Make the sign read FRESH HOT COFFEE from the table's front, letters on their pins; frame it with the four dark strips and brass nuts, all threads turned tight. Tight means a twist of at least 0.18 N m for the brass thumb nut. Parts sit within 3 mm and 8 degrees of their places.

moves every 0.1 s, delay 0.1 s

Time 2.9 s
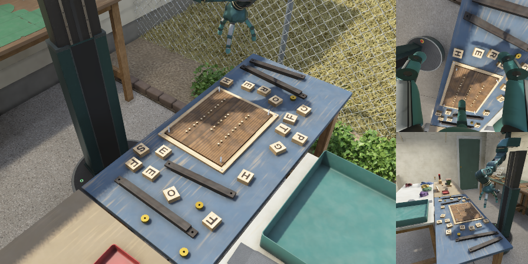C544 R534693587500600500565500424148t500416653i573542653m427542653e480628570

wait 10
B499500504
B496500514
B492500530
R499500503 B489500545
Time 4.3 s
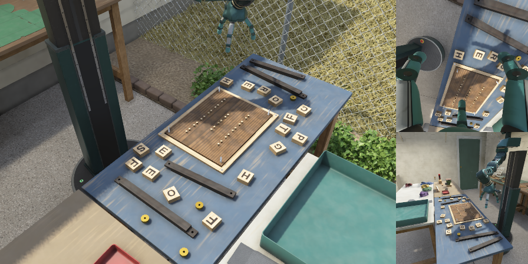C544 R533693590500600500566500425148t500416653i573542653m427542653e480628572

B486499557
R499499504 B483499566
B481499571
B480499574
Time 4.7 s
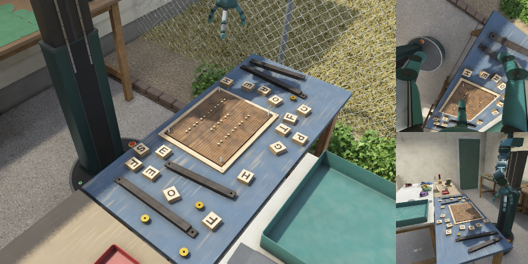C544 R525693621500600500578500438148t500416653i573542653m427542653e476627591

B481499575
B482499573
B483499567
B485499557
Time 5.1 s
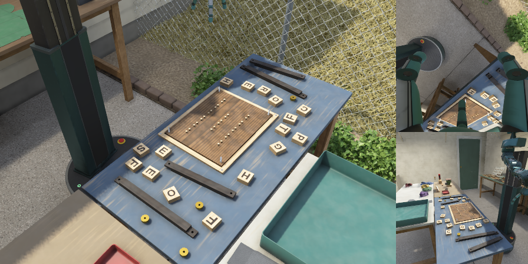C544 R508693656500600500590500456148t500416653i573542653m427542653e466627617

B488499546
R501500498 B492499532
B495500517
R502500497 B501500506
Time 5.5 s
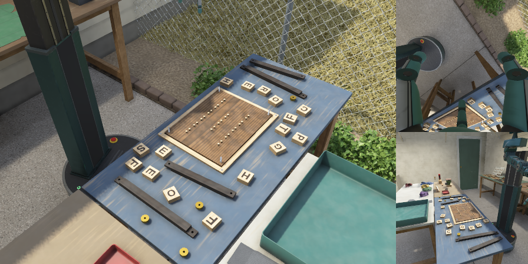C544 R494693674500600500595500467148t500416653i573542653m427542653e457627632

R502500497 B509500504
B520500510
B530500517
B541501523
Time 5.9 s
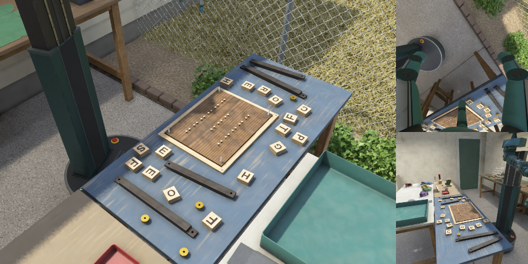C544 R497693675500600500595500469148t500416653i573542653m427542653e459628632

R503502500 B549501528
B556501531
B561502534
R500500500 B566502538
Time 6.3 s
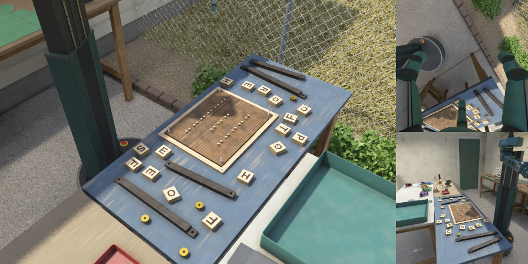C544 R511693679500600500597500477148t500416653i573542653m427542653e475627633

R500500501 B569502538
B571502538
B570503539
B567503538
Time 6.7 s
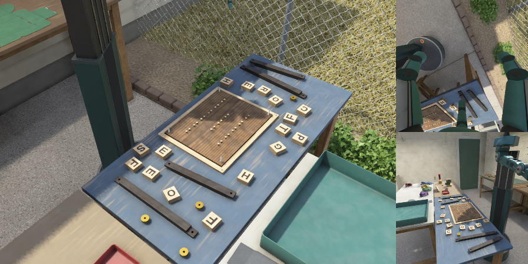C544 R529693687500600500599500488148t500416653i573542653m427542653e497627637

B563502534
B558502530
B551502527
B542501523
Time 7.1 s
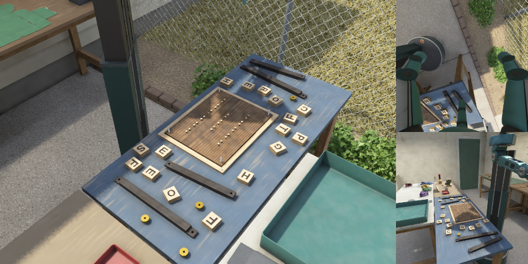C544 R544693695500600500600500499148t500416653i573542653m427542653e518627643

B533501517
R499499499 B523501512
B512500507
hold
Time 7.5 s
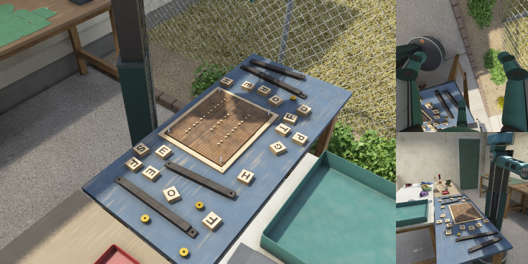C544 R551693700500600500600500504148t500416653i573542653m427542653e529627647

hold
R503500496500502500500t500503500i498499500m502499500
R513503490500505500500t500508500i493496500m507496500
R527507481500509500500t500512500i490494500m510494500
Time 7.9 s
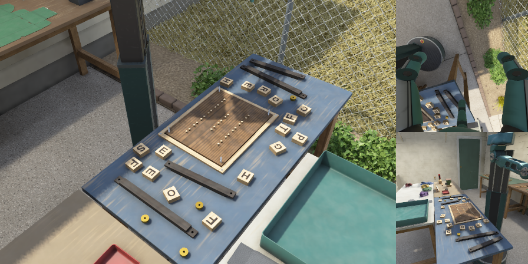C544 R552693699500600500600500502148t500418653i571541653m429541653e530627647

R538511472500513500500t500510500i490495500m510495500
R544512464500516500500t500508500i491495500m509495500
R546513457499518500500t500505500i491495500m509495500
R545513453499519500500t500505500i491495500m509495500
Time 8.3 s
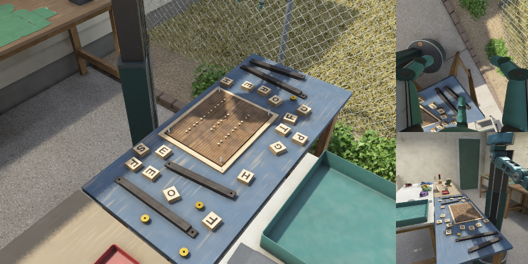C544 R568698687500600500598500482120t500431653i559534653m441534653e537634639

R543514451500520500500t500506500i491495500m509495500
R541514449500519500500t500507500i491495500m509495500
R539513446500519500500t500508500i490494500m510494500
R536513444499520500500t500508500i490494500m510494500
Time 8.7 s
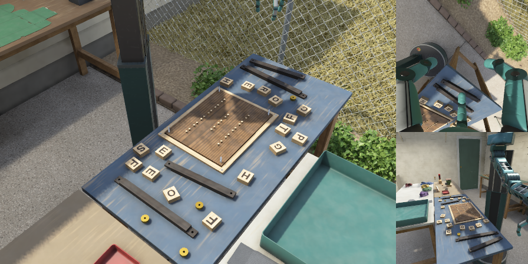C544 R586703666499600499589501455099t500438653i548528653m452528653e546640625

R532513442499520500500t500508500i491495500m509495500
R528513441500519500500t500508500i496498500m504497500
R525513440500519499500t500508500i497498500m503498500
R522513438499520499500t500509500
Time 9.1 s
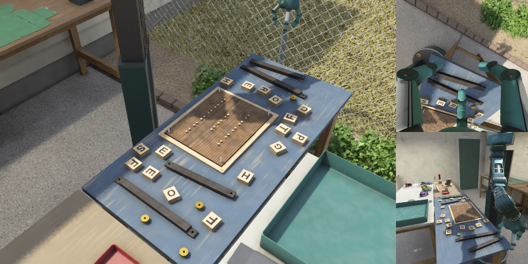C544 R600709641498600500573501431078t500448653i539523653m461523653e551646609

R519513437499520500500t500505499i490494498m510495498
R515513436500520500500t500502500i499499500m501499500
R512513436500520499500t500502500
R507514435499520499500
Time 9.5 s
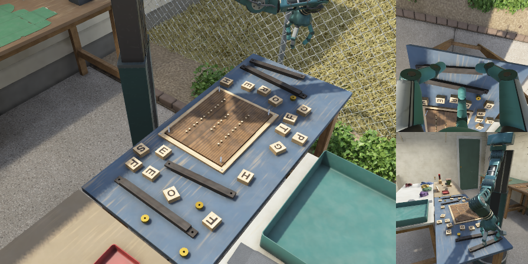C544 R608715615498600500549501413067t500455653i535520652m465520652e552652592

R504513434499520500500i502501500m498501500
R501513434500520500500
R498513434500520499500
R493513435499520499500
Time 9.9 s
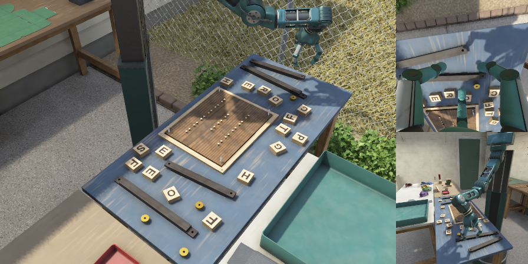C544 R609720587499600500522501402070t500456653i537522653m463522653e549658577

R490513436499521500500
R486513437500521500500
R483514436500521499500
R479514438499521499500
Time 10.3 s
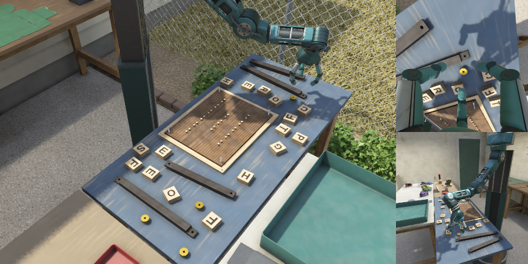C544 R605726559499600501491501400070t500456653i537522653m463522653e542663563

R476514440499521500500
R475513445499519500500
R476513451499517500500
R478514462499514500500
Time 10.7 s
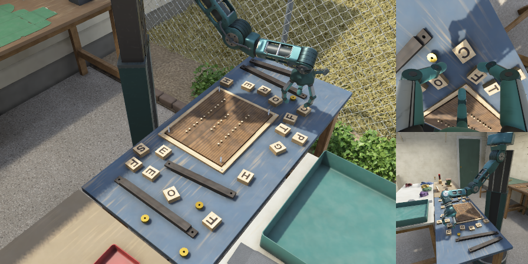C544 R595731534500600500463500407070t500456653i537522653m463522653e533667552

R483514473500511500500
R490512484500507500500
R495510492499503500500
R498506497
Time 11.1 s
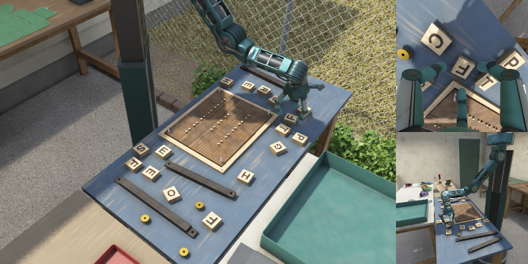C544 R589737524500600500450500414070t500457653i537522653m463522653e528669547

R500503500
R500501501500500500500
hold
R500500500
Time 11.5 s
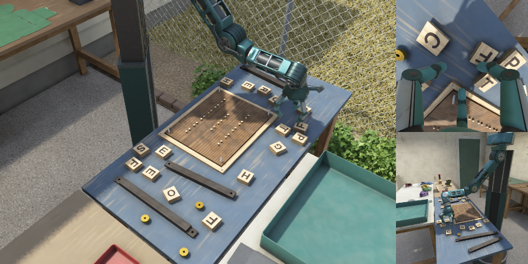C544 R589738524500600500450500414070t500457653i537522653m463522653e527669547

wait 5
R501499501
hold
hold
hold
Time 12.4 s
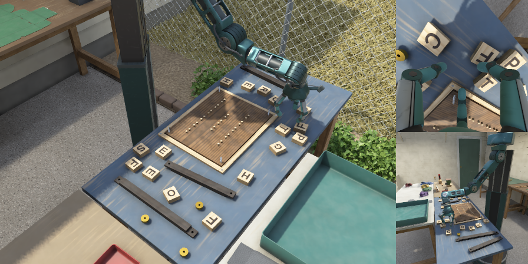C544 R589738524500600500450500414070t500457653i537522653m463522653e528669547

R500494500
R501487498
R504476493
R508467487
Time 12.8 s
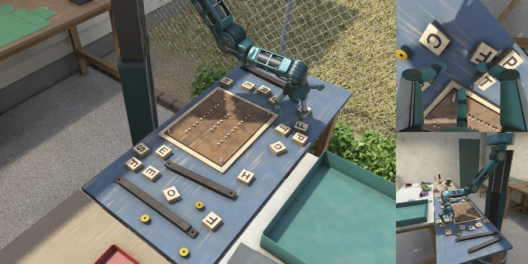C544 R589736524500600500450500414070t500457653i537522653m463522653e527669547

R512461481500499500500
R514461479
R513466481500499500500
R510474485500499500500
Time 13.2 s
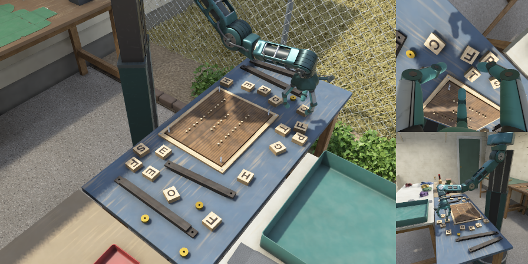C544 R594721517500600500450500413070t500457653i537522653m463522653e533662541

R506483491
R504489495
R502495498
R500499499
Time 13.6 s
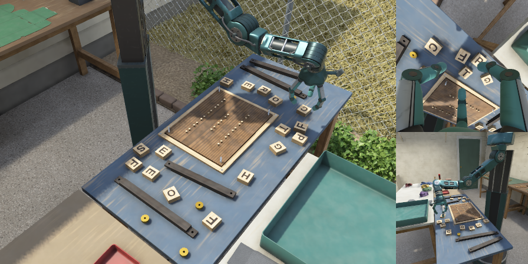C544 R597712512500600500451500413070t500457653i537522653m463522653e536655537

R500501499
hold
hold
hold
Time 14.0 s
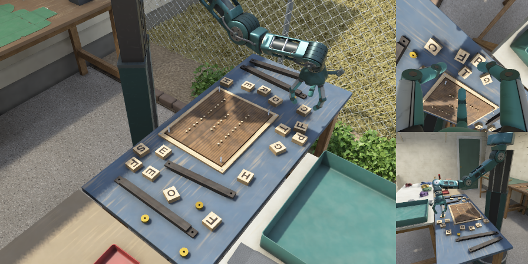C544 R597712512500600500451500413070t500457653i537522653m463522653e537654537

R500502501
R500507501e501507500
R500515500e501515500
R500522500e501520499
R500526500e501520500
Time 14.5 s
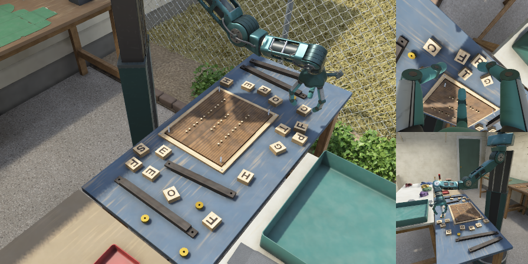C544 R597715512500600500451500413070t500457653i537522653m463522653e537657537

R500524500e501519500
R500519500e501519500
R500518500e501519500
R500519500e501519500
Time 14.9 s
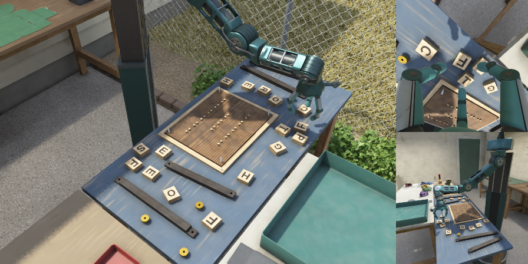C544 R597725512500600500451500413070t500457653i537522653m463522653e537666537

R500518500e501519500
R500518500e501519500
R500518500e500519500
R500516500e500519500
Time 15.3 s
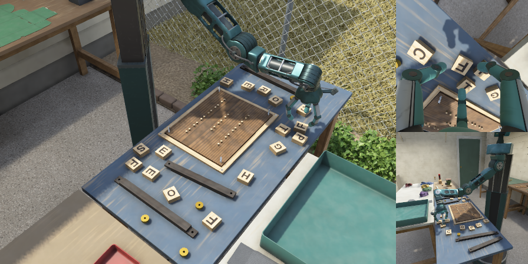C544 R597733512500600500451500413070t500457653i537522653m463522653e537674537

R500509500e500516500
Re501508500
hold
hold
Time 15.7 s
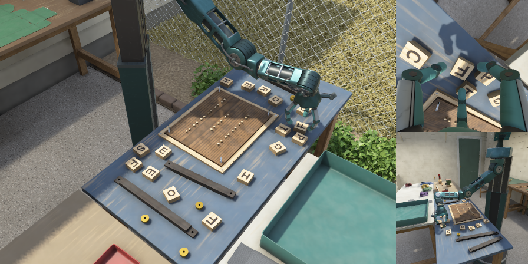C544 R597738512500600500451500413070t500457653i537522653m463522653e537680537

hold
R500502501t500501500i499500500m501500500
R500510500t500507500i494497500m506497500
R500517500t500512500i490494500m510494500
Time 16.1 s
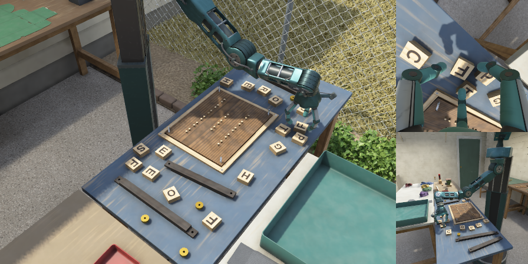C544 R597738512500600500451500413070t500457653i537522653m463522653e537680537

R500515499t500513500i489494500m511494500
R500509499500499500500
R500504500t500503498i495497498m505497498
Rt500504497i491495496m510494496
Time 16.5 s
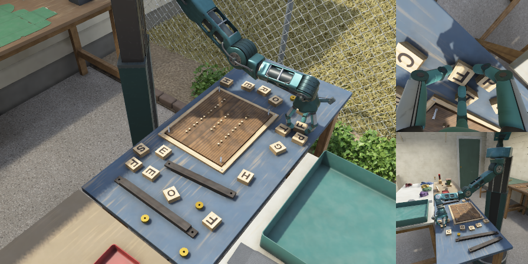C544 R597743512500600500452500412049t500470653i529517653m470517653e537679537

Rt500508496i485492494m515491494
Rm514492495
Rt500507498
Rm514492495
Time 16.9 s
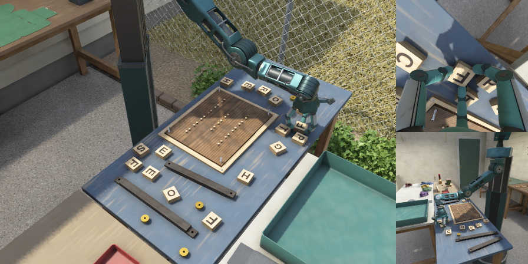C544 R597743512500600500452500412046t500472651i529517652m471517652e537679537

hold
R500500500t500506498
R500494500
R500487500
R500483500
R500483500
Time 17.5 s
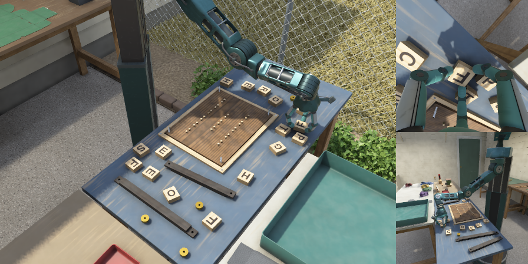C544 R597741512500600500452500412046t500472651i529517652m471517652e537679537

R500489500
hold
hold
hold
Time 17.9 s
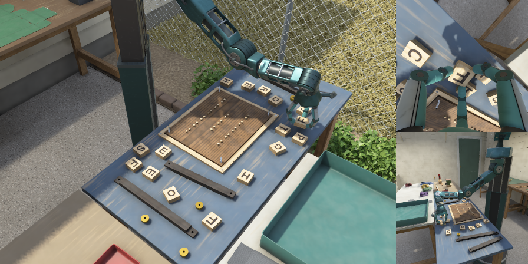C544 R597737512500600500452500412046t500472651i529517652m471517652e537679537

R500498500
R500491500e501491500
R500483500i485493495m515493495e501482500
R500476500t500505499i485493495m515493495e500477500
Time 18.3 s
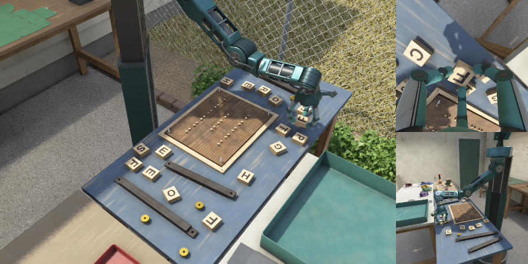C544 R598734512500600500452500412046t500472651i529517652m471517652e537678537

R499473500i485493495m515493495e500477500
R500474500i485493495m515493495e500477500
R500477500t500506498i485493495m515493495e501477500
R500482501i485493495m515493495e500477500
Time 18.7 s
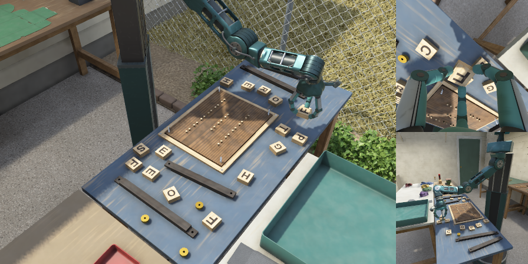C544 R597723512500600500452500412047t500471651i529517652m471517652e537668537

R500489500i485493495m515493495e500483500
R500497500i485493495m515493495
Ri485493495m515493495
Ri485493495m515494495
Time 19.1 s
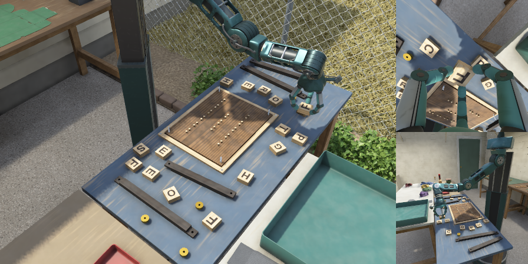C544 R597719512500600500452500412047t500472651i529517652m471517652e537661537

Ri485493495m515494495
Ri485493495m515494495
R499500500499499499500i485493495m515494495
R496501499498497497500i485493495m515494495
R490505497494491492500i485493495m515494495
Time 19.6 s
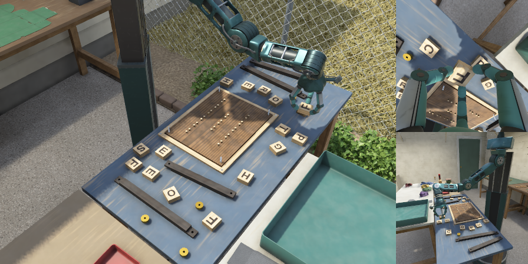C544 R597719512501600499452500412047t500472651i529517652m471517652e537662537

R483508495489484487500i485493495m516494495
R474512493482476484500i485493495m516494495
R465514492475469482500i485493495m516494495
R458515492469465485500i485493495m516494495
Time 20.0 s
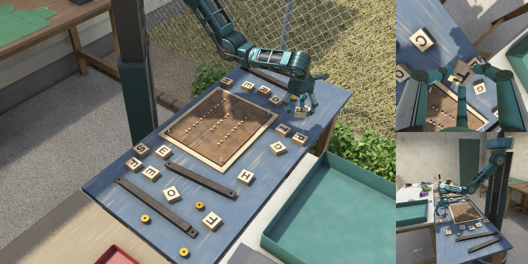C544 R591722509519597486472492404046t500472651i529517652m471517652e526676542

R455512494465463490500i485493495m516494495
R453509497464463498500i485493495m516494495
R450507500463464505500i485493495m516494495
R447505504464465513500i485493495m516494495
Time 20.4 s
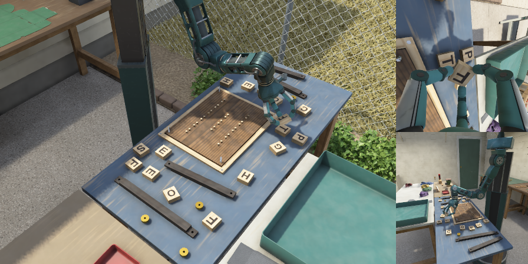C544 R573727505548579462517449416046t500472651i529517652m471517652e504693557

R445503507467465520500i485494495m516494495
R445500511471465526500i485494495m516494495
R446499514476466531500i485494495m516495495
R448499518482465534500i485494495m516495495
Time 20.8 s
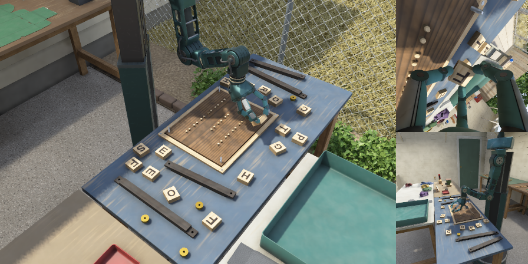C544 R550729508553571453565431468046t500472651i529517652m471517652e488698574

R451500520488464536500i485494495m516495495
R454500522495463536500t500505498i484494494m516495494
R457501524501462535500i484494494m516495494
R462503524507462532500i484494495m516495495
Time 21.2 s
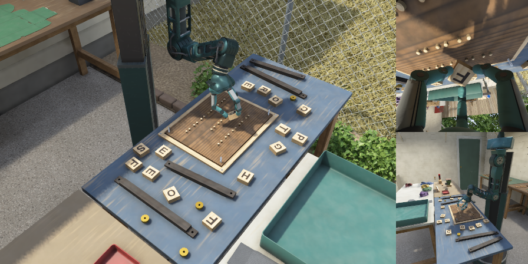C544 R528729517537585463593470522046t500472651i529517652m471517652e478699583

R467504523511464529500i485494495m516495495
R473504521513470523500t500505499i485494495m516495495
R480504517513476517500i485494495m516495495
R486504512510483511500i485494495m516495495
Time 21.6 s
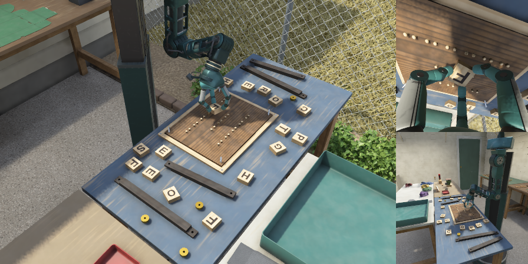C544 R513731527511599488576499565046t500471651i529516652m471517652e474699587

R492504507507489507500i485494495m516495495
R496503504504494503500i485494495m516495495
R499502502i485494495m516495495
Ri485494495m516495495
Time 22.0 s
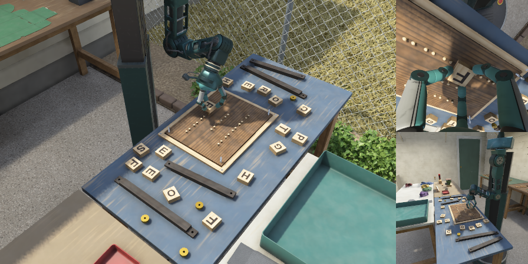C544 R508732531500600500563500578047t500471652i529516652m471517652e474699587

R500501500i485494495m516495495
Ri485494495m516495495
Ri485494495m516495495
Ri485494495m516495495
R501502500i485494495m516495495
R501505501500499500500i485494495m516495495
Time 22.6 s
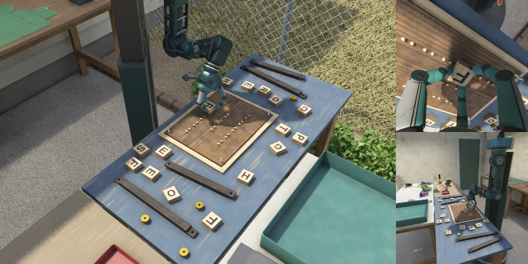C544 R508733531500600500563499578047t500471652i529516652m471517652e474698587

R502508501501497501500i485494495m516495495
R502510502i485494495m516495495
R501509501500498500500i485494495m516495495
R500508501i485494495m516495495
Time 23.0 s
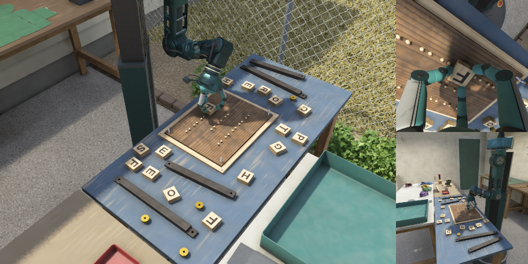C544 R509736532500600501561499580047t500471652i529516652m471517652e473698588

R500506500i485494495m516495495
R500507500i485494495m516495495
R500507500i485494495m516495495
Ri485494495m516496495
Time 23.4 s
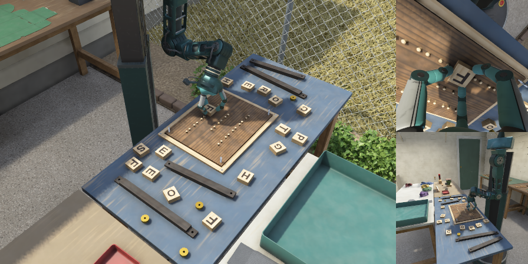C544 R508738532500600501560499580046t500472651i528516652m471517652e472698588

R500503500t500503499i485495495m516496495
Ri485495495m516496495
Ri485495495m516496495
Ri485495495m516496495
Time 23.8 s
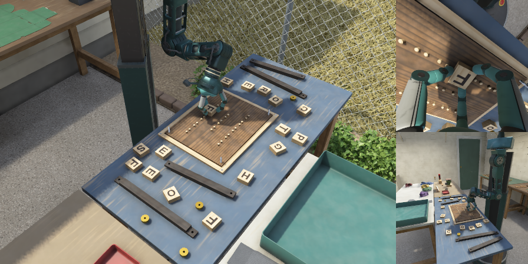C544 R509739532500600501560499580046t500473651i528516652m471517652e472698589

R500501500i485495495m516496495
R499497500i484495495m516496495
R499494500i485495495m516496495
R499494500i485495495m517496495
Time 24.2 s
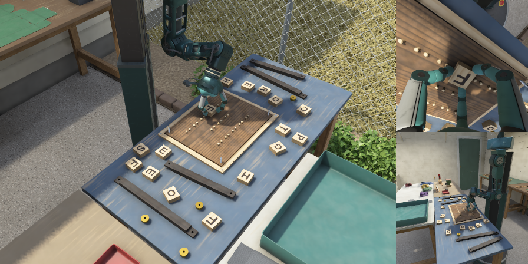C544 R509739532500600501560499580046t500473651i528516652m471517652e472698589

R500496500i485495495m517496495
Ri485495495m517496495
Ri484495495m517496495
Ri484495495m517496495
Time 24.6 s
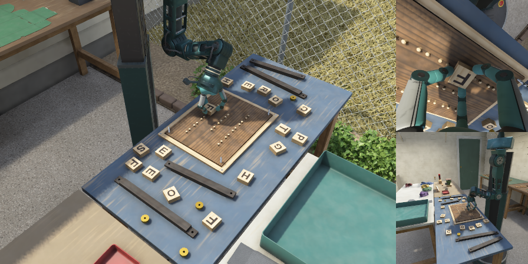C544 R508737532500600501560499580046t500473651i528516652m471517652e473698588

Ri484495495m517496495
Rt500502499i484495495m517496495
Ri484495495m517496495
R500500500501501500500i484495495m517496495
R499500499502502499500i484495495m517496495
R499500498502502499500i484495495m517496495
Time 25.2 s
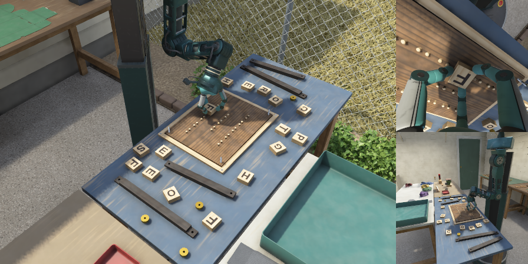C544 R509737532500600502560499580046t500472651i528516652m471517652e473698588

Ri484495495m517496495
R500501500i484495495m517497495
R500502501i484496495m517497495
R500503501i484496495m517497495
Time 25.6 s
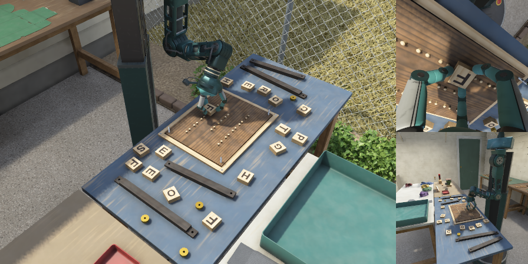C544 R508738531501600503562497579046t500472651i528516652m471517652e474698588

R500505500i484496495m517497495
R500506500i484496495m517497495
R500507500i484496495m517497495
R500507500i484496495m517497495
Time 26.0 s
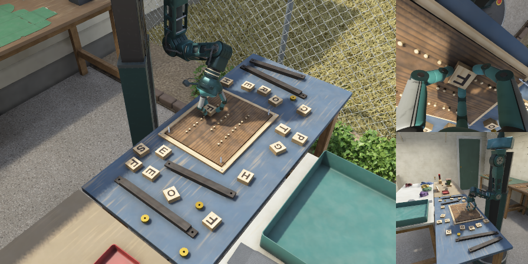C544 R508739531501600503561497579046t500472651i528516651m471516651e473698588

Ri484496495m517497495
R500503500i484496495m517497495
Ri484496495m517497495
Rt500501500i484496495m517497495
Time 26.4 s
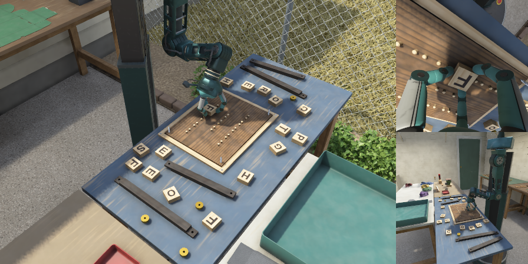C544 R508740532501600503561497579045t500473651i529517651m472516651e473698588

R499500500i484496495m517497495
R499498499i484496495m517497495
R500496499i484496495m517497495
R500495500i484496495m517497495
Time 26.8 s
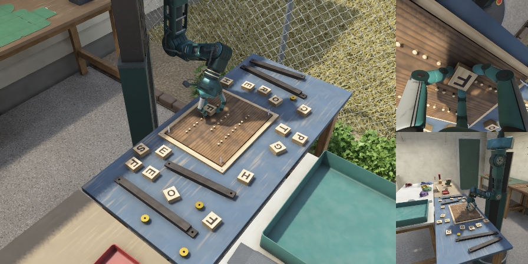C544 R508740531501600503561497579046t500472651i529517651m472516651e473698588

R500496500i484496495m517497495
Ri483496495m517497495
Ri483496495m517497495
Ri483496495m517497495
Ri483496495m517497495
Ri483496495m517497495
Ri483496495m517497495
R500496500i483496495m517497495
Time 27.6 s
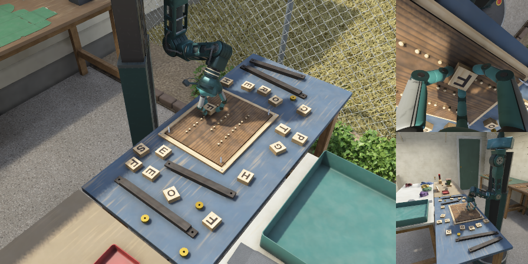C544 R508738531501600503561497579046t500472651i529517651m471516651e473698588

R500489500i483497495m517497495
R510485495500499500500i483497495m517497495
R526485488498498500500i483497495m517497495
R543487481497497499500i483497495m517497495
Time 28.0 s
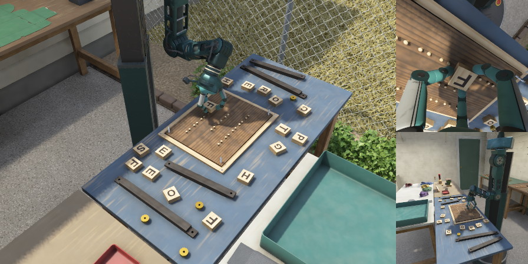C544 R510735531501600503561497579046t500472651i529517651m471516651e475699586

R555489478497496498500i483497495m517497495
R560491477497497498500i483497495m517497495
R562491479497499498500i483497495m517497495
R563489482498500497500i483497495m517497495
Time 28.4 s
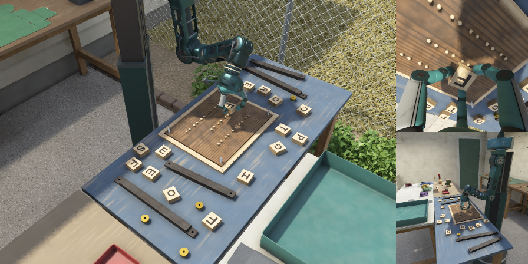C544 R531730522502600498557500582046t500472651i529517651m471516651e491698573

R563488484i483497495m517497495
R562487487499500498500i483497495m517497495
R563486489499501499500i483497495m516497495
R564485492500502500500i483497495m516497495
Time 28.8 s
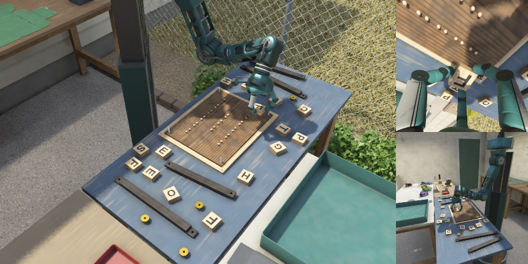C544 R558725516505600497557500582046t500472651i529517651m471516651e512691563

R564483494501502500500i483497495m516497495
R559482497502502501500i483497495m516497495
R554483499502502502500i483497495m516497495
R544486501502502502500i483497495m516497495
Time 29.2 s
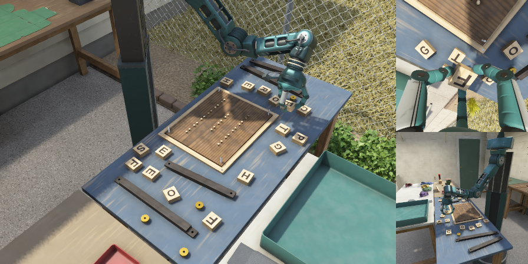C544 R584718513503600498560500580046t500472651i529517651m471516651e534676556

R531489502502501502500i483497495m516497495
R519493502501501501500i483497495m516497495
R510496501i483497495m516497495
R505498500i483497495m516497495
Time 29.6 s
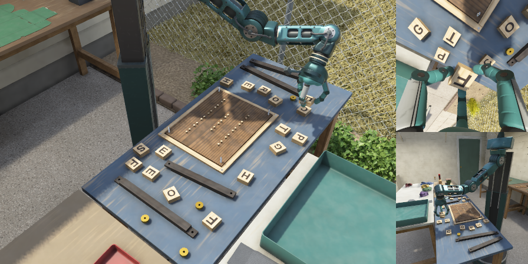C544 R599713514500600500562500579046t500472651i529517651m471516651e548659553

R501500500501500500500i483497495m516497495
R500501500i483497495m516497495
R500501500500500500500i483497495m516497495
Ri483497495m516497495
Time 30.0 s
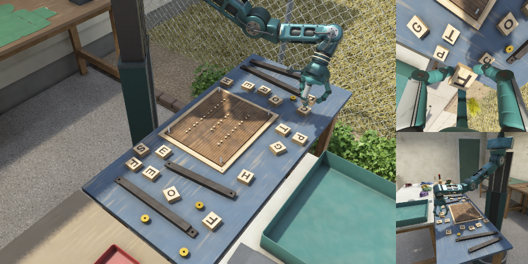C544 R600713514500600501562499579046t500472651i529517651m471516651e550657553

Ri483497495m516497495
Ri483497495m516497495
R499502500i483497495m516497495e500503500
R500508500i483497495m516497495e500509500
R500516500i483497495m516497495e500517500
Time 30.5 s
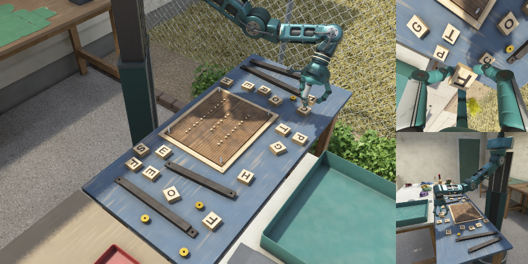C544 R600713514500600500562500579046t500472651i529517651m471516651e550657553

R500523500i483497495m516497495e500521500
R500526500i483497495m516497495e500521500
R500524500i483497495m516497495e500520500
R500520500i483497495m516497495e500519500
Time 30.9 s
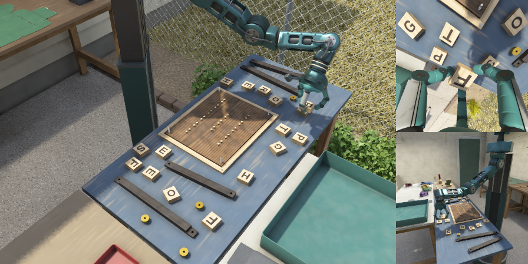C544 R600723514500600500562500579046t500472651i529517651m471516651e549665553

R500518500i483497495m516497495e500519500
R500519500i483497495m516497495e500519500
R500519500i483497495m516497495e500520500
R500520500i483497495m516497495e500520500
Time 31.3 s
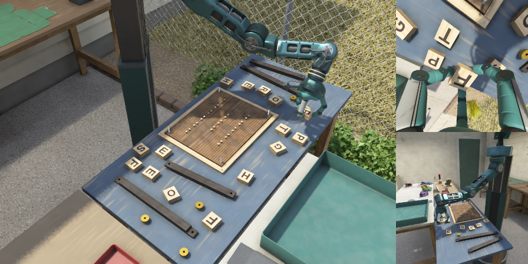C544 R600731514500600500562500579046t500472651i529517651m471516651e550673553

R500517500i483497495m516497495e500520500
R500511500i483497495m516497495e500518500
R500504500i483497495m516497495e500510500
Ri483497495m516497495
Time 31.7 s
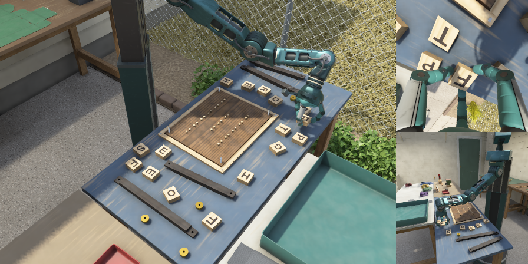C544 R600738514500600500562500579046t500472651i529517651m471516651e550681553

Ri483497495m516497495
Ri483497495m516497495
Ri483497495m516497495
R500503500i483497495m516497495
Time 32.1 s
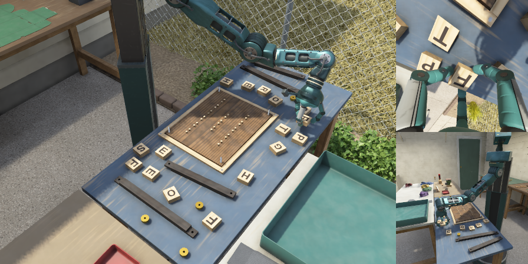C544 R600738514500600500562500579046t500472651i529517651m471516651e550682553

R500508501i483497495m516497495
R500513501i483497495m516497495
R500515501i483497495m516497495
R500512500i483497495m516497495
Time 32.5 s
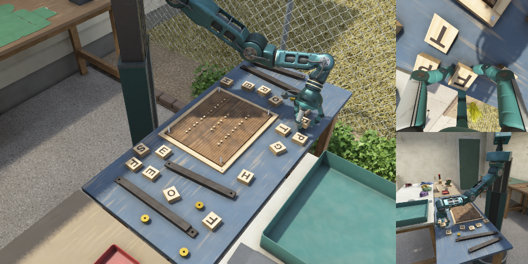C544 R600742514500600500562500579046t500472651i529517651m471516651e550682553

R500508500i483497495m516497495
R500505500i483497495m516497495
Ri483497495m516497495
R500501500i483497495m516497495
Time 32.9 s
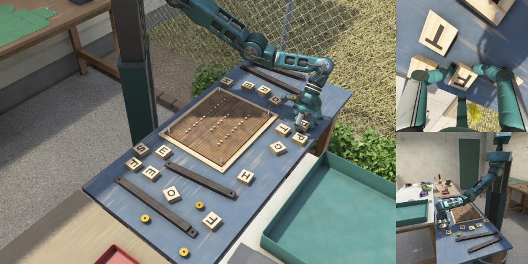C544 R600745514500600500562500579046t500472651i529517651m471516651e550682553

Ri483497495m516497495
Ri483497495m516497495
Rt500501500i490498498m510498498
R500499500t500501500i498500500m502500500
Rt500499500i501500500m499500500
Rt500498500i501501500m499501500
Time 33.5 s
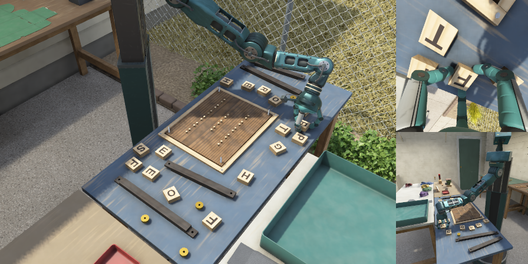C544 R600745514500600500562500579047t500473651i530517652m470517652e550682553

Rt500497500i501501500m499501500
Rt500497500i502501500m498501500
R500498500t500490501i507504500m493504500
R500493500t500488501i508505500m492505500
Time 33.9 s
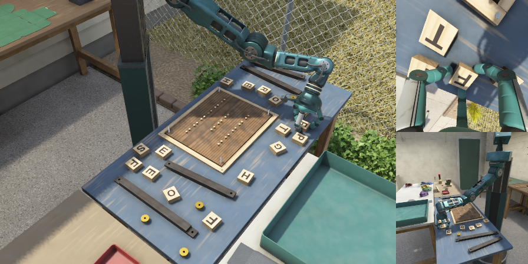C544 R600745514500600500562500579053t500469651i532518652m468518652e550682553

R500485500i505503500m495503500
R500476500t500495500
R500476500
R500490500t500499500
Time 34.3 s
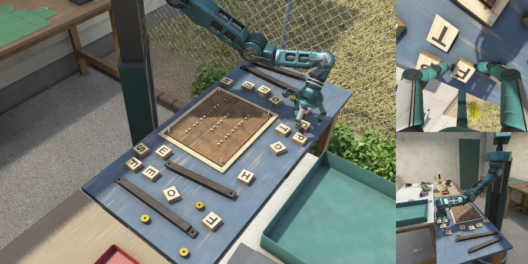C544 R600738514500600500562500579069t500458652i538522652m462522652e550682553

R499505500t500499500
R500510500
R500509499
hold
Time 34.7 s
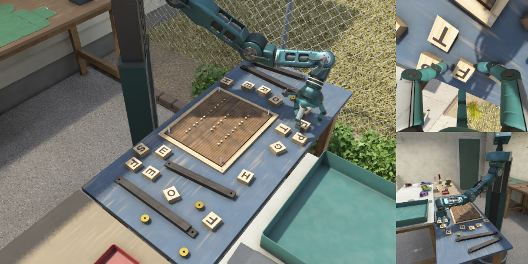C544 R600739514500600500562500579070t500457652i538522652m462522652e550682553

R500502500
hold
hold
hold
R500507501t500504500i497498500m503498500
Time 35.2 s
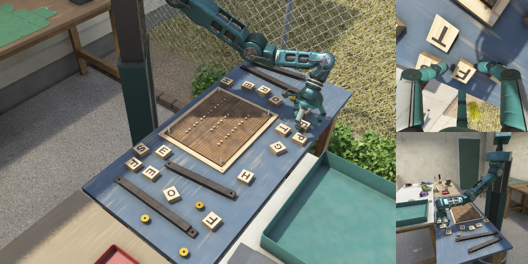C544 R600740514500600500562500579070t500457652i538522652m462522652e550682553

R501513501t500510500i492495500m508495500
R501512501t500512500i490494500m510494500
R501506500500499500500t500512500i490494500m510494500
Rt500501500i499500500m501499500
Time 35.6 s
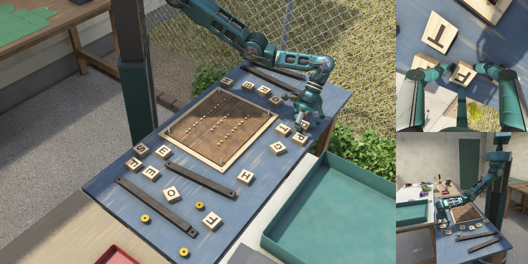C544 R600743514500600500562500579055t500465652i531518652m469518652e550681553

R499501500t500501499i496498499m504498499
Rt500503498i491495497m509495497
Rt500508497i487492495m513492495
hold
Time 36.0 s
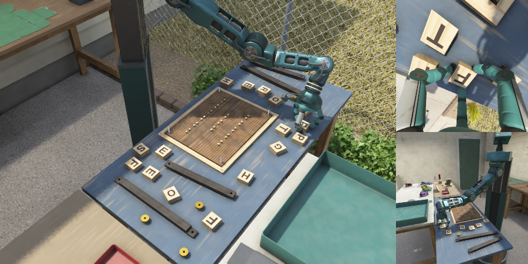C544 R600744514500600500561500579048t500470651i529517652m471517652e550682553

hold
hold
R500499500
R500493500
R500487500
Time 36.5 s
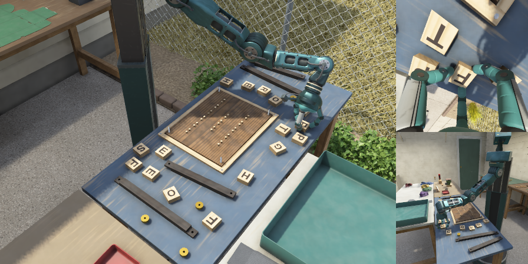C544 R600744514500600500561500579045t500473650i529517652m471517652e550682553

R500483500
R500484500
R500489500
hold
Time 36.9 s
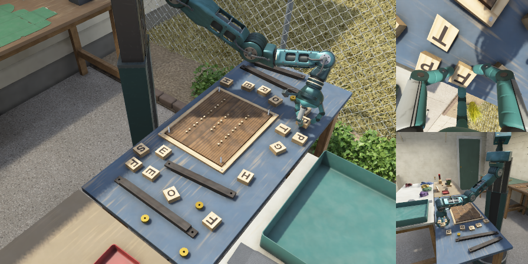C544 R600738514500600500561500579045t500473650i529517652m471517652e550682553

hold
hold
R500498501
R500492501e500493500
R500485500e500484500
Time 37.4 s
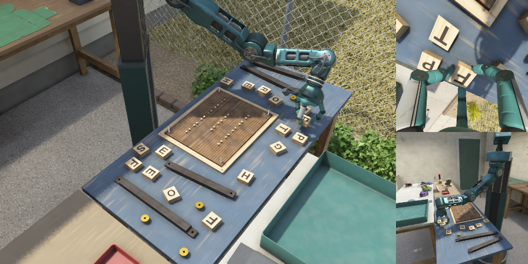C544 R600737514500600500561500579045t500473650i529517652m471517652e550682553

R500477500i487494496e500478500
R500473500i487494496m513494496e500477500
R500473500i487494496m513494496e500478500
R500477500i487494496m513494496e500479500
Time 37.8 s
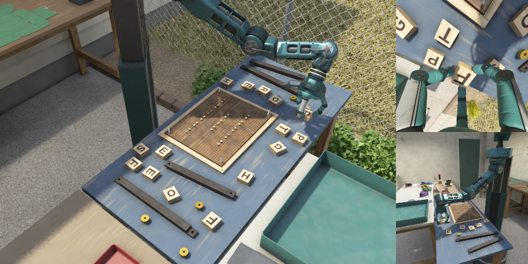C544 R600728515500600500561500579045t500473650i529517652m471517652e550674553

R500480500i487494496m513494496e500479500
R500481500i487494496m513494496e500479500
R500480500i487494496m513494496e500479500
R500480500i487494496m513494496e500479500
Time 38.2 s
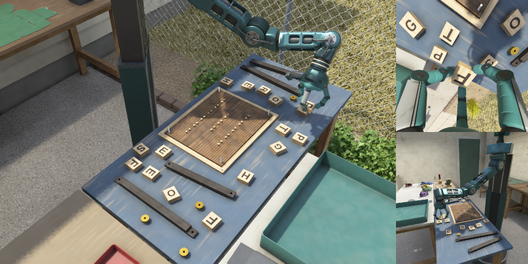C544 R600719514500600500561500579045t500473650i529517652m471517652e550665553

R500483500i487494496m513494496e500480500
R500491500i487494496m513494496e500485500
Ri487494496m513494496
Ri487494496m513494496
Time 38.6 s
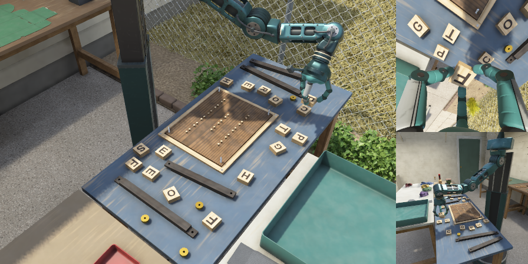C544 R600712514500600500561500579045t500473650i529517652m471517652e550657553

Ri487494496m513494496
Rt500503499i487494496m513494496
Ri487494496m513494496
R497500500i487494496m513494496
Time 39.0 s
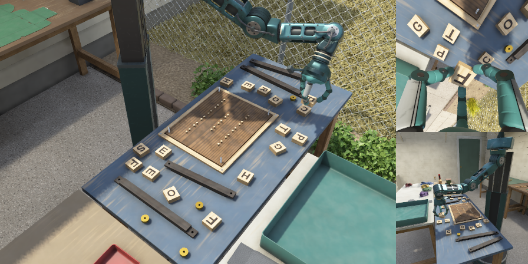C544 R600712514500600500561500579045t500473650i529517652m471517652e550657553

R493502500499500499500i487494496m513494496
R483507499i487495496m513494496
R472510498498499498500i487495496m513495496
R457514499497498497500i487495495m513495495
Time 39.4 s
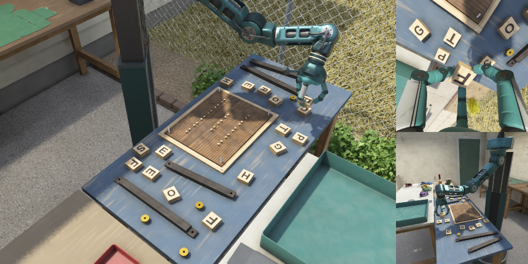C544 R596714514501600499561500579045t500473650i529517652m471517652e546662554

R445517500497498497500i487495495m513495495
R439518502497498498500i487495496m513495496
R439516504497498498500i487495496m513495496
R439514507i487495496m513495496
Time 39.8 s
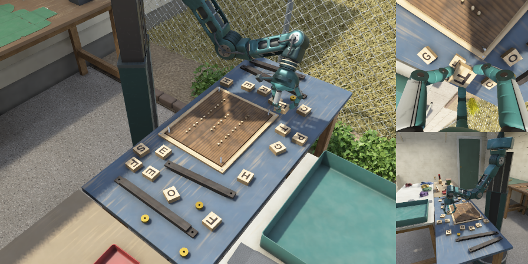C544 R573721514505600495558501581045t500473650i529517652m471517652e527683558

R439513509499499501500i487495496m513495496
R440512512500499502500i487495496m513495496
R440511514501500502500i487495496m513495496
R441509516502501502500i487495496m513495496
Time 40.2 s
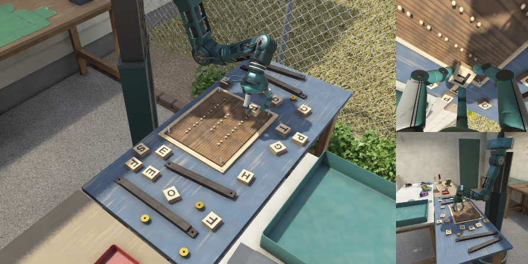C544 R547727518505600494557502582045t500473650i529517652m471517652e505695566

R441509518502501503500i487495496m513495496
R444508520502502503500i487495496m513495496
R449507520503503503500i487495496m513495496
R458506518503503502500i487495496m513495496
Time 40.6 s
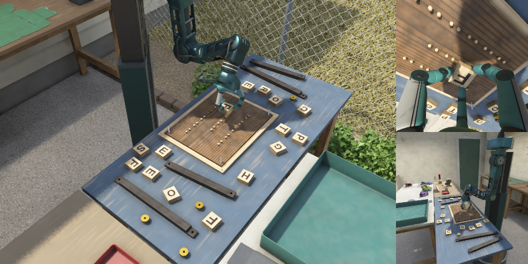C544 R522730525502600497559501581045t500473650i529517652m471517652e486699577

R467506515502503502500i487495496m513495496
R477505511502502501500i487495496m513495496
R486504506501502501500i487495496m514495496
R494503503i487495496m514495496
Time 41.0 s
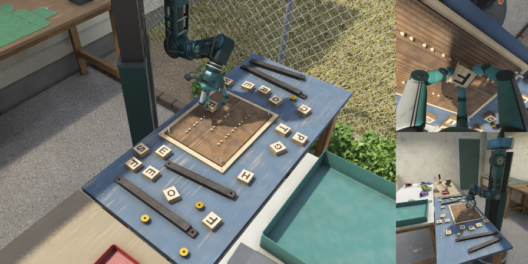C544 R509732531501600500562499579045t500473650i529517652m471517652e475699586

R498502501i486496496m514495496
R500502500i486496496m514495496
Ri486496496m514496496
Ri486496496m514496496
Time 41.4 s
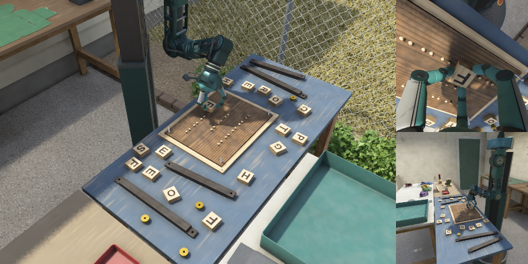C544 R508733532500600500563500578045t500473650i529517652m471517652e474699587

Ri486496496m514496496
Ri486496496m514496496
R500502500501499500500i486496496m514496496
R499506499501499499500i486496496m514496496
R499509499i486496496m514496496
R500510500i486496496m514496496
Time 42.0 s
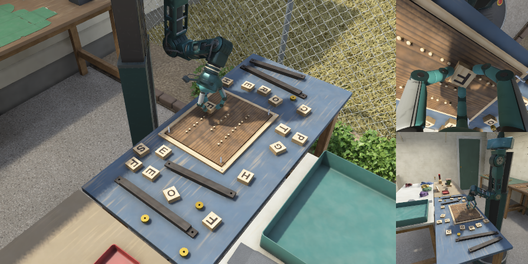C544 R508735531501600501562499579045t500473650i529517652m471517652e474699587

R500509500i486496496m514496495
R500507500i486496496m514496495
R500506500i486496496m514496496
R500507500i486496496m514496496
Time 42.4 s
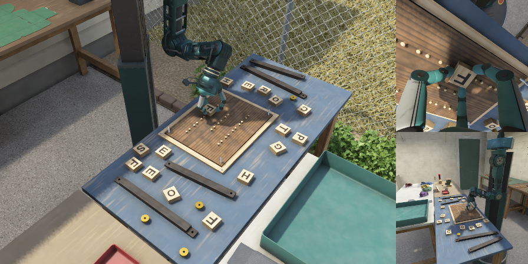C544 R508738531501600501562499579045t500473650i529517651m472516651e473698588

R500507500i486496496m513496496
Ri486496496m513496496
Ri486496496m513496496
Ri486496496m513496496
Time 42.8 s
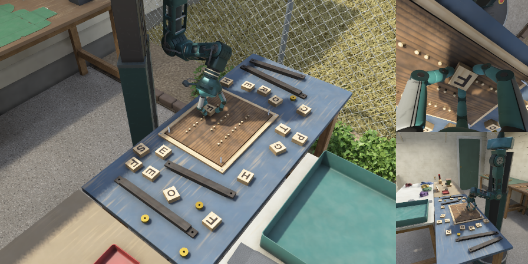C544 R508739531501600501562499579045t500474650i529517651m472516651e472698589

Ri486496496m513497496
R500501500i486496496m513497496
R501498500i486496496m513497497
R501496500i486496496m514496497
R500496500i485496495m514496496
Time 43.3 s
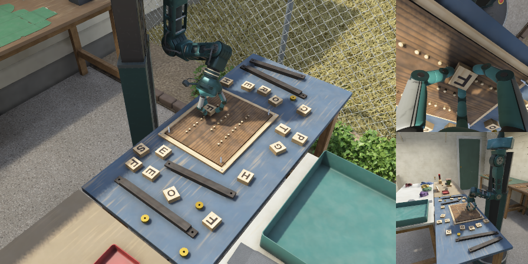C544 R508739531501600501562498579045t500474650i529517652m471517651e473698589

R500497500i485496496m514496496
Ri485496496m514496496
R500499500t500502500i485496496m514496496
Ri485496496m515496496
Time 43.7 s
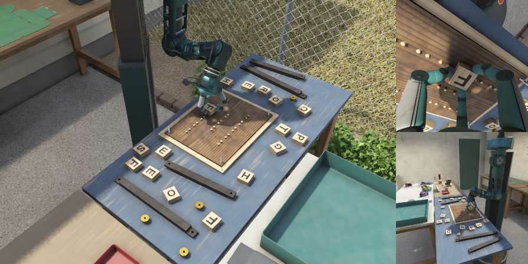C544 R508738531501600501562499579045t500474650i529517652m471517652e473698588

Ri485496495m515496495
Rt500502499i485496495m515496496
Ri485496495m514496496
R500500499502499500500i485496496m515496496
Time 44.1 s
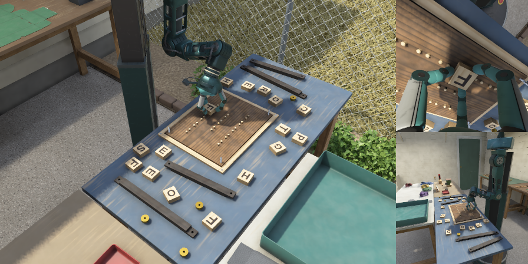C544 R508738531501600501562499579045t500474651i529517652m471516652e473698588

R500501498505499500500i485496495m515496495
Ri485496495m515496495
R500502500502500501500i485496495m515496495
R499503500i486496496m514497496
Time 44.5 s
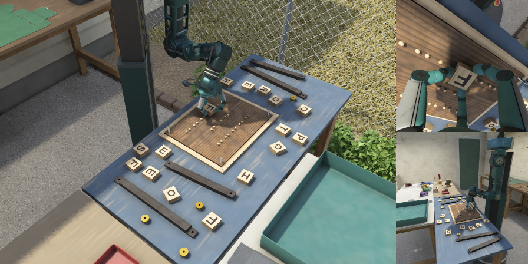C544 R508738531501600505561495579045t500474650i529517652m472516652e475699587

R499505500i486496496m514497496
R500506501i485496495m515497495
R500507501i485496495m515497495
R500507500i486497496m514497496
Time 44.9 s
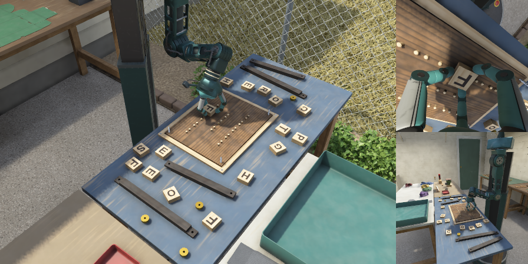C544 R508740531500600506561495579045t500474650i529517651m472516651e475699587

Ri486497497m513498497
Ri486497496m514498497
Rt500501500i486497496m514497496
Ri485497496m515497496
R500502501t500500501i485497496m515497496
R500499501i486497496m514498497
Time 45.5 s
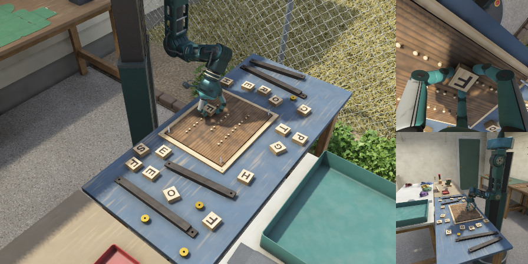C544 R508740531500600505561496579044t500475650i529517651m472516651e474699587

R500497501i486497496m514498497
R500496500t500501499i484496495m515497496
Ri484496496m515497496
Ri484496496m515497496
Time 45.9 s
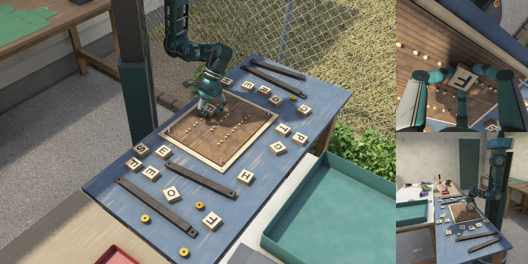C544 R508739531500600506561495579045t500474651i529517651m471517651e474699587

Ri485497496m515497496
Ri485497496m515497496
Rt500501500i485497496m515497496
Ri485497495m515497496
R500499500i484497495m515497496
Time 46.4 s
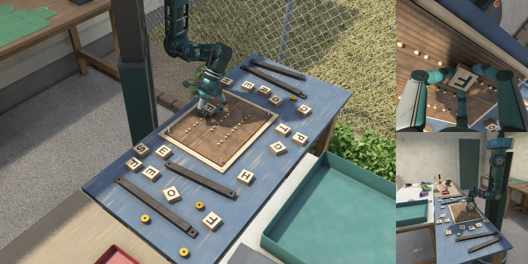C544 R508739531500600506561495579045t500474650i529517652m471516651e475699587

R500494500i484497495m515497496
R501488500i485497496m515497496
R512485494499499499500i485497496m515497496
R528485487498497499500i485497495m515497495
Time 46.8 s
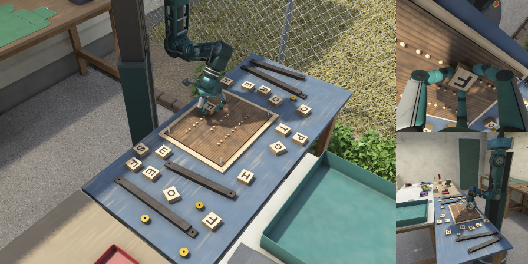C544 R508737531500600506561495579045t500474650i529517652m471517652e475699587

R544487481497496499500i484497495m516497495
R555490478497497498500i484497495m515497495
R561491477496498497500i485498495m514498496
R562490480497498498500i485498495m514498496
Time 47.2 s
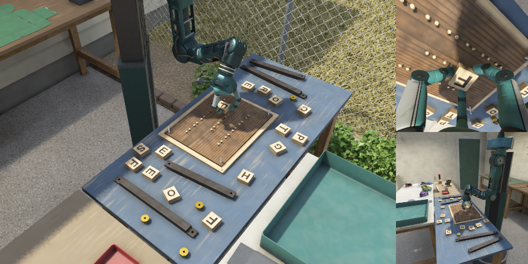C544 R525731524502600502558497582045t500474650i529517652m471516651e487699576

R562489483497499498500i485498495m515498496
R563488485498500498500i485497496m515498496
R563487487499501498500i485497496m515498496
R563485490i485497496m515498496
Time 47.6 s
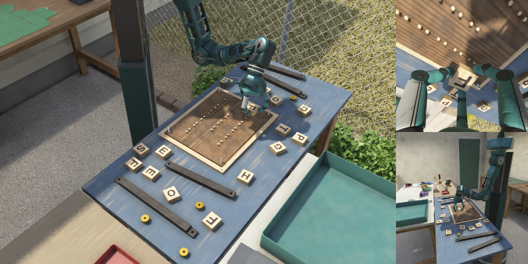C544 R551727517504600498557499582045t500474650i529517651m471516651e507694565

R564484493500502500500i484497496m515498496
R564483495i484497496m515498496
R559482497501502501500i484497496m515498496
R553483500502502502500i484497495m515498496
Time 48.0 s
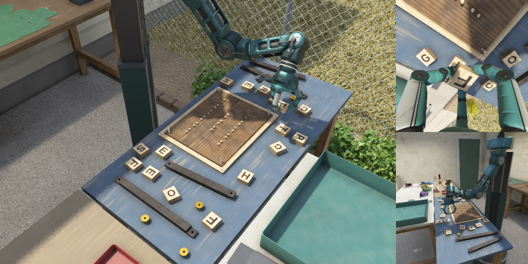C544 R579720513504600498559500581045t500474650i529517652m472516651e529680557

R543486501502502502500i484497495m515498496
R530489501501502502500i484497495m515498496
R518493502i485498495m515498496
R510496501i485498495m515498496
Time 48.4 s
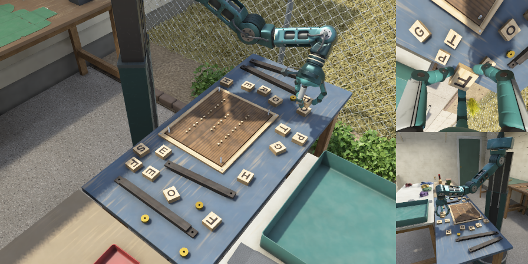C544 R597714514500600500561500579045t500474650i529517652m471516651e547661553

R504499501i485498496m515498496
R501500500i484498496m515498496
R500501500i484498496m515498496
Ri484497495m515498496
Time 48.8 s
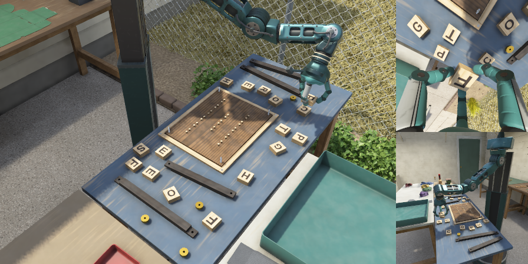C544 R600713514500600500561500579045t500474650i529517652m471516651e549658553

Ri484497495m515498496
Ri484498495m515498496
Ri484498496m515498496
R500503500i484498496m515498496
R500509500i484498496m515498496e501507499
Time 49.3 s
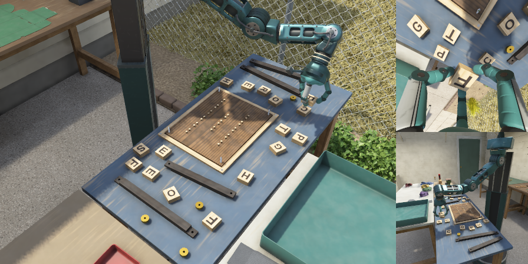C544 R600713514500600500561500579045t500474650i529517652m471516651e549658553

R500517500i484497495m515498496e501515499
R500523500i484498495m515498496e501519499
R500522500i484498495m515498496e501518499
R500518500i484498496m515498496e501517499
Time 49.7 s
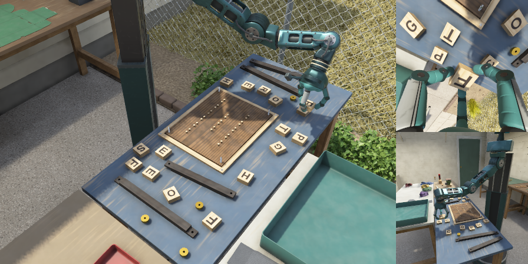C544 R600721514500600500561500579045t500474650i529517652m471516651e549662553

R500517500i485498496m515498496e501517499
R500517500i485498496m515498496e501518499
R500518500i484498495m515498496e501519499
R500518500i484498495m515498496e500519500
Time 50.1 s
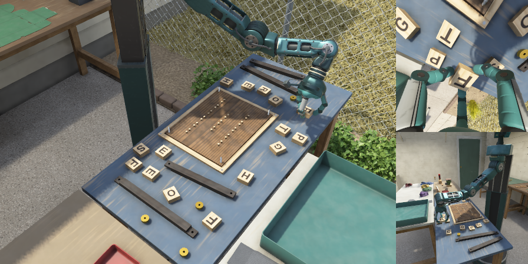C544 R600729514500600500561500579045t500474650i529517652m471516651e549670553

R500518500i484498495m515498496e500518500
R500517501i485498496m515498496e501518500
R500515501i485498496m515498496e501518499
R500510500i485498496m515498496e501517499
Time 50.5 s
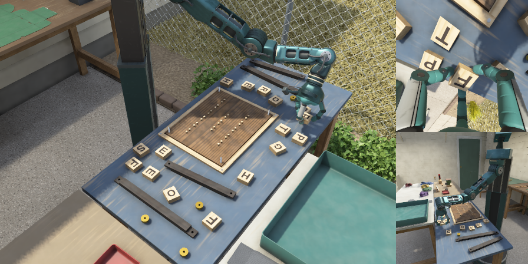C544 R600736514500600500561500579045t500474650i529517652m471516651e549678553

Ri484498496m515498496
Ri484498496m515498496
Ri484498495m515498496
Ri484498495m515498496
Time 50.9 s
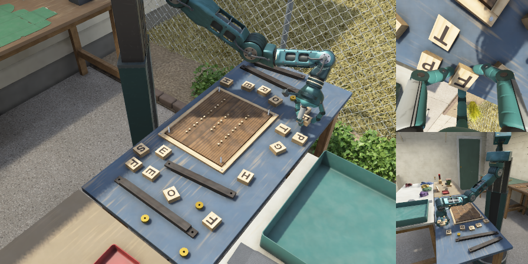C544 R600738514500600500561500579045t500474650i529517652m471516651e549682553

Ri484498495m515498496
R500503500i485498495m515498496
R500509500i485498495m515498496
R499514500i485498496m515498496
R499514500501501500500i484498496m515498496
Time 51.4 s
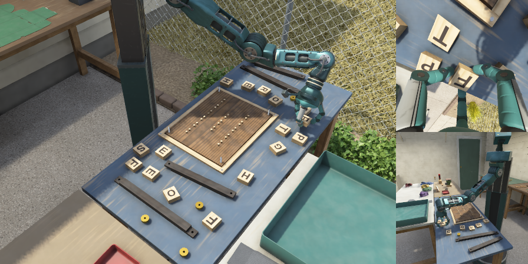C544 R600740514500600500561500579045t500474650i529517651m471516651e549682553

R500512500i484498496m515498496
R501508500500500500500i484498496m515498496
R500505500i484498496m515498496
Ri484498495m515498495
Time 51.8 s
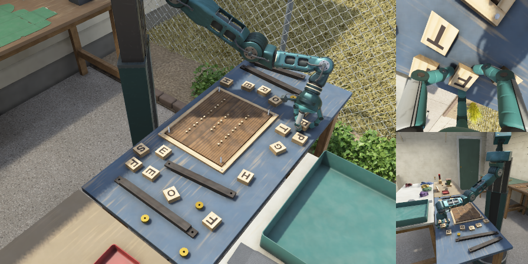C544 R600745514500600501562499579045t500474650i529517652m471516651e550681552

Ri484498495m515498496
Ri484498495m515498496
Ri485498495m514498496
Ri491499498m508499498
Rt500501500i499500500m501500500
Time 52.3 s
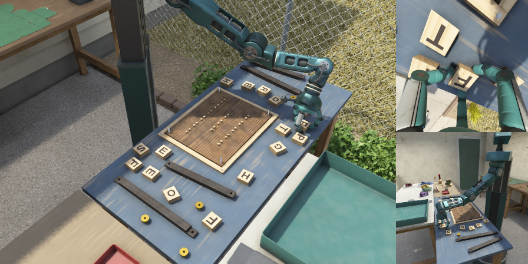C544 R600745514500600500561500579045t500474650i529517651m471516651e550681552

Rt500499500i501500500m499500500
R500499500t500498500i501501500m499501500
Rt500497500i501501500m499501500
Rt500496500i502501500m498501500
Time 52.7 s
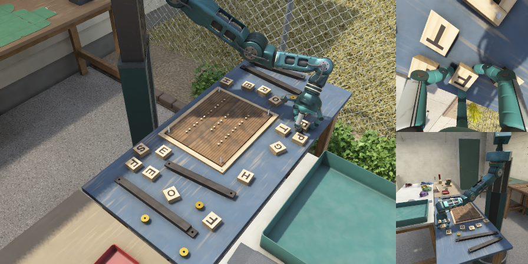C544 R600745514500600500561500579049t500472650i531518652m469518652e550681552

R500498500t500489501i507504500m493504500
R500493500t500488501i507504500m493504500
R500485500t500490501i505503500m495503500
R500475500t500494501
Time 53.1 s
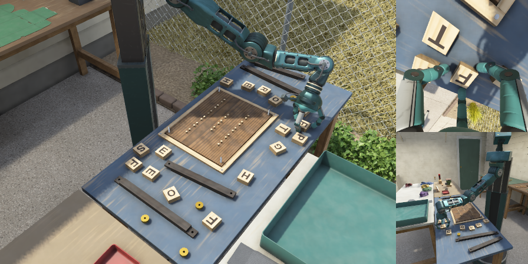C544 R600743514500600500562500579066t500461651i537521652m464521652e550681553

R500477501
R500492501
R500506501
R500510500
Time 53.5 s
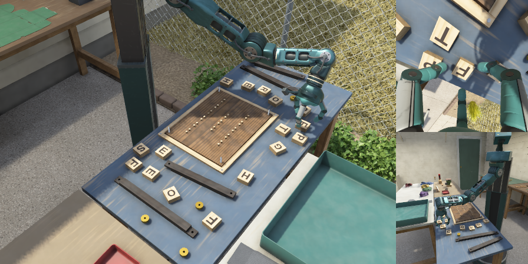C544 R600737514500600500562500579070t500457652i538522652m463522652e550682553

R500508500
R500504500
R500502500
hold
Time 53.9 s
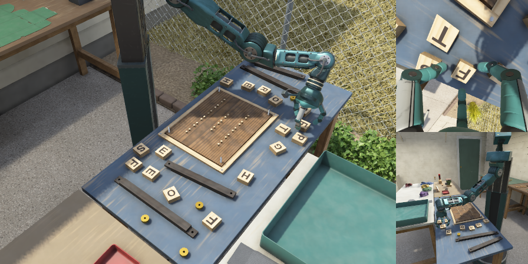C544 R600739514500600500562500579070t500457652i538522652m463522652e550682553

hold
hold
R500506501t500505500i496498500m504498500
R501512501t500510500i491495500m509495500
R501512501t500512500i490494500m510494500
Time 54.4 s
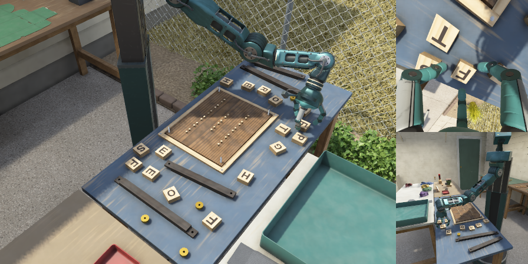C544 R600741514500600500562500579068t500458652i537521652m463521652e550682553

R501507500t500512500i490494500m510494500
Rt500501500i499500500m501500500
Rt500500499i496498499m504498499
Rt500503498i491495497m509495497
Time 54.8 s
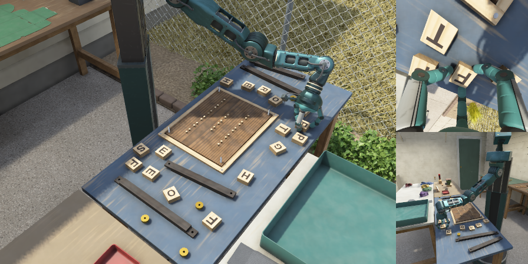C544 R600744514500600500561500579048t500471652i530517653m471517653e550681553

Rt500508497i487493495m513493495
hold
hold
Rt500502499
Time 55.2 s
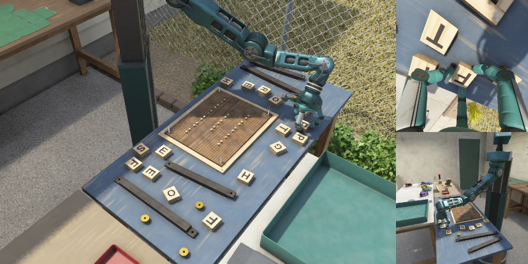C544 R600744514500600500561500579045t500474650i529517652m472516652e550681553

R500499500
R500493500
R500486500
R500483501
R500484501
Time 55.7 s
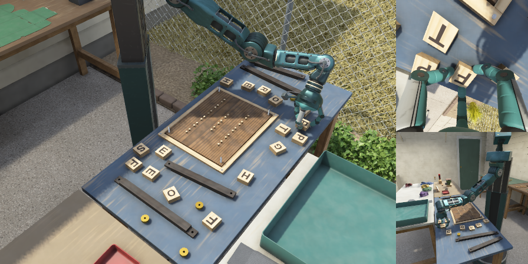C544 R600741514500600500562500579045t500474650i529517652m472516652e550681553

R500490500
hold
hold
hold
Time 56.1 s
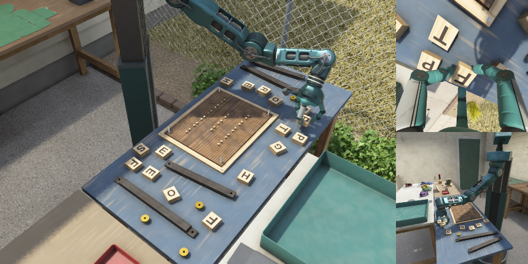C544 R600737514500600500561500579045t500474650i529517652m472516652e550681553

R500498500
R500492501e500494501
R500484500e500485501
R500477500m512494496e500479500
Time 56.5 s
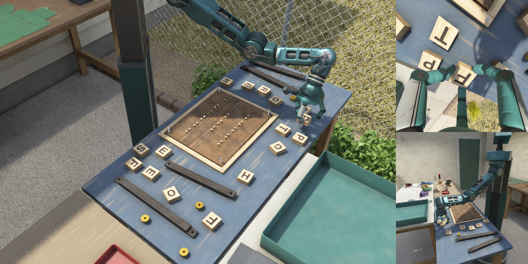C544 R600735515500600500562500579045t500474650i529517652m472516652e550681553

R499474500i488494496m512494496e500479500
R499475500i488494496m512494496e500479500
R500478500i488494496m512494496e500479500
R500480500i488494496m512494496e500479500
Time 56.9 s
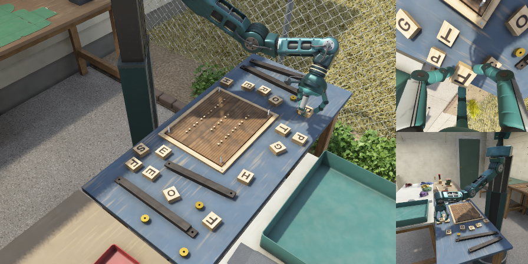C544 R600724514500600500561500579045t500474650i529517652m472516652e550672553

R500480500i488494496m512494496e500479500
R500480500i488494496m512494496e500479500
R500480500i488494496m512494496e500479500
R500483500i488494496m512494496e500480501
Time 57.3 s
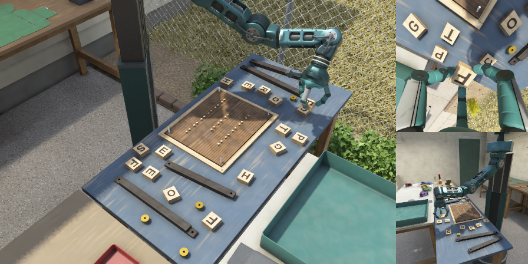C544 R600716514500600500562500579045t500474650i529517652m472516652e550663553

R500490500i488494496m512494496e500485501
Ri488494496m512494496
Ri488494496m512494496
Ri488494496m512494496
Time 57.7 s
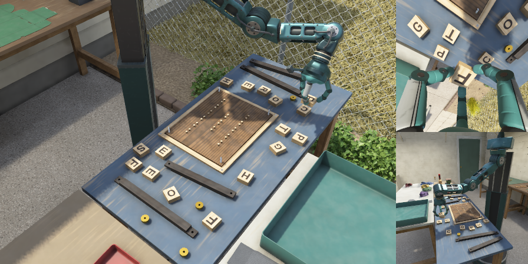C544 R600712514500600500561500579045t500474650i529517652m472516652e550657553

Ri488494496m512494496
Ri488494496m512494496
R498501500i487494496m512494496
R494502500499500499500i487494496m512494496
R484506499498499499500i487494496m512494496
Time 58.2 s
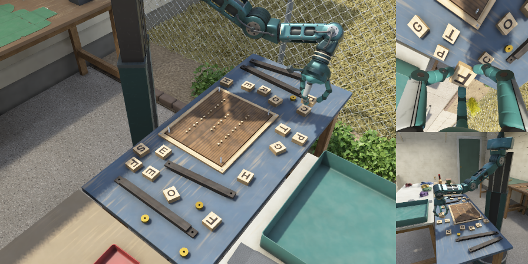C544 R600712514500600500561500579045t500474650i529517652m472516652e550657553

R473509498498499498500i487494496m512494496
R459514499498498497500i487494496m512494496
R447517500497498497500i487494496m512494496
R440518502497498498500i487494496m512494496
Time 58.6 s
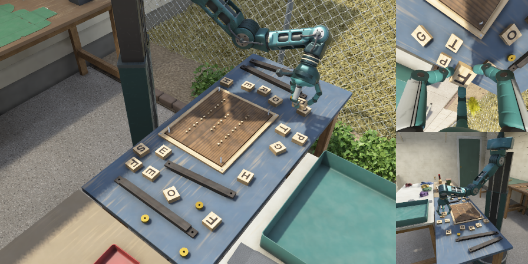C544 R590716514503600498560500580045t500474650i529517652m472516652e539672555

R438516504498498499500i487494496m512494496
R439514506498498500500i487494496m512494496
R439513509i487495496m512495496
R440511511i487495496m512495496
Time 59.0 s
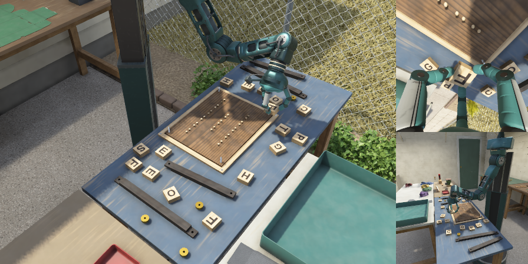C544 R564723515506600494558501582045t500474650i529517652m472516652e516690562

R440510514501500502500i487495496m512495496
R440509516i487495496m513495496
R440509518502501503500i487495496m513495496
R444508519503502503500i487495496m513495496
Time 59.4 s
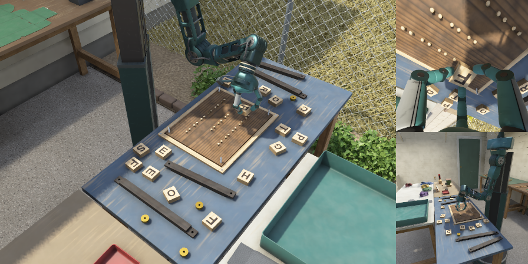C544 R538728520505600495557502582045t500474650i529517652m472516652e495698571

R449507520503503503500i487495496m513495496
R457506518503503502500i487495496m513495496
R465506515502503502500i487495496m513495496
R476505511502503501500i487495496m513495496
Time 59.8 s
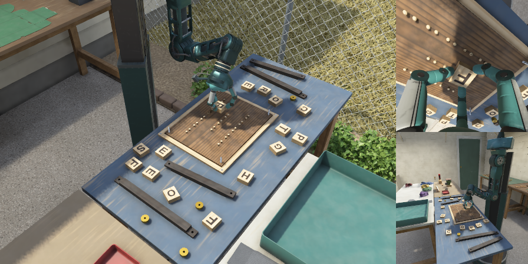C544 R516731528502600499560500580045t500474650i529517652m472516652e479699582

R486504507501502501500i487495496m513495496
R493503504i487495496m513495496
R498502501i487495496m513495496
R500501500i487495496m513495496
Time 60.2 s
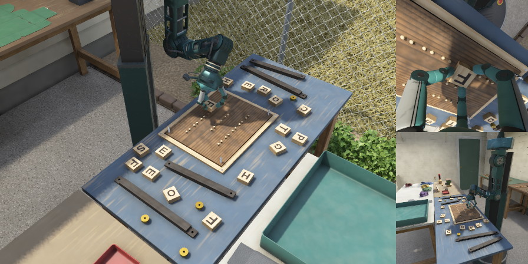C544 R508733531500600500562500578045t500474650i529517652m472516652e474699587

Ri487495496m513495496
Ri487495496m513495496
Ri487495496m513495496
Ri487495496m513495496
R500502500501500500500i487495496m513495496
R499506499502500499500i487495496m513495496
R499509499i487495496m513495496
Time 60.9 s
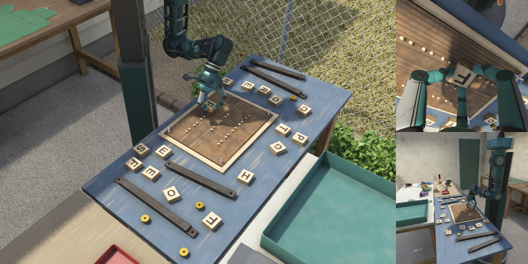C544 R508733531500600501562499578045t500474650i529517652m472516652e474699587

R499510499i487495496m513495496
R500509500500499500500i487495496m513495496
R500508500i487495496m513495496
R500507500500500500500i487495496m513495496
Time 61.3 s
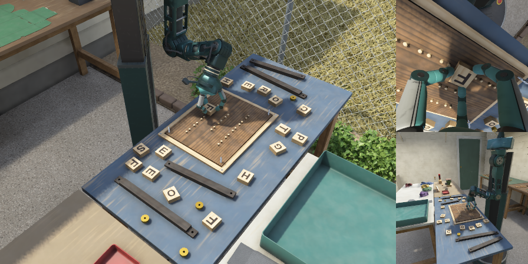C544 R508737531501600502562498578045t500474650i529517652m472516652e473699588

R500506500i487495496m513495496
R500506500i487495496m513495496
Ri487495496m513495496
Rt500501500i487496496m513496496
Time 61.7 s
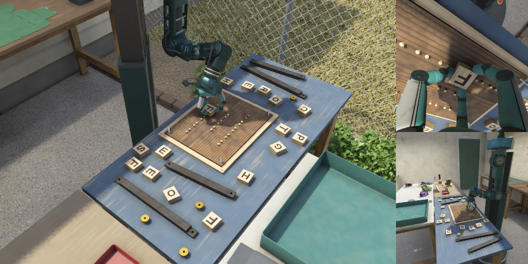C544 R508739531501600502562498578045t500474650i529517651m472516651e473699588

Ri487496496m513496496
Ri487496496m513496496
R500501500i487496496m512496496
R500498500i487496496m513496496
R500495500i486495496m513496496
R500494500i486496496m513496496
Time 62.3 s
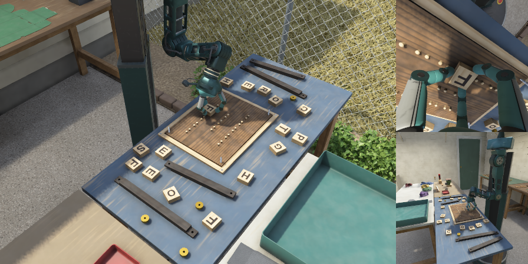C544 R508739531501600502562497578045t500474650i529517651m472516651e473699588

R500495500i486496496m513496496
Ri486496496m513496496
Ri486496496m513496496
Ri486496496m513496496
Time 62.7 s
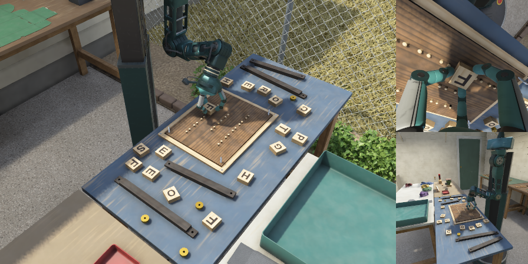C544 R508737531501600502562498578045t500474650i529517651m472516651e474699588

Ri486496496m513496496
Ri486496496m513496496
Ri486496496m513496496
R500500500501500500500i486496496m513496496
R500501499502500499500i486496496m513496496
R500502499i486496496m513496496
R500502500501500500500i486496496m513496496
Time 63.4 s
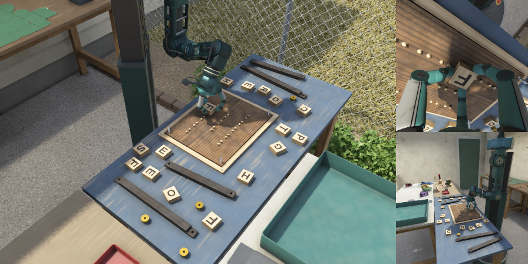C544 R508737531502600504562496578045t500474650i529517651m472516651e474699588

R500503500i486496496m513496496
R500505500i486496496m513496496
R500507500i486496496m513496496
R499507500i486496496m513496496
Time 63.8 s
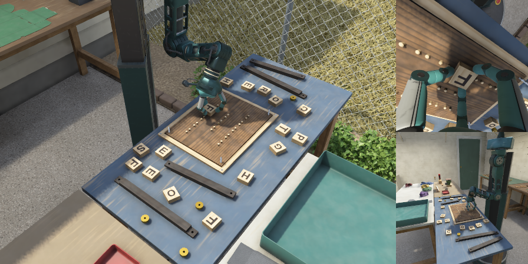C544 R508739531501600504562496578045t500474650i529517651m472516651e474699588

R499506500i487496496m513496496
Ri487496497m513497497
Ri487496497m513497497
R500503501i487496497m513497497
Ri486496496m513497496
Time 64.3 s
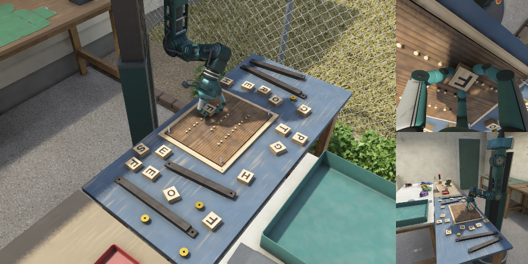C544 R508740531502600504562495578045t500474650i529517651m472516651e474699588

R500501501i486496496m513497496
R500497500i486496496m513497496
R500495500i486496496m513497497
R500494500i486496496m513497496
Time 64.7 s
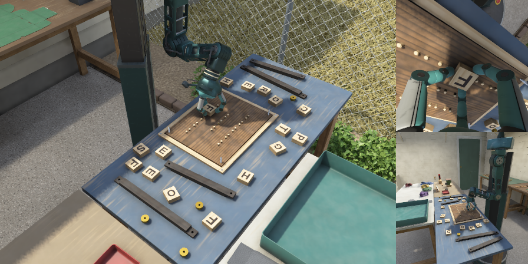C544 R508739531502600504562495578045t500474650i529517651m472516651e474699588

R500496500i486496496m514497496
R500498500i486496496m514496496
Ri486496496m514496496
Ri486496496m514496496
Ri486496496m514497496
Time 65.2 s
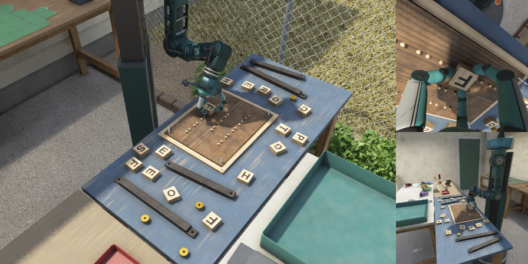C544 R508738531501600504562496578045t500474650i529517651m472516651e474699588

Ri486496496m514497496
Ri486496496m514497496
Ri486496496m514497496
R499501499501500499500i486496496m514497496
R499502499502500499500i486496496m514497496
R499502500i486496496m514497496
R500503500i486496496m514497496
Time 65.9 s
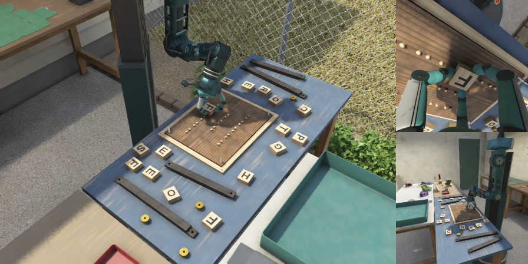C544 R508738531502600506562494578045t500474650i529517651m472516651e475699588

R500505500i486496496m514497496
R500507500i486496496m514497496
R500507500i486496496m514497496
R500506500i486497497m514497497
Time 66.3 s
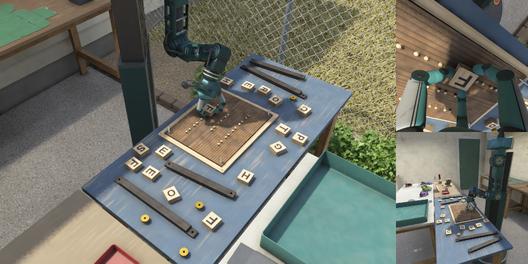C544 R508740531502600506562494578044t500475650i529517651m472516651e474699588

R500505500500500500500i486497497m513497497
Ri486497496m513497497
Ri485496496m514497496
Ri485496496m514497496
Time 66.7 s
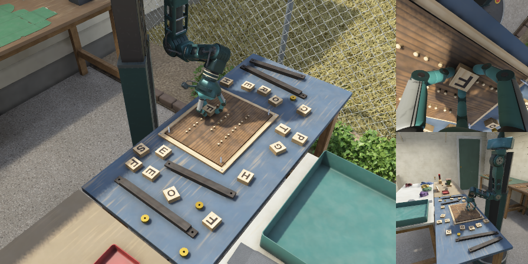C544 R508740531503600505562494578044t500475649i529517651m472516651e474699588

R500502501i486497496m514497496
R500499501t500499501i486497497m514498497
R500497500i486497496m513498497
R500495500i484496495m514497496
R500495500t500502499i488493497
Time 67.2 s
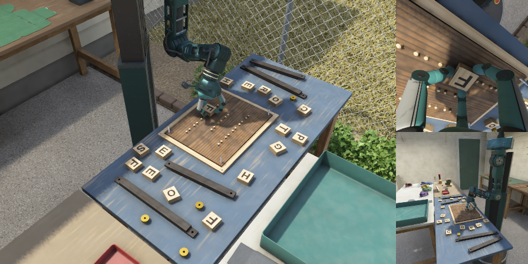C544 R508739531503600506562494578045t500474650i529517651m472516651e474699588

hold
hold
R500499500i488493495
R500493500
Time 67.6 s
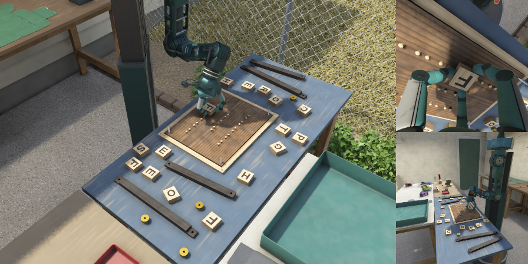C544 R508738531503600506562494578044t500475650i529517652m472516651e474699588

R503487499m511494496
R517484492499498500500i488493496
R533485484497497499500m512494496
R548488479496496499500
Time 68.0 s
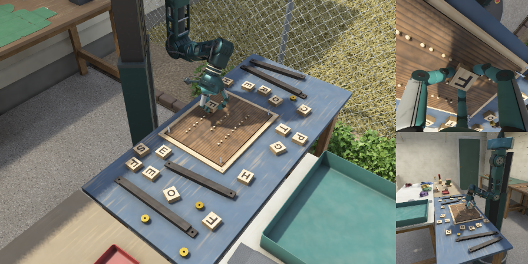C544 R512733529503600504560495579044t500475650i529517651m472516651e477699585

R558491477497497498500
R562491478497498498500
R563490481497499498500
R563489484497500498500
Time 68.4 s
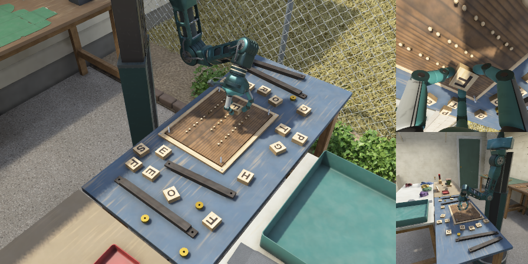C544 R536729520505600500557498582044t500475650i529517651m472516651e493698572

R563488486
R564486488499501499500m512494496
R565485491m512494496
R564484494500502500500m512494496
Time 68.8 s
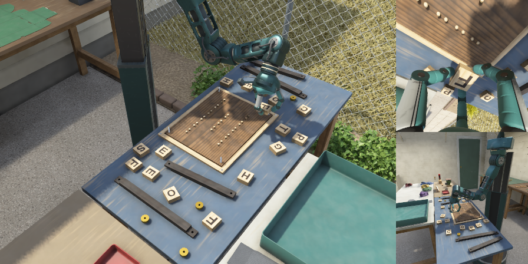C544 R564724514506600497558499581044t500475650i529517651m472516651e514691561

R563483496501502501500m512494496
R558482499502502502500m512494496
R551484501502502503500m512494496
R539487502501502502500m512494496
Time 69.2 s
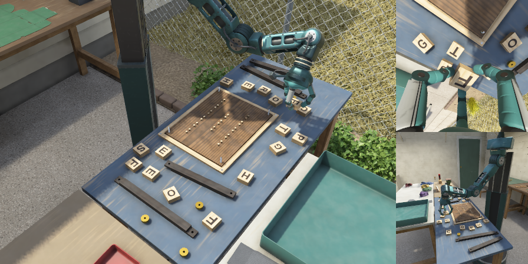C544 R589717513503600499560499580044t500475650i529517651m472516651e537674555

R526491502501502501500m512494496
R514495501501501501500i487494496m512494496
R507497500i487494496m512494496
R503499500t500501500i487494496m512494496
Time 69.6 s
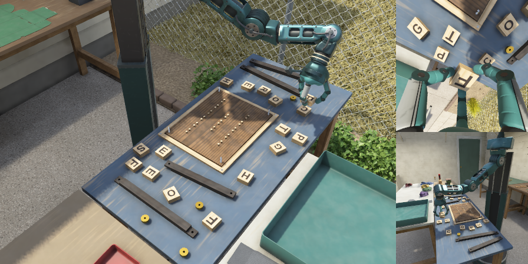C544 R599713514500600500562500578044t500475650i529517651m472516651e549658553

Ri487494496m512494496
R500501500i487494496m512494496
Ri487494496m512494496
Ri487494496m512494496
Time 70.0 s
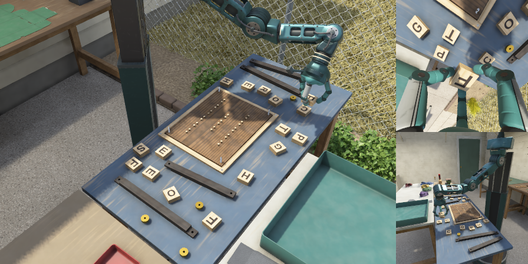C544 R600713514500600500562500578044t500475650i529517651m472516651e550657553

Ri487494496m512494496
Ri487494496m512494496
R500504501i487494496m512494496e500504500
R500512501i487494495m512494496e500511500
R500520500i487494495m512494496e500518500
R500525500i487494496m512494496e500521500
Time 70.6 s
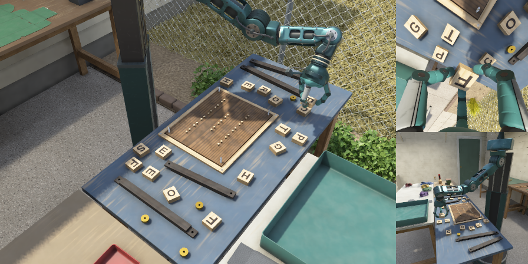C544 R600717514500600500562500578044t500475650i529517651m472516651e550659553

R500524500i487494496m512494496e500521500
R500521500i487494496m512494496e500520500
R500520500i487494496m512495496e500520500
R500520500i487494496m512495496e500520500
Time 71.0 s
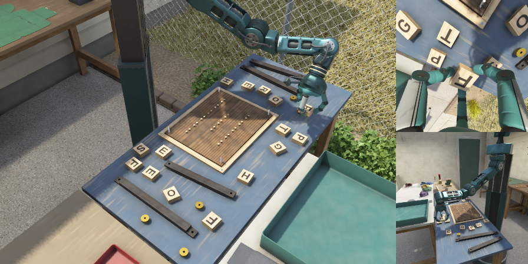C544 R600727514500600500562500578044t500475650i529517651m472516651e550668553

R500519500i487494496m512495496e500520500
R500520500i487494496m512495496e500520500
R500519500i487494496m512495496e500520500
R500514500i487494496m512495496e500520500
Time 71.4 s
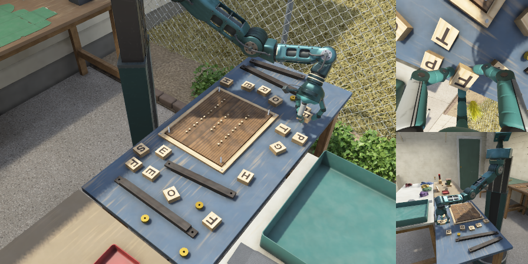C544 R600735514500600500562500578044t500475650i529517651m472516651e550676553

R500506500i487494496m512495496e501513500
Ri487494496m512495496
Ri487494496m512495496
Ri487494496m512495496
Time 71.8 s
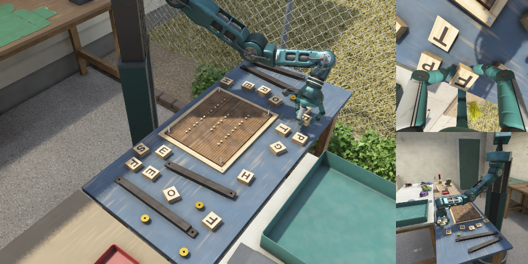C544 R600738514500600500562500578044t500475650i529517651m472516651e550682553

Ri487494495m512495496
R500501500i487494495m512495496
R500506500i487495496m512495496
R499512500i487495496m513495496
R499515500i487495496m513495496
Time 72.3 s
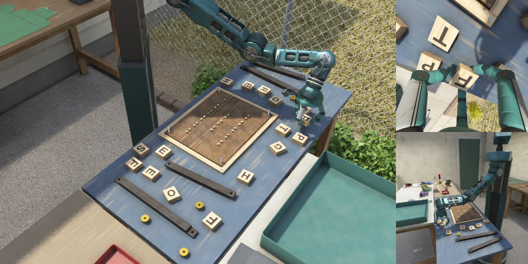C544 R600739514500600500562500578044t500475650i529517651m472516651e550682553

R499514499i487495496m513495496
R500510499i487495496m513495496
R500506500i487495496m513495496
Ri487495496m513495496
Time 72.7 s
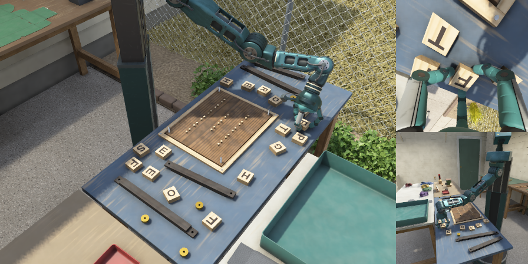C544 R599744514500600501562500578044t500475650i529517651m472516651e549682552

Ri487495496m513495496
R500500500i487495496m513495496
Ri487495496m513495496
Ri490496497m510496497
Rt500501500i497499499m503499499
R500499500t500499500i501500500m499500500
Rt500498500m499501500
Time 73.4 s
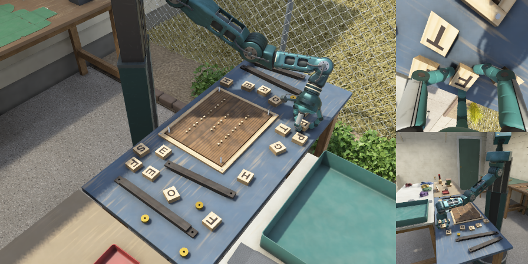C544 R600745514500600500562500578045t500475650i530517651m471517651e550682552

Rt500497500i501501500m499501500
Rt500497500i502501500m498501500
R500499500t500492501i505503500m495503500
R500495500t500487502i508505501m492505501
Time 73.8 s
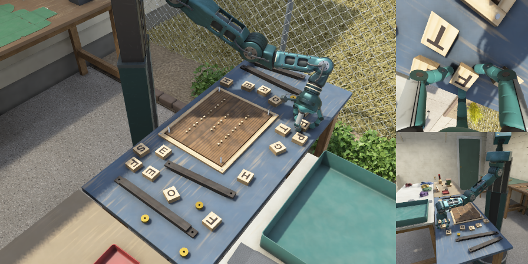C544 R600745514500600500562500578051t500471650i532518652m469518652e550681552

R500488500t500488502i506503501m494503501
R500479500t500492501i502501501
R500474501
R500485501t500498500
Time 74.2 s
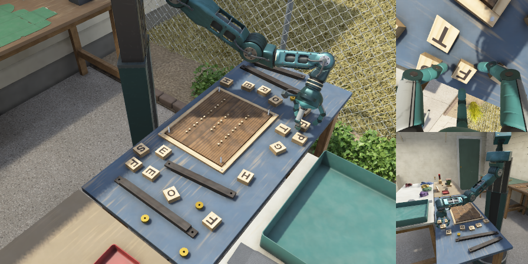C544 R600738514500600500562500578069t500458652i538522653m462522652e549682553

R500501501
R500510501
R501509500i501500500
R501506500
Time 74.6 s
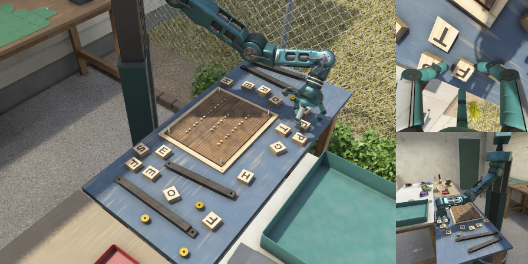C544 R600738514500600500562500578069t500457652i537521653m462522653e549682553

hold
R500501500
hold
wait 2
R500507501t500505500i495497500m505497500
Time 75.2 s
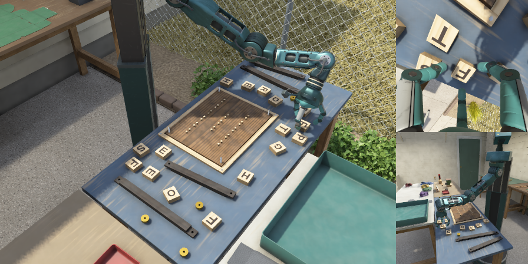C544 R600739514500600500562500578070t500457652i537522653m462522653e550681553

R500513501t500511500i490494500m510494500
R500512501t500512500i489494500m510494500
R501506500t500512500i489494500m511494500
Rt500501500i497498499m503498499
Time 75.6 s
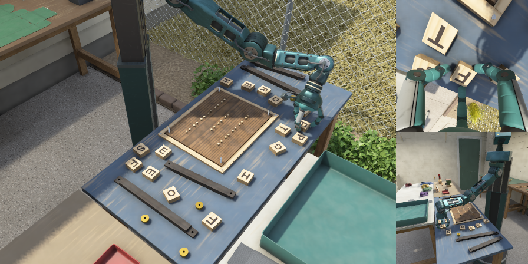C544 R600743514500600500562500578052t500466652i530517653m470517653e550681553

R500501500t500501499i493496497m506496497
Rt500504497i488493494m511493495
R500501500t500507497i486492495m513492495
Rt500505498
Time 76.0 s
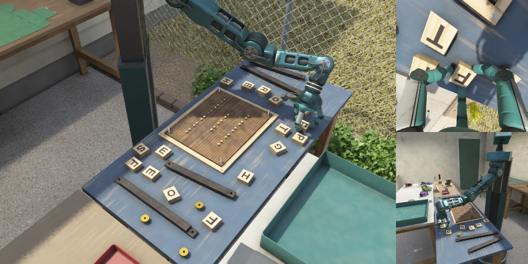C544 R600744514500600501562499578047t500471651i529517652m471517652e550681553

hold
Rt500502499i487493495
R500499500
R500493500
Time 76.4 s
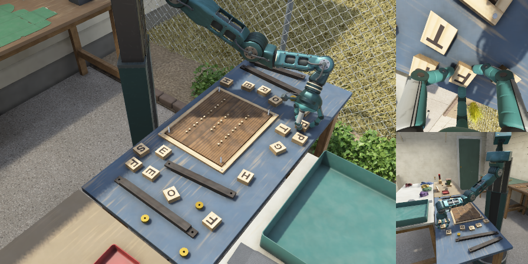C544 R600744514500600500562499578045t500474650i528516652m471517652e550681553

R500487500
R500483500
R500484500m513493495
R500490500m513493495
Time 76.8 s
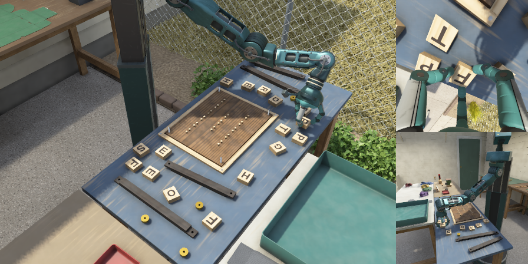C544 R600738514500600500562500578045t500474650i528516652m471517652e550682553

Rm513493495
Ri487493495
R500500500i487493495
R500499500i487493495
R500495500i487493495e500496501
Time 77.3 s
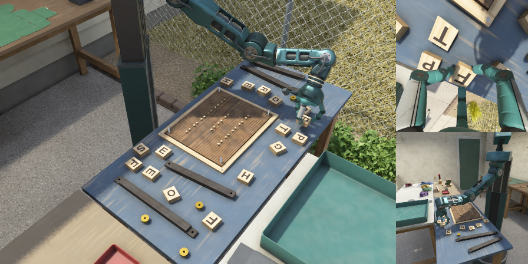C544 R600737514500600500562500578045t500474650i528516652m471517652e550681553

R500488500i487493495e500489501
R500481500i487493495e500482501
R500475500i487493495m513493495e500479500
R500475501i487493495m513493495e500479500
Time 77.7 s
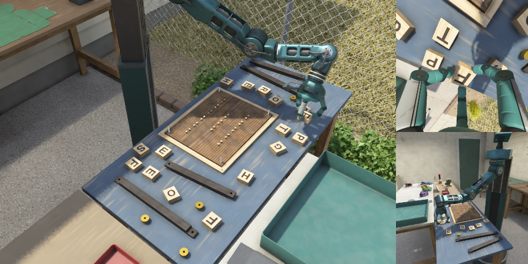C544 R600731514500600500562500578045t500474650i528516652m471517652e550677553

R500478501i487493495m513493495e500480501
R499479500i487493495m513493495e500480500
R499479500i486493495m513493495e500479500
R500479500i486493495m513494495e500478500
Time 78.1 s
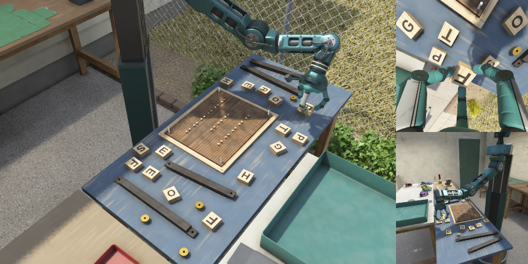C544 R600721514500600500562500578045t500474650i528516652m471517652e550669553

R500480500i486493495m513494495e500478500
R500481500i486494495m513494495e500478500
R500486500i486494496m514494496e500480500
Ri486494495m514494496
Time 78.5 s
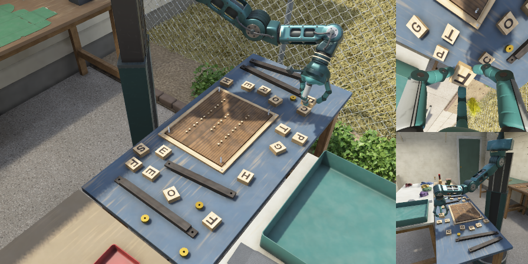C544 R600712514500600500562500578045t500474650i528516652m471517651e550659553

Ri486494495m514494496
Rt500501500i486494495m514494496
Ri486494495m514494495
Ri486494495m514494495
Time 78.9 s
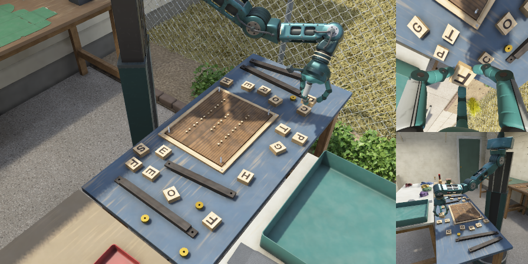C544 R600712514500600500562500578045t500473650i528516652m471517652e550657553

R499499500t500502499i486494495m514494495
R496501500i486494495m514494495
R491504499499500499500i486494495m514494495
R480507498498499498500i486494495m514494495
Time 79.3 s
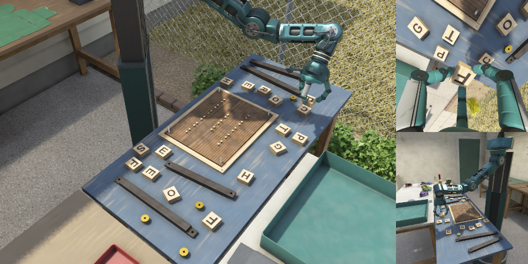C544 R599712514500600500562500578045t500474650i528516652m471517652e549658553

R467511498497498498500i486494495m514494496
R453516499497498497500i486494495m514494496
R444518501497498497500i486494495m514494496
R439517503497498498500i486494495m514494495
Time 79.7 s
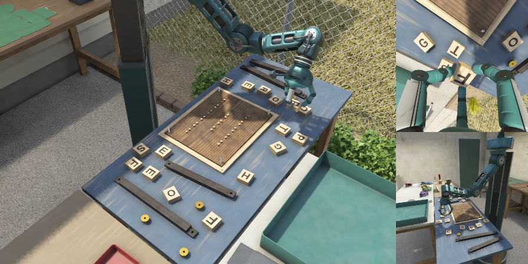C544 R584718513504600496560500580045t500474650i528516652m471517652e537674556

R439515505498498499500i486494495m514494495
R439514507499498500500i486494495m514494495
R440513510i486494495m514494495
R440511512500500502500i486494495m514494496
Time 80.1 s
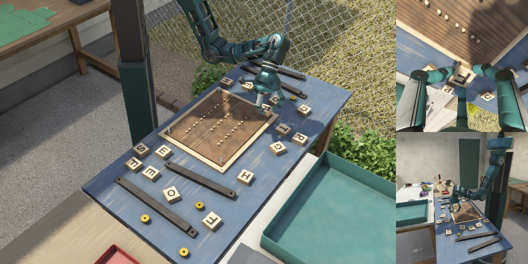C544 R558724515506600494558501582045t500474650i528516652m471517652e514691562

R440510514501500503500i486494495m514494496
R440509517502500503500i486494495m514494496
R442508519502501503500i486494495m514494495
R446507520503502503500i486494495m514494495
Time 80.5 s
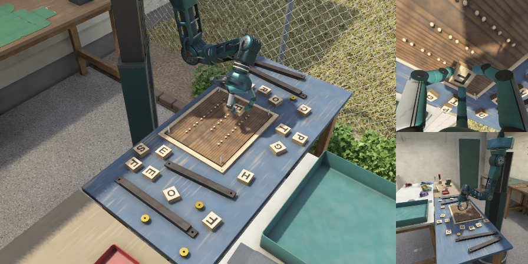C544 R532728522504600496558501582045t500474650i528516652m471517652e494698572

R451507520503503502500i486494495m514494495
R460506517502503502500i486494495m514494495
R470506514502503502500i486494495m514494495
R481505509i486495495m514494495
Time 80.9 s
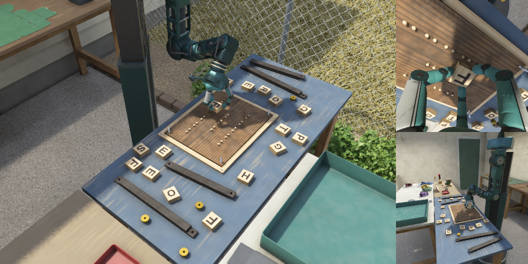C544 R513731529501600499561500579045t500474650i528516652m471517652e478699583

R489504505501501501500t500501500i486495495m514495495
R495503502i486495495m514495495
Ri486495495m514495495
Ri486495495m514495495
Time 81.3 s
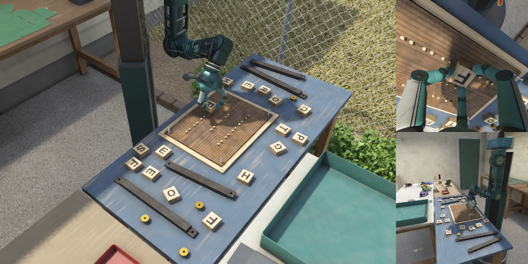C544 R508733531500600500562500578045t500473650i528516652m471517652e474699587

R500500500i486495495m514495495
Ri486495495m514495495
Ri486495495m514495495
R500501500i486495495m514495495
R500503500501500499500i486495495m514495495
R499506500501500498500i486495495m514495495
R499509500i486495495m514495496
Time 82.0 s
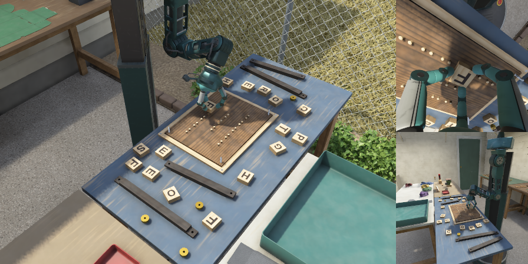C544 R508734531501600501562499578045t500473650i528516652m471517651e474699587

R499510500i486495495m514495496
R500508500i486495495m514495496
R500507500i486495495m514495495
R500507500i486495495m514495495
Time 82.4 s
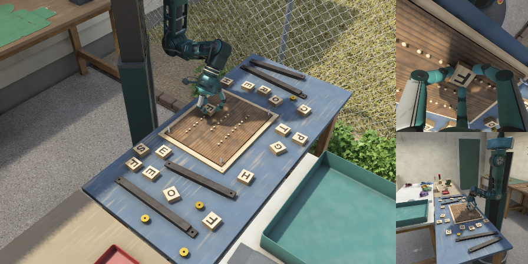C544 R508737531502600501562498578045t500473650i528516652m471517652e473698588

R500506500i486495496m514495496
Ri486495496m514495496
R500504499i486495496m514495496
Ri486495496m514495496
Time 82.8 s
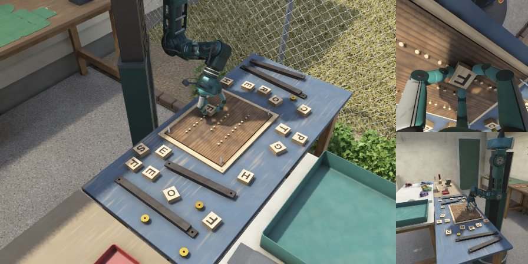C544 R508739531502600501562498578045t500473650i529516651m471516651e473698589

Ri486495496m514495496
Ri486495496m513496496
R499499500i486495496m513496496
R499496500i486495496m514496497
R500494500i485495496m514495497
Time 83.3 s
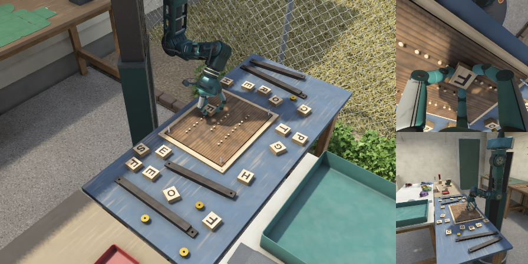C544 R508738531502600501562498578045t500474650i529516651m471517651e473698589

R501494499t500502499i485495495m514495496
R500496500i485495496m514495496
Ri485495495m515495495
Rt500501500i485495496m515495496
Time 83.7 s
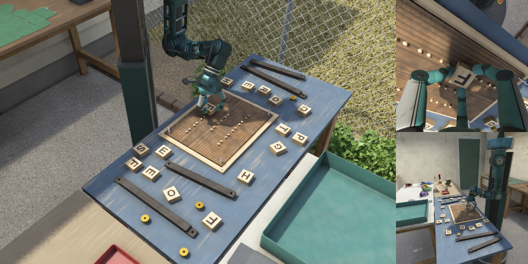C544 R508737531502600501562498578045t500474650i528516651m471517652e473698588

Ri485495496m515495496
Ri485495496m515495496
Ri485495495m515495495
R500500500501500500500i485495495m515495495
R500500499502501499500i485495495m515495495
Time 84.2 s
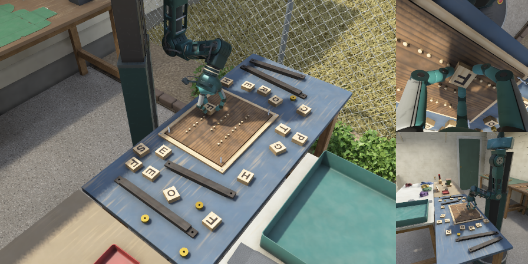C544 R508736531502600501562498578045t500474650i528516652m471517652e473698588

R499501498504501498500i485495495m515495495
R499502499i485495495m515495495
R500502500i485495495m515496495
R500504500i485495495m514496495
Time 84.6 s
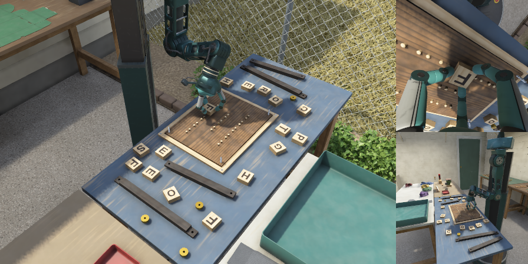C544 R508737531503600505563494578045t500474650i529516652m471517652e474699588

R500506500i485495495m514496495
R500507500i485495495m514496495
R500506500i485496496m514496496
R500506500i486496495m514496496
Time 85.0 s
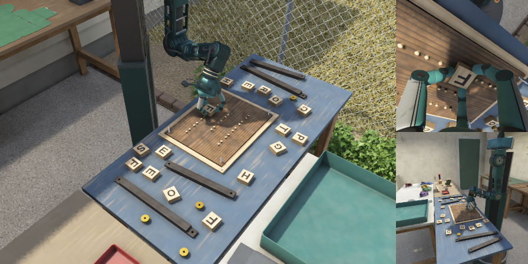C544 R508739531503600505563494578045t500474650i528516651m471517651e474698588

Ri486496496m514496497
Ri486496496m514496497
R500503501i486496496m514496496
R500502501i486496496m514496496
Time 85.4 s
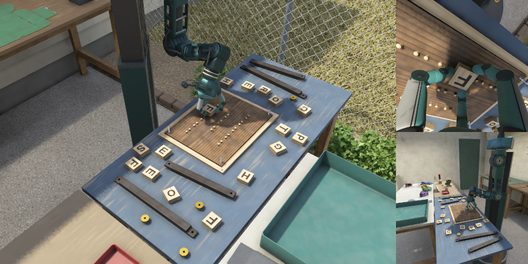C544 R508739531504600505563494578045t500474650i528516651m471517651e474698588

R500499501i486496496m514496496
R500497500i486496496m514496496
R500495500i486496496m514496496
R500494500i485496496m515496496
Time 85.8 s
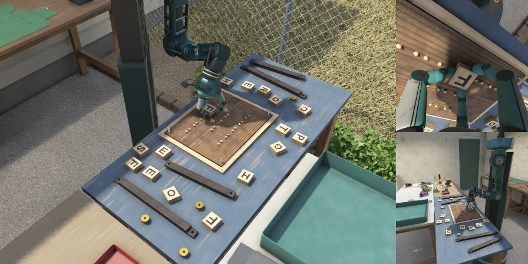C544 R508739531503600505563494578045t500474650i529516651m471517651e474699588

Ri485495496m515496496
Ri485495496m515496496
Ri485495495m515496495
Ri485495495m515496495
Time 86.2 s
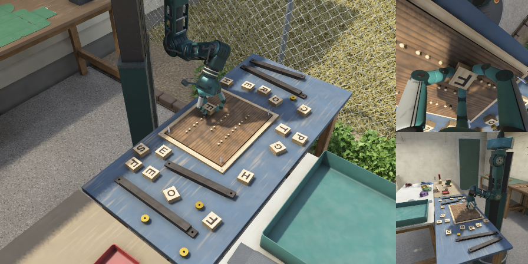C544 R508737531503600505563494578045t500474650i528516652m471517651e474699588

Ri485496495m515496495
Ri485496495m515496496
Ri485496495m514496496
R500500499502500499500i485496495m514496496
R499501499504500499500i485496496m515496496
R499502499503500499500i485496496m515496496
R500502499i485496495m515496495
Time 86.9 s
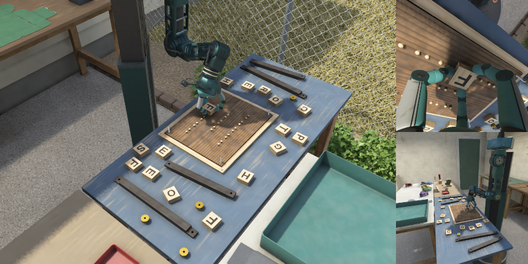C544 R508737531504600508563491577045t500474650i528516652m471517652e475699587

R500504500i484496495m515496495
R500506500i484496495m515496495
R500507500i485496495m515496496
R500506500i485496495m514497496
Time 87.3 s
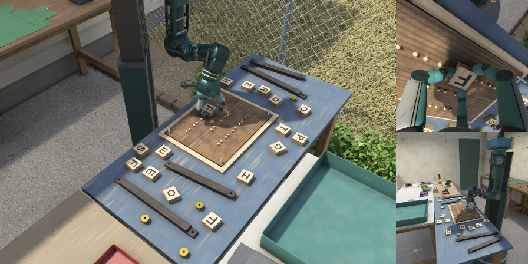C544 R508739531505599509563490577045t500474650i528516652m471517651e475699588

Ri485496496m514497497
Ri485496496m514497496
R500504500i485496496m514497496
Ri485496496m514497496
Ri485496496m514497496
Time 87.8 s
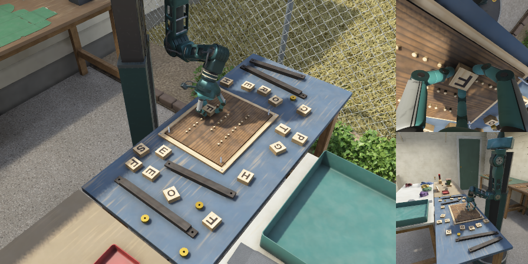C544 R508740531505599509562490578044t500474650i529517651m472516651e475699588

R500501500i485496496m514497497
R500497500i485496496m514497497
R500496500i485496496m514497497
R500495500i484496495m516496495
R500496500i484496495m516496495
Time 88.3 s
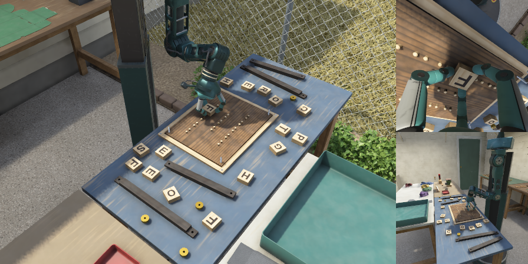C544 R508739531505599509562490577045t500474650i528516651m471517652e475699588

Ri484496496m516496495
Ri485497496m515497496
Ri485497496m515497496
Rt500500499i484496495m516496495
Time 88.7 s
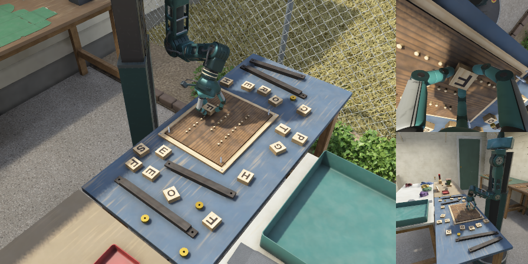C544 R508738531505600509562490578045t500474650i528516652m471517652e475699587

Ri484496495m516496495
Ri484496495m516497495
R500500501500500499500t500502500i488493496m513493496
R501501501501500499500
R501501501501500499500
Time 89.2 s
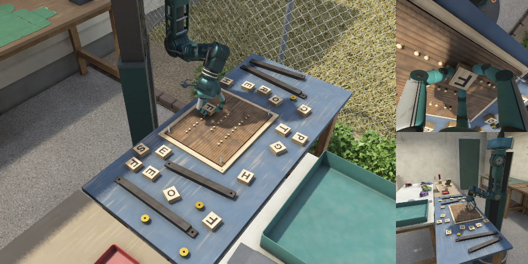C544 R508738531505599509562490578045t500474650i528516652m471517652e475699588

R500502500i487493496
R500504500
R500506500
R500506500
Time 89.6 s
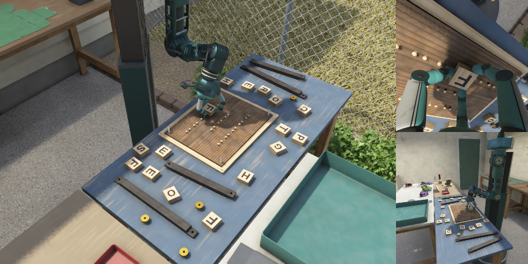C544 R508739531506599510562489577045t500474650i528516652m471517652e475699588

R500506500
hold
hold
hold
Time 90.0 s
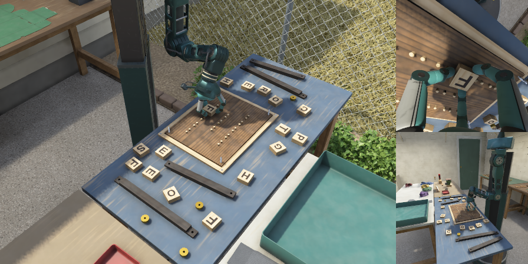C544 R508741531506599510562489577044t500476650i528516652m471517652e475699588

R499502500m514493495
Ri486493495m514493495
R499498500i486493495m514493495
R499495500
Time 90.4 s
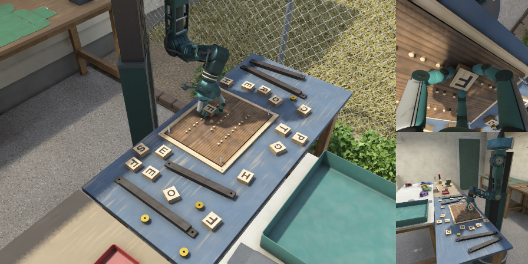C544 R508741531506599509562489577044t500476649i528516652m471517652e475699588

R499493500i487494495m514493495
R500493500i487494495m514493495
Ri487494495m514494495
Rt500501499i487494495m514494495
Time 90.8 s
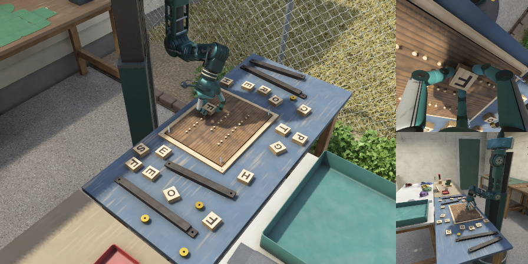C544 R508738531506599510562489577044t500475650i528516652m471517652e475699588

R500500500i487494496m514494495
Ri487494496m514494496
Ri487494496m514494496
Ri487494496m514494496
Ri487494496m514494496
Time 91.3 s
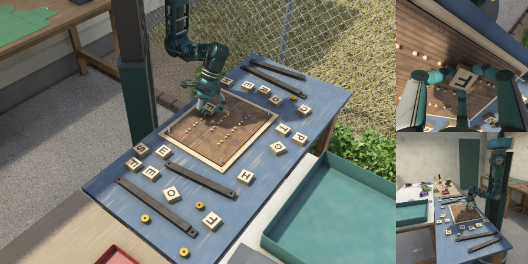C544 R508738531506599510562489577044t500475649i528516652m471517652e475699588

R500500499i487494496m514494495
R500501499500501501500i486494496m514494495
R500502499i486494496m514494495
R500502499i486494496m514494496
R499504499i486494496m514494496
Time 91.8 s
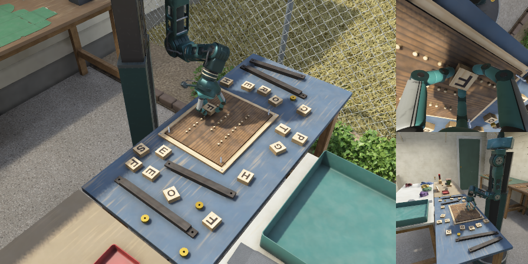C544 R508739531505599510563489577044t500475649i528516652m471517652e475699587

R500505500i486494495m514494495
R500506501i486494495m514494495
R500506500i486495495m514494495
R500506500i487495496m513495496
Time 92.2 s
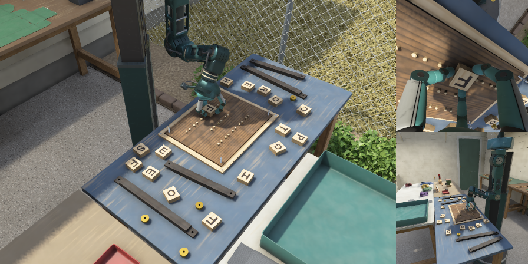C544 R508740531505599509563489577044t500475649i528516652m471517652e475699587

Ri487495496m514495496
Ri487495496m514495496
Rt500499501i486495496m514495496
Ri486495496m514495496
R500502501i486495496m514495496
R500498501i486495496m514495496
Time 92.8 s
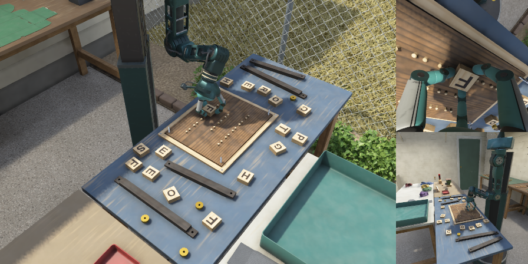C544 R508740530505599509563490577043t500476649i528516651m471517651e475699588

R500496501i486495496m514495496
R500495500t500501500i486495496m514495496
R500496500i486495496m514495496
Ri486495496m514495496
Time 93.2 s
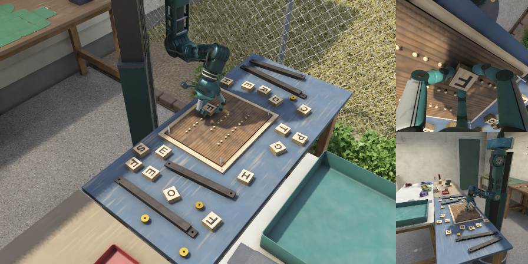C544 R508739531505599510563489577044t500475650i528516652m471517652e475699587

Ri486495496m515495496
Ri486495496m515495496
Ri485495496m515495496
Ri485495495m515495495
Ri485495495m515495495
R501501501i485495495m515495495
R502502501499500500500i485495495m515495495
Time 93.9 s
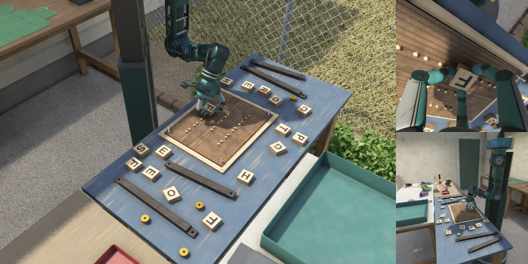C544 R508738531505599510563489577044t500475650i528516652m471517652e475699587

Ri485496495m515495495
R500502500i485496495m515496495
R500502500i485496495m515496495
Ri486496496m515496496
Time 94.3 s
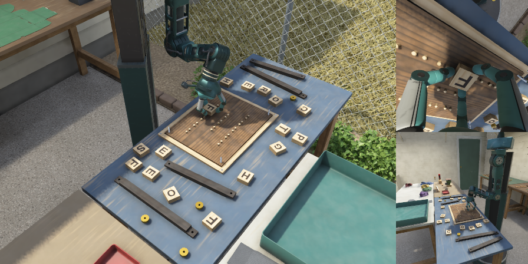C544 R508739531505599509563490577044t500475650i528516652m471517652e475699587

Ri486496496m514496496
Ri485496495m515496495
Ri485496495m515495495
R500501500i485496495m515495495
R500502501i485496495m515496495
R500502501t500500499i486496495m515496495
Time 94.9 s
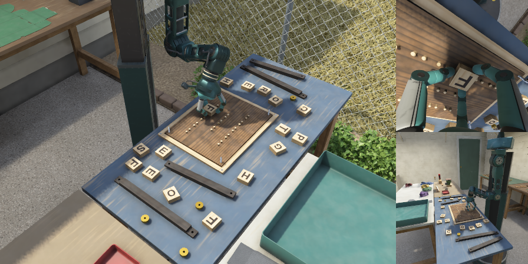C544 R508740531505599509563490577044t500475650i528516652m471517652e475699588

R500502500t500500499i486496495m515496495
Rt500501500i486496495m515496495
R500501500t500500501i486496496m515496496
Ri485496496m515496496
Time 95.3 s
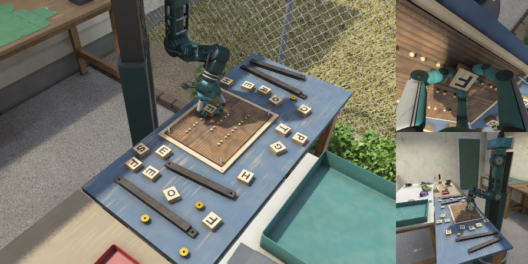C544 R508740531505599509563490577044t500475649i528516652m471517652e475699588

Ri485496495m515496495
Ri485496495m516496495
R500501500i485496495m516496495
R500502500i485496496m515496495
Ri485496496m515496495
Ri485496495m515496495
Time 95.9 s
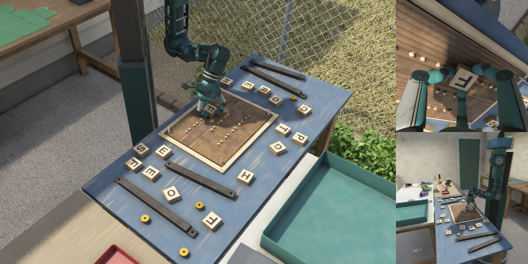C544 R508741531505600509563490577044t500475650i528516652m471517652e475699588

Ri484496495m515496495
Ri484496495m515496495
Rt500499500i488497497m512497497
Ri496499499m504499499
R499500500i501500500m499500500
R500499500i501501500
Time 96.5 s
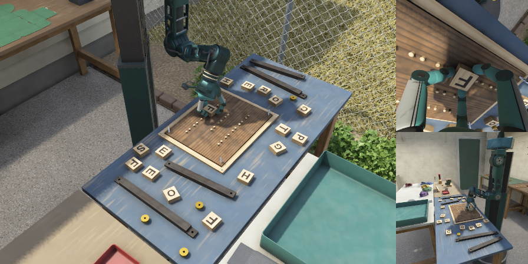C544 R508741531505600508563490577044t500475649i529517652m471517652e475699588

R500499500t500497501i501501500m499501500
R500498500t500496501i502501500m498501500
R500497500t500490501i505503500m495503500
R500496499t500485502i505503500m495503500
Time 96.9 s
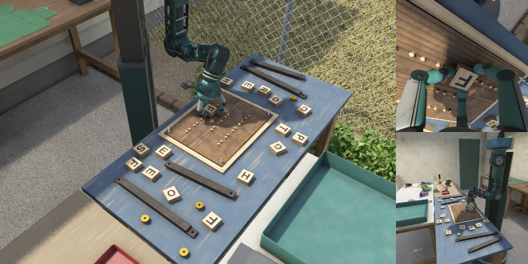C544 R508740531505599509563490577050t500473650i531518652m468518652e475699588

R500495499t500484502i503502500m497502500
R500495499t500484503
R500495499t500489502
R500495500t500500501m501500500
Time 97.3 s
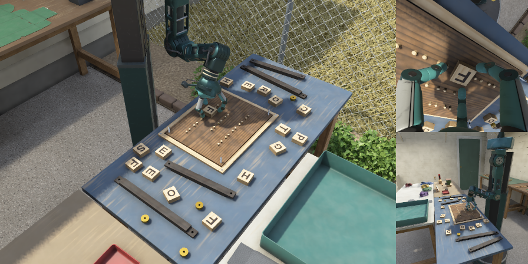C544 R508738531505599509563490577067t500456652i535520652m465520652e475699587

Rt500505500
R500499500
R500499500
hold
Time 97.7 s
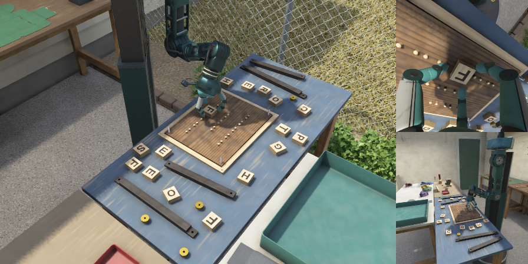C544 R508737531505599509563490577065t500459652i535520652m465520652e475699587

hold
R501494500500499501500t500497500i502501500m497502500
R503489503499498501500
R513489514498492500500i502501500
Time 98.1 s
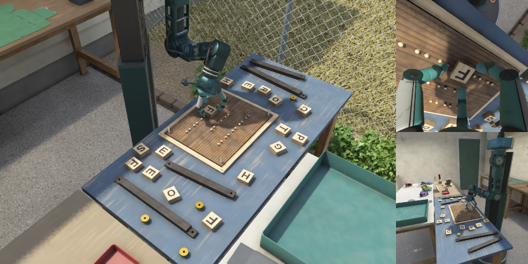C544 R508735531504600508562491578067t500458652i536521652m464521652e476699587

R524493526498484500500
R532496535497478500500
R537498539497475499500
R541500542498473499500
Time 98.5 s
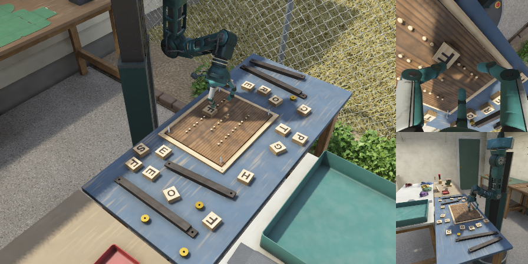C544 R519732543502600505542495591070t500457652i537521652m462522652e472698586

R543501544498472499500
R544502545498471500500
R544503546499471500500
R542505543500473500500
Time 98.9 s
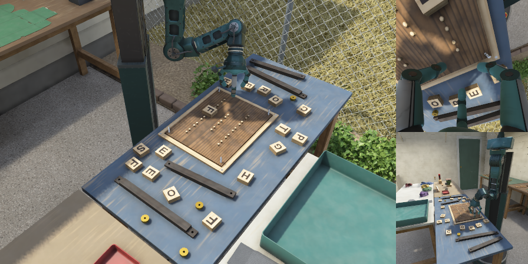C544 R536733561501600501502499600070t500457652i537521652m462522652e474699581

R537507539500476500500
R530510531500480500500
R522512523500485500500
R513512513500491500500
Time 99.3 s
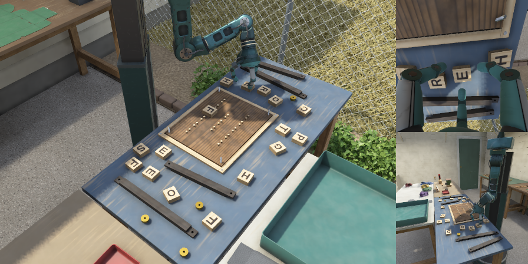C544 R550736576499600500470500595070t500457652i537521652m462522652e483699581

R506510506
R502507502
hold
hold
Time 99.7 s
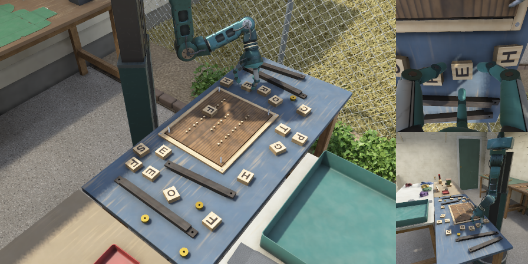C544 R553740579499600500465500594070t500457652i537521652m462522652e485699581

hold
R500507499500497500500t500505500i496497500m505497500
R500513499500496500500t500511500i491495500m509495500
R499511499500497500500t500512500i490494500m510494500
R500506500t500512500i490494500m510494500
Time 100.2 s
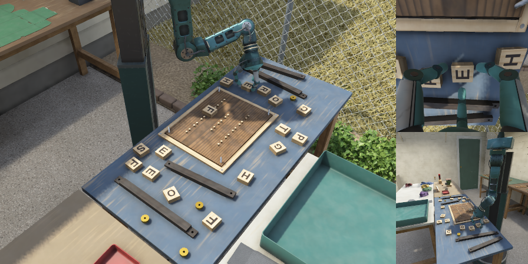C544 R553743579499600500462500592061t500461652i534519652m466520652e483699581

Rt500501499i498499499m502499499
Rt500504498i493496497m505497498
Rt500509496i487493495m508495496
Rm509495496
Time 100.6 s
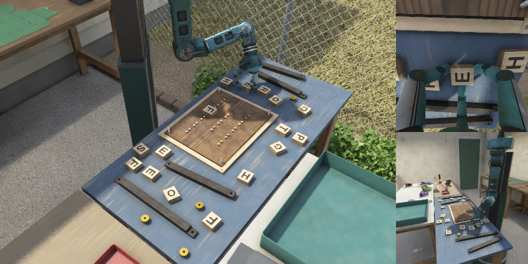C544 R553744578500600500461500592049t500466652i530517652m474515651e483699581

Rt500512497i486492496m508495497
R500500500
hold
R500499500i486492495
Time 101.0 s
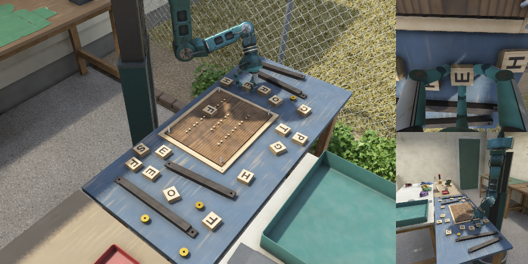C544 R553744579500600500461500592045t500467652i529517652m477513650e483699581

R500494500
R500487499
R497477491
R494471479
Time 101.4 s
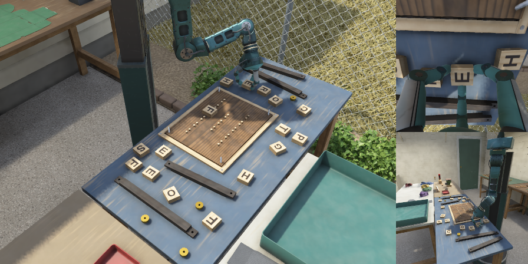C544 R553740578500600500461500592045t500467652i529517652m477513650e483699581

R489477462
R485488449
R482496442500501500500
R482499441
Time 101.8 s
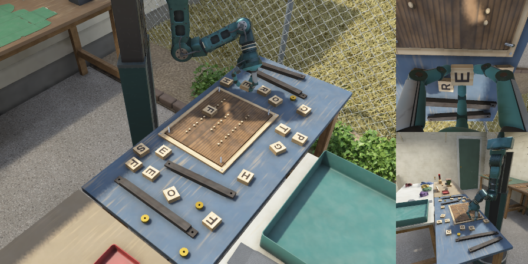C544 R548732561500600501461499592045t500467652i529517652m477513650e481699580

R482500442t500512496i486491495m506496498
R482500442i486491495
R483500441499501500500i486490495
R483501442i486490495
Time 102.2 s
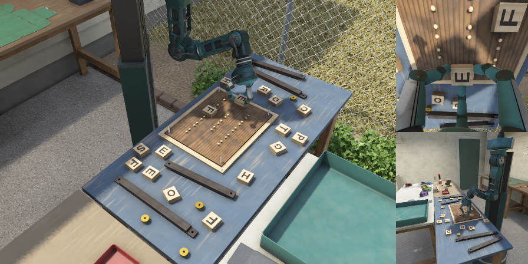C544 R541732536500600502462499592045t500467652i529517652m477513650e480699581

R484501445i486490495
R485501450i487490495
R488501459i487490495
R491501468499501500500i487490495
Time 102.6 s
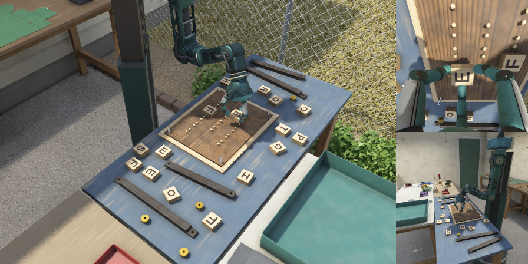C544 R534732514500600501463499593045t500467652i529517652m477513650e486699576

R494502479i487490495
R497502487i487490495
R499502495i487490495
Ri487490495
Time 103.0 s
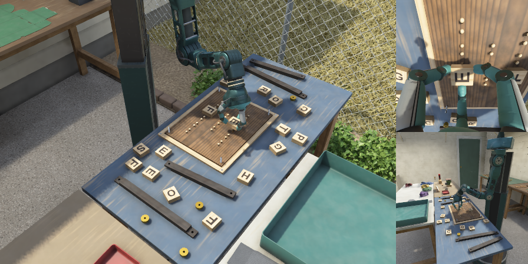C544 R532733506500600501463499593045t500467652i529517652m477513650e488698571

R500501500499500500500i487490495
Ri487489495
Ri487489495
Ri487489495
Ri487489495
R500503501499499502500i487489495
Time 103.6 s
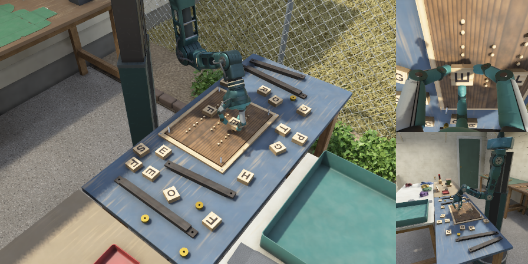C544 R532734506500600500463500593045t500467652i529517652m477513650e488698571

R500507502498498503500i487489495
R500510502i487489495
R500510501499500500500i487489495
R500509500i487489494
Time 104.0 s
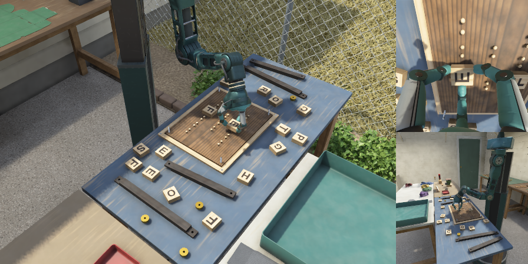C544 R532737506497600498462501592045t500467652i529517652m477513650e487699573

R500507499i487489494
R500506500i487489494
R500506500i488489495
Ri488489495
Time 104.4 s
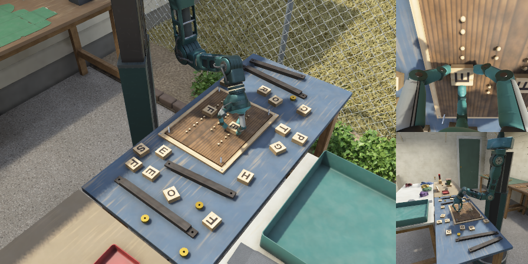C544 R532740506498600498462501593045t500467652i529517652m477513650e487699573

Ri488489495
Ri488489495m506497498
Ri488489495
Rt500509498i491491497m504497499
Rt500503499i497497499m501499500
Rt500499500i501500500m499500500
Rt500499500
R500499500t500498500i501501500m498501500
R500494500t500498500i502501500m498501500
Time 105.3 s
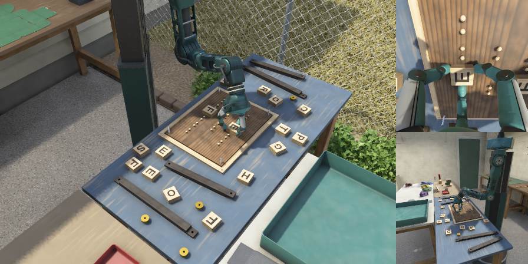C544 R532740506498600498462501593048t500465653i530518652m476514651e487699574

R501488502t500495500i505503500m493504501
R508485513t500492500i507504500m489506501
R516486526500501500500t500494500i505503500m490506501
R523492539501502500500m493504501
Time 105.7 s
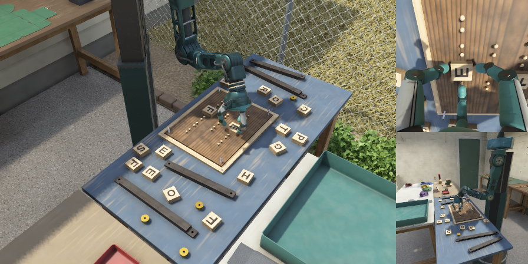C544 R533736508498600498462501593060t500460653i535520652m470517651e487699574

R528497547
R530500551501501499500
R531500551501502499500
R531500551
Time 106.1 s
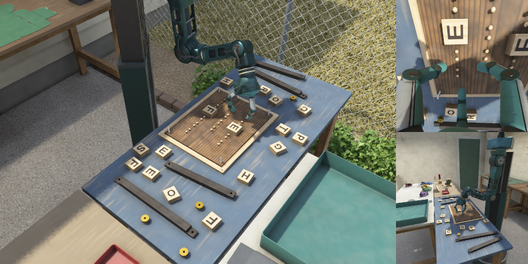C544 R544734527498600498464501593069t500457653i537521652m463521652e486699577

R531500550501502500500
R530501550501502499500
R530501550502502499500
R528502548
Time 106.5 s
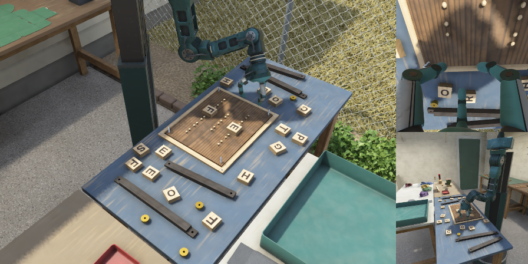C544 R557734548499600498467501594069t500457653i537521652m463521652e490699579

R526503543501501500500
R521508534501501500500
R515511525501501499500
R508511514501501499500
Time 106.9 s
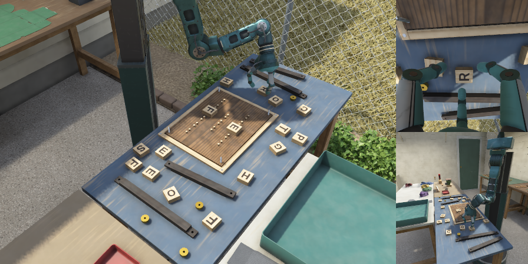C544 R567736566499600499469500595069t500457653i537521652m463521652e499697581

R504509506
R501506501
R500503500
hold
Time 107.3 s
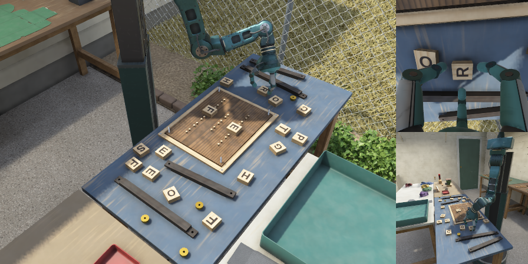C544 R570740570500600500470500595069t500457653i537521652m463521652e500697582

hold
hold
R500506500500499500500t500506500i495497500m505497500
R499512500500498500500t500511500i491495500m510494500
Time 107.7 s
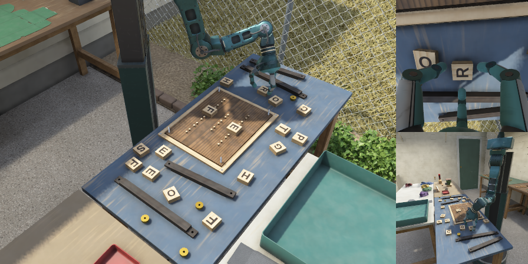C544 R570740570500600500470500595069t500457653i537521652m463521652e500697582

R499511500500498500500t500512500i490494500m510494500
R500506500t500511500i490494500m510494500
R500503500t500502499i497498499m502499499
R500502500t500506497i491495496m505497497
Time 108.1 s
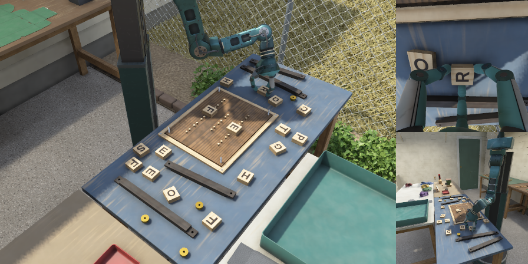C544 R569744570500600500467500595048t500468653i530517653m475515652e499697582

Rt500510495i486492494m509495495
hold
Rt500510497
Rm506496498
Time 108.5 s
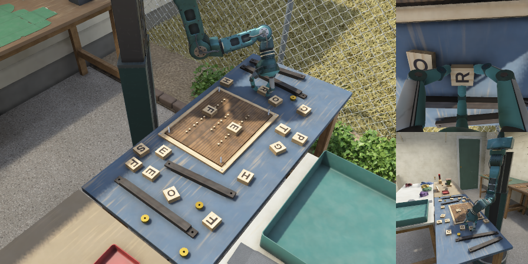C544 R569744570500600500468500595045t500468652i529517652m477513650e499697582

hold
R500499500
R500494500
R500486498
R496476491
R490471481
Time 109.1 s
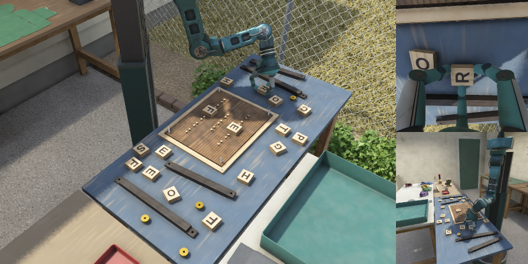C544 R569742570500600500468500595045t500468652i529517652m477513650e499697582

R480478466500499500500
R473488454
R470496448500498501500
R470499446
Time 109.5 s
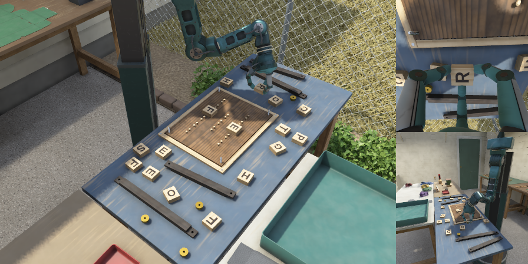C544 R562733557500600500467500594045t500468652i529517652m477513650e495698579

R470500446
R471500448499499500500
R472500451
R474501455499499500500
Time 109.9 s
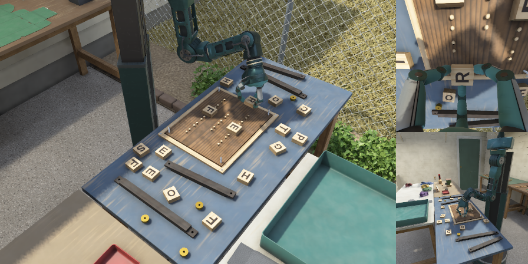C544 R550732534500600501465499594045t500468652i529517652m477513650e488699577

R479501463
R484501471499499500500
R490502481i487491495m506497498
R494502489i487491495
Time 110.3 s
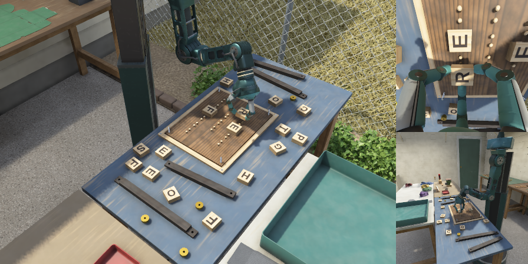C544 R541733518500600501464499593045t500468652i529517652m477513650e488699575

R497502496i487491495
Ri488491495
R500501500i488491495
Ri488491495
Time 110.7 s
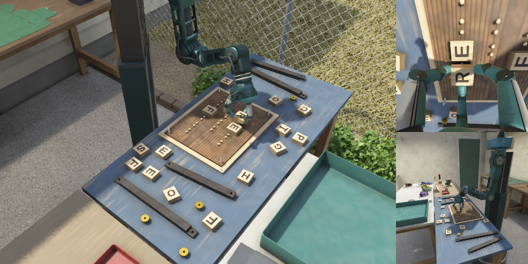C544 R539733515500600500463500593045t500468652i529517652m477513650e488699574

Ri488491495
Ri488491495
Ri488491495
R501503501499499501500i488491495m506497498
R501507501497499502500i488491495
R500510500i488491495m506497498
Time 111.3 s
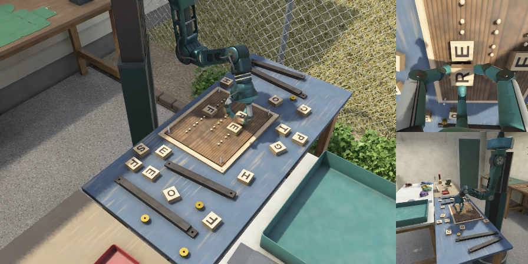C544 R539734515499600499463500593045t500468652i529517652m477513650e488699574

R500510500i488490496m506497498
R500509500i488490496m506497498
R500507500i488490495m506497498
R500507500i488490495m506497498
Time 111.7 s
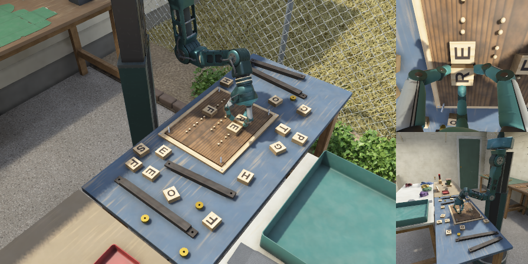C544 R539738515498600497463502593045t500468652i529517652m477513650e487699575

R500506500i488490495m506497498
Ri488490495m506497498
R500501500i488490495m506497498
Ri488490495m506497498
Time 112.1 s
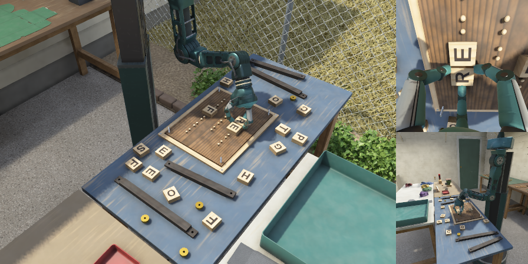C544 R539740515498600497463502593045t500468652i529517652m477513650e486699576

Ri488490495m506497498
Rt500508498i491492497m504498499
R500500500t500503499i497497499m501499499
R500499500t500499500i501500500m499500500
Rt500499500m499501500
R500499500t500498500i501501500m498501500
R500493500t500498500i502501500m498501500
R502487502500499500500t500494500i505503500m493504501
R513485511500497500500t500492500i507504500m490506501
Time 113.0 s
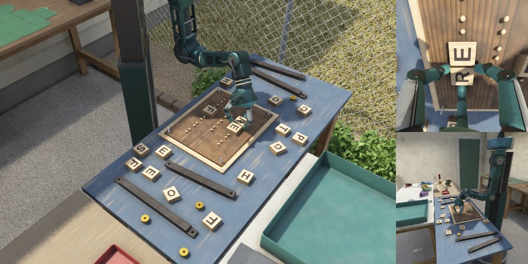C544 R539739515498600497463502593051t500465652i532518652m475515650e486699576

R526487524501494500500i505503500m490506501
R538492535501491500500i502501500m493504501
R545498542501490500500
R548500544501490500500
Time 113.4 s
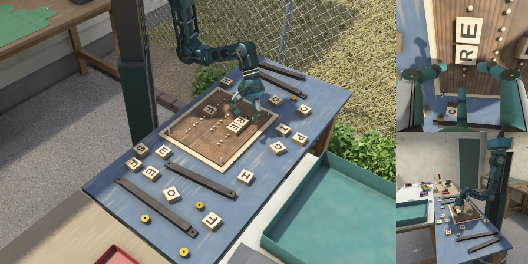C544 R549734524498600498455501589068t500457652i537522652m464521652e490699575

R547500544502490499500
R545501541502490499500
R540504537502491499500
R532508529502493499500
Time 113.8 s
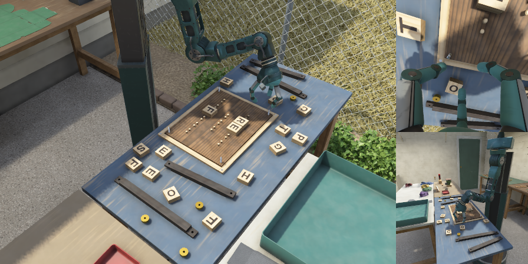C544 R568734542499600499442500582069t500457652i537522652m463521652e499697575

R523511522501494499500
R514511513
R507510506
R502506501
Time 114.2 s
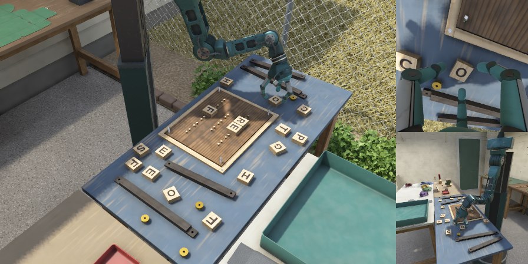C544 R579738553499600500436500577069t500457652i537521652m463521652e504696577

R500503500
hold
hold
hold
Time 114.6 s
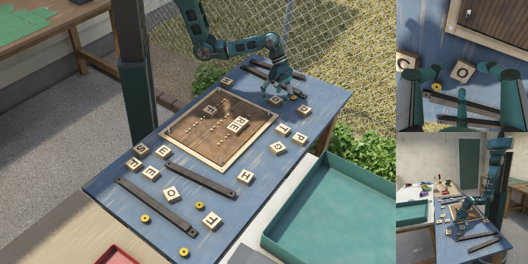C544 R579740553500600500436500577069t500457652i537521652m463521652e504696577

R500506500500498500500t500505500i496498500m504497500
R499512500t500511500i491495500m509495500
R499512500t500512500i490494500m510494500
R500507500500499499500t500512500i490494500m510494500
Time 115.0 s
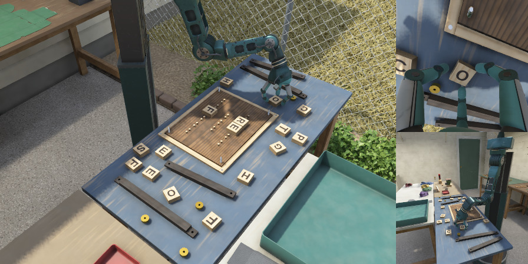C544 R579743553499600500434500576056t500464652i532518652m468518652e504696577

Rt500499500i499500500m501500500
Rt500500499i496497498m504497498
Rt500503498i490494496m510495496
Rt500508497i487493495m513493495
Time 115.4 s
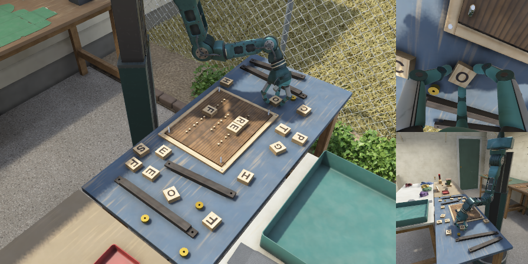C544 R579744553500600500434500575050t500469652i530517652m471517652e503696577

hold
hold
Rt500503499
R500499500
R500493500
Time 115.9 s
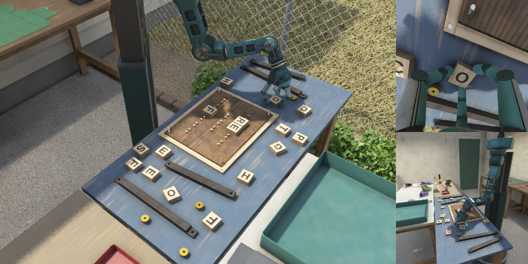C544 R579744553500600500434500575046t500472650i529517652m472516652e503696577

R498485499500501500500
R489475494500507500500
R477470487500515501500
R461478477501526501500
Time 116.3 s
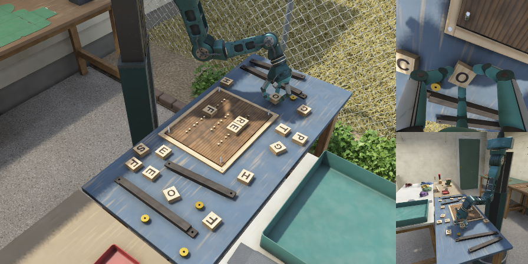C544 R578738552501600500437501577046t500472650i529517652m472516652e503696577

R449490470501534500500
R442497466500538500500
R441499465500539501500i488494496
R441500465500539501500i488494496m512494496
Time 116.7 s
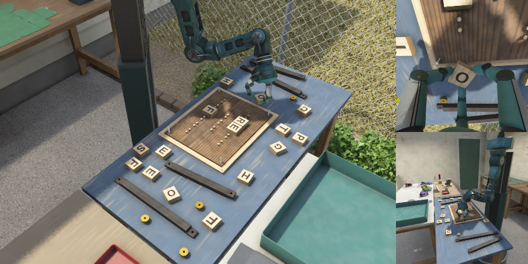C544 R558732540501600501476500597046t500472650i529517652m472516652e495698576

R442501466500538501500i488494496m512494496
R445501468500536502500i487494496m512494496
R450501470499533502500i487494496m512494496
R458501475499528501500i487494496m513494496
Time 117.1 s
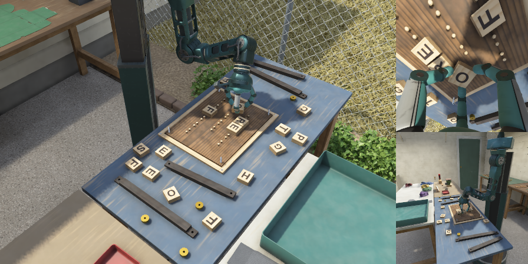C544 R534732526501600501531498595046t500472650i529517652m472516652e488699576

R467502481500522501500i487494496m513494496
R478502487500514501500i487494496m513494496
R488502492499508501500i487494496m513494496
R495502497499504501500i487494496m513494496
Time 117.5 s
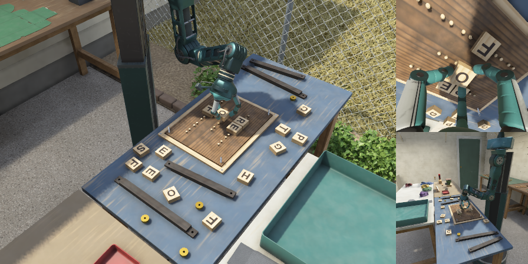C544 R520733517501600501560499580046t500472650i529517652m472516652e487699575

R498502499i487494496m513494496
Ri487494496m513494496
Ri487494496m513494496
Ri487494496m513494496
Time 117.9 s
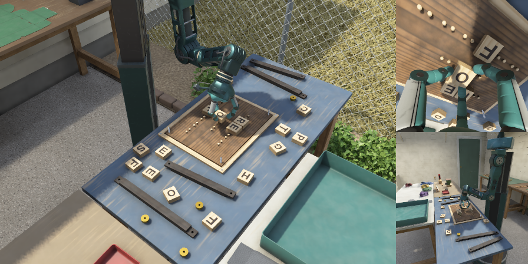C544 R519733516500600500562500578046t500472650i529517652m472516652e487699575

Ri487494496m513494496
Ri487494496m513494496
R501504500501499500500i487494496m513495496
R501507500502498501500i487495496m513495496
R500510500i487495496m513495496
R500510500i487495496m513495496
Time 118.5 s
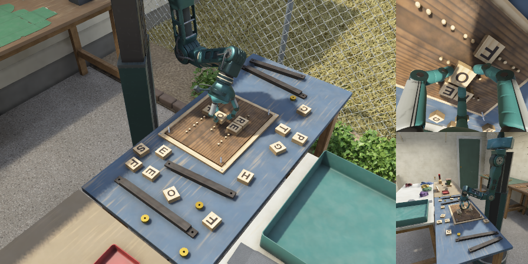C544 R519735517499600502561499579046t500472650i529517652m472516652e487699575

R500509501i487495496m513495496
R500507500i487495496m513495496
R500506500i487495496m513495496
R500506500i487495496m513495496
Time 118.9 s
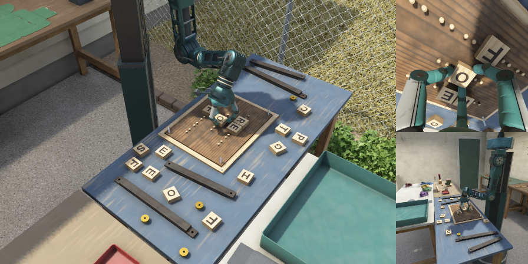C544 R519739517499600502561499579046t500472650i529517652m472516652e486699575

R500504500i487495496m513495496
Ri487495496m513495496
Ri487495496m513495496
Ri487495496m513495496
Rt500502499i490496497m510496497
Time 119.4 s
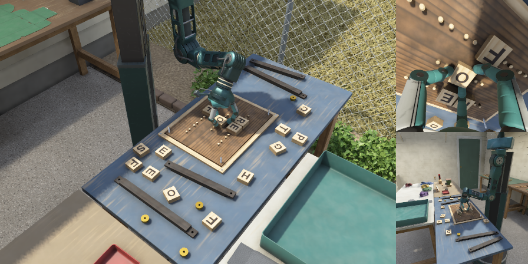C544 R519740517499600502561499579046t500472650i529517652m472516652e486699576

R500500500t500501500i496499499m503499499
Rt500499500i501500500m499500500
R501499499t500499500i501501500
Rt500498500i501501500m499501500
R500496500t500497500i502501500m498501500
R500491500t500492501i505503500m495503500
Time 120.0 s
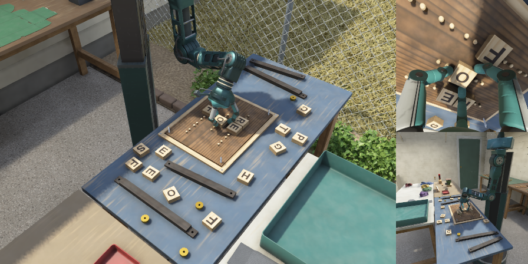C544 R519740516499600502561499579050t500470651i531518652m470517652e486699575

R500487500t500490501i506504500m493504500
R503487499t500491501i504502500m495503500
R517490497500501500500t500494501
R533494495
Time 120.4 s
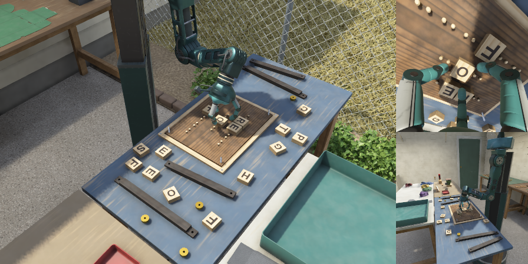C544 R520735516499600502561499579066t500460652i537521652m464521652e487699574

R548498493500501500500m500500501
R556499492i500500501
R559500491500502499500
R559500491499502499500
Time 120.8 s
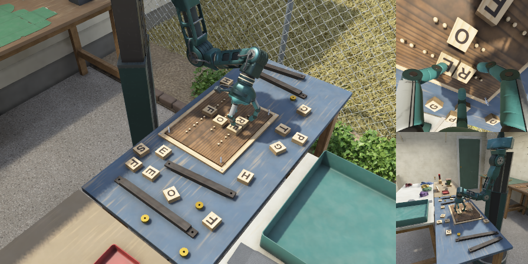C544 R541734513499600502562499578068t500458652i537521652m463521653e499696566

R558499491
R558499492499501499500
R554502492
R548506493500501499500
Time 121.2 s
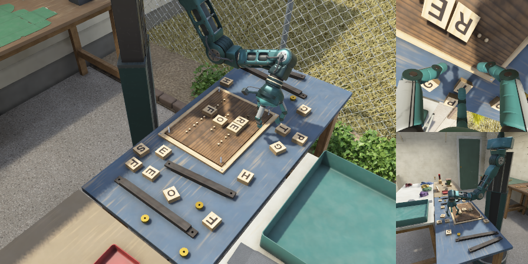C544 R565734510500600500564500577067t500458652i537521653m464521653e518687558

R536509495
R524511497500501500500
R513511499
R506508500
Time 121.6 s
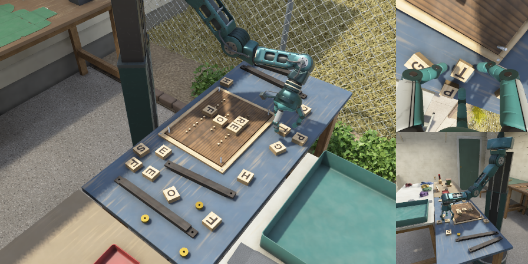C544 R579738508499600501565500576067t500458652i537521653m464521653e532677553

R501505500
R500503499
hold
hold
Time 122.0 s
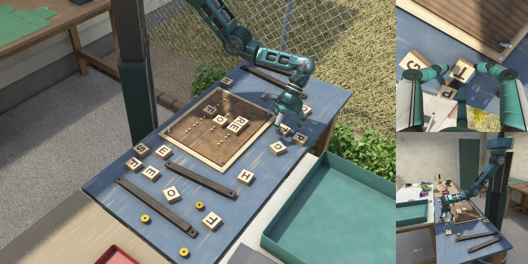C544 R580740508500600501565500576067t500458652i537521653m464521653e534675552

hold
hold
R499506500500501500500t500505501i495497500m505497500
R499512500499502500500t500511501i490494500m510494500
R499511500t500512500i489494500m511494500
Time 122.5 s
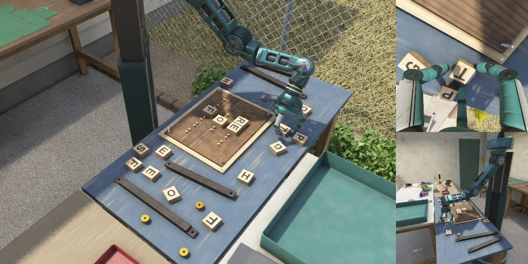C544 R580742508500600500566500575062t500461653i534520653m466520653e534675552

R500506500t500505499i496497499m504498499
Rt500503498i495497498m505497498
R500502500t500505498i490494496m510494496
Rt500509497i485492495m514492495
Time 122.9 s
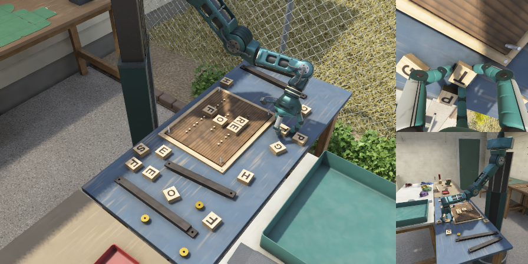C544 R580744508500600500566500575049t500470652i530517653m471517652e534674552

Ri486492495m514492495
Rt500505498i486492495
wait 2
R500499500i486492495
R500493500
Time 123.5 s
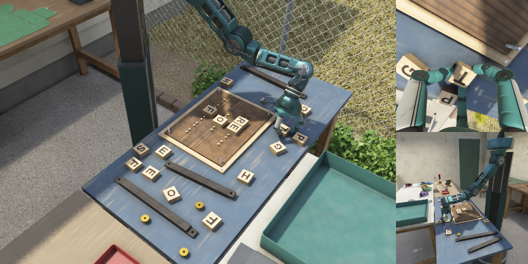C544 R580744508500600500566500575045t500473651i529517652m472516652e534674552

R499486500
R490476500
R477471500500499500500
R457478501m514493495
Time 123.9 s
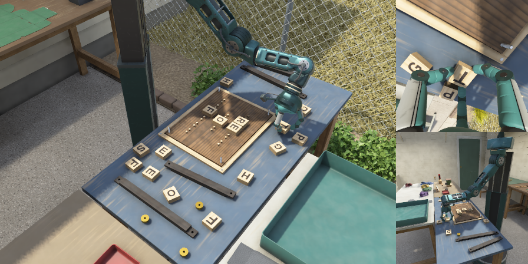C544 R579738508500600500566500575045t500473651i529517652m472516652e532676553

R441488501501499500500m514493495
R433496501501498500500m514493495
R432499500t500504499i485493495m514493495
R432501501500499501500i485493495m514493495
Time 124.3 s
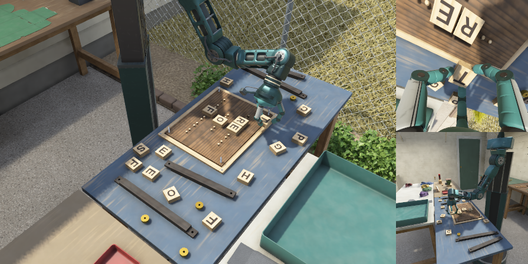C544 R557732508501600500565499576045t500473651i529517652m472516652e515689557

R434501501500499501500i485493495m514493495
R439500501500498501500i485493495m514493495
R445500500i485493495m514493495
R454501500i485493495m514493495
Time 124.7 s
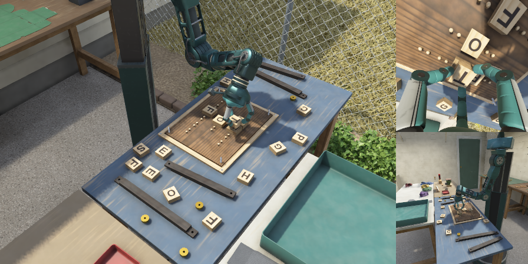C544 R529732508501600500563499577045t500473651i529517652m472516652e496696565

R464502500500499501500i485493495m514493495
R476502500i485493495m515493495
R486502501i485493495m515493495
R494502500i485493495m515493495
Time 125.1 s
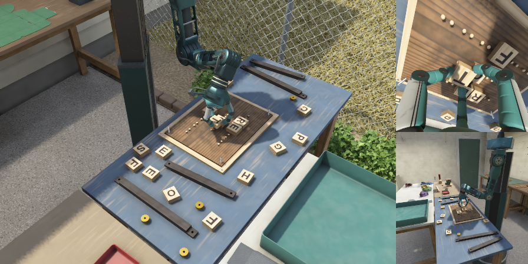C544 R513733508500600501562499578045t500473651i529517652m472516652e488698571

R498502500i485493495m515494495
Ri485493495m515494495
Ri485493495m515494495
Ri485494495m515494495
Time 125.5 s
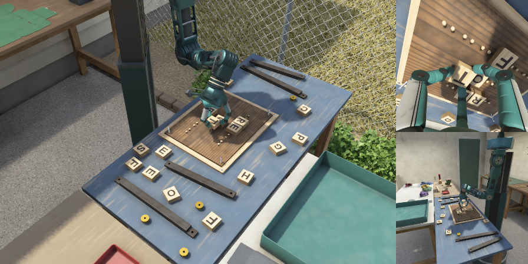C544 R511733508500600500562500578045t500473651i529517652m472516652e487699572

Ri485494495m515494495
Ri485494495m515494495
R500504499500499500500i485494495m515494495
R500507499501499500500i485494495m515494495
R500509500i485494495m515494495
R500509500i485494495m515494495
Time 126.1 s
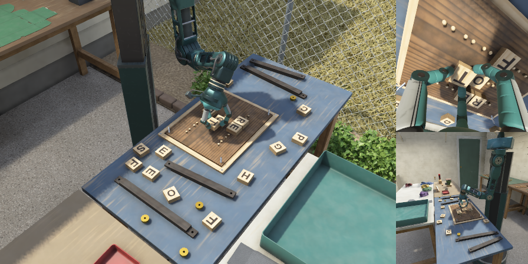C544 R511735507500600501561499579045t500473651i529517652m472516652e487699572

R500509500i485494495m515494495
R500508500i485494495m515494495
R500507500i485494495m515494495
R500506500i484494495m515494495
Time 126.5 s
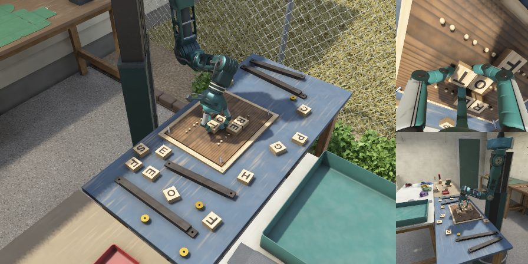C544 R511739507500600501562499579045t500473651i529517652m472516652e486699573

Ri484494495m515494495
Ri484494495m515494495
Ri484494495m515495495
Ri484494495m515495495
Rt500503499i488496497m512496497
Rt500501500i496499499m504499499
Rt500499500i501500500m499500500
R499500501t500499500m499501500
R499499501t500498500i501501500m499501500
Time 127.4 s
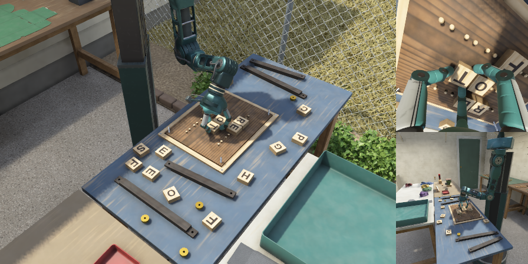C544 R511740507500600501561499579047t500473651i530517652m471517652e486699573

R499495500t500497500i502501500m498501500
R500491500t500492500i505503500m496503500
R500487500t500488501i508505500m492505500
R497486499t500489501i505503500m494504500
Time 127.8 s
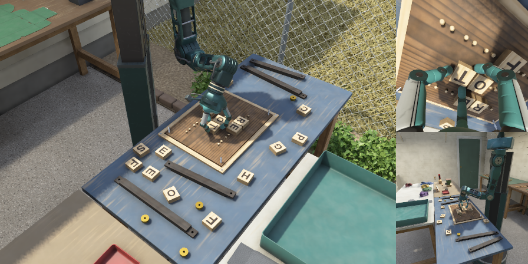C544 R511738507500600501562499579054t500469651i532519653m468518652e486699573

R483490490t500493501m497502500
R467495479
R454498471500501500500t500498500
R447500468t500499500
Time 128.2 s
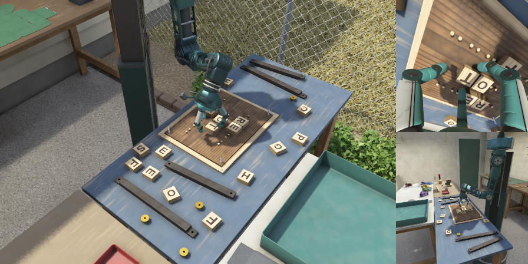C544 R504734503500600501561499579069t500458652i537522653m462522652e486699571

R444500467499501500500
R444500466499501500500
R444500466
R443500466499501501500
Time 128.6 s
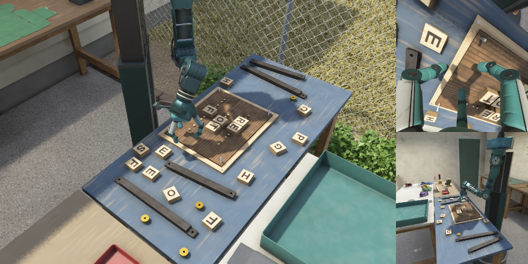C544 R482734489501600501563498578070t500457652i537522653m462522652e483697564

R443500466499502501500
R445500467
R448501469499501501500
R453503472499501501500
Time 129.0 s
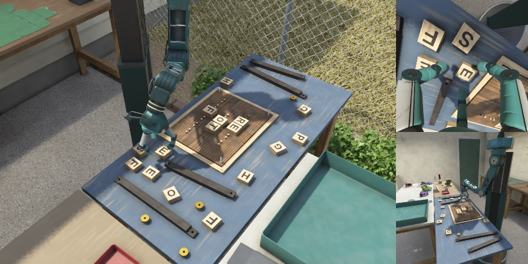C544 R458734475501600501564498577070t500457652i537522653m462522652e477694551

R463507477
R472511483
R484512490
R493510495
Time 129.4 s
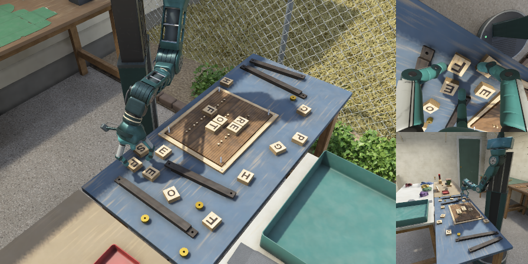C544 R442737465501600501565499576070t500457652i537522653m462522652e470688541

R499506499
R500503500
hold
R501500500500501500500
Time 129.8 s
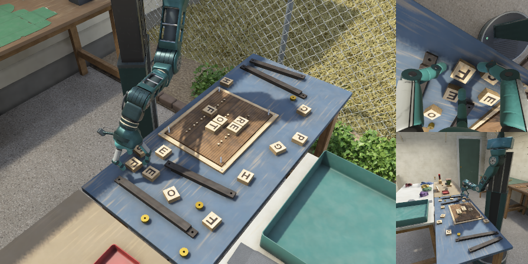C544 R440740463500600500565500576070t500457652i537522653m462522652e469688540

hold
R500500500
hold
R501502501
R503504501499501500500
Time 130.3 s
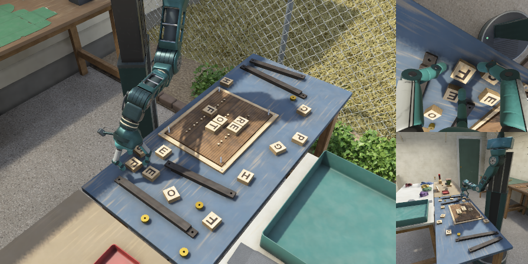C544 R440740463500600500566500576070t500457652i537522653m462522652e469688540

R503507501
R501508501
R500507500
R500505500
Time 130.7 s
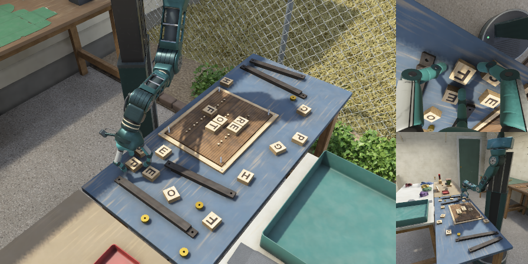C544 R441743464500600500566500575070t500457652i537522653m462522652e470688541

R500503500
hold
hold
hold
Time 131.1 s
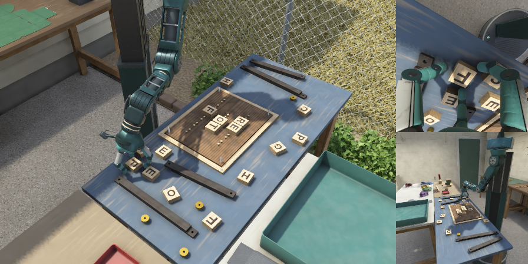C544 R441744464500600500566500575070t500457652i537522653m462522652e470688541

Rt500505500i495497500m505497500
R500501500t500511500i490494500m510494500
Rt500512500i489494500m510494500
R500500500t500512500i490494500m510494500
Rt500500499i497498499m502499499
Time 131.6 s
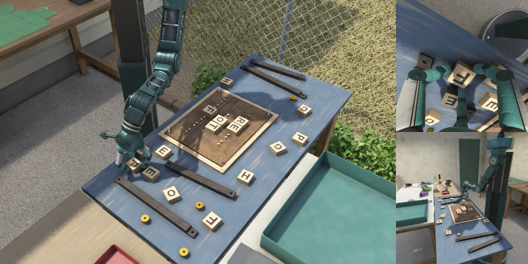C544 R441744464500600500566500575051t500468652i530517653m470517653e470688541

Rt500501499i493496497m507496497
Rt500505497i488493494m512493494
Rt500507498i487492495m514492495
hold
hold
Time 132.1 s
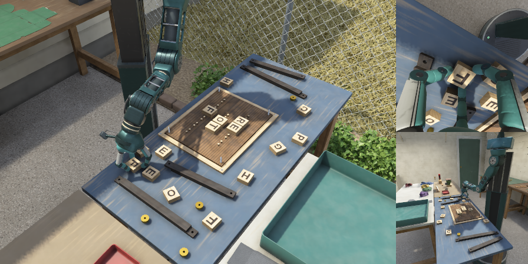C544 R441744464500600500566500575047t500471651i528516652m471517652e470688541

Ri487493495
R500499500
R500493500
R501485501
R509475509
R520470519
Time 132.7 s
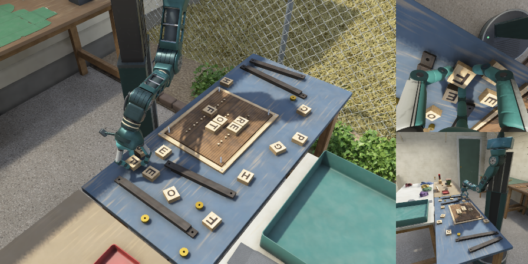C544 R441740464500600499566500575047t500471651i528516652m471517652e470688541

R534477532501499500500
R545490542i487493495m513493495
R550498547501499500500i487493495m513493495
R550500547501499500500i487493495m514493495
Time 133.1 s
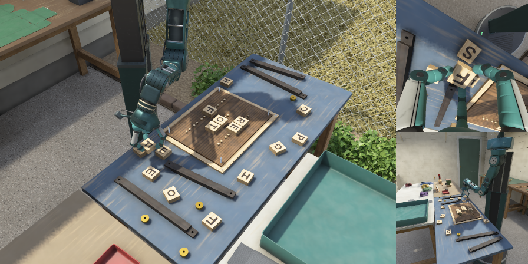C544 R456732478500600500565500576047t500471651i528516652m471517652e476694551

R550500547501498500500i487494495m513493495
R550501547i487494495
R550501548501499499500i487494495m513493495
R550501547501499499500i487494496m513494496
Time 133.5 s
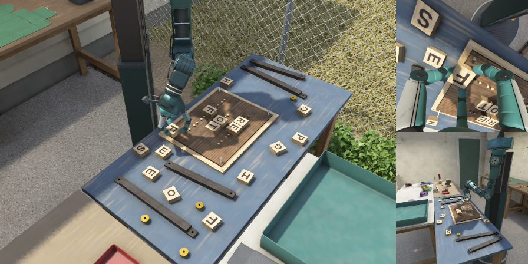C544 R476732498499600500564501577047t500471651i528516652m471517652e482699571

R547501544i487494496m513494496
R542501540501499499500i487494496m514494496
R535501533i487494495m514494495
R528502526i487494495m514494495
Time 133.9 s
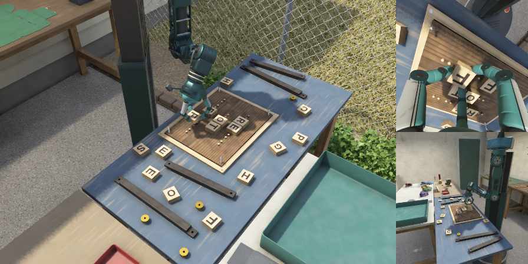C544 R495732516500600500563500578047t500471651i528516652m471517652e480699584

R518503517i487494495m514494495
R511503510i487494496m514494496
R505503504i487494496m514494496
Ri487494496m514494496
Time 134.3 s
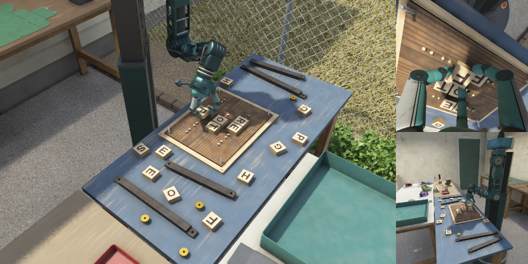C544 R502733523500600500563500578047t500471651i528516652m471517652e477699586

R500501500500499500500i486494495m514494495
Ri486494495m514494495
Ri486494495m514494495
Ri486494495m514494495
Ri486495495m514495495
R500504501500499500500i486495496m514495496
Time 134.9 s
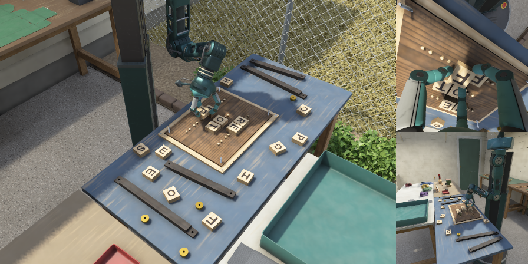C544 R502733523500600500562500578047t500471651i528516652m471517652e477699587

R500508502499498501500i486495496m514495496
R500510502499498501500i486495496m514495496
R501510501i486495495m514495495
R500509500i486495495m514495495
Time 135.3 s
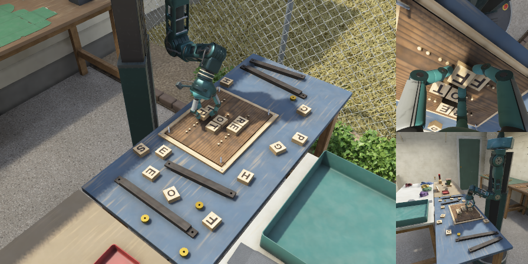C544 R502737523499600499560501580047t500471651i528516652m471517652e475699588

R500508500i486495495m514495495
R500506500i486495496m514495496
R500506500i486495496m514495496
R500504500i486495496m515495496
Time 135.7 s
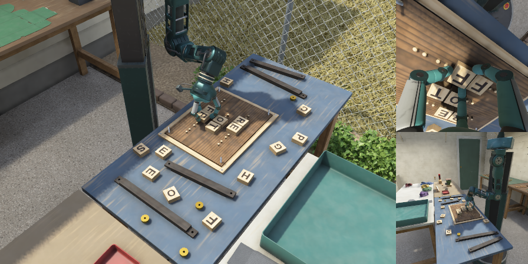C544 R502740523499600499560501580047t500471651i528516652m471517652e475698589

Ri486495495m515495495
Ri486495495m515495495
Ri486495495m515495495
Rt500503499i489496497m511497497
Rt500501499i496499499m504499499
R500499500t500499500i501500500m499500500
Rt500499500i501501500
R500498500t500498500i501501500m499501500
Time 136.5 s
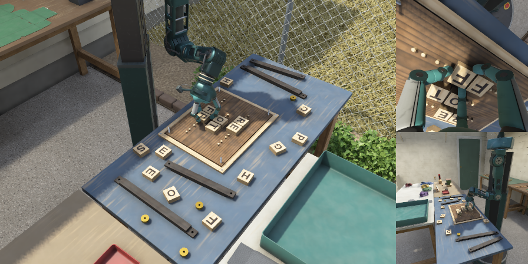C544 R502740523499600499560501580049t500470651i529517652m470517652e475698589

R500495501t500497500i502501500m498501500
R500491501t500493501i505503500m495503500
R500487500t500490501i507504500m493504500
R498486497t500491501
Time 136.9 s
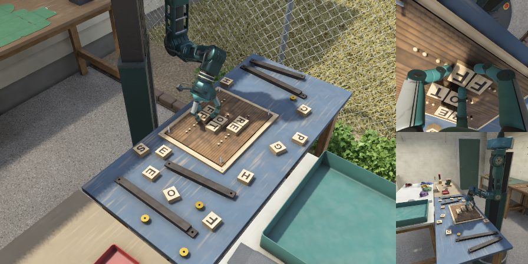C544 R502738523499600499560501580055t500467651i532518652m467519652e475699589

R489490484m498501500
R479495468t500497500
R471498455
R466499448500499500500
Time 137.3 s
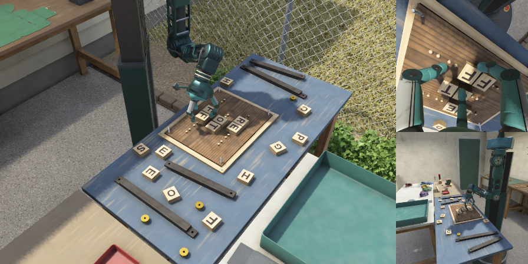C544 R498734517499600500560501580069t500458652i537522652m463522652e478699585

R464499445
R463500445
R464500445m499500500
R464500446
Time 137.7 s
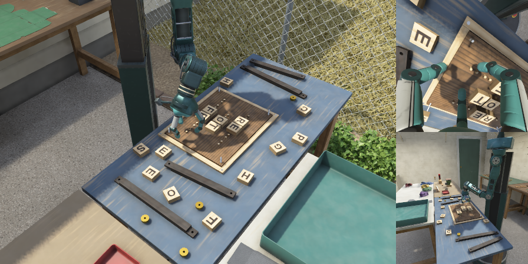C544 R483734494500600500560500580069t500457652i537522652m463521652e483698570

R464500445
R464500446500500500500
R467501449
R470503454
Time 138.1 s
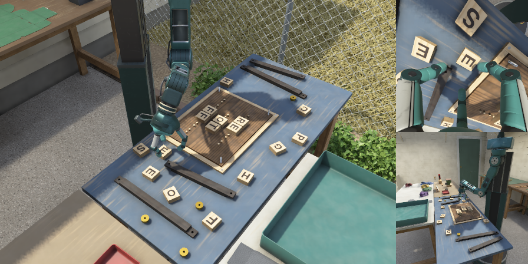C544 R468734471500600501560499580070t500457652i537522652m463522652e480693549

R477508463499499500500
R483511473
R491512484
R496510492
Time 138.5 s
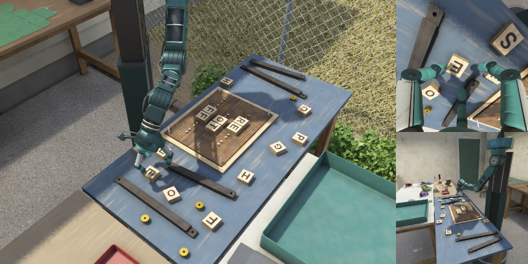C544 R458737455500600501559499581070t500457652i537522652m462522652e476685534

R500506498
R501503500
hold
hold
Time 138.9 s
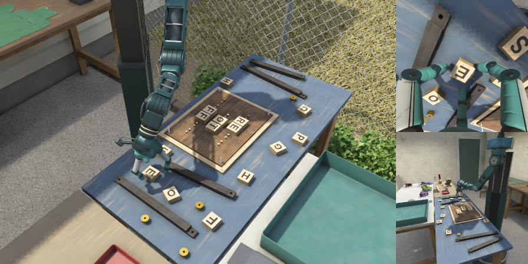C544 R457740453500600500559499581070t500457652i537522652m462522652e475684533

R500500500
hold
R500501500t500502500i498499500m502499500
R500506500t500508500i493496500m507496500
R499511500t500511500i490494500m510494500
R499510500t500511500i490494500m510494500
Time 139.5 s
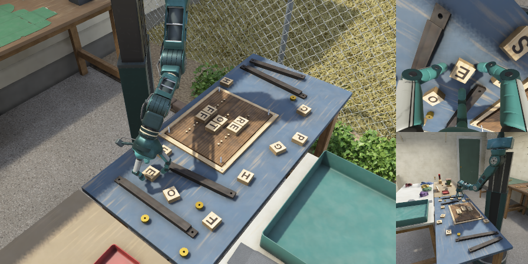C544 R457741453500600500559500581065t500460652i536521652m464521652e475685533

R500506500t500510500i491495500m509495500
R500503500t500500499i497499499m502499499
Rt500501499i493496497m507496497
Rt500504497i487493494m512493495
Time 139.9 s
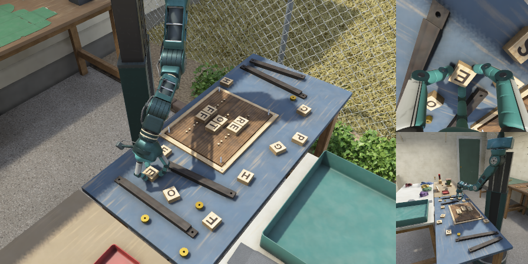C544 R457744453500600500559500581048t500471652i530517653m471517653e475684533

Rt500506498
Ri488493496
Rt500503499
hold
R500499500m512493496
R500493500
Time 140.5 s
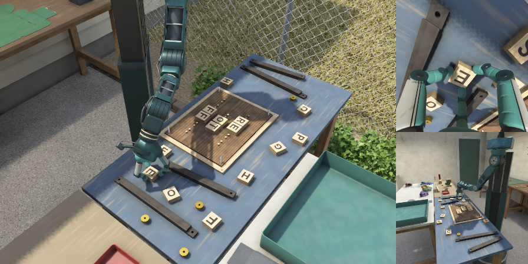C544 R457744453500600500559500581046t500472650i529517652m471517652e475684533

R501485502
R507475510
R515470522
R526477539500501500500
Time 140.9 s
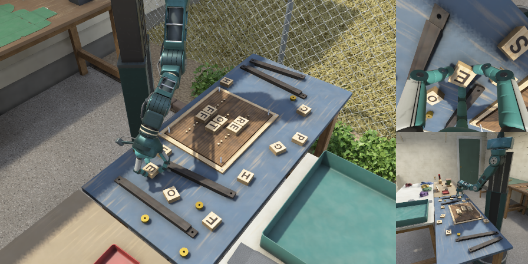C544 R458738455500600500559500581046t500473650i529517652m471517652e476686534

R534490552
R538498559501501500500
R538500559501501500500i487494496
R537500558501501500500i487494496
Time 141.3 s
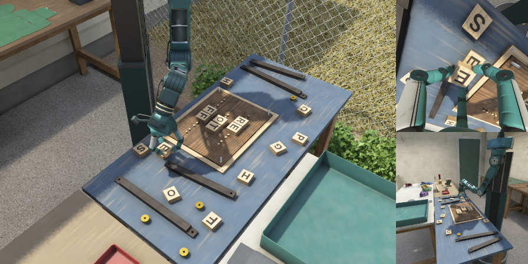C544 R470732474500600499560501580046t500473650i529517652m471517652e481694552

R537501557501501500500i487494496
R535501554501502499500i487494496m513494496
R532501550i487494496m513494496
R526502541i487494496m513494496
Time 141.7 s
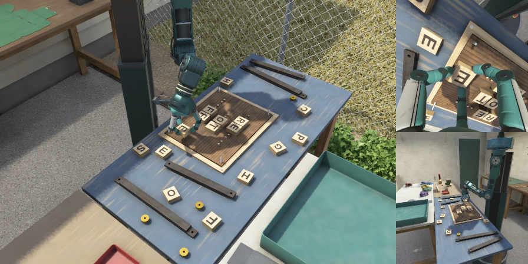C544 R485732498500600499561501579046t500473650i529517652m471517652e483699572

R520503531i487494496m513494496
R514503520i487494496m513494496
R508503513501501500500i487494496m513494496
R504502506i487494496m513494496
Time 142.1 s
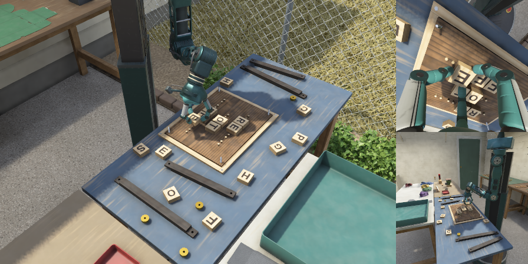C544 R494733512500600500562500579046t500473650i529517652m471517652e480699583

Ri487494496m513494496
R500501500i487494496m513494496
Ri487494496m513494496
Ri487494496m513494496
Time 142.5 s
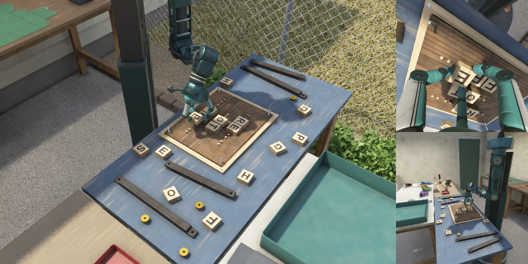C544 R495733514500600500563500578046t500473650i529517652m471517652e480699583

Ri487494496m513494496
Ri487495496m513494496
R500503499501499500500i487495496m513494496
R500507499502498499500i487495496m513495496
R500510499i487495496m513495496
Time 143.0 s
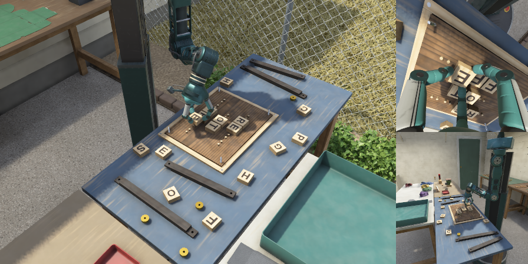C544 R495734514500600501562499579046t500473650i529517652m471517652e480699583

R500510500i487495496m513495496
R500509501i487495496m513495496
R500507500i487495496m513495496
R500506500i487495496m513495496
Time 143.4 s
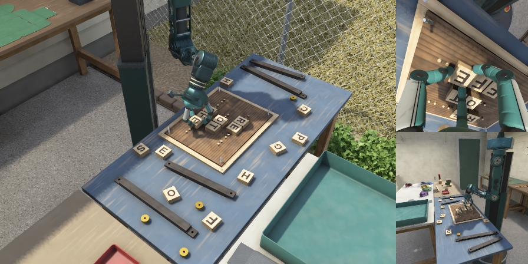C544 R495738514501600502561498579046t500473650i529517652m471517652e479699584

R500506500i487495496m513495496
Rt500502500i487495496m513495496
Ri486495496m513495496
Ri486495496m513495496
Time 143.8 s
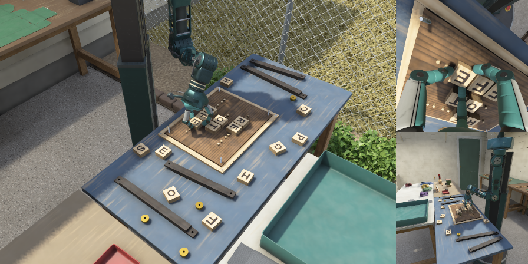C544 R495740514501600502561498579046t500472651i529517652m471517652e479699585

Rt500502499i486495496m513495496
Ri490496497m510496497
Rt500501500i496499499m503499499
R499500500t500499500i501500500m499500500
Rt500498500m499501500
R500499501t500498500i501501500m499501500
R500495501t500497500i502501500m498501500
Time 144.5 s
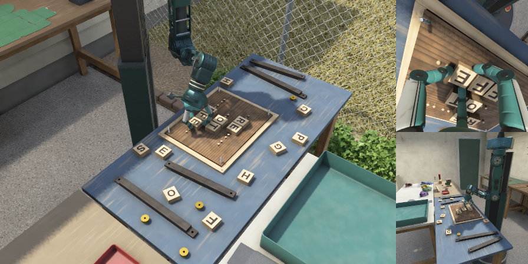C544 R494740514501600502561498579050t500471651i530517652m469518652e479699585

R500491500t500493501i505503500m495503500
R500487499t500489501i508504500m493504500
R497485498t500490501i505503500
R482489489500501501500t500493501m497501500
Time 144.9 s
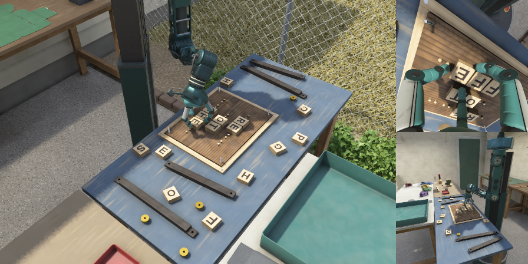C544 R494736514501600502561498579064t500462652i536521652m464521652e480699584

R466495478500503501500
R452500469500504500500m500500501
R445500465499504500500
R442500464499504501500t500499500
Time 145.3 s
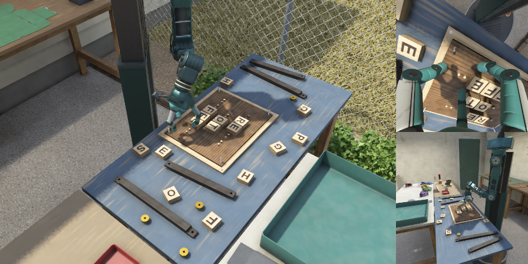C544 R479734504501600502564498577069t500457652i537521652m462522652e481699579

R442500464499504501500
R445501466499504501500
R451503469499504501500
R461507475499503501500
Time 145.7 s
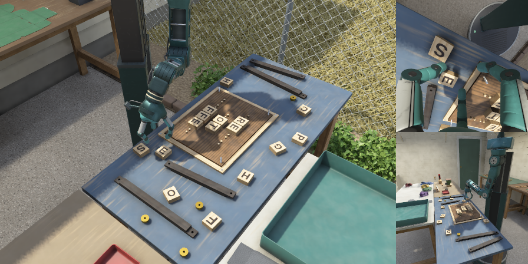C544 R456734489501600501569498573070t500457652i537521652m462522653e479698564

R471511481499502501500
R484512489
R493510495499501501500
R498506499
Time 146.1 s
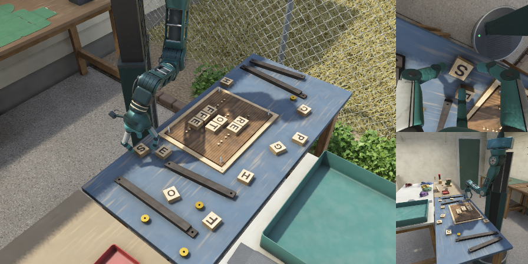C544 R445739482500600501571499571070t500457652i537521652m462522653e474695556

R499503500
hold
hold
hold
R501507500t500505500i496497500m505497499
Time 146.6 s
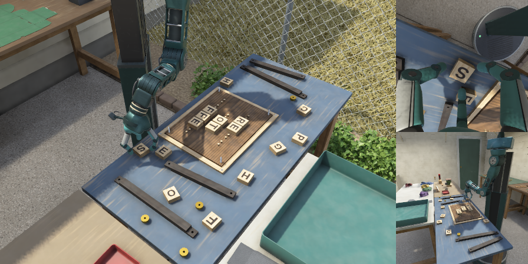C544 R445740482500600500571500570070t500457652i537521652m462522653e474695556

R500512499t500511500i491495500m510494499
R500511500t500512500i490494500m511494500
R500506500t500512500i490494500m510494500
R500503500t500500499i499499500m501499500
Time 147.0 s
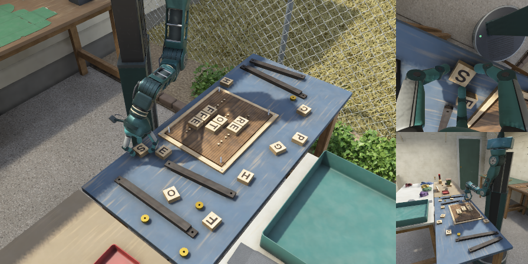C544 R445743481500600500571500570052t500466652i530518652m470517652e475695556

R500502500t500501499i495497498m505497498
Rt500504497i489494495m510494495
Rt500507497i487493495m513493495
Rt500505498
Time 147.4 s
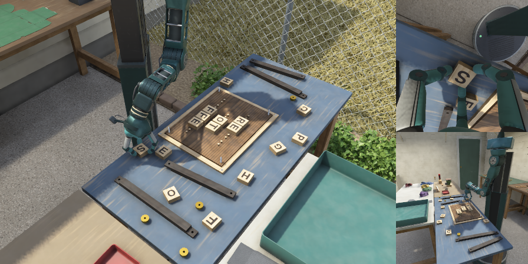C544 R445744481500600500571500570048t500470651i529517652m471517652e475695557

hold
hold
R500499500
R500493500
R502485500
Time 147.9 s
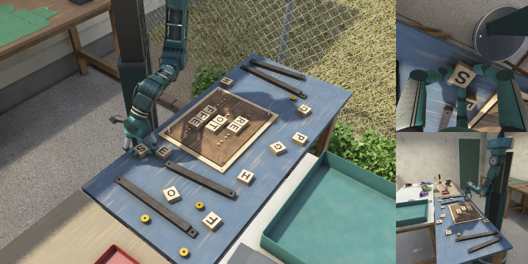C544 R445744481500600500571500570046t500472650i529517652m471517652e475696557

R511475502500499499500
R524470505
R543478508500498500500
R557490510500498500500
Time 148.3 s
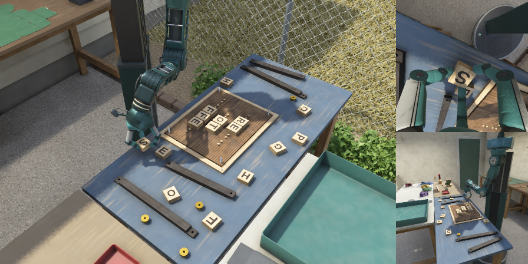C544 R449735482500600500570500571046t500472650i529517652m471517652e476696557

R564497512500497500500
R565499512501497500500m512494496
R565500512501497499500m512494496
R564501511500498499500m512494496
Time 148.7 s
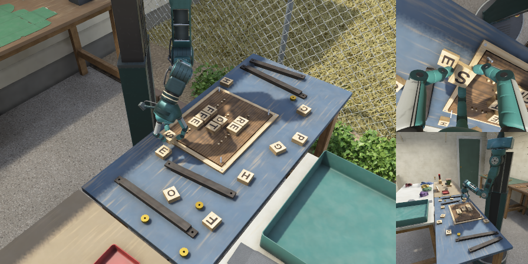C544 R475732487499600500567501574046t500472650i529517652m471517652e482697562

R564501511500498499500t500502500i487494496m512494496
R564500511501497499500i487494496m513494496
R561500511501497499500i487494496m513494496
R555500510500498500500t500503499i487494496m512494496
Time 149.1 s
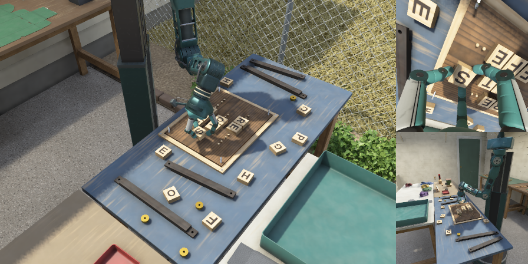C544 R502732492500600500565500576046t500472651i529517652m471517652e489697563

R544501508500498500500i487494496m512494496
R534501506i487494496m513494496
R523502504501499499500i487494496m513494496
R514502503i487494496m513494496
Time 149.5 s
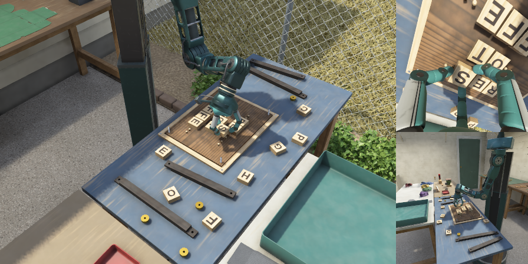C544 R521733496499600500563501578046t500472650i529517652m471517652e496696561

R506502501i487494496m513494496
R502501500i487494496m513494496
Ri487494496m513494496
R500500500i487494496m513494496
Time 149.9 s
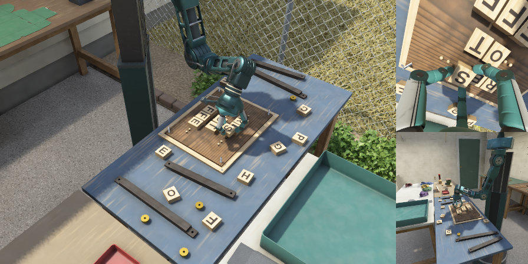C544 R525733497500600501562500578046t500472650i529517652m471517652e497695560

Ri487494496m513494496
Ri487494496m513494496
R500501500i487495496m513495496
R499504500500499500500i487495496m513495496
R499507500501498501500i487495496m513495496
R500509500i487495496m513495496
R500510500i487495496m513495496
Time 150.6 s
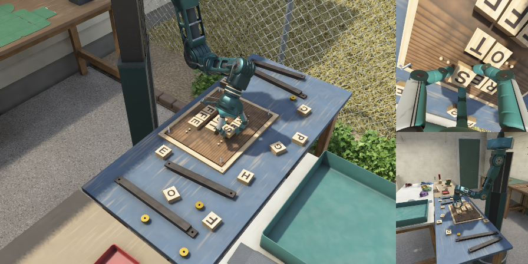C544 R525735497499600501561499579046t500472650i529517652m471517652e497695560

R500509500i487495496m513495496
R500507500i487495496m513495496
R500507500i487495496m513495496
R500506500i487495496m513495496
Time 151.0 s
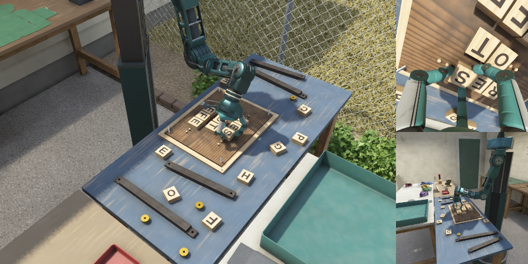C544 R525739497499600502561499579046t500472650i529517652m471517652e497695561

R500504500i487495496m513495496
Ri487495496m513495496
Ri487495496m513495496
Ri487495496m513495496
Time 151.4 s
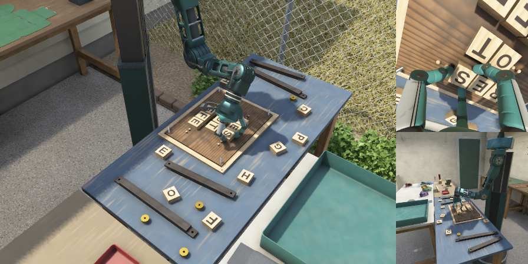C544 R525740497499600501561499579046t500472650i529517652m471517652e496696561

Rt500502499i490496497m510496497
R501500500t500501500i496499499m503499499
R502500499t500499500i501500500m499500500
R502500498t500499500m499501500
R503499498t500498500i501501500m498501500
R502495499t500497500i501501500m498501500
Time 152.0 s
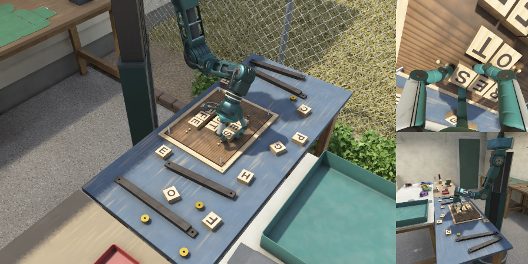C544 R525740497499600502561499579049t500471651i531518652m470517652e497695561

R501491499t500493501i504502500m495503500
R501487499t500489501i507504500m494504500
R501486497t500490501
R504490484500494500500t500493501i503501500
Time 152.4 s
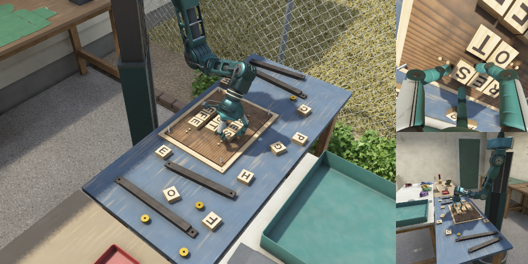C544 R526737496499600501561499579060t500464651i535520652m466520652e497695560

R508495467500488500500m498501501
R512498453500483500500
R514499445500480499500
R514500442500479499500t500499500
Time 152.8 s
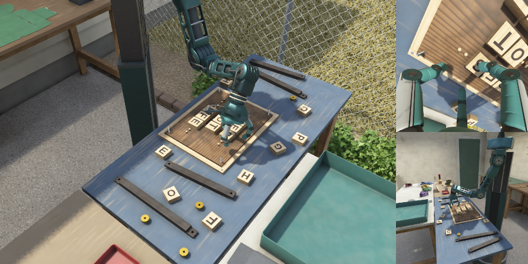C544 R529734484499600501548499588070t500457652i538522652m462522653e502691551

R514500442499479499500
R513502446498481499500
R512505452498483499500
R509509464499487499500
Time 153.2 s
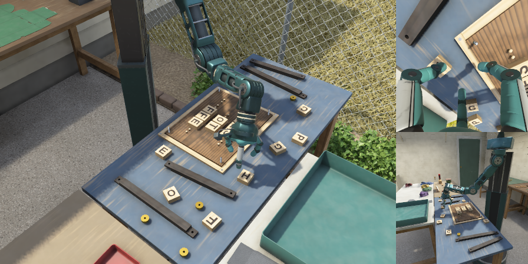C544 R535735461499600501521499598071t500457652i538522652m462522653e507681535

R507511476499491499500
R503511488499495499500
R502508495
R501505499499499500500
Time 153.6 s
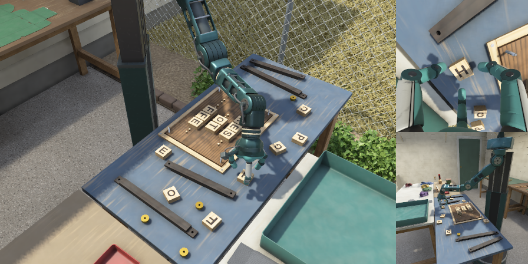C544 R538739449500600501506499600071t500457652i538522652m462522653e510672525

hold
hold
R500501500
hold
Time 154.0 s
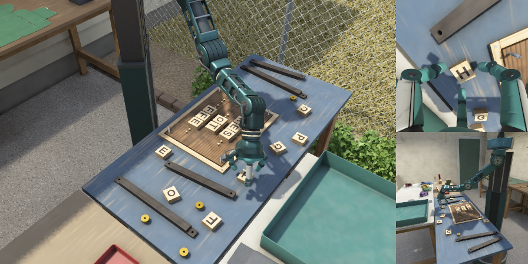C544 R539740449500600500505500600071t500457652i538522652m462522653e510671524

hold
R500506501t500502500i498499500m503498499
R500511502t500508500i493496500m508496499
R500511502t500512500i490494500m511494500
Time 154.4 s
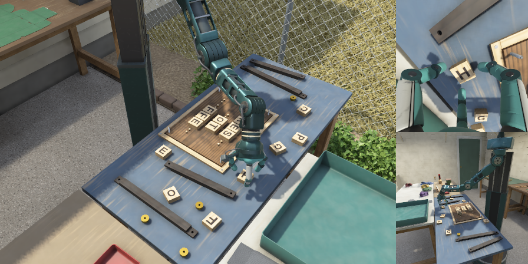C544 R538741449500600500506500600070t500457652i538522652m463521653e510671524

R500506501t500512500i490494500m510494500
R500502500t500510500i490494500m509495500
Rt500502499i498499499m504498498
Rt500506497i495497497m509495496
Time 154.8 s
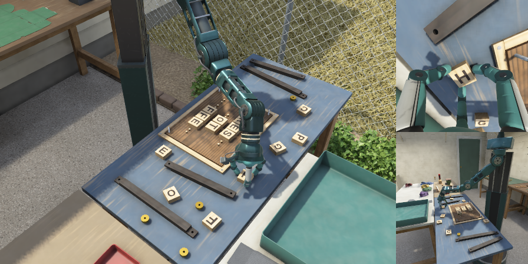C544 R539744449500600500505500600049t500467653i527516652m470517653e510671524

Rt500509496i492495496m514492494
R500501500m513493495
Ri494496498
hold
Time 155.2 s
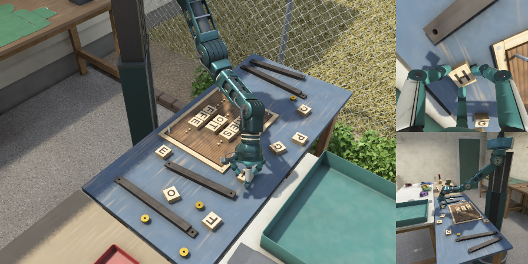C544 R539744449500600500505500600046t500467652i524514651m471517652e510671524

R500499500
R500494500
R500486500499502499500
R499476501496511498500
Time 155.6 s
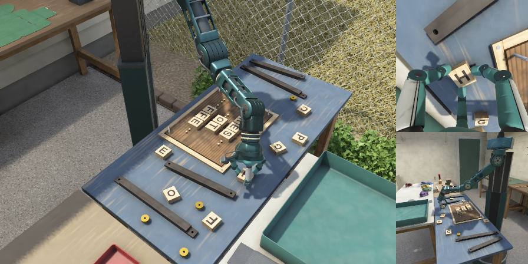C544 R539742449500600500506500600046t500467652i524514651m471517652e510671524

R498471504493523496500
R498475505489535492500
R497485506487544489500
R496493506487548486500
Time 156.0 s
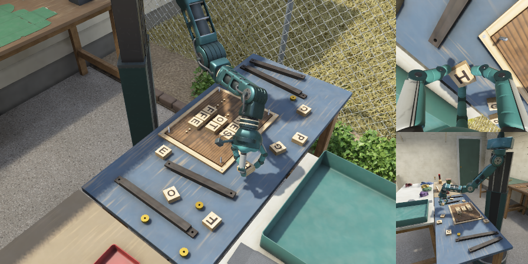C544 R538732450507599486543509590046t500467652i524514651m471517652e509677530

R496496506488549483500
R496498506490548480500
R496498506492547477500
R496499507494546475500
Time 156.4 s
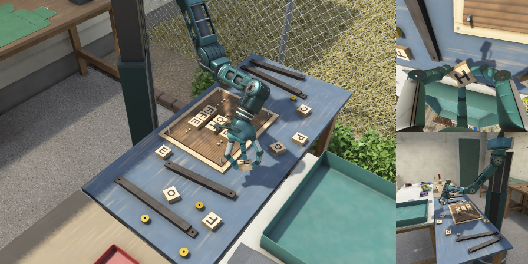C544 R536730453514592463592501538046t500467652i524514651m471517652e509681536

R495499508496545473500
R495499509498544472500
R494499509500543470500
R494499510503543469500
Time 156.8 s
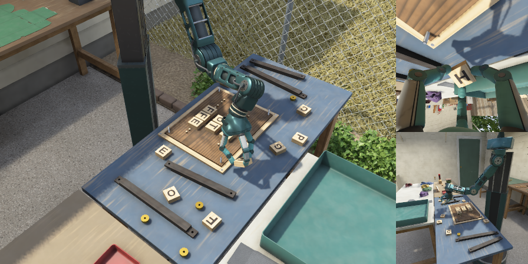C544 R534730456520583447590463476046t500467652i524514651m471517652e506684538

R493500511505542469500
R493499512507542469500
R492500514510542469500i495497498m512492495
R491500515512542470500m512492495
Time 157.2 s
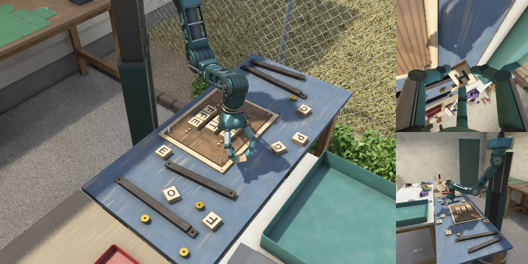C544 R532729460521578441536438431046t500467652i524514651m471517652e500687541

R491501516514542471500m512492495
R491501518517542473500t500510497m512492496
R491501519519542476500m511492496
R490501520521543479500m511492496
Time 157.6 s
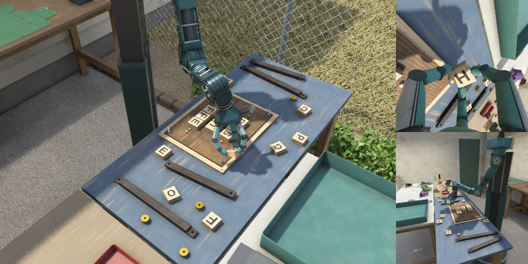C544 R528730468518583447464455418046t500467652i525514651m471517652e493690545

R489502522522544482500m512491496
R489502522523545486500m512491496
R490503523524545489500m512491496
R490503522523543493500m512491495
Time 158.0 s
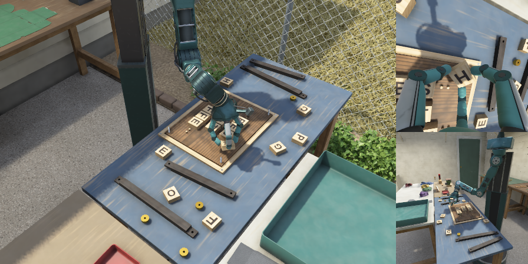C544 R523731477510594467413492451046t500467652i525514651m471517652e488693549

R491503520522539497500m512491495
R492503517518532500500m512491495
R494504514514525502500m511491496
R496503510510517502500m511491496
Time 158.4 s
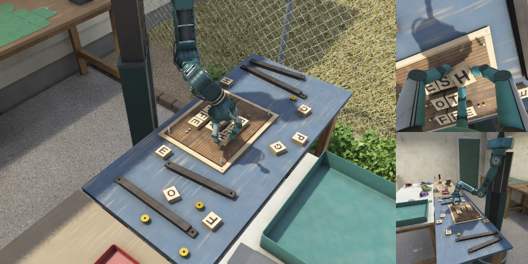C544 R519732486502600492400502501046t500467652i525514651m471517652e487694552

R498502505506510502500m511491496
R499502502m511491496
R499502501501501500500m511491496
Rm511491496
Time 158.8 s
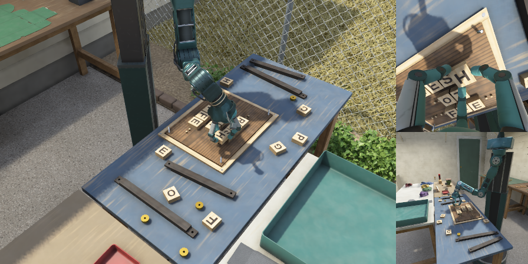C544 R518733488500600500401500514046t500467652i525514651m471517652e487694553

R500500500m511491496
Rm511491496
Rm511491496
Ri496497499m511491496
R500503500m511490496
R500507500499501499500m511490495
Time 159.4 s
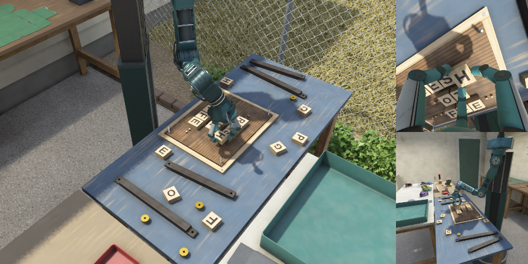C544 R518734488500600500401500515047t500467652i525514651m471517652e487694553

R500510500m511490495
R500510500m511490495
R500508500m511490495
R500507501m511490495
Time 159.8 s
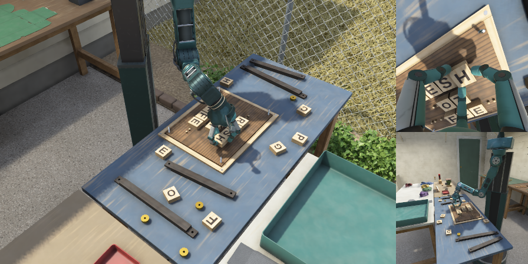C544 R518737488501600499401501515047t500467652i525514651m471517652e487695554

R500507501m511490495
R500507500m511490496
R500507500m510491496
Rt500510496m511490496
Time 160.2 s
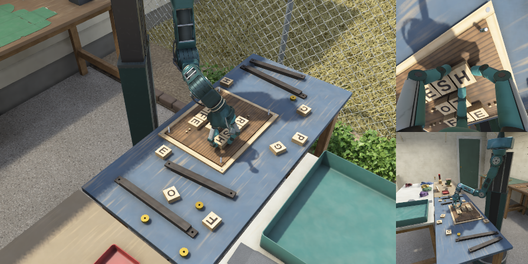C544 R518740488501600499401501515046t500467652i525514651m471517651e487695555

Rm511490496
Rm511490496
Rt500507498i497498499m508493497
R501499500t500503499i499499499m503497499
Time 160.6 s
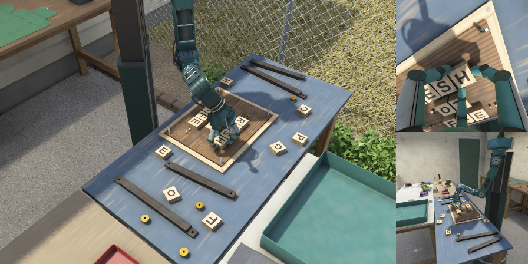C544 R518740488501600499401501515047t500467651i525514651m471517651e487695555

R501499499t500499500i501500500m499500500
R501499499t500499500i501501500
R501499499t500498500i502501500m499501500
R501495500t500497500i503501500m499501500
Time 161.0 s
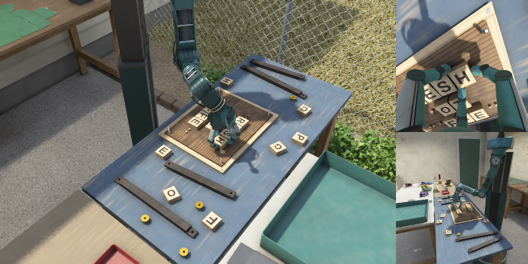C544 R518740488501600499401501515050t500466652i526515651m469518652e487695554

R501490500t500494500i507504500m496503500
R500483500t500493500i510505501m493504500
R500478500
R500475500t500497501i506503501m497502501
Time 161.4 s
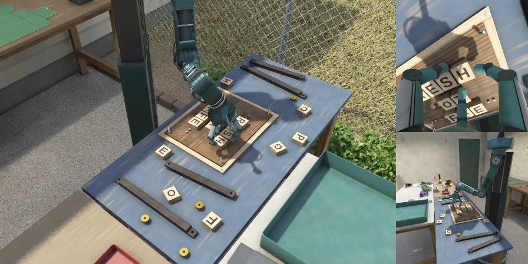C544 R518735488501600499401501515064t500459652i533519652m464521652e487695554

R500476500
R500485500
hold
hold
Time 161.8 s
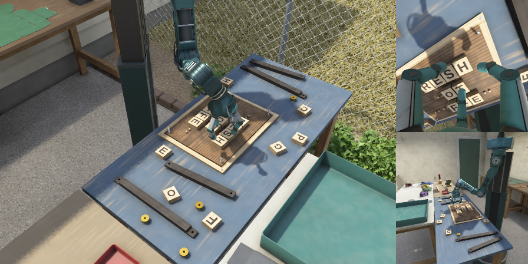C544 R518727488501600499401501515070t500457653i537521652m462522653e487694551

hold
B501500498
B500500492
B498500482
B496500471
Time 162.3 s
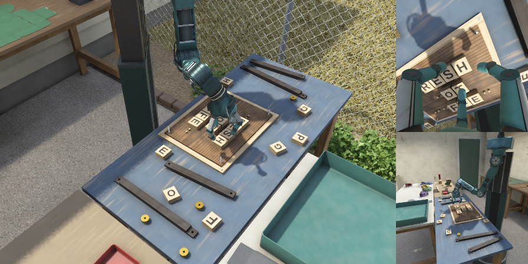C544 R517727487501600499401501517070t500457653i537521652m462522653e487694551

R498500500 B495500462
B494500453
B493500445
B492500438
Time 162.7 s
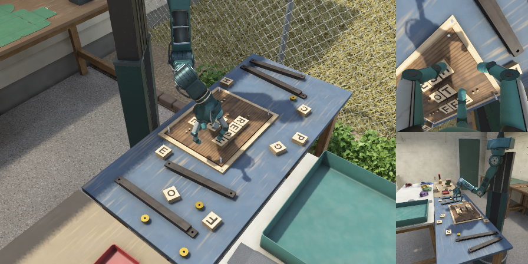C544 R503727481501600499404501528070t500457653i537521652m462522653e482694548

R499499500 B491501433
B490501427
R499500499500501500500 B489501422
B489501419
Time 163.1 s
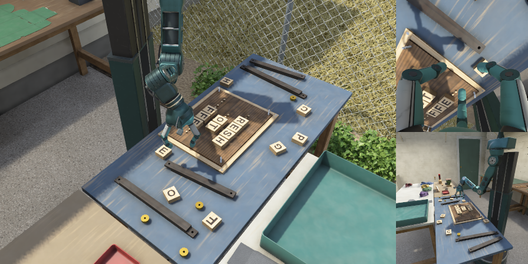C544 R479727475500600499412501547070t500457653i537521652m462522653e472694545

B489501416
B489501415
B489501416
B489501417
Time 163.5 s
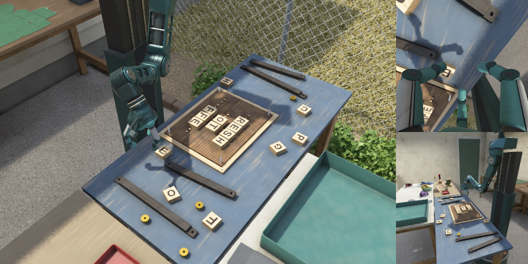C544 R448727474500600499426501568070t500457653i537521652m462522653e459694544

B489501419
B489501423
B490501428
B491501433
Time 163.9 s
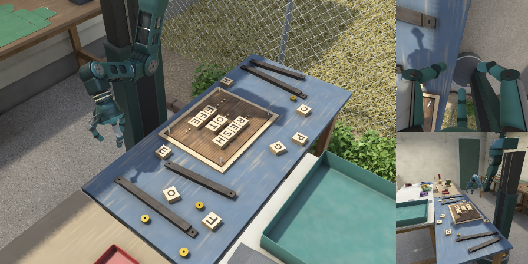C544 R419727480500600499444501583070t500457653i537521652m462522653e446694546

B492501440
B493501448
R501500500 B494500456
B496500464
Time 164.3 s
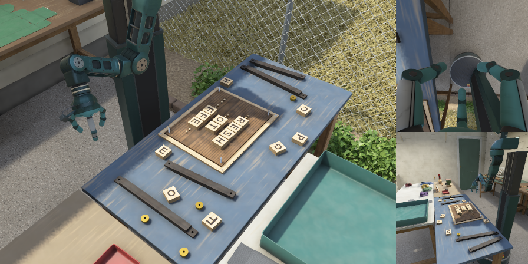C544 R400727489500600499459501591070t500457653i537521652m462522653e436694549

B497500473
R501499500500499500500 B498500483
R502500499 B499500492
B506500489
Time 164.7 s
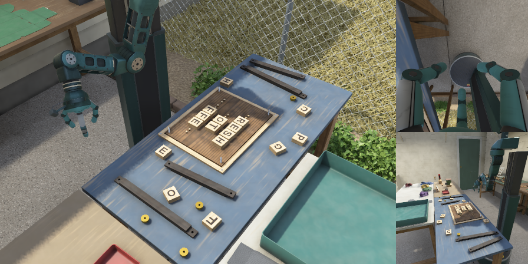C544 R393727494500600499465501594070t500457653i537521652m462522653e432694552

B516500475
R500500499 B528499456
B537498443
B540498438
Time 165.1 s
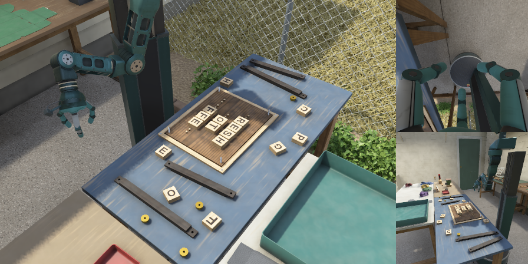C544 R388727492500600499473501596070t500457653i537521652m462522653e433694547

R500501498 B538498443
B531499453
B520500470
hold
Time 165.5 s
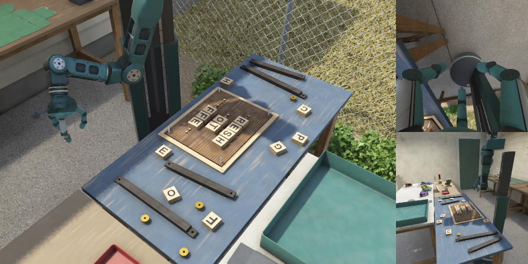C544 R381727488500600499488501599070t500457653i537521652m462522653e433694536

R501499502
R501499502
hold
hold
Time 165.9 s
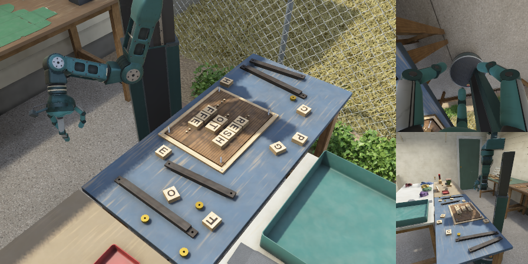C544 R380727489500600499489501599070t500457653i537521652m462522653e433694534

hold
hold
hold
R506500497500499500500
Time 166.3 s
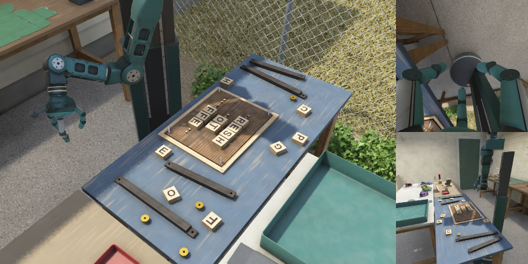C544 R380727488500600499489501599070t500457653i537521652m462522653e433694534

R513500492500498500500
R525500483500496500500
R536501476500494500500
R545501470500493500500
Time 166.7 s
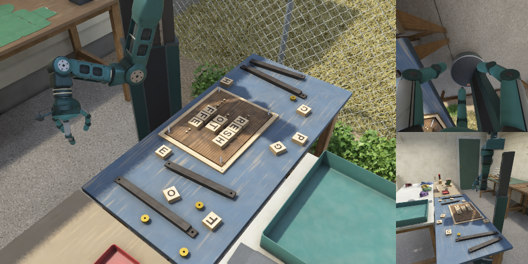C544 R388727483500600499485501599070t500457653i537521652m462522653e436694534

R551501467500492500500
R553501465500491500500
R553501465500491500500
R552501465500491499500
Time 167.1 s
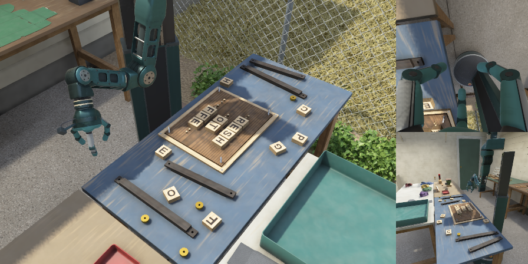C544 R409728470499600500473500596070t500457653i537521652m462522653e445696532

R552501465499492499500
R552501465499492499500
R553501465500491500500
R553501465500491500500
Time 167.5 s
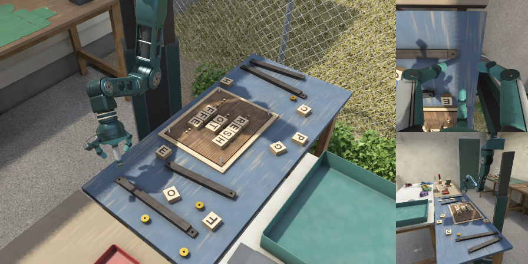C544 R432728455500600500461500592070t500457653i537521652m462522653e450696528

R553501465499491499500
R553501465499491499500
R553501465500492499500
R552500465500492500500
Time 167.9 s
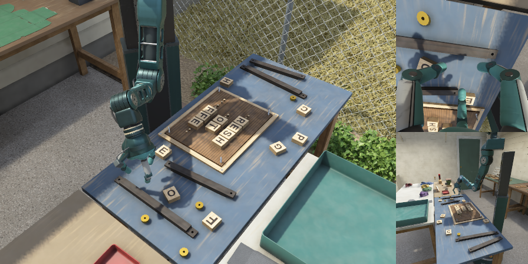C544 R455729440499600500449500586070t500457653i537521652m462522653e455694519

R552500465499491500500
R553501464499491499500
R553501465499492499500
R552501465500492499500
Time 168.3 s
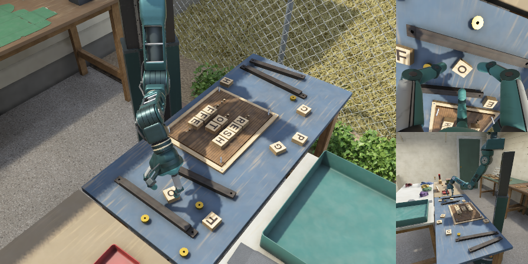C544 R477729426499600500439499579070t500457653i537521652m462522653e462688506

R551501465500491499500
R548500467499492499500
R544500471499493500500
R534500476499494500500
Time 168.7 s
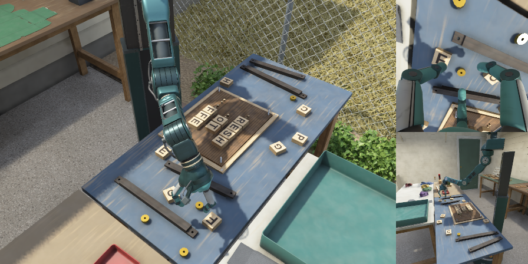C544 R499730412500600501430499572070t500457653i537521652m462522653e471676491

R524500483499496499500
R514500490499498499500
R507500494
R502500497
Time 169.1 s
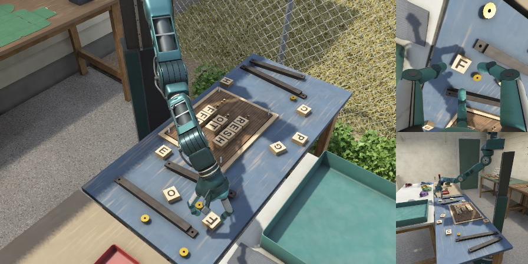C544 R508730406500600500426500568070t500457653i537521652m462522653e478664481

R500501499500499500500
hold
hold
hold
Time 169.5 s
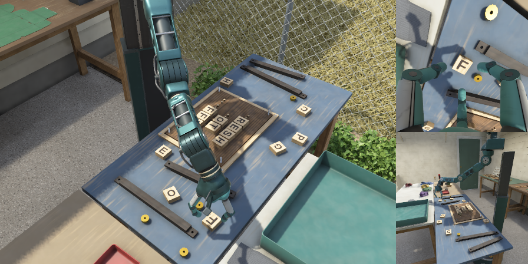C544 R509730405500600500426500567070t500457653i537521652m462522653e479662480

R500500500
hold
R500505500e500506501
R500513500e500515501
R500520500e500522501
R500521500e500523500
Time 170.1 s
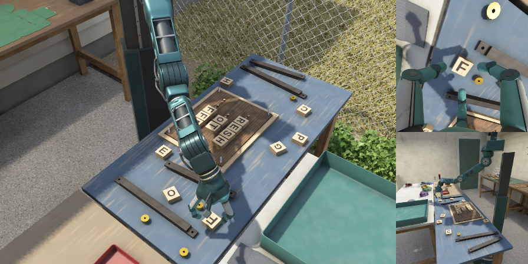C544 R509734406500600500426500567070t500457653i537521652m462522653e479665480

R500518500e500519500
R500510500e500510500
hold
hold
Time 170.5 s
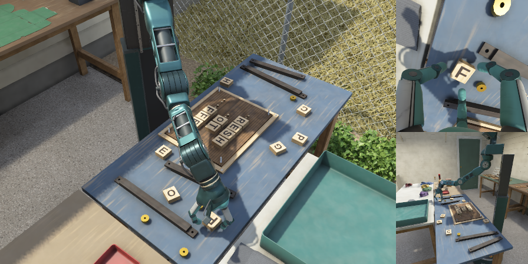C544 R509740405500600500426500567070t500457653i537521652m462522653e478673480

hold
hold
R500507501t500504500i497498500m504498500
R500513501t500510500i492495500m508495500
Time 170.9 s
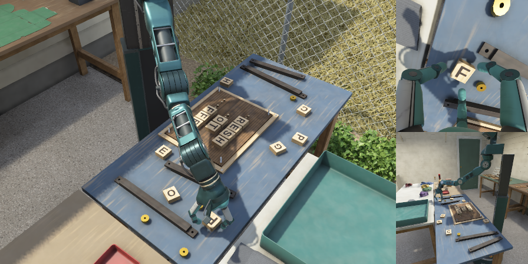C544 R509740405500600500426500567070t500457653i537521652m462522653e479672480

R500512501t500512500i490494500m511494500
R500506500t500512500i490494500m511494500
R500503501t500502499i498499499m502499499
Rt500502498i495497498m506497497
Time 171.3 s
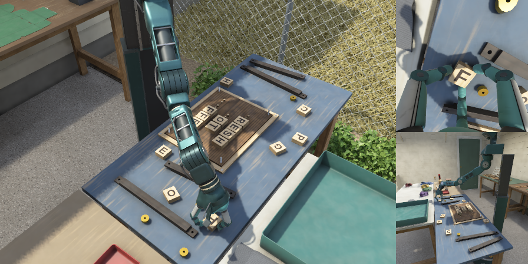C544 R509744406500600500426500567048t500470653i529517653m470517653e479671480

R500502500t500505497i490494496m511494495
Rt500508497i487492495m514492495
hold
hold
Rt500504499
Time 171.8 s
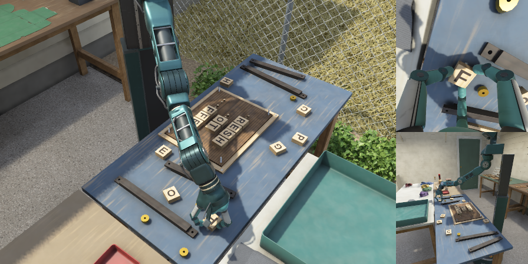C544 R509744406500600500426500567046t500473650i529517652m471517652e479671480

R500499500
R500494500i487493496
R501486501
R503476509500497499500i487493496
R507471520500492499500i487493496
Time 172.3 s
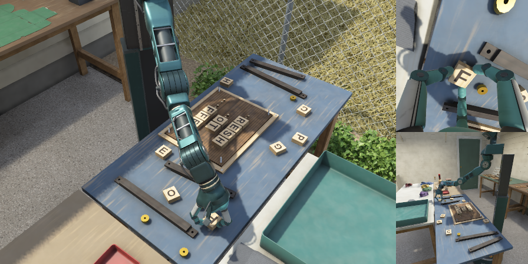C544 R509742406500600500426500567046t500472651i529517652m471517652e479673481

R512478538500485500500i487493496
R518487554500479501500i487493496
R521496563501475501500i487493496m513493496
R522499565501474500500i487493496
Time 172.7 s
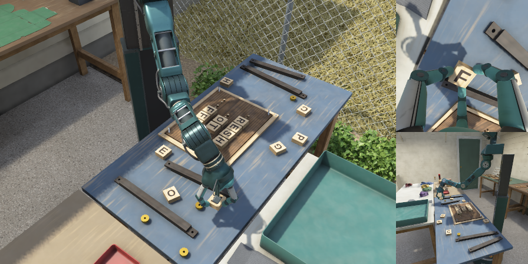C544 R513732420500600499414501551046t500473651i529517652m471517652e478685492

R522501565501474500500i487493496
R522501564501474500500i487493496
R522501564501474500500i487493495m513493495
R522501564501474500500i487494495m513493495
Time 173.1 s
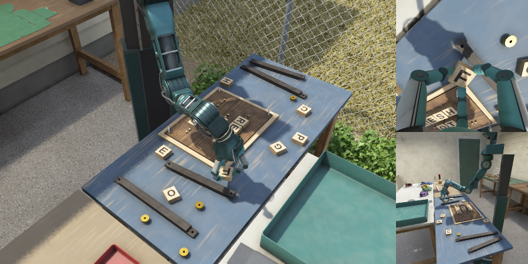C544 R522732447500600499401500517046t500473651i529517652m471517652e479697508

R522501565501474500500i487494495m513493495
R522500564501474500500i487494496m513494496
R522500565502474500500i487494496m513494496
R522500564502474500500i487494496m513494496
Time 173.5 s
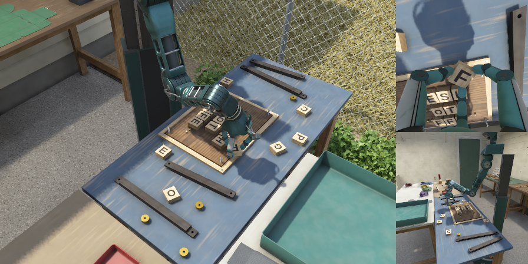C544 R530732474500600498402500479046t500473651i529517652m471516652e479702521

R522501564501474500500i487494496m513494496
R522501563501475500500i487494496m514494496
R520501560501476500500i487494496m514494496
R518501554501478500500i487494496m514494496
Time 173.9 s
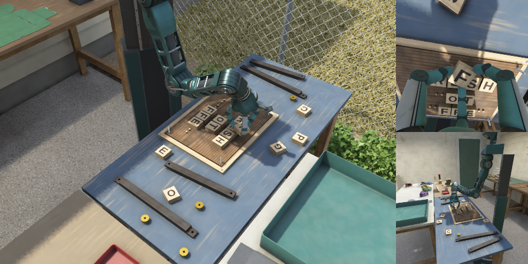C544 R539732501500600499416499445046t500473651i529517652m471517652e480705531

R515501545501482500500i487494496m514494495
R512501535501486500500i486494496m514494495
R508502523501491500500i486494496m514494495
R505502513501495499500i486494496m514494495
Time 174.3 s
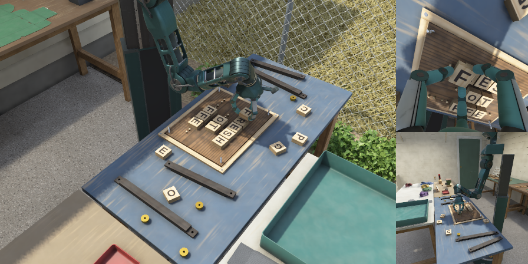C544 R545733521500600499434499425046t500473651i529517652m472516652e482705536

R503502506501497499500i486494495m514494495
Ri486494495m514494495
Ri486494495m514494495
Ri486494496m514494495
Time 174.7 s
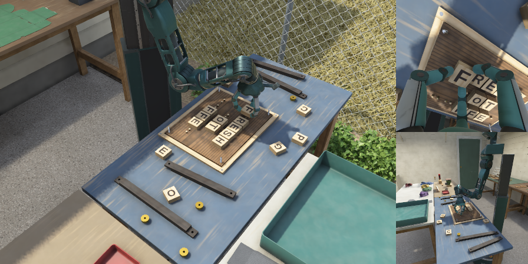C544 R547733524500600500438500421046t500473651i529517652m472516652e483705537

Ri486495496m514494495
Ri486495496m514494495
Ri486495495m514494495
Ri486495495m514495495
R499500500i486495495m514495495
Ri486495496m514495495
Ri486495496m514495495
Ri486495496m514495495
Ri486495495m514495495
Ri486495495m514495495
R500502501499500501500i486495495m514495495
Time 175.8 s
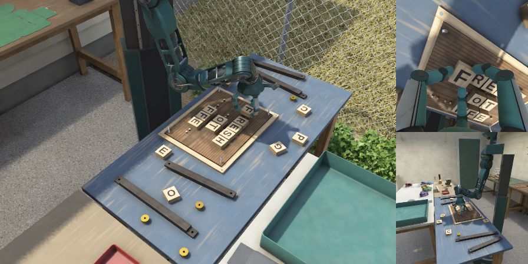C544 R546733524500600500438500421046t500473651i529517652m472516652e483705537

R500506501498499502500i486495496m514495496
R500509500i486495496m514495496
R500510500i486495496m514495495
R500509500i486495496m515495495
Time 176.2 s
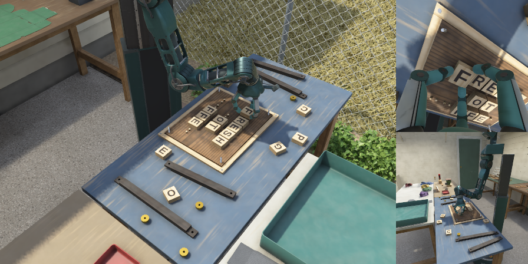C544 R546736524499600498439498421046t500473651i529517652m471517652e483705537

R500508500i486495496m515495495
R500507500i486495495m514495495
R500506500i486495496m515495496
R501505500i486495495m514495495
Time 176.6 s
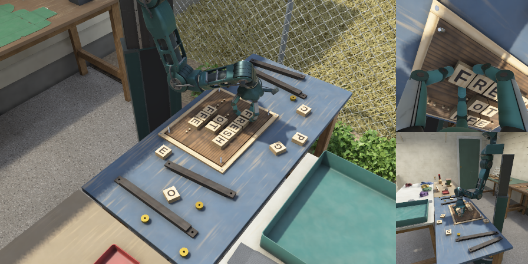C544 R546739524499600498439498421046t500473651i529517652m472516652e481706538

Ri486495495m515495495
Ri486495496m515495495
Ri486496496m515495495
Ri486496496m515495495
Rt500502499i493498498m508498498
R500500501t500499500i499500500m501500500
Ri501500500m499500500
Rt500498500i501501500m499501500
R500496500t500498500i501501500m498501500
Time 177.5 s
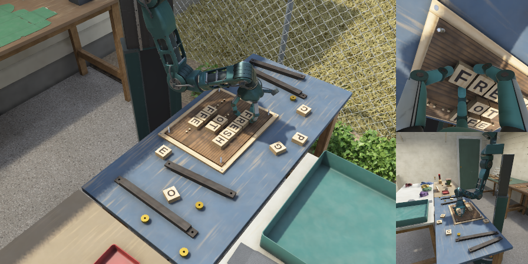C544 R546740524499600498439498421049t500472651i531518652m470517652e481706538

R500490500t500497500i502501500m498501500
R498486508t500489501i507504500m493504500
R494486523t500488501
R489490540500499500500t500490501i504502500
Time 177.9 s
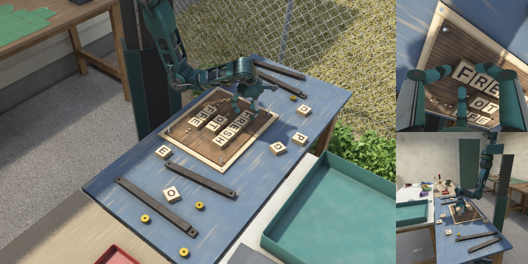C544 R546736527499600498439498421060t500464651i535520652m466520652e482706538

R485495552500498500500
R484499558501498500500
R484500559
R484500559501499500500
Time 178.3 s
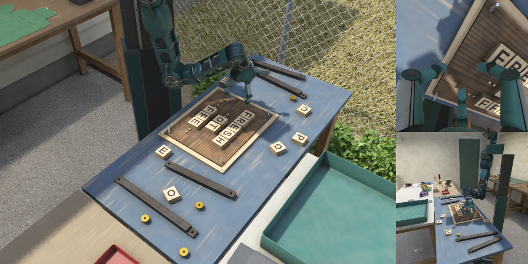C544 R540734549499600498441498420069t500457652i537521652m463522652e474708545

R484500559501499499500
R485501556501499499500
R485502553502499500500
R488506545502499500500
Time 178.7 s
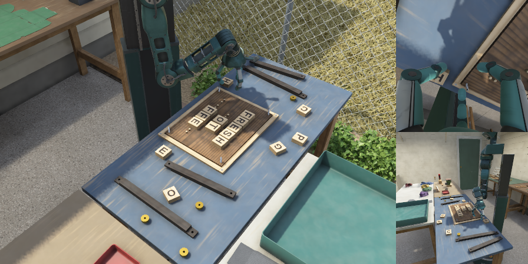C544 R533734573500600499442499419069t500457652i537521652m463522652e466709549

R491510535
R494512522501499500500
R497511511
R499508504
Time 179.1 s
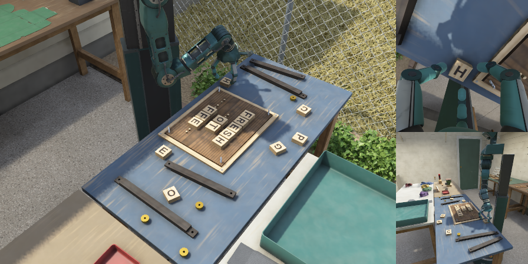C544 R529738586500600500443500418069t500457652i537521652m462522652e464709550

R500504501
hold
R500501500
hold
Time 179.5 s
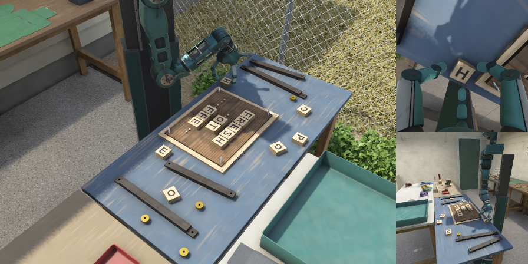C544 R529740587500600500443500418069t500457652i537521652m462522652e463709549

hold
hold
R499506500t500505500i496498500m504497500
R499511500t500510500i491495500m509495500
R499511500t500511500i490494500m510494500
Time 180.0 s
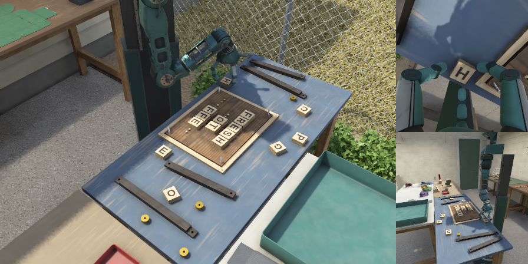C544 R529741587500600500443500418068t500458652i536521652m463521652e463709549

R500506500500501499500t500511500i490494500m510494500
Rt500499500i499499500m501499500
Rt500501499i495497498m505497498
Rt500504498i490494496m511494496
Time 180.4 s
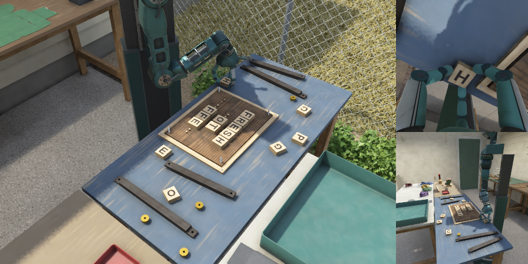C544 R529744587500600500442500418049t500470652i529517653m470517653e461709549

Rt500508497i487493495m513492495
hold
hold
Rt500503499
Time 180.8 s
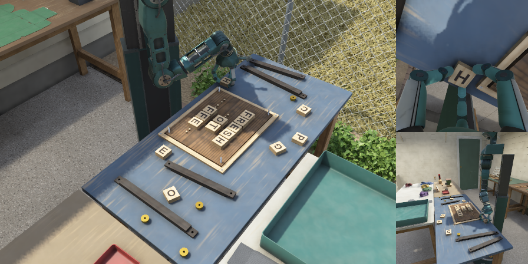C544 R529744587500600500442500418046t500472650i529517652m471517652e461709549

hold
R500494500
R500487500
R500483500
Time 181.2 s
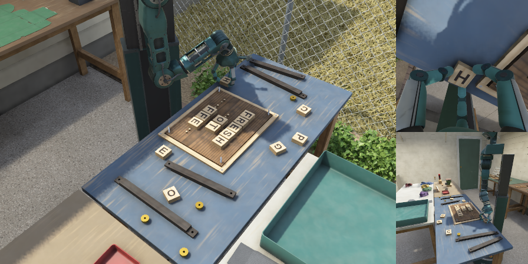C544 R529742587500600500442500418046t500472650i529517652m471517652e461709549

R500484500
R500490500
hold
hold
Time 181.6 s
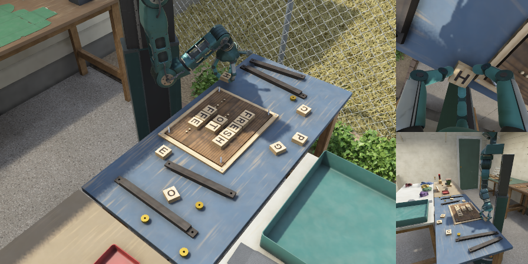C544 R529737587500600500442500418046t500472650i529517652m471517652e463709550

hold
R500498500
R500492500m513494495e501492500
R500484500m513494495e500483500
R500478501m513494495e501478500
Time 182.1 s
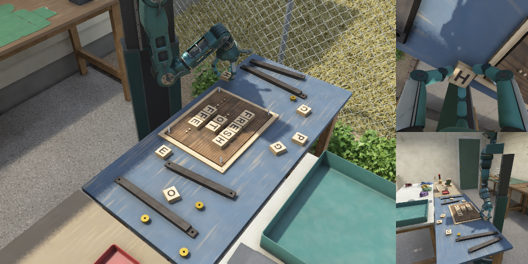C544 R529735587500600500442500418046t500472650i529517652m471517652e464708550

R499473500i487494496m513494496e503478501
R500475500i487494496m513494496e502479501
R500479500i487494496m513494496e501479500
R500480500i487494496m513494496e500479500
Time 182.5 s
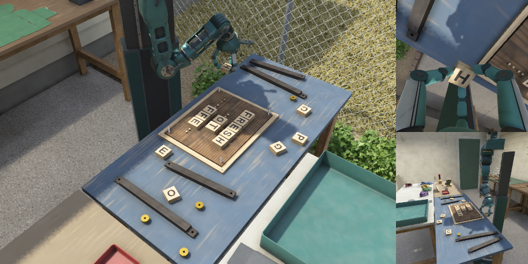C544 R529724587500600500442500418046t500472650i529517652m471517652e464699550

R500479500i487494496m513494496e500479500
R500479500i487494496m513494496e501479500
R500480500i487494496m513494496e500479500
R500483500i487494496m513494496e498479499
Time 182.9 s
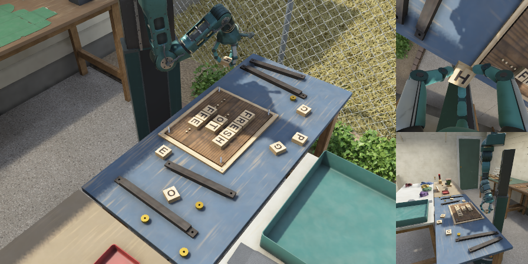C544 R528716587500600500442500418046t500472650i529517652m471517652e464690550

R500491500i487494496m513494496e497484499
Ri487494496m513494496
Ri487494496m513494496
Ri487494496m513495496
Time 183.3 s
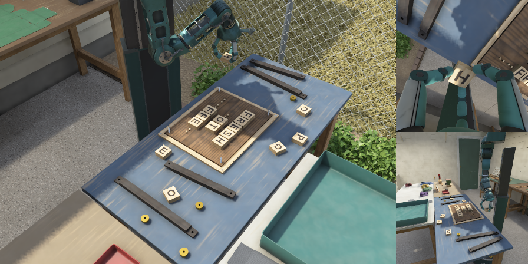C544 R529712587500600500442500418046t500472650i529517652m471517652e463684550

Ri487494496m513495496
R500499500i487495496m513495496
R500500496i487495496m513495496
R499503489i487495496m513495496
R498508476i487495496m513495496
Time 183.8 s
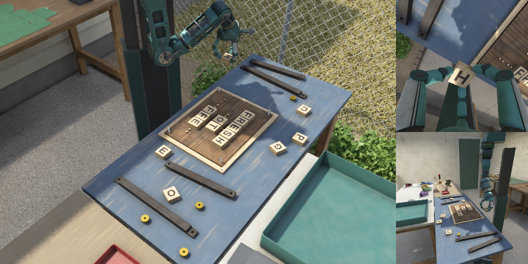C544 R529713586500600500442500418046t500472650i529517652m471517652e463684550

R498512462500501500500i487495496m513495496
R497516449i487495496m514495496
R496519440499502500500i487495495m514495495
R496521436499502500500i486495495m514495495
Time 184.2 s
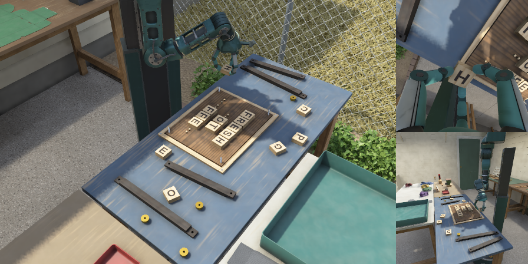C544 R528718568500600501441501419046t500472650i529517652m471517652e457684548

R496521436i486495496m514495496
R497520439499501500500i487495496m514495496
R497519442499502500500i487495496m514495496
R498517450i486495496m514495496
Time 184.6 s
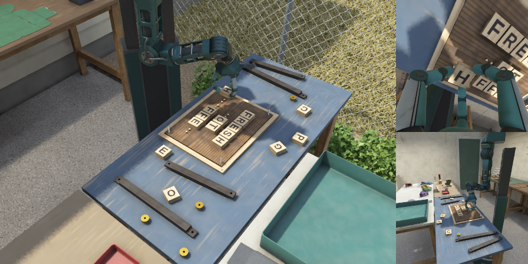C544 R526727542501600501439501421046t500472650i529516652m471517652e454684550

R498514460499501501500i486495496m514495496
R499511472i486495496m514495496
R499507483i486495495m514495495
R499504492i486495495m514495495
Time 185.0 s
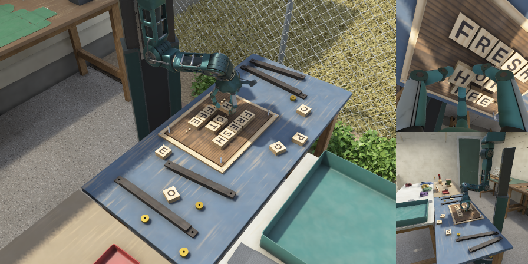C544 R526733527500600501438501421046t500472650i529516652m471517652e460684549

R500502497i486495495m514496495
Rt500502500i486495496m514496496
R500501500i486496496m514496496
Ri486496496m514496496
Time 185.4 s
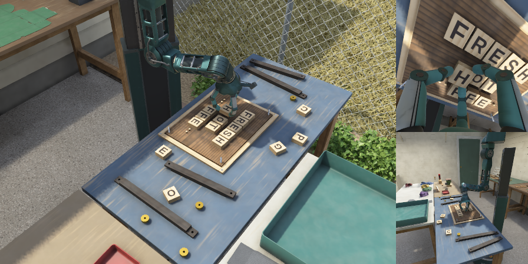C544 R526733526500600500438500421046t500472651i528516652m471517652e460684548

Rt500503499i486496496m514496496
Ri486496496m514496496
R500501500i486496496m514496496
R500505500499500499500i486496496m514496496
R501508500499499499500i486496496m514496496
R500510501i486496495m514496496
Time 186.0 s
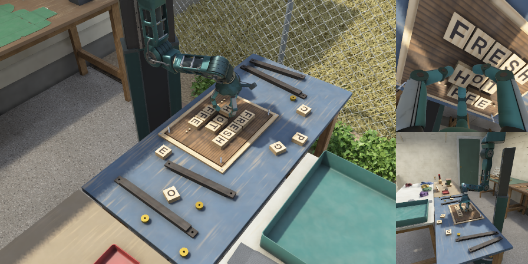C544 R526735526500600499438500421046t500472651i529516652m471517652e460684548

R500509500i486496495m514496496
R500508500i486496495m514496496
R501506500i486496496m514496496
R500506500i486496496m514496496
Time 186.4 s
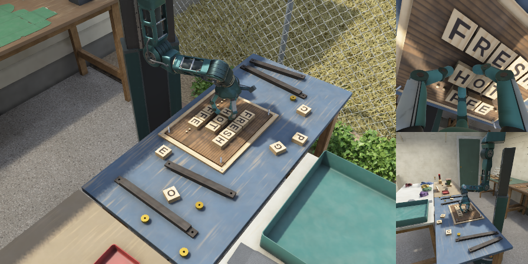C544 R526738526501600499439500421046t500472651i528516651m471517652e460684549

R500504500i486496496m514496496
R500502500i486496496m514496496
Ri486496496m514496496
Ri486496496m514496496
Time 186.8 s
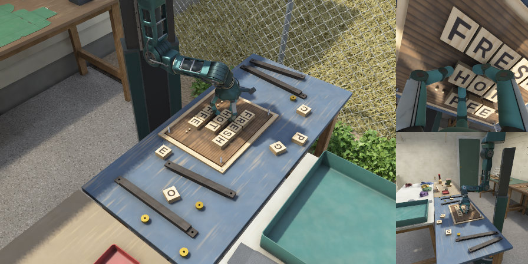C544 R526740526501600499439500421046t500472651i529516652m471517652e460684549

Ri487496496m513496496
Rt500501499i493498498m507498498
R500499500t500499500i500500501m500500501
R499499501i501500500m499500500
Rt500498500i501501500m499501500
R499497500t500497500i501501499m498501499
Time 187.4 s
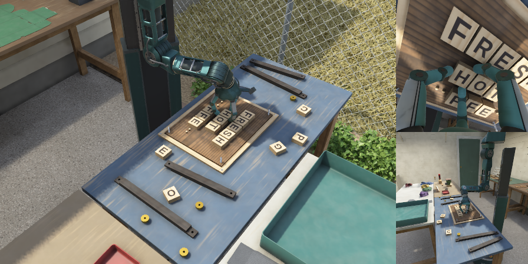C544 R526740526501600499439500421049t500471651i530517652m470518652e459684549

R500493500t500496500i502501499m497502499
R500489500t500491501i507504500m494504500
R500486500t500491502i506503501m495503501
R491488493500507500500t500492502i504502501m497502501
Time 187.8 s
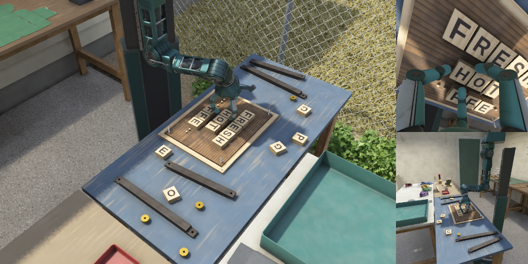C544 R526737526501600499439500421060t500464651i534520652m465520652e459684549

R478493483500517500500t500496501
R464498473500527500500t500498500
R456500467500532500500
R453500465500535500500
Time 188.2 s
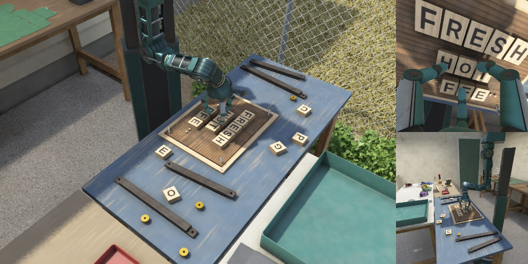C544 R515734517501600499419500441067t500458652i537521652m464521652e455684553

R452500464500536500500
R452500463500537501500
R452501464500536501500
R452500463500536501500
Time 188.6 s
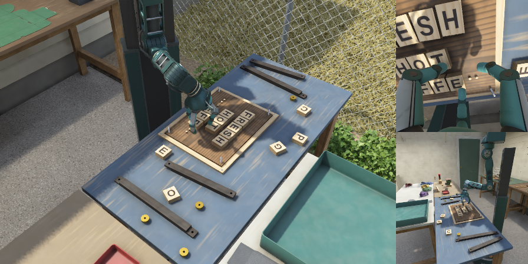C544 R495734502501600500401501489068t500458652i537521652m464521652e455683562

R452500463500536501500
R454501464499535501500
R456504467500532502500
R464507473500527502500
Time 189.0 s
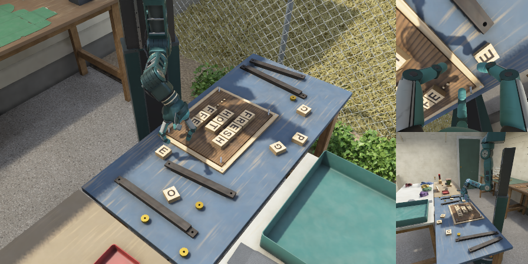C544 R476734487501600500408501539068t500458652i537521652m464521652e460683561

R472510478500521501500
R483512486499514501500
R491511493499507501500
R497507498
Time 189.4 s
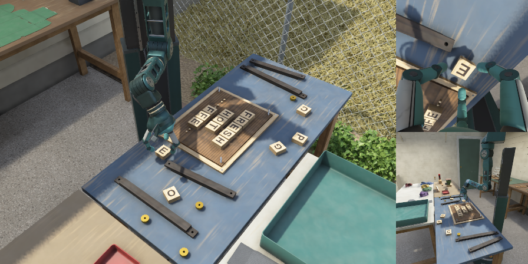C544 R466738479500600500422500563068t500458652i537521652m464521652e461684555

R499504499
hold
hold
R500501500
R501506500t500506500i495497500m505497500
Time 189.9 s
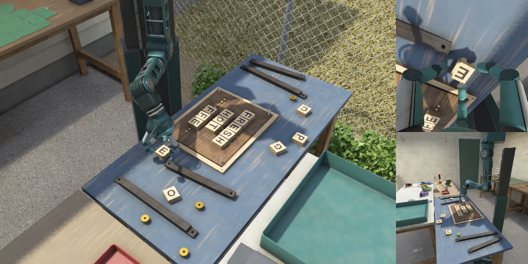C544 R465740479500600500422500563068t500458652i537521652m464521652e461684555

R501511500t500512500i490494500m510494500
R500511500t500512500i490494500m510494500
R500507499
Rt500501499i496498498m504498498
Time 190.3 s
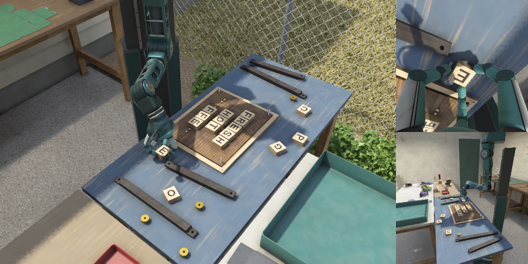C544 R465743479500600500422500563050t500468652i530517653m470517653e461684555

Rt500503498i492495496m509495496
Rt500507497i487492495m514492495
Rm513492495
Rt500505498
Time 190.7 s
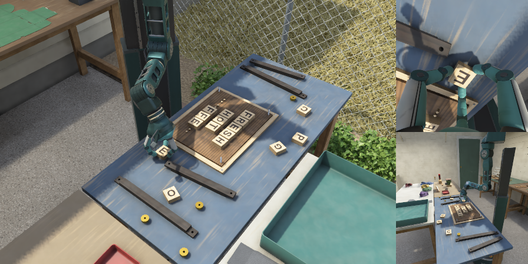C544 R465744479500600500422500563046t500472651i529517652m471517652e461684555

hold
Ri487493495
R500499500m513493495
R500493500i487493495
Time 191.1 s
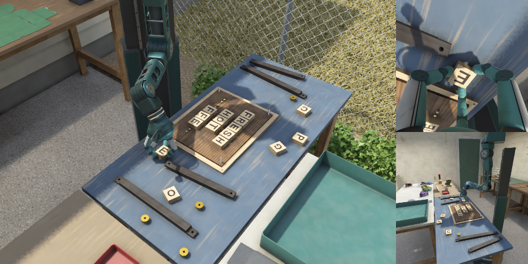C544 R465744479500600500422500563046t500473651i529517652m471517652e461684555

R500485501499498500500t500504499
R502476502495488500500
R505470504491475501500
R508475505486462503500i487493495
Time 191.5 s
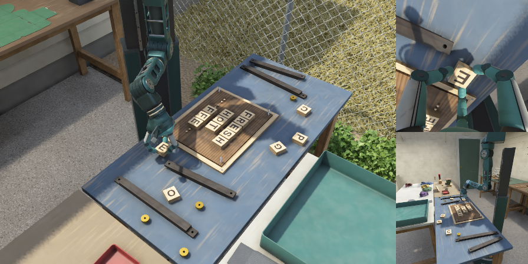C544 R466738479500600497418502557046t500473651i529517652m471517652e461684556

R510485505482454505500
R511493506481450507500m513493495
R510497506481449510500m513493495
R510499506482450513500m514493495
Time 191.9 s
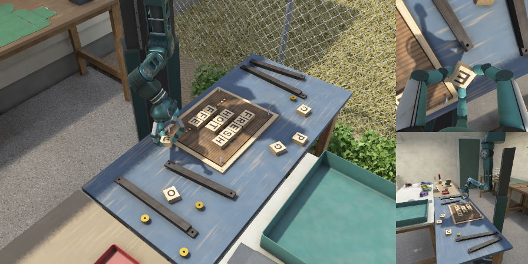C544 R470731481503596473400502498046t500473651i529517652m471517652e462683560

R511499506483450515500i487493496m514493496
R511499506484450517500i486493496m514493496
R511499506485451519500i486493495m514493495
R511499507485451521500i486493495m514493495
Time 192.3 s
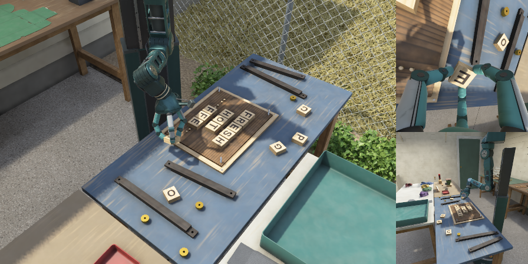C544 R474730483511588454429474435046t500473651i529517652m471517652e461683563

R511499508486451523500i486494495m514493495
R511500508488452524500i486494495m514494495
R511500508490453525500i486494495m514494495
R510500509492453525500i486494495m514494495
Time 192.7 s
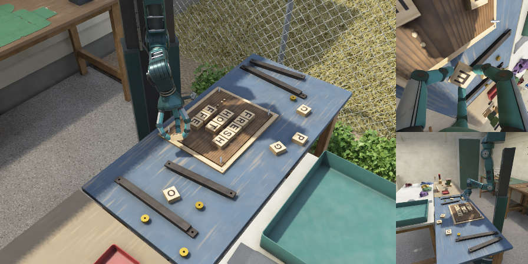C544 R479730486519582447499446416046t500473651i529517652m471517652e457682566

R510500510494452526500i486494495m514494495
R509500511496452526500i486494495m514494495
R509500512497452526500i486494495m514494495
R508501513500451525500i486494495m514494495
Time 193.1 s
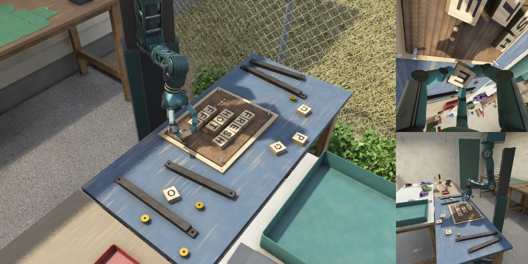C544 R483730491524585454570452447046t500473651i529517652m471517652e451682565

R507502513502451524500i486494495m514494495
R506502513505451523500i486494495m514494495
R506502514507451522500i486494495m514494495
R505502514509454519500i486494495m514494495
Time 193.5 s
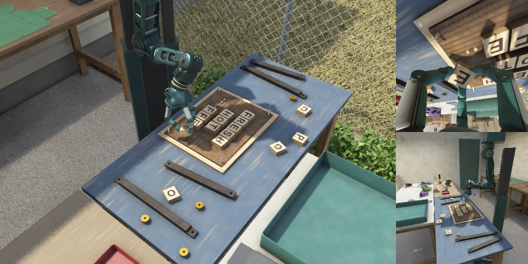C544 R486731497519594472598483510046t500473651i529517652m471517652e447682562

R503503514510458517500i486494495m514494495
R502504511510465513500i486494495m514494495
R502504509509473509500i486494495m514494495
R501503506506482506500t500503499i486494495m514494495
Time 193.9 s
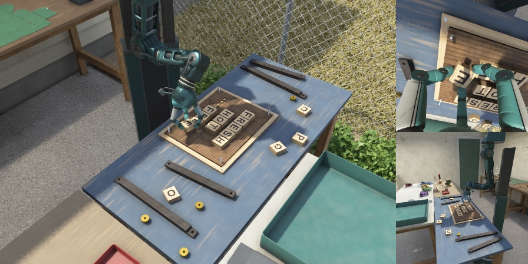C544 R487732503506600493576501565046t500473651i529517652m471517652e446682559

R501503504504489503500i486494495m514494495
R500502502502495501500i486495495m514494495
R500501501i486495495m514495495
R500501500500500500500i486495495m514495495
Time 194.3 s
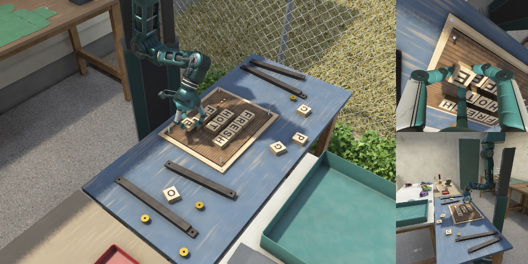C544 R488733505500600500562500578046t500473651i529517652m471517652e446682559

Ri486495495m514495495
Ri486495495m515495495
Ri486495495m515495495
Ri486495495m515495495
R500503500501499500500i486495495m515495495
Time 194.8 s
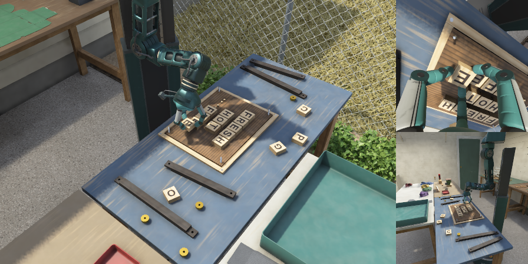C544 R488734505500600500562500578046t500473651i529517652m471517652e446682559

R500507500502499500500i486495495m515495495
R500509500i485495495m515495495
R500510500i485495495m515495495
R500509500500499500500i485495495m515495495
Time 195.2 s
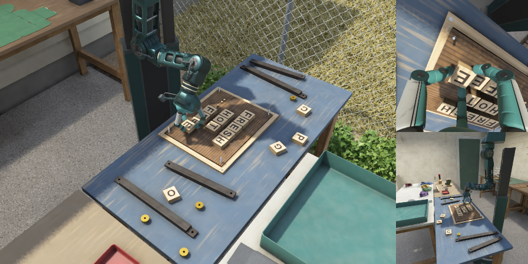C544 R488736505500600502562499579046t500473651i529517652m471517652e447682559

R500508500i485495496m515495495
R500506500i485495496m515495495
R500506500i485495495m515495495
Ri485495495m515495495
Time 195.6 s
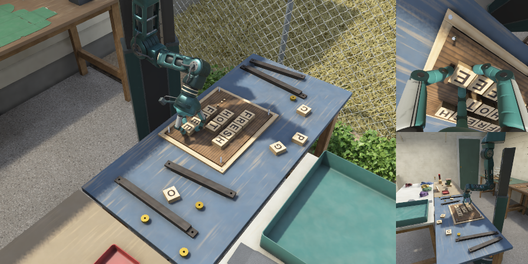C544 R488740505500600502561499579046t500473651i529517652m471517652e447682559

Ri485495495m515495495
Ri485495495m515495495
Ri485495495m515495495
Rt500502499i489496496m511496496
Rt500501500i496499499m504499499
R500499500t500499500i501500500m499500500
Rt500499500
R500499500t500498500i501501500m499501500
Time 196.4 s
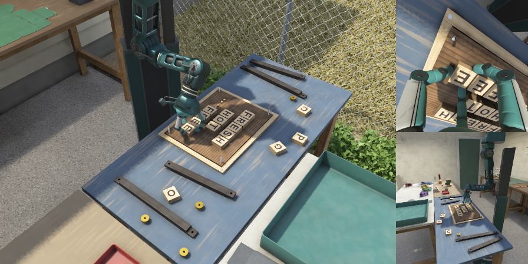C544 R488740505500600502561499579048t500472651i530517652m470517652e447682559

R500494500t500497500i502501500m498501500
R500488498t500492500i505503500m495503500
R497485485500497500500t500488501i508505500m492505500
R495487470500493500500t500490501i506503500m494503500
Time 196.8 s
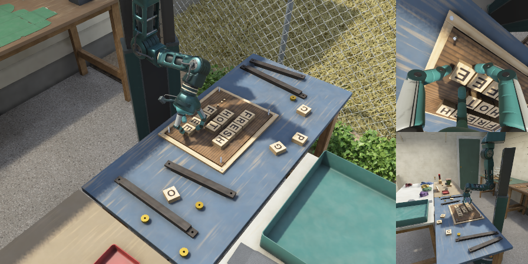C544 R487737504500600502561499580057t500466651i533519652m467519652e447682559

R492492455500489500500t500494501
R490497446499486501500
R489500441499486500500t500498500
R490500441499486500500t500499500
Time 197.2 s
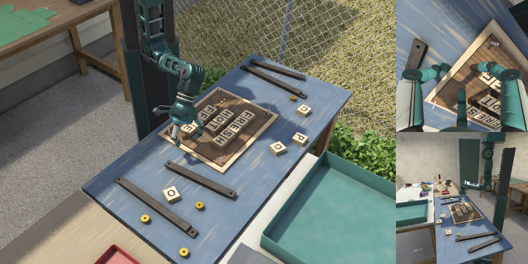C544 R484734484500600502546499589069t500458652i538522652m462522652e455684555

R490500441499485500500
R490500441499485500500
R489500441499486500500
R490500442498486500500
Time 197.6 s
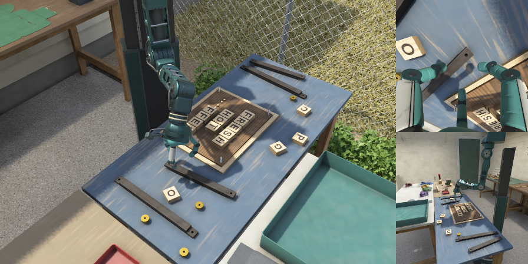C544 R480734459500600502527498596070t500457652i538522652m462522652e463684540

R491501446498487500500
R492504451499488500500
R494508461499490500500
R495511472499493500500
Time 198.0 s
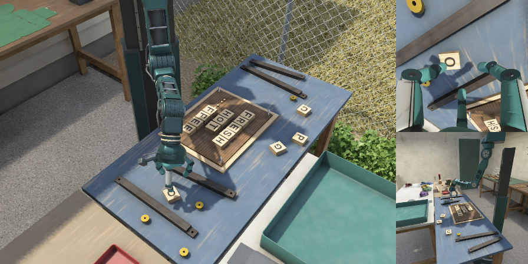C544 R476735437500600501509499600070t500457652i538522652m462522652e466680521

R497511485499496500500
R499509493499498500500
R501506499
R501503500
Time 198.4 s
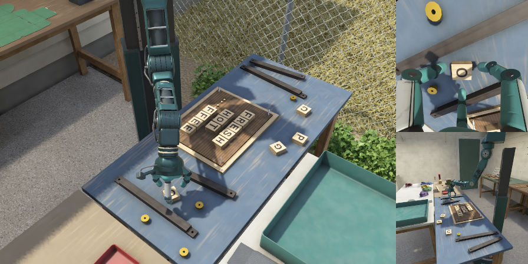C544 R475739431500600500503500600070t500457652i538522652m462522652e466677514

hold
hold
hold
R500507500t500505500i496497500m504497500
R500512500500499499500t500511500i491495500m509495500
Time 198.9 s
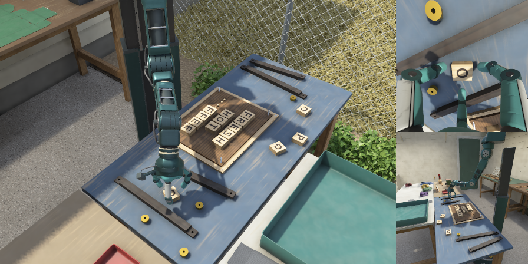C544 R476740431500600500503500600070t500457652i538522652m462522652e466677514

R500511500t500511500i490494500m510494500
R500506500t500511500i490494500m510494500
R500503500t500501500i499499500m501500500
Rt500503498i494496497m503498498
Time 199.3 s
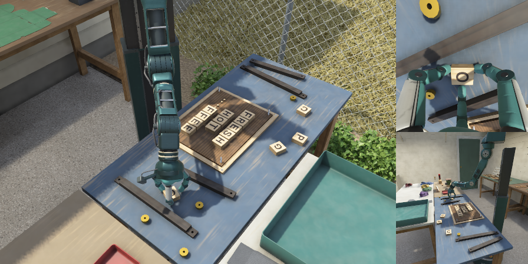C544 R476744431500600500502500600050t500467653i530518653m472516652e466676513

Rt500508496i488493495m507496496
Rt500510496i487493495m510494496
Rt500512497i487492496m509495497
Rt500511497m507496498
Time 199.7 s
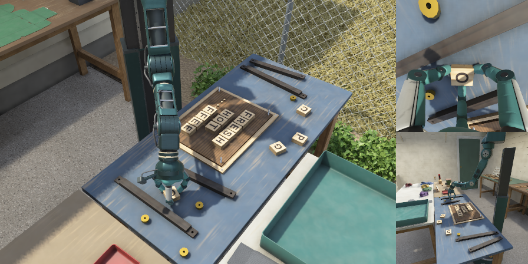C544 R476744431500600500502500600046t500467651i529517652m476514650e466676513

hold
R500499500i486492496
R500494500
R500486502
R503476510500501500500
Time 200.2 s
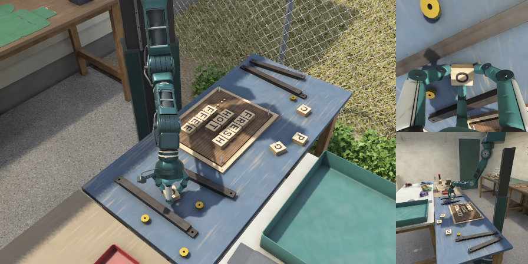C544 R476742431501600500502500600045t500468652i529517652m477513650e466677513

R508470522500502501500
R515477538500504501500
R521489552501505500500
R523497559501504500500i487491495m506496498
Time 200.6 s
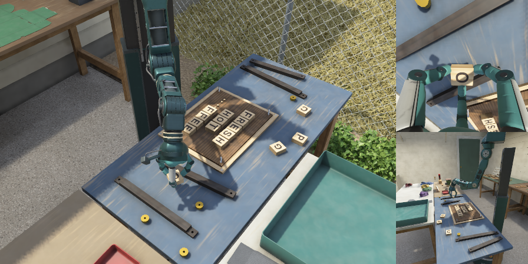C544 R480733443500600499507501600045t500468652i529517652m477513650e466680522

R523499560501503500500i487491495
R523501559501502500500i487491495
R523501559i487491495
R523501559501499500500i487491495
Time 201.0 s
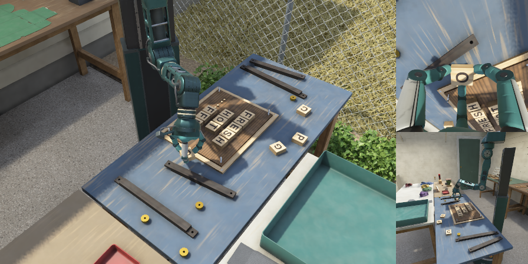C544 R489732468500600499511501599045t500468652i529517652m477513650e463684542

R522501559501497500500i487490495
R523501559501495499500i487490495
R523501559501493499500i487490495
R523501559501490500500i487490495m506496498
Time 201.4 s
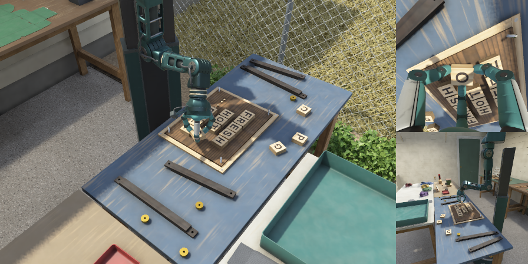C544 R498732493500600499506501600045t500468652i529517652m477513650e454684555

R523501559501488500500i487490495m506496498
R523501557501486500500i487490495m506496498
R522501555501485500500i488490495m506496498
R521501553501484499500i488490495m506496498
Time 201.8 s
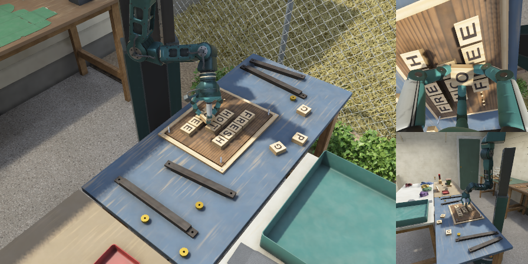C544 R507732517499600499488501599045t500468652i529517652m477513650e443682554

R519501549502485499500i488490495m506496498
R516502540502487500500i488489495m506496498
R513502532501489500500i488489495m506496498
R509503522501493500500i488489495m506496498
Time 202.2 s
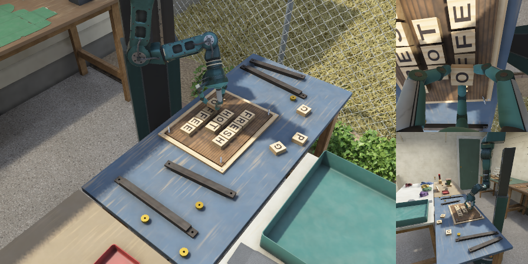C544 R514732536500600499468501595045t500468652i529517652m477513651e443682547

R506503514501496500500i488489495m506496497
R503502506i488489495m506496497
R501501502i488489495m506496497
R500501500i488489495m506496498
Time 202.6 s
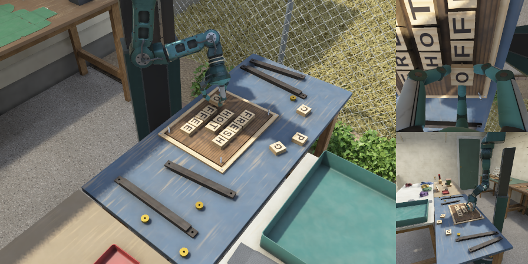C544 R516733541500600499463501593045t500468652i529517652m477513650e445683545

Ri488489495m506496498
Ri488489495m505496498
Ri488489495m506496498
Ri488489495m506496498
R500503500500499501500i488488495m505496498
R501507500500498502500i488488495m505496498
R501510500500499502500i488488495m505496498
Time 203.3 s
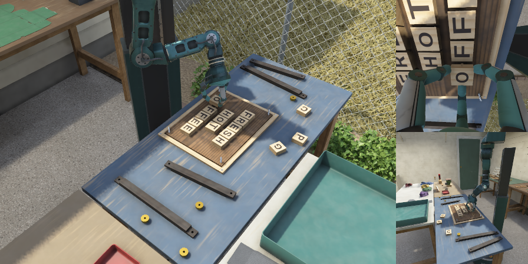C544 R516734541499600500463500593045t500468652i529517652m477514650e445683546

R500510500i488488495m505496498
R500508500i488488495m505496498
R500507500i488488495m505496498
R500507500i488488495m505496498
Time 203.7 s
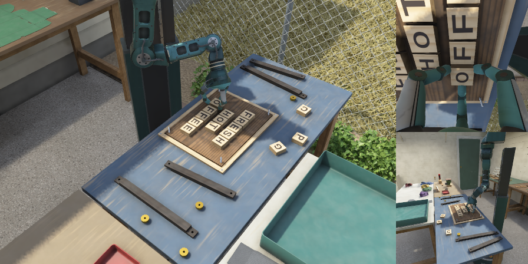C544 R516738541498600500462499593045t500467652i529517652m477514650e446683546

R500506500i488488495m505496498
Ri488488495m505496498
R500501500i488488495m505496498
Ri488488495m505496498
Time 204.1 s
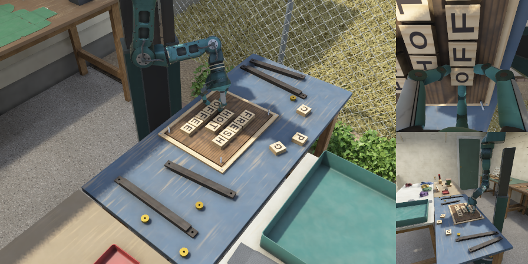C544 R516740541498600500462499593045t500468652i529517652m477514650e446683546

Ri488488495m505496498
Rt500508498i491491496m504497499
R500500500t500503499i497497499m501499499
R499499501t500499500i501500500m499500500
Rt500499500m499501500
R499499502t500499500i501501500m498501500
R499496501t500498500i502501500m498501500
R499492501t500495500i505503500m493504501
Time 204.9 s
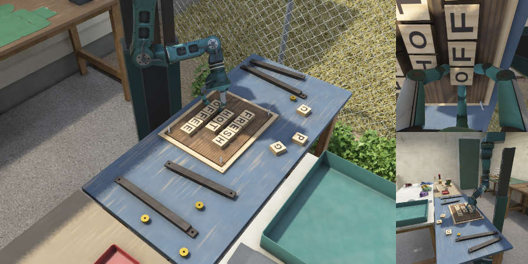C544 R516740541498600500462499593049t500465652i531518652m475514650e446683546

R499488500t500491500i506504500m490506501
R503485500t500493500m490506501
R518486499500497500500t500497500m493504501
R535487498500495500500
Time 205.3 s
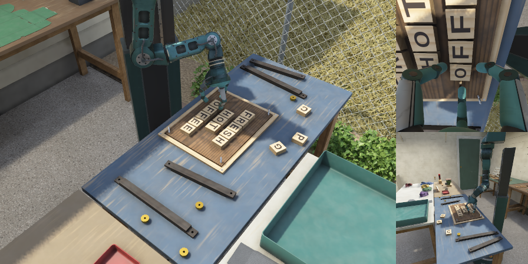C544 R516735541498600500462499593066t500457652i536521652m466519651e446683546

R550488497500494500500
R558488497500493500500
R560487497500492500500
R560487496500492499500
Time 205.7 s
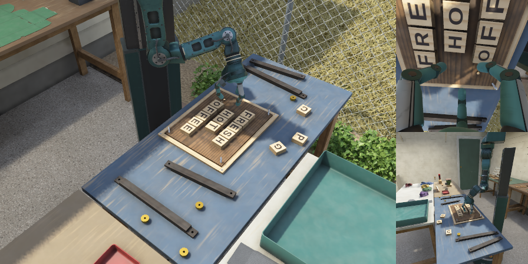C544 R535730541498600500454499589069t500457652i537521652m463521652e463684549

R560487496500492499500
R559487496500492499500
R559486497500492499500
R560487497500492499500
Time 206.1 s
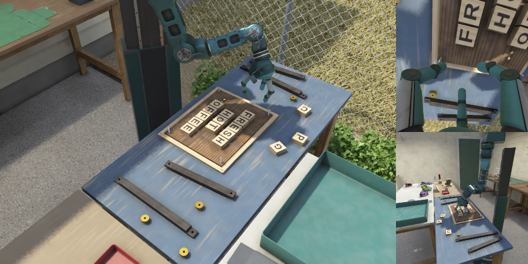C544 R560725539498600500444499583069t500457652i537521652m463521652e487680550

R560487496500492498500
R559487497500492498500
R555488497500493499500
R550489497500493499500
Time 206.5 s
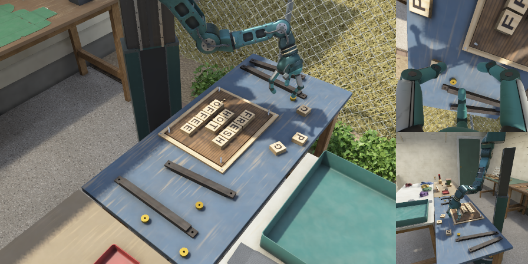C544 R586719538499600500435499576069t500457652i537521652m463521652e509669550

R540491498500495499500
R530493499500496499500
R519496499
R510498499500499499500
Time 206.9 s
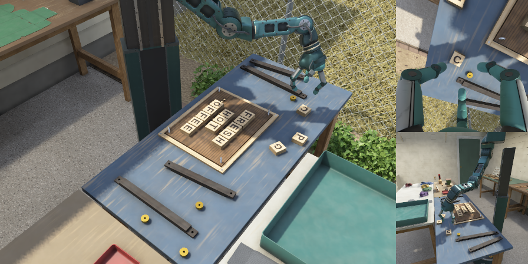C544 R603715538499600500429499570069t500457652i537521652m463521652e525654549

R504500500500499499500
hold
hold
hold
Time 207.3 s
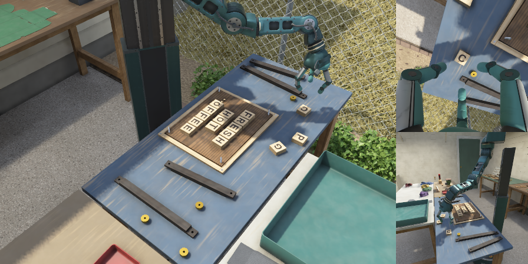C544 R606715537500600500428500569069t500457652i537521652m463521652e528651549

R500501500
R500505500e500504500
R500511500e500512500
R499519500e499520500
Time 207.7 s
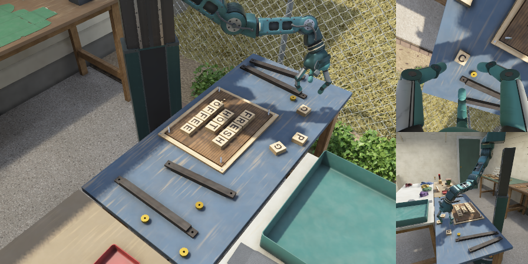C544 R606716538500600500428500569069t500457652i537521652m463521652e528651549

R500525500e500522500
R500529500e501522500
R500525500e500522500
R500522500e500522500
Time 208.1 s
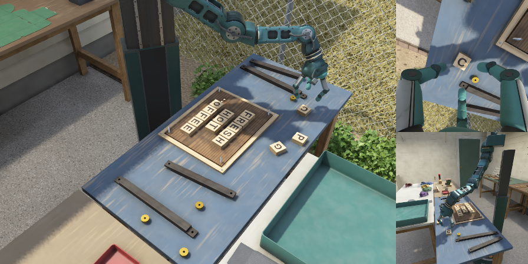C544 R606726538500600500428500569069t500457652i537521652m463521652e528660549

R500521500e500522500
R500521500e500522500
R500520500e500522500
R500517500e499523500
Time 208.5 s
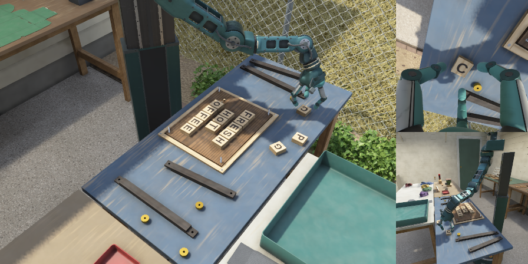C544 R606735538500600500428500569069t500457652i537521652m463521652e528669549

R500510500e499517500
hold
hold
hold
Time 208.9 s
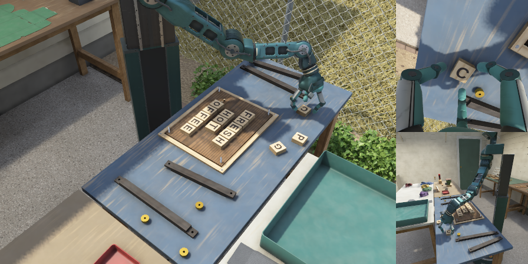C544 R606740538500600500428500569069t500457652i537521652m463521652e528676549

hold
R500501500
R500507500t500506500i495497500m505497500
R499512500t500511500i490494500m510494500
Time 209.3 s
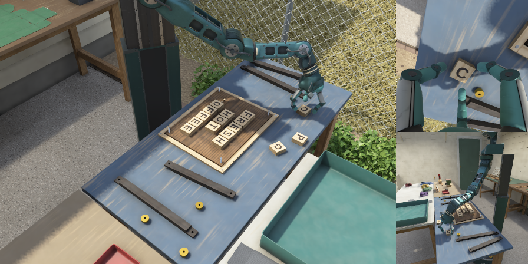C544 R606740538500600500428500569069t500457652i537521652m463521652e528676549

R499511500t500512500i490494500m510494500
R500507500t500512500i490494500m510494500
R500503500t500501499i497499499m502499499
Rt500501498i493496497m507496497
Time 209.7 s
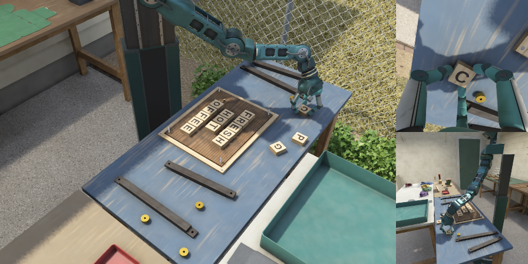C544 R606744538500600500428500569048t500471652i530517653m471517653e528675549

Rt500504497i487493495m512493495
Rt500506498i487492495m513493495
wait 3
R500499500
R500494500
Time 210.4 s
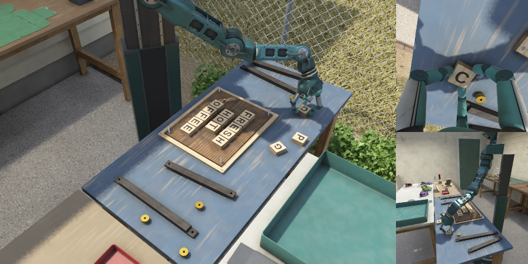C544 R606744538500600500428500569046t500472650i529517652m471517652e528675549

R499486500500501499500
R496478501500507495500
R490473502500516490500
R481476504502529483500
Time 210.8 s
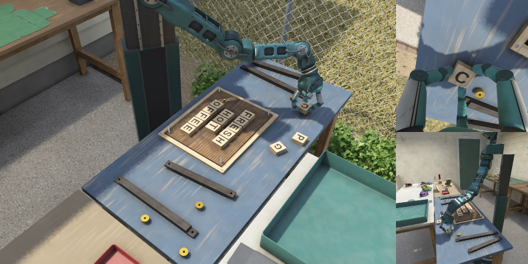C544 R606739538503600500431502572046t500472650i529517652m471517652e526678549

R474482506505539477500
R470490506509545475500
R470495505513545475500i487493495
R470498505517544475500i487493495
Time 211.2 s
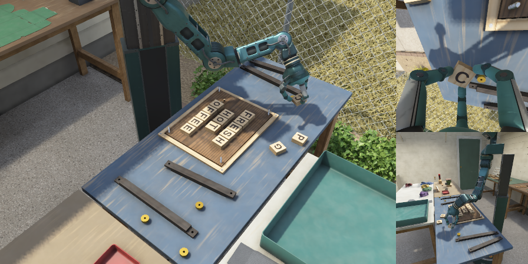C544 R597731540532595498477510597046t500472650i529517652m471517652e510693552

R470499505521543476500i487493496m513494496
R470499505526542477500i487494496m513494496
R469500505530541479500i487494496m513494496
R468500505533539481500i487494496m513494496
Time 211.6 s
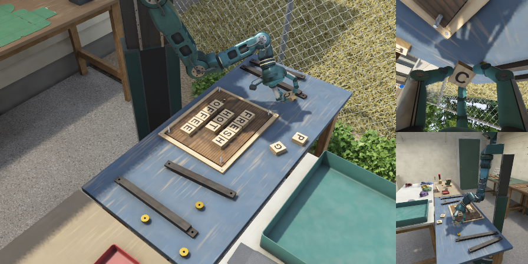C544 R585729542561579495536477590046t500472650i529517652m471517652e494702553

R468500505536537484500i487494496m513494496
R468501505538535487500i487494496m513494496
R468501505540534489500i487494496m513494496
R468500505541533493500i487494496m513494496
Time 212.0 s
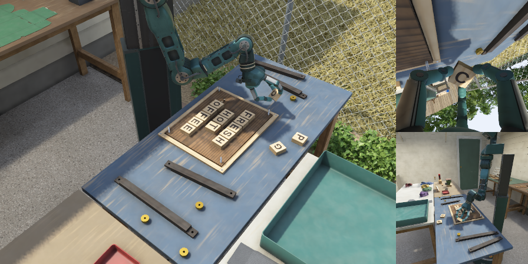C544 R572729544576565494562431537046t500472650i529517652m471517652e479707550

R467500505542533497500i487494496m513494496
R468500505542533501500i487494496m513494496
R468500504542534504500i487494496m513494496
R468500504540535509500i487494496m513494496
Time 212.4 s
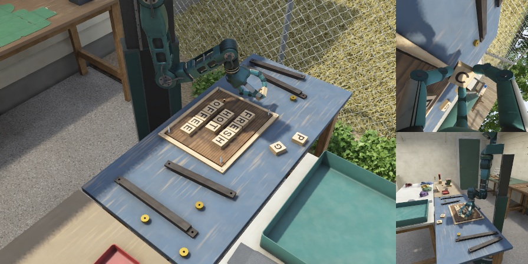C544 R558729546576564494558428462046t500472650i529517652m471517652e465709548

R468501505538536513500i487494496m513494496
R469501505534538516500i487494496m513494496
R470501504531540519500i487494496m513495496
R471502504527541522500i487494496m513495496
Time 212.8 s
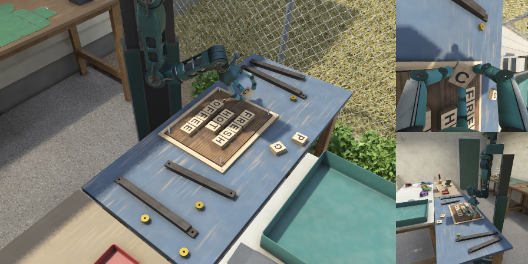C544 R544729547561579496530473408046t500472650i529517652m471517652e457709549

R472503504523541524500i486494496m513495496
R474504504517539525500i486494496m513495496
R477504503512536524500i486495496m513495496
R481504502508530521500i486495495m513495496
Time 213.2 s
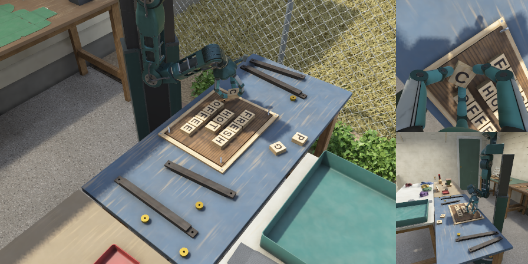C544 R531731549529596498475506403046t500472650i529517652m471517652e455709550

R485504502505524517500i486495495m513495496
R490504501502516512500i486495495m513495496
R494503501500510507500i486495496m513495496
R497502500500505503500i486495496m513495496
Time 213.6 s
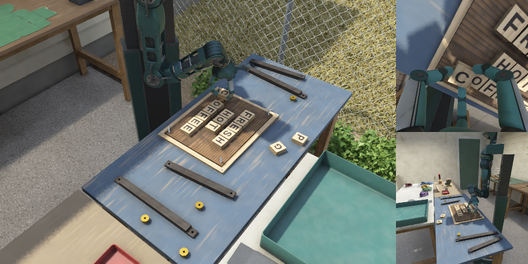C544 R524733550503600500441502419046t500472650i529517652m471517652e457709549

R499502500500501501500i486495496m513495496
Ri486495495m513495496
Ri486495495m513495496
R500500500500500500500i486495495m513495496
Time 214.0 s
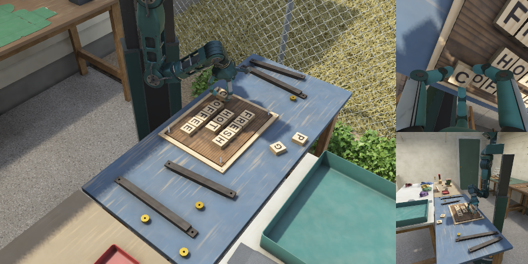C544 R523734550500600500438500421046t500472650i529517652m471517652e456709549

Ri486495496m514495496
Ri486495496m514495496
R500503500499500500500i486495496m514495496
R501507500498500500500i486495496m514495496
R500509500i486495495m514495496
R500509500i486495495m514495495
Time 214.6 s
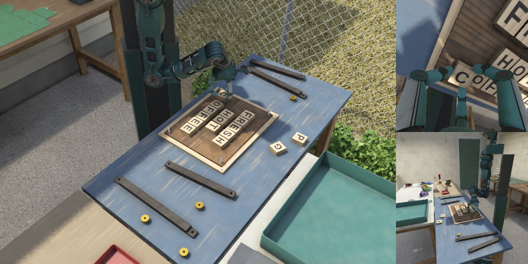C544 R523735550500600499438499422046t500472650i529517652m471517652e456709549

R500509499i486495495m514496495
R500508499i486496496m514496496
R500506500i486496496m514496496
R500506500i486496496m514496496
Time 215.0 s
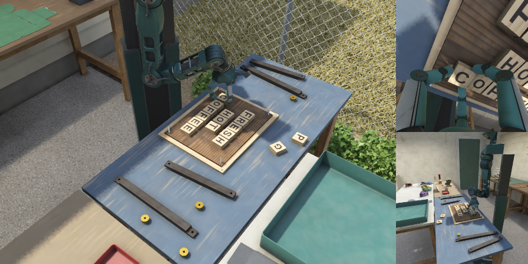C544 R523739550500600498438499422046t500472650i529517652m471517652e454709550

R500504500t500503499i486496496m514496496
Ri486496495m514496495
Ri486496495m514496495
Ri486496495m514496496
Rt500502499i489497497m510497497
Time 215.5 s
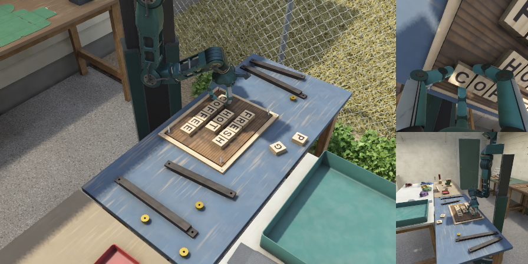C544 R523740550500600498438499422046t500472650i529517652m471516651e453709550

Rt500501500i496499499m504499499
R500499500t500499500i501500500m499500500
Rt500499500
R500499500t500498500i501501500m499501500
R500496500t500497500i502501500m498501500
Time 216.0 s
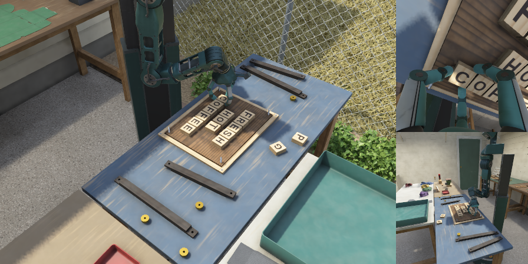C544 R523740550500600498438499422049t500471650i530518652m470517652e453709550

R500491500t500496500i503502500m497502500
R500487500
R503486502500499500500t500495501
R515490510500494500500t500495501
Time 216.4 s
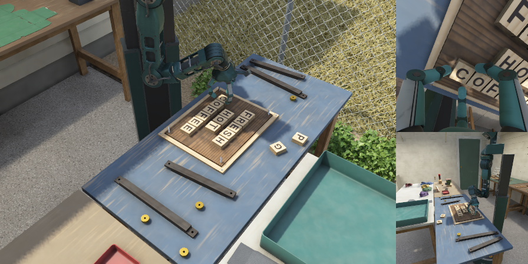C544 R523736550500600498438499422056t500467651i533519652m467519652e455709549

R528495520500487501500t500495501
R539498527500481501500t500497501
R546499532501478500500m499500501
R549500534501478500500
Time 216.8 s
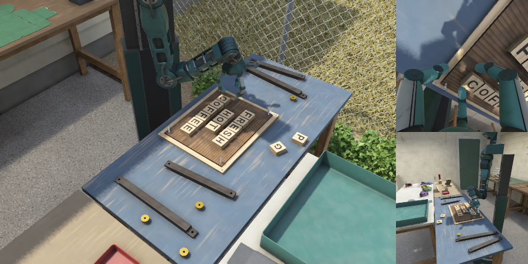C544 R536734559500600498456498410061t500461652i534519652m467519652e468709548

R548500534501478500500
R548500534501477500500
R549500533501477500500
R549500533501477500500
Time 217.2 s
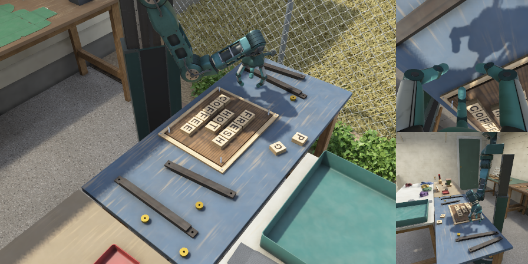C544 R556734573499600498487498401062t500461652i534519652m466520653e491703551

R548500533501478499500
R543502530502480499500
R536506525501483499500
R527509518501487499500
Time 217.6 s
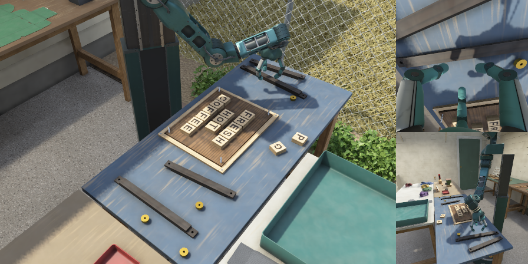C544 R575735587499600500518500402062t500461652i534519652m466520653e512691557

R517510512501491499500
R509510506
R504509503500498500500
R501506501
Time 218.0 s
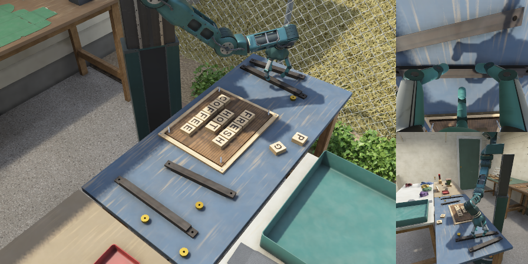C544 R582739592500600500529500404062t500461652i534519652m466520653e522681561

hold
hold
R500508500t500502500i498499500m503498499
R499514501t500508500i493496500m508496499
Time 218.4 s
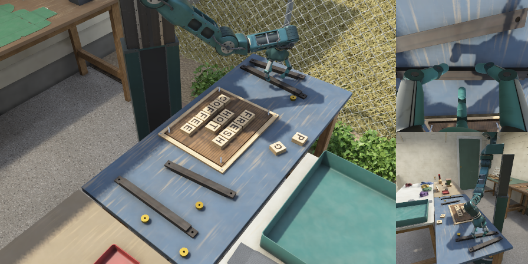C544 R582740592500600500530500404061t500461652i534519652m466520653e523680562

R499513502500499499500t500511500i490494500m511494500
R500507501t500511500i490494500m510494500
R500503500500500500500t500511500i490494500m510494500
Rt500500499i499499499m501499499
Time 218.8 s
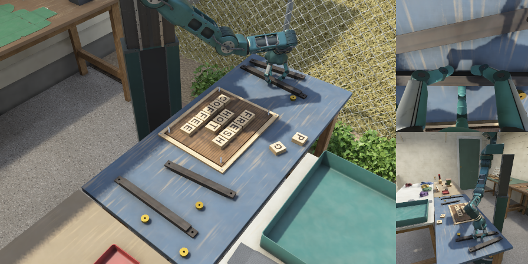C544 R582745593500600500530500405038t500473652i524514652m476514653e523680562

Rt500501498i497498498m504497497
Rt500504497i493496496m509495495
Rt500506497i492495496m510494495
Rt500507498i491495496m511494495
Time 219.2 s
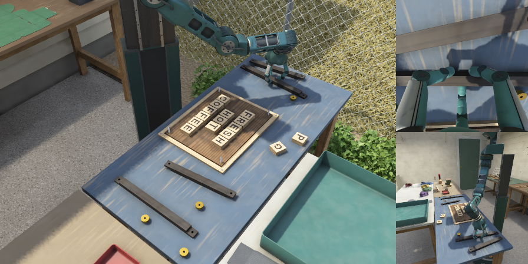C544 R582745593500600500530500405034t500475651i521512651m477513651e523680562

hold
R500499500
R500493500
R499485499
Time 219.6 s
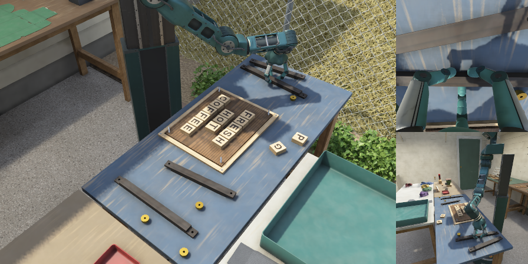C544 R582745593500600500530500405031t500477650i519511650m477514651e523680562

R496474492500504500500
R493467482500508500500
R486473465500515500500
R480485450500522500500
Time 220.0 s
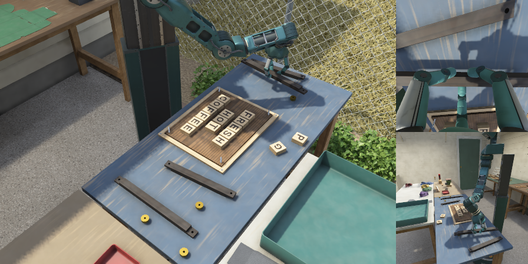C544 R580733588501600500523500403031t500478650i518511650m477514651e520684560

R476494443500526501500
R476498442500526501500
R476500441500526500500
R476500442500526500500
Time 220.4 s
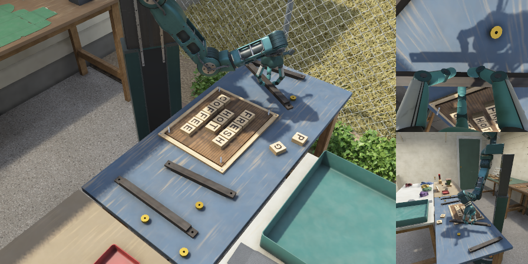C544 R571731564500600501486501401030t500478650i518511650m477514651e508695549

R477500442499526501500
R477500442499526501500
R477500442499526500500
R477500442499526500500
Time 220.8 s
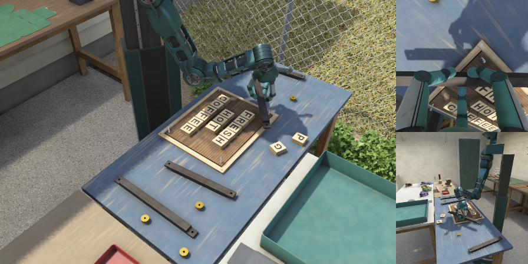C544 R561731539500600501450501414030t500478650i518511650m477514651e496701540

R476500442499526501500
R477500443500526501500
R478500446500524500500
R481500451499522500500
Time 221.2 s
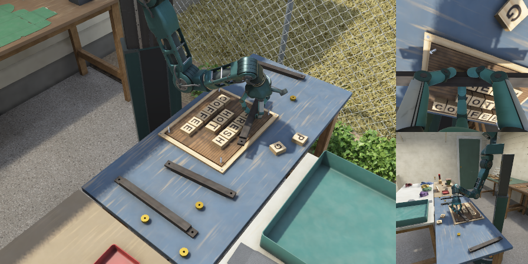C544 R551731514500600501421501439030t500478650i518511650m477514651e487703533

R484501459499518500500
R488502468499514500500
R492502479499509501500
R495502488499506501500
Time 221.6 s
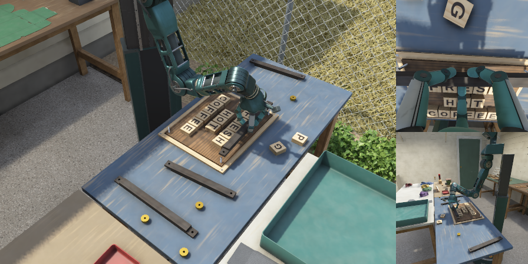C544 R545732498501600500408501460030t500478650i518511650m477514651e484703529

hold
R499501499
hold
hold
hold
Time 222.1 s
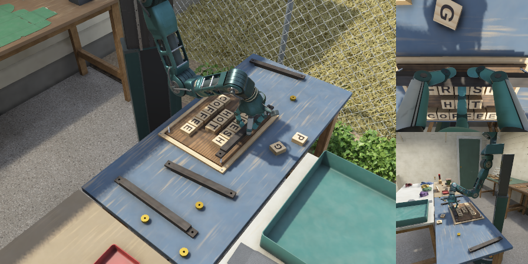C544 R544732496500600500407500463030t500478650i518511650m477514651e483703528

R501501501501500501500
R502502501502499502500
R502502501503499502500
R502503501503499502500
R501504500
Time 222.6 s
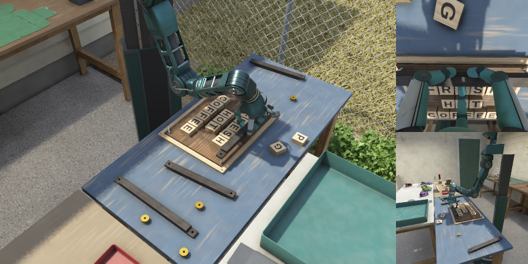C544 R545733496498600502407499462030t500478650i518511650m477514651e484703527

R500504500
R500503500
R500503500
R500504500
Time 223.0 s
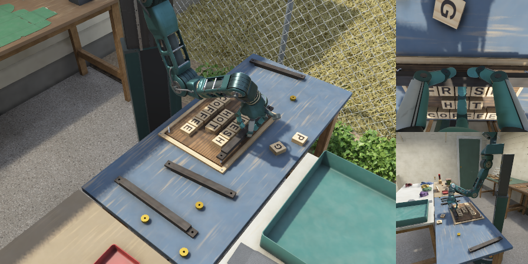C544 R545735496497600504408498462030t500478650i518511650m477514651e485703527

R500504501
hold
hold
hold
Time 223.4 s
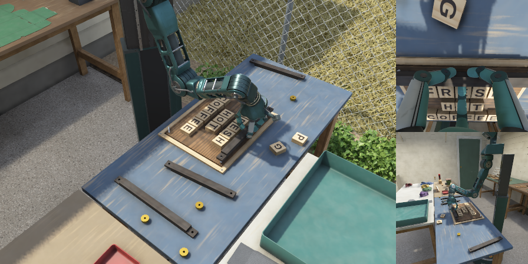C544 R545736497497600504408498462030t500478650i518511650m476514651e484703528

R500503499
R500507499
R500510500
R500511500
R500509500
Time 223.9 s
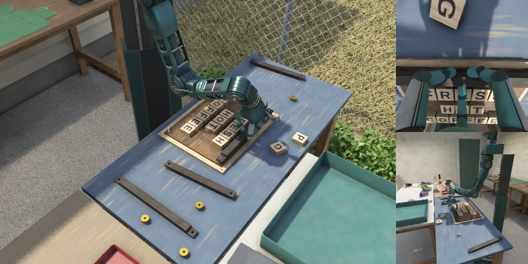C544 R545739496497600504408498462030t500478650i518511650m476514651e484703528

R500505500
R500503500
R500504500
hold
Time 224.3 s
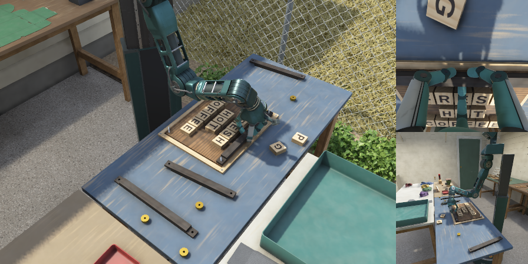C544 R545741496496600504408498462030t500478650i518511650m477513651e483703528

hold
R501503499t500502499i496498498m510494496
R502502498t500496501i503502501m503498499
R502501498t500489502i511506503m495503501
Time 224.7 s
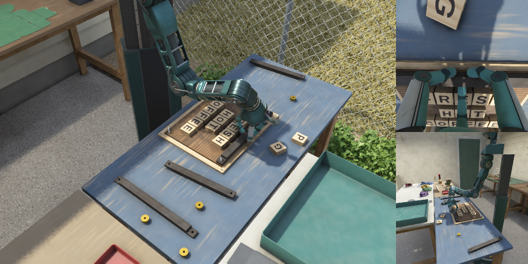C544 R545741496496600504408498462030t500478650i518510650m476514651e484703528

R503500497t500487502i513508503m493504501
R502497498t500490501i511506502m492504501
R501494499m494504501
R500488500i502501500m495503501
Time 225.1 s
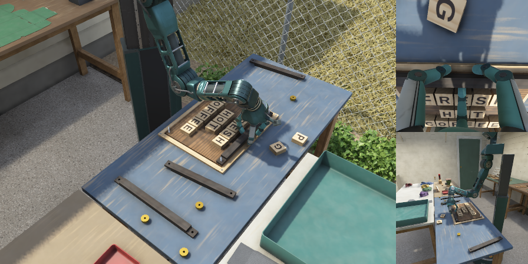C544 R546741496496600504408498462052t500465652i530517652m470517652e484703527

R497484498500501500500m499501500
R485486488499508500500m501499500
R471491475499515501500
R459496465499522501500
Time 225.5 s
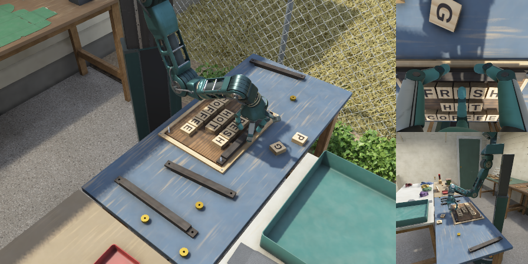C544 R544735494497600503406498466057t500464652i531518652m467519653e484703526

R452498459499525500500
R449500456498526500500
R448500456498527501500
R449500456498527501500
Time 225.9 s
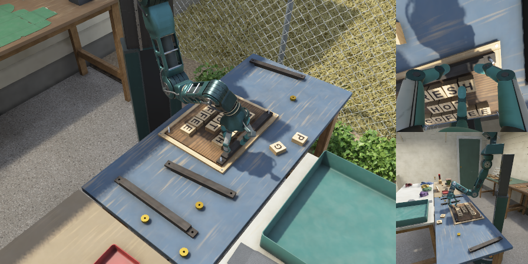C544 R525734477498600503400498500056t500464652i531518652m468518653e476704525

R449500456498527501500
R449500456498527500500
R448500456499527500500
R449500456499527501500
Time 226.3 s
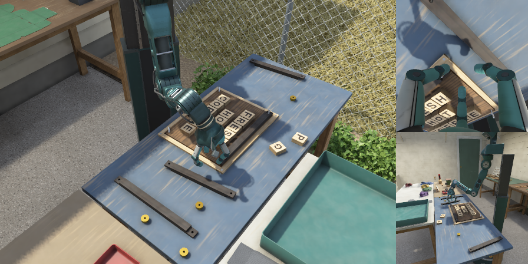C544 R504734458499600502408498539056t500464652i531518652m468518653e469704521

R449500456498527501500
R449500456498526500500
R450500456498526500500
R453501459499525501500
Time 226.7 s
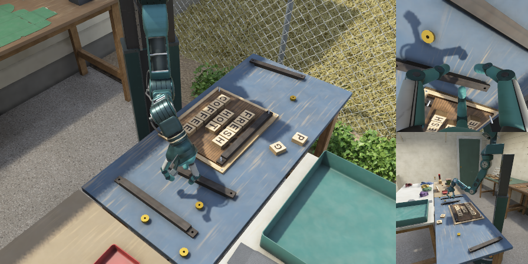C544 R482734440500600501430499571056t500464652i531518652m468518653e464701512

R457503463499523501500
R466507470499518500500
R475511478499513500500
R486512487499508500500
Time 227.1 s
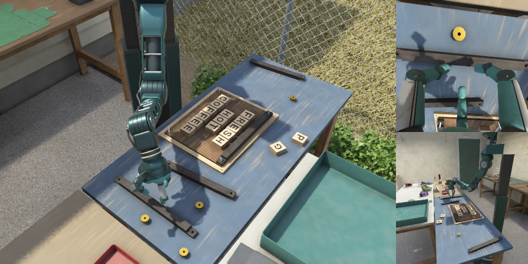C544 R464736424500600501456499590056t500464652i531518652m468518653e459696503

R494510494499504501500
R499506498
R501503500
hold
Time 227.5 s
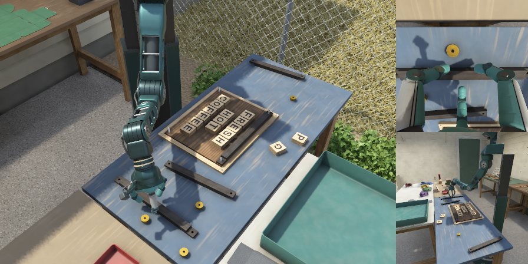C544 R460740420500600500464500593056t500464652i531518652m468518653e457695501

hold
R500500500
hold
R500501500t500502500i498499500m503498500
R500507500t500508500i493496500m507496500
R501513501500499500500t500511500i490494500m511494500
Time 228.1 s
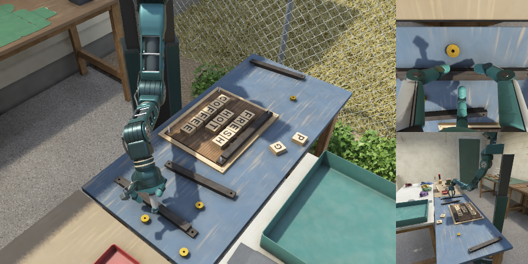C544 R460740420500600500464500593055t500464652i531518652m469518653e458695501

R501513501t500511500i490494500m511494500
R500508500t500501500i498499499m502499499
R500503500t500503499i495497498m506497497
Rt500506497i491495495m511494494
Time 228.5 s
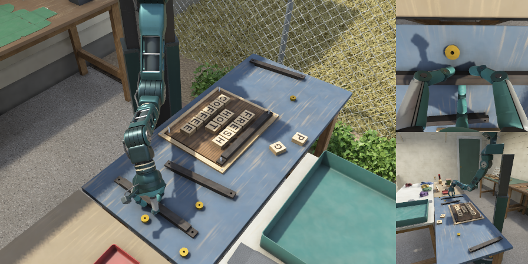C544 R461744420500600500463500593035t500475652i522513653m476514653e458695502

Rt500509496i488493495m514492494
R500500500
hold
R500499500
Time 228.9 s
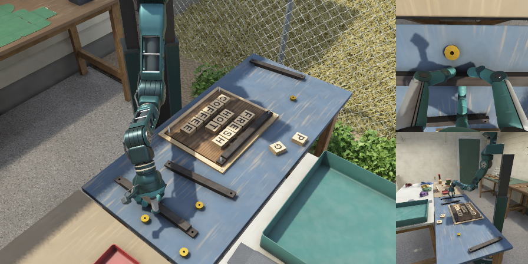C544 R461745420500600500463500593030t500478650i518511650m477513652e458695502

R500493500
R500486500
R500482500
R500483500
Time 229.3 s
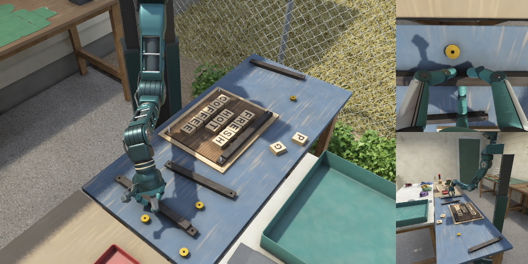C544 R461742420500600500463500593029t500478650i518510650m476514652e458695502

R500489500
hold
hold
hold
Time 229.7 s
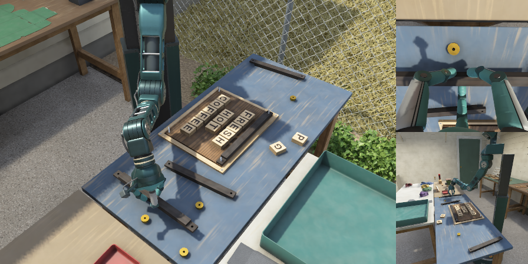C544 R461738420500600500463500593029t500478650i518510650m476514652e458695501

R500497500
R500490500e500491500
R500482500e500482500
R500477500e500477500
R500477501e500478500
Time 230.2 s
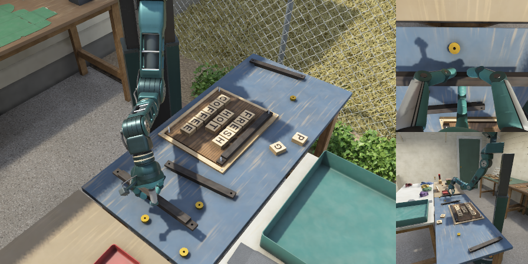C544 R461733420500600500463500593029t500478650i518510650m476514652e458691501

R500479500e500479501
R500487500e500484501
hold
hold
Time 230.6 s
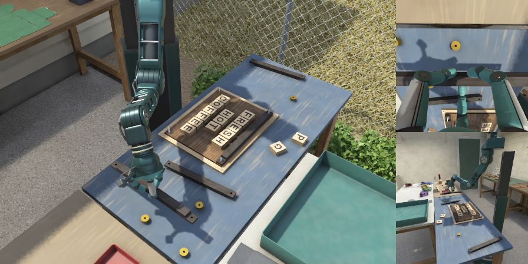C544 R461725420500600500463500593029t500478650i518510650m476514652e458682501

hold
hold
hold
B498500498
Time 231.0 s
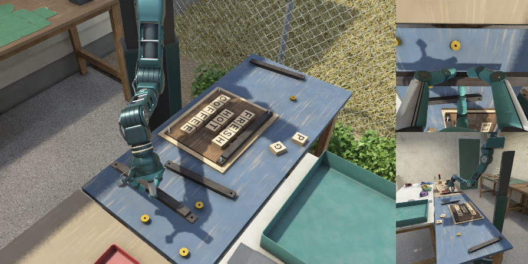C544 R461725420500600500463500593029t500478650i518510650m476514652e458682501

B493500491
B484500480
B475501470
B466501463
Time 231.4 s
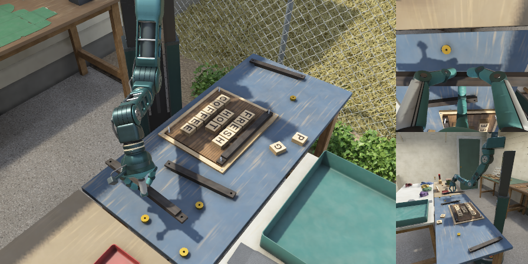C544 R452726424499600500468499595029t500478650i518510650m476514652e454682504

R498497504 B459501456
B452501447
R500499501 B447502437
R500499501 B443502430
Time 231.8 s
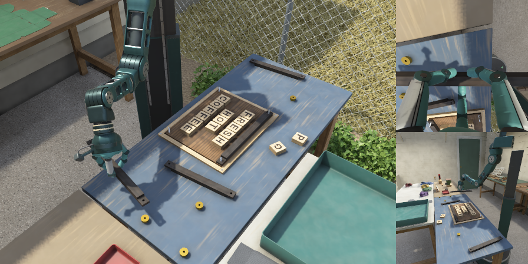C544 R425725444500600500483500599029t500478650i518510650m476514652e441682521

B441503425
B440503422
R500499501499501500500 B440504421
B441503423
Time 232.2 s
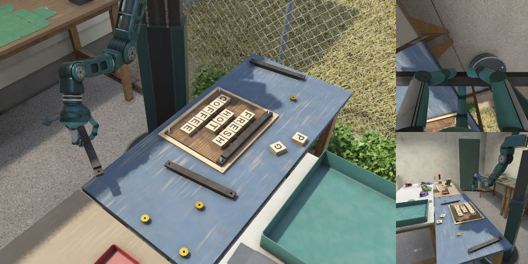C544 R393725479500600500506500600029t500478650i518510650m476514652e427682549

R501500499500500500500 B443503426
B448503431
B453503437
B460502447
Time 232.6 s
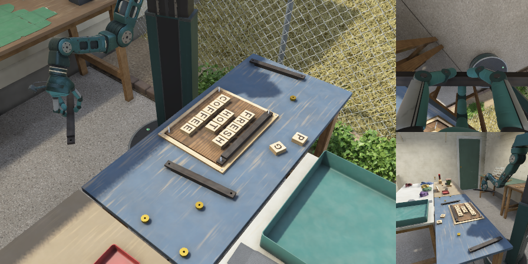C544 R371725518500600499527500596029t500478650i518510650m476514652e419682580

B467501458
B476501468
R501501497 B484501479
B493500490
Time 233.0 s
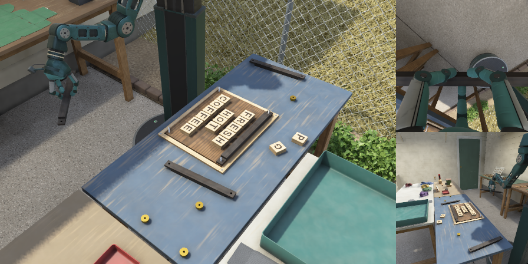C544 R363725540500600499538501593029t500478650i518510650m476514652e417682599

R501501497
hold
hold
hold
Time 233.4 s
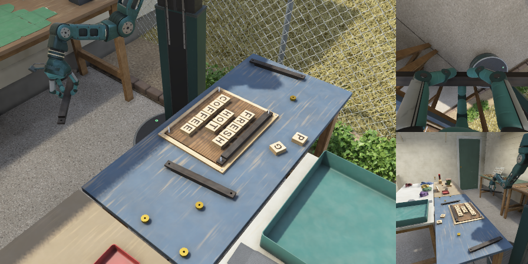C544 R363725540500600500538500592029t500478650i518510650m476514652e418682601

hold
hold
hold
hold
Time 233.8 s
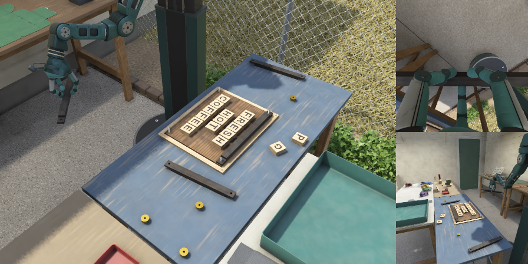C544 R363725541500600500539500592029t500478650i518510650m476514652e417682601

R507500499500496500500
R516500499500492500500
R531501499500485500500
R545502498500478500500
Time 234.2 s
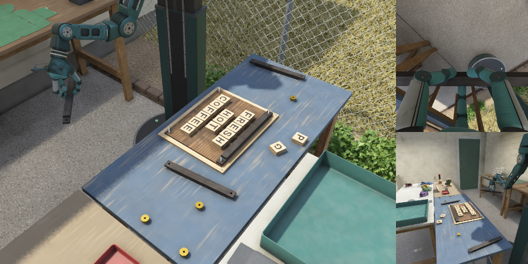C544 R367725541500600500532500595029t500478650i518510650m476514652e419683602

R557503497500471500500
R563503496500468500500
R566503495501467499500
R567503495501466499500
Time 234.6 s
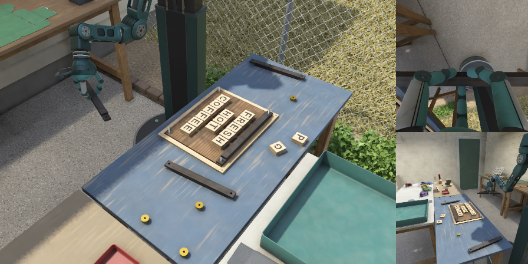C544 R392726540499600499490500599029t500478650i518510650m476514652e429689606

R566503496500466499500
R566503496500466499500
R567503496500466499500
R567503496500466499500
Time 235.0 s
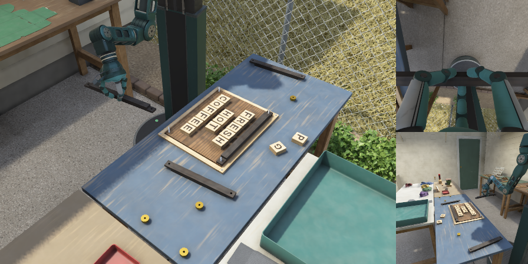C544 R420728538499600500443500582029t500478650i517510650m476514652e438692608

R566503495501466499500
R566503495501467499500
R567502495500467499500
R567503496500466499500
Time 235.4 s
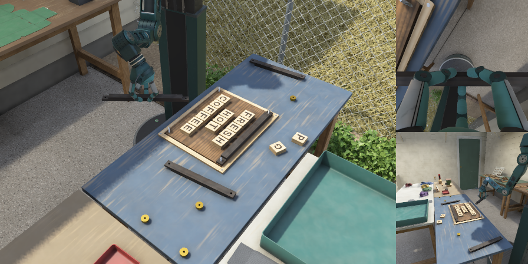C544 R448729537499600500411500546029t500478650i517510650m476514652e445692607

R567503495500466499500
R565503495500467500500
R561502496500469500500
R556502496501472499500
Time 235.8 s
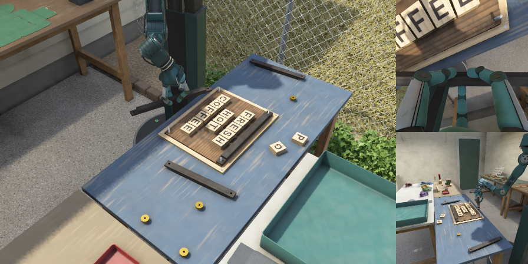C544 R475730536499600500400499498029t500478650i517510650m476514652e453690600

R546502497501477499500
R535502498500482499500
R523503499500488499500
R514502499500493499500
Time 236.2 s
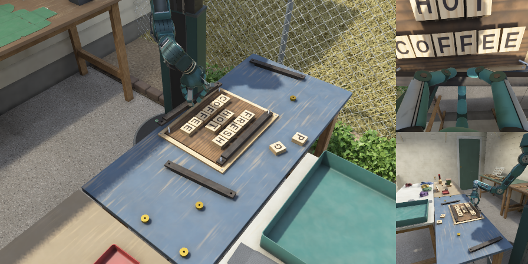C544 R494732535499600500406499467029t500478650i517510650m476514652e461686593

R506502499
hold
R499500500500500500500
R499500500
hold
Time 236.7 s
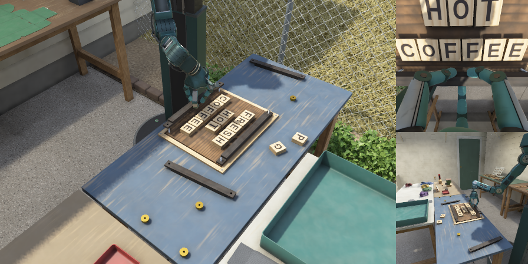C544 R496732534500600500407500463029t500478650i517510650m476514652e463685591

R500500500
hold
R501500500502499503500
R502501500504498506500
R502502500503499506500
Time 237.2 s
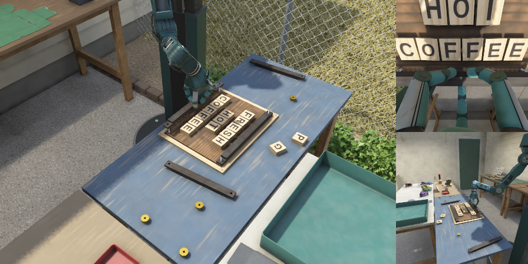C544 R496733534497600502407498463029t500478650i517510650m476514652e464685590

R501503500
R500503501500500500500
R499502501
R499503501
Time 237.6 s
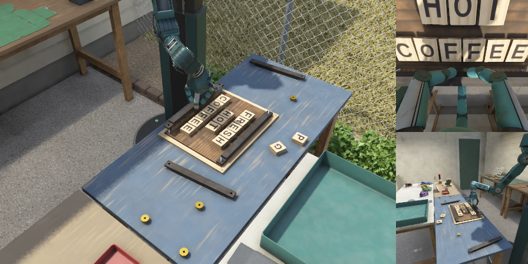C544 R496734535493600504408495462029t500478650i517510650m476514652e465683589

R500503500
R500504500
R500503499
R500502500
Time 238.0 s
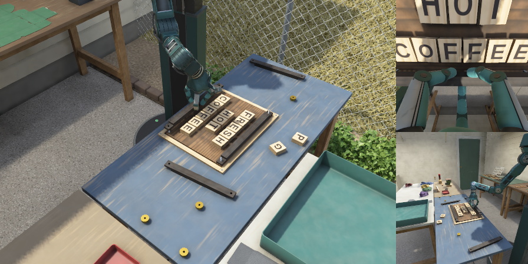C544 R496735535494600504408496462029t500478650i517510650m476514652e465683589

hold
hold
R500503500
R500507500
R500510500
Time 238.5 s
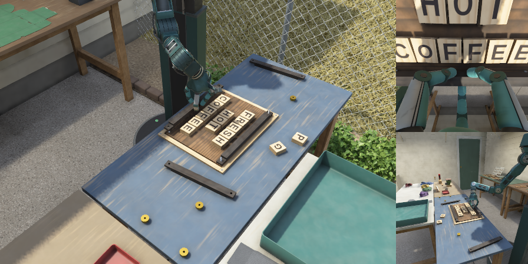C544 R496736535494600504408496462029t500478650i517510650m476514652e465683589

R500511500
R499509501
R499505501
R500503500
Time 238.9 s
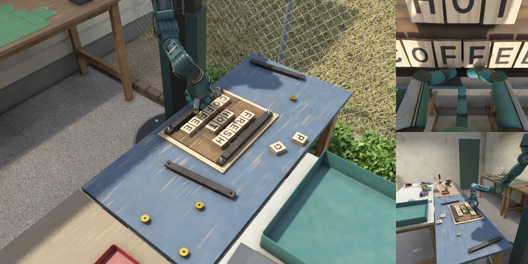C544 R496740535494600504408495462029t500478650i517510650m476514652e465684589

R500502500
hold
hold
hold
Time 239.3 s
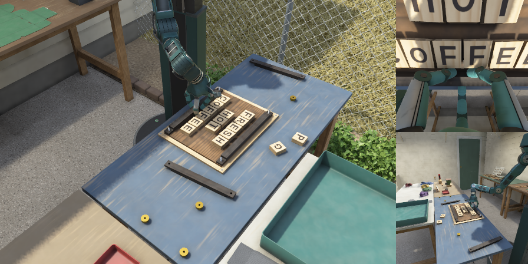C544 R496741535494600503408495462029t500479650i517510650m476514652e465684589

R499501501
R498500501t500501500i496498498m511494495
R498500502t500494501i504503500m502499498
R497499502t500487502i512507502m494503500
R497495502t500486502i514508502m492504500
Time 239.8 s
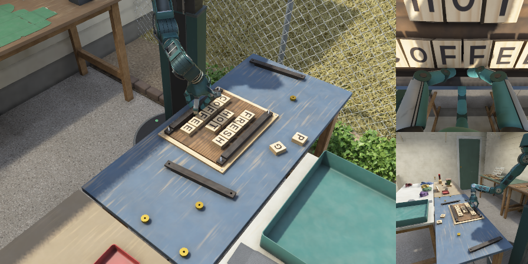C544 R496741535494600503408496462033t500475651i519511650m476514652e465684590

R498492502t500488502i513508503m492505501
R500488501t500495501i508505501m496502500
R503486499500497500500t500499500i502501500
R517487493499485498500t500501500i499499500
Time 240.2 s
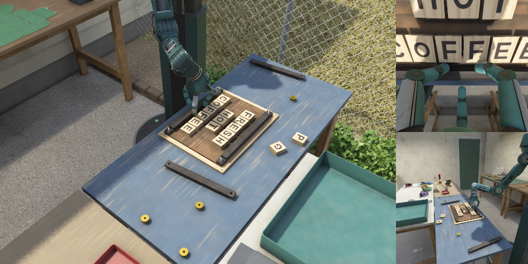C544 R495737536494600504408496462058t500462653i533519653m469518652e464684590

R533492488498470497500i498499500
R547497487496457496500t500501500
R554499490494450495500
R557498498493446495500
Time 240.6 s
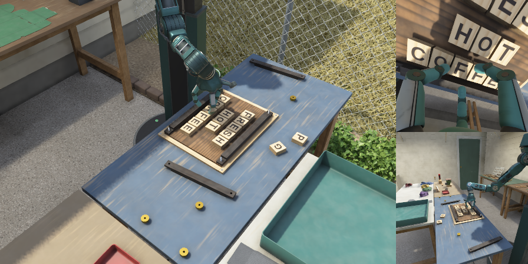C544 R510735531498600497436497424056t500463653i532518653m469518652e472677582

R555497505492446496500
R552497513492446498500
R550496518491446499500
R548496524491446499500
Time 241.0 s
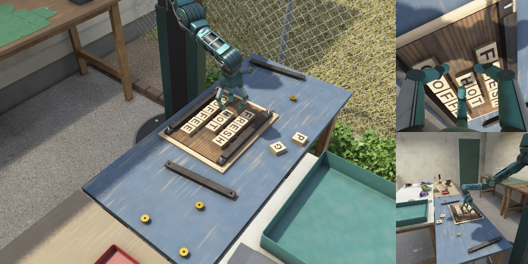C544 R533734534508599489508488401056t500464652i532518653m469518652e490662576

R546497528491446500500
R542497532491446502500
R539497535490447503500
R537497539490446504500
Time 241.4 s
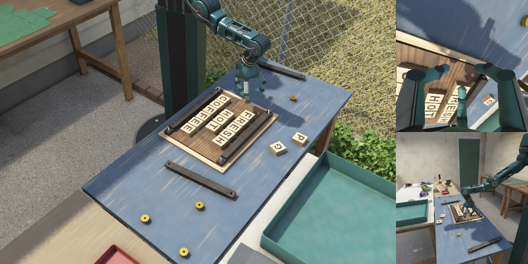C544 R552732546518597486576477439056t500464652i532518653m469518652e505658584

R534498541491446505500
R532498542491447506500
R529500542492447507500
R527500543492447507500
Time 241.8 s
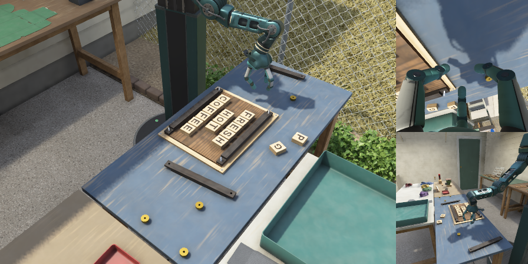C544 R566731564521597488597481513056t500464652i532518653m469518652e512663600

R526501544493446508500
R524502545494446508500
R523502545495446508500
R521503545496447509500
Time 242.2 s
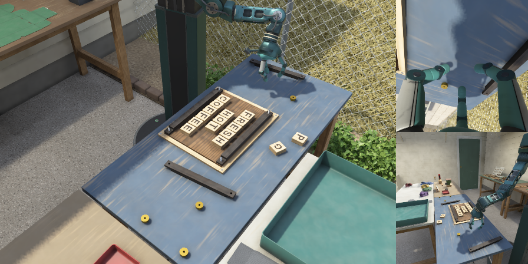C544 R577732583517598494560495580056t500464652i532518653m469518652e514667615

R521503545497447509500
R518506542498450508500
R516508538499455507500
R512511531500463506500
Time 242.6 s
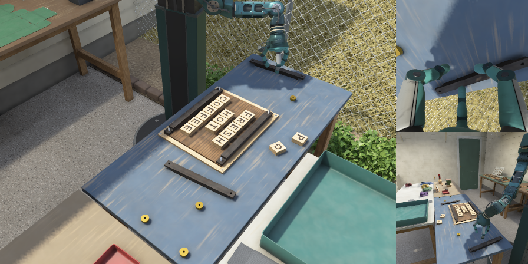C544 R585734601506600499489502599056t500464652i532518653m469518652e514670625

R509513524500471505500
R505512515501482503500
R503509507501492501500
R501506502
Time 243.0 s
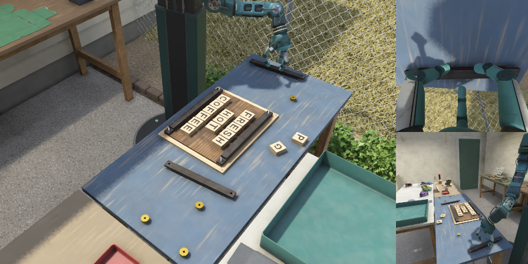C544 R588739610500600500454500589056t500464652i532518653m469518652e515669629

R500503500
R500501500500500500500
hold
hold
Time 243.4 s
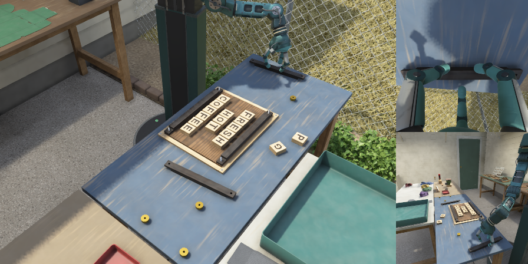C544 R588740610500600500453500588056t500464652i532518653m469518652e515669629

R500507499500500499500t500503500i497498500m502499500
R500514499t500508500i492496500m507496500
R499513499t500512500i489494500m510494500
R500507500t500512500i489494500m510494500
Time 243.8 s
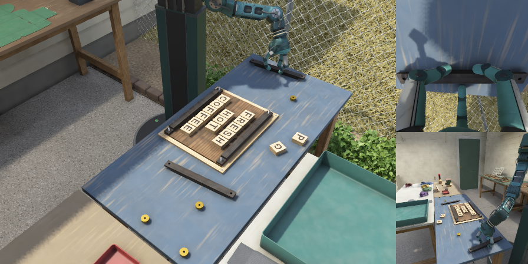C544 R588744610500600500453500588046t500469653i527516653m472516652e516668629

Rt500501500i498499499m501499500
Rt500502499i496497498m504497498
Rt500506497i491495495m510494495
Rt500510496i488493494m513492494
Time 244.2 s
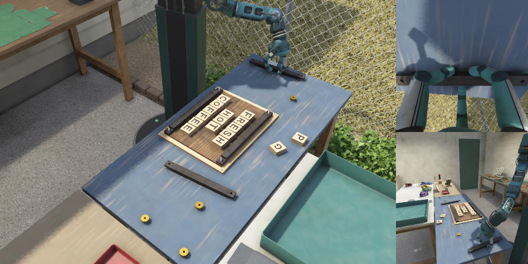C544 R588745610500600500453500588035t500475652i521512652m476514652e517668629

R500500500
R500499500t500506497
R500494500
R499487499
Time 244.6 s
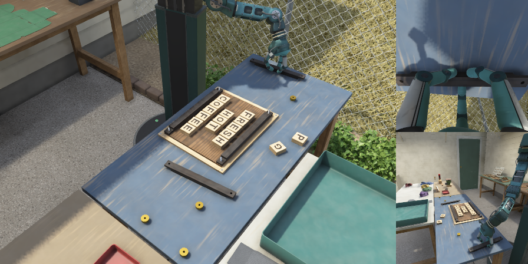C544 R588745610500600500453500588029t500479650i517510650m476514652e517668629

R495475493
R489466485
R478472471500501500500
R468483457500502501500
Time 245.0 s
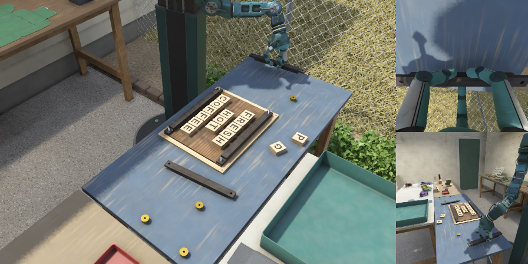C544 R585734606501600500453501588028t500480650i517510650m476514652e512672628

R462494449500503501500
R462498448500503500500
R462500449500503500500
R462500449500503500500
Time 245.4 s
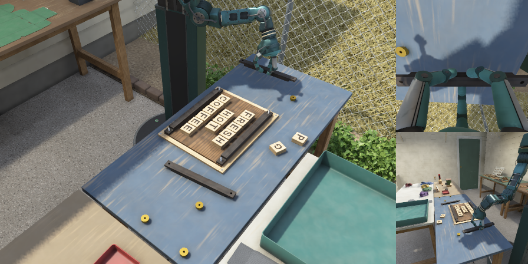C544 R570731585501600500457500590028t500480650i517510650m476514652e500681620

R462500449
R462500449500502501500
R465500452500503501500
R468500457499503500500
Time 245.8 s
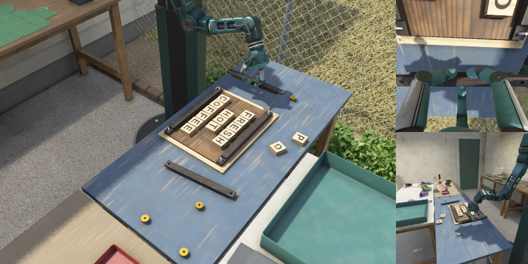C544 R554731563500600501460500592028t500480650i517510650m476514652e491684612

R474501465499502500500
R480501473
R486501482500501500500
R492502489
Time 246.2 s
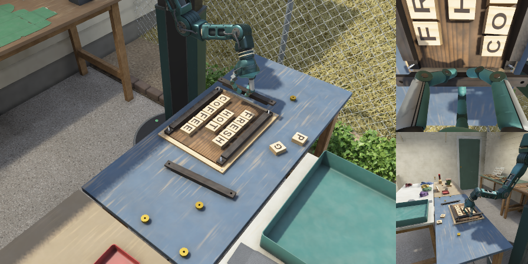C544 R544731549500600500463500593028t500480650i517510650m476514652e487685606

R497502495
R499501499
hold
hold
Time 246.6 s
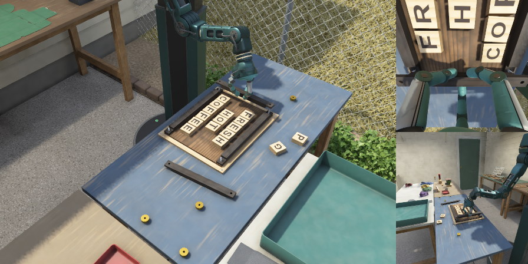C544 R543732547500600500463500593028t500480650i517510650m476514652e486685605

R500500500
hold
hold
R500503499503500498500
R499507498506499496500
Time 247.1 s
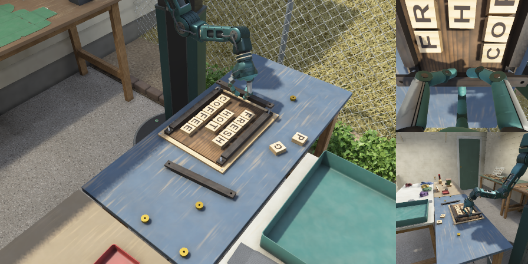C544 R543732547500600501463500593028t500480650i517510650m476514652e486685605

R499510498506499496500
R499510499
R500508500
R500506501
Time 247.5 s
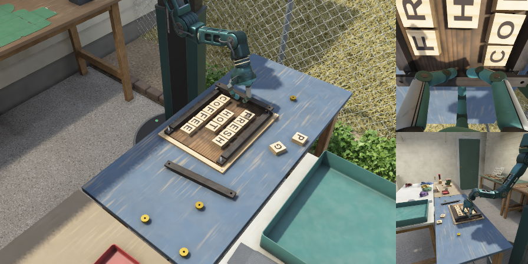C544 R543736547504600507462495592028t500480650i517510650m476514652e485684603

R500504501
R500503500
hold
hold
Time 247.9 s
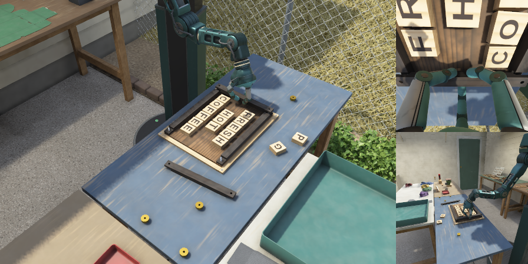C544 R543738547504600507462495592028t500480650i517510650m476514652e485685603

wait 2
R500501501
R500503501
R500506500
R500507500
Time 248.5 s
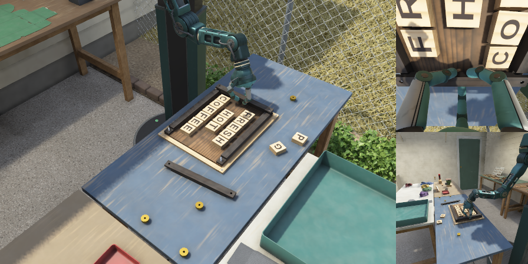C544 R543739547504600507462495592028t500480650i517510650m476514652e485685603

R500505500
R500503501
R500502501
R500502501
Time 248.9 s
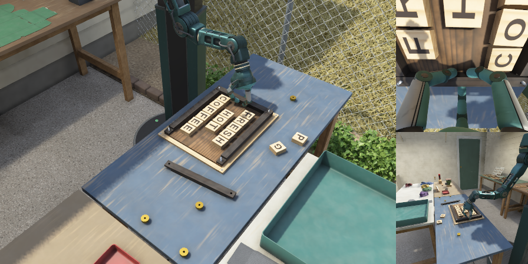C544 R543741547504600507462495592028t500480650i517510650m476514652e485685603

hold
Ri493496497
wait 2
R500501500t500502499i495497498m511493495
R500500500t500495501i503502501m504498498
Rt500487502i511507502m496502500
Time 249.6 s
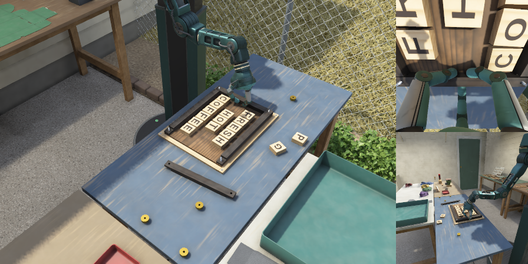C544 R543741547504600507462495592029t500480650i517510650m476514652e485685603

R500498500t500485503i514508503m493504501
R500492500t500488502i514508503m492504501
R500485500i507504501m495503500
R500477500t500498500m498501500
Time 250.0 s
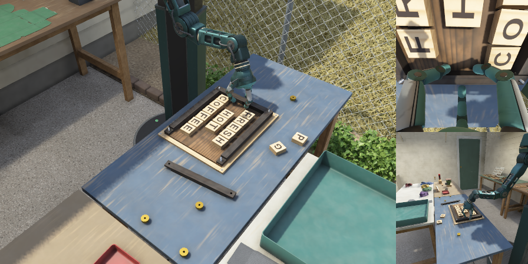C544 R543739547504600507462495592055t500464653i531518653m469518653e485685603

R500471500
R500473499t500501500i499500500
R500481500
R500490500
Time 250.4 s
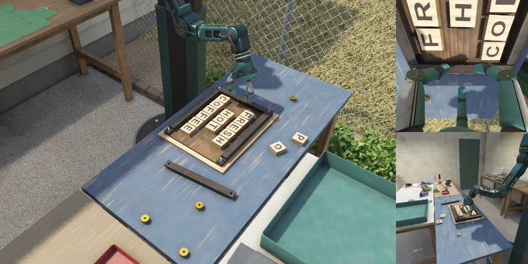C544 R543729547505600507462495592057t500464653i532518652m468518653e486684603

hold
hold
hold
B502500496
B510500482
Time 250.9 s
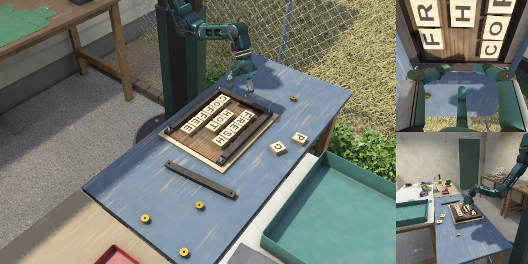C544 R543727547504600507462495592056t500464653i531518653m468518653e486684602

R499500499 B519499463
R497500497 B528499447
B532498440
B533498439
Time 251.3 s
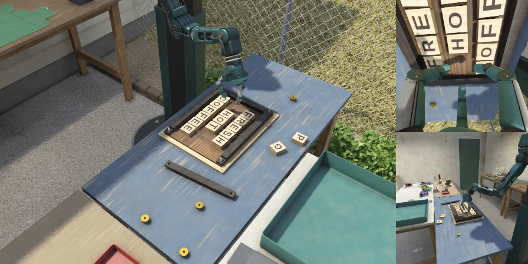C544 R530727534505600506471495596056t500464653i531518653m468518653e478684594

R498500500 B529499446
B521499461
R503499503 B511500478
B506500495
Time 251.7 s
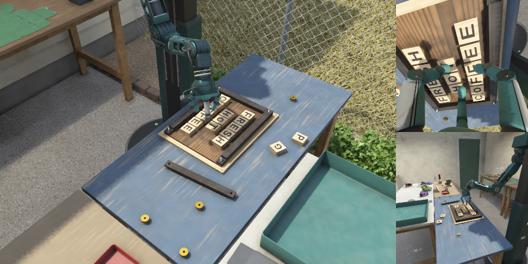C544 R502727513506600506486495599056t500464653i531518653m468518653e462684582

R504499502 B509500510
B518500522
R499501499 B529501533
B539501542
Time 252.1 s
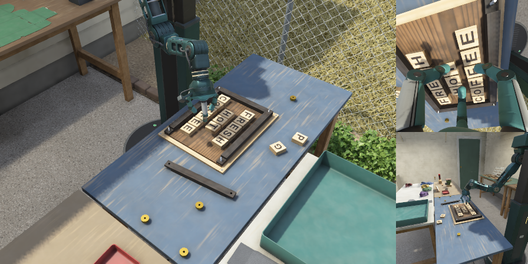C544 R503727512506600505485495599056t500464653i531518653m468518653e460684579

R498501497 B548502550
B554503558
B560504565
B565504569
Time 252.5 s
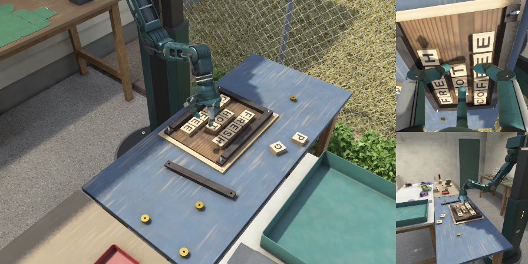C544 R507727505505600506471495596056t500464653i531518653m468518653e456684566

R501501500 B568504571
B570505574
B571505576
B570505574
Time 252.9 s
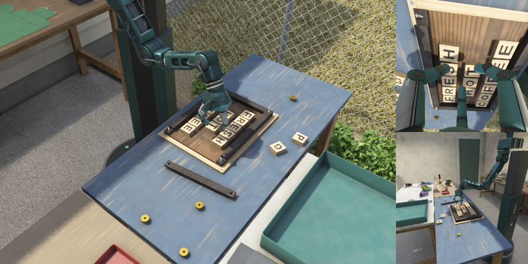C544 R516727498504600507452495587056t500464653i531518653m468518653e453684546

B568505571
B564504567
B559504561
B553503555
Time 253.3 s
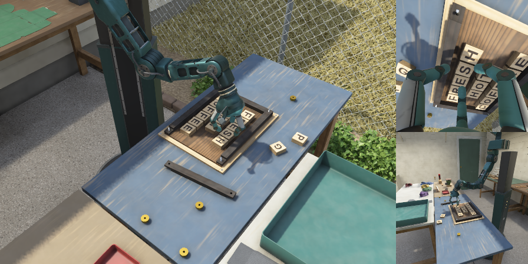C544 R527727491502600508434495575056t500464653i531518653m468518653e455684525

R500499501 B546503548
B537502538
R500499501 B528502529
B518501517
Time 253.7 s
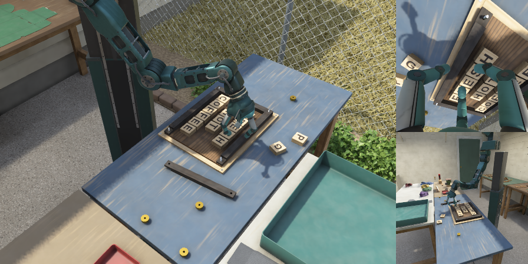C544 R535727488501600509424495565056t500464653i531518653m468518653e459684512

B509501508
R499499501
hold
hold
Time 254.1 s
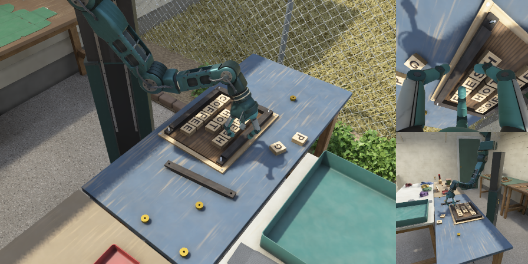C544 R536727487500600508422495562056t500464653i531518653m468518653e460684508

hold
hold
hold
hold
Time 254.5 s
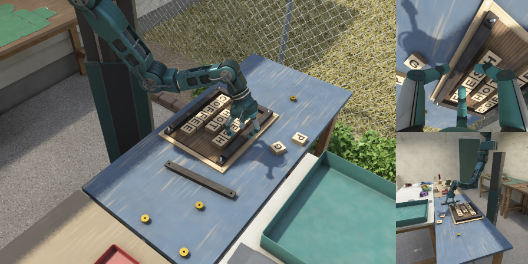C544 R536727487500600508422495562056t500464653i531518653m468518653e460684508

hold
R496501496500501500500
R490502488499503500500
R481503477499506501500
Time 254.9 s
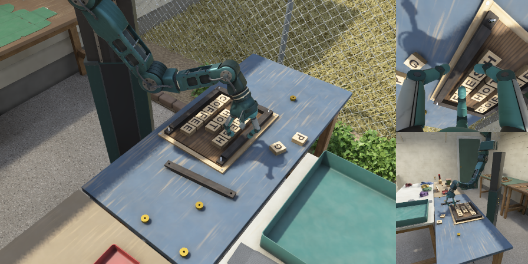C544 R536727487500600508422495562056t500464653i531518653m468518653e459684508

R473505468498508501500
R466507460498510501500
R461508455498512501500
R459507452497513501500
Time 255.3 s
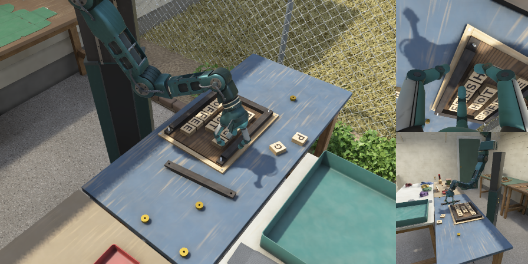C544 R526729474500600506429496571056t500464653i531518653m468518653e453687505

R460508453497512501500
R463509457497512501500
R467510461497511501500
R474513469498508500500
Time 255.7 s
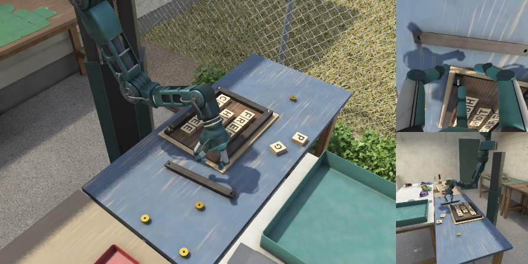C544 R509733455500600503444498583056t500464653i531518653m468518653e444690501

R481515478498505500500
R489514488499503501500
R495510494499502501500
R499506498
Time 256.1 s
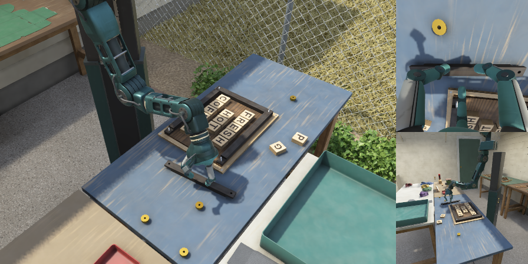C544 R501738444500600501451499587056t500464653i531518653m468518653e440691499

R500503500
hold
hold
R500507500t500503500i497499500m503499500
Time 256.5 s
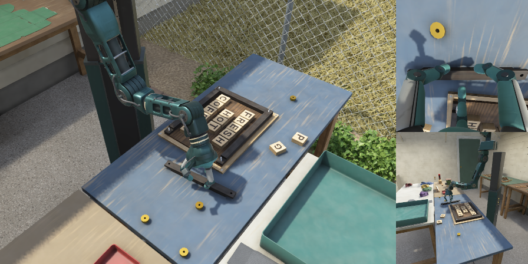C544 R500740444500600500452500588056t500464653i531518653m468518653e440691499

R501514500500500499500t500509500i493496500m507496500
R500513500t500512500i489494500m510494500
R500507500t500512500i489494500m511494500
R500503500t500506500i495497500m505497500
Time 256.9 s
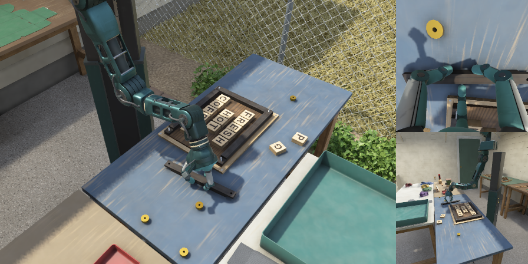C544 R501744444500600500452500588042t500472653i526515653m474515653e440691499

Rt500500499i495497500m500500499
Rt500504498i495497498m507496497
Rt500508496i490495495m513493494
hold
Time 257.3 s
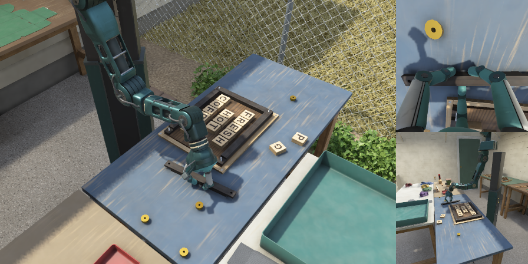C544 R501745444500600500452500588032t500477652i520511653m476514653e440691499

R500499500m513492495
R500493500i493497497m514492494
R500485502i493497497
R499473509t500506498i492496496m513492495
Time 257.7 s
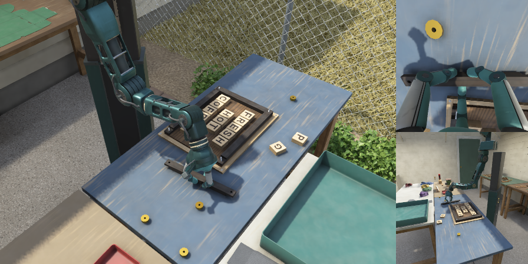C544 R500743444500600500452500588029t500480651i518510651m476514653e440691500

R497467519500502500500
R495473537500504500500t500507498i491495496m514492494
R493485553500505501500t500507497i491495496m516491493
R492494558501505501500t500507497i491495496m517490493
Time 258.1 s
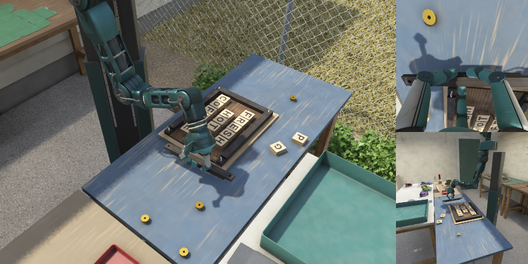C544 R499732455501600499455501589027t500481651i516509650m476514653e438692503

R492499554501505501500i491495496
R493502545501505500500
R495502534500504500500
R497502523
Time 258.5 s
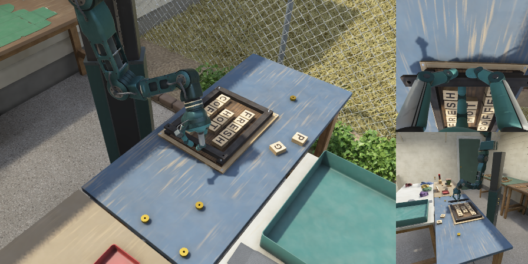C544 R496731476501600499462501592026t500482650i515509650m475514653e430695513

R498503514501501501500
R499503506
R500502502
hold
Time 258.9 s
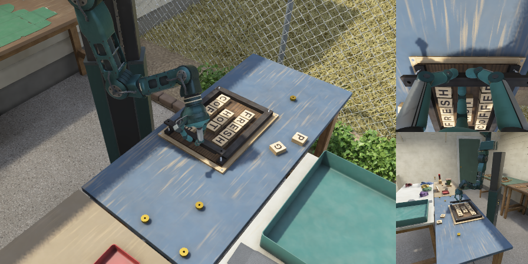C544 R495732481500600500463500593026t500482650i515509650m475514653e428696515

hold
hold
R499503498505500497500
R499507496508500494500
R499509496506500495500
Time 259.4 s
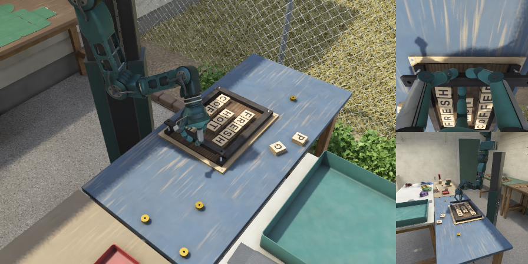C544 R495733481501600502463498593026t500482650i515509650m475514653e428696515

R499510498
R500508500
R500506500
R500504500
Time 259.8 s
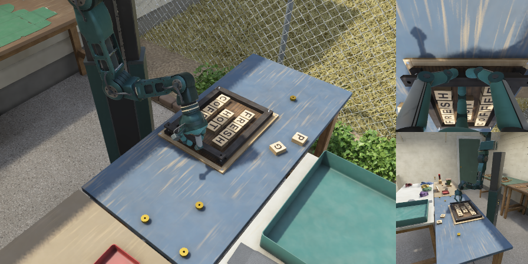C544 R495737480505600508463495593026t500482650i515509650m475514653e425696514

R500503500
hold
R500500500
R500500500
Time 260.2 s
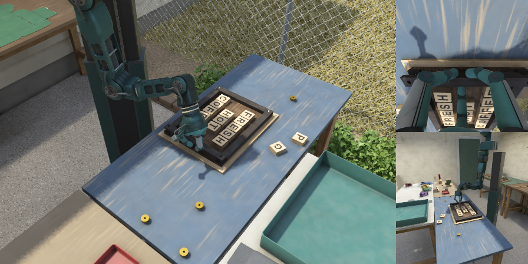C544 R495738480505600508463495593026t500482650i515509650m475514653e425696515

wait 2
R500501500
R500503500
R499505500
R499506500
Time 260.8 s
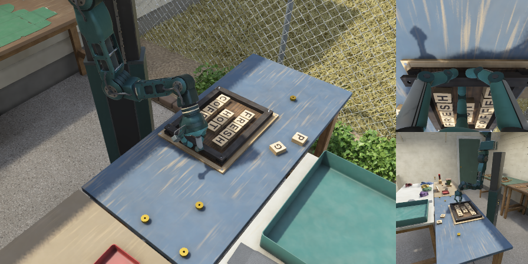C544 R495739480505600508463495593026t500482650i515509650m475514653e425696515

R500506499
R500504499
R499504500
R499505500
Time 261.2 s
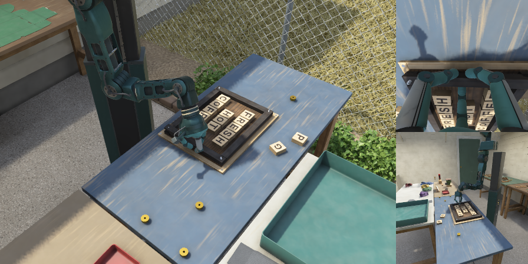C544 R495740480506600508463495593025t500483650i515508650m475514653e425696515

hold
hold
hold
R500500500
R500497500
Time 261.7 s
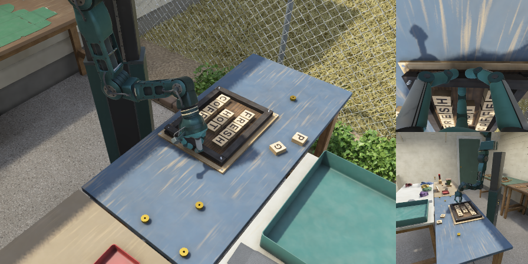C544 R495741480506600508463495593025t500483650i514508650m475515653e424696515

R501495500
R501494501
hold
hold
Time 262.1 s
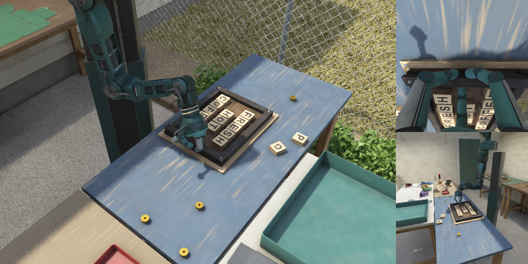C544 R495739480505600508463495593025t500483650i514508650m475515653e425696515

hold
hold
R500501500
R500502500
R500504500
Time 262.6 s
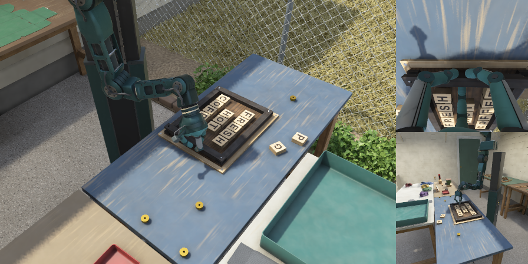C544 R495739480505600508462495593025t500483650i514508650m475515653e425696515

R500505500
R500505500
R499503499
R499504499
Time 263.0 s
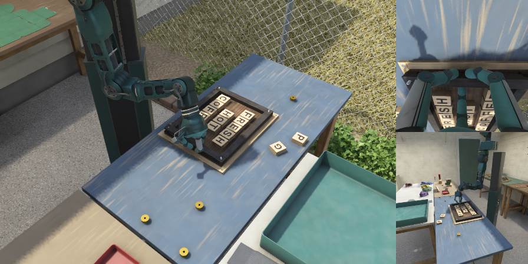C544 R495740480506600508463495593025t500483650i514508650m475515653e425696515

hold
R499504500
hold
hold
R500500500
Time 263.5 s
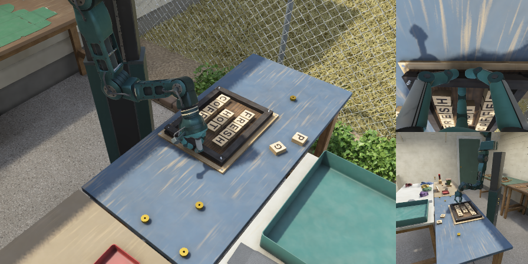C544 R495741480506600508462495593025t500484650i514508650m475515653e424696515

R500497501
R500495501
R500494500
hold
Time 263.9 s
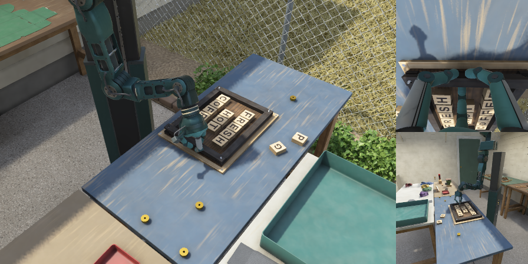C544 R495739480505600508462495593025t500483650i514508650m475515653e425696515

hold
hold
hold
R501501500
R501502499
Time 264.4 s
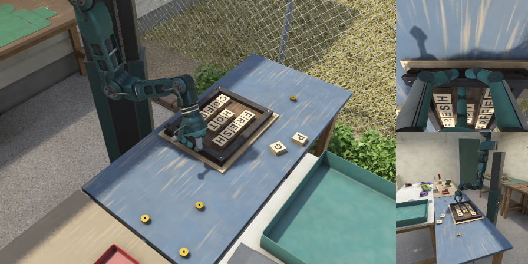C544 R495739480505600508463495593025t500483650i514508650m475515653e425696515

R501504499
R500505500
R500504500
R500503499
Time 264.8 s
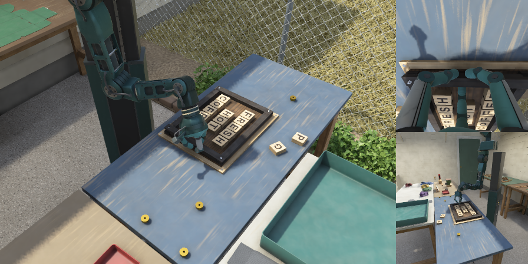C544 R495740480505600508463495593025t500483650i514508650m475515653e425696515

R500504499
hold
R500504500
hold
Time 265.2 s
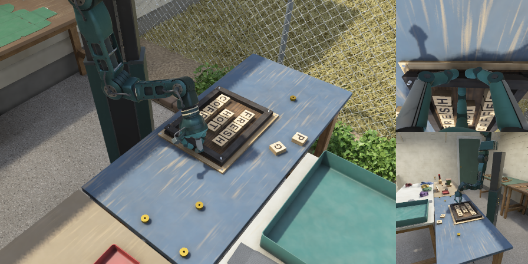C544 R495741480506600508462495593024t500484650i514508650m475515653e425696515

hold
R500500500
R500496500
R500495500
R501495501
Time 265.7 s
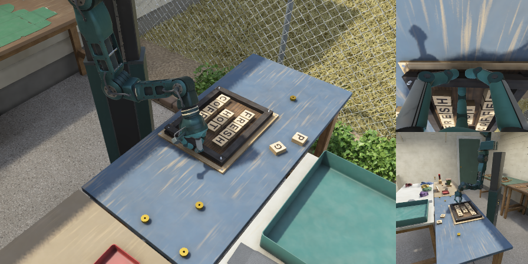C544 R495740480505600508463495593024t500484650i514508650m475515653e425696515

R500496501
hold
hold
hold
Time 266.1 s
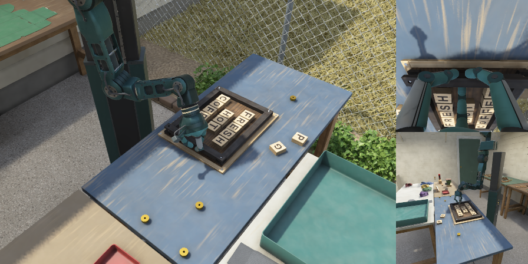C544 R495739480506600508462495593024t500484650i514508650m475515653e425696515

R499501501
R498503501
R499504501
R499505501
R499505500
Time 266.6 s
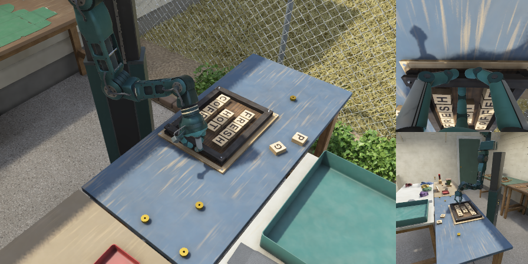C544 R495740480506600508462495593024t500484650i514508650m475515653e425696515

R499504500
R499503500
R499504500
hold
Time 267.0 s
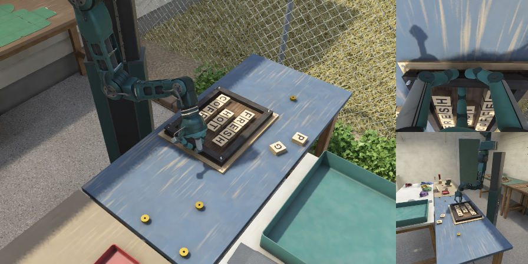C544 R495741480506600508462495593024t500484650i514508650m475515653e424696515

hold
R499500501
R500496501
R500495501
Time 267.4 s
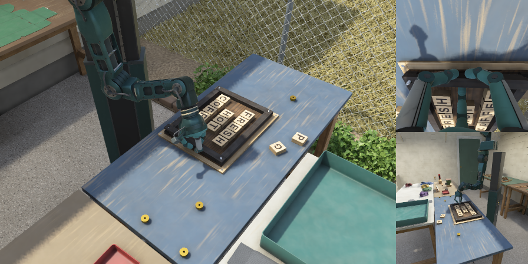C544 R495740480506600508463495593024t500484650i514508650m475515653e424696515

R500494500
hold
hold
hold
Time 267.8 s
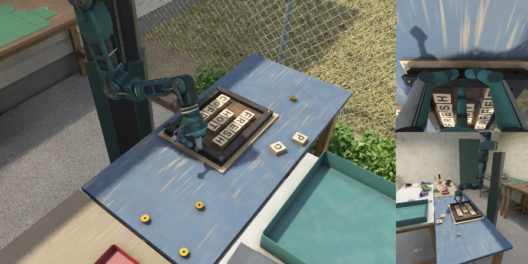C544 R494739480506600508463495593024t500484650i514508650m475515653e425696515

R501501500
R501502500500499500500
R501504500
R500505500
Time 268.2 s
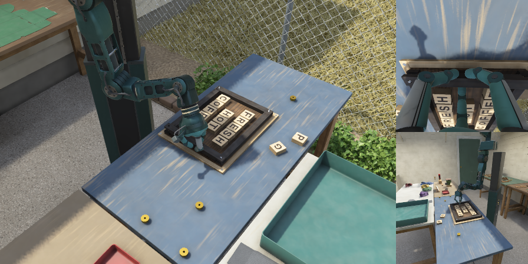C544 R495739480505600508462495592024t500484650i514508650m475515653e425696515

R500504499
R499503499
R499503499
R499504500
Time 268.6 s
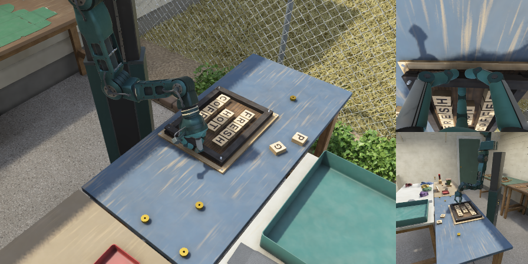C544 R495741480506600508462495592024t500484650i514508650m475515653e425696515

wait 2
R500500500
R500496501
R500495501
R500495500
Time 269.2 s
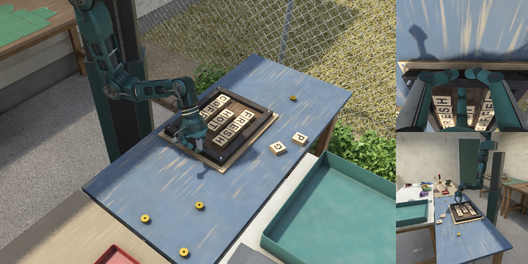C544 R495740480505600508462495592024t500484649i514508650m475515654e425696515

R500496500
hold
hold
hold
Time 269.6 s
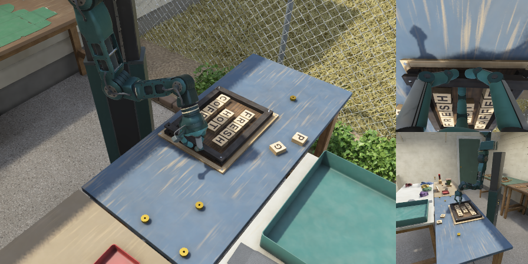C544 R495739480505600508462495592024t500484649i514508650m475515654e425696515

R500501500500501500500
R500503500500502500500
R500504500
R500504500
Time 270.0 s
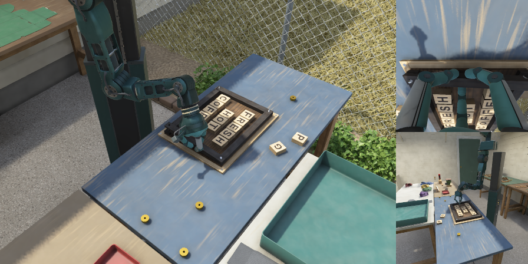C544 R495739480506600508463495593024t500484650i514508650m475515654e425696515

R499505500
R499506499
R499506499
R499506500
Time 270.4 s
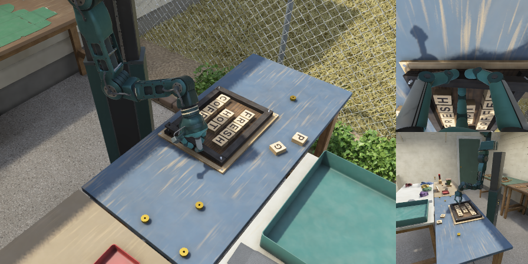C544 R495740480506600508463495593024t500484649i513508649m474515653e425696515

R499506500
hold
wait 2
R499498500
R499491500
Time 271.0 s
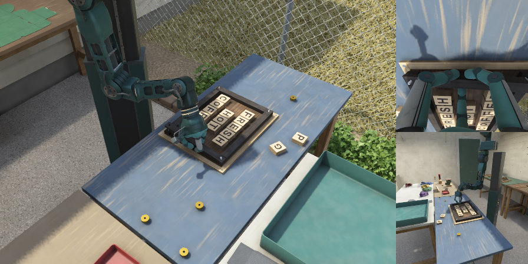C544 R495740480506600508463495593023t500485649i513507649m474515654e425696515

R500487500
R500487500
R500492500
hold
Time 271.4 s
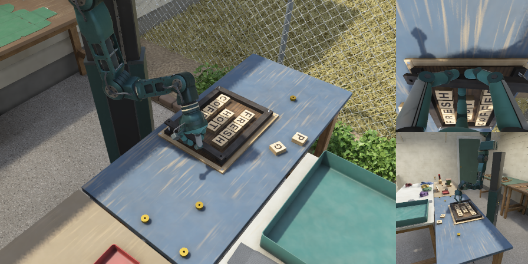C544 R495736480506600508463495593023t500485649i513508649m474515654e426696515

hold
hold
hold
R499501500500500499500
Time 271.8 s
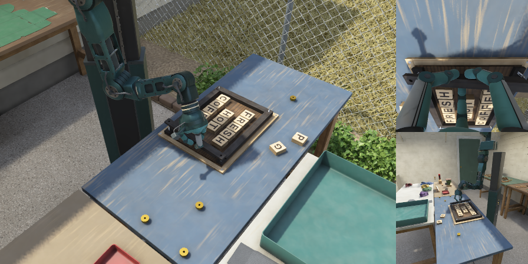C544 R495735480506600508463495593023t500485649i513508649m474515654e426696514

R499502500499499497500
R499503500498499496500
R499503500498499496500
R500502500499499497500
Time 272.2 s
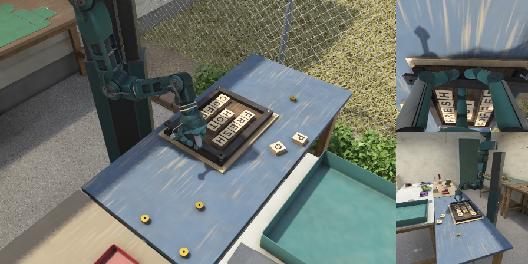C544 R495736480509599506462498593023t500485649i513508649m474515654e423696515

R500501499499499498500
hold
R500500500
hold
hold
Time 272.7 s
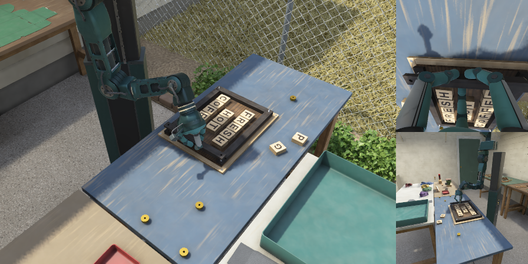C544 R495737480512599505461500592023t500485649i513508649m474515654e421696516

R500501500
R500502500
R500503500500500499500
R499503500
R499504500
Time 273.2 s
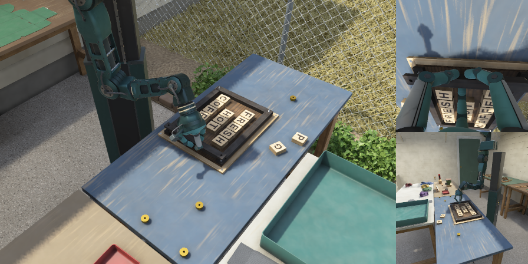C544 R495738480512599505461500592023t500485649i513508649m474515654e421696516

R500504500
hold
hold
hold
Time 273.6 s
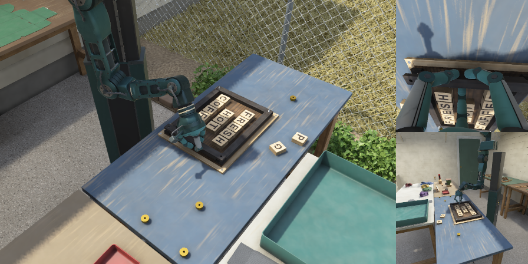C544 R495739480513599505461500592023t500485649i513508649m474515654e420696516

R499500500
R499501499500500501500
R499503499
R500505500
R500506500
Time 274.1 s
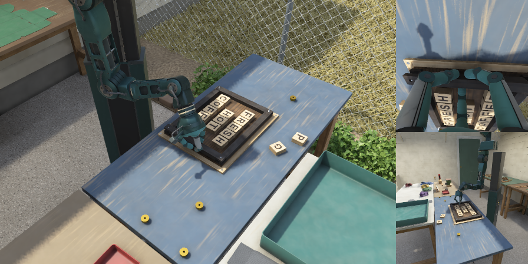C544 R495740480512599505461500592023t500485649i513507649m474515654e421696516

R500505500
R500504500
R500504500
hold
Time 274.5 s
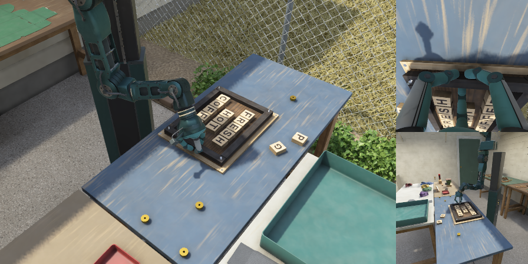C544 R495742480512599505461500592023t500485649i513508649m474515654e420696516

hold
R500501501t500503499
R501500501t500498500i499500499m513492494
Rt500489502i508505502m504497497
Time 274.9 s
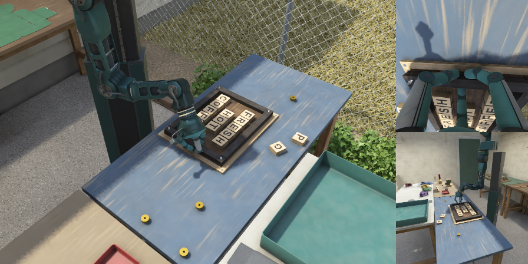C544 R495742480512599505461500592023t500485649i513508649m474515654e420696516

R501498501t500484503i515508503m498501499
R501492501t500485503i515509503m497502499
R500484500t500490502i511507502
R500475500t500497501i504503501m498501500
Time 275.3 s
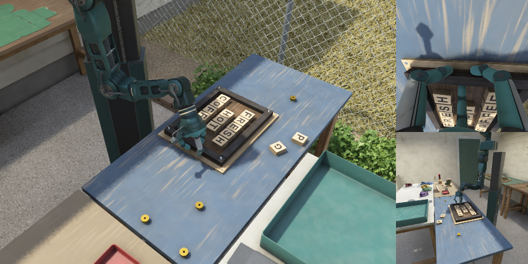C544 R495740480512599505461500592046t500468652i527515652m473516652e421696516

R500470500
R500473500t500501500
R500480500
R500489500
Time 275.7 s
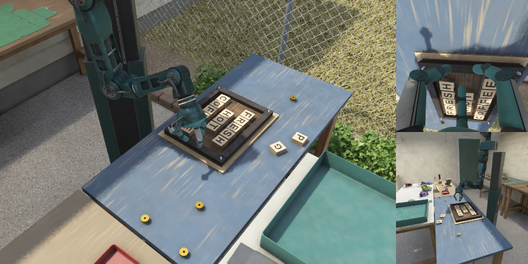C544 R495729480512599505461500592050t500467653i529517653m471516652e423696515

hold
Ri499500500
hold
B500500501
B496500507
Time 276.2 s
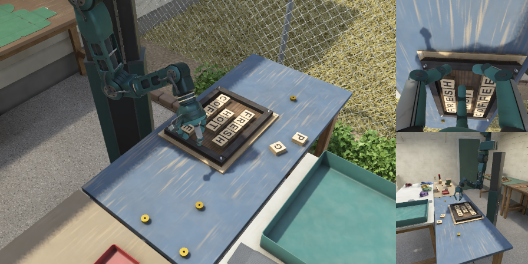C544 R495727480512599505461500592049t500467653i529517653m471516652e425696515

B490500520
R500500502 B482499539
B475498558
R501499504 B469498571
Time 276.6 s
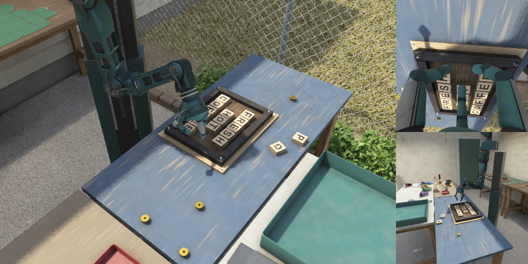C544 R498727489512599506456500590049t500467653i529516653m471516652e425696519

B464497581
B461496587
B461495589
B462495585
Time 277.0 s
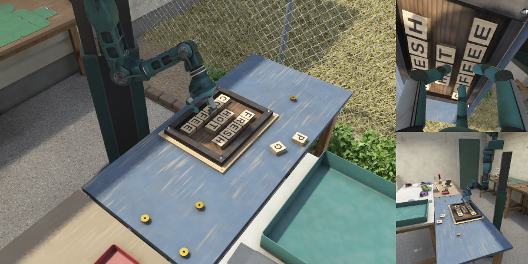C544 R504727523510599508439500579049t500467653i528516653m471516652e427696536

B464495576
B468496566
B474497553
B481497538
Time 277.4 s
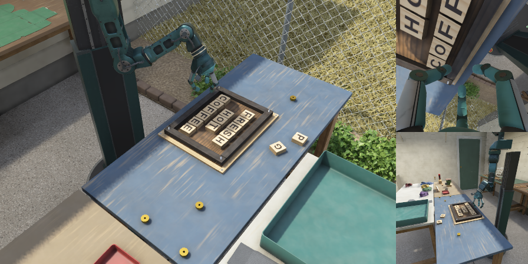C544 R504727556508599509424500565049t500467653i528516653m471516652e426696553

B488497522
R500501497 B497498509
B506498509
R501500497 B516498522
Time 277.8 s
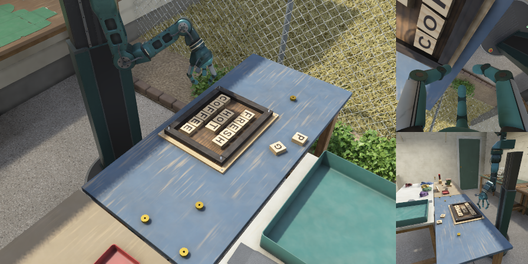C544 R502727566508599510420500560049t500467653i528516653m471516652e424696560

R502500498 B525499540
B533499556
R502501500 B540500568
B544501577
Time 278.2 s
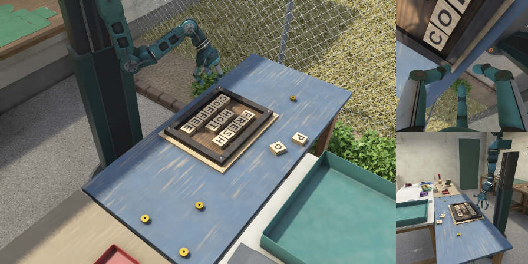C544 R509727567507599511414500551049t500467653i528516653m471516652e431696554

B547502584
B548503585
R500500501 B547503582
B543503576
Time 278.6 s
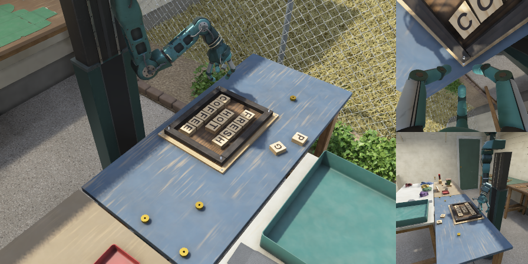C544 R521727574504599512405500531049t500467653i528516653m471516652e447696545

B538502567
B531502555
B523501542
B514501527
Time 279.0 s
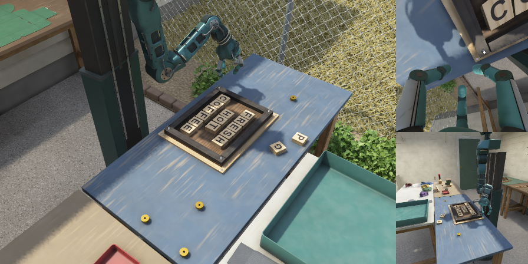C544 R528727582502599513401500515049t500467653i528516653m471516652e461696540

R499500500
R499500499
hold
hold
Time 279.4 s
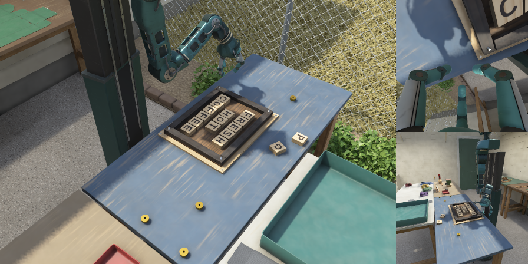C544 R529727584501599513401500511049t500467653i528516653m471516652e464696539

hold
hold
hold
hold
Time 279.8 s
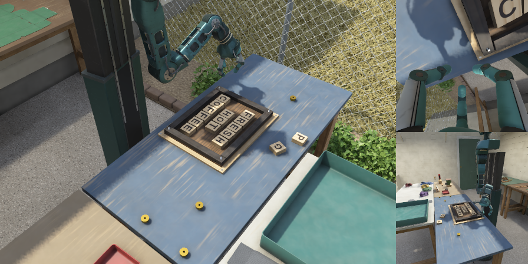C544 R529727583501599513401500512049t500467653i528516653m471516652e464696539

hold
R498499493500502500500
R497498484500504500500
R494495470500507501500
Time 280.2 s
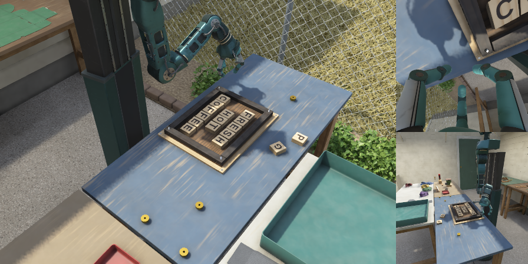C544 R528727581502599513401500514049t500467653i528516653m471516652e463696539

R491493457500510502500
R488491447500514502500
R486491440499516502500
R486490437499518502500
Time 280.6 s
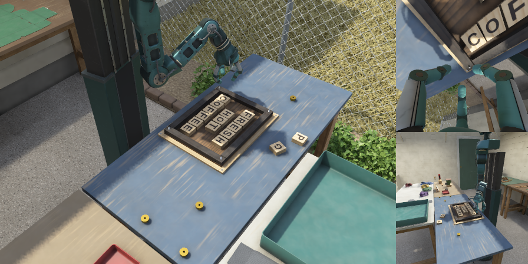C544 R525724562502599513405498530049t500467653i528516653m471516652e457697533

R487490437499519502500
R487490437499520502500
R487490437499521503500
R486490437499522503500
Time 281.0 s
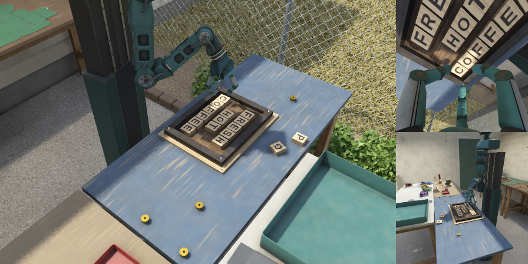C544 R519720536502599512417495555049t500467653i528516653m471516652e448696531

R487490436498522503500
R487490436498522503500
R487490436499522503500
R487490436499521503500
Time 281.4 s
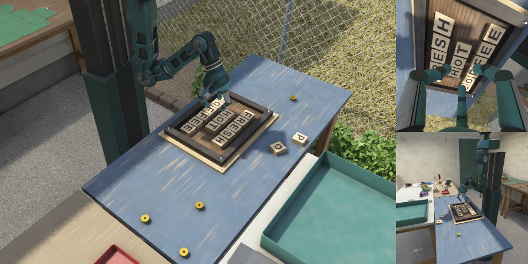C544 R514715509502599511439492579049t500467653i528516653m471516652e451696534

R487490436499520503500
R487490435498520502500
R487490435498519502500
R487490435499517502500
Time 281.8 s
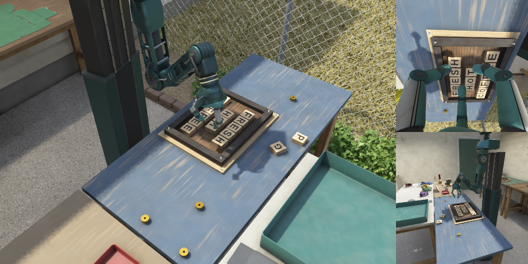C544 R508711483503599510464491593049t500467653i528516653m471516652e462696528

R487489435499516502500
R487489435499515502500
R487489435499515502500
R487490435498514502500
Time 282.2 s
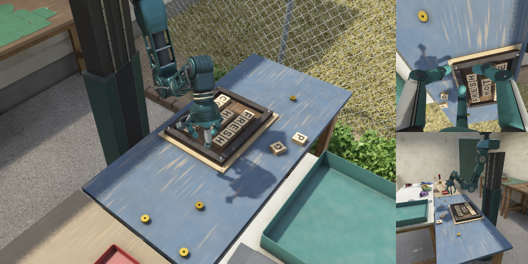C544 R503707456502599510486490599049t500467653i528516653m471516652e471693511

R487489436498513502500
R487489436499513501500
R487489436499512501500
R487489436498511501500
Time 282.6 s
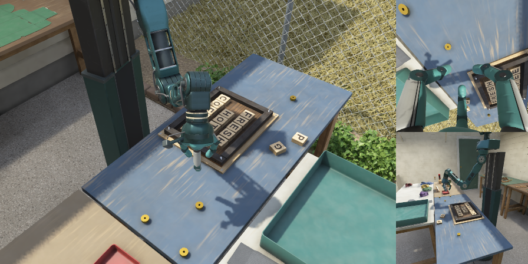C544 R497703429502600509506491599049t500467653i528516653m471516652e475684492

R487489436498511501500
R487489435498511501500
R488489436499511501500
R489490441498509501500
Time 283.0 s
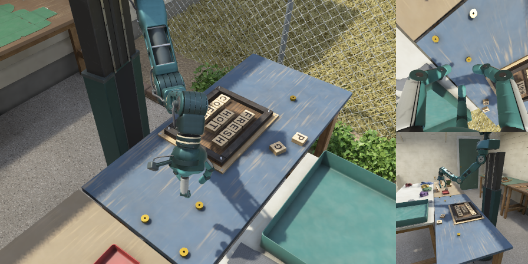C544 R492699403502600508522491597049t500467653i528516653m471516652e476670474

R490490448498508500500
R493493461498506500500
R496494473498504500500
R498496484499502500500
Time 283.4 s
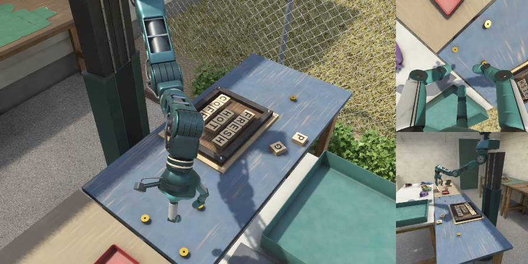C544 R488696383502600508532492594049t500467653i528516653m471516652e476651459

R499497491499501500500
R500500496
hold
R501501499
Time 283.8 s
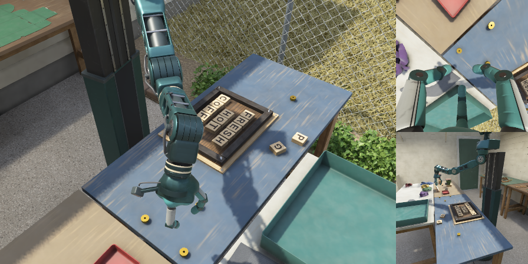C544 R487695380503600507533493594049t500467653i528516653m471516652e476644456

hold
hold
hold
R500501501
R500505501e501506500
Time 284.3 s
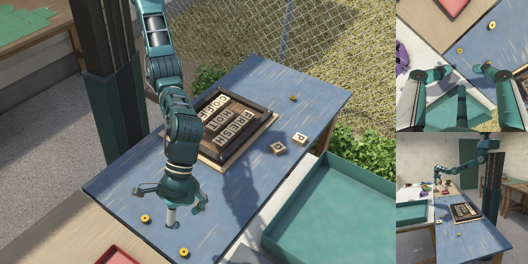C544 R488695379503600506533493594049t500467653i528516653m471516652e476644456

R500511500e501511500
R500517500e501517500
R500522500e501520500
R500526500e500521500
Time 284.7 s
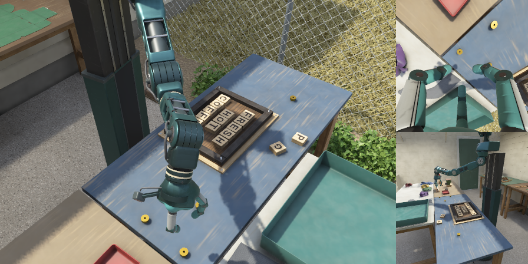C544 R488701380503600506533493594049t500467653i528516653m471516652e476648456

R500524500e501520500
R500520500e501520500
R500519500e501520500
R500519500e501520500
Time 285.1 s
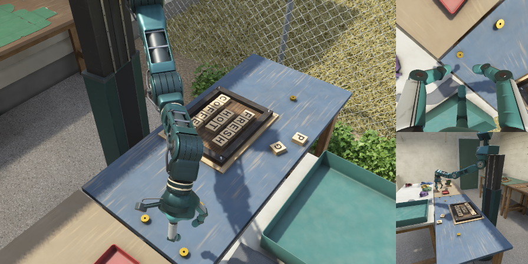C544 R488711379503600507533493594049t500467653i528516653m471516652e476657456

R500520500e501520500
R500519500e501520500
R500520500e501520500
R500519500e501520500
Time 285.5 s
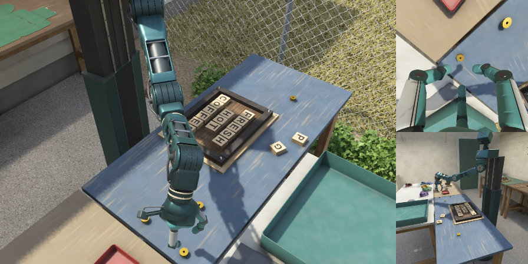C544 R488719379503600507533493594049t500467653i528516653m471516652e476665456

R500520501e501521500
R500520500e501520500
R500520500e501520500
R500519500e501520500
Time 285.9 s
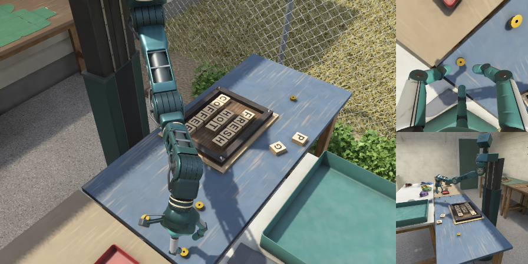C544 R488728379503600507533493594049t500467653i528516653m471516652e476674456

R500519500e501520500
R500520501e501521500
R500519500e501520500
R500516500e501520500
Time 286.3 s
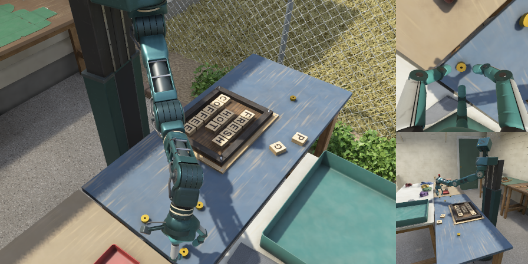C544 R488736380503600507533493594049t500467653i528516653m471516652e476682456

R500511500e501516499
hold
hold
hold
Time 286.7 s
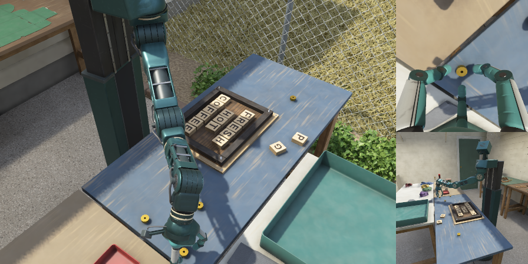C544 R488740379503600507533493594049t500467653i528516653m471516652e476689456

hold
hold
R501509501t500507500i495497500m505497500
R501516501500501501500t500512500i490494500m509495500
R501516501t500513500i489494500m510494500
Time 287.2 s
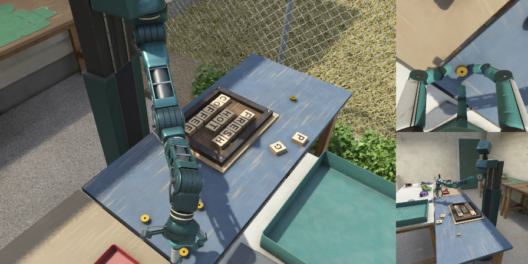C544 R488741379503600506533493594047t500469653i528516653m472516652e476689456

R501509500t500512500i489493500m510494500
Rt500506500i495497500m509495500
Rt500501499i499499499m505497500
Rt500504498i495497498m502499499
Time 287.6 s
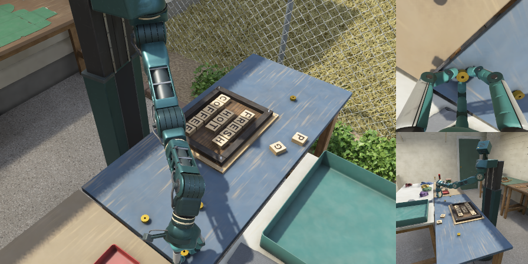C544 R488745380502600506534493594022t500482654i518510654m483510653e476689456

Rt500509496i489494495m506496496
Rt500511496i487492494m509495495
R500500500
R500494500m509495495
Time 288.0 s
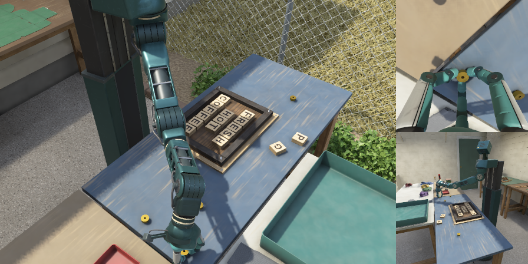C544 R488745380502600506534493594020t500483653i517510653m484509652e476689456

R500487500
R500482500t500509496
R500482500
R500488500
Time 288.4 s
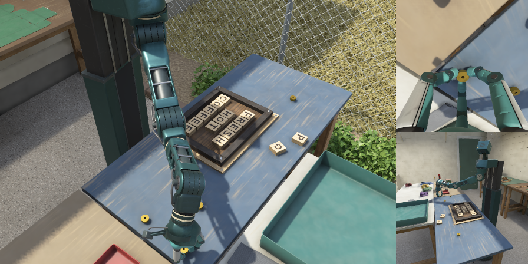C544 R488741380502600506534493594020t500483653i517510653m484509652e476689456

hold
hold
R500500500
hold
R500497500
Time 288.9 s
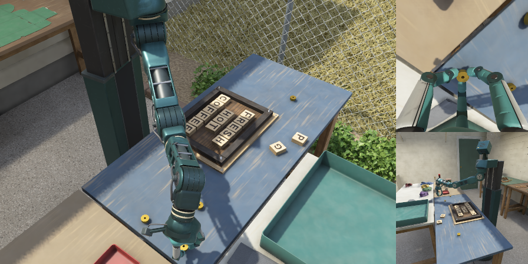C544 R488738380502600507534493594020t500483653i517510653m484509652e476688456

R500493500e499494500
R500488500e499488500
R500483500e499483500
R500479501e499481500
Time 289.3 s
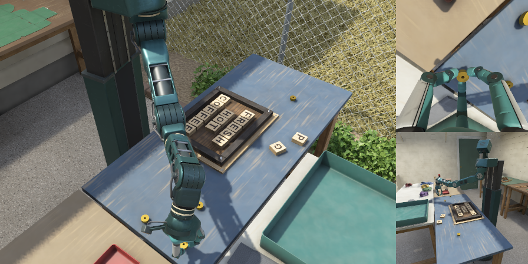C544 R488734380502600507534493594020t500483653i517510653m484509652e476686456

R500474500e500478500
R500476500e500478500
R500478500e499479500
R500480501e499480500
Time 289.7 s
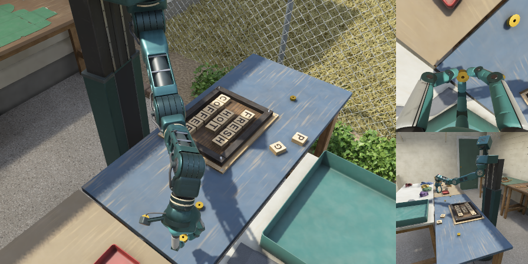C544 R488724380502600506534493594020t500483653i517510653m484509652e476677456

R500480501e499480500
R500479500i488492494m509496496e500479500
R500480500i488492494m509496496e500480500
R500480500i488492494m509496496e499480500
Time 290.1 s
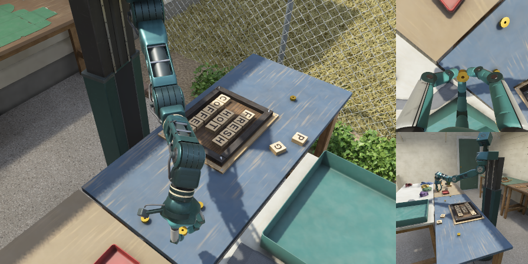C544 R488715380502600506534493594020t500483653i517510653m484509652e476668456

R500481500i488491494m509496496e499480500
R500481500i488491494m509496496e499480500
R500479501i488491494m509496496e500480500
R500479501i488491494m509496496e500480500
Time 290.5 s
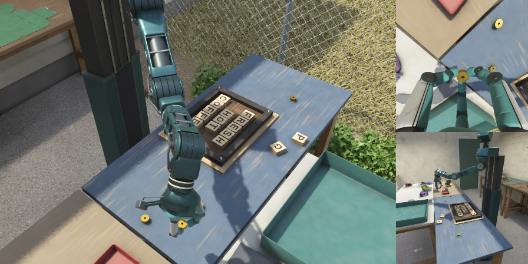C544 R488707380502600507534493594020t500483653i517510653m484509652e476660456

R500479500i488491494m509496496e500479500
R500480500i488491494m509496496e500479500
R500479500i488491494m509496496e500479500
R500479500i488491494m509496496e500479500
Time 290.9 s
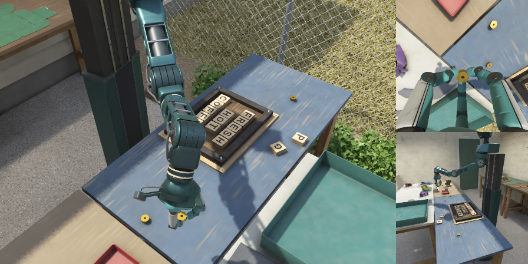C544 R488698380502600507534493594020t500483653i517510653m484509652e476651456

R500479500i488491494m509496496e500480500
R500481500i488491494m509496496e500481500
R500481500i488491494m509496496e499481500
R500482501i488491494m509496496e499481500
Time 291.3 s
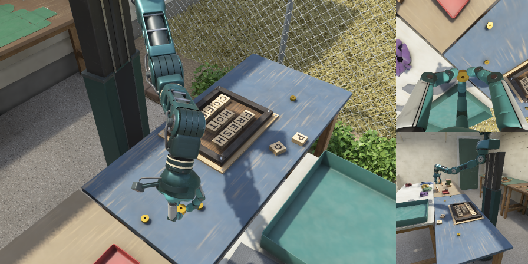C544 R488690380502600506534493594020t500483653i517510653m484509652e476643456

R500479500i488491493m509496496e500479500
R500479500i488491493m509496496e500479500
R500481500i488491493m509496496e500480500
R500485501i488491494m509496496e499482501
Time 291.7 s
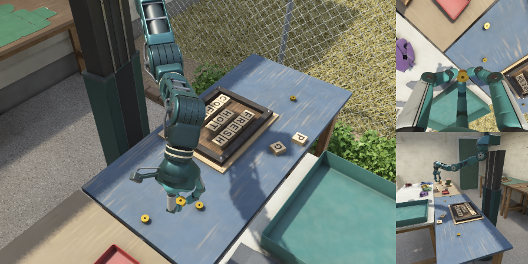C544 R488682380502600506534493594020t500483653i517510653m484509652e476634456

R500490501i488491494m509496496e499486501
R500495500i488491494m509496496
Ri488491494m509496496
Ri488491493m508497496
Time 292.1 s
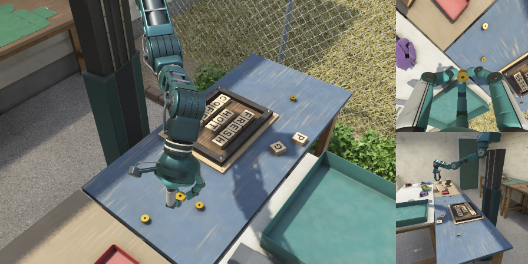C544 R488678380502600507534493594020t500483653i517510653m484509652e476628456

Ri488491493m508497496
Ri488491493m508497496
Ri488491494m509496497
R502500504500499500500i488491494m509496497
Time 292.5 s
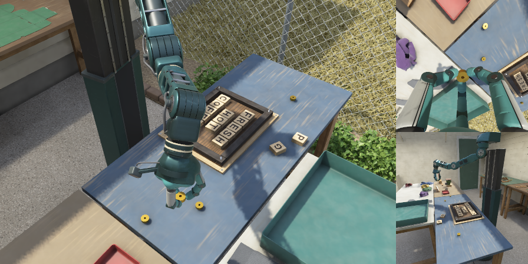C544 R488678380502600507534493594020t500483653i517510653m484509652e476628456

R505502509500497500500i488491494m509496497
R512507521500493499500t501509496i488491494m509496496
R519511534500490499500t501509496i488491494m509496496
R526515546499486500500t501510496i487490493m510496495
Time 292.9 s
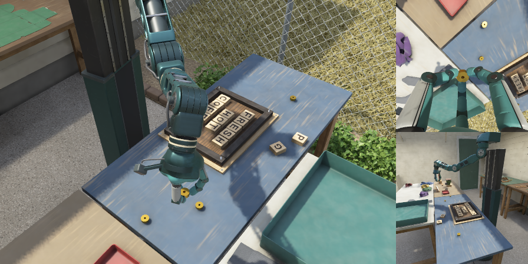C544 R491680386502600506528493596020t500483653i517510653m484509653e477635459

R530517553499484500500t501511495i486489492m511495494
R532518557500482500500t501512495i485489492m513494494
R532518558500482500500t501512494i484488491m513494493
R532518557500482500500t501512494i485489491m513494493
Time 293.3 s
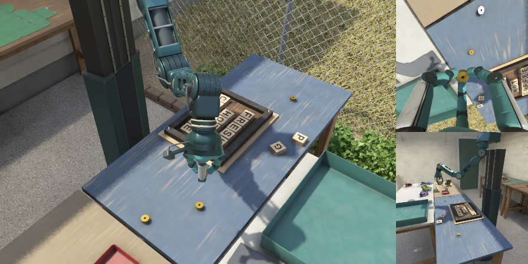C544 R503687408501600505504495600019t500483653i517510653m485509652e480655475

R531518556500483500500t501512494i485488491m513494493
R532518556501483500500t501512495i485488492m513495494
R532518557501482500500t501512495i485488492m512495494
R532518557501482500500t501512494i485488491m512495494
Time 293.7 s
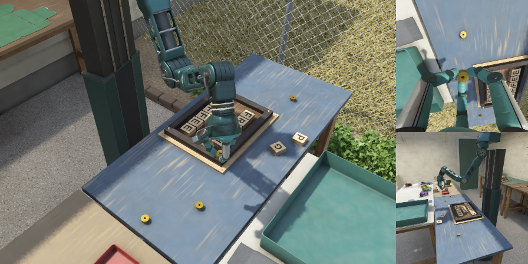C544 R516695432499600505479495598019t500484653i517510653m485509652e481668493

R532519557500482500500t501512494i485488491m512495494
R532519557500483500500t501511495i486489492m510496495
R531519557501483500500t501509496i488490493m508497496
R531518556501482500500t501510496i487490493m510496496
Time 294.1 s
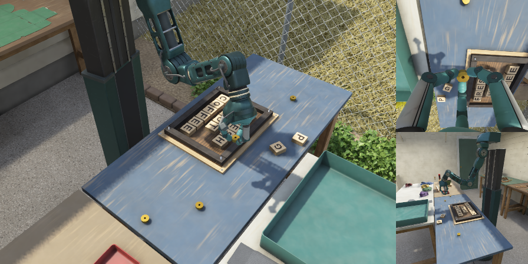C544 R529703457497600503454496589019t500484653i517510653m484509652e480675509

R531518556501482499500t501511495i485488492m512495495
R532518556501483499500t501512494i484488490m513495494
R532519557501483500500t501512494i484488491m513495494
R532519557501482500500t501512494i485488491m513495494
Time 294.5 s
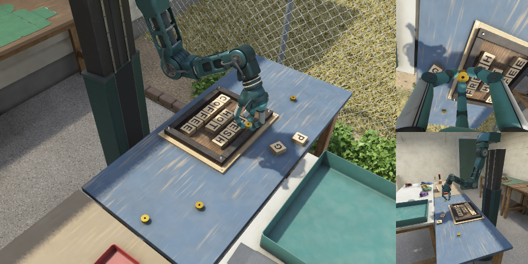C544 R542711481496600503433495574019t500484653i517510653m484509652e479677520

R531518556501482500500t501512494i485488491m513495494
R531518556501482500500t501512495i485488491m513495494
R532518556501483500500t501512495i485488491m513495494
R530517554501484500500t501512495i485488491m513495494
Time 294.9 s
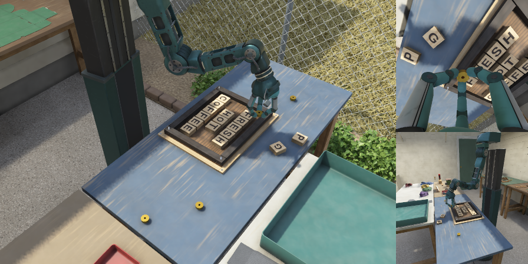C544 R555719505494600502416494554019t500484653i517510653m484509652e481678526

R528515549501485500500t501512494i485488491m513495494
R523513541501487499500t501512494i485488491m513495494
R519510532501490499500t501512494i485488491m512495494
R512507521501493500500t501512494i485488491m513495494
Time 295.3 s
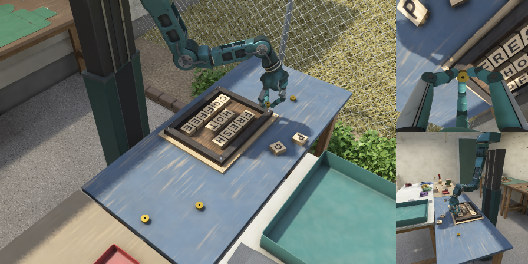C544 R566726525493600502407493535019t500484653i517510653m484509652e487676531

R508504513501496500500t501512494i485488491m513495494
R503503506t501512494i485488491m513495494
R501503502t501512494i485488491m513496494
R500503500500500499500t501512495i485488491m512496494
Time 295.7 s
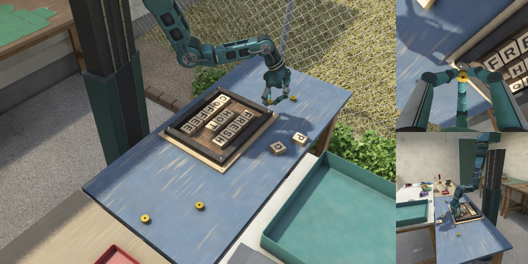C544 R568727530493600502405493531019t500484653i517510653m484509652e490675533

Rt501512495i485488491m512496494
Rt501512494i485488491m512496494
Rt501509496i488491494m508498497
Rt501509496i489491494m508498497
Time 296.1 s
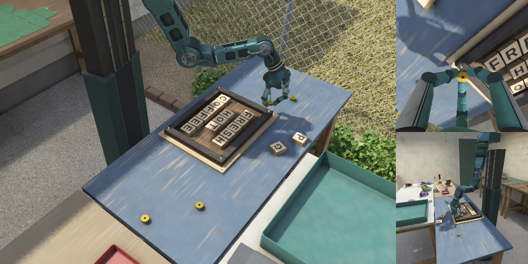C544 R569728530494600502405493531019t500484653i517510653m484509652e490675533

Rt501508496i489491494m508498497
Rt501508496i487490493m508498497
R500503500t501509496i487490493m508498497
R500506500i487490493m508498497
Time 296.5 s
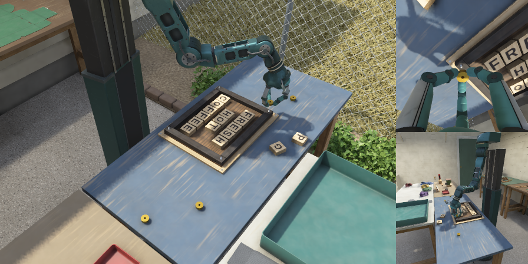C544 R569728530494600502405493531020t500483653i517510653m484509652e489675533

R500509500i487490493m508498497
R501511500t501509496i487490492m509498496
R500512500t501509496i487489492m509498496
R501510500t501509496i487490493m509498496
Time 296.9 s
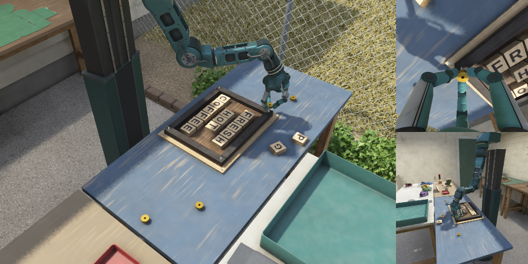C544 R569732530494600502405493531020t500483653i517510653m484509652e489675533

R500507500t501510496i488490494m510498496
R500504500t501510496i488490493m510497496
R500503500t501510496i487489493m510497496
R500504500t501510496i486489493m510497496
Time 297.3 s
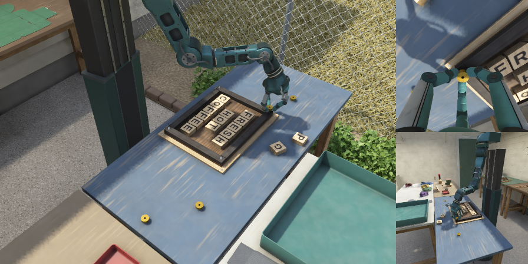C544 R569735530494600502405493531020t500483653i517510653m484509652e490675533

Rt501511495i486489492m511497495
R500501500t501511495i486489492m512497495
Rt501512494i485488491m513496494
Rt501512494i485488491m513496494
R500501500500501500500t501511495i485488491m513496494
R499501500500519500500t501511495i485488491m513496494
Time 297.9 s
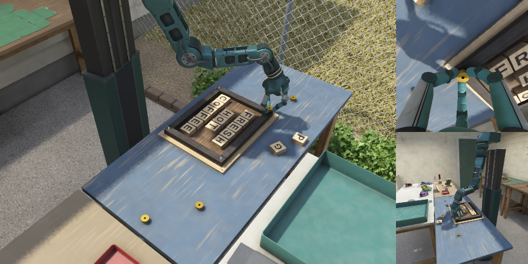C544 R569736529494600502405494531019t500484652i517510653m484509652e490675533

R498501500501541501500t501511495i485488491m513496494
R498501500501555501500t501512494i485488491m513496494
R498500500500560501500t501512494i485488491m513496494
R498500500499561501500t501512495i485488492m513496495
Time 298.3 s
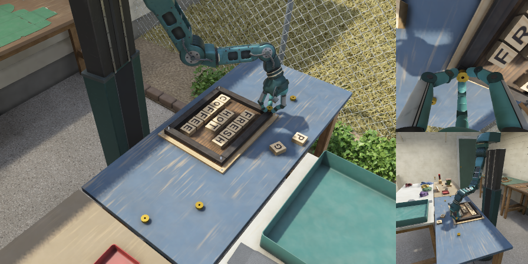C544 R569736529495600506430493571019t500483653i516510653m484509652e493673535

R498500500500561500500t501512495i485488492m513496495
R498500501500561500500t501512495i485488492m513496495
R499500501500561501500t501512495i485488492m513496494
R499500501500561501500t501512495i485488492m513496494
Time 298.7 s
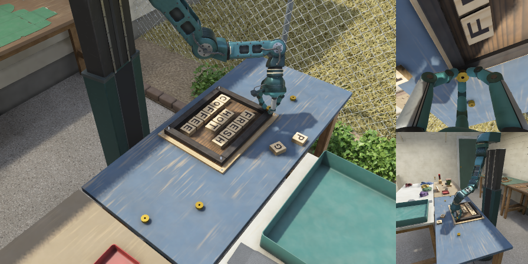C544 R568736529502600507511493599019t500483653i516509653m484509652e504667537

R500500501501561501500t501512494i485488491m513496493
R500500501501560501500t501512494i485488491m513496494
R500500501501561501500t501512494i485488491m512496494
R501500502501561500500t501512495i485488491m512496494
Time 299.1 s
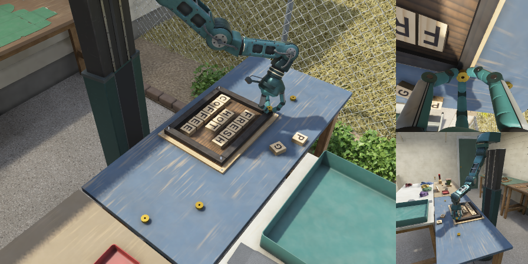C544 R568736529506600503583493555019t500483653i516510653m485509652e516657535

R501500501501561500500t501512495i485488491m513496494
R501500501501560500500t501512495i485488491m513496494
R502500501501561500500t501512494i485488491m513496494
R502500500500561499500t501512494i485488491m513496494
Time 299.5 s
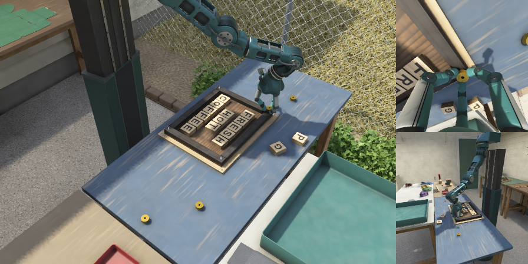C544 R568736529506600497595493471019t500483653i516509653m484509652e520653529

R502500500500561499500t501512494i486488491m513496494
R502500499500561499500t501512495i485488491m513496494
R502500499501560499500t501512495i485488491m513496494
R502500499500561499500t501512495i486488491m513496494
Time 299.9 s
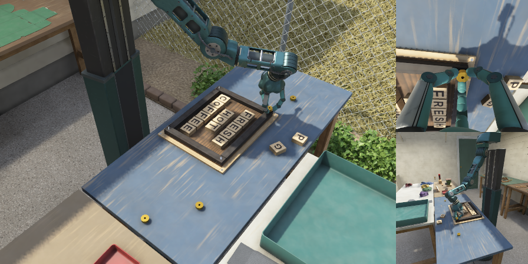C544 R568736530502600493538493408019t500483653i516509653m484509652e510662526

R501500498500561499500t501512494i486488491m513496494
R501500498500561499500t501512494i486488491m513496494
R500500499500561499500t501512494i486488491m513496494
R500500499499560500500t501512494i486488491m513496494
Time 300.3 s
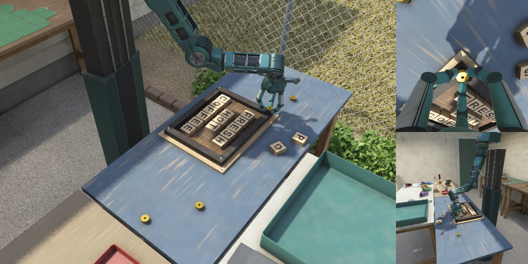C544 R568736529496600494453493412019t500483653i516509653m484509652e497671527

R499500498499558500500t501512495i485488491m513496494
R499500499500543499500t501512495i485488491m513496494
R499499499499521499500t501512495i486488492m513496494
Rt501512494i485488491m513496494
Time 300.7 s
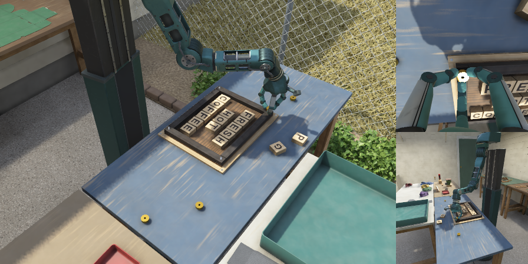C544 R569736529494600499405493471019t500483653i516510653m484509652e490675530

Rt501512494i486488491m513496494
Rt501511495i486489492m512497495
R499500499500499500500t500505498i493494497m506498498
Rt500499500i500500501m500500501
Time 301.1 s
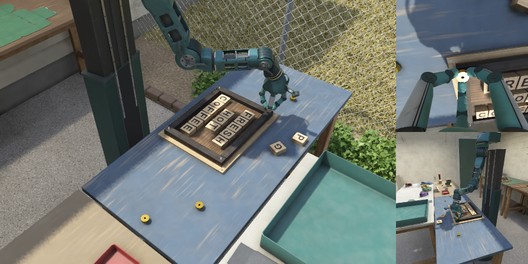C544 R569736529494600498403494476019t500483653i517510653m484509652e489675530

R499500499500496501500i501500500m499500500
R499500499500493501500t500499500i501501500m499501500
R499500499500479500500t500499500i502501499m498501499
R499500500500458500500t500497499i503502499m497502499
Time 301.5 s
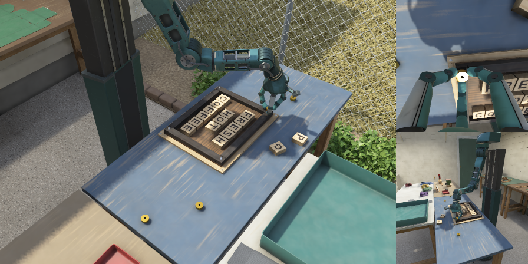C544 R568736529493600498406493468024t500480653i518510653m483510653e490675530

R499501500500444500500t500492499i505503499m494503499
R500500500500441500500t500492499m496503500
R501499500500440500500t500495500
R501499500500440500500t500499500
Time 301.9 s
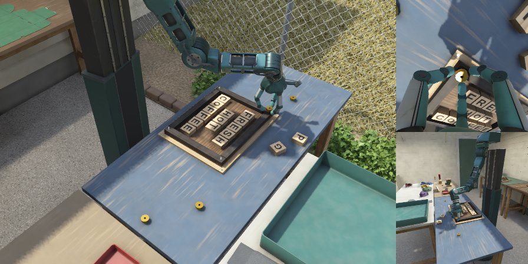C544 R568736529497600493456493410036t500472652i522513652m478513652e496672527

R501500500500440500500t500502500
R501500500500441500500
R500500500500441500500
R500499500500441501500
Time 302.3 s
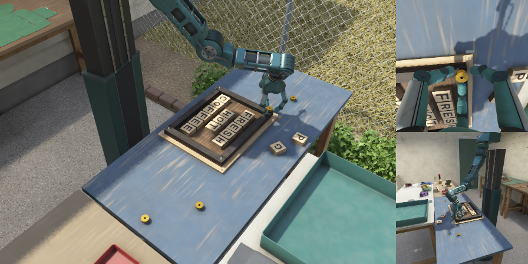C544 R568736529503600493540492409036t500474652i523513652m478513652e508664525

R500499500500440501500
R500499500500440501500
R500500501500440500500
R500499501500440500500
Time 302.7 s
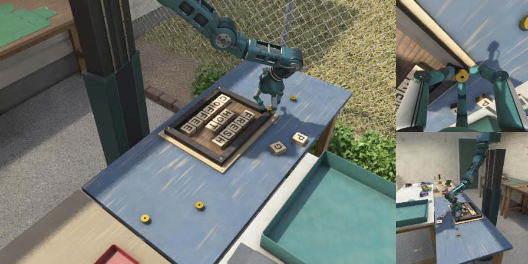C544 R568736529507600498596493472036t500474652i523513652m478513652e519654528

R500500500500441500500
R500500500500441500500
R500500500500440500500
R500500500499440500500
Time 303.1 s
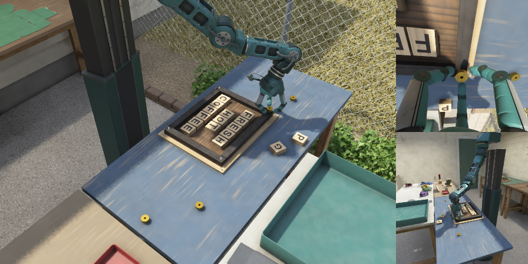C544 R568736529506600505583492555036t500474652i523513652m478513652e518655534

R499500500499441500500
R499500501499440500500
R499500500500440500500
R499500500500440500500
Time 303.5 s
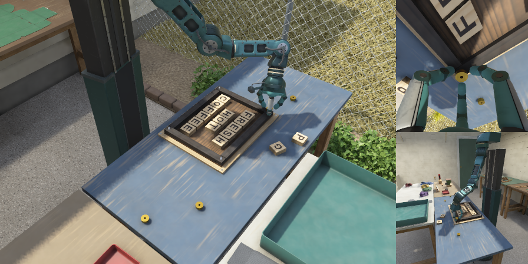C544 R569736529501600507512493599036t500474652i523513652m478513652e507665537

R499500500500441500500
R500500500500441500500
R500501500500441499500
R500501499500443499500
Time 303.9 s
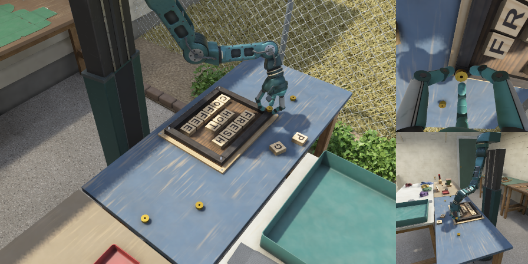C544 R568736530494600506432492573036t500474652i523513652m478513652e495672535

R500500499500456499500
R500499499500478499500
hold
R500500500500499500500
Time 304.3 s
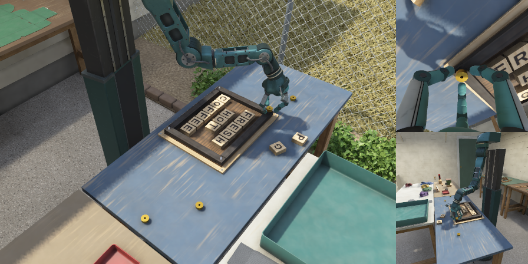C544 R568736529494600502405493531036t500474652i523513652m478513652e489675533

hold
hold
R500500500500502500500t500505500i495497500m504498500
R500500500500503500500t500511500i490495500m509495500
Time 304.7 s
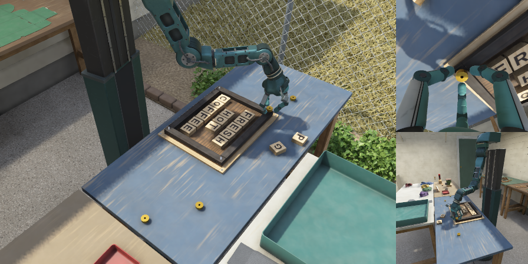C544 R568736529494600502405493530036t500474652i523513652m478513652e489675533

R500500500500506500500t500502499i497498499m503498499
R500500500500513500500t500506498i492495497m508495497
R499500500500531501500t500509496i488493494m511494494
R500500500500548501500t500509497i489494495
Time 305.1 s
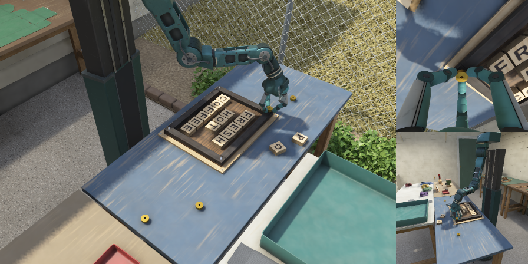C544 R568736529494600504411493545021t500480652i516509651m484509651e490675533

R500500500500557500500t500507497i493496496m508495496
R500500500499560500500t500508497i492495496m509495496
R500500500500560500500t500509496i491495495m510494495
R500500500500560500500t500510496i490494495m511493495
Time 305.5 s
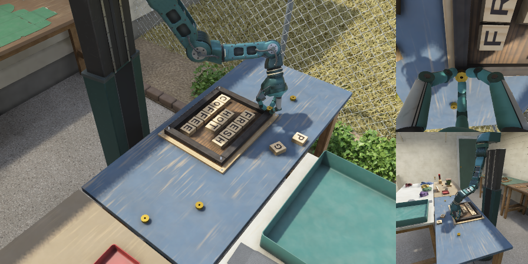C544 R568736529498600507472493596020t500481652i515509651m484509651e498671536

R500500500500559500500
R500500500500559501500
R500500500500559501500m511493494
R500499500500560500500
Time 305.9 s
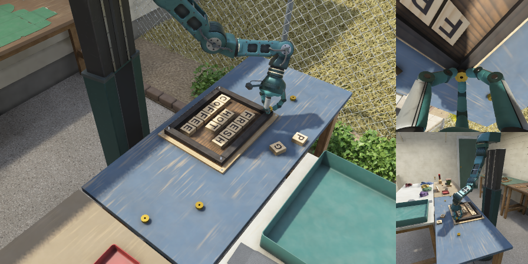C544 R569736529504600506555493583020t500481652i515509651m485509651e510662537

R500499500500560500500
R499500500501559500500
R499500500501559500500
R500499501500559500500
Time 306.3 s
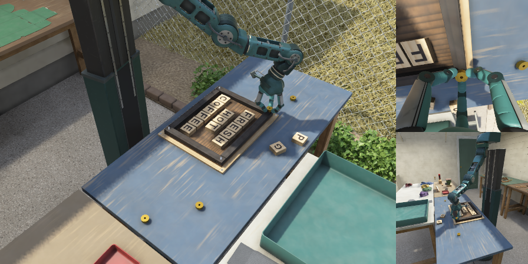C544 R569736529507600501599493513019t500481652i515509651m485509651e520653533

R500499501500560500500
R500500501501559500500
R500500501501560500500
R500499501500560499500
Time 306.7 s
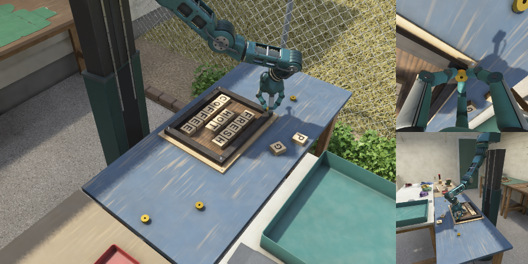C544 R569736529505600495574493433020t500481652i515509651m485509651e517656527

R500499501500559499500
R500500501501559499500
R500500500501560500500
R500499500500560500500
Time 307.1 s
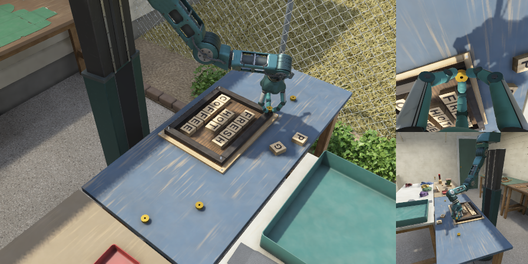C544 R568736529500600493497493400020t500481652i515509651m485509651e505666525

R500499500500560500500t500510495i491494495m510492494
R500500500500559499500i491494495m510492494
R500500500499558499500i491494495m510492494
R500499500499555500500i491494495m510492494
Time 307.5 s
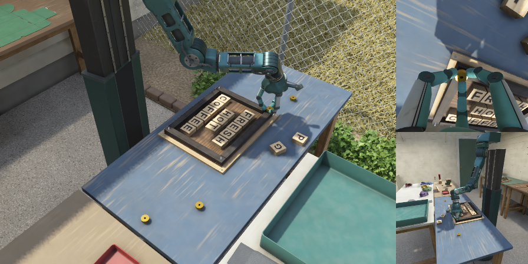C544 R568736529494600496422493438020t500481652i515509651m485509651e494673528

R501499501500536499500i491494495m510492494
R501499501500514499500i491494495m510492494
R501499500i490494495m510492494
R501499500500500500500m510492494
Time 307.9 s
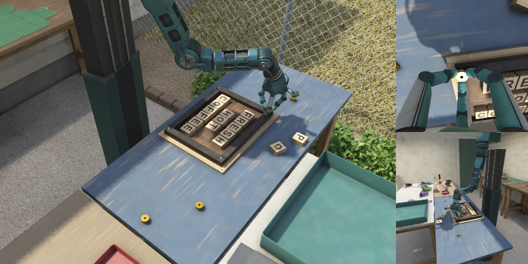C544 R568736529493600498403493475020t500481652i515509651m485509651e489675530

Rt500508496i492495496m508494495
Rt500503499i497498499m503498499
R501499500500499500500t500499500i501500500m499500500
R501499500500495500500t500499500
R501500500500490500500t500498500i501501500m499501500
R500500500500472501500t500498500i502501500m499501500
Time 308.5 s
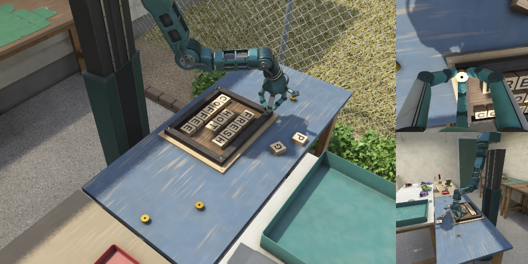C544 R568736529494600498404493473023t500480652i517510652m483510652e489675530

R499500500500453501500t500496500i503502499m497502499
R499500500501443501500
R500501500501440500500i503502500m497502500
R500500500500440500500t500498500m497501501
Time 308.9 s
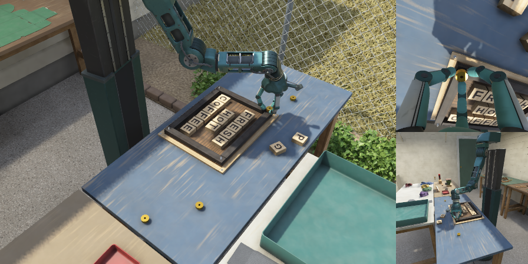C544 R568736529495600494434492425029t500476652i519511651m480511651e494673528

R500500500500440500500i502501501
R500500500500440500500
R501500500500440500500t500499501i501501501
R500499500500441501500
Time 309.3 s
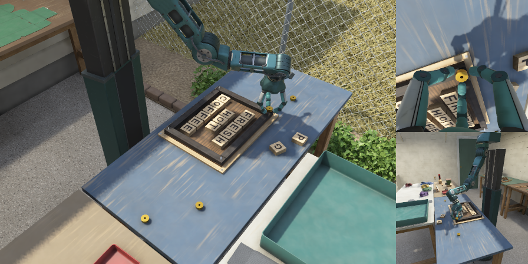C544 R568736529501600492516492402034t500474652i522513652m478513652e506665525

R500499500500441501500
R500500500500440501500
R500500501500440500500
R500499501500440500500
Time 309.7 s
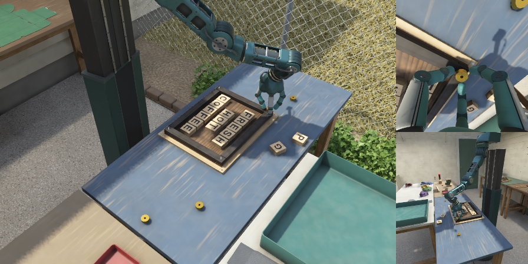C544 R568736529506600496585493448035t500474653i522513653m478513652e518655527

R500499501500441501500
R501499501500441500500
R500500500500440500500
R499501500500440500500
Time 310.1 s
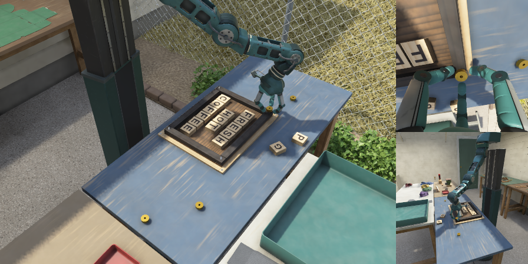C544 R569736529507600502595492531035t500474653i522513653m478513652e520654533

R500500500499440500500
R499500500499440500500
R499500500499441500500
R499500500500441500500
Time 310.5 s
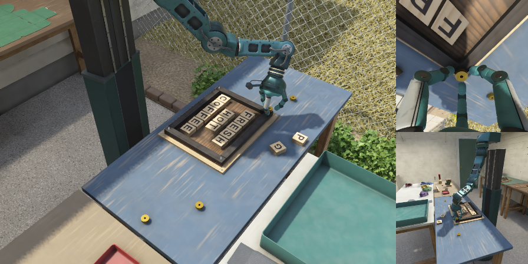C544 R569736529503600507537493593035t500474653i522513653m478513652e509663537

R499500500500440500500
R500500500500440500500
R500500500500441500500
R499500500500442499500
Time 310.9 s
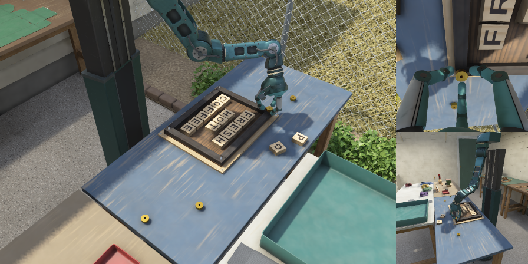C544 R568736530496600507453492588035t500474653i522513653m478513652e497671536

R499501499500444499500
R500500499500462499500
R501500499500484499500
hold
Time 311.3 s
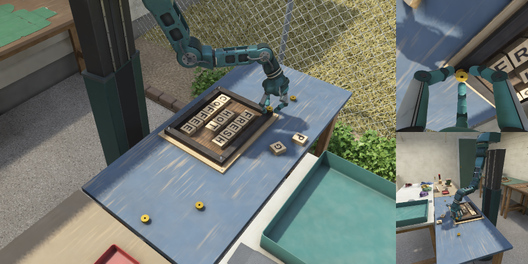C544 R568736529494600503406493533035t500474653i522513653m478513652e490675533

hold
R500500499500501500500t500502500i498499500m501499500
R499500499500503500500t500508500i493496500m506497500
R500500500500507500500t500504500i498499500m502499500
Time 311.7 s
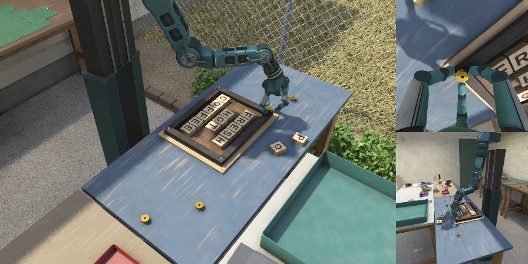C544 R569736529494600502405493531035t500474653i522513653m478513652e489675533

R500500500500513501500t500505498i494496498m506497498
R500500500500530501500t500503500i498499500m501499500
R500500500500548501500t500505500i496498500m503498500
R500500500499558500500t500499500i500500501m499500500
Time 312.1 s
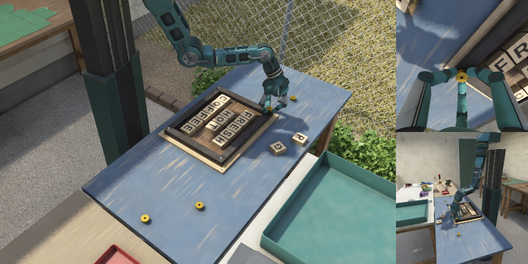C544 R568736529494600504415492552023t500480652i517510652m483510652e491674534

R500500500499560500500t500504498i495497497m505497498
R499500500500560500500t500508495i489494493m509495495
R500499501500560500500t500511495i487493493m512493494
R501499501500559500500
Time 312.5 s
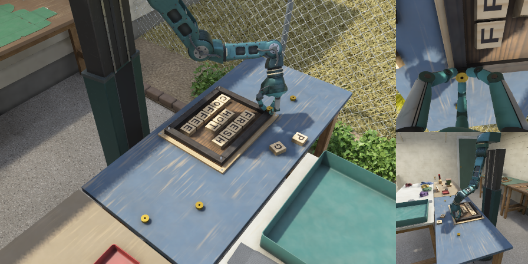C544 R568736529499600507483493598021t500481652i516509652m483510652e501669537

R501498501500559500500t500509496
R502498501500560500500
R502498500500560500500
R502498500501560500500
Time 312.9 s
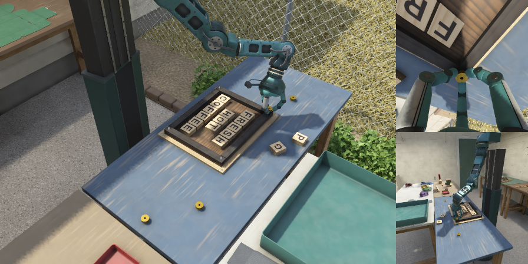C544 R568736529505600505563493577020t500482652i515509651m484509651e513660536

R502498500501560500500
R501498500501560499500
R501498500501560499500
R501498500501560499500
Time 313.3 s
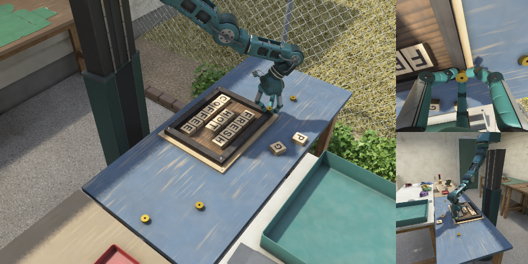C544 R568736529507600499600493502020t500482651i515509652m484509651e521652531

R501499499501560499500
R501499499501560499500
R501498499501560499500
R501498499501560499500
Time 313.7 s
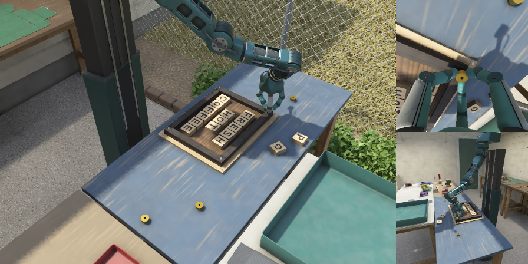C544 R568736529504600494567493426020t500482652i515509652m484509651e515658526

R501498499501560498500
R500498500500561498500
R500498500500561498500
R500498500500560498500
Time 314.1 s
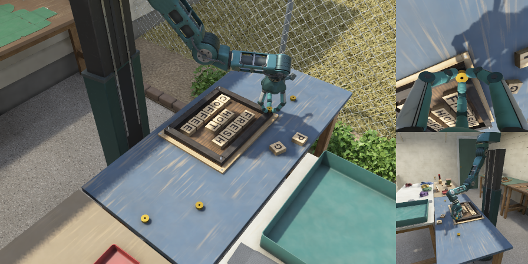C544 R569736529498600492487492401020t500482652i515509652m484509651e503668526

R500498500500560498500
R500498500500559498500
R500498500500555498500
R501498500500536498500
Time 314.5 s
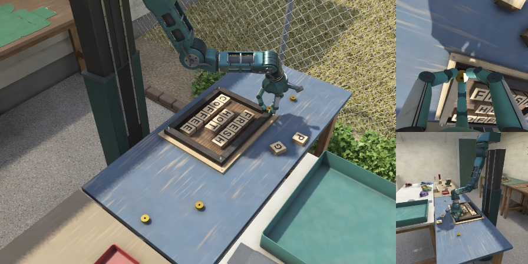C544 R568736529492600496416491446020t500482652i515509652m484509651e492674529

R501498500500515498500
Rt500507497i490495495m509494496
Ri490495495
Ri490495495m509494495
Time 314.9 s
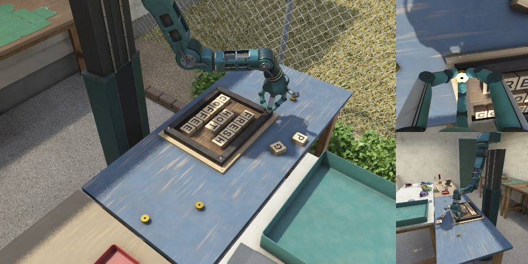C544 R568736529493600499403493475020t500482652i515509652m484509652e490675530

Rt500505498i492497496m507495496
R501497501i492497496m507495496
Ri492497496m507495496
R501497501t500506497i491496496m508495496
Rt500507497i490495495m510494495
Rt500508496i489495494m511493494
R501497500500501500500i488494493m512492493
Rt500504498i493497497m507496497
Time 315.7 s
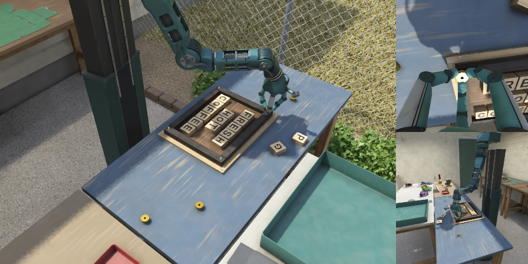C544 R568736529493600498403493475020t500482651i515509652m483510652e489675530

R501497500500500500500t500501500i499500500m501500500
R501497500500497500500t500499500i501501500m499500500
R501498500500494500500t500498500i502501500m499501499
R499500500500482500500t500497500i502501500m499501499
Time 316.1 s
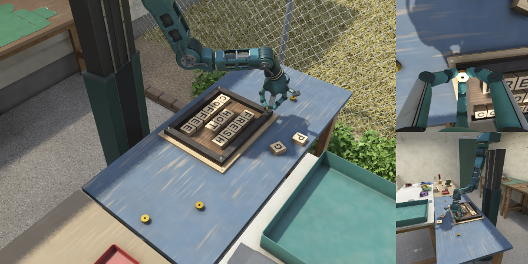C544 R569735529493600498404493473023t500482651i517510652m481511653e490675530

R498501500500462500500t500496500i502501500m499501499
R499501500500447500500t500495500i504503500m497502500
R500501500500441500500t500495501
R500500500500440500500i504502501
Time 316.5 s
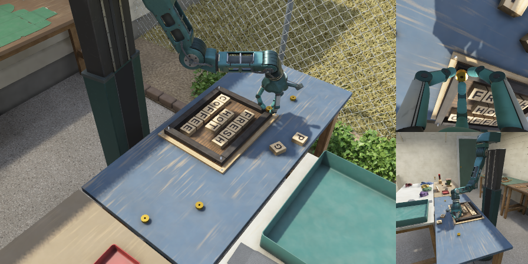C544 R569735529495600495435493425030t500477651i520511652m479512652e493673528

R500500500500440500500m499501501
R501500500500441500500
R500500500500441500500
R500499500500440501500
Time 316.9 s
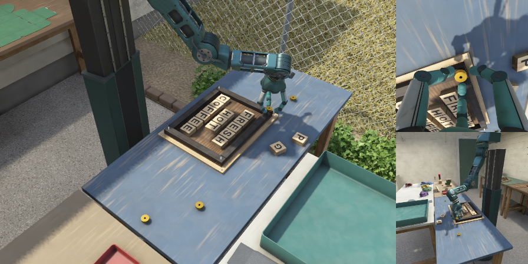C544 R569736529502600493515493401035t500474652i522513653m477513653e505666526

R500499500500440501500
R501499500500440500500
R500500500500441500500
R500500500500440501500
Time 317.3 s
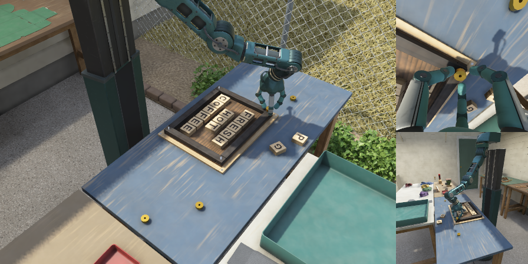C544 R569736529507600496585492448035t500474652i522513653m477513653e517656527

R500499501500440501500
R500499501500440500500
R499500500500441500500
R499500500499441500500
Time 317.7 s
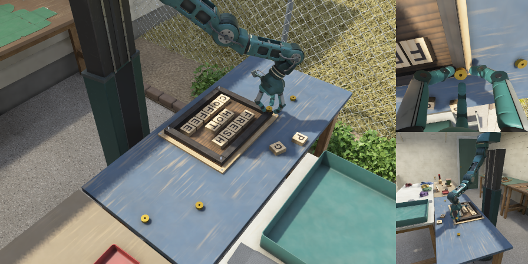C544 R569735529507600503595493532035t500474652i522513653m477513653e521652532

R500500500499441500500
R500500500500440500500
R500500500500440500500
R499500500500440500500
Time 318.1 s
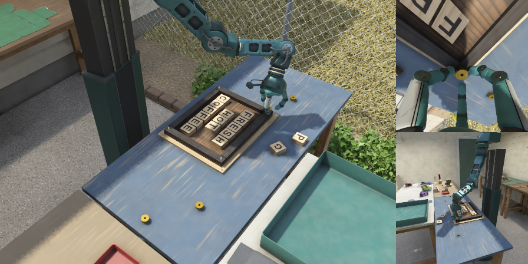C544 R569735529502600507537492593035t500474652i522513653m477513653e511661537

R499500500500441500500
R499500500500441499500
R499501500500440499500
R499501500500441499500
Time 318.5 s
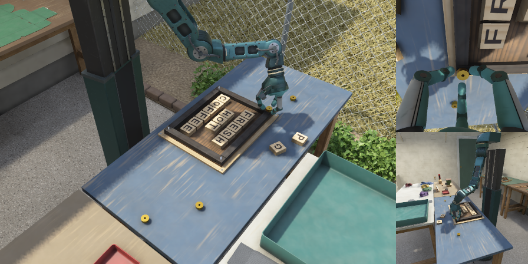C544 R569735530496600507453492588035t500474652i522513653m477513653e499670536

R500500500500442500500
R501499499499452499500
R501499499499473499500
hold
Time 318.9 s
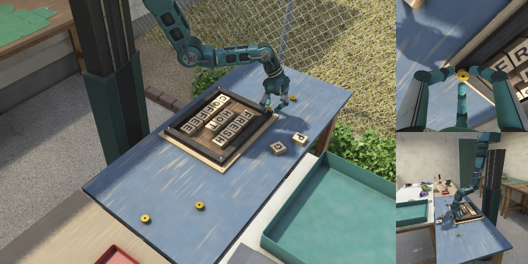C544 R569735529494600502406493533035t500474652i522513653m477513653e490674533

hold
hold
hold
R499501499
R499502499
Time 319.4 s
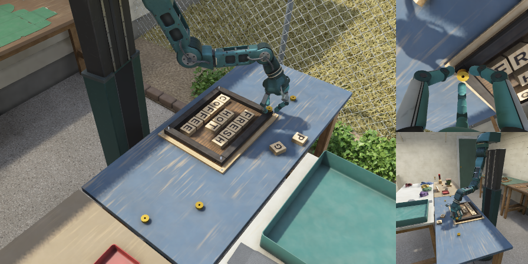C544 R569735529493600502405493531035t500474652i522513653m477513653e490675533

R499502500
hold
hold
Rt500501500i498499500m502499500
R499500500500502500500t500507500i495497500m506496500
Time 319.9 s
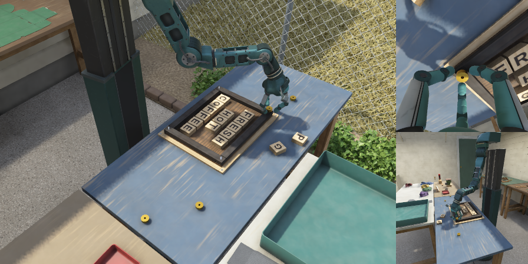C544 R568736529493600502405493531035t500474652i522513653m477513653e490675533

R499500501500506500500t500510500m505497500
R499500501500513500500t500505500i495497500m505497500
R499500501500531500500t500499500i495497500m505497500
R498500501500549500500t500503498i496498498m504498498
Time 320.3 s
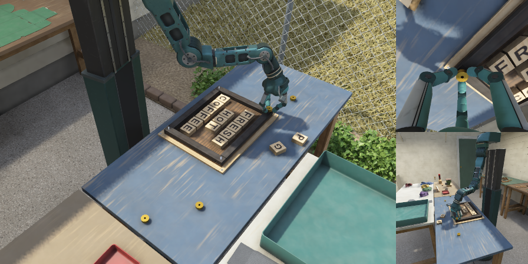C544 R568736530494600503411493544023t500480653i517510653m483510653e490675533

R499500500500558500500t500509496i492495495m508496495
R501500500500559500500t500514495i489493493m511493493
R501499500500559500500t500514494m512493493
R500499500500560500500
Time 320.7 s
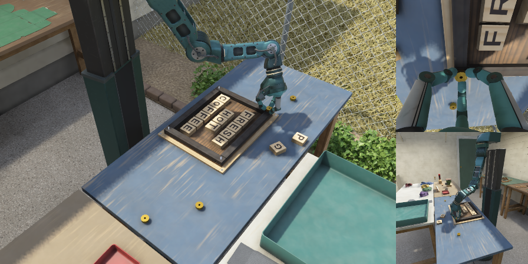C544 R568736530498600507472493596019t500480653i515508652m485509652e497671536

R500499500500560500500t500512495m511493494
R500499500500560500500i490494495m511492494
R500499500500559500500m511492494
R500499500500559501500m511492494
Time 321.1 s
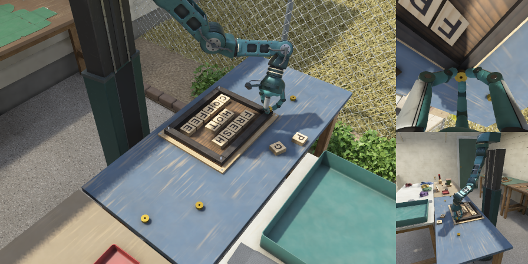C544 R568736530505600506555493583019t500481653i515508652m485509652e510663537

R499499499501559500500i491494495m511492494
R499499499501559500500i491494495m511492494
R499499500500560500500i491493495m511491494
R499499500500560500500i491493495m511491494
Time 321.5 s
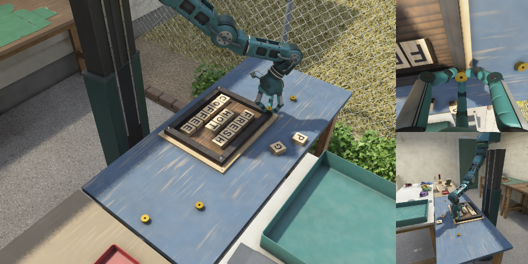C544 R568736530507600501599493513019t500481653i515509652m485509652e519654533

R499499500501559500500i491493495m511491494
R499499500501560500500t500512494i491493494m511491493
R499499500500560499500i491493494m511491493
R499499500500560499500i490493494m510491493
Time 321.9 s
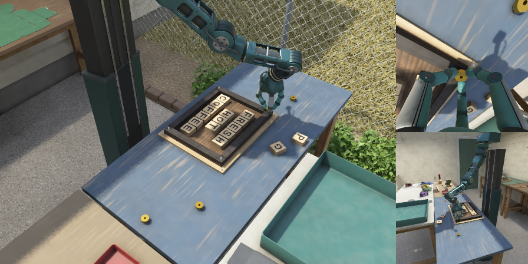C544 R568736529504600495574493433019t500481652i515509652m485509652e517656527

R499499501500560499500t500512495i490493495m510491494
R499499501500560499500i490493495m510491494
R500498501500559499500i490493495m510491494
R500499501500559499500i490492495m510490494
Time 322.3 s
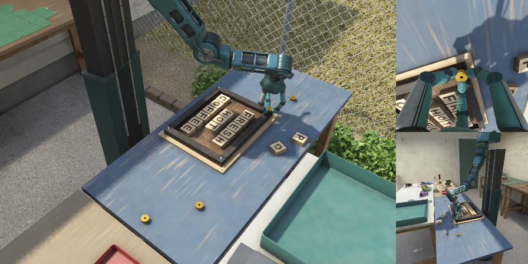C544 R568736529499600493497493400019t500481652i515509652m485509652e505666526

R500499501499560498500i490492495m510490494
R500498501499560498500i491492495m510490494
R500498501499559499500i491492495m509490494
R500499501499555499500i491492494m509490493
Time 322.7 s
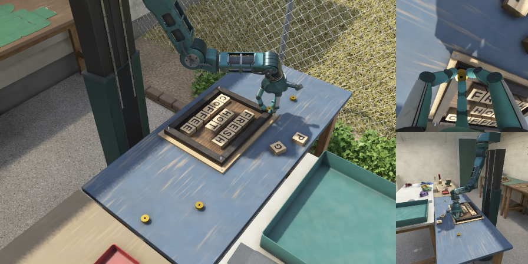C544 R568736529493600496422492437019t500481653i515509652m485509652e494673528

R501498501499536498500i491492494m509490494
R501498501499515498500i491492494m509490494
Ri491492495m509490494
Ri491492495m509490494
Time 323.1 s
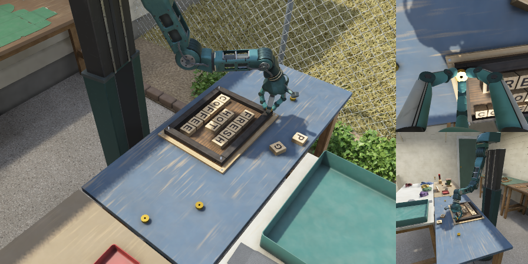C544 R568736530492600499403492476019t500481653i515509652m485509652e489675530

Rt500510495i493494496m507492495
Rt500504498i497498498m503497498
R501498501499498499500t500499500i501500500m499500500
R501498501499495499500t500499500
R501498500499490499500t500498500i501501500m498501500
R500499499500472499500t500498500i501501499m498501500
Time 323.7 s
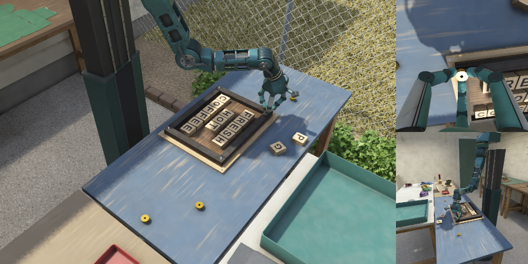C544 R568736530493600499404493473023t500479653i517510652m484509652e489675530

R500500499500453500500t500495500i503502499m495503500
R501500499500443500500i505503500m495503501
R501500500500441500500m495503500
R500500500500440500500i502501501
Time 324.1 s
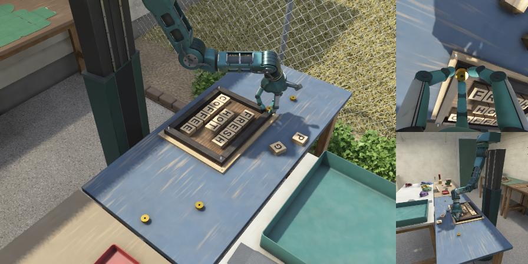C544 R568736530495600495434492425031t500475653i521512652m480511652e494673528

R500500500500440500500
R500500500500441500500
R500499500500441500500
R500499500501441500500
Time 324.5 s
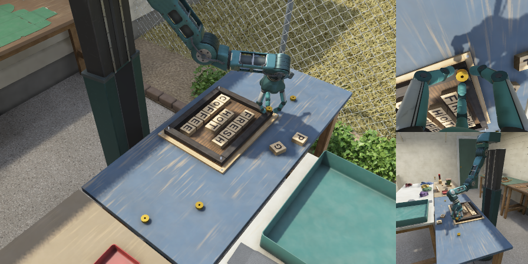C544 R568736530501600492515492401036t500474653i523513653m477513652e505666526

R501500500501440501500
R500500500500441501500
R500499501500441500500
R500499500500440500500
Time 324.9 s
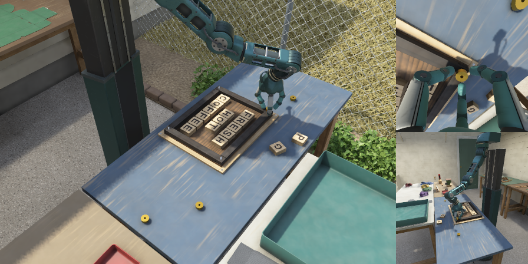C544 R568736529506600496585493447036t500474653i523513653m477513652e517656527

R500499500500440500500
R500500501500440500500
R500500501499441500500
R500500500499441500500
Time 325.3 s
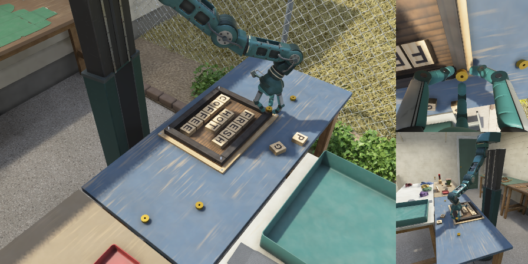C544 R568736530507600503595493530036t500474653i523513653m477513652e519654533

R499500500500441500500
R499500500500441500500
R499500500499441500500
R500500500499441500500
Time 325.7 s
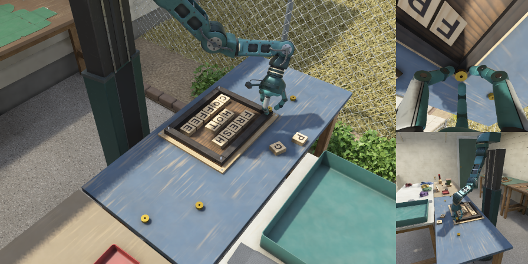C544 R568736530503600507539492592036t500474653i523513653m477513652e509663537

R499501500500441500500
R499501500500440500500
R499500500500441500500
R500500500500442499500
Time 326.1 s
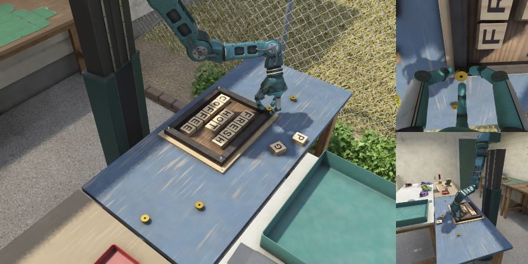C544 R568736530496600506455493589036t500474653i523513653m477513652e497671536

R500500499500444499500
R500500499500462499500
R501500499500484499500
hold
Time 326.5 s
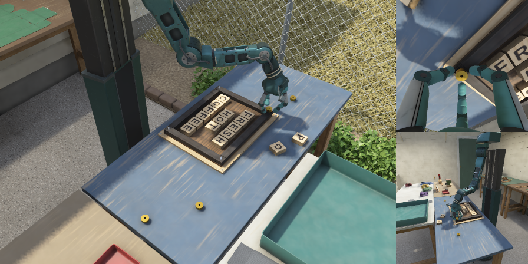C544 R568736530494600502407493536036t500474653i523513653m477513652e489675533

hold
R499500500500501501500t500502500i498499500
R499500500500503501500t500508500i493496500m505497501
R500501500500506500500t500513500i489494500m510495501
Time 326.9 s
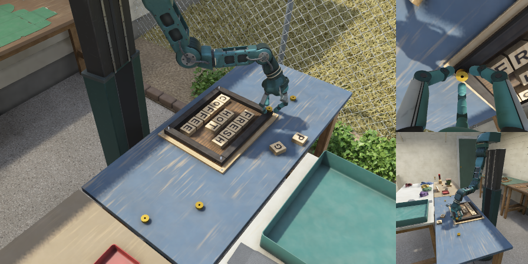C544 R568736530494600502406493533035t500474653i522513653m477513652e489675533

R501501500500513500500t500512500i489494500m510494500
R500501500500530500500t500502499i498499499m505497499
R499501500500547500500t500509495i487493492m509495494
R499501501500555500500t500517490i478487485m519489487
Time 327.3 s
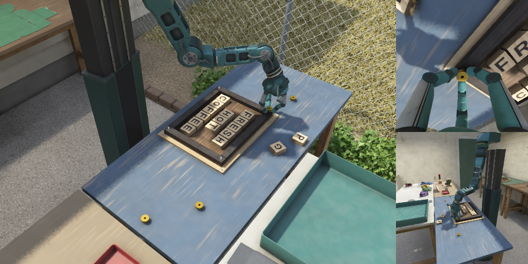C544 R568736529494600504416493554021t500482654i517510655m483510654e491674534

R500500501500557500500t500524486i472484479m526485481
R501500501500558500500i473484481m525486483
R501499501500558500500
R501499501500558501500
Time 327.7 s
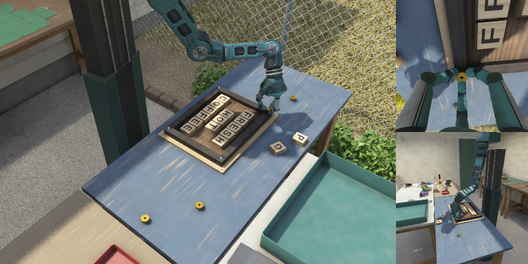C544 R568736529499600507481493598018t500483652i515509652m485509652e500670537

R501499501501557501500
R501499500501557500500
R501499500500557500500
R501499500500557500500
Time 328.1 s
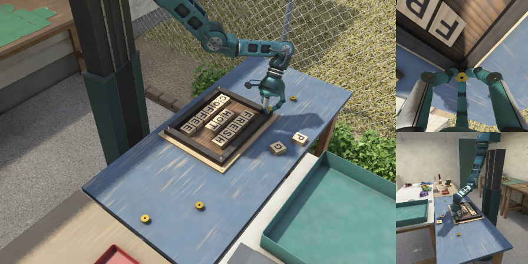C544 R568737530505600505560493580018t500483652i515509652m485509652e512661536

R501499500501558500500
R501499500501558500500
R501499500501558500500
R501499500502557501500
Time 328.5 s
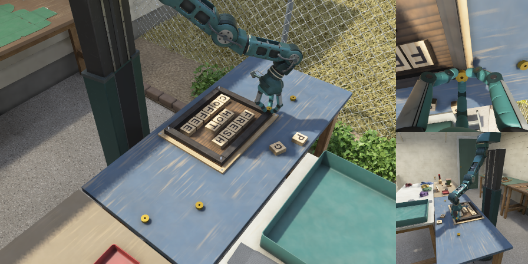C544 R568737530507600499599493510018t500483652i515509652m485509652e520653532

R501499500503558503500
R501500499504558503500
R501500499504558503500
R501500499503558501500
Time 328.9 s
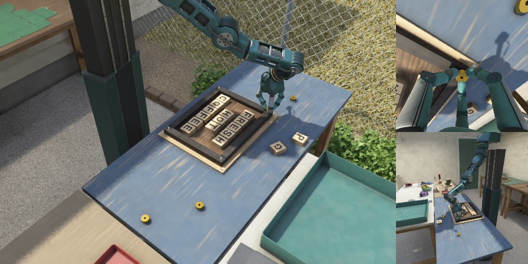C544 R568737530502600497574497433018t500483652i515509652m485509652e519653526

R500500500502556499500
R500499500501546499500
R500499500501536499500
R500500500501531499500i474483481m523486484
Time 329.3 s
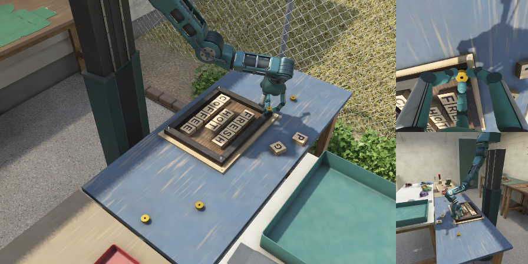C544 R568737529499600499507499400018t500482652i515509652m485509652e506665524

R500500501501529499500i474483481
R500499501500529499500i474483481
R500499501500529499500i474483482
R501499501500529499500i474483482m523486485
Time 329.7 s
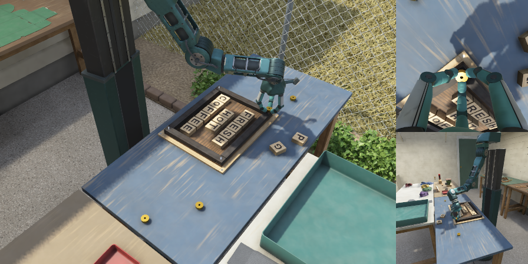C544 R568737529499600500465500406018t500482652i515509652m485509651e498670525

R501499501500529500500i474483482m523486485
R501499501500529500500i475483482m523486485
R501499501500529499500i475483482m523486485
R501499501500529499500i475483482m523486485
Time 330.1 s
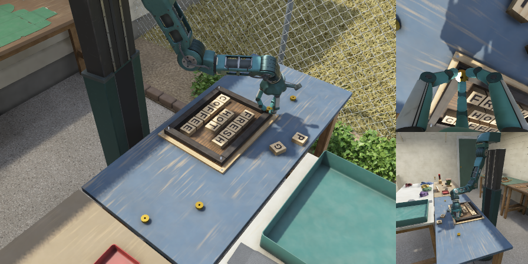C544 R568737529499600500430499429018t500482652i515509652m485509651e491674527

R501499501500527499500i475483482m523486485
R501499501500518499500i475483482m522486485
Ri475483482m522486485
R502499500i475482481m522486485
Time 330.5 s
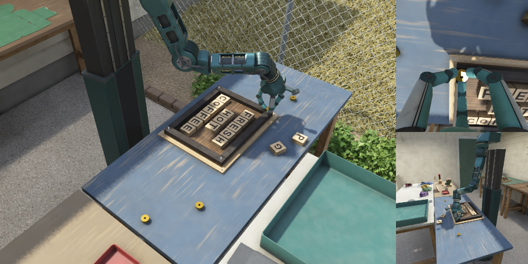C544 R568737530500600500410500457018t500482652i515509652m485509651e486676529

Ri474482481m522486485
R501499500500502500500t500524486i474482481m523486485
R501499500500507500500i474482480m523485484
R501499500500513500500i474481480m523485484
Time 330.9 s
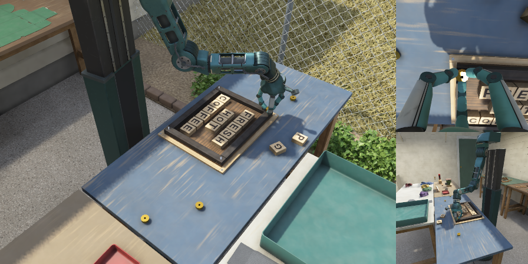C544 R568737530500600500409500459018t500482652i515509652m485509651e486676529

R501499500500516500500i473481480m523485484
R500499499500515500500i473481480m523485485
R499499499500510500500i472480479m523486484
Ri472480479m523486484
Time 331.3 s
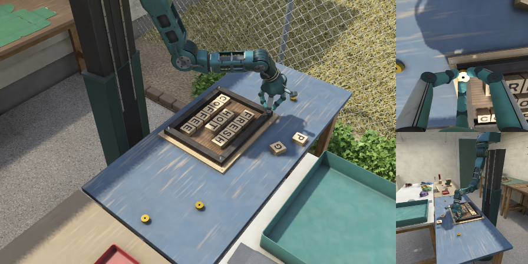C544 R569737530500600501402500478018t500485651i517510652m485508651e485676530

Ri472480479
Rt501521488i472480480m523486485
Rt500516491i478484485m518489489
Rt500506497i492494496m506496497
Rt500499500i500500501m499500500
Rt500499500i501500500m499501500
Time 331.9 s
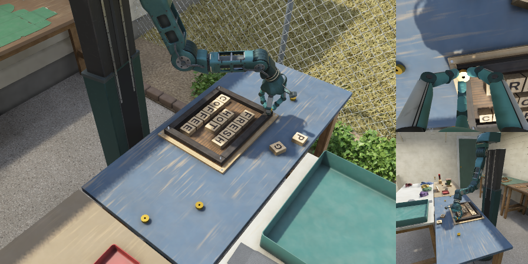C544 R569737530500600500402500479019t500484652i518510653m485509651e485676531

R499498500t500499500i501501500m499501500
R499491500t500499499i501501499m498501499
R499482500t500495499i504502499m495503500
R500478500t500490500i507504500m492504501
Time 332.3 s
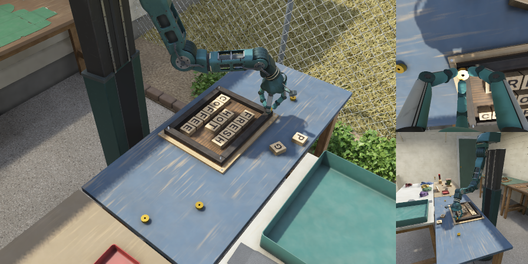C544 R568734530500600500402500480024t500481651i519511653m483510651e485676531

R500479500i506503500m493504501
R500487500t500494501
hold
hold
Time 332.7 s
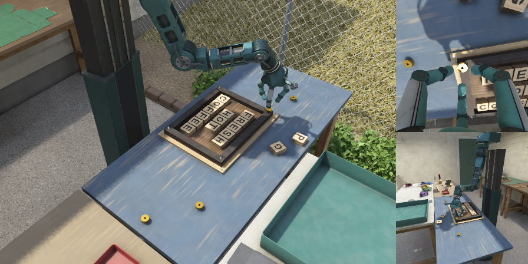C544 R568727530500600500402500480041t500471652i525515653m475514652e485676531

hold
hold
B496500500
B485500500
B470500502
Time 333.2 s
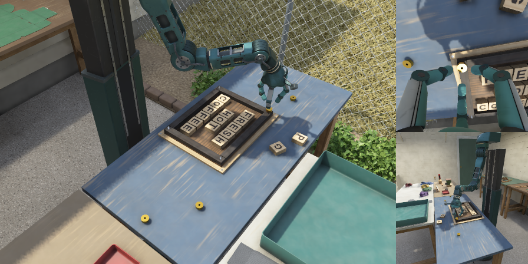C544 R568727529500600501402500481041t500471652i526515653m475514652e485676531

B456499507
B447499510
B442499508
B443498507
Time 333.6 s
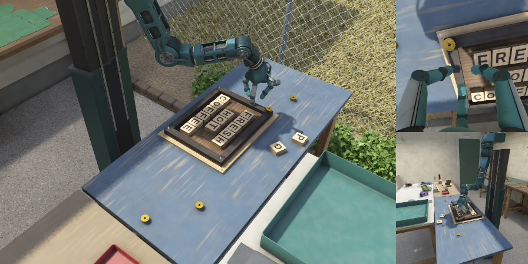C544 R550727538500600501402500481041t500471652i526515653m475514652e470676538

B450498507
R503501498 B462498505
B476498502
B491498500
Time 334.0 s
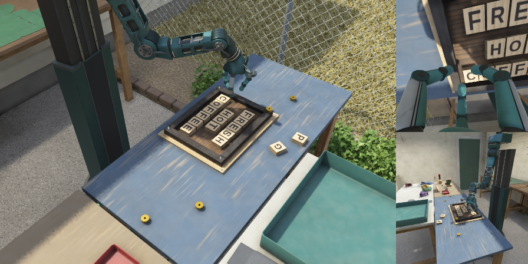C544 R533727549500600500402500480041t500471652i526515653m475514652e452676549

B501498493
B505498482
B505498471
R499500499 B506498462
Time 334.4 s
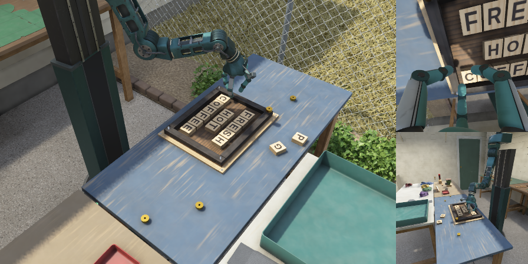C544 R533727545500600500402500483041t500471652i526515653m475514652e450676549

R498499499 B508498454
B510498446
B511498439
B512497433
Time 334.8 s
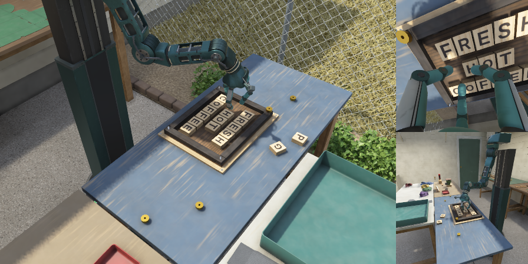C544 R532727524500600500400500497041t500471652i526515653m475514652e451676541

B514497428
R499500499 B515497425
B515497423
B514497421
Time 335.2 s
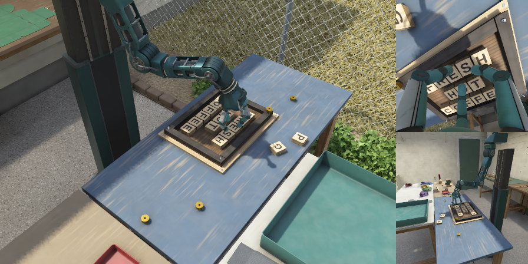C544 R526727493500600500402500519041t500471652i526515653m475514652e450676528

B515497419
B515497420
B514497422
B513497425
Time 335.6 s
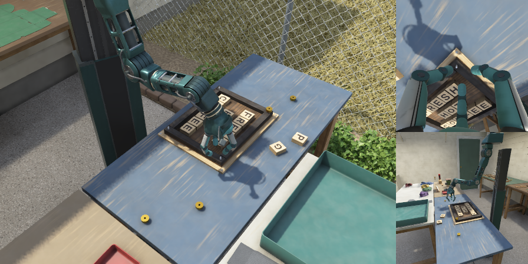C544 R511727462500600500409500542041t500471652i526515653m475514652e446676513

B513497429
B512497434
B510497442
B509497449
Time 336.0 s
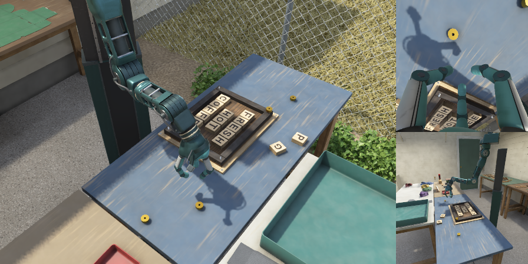C544 R493727438500600501420500560041t500471652i526515653m475514652e440676502

B508498456
R501499501 B506498465
B504498474
B503498482
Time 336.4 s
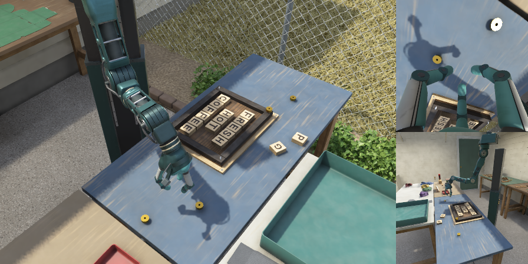C544 R480727426500600500428500569041t500471652i526515653m475514652e435676496

B501498491
R501500501
hold
hold
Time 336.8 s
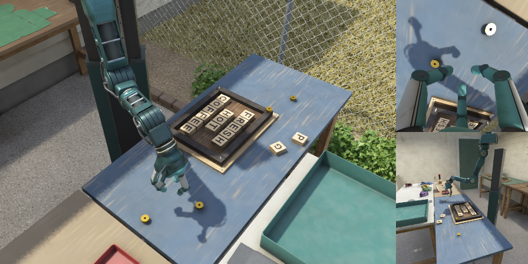C544 R479727425500600500429500571041t500471652i526515653m475514652e434676494

hold
hold
hold
hold
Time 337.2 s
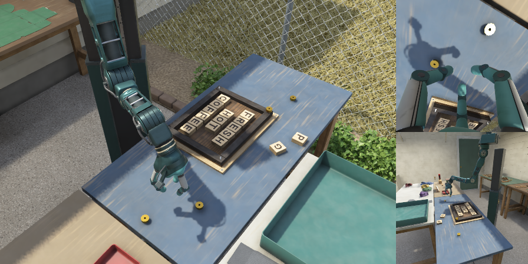C544 R478727425500600500430500571041t500471652i526515653m475514652e434676494

hold
R499501499500494500500 B500500500
R498502498499487499500
R497503496499475499500
R495505495499463499500
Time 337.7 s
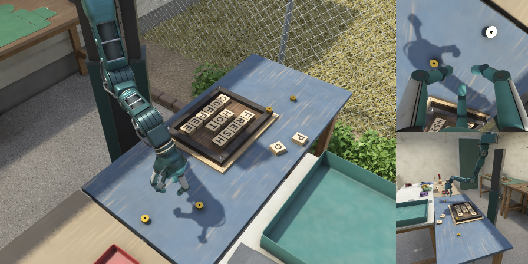C544 R478727424501600500424501565041t500471652i526515653m475514652e433676494

R494505493498453499500
R493505492497448499500
R493505492496446499500
R493505492496445499500
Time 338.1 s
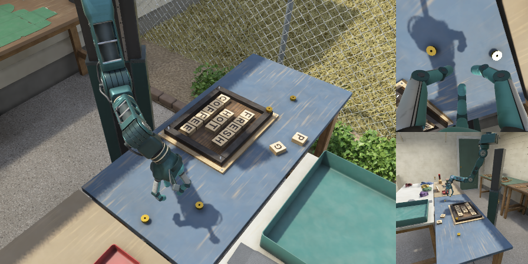C544 R475730422502600498400502507041t500471652i526515653m475514652e433673486

R493504492496444500500
R493504493495444501500
R493504494495445502500
R493503494496445502500
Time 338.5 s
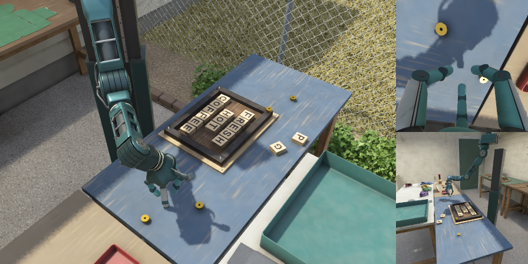C544 R472732419505600495426500433041t500471652i526515653m475514652e435665472

R493502494496445503500
R492502495496444503500
R493502495496444504500
R493501495496445504500
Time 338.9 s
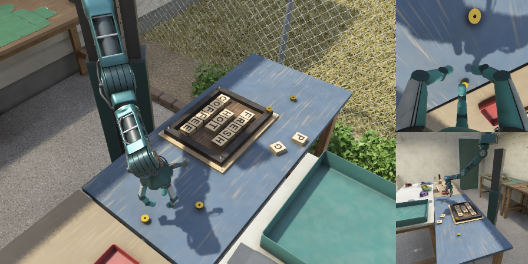C544 R469733416507600493497493400041t500471652i526515653m475514652e442654461

R493500495496445504500
R492501496497445504500
R492501496497445505500
R492501495497445505500
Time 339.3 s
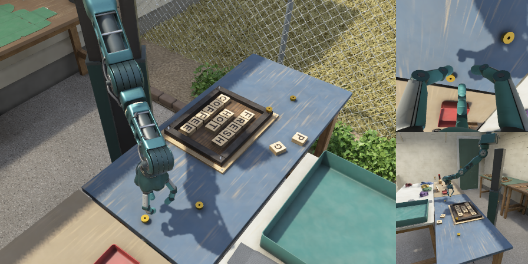C544 R466733414507600494570490429041t500471652i526515653m475514652e447651461

R492501495498445504500
R493500495499445504500
R492500495499445504500
R492500496500444503500
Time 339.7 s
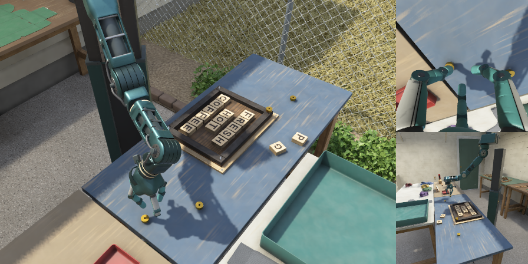C544 R463734412506600496600494501041t500471652i526515653m475514652e446661471

R492501496501444503500
R492501495501446502500
R492503495502449501500
R493505495503454500500
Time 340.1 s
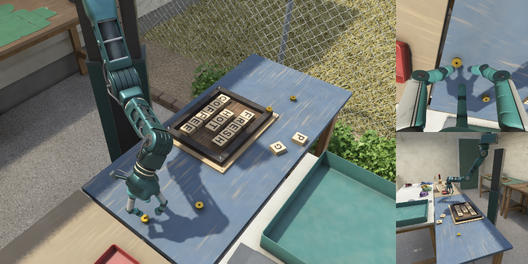C544 R459734410503600501568497573041t500471652i526515653m475514652e440669480

R494508495502462500500
R495511496502470500500
R497511498501481500500
R499509499501490499500
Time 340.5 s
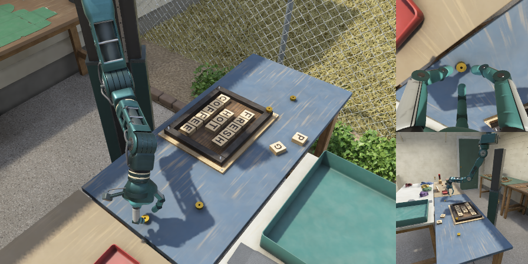C544 R457737408501600506518494598041t500471652i526515653m475514652e435671482

R500507500500496499500
R500503500500499500500
hold
R500500500500500500500
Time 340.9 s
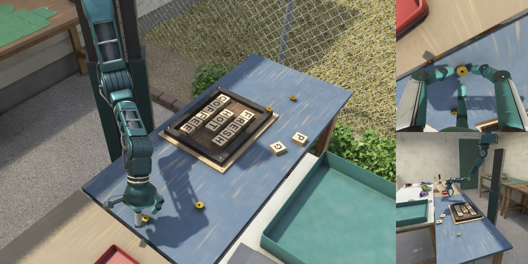C544 R457740408501600507508493599041t500471652i526515653m475514652e434671482

hold
hold
R499508501t500502500i497498500m502499500
R499515501t500508500i493496500m507496500
R500514501t500512500i489494500m510494500
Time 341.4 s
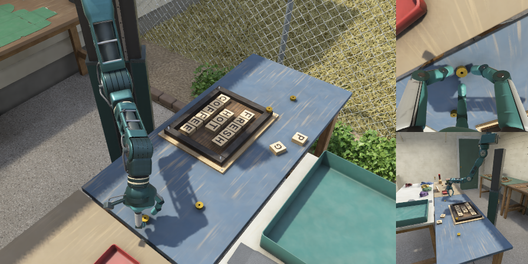C544 R456742408501600507508493599039t500472652i524514653m476514652e434671482

R500508500t500512500i489494500m510494500
R500504500t500502499i496498498m503498499
Rt500502498i494497496m505497497
Rt500506496i489494493m510494494
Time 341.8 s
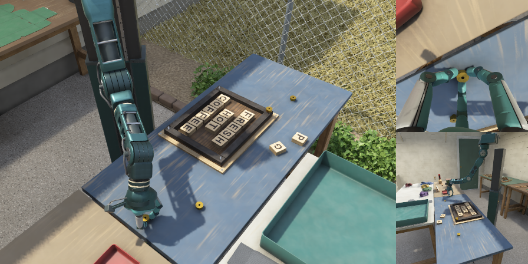C544 R456745408501600507508493599022t500481652i517510653m483510653e434671481

R500500500t500508496i488493494m511493494
R500493500
R501485501500499500500
R508474508500496500500m511494494
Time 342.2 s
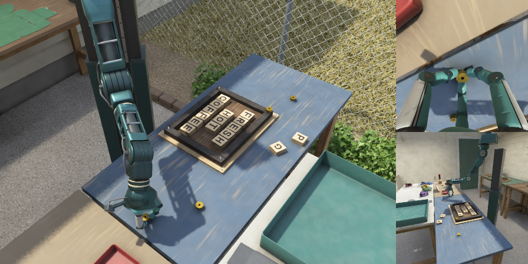C544 R456744408501600507508493599020t500482651i516509652m484509652e434671482

R519467517500493500500
R533473530500487500500
R544485540500483500500
R549493546500480500500
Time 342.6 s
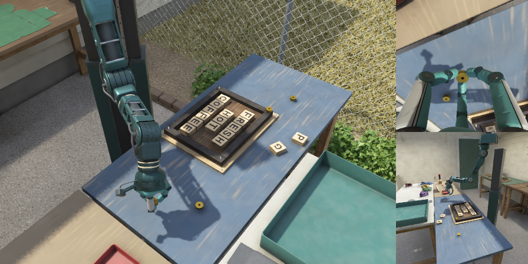C544 R466732417500600506494494600020t500482651i516509652m484509651e435674488

R550495546500480500500
R550496546501480500500
R550496546501480500500
R550495546501480500500
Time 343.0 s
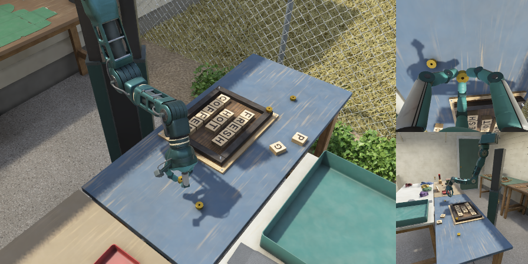C544 R487730437497600506466494594020t500482651i516509652m484509651e438677498

R550495545501480499500
R547495542501481499500
R542496538501483500500
R534497532501486500500
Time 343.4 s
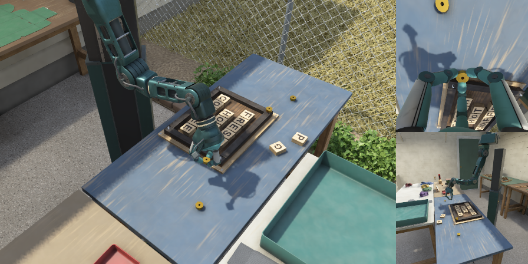C544 R507728456496600505441493580020t500482651i516509652m484509651e443676503

R526497524501490499500
R518498516500493499500
R511499510500496500500
R505501504500498500500
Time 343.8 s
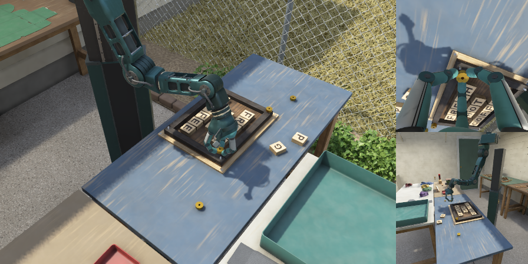C544 R517727465495600504430493571020t500482651i516509652m484509651e449675505

R501502501
R500503500
hold
hold
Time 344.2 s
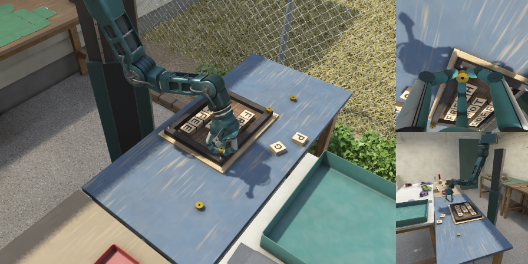C544 R518728466495600505429493571020t500482651i516509652m484509651e449675505

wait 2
R499503499
R499506498
R499510498
R500511499
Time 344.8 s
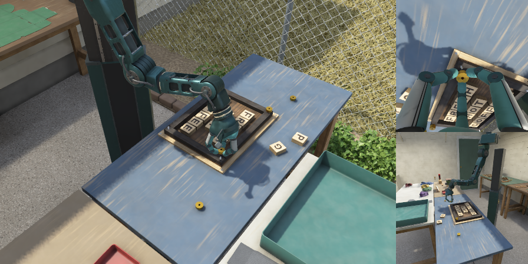C544 R517730465495600505430493571020t500482651i516509652m484509651e449675505

R500511500
R500509500
R500506500
R500504500
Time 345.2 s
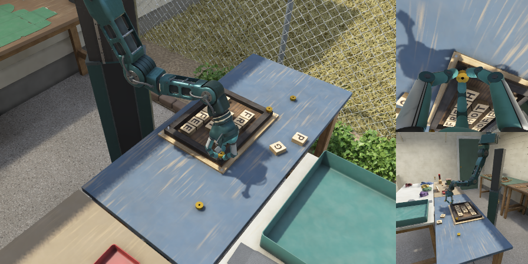C544 R518734465495600505430493571020t500482651i516509652m484509651e449675505

R500503500
R500503500
R500503500t500505498i491494495m509494495
Rt500503499i493496497m506495497
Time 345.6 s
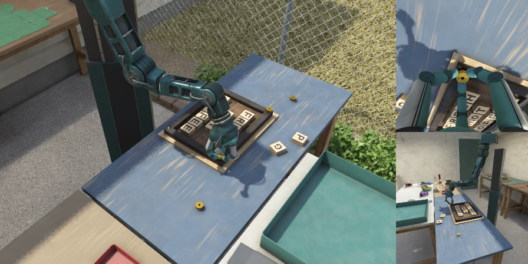C544 R517736465495600505430493571020t500482651i516509652m484509651e449675505

Rt500504499i492495496m508494496
Rt500505498i490494495m509494495
R500500499500504500500t500506497i489493494m511493494
R499500500500522500500t500505498i491494495m509494495
R499500501501542500500t500503499i493496497m507495497
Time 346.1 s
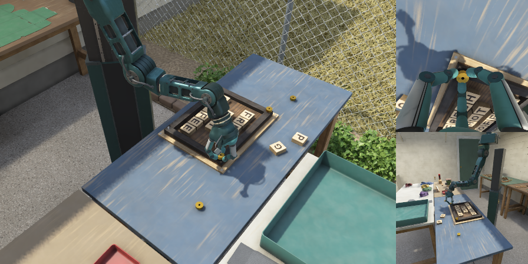C544 R517736465495600505431493572020t500482651i516509652m484509651e449675505

R499500501501555500500
R499500502500559500500t500505498i492495496m508494496
R499500502500561500500t500506497i491494495m509493495
R500500502500561501500t500507497i489493494m511493494
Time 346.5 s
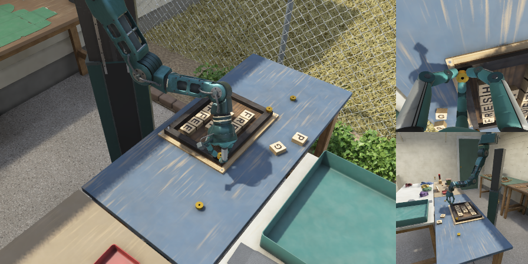C544 R517736465500600507495493600020t500482651i516509652m484509651e456672505

R500500502500561501500i490493494m511493494
R501500502500561501500m510493494
R501500501501560500500m510493494
R501500501501560500500
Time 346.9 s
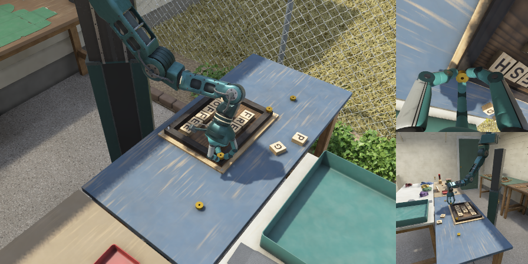C544 R517736466505600504574493567020t500482651i516509651m484509651e467664500

R501499501501561500500m510493495
R501499501501561500500m510493495
R501500501501561499500m510493494
R501499500501562499500m510492494
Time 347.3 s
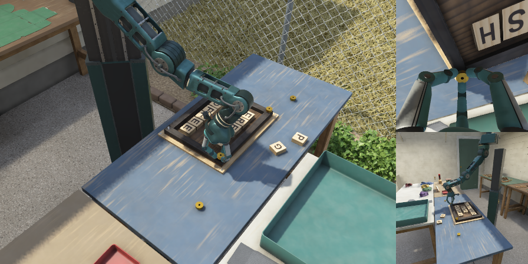C544 R517736466507600498599493487020t500482651i516509651m484509651e475655492

R501499500501562499500m510492494
R501500500501561499500m510492494
R501500499501561498500m510492494
R501499499501561498500m510492494
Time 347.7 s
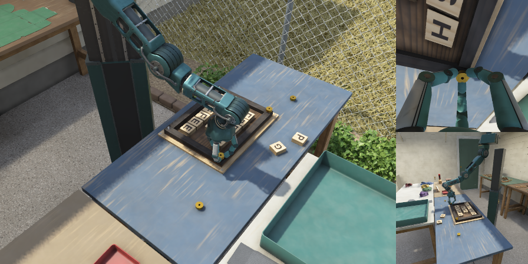C544 R517736466503600493552493415020t500482651i516509651m484509651e472656488

R501499499501561498500t500507497i490493495m510492495
R500500499500561499500i490493495m510492495
R500499499500562499500i490493495m510492494
R500499499500562499500i490493495m510492494
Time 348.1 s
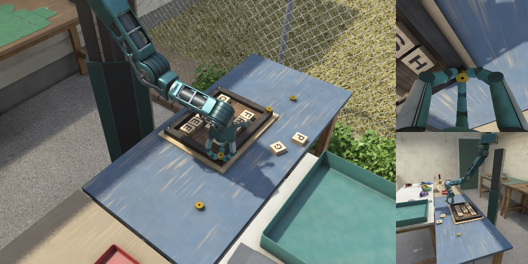C544 R517736466497600493469492405020t500482651i516509651m484509651e461665491

R499500499500561498500i490493495m510492494
R499500499499561498500i490493495m510492494
R499499500499561499500i490493495m510492494
R499499500499559499500i490493495m510492494
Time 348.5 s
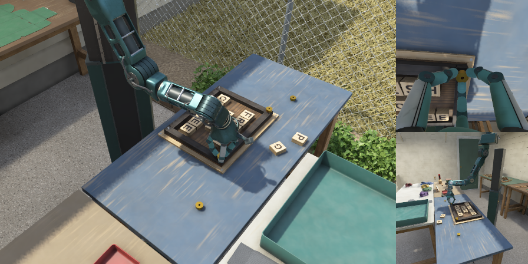C544 R517736466493600498407492464020t500482651i516509651m484509651e451672498

R499499500499541499500i490493494m509492494
R499499501499518499500i490493494m509492494
R499499501500505499500i490493494m509492494
Ri490493495m509492495
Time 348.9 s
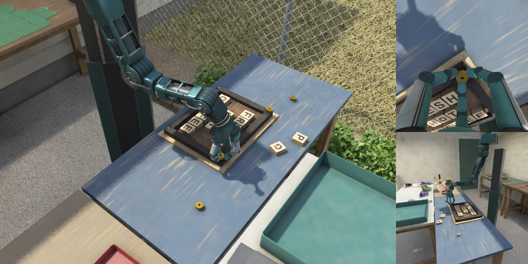C544 R517736466493600501403493522020t500482651i516509652m484509651e448675503

Ri490493495m509492495
Rt500507497i491494495m508493495
R499499501500499500500t500503499i496497498m504497498
R499499501500498500500t500499500i500500499m499500500
R499499501500496500500t500499500i501500500
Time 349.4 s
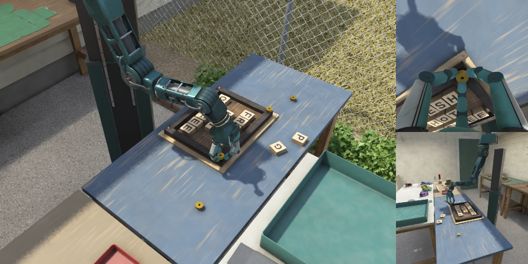C544 R517736466493600502403493523020t500482651i516509652m484509651e447675503

R499500501500492500500t500498500i501501500m499501500
R499500501500477500500t500498500i502501500m498501500
R499500500500458500500t500497500i503502500m497502500
R500500499500446500500
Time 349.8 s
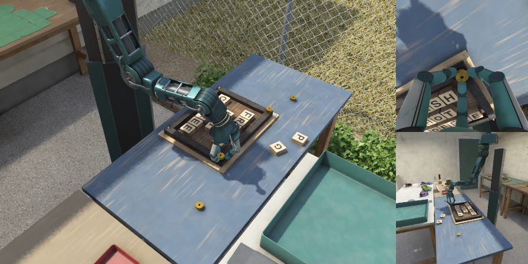C544 R517736466493600501401493507025t500478652i518510652m483510651e448675502

R501500499500442500500m498501500
R501499499500440500500t500498500i502501500m498501500
R501499500501440499500m498501501
R500500500501440500500t500498501i502501501m498501501
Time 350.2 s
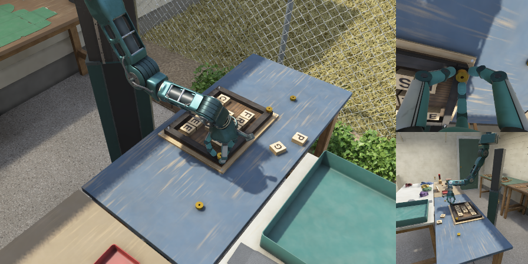C544 R517736466494600494427492432031t500476652i521512652m480512651e454670495

R500500500500440500500m498501501
R500499500500440500500
R500499500500440500500
R501500500500441500500
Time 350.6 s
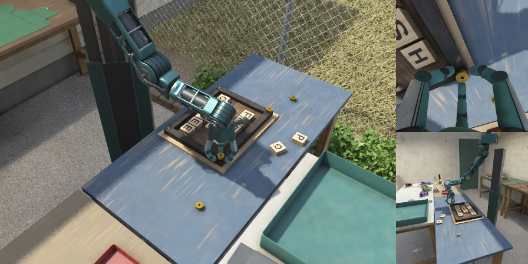C544 R517736466501600493505492400035t500474653i523513653m478513652e465662489

R501500501500441501500
R500499500500440501500
R500499500500440500500
R500500501500440500500
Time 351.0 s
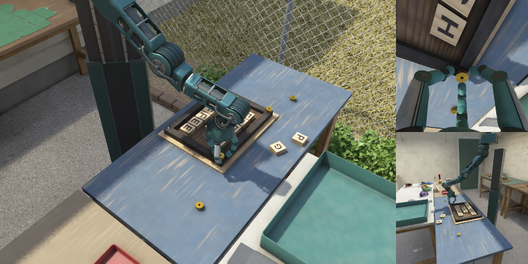C544 R517736466506600495579493439035t500474653i523513653m478513652e474653488

R500500501500440500500
R500500500500440501500
R500500500499441500500
R500500500499440500500
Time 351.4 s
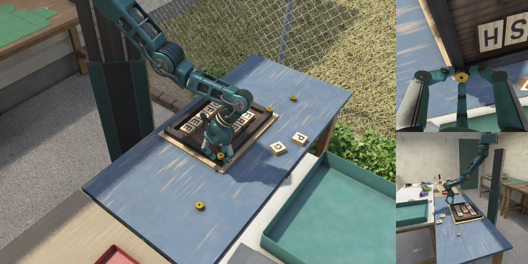C544 R517736466507600502597493521035t500474653i523513653m478513652e473657495

R499500500499440500500
R499500501500440500500
R499500501500441500500
R499500500500440500500
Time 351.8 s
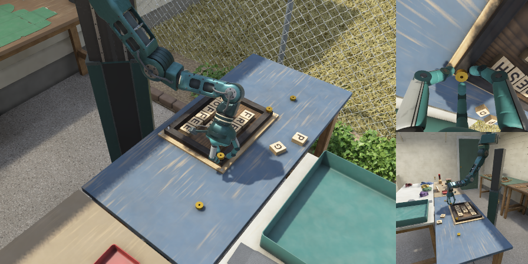C544 R517736466504600507547492588035t500474653i523513653m478513652e463667502

R499500500499440500500
R499500500499441500500
R500500500500442500500
R500500499500455499500
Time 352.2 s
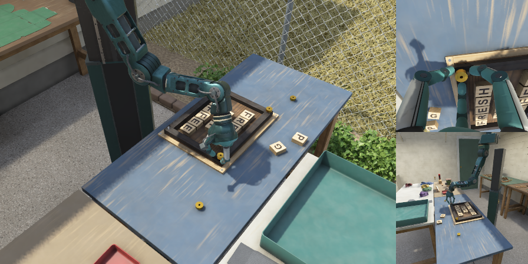C544 R517736466497600507463493593035t500474653i523513653m478513652e452674505

R500500499499478499500
hold
R500500500
hold
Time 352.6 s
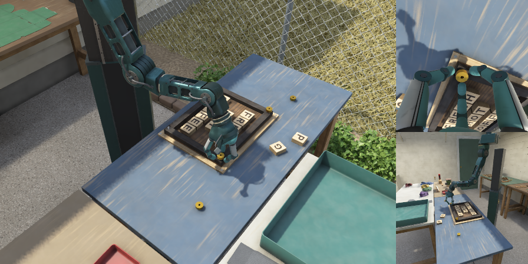C544 R517736466495600504429494570035t500474653i523513653m478513652e449675505

Rt500506500i494497500m505497500
R499500500501501500500i491495500m509495500
R499500500501504500500t500506500i495497500m504497500
R500500500500509500500t500506500i495497500m505497500
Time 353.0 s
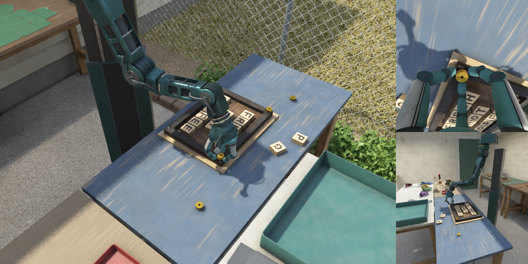C544 R517736466495600505430493571027t500478653i519511653m481511653e448675505

R500500500500522501500t500503498i497498498m503498498
R499501500500540501500t500506497i492495496m508495496
R499501500500554500500t500508495i488493493m511494494
R499500500500559500500i489494494m510494495
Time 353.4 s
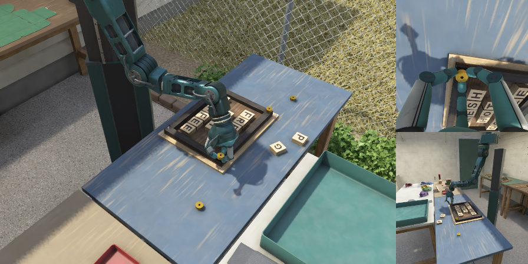C544 R517736466497600507456493590021t500480653i516509653m484509652e451674505

R499500500500560500500t500509496i488493494m511494494
R500499500500560500500t500510496i488493494m512493494
R500499501500559501500i487492493m513493493
R500499501500559501500t500510496
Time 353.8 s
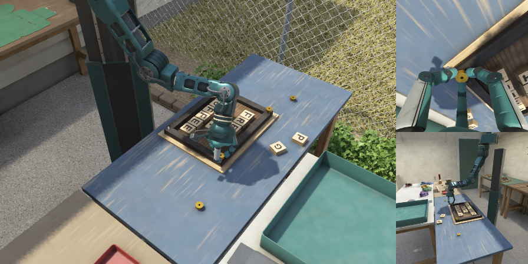C544 R517736466503600507540493591020t500481652i515509652m484509652e462668503

R500499501500559500500
R500499500500560500500
R500499500500560500500
R500499501500559500500
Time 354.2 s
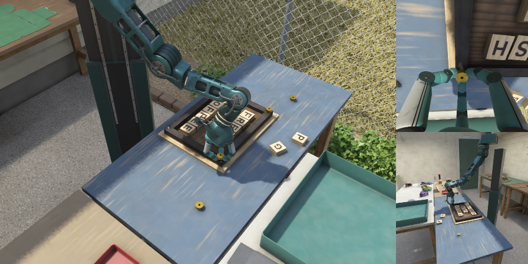C544 R517736466507600502595493529020t500481652i515509652m485509652e472659496

R500499500500559500500
R500499500501559500500
R500499500501560499500
R501499500500560499500
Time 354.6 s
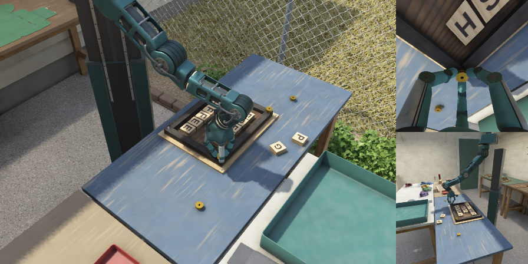C544 R517736466506600496584493447020t500481652i515509652m485509652e475653489

R501499500500559500500
R501499500500559500500
R500499500500559499500
R500499500500560499500
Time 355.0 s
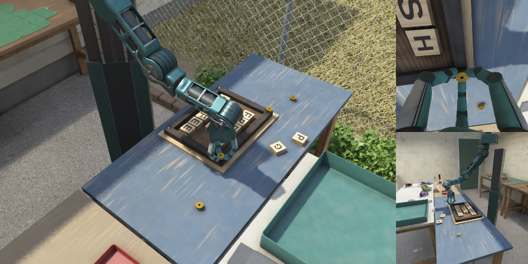C544 R517736466500600493514493401020t500481652i515509652m485509652e467660488

R500499500500560499500
R500499500500559500500
R500499500500559500500
R500499500500559500500
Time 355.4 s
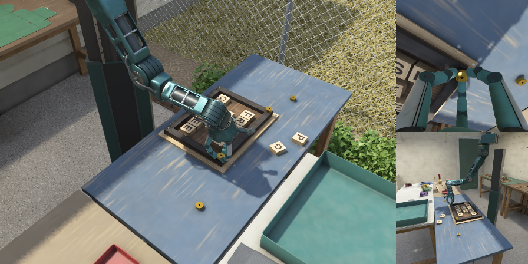C544 R517736466495600495434493425020t500481652i515509652m485509652e455669494

R499499500500559499500
R499499500499558499500
R500499500499546500500
R500499500500525500500
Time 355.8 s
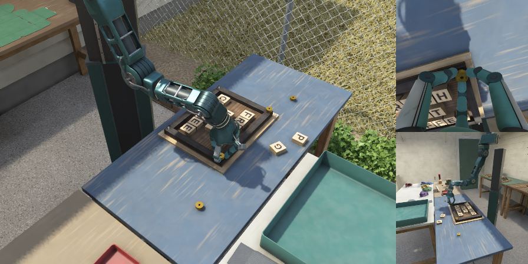C544 R517736466493600500400493501020t500481652i515509652m485509652e448674501

Rt500509496i489493494m510494495
Rt500507497i491494495m508496496
hold
hold
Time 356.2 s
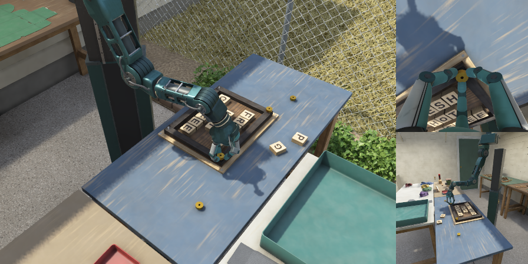C544 R517736466493600502403493522020t500481652i516509652m484509652e447675503

hold
R499498500
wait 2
Rt500506498i492495496m508496497
R499498500500499500500t500502499i497498499m503498499
R499498500500495500500t500499500i501500500m499500500
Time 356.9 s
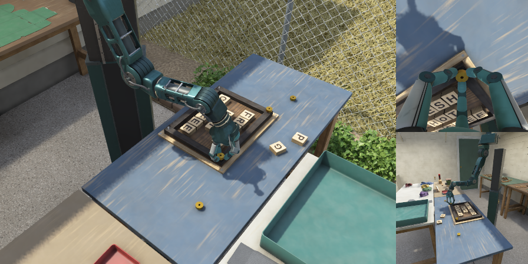C544 R517736466493600502403493522021t500481652i516509652m484509652e447675503

R500498500500489500500i501501500
R499499500500471500500t500499499i502501499m498501499
R499500500500452500500t500498500
R500501500500442500500t500495500i505503500m495503500
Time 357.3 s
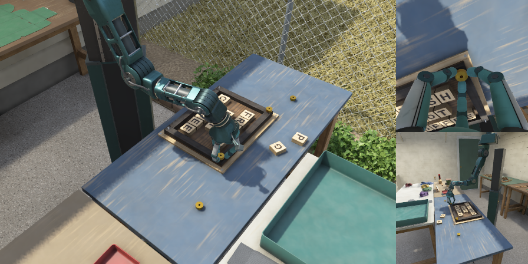C544 R517736466493600499401493492024t500479652i518510652m483510652e448674502

R500500500500440500500t500494500
R500500500500440500500t500496500
R500500499501440500500t500499500i502501500
R500500500501440500500
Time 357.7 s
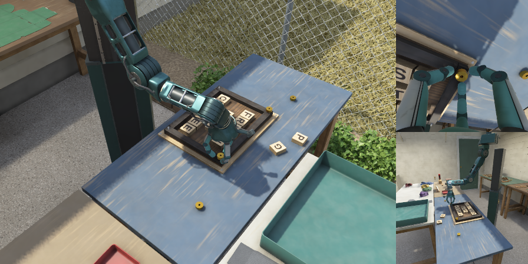C544 R517736466496600494441492419035t500473652i522513653m478513652e455670495

R501499500500440500500
R501500500500440500500
R500499500500441500500
R500499500500441501500
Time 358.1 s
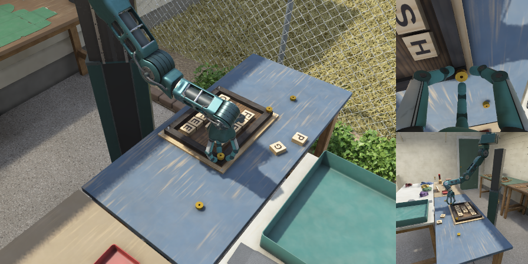C544 R517736465502600493524493403035t500474652i523513652m478513652e466660488

R500499501500441501500
R500499501500440500500
R500500500500440500500
R500500500500440501500
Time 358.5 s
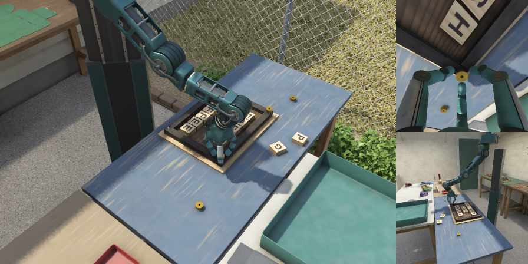C544 R517736465507600497589492456036t500474652i523513653m478513652e474654489

R500500501500441501500
R500500501500441500500
R500500500500441500500
R499500500499440500500
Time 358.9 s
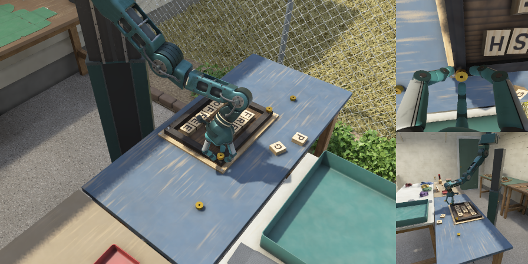C544 R517736466507600503592493539036t500474652i523513652m478513652e472658496

R499500500499440500500
R499500501500440500500
R500500500500441500500
R500500500500441500500
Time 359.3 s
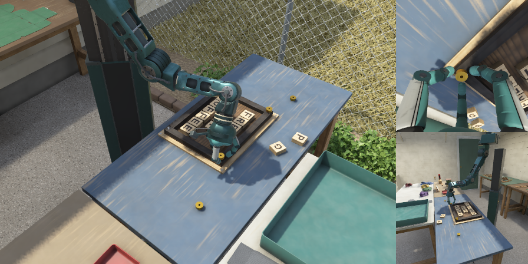C544 R517736466502600507529493596036t500474652i523513652m478513652e462668503

R499500500500441500500
R499500500500441499500
R499500500500445499500
R500500499499464499500
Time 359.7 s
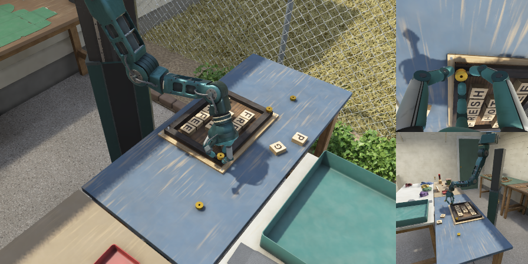C544 R517736466496600507447492584036t500474652i523513652m478513652e451674505

hold
R500500499500497500500
hold
hold
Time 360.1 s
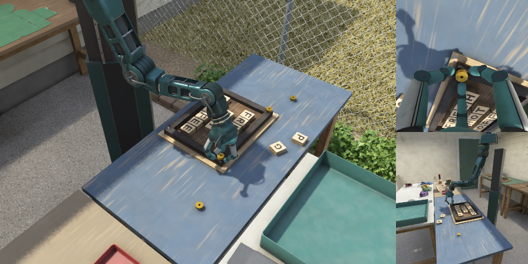C544 R517736466495600505429493570036t500474652i523513652m478513652e449675505

hold
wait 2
R500501500
hold
hold
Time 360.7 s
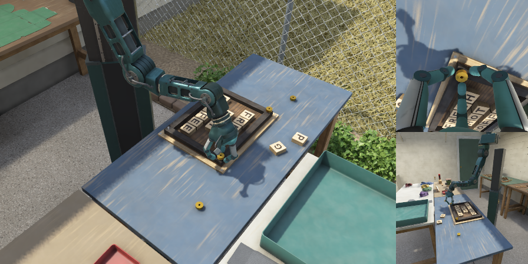C544 R517736466495600505429493570036t500474652i523513652m478513652e449675505

hold
R500500500500501500500t500505500i496497500m504498500
R500500500500503500500t500510500i491495500m509495500
R500500501500506500500t500502499i496498499m503498499
R500500501500513500500t500506497i491495496m508495496
R500500500500531500500t500508496i489494494m511493494
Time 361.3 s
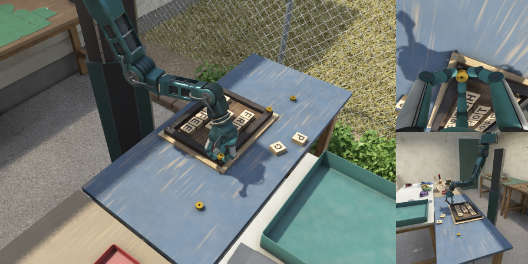C544 R517736466495600505433493574023t500480652i517510653m483510653e449675505

R500500500500549500500t500506498i494496497m507496497
R500499500500557500500i494496497m507496497
R500499500500559500500t500507498i492496497m508495497
R500500500500559500500t500508497i491495496m510494495
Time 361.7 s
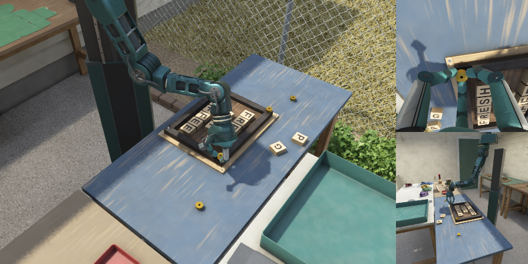C544 R517736466499600507487493599021t500480651i515509651m484509651e455672505

R500500500500560501500t500509497i490494495m511494495
R500499500500560501500t500509496i489494494m512493494
R500499500500560500500
R500500500500559500500
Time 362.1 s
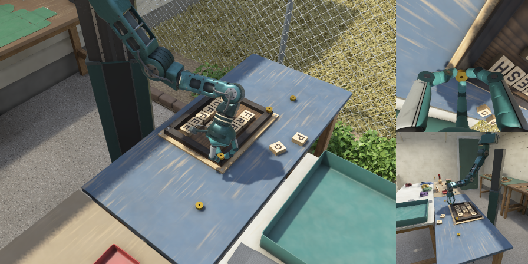C544 R517736466505600505567493574020t500481652i515509651m484509651e466665501

R500499500501559500500
R500499500501559500500
R500499500500560500500
R500499500500559500500
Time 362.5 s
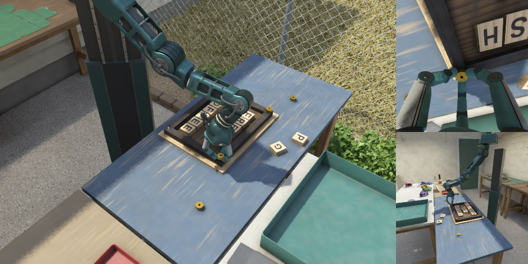C544 R517736466507600500600493497020t500481652i515509651m484509651e475655493

R500499500500559500500
R500499500500560500500
R500499500500560499500
R500499500500559499500
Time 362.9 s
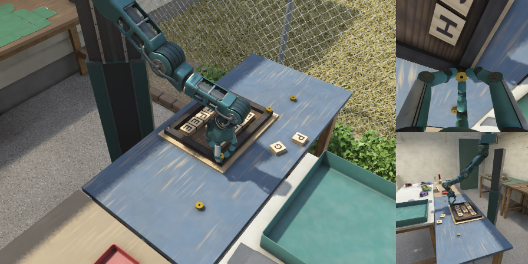C544 R517736465504600494563493422020t500481652i515509651m484509651e473654487

R500499500500559499500
R501499500501560499500
R501499500500560499500
R500499500500559500500
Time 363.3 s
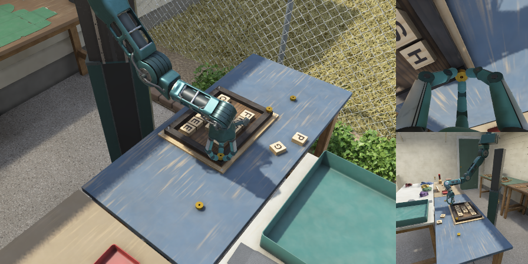C544 R517736465498600493482493402020t500481652i515509651m484509652e462664490

R500499500500559500500
R500499500500560499500
R499499500499559499500
R499499500499558500500
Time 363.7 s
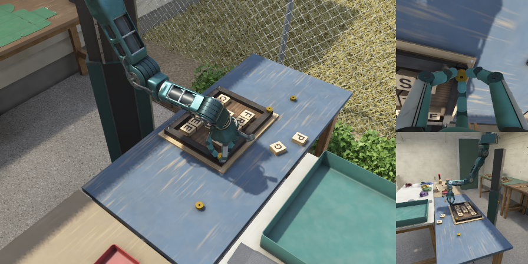C544 R517736466493600497413493450020t500481652i515509651m484509652e452672497

R500499500500555500500
R501499500500536499500
R501499500500515499500
hold
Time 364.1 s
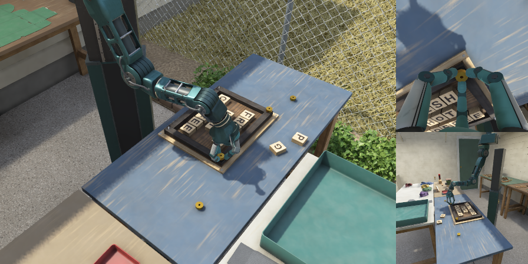C544 R517736466493600502402493520020t500481652i515509651m484509652e448675503

hold
Rt500508497i492495496m509494495
R500499500499498500500t500503499i497498499m504498499
R500499500500495500500t500499500i501500500m499500500
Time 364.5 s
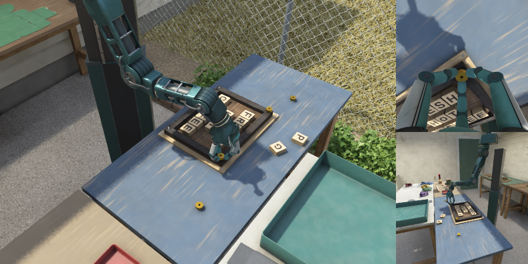C544 R517736466494600502403493523020t500481652i516509651m484509652e447675503

R500499500500489500500t500499500
R499500500500472501500t500498500i501501500m499501500
R499500500500454501500t500497500i502501500m498501500
R500500500501444500500t500496500i503502500m497502500
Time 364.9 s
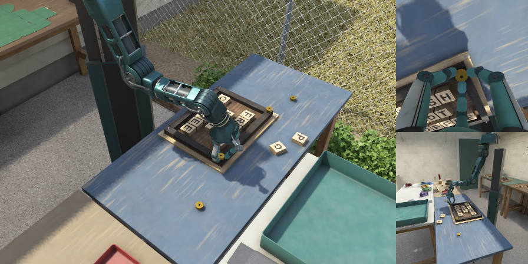C544 R517736466493600499400493494024t500479652i517510652m483510652e448674502

R500501500501440500500
R500500500500439500500i503501500m497502500
R500500500500440500500t500499500i502501500
R500500500500441500500i502501500m498501500
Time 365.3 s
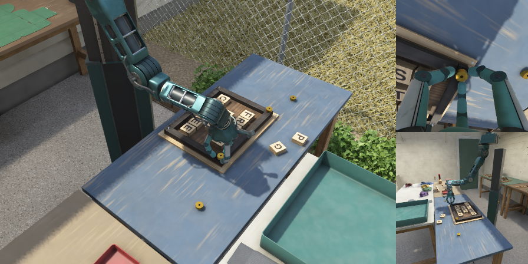C544 R517736466496600494440493420031t500475652i520512652m479512652e455670494

R500500500500441500500t500499500
R500499500500440500500i502501500m499501500
R500499500501440501500
R500499500501441501500
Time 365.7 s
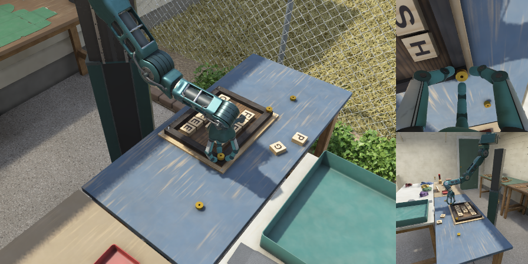C544 R517736465502600493522492403035t500474652i522513652m478513652e465661488

R501499500500441500500
R501500501500440500500
R500500501500440500500
R500499501500440500500
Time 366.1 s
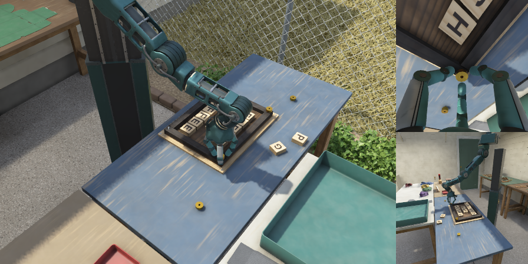C544 R517736465506600497588493454036t500474652i523513652m477513652e475653488

R499500501500440500500
R500500500499440500500
R500500500499441500500
R500500500499441500500
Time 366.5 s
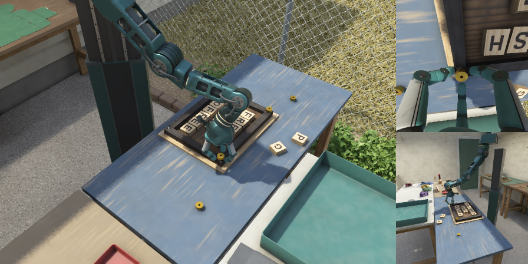C544 R518736466507600503592492538036t500474652i523513652m477513652e473658495

R499500500500440500500
R499500500500440501500
R499500500499441500500
R499501500499440500500
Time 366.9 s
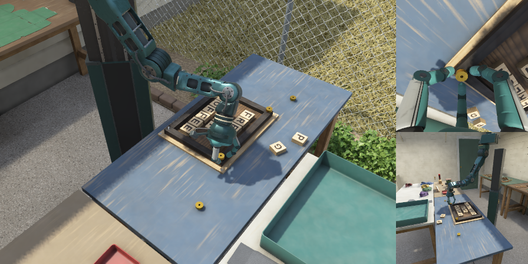C544 R517736466502600507531493595036t500474652i523513652m477513652e463668502

R499501501500440500500
R500500500500442500500
R500500500500444499500
R500500499500462499500
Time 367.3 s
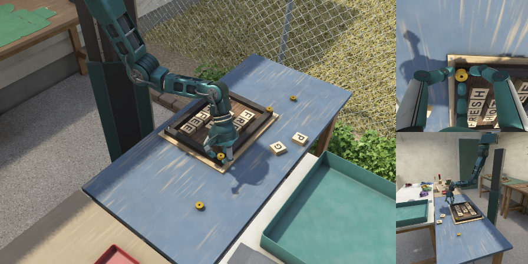C544 R517736466496600506449493585036t500474652i523513652m477513652e452674505

R500500499499484499500
hold
R499500501500500500500
hold
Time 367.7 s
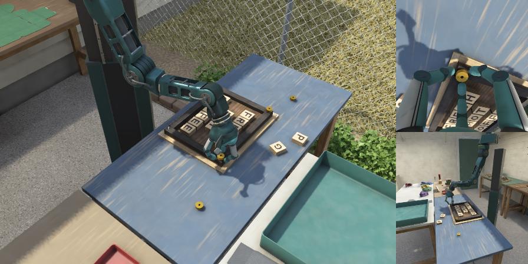C544 R517736466495600504430494571036t500474652i523513652m477513652e449675505

R500500500t500501500m501499500
Rt500506500i495497500m506497500
R500500500500502500500t500510500i491495500m509495500
R500500500500506500500t500507500i493496500m503498500
R500500501500511500500t500503499i496498498m505497498
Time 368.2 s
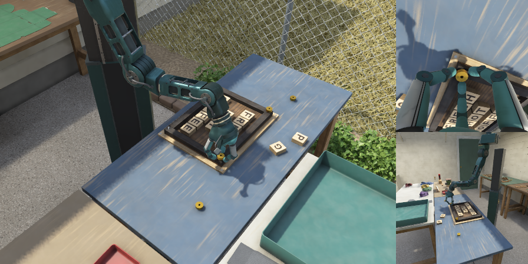C544 R517736466495600505430493571026t500479652i519511652m482511652e449675505

R499500501501527501500t500505497i493496496m509495495
R499500501501545501500t500506496
R499500500500556500500
R499500500499560500500t500509496i492495496m509495496
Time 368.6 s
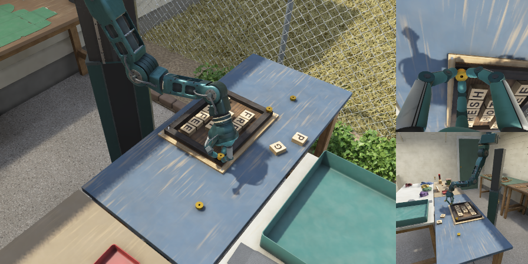C544 R517736466497600507462492592021t500480652i516509651m485509651e452674505

R499499500500560500500t500510496i491495496m510494495
R499499500500559500500t500511496i490494495m511493494
R499499501500560501500i491494495m511493494
R500499501500560501500i491494495m511493494
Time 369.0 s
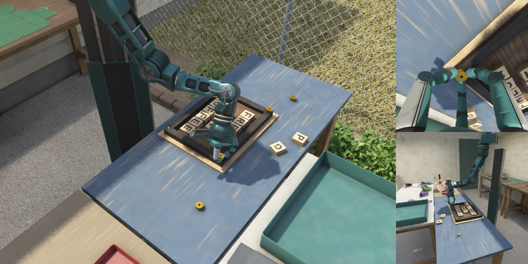C544 R517736466504600506545493589020t500481652i516509651m485509651e462668502

R500500501501559500500
R499499501501559500500
R499499501500559500500i491494495m511492494
R500499501500559500500i491494495m511492494
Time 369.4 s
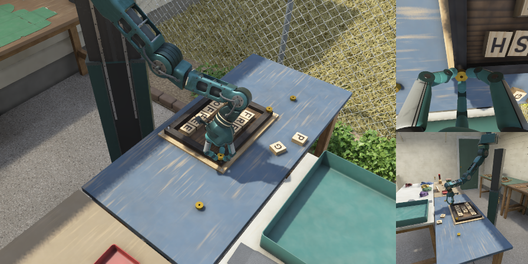C544 R517736466507600502597493523020t500481652i515509651m485509651e473658495

R500499501500560500500i491494495m511492494
R500499501501560500500i491493495m510492494
R501499501501559499500i491493495m511492494
R501499501500559499500i491493495m511492494
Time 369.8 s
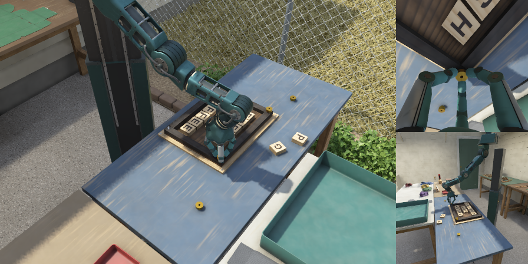C544 R517736465505600495581493441020t500481652i515509651m485509651e475653488

R501499501500559499500i492493495m510491494
R501499501500560499500t500511495i491493495m510491494
R501499501500560499500i491493495m510491494
R501499501501559499500i491493495m510491494
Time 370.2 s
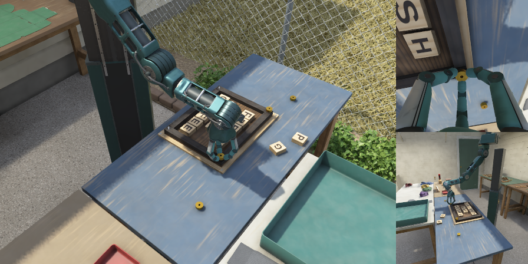C544 R517736466500600492508492401020t500481652i516509651m485509651e466661489

R500499500501559499500i491493495m510491494
R500499500500559500500i491493495m510491494
R500499500500560500500i491493495m510491494
R500499500500560500500i491492495m510491494
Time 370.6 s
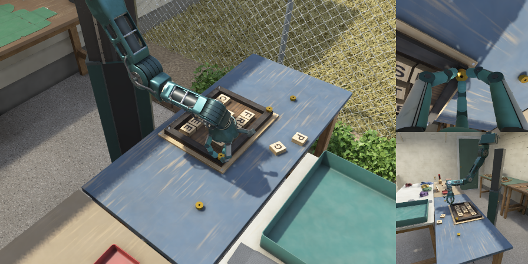C544 R517736466495600495429493430020t500481652i516509651m485509651e455670494

R499499500499559500500i491492495m510491494
R499499500499556500500i492492495m509491494
R500499500500540499500i492492495m509491494
R500499500500518499500i492492495m509491494
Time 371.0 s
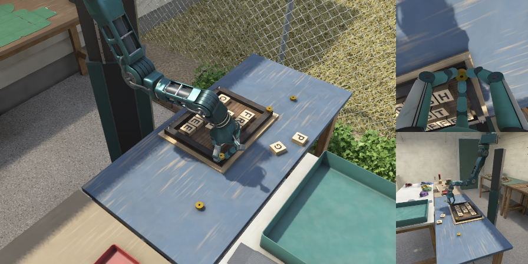C544 R517736466492600500401492507020t500481652i516509651m485509651e448674502

Ri492492495m509491494
Ri492492495m509491494
Rt500510495i493493496m508491495
Rt500505498i497497498m504496498
Rt500499500i501500500m499500500
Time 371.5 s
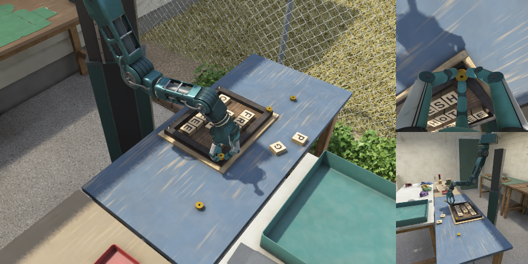C544 R517736466493600502403493522020t500481652i516509651m485509651e447675503

R500499500500497500500t500499500
R500499500500492500500t500498500i501501500m499501500
R499500500500476500500t500498500i502501500m498501500
R499501500500457501500t500496500i503502500m497502500
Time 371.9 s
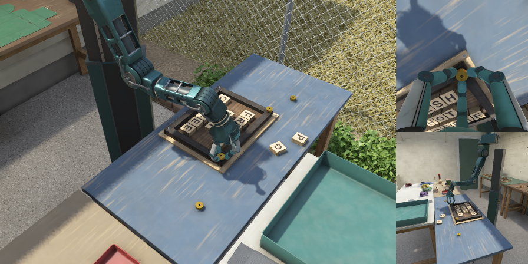C544 R517736466493600501401493513024t500479652i518510652m483510652e448675503

R500501500500445501500t500496500i504502500m495503500
R500500500500441500500t500497500
R500499500501440499500t500498500
R500500500501441500500i502501501
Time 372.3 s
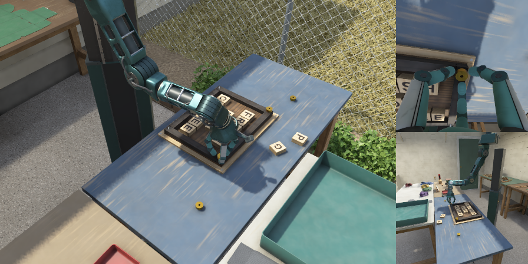C544 R517736466494600495421492439033t500475652i521512652m478512652e452672497

R501500500500441500500
R501500500500440500500
R500499500500441500500
R500499500500441501500
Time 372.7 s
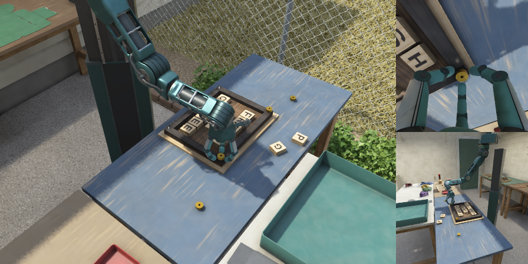C544 R517736466500600493495493400035t500474652i523513652m478513652e462664490

R500500500500441501500
R500499500500441500500
R500499500501441500500
R500499501500440500500
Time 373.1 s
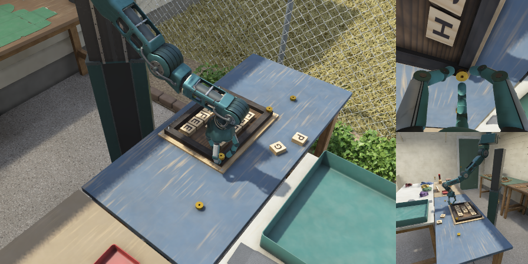C544 R517736466506600495572493431035t500474652i523513652m478513652e473655488

R501500501500441500500
R500501501500441501500
R500500500499441500500
R499500500499441500500
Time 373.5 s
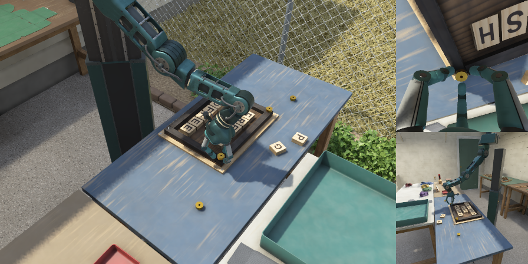C544 R518736466507600501599493510035t500474652i523513652m478513652e475655493

R499500500499440500500
R499500500500440500500
R499500501500441500500
R500500500499441500500
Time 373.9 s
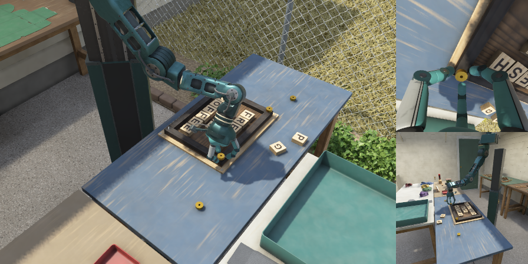C544 R517736466504600507556492582035t500474652i523513652m478513652e466665501

R500500500499441500500
R499500500500441500500
R499500500500442500500
R499500500500443500500
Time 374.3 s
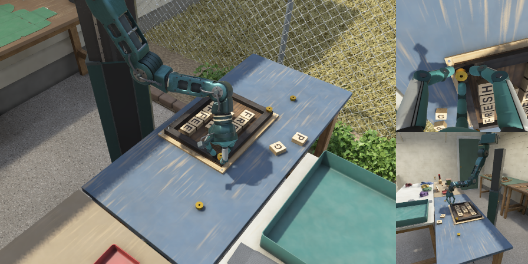C544 R517736466498600507475492596035t500474652i523513652m478513652e455672505

R500500499499457499500
R500500499499480499500
hold
hold
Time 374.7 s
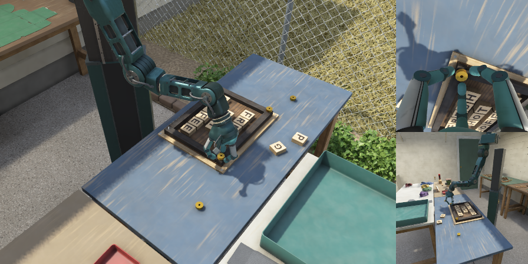C544 R517736466495600505432493573035t500474652i523513652m478513652e449675505

Rt500503500i497498500m502499500
R500501500500502500500t500508500i492496500m507496500
R500501499500507500500t500511500i489494500m509495500
R500500499500513500500t500511500i490494500m510494500
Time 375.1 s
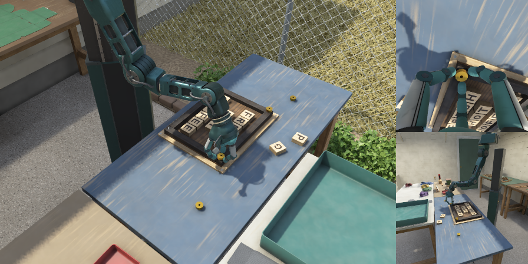C544 R517736466496600505434493575026t500479652i518511653m481511652e449675505

R500500500501530500500t500502498i496498497m503498498
R500501501501547500500t500508494i487493491m511493492
R500501501500555501500t500516489i478488484m520488485
R500500500500557501500t500521488i475485482m524486483
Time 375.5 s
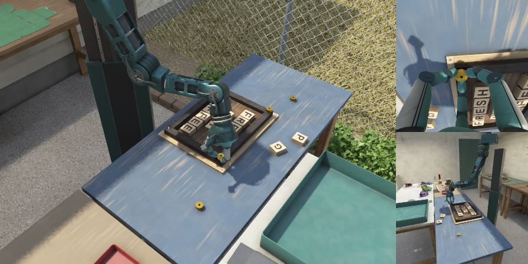C544 R517736466499600507478492597019t500481652i515509652m485509651e453673505

R500499500500557500500i476486484m523487485
R500499500499557500500
R500499500500557500500i477486484m522487485
R500499500500557500500i477486484m522487485
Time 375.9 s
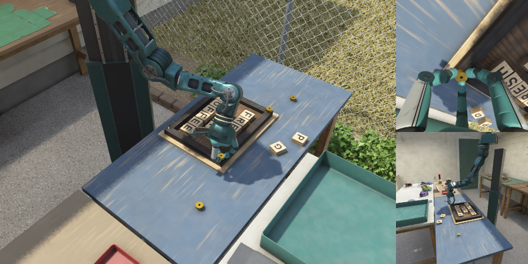C544 R518737466504600505557493582018t500481651i514508651m485508651e463667502

R500498500500557500500
R500498500500557500500
R500499500501557500500
R500498500501558500500
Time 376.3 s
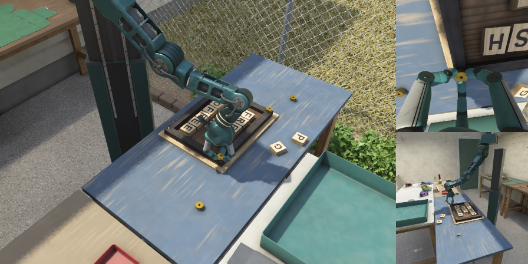C544 R518737466507600500599493514018t500481651i514508651m485508651e473658496

R499498500500558500500
R500499500500557500500
R500499500502557501500
R500499500503557502500i477485484m522486485
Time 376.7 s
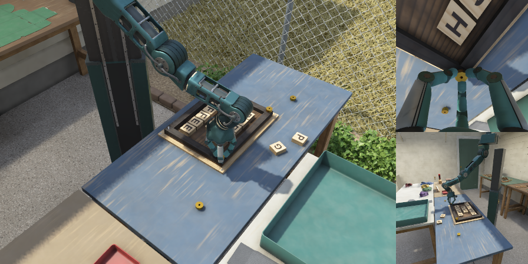C544 R518737466505600495576493436018t500481651i514508651m485508651e476652488

R500499500504557502500i477485484m521486485
R500500500505557501500t500515493i484489490m515489491
R500500500503557499500t500514494i485489491m514490492
R500499500501555499500t500515493i484489490m515489491
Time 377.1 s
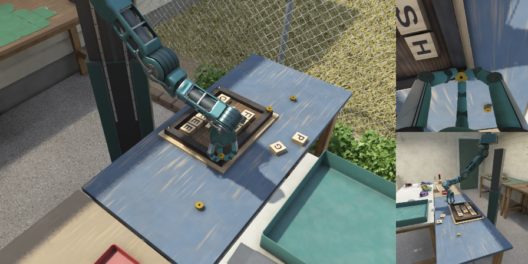C544 R518737465500600500504500400018t500481651i514508651m485508651e470655485

R500499501501546500500t500518491i482487488m518487489
R500500501501536500500t500521489i479486485m520486486
R501500501500530500500t500522488i478485484m521485485
R500499501499529499500i478485484m521485485
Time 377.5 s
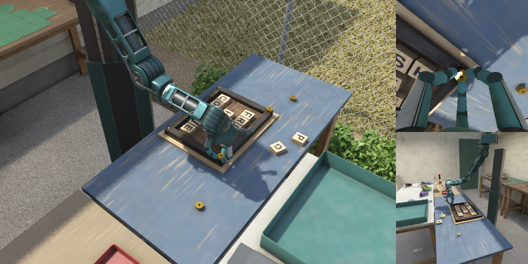C544 R517737466500600501445500416019t500481652i515508651m485509651e458666490

R500499500499529499500t500520489i477484484m521485485
R500499499500529500500i476483483m521485485
R500499499500530500500t500518490i476483483m521485486
R499500500500530500500i476483483m523484484
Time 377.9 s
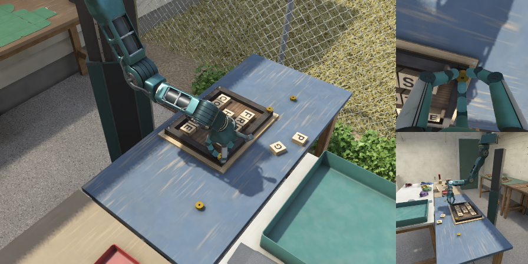C544 R518736466500600500416500445018t500484650i515508651m483510651e451671495

R499500501500529500500i478485485m524483484
R499500502500529500500t500516491i478485485m525483483
R499500502500530500500i479485485m525483483
R499500502500528500500i478485485m525483483
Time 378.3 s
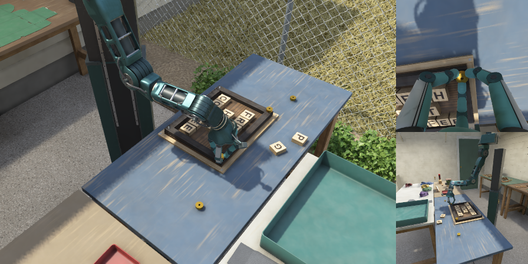C544 R518736465500600500401500483019t500484650i514508651m482510652e447674500

R500500501500518500500t500519490i478486485m525483483
Ri478486485m523484484
R501501500500502500500i478485484m522484484
Ri477485484m522484484
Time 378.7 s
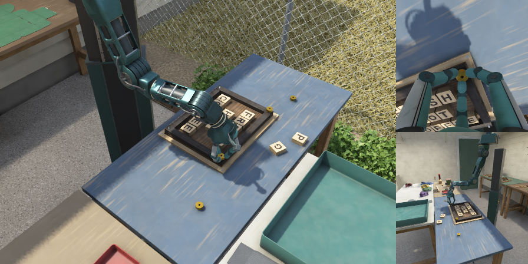C544 R518736466500600500400500504018t500483651i515509652m485509651e445676503

Rt500518490i476484483m522484484
Rt500514493i481487488m517488489
R499500500t500505498i493495497m506496497
R499500500500501501500t500499500i501500500m499500500
Rt500499500
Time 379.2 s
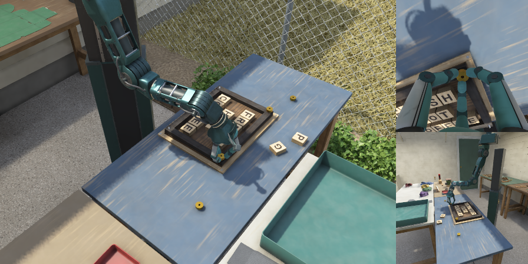C544 R518736466501600500400501504019t500483651i516509652m485509651e445676503

R499499499t500498500i501501500m499501500
R499494499t500498500i501501500m498501500
R499488497t500494500i505503500m495503500
R493489484t500492500i507504500m493504500
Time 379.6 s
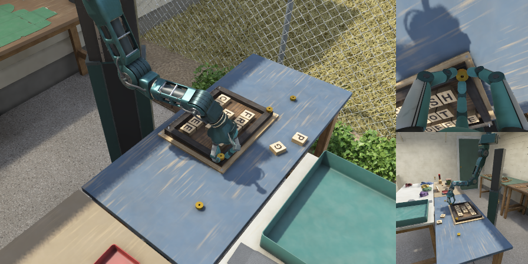C544 R517735466500600500400500505024t500480651i518510652m483510651e445676503

R487494469500501501500t500493501m494504501
R481498455500501502500
R478499447500501503500t500498501m498501501
R476499444500501503500
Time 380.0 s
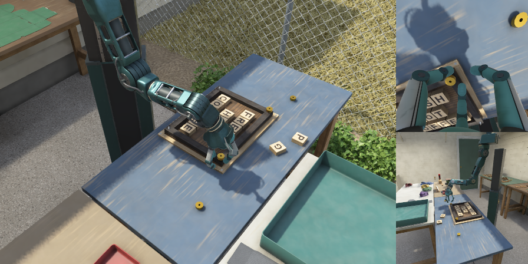C544 R513732454499600500400499506039t500472652i524514652m476514652e445674498

R476500445500501502500
R478504449500501502500
R481508455500501502500
R486512466
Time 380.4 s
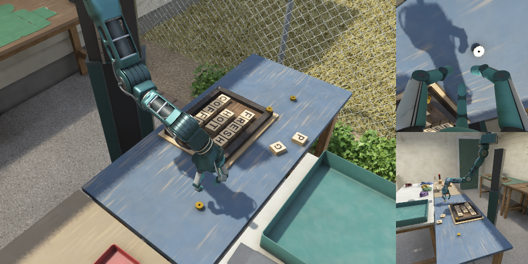C544 R503733431495600501400495508041t500471653i525514652m475514652e448668484

R490515477499500501500
R495514489499500501500
R498510496
R499505499
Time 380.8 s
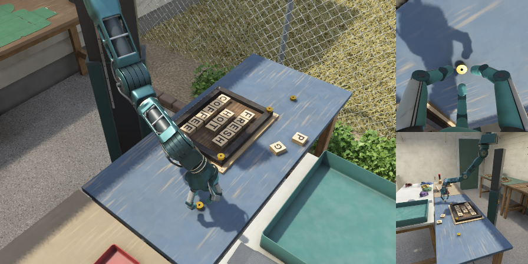C544 R499739420493600501401493508041t500471653i525514652m475514652e450662474

R500502500
hold
hold
R500500500
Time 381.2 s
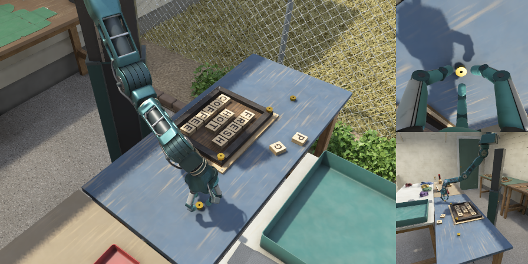C544 R499740420493600500401493508041t500471653i525514652m475514652e450661474

hold
R500501500t500503500i498499500m502499500
R500508500t500509500i493496500m507496500
R500515500t500512500i490494500m510494500
R500514500501500500500t500511500i490494500m510494500
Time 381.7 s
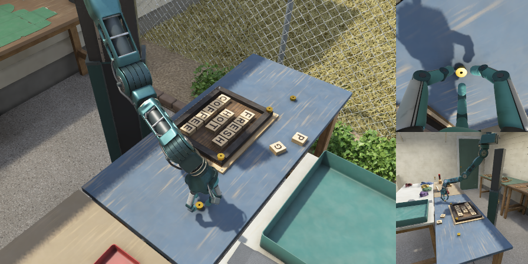C544 R499741420493600500401493508036t500474653i523513652m477513653e450661473

R500508500t500503499i496498499m504498499
Rt500505497i493496496m508495496
Rt500509495i488493493m514492492
Rt500510495i487493493m514492492
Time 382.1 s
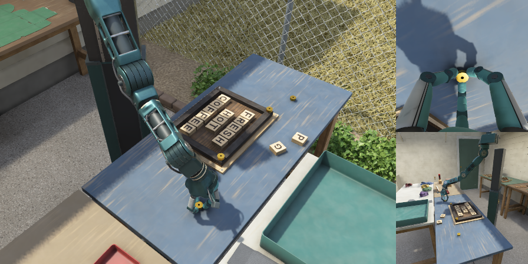C544 R499745420493600501401493508021t500482652i517510652m483510653e452658471

hold
R500497500t500509496
R501490501500499500500
R504476505499492500500
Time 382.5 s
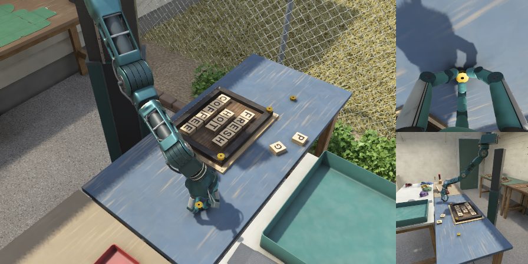C544 R499745420493600501401493508019t500483651i516509652m484509652e452658471

R508465512499482499500
R514470523498466498500
R521481532498452498500
R525492537498445499500
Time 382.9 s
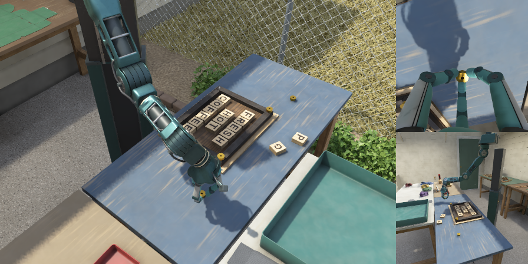C544 R502733425495600497402495481019t500483651i516509652m484509652e450663477

R526497538498443499500
R524500539498443500500
R523500540498444501500
R522500542498444502500
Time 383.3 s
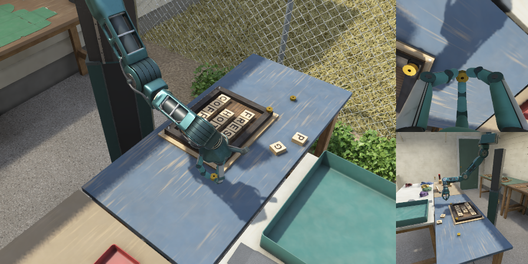C544 R512732441501600491446493416019t500483651i516509652m484509652e458660479

R522500543498444502500
R521501543498444502500
R520501544498443503500
R518500545498443504500
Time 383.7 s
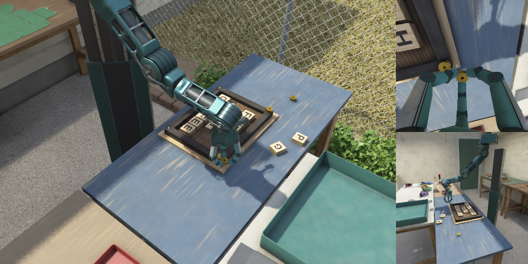C544 R521732459506599490524489404019t500483651i516509652m484509652e470655484

R517500546497444504500
R515500547497445504500
R513500549498444504500
R512499548498444504500
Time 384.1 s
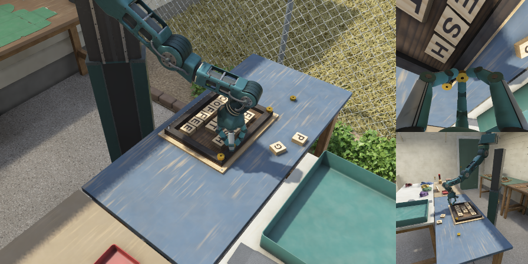C544 R528732478508599492588489453019t500483651i516509652m484509652e481651497

R510500549498444505500
R508500549498444505500
R506500550499444505500
R504499550499444504500
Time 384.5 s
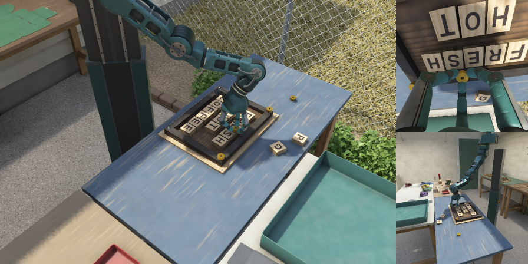C544 R532732499506600495594496533019t500483651i516509652m484509652e483653514

R502499550499444504500
R499499549499444504500i488494494m514492492
R497498549500443504500i488494494
R495498548500444504500i488494494
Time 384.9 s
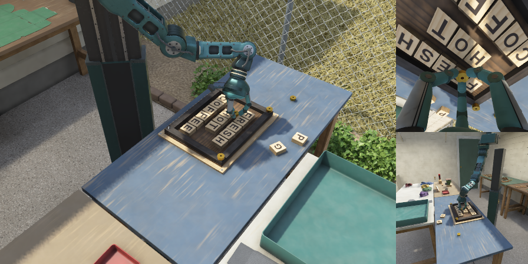C544 R533732520503600497540501592019t500483651i516509652m484509652e474661528

R494497547501444504500t500508497i488494494
R491497546501444504500i487494494
R489496545502443503500i488494494
R487496544502443503500t500509496i488495494
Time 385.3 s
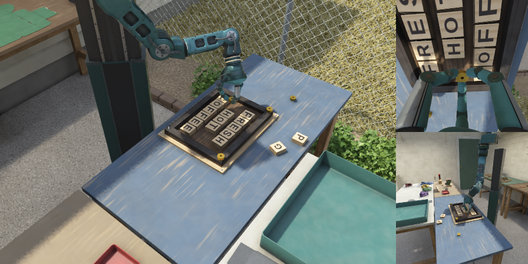C544 R530731540499600498460501592020t500483652i516509652m484509652e462669535

R486496542502444503500i488495494
R486496538503448503500i488495494
R487495533503453503500i488495494
R489496526503461502500i488495494
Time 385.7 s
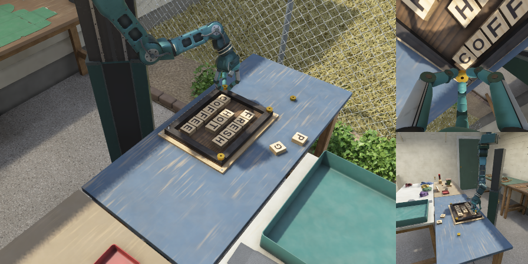C544 R524729558495600498406496535020t500483652i516509652m484509652e451674536

R491497520502470501500i488495494
R493498513502479501500i488495494
R496499507501488501500i488495494
R498501503501495501500i488495494
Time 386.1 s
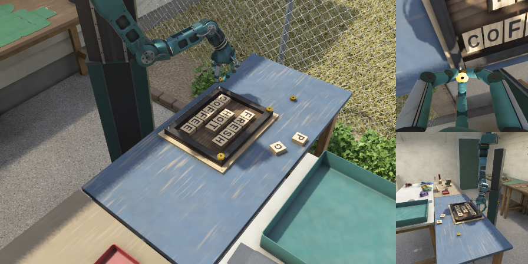C544 R520727567494600498401494489019t500483652i516509651m484509652e448675535

R499503501i488495494
Ri488495494
R500502499500500500500i488495494
Ri488495494
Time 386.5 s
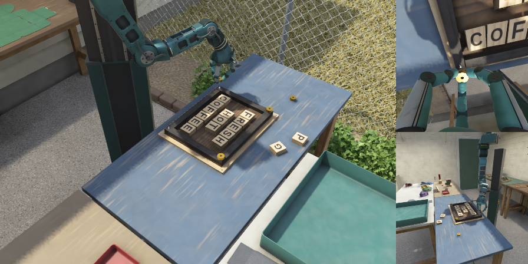C544 R520728568493600499402493484019t500483652i516509651m484509652e448675535

Ri488495494
Ri488495494
Ri488495494
Ri488495494
R500503500i488495494
R501506500i488495494
R501509500i488495494
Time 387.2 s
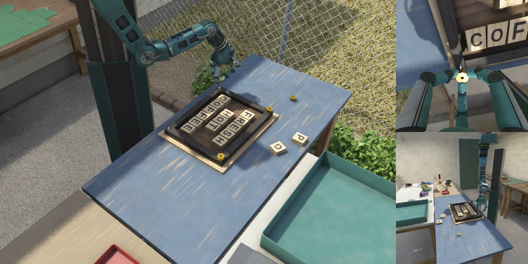C544 R520729568493600499402493484019t500483652i516509651m484509652e448675535

R501511500i488495494
R500511500i488495494
R500509500i488495495
R500506500i488495495
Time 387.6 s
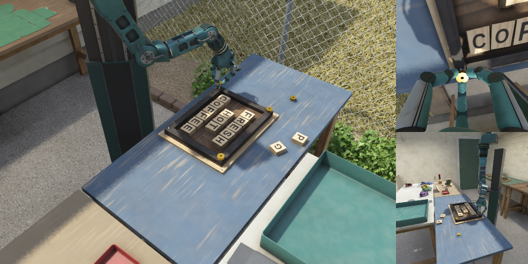C544 R520733568493600499402493484019t500483652i516509651m484509652e448675535

R500504500i488495494
R500504500i487495494
R500505500i487495494
Ri488495494
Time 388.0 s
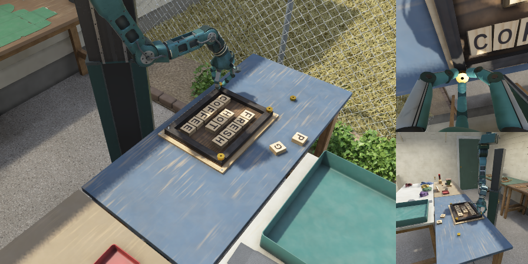C544 R520735568493600499402493484019t500483652i516509651m484509652e448675535

Ri488495495
Ri488495495
Ri488495495
R499500500i487495494
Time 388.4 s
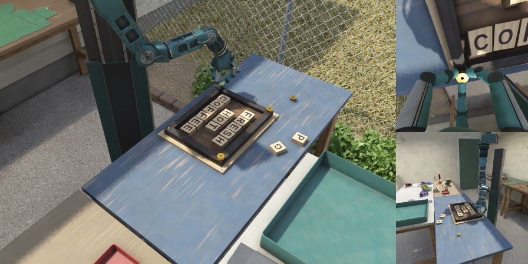C544 R520736568493600499402493484019t500483652i516509652m484509652e448675535

R499491500i487495494
R499482500i487495494
R501476500i487495494
R500478501i487495494
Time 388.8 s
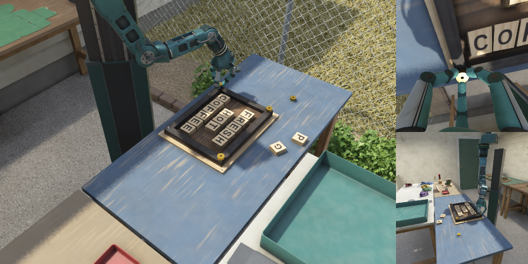C544 R520733568493600498402493484020t500483652i516509652m484509652e448675535

R500487501i487495494
R499497500i487496494
R500500500i487496494
Ri487496494
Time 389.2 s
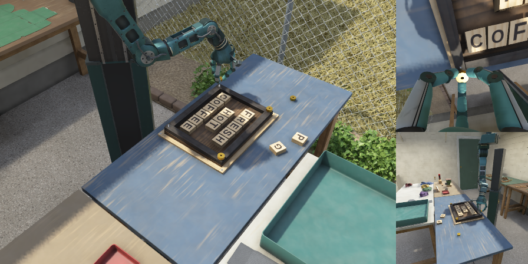C544 R520727568493600499402493484020t500483652i516509652m484509652e448675535

Ri487496494
Ri487496494
Ri487496494
R500503500i487496494
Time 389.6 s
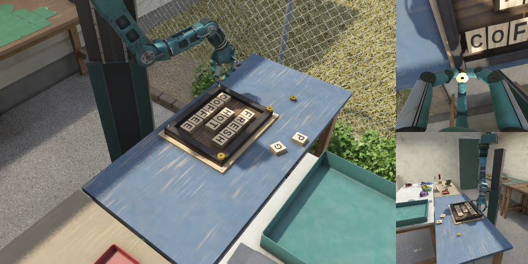C544 R520727568493600499402493484020t500483652i516509652m484509652e448675535

R500507500i487496494
R500511500i487496494
R500514500i487496494
R500513500i487496494
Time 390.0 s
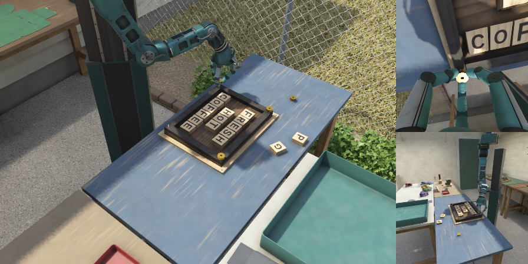C544 R520731568493600499402493484020t500483652i516509652m484509652e448675535

R500510499i487496494
R500507499i487496494
R499507499t499508496i487496494
R499508499i487496494m513492493
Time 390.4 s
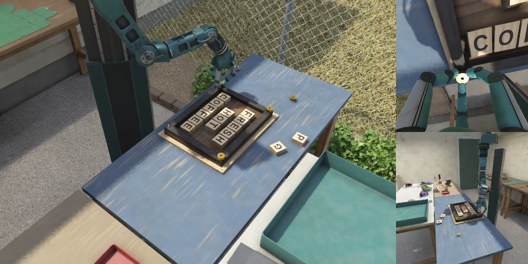C544 R520734568494600499402494484019t500483651i516509651m484510651e448675535

R499509499t499508497i487496495
Ri487496495
Rt499507497i487496495
Rt499507497i487496494
Rt499507497i487496494
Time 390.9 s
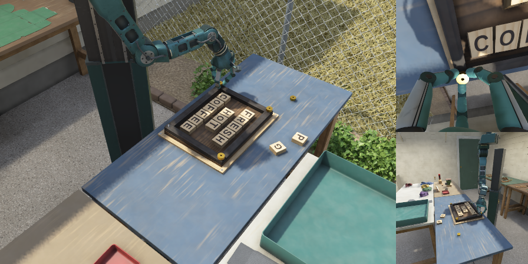C544 R521734568494600499402494484019t500484651i516509651m483510651e448675535

Rt499507497i487497494
R499506499t499507497i487497495m514492494
R499504499t499507497i487497495
Rt499507497i487497495
R499503499t499507497i487497495
Ri487497495
Rt499507497i487497494
Rt499507497i487497494
Rt499507497i487497494
Rt499507497i487497495
Rt499507497i487498495
Rt499507497i487498495
R499504499t499507497i487498494
Rt499507497i487498494
R499505498t499507497i487498495
R499506498t499507497i487498495
R499507499t499507497i487498495
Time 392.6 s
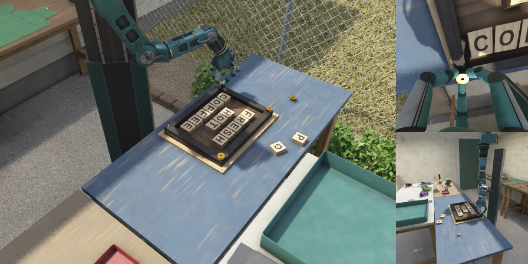C544 R521734568494600499402494484019t500484651i516509651m483510651e448675535

R499508499t499506497i487498495
R499510498t499506497i487498495
R499511498t499506498i487498495
Rt499506498i487498495
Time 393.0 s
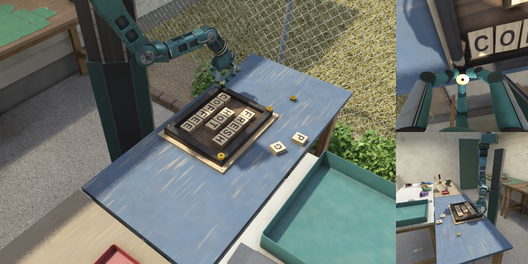C544 R521735568494600499402494484019t500484651i515509651m483510651e449675535

Rt500508497i489494495
hold
hold
R498499499
R498490499
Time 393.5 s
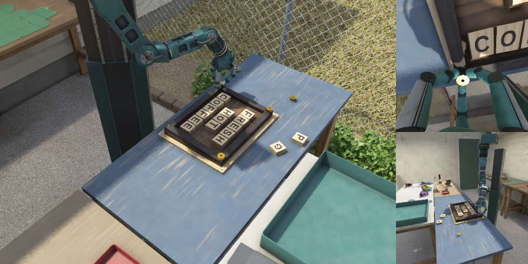C544 R521735568494600499402494484019t500484651i515509651m483510652e449675535

R499485499
R501481499
R499486500
R498494500
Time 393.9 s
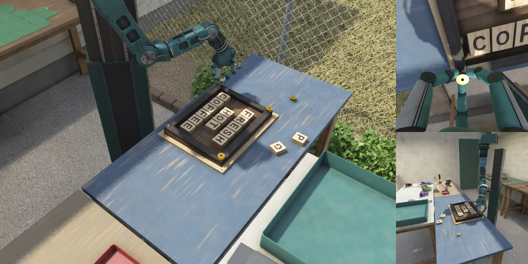C544 R521729568493600499402493484019t500484651i515509651m483510652e448675535

hold
hold
hold
hold
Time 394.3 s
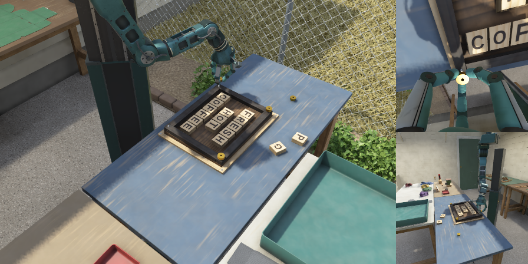C544 R520729568493600499402493484019t500484651i515509651m483510652e448675535

R503500503
R507501509500501499500
R514502517
R520505524500501498500
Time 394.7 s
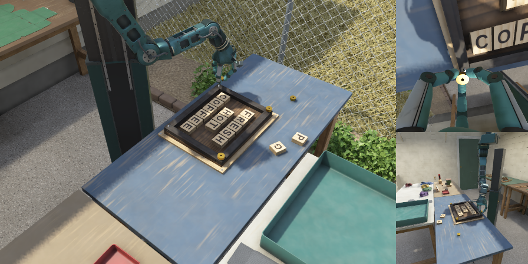C544 R522729570494600499401494485019t500484651i515509651m483510652e450674536

R524512529501502498500
R524519528501502498500
R518524521
R511526514500501499500
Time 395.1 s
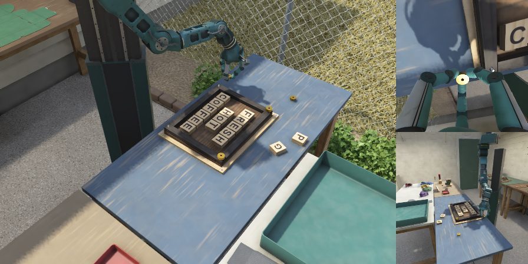C544 R532735582496600499401496487019t500484651i515509651m483510652e460667544

R505524507
R502518503
R500512501
R500507500
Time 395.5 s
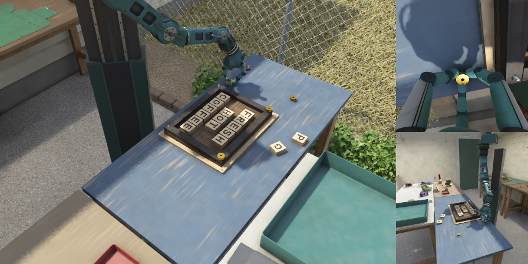C544 R534744584496600499401496487019t500484651i515509651m483510652e467661550

R500503500
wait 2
Rt500507497i492495496m510493495
Rt500502499i497498499m504498499
R500499500t500499500i501500500m499500500
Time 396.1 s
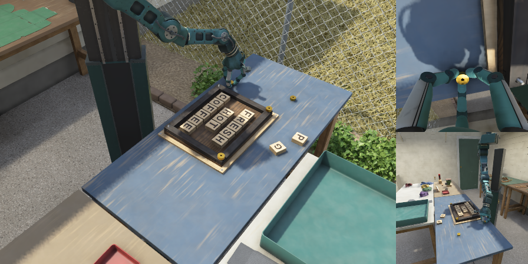C544 R534746584496600499401496487019t500484651i515509651m483510652e468659551

Rt500499500i501501500
R500500500t500498500i502501500m499501500
Rt500498500i502501500m498501500
Rt500493500i505503500m495503500
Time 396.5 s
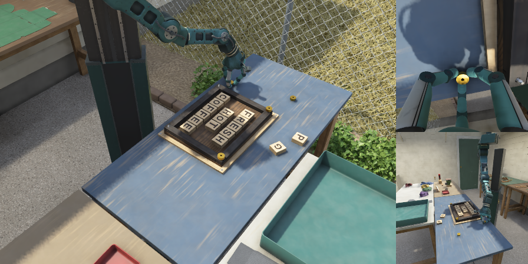C544 R534745584496600499401496487023t500482652i517510652m481511653e468660551

R500499500t500491500i507504500m493504499
R500495500t500492501m495503500
R499488499t500495501
R496477497
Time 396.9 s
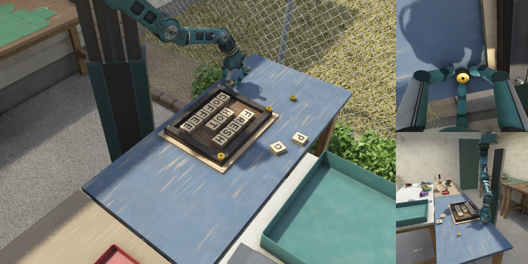C544 R534745584496600499401496488038t500473652i523513652m475514652e467660550

R491468492500501499500i501501501
R477472482500502499500
R464482472500504500500
R454492464500505500500
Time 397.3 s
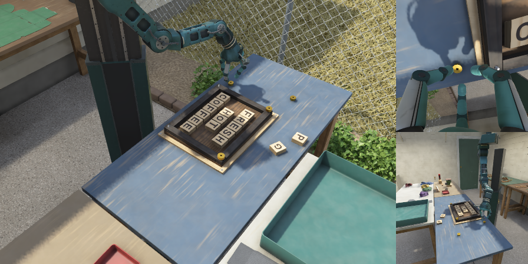C544 R530734581498600500401498489042t500471653i525515653m474515653e458668544

R448497459500505499500
R445500457499505499500
R445501456499505500500
R448503459500505500500
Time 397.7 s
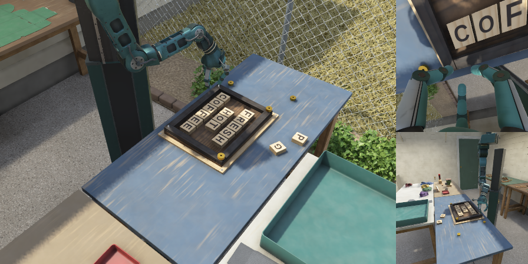C544 R509731565499600500400499496042t500471653i525515653m474515653e436679530

R452505462500505500500
R461509469499504500500
R471514477499503500500
R483516487500502500500
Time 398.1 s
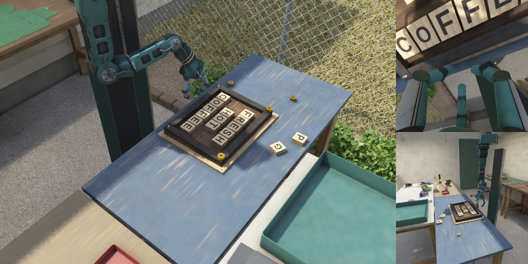C544 R489733548500600500400500502042t500471653i525515653m474515653e414681517

R492514494
R498508498
R500503499
hold
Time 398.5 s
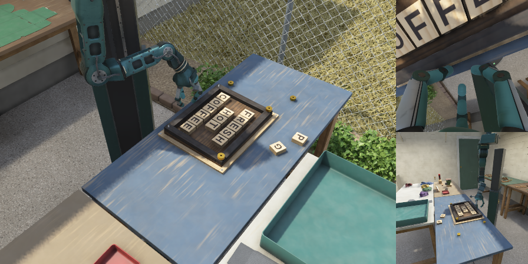C544 R485738545500600500400500504042t500471653i525515653m474515653e409681514

hold
R502500499
R503501498
R504501497
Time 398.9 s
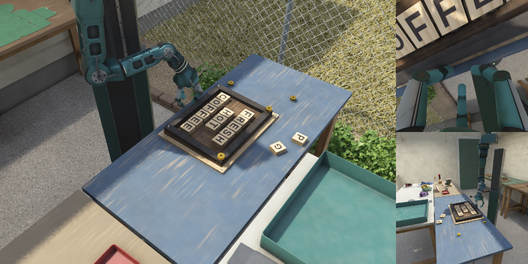C544 R485739544500600500400500504042t500471653i525515653m474515653e409681515

R504501497t500499500
R503501497
R503501496t500496501
R504501495t500495501
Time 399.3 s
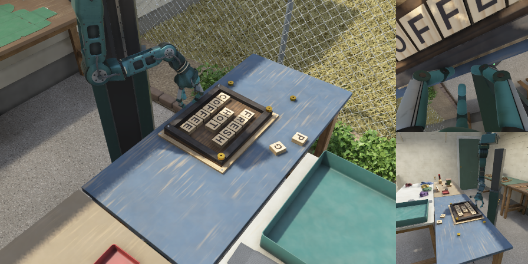C544 R486739544500600500400500504040t500474651i525515653m474515653e409681515

R505500495t500494502
Rt500495501
R502500498
Rt500493502
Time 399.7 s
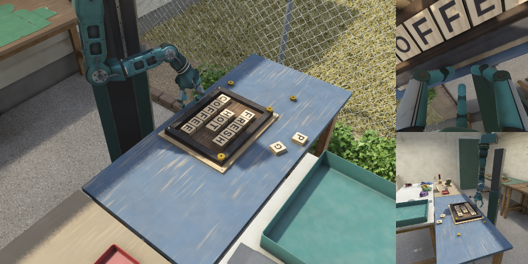C544 R487739543500600500400500504040t500474651i525515653m474515653e410681516

Rt500492502
hold
R500499500t500491503
R498497502t500490503
R498493502
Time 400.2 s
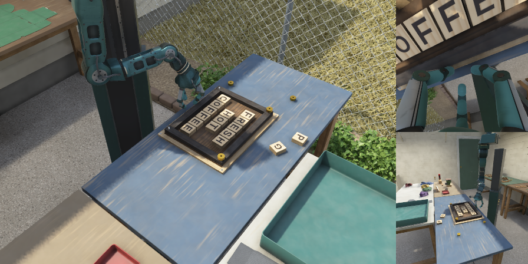C544 R487739543500600500400500504041t500473652i525515653m474515653e409681515

R499489502
R501489504
R506491507t500503499
R518495516500498501500t500506499
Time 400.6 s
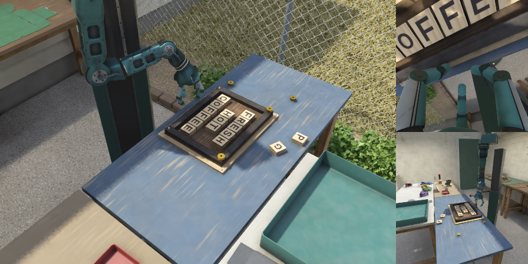C544 R486735544500600500400500504046t500464654i525515653m474515653e409681515

R529499525500497502500t500506499
R540500533500496502500t500503499
R545500537500495502500
R547499539500495502500
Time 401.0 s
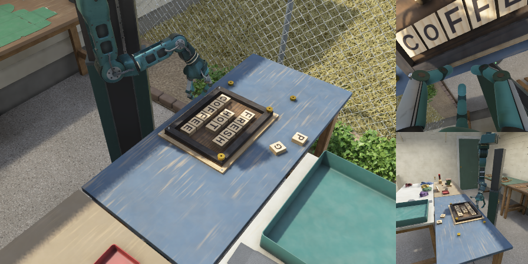C544 R497734554498600500400498501042t500470653i525515653m474515653e423681522

R546499538500496501500
R546499538500496501500
R545500538500495501500
R541503535500495501500
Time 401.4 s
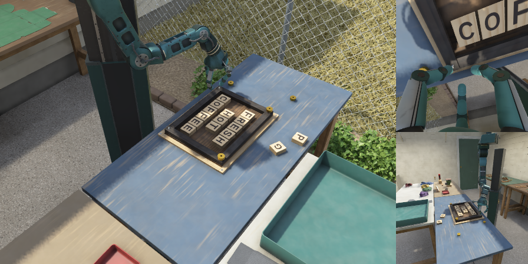C544 R516734570495600499400495494042t500470653i525515653m474515653e445676536

R534507529501496501500
R524510521501498501500
R515511512
R507510506500499500500
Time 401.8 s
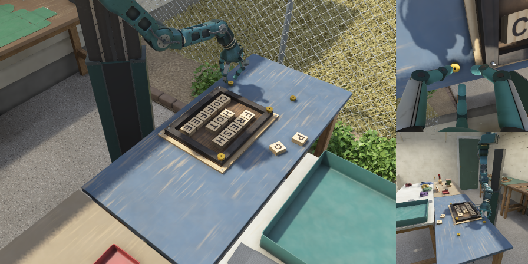C544 R531736583493600499401493488042t500470653i525515653m474515653e463665547

R502508502
R500505500
R500503500
hold
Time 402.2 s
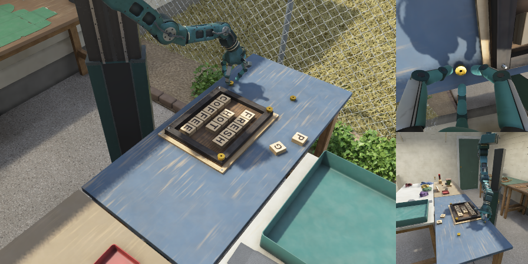C544 R533740585493600499401493487042t500470653i525515653m474515653e467661550

hold
hold
hold
R500508499t500506500i494497500m505497500
R501515500t500511500i490494500m510494500
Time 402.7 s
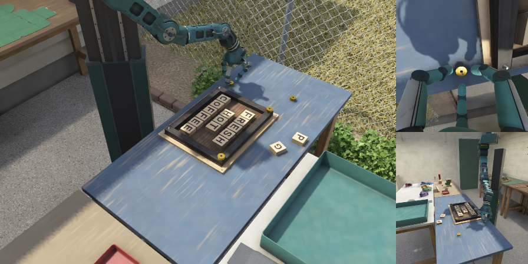C544 R533740585493600499401493487042t500470653i525515653m474515653e467661550

R501514500t500512500i489494500m511494500
R501508500t500502499i497498499m503498499
R500504500t500504498i494496497m506497497
Rt500506496i490494494m509495494
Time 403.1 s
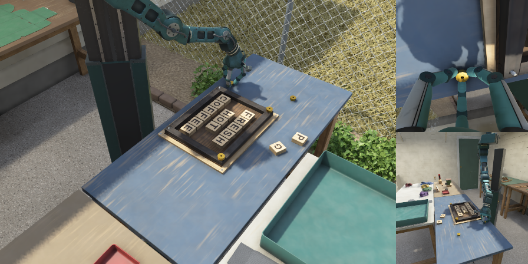C544 R534745585493600499401493487023t500481653i517510653m483510653e470657552

Rt500504498i494497497m506497497
Rt500504499i494496497m506496497
R500497500t500505499i493496497m508496497
R500492500t500506498i492495496m508495496
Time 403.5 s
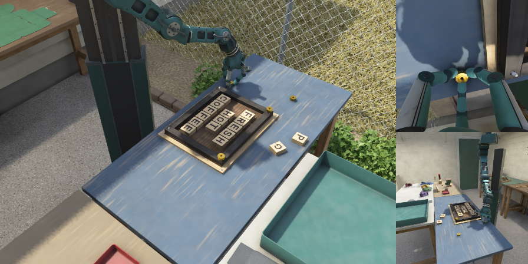C544 R533745585493600499401493487021t500481651i516509652m483510652e470657552

R499484499
R497476496
R491472489
R484473481500499500500i491495496m509495496
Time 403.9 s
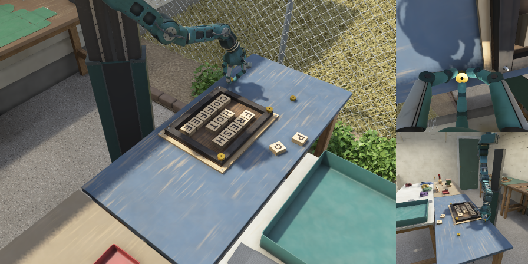C544 R533739584493600499401493487020t500482652i516509652m484510652e466662549

R478478475500498500500t500507497i490494495m511494495
R476483472500498500500t500508496i488494494m512493494
R479489474t500509496
R483492479500499501500
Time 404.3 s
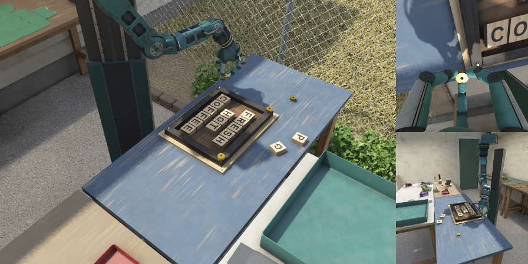C544 R525730575494600499401494485020t500482652i515509652m484509652e454672540

R489495486i488494494
R493498492500499500500
R497501496
R499503499
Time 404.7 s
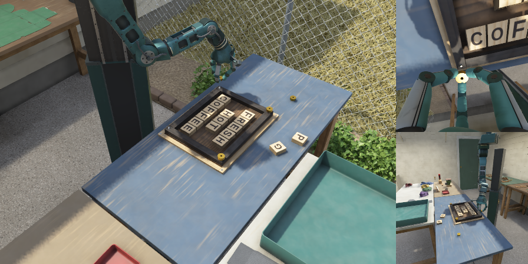C544 R520727568494600499402494484020t500482651i515509652m484509652e448675535

Rt500507497i490495495m511494495
R501501500t500505498i492496496m508495496
Ri492496496
R500500500i492496496
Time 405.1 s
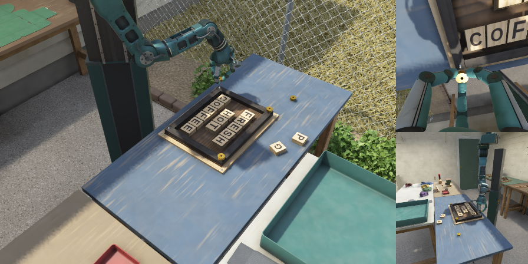C544 R520728568494600499402494484020t500482651i515509652m484509652e448675535

Ri492496496
hold
R500501500
R500504500
R501507500
R501510499i492497496
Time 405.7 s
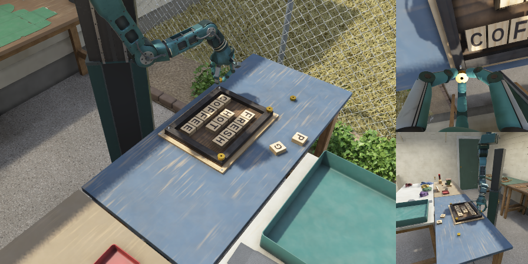C544 R520729568494600499402494484020t500482652i515509652m484510652e448675535

R502512499i492497496
R501511499i492497496
R500507500i492497496
R500504500i492497496
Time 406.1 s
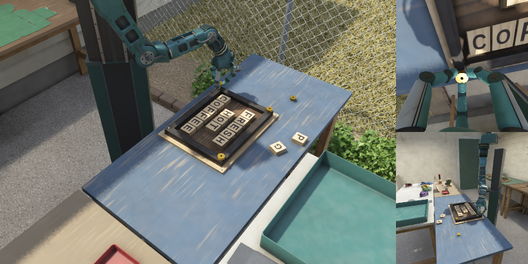C544 R520734567493600499402493484020t500482652i516509651m484509652e448675535

Ri492497496
Ri492497497
Ri492497497
Ri492497497
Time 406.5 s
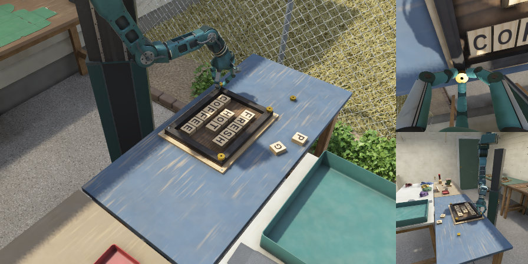C544 R520735568494600499402494484020t500482652i516509651m484509652e448675535

R499500500i491497496
R499501500i491497496
R500502500i491497496m509496496
R500502500i492497496m509496496
R500502500i492497496m509496496
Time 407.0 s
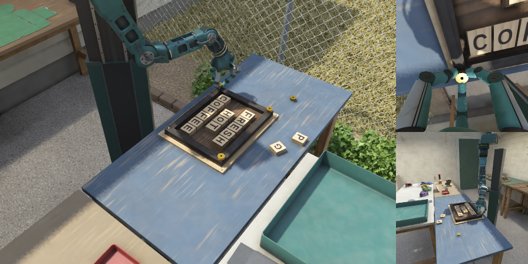C544 R520735568494600499402494484020t500482652i516509652m484509652e448675535

R500503500t500506497i492497497m509496496
Ri492498497m509496496
Ri491497497m509496496
Ri491497497
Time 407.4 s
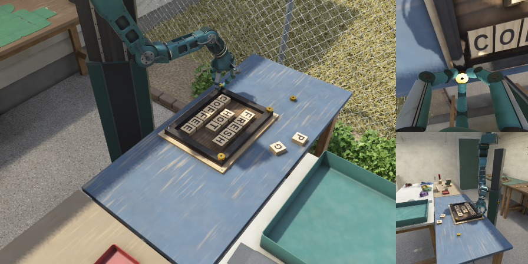C544 R520736568494600499402494484020t500482651i516509652m484510652e448675535

Ri491498497m509496497
R500500500500504500500i492498496m509496496
R499500500500522501500i491498496m509496496
R499501500500542501500i492498497m509496496
R499500501500555500500i491498496m510496495
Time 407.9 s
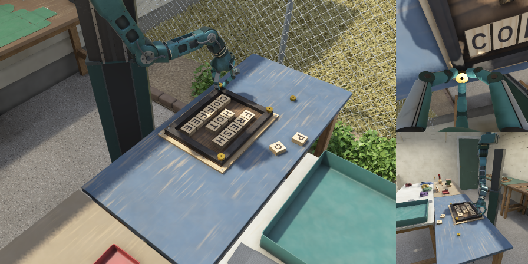C544 R520736568493600500400493496020t500482651i515509652m484510652e448675536

R498500501499559500500t500507497i490497496m511495495
R499500501499561500500t500509496i488496495m512494494
R499500501500561500500i488496494m513494494
R499500501500561500500i488496494m513494494
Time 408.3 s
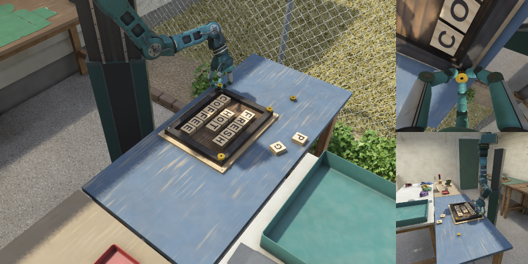C544 R520736568495600505430493571020t500482651i515509652m484509652e455671542

R500500501500560501500i488496494m513494494
R500499501500561501500i488496495m513494494
R500499501500561501500i488496495m513494494
R500499501500561501500i488496495m513494494
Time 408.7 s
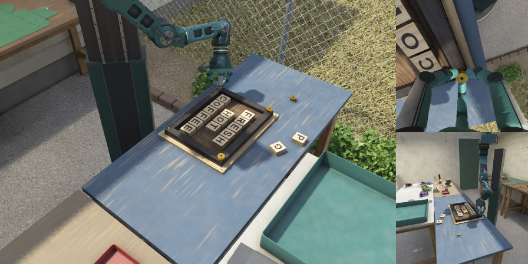C544 R520736568501600507510493599019t500482651i515509651m484509652e466662548

R500499501501561500500i487496494m513494494
R500499500501561500500i488496494m513494494
R501499500501561500500i487496494m513494494
R501499500501561501500i487496494m513494493
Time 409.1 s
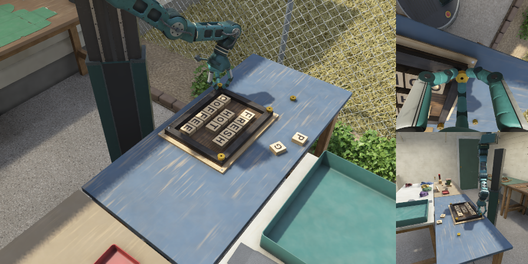C544 R520736568507600503583493556020t500482651i515509652m484509652e475655548

R501499500501561500500i487496494m513494493
R501500500502561500500i487496494m513494493
R500500499502562500500i487496494m513494494
R500499499501562499500i487496494m513494494
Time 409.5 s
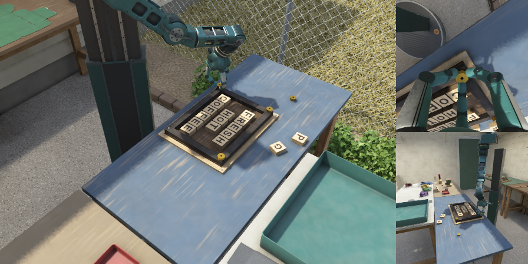C544 R520736568507600497596493472019t500482651i515509652m484509652e474658542

R500499499501561499500i487496494m513494494
R500499499501561499500i487496494m512495494
R500499499501561500500i487496494m513494494
R499499499501562499500i487496494m513494494
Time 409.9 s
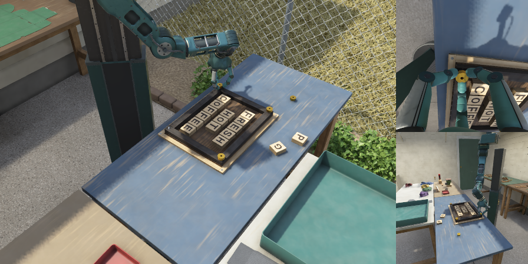C544 R520736568503600492539492408020t500482651i516509652m484509652e463668535

R499499499501562499500i487496494m513494494
R499499499501560499500i487496494m513495494
R500499499500558498500i487496495m513495494
R500499500500541498500i487496495m513495494
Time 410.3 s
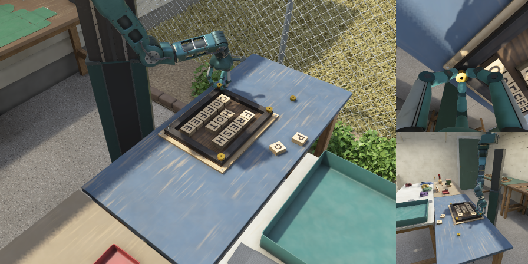C544 R520736568495600493454492411020t500482651i515509652m484509652e453674533

R500499501501519498500i487497495m513494494
Ri487496494m513494493
Ri487496494m513494493
Rt500508496i488497494m512495494
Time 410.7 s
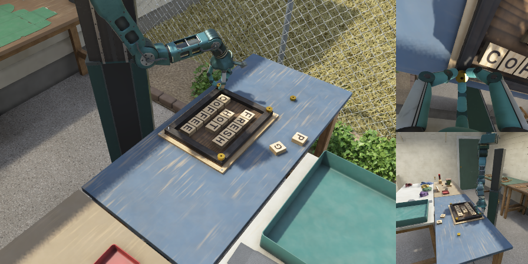C544 R520736568495600496425493435020t500482651i515509652m484509652e449675533

Rt500504499i495499498m505498498
R499499500500499500500t500499500i500500501m500500501
R499499500500496500500i501500500m499500500
R500500500500492500500t500498500i501501500m499501500
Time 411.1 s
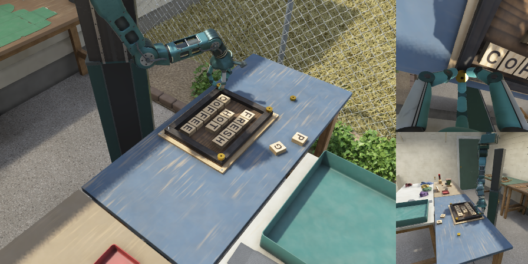C544 R520736568495600495426493434022t500481652i517510653m483510653e449675533

R499500500500478500500t500498499i502501499m498501499
R499500500500459500500t500496500i503502500m497502500
R500500500500446500500t500494500i505503500m496503500
R501500500500441500500t500496501
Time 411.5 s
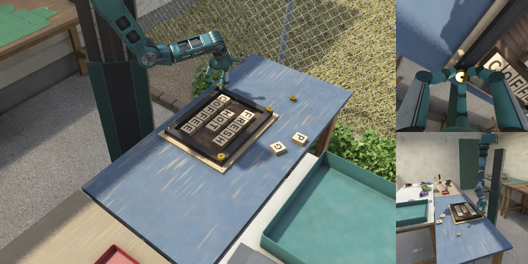C544 R519736568497600493460493409028t500477651i519511652m481511652e451674532

R501500500500440500500
R501500500500440500500
R501499500500440500500
R500499500500441501500
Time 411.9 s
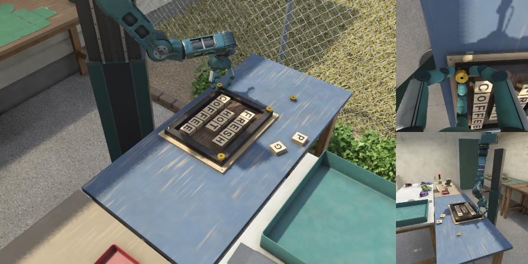C544 R520736568504600493544493410035t500474652i523513652m478513652e462669534

R500499500500441501500m499500500
R500500500500440500500
R500500500500440500500
R500500500500440500500
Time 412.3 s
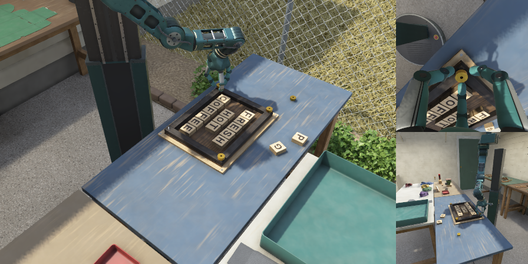C544 R520736568507600498597493475035t500474652i523513652m477513652e473660540

R500499501500440500500
R500499501500441500500
R500499500499441500500
R499500500499440500500
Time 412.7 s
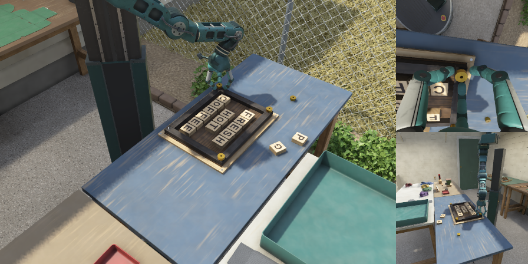C544 R520736568506600505581492558036t500474652i523513652m477513652e476654547

R499500500499440500500
R500500500500440500500
R500500500500440500500
R499500500500440500500
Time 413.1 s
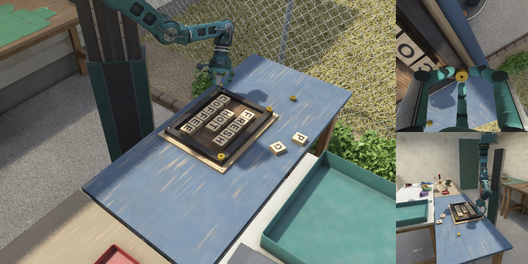C544 R520736568500600508508492599036t500474652i523513652m477513652e468661549

R499500500500441499500
R499500499500441499500
R499500500499440500500
R499500500500440500500
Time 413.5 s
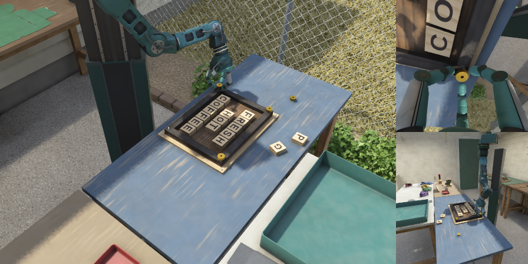C544 R520736568495600505429493570036t500474652i523513652m477513652e456670543

R500501500500441500500
R500501499500443499500
R501500499500456499500
R501500499501477499500
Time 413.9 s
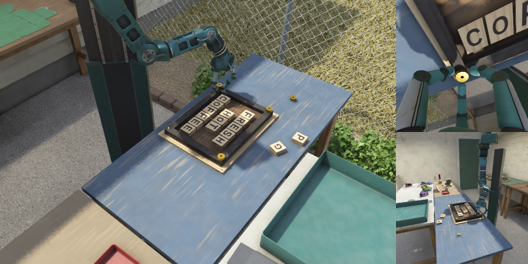C544 R520736568493600499400493495036t500474652i523513652m477513652e449674537

hold
R499500500
hold
hold
R499500499499501500500t500505500i495497500m505497500
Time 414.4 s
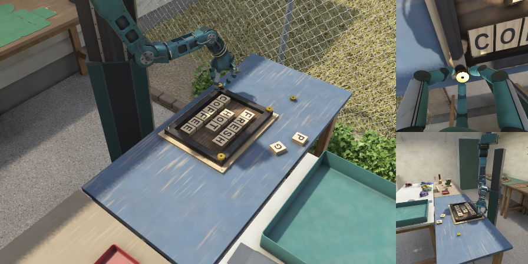C544 R520736568494600499402494483036t500474652i523513652m477513652e448675535

R499500499499503500500t500511500i491495500m509495500
R499500500500506500500t500502500i496498499m503498499
R499500500500513500500t500505497i492495496m508495496
R498501500500531501500t500508496i489494494m511494494
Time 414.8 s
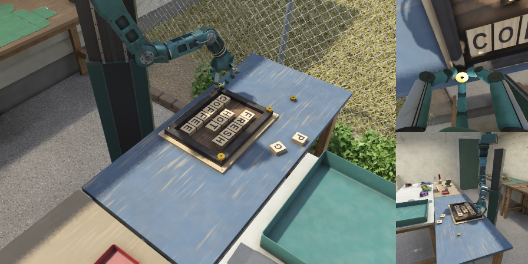C544 R520736568494600499401494488023t500480653i517510653m483510652e448675535

R499500500500549501500i491495495m510494495
R499499500500557500500t500509497
R499500500500559500500t500510496i491494495m510494495
R499500501499560499500
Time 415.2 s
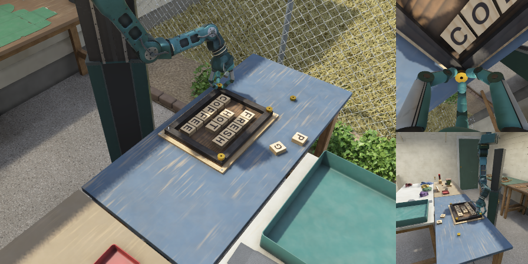C544 R519736568494600504412493546020t500480652i515509651m484509651e451673540

R499500501498560499500m510493495
R499500501498560500500t500509496m510493495
R499499501499560501500
R500499500500559501500
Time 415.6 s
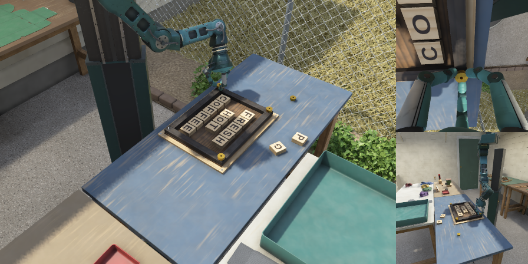C544 R519736568499600505478495597020t500480652i515509651m484509651e461665547

R500499500500559500500i492494496m510493494
R500499500500560500500m511492494
R499499500500560500500m511492494
R499499500501559500500i492494496m511492494
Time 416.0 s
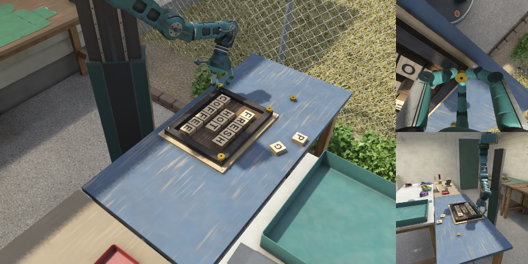C544 R520736568504600504560495580020t500481652i515509651m484509651e474655550

R499499500501559500500i492494496m511492494
R499499500501560500500i492494496m511492494
R499500500500560500500i492494496m511492494
R499500500501559500500i491494496m511492494
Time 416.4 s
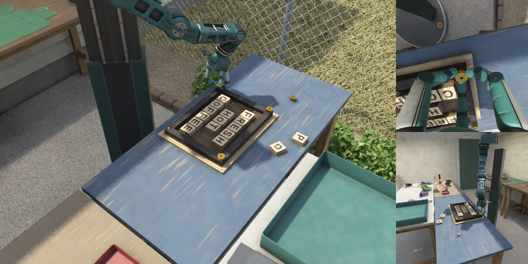C544 R520736568506600500600494506020t500481651i515509651m484509651e477655545

R499499500501559500500i491494496m511492494
R499499500500559499500m511491494
R499499500499560499500i491494495m510491494
R499499500499560499500i491494495m510491494
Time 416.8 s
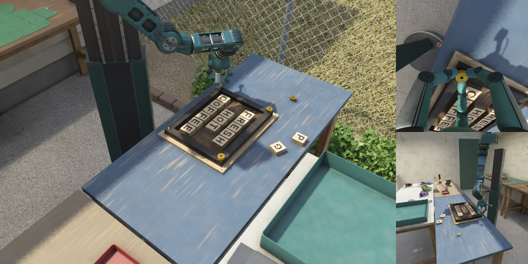C544 R520736568504600495570494429020t500481651i515509652m484509651e468664537

R499499500500560499500i491494495m510491494
R499499500500560499500i491494495m510491494
R499499500500560499500i491494495m510491494
R499499500500559499500i491493495m510491494
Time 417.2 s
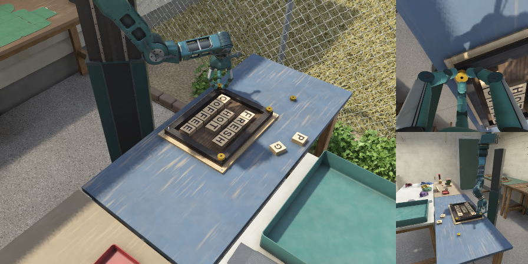C544 R520736568498600493490493401020t500481652i516509652m485509651e457672533

R499499500500555498500i491493495m510491494
R499499500500536498500i491493495m509491494
R499499501i491493495m509491494
R499499500499503499500i491493495m509491494
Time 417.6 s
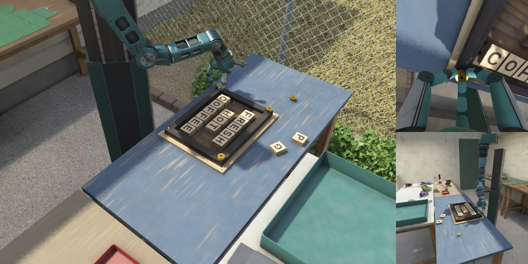C544 R520736568494600496427493432020t500481652i516509652m485509651e449675532

Ri491493495m509491494
Ri491493495m509491494
Rt500507497i493495496m508493495
Rt500503499i497498499m503497499
R499499500499498500500t500499500i501500500m499500500
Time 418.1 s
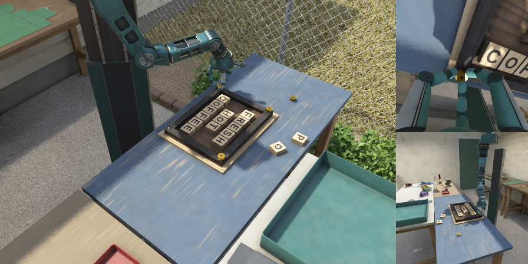C544 R519736568494600496425493434020t500480652i516509652m485509651e449675533

R500499500499495500500t500499500m499501500
R500499500500489499500t500498500i501501500m498501500
R499500500500472499500t500498500i502501500m498501500
R499500499499453500500t500497500i503502500m497502500
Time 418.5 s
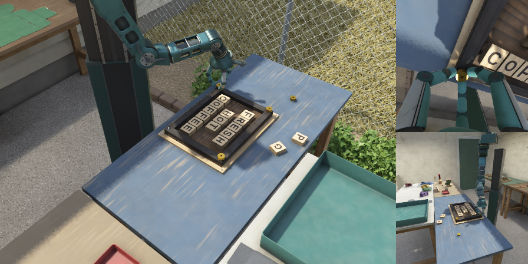C544 R519736568495600495433493426025t500478652i518510652m483510651e449675533

R501500499499443500500
R502499500500440500500i503502500m497502500
R501500501501440500500t500499500
R501500500501440500500t500499500i502501500m498501501
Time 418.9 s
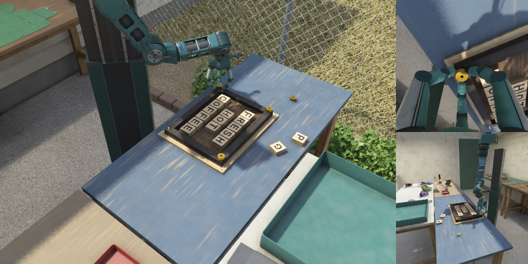C544 R519736568501600492509492401031t500476652i521512652m480512651e457672533

R501500499501440501500t500498500m498501501
R500499500501441501500
R500499500501441501500
R500500500500440501500
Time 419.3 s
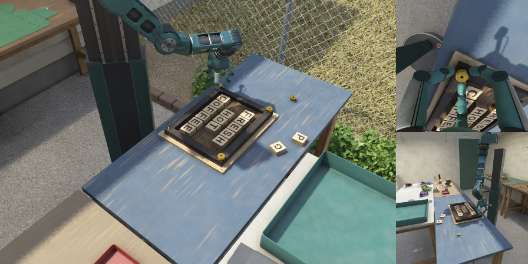C544 R519736568505600497581494442035t500474652i522513652m478513652e469664537

R500499501500440501500
R500499501500440501500
R499499501500440500500
R499500501500441500500
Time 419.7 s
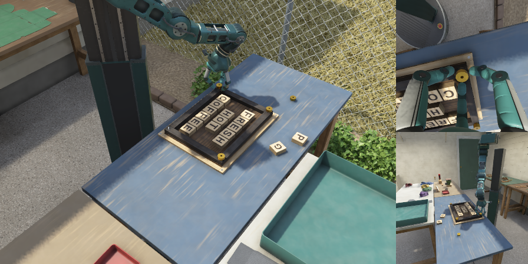C544 R520736568505600502597495525035t500474652i522513652m478513652e478653545

R499500500500441500500
R500500500500440500500
R500500500500440499500
R500500500499440499500
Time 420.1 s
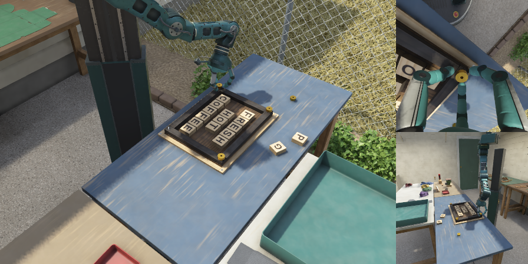C544 R520736568502600506543494590035t500474652i522513652m478513652e473656550

R499500500500440500500
R499500500501440500500
R499500499501441500500
R499500499500441500500
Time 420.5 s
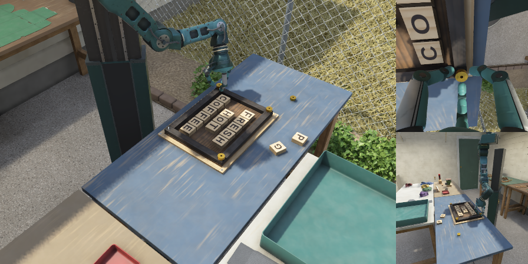C544 R520736568497600506459493591035t500474652i522513652m478513652e461666546

R499500500500440500500
R500500500500440500500
R500500500501441500500
R500500499501445499500
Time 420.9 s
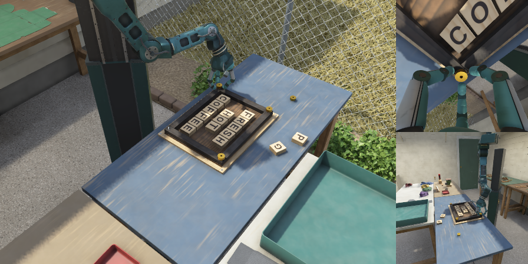C544 R519736568493600501404492527035t500473652i522513652m478513652e451673539

R501500499500462499500
R501500499500484499500
hold
R499500500500500500500
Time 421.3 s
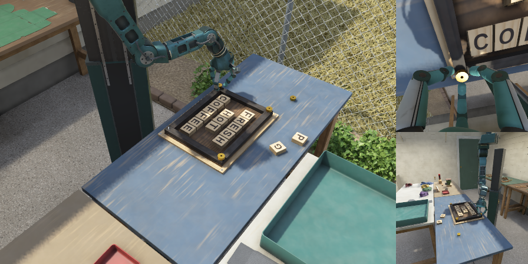C544 R520736568494600499402493483035t500474652i522513652m478513652e448675535

hold
Rt500501500i499500500m501499500
R500501499500501500500t500506500i494497500m506496500
R500501500500502500500t500511500i491495500m509495500
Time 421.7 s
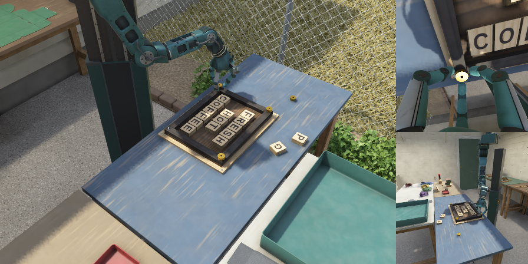C544 R519736568494600499402493483034t500474652i522513652m478513652e447675535

R500500500500506500500t500503499i496498498m504498498
R499499500500511500500t500506498i492495496m509495496
R499500500500527501500t500509495i488493493m513493493
R499500500500545501500i489494495m512493494
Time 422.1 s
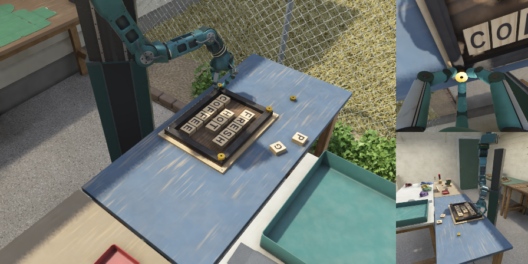C544 R519736568493600500400493496021t500479652i516509651m484509651e447675535

R499499500500556500500t500507497i494496498m507496497
R499499500500559500500i493496497m507495496
R499500500499560500500t500508496i492495496m509494495
R499500500498560499500t500510496i490494495m510493494
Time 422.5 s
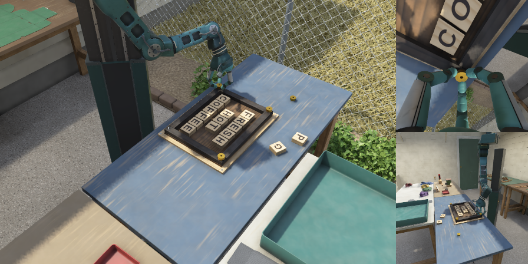C544 R519736568495600505428492569021t500480652i515509651m484509651e453672541

R499500500498559499500i491494495m510493494
R499499500499560500500t500509496i491494495m510493494
R499499500500560501500m510493495
R499499500500559501500
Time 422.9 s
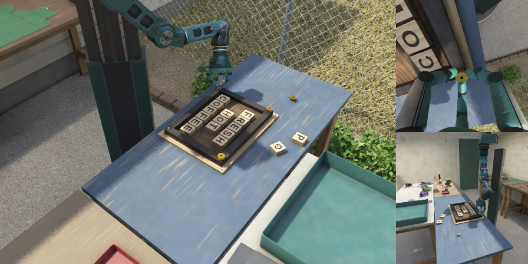C544 R519736568501600506506494600020t500480652i515509651m484509651e464664548

R499499500500559501500
R499499500500559500500i491494496m511493495
R499499500500560500500i492494496m511492494
R499499500500560500500i491494496m511492494
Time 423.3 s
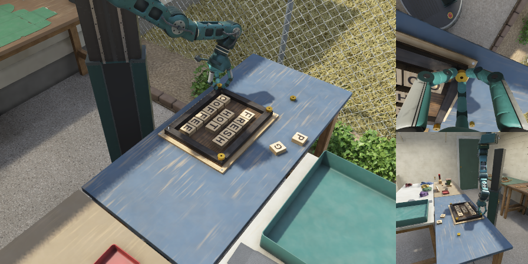C544 R520736568505600503580494560020t500481651i515509651m484509652e475654549

R499499500501559500500i491494495m510492494
R499499500501559500500i491493495m510492494
R499499500501560500500i491493495m510492494
R499500500501560500500i491493495m510492494
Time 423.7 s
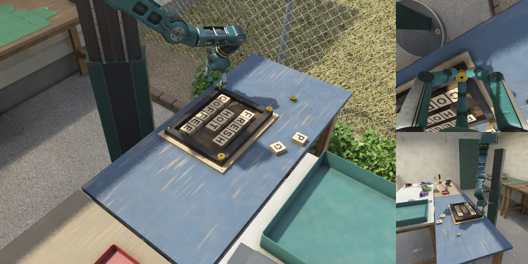C544 R520736568506600499597494478020t500481651i515509651m484509651e476656543

R499499500500559499500i491493495m510492494
R499499500499559499500i491493495m510492495
R499499501499560499500i491493495m509492495
R500499500500560499500i490493495m509492495
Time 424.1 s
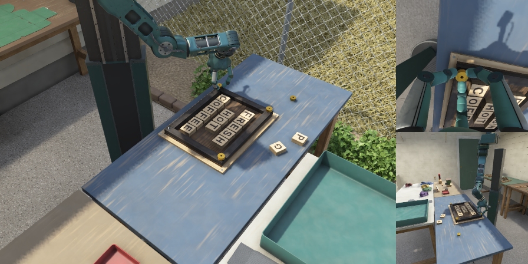C544 R519736568502600493547493412020t500481651i516509651m485509651e466666536

R500499500500560499500i490493495m509492495
R500499500500560499500i490492495m509492495
R500499500500559498500i491492495m509492495
R500499500499557498500i491492495m509492495
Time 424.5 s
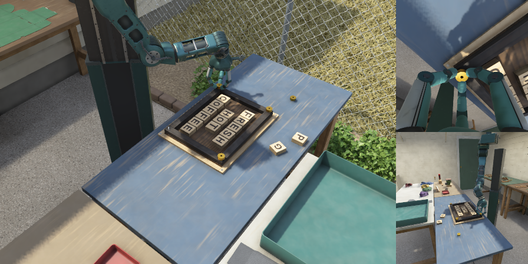C544 R519736568496600494464492407020t500481651i516509651m485509651e454673533

R500499500500541498500i491492495m509492495
R500499500500518498500i491492495m508492495
Rt500509496i491492495m508492495
R500499500499500499500i491492495m508492495
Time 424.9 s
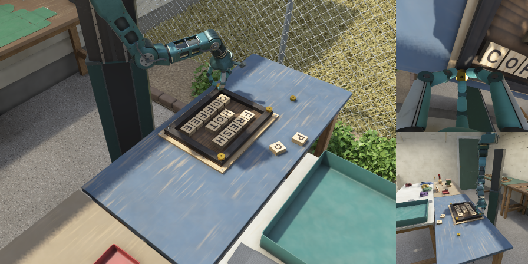C544 R519736568494600496425493434020t500480651i516509651m485509651e449675533

Ri492492495m508493495
Rt500505498i495495498m504495498
Rt500502499i498498499m502498499
R500499500500499500500t500499500i500500499m501500500
R500499500500496500500i501500500m499500500
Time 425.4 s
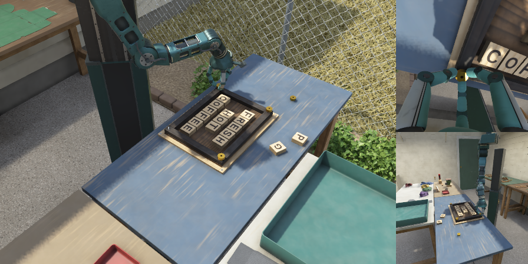C544 R519736568495600495425493434021t500480652i516509652m484509652e448675533

R500499500500493500500t500499500i501501500m499501500
R500500500500477500500t500498500i502501500m498501500
R499500499500457500500t500496500i503502500m497502500
R500500499500444500500t500498500
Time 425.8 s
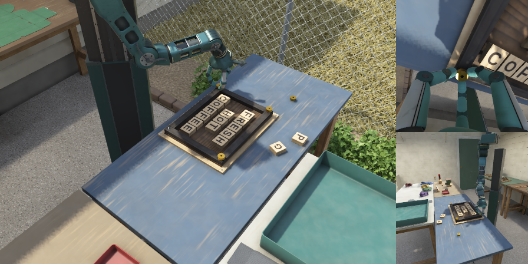C544 R519736568496600494437493423025t500478652i518510652m483510652e450675532

R501500500500440500500t500498500i503501500m496502500
R501500500501440500500m497502500
R501500500502440501500t500498500i502501500m497502500
R501499500501441501500
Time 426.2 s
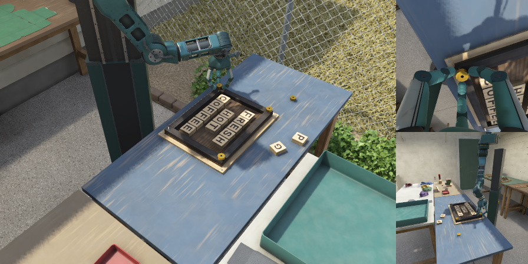C544 R519736568501600493515493401032t500475652i521512652m479512652e459671533

R500499500501441500500t500499501i501501501
R500500500500440500500
R500500500500440501500
R500499501500440501500
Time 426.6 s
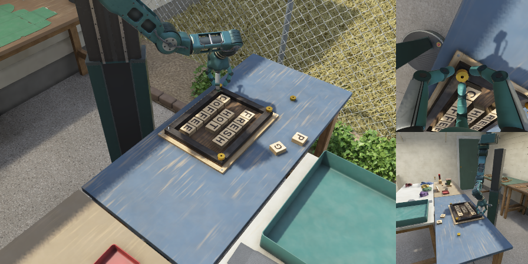C544 R519736568505600497585494448036t500474652i523513653m477513652e471662538

R500499501500440500500
R499499501500440500500
R499499500500441500500
R500500500500440500500
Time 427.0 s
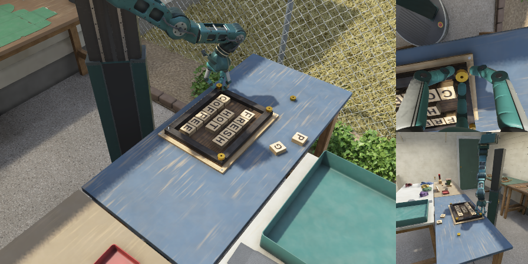C544 R520736568505600502595494531036t500474653i523513653m477513652e477653547

R500500500499440500500
R500500501499440500500
R499500500500441500500
R499500500501441499500
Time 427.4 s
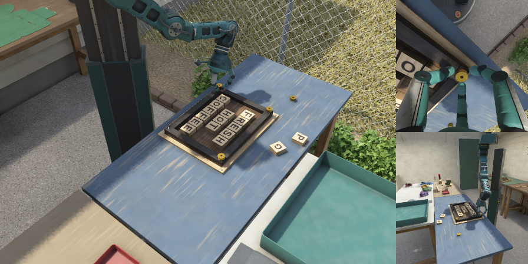C544 R520736568502600505537495593036t500474653i523513653m477513652e471657550

R499500499501441499500
R499500499501440500500
R499500500500440500500
R500500500500440500500
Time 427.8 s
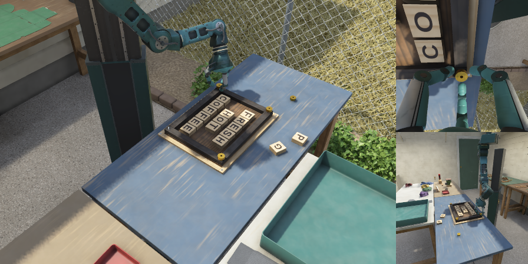C544 R519736568496600506453493588036t500474653i523513653m477513652e458668545

R499500500500440500500
R500500500500441500500
R500500499500443499500
R501500499500457499500
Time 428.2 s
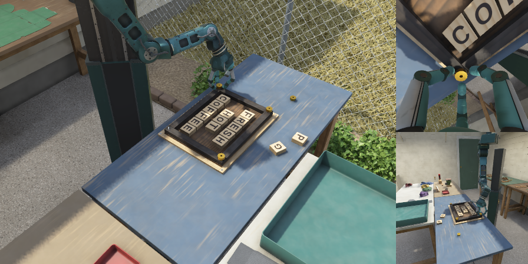C544 R519736568492600501403492522036t500474653i523513653m477513652e449674538

R500500499500480499500
hold
hold
Rt500501500i499499500
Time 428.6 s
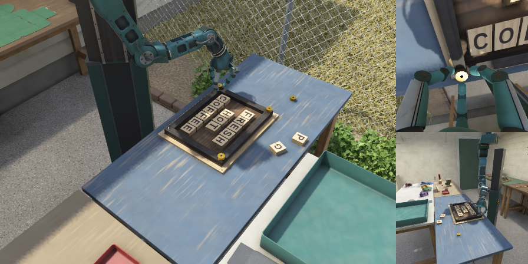C544 R519736568494600498402494483036t500474653i523513653m477513652e447675535

Rt500507500i494497500m505497500
R500500499500502501500t500511500i491495500m509495500
R500500500500506501500t500504499i495497498m505497499
R500500500500513500500t500506496i491495495m508495496
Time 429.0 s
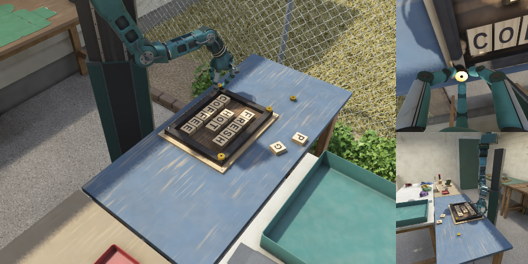C544 R519736568493600499401493484026t500479653i518511653m481511652e447675535

R499501500500531500500t500510494i488493492m511494493
R500500500500549500500i489494494
R500499500500558500500i490494495m509494495
R500499500500560500500
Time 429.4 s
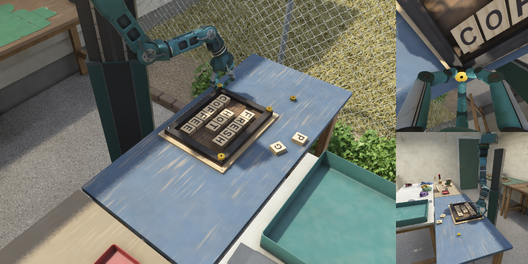C544 R519736568493600502404492526020t500481652i515509651m485509651e450674538

R499499500499560499500
R499499500498559499500
R499499500498559500500
R499499500499559500500
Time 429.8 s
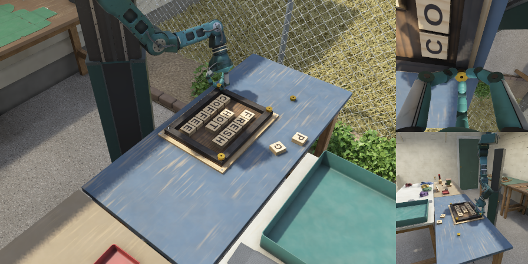C544 R519736568498600506458494590020t500481652i515509651m484509651e458668545

R499499500500559500500
R499499500500560501500
R499499500500560501500i491494496m509494496
R499499500500559500500i491494496m509493496
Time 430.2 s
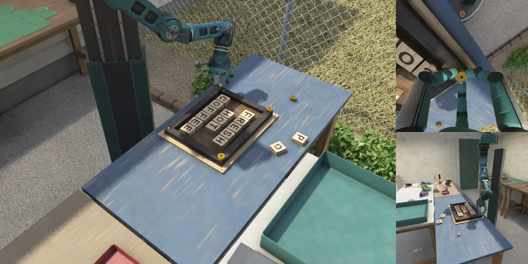C544 R520736568502600505541495591020t500481651i515509651m484509651e471657550

R499499500500559500500i491493495m509493495
R499499500501560500500i491493495m509493495
R499499500501560500500i491493495m509493495
R499499500501559500500i491493495m509493495
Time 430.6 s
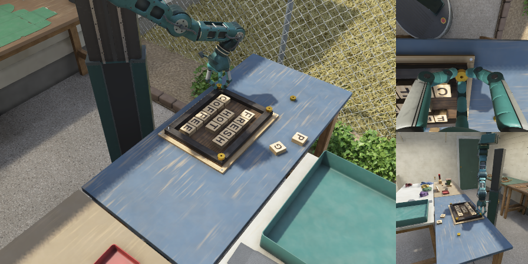C544 R520736568505600501596494528020t500481651i515509651m484509651e478653547

R499499501501559500500i491493495m509493495
R499499501500559500500i491493495m509493495
R500499501500560500500i491493495m509493495
R500499501499560499500i491493495m509493495
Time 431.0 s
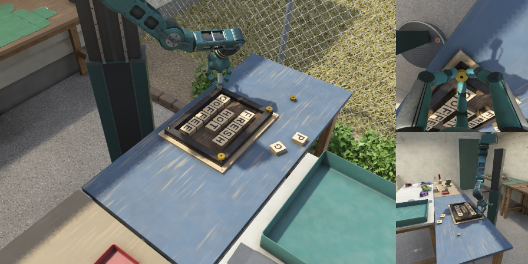C544 R520736568505600496583494445020t500481651i515509651m484509651e471661539

R500499501499560499500i491493495m509492495
R500499501500559499500i491493495m509492495
R500499500500559499500i491492495m509492494
R500499500500559499500i491492495m509492494
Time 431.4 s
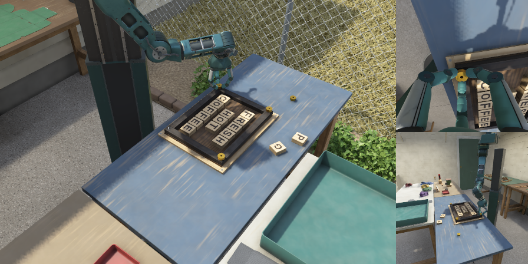C544 R519736568500600493512493401020t500481651i515509651m484509651e459670534

R500499500500559499500i491492495m509492495
R500499500500555499500i491492495m508492495
R500499501501536499500i491492495m508492495
R500498501501514500500i491492495m508492495
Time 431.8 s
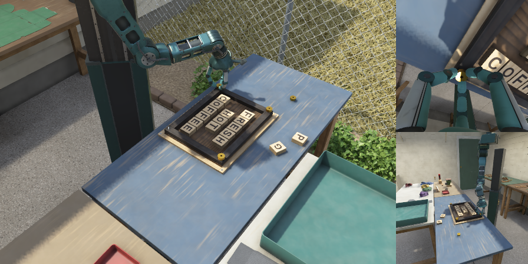C544 R519736568495600494435492425020t500481651i515509651m484509651e450675533

R500498500500503500500i491492495m508492495
Ri491492495m508492495
Ri491492495m508492495
Ri491492495m508492495
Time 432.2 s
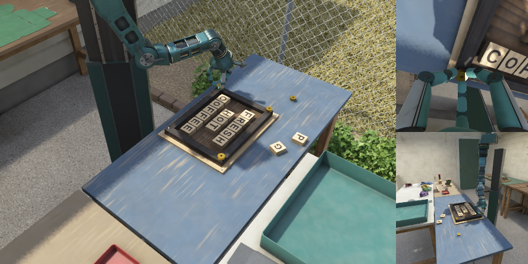C544 R519736568495600495425493434020t500481651i516509652m484509651e448675533

Ri491491495m508492495
Ri491491494m508492495
R500497500i491491494m508492495
Ri491491495m508492495
Ri492491495m508492495
Ri492491495m508492495
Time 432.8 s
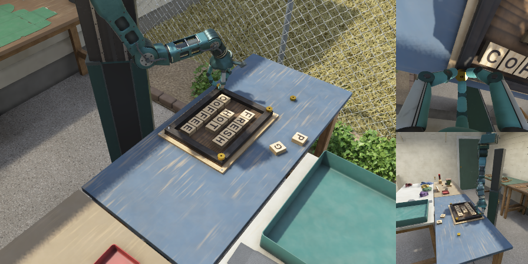C544 R520736568495600495425493434020t500481652i516509652m484509651e449675533

Ri491491494m508492495
Rt500505498i495495497m505495497
R499498500500499500500t500501500i499500500m500499500
R499498500500497500500t500499500i501500500m499500500
R500498500500494500500t500499500i501501500m499501500
R499499500500483500500t500498499i501501499m498501499
R499501499500463501500t500497500i502501500m498501500
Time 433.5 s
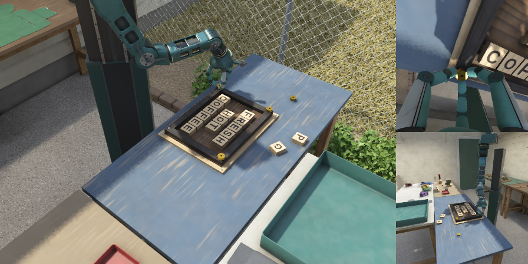C544 R520735568495600495428493430023t500480652i517510652m483510651e449675533

R499501499500447501500t500497500i503502500m497502500
R500500500500441500500
R500500500500440500500i503501500
R501500500500441500500t500498500i502501500m498501501
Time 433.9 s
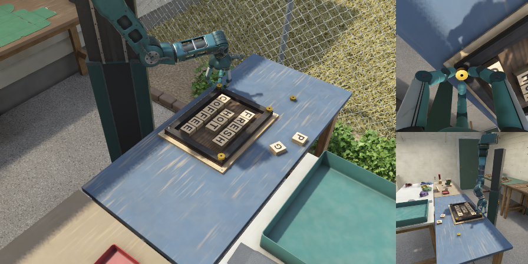C544 R519736568499600493487493401030t500476652i520512652m480511651e455673533

R501500500501441500500i502501500m498501501
R500500500501441501500m498501501
R500500500501441502500
R500499500501441502500
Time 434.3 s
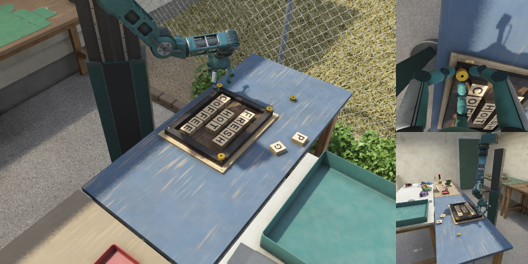C544 R519736568505600495567493426034t500475652i522513652m479512652e467665536

R500499500500441501500
R500500501500441500500
R500500501500440500500
R499499501500440500500
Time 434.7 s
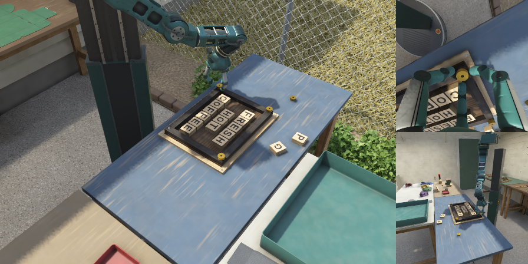C544 R520736568505600500600495502034t500474652i522513652m478513652e477655544

R499499501500441500500
R499500500499441500500
R500500500499441500500
R500500500500441500500
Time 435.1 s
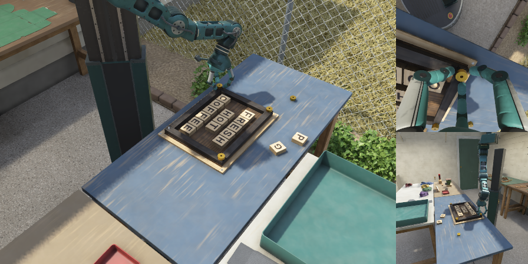C544 R520736568503600505563494577035t500474652i522513652m478513652e474655550

R500500500500441500500
R499500499501441500500
R499500499502441500500
R499500499501441500500
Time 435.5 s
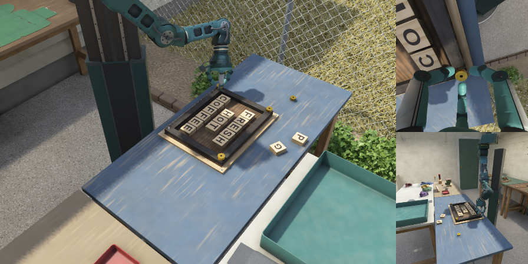C544 R520736568498600506482494598035t500474652i522513652m478513652e463664547

R499500500500441499500
R499500500500441499500
R500500500500441500500
R500500500500441500500
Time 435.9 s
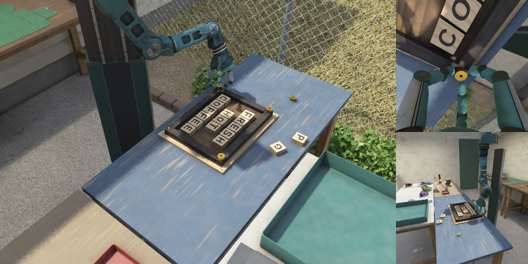C544 R519736568494600504414493551035t500474652i522513652m478513652e452672540

R501500499500452499500
R501500499500474499500
hold
R499500500500499500500
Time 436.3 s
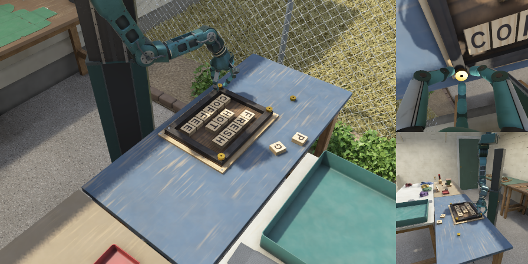C544 R520735568493600499401493488035t500474652i522513652m478513652e448675535

hold
hold
hold
hold
R500502499
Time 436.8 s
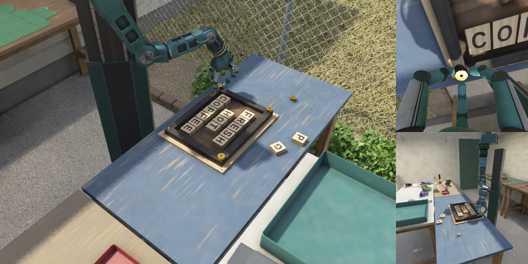C544 R519735568493600499401493487035t500474652i522513652m478513652e448675535

hold
hold
hold
R500500500500501500500t500504500i496498500m504498500
R501501499500503500500t500509500i492495500m509495500
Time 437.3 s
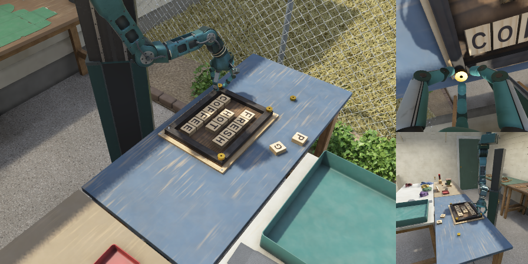C544 R519736568493600499401493487035t500474652i522513652m478513652e448675535

R501501499500506500500t500511500i490494500m510494500
R501500499500513500500t500510500i490494500m509495500
R500500499500530500500t500505496i493496495m509495494
R500501499500546500500t500513492i483490488m520488486
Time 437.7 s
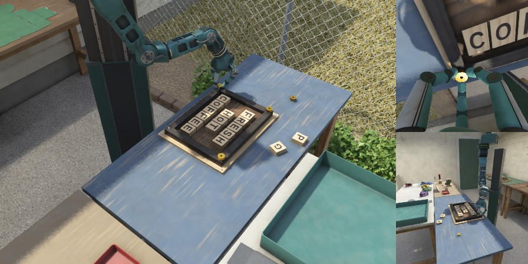C544 R520736568493600500400493497021t500481653i516509653m483510654e448675536

R500501500500555500500t500517489i480489484m524486482
R501500500500557500500t500519489i479488485m525486482
R501499499500558500500t500517491i481489488m522487485
R501499499500558500500t500518490i480488486m523486484
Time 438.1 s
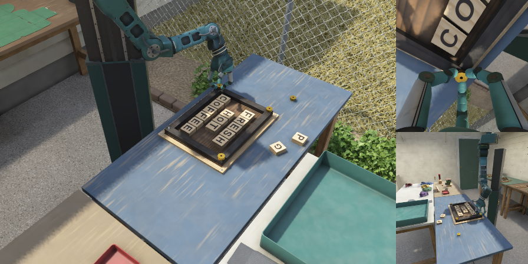C544 R519737568495600505424493565018t500482651i514508651m485509652e453671541

R501499499500557500500t500519490i479488486m524485483
R500499500500557501500m524485483
R500499500500557501500m524485483
R501499499500558501500
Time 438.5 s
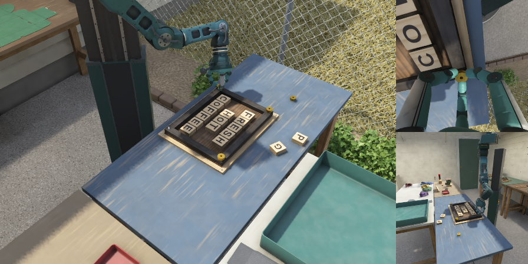C544 R520737568500600507496493600018t500482651i514508651m485509652e464664547

R501498499500558501500
R500498499501557500500
R500499499500557501500
R500499499500558502500
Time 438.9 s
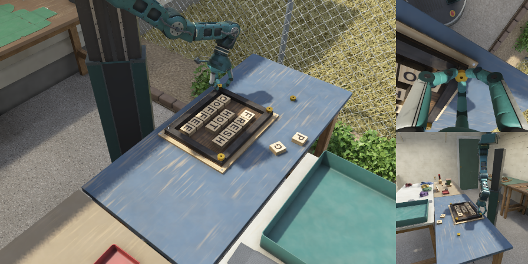C544 R520737568505600504571493570018t500482651i514508651m485509651e474655549

R500499499500558503500
R500499499501558504500m524485483
R500500499502558504500m524485483
R500500499502558503500m524485483
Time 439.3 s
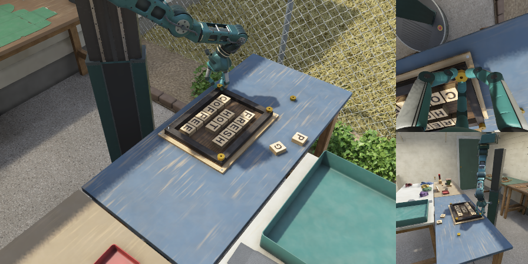C544 R520737568503600499600497495018t500482651i514508651m485509651e480652545

R499499499502558501500t500519489m523485483
R499499500502556500500t500520489m523485484
R499499501502547500500m522485484
R500499501501537499500i477486485m521486486
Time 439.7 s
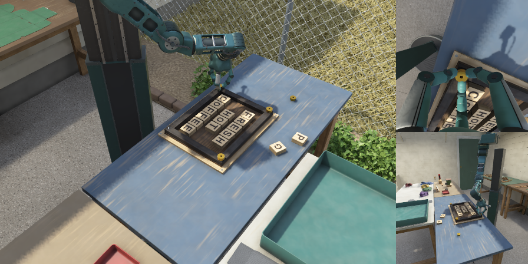C544 R520737567499600499565500424018t500482651i516509651m486508650e470663536

R501499501501532499500i476485485m520486486
R502499500501530499500t500518490i476485484m520486486
R501499499500530500500i476485484m520486486
R499500499500530500500i477485484m523485484
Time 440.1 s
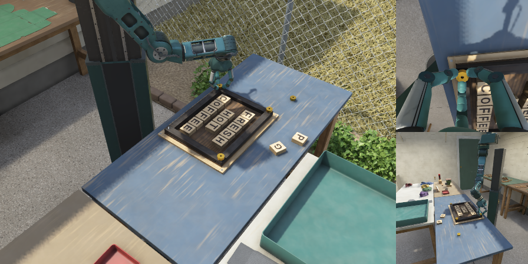C544 R520737568500600500523500403019t500483651i516509651m485509651e461670532

R499500500500529499500i478486486m522485485
R500500501500529499500i480487486m521486485
R500500501500530500500t500521489i480487487m519486486
R501500501500530500500i480486487m519486487
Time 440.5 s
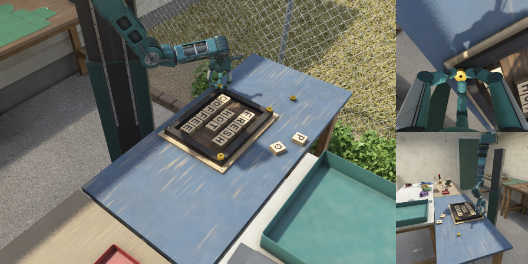C544 R520737567500600500481500402018t500480651i514508650m487508650e454674531

R501500499500530499500i478485485m519486487
R501500498500528499500i477484484m519486486
R499501499500518500500i478485485m522484484
Ri479485486m523484484
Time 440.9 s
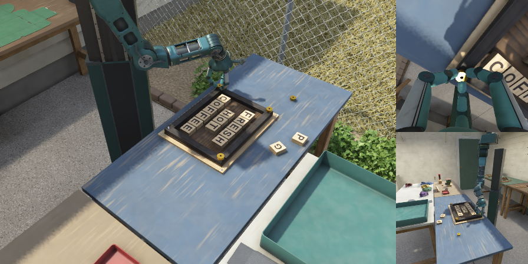C544 R520736568500600500443500418018t500482650i515509651m485509651e448676530

R499501500500502500500i480486486m523484484
Ri480486487m522485485
R500500500500502500500t500520489i479485486m522484485
R500500500500507500500i479485485m522484484
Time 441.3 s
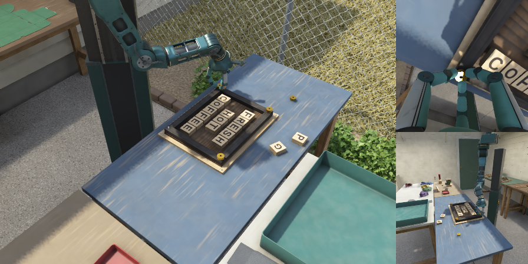C544 R520736568500600500438501421018t500481651i514508650m486508651e447676530

R500501500500512500500t500521488i479485485m522484484
R500501500500515500500t500521489i480485486m522484484
R500500500500516500500i480485486m521484485
R501500500499511500500i481485487m521484485
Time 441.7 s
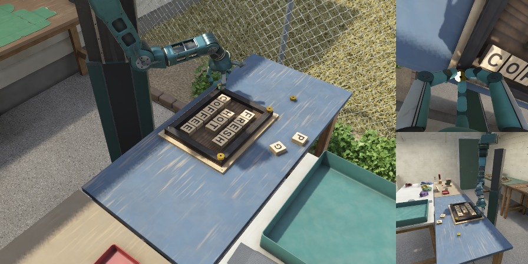C544 R520737568500600501428501431018t500481651i514508650m486508650e446677531

Rt500522488i481485486m520484485
Ri481485486m520484485
Ri481485486m520484485
Rt500517492i485488491m516487490
Rt500506497i495496497m506495497
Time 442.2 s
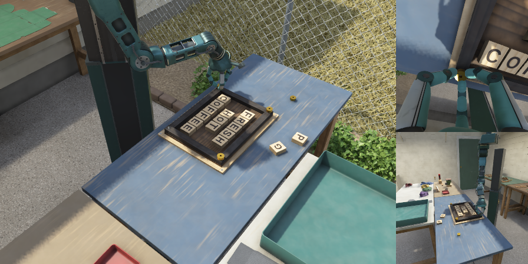C544 R520736568500600500422500437018t500480651i514508650m486508651e445677531

R501500500t500499500i501500500m499500500
R501500500t500499500
R501498500t500499500i501501500m499501500
R501491500t500498500i502501500m499501500
R501483500t500494500i506504500m494504500
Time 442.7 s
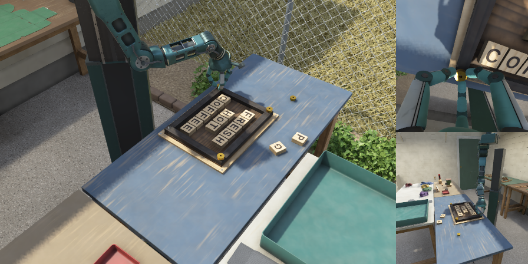C544 R520736568500600500422500438023t500477652i516509651m484509651e445677531

R500478500t500494500i508504501m492505500
R499479500m493504501
R499487500i505503501
Rt500499501m498501501
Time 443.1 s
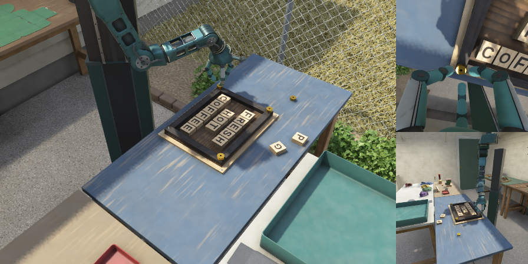C544 R520728568501600500422500438037t500471652i522513651m477513652e445677531

Ri502501501
hold
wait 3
R501499501
hold
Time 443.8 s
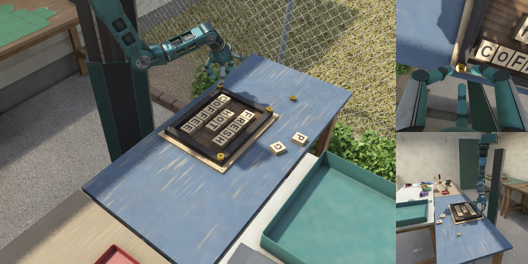C544 R520727568500600500422500438041t500470653i525515652m475514652e445677531

hold
hold
B500500497
B500500489
B500500476
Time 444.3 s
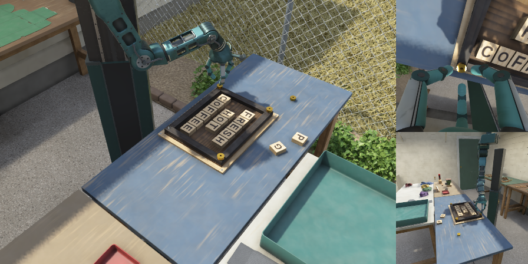C544 R520727568500600500422500438041t500470653i525515652m475514652e446677531

R500500499 B500500462
B500500450
B500500440
R500500499 B500500433
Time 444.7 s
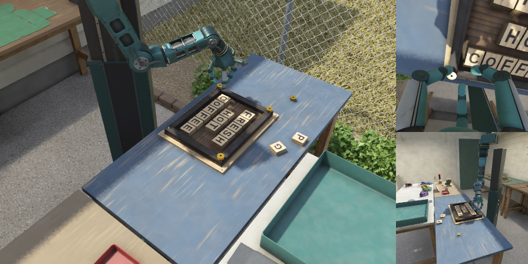C544 R522727557500600500416500446041t500470653i525515652m475514652e445677528

B500500427
B500500423
B500500421
B500500421
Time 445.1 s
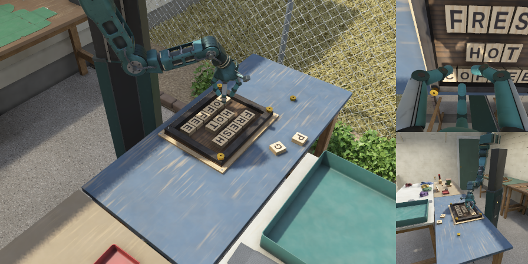C544 R524727535500600500406500465041t500470653i525515652m475514652e442677523

B500500424
B500500430
B500500437
B500500445
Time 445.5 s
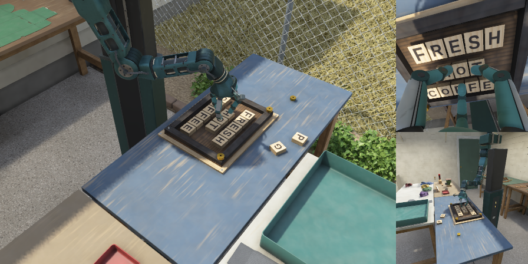C544 R520727511500600500401500486041t500470653i525515652m475514652e437677518

B500500456
B500500468
R500500501 B500500481
B499500493
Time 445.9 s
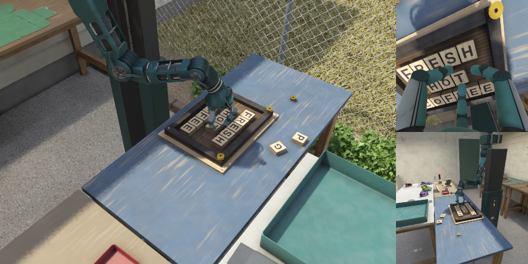C544 R515727498500600500400500500041t500470653i525515652m475514652e434677515

B494500500
B485500501
B475500501
B466500501
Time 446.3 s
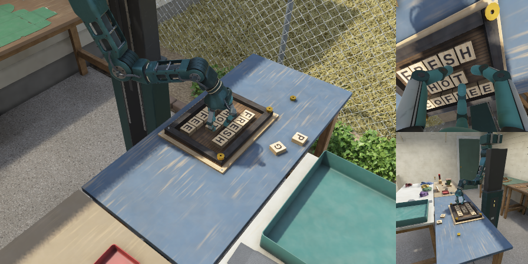C544 R516727498500600500400500501041t500470653i525515653m475514652e435677518

B458500501
B451500500
B444500500
B438500500
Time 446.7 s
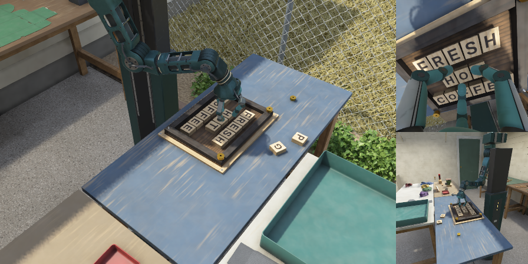C544 R525727513500600500400500501041t500470653i525515652m475514652e444677532

B433500501
B431500501
B429500501
B429500500
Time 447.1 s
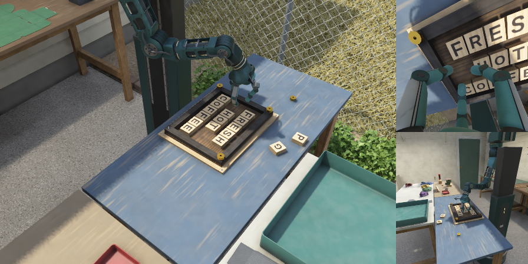C544 R540727536500600500400500501041t500470653i525515653m475514652e460677555

B429500500
B431500501
R500500500 B434500501
B439500501
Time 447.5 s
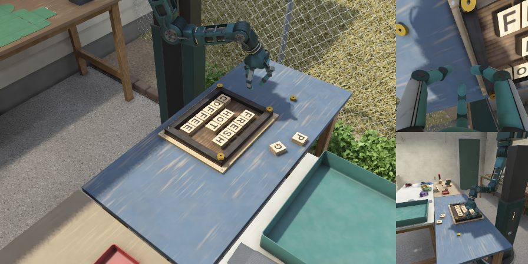C544 R557727561500600499400500501041t500470653i525515653m475514652e476677580

B445500500
B451500500
B459500500
B468500500
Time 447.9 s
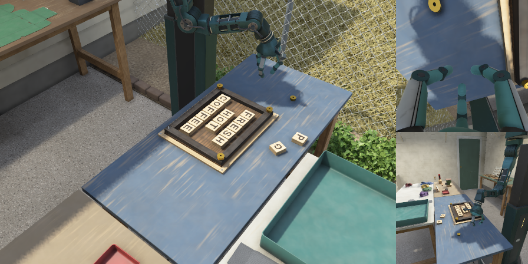C544 R571727582500600499400500501041t500470653i525515653m475514652e489677600

B477500500
B486500500
hold
hold
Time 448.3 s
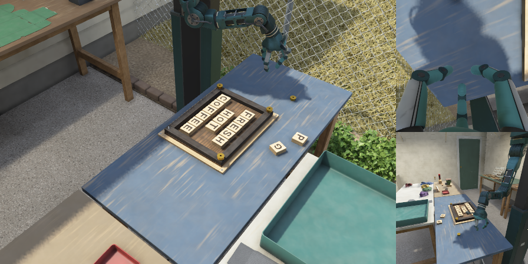C544 R576727591500600499400500501041t500470653i525515653m475514652e495677609

hold
hold
hold
hold
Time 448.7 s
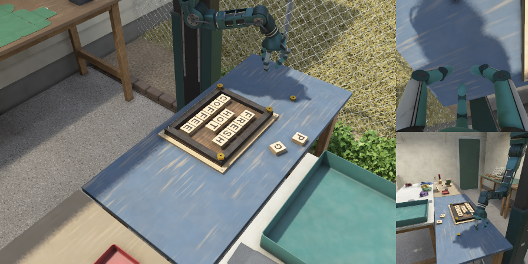C544 R576727590500600500400500501041t500470653i525515653m475514652e495677609

R503495497500496500500
R506488491500491500500
R511477482499482501500
R516467476499474501500
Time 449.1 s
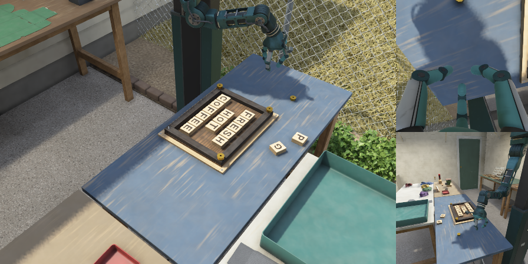C544 R577725589500600499400500495041t500470653i525515653m475514652e497676608

R521458470499467501500
R524453466498463502500
R525451464498461502500
R525451464499462502500
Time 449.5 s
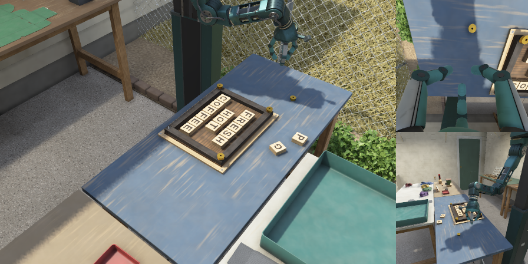C544 R586708577499600497412498452041t500470653i525515653m475514652e512666597

R523454466499464503500
R520459470499467503500
R516468478499474502500
R511477485499482501500
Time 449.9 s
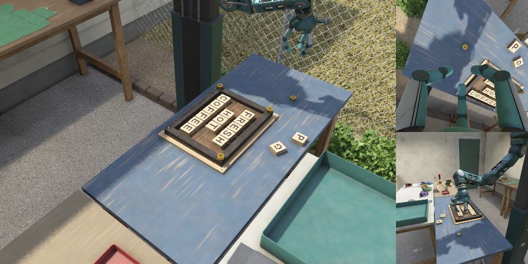C544 R596689563498600494449494414041t500470653i525515652m475514652e531643582

R506486491500490501500
R503492495500495500500
R501498498500498500500
R500501499
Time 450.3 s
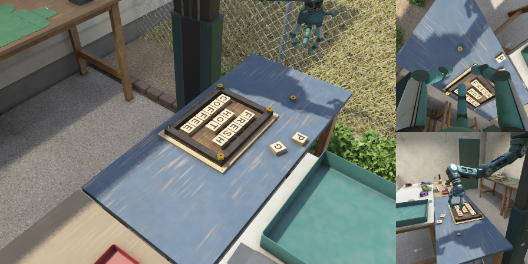C544 R599682559498600494466493406041t500470653i525515653m475514652e537629578

hold
hold
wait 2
R500501500
R500504500e500505500
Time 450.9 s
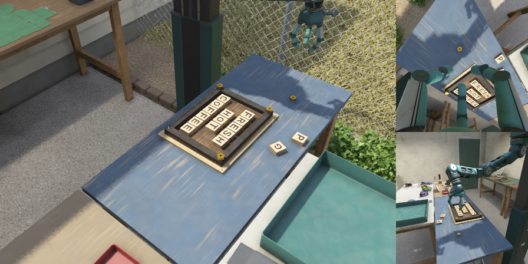C544 R599683558498600494466493406041t500470653i525515653m475514652e537628578

R500509500e500511500
R500515500e500516500
R500519500e500520500
R500523500e500523500
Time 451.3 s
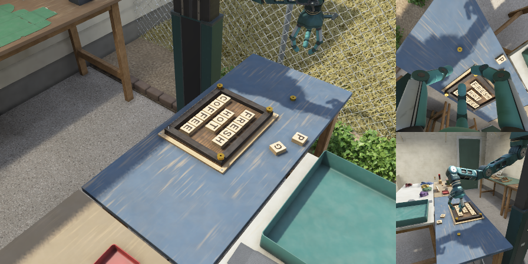C544 R599686558498600494466493406041t500470653i525515653m475514652e537632578

R499527500e500525501
R500528500e500524501
R500526500e500523500
R500524500e500523500
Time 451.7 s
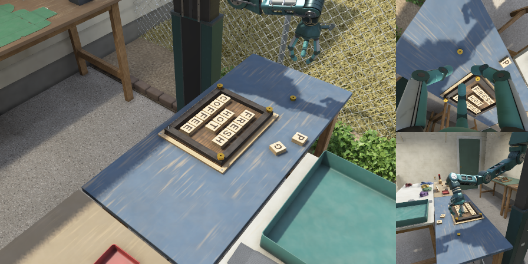C544 R599698558498600494466493406041t500470653i525515653m475514652e537642578

R500523500e500524500
R500523500e500524500
R500522500e500524500
R499522500e500524500
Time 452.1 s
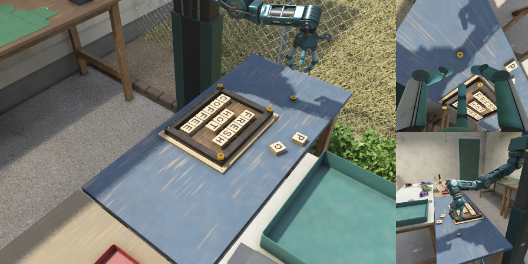C544 R599708558498600494466493406041t500470653i525515653m475514652e537652578

R499522500e500523500
R500523500e500522500
R500522500e500522500
R500523501e500523501
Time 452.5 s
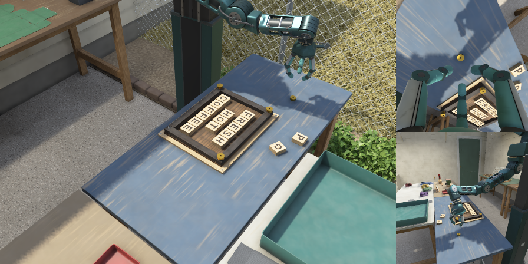C544 R599717558498600494466493406041t500470653i525515653m475514652e537662578

R500522501e500522501
R500521500e500521500
R500520500e500522500
R500522500e500523500
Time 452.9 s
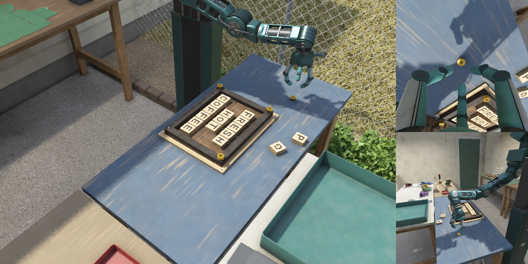C544 R599727559498600494466493406041t500470653i525515653m475514652e537671578

R500523500e500523500
R500522500e500523500
R500518500e500523500
R499513500e500519500
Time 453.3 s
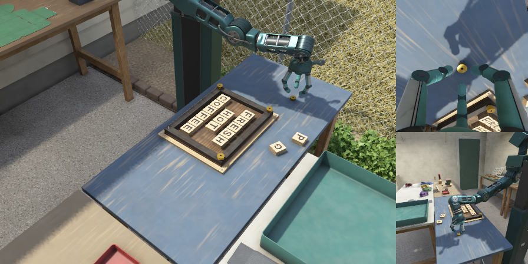C544 R599736558498600494466493406041t500470653i525515653m475514652e537681578

R500507500e500510501
R500503500
hold
hold
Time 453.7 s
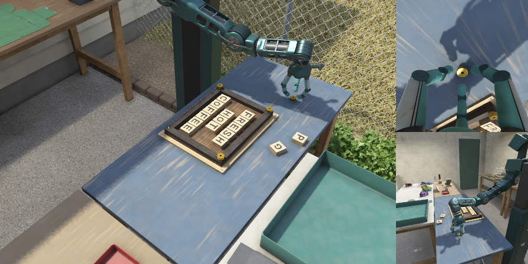C544 R599740558498600494466493406041t500470653i525515653m475514652e537686578

hold
R498504499
R497507498
R498509498
R499510499500499500500
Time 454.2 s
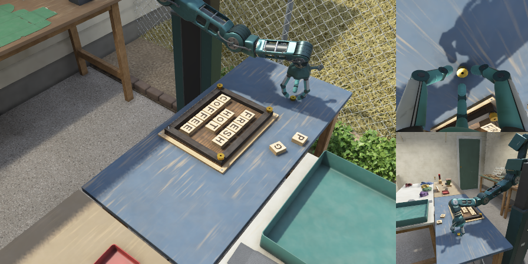C544 R599741558498600494466493406041t500470653i525515653m475514652e537687578

R500509500
R500507500
R500504500
hold
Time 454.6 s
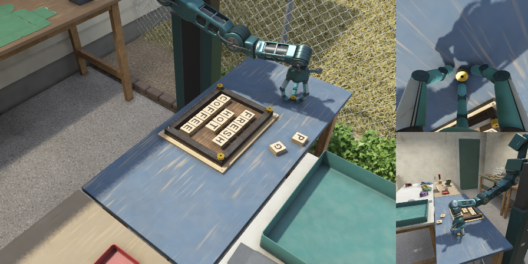C544 R598745558498600494467493406041t500470653i525515653m475514652e537686577

hold
R500502500t500506500i495497500m505497500
Rt500511500i490494500m510494500
Rt500512500i489494500m510494500
Rt500502499i498499499m502499499
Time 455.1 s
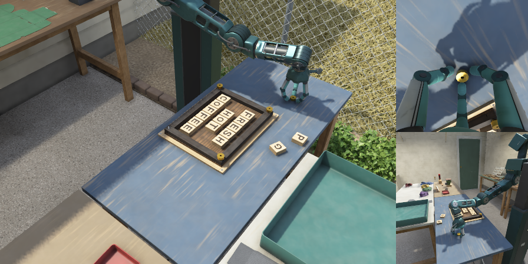C544 R599745558498600494467493406032t500476653i521512653m479512653e537686577

Rt500504498i494496497m506496497
Rt500508496i489494494m511494494
Rt500511496i486492493m514492493
R500499500
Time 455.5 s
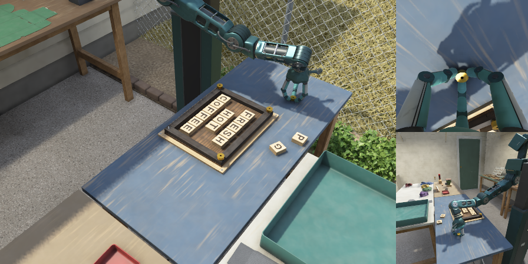C544 R599745558498600494467493406021t500481651i516509652m484509652e537686577

R500493500t500509496i488493494m512493494
R500486500
R500483500
R500484501
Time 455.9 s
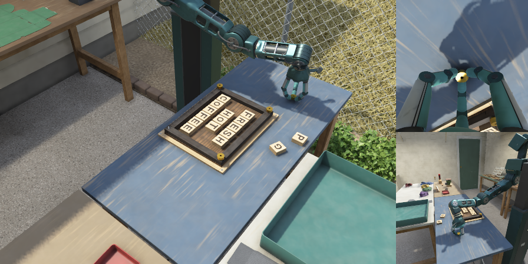C544 R599743558498600494467493406020t500482652i516509652m485509651e537686577

R500489500
hold
hold
hold
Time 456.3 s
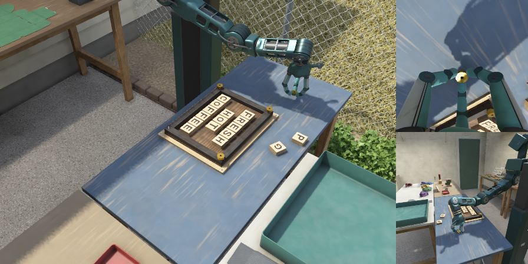C544 R598738558498600494467493406020t500482652i516509652m485509652e537686577

R500499500
R500495501e500497501
R500490501e500492501
R500485500e500486501
R499480500e500483500
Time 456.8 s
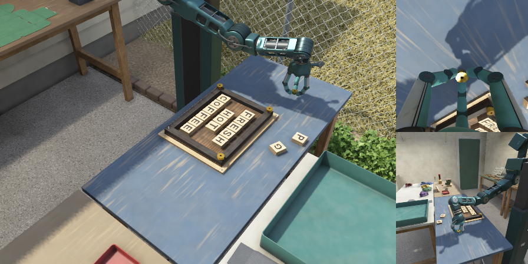C544 R599736558498600494467493406020t500482652i516509652m485509652e537684577

R499476500e500481500
R500478500e500481500
R500482500e500482500
R500484500e500483501
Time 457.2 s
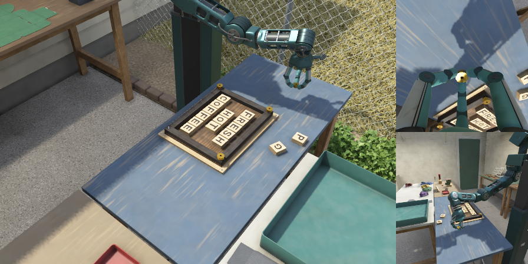C544 R598727558498600493467493406020t500482652i516509652m485509652e537676577

R500483500e499483501
R500483500e500483501
R499483500e500483501
R499482500e499482501
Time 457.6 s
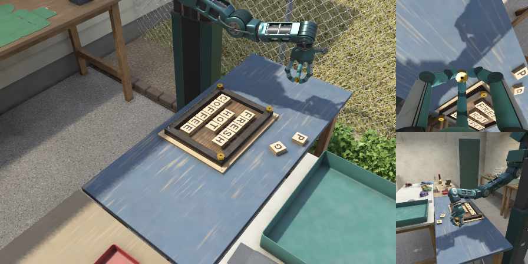C544 R599720558498600493467493406020t500482652i516509652m485509651e537669577

R500480500e500481501
R500482500e500482501
R500483501e500483501
R500482501e500482501
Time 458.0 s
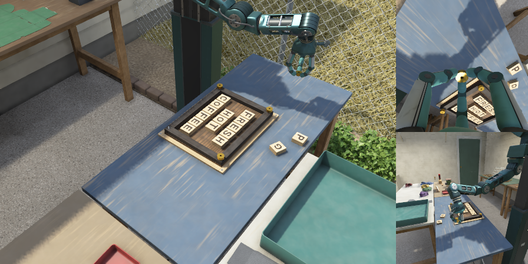C544 R598712558498600493467493406020t500482652i516509652m485509652e537662577

R500480500e500481501
R500482500e500482500
R500482500e500483500
R500484500e500484501
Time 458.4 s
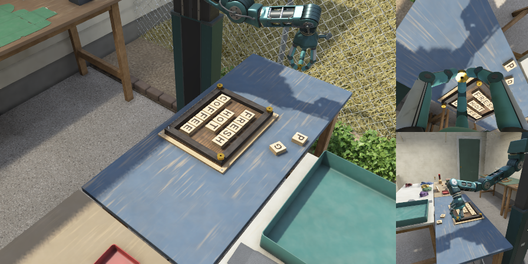C544 R599705558498600494467493406020t500482652i516509652m485509652e537654577

R500484500e499484501
R499484500e499484501
R499481500e499482500
R500481500e500481500
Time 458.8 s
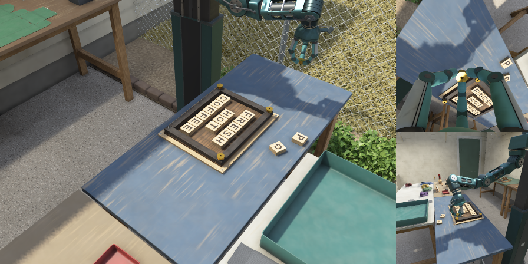C544 R599698558498600493467493406020t500482652i516509652m485509652e537647577

R500482500e500482500
R500483500e500483501
R500483500e499483501
R500483500e500483501
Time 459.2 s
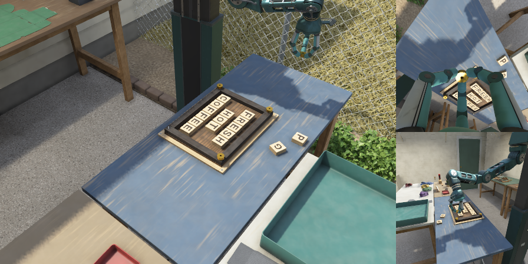C544 R599690558498600494467493406020t500482652i516509652m485509652e537639577

R499483500e500483501
R499484500e499483501
R500487500e499482501
R500491500e500487501
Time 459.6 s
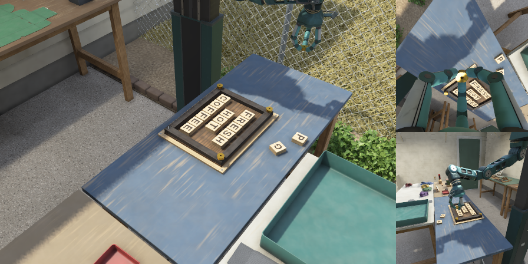C544 R598683558498600494467493406020t500482652i516509652m485509652e537632577

Re500493501
hold
hold
hold
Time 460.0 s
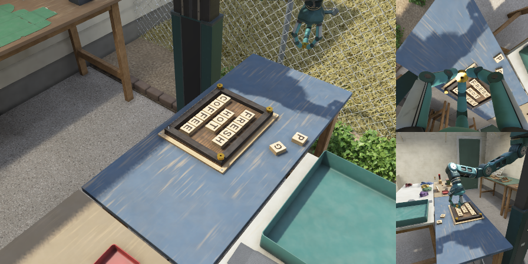C544 R598681558498600494467493406020t500482652i516509652m485509652e537628577

hold
R497502495499497499500
R494507488498492497500
R488516476496485496500
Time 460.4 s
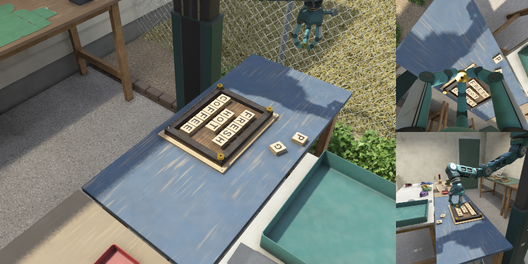C544 R598682556499600493470493405020t500482652i516509652m485509651e536629577

R481522465494478495500
R473527456492472495500
R468529452490468497500
R464529452489466500500
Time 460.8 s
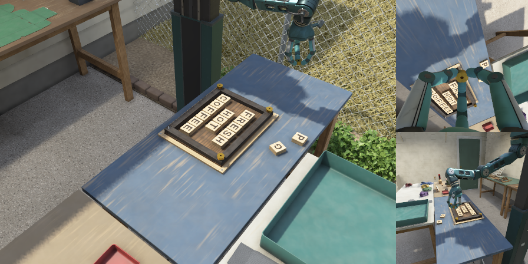C544 R590692540510598485502484401020t500482652i516509652m485509652e532631572

R460527454489465502500t500510495i489492494m511493494
R457525457489465505500
R453524460490465508500
R450521462491465510500
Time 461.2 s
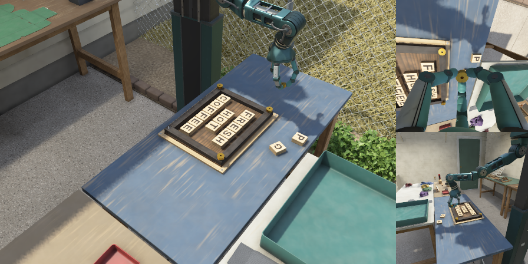C544 R573703521516596476550471418020t500482651i516509652m485509651e525634565

R447520465492465511500
R445518469493465512500
R442517473495465513500
R440515476497464514500
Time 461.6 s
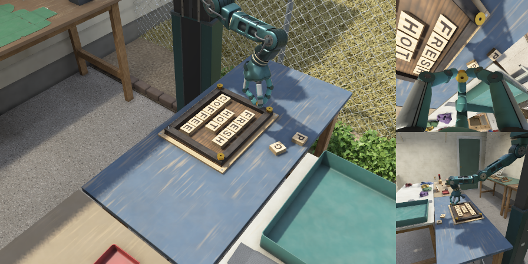C544 R550712506514596475587476457020t500482651i516509652m485509651e516642563

R439514480498463514500i489492494m511493494
R437513485500462514500
R435513489502461513500i489492494m511493494
R435512493504461511500i489492494m511493494
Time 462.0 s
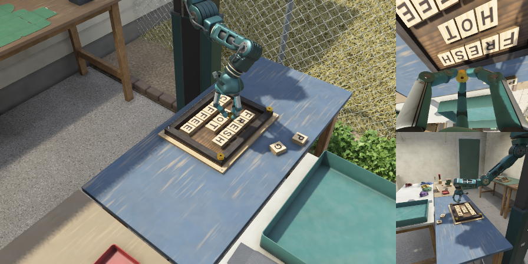C544 R524718498507598480599494509020t500482651i516509652m485509651e503656566

R434511498506460510500i489492494m511493494
R434510503507459508500i489492494
R434510507508458506500i489492494
R438510510507460504500i489492494
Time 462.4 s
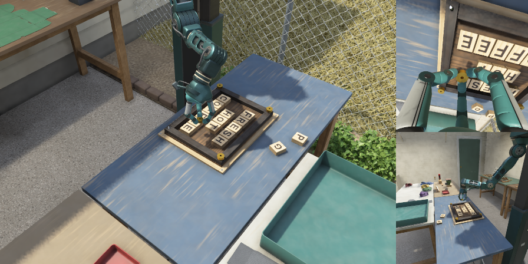C544 R496723498503600493578502563020t500482651i516509652m485509651e486668573

R445509511507463502500i489492494
R456507511506469501500i489492494
R466505510505476500500i489492494
R477504508503484500500i489492494
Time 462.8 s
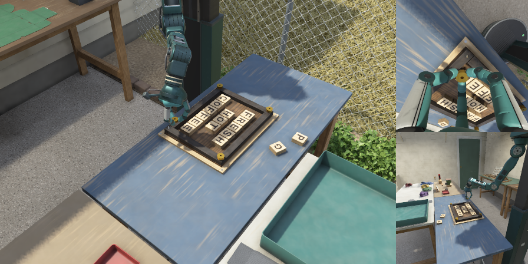C544 R474726502502600504539496592020t500482651i516509652m485509651e473674581

R486502505502490500500i489492494
R494503503501495500500i489492494
R498503501i489492494
R500503500i489492494
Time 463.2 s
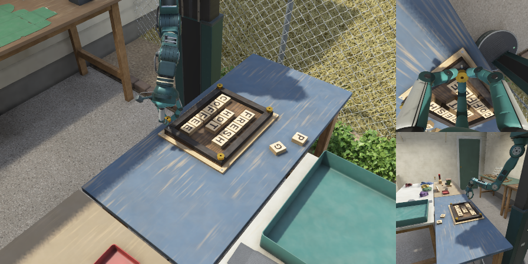C544 R469728504502600506526493596020t500482651i516509652m485509651e469675583

Ri489492494
R500500500i489492494
Ri489492494
Ri489492494
Ri489492494
R500501500i489492494
R501503501i489492494
R501506501i489492494
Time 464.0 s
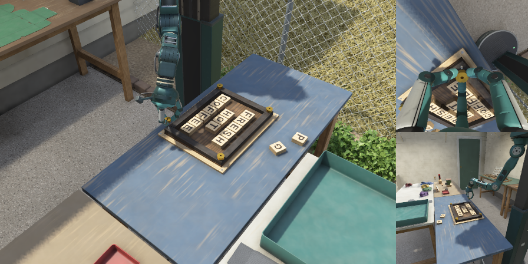C544 R469729504501600506527493596020t500482651i516509652m485509651e469675583

R500510501i489492494
R500513501i489492494
R500511501i489492494
R500508500i489492494
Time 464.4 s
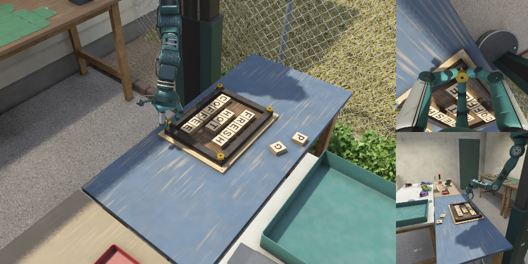C544 R469732505501600507527493596020t500482651i516509652m485509651e469675584

Ri489492494
Ri489492494
Ri489492494
Ri489492494
R500500501i489492494
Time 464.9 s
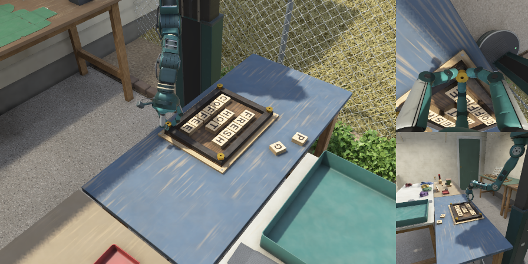C544 R469735505501600506527493596020t500482651i516509652m485509651e469675584

Ri489492494
R500501501i489492494
R500502500i489492494
R500503500i489492494
R500503500i489492494
R500503501i489492494
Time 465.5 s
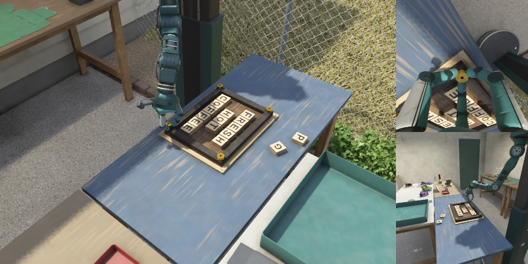C544 R469735505501600506527493596020t500482651i516509652m485509651e469675584

Ri489492494
Ri489492494
Ri489492494
Ri489492494
R499500500501504500500i489492494
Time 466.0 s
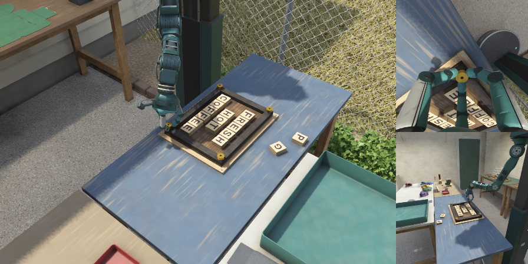C544 R469736505501600506527494596020t500482651i516509652m484509652e469675584

R500500501501523500500i489492494
R500500501500544500500i490492494
R500500501500556500500i490492494
R500500501500560500500i490492494
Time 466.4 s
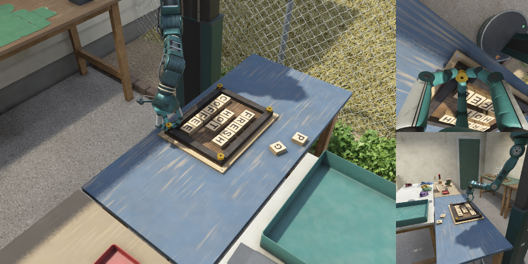C544 R469736505505600505564493577020t500482651i516509651m484509651e471674582

R500500501500561500500i490492495
R500500501500561500500i490492495
R500500501501561500500i490492495
R501500501501561500500i490492494m511493494
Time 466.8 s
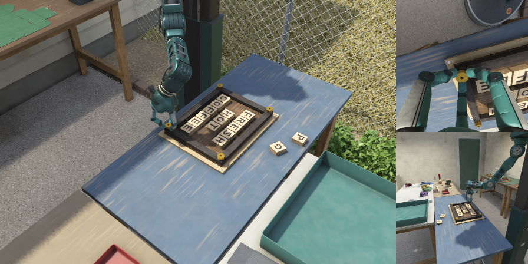C544 R469736505507600499600493500020t500482651i516509652m484509652e474669571

R501499501501560500500i490492494m511493494
R501499501500560500500i490492494m511493494
R501500501500560500500i490493495m511492495
R501499501500560499500i490493495
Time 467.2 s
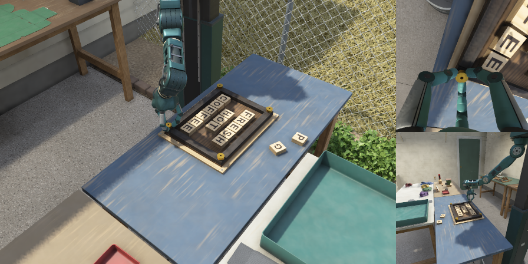C544 R469736505504600494563493423020t500482651i515509651m484509652e473659559

R501499501500561499500i490493494m511492494
R501500500500561499500i490492495m512492494
R501500500500560499500i490492495m512492494
R501499500500560499500i490492495m512492494
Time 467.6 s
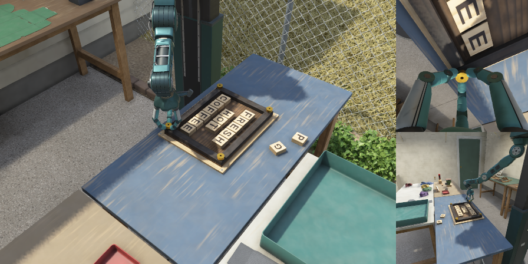C544 R469736505498600493481492402020t500482651i516509652m484509652e468654553

R501499500500561500500i490492494m511492494
R501500500500561500500i489492494m511492494
R501500500500561499500i489492494m511492494
R500499500499560499500i489492494m511492494
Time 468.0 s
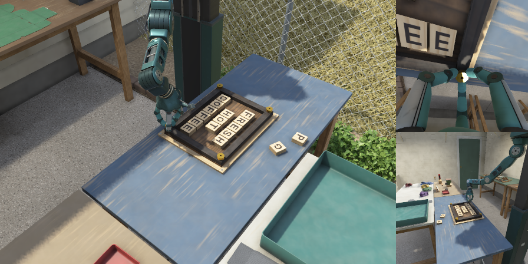C544 R469736505493600497412492453020t500482651i516509652m484509652e463661561

R500499500499560500500i489492494m511492494
R500500500500561500500i489492494m511492494
R500500500500561500500i489492494m511492494
R500500500499560500500i489492494m511492494
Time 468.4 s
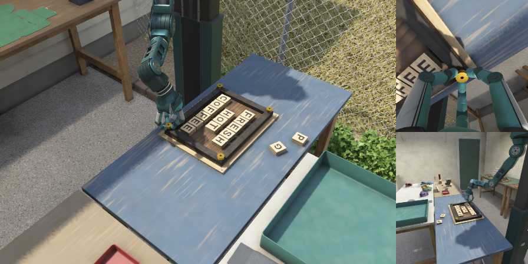C544 R469736505493600503408492538020t500482651i516509652m484509652e463670574

R500499501499559500500i489492494m511492494
R500499501499557500500i489492494m511492494
R500499500499539500500i489492494m511492494
R500499500500517500500i489492494m511492494
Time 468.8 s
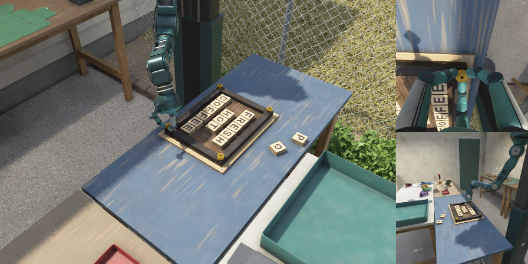C544 R469736505497600506465493593020t500482651i516509652m485509652e466675583

Ri489492494m511492494
Ri489492494m511492494
Rt500508497i491493495m509493495
Rt500504499i496497498m504497498
R500499500500499500500t500499500i501500500m499500500
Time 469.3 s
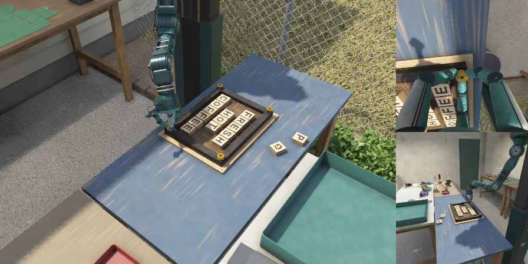C544 R469736505498600507472493596020t500481651i516509652m484509652e467675584

R500500500500496500500
R500500500500491500500t500498500i501501500m499501500
R500500501500474500500t500498500i502501500m498501500
R500500501500455500500t500496500i504502500m496503500
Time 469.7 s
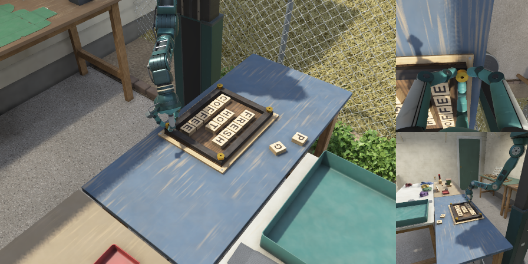C544 R469736505497600507462493592024t500479652i518510652m483510652e467675583

R500500500500444500500t500495500i505503500m495503500
R500500500500440500500t500496500
R500500500500440500500i502501500
R500500500500440500500
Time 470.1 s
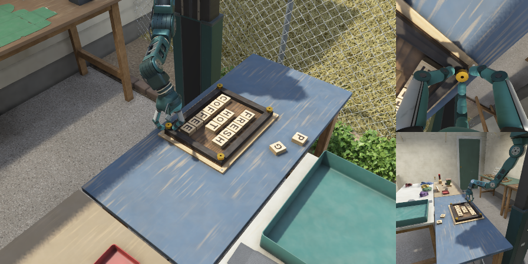C544 R469736505493600502407492536035t500474652i522513652m478513652e464672577

R500500499500440500500
R500500499501440500500t500500501
R500499500501440500500
R500499500501440500500
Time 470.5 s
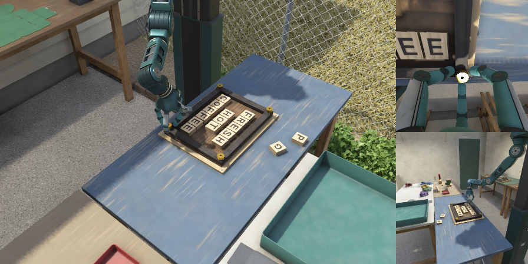C544 R469736505493600496413492452036t500474652i523513652m478513652e463664564

R500500500500441500500
R500500500500441500500
R501499500501440500500
R501499500501440500500
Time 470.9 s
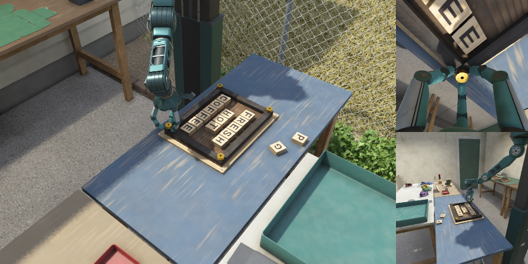C544 R469736505499600492480492402036t500474653i523513652m478513652e466655555

R500500500500440500500
R500500500500440500500
R500500501500441500500
R500500501500441501500
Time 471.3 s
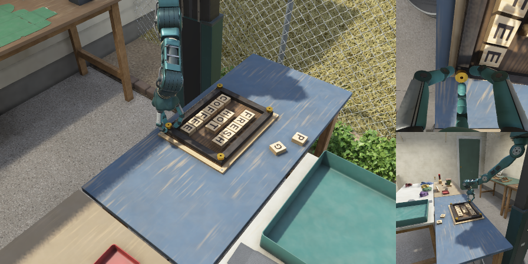C544 R469736505505600495562492422036t500474653i523513652m478513652e472656556

R500500501500440501500
R500500500500440500500
R500500500500441500500
R500500501500441500500
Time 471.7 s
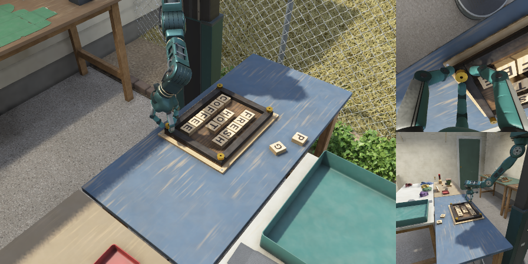C544 R469736505508600500600492497036t500474653i523513652m478513652e474666567

R500500501499440500500
R500500501499440500500
R500500501499442500500
R500500500500443500500
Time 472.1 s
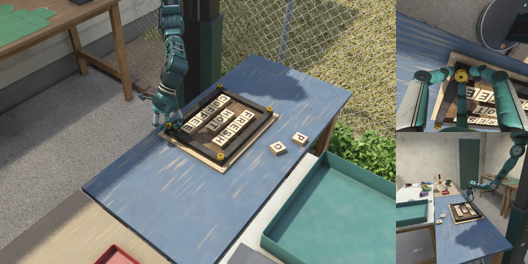C544 R469736505505600506567492574036t500474653i523513652m478513652e472673579

R499500499499460501500
R499500499499482501500
hold
hold
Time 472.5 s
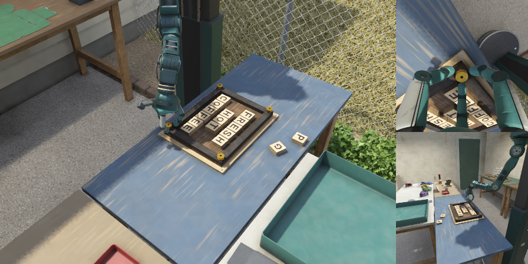C544 R469736505501600507526493596036t500474653i523513652m478513652e470675584

R500500500500501499500t500502500i499499500m501500500
R499500500500503499500t500508500i494497500m506497500
R499500500500507500500t500506500i491495500m509495500
R499500500500513500500t500506500i496497500m504498500
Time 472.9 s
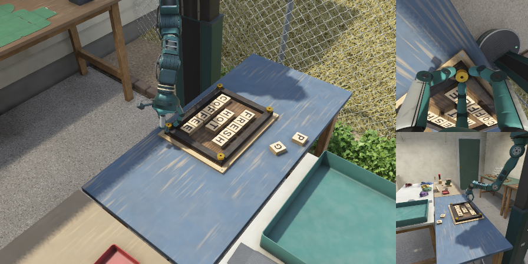C544 R469736505502600507529493595028t500478653i520511653m480511653e469675584

R500500500501530500500i495497500m505497500
R500500500501548500500t500504498i496498498m503498498
R500501500500558501500t500508496i491495495m509495495
R500501500500560501500t500512494i487493492m514492492
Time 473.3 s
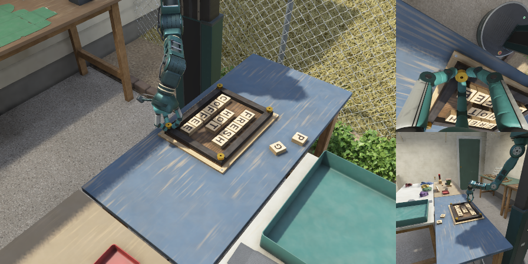C544 R469736505506600505572492569021t500480653i516509653m483510653e471674580

R500500500500560500500
R500499500500560500500
R500499500500559500500
R500499500500559500500
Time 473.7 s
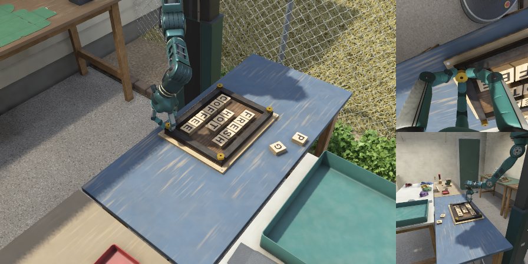C544 R469736505507600499599493490019t500481652i515509652m484509652e474667570

R500499500500560500500
R500499500501560500500
R500499500501559499500
R500499500500559499500
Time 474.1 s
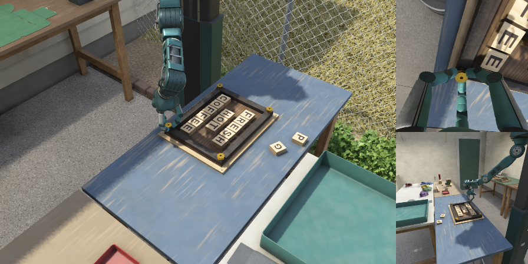C544 R469736505504600494556493418019t500481652i515509652m484509652e473658557

R500499501500559500500
R500499501500560500500
R500499500500560500500
R500499500500559500500
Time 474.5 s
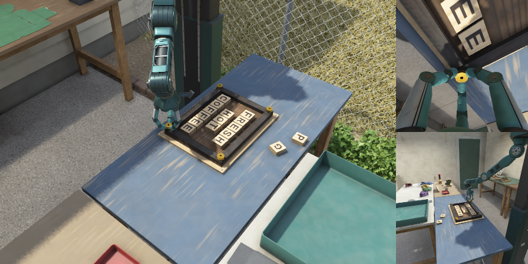C544 R469736505498600493474493404019t500481652i515509652m484509652e467653553

R500499500499559500500
R500499500499560499500
R500499500499560499500
R500499500500559500500
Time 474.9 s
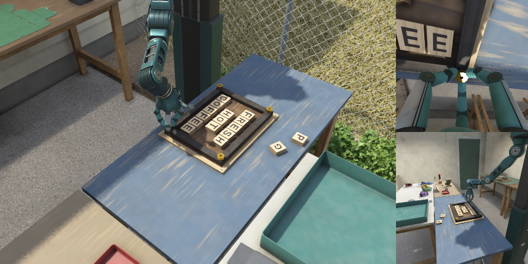C544 R469736505493600497410493457019t500481652i515509652m484509652e463661561

R500499500500559500500
R500499500499560500500i489493494m512492493
R500499500499560500500
R500499500499559500500
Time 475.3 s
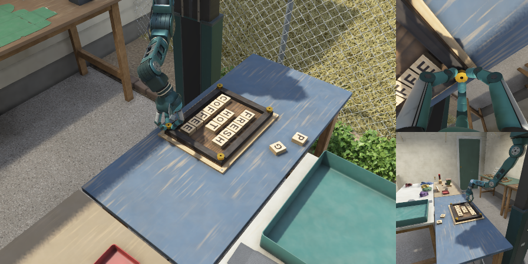C544 R469736505493600503409492541019t500481652i515509652m484509652e463670574

R500499500500558500500m512492493
R500499500500555500500i489493494m512492493
R501498499499536500500i489493494m512492493
R501498500499515500500i490493494m512491493
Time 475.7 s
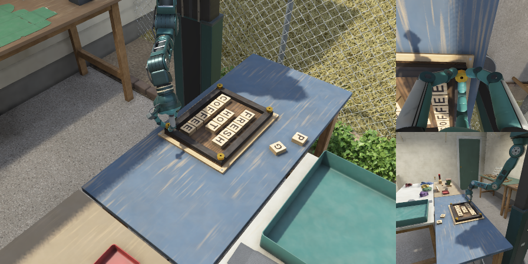C544 R469736505498600507465493594019t500481652i515509652m484509652e466675583

Ri489493494m512491493
R500499500t500512494i489493494m512491493
Ri489493494m512491493
Rt500509496i491494496m510493495
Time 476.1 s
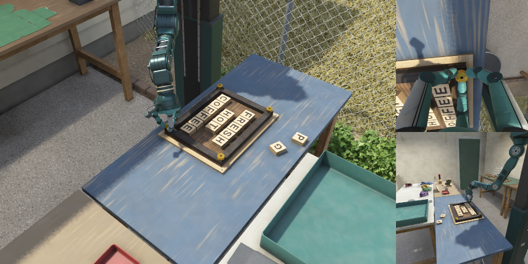C544 R469736505498600507471493595019t500481652i515509652m484509652e467675584

Rt500503499i497498499m504497499
R500499500500499500500t500499500i501500500m499500500
R500499501500496500500t500499500
R500499500500490500500t500498499i501501499m499501499
R500500501501472500500t500498499i502501499m498501499
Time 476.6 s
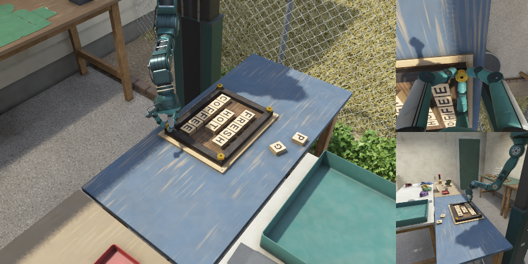C544 R469736505498600506469493595023t500479653i517510652m483510653e467675584

R500500501501453500500t500495500i505503500m495503500
R500500500500443500500t500495500i505503500
R500500500500441500500
R500500500500440500500t500499500
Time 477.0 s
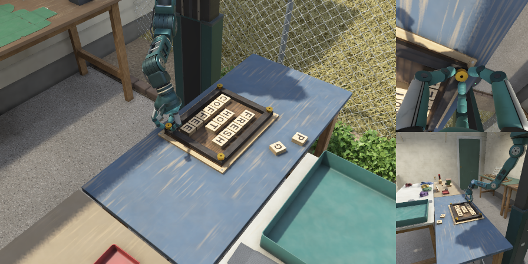C544 R469736505494600505422492562032t500475652i521512652m479512652e464673579

R500500500500440500500m499501500
R500500500500440499500
R500500500500440499500
R500500499500440500500
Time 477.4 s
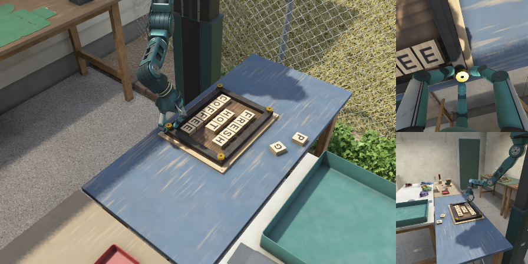C544 R469736505493600498402492480035t500474652i522513652m478513652e463666567

R500500500500441500500
R500499500501441500500
R500499500501440500500
R501499500500440500500
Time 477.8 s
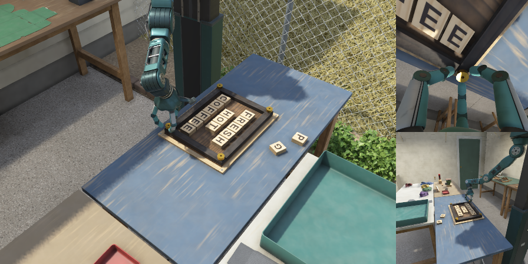C544 R469736505497600493452493413036t500474652i523513652m477513652e465656556

R501500500500441500500
R500500500500440501500
R500499500500440501500
R500500501500440500500
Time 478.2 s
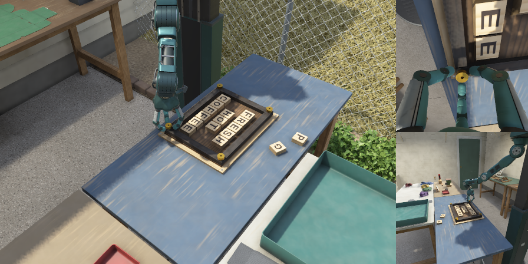C544 R469736504503600493536493407036t500474652i523513652m477513652e471654554

R500500500500441500500
R500500500500441501500
R500500500500440501500
R500500501500440500500
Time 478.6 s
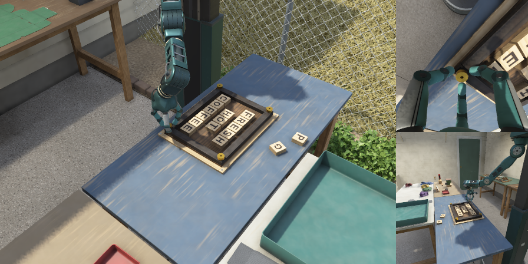C544 R469736504507600498594493467036t500474652i523513652m477513652e474663564

R500500501500440500500
R500500501500441500500
R500501501500441500500
R500501501499442500500
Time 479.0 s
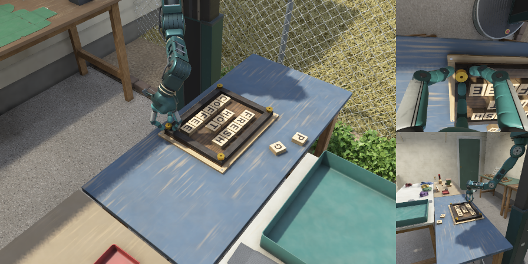C544 R469736505506600504586492551036t500474652i523513652m477513652e473671576

R500500500499444500500
R499499499499462500500
R499500499499484500500
hold
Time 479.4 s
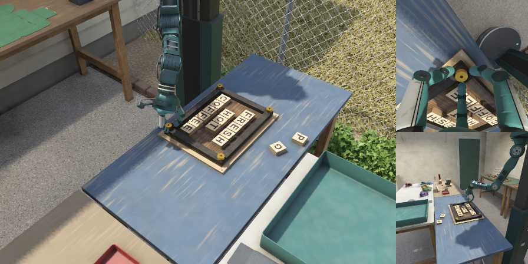C544 R469736505502600507529493595036t500474652i523513652m477513652e470675583

hold
Rt500501500m501499500
R499500500500502500500t500507500i495497500m506497500
R499500500500506500500t500511500i491495500m509495500
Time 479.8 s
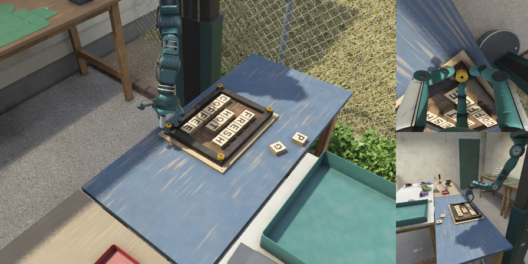C544 R469736505502600506526493596035t500474652i523513652m477513652e469675584

R500499500501513500500t500503499i496498499m504498499
R501500500501531500500t500500501i500500501m501499500
R500500501501549500500t500503499i498499499m503498499
R500500500500558500500t500509497i492496497m508495497
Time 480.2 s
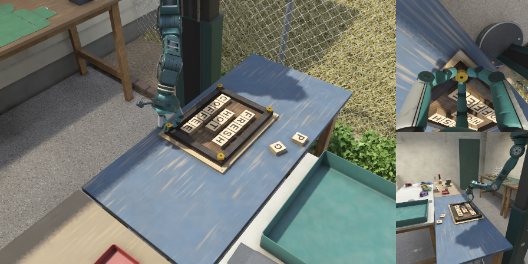C544 R469736505504600507548492588024t500479652i518510652m483510652e470674582

R500500500500560500500t500513495i487493494m513492494
R500500501500560501500t500513494i487493494m513492493
R500500501500560501500
R500500501500559500500
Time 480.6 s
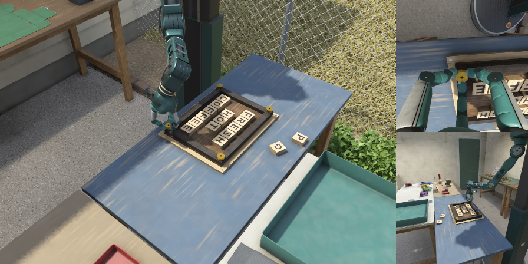C544 R469736504507600502597493521020t500481653i516509651m485509652e474669572

R500499501500559499500
R501499500501559500500
R501499500501559500500
R501499500500559500500
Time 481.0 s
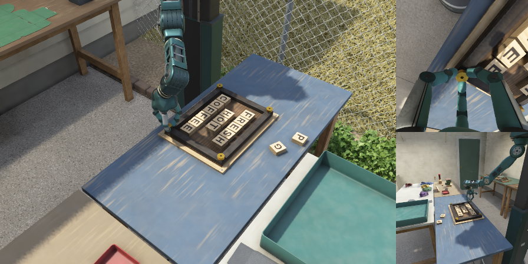C544 R469736504506600495580493440020t500481652i516509652m485509652e473660560

R500499500500560500500
R500499500500560499500
R501499500500560499500
R500499500500559500500
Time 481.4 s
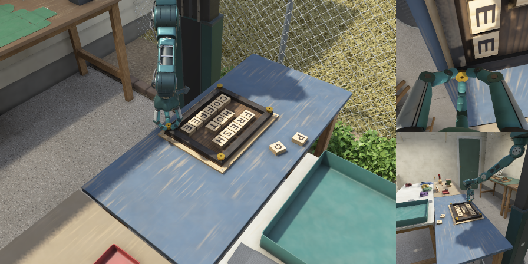C544 R469736505500600493506493400020t500481652i516509652m485509652e469653552

R500499500500559500500
R500499500499559500500
R500499499499560499500
R500499499500560499500
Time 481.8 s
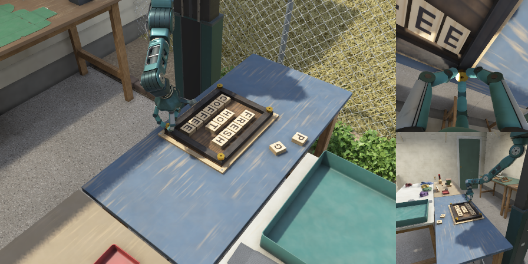C544 R469736505494600495429492430020t500481652i516509652m485509652e464659559

R500499499500560500500
R500500500500559500500
R500499500499559500500
R499499500499559500500
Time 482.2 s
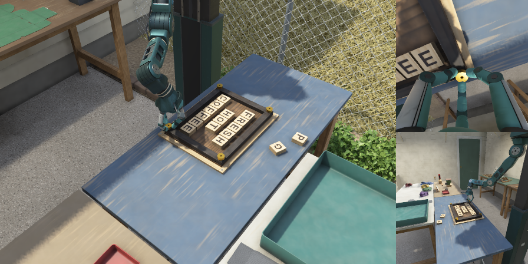C544 R469736504492600501401492510020t500481652i516509652m485509652e463668570

R499499500500559500500
R499499501500559500500
R499499501499555500500
R500499500499536500500
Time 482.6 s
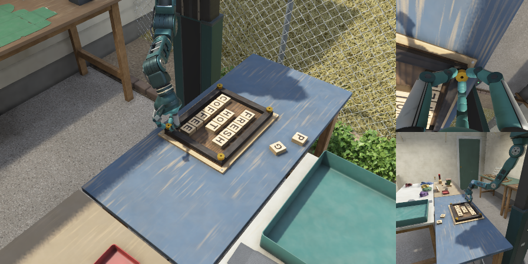C544 R469736504496600507442492581020t500481652i516509652m485509652e465674581

R500499500499514500500
R500499500
hold
hold
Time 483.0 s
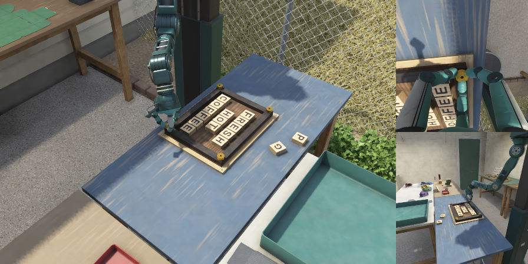C544 R469736504498600506471493595020t500481652i516509652m485509652e467675584

hold
Rt500506498i493496497m507496497
R500499500500499500500t500501500i499500500m501500500
R500499500500496500500t500499500i501500500m499500500
R500499500500489500500t500499500i501501500m499501500
R500500501501470500500t500498499i501501499m498501499
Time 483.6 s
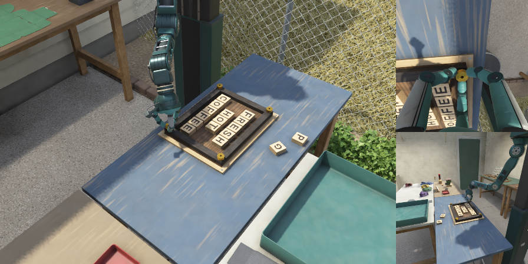C544 R469736504498600506468493595023t500480653i517510652m483510653e467675584

R500501501501452500500t500497499i502501499m498501499
R500500500500443500500t500495500i505503500m495503500
R500500500500440500500
R500500500500440500500
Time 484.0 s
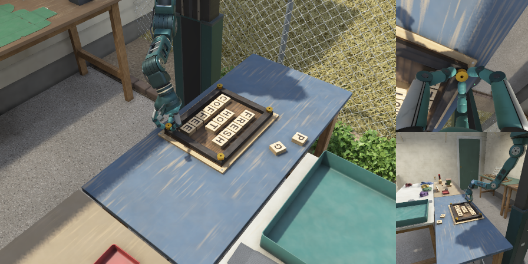C544 R469736505494600504421493561029t500476652i519511652m481511652e464673579

R499500499500440500500
R500500499500440500500
R500500500501440500500
R500499500501440500500
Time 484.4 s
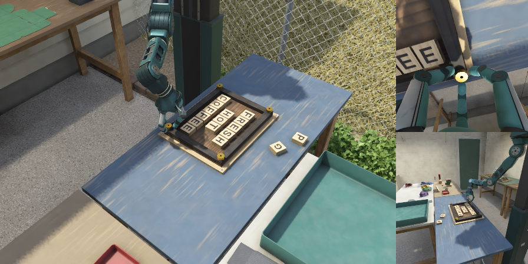C544 R469736504492600498403492478035t500474653i522513652m478513652e463665567

R500499500501441500500
R501500500500441500500
R500500500500440500500
R501499500501440500500
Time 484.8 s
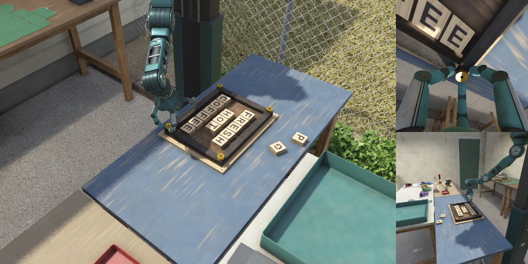C544 R469736504496600493454492412035t500474653i522513652m478513652e465656555

R501499500501440500500
R500500500500441500500
R500500500500441500500
R500500500500440500500
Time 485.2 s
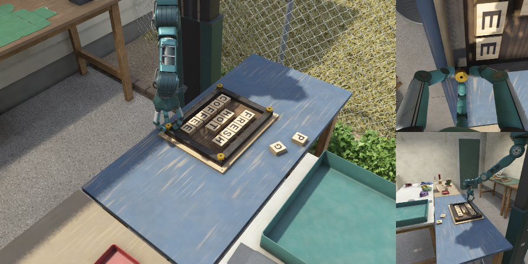C544 R469736504503600493538493408035t500474653i522513652m478513652e471654554

R500500500500440500500
R500500501500440501500
R500500501499441501500
R500500501500440500500
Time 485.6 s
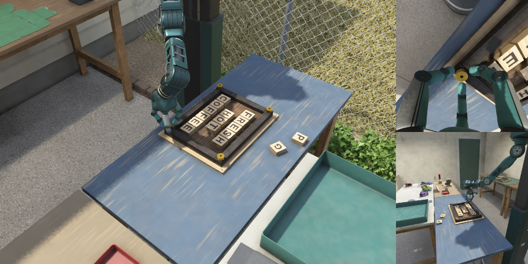C544 R469736504507600498595492469035t500474653i522513652m478513652e474663564

R500500501500440500500
R500500500500441500500
R500500501500441500500
R500500500499441500500
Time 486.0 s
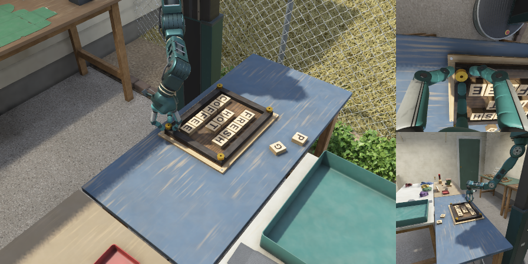C544 R469736504506600505585492552035t500474653i522513652m478513652e473671576

R499500500499445500500
R499500500499464500500
R499500500499485500500
hold
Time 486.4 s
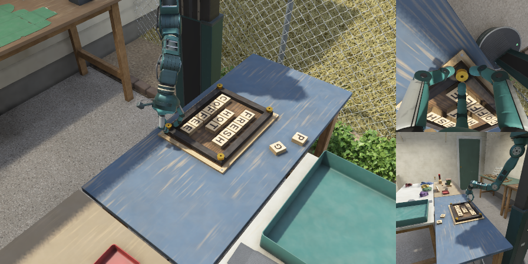C544 R469736504502600507528493596035t500474653i522513652m478513652e470675583

hold
R500500500500502500500t500503500i498499500m502499500
R500500501500503500500t500506500i494496500m507496500
R500500501500506500500i491495500m509495500
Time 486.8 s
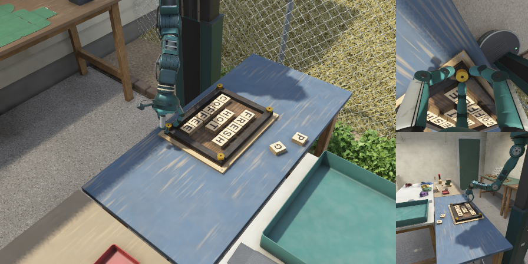C544 R469736504502600506527493596034t500475653i522513652m478513652e469675584

R500500500501513500500t500506500i496498500m504497500
R500500500501531500500t500503500i496497500
R500501500501549500500t500504498i497498498m504497498
R500501501500557500500t500507496i491495495m510494495
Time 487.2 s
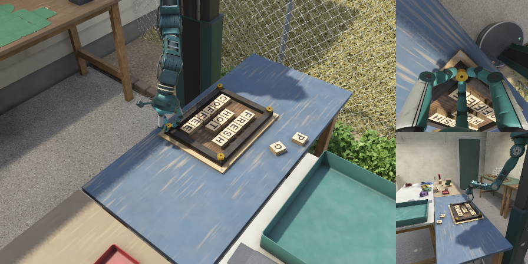C544 R469736505504600507548493587023t500480653i517510653m483510653e470674582

R500500501500559500500t500511494i487492492m515492492
R500500501500560500500t500511495
R500499501500560501500
R500499501501560500500i488493494
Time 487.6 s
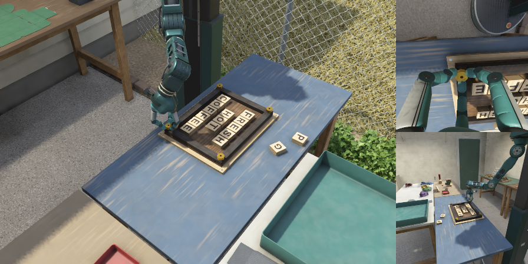C544 R469736504508600501597492522020t500481652i515509652m485509652e473669573

R500499501501559500500
R501499501501559500500
R501499501500560500500
R501499500500560500500
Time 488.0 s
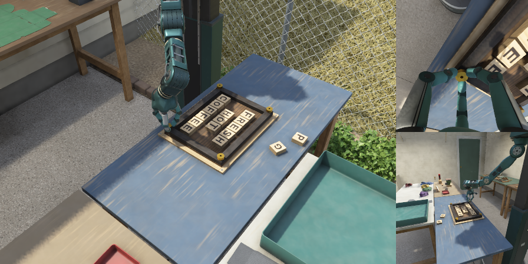C544 R469736504506600496580493440020t500481652i515509652m485509652e473660560

R501499500500559499500
R501499500500559499500
R501499500500560500500
R501499500500560500500
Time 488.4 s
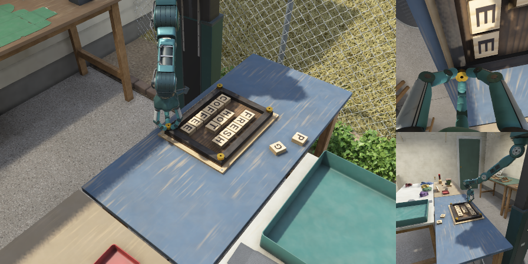C544 R469736504500600493506493400020t500481652i515509652m485509652e469653553

R501499500500559499500
R501499500499559499500
R501499499499559499500
R501499499500560499500
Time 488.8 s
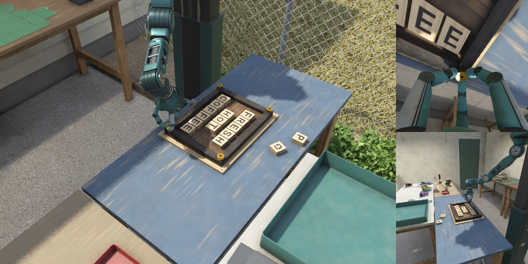C544 R469736505494600495429492430020t500481652i516509652m485509652e464659559

R501499499500559500500
R500499500500560500500
R500499500499559500500
R500499500499559500500
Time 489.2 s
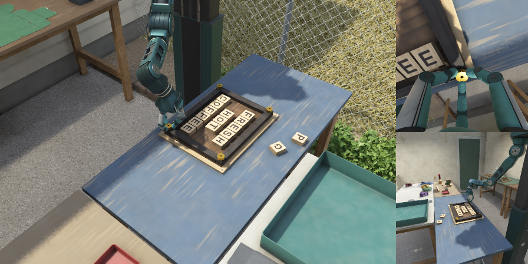C544 R469736504492600501401492510020t500481652i516509652m485509652e463668571

R500499500500559500500
R499499501500559500500
R500499501499555500500
R500499500499536500500
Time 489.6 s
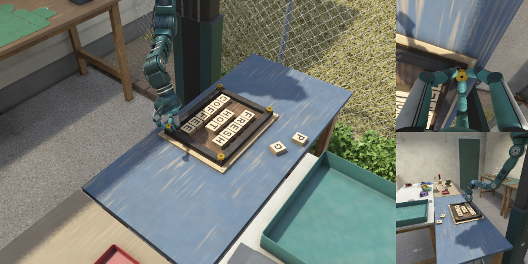C544 R469736505496600507442492581020t500481652i516509652m485509652e465674581

hold
R500499500500503500500t500508496i489494494m511494494
Rt500507497i491495495m509495495
hold
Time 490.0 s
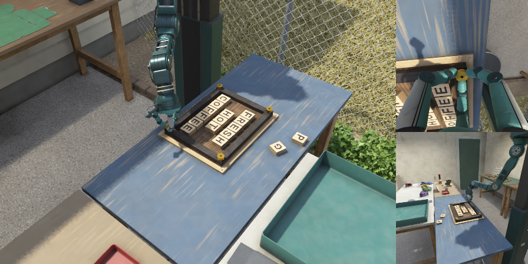C544 R469736504498600507471493596020t500481652i516509652m485509652e467675584

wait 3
R499498500
hold
hold
Rt500506497i492495496m508495496
R500498501500498500500t500502499i497498499m503498499
R500498500500495500500t500499500i501500500m499500500
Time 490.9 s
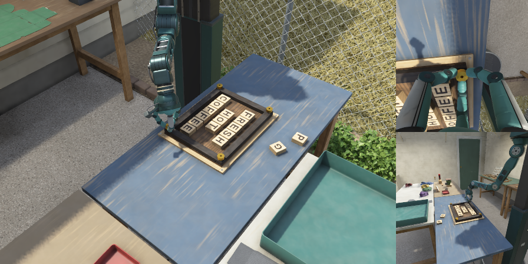C544 R469736504498600507471493595020t500481652i516509652m485509652e467675584

R500498500500489500500t500499500i501501500m499501500
R499499501500471500500t500498500i501501500m499501500
R500500502501452500500t500497500i502501500m499501500
R500501501500443500500t500495500i504503500m495503500
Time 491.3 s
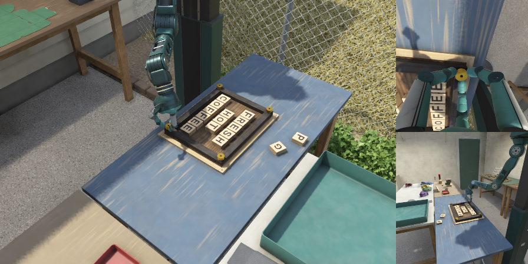C544 R469736505496600506444493582025t500478652i518510652m483510653e466674582

R500501499500441500500t500495500
R500500499500440500500t500497500i504502500
R500499500500440500500m498501500
R500500500500440500500
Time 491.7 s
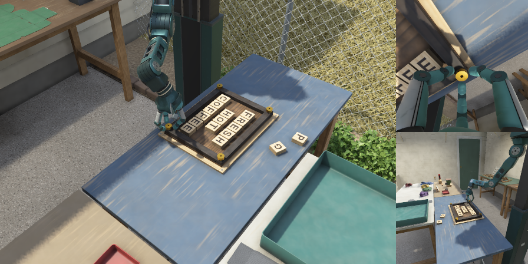C544 R469736505492600500401492511035t500473652i522513652m478513653e463670573

R500500500500441500500
R500499500501441500500
R500500500501441500500
R501500500501441500500
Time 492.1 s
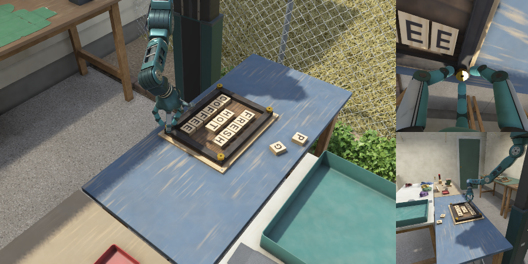C544 R469736505494600495427492432036t500473652i523513652m478513653e463661561

R500499500500441500500
R501499500500440500500
R501500500500440500500
R500500500501441500500
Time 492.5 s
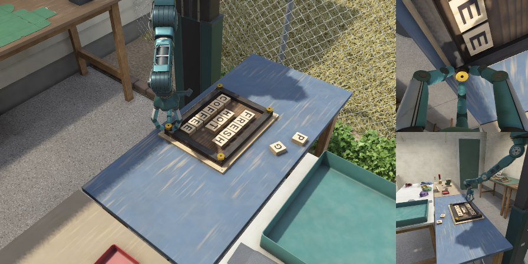C544 R469736505501600492505492400036t500473652i523513652m478513653e468654553

R500500500500441500500
R500500500500441500500
R500500501500440501500
R500499500500441501500
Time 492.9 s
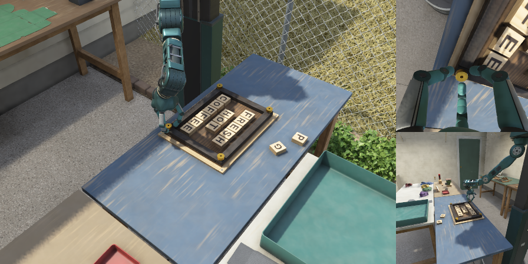C544 R469736504507600496578492438036t500473652i523513652m478513653e473658558

R500500501500441501500
R500500500500441500500
R500501501500440500500
R500500501499440500500
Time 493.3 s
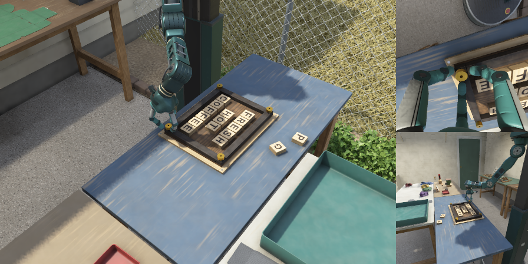C544 R469736504507600502598492520036t500473652i523513652m478513653e474668570

R500500501499441500500
R500500500500442500500
R500500500500446500500
R499500500499464500500
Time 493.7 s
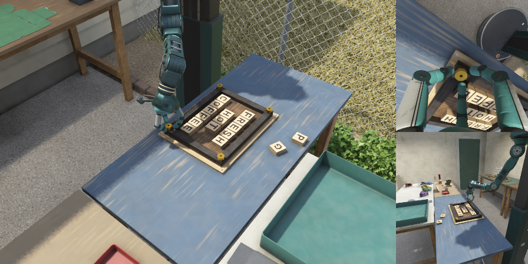C544 R469736505503600507549492587036t500473652i523513652m478513653e471674581

R499500500499486500500
R499500500
R499500500500500500500
R500500500
Rt500502500i498499500m502499500
R500500500500501500500t500508500i493496500m507496500
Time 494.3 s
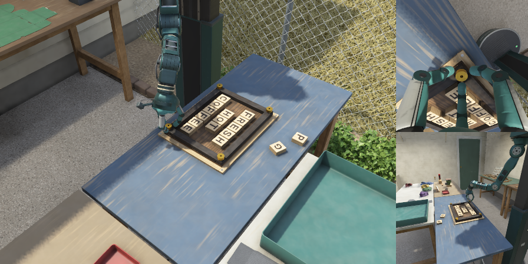C544 R469736504502600507529493595036t500473652i523513652m478513653e470675583

R500501500500502500500t500512500i490494500m511494500
R500501500500506500500t500512500i489494500m511494500
R500501500500512500500t500503498i495497497m505497497
R500501501501528500500t500510493i486492490m515491489
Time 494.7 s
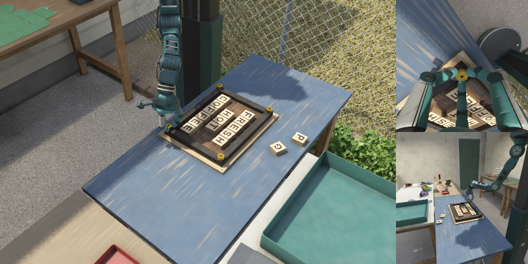C544 R469736504502600506533493594021t500481654i516509654m484509654e470675583

R500502501501545500500t500519488i477486483m525486482
R500501500500555500500t500522488i476486483m526485482
R500499500500557500500
R500499500500557500500
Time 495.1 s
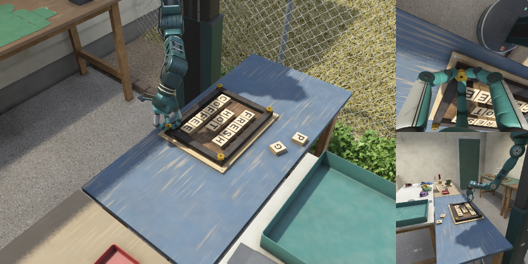C544 R469736505506600505579493561018t500481652i514508651m485509652e472672578

R500499500500558500500m524485483
R500499500500558500500m524485483
R500499500501557500500t500516492i483490490m519488488
R500499501501557500500t500515493i485491491m517489490
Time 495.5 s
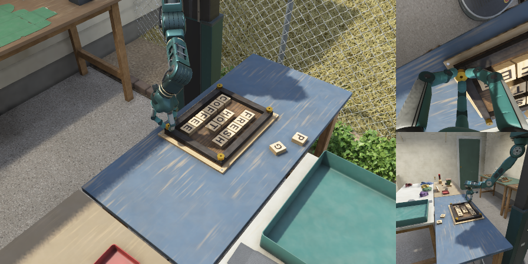C544 R469736504507600498598493483018t500481652i514508651m485508652e474665567

R500499501500557500500i485491491m517489490
R500499501500557499500i485490491m517489489
R500499501500557499500i485490491m517489489
R500499501500557500500i485490491m517488489
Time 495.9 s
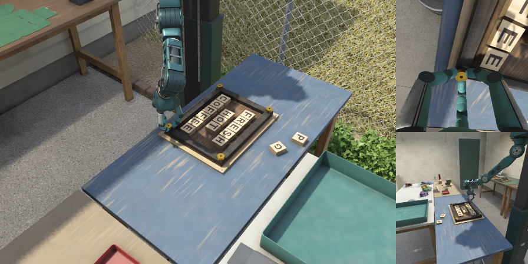C544 R469736504504600494554493416019t500481652i515508651m485509652e472656556

R500499501501557500500i485490491m517488489
R500499500502558499500t500517492i482489489m520487487
R500500500503558498500t500516492i483489490m519487488
R500500499503557497500t500515493i485490491m517488489
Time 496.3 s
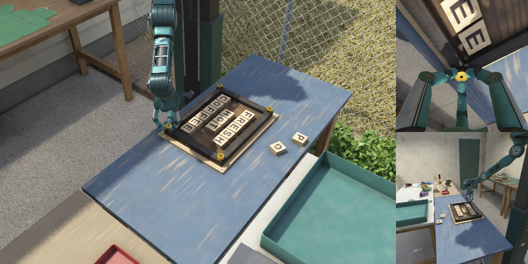C544 R469736504498600494474494404019t500481652i515508651m485509652e467652552

R500500499503557496500i485490491m517488489
R500500500501557497500i485490491m517488489
R501500500500556499500i485490491m516488489
R501500501500547499500t500517492i484489490m517487489
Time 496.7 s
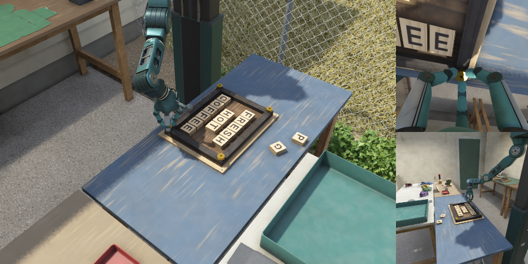C544 R469736504499600500411499454019t500481652i515508651m485509652e461659559

R501500500500537499500t500518490i481487488m520486486
R500500500500530500500t500520489i478485485m522484484
R500500499500529500500i476484483m523484483
R499500500500529500500i475484483m523484484
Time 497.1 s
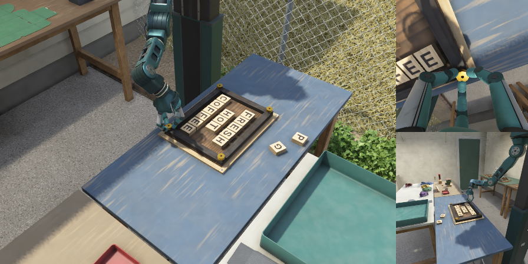C544 R469736505500600500400500510018t500483651i516509652m486508651e461668571

R499500500499529500500i476484483m523484484
R499500500499530500500i475484483m522485484
R499499500500530500500i475484483m522485484
R500500501500529500500i476484483m524484483
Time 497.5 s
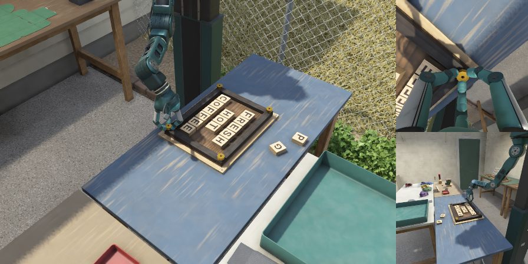C544 R469736504500600499413500549018t500483651i516509652m485509651e463672578

R501500501500529500500i478485484m525483483
R501500501500530500500i478485484m526483482
R501500500500529500500i478486485m526483483
R501500499500519500500i479486486m524483483
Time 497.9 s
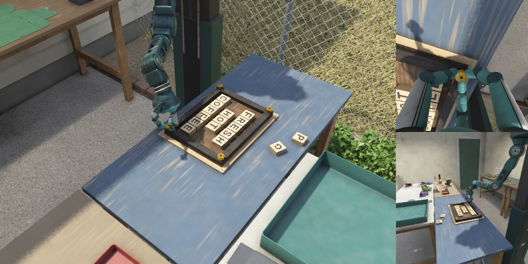C544 R469736505500600500440500580018t500482651i514508651m485509651e465675584

R500500499500508500500t500521489i478486486m523484484
Ri476484483m523484484
Ri475484483m523484484
Rt500515492i480487488m519487488
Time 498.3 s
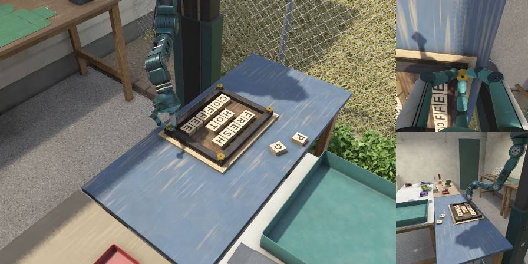C544 R469736504500600500454500589018t500483651i516509652m486508651e466676586

Rt500506497i492495496m507495496
Rt500499500i500500501m499500500
Rt500499500i501500500
R500499500500501500500t500498500i501501500m499501500
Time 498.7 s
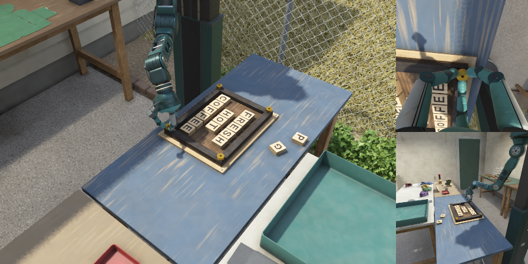C544 R469736504500600500454500589020t500482651i517510652m485509651e466676586

R500492500t500498500i501501500m499501500
R500482500t500495500i504502500m495503500
R500467500t500489500i509505499m490506500
R500454501t500484501i513508500m485508501
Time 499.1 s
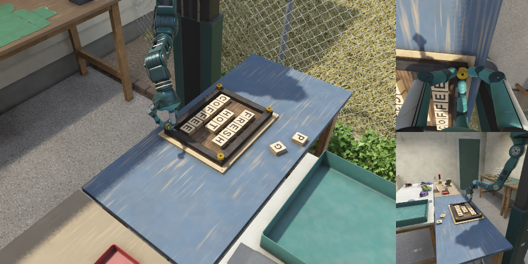C544 R469733504500600500455500589026t500479651i519511652m482510652e466676586

R500447500t500481501i516509500m483510501
R500448500t500482501i516509501m483510501
R500459500t500488500
R500472500m494504500
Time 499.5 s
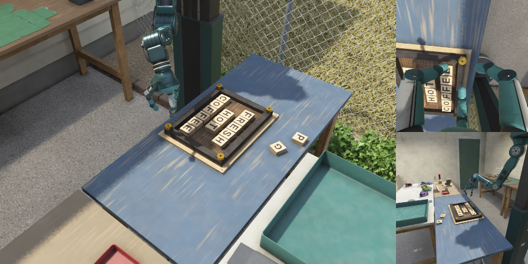C544 R469712504500600499455501589066t500458653i535520652m465520653e465675583

R500485500
hold
hold
hold
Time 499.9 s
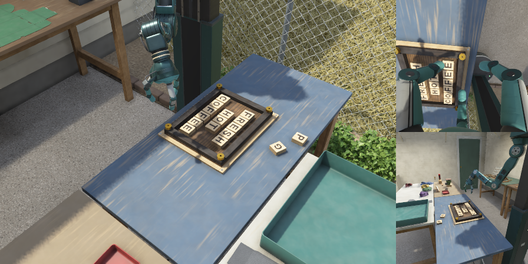C544 R469704504500600500455500589079t500452652i541524653m458524653e465674581

hold
hold
R500501499
hold
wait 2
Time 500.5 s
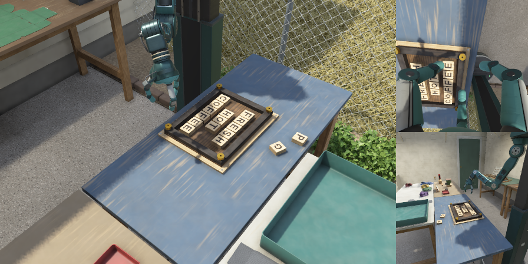C544 R469705504500600500455500589079t500452652i541524653m458524653e465674580

hold
hold
hold
hold
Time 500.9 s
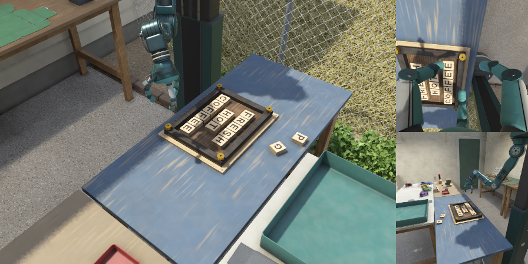C544 R469705504500600500455500589079t500452652i541524653m458524653e465674580

hold
hold
hold
hold
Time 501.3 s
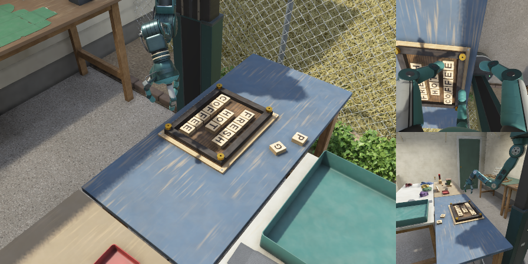C544 R469705504500600500455500589079t500452652i541524653m458524653e465674580

done
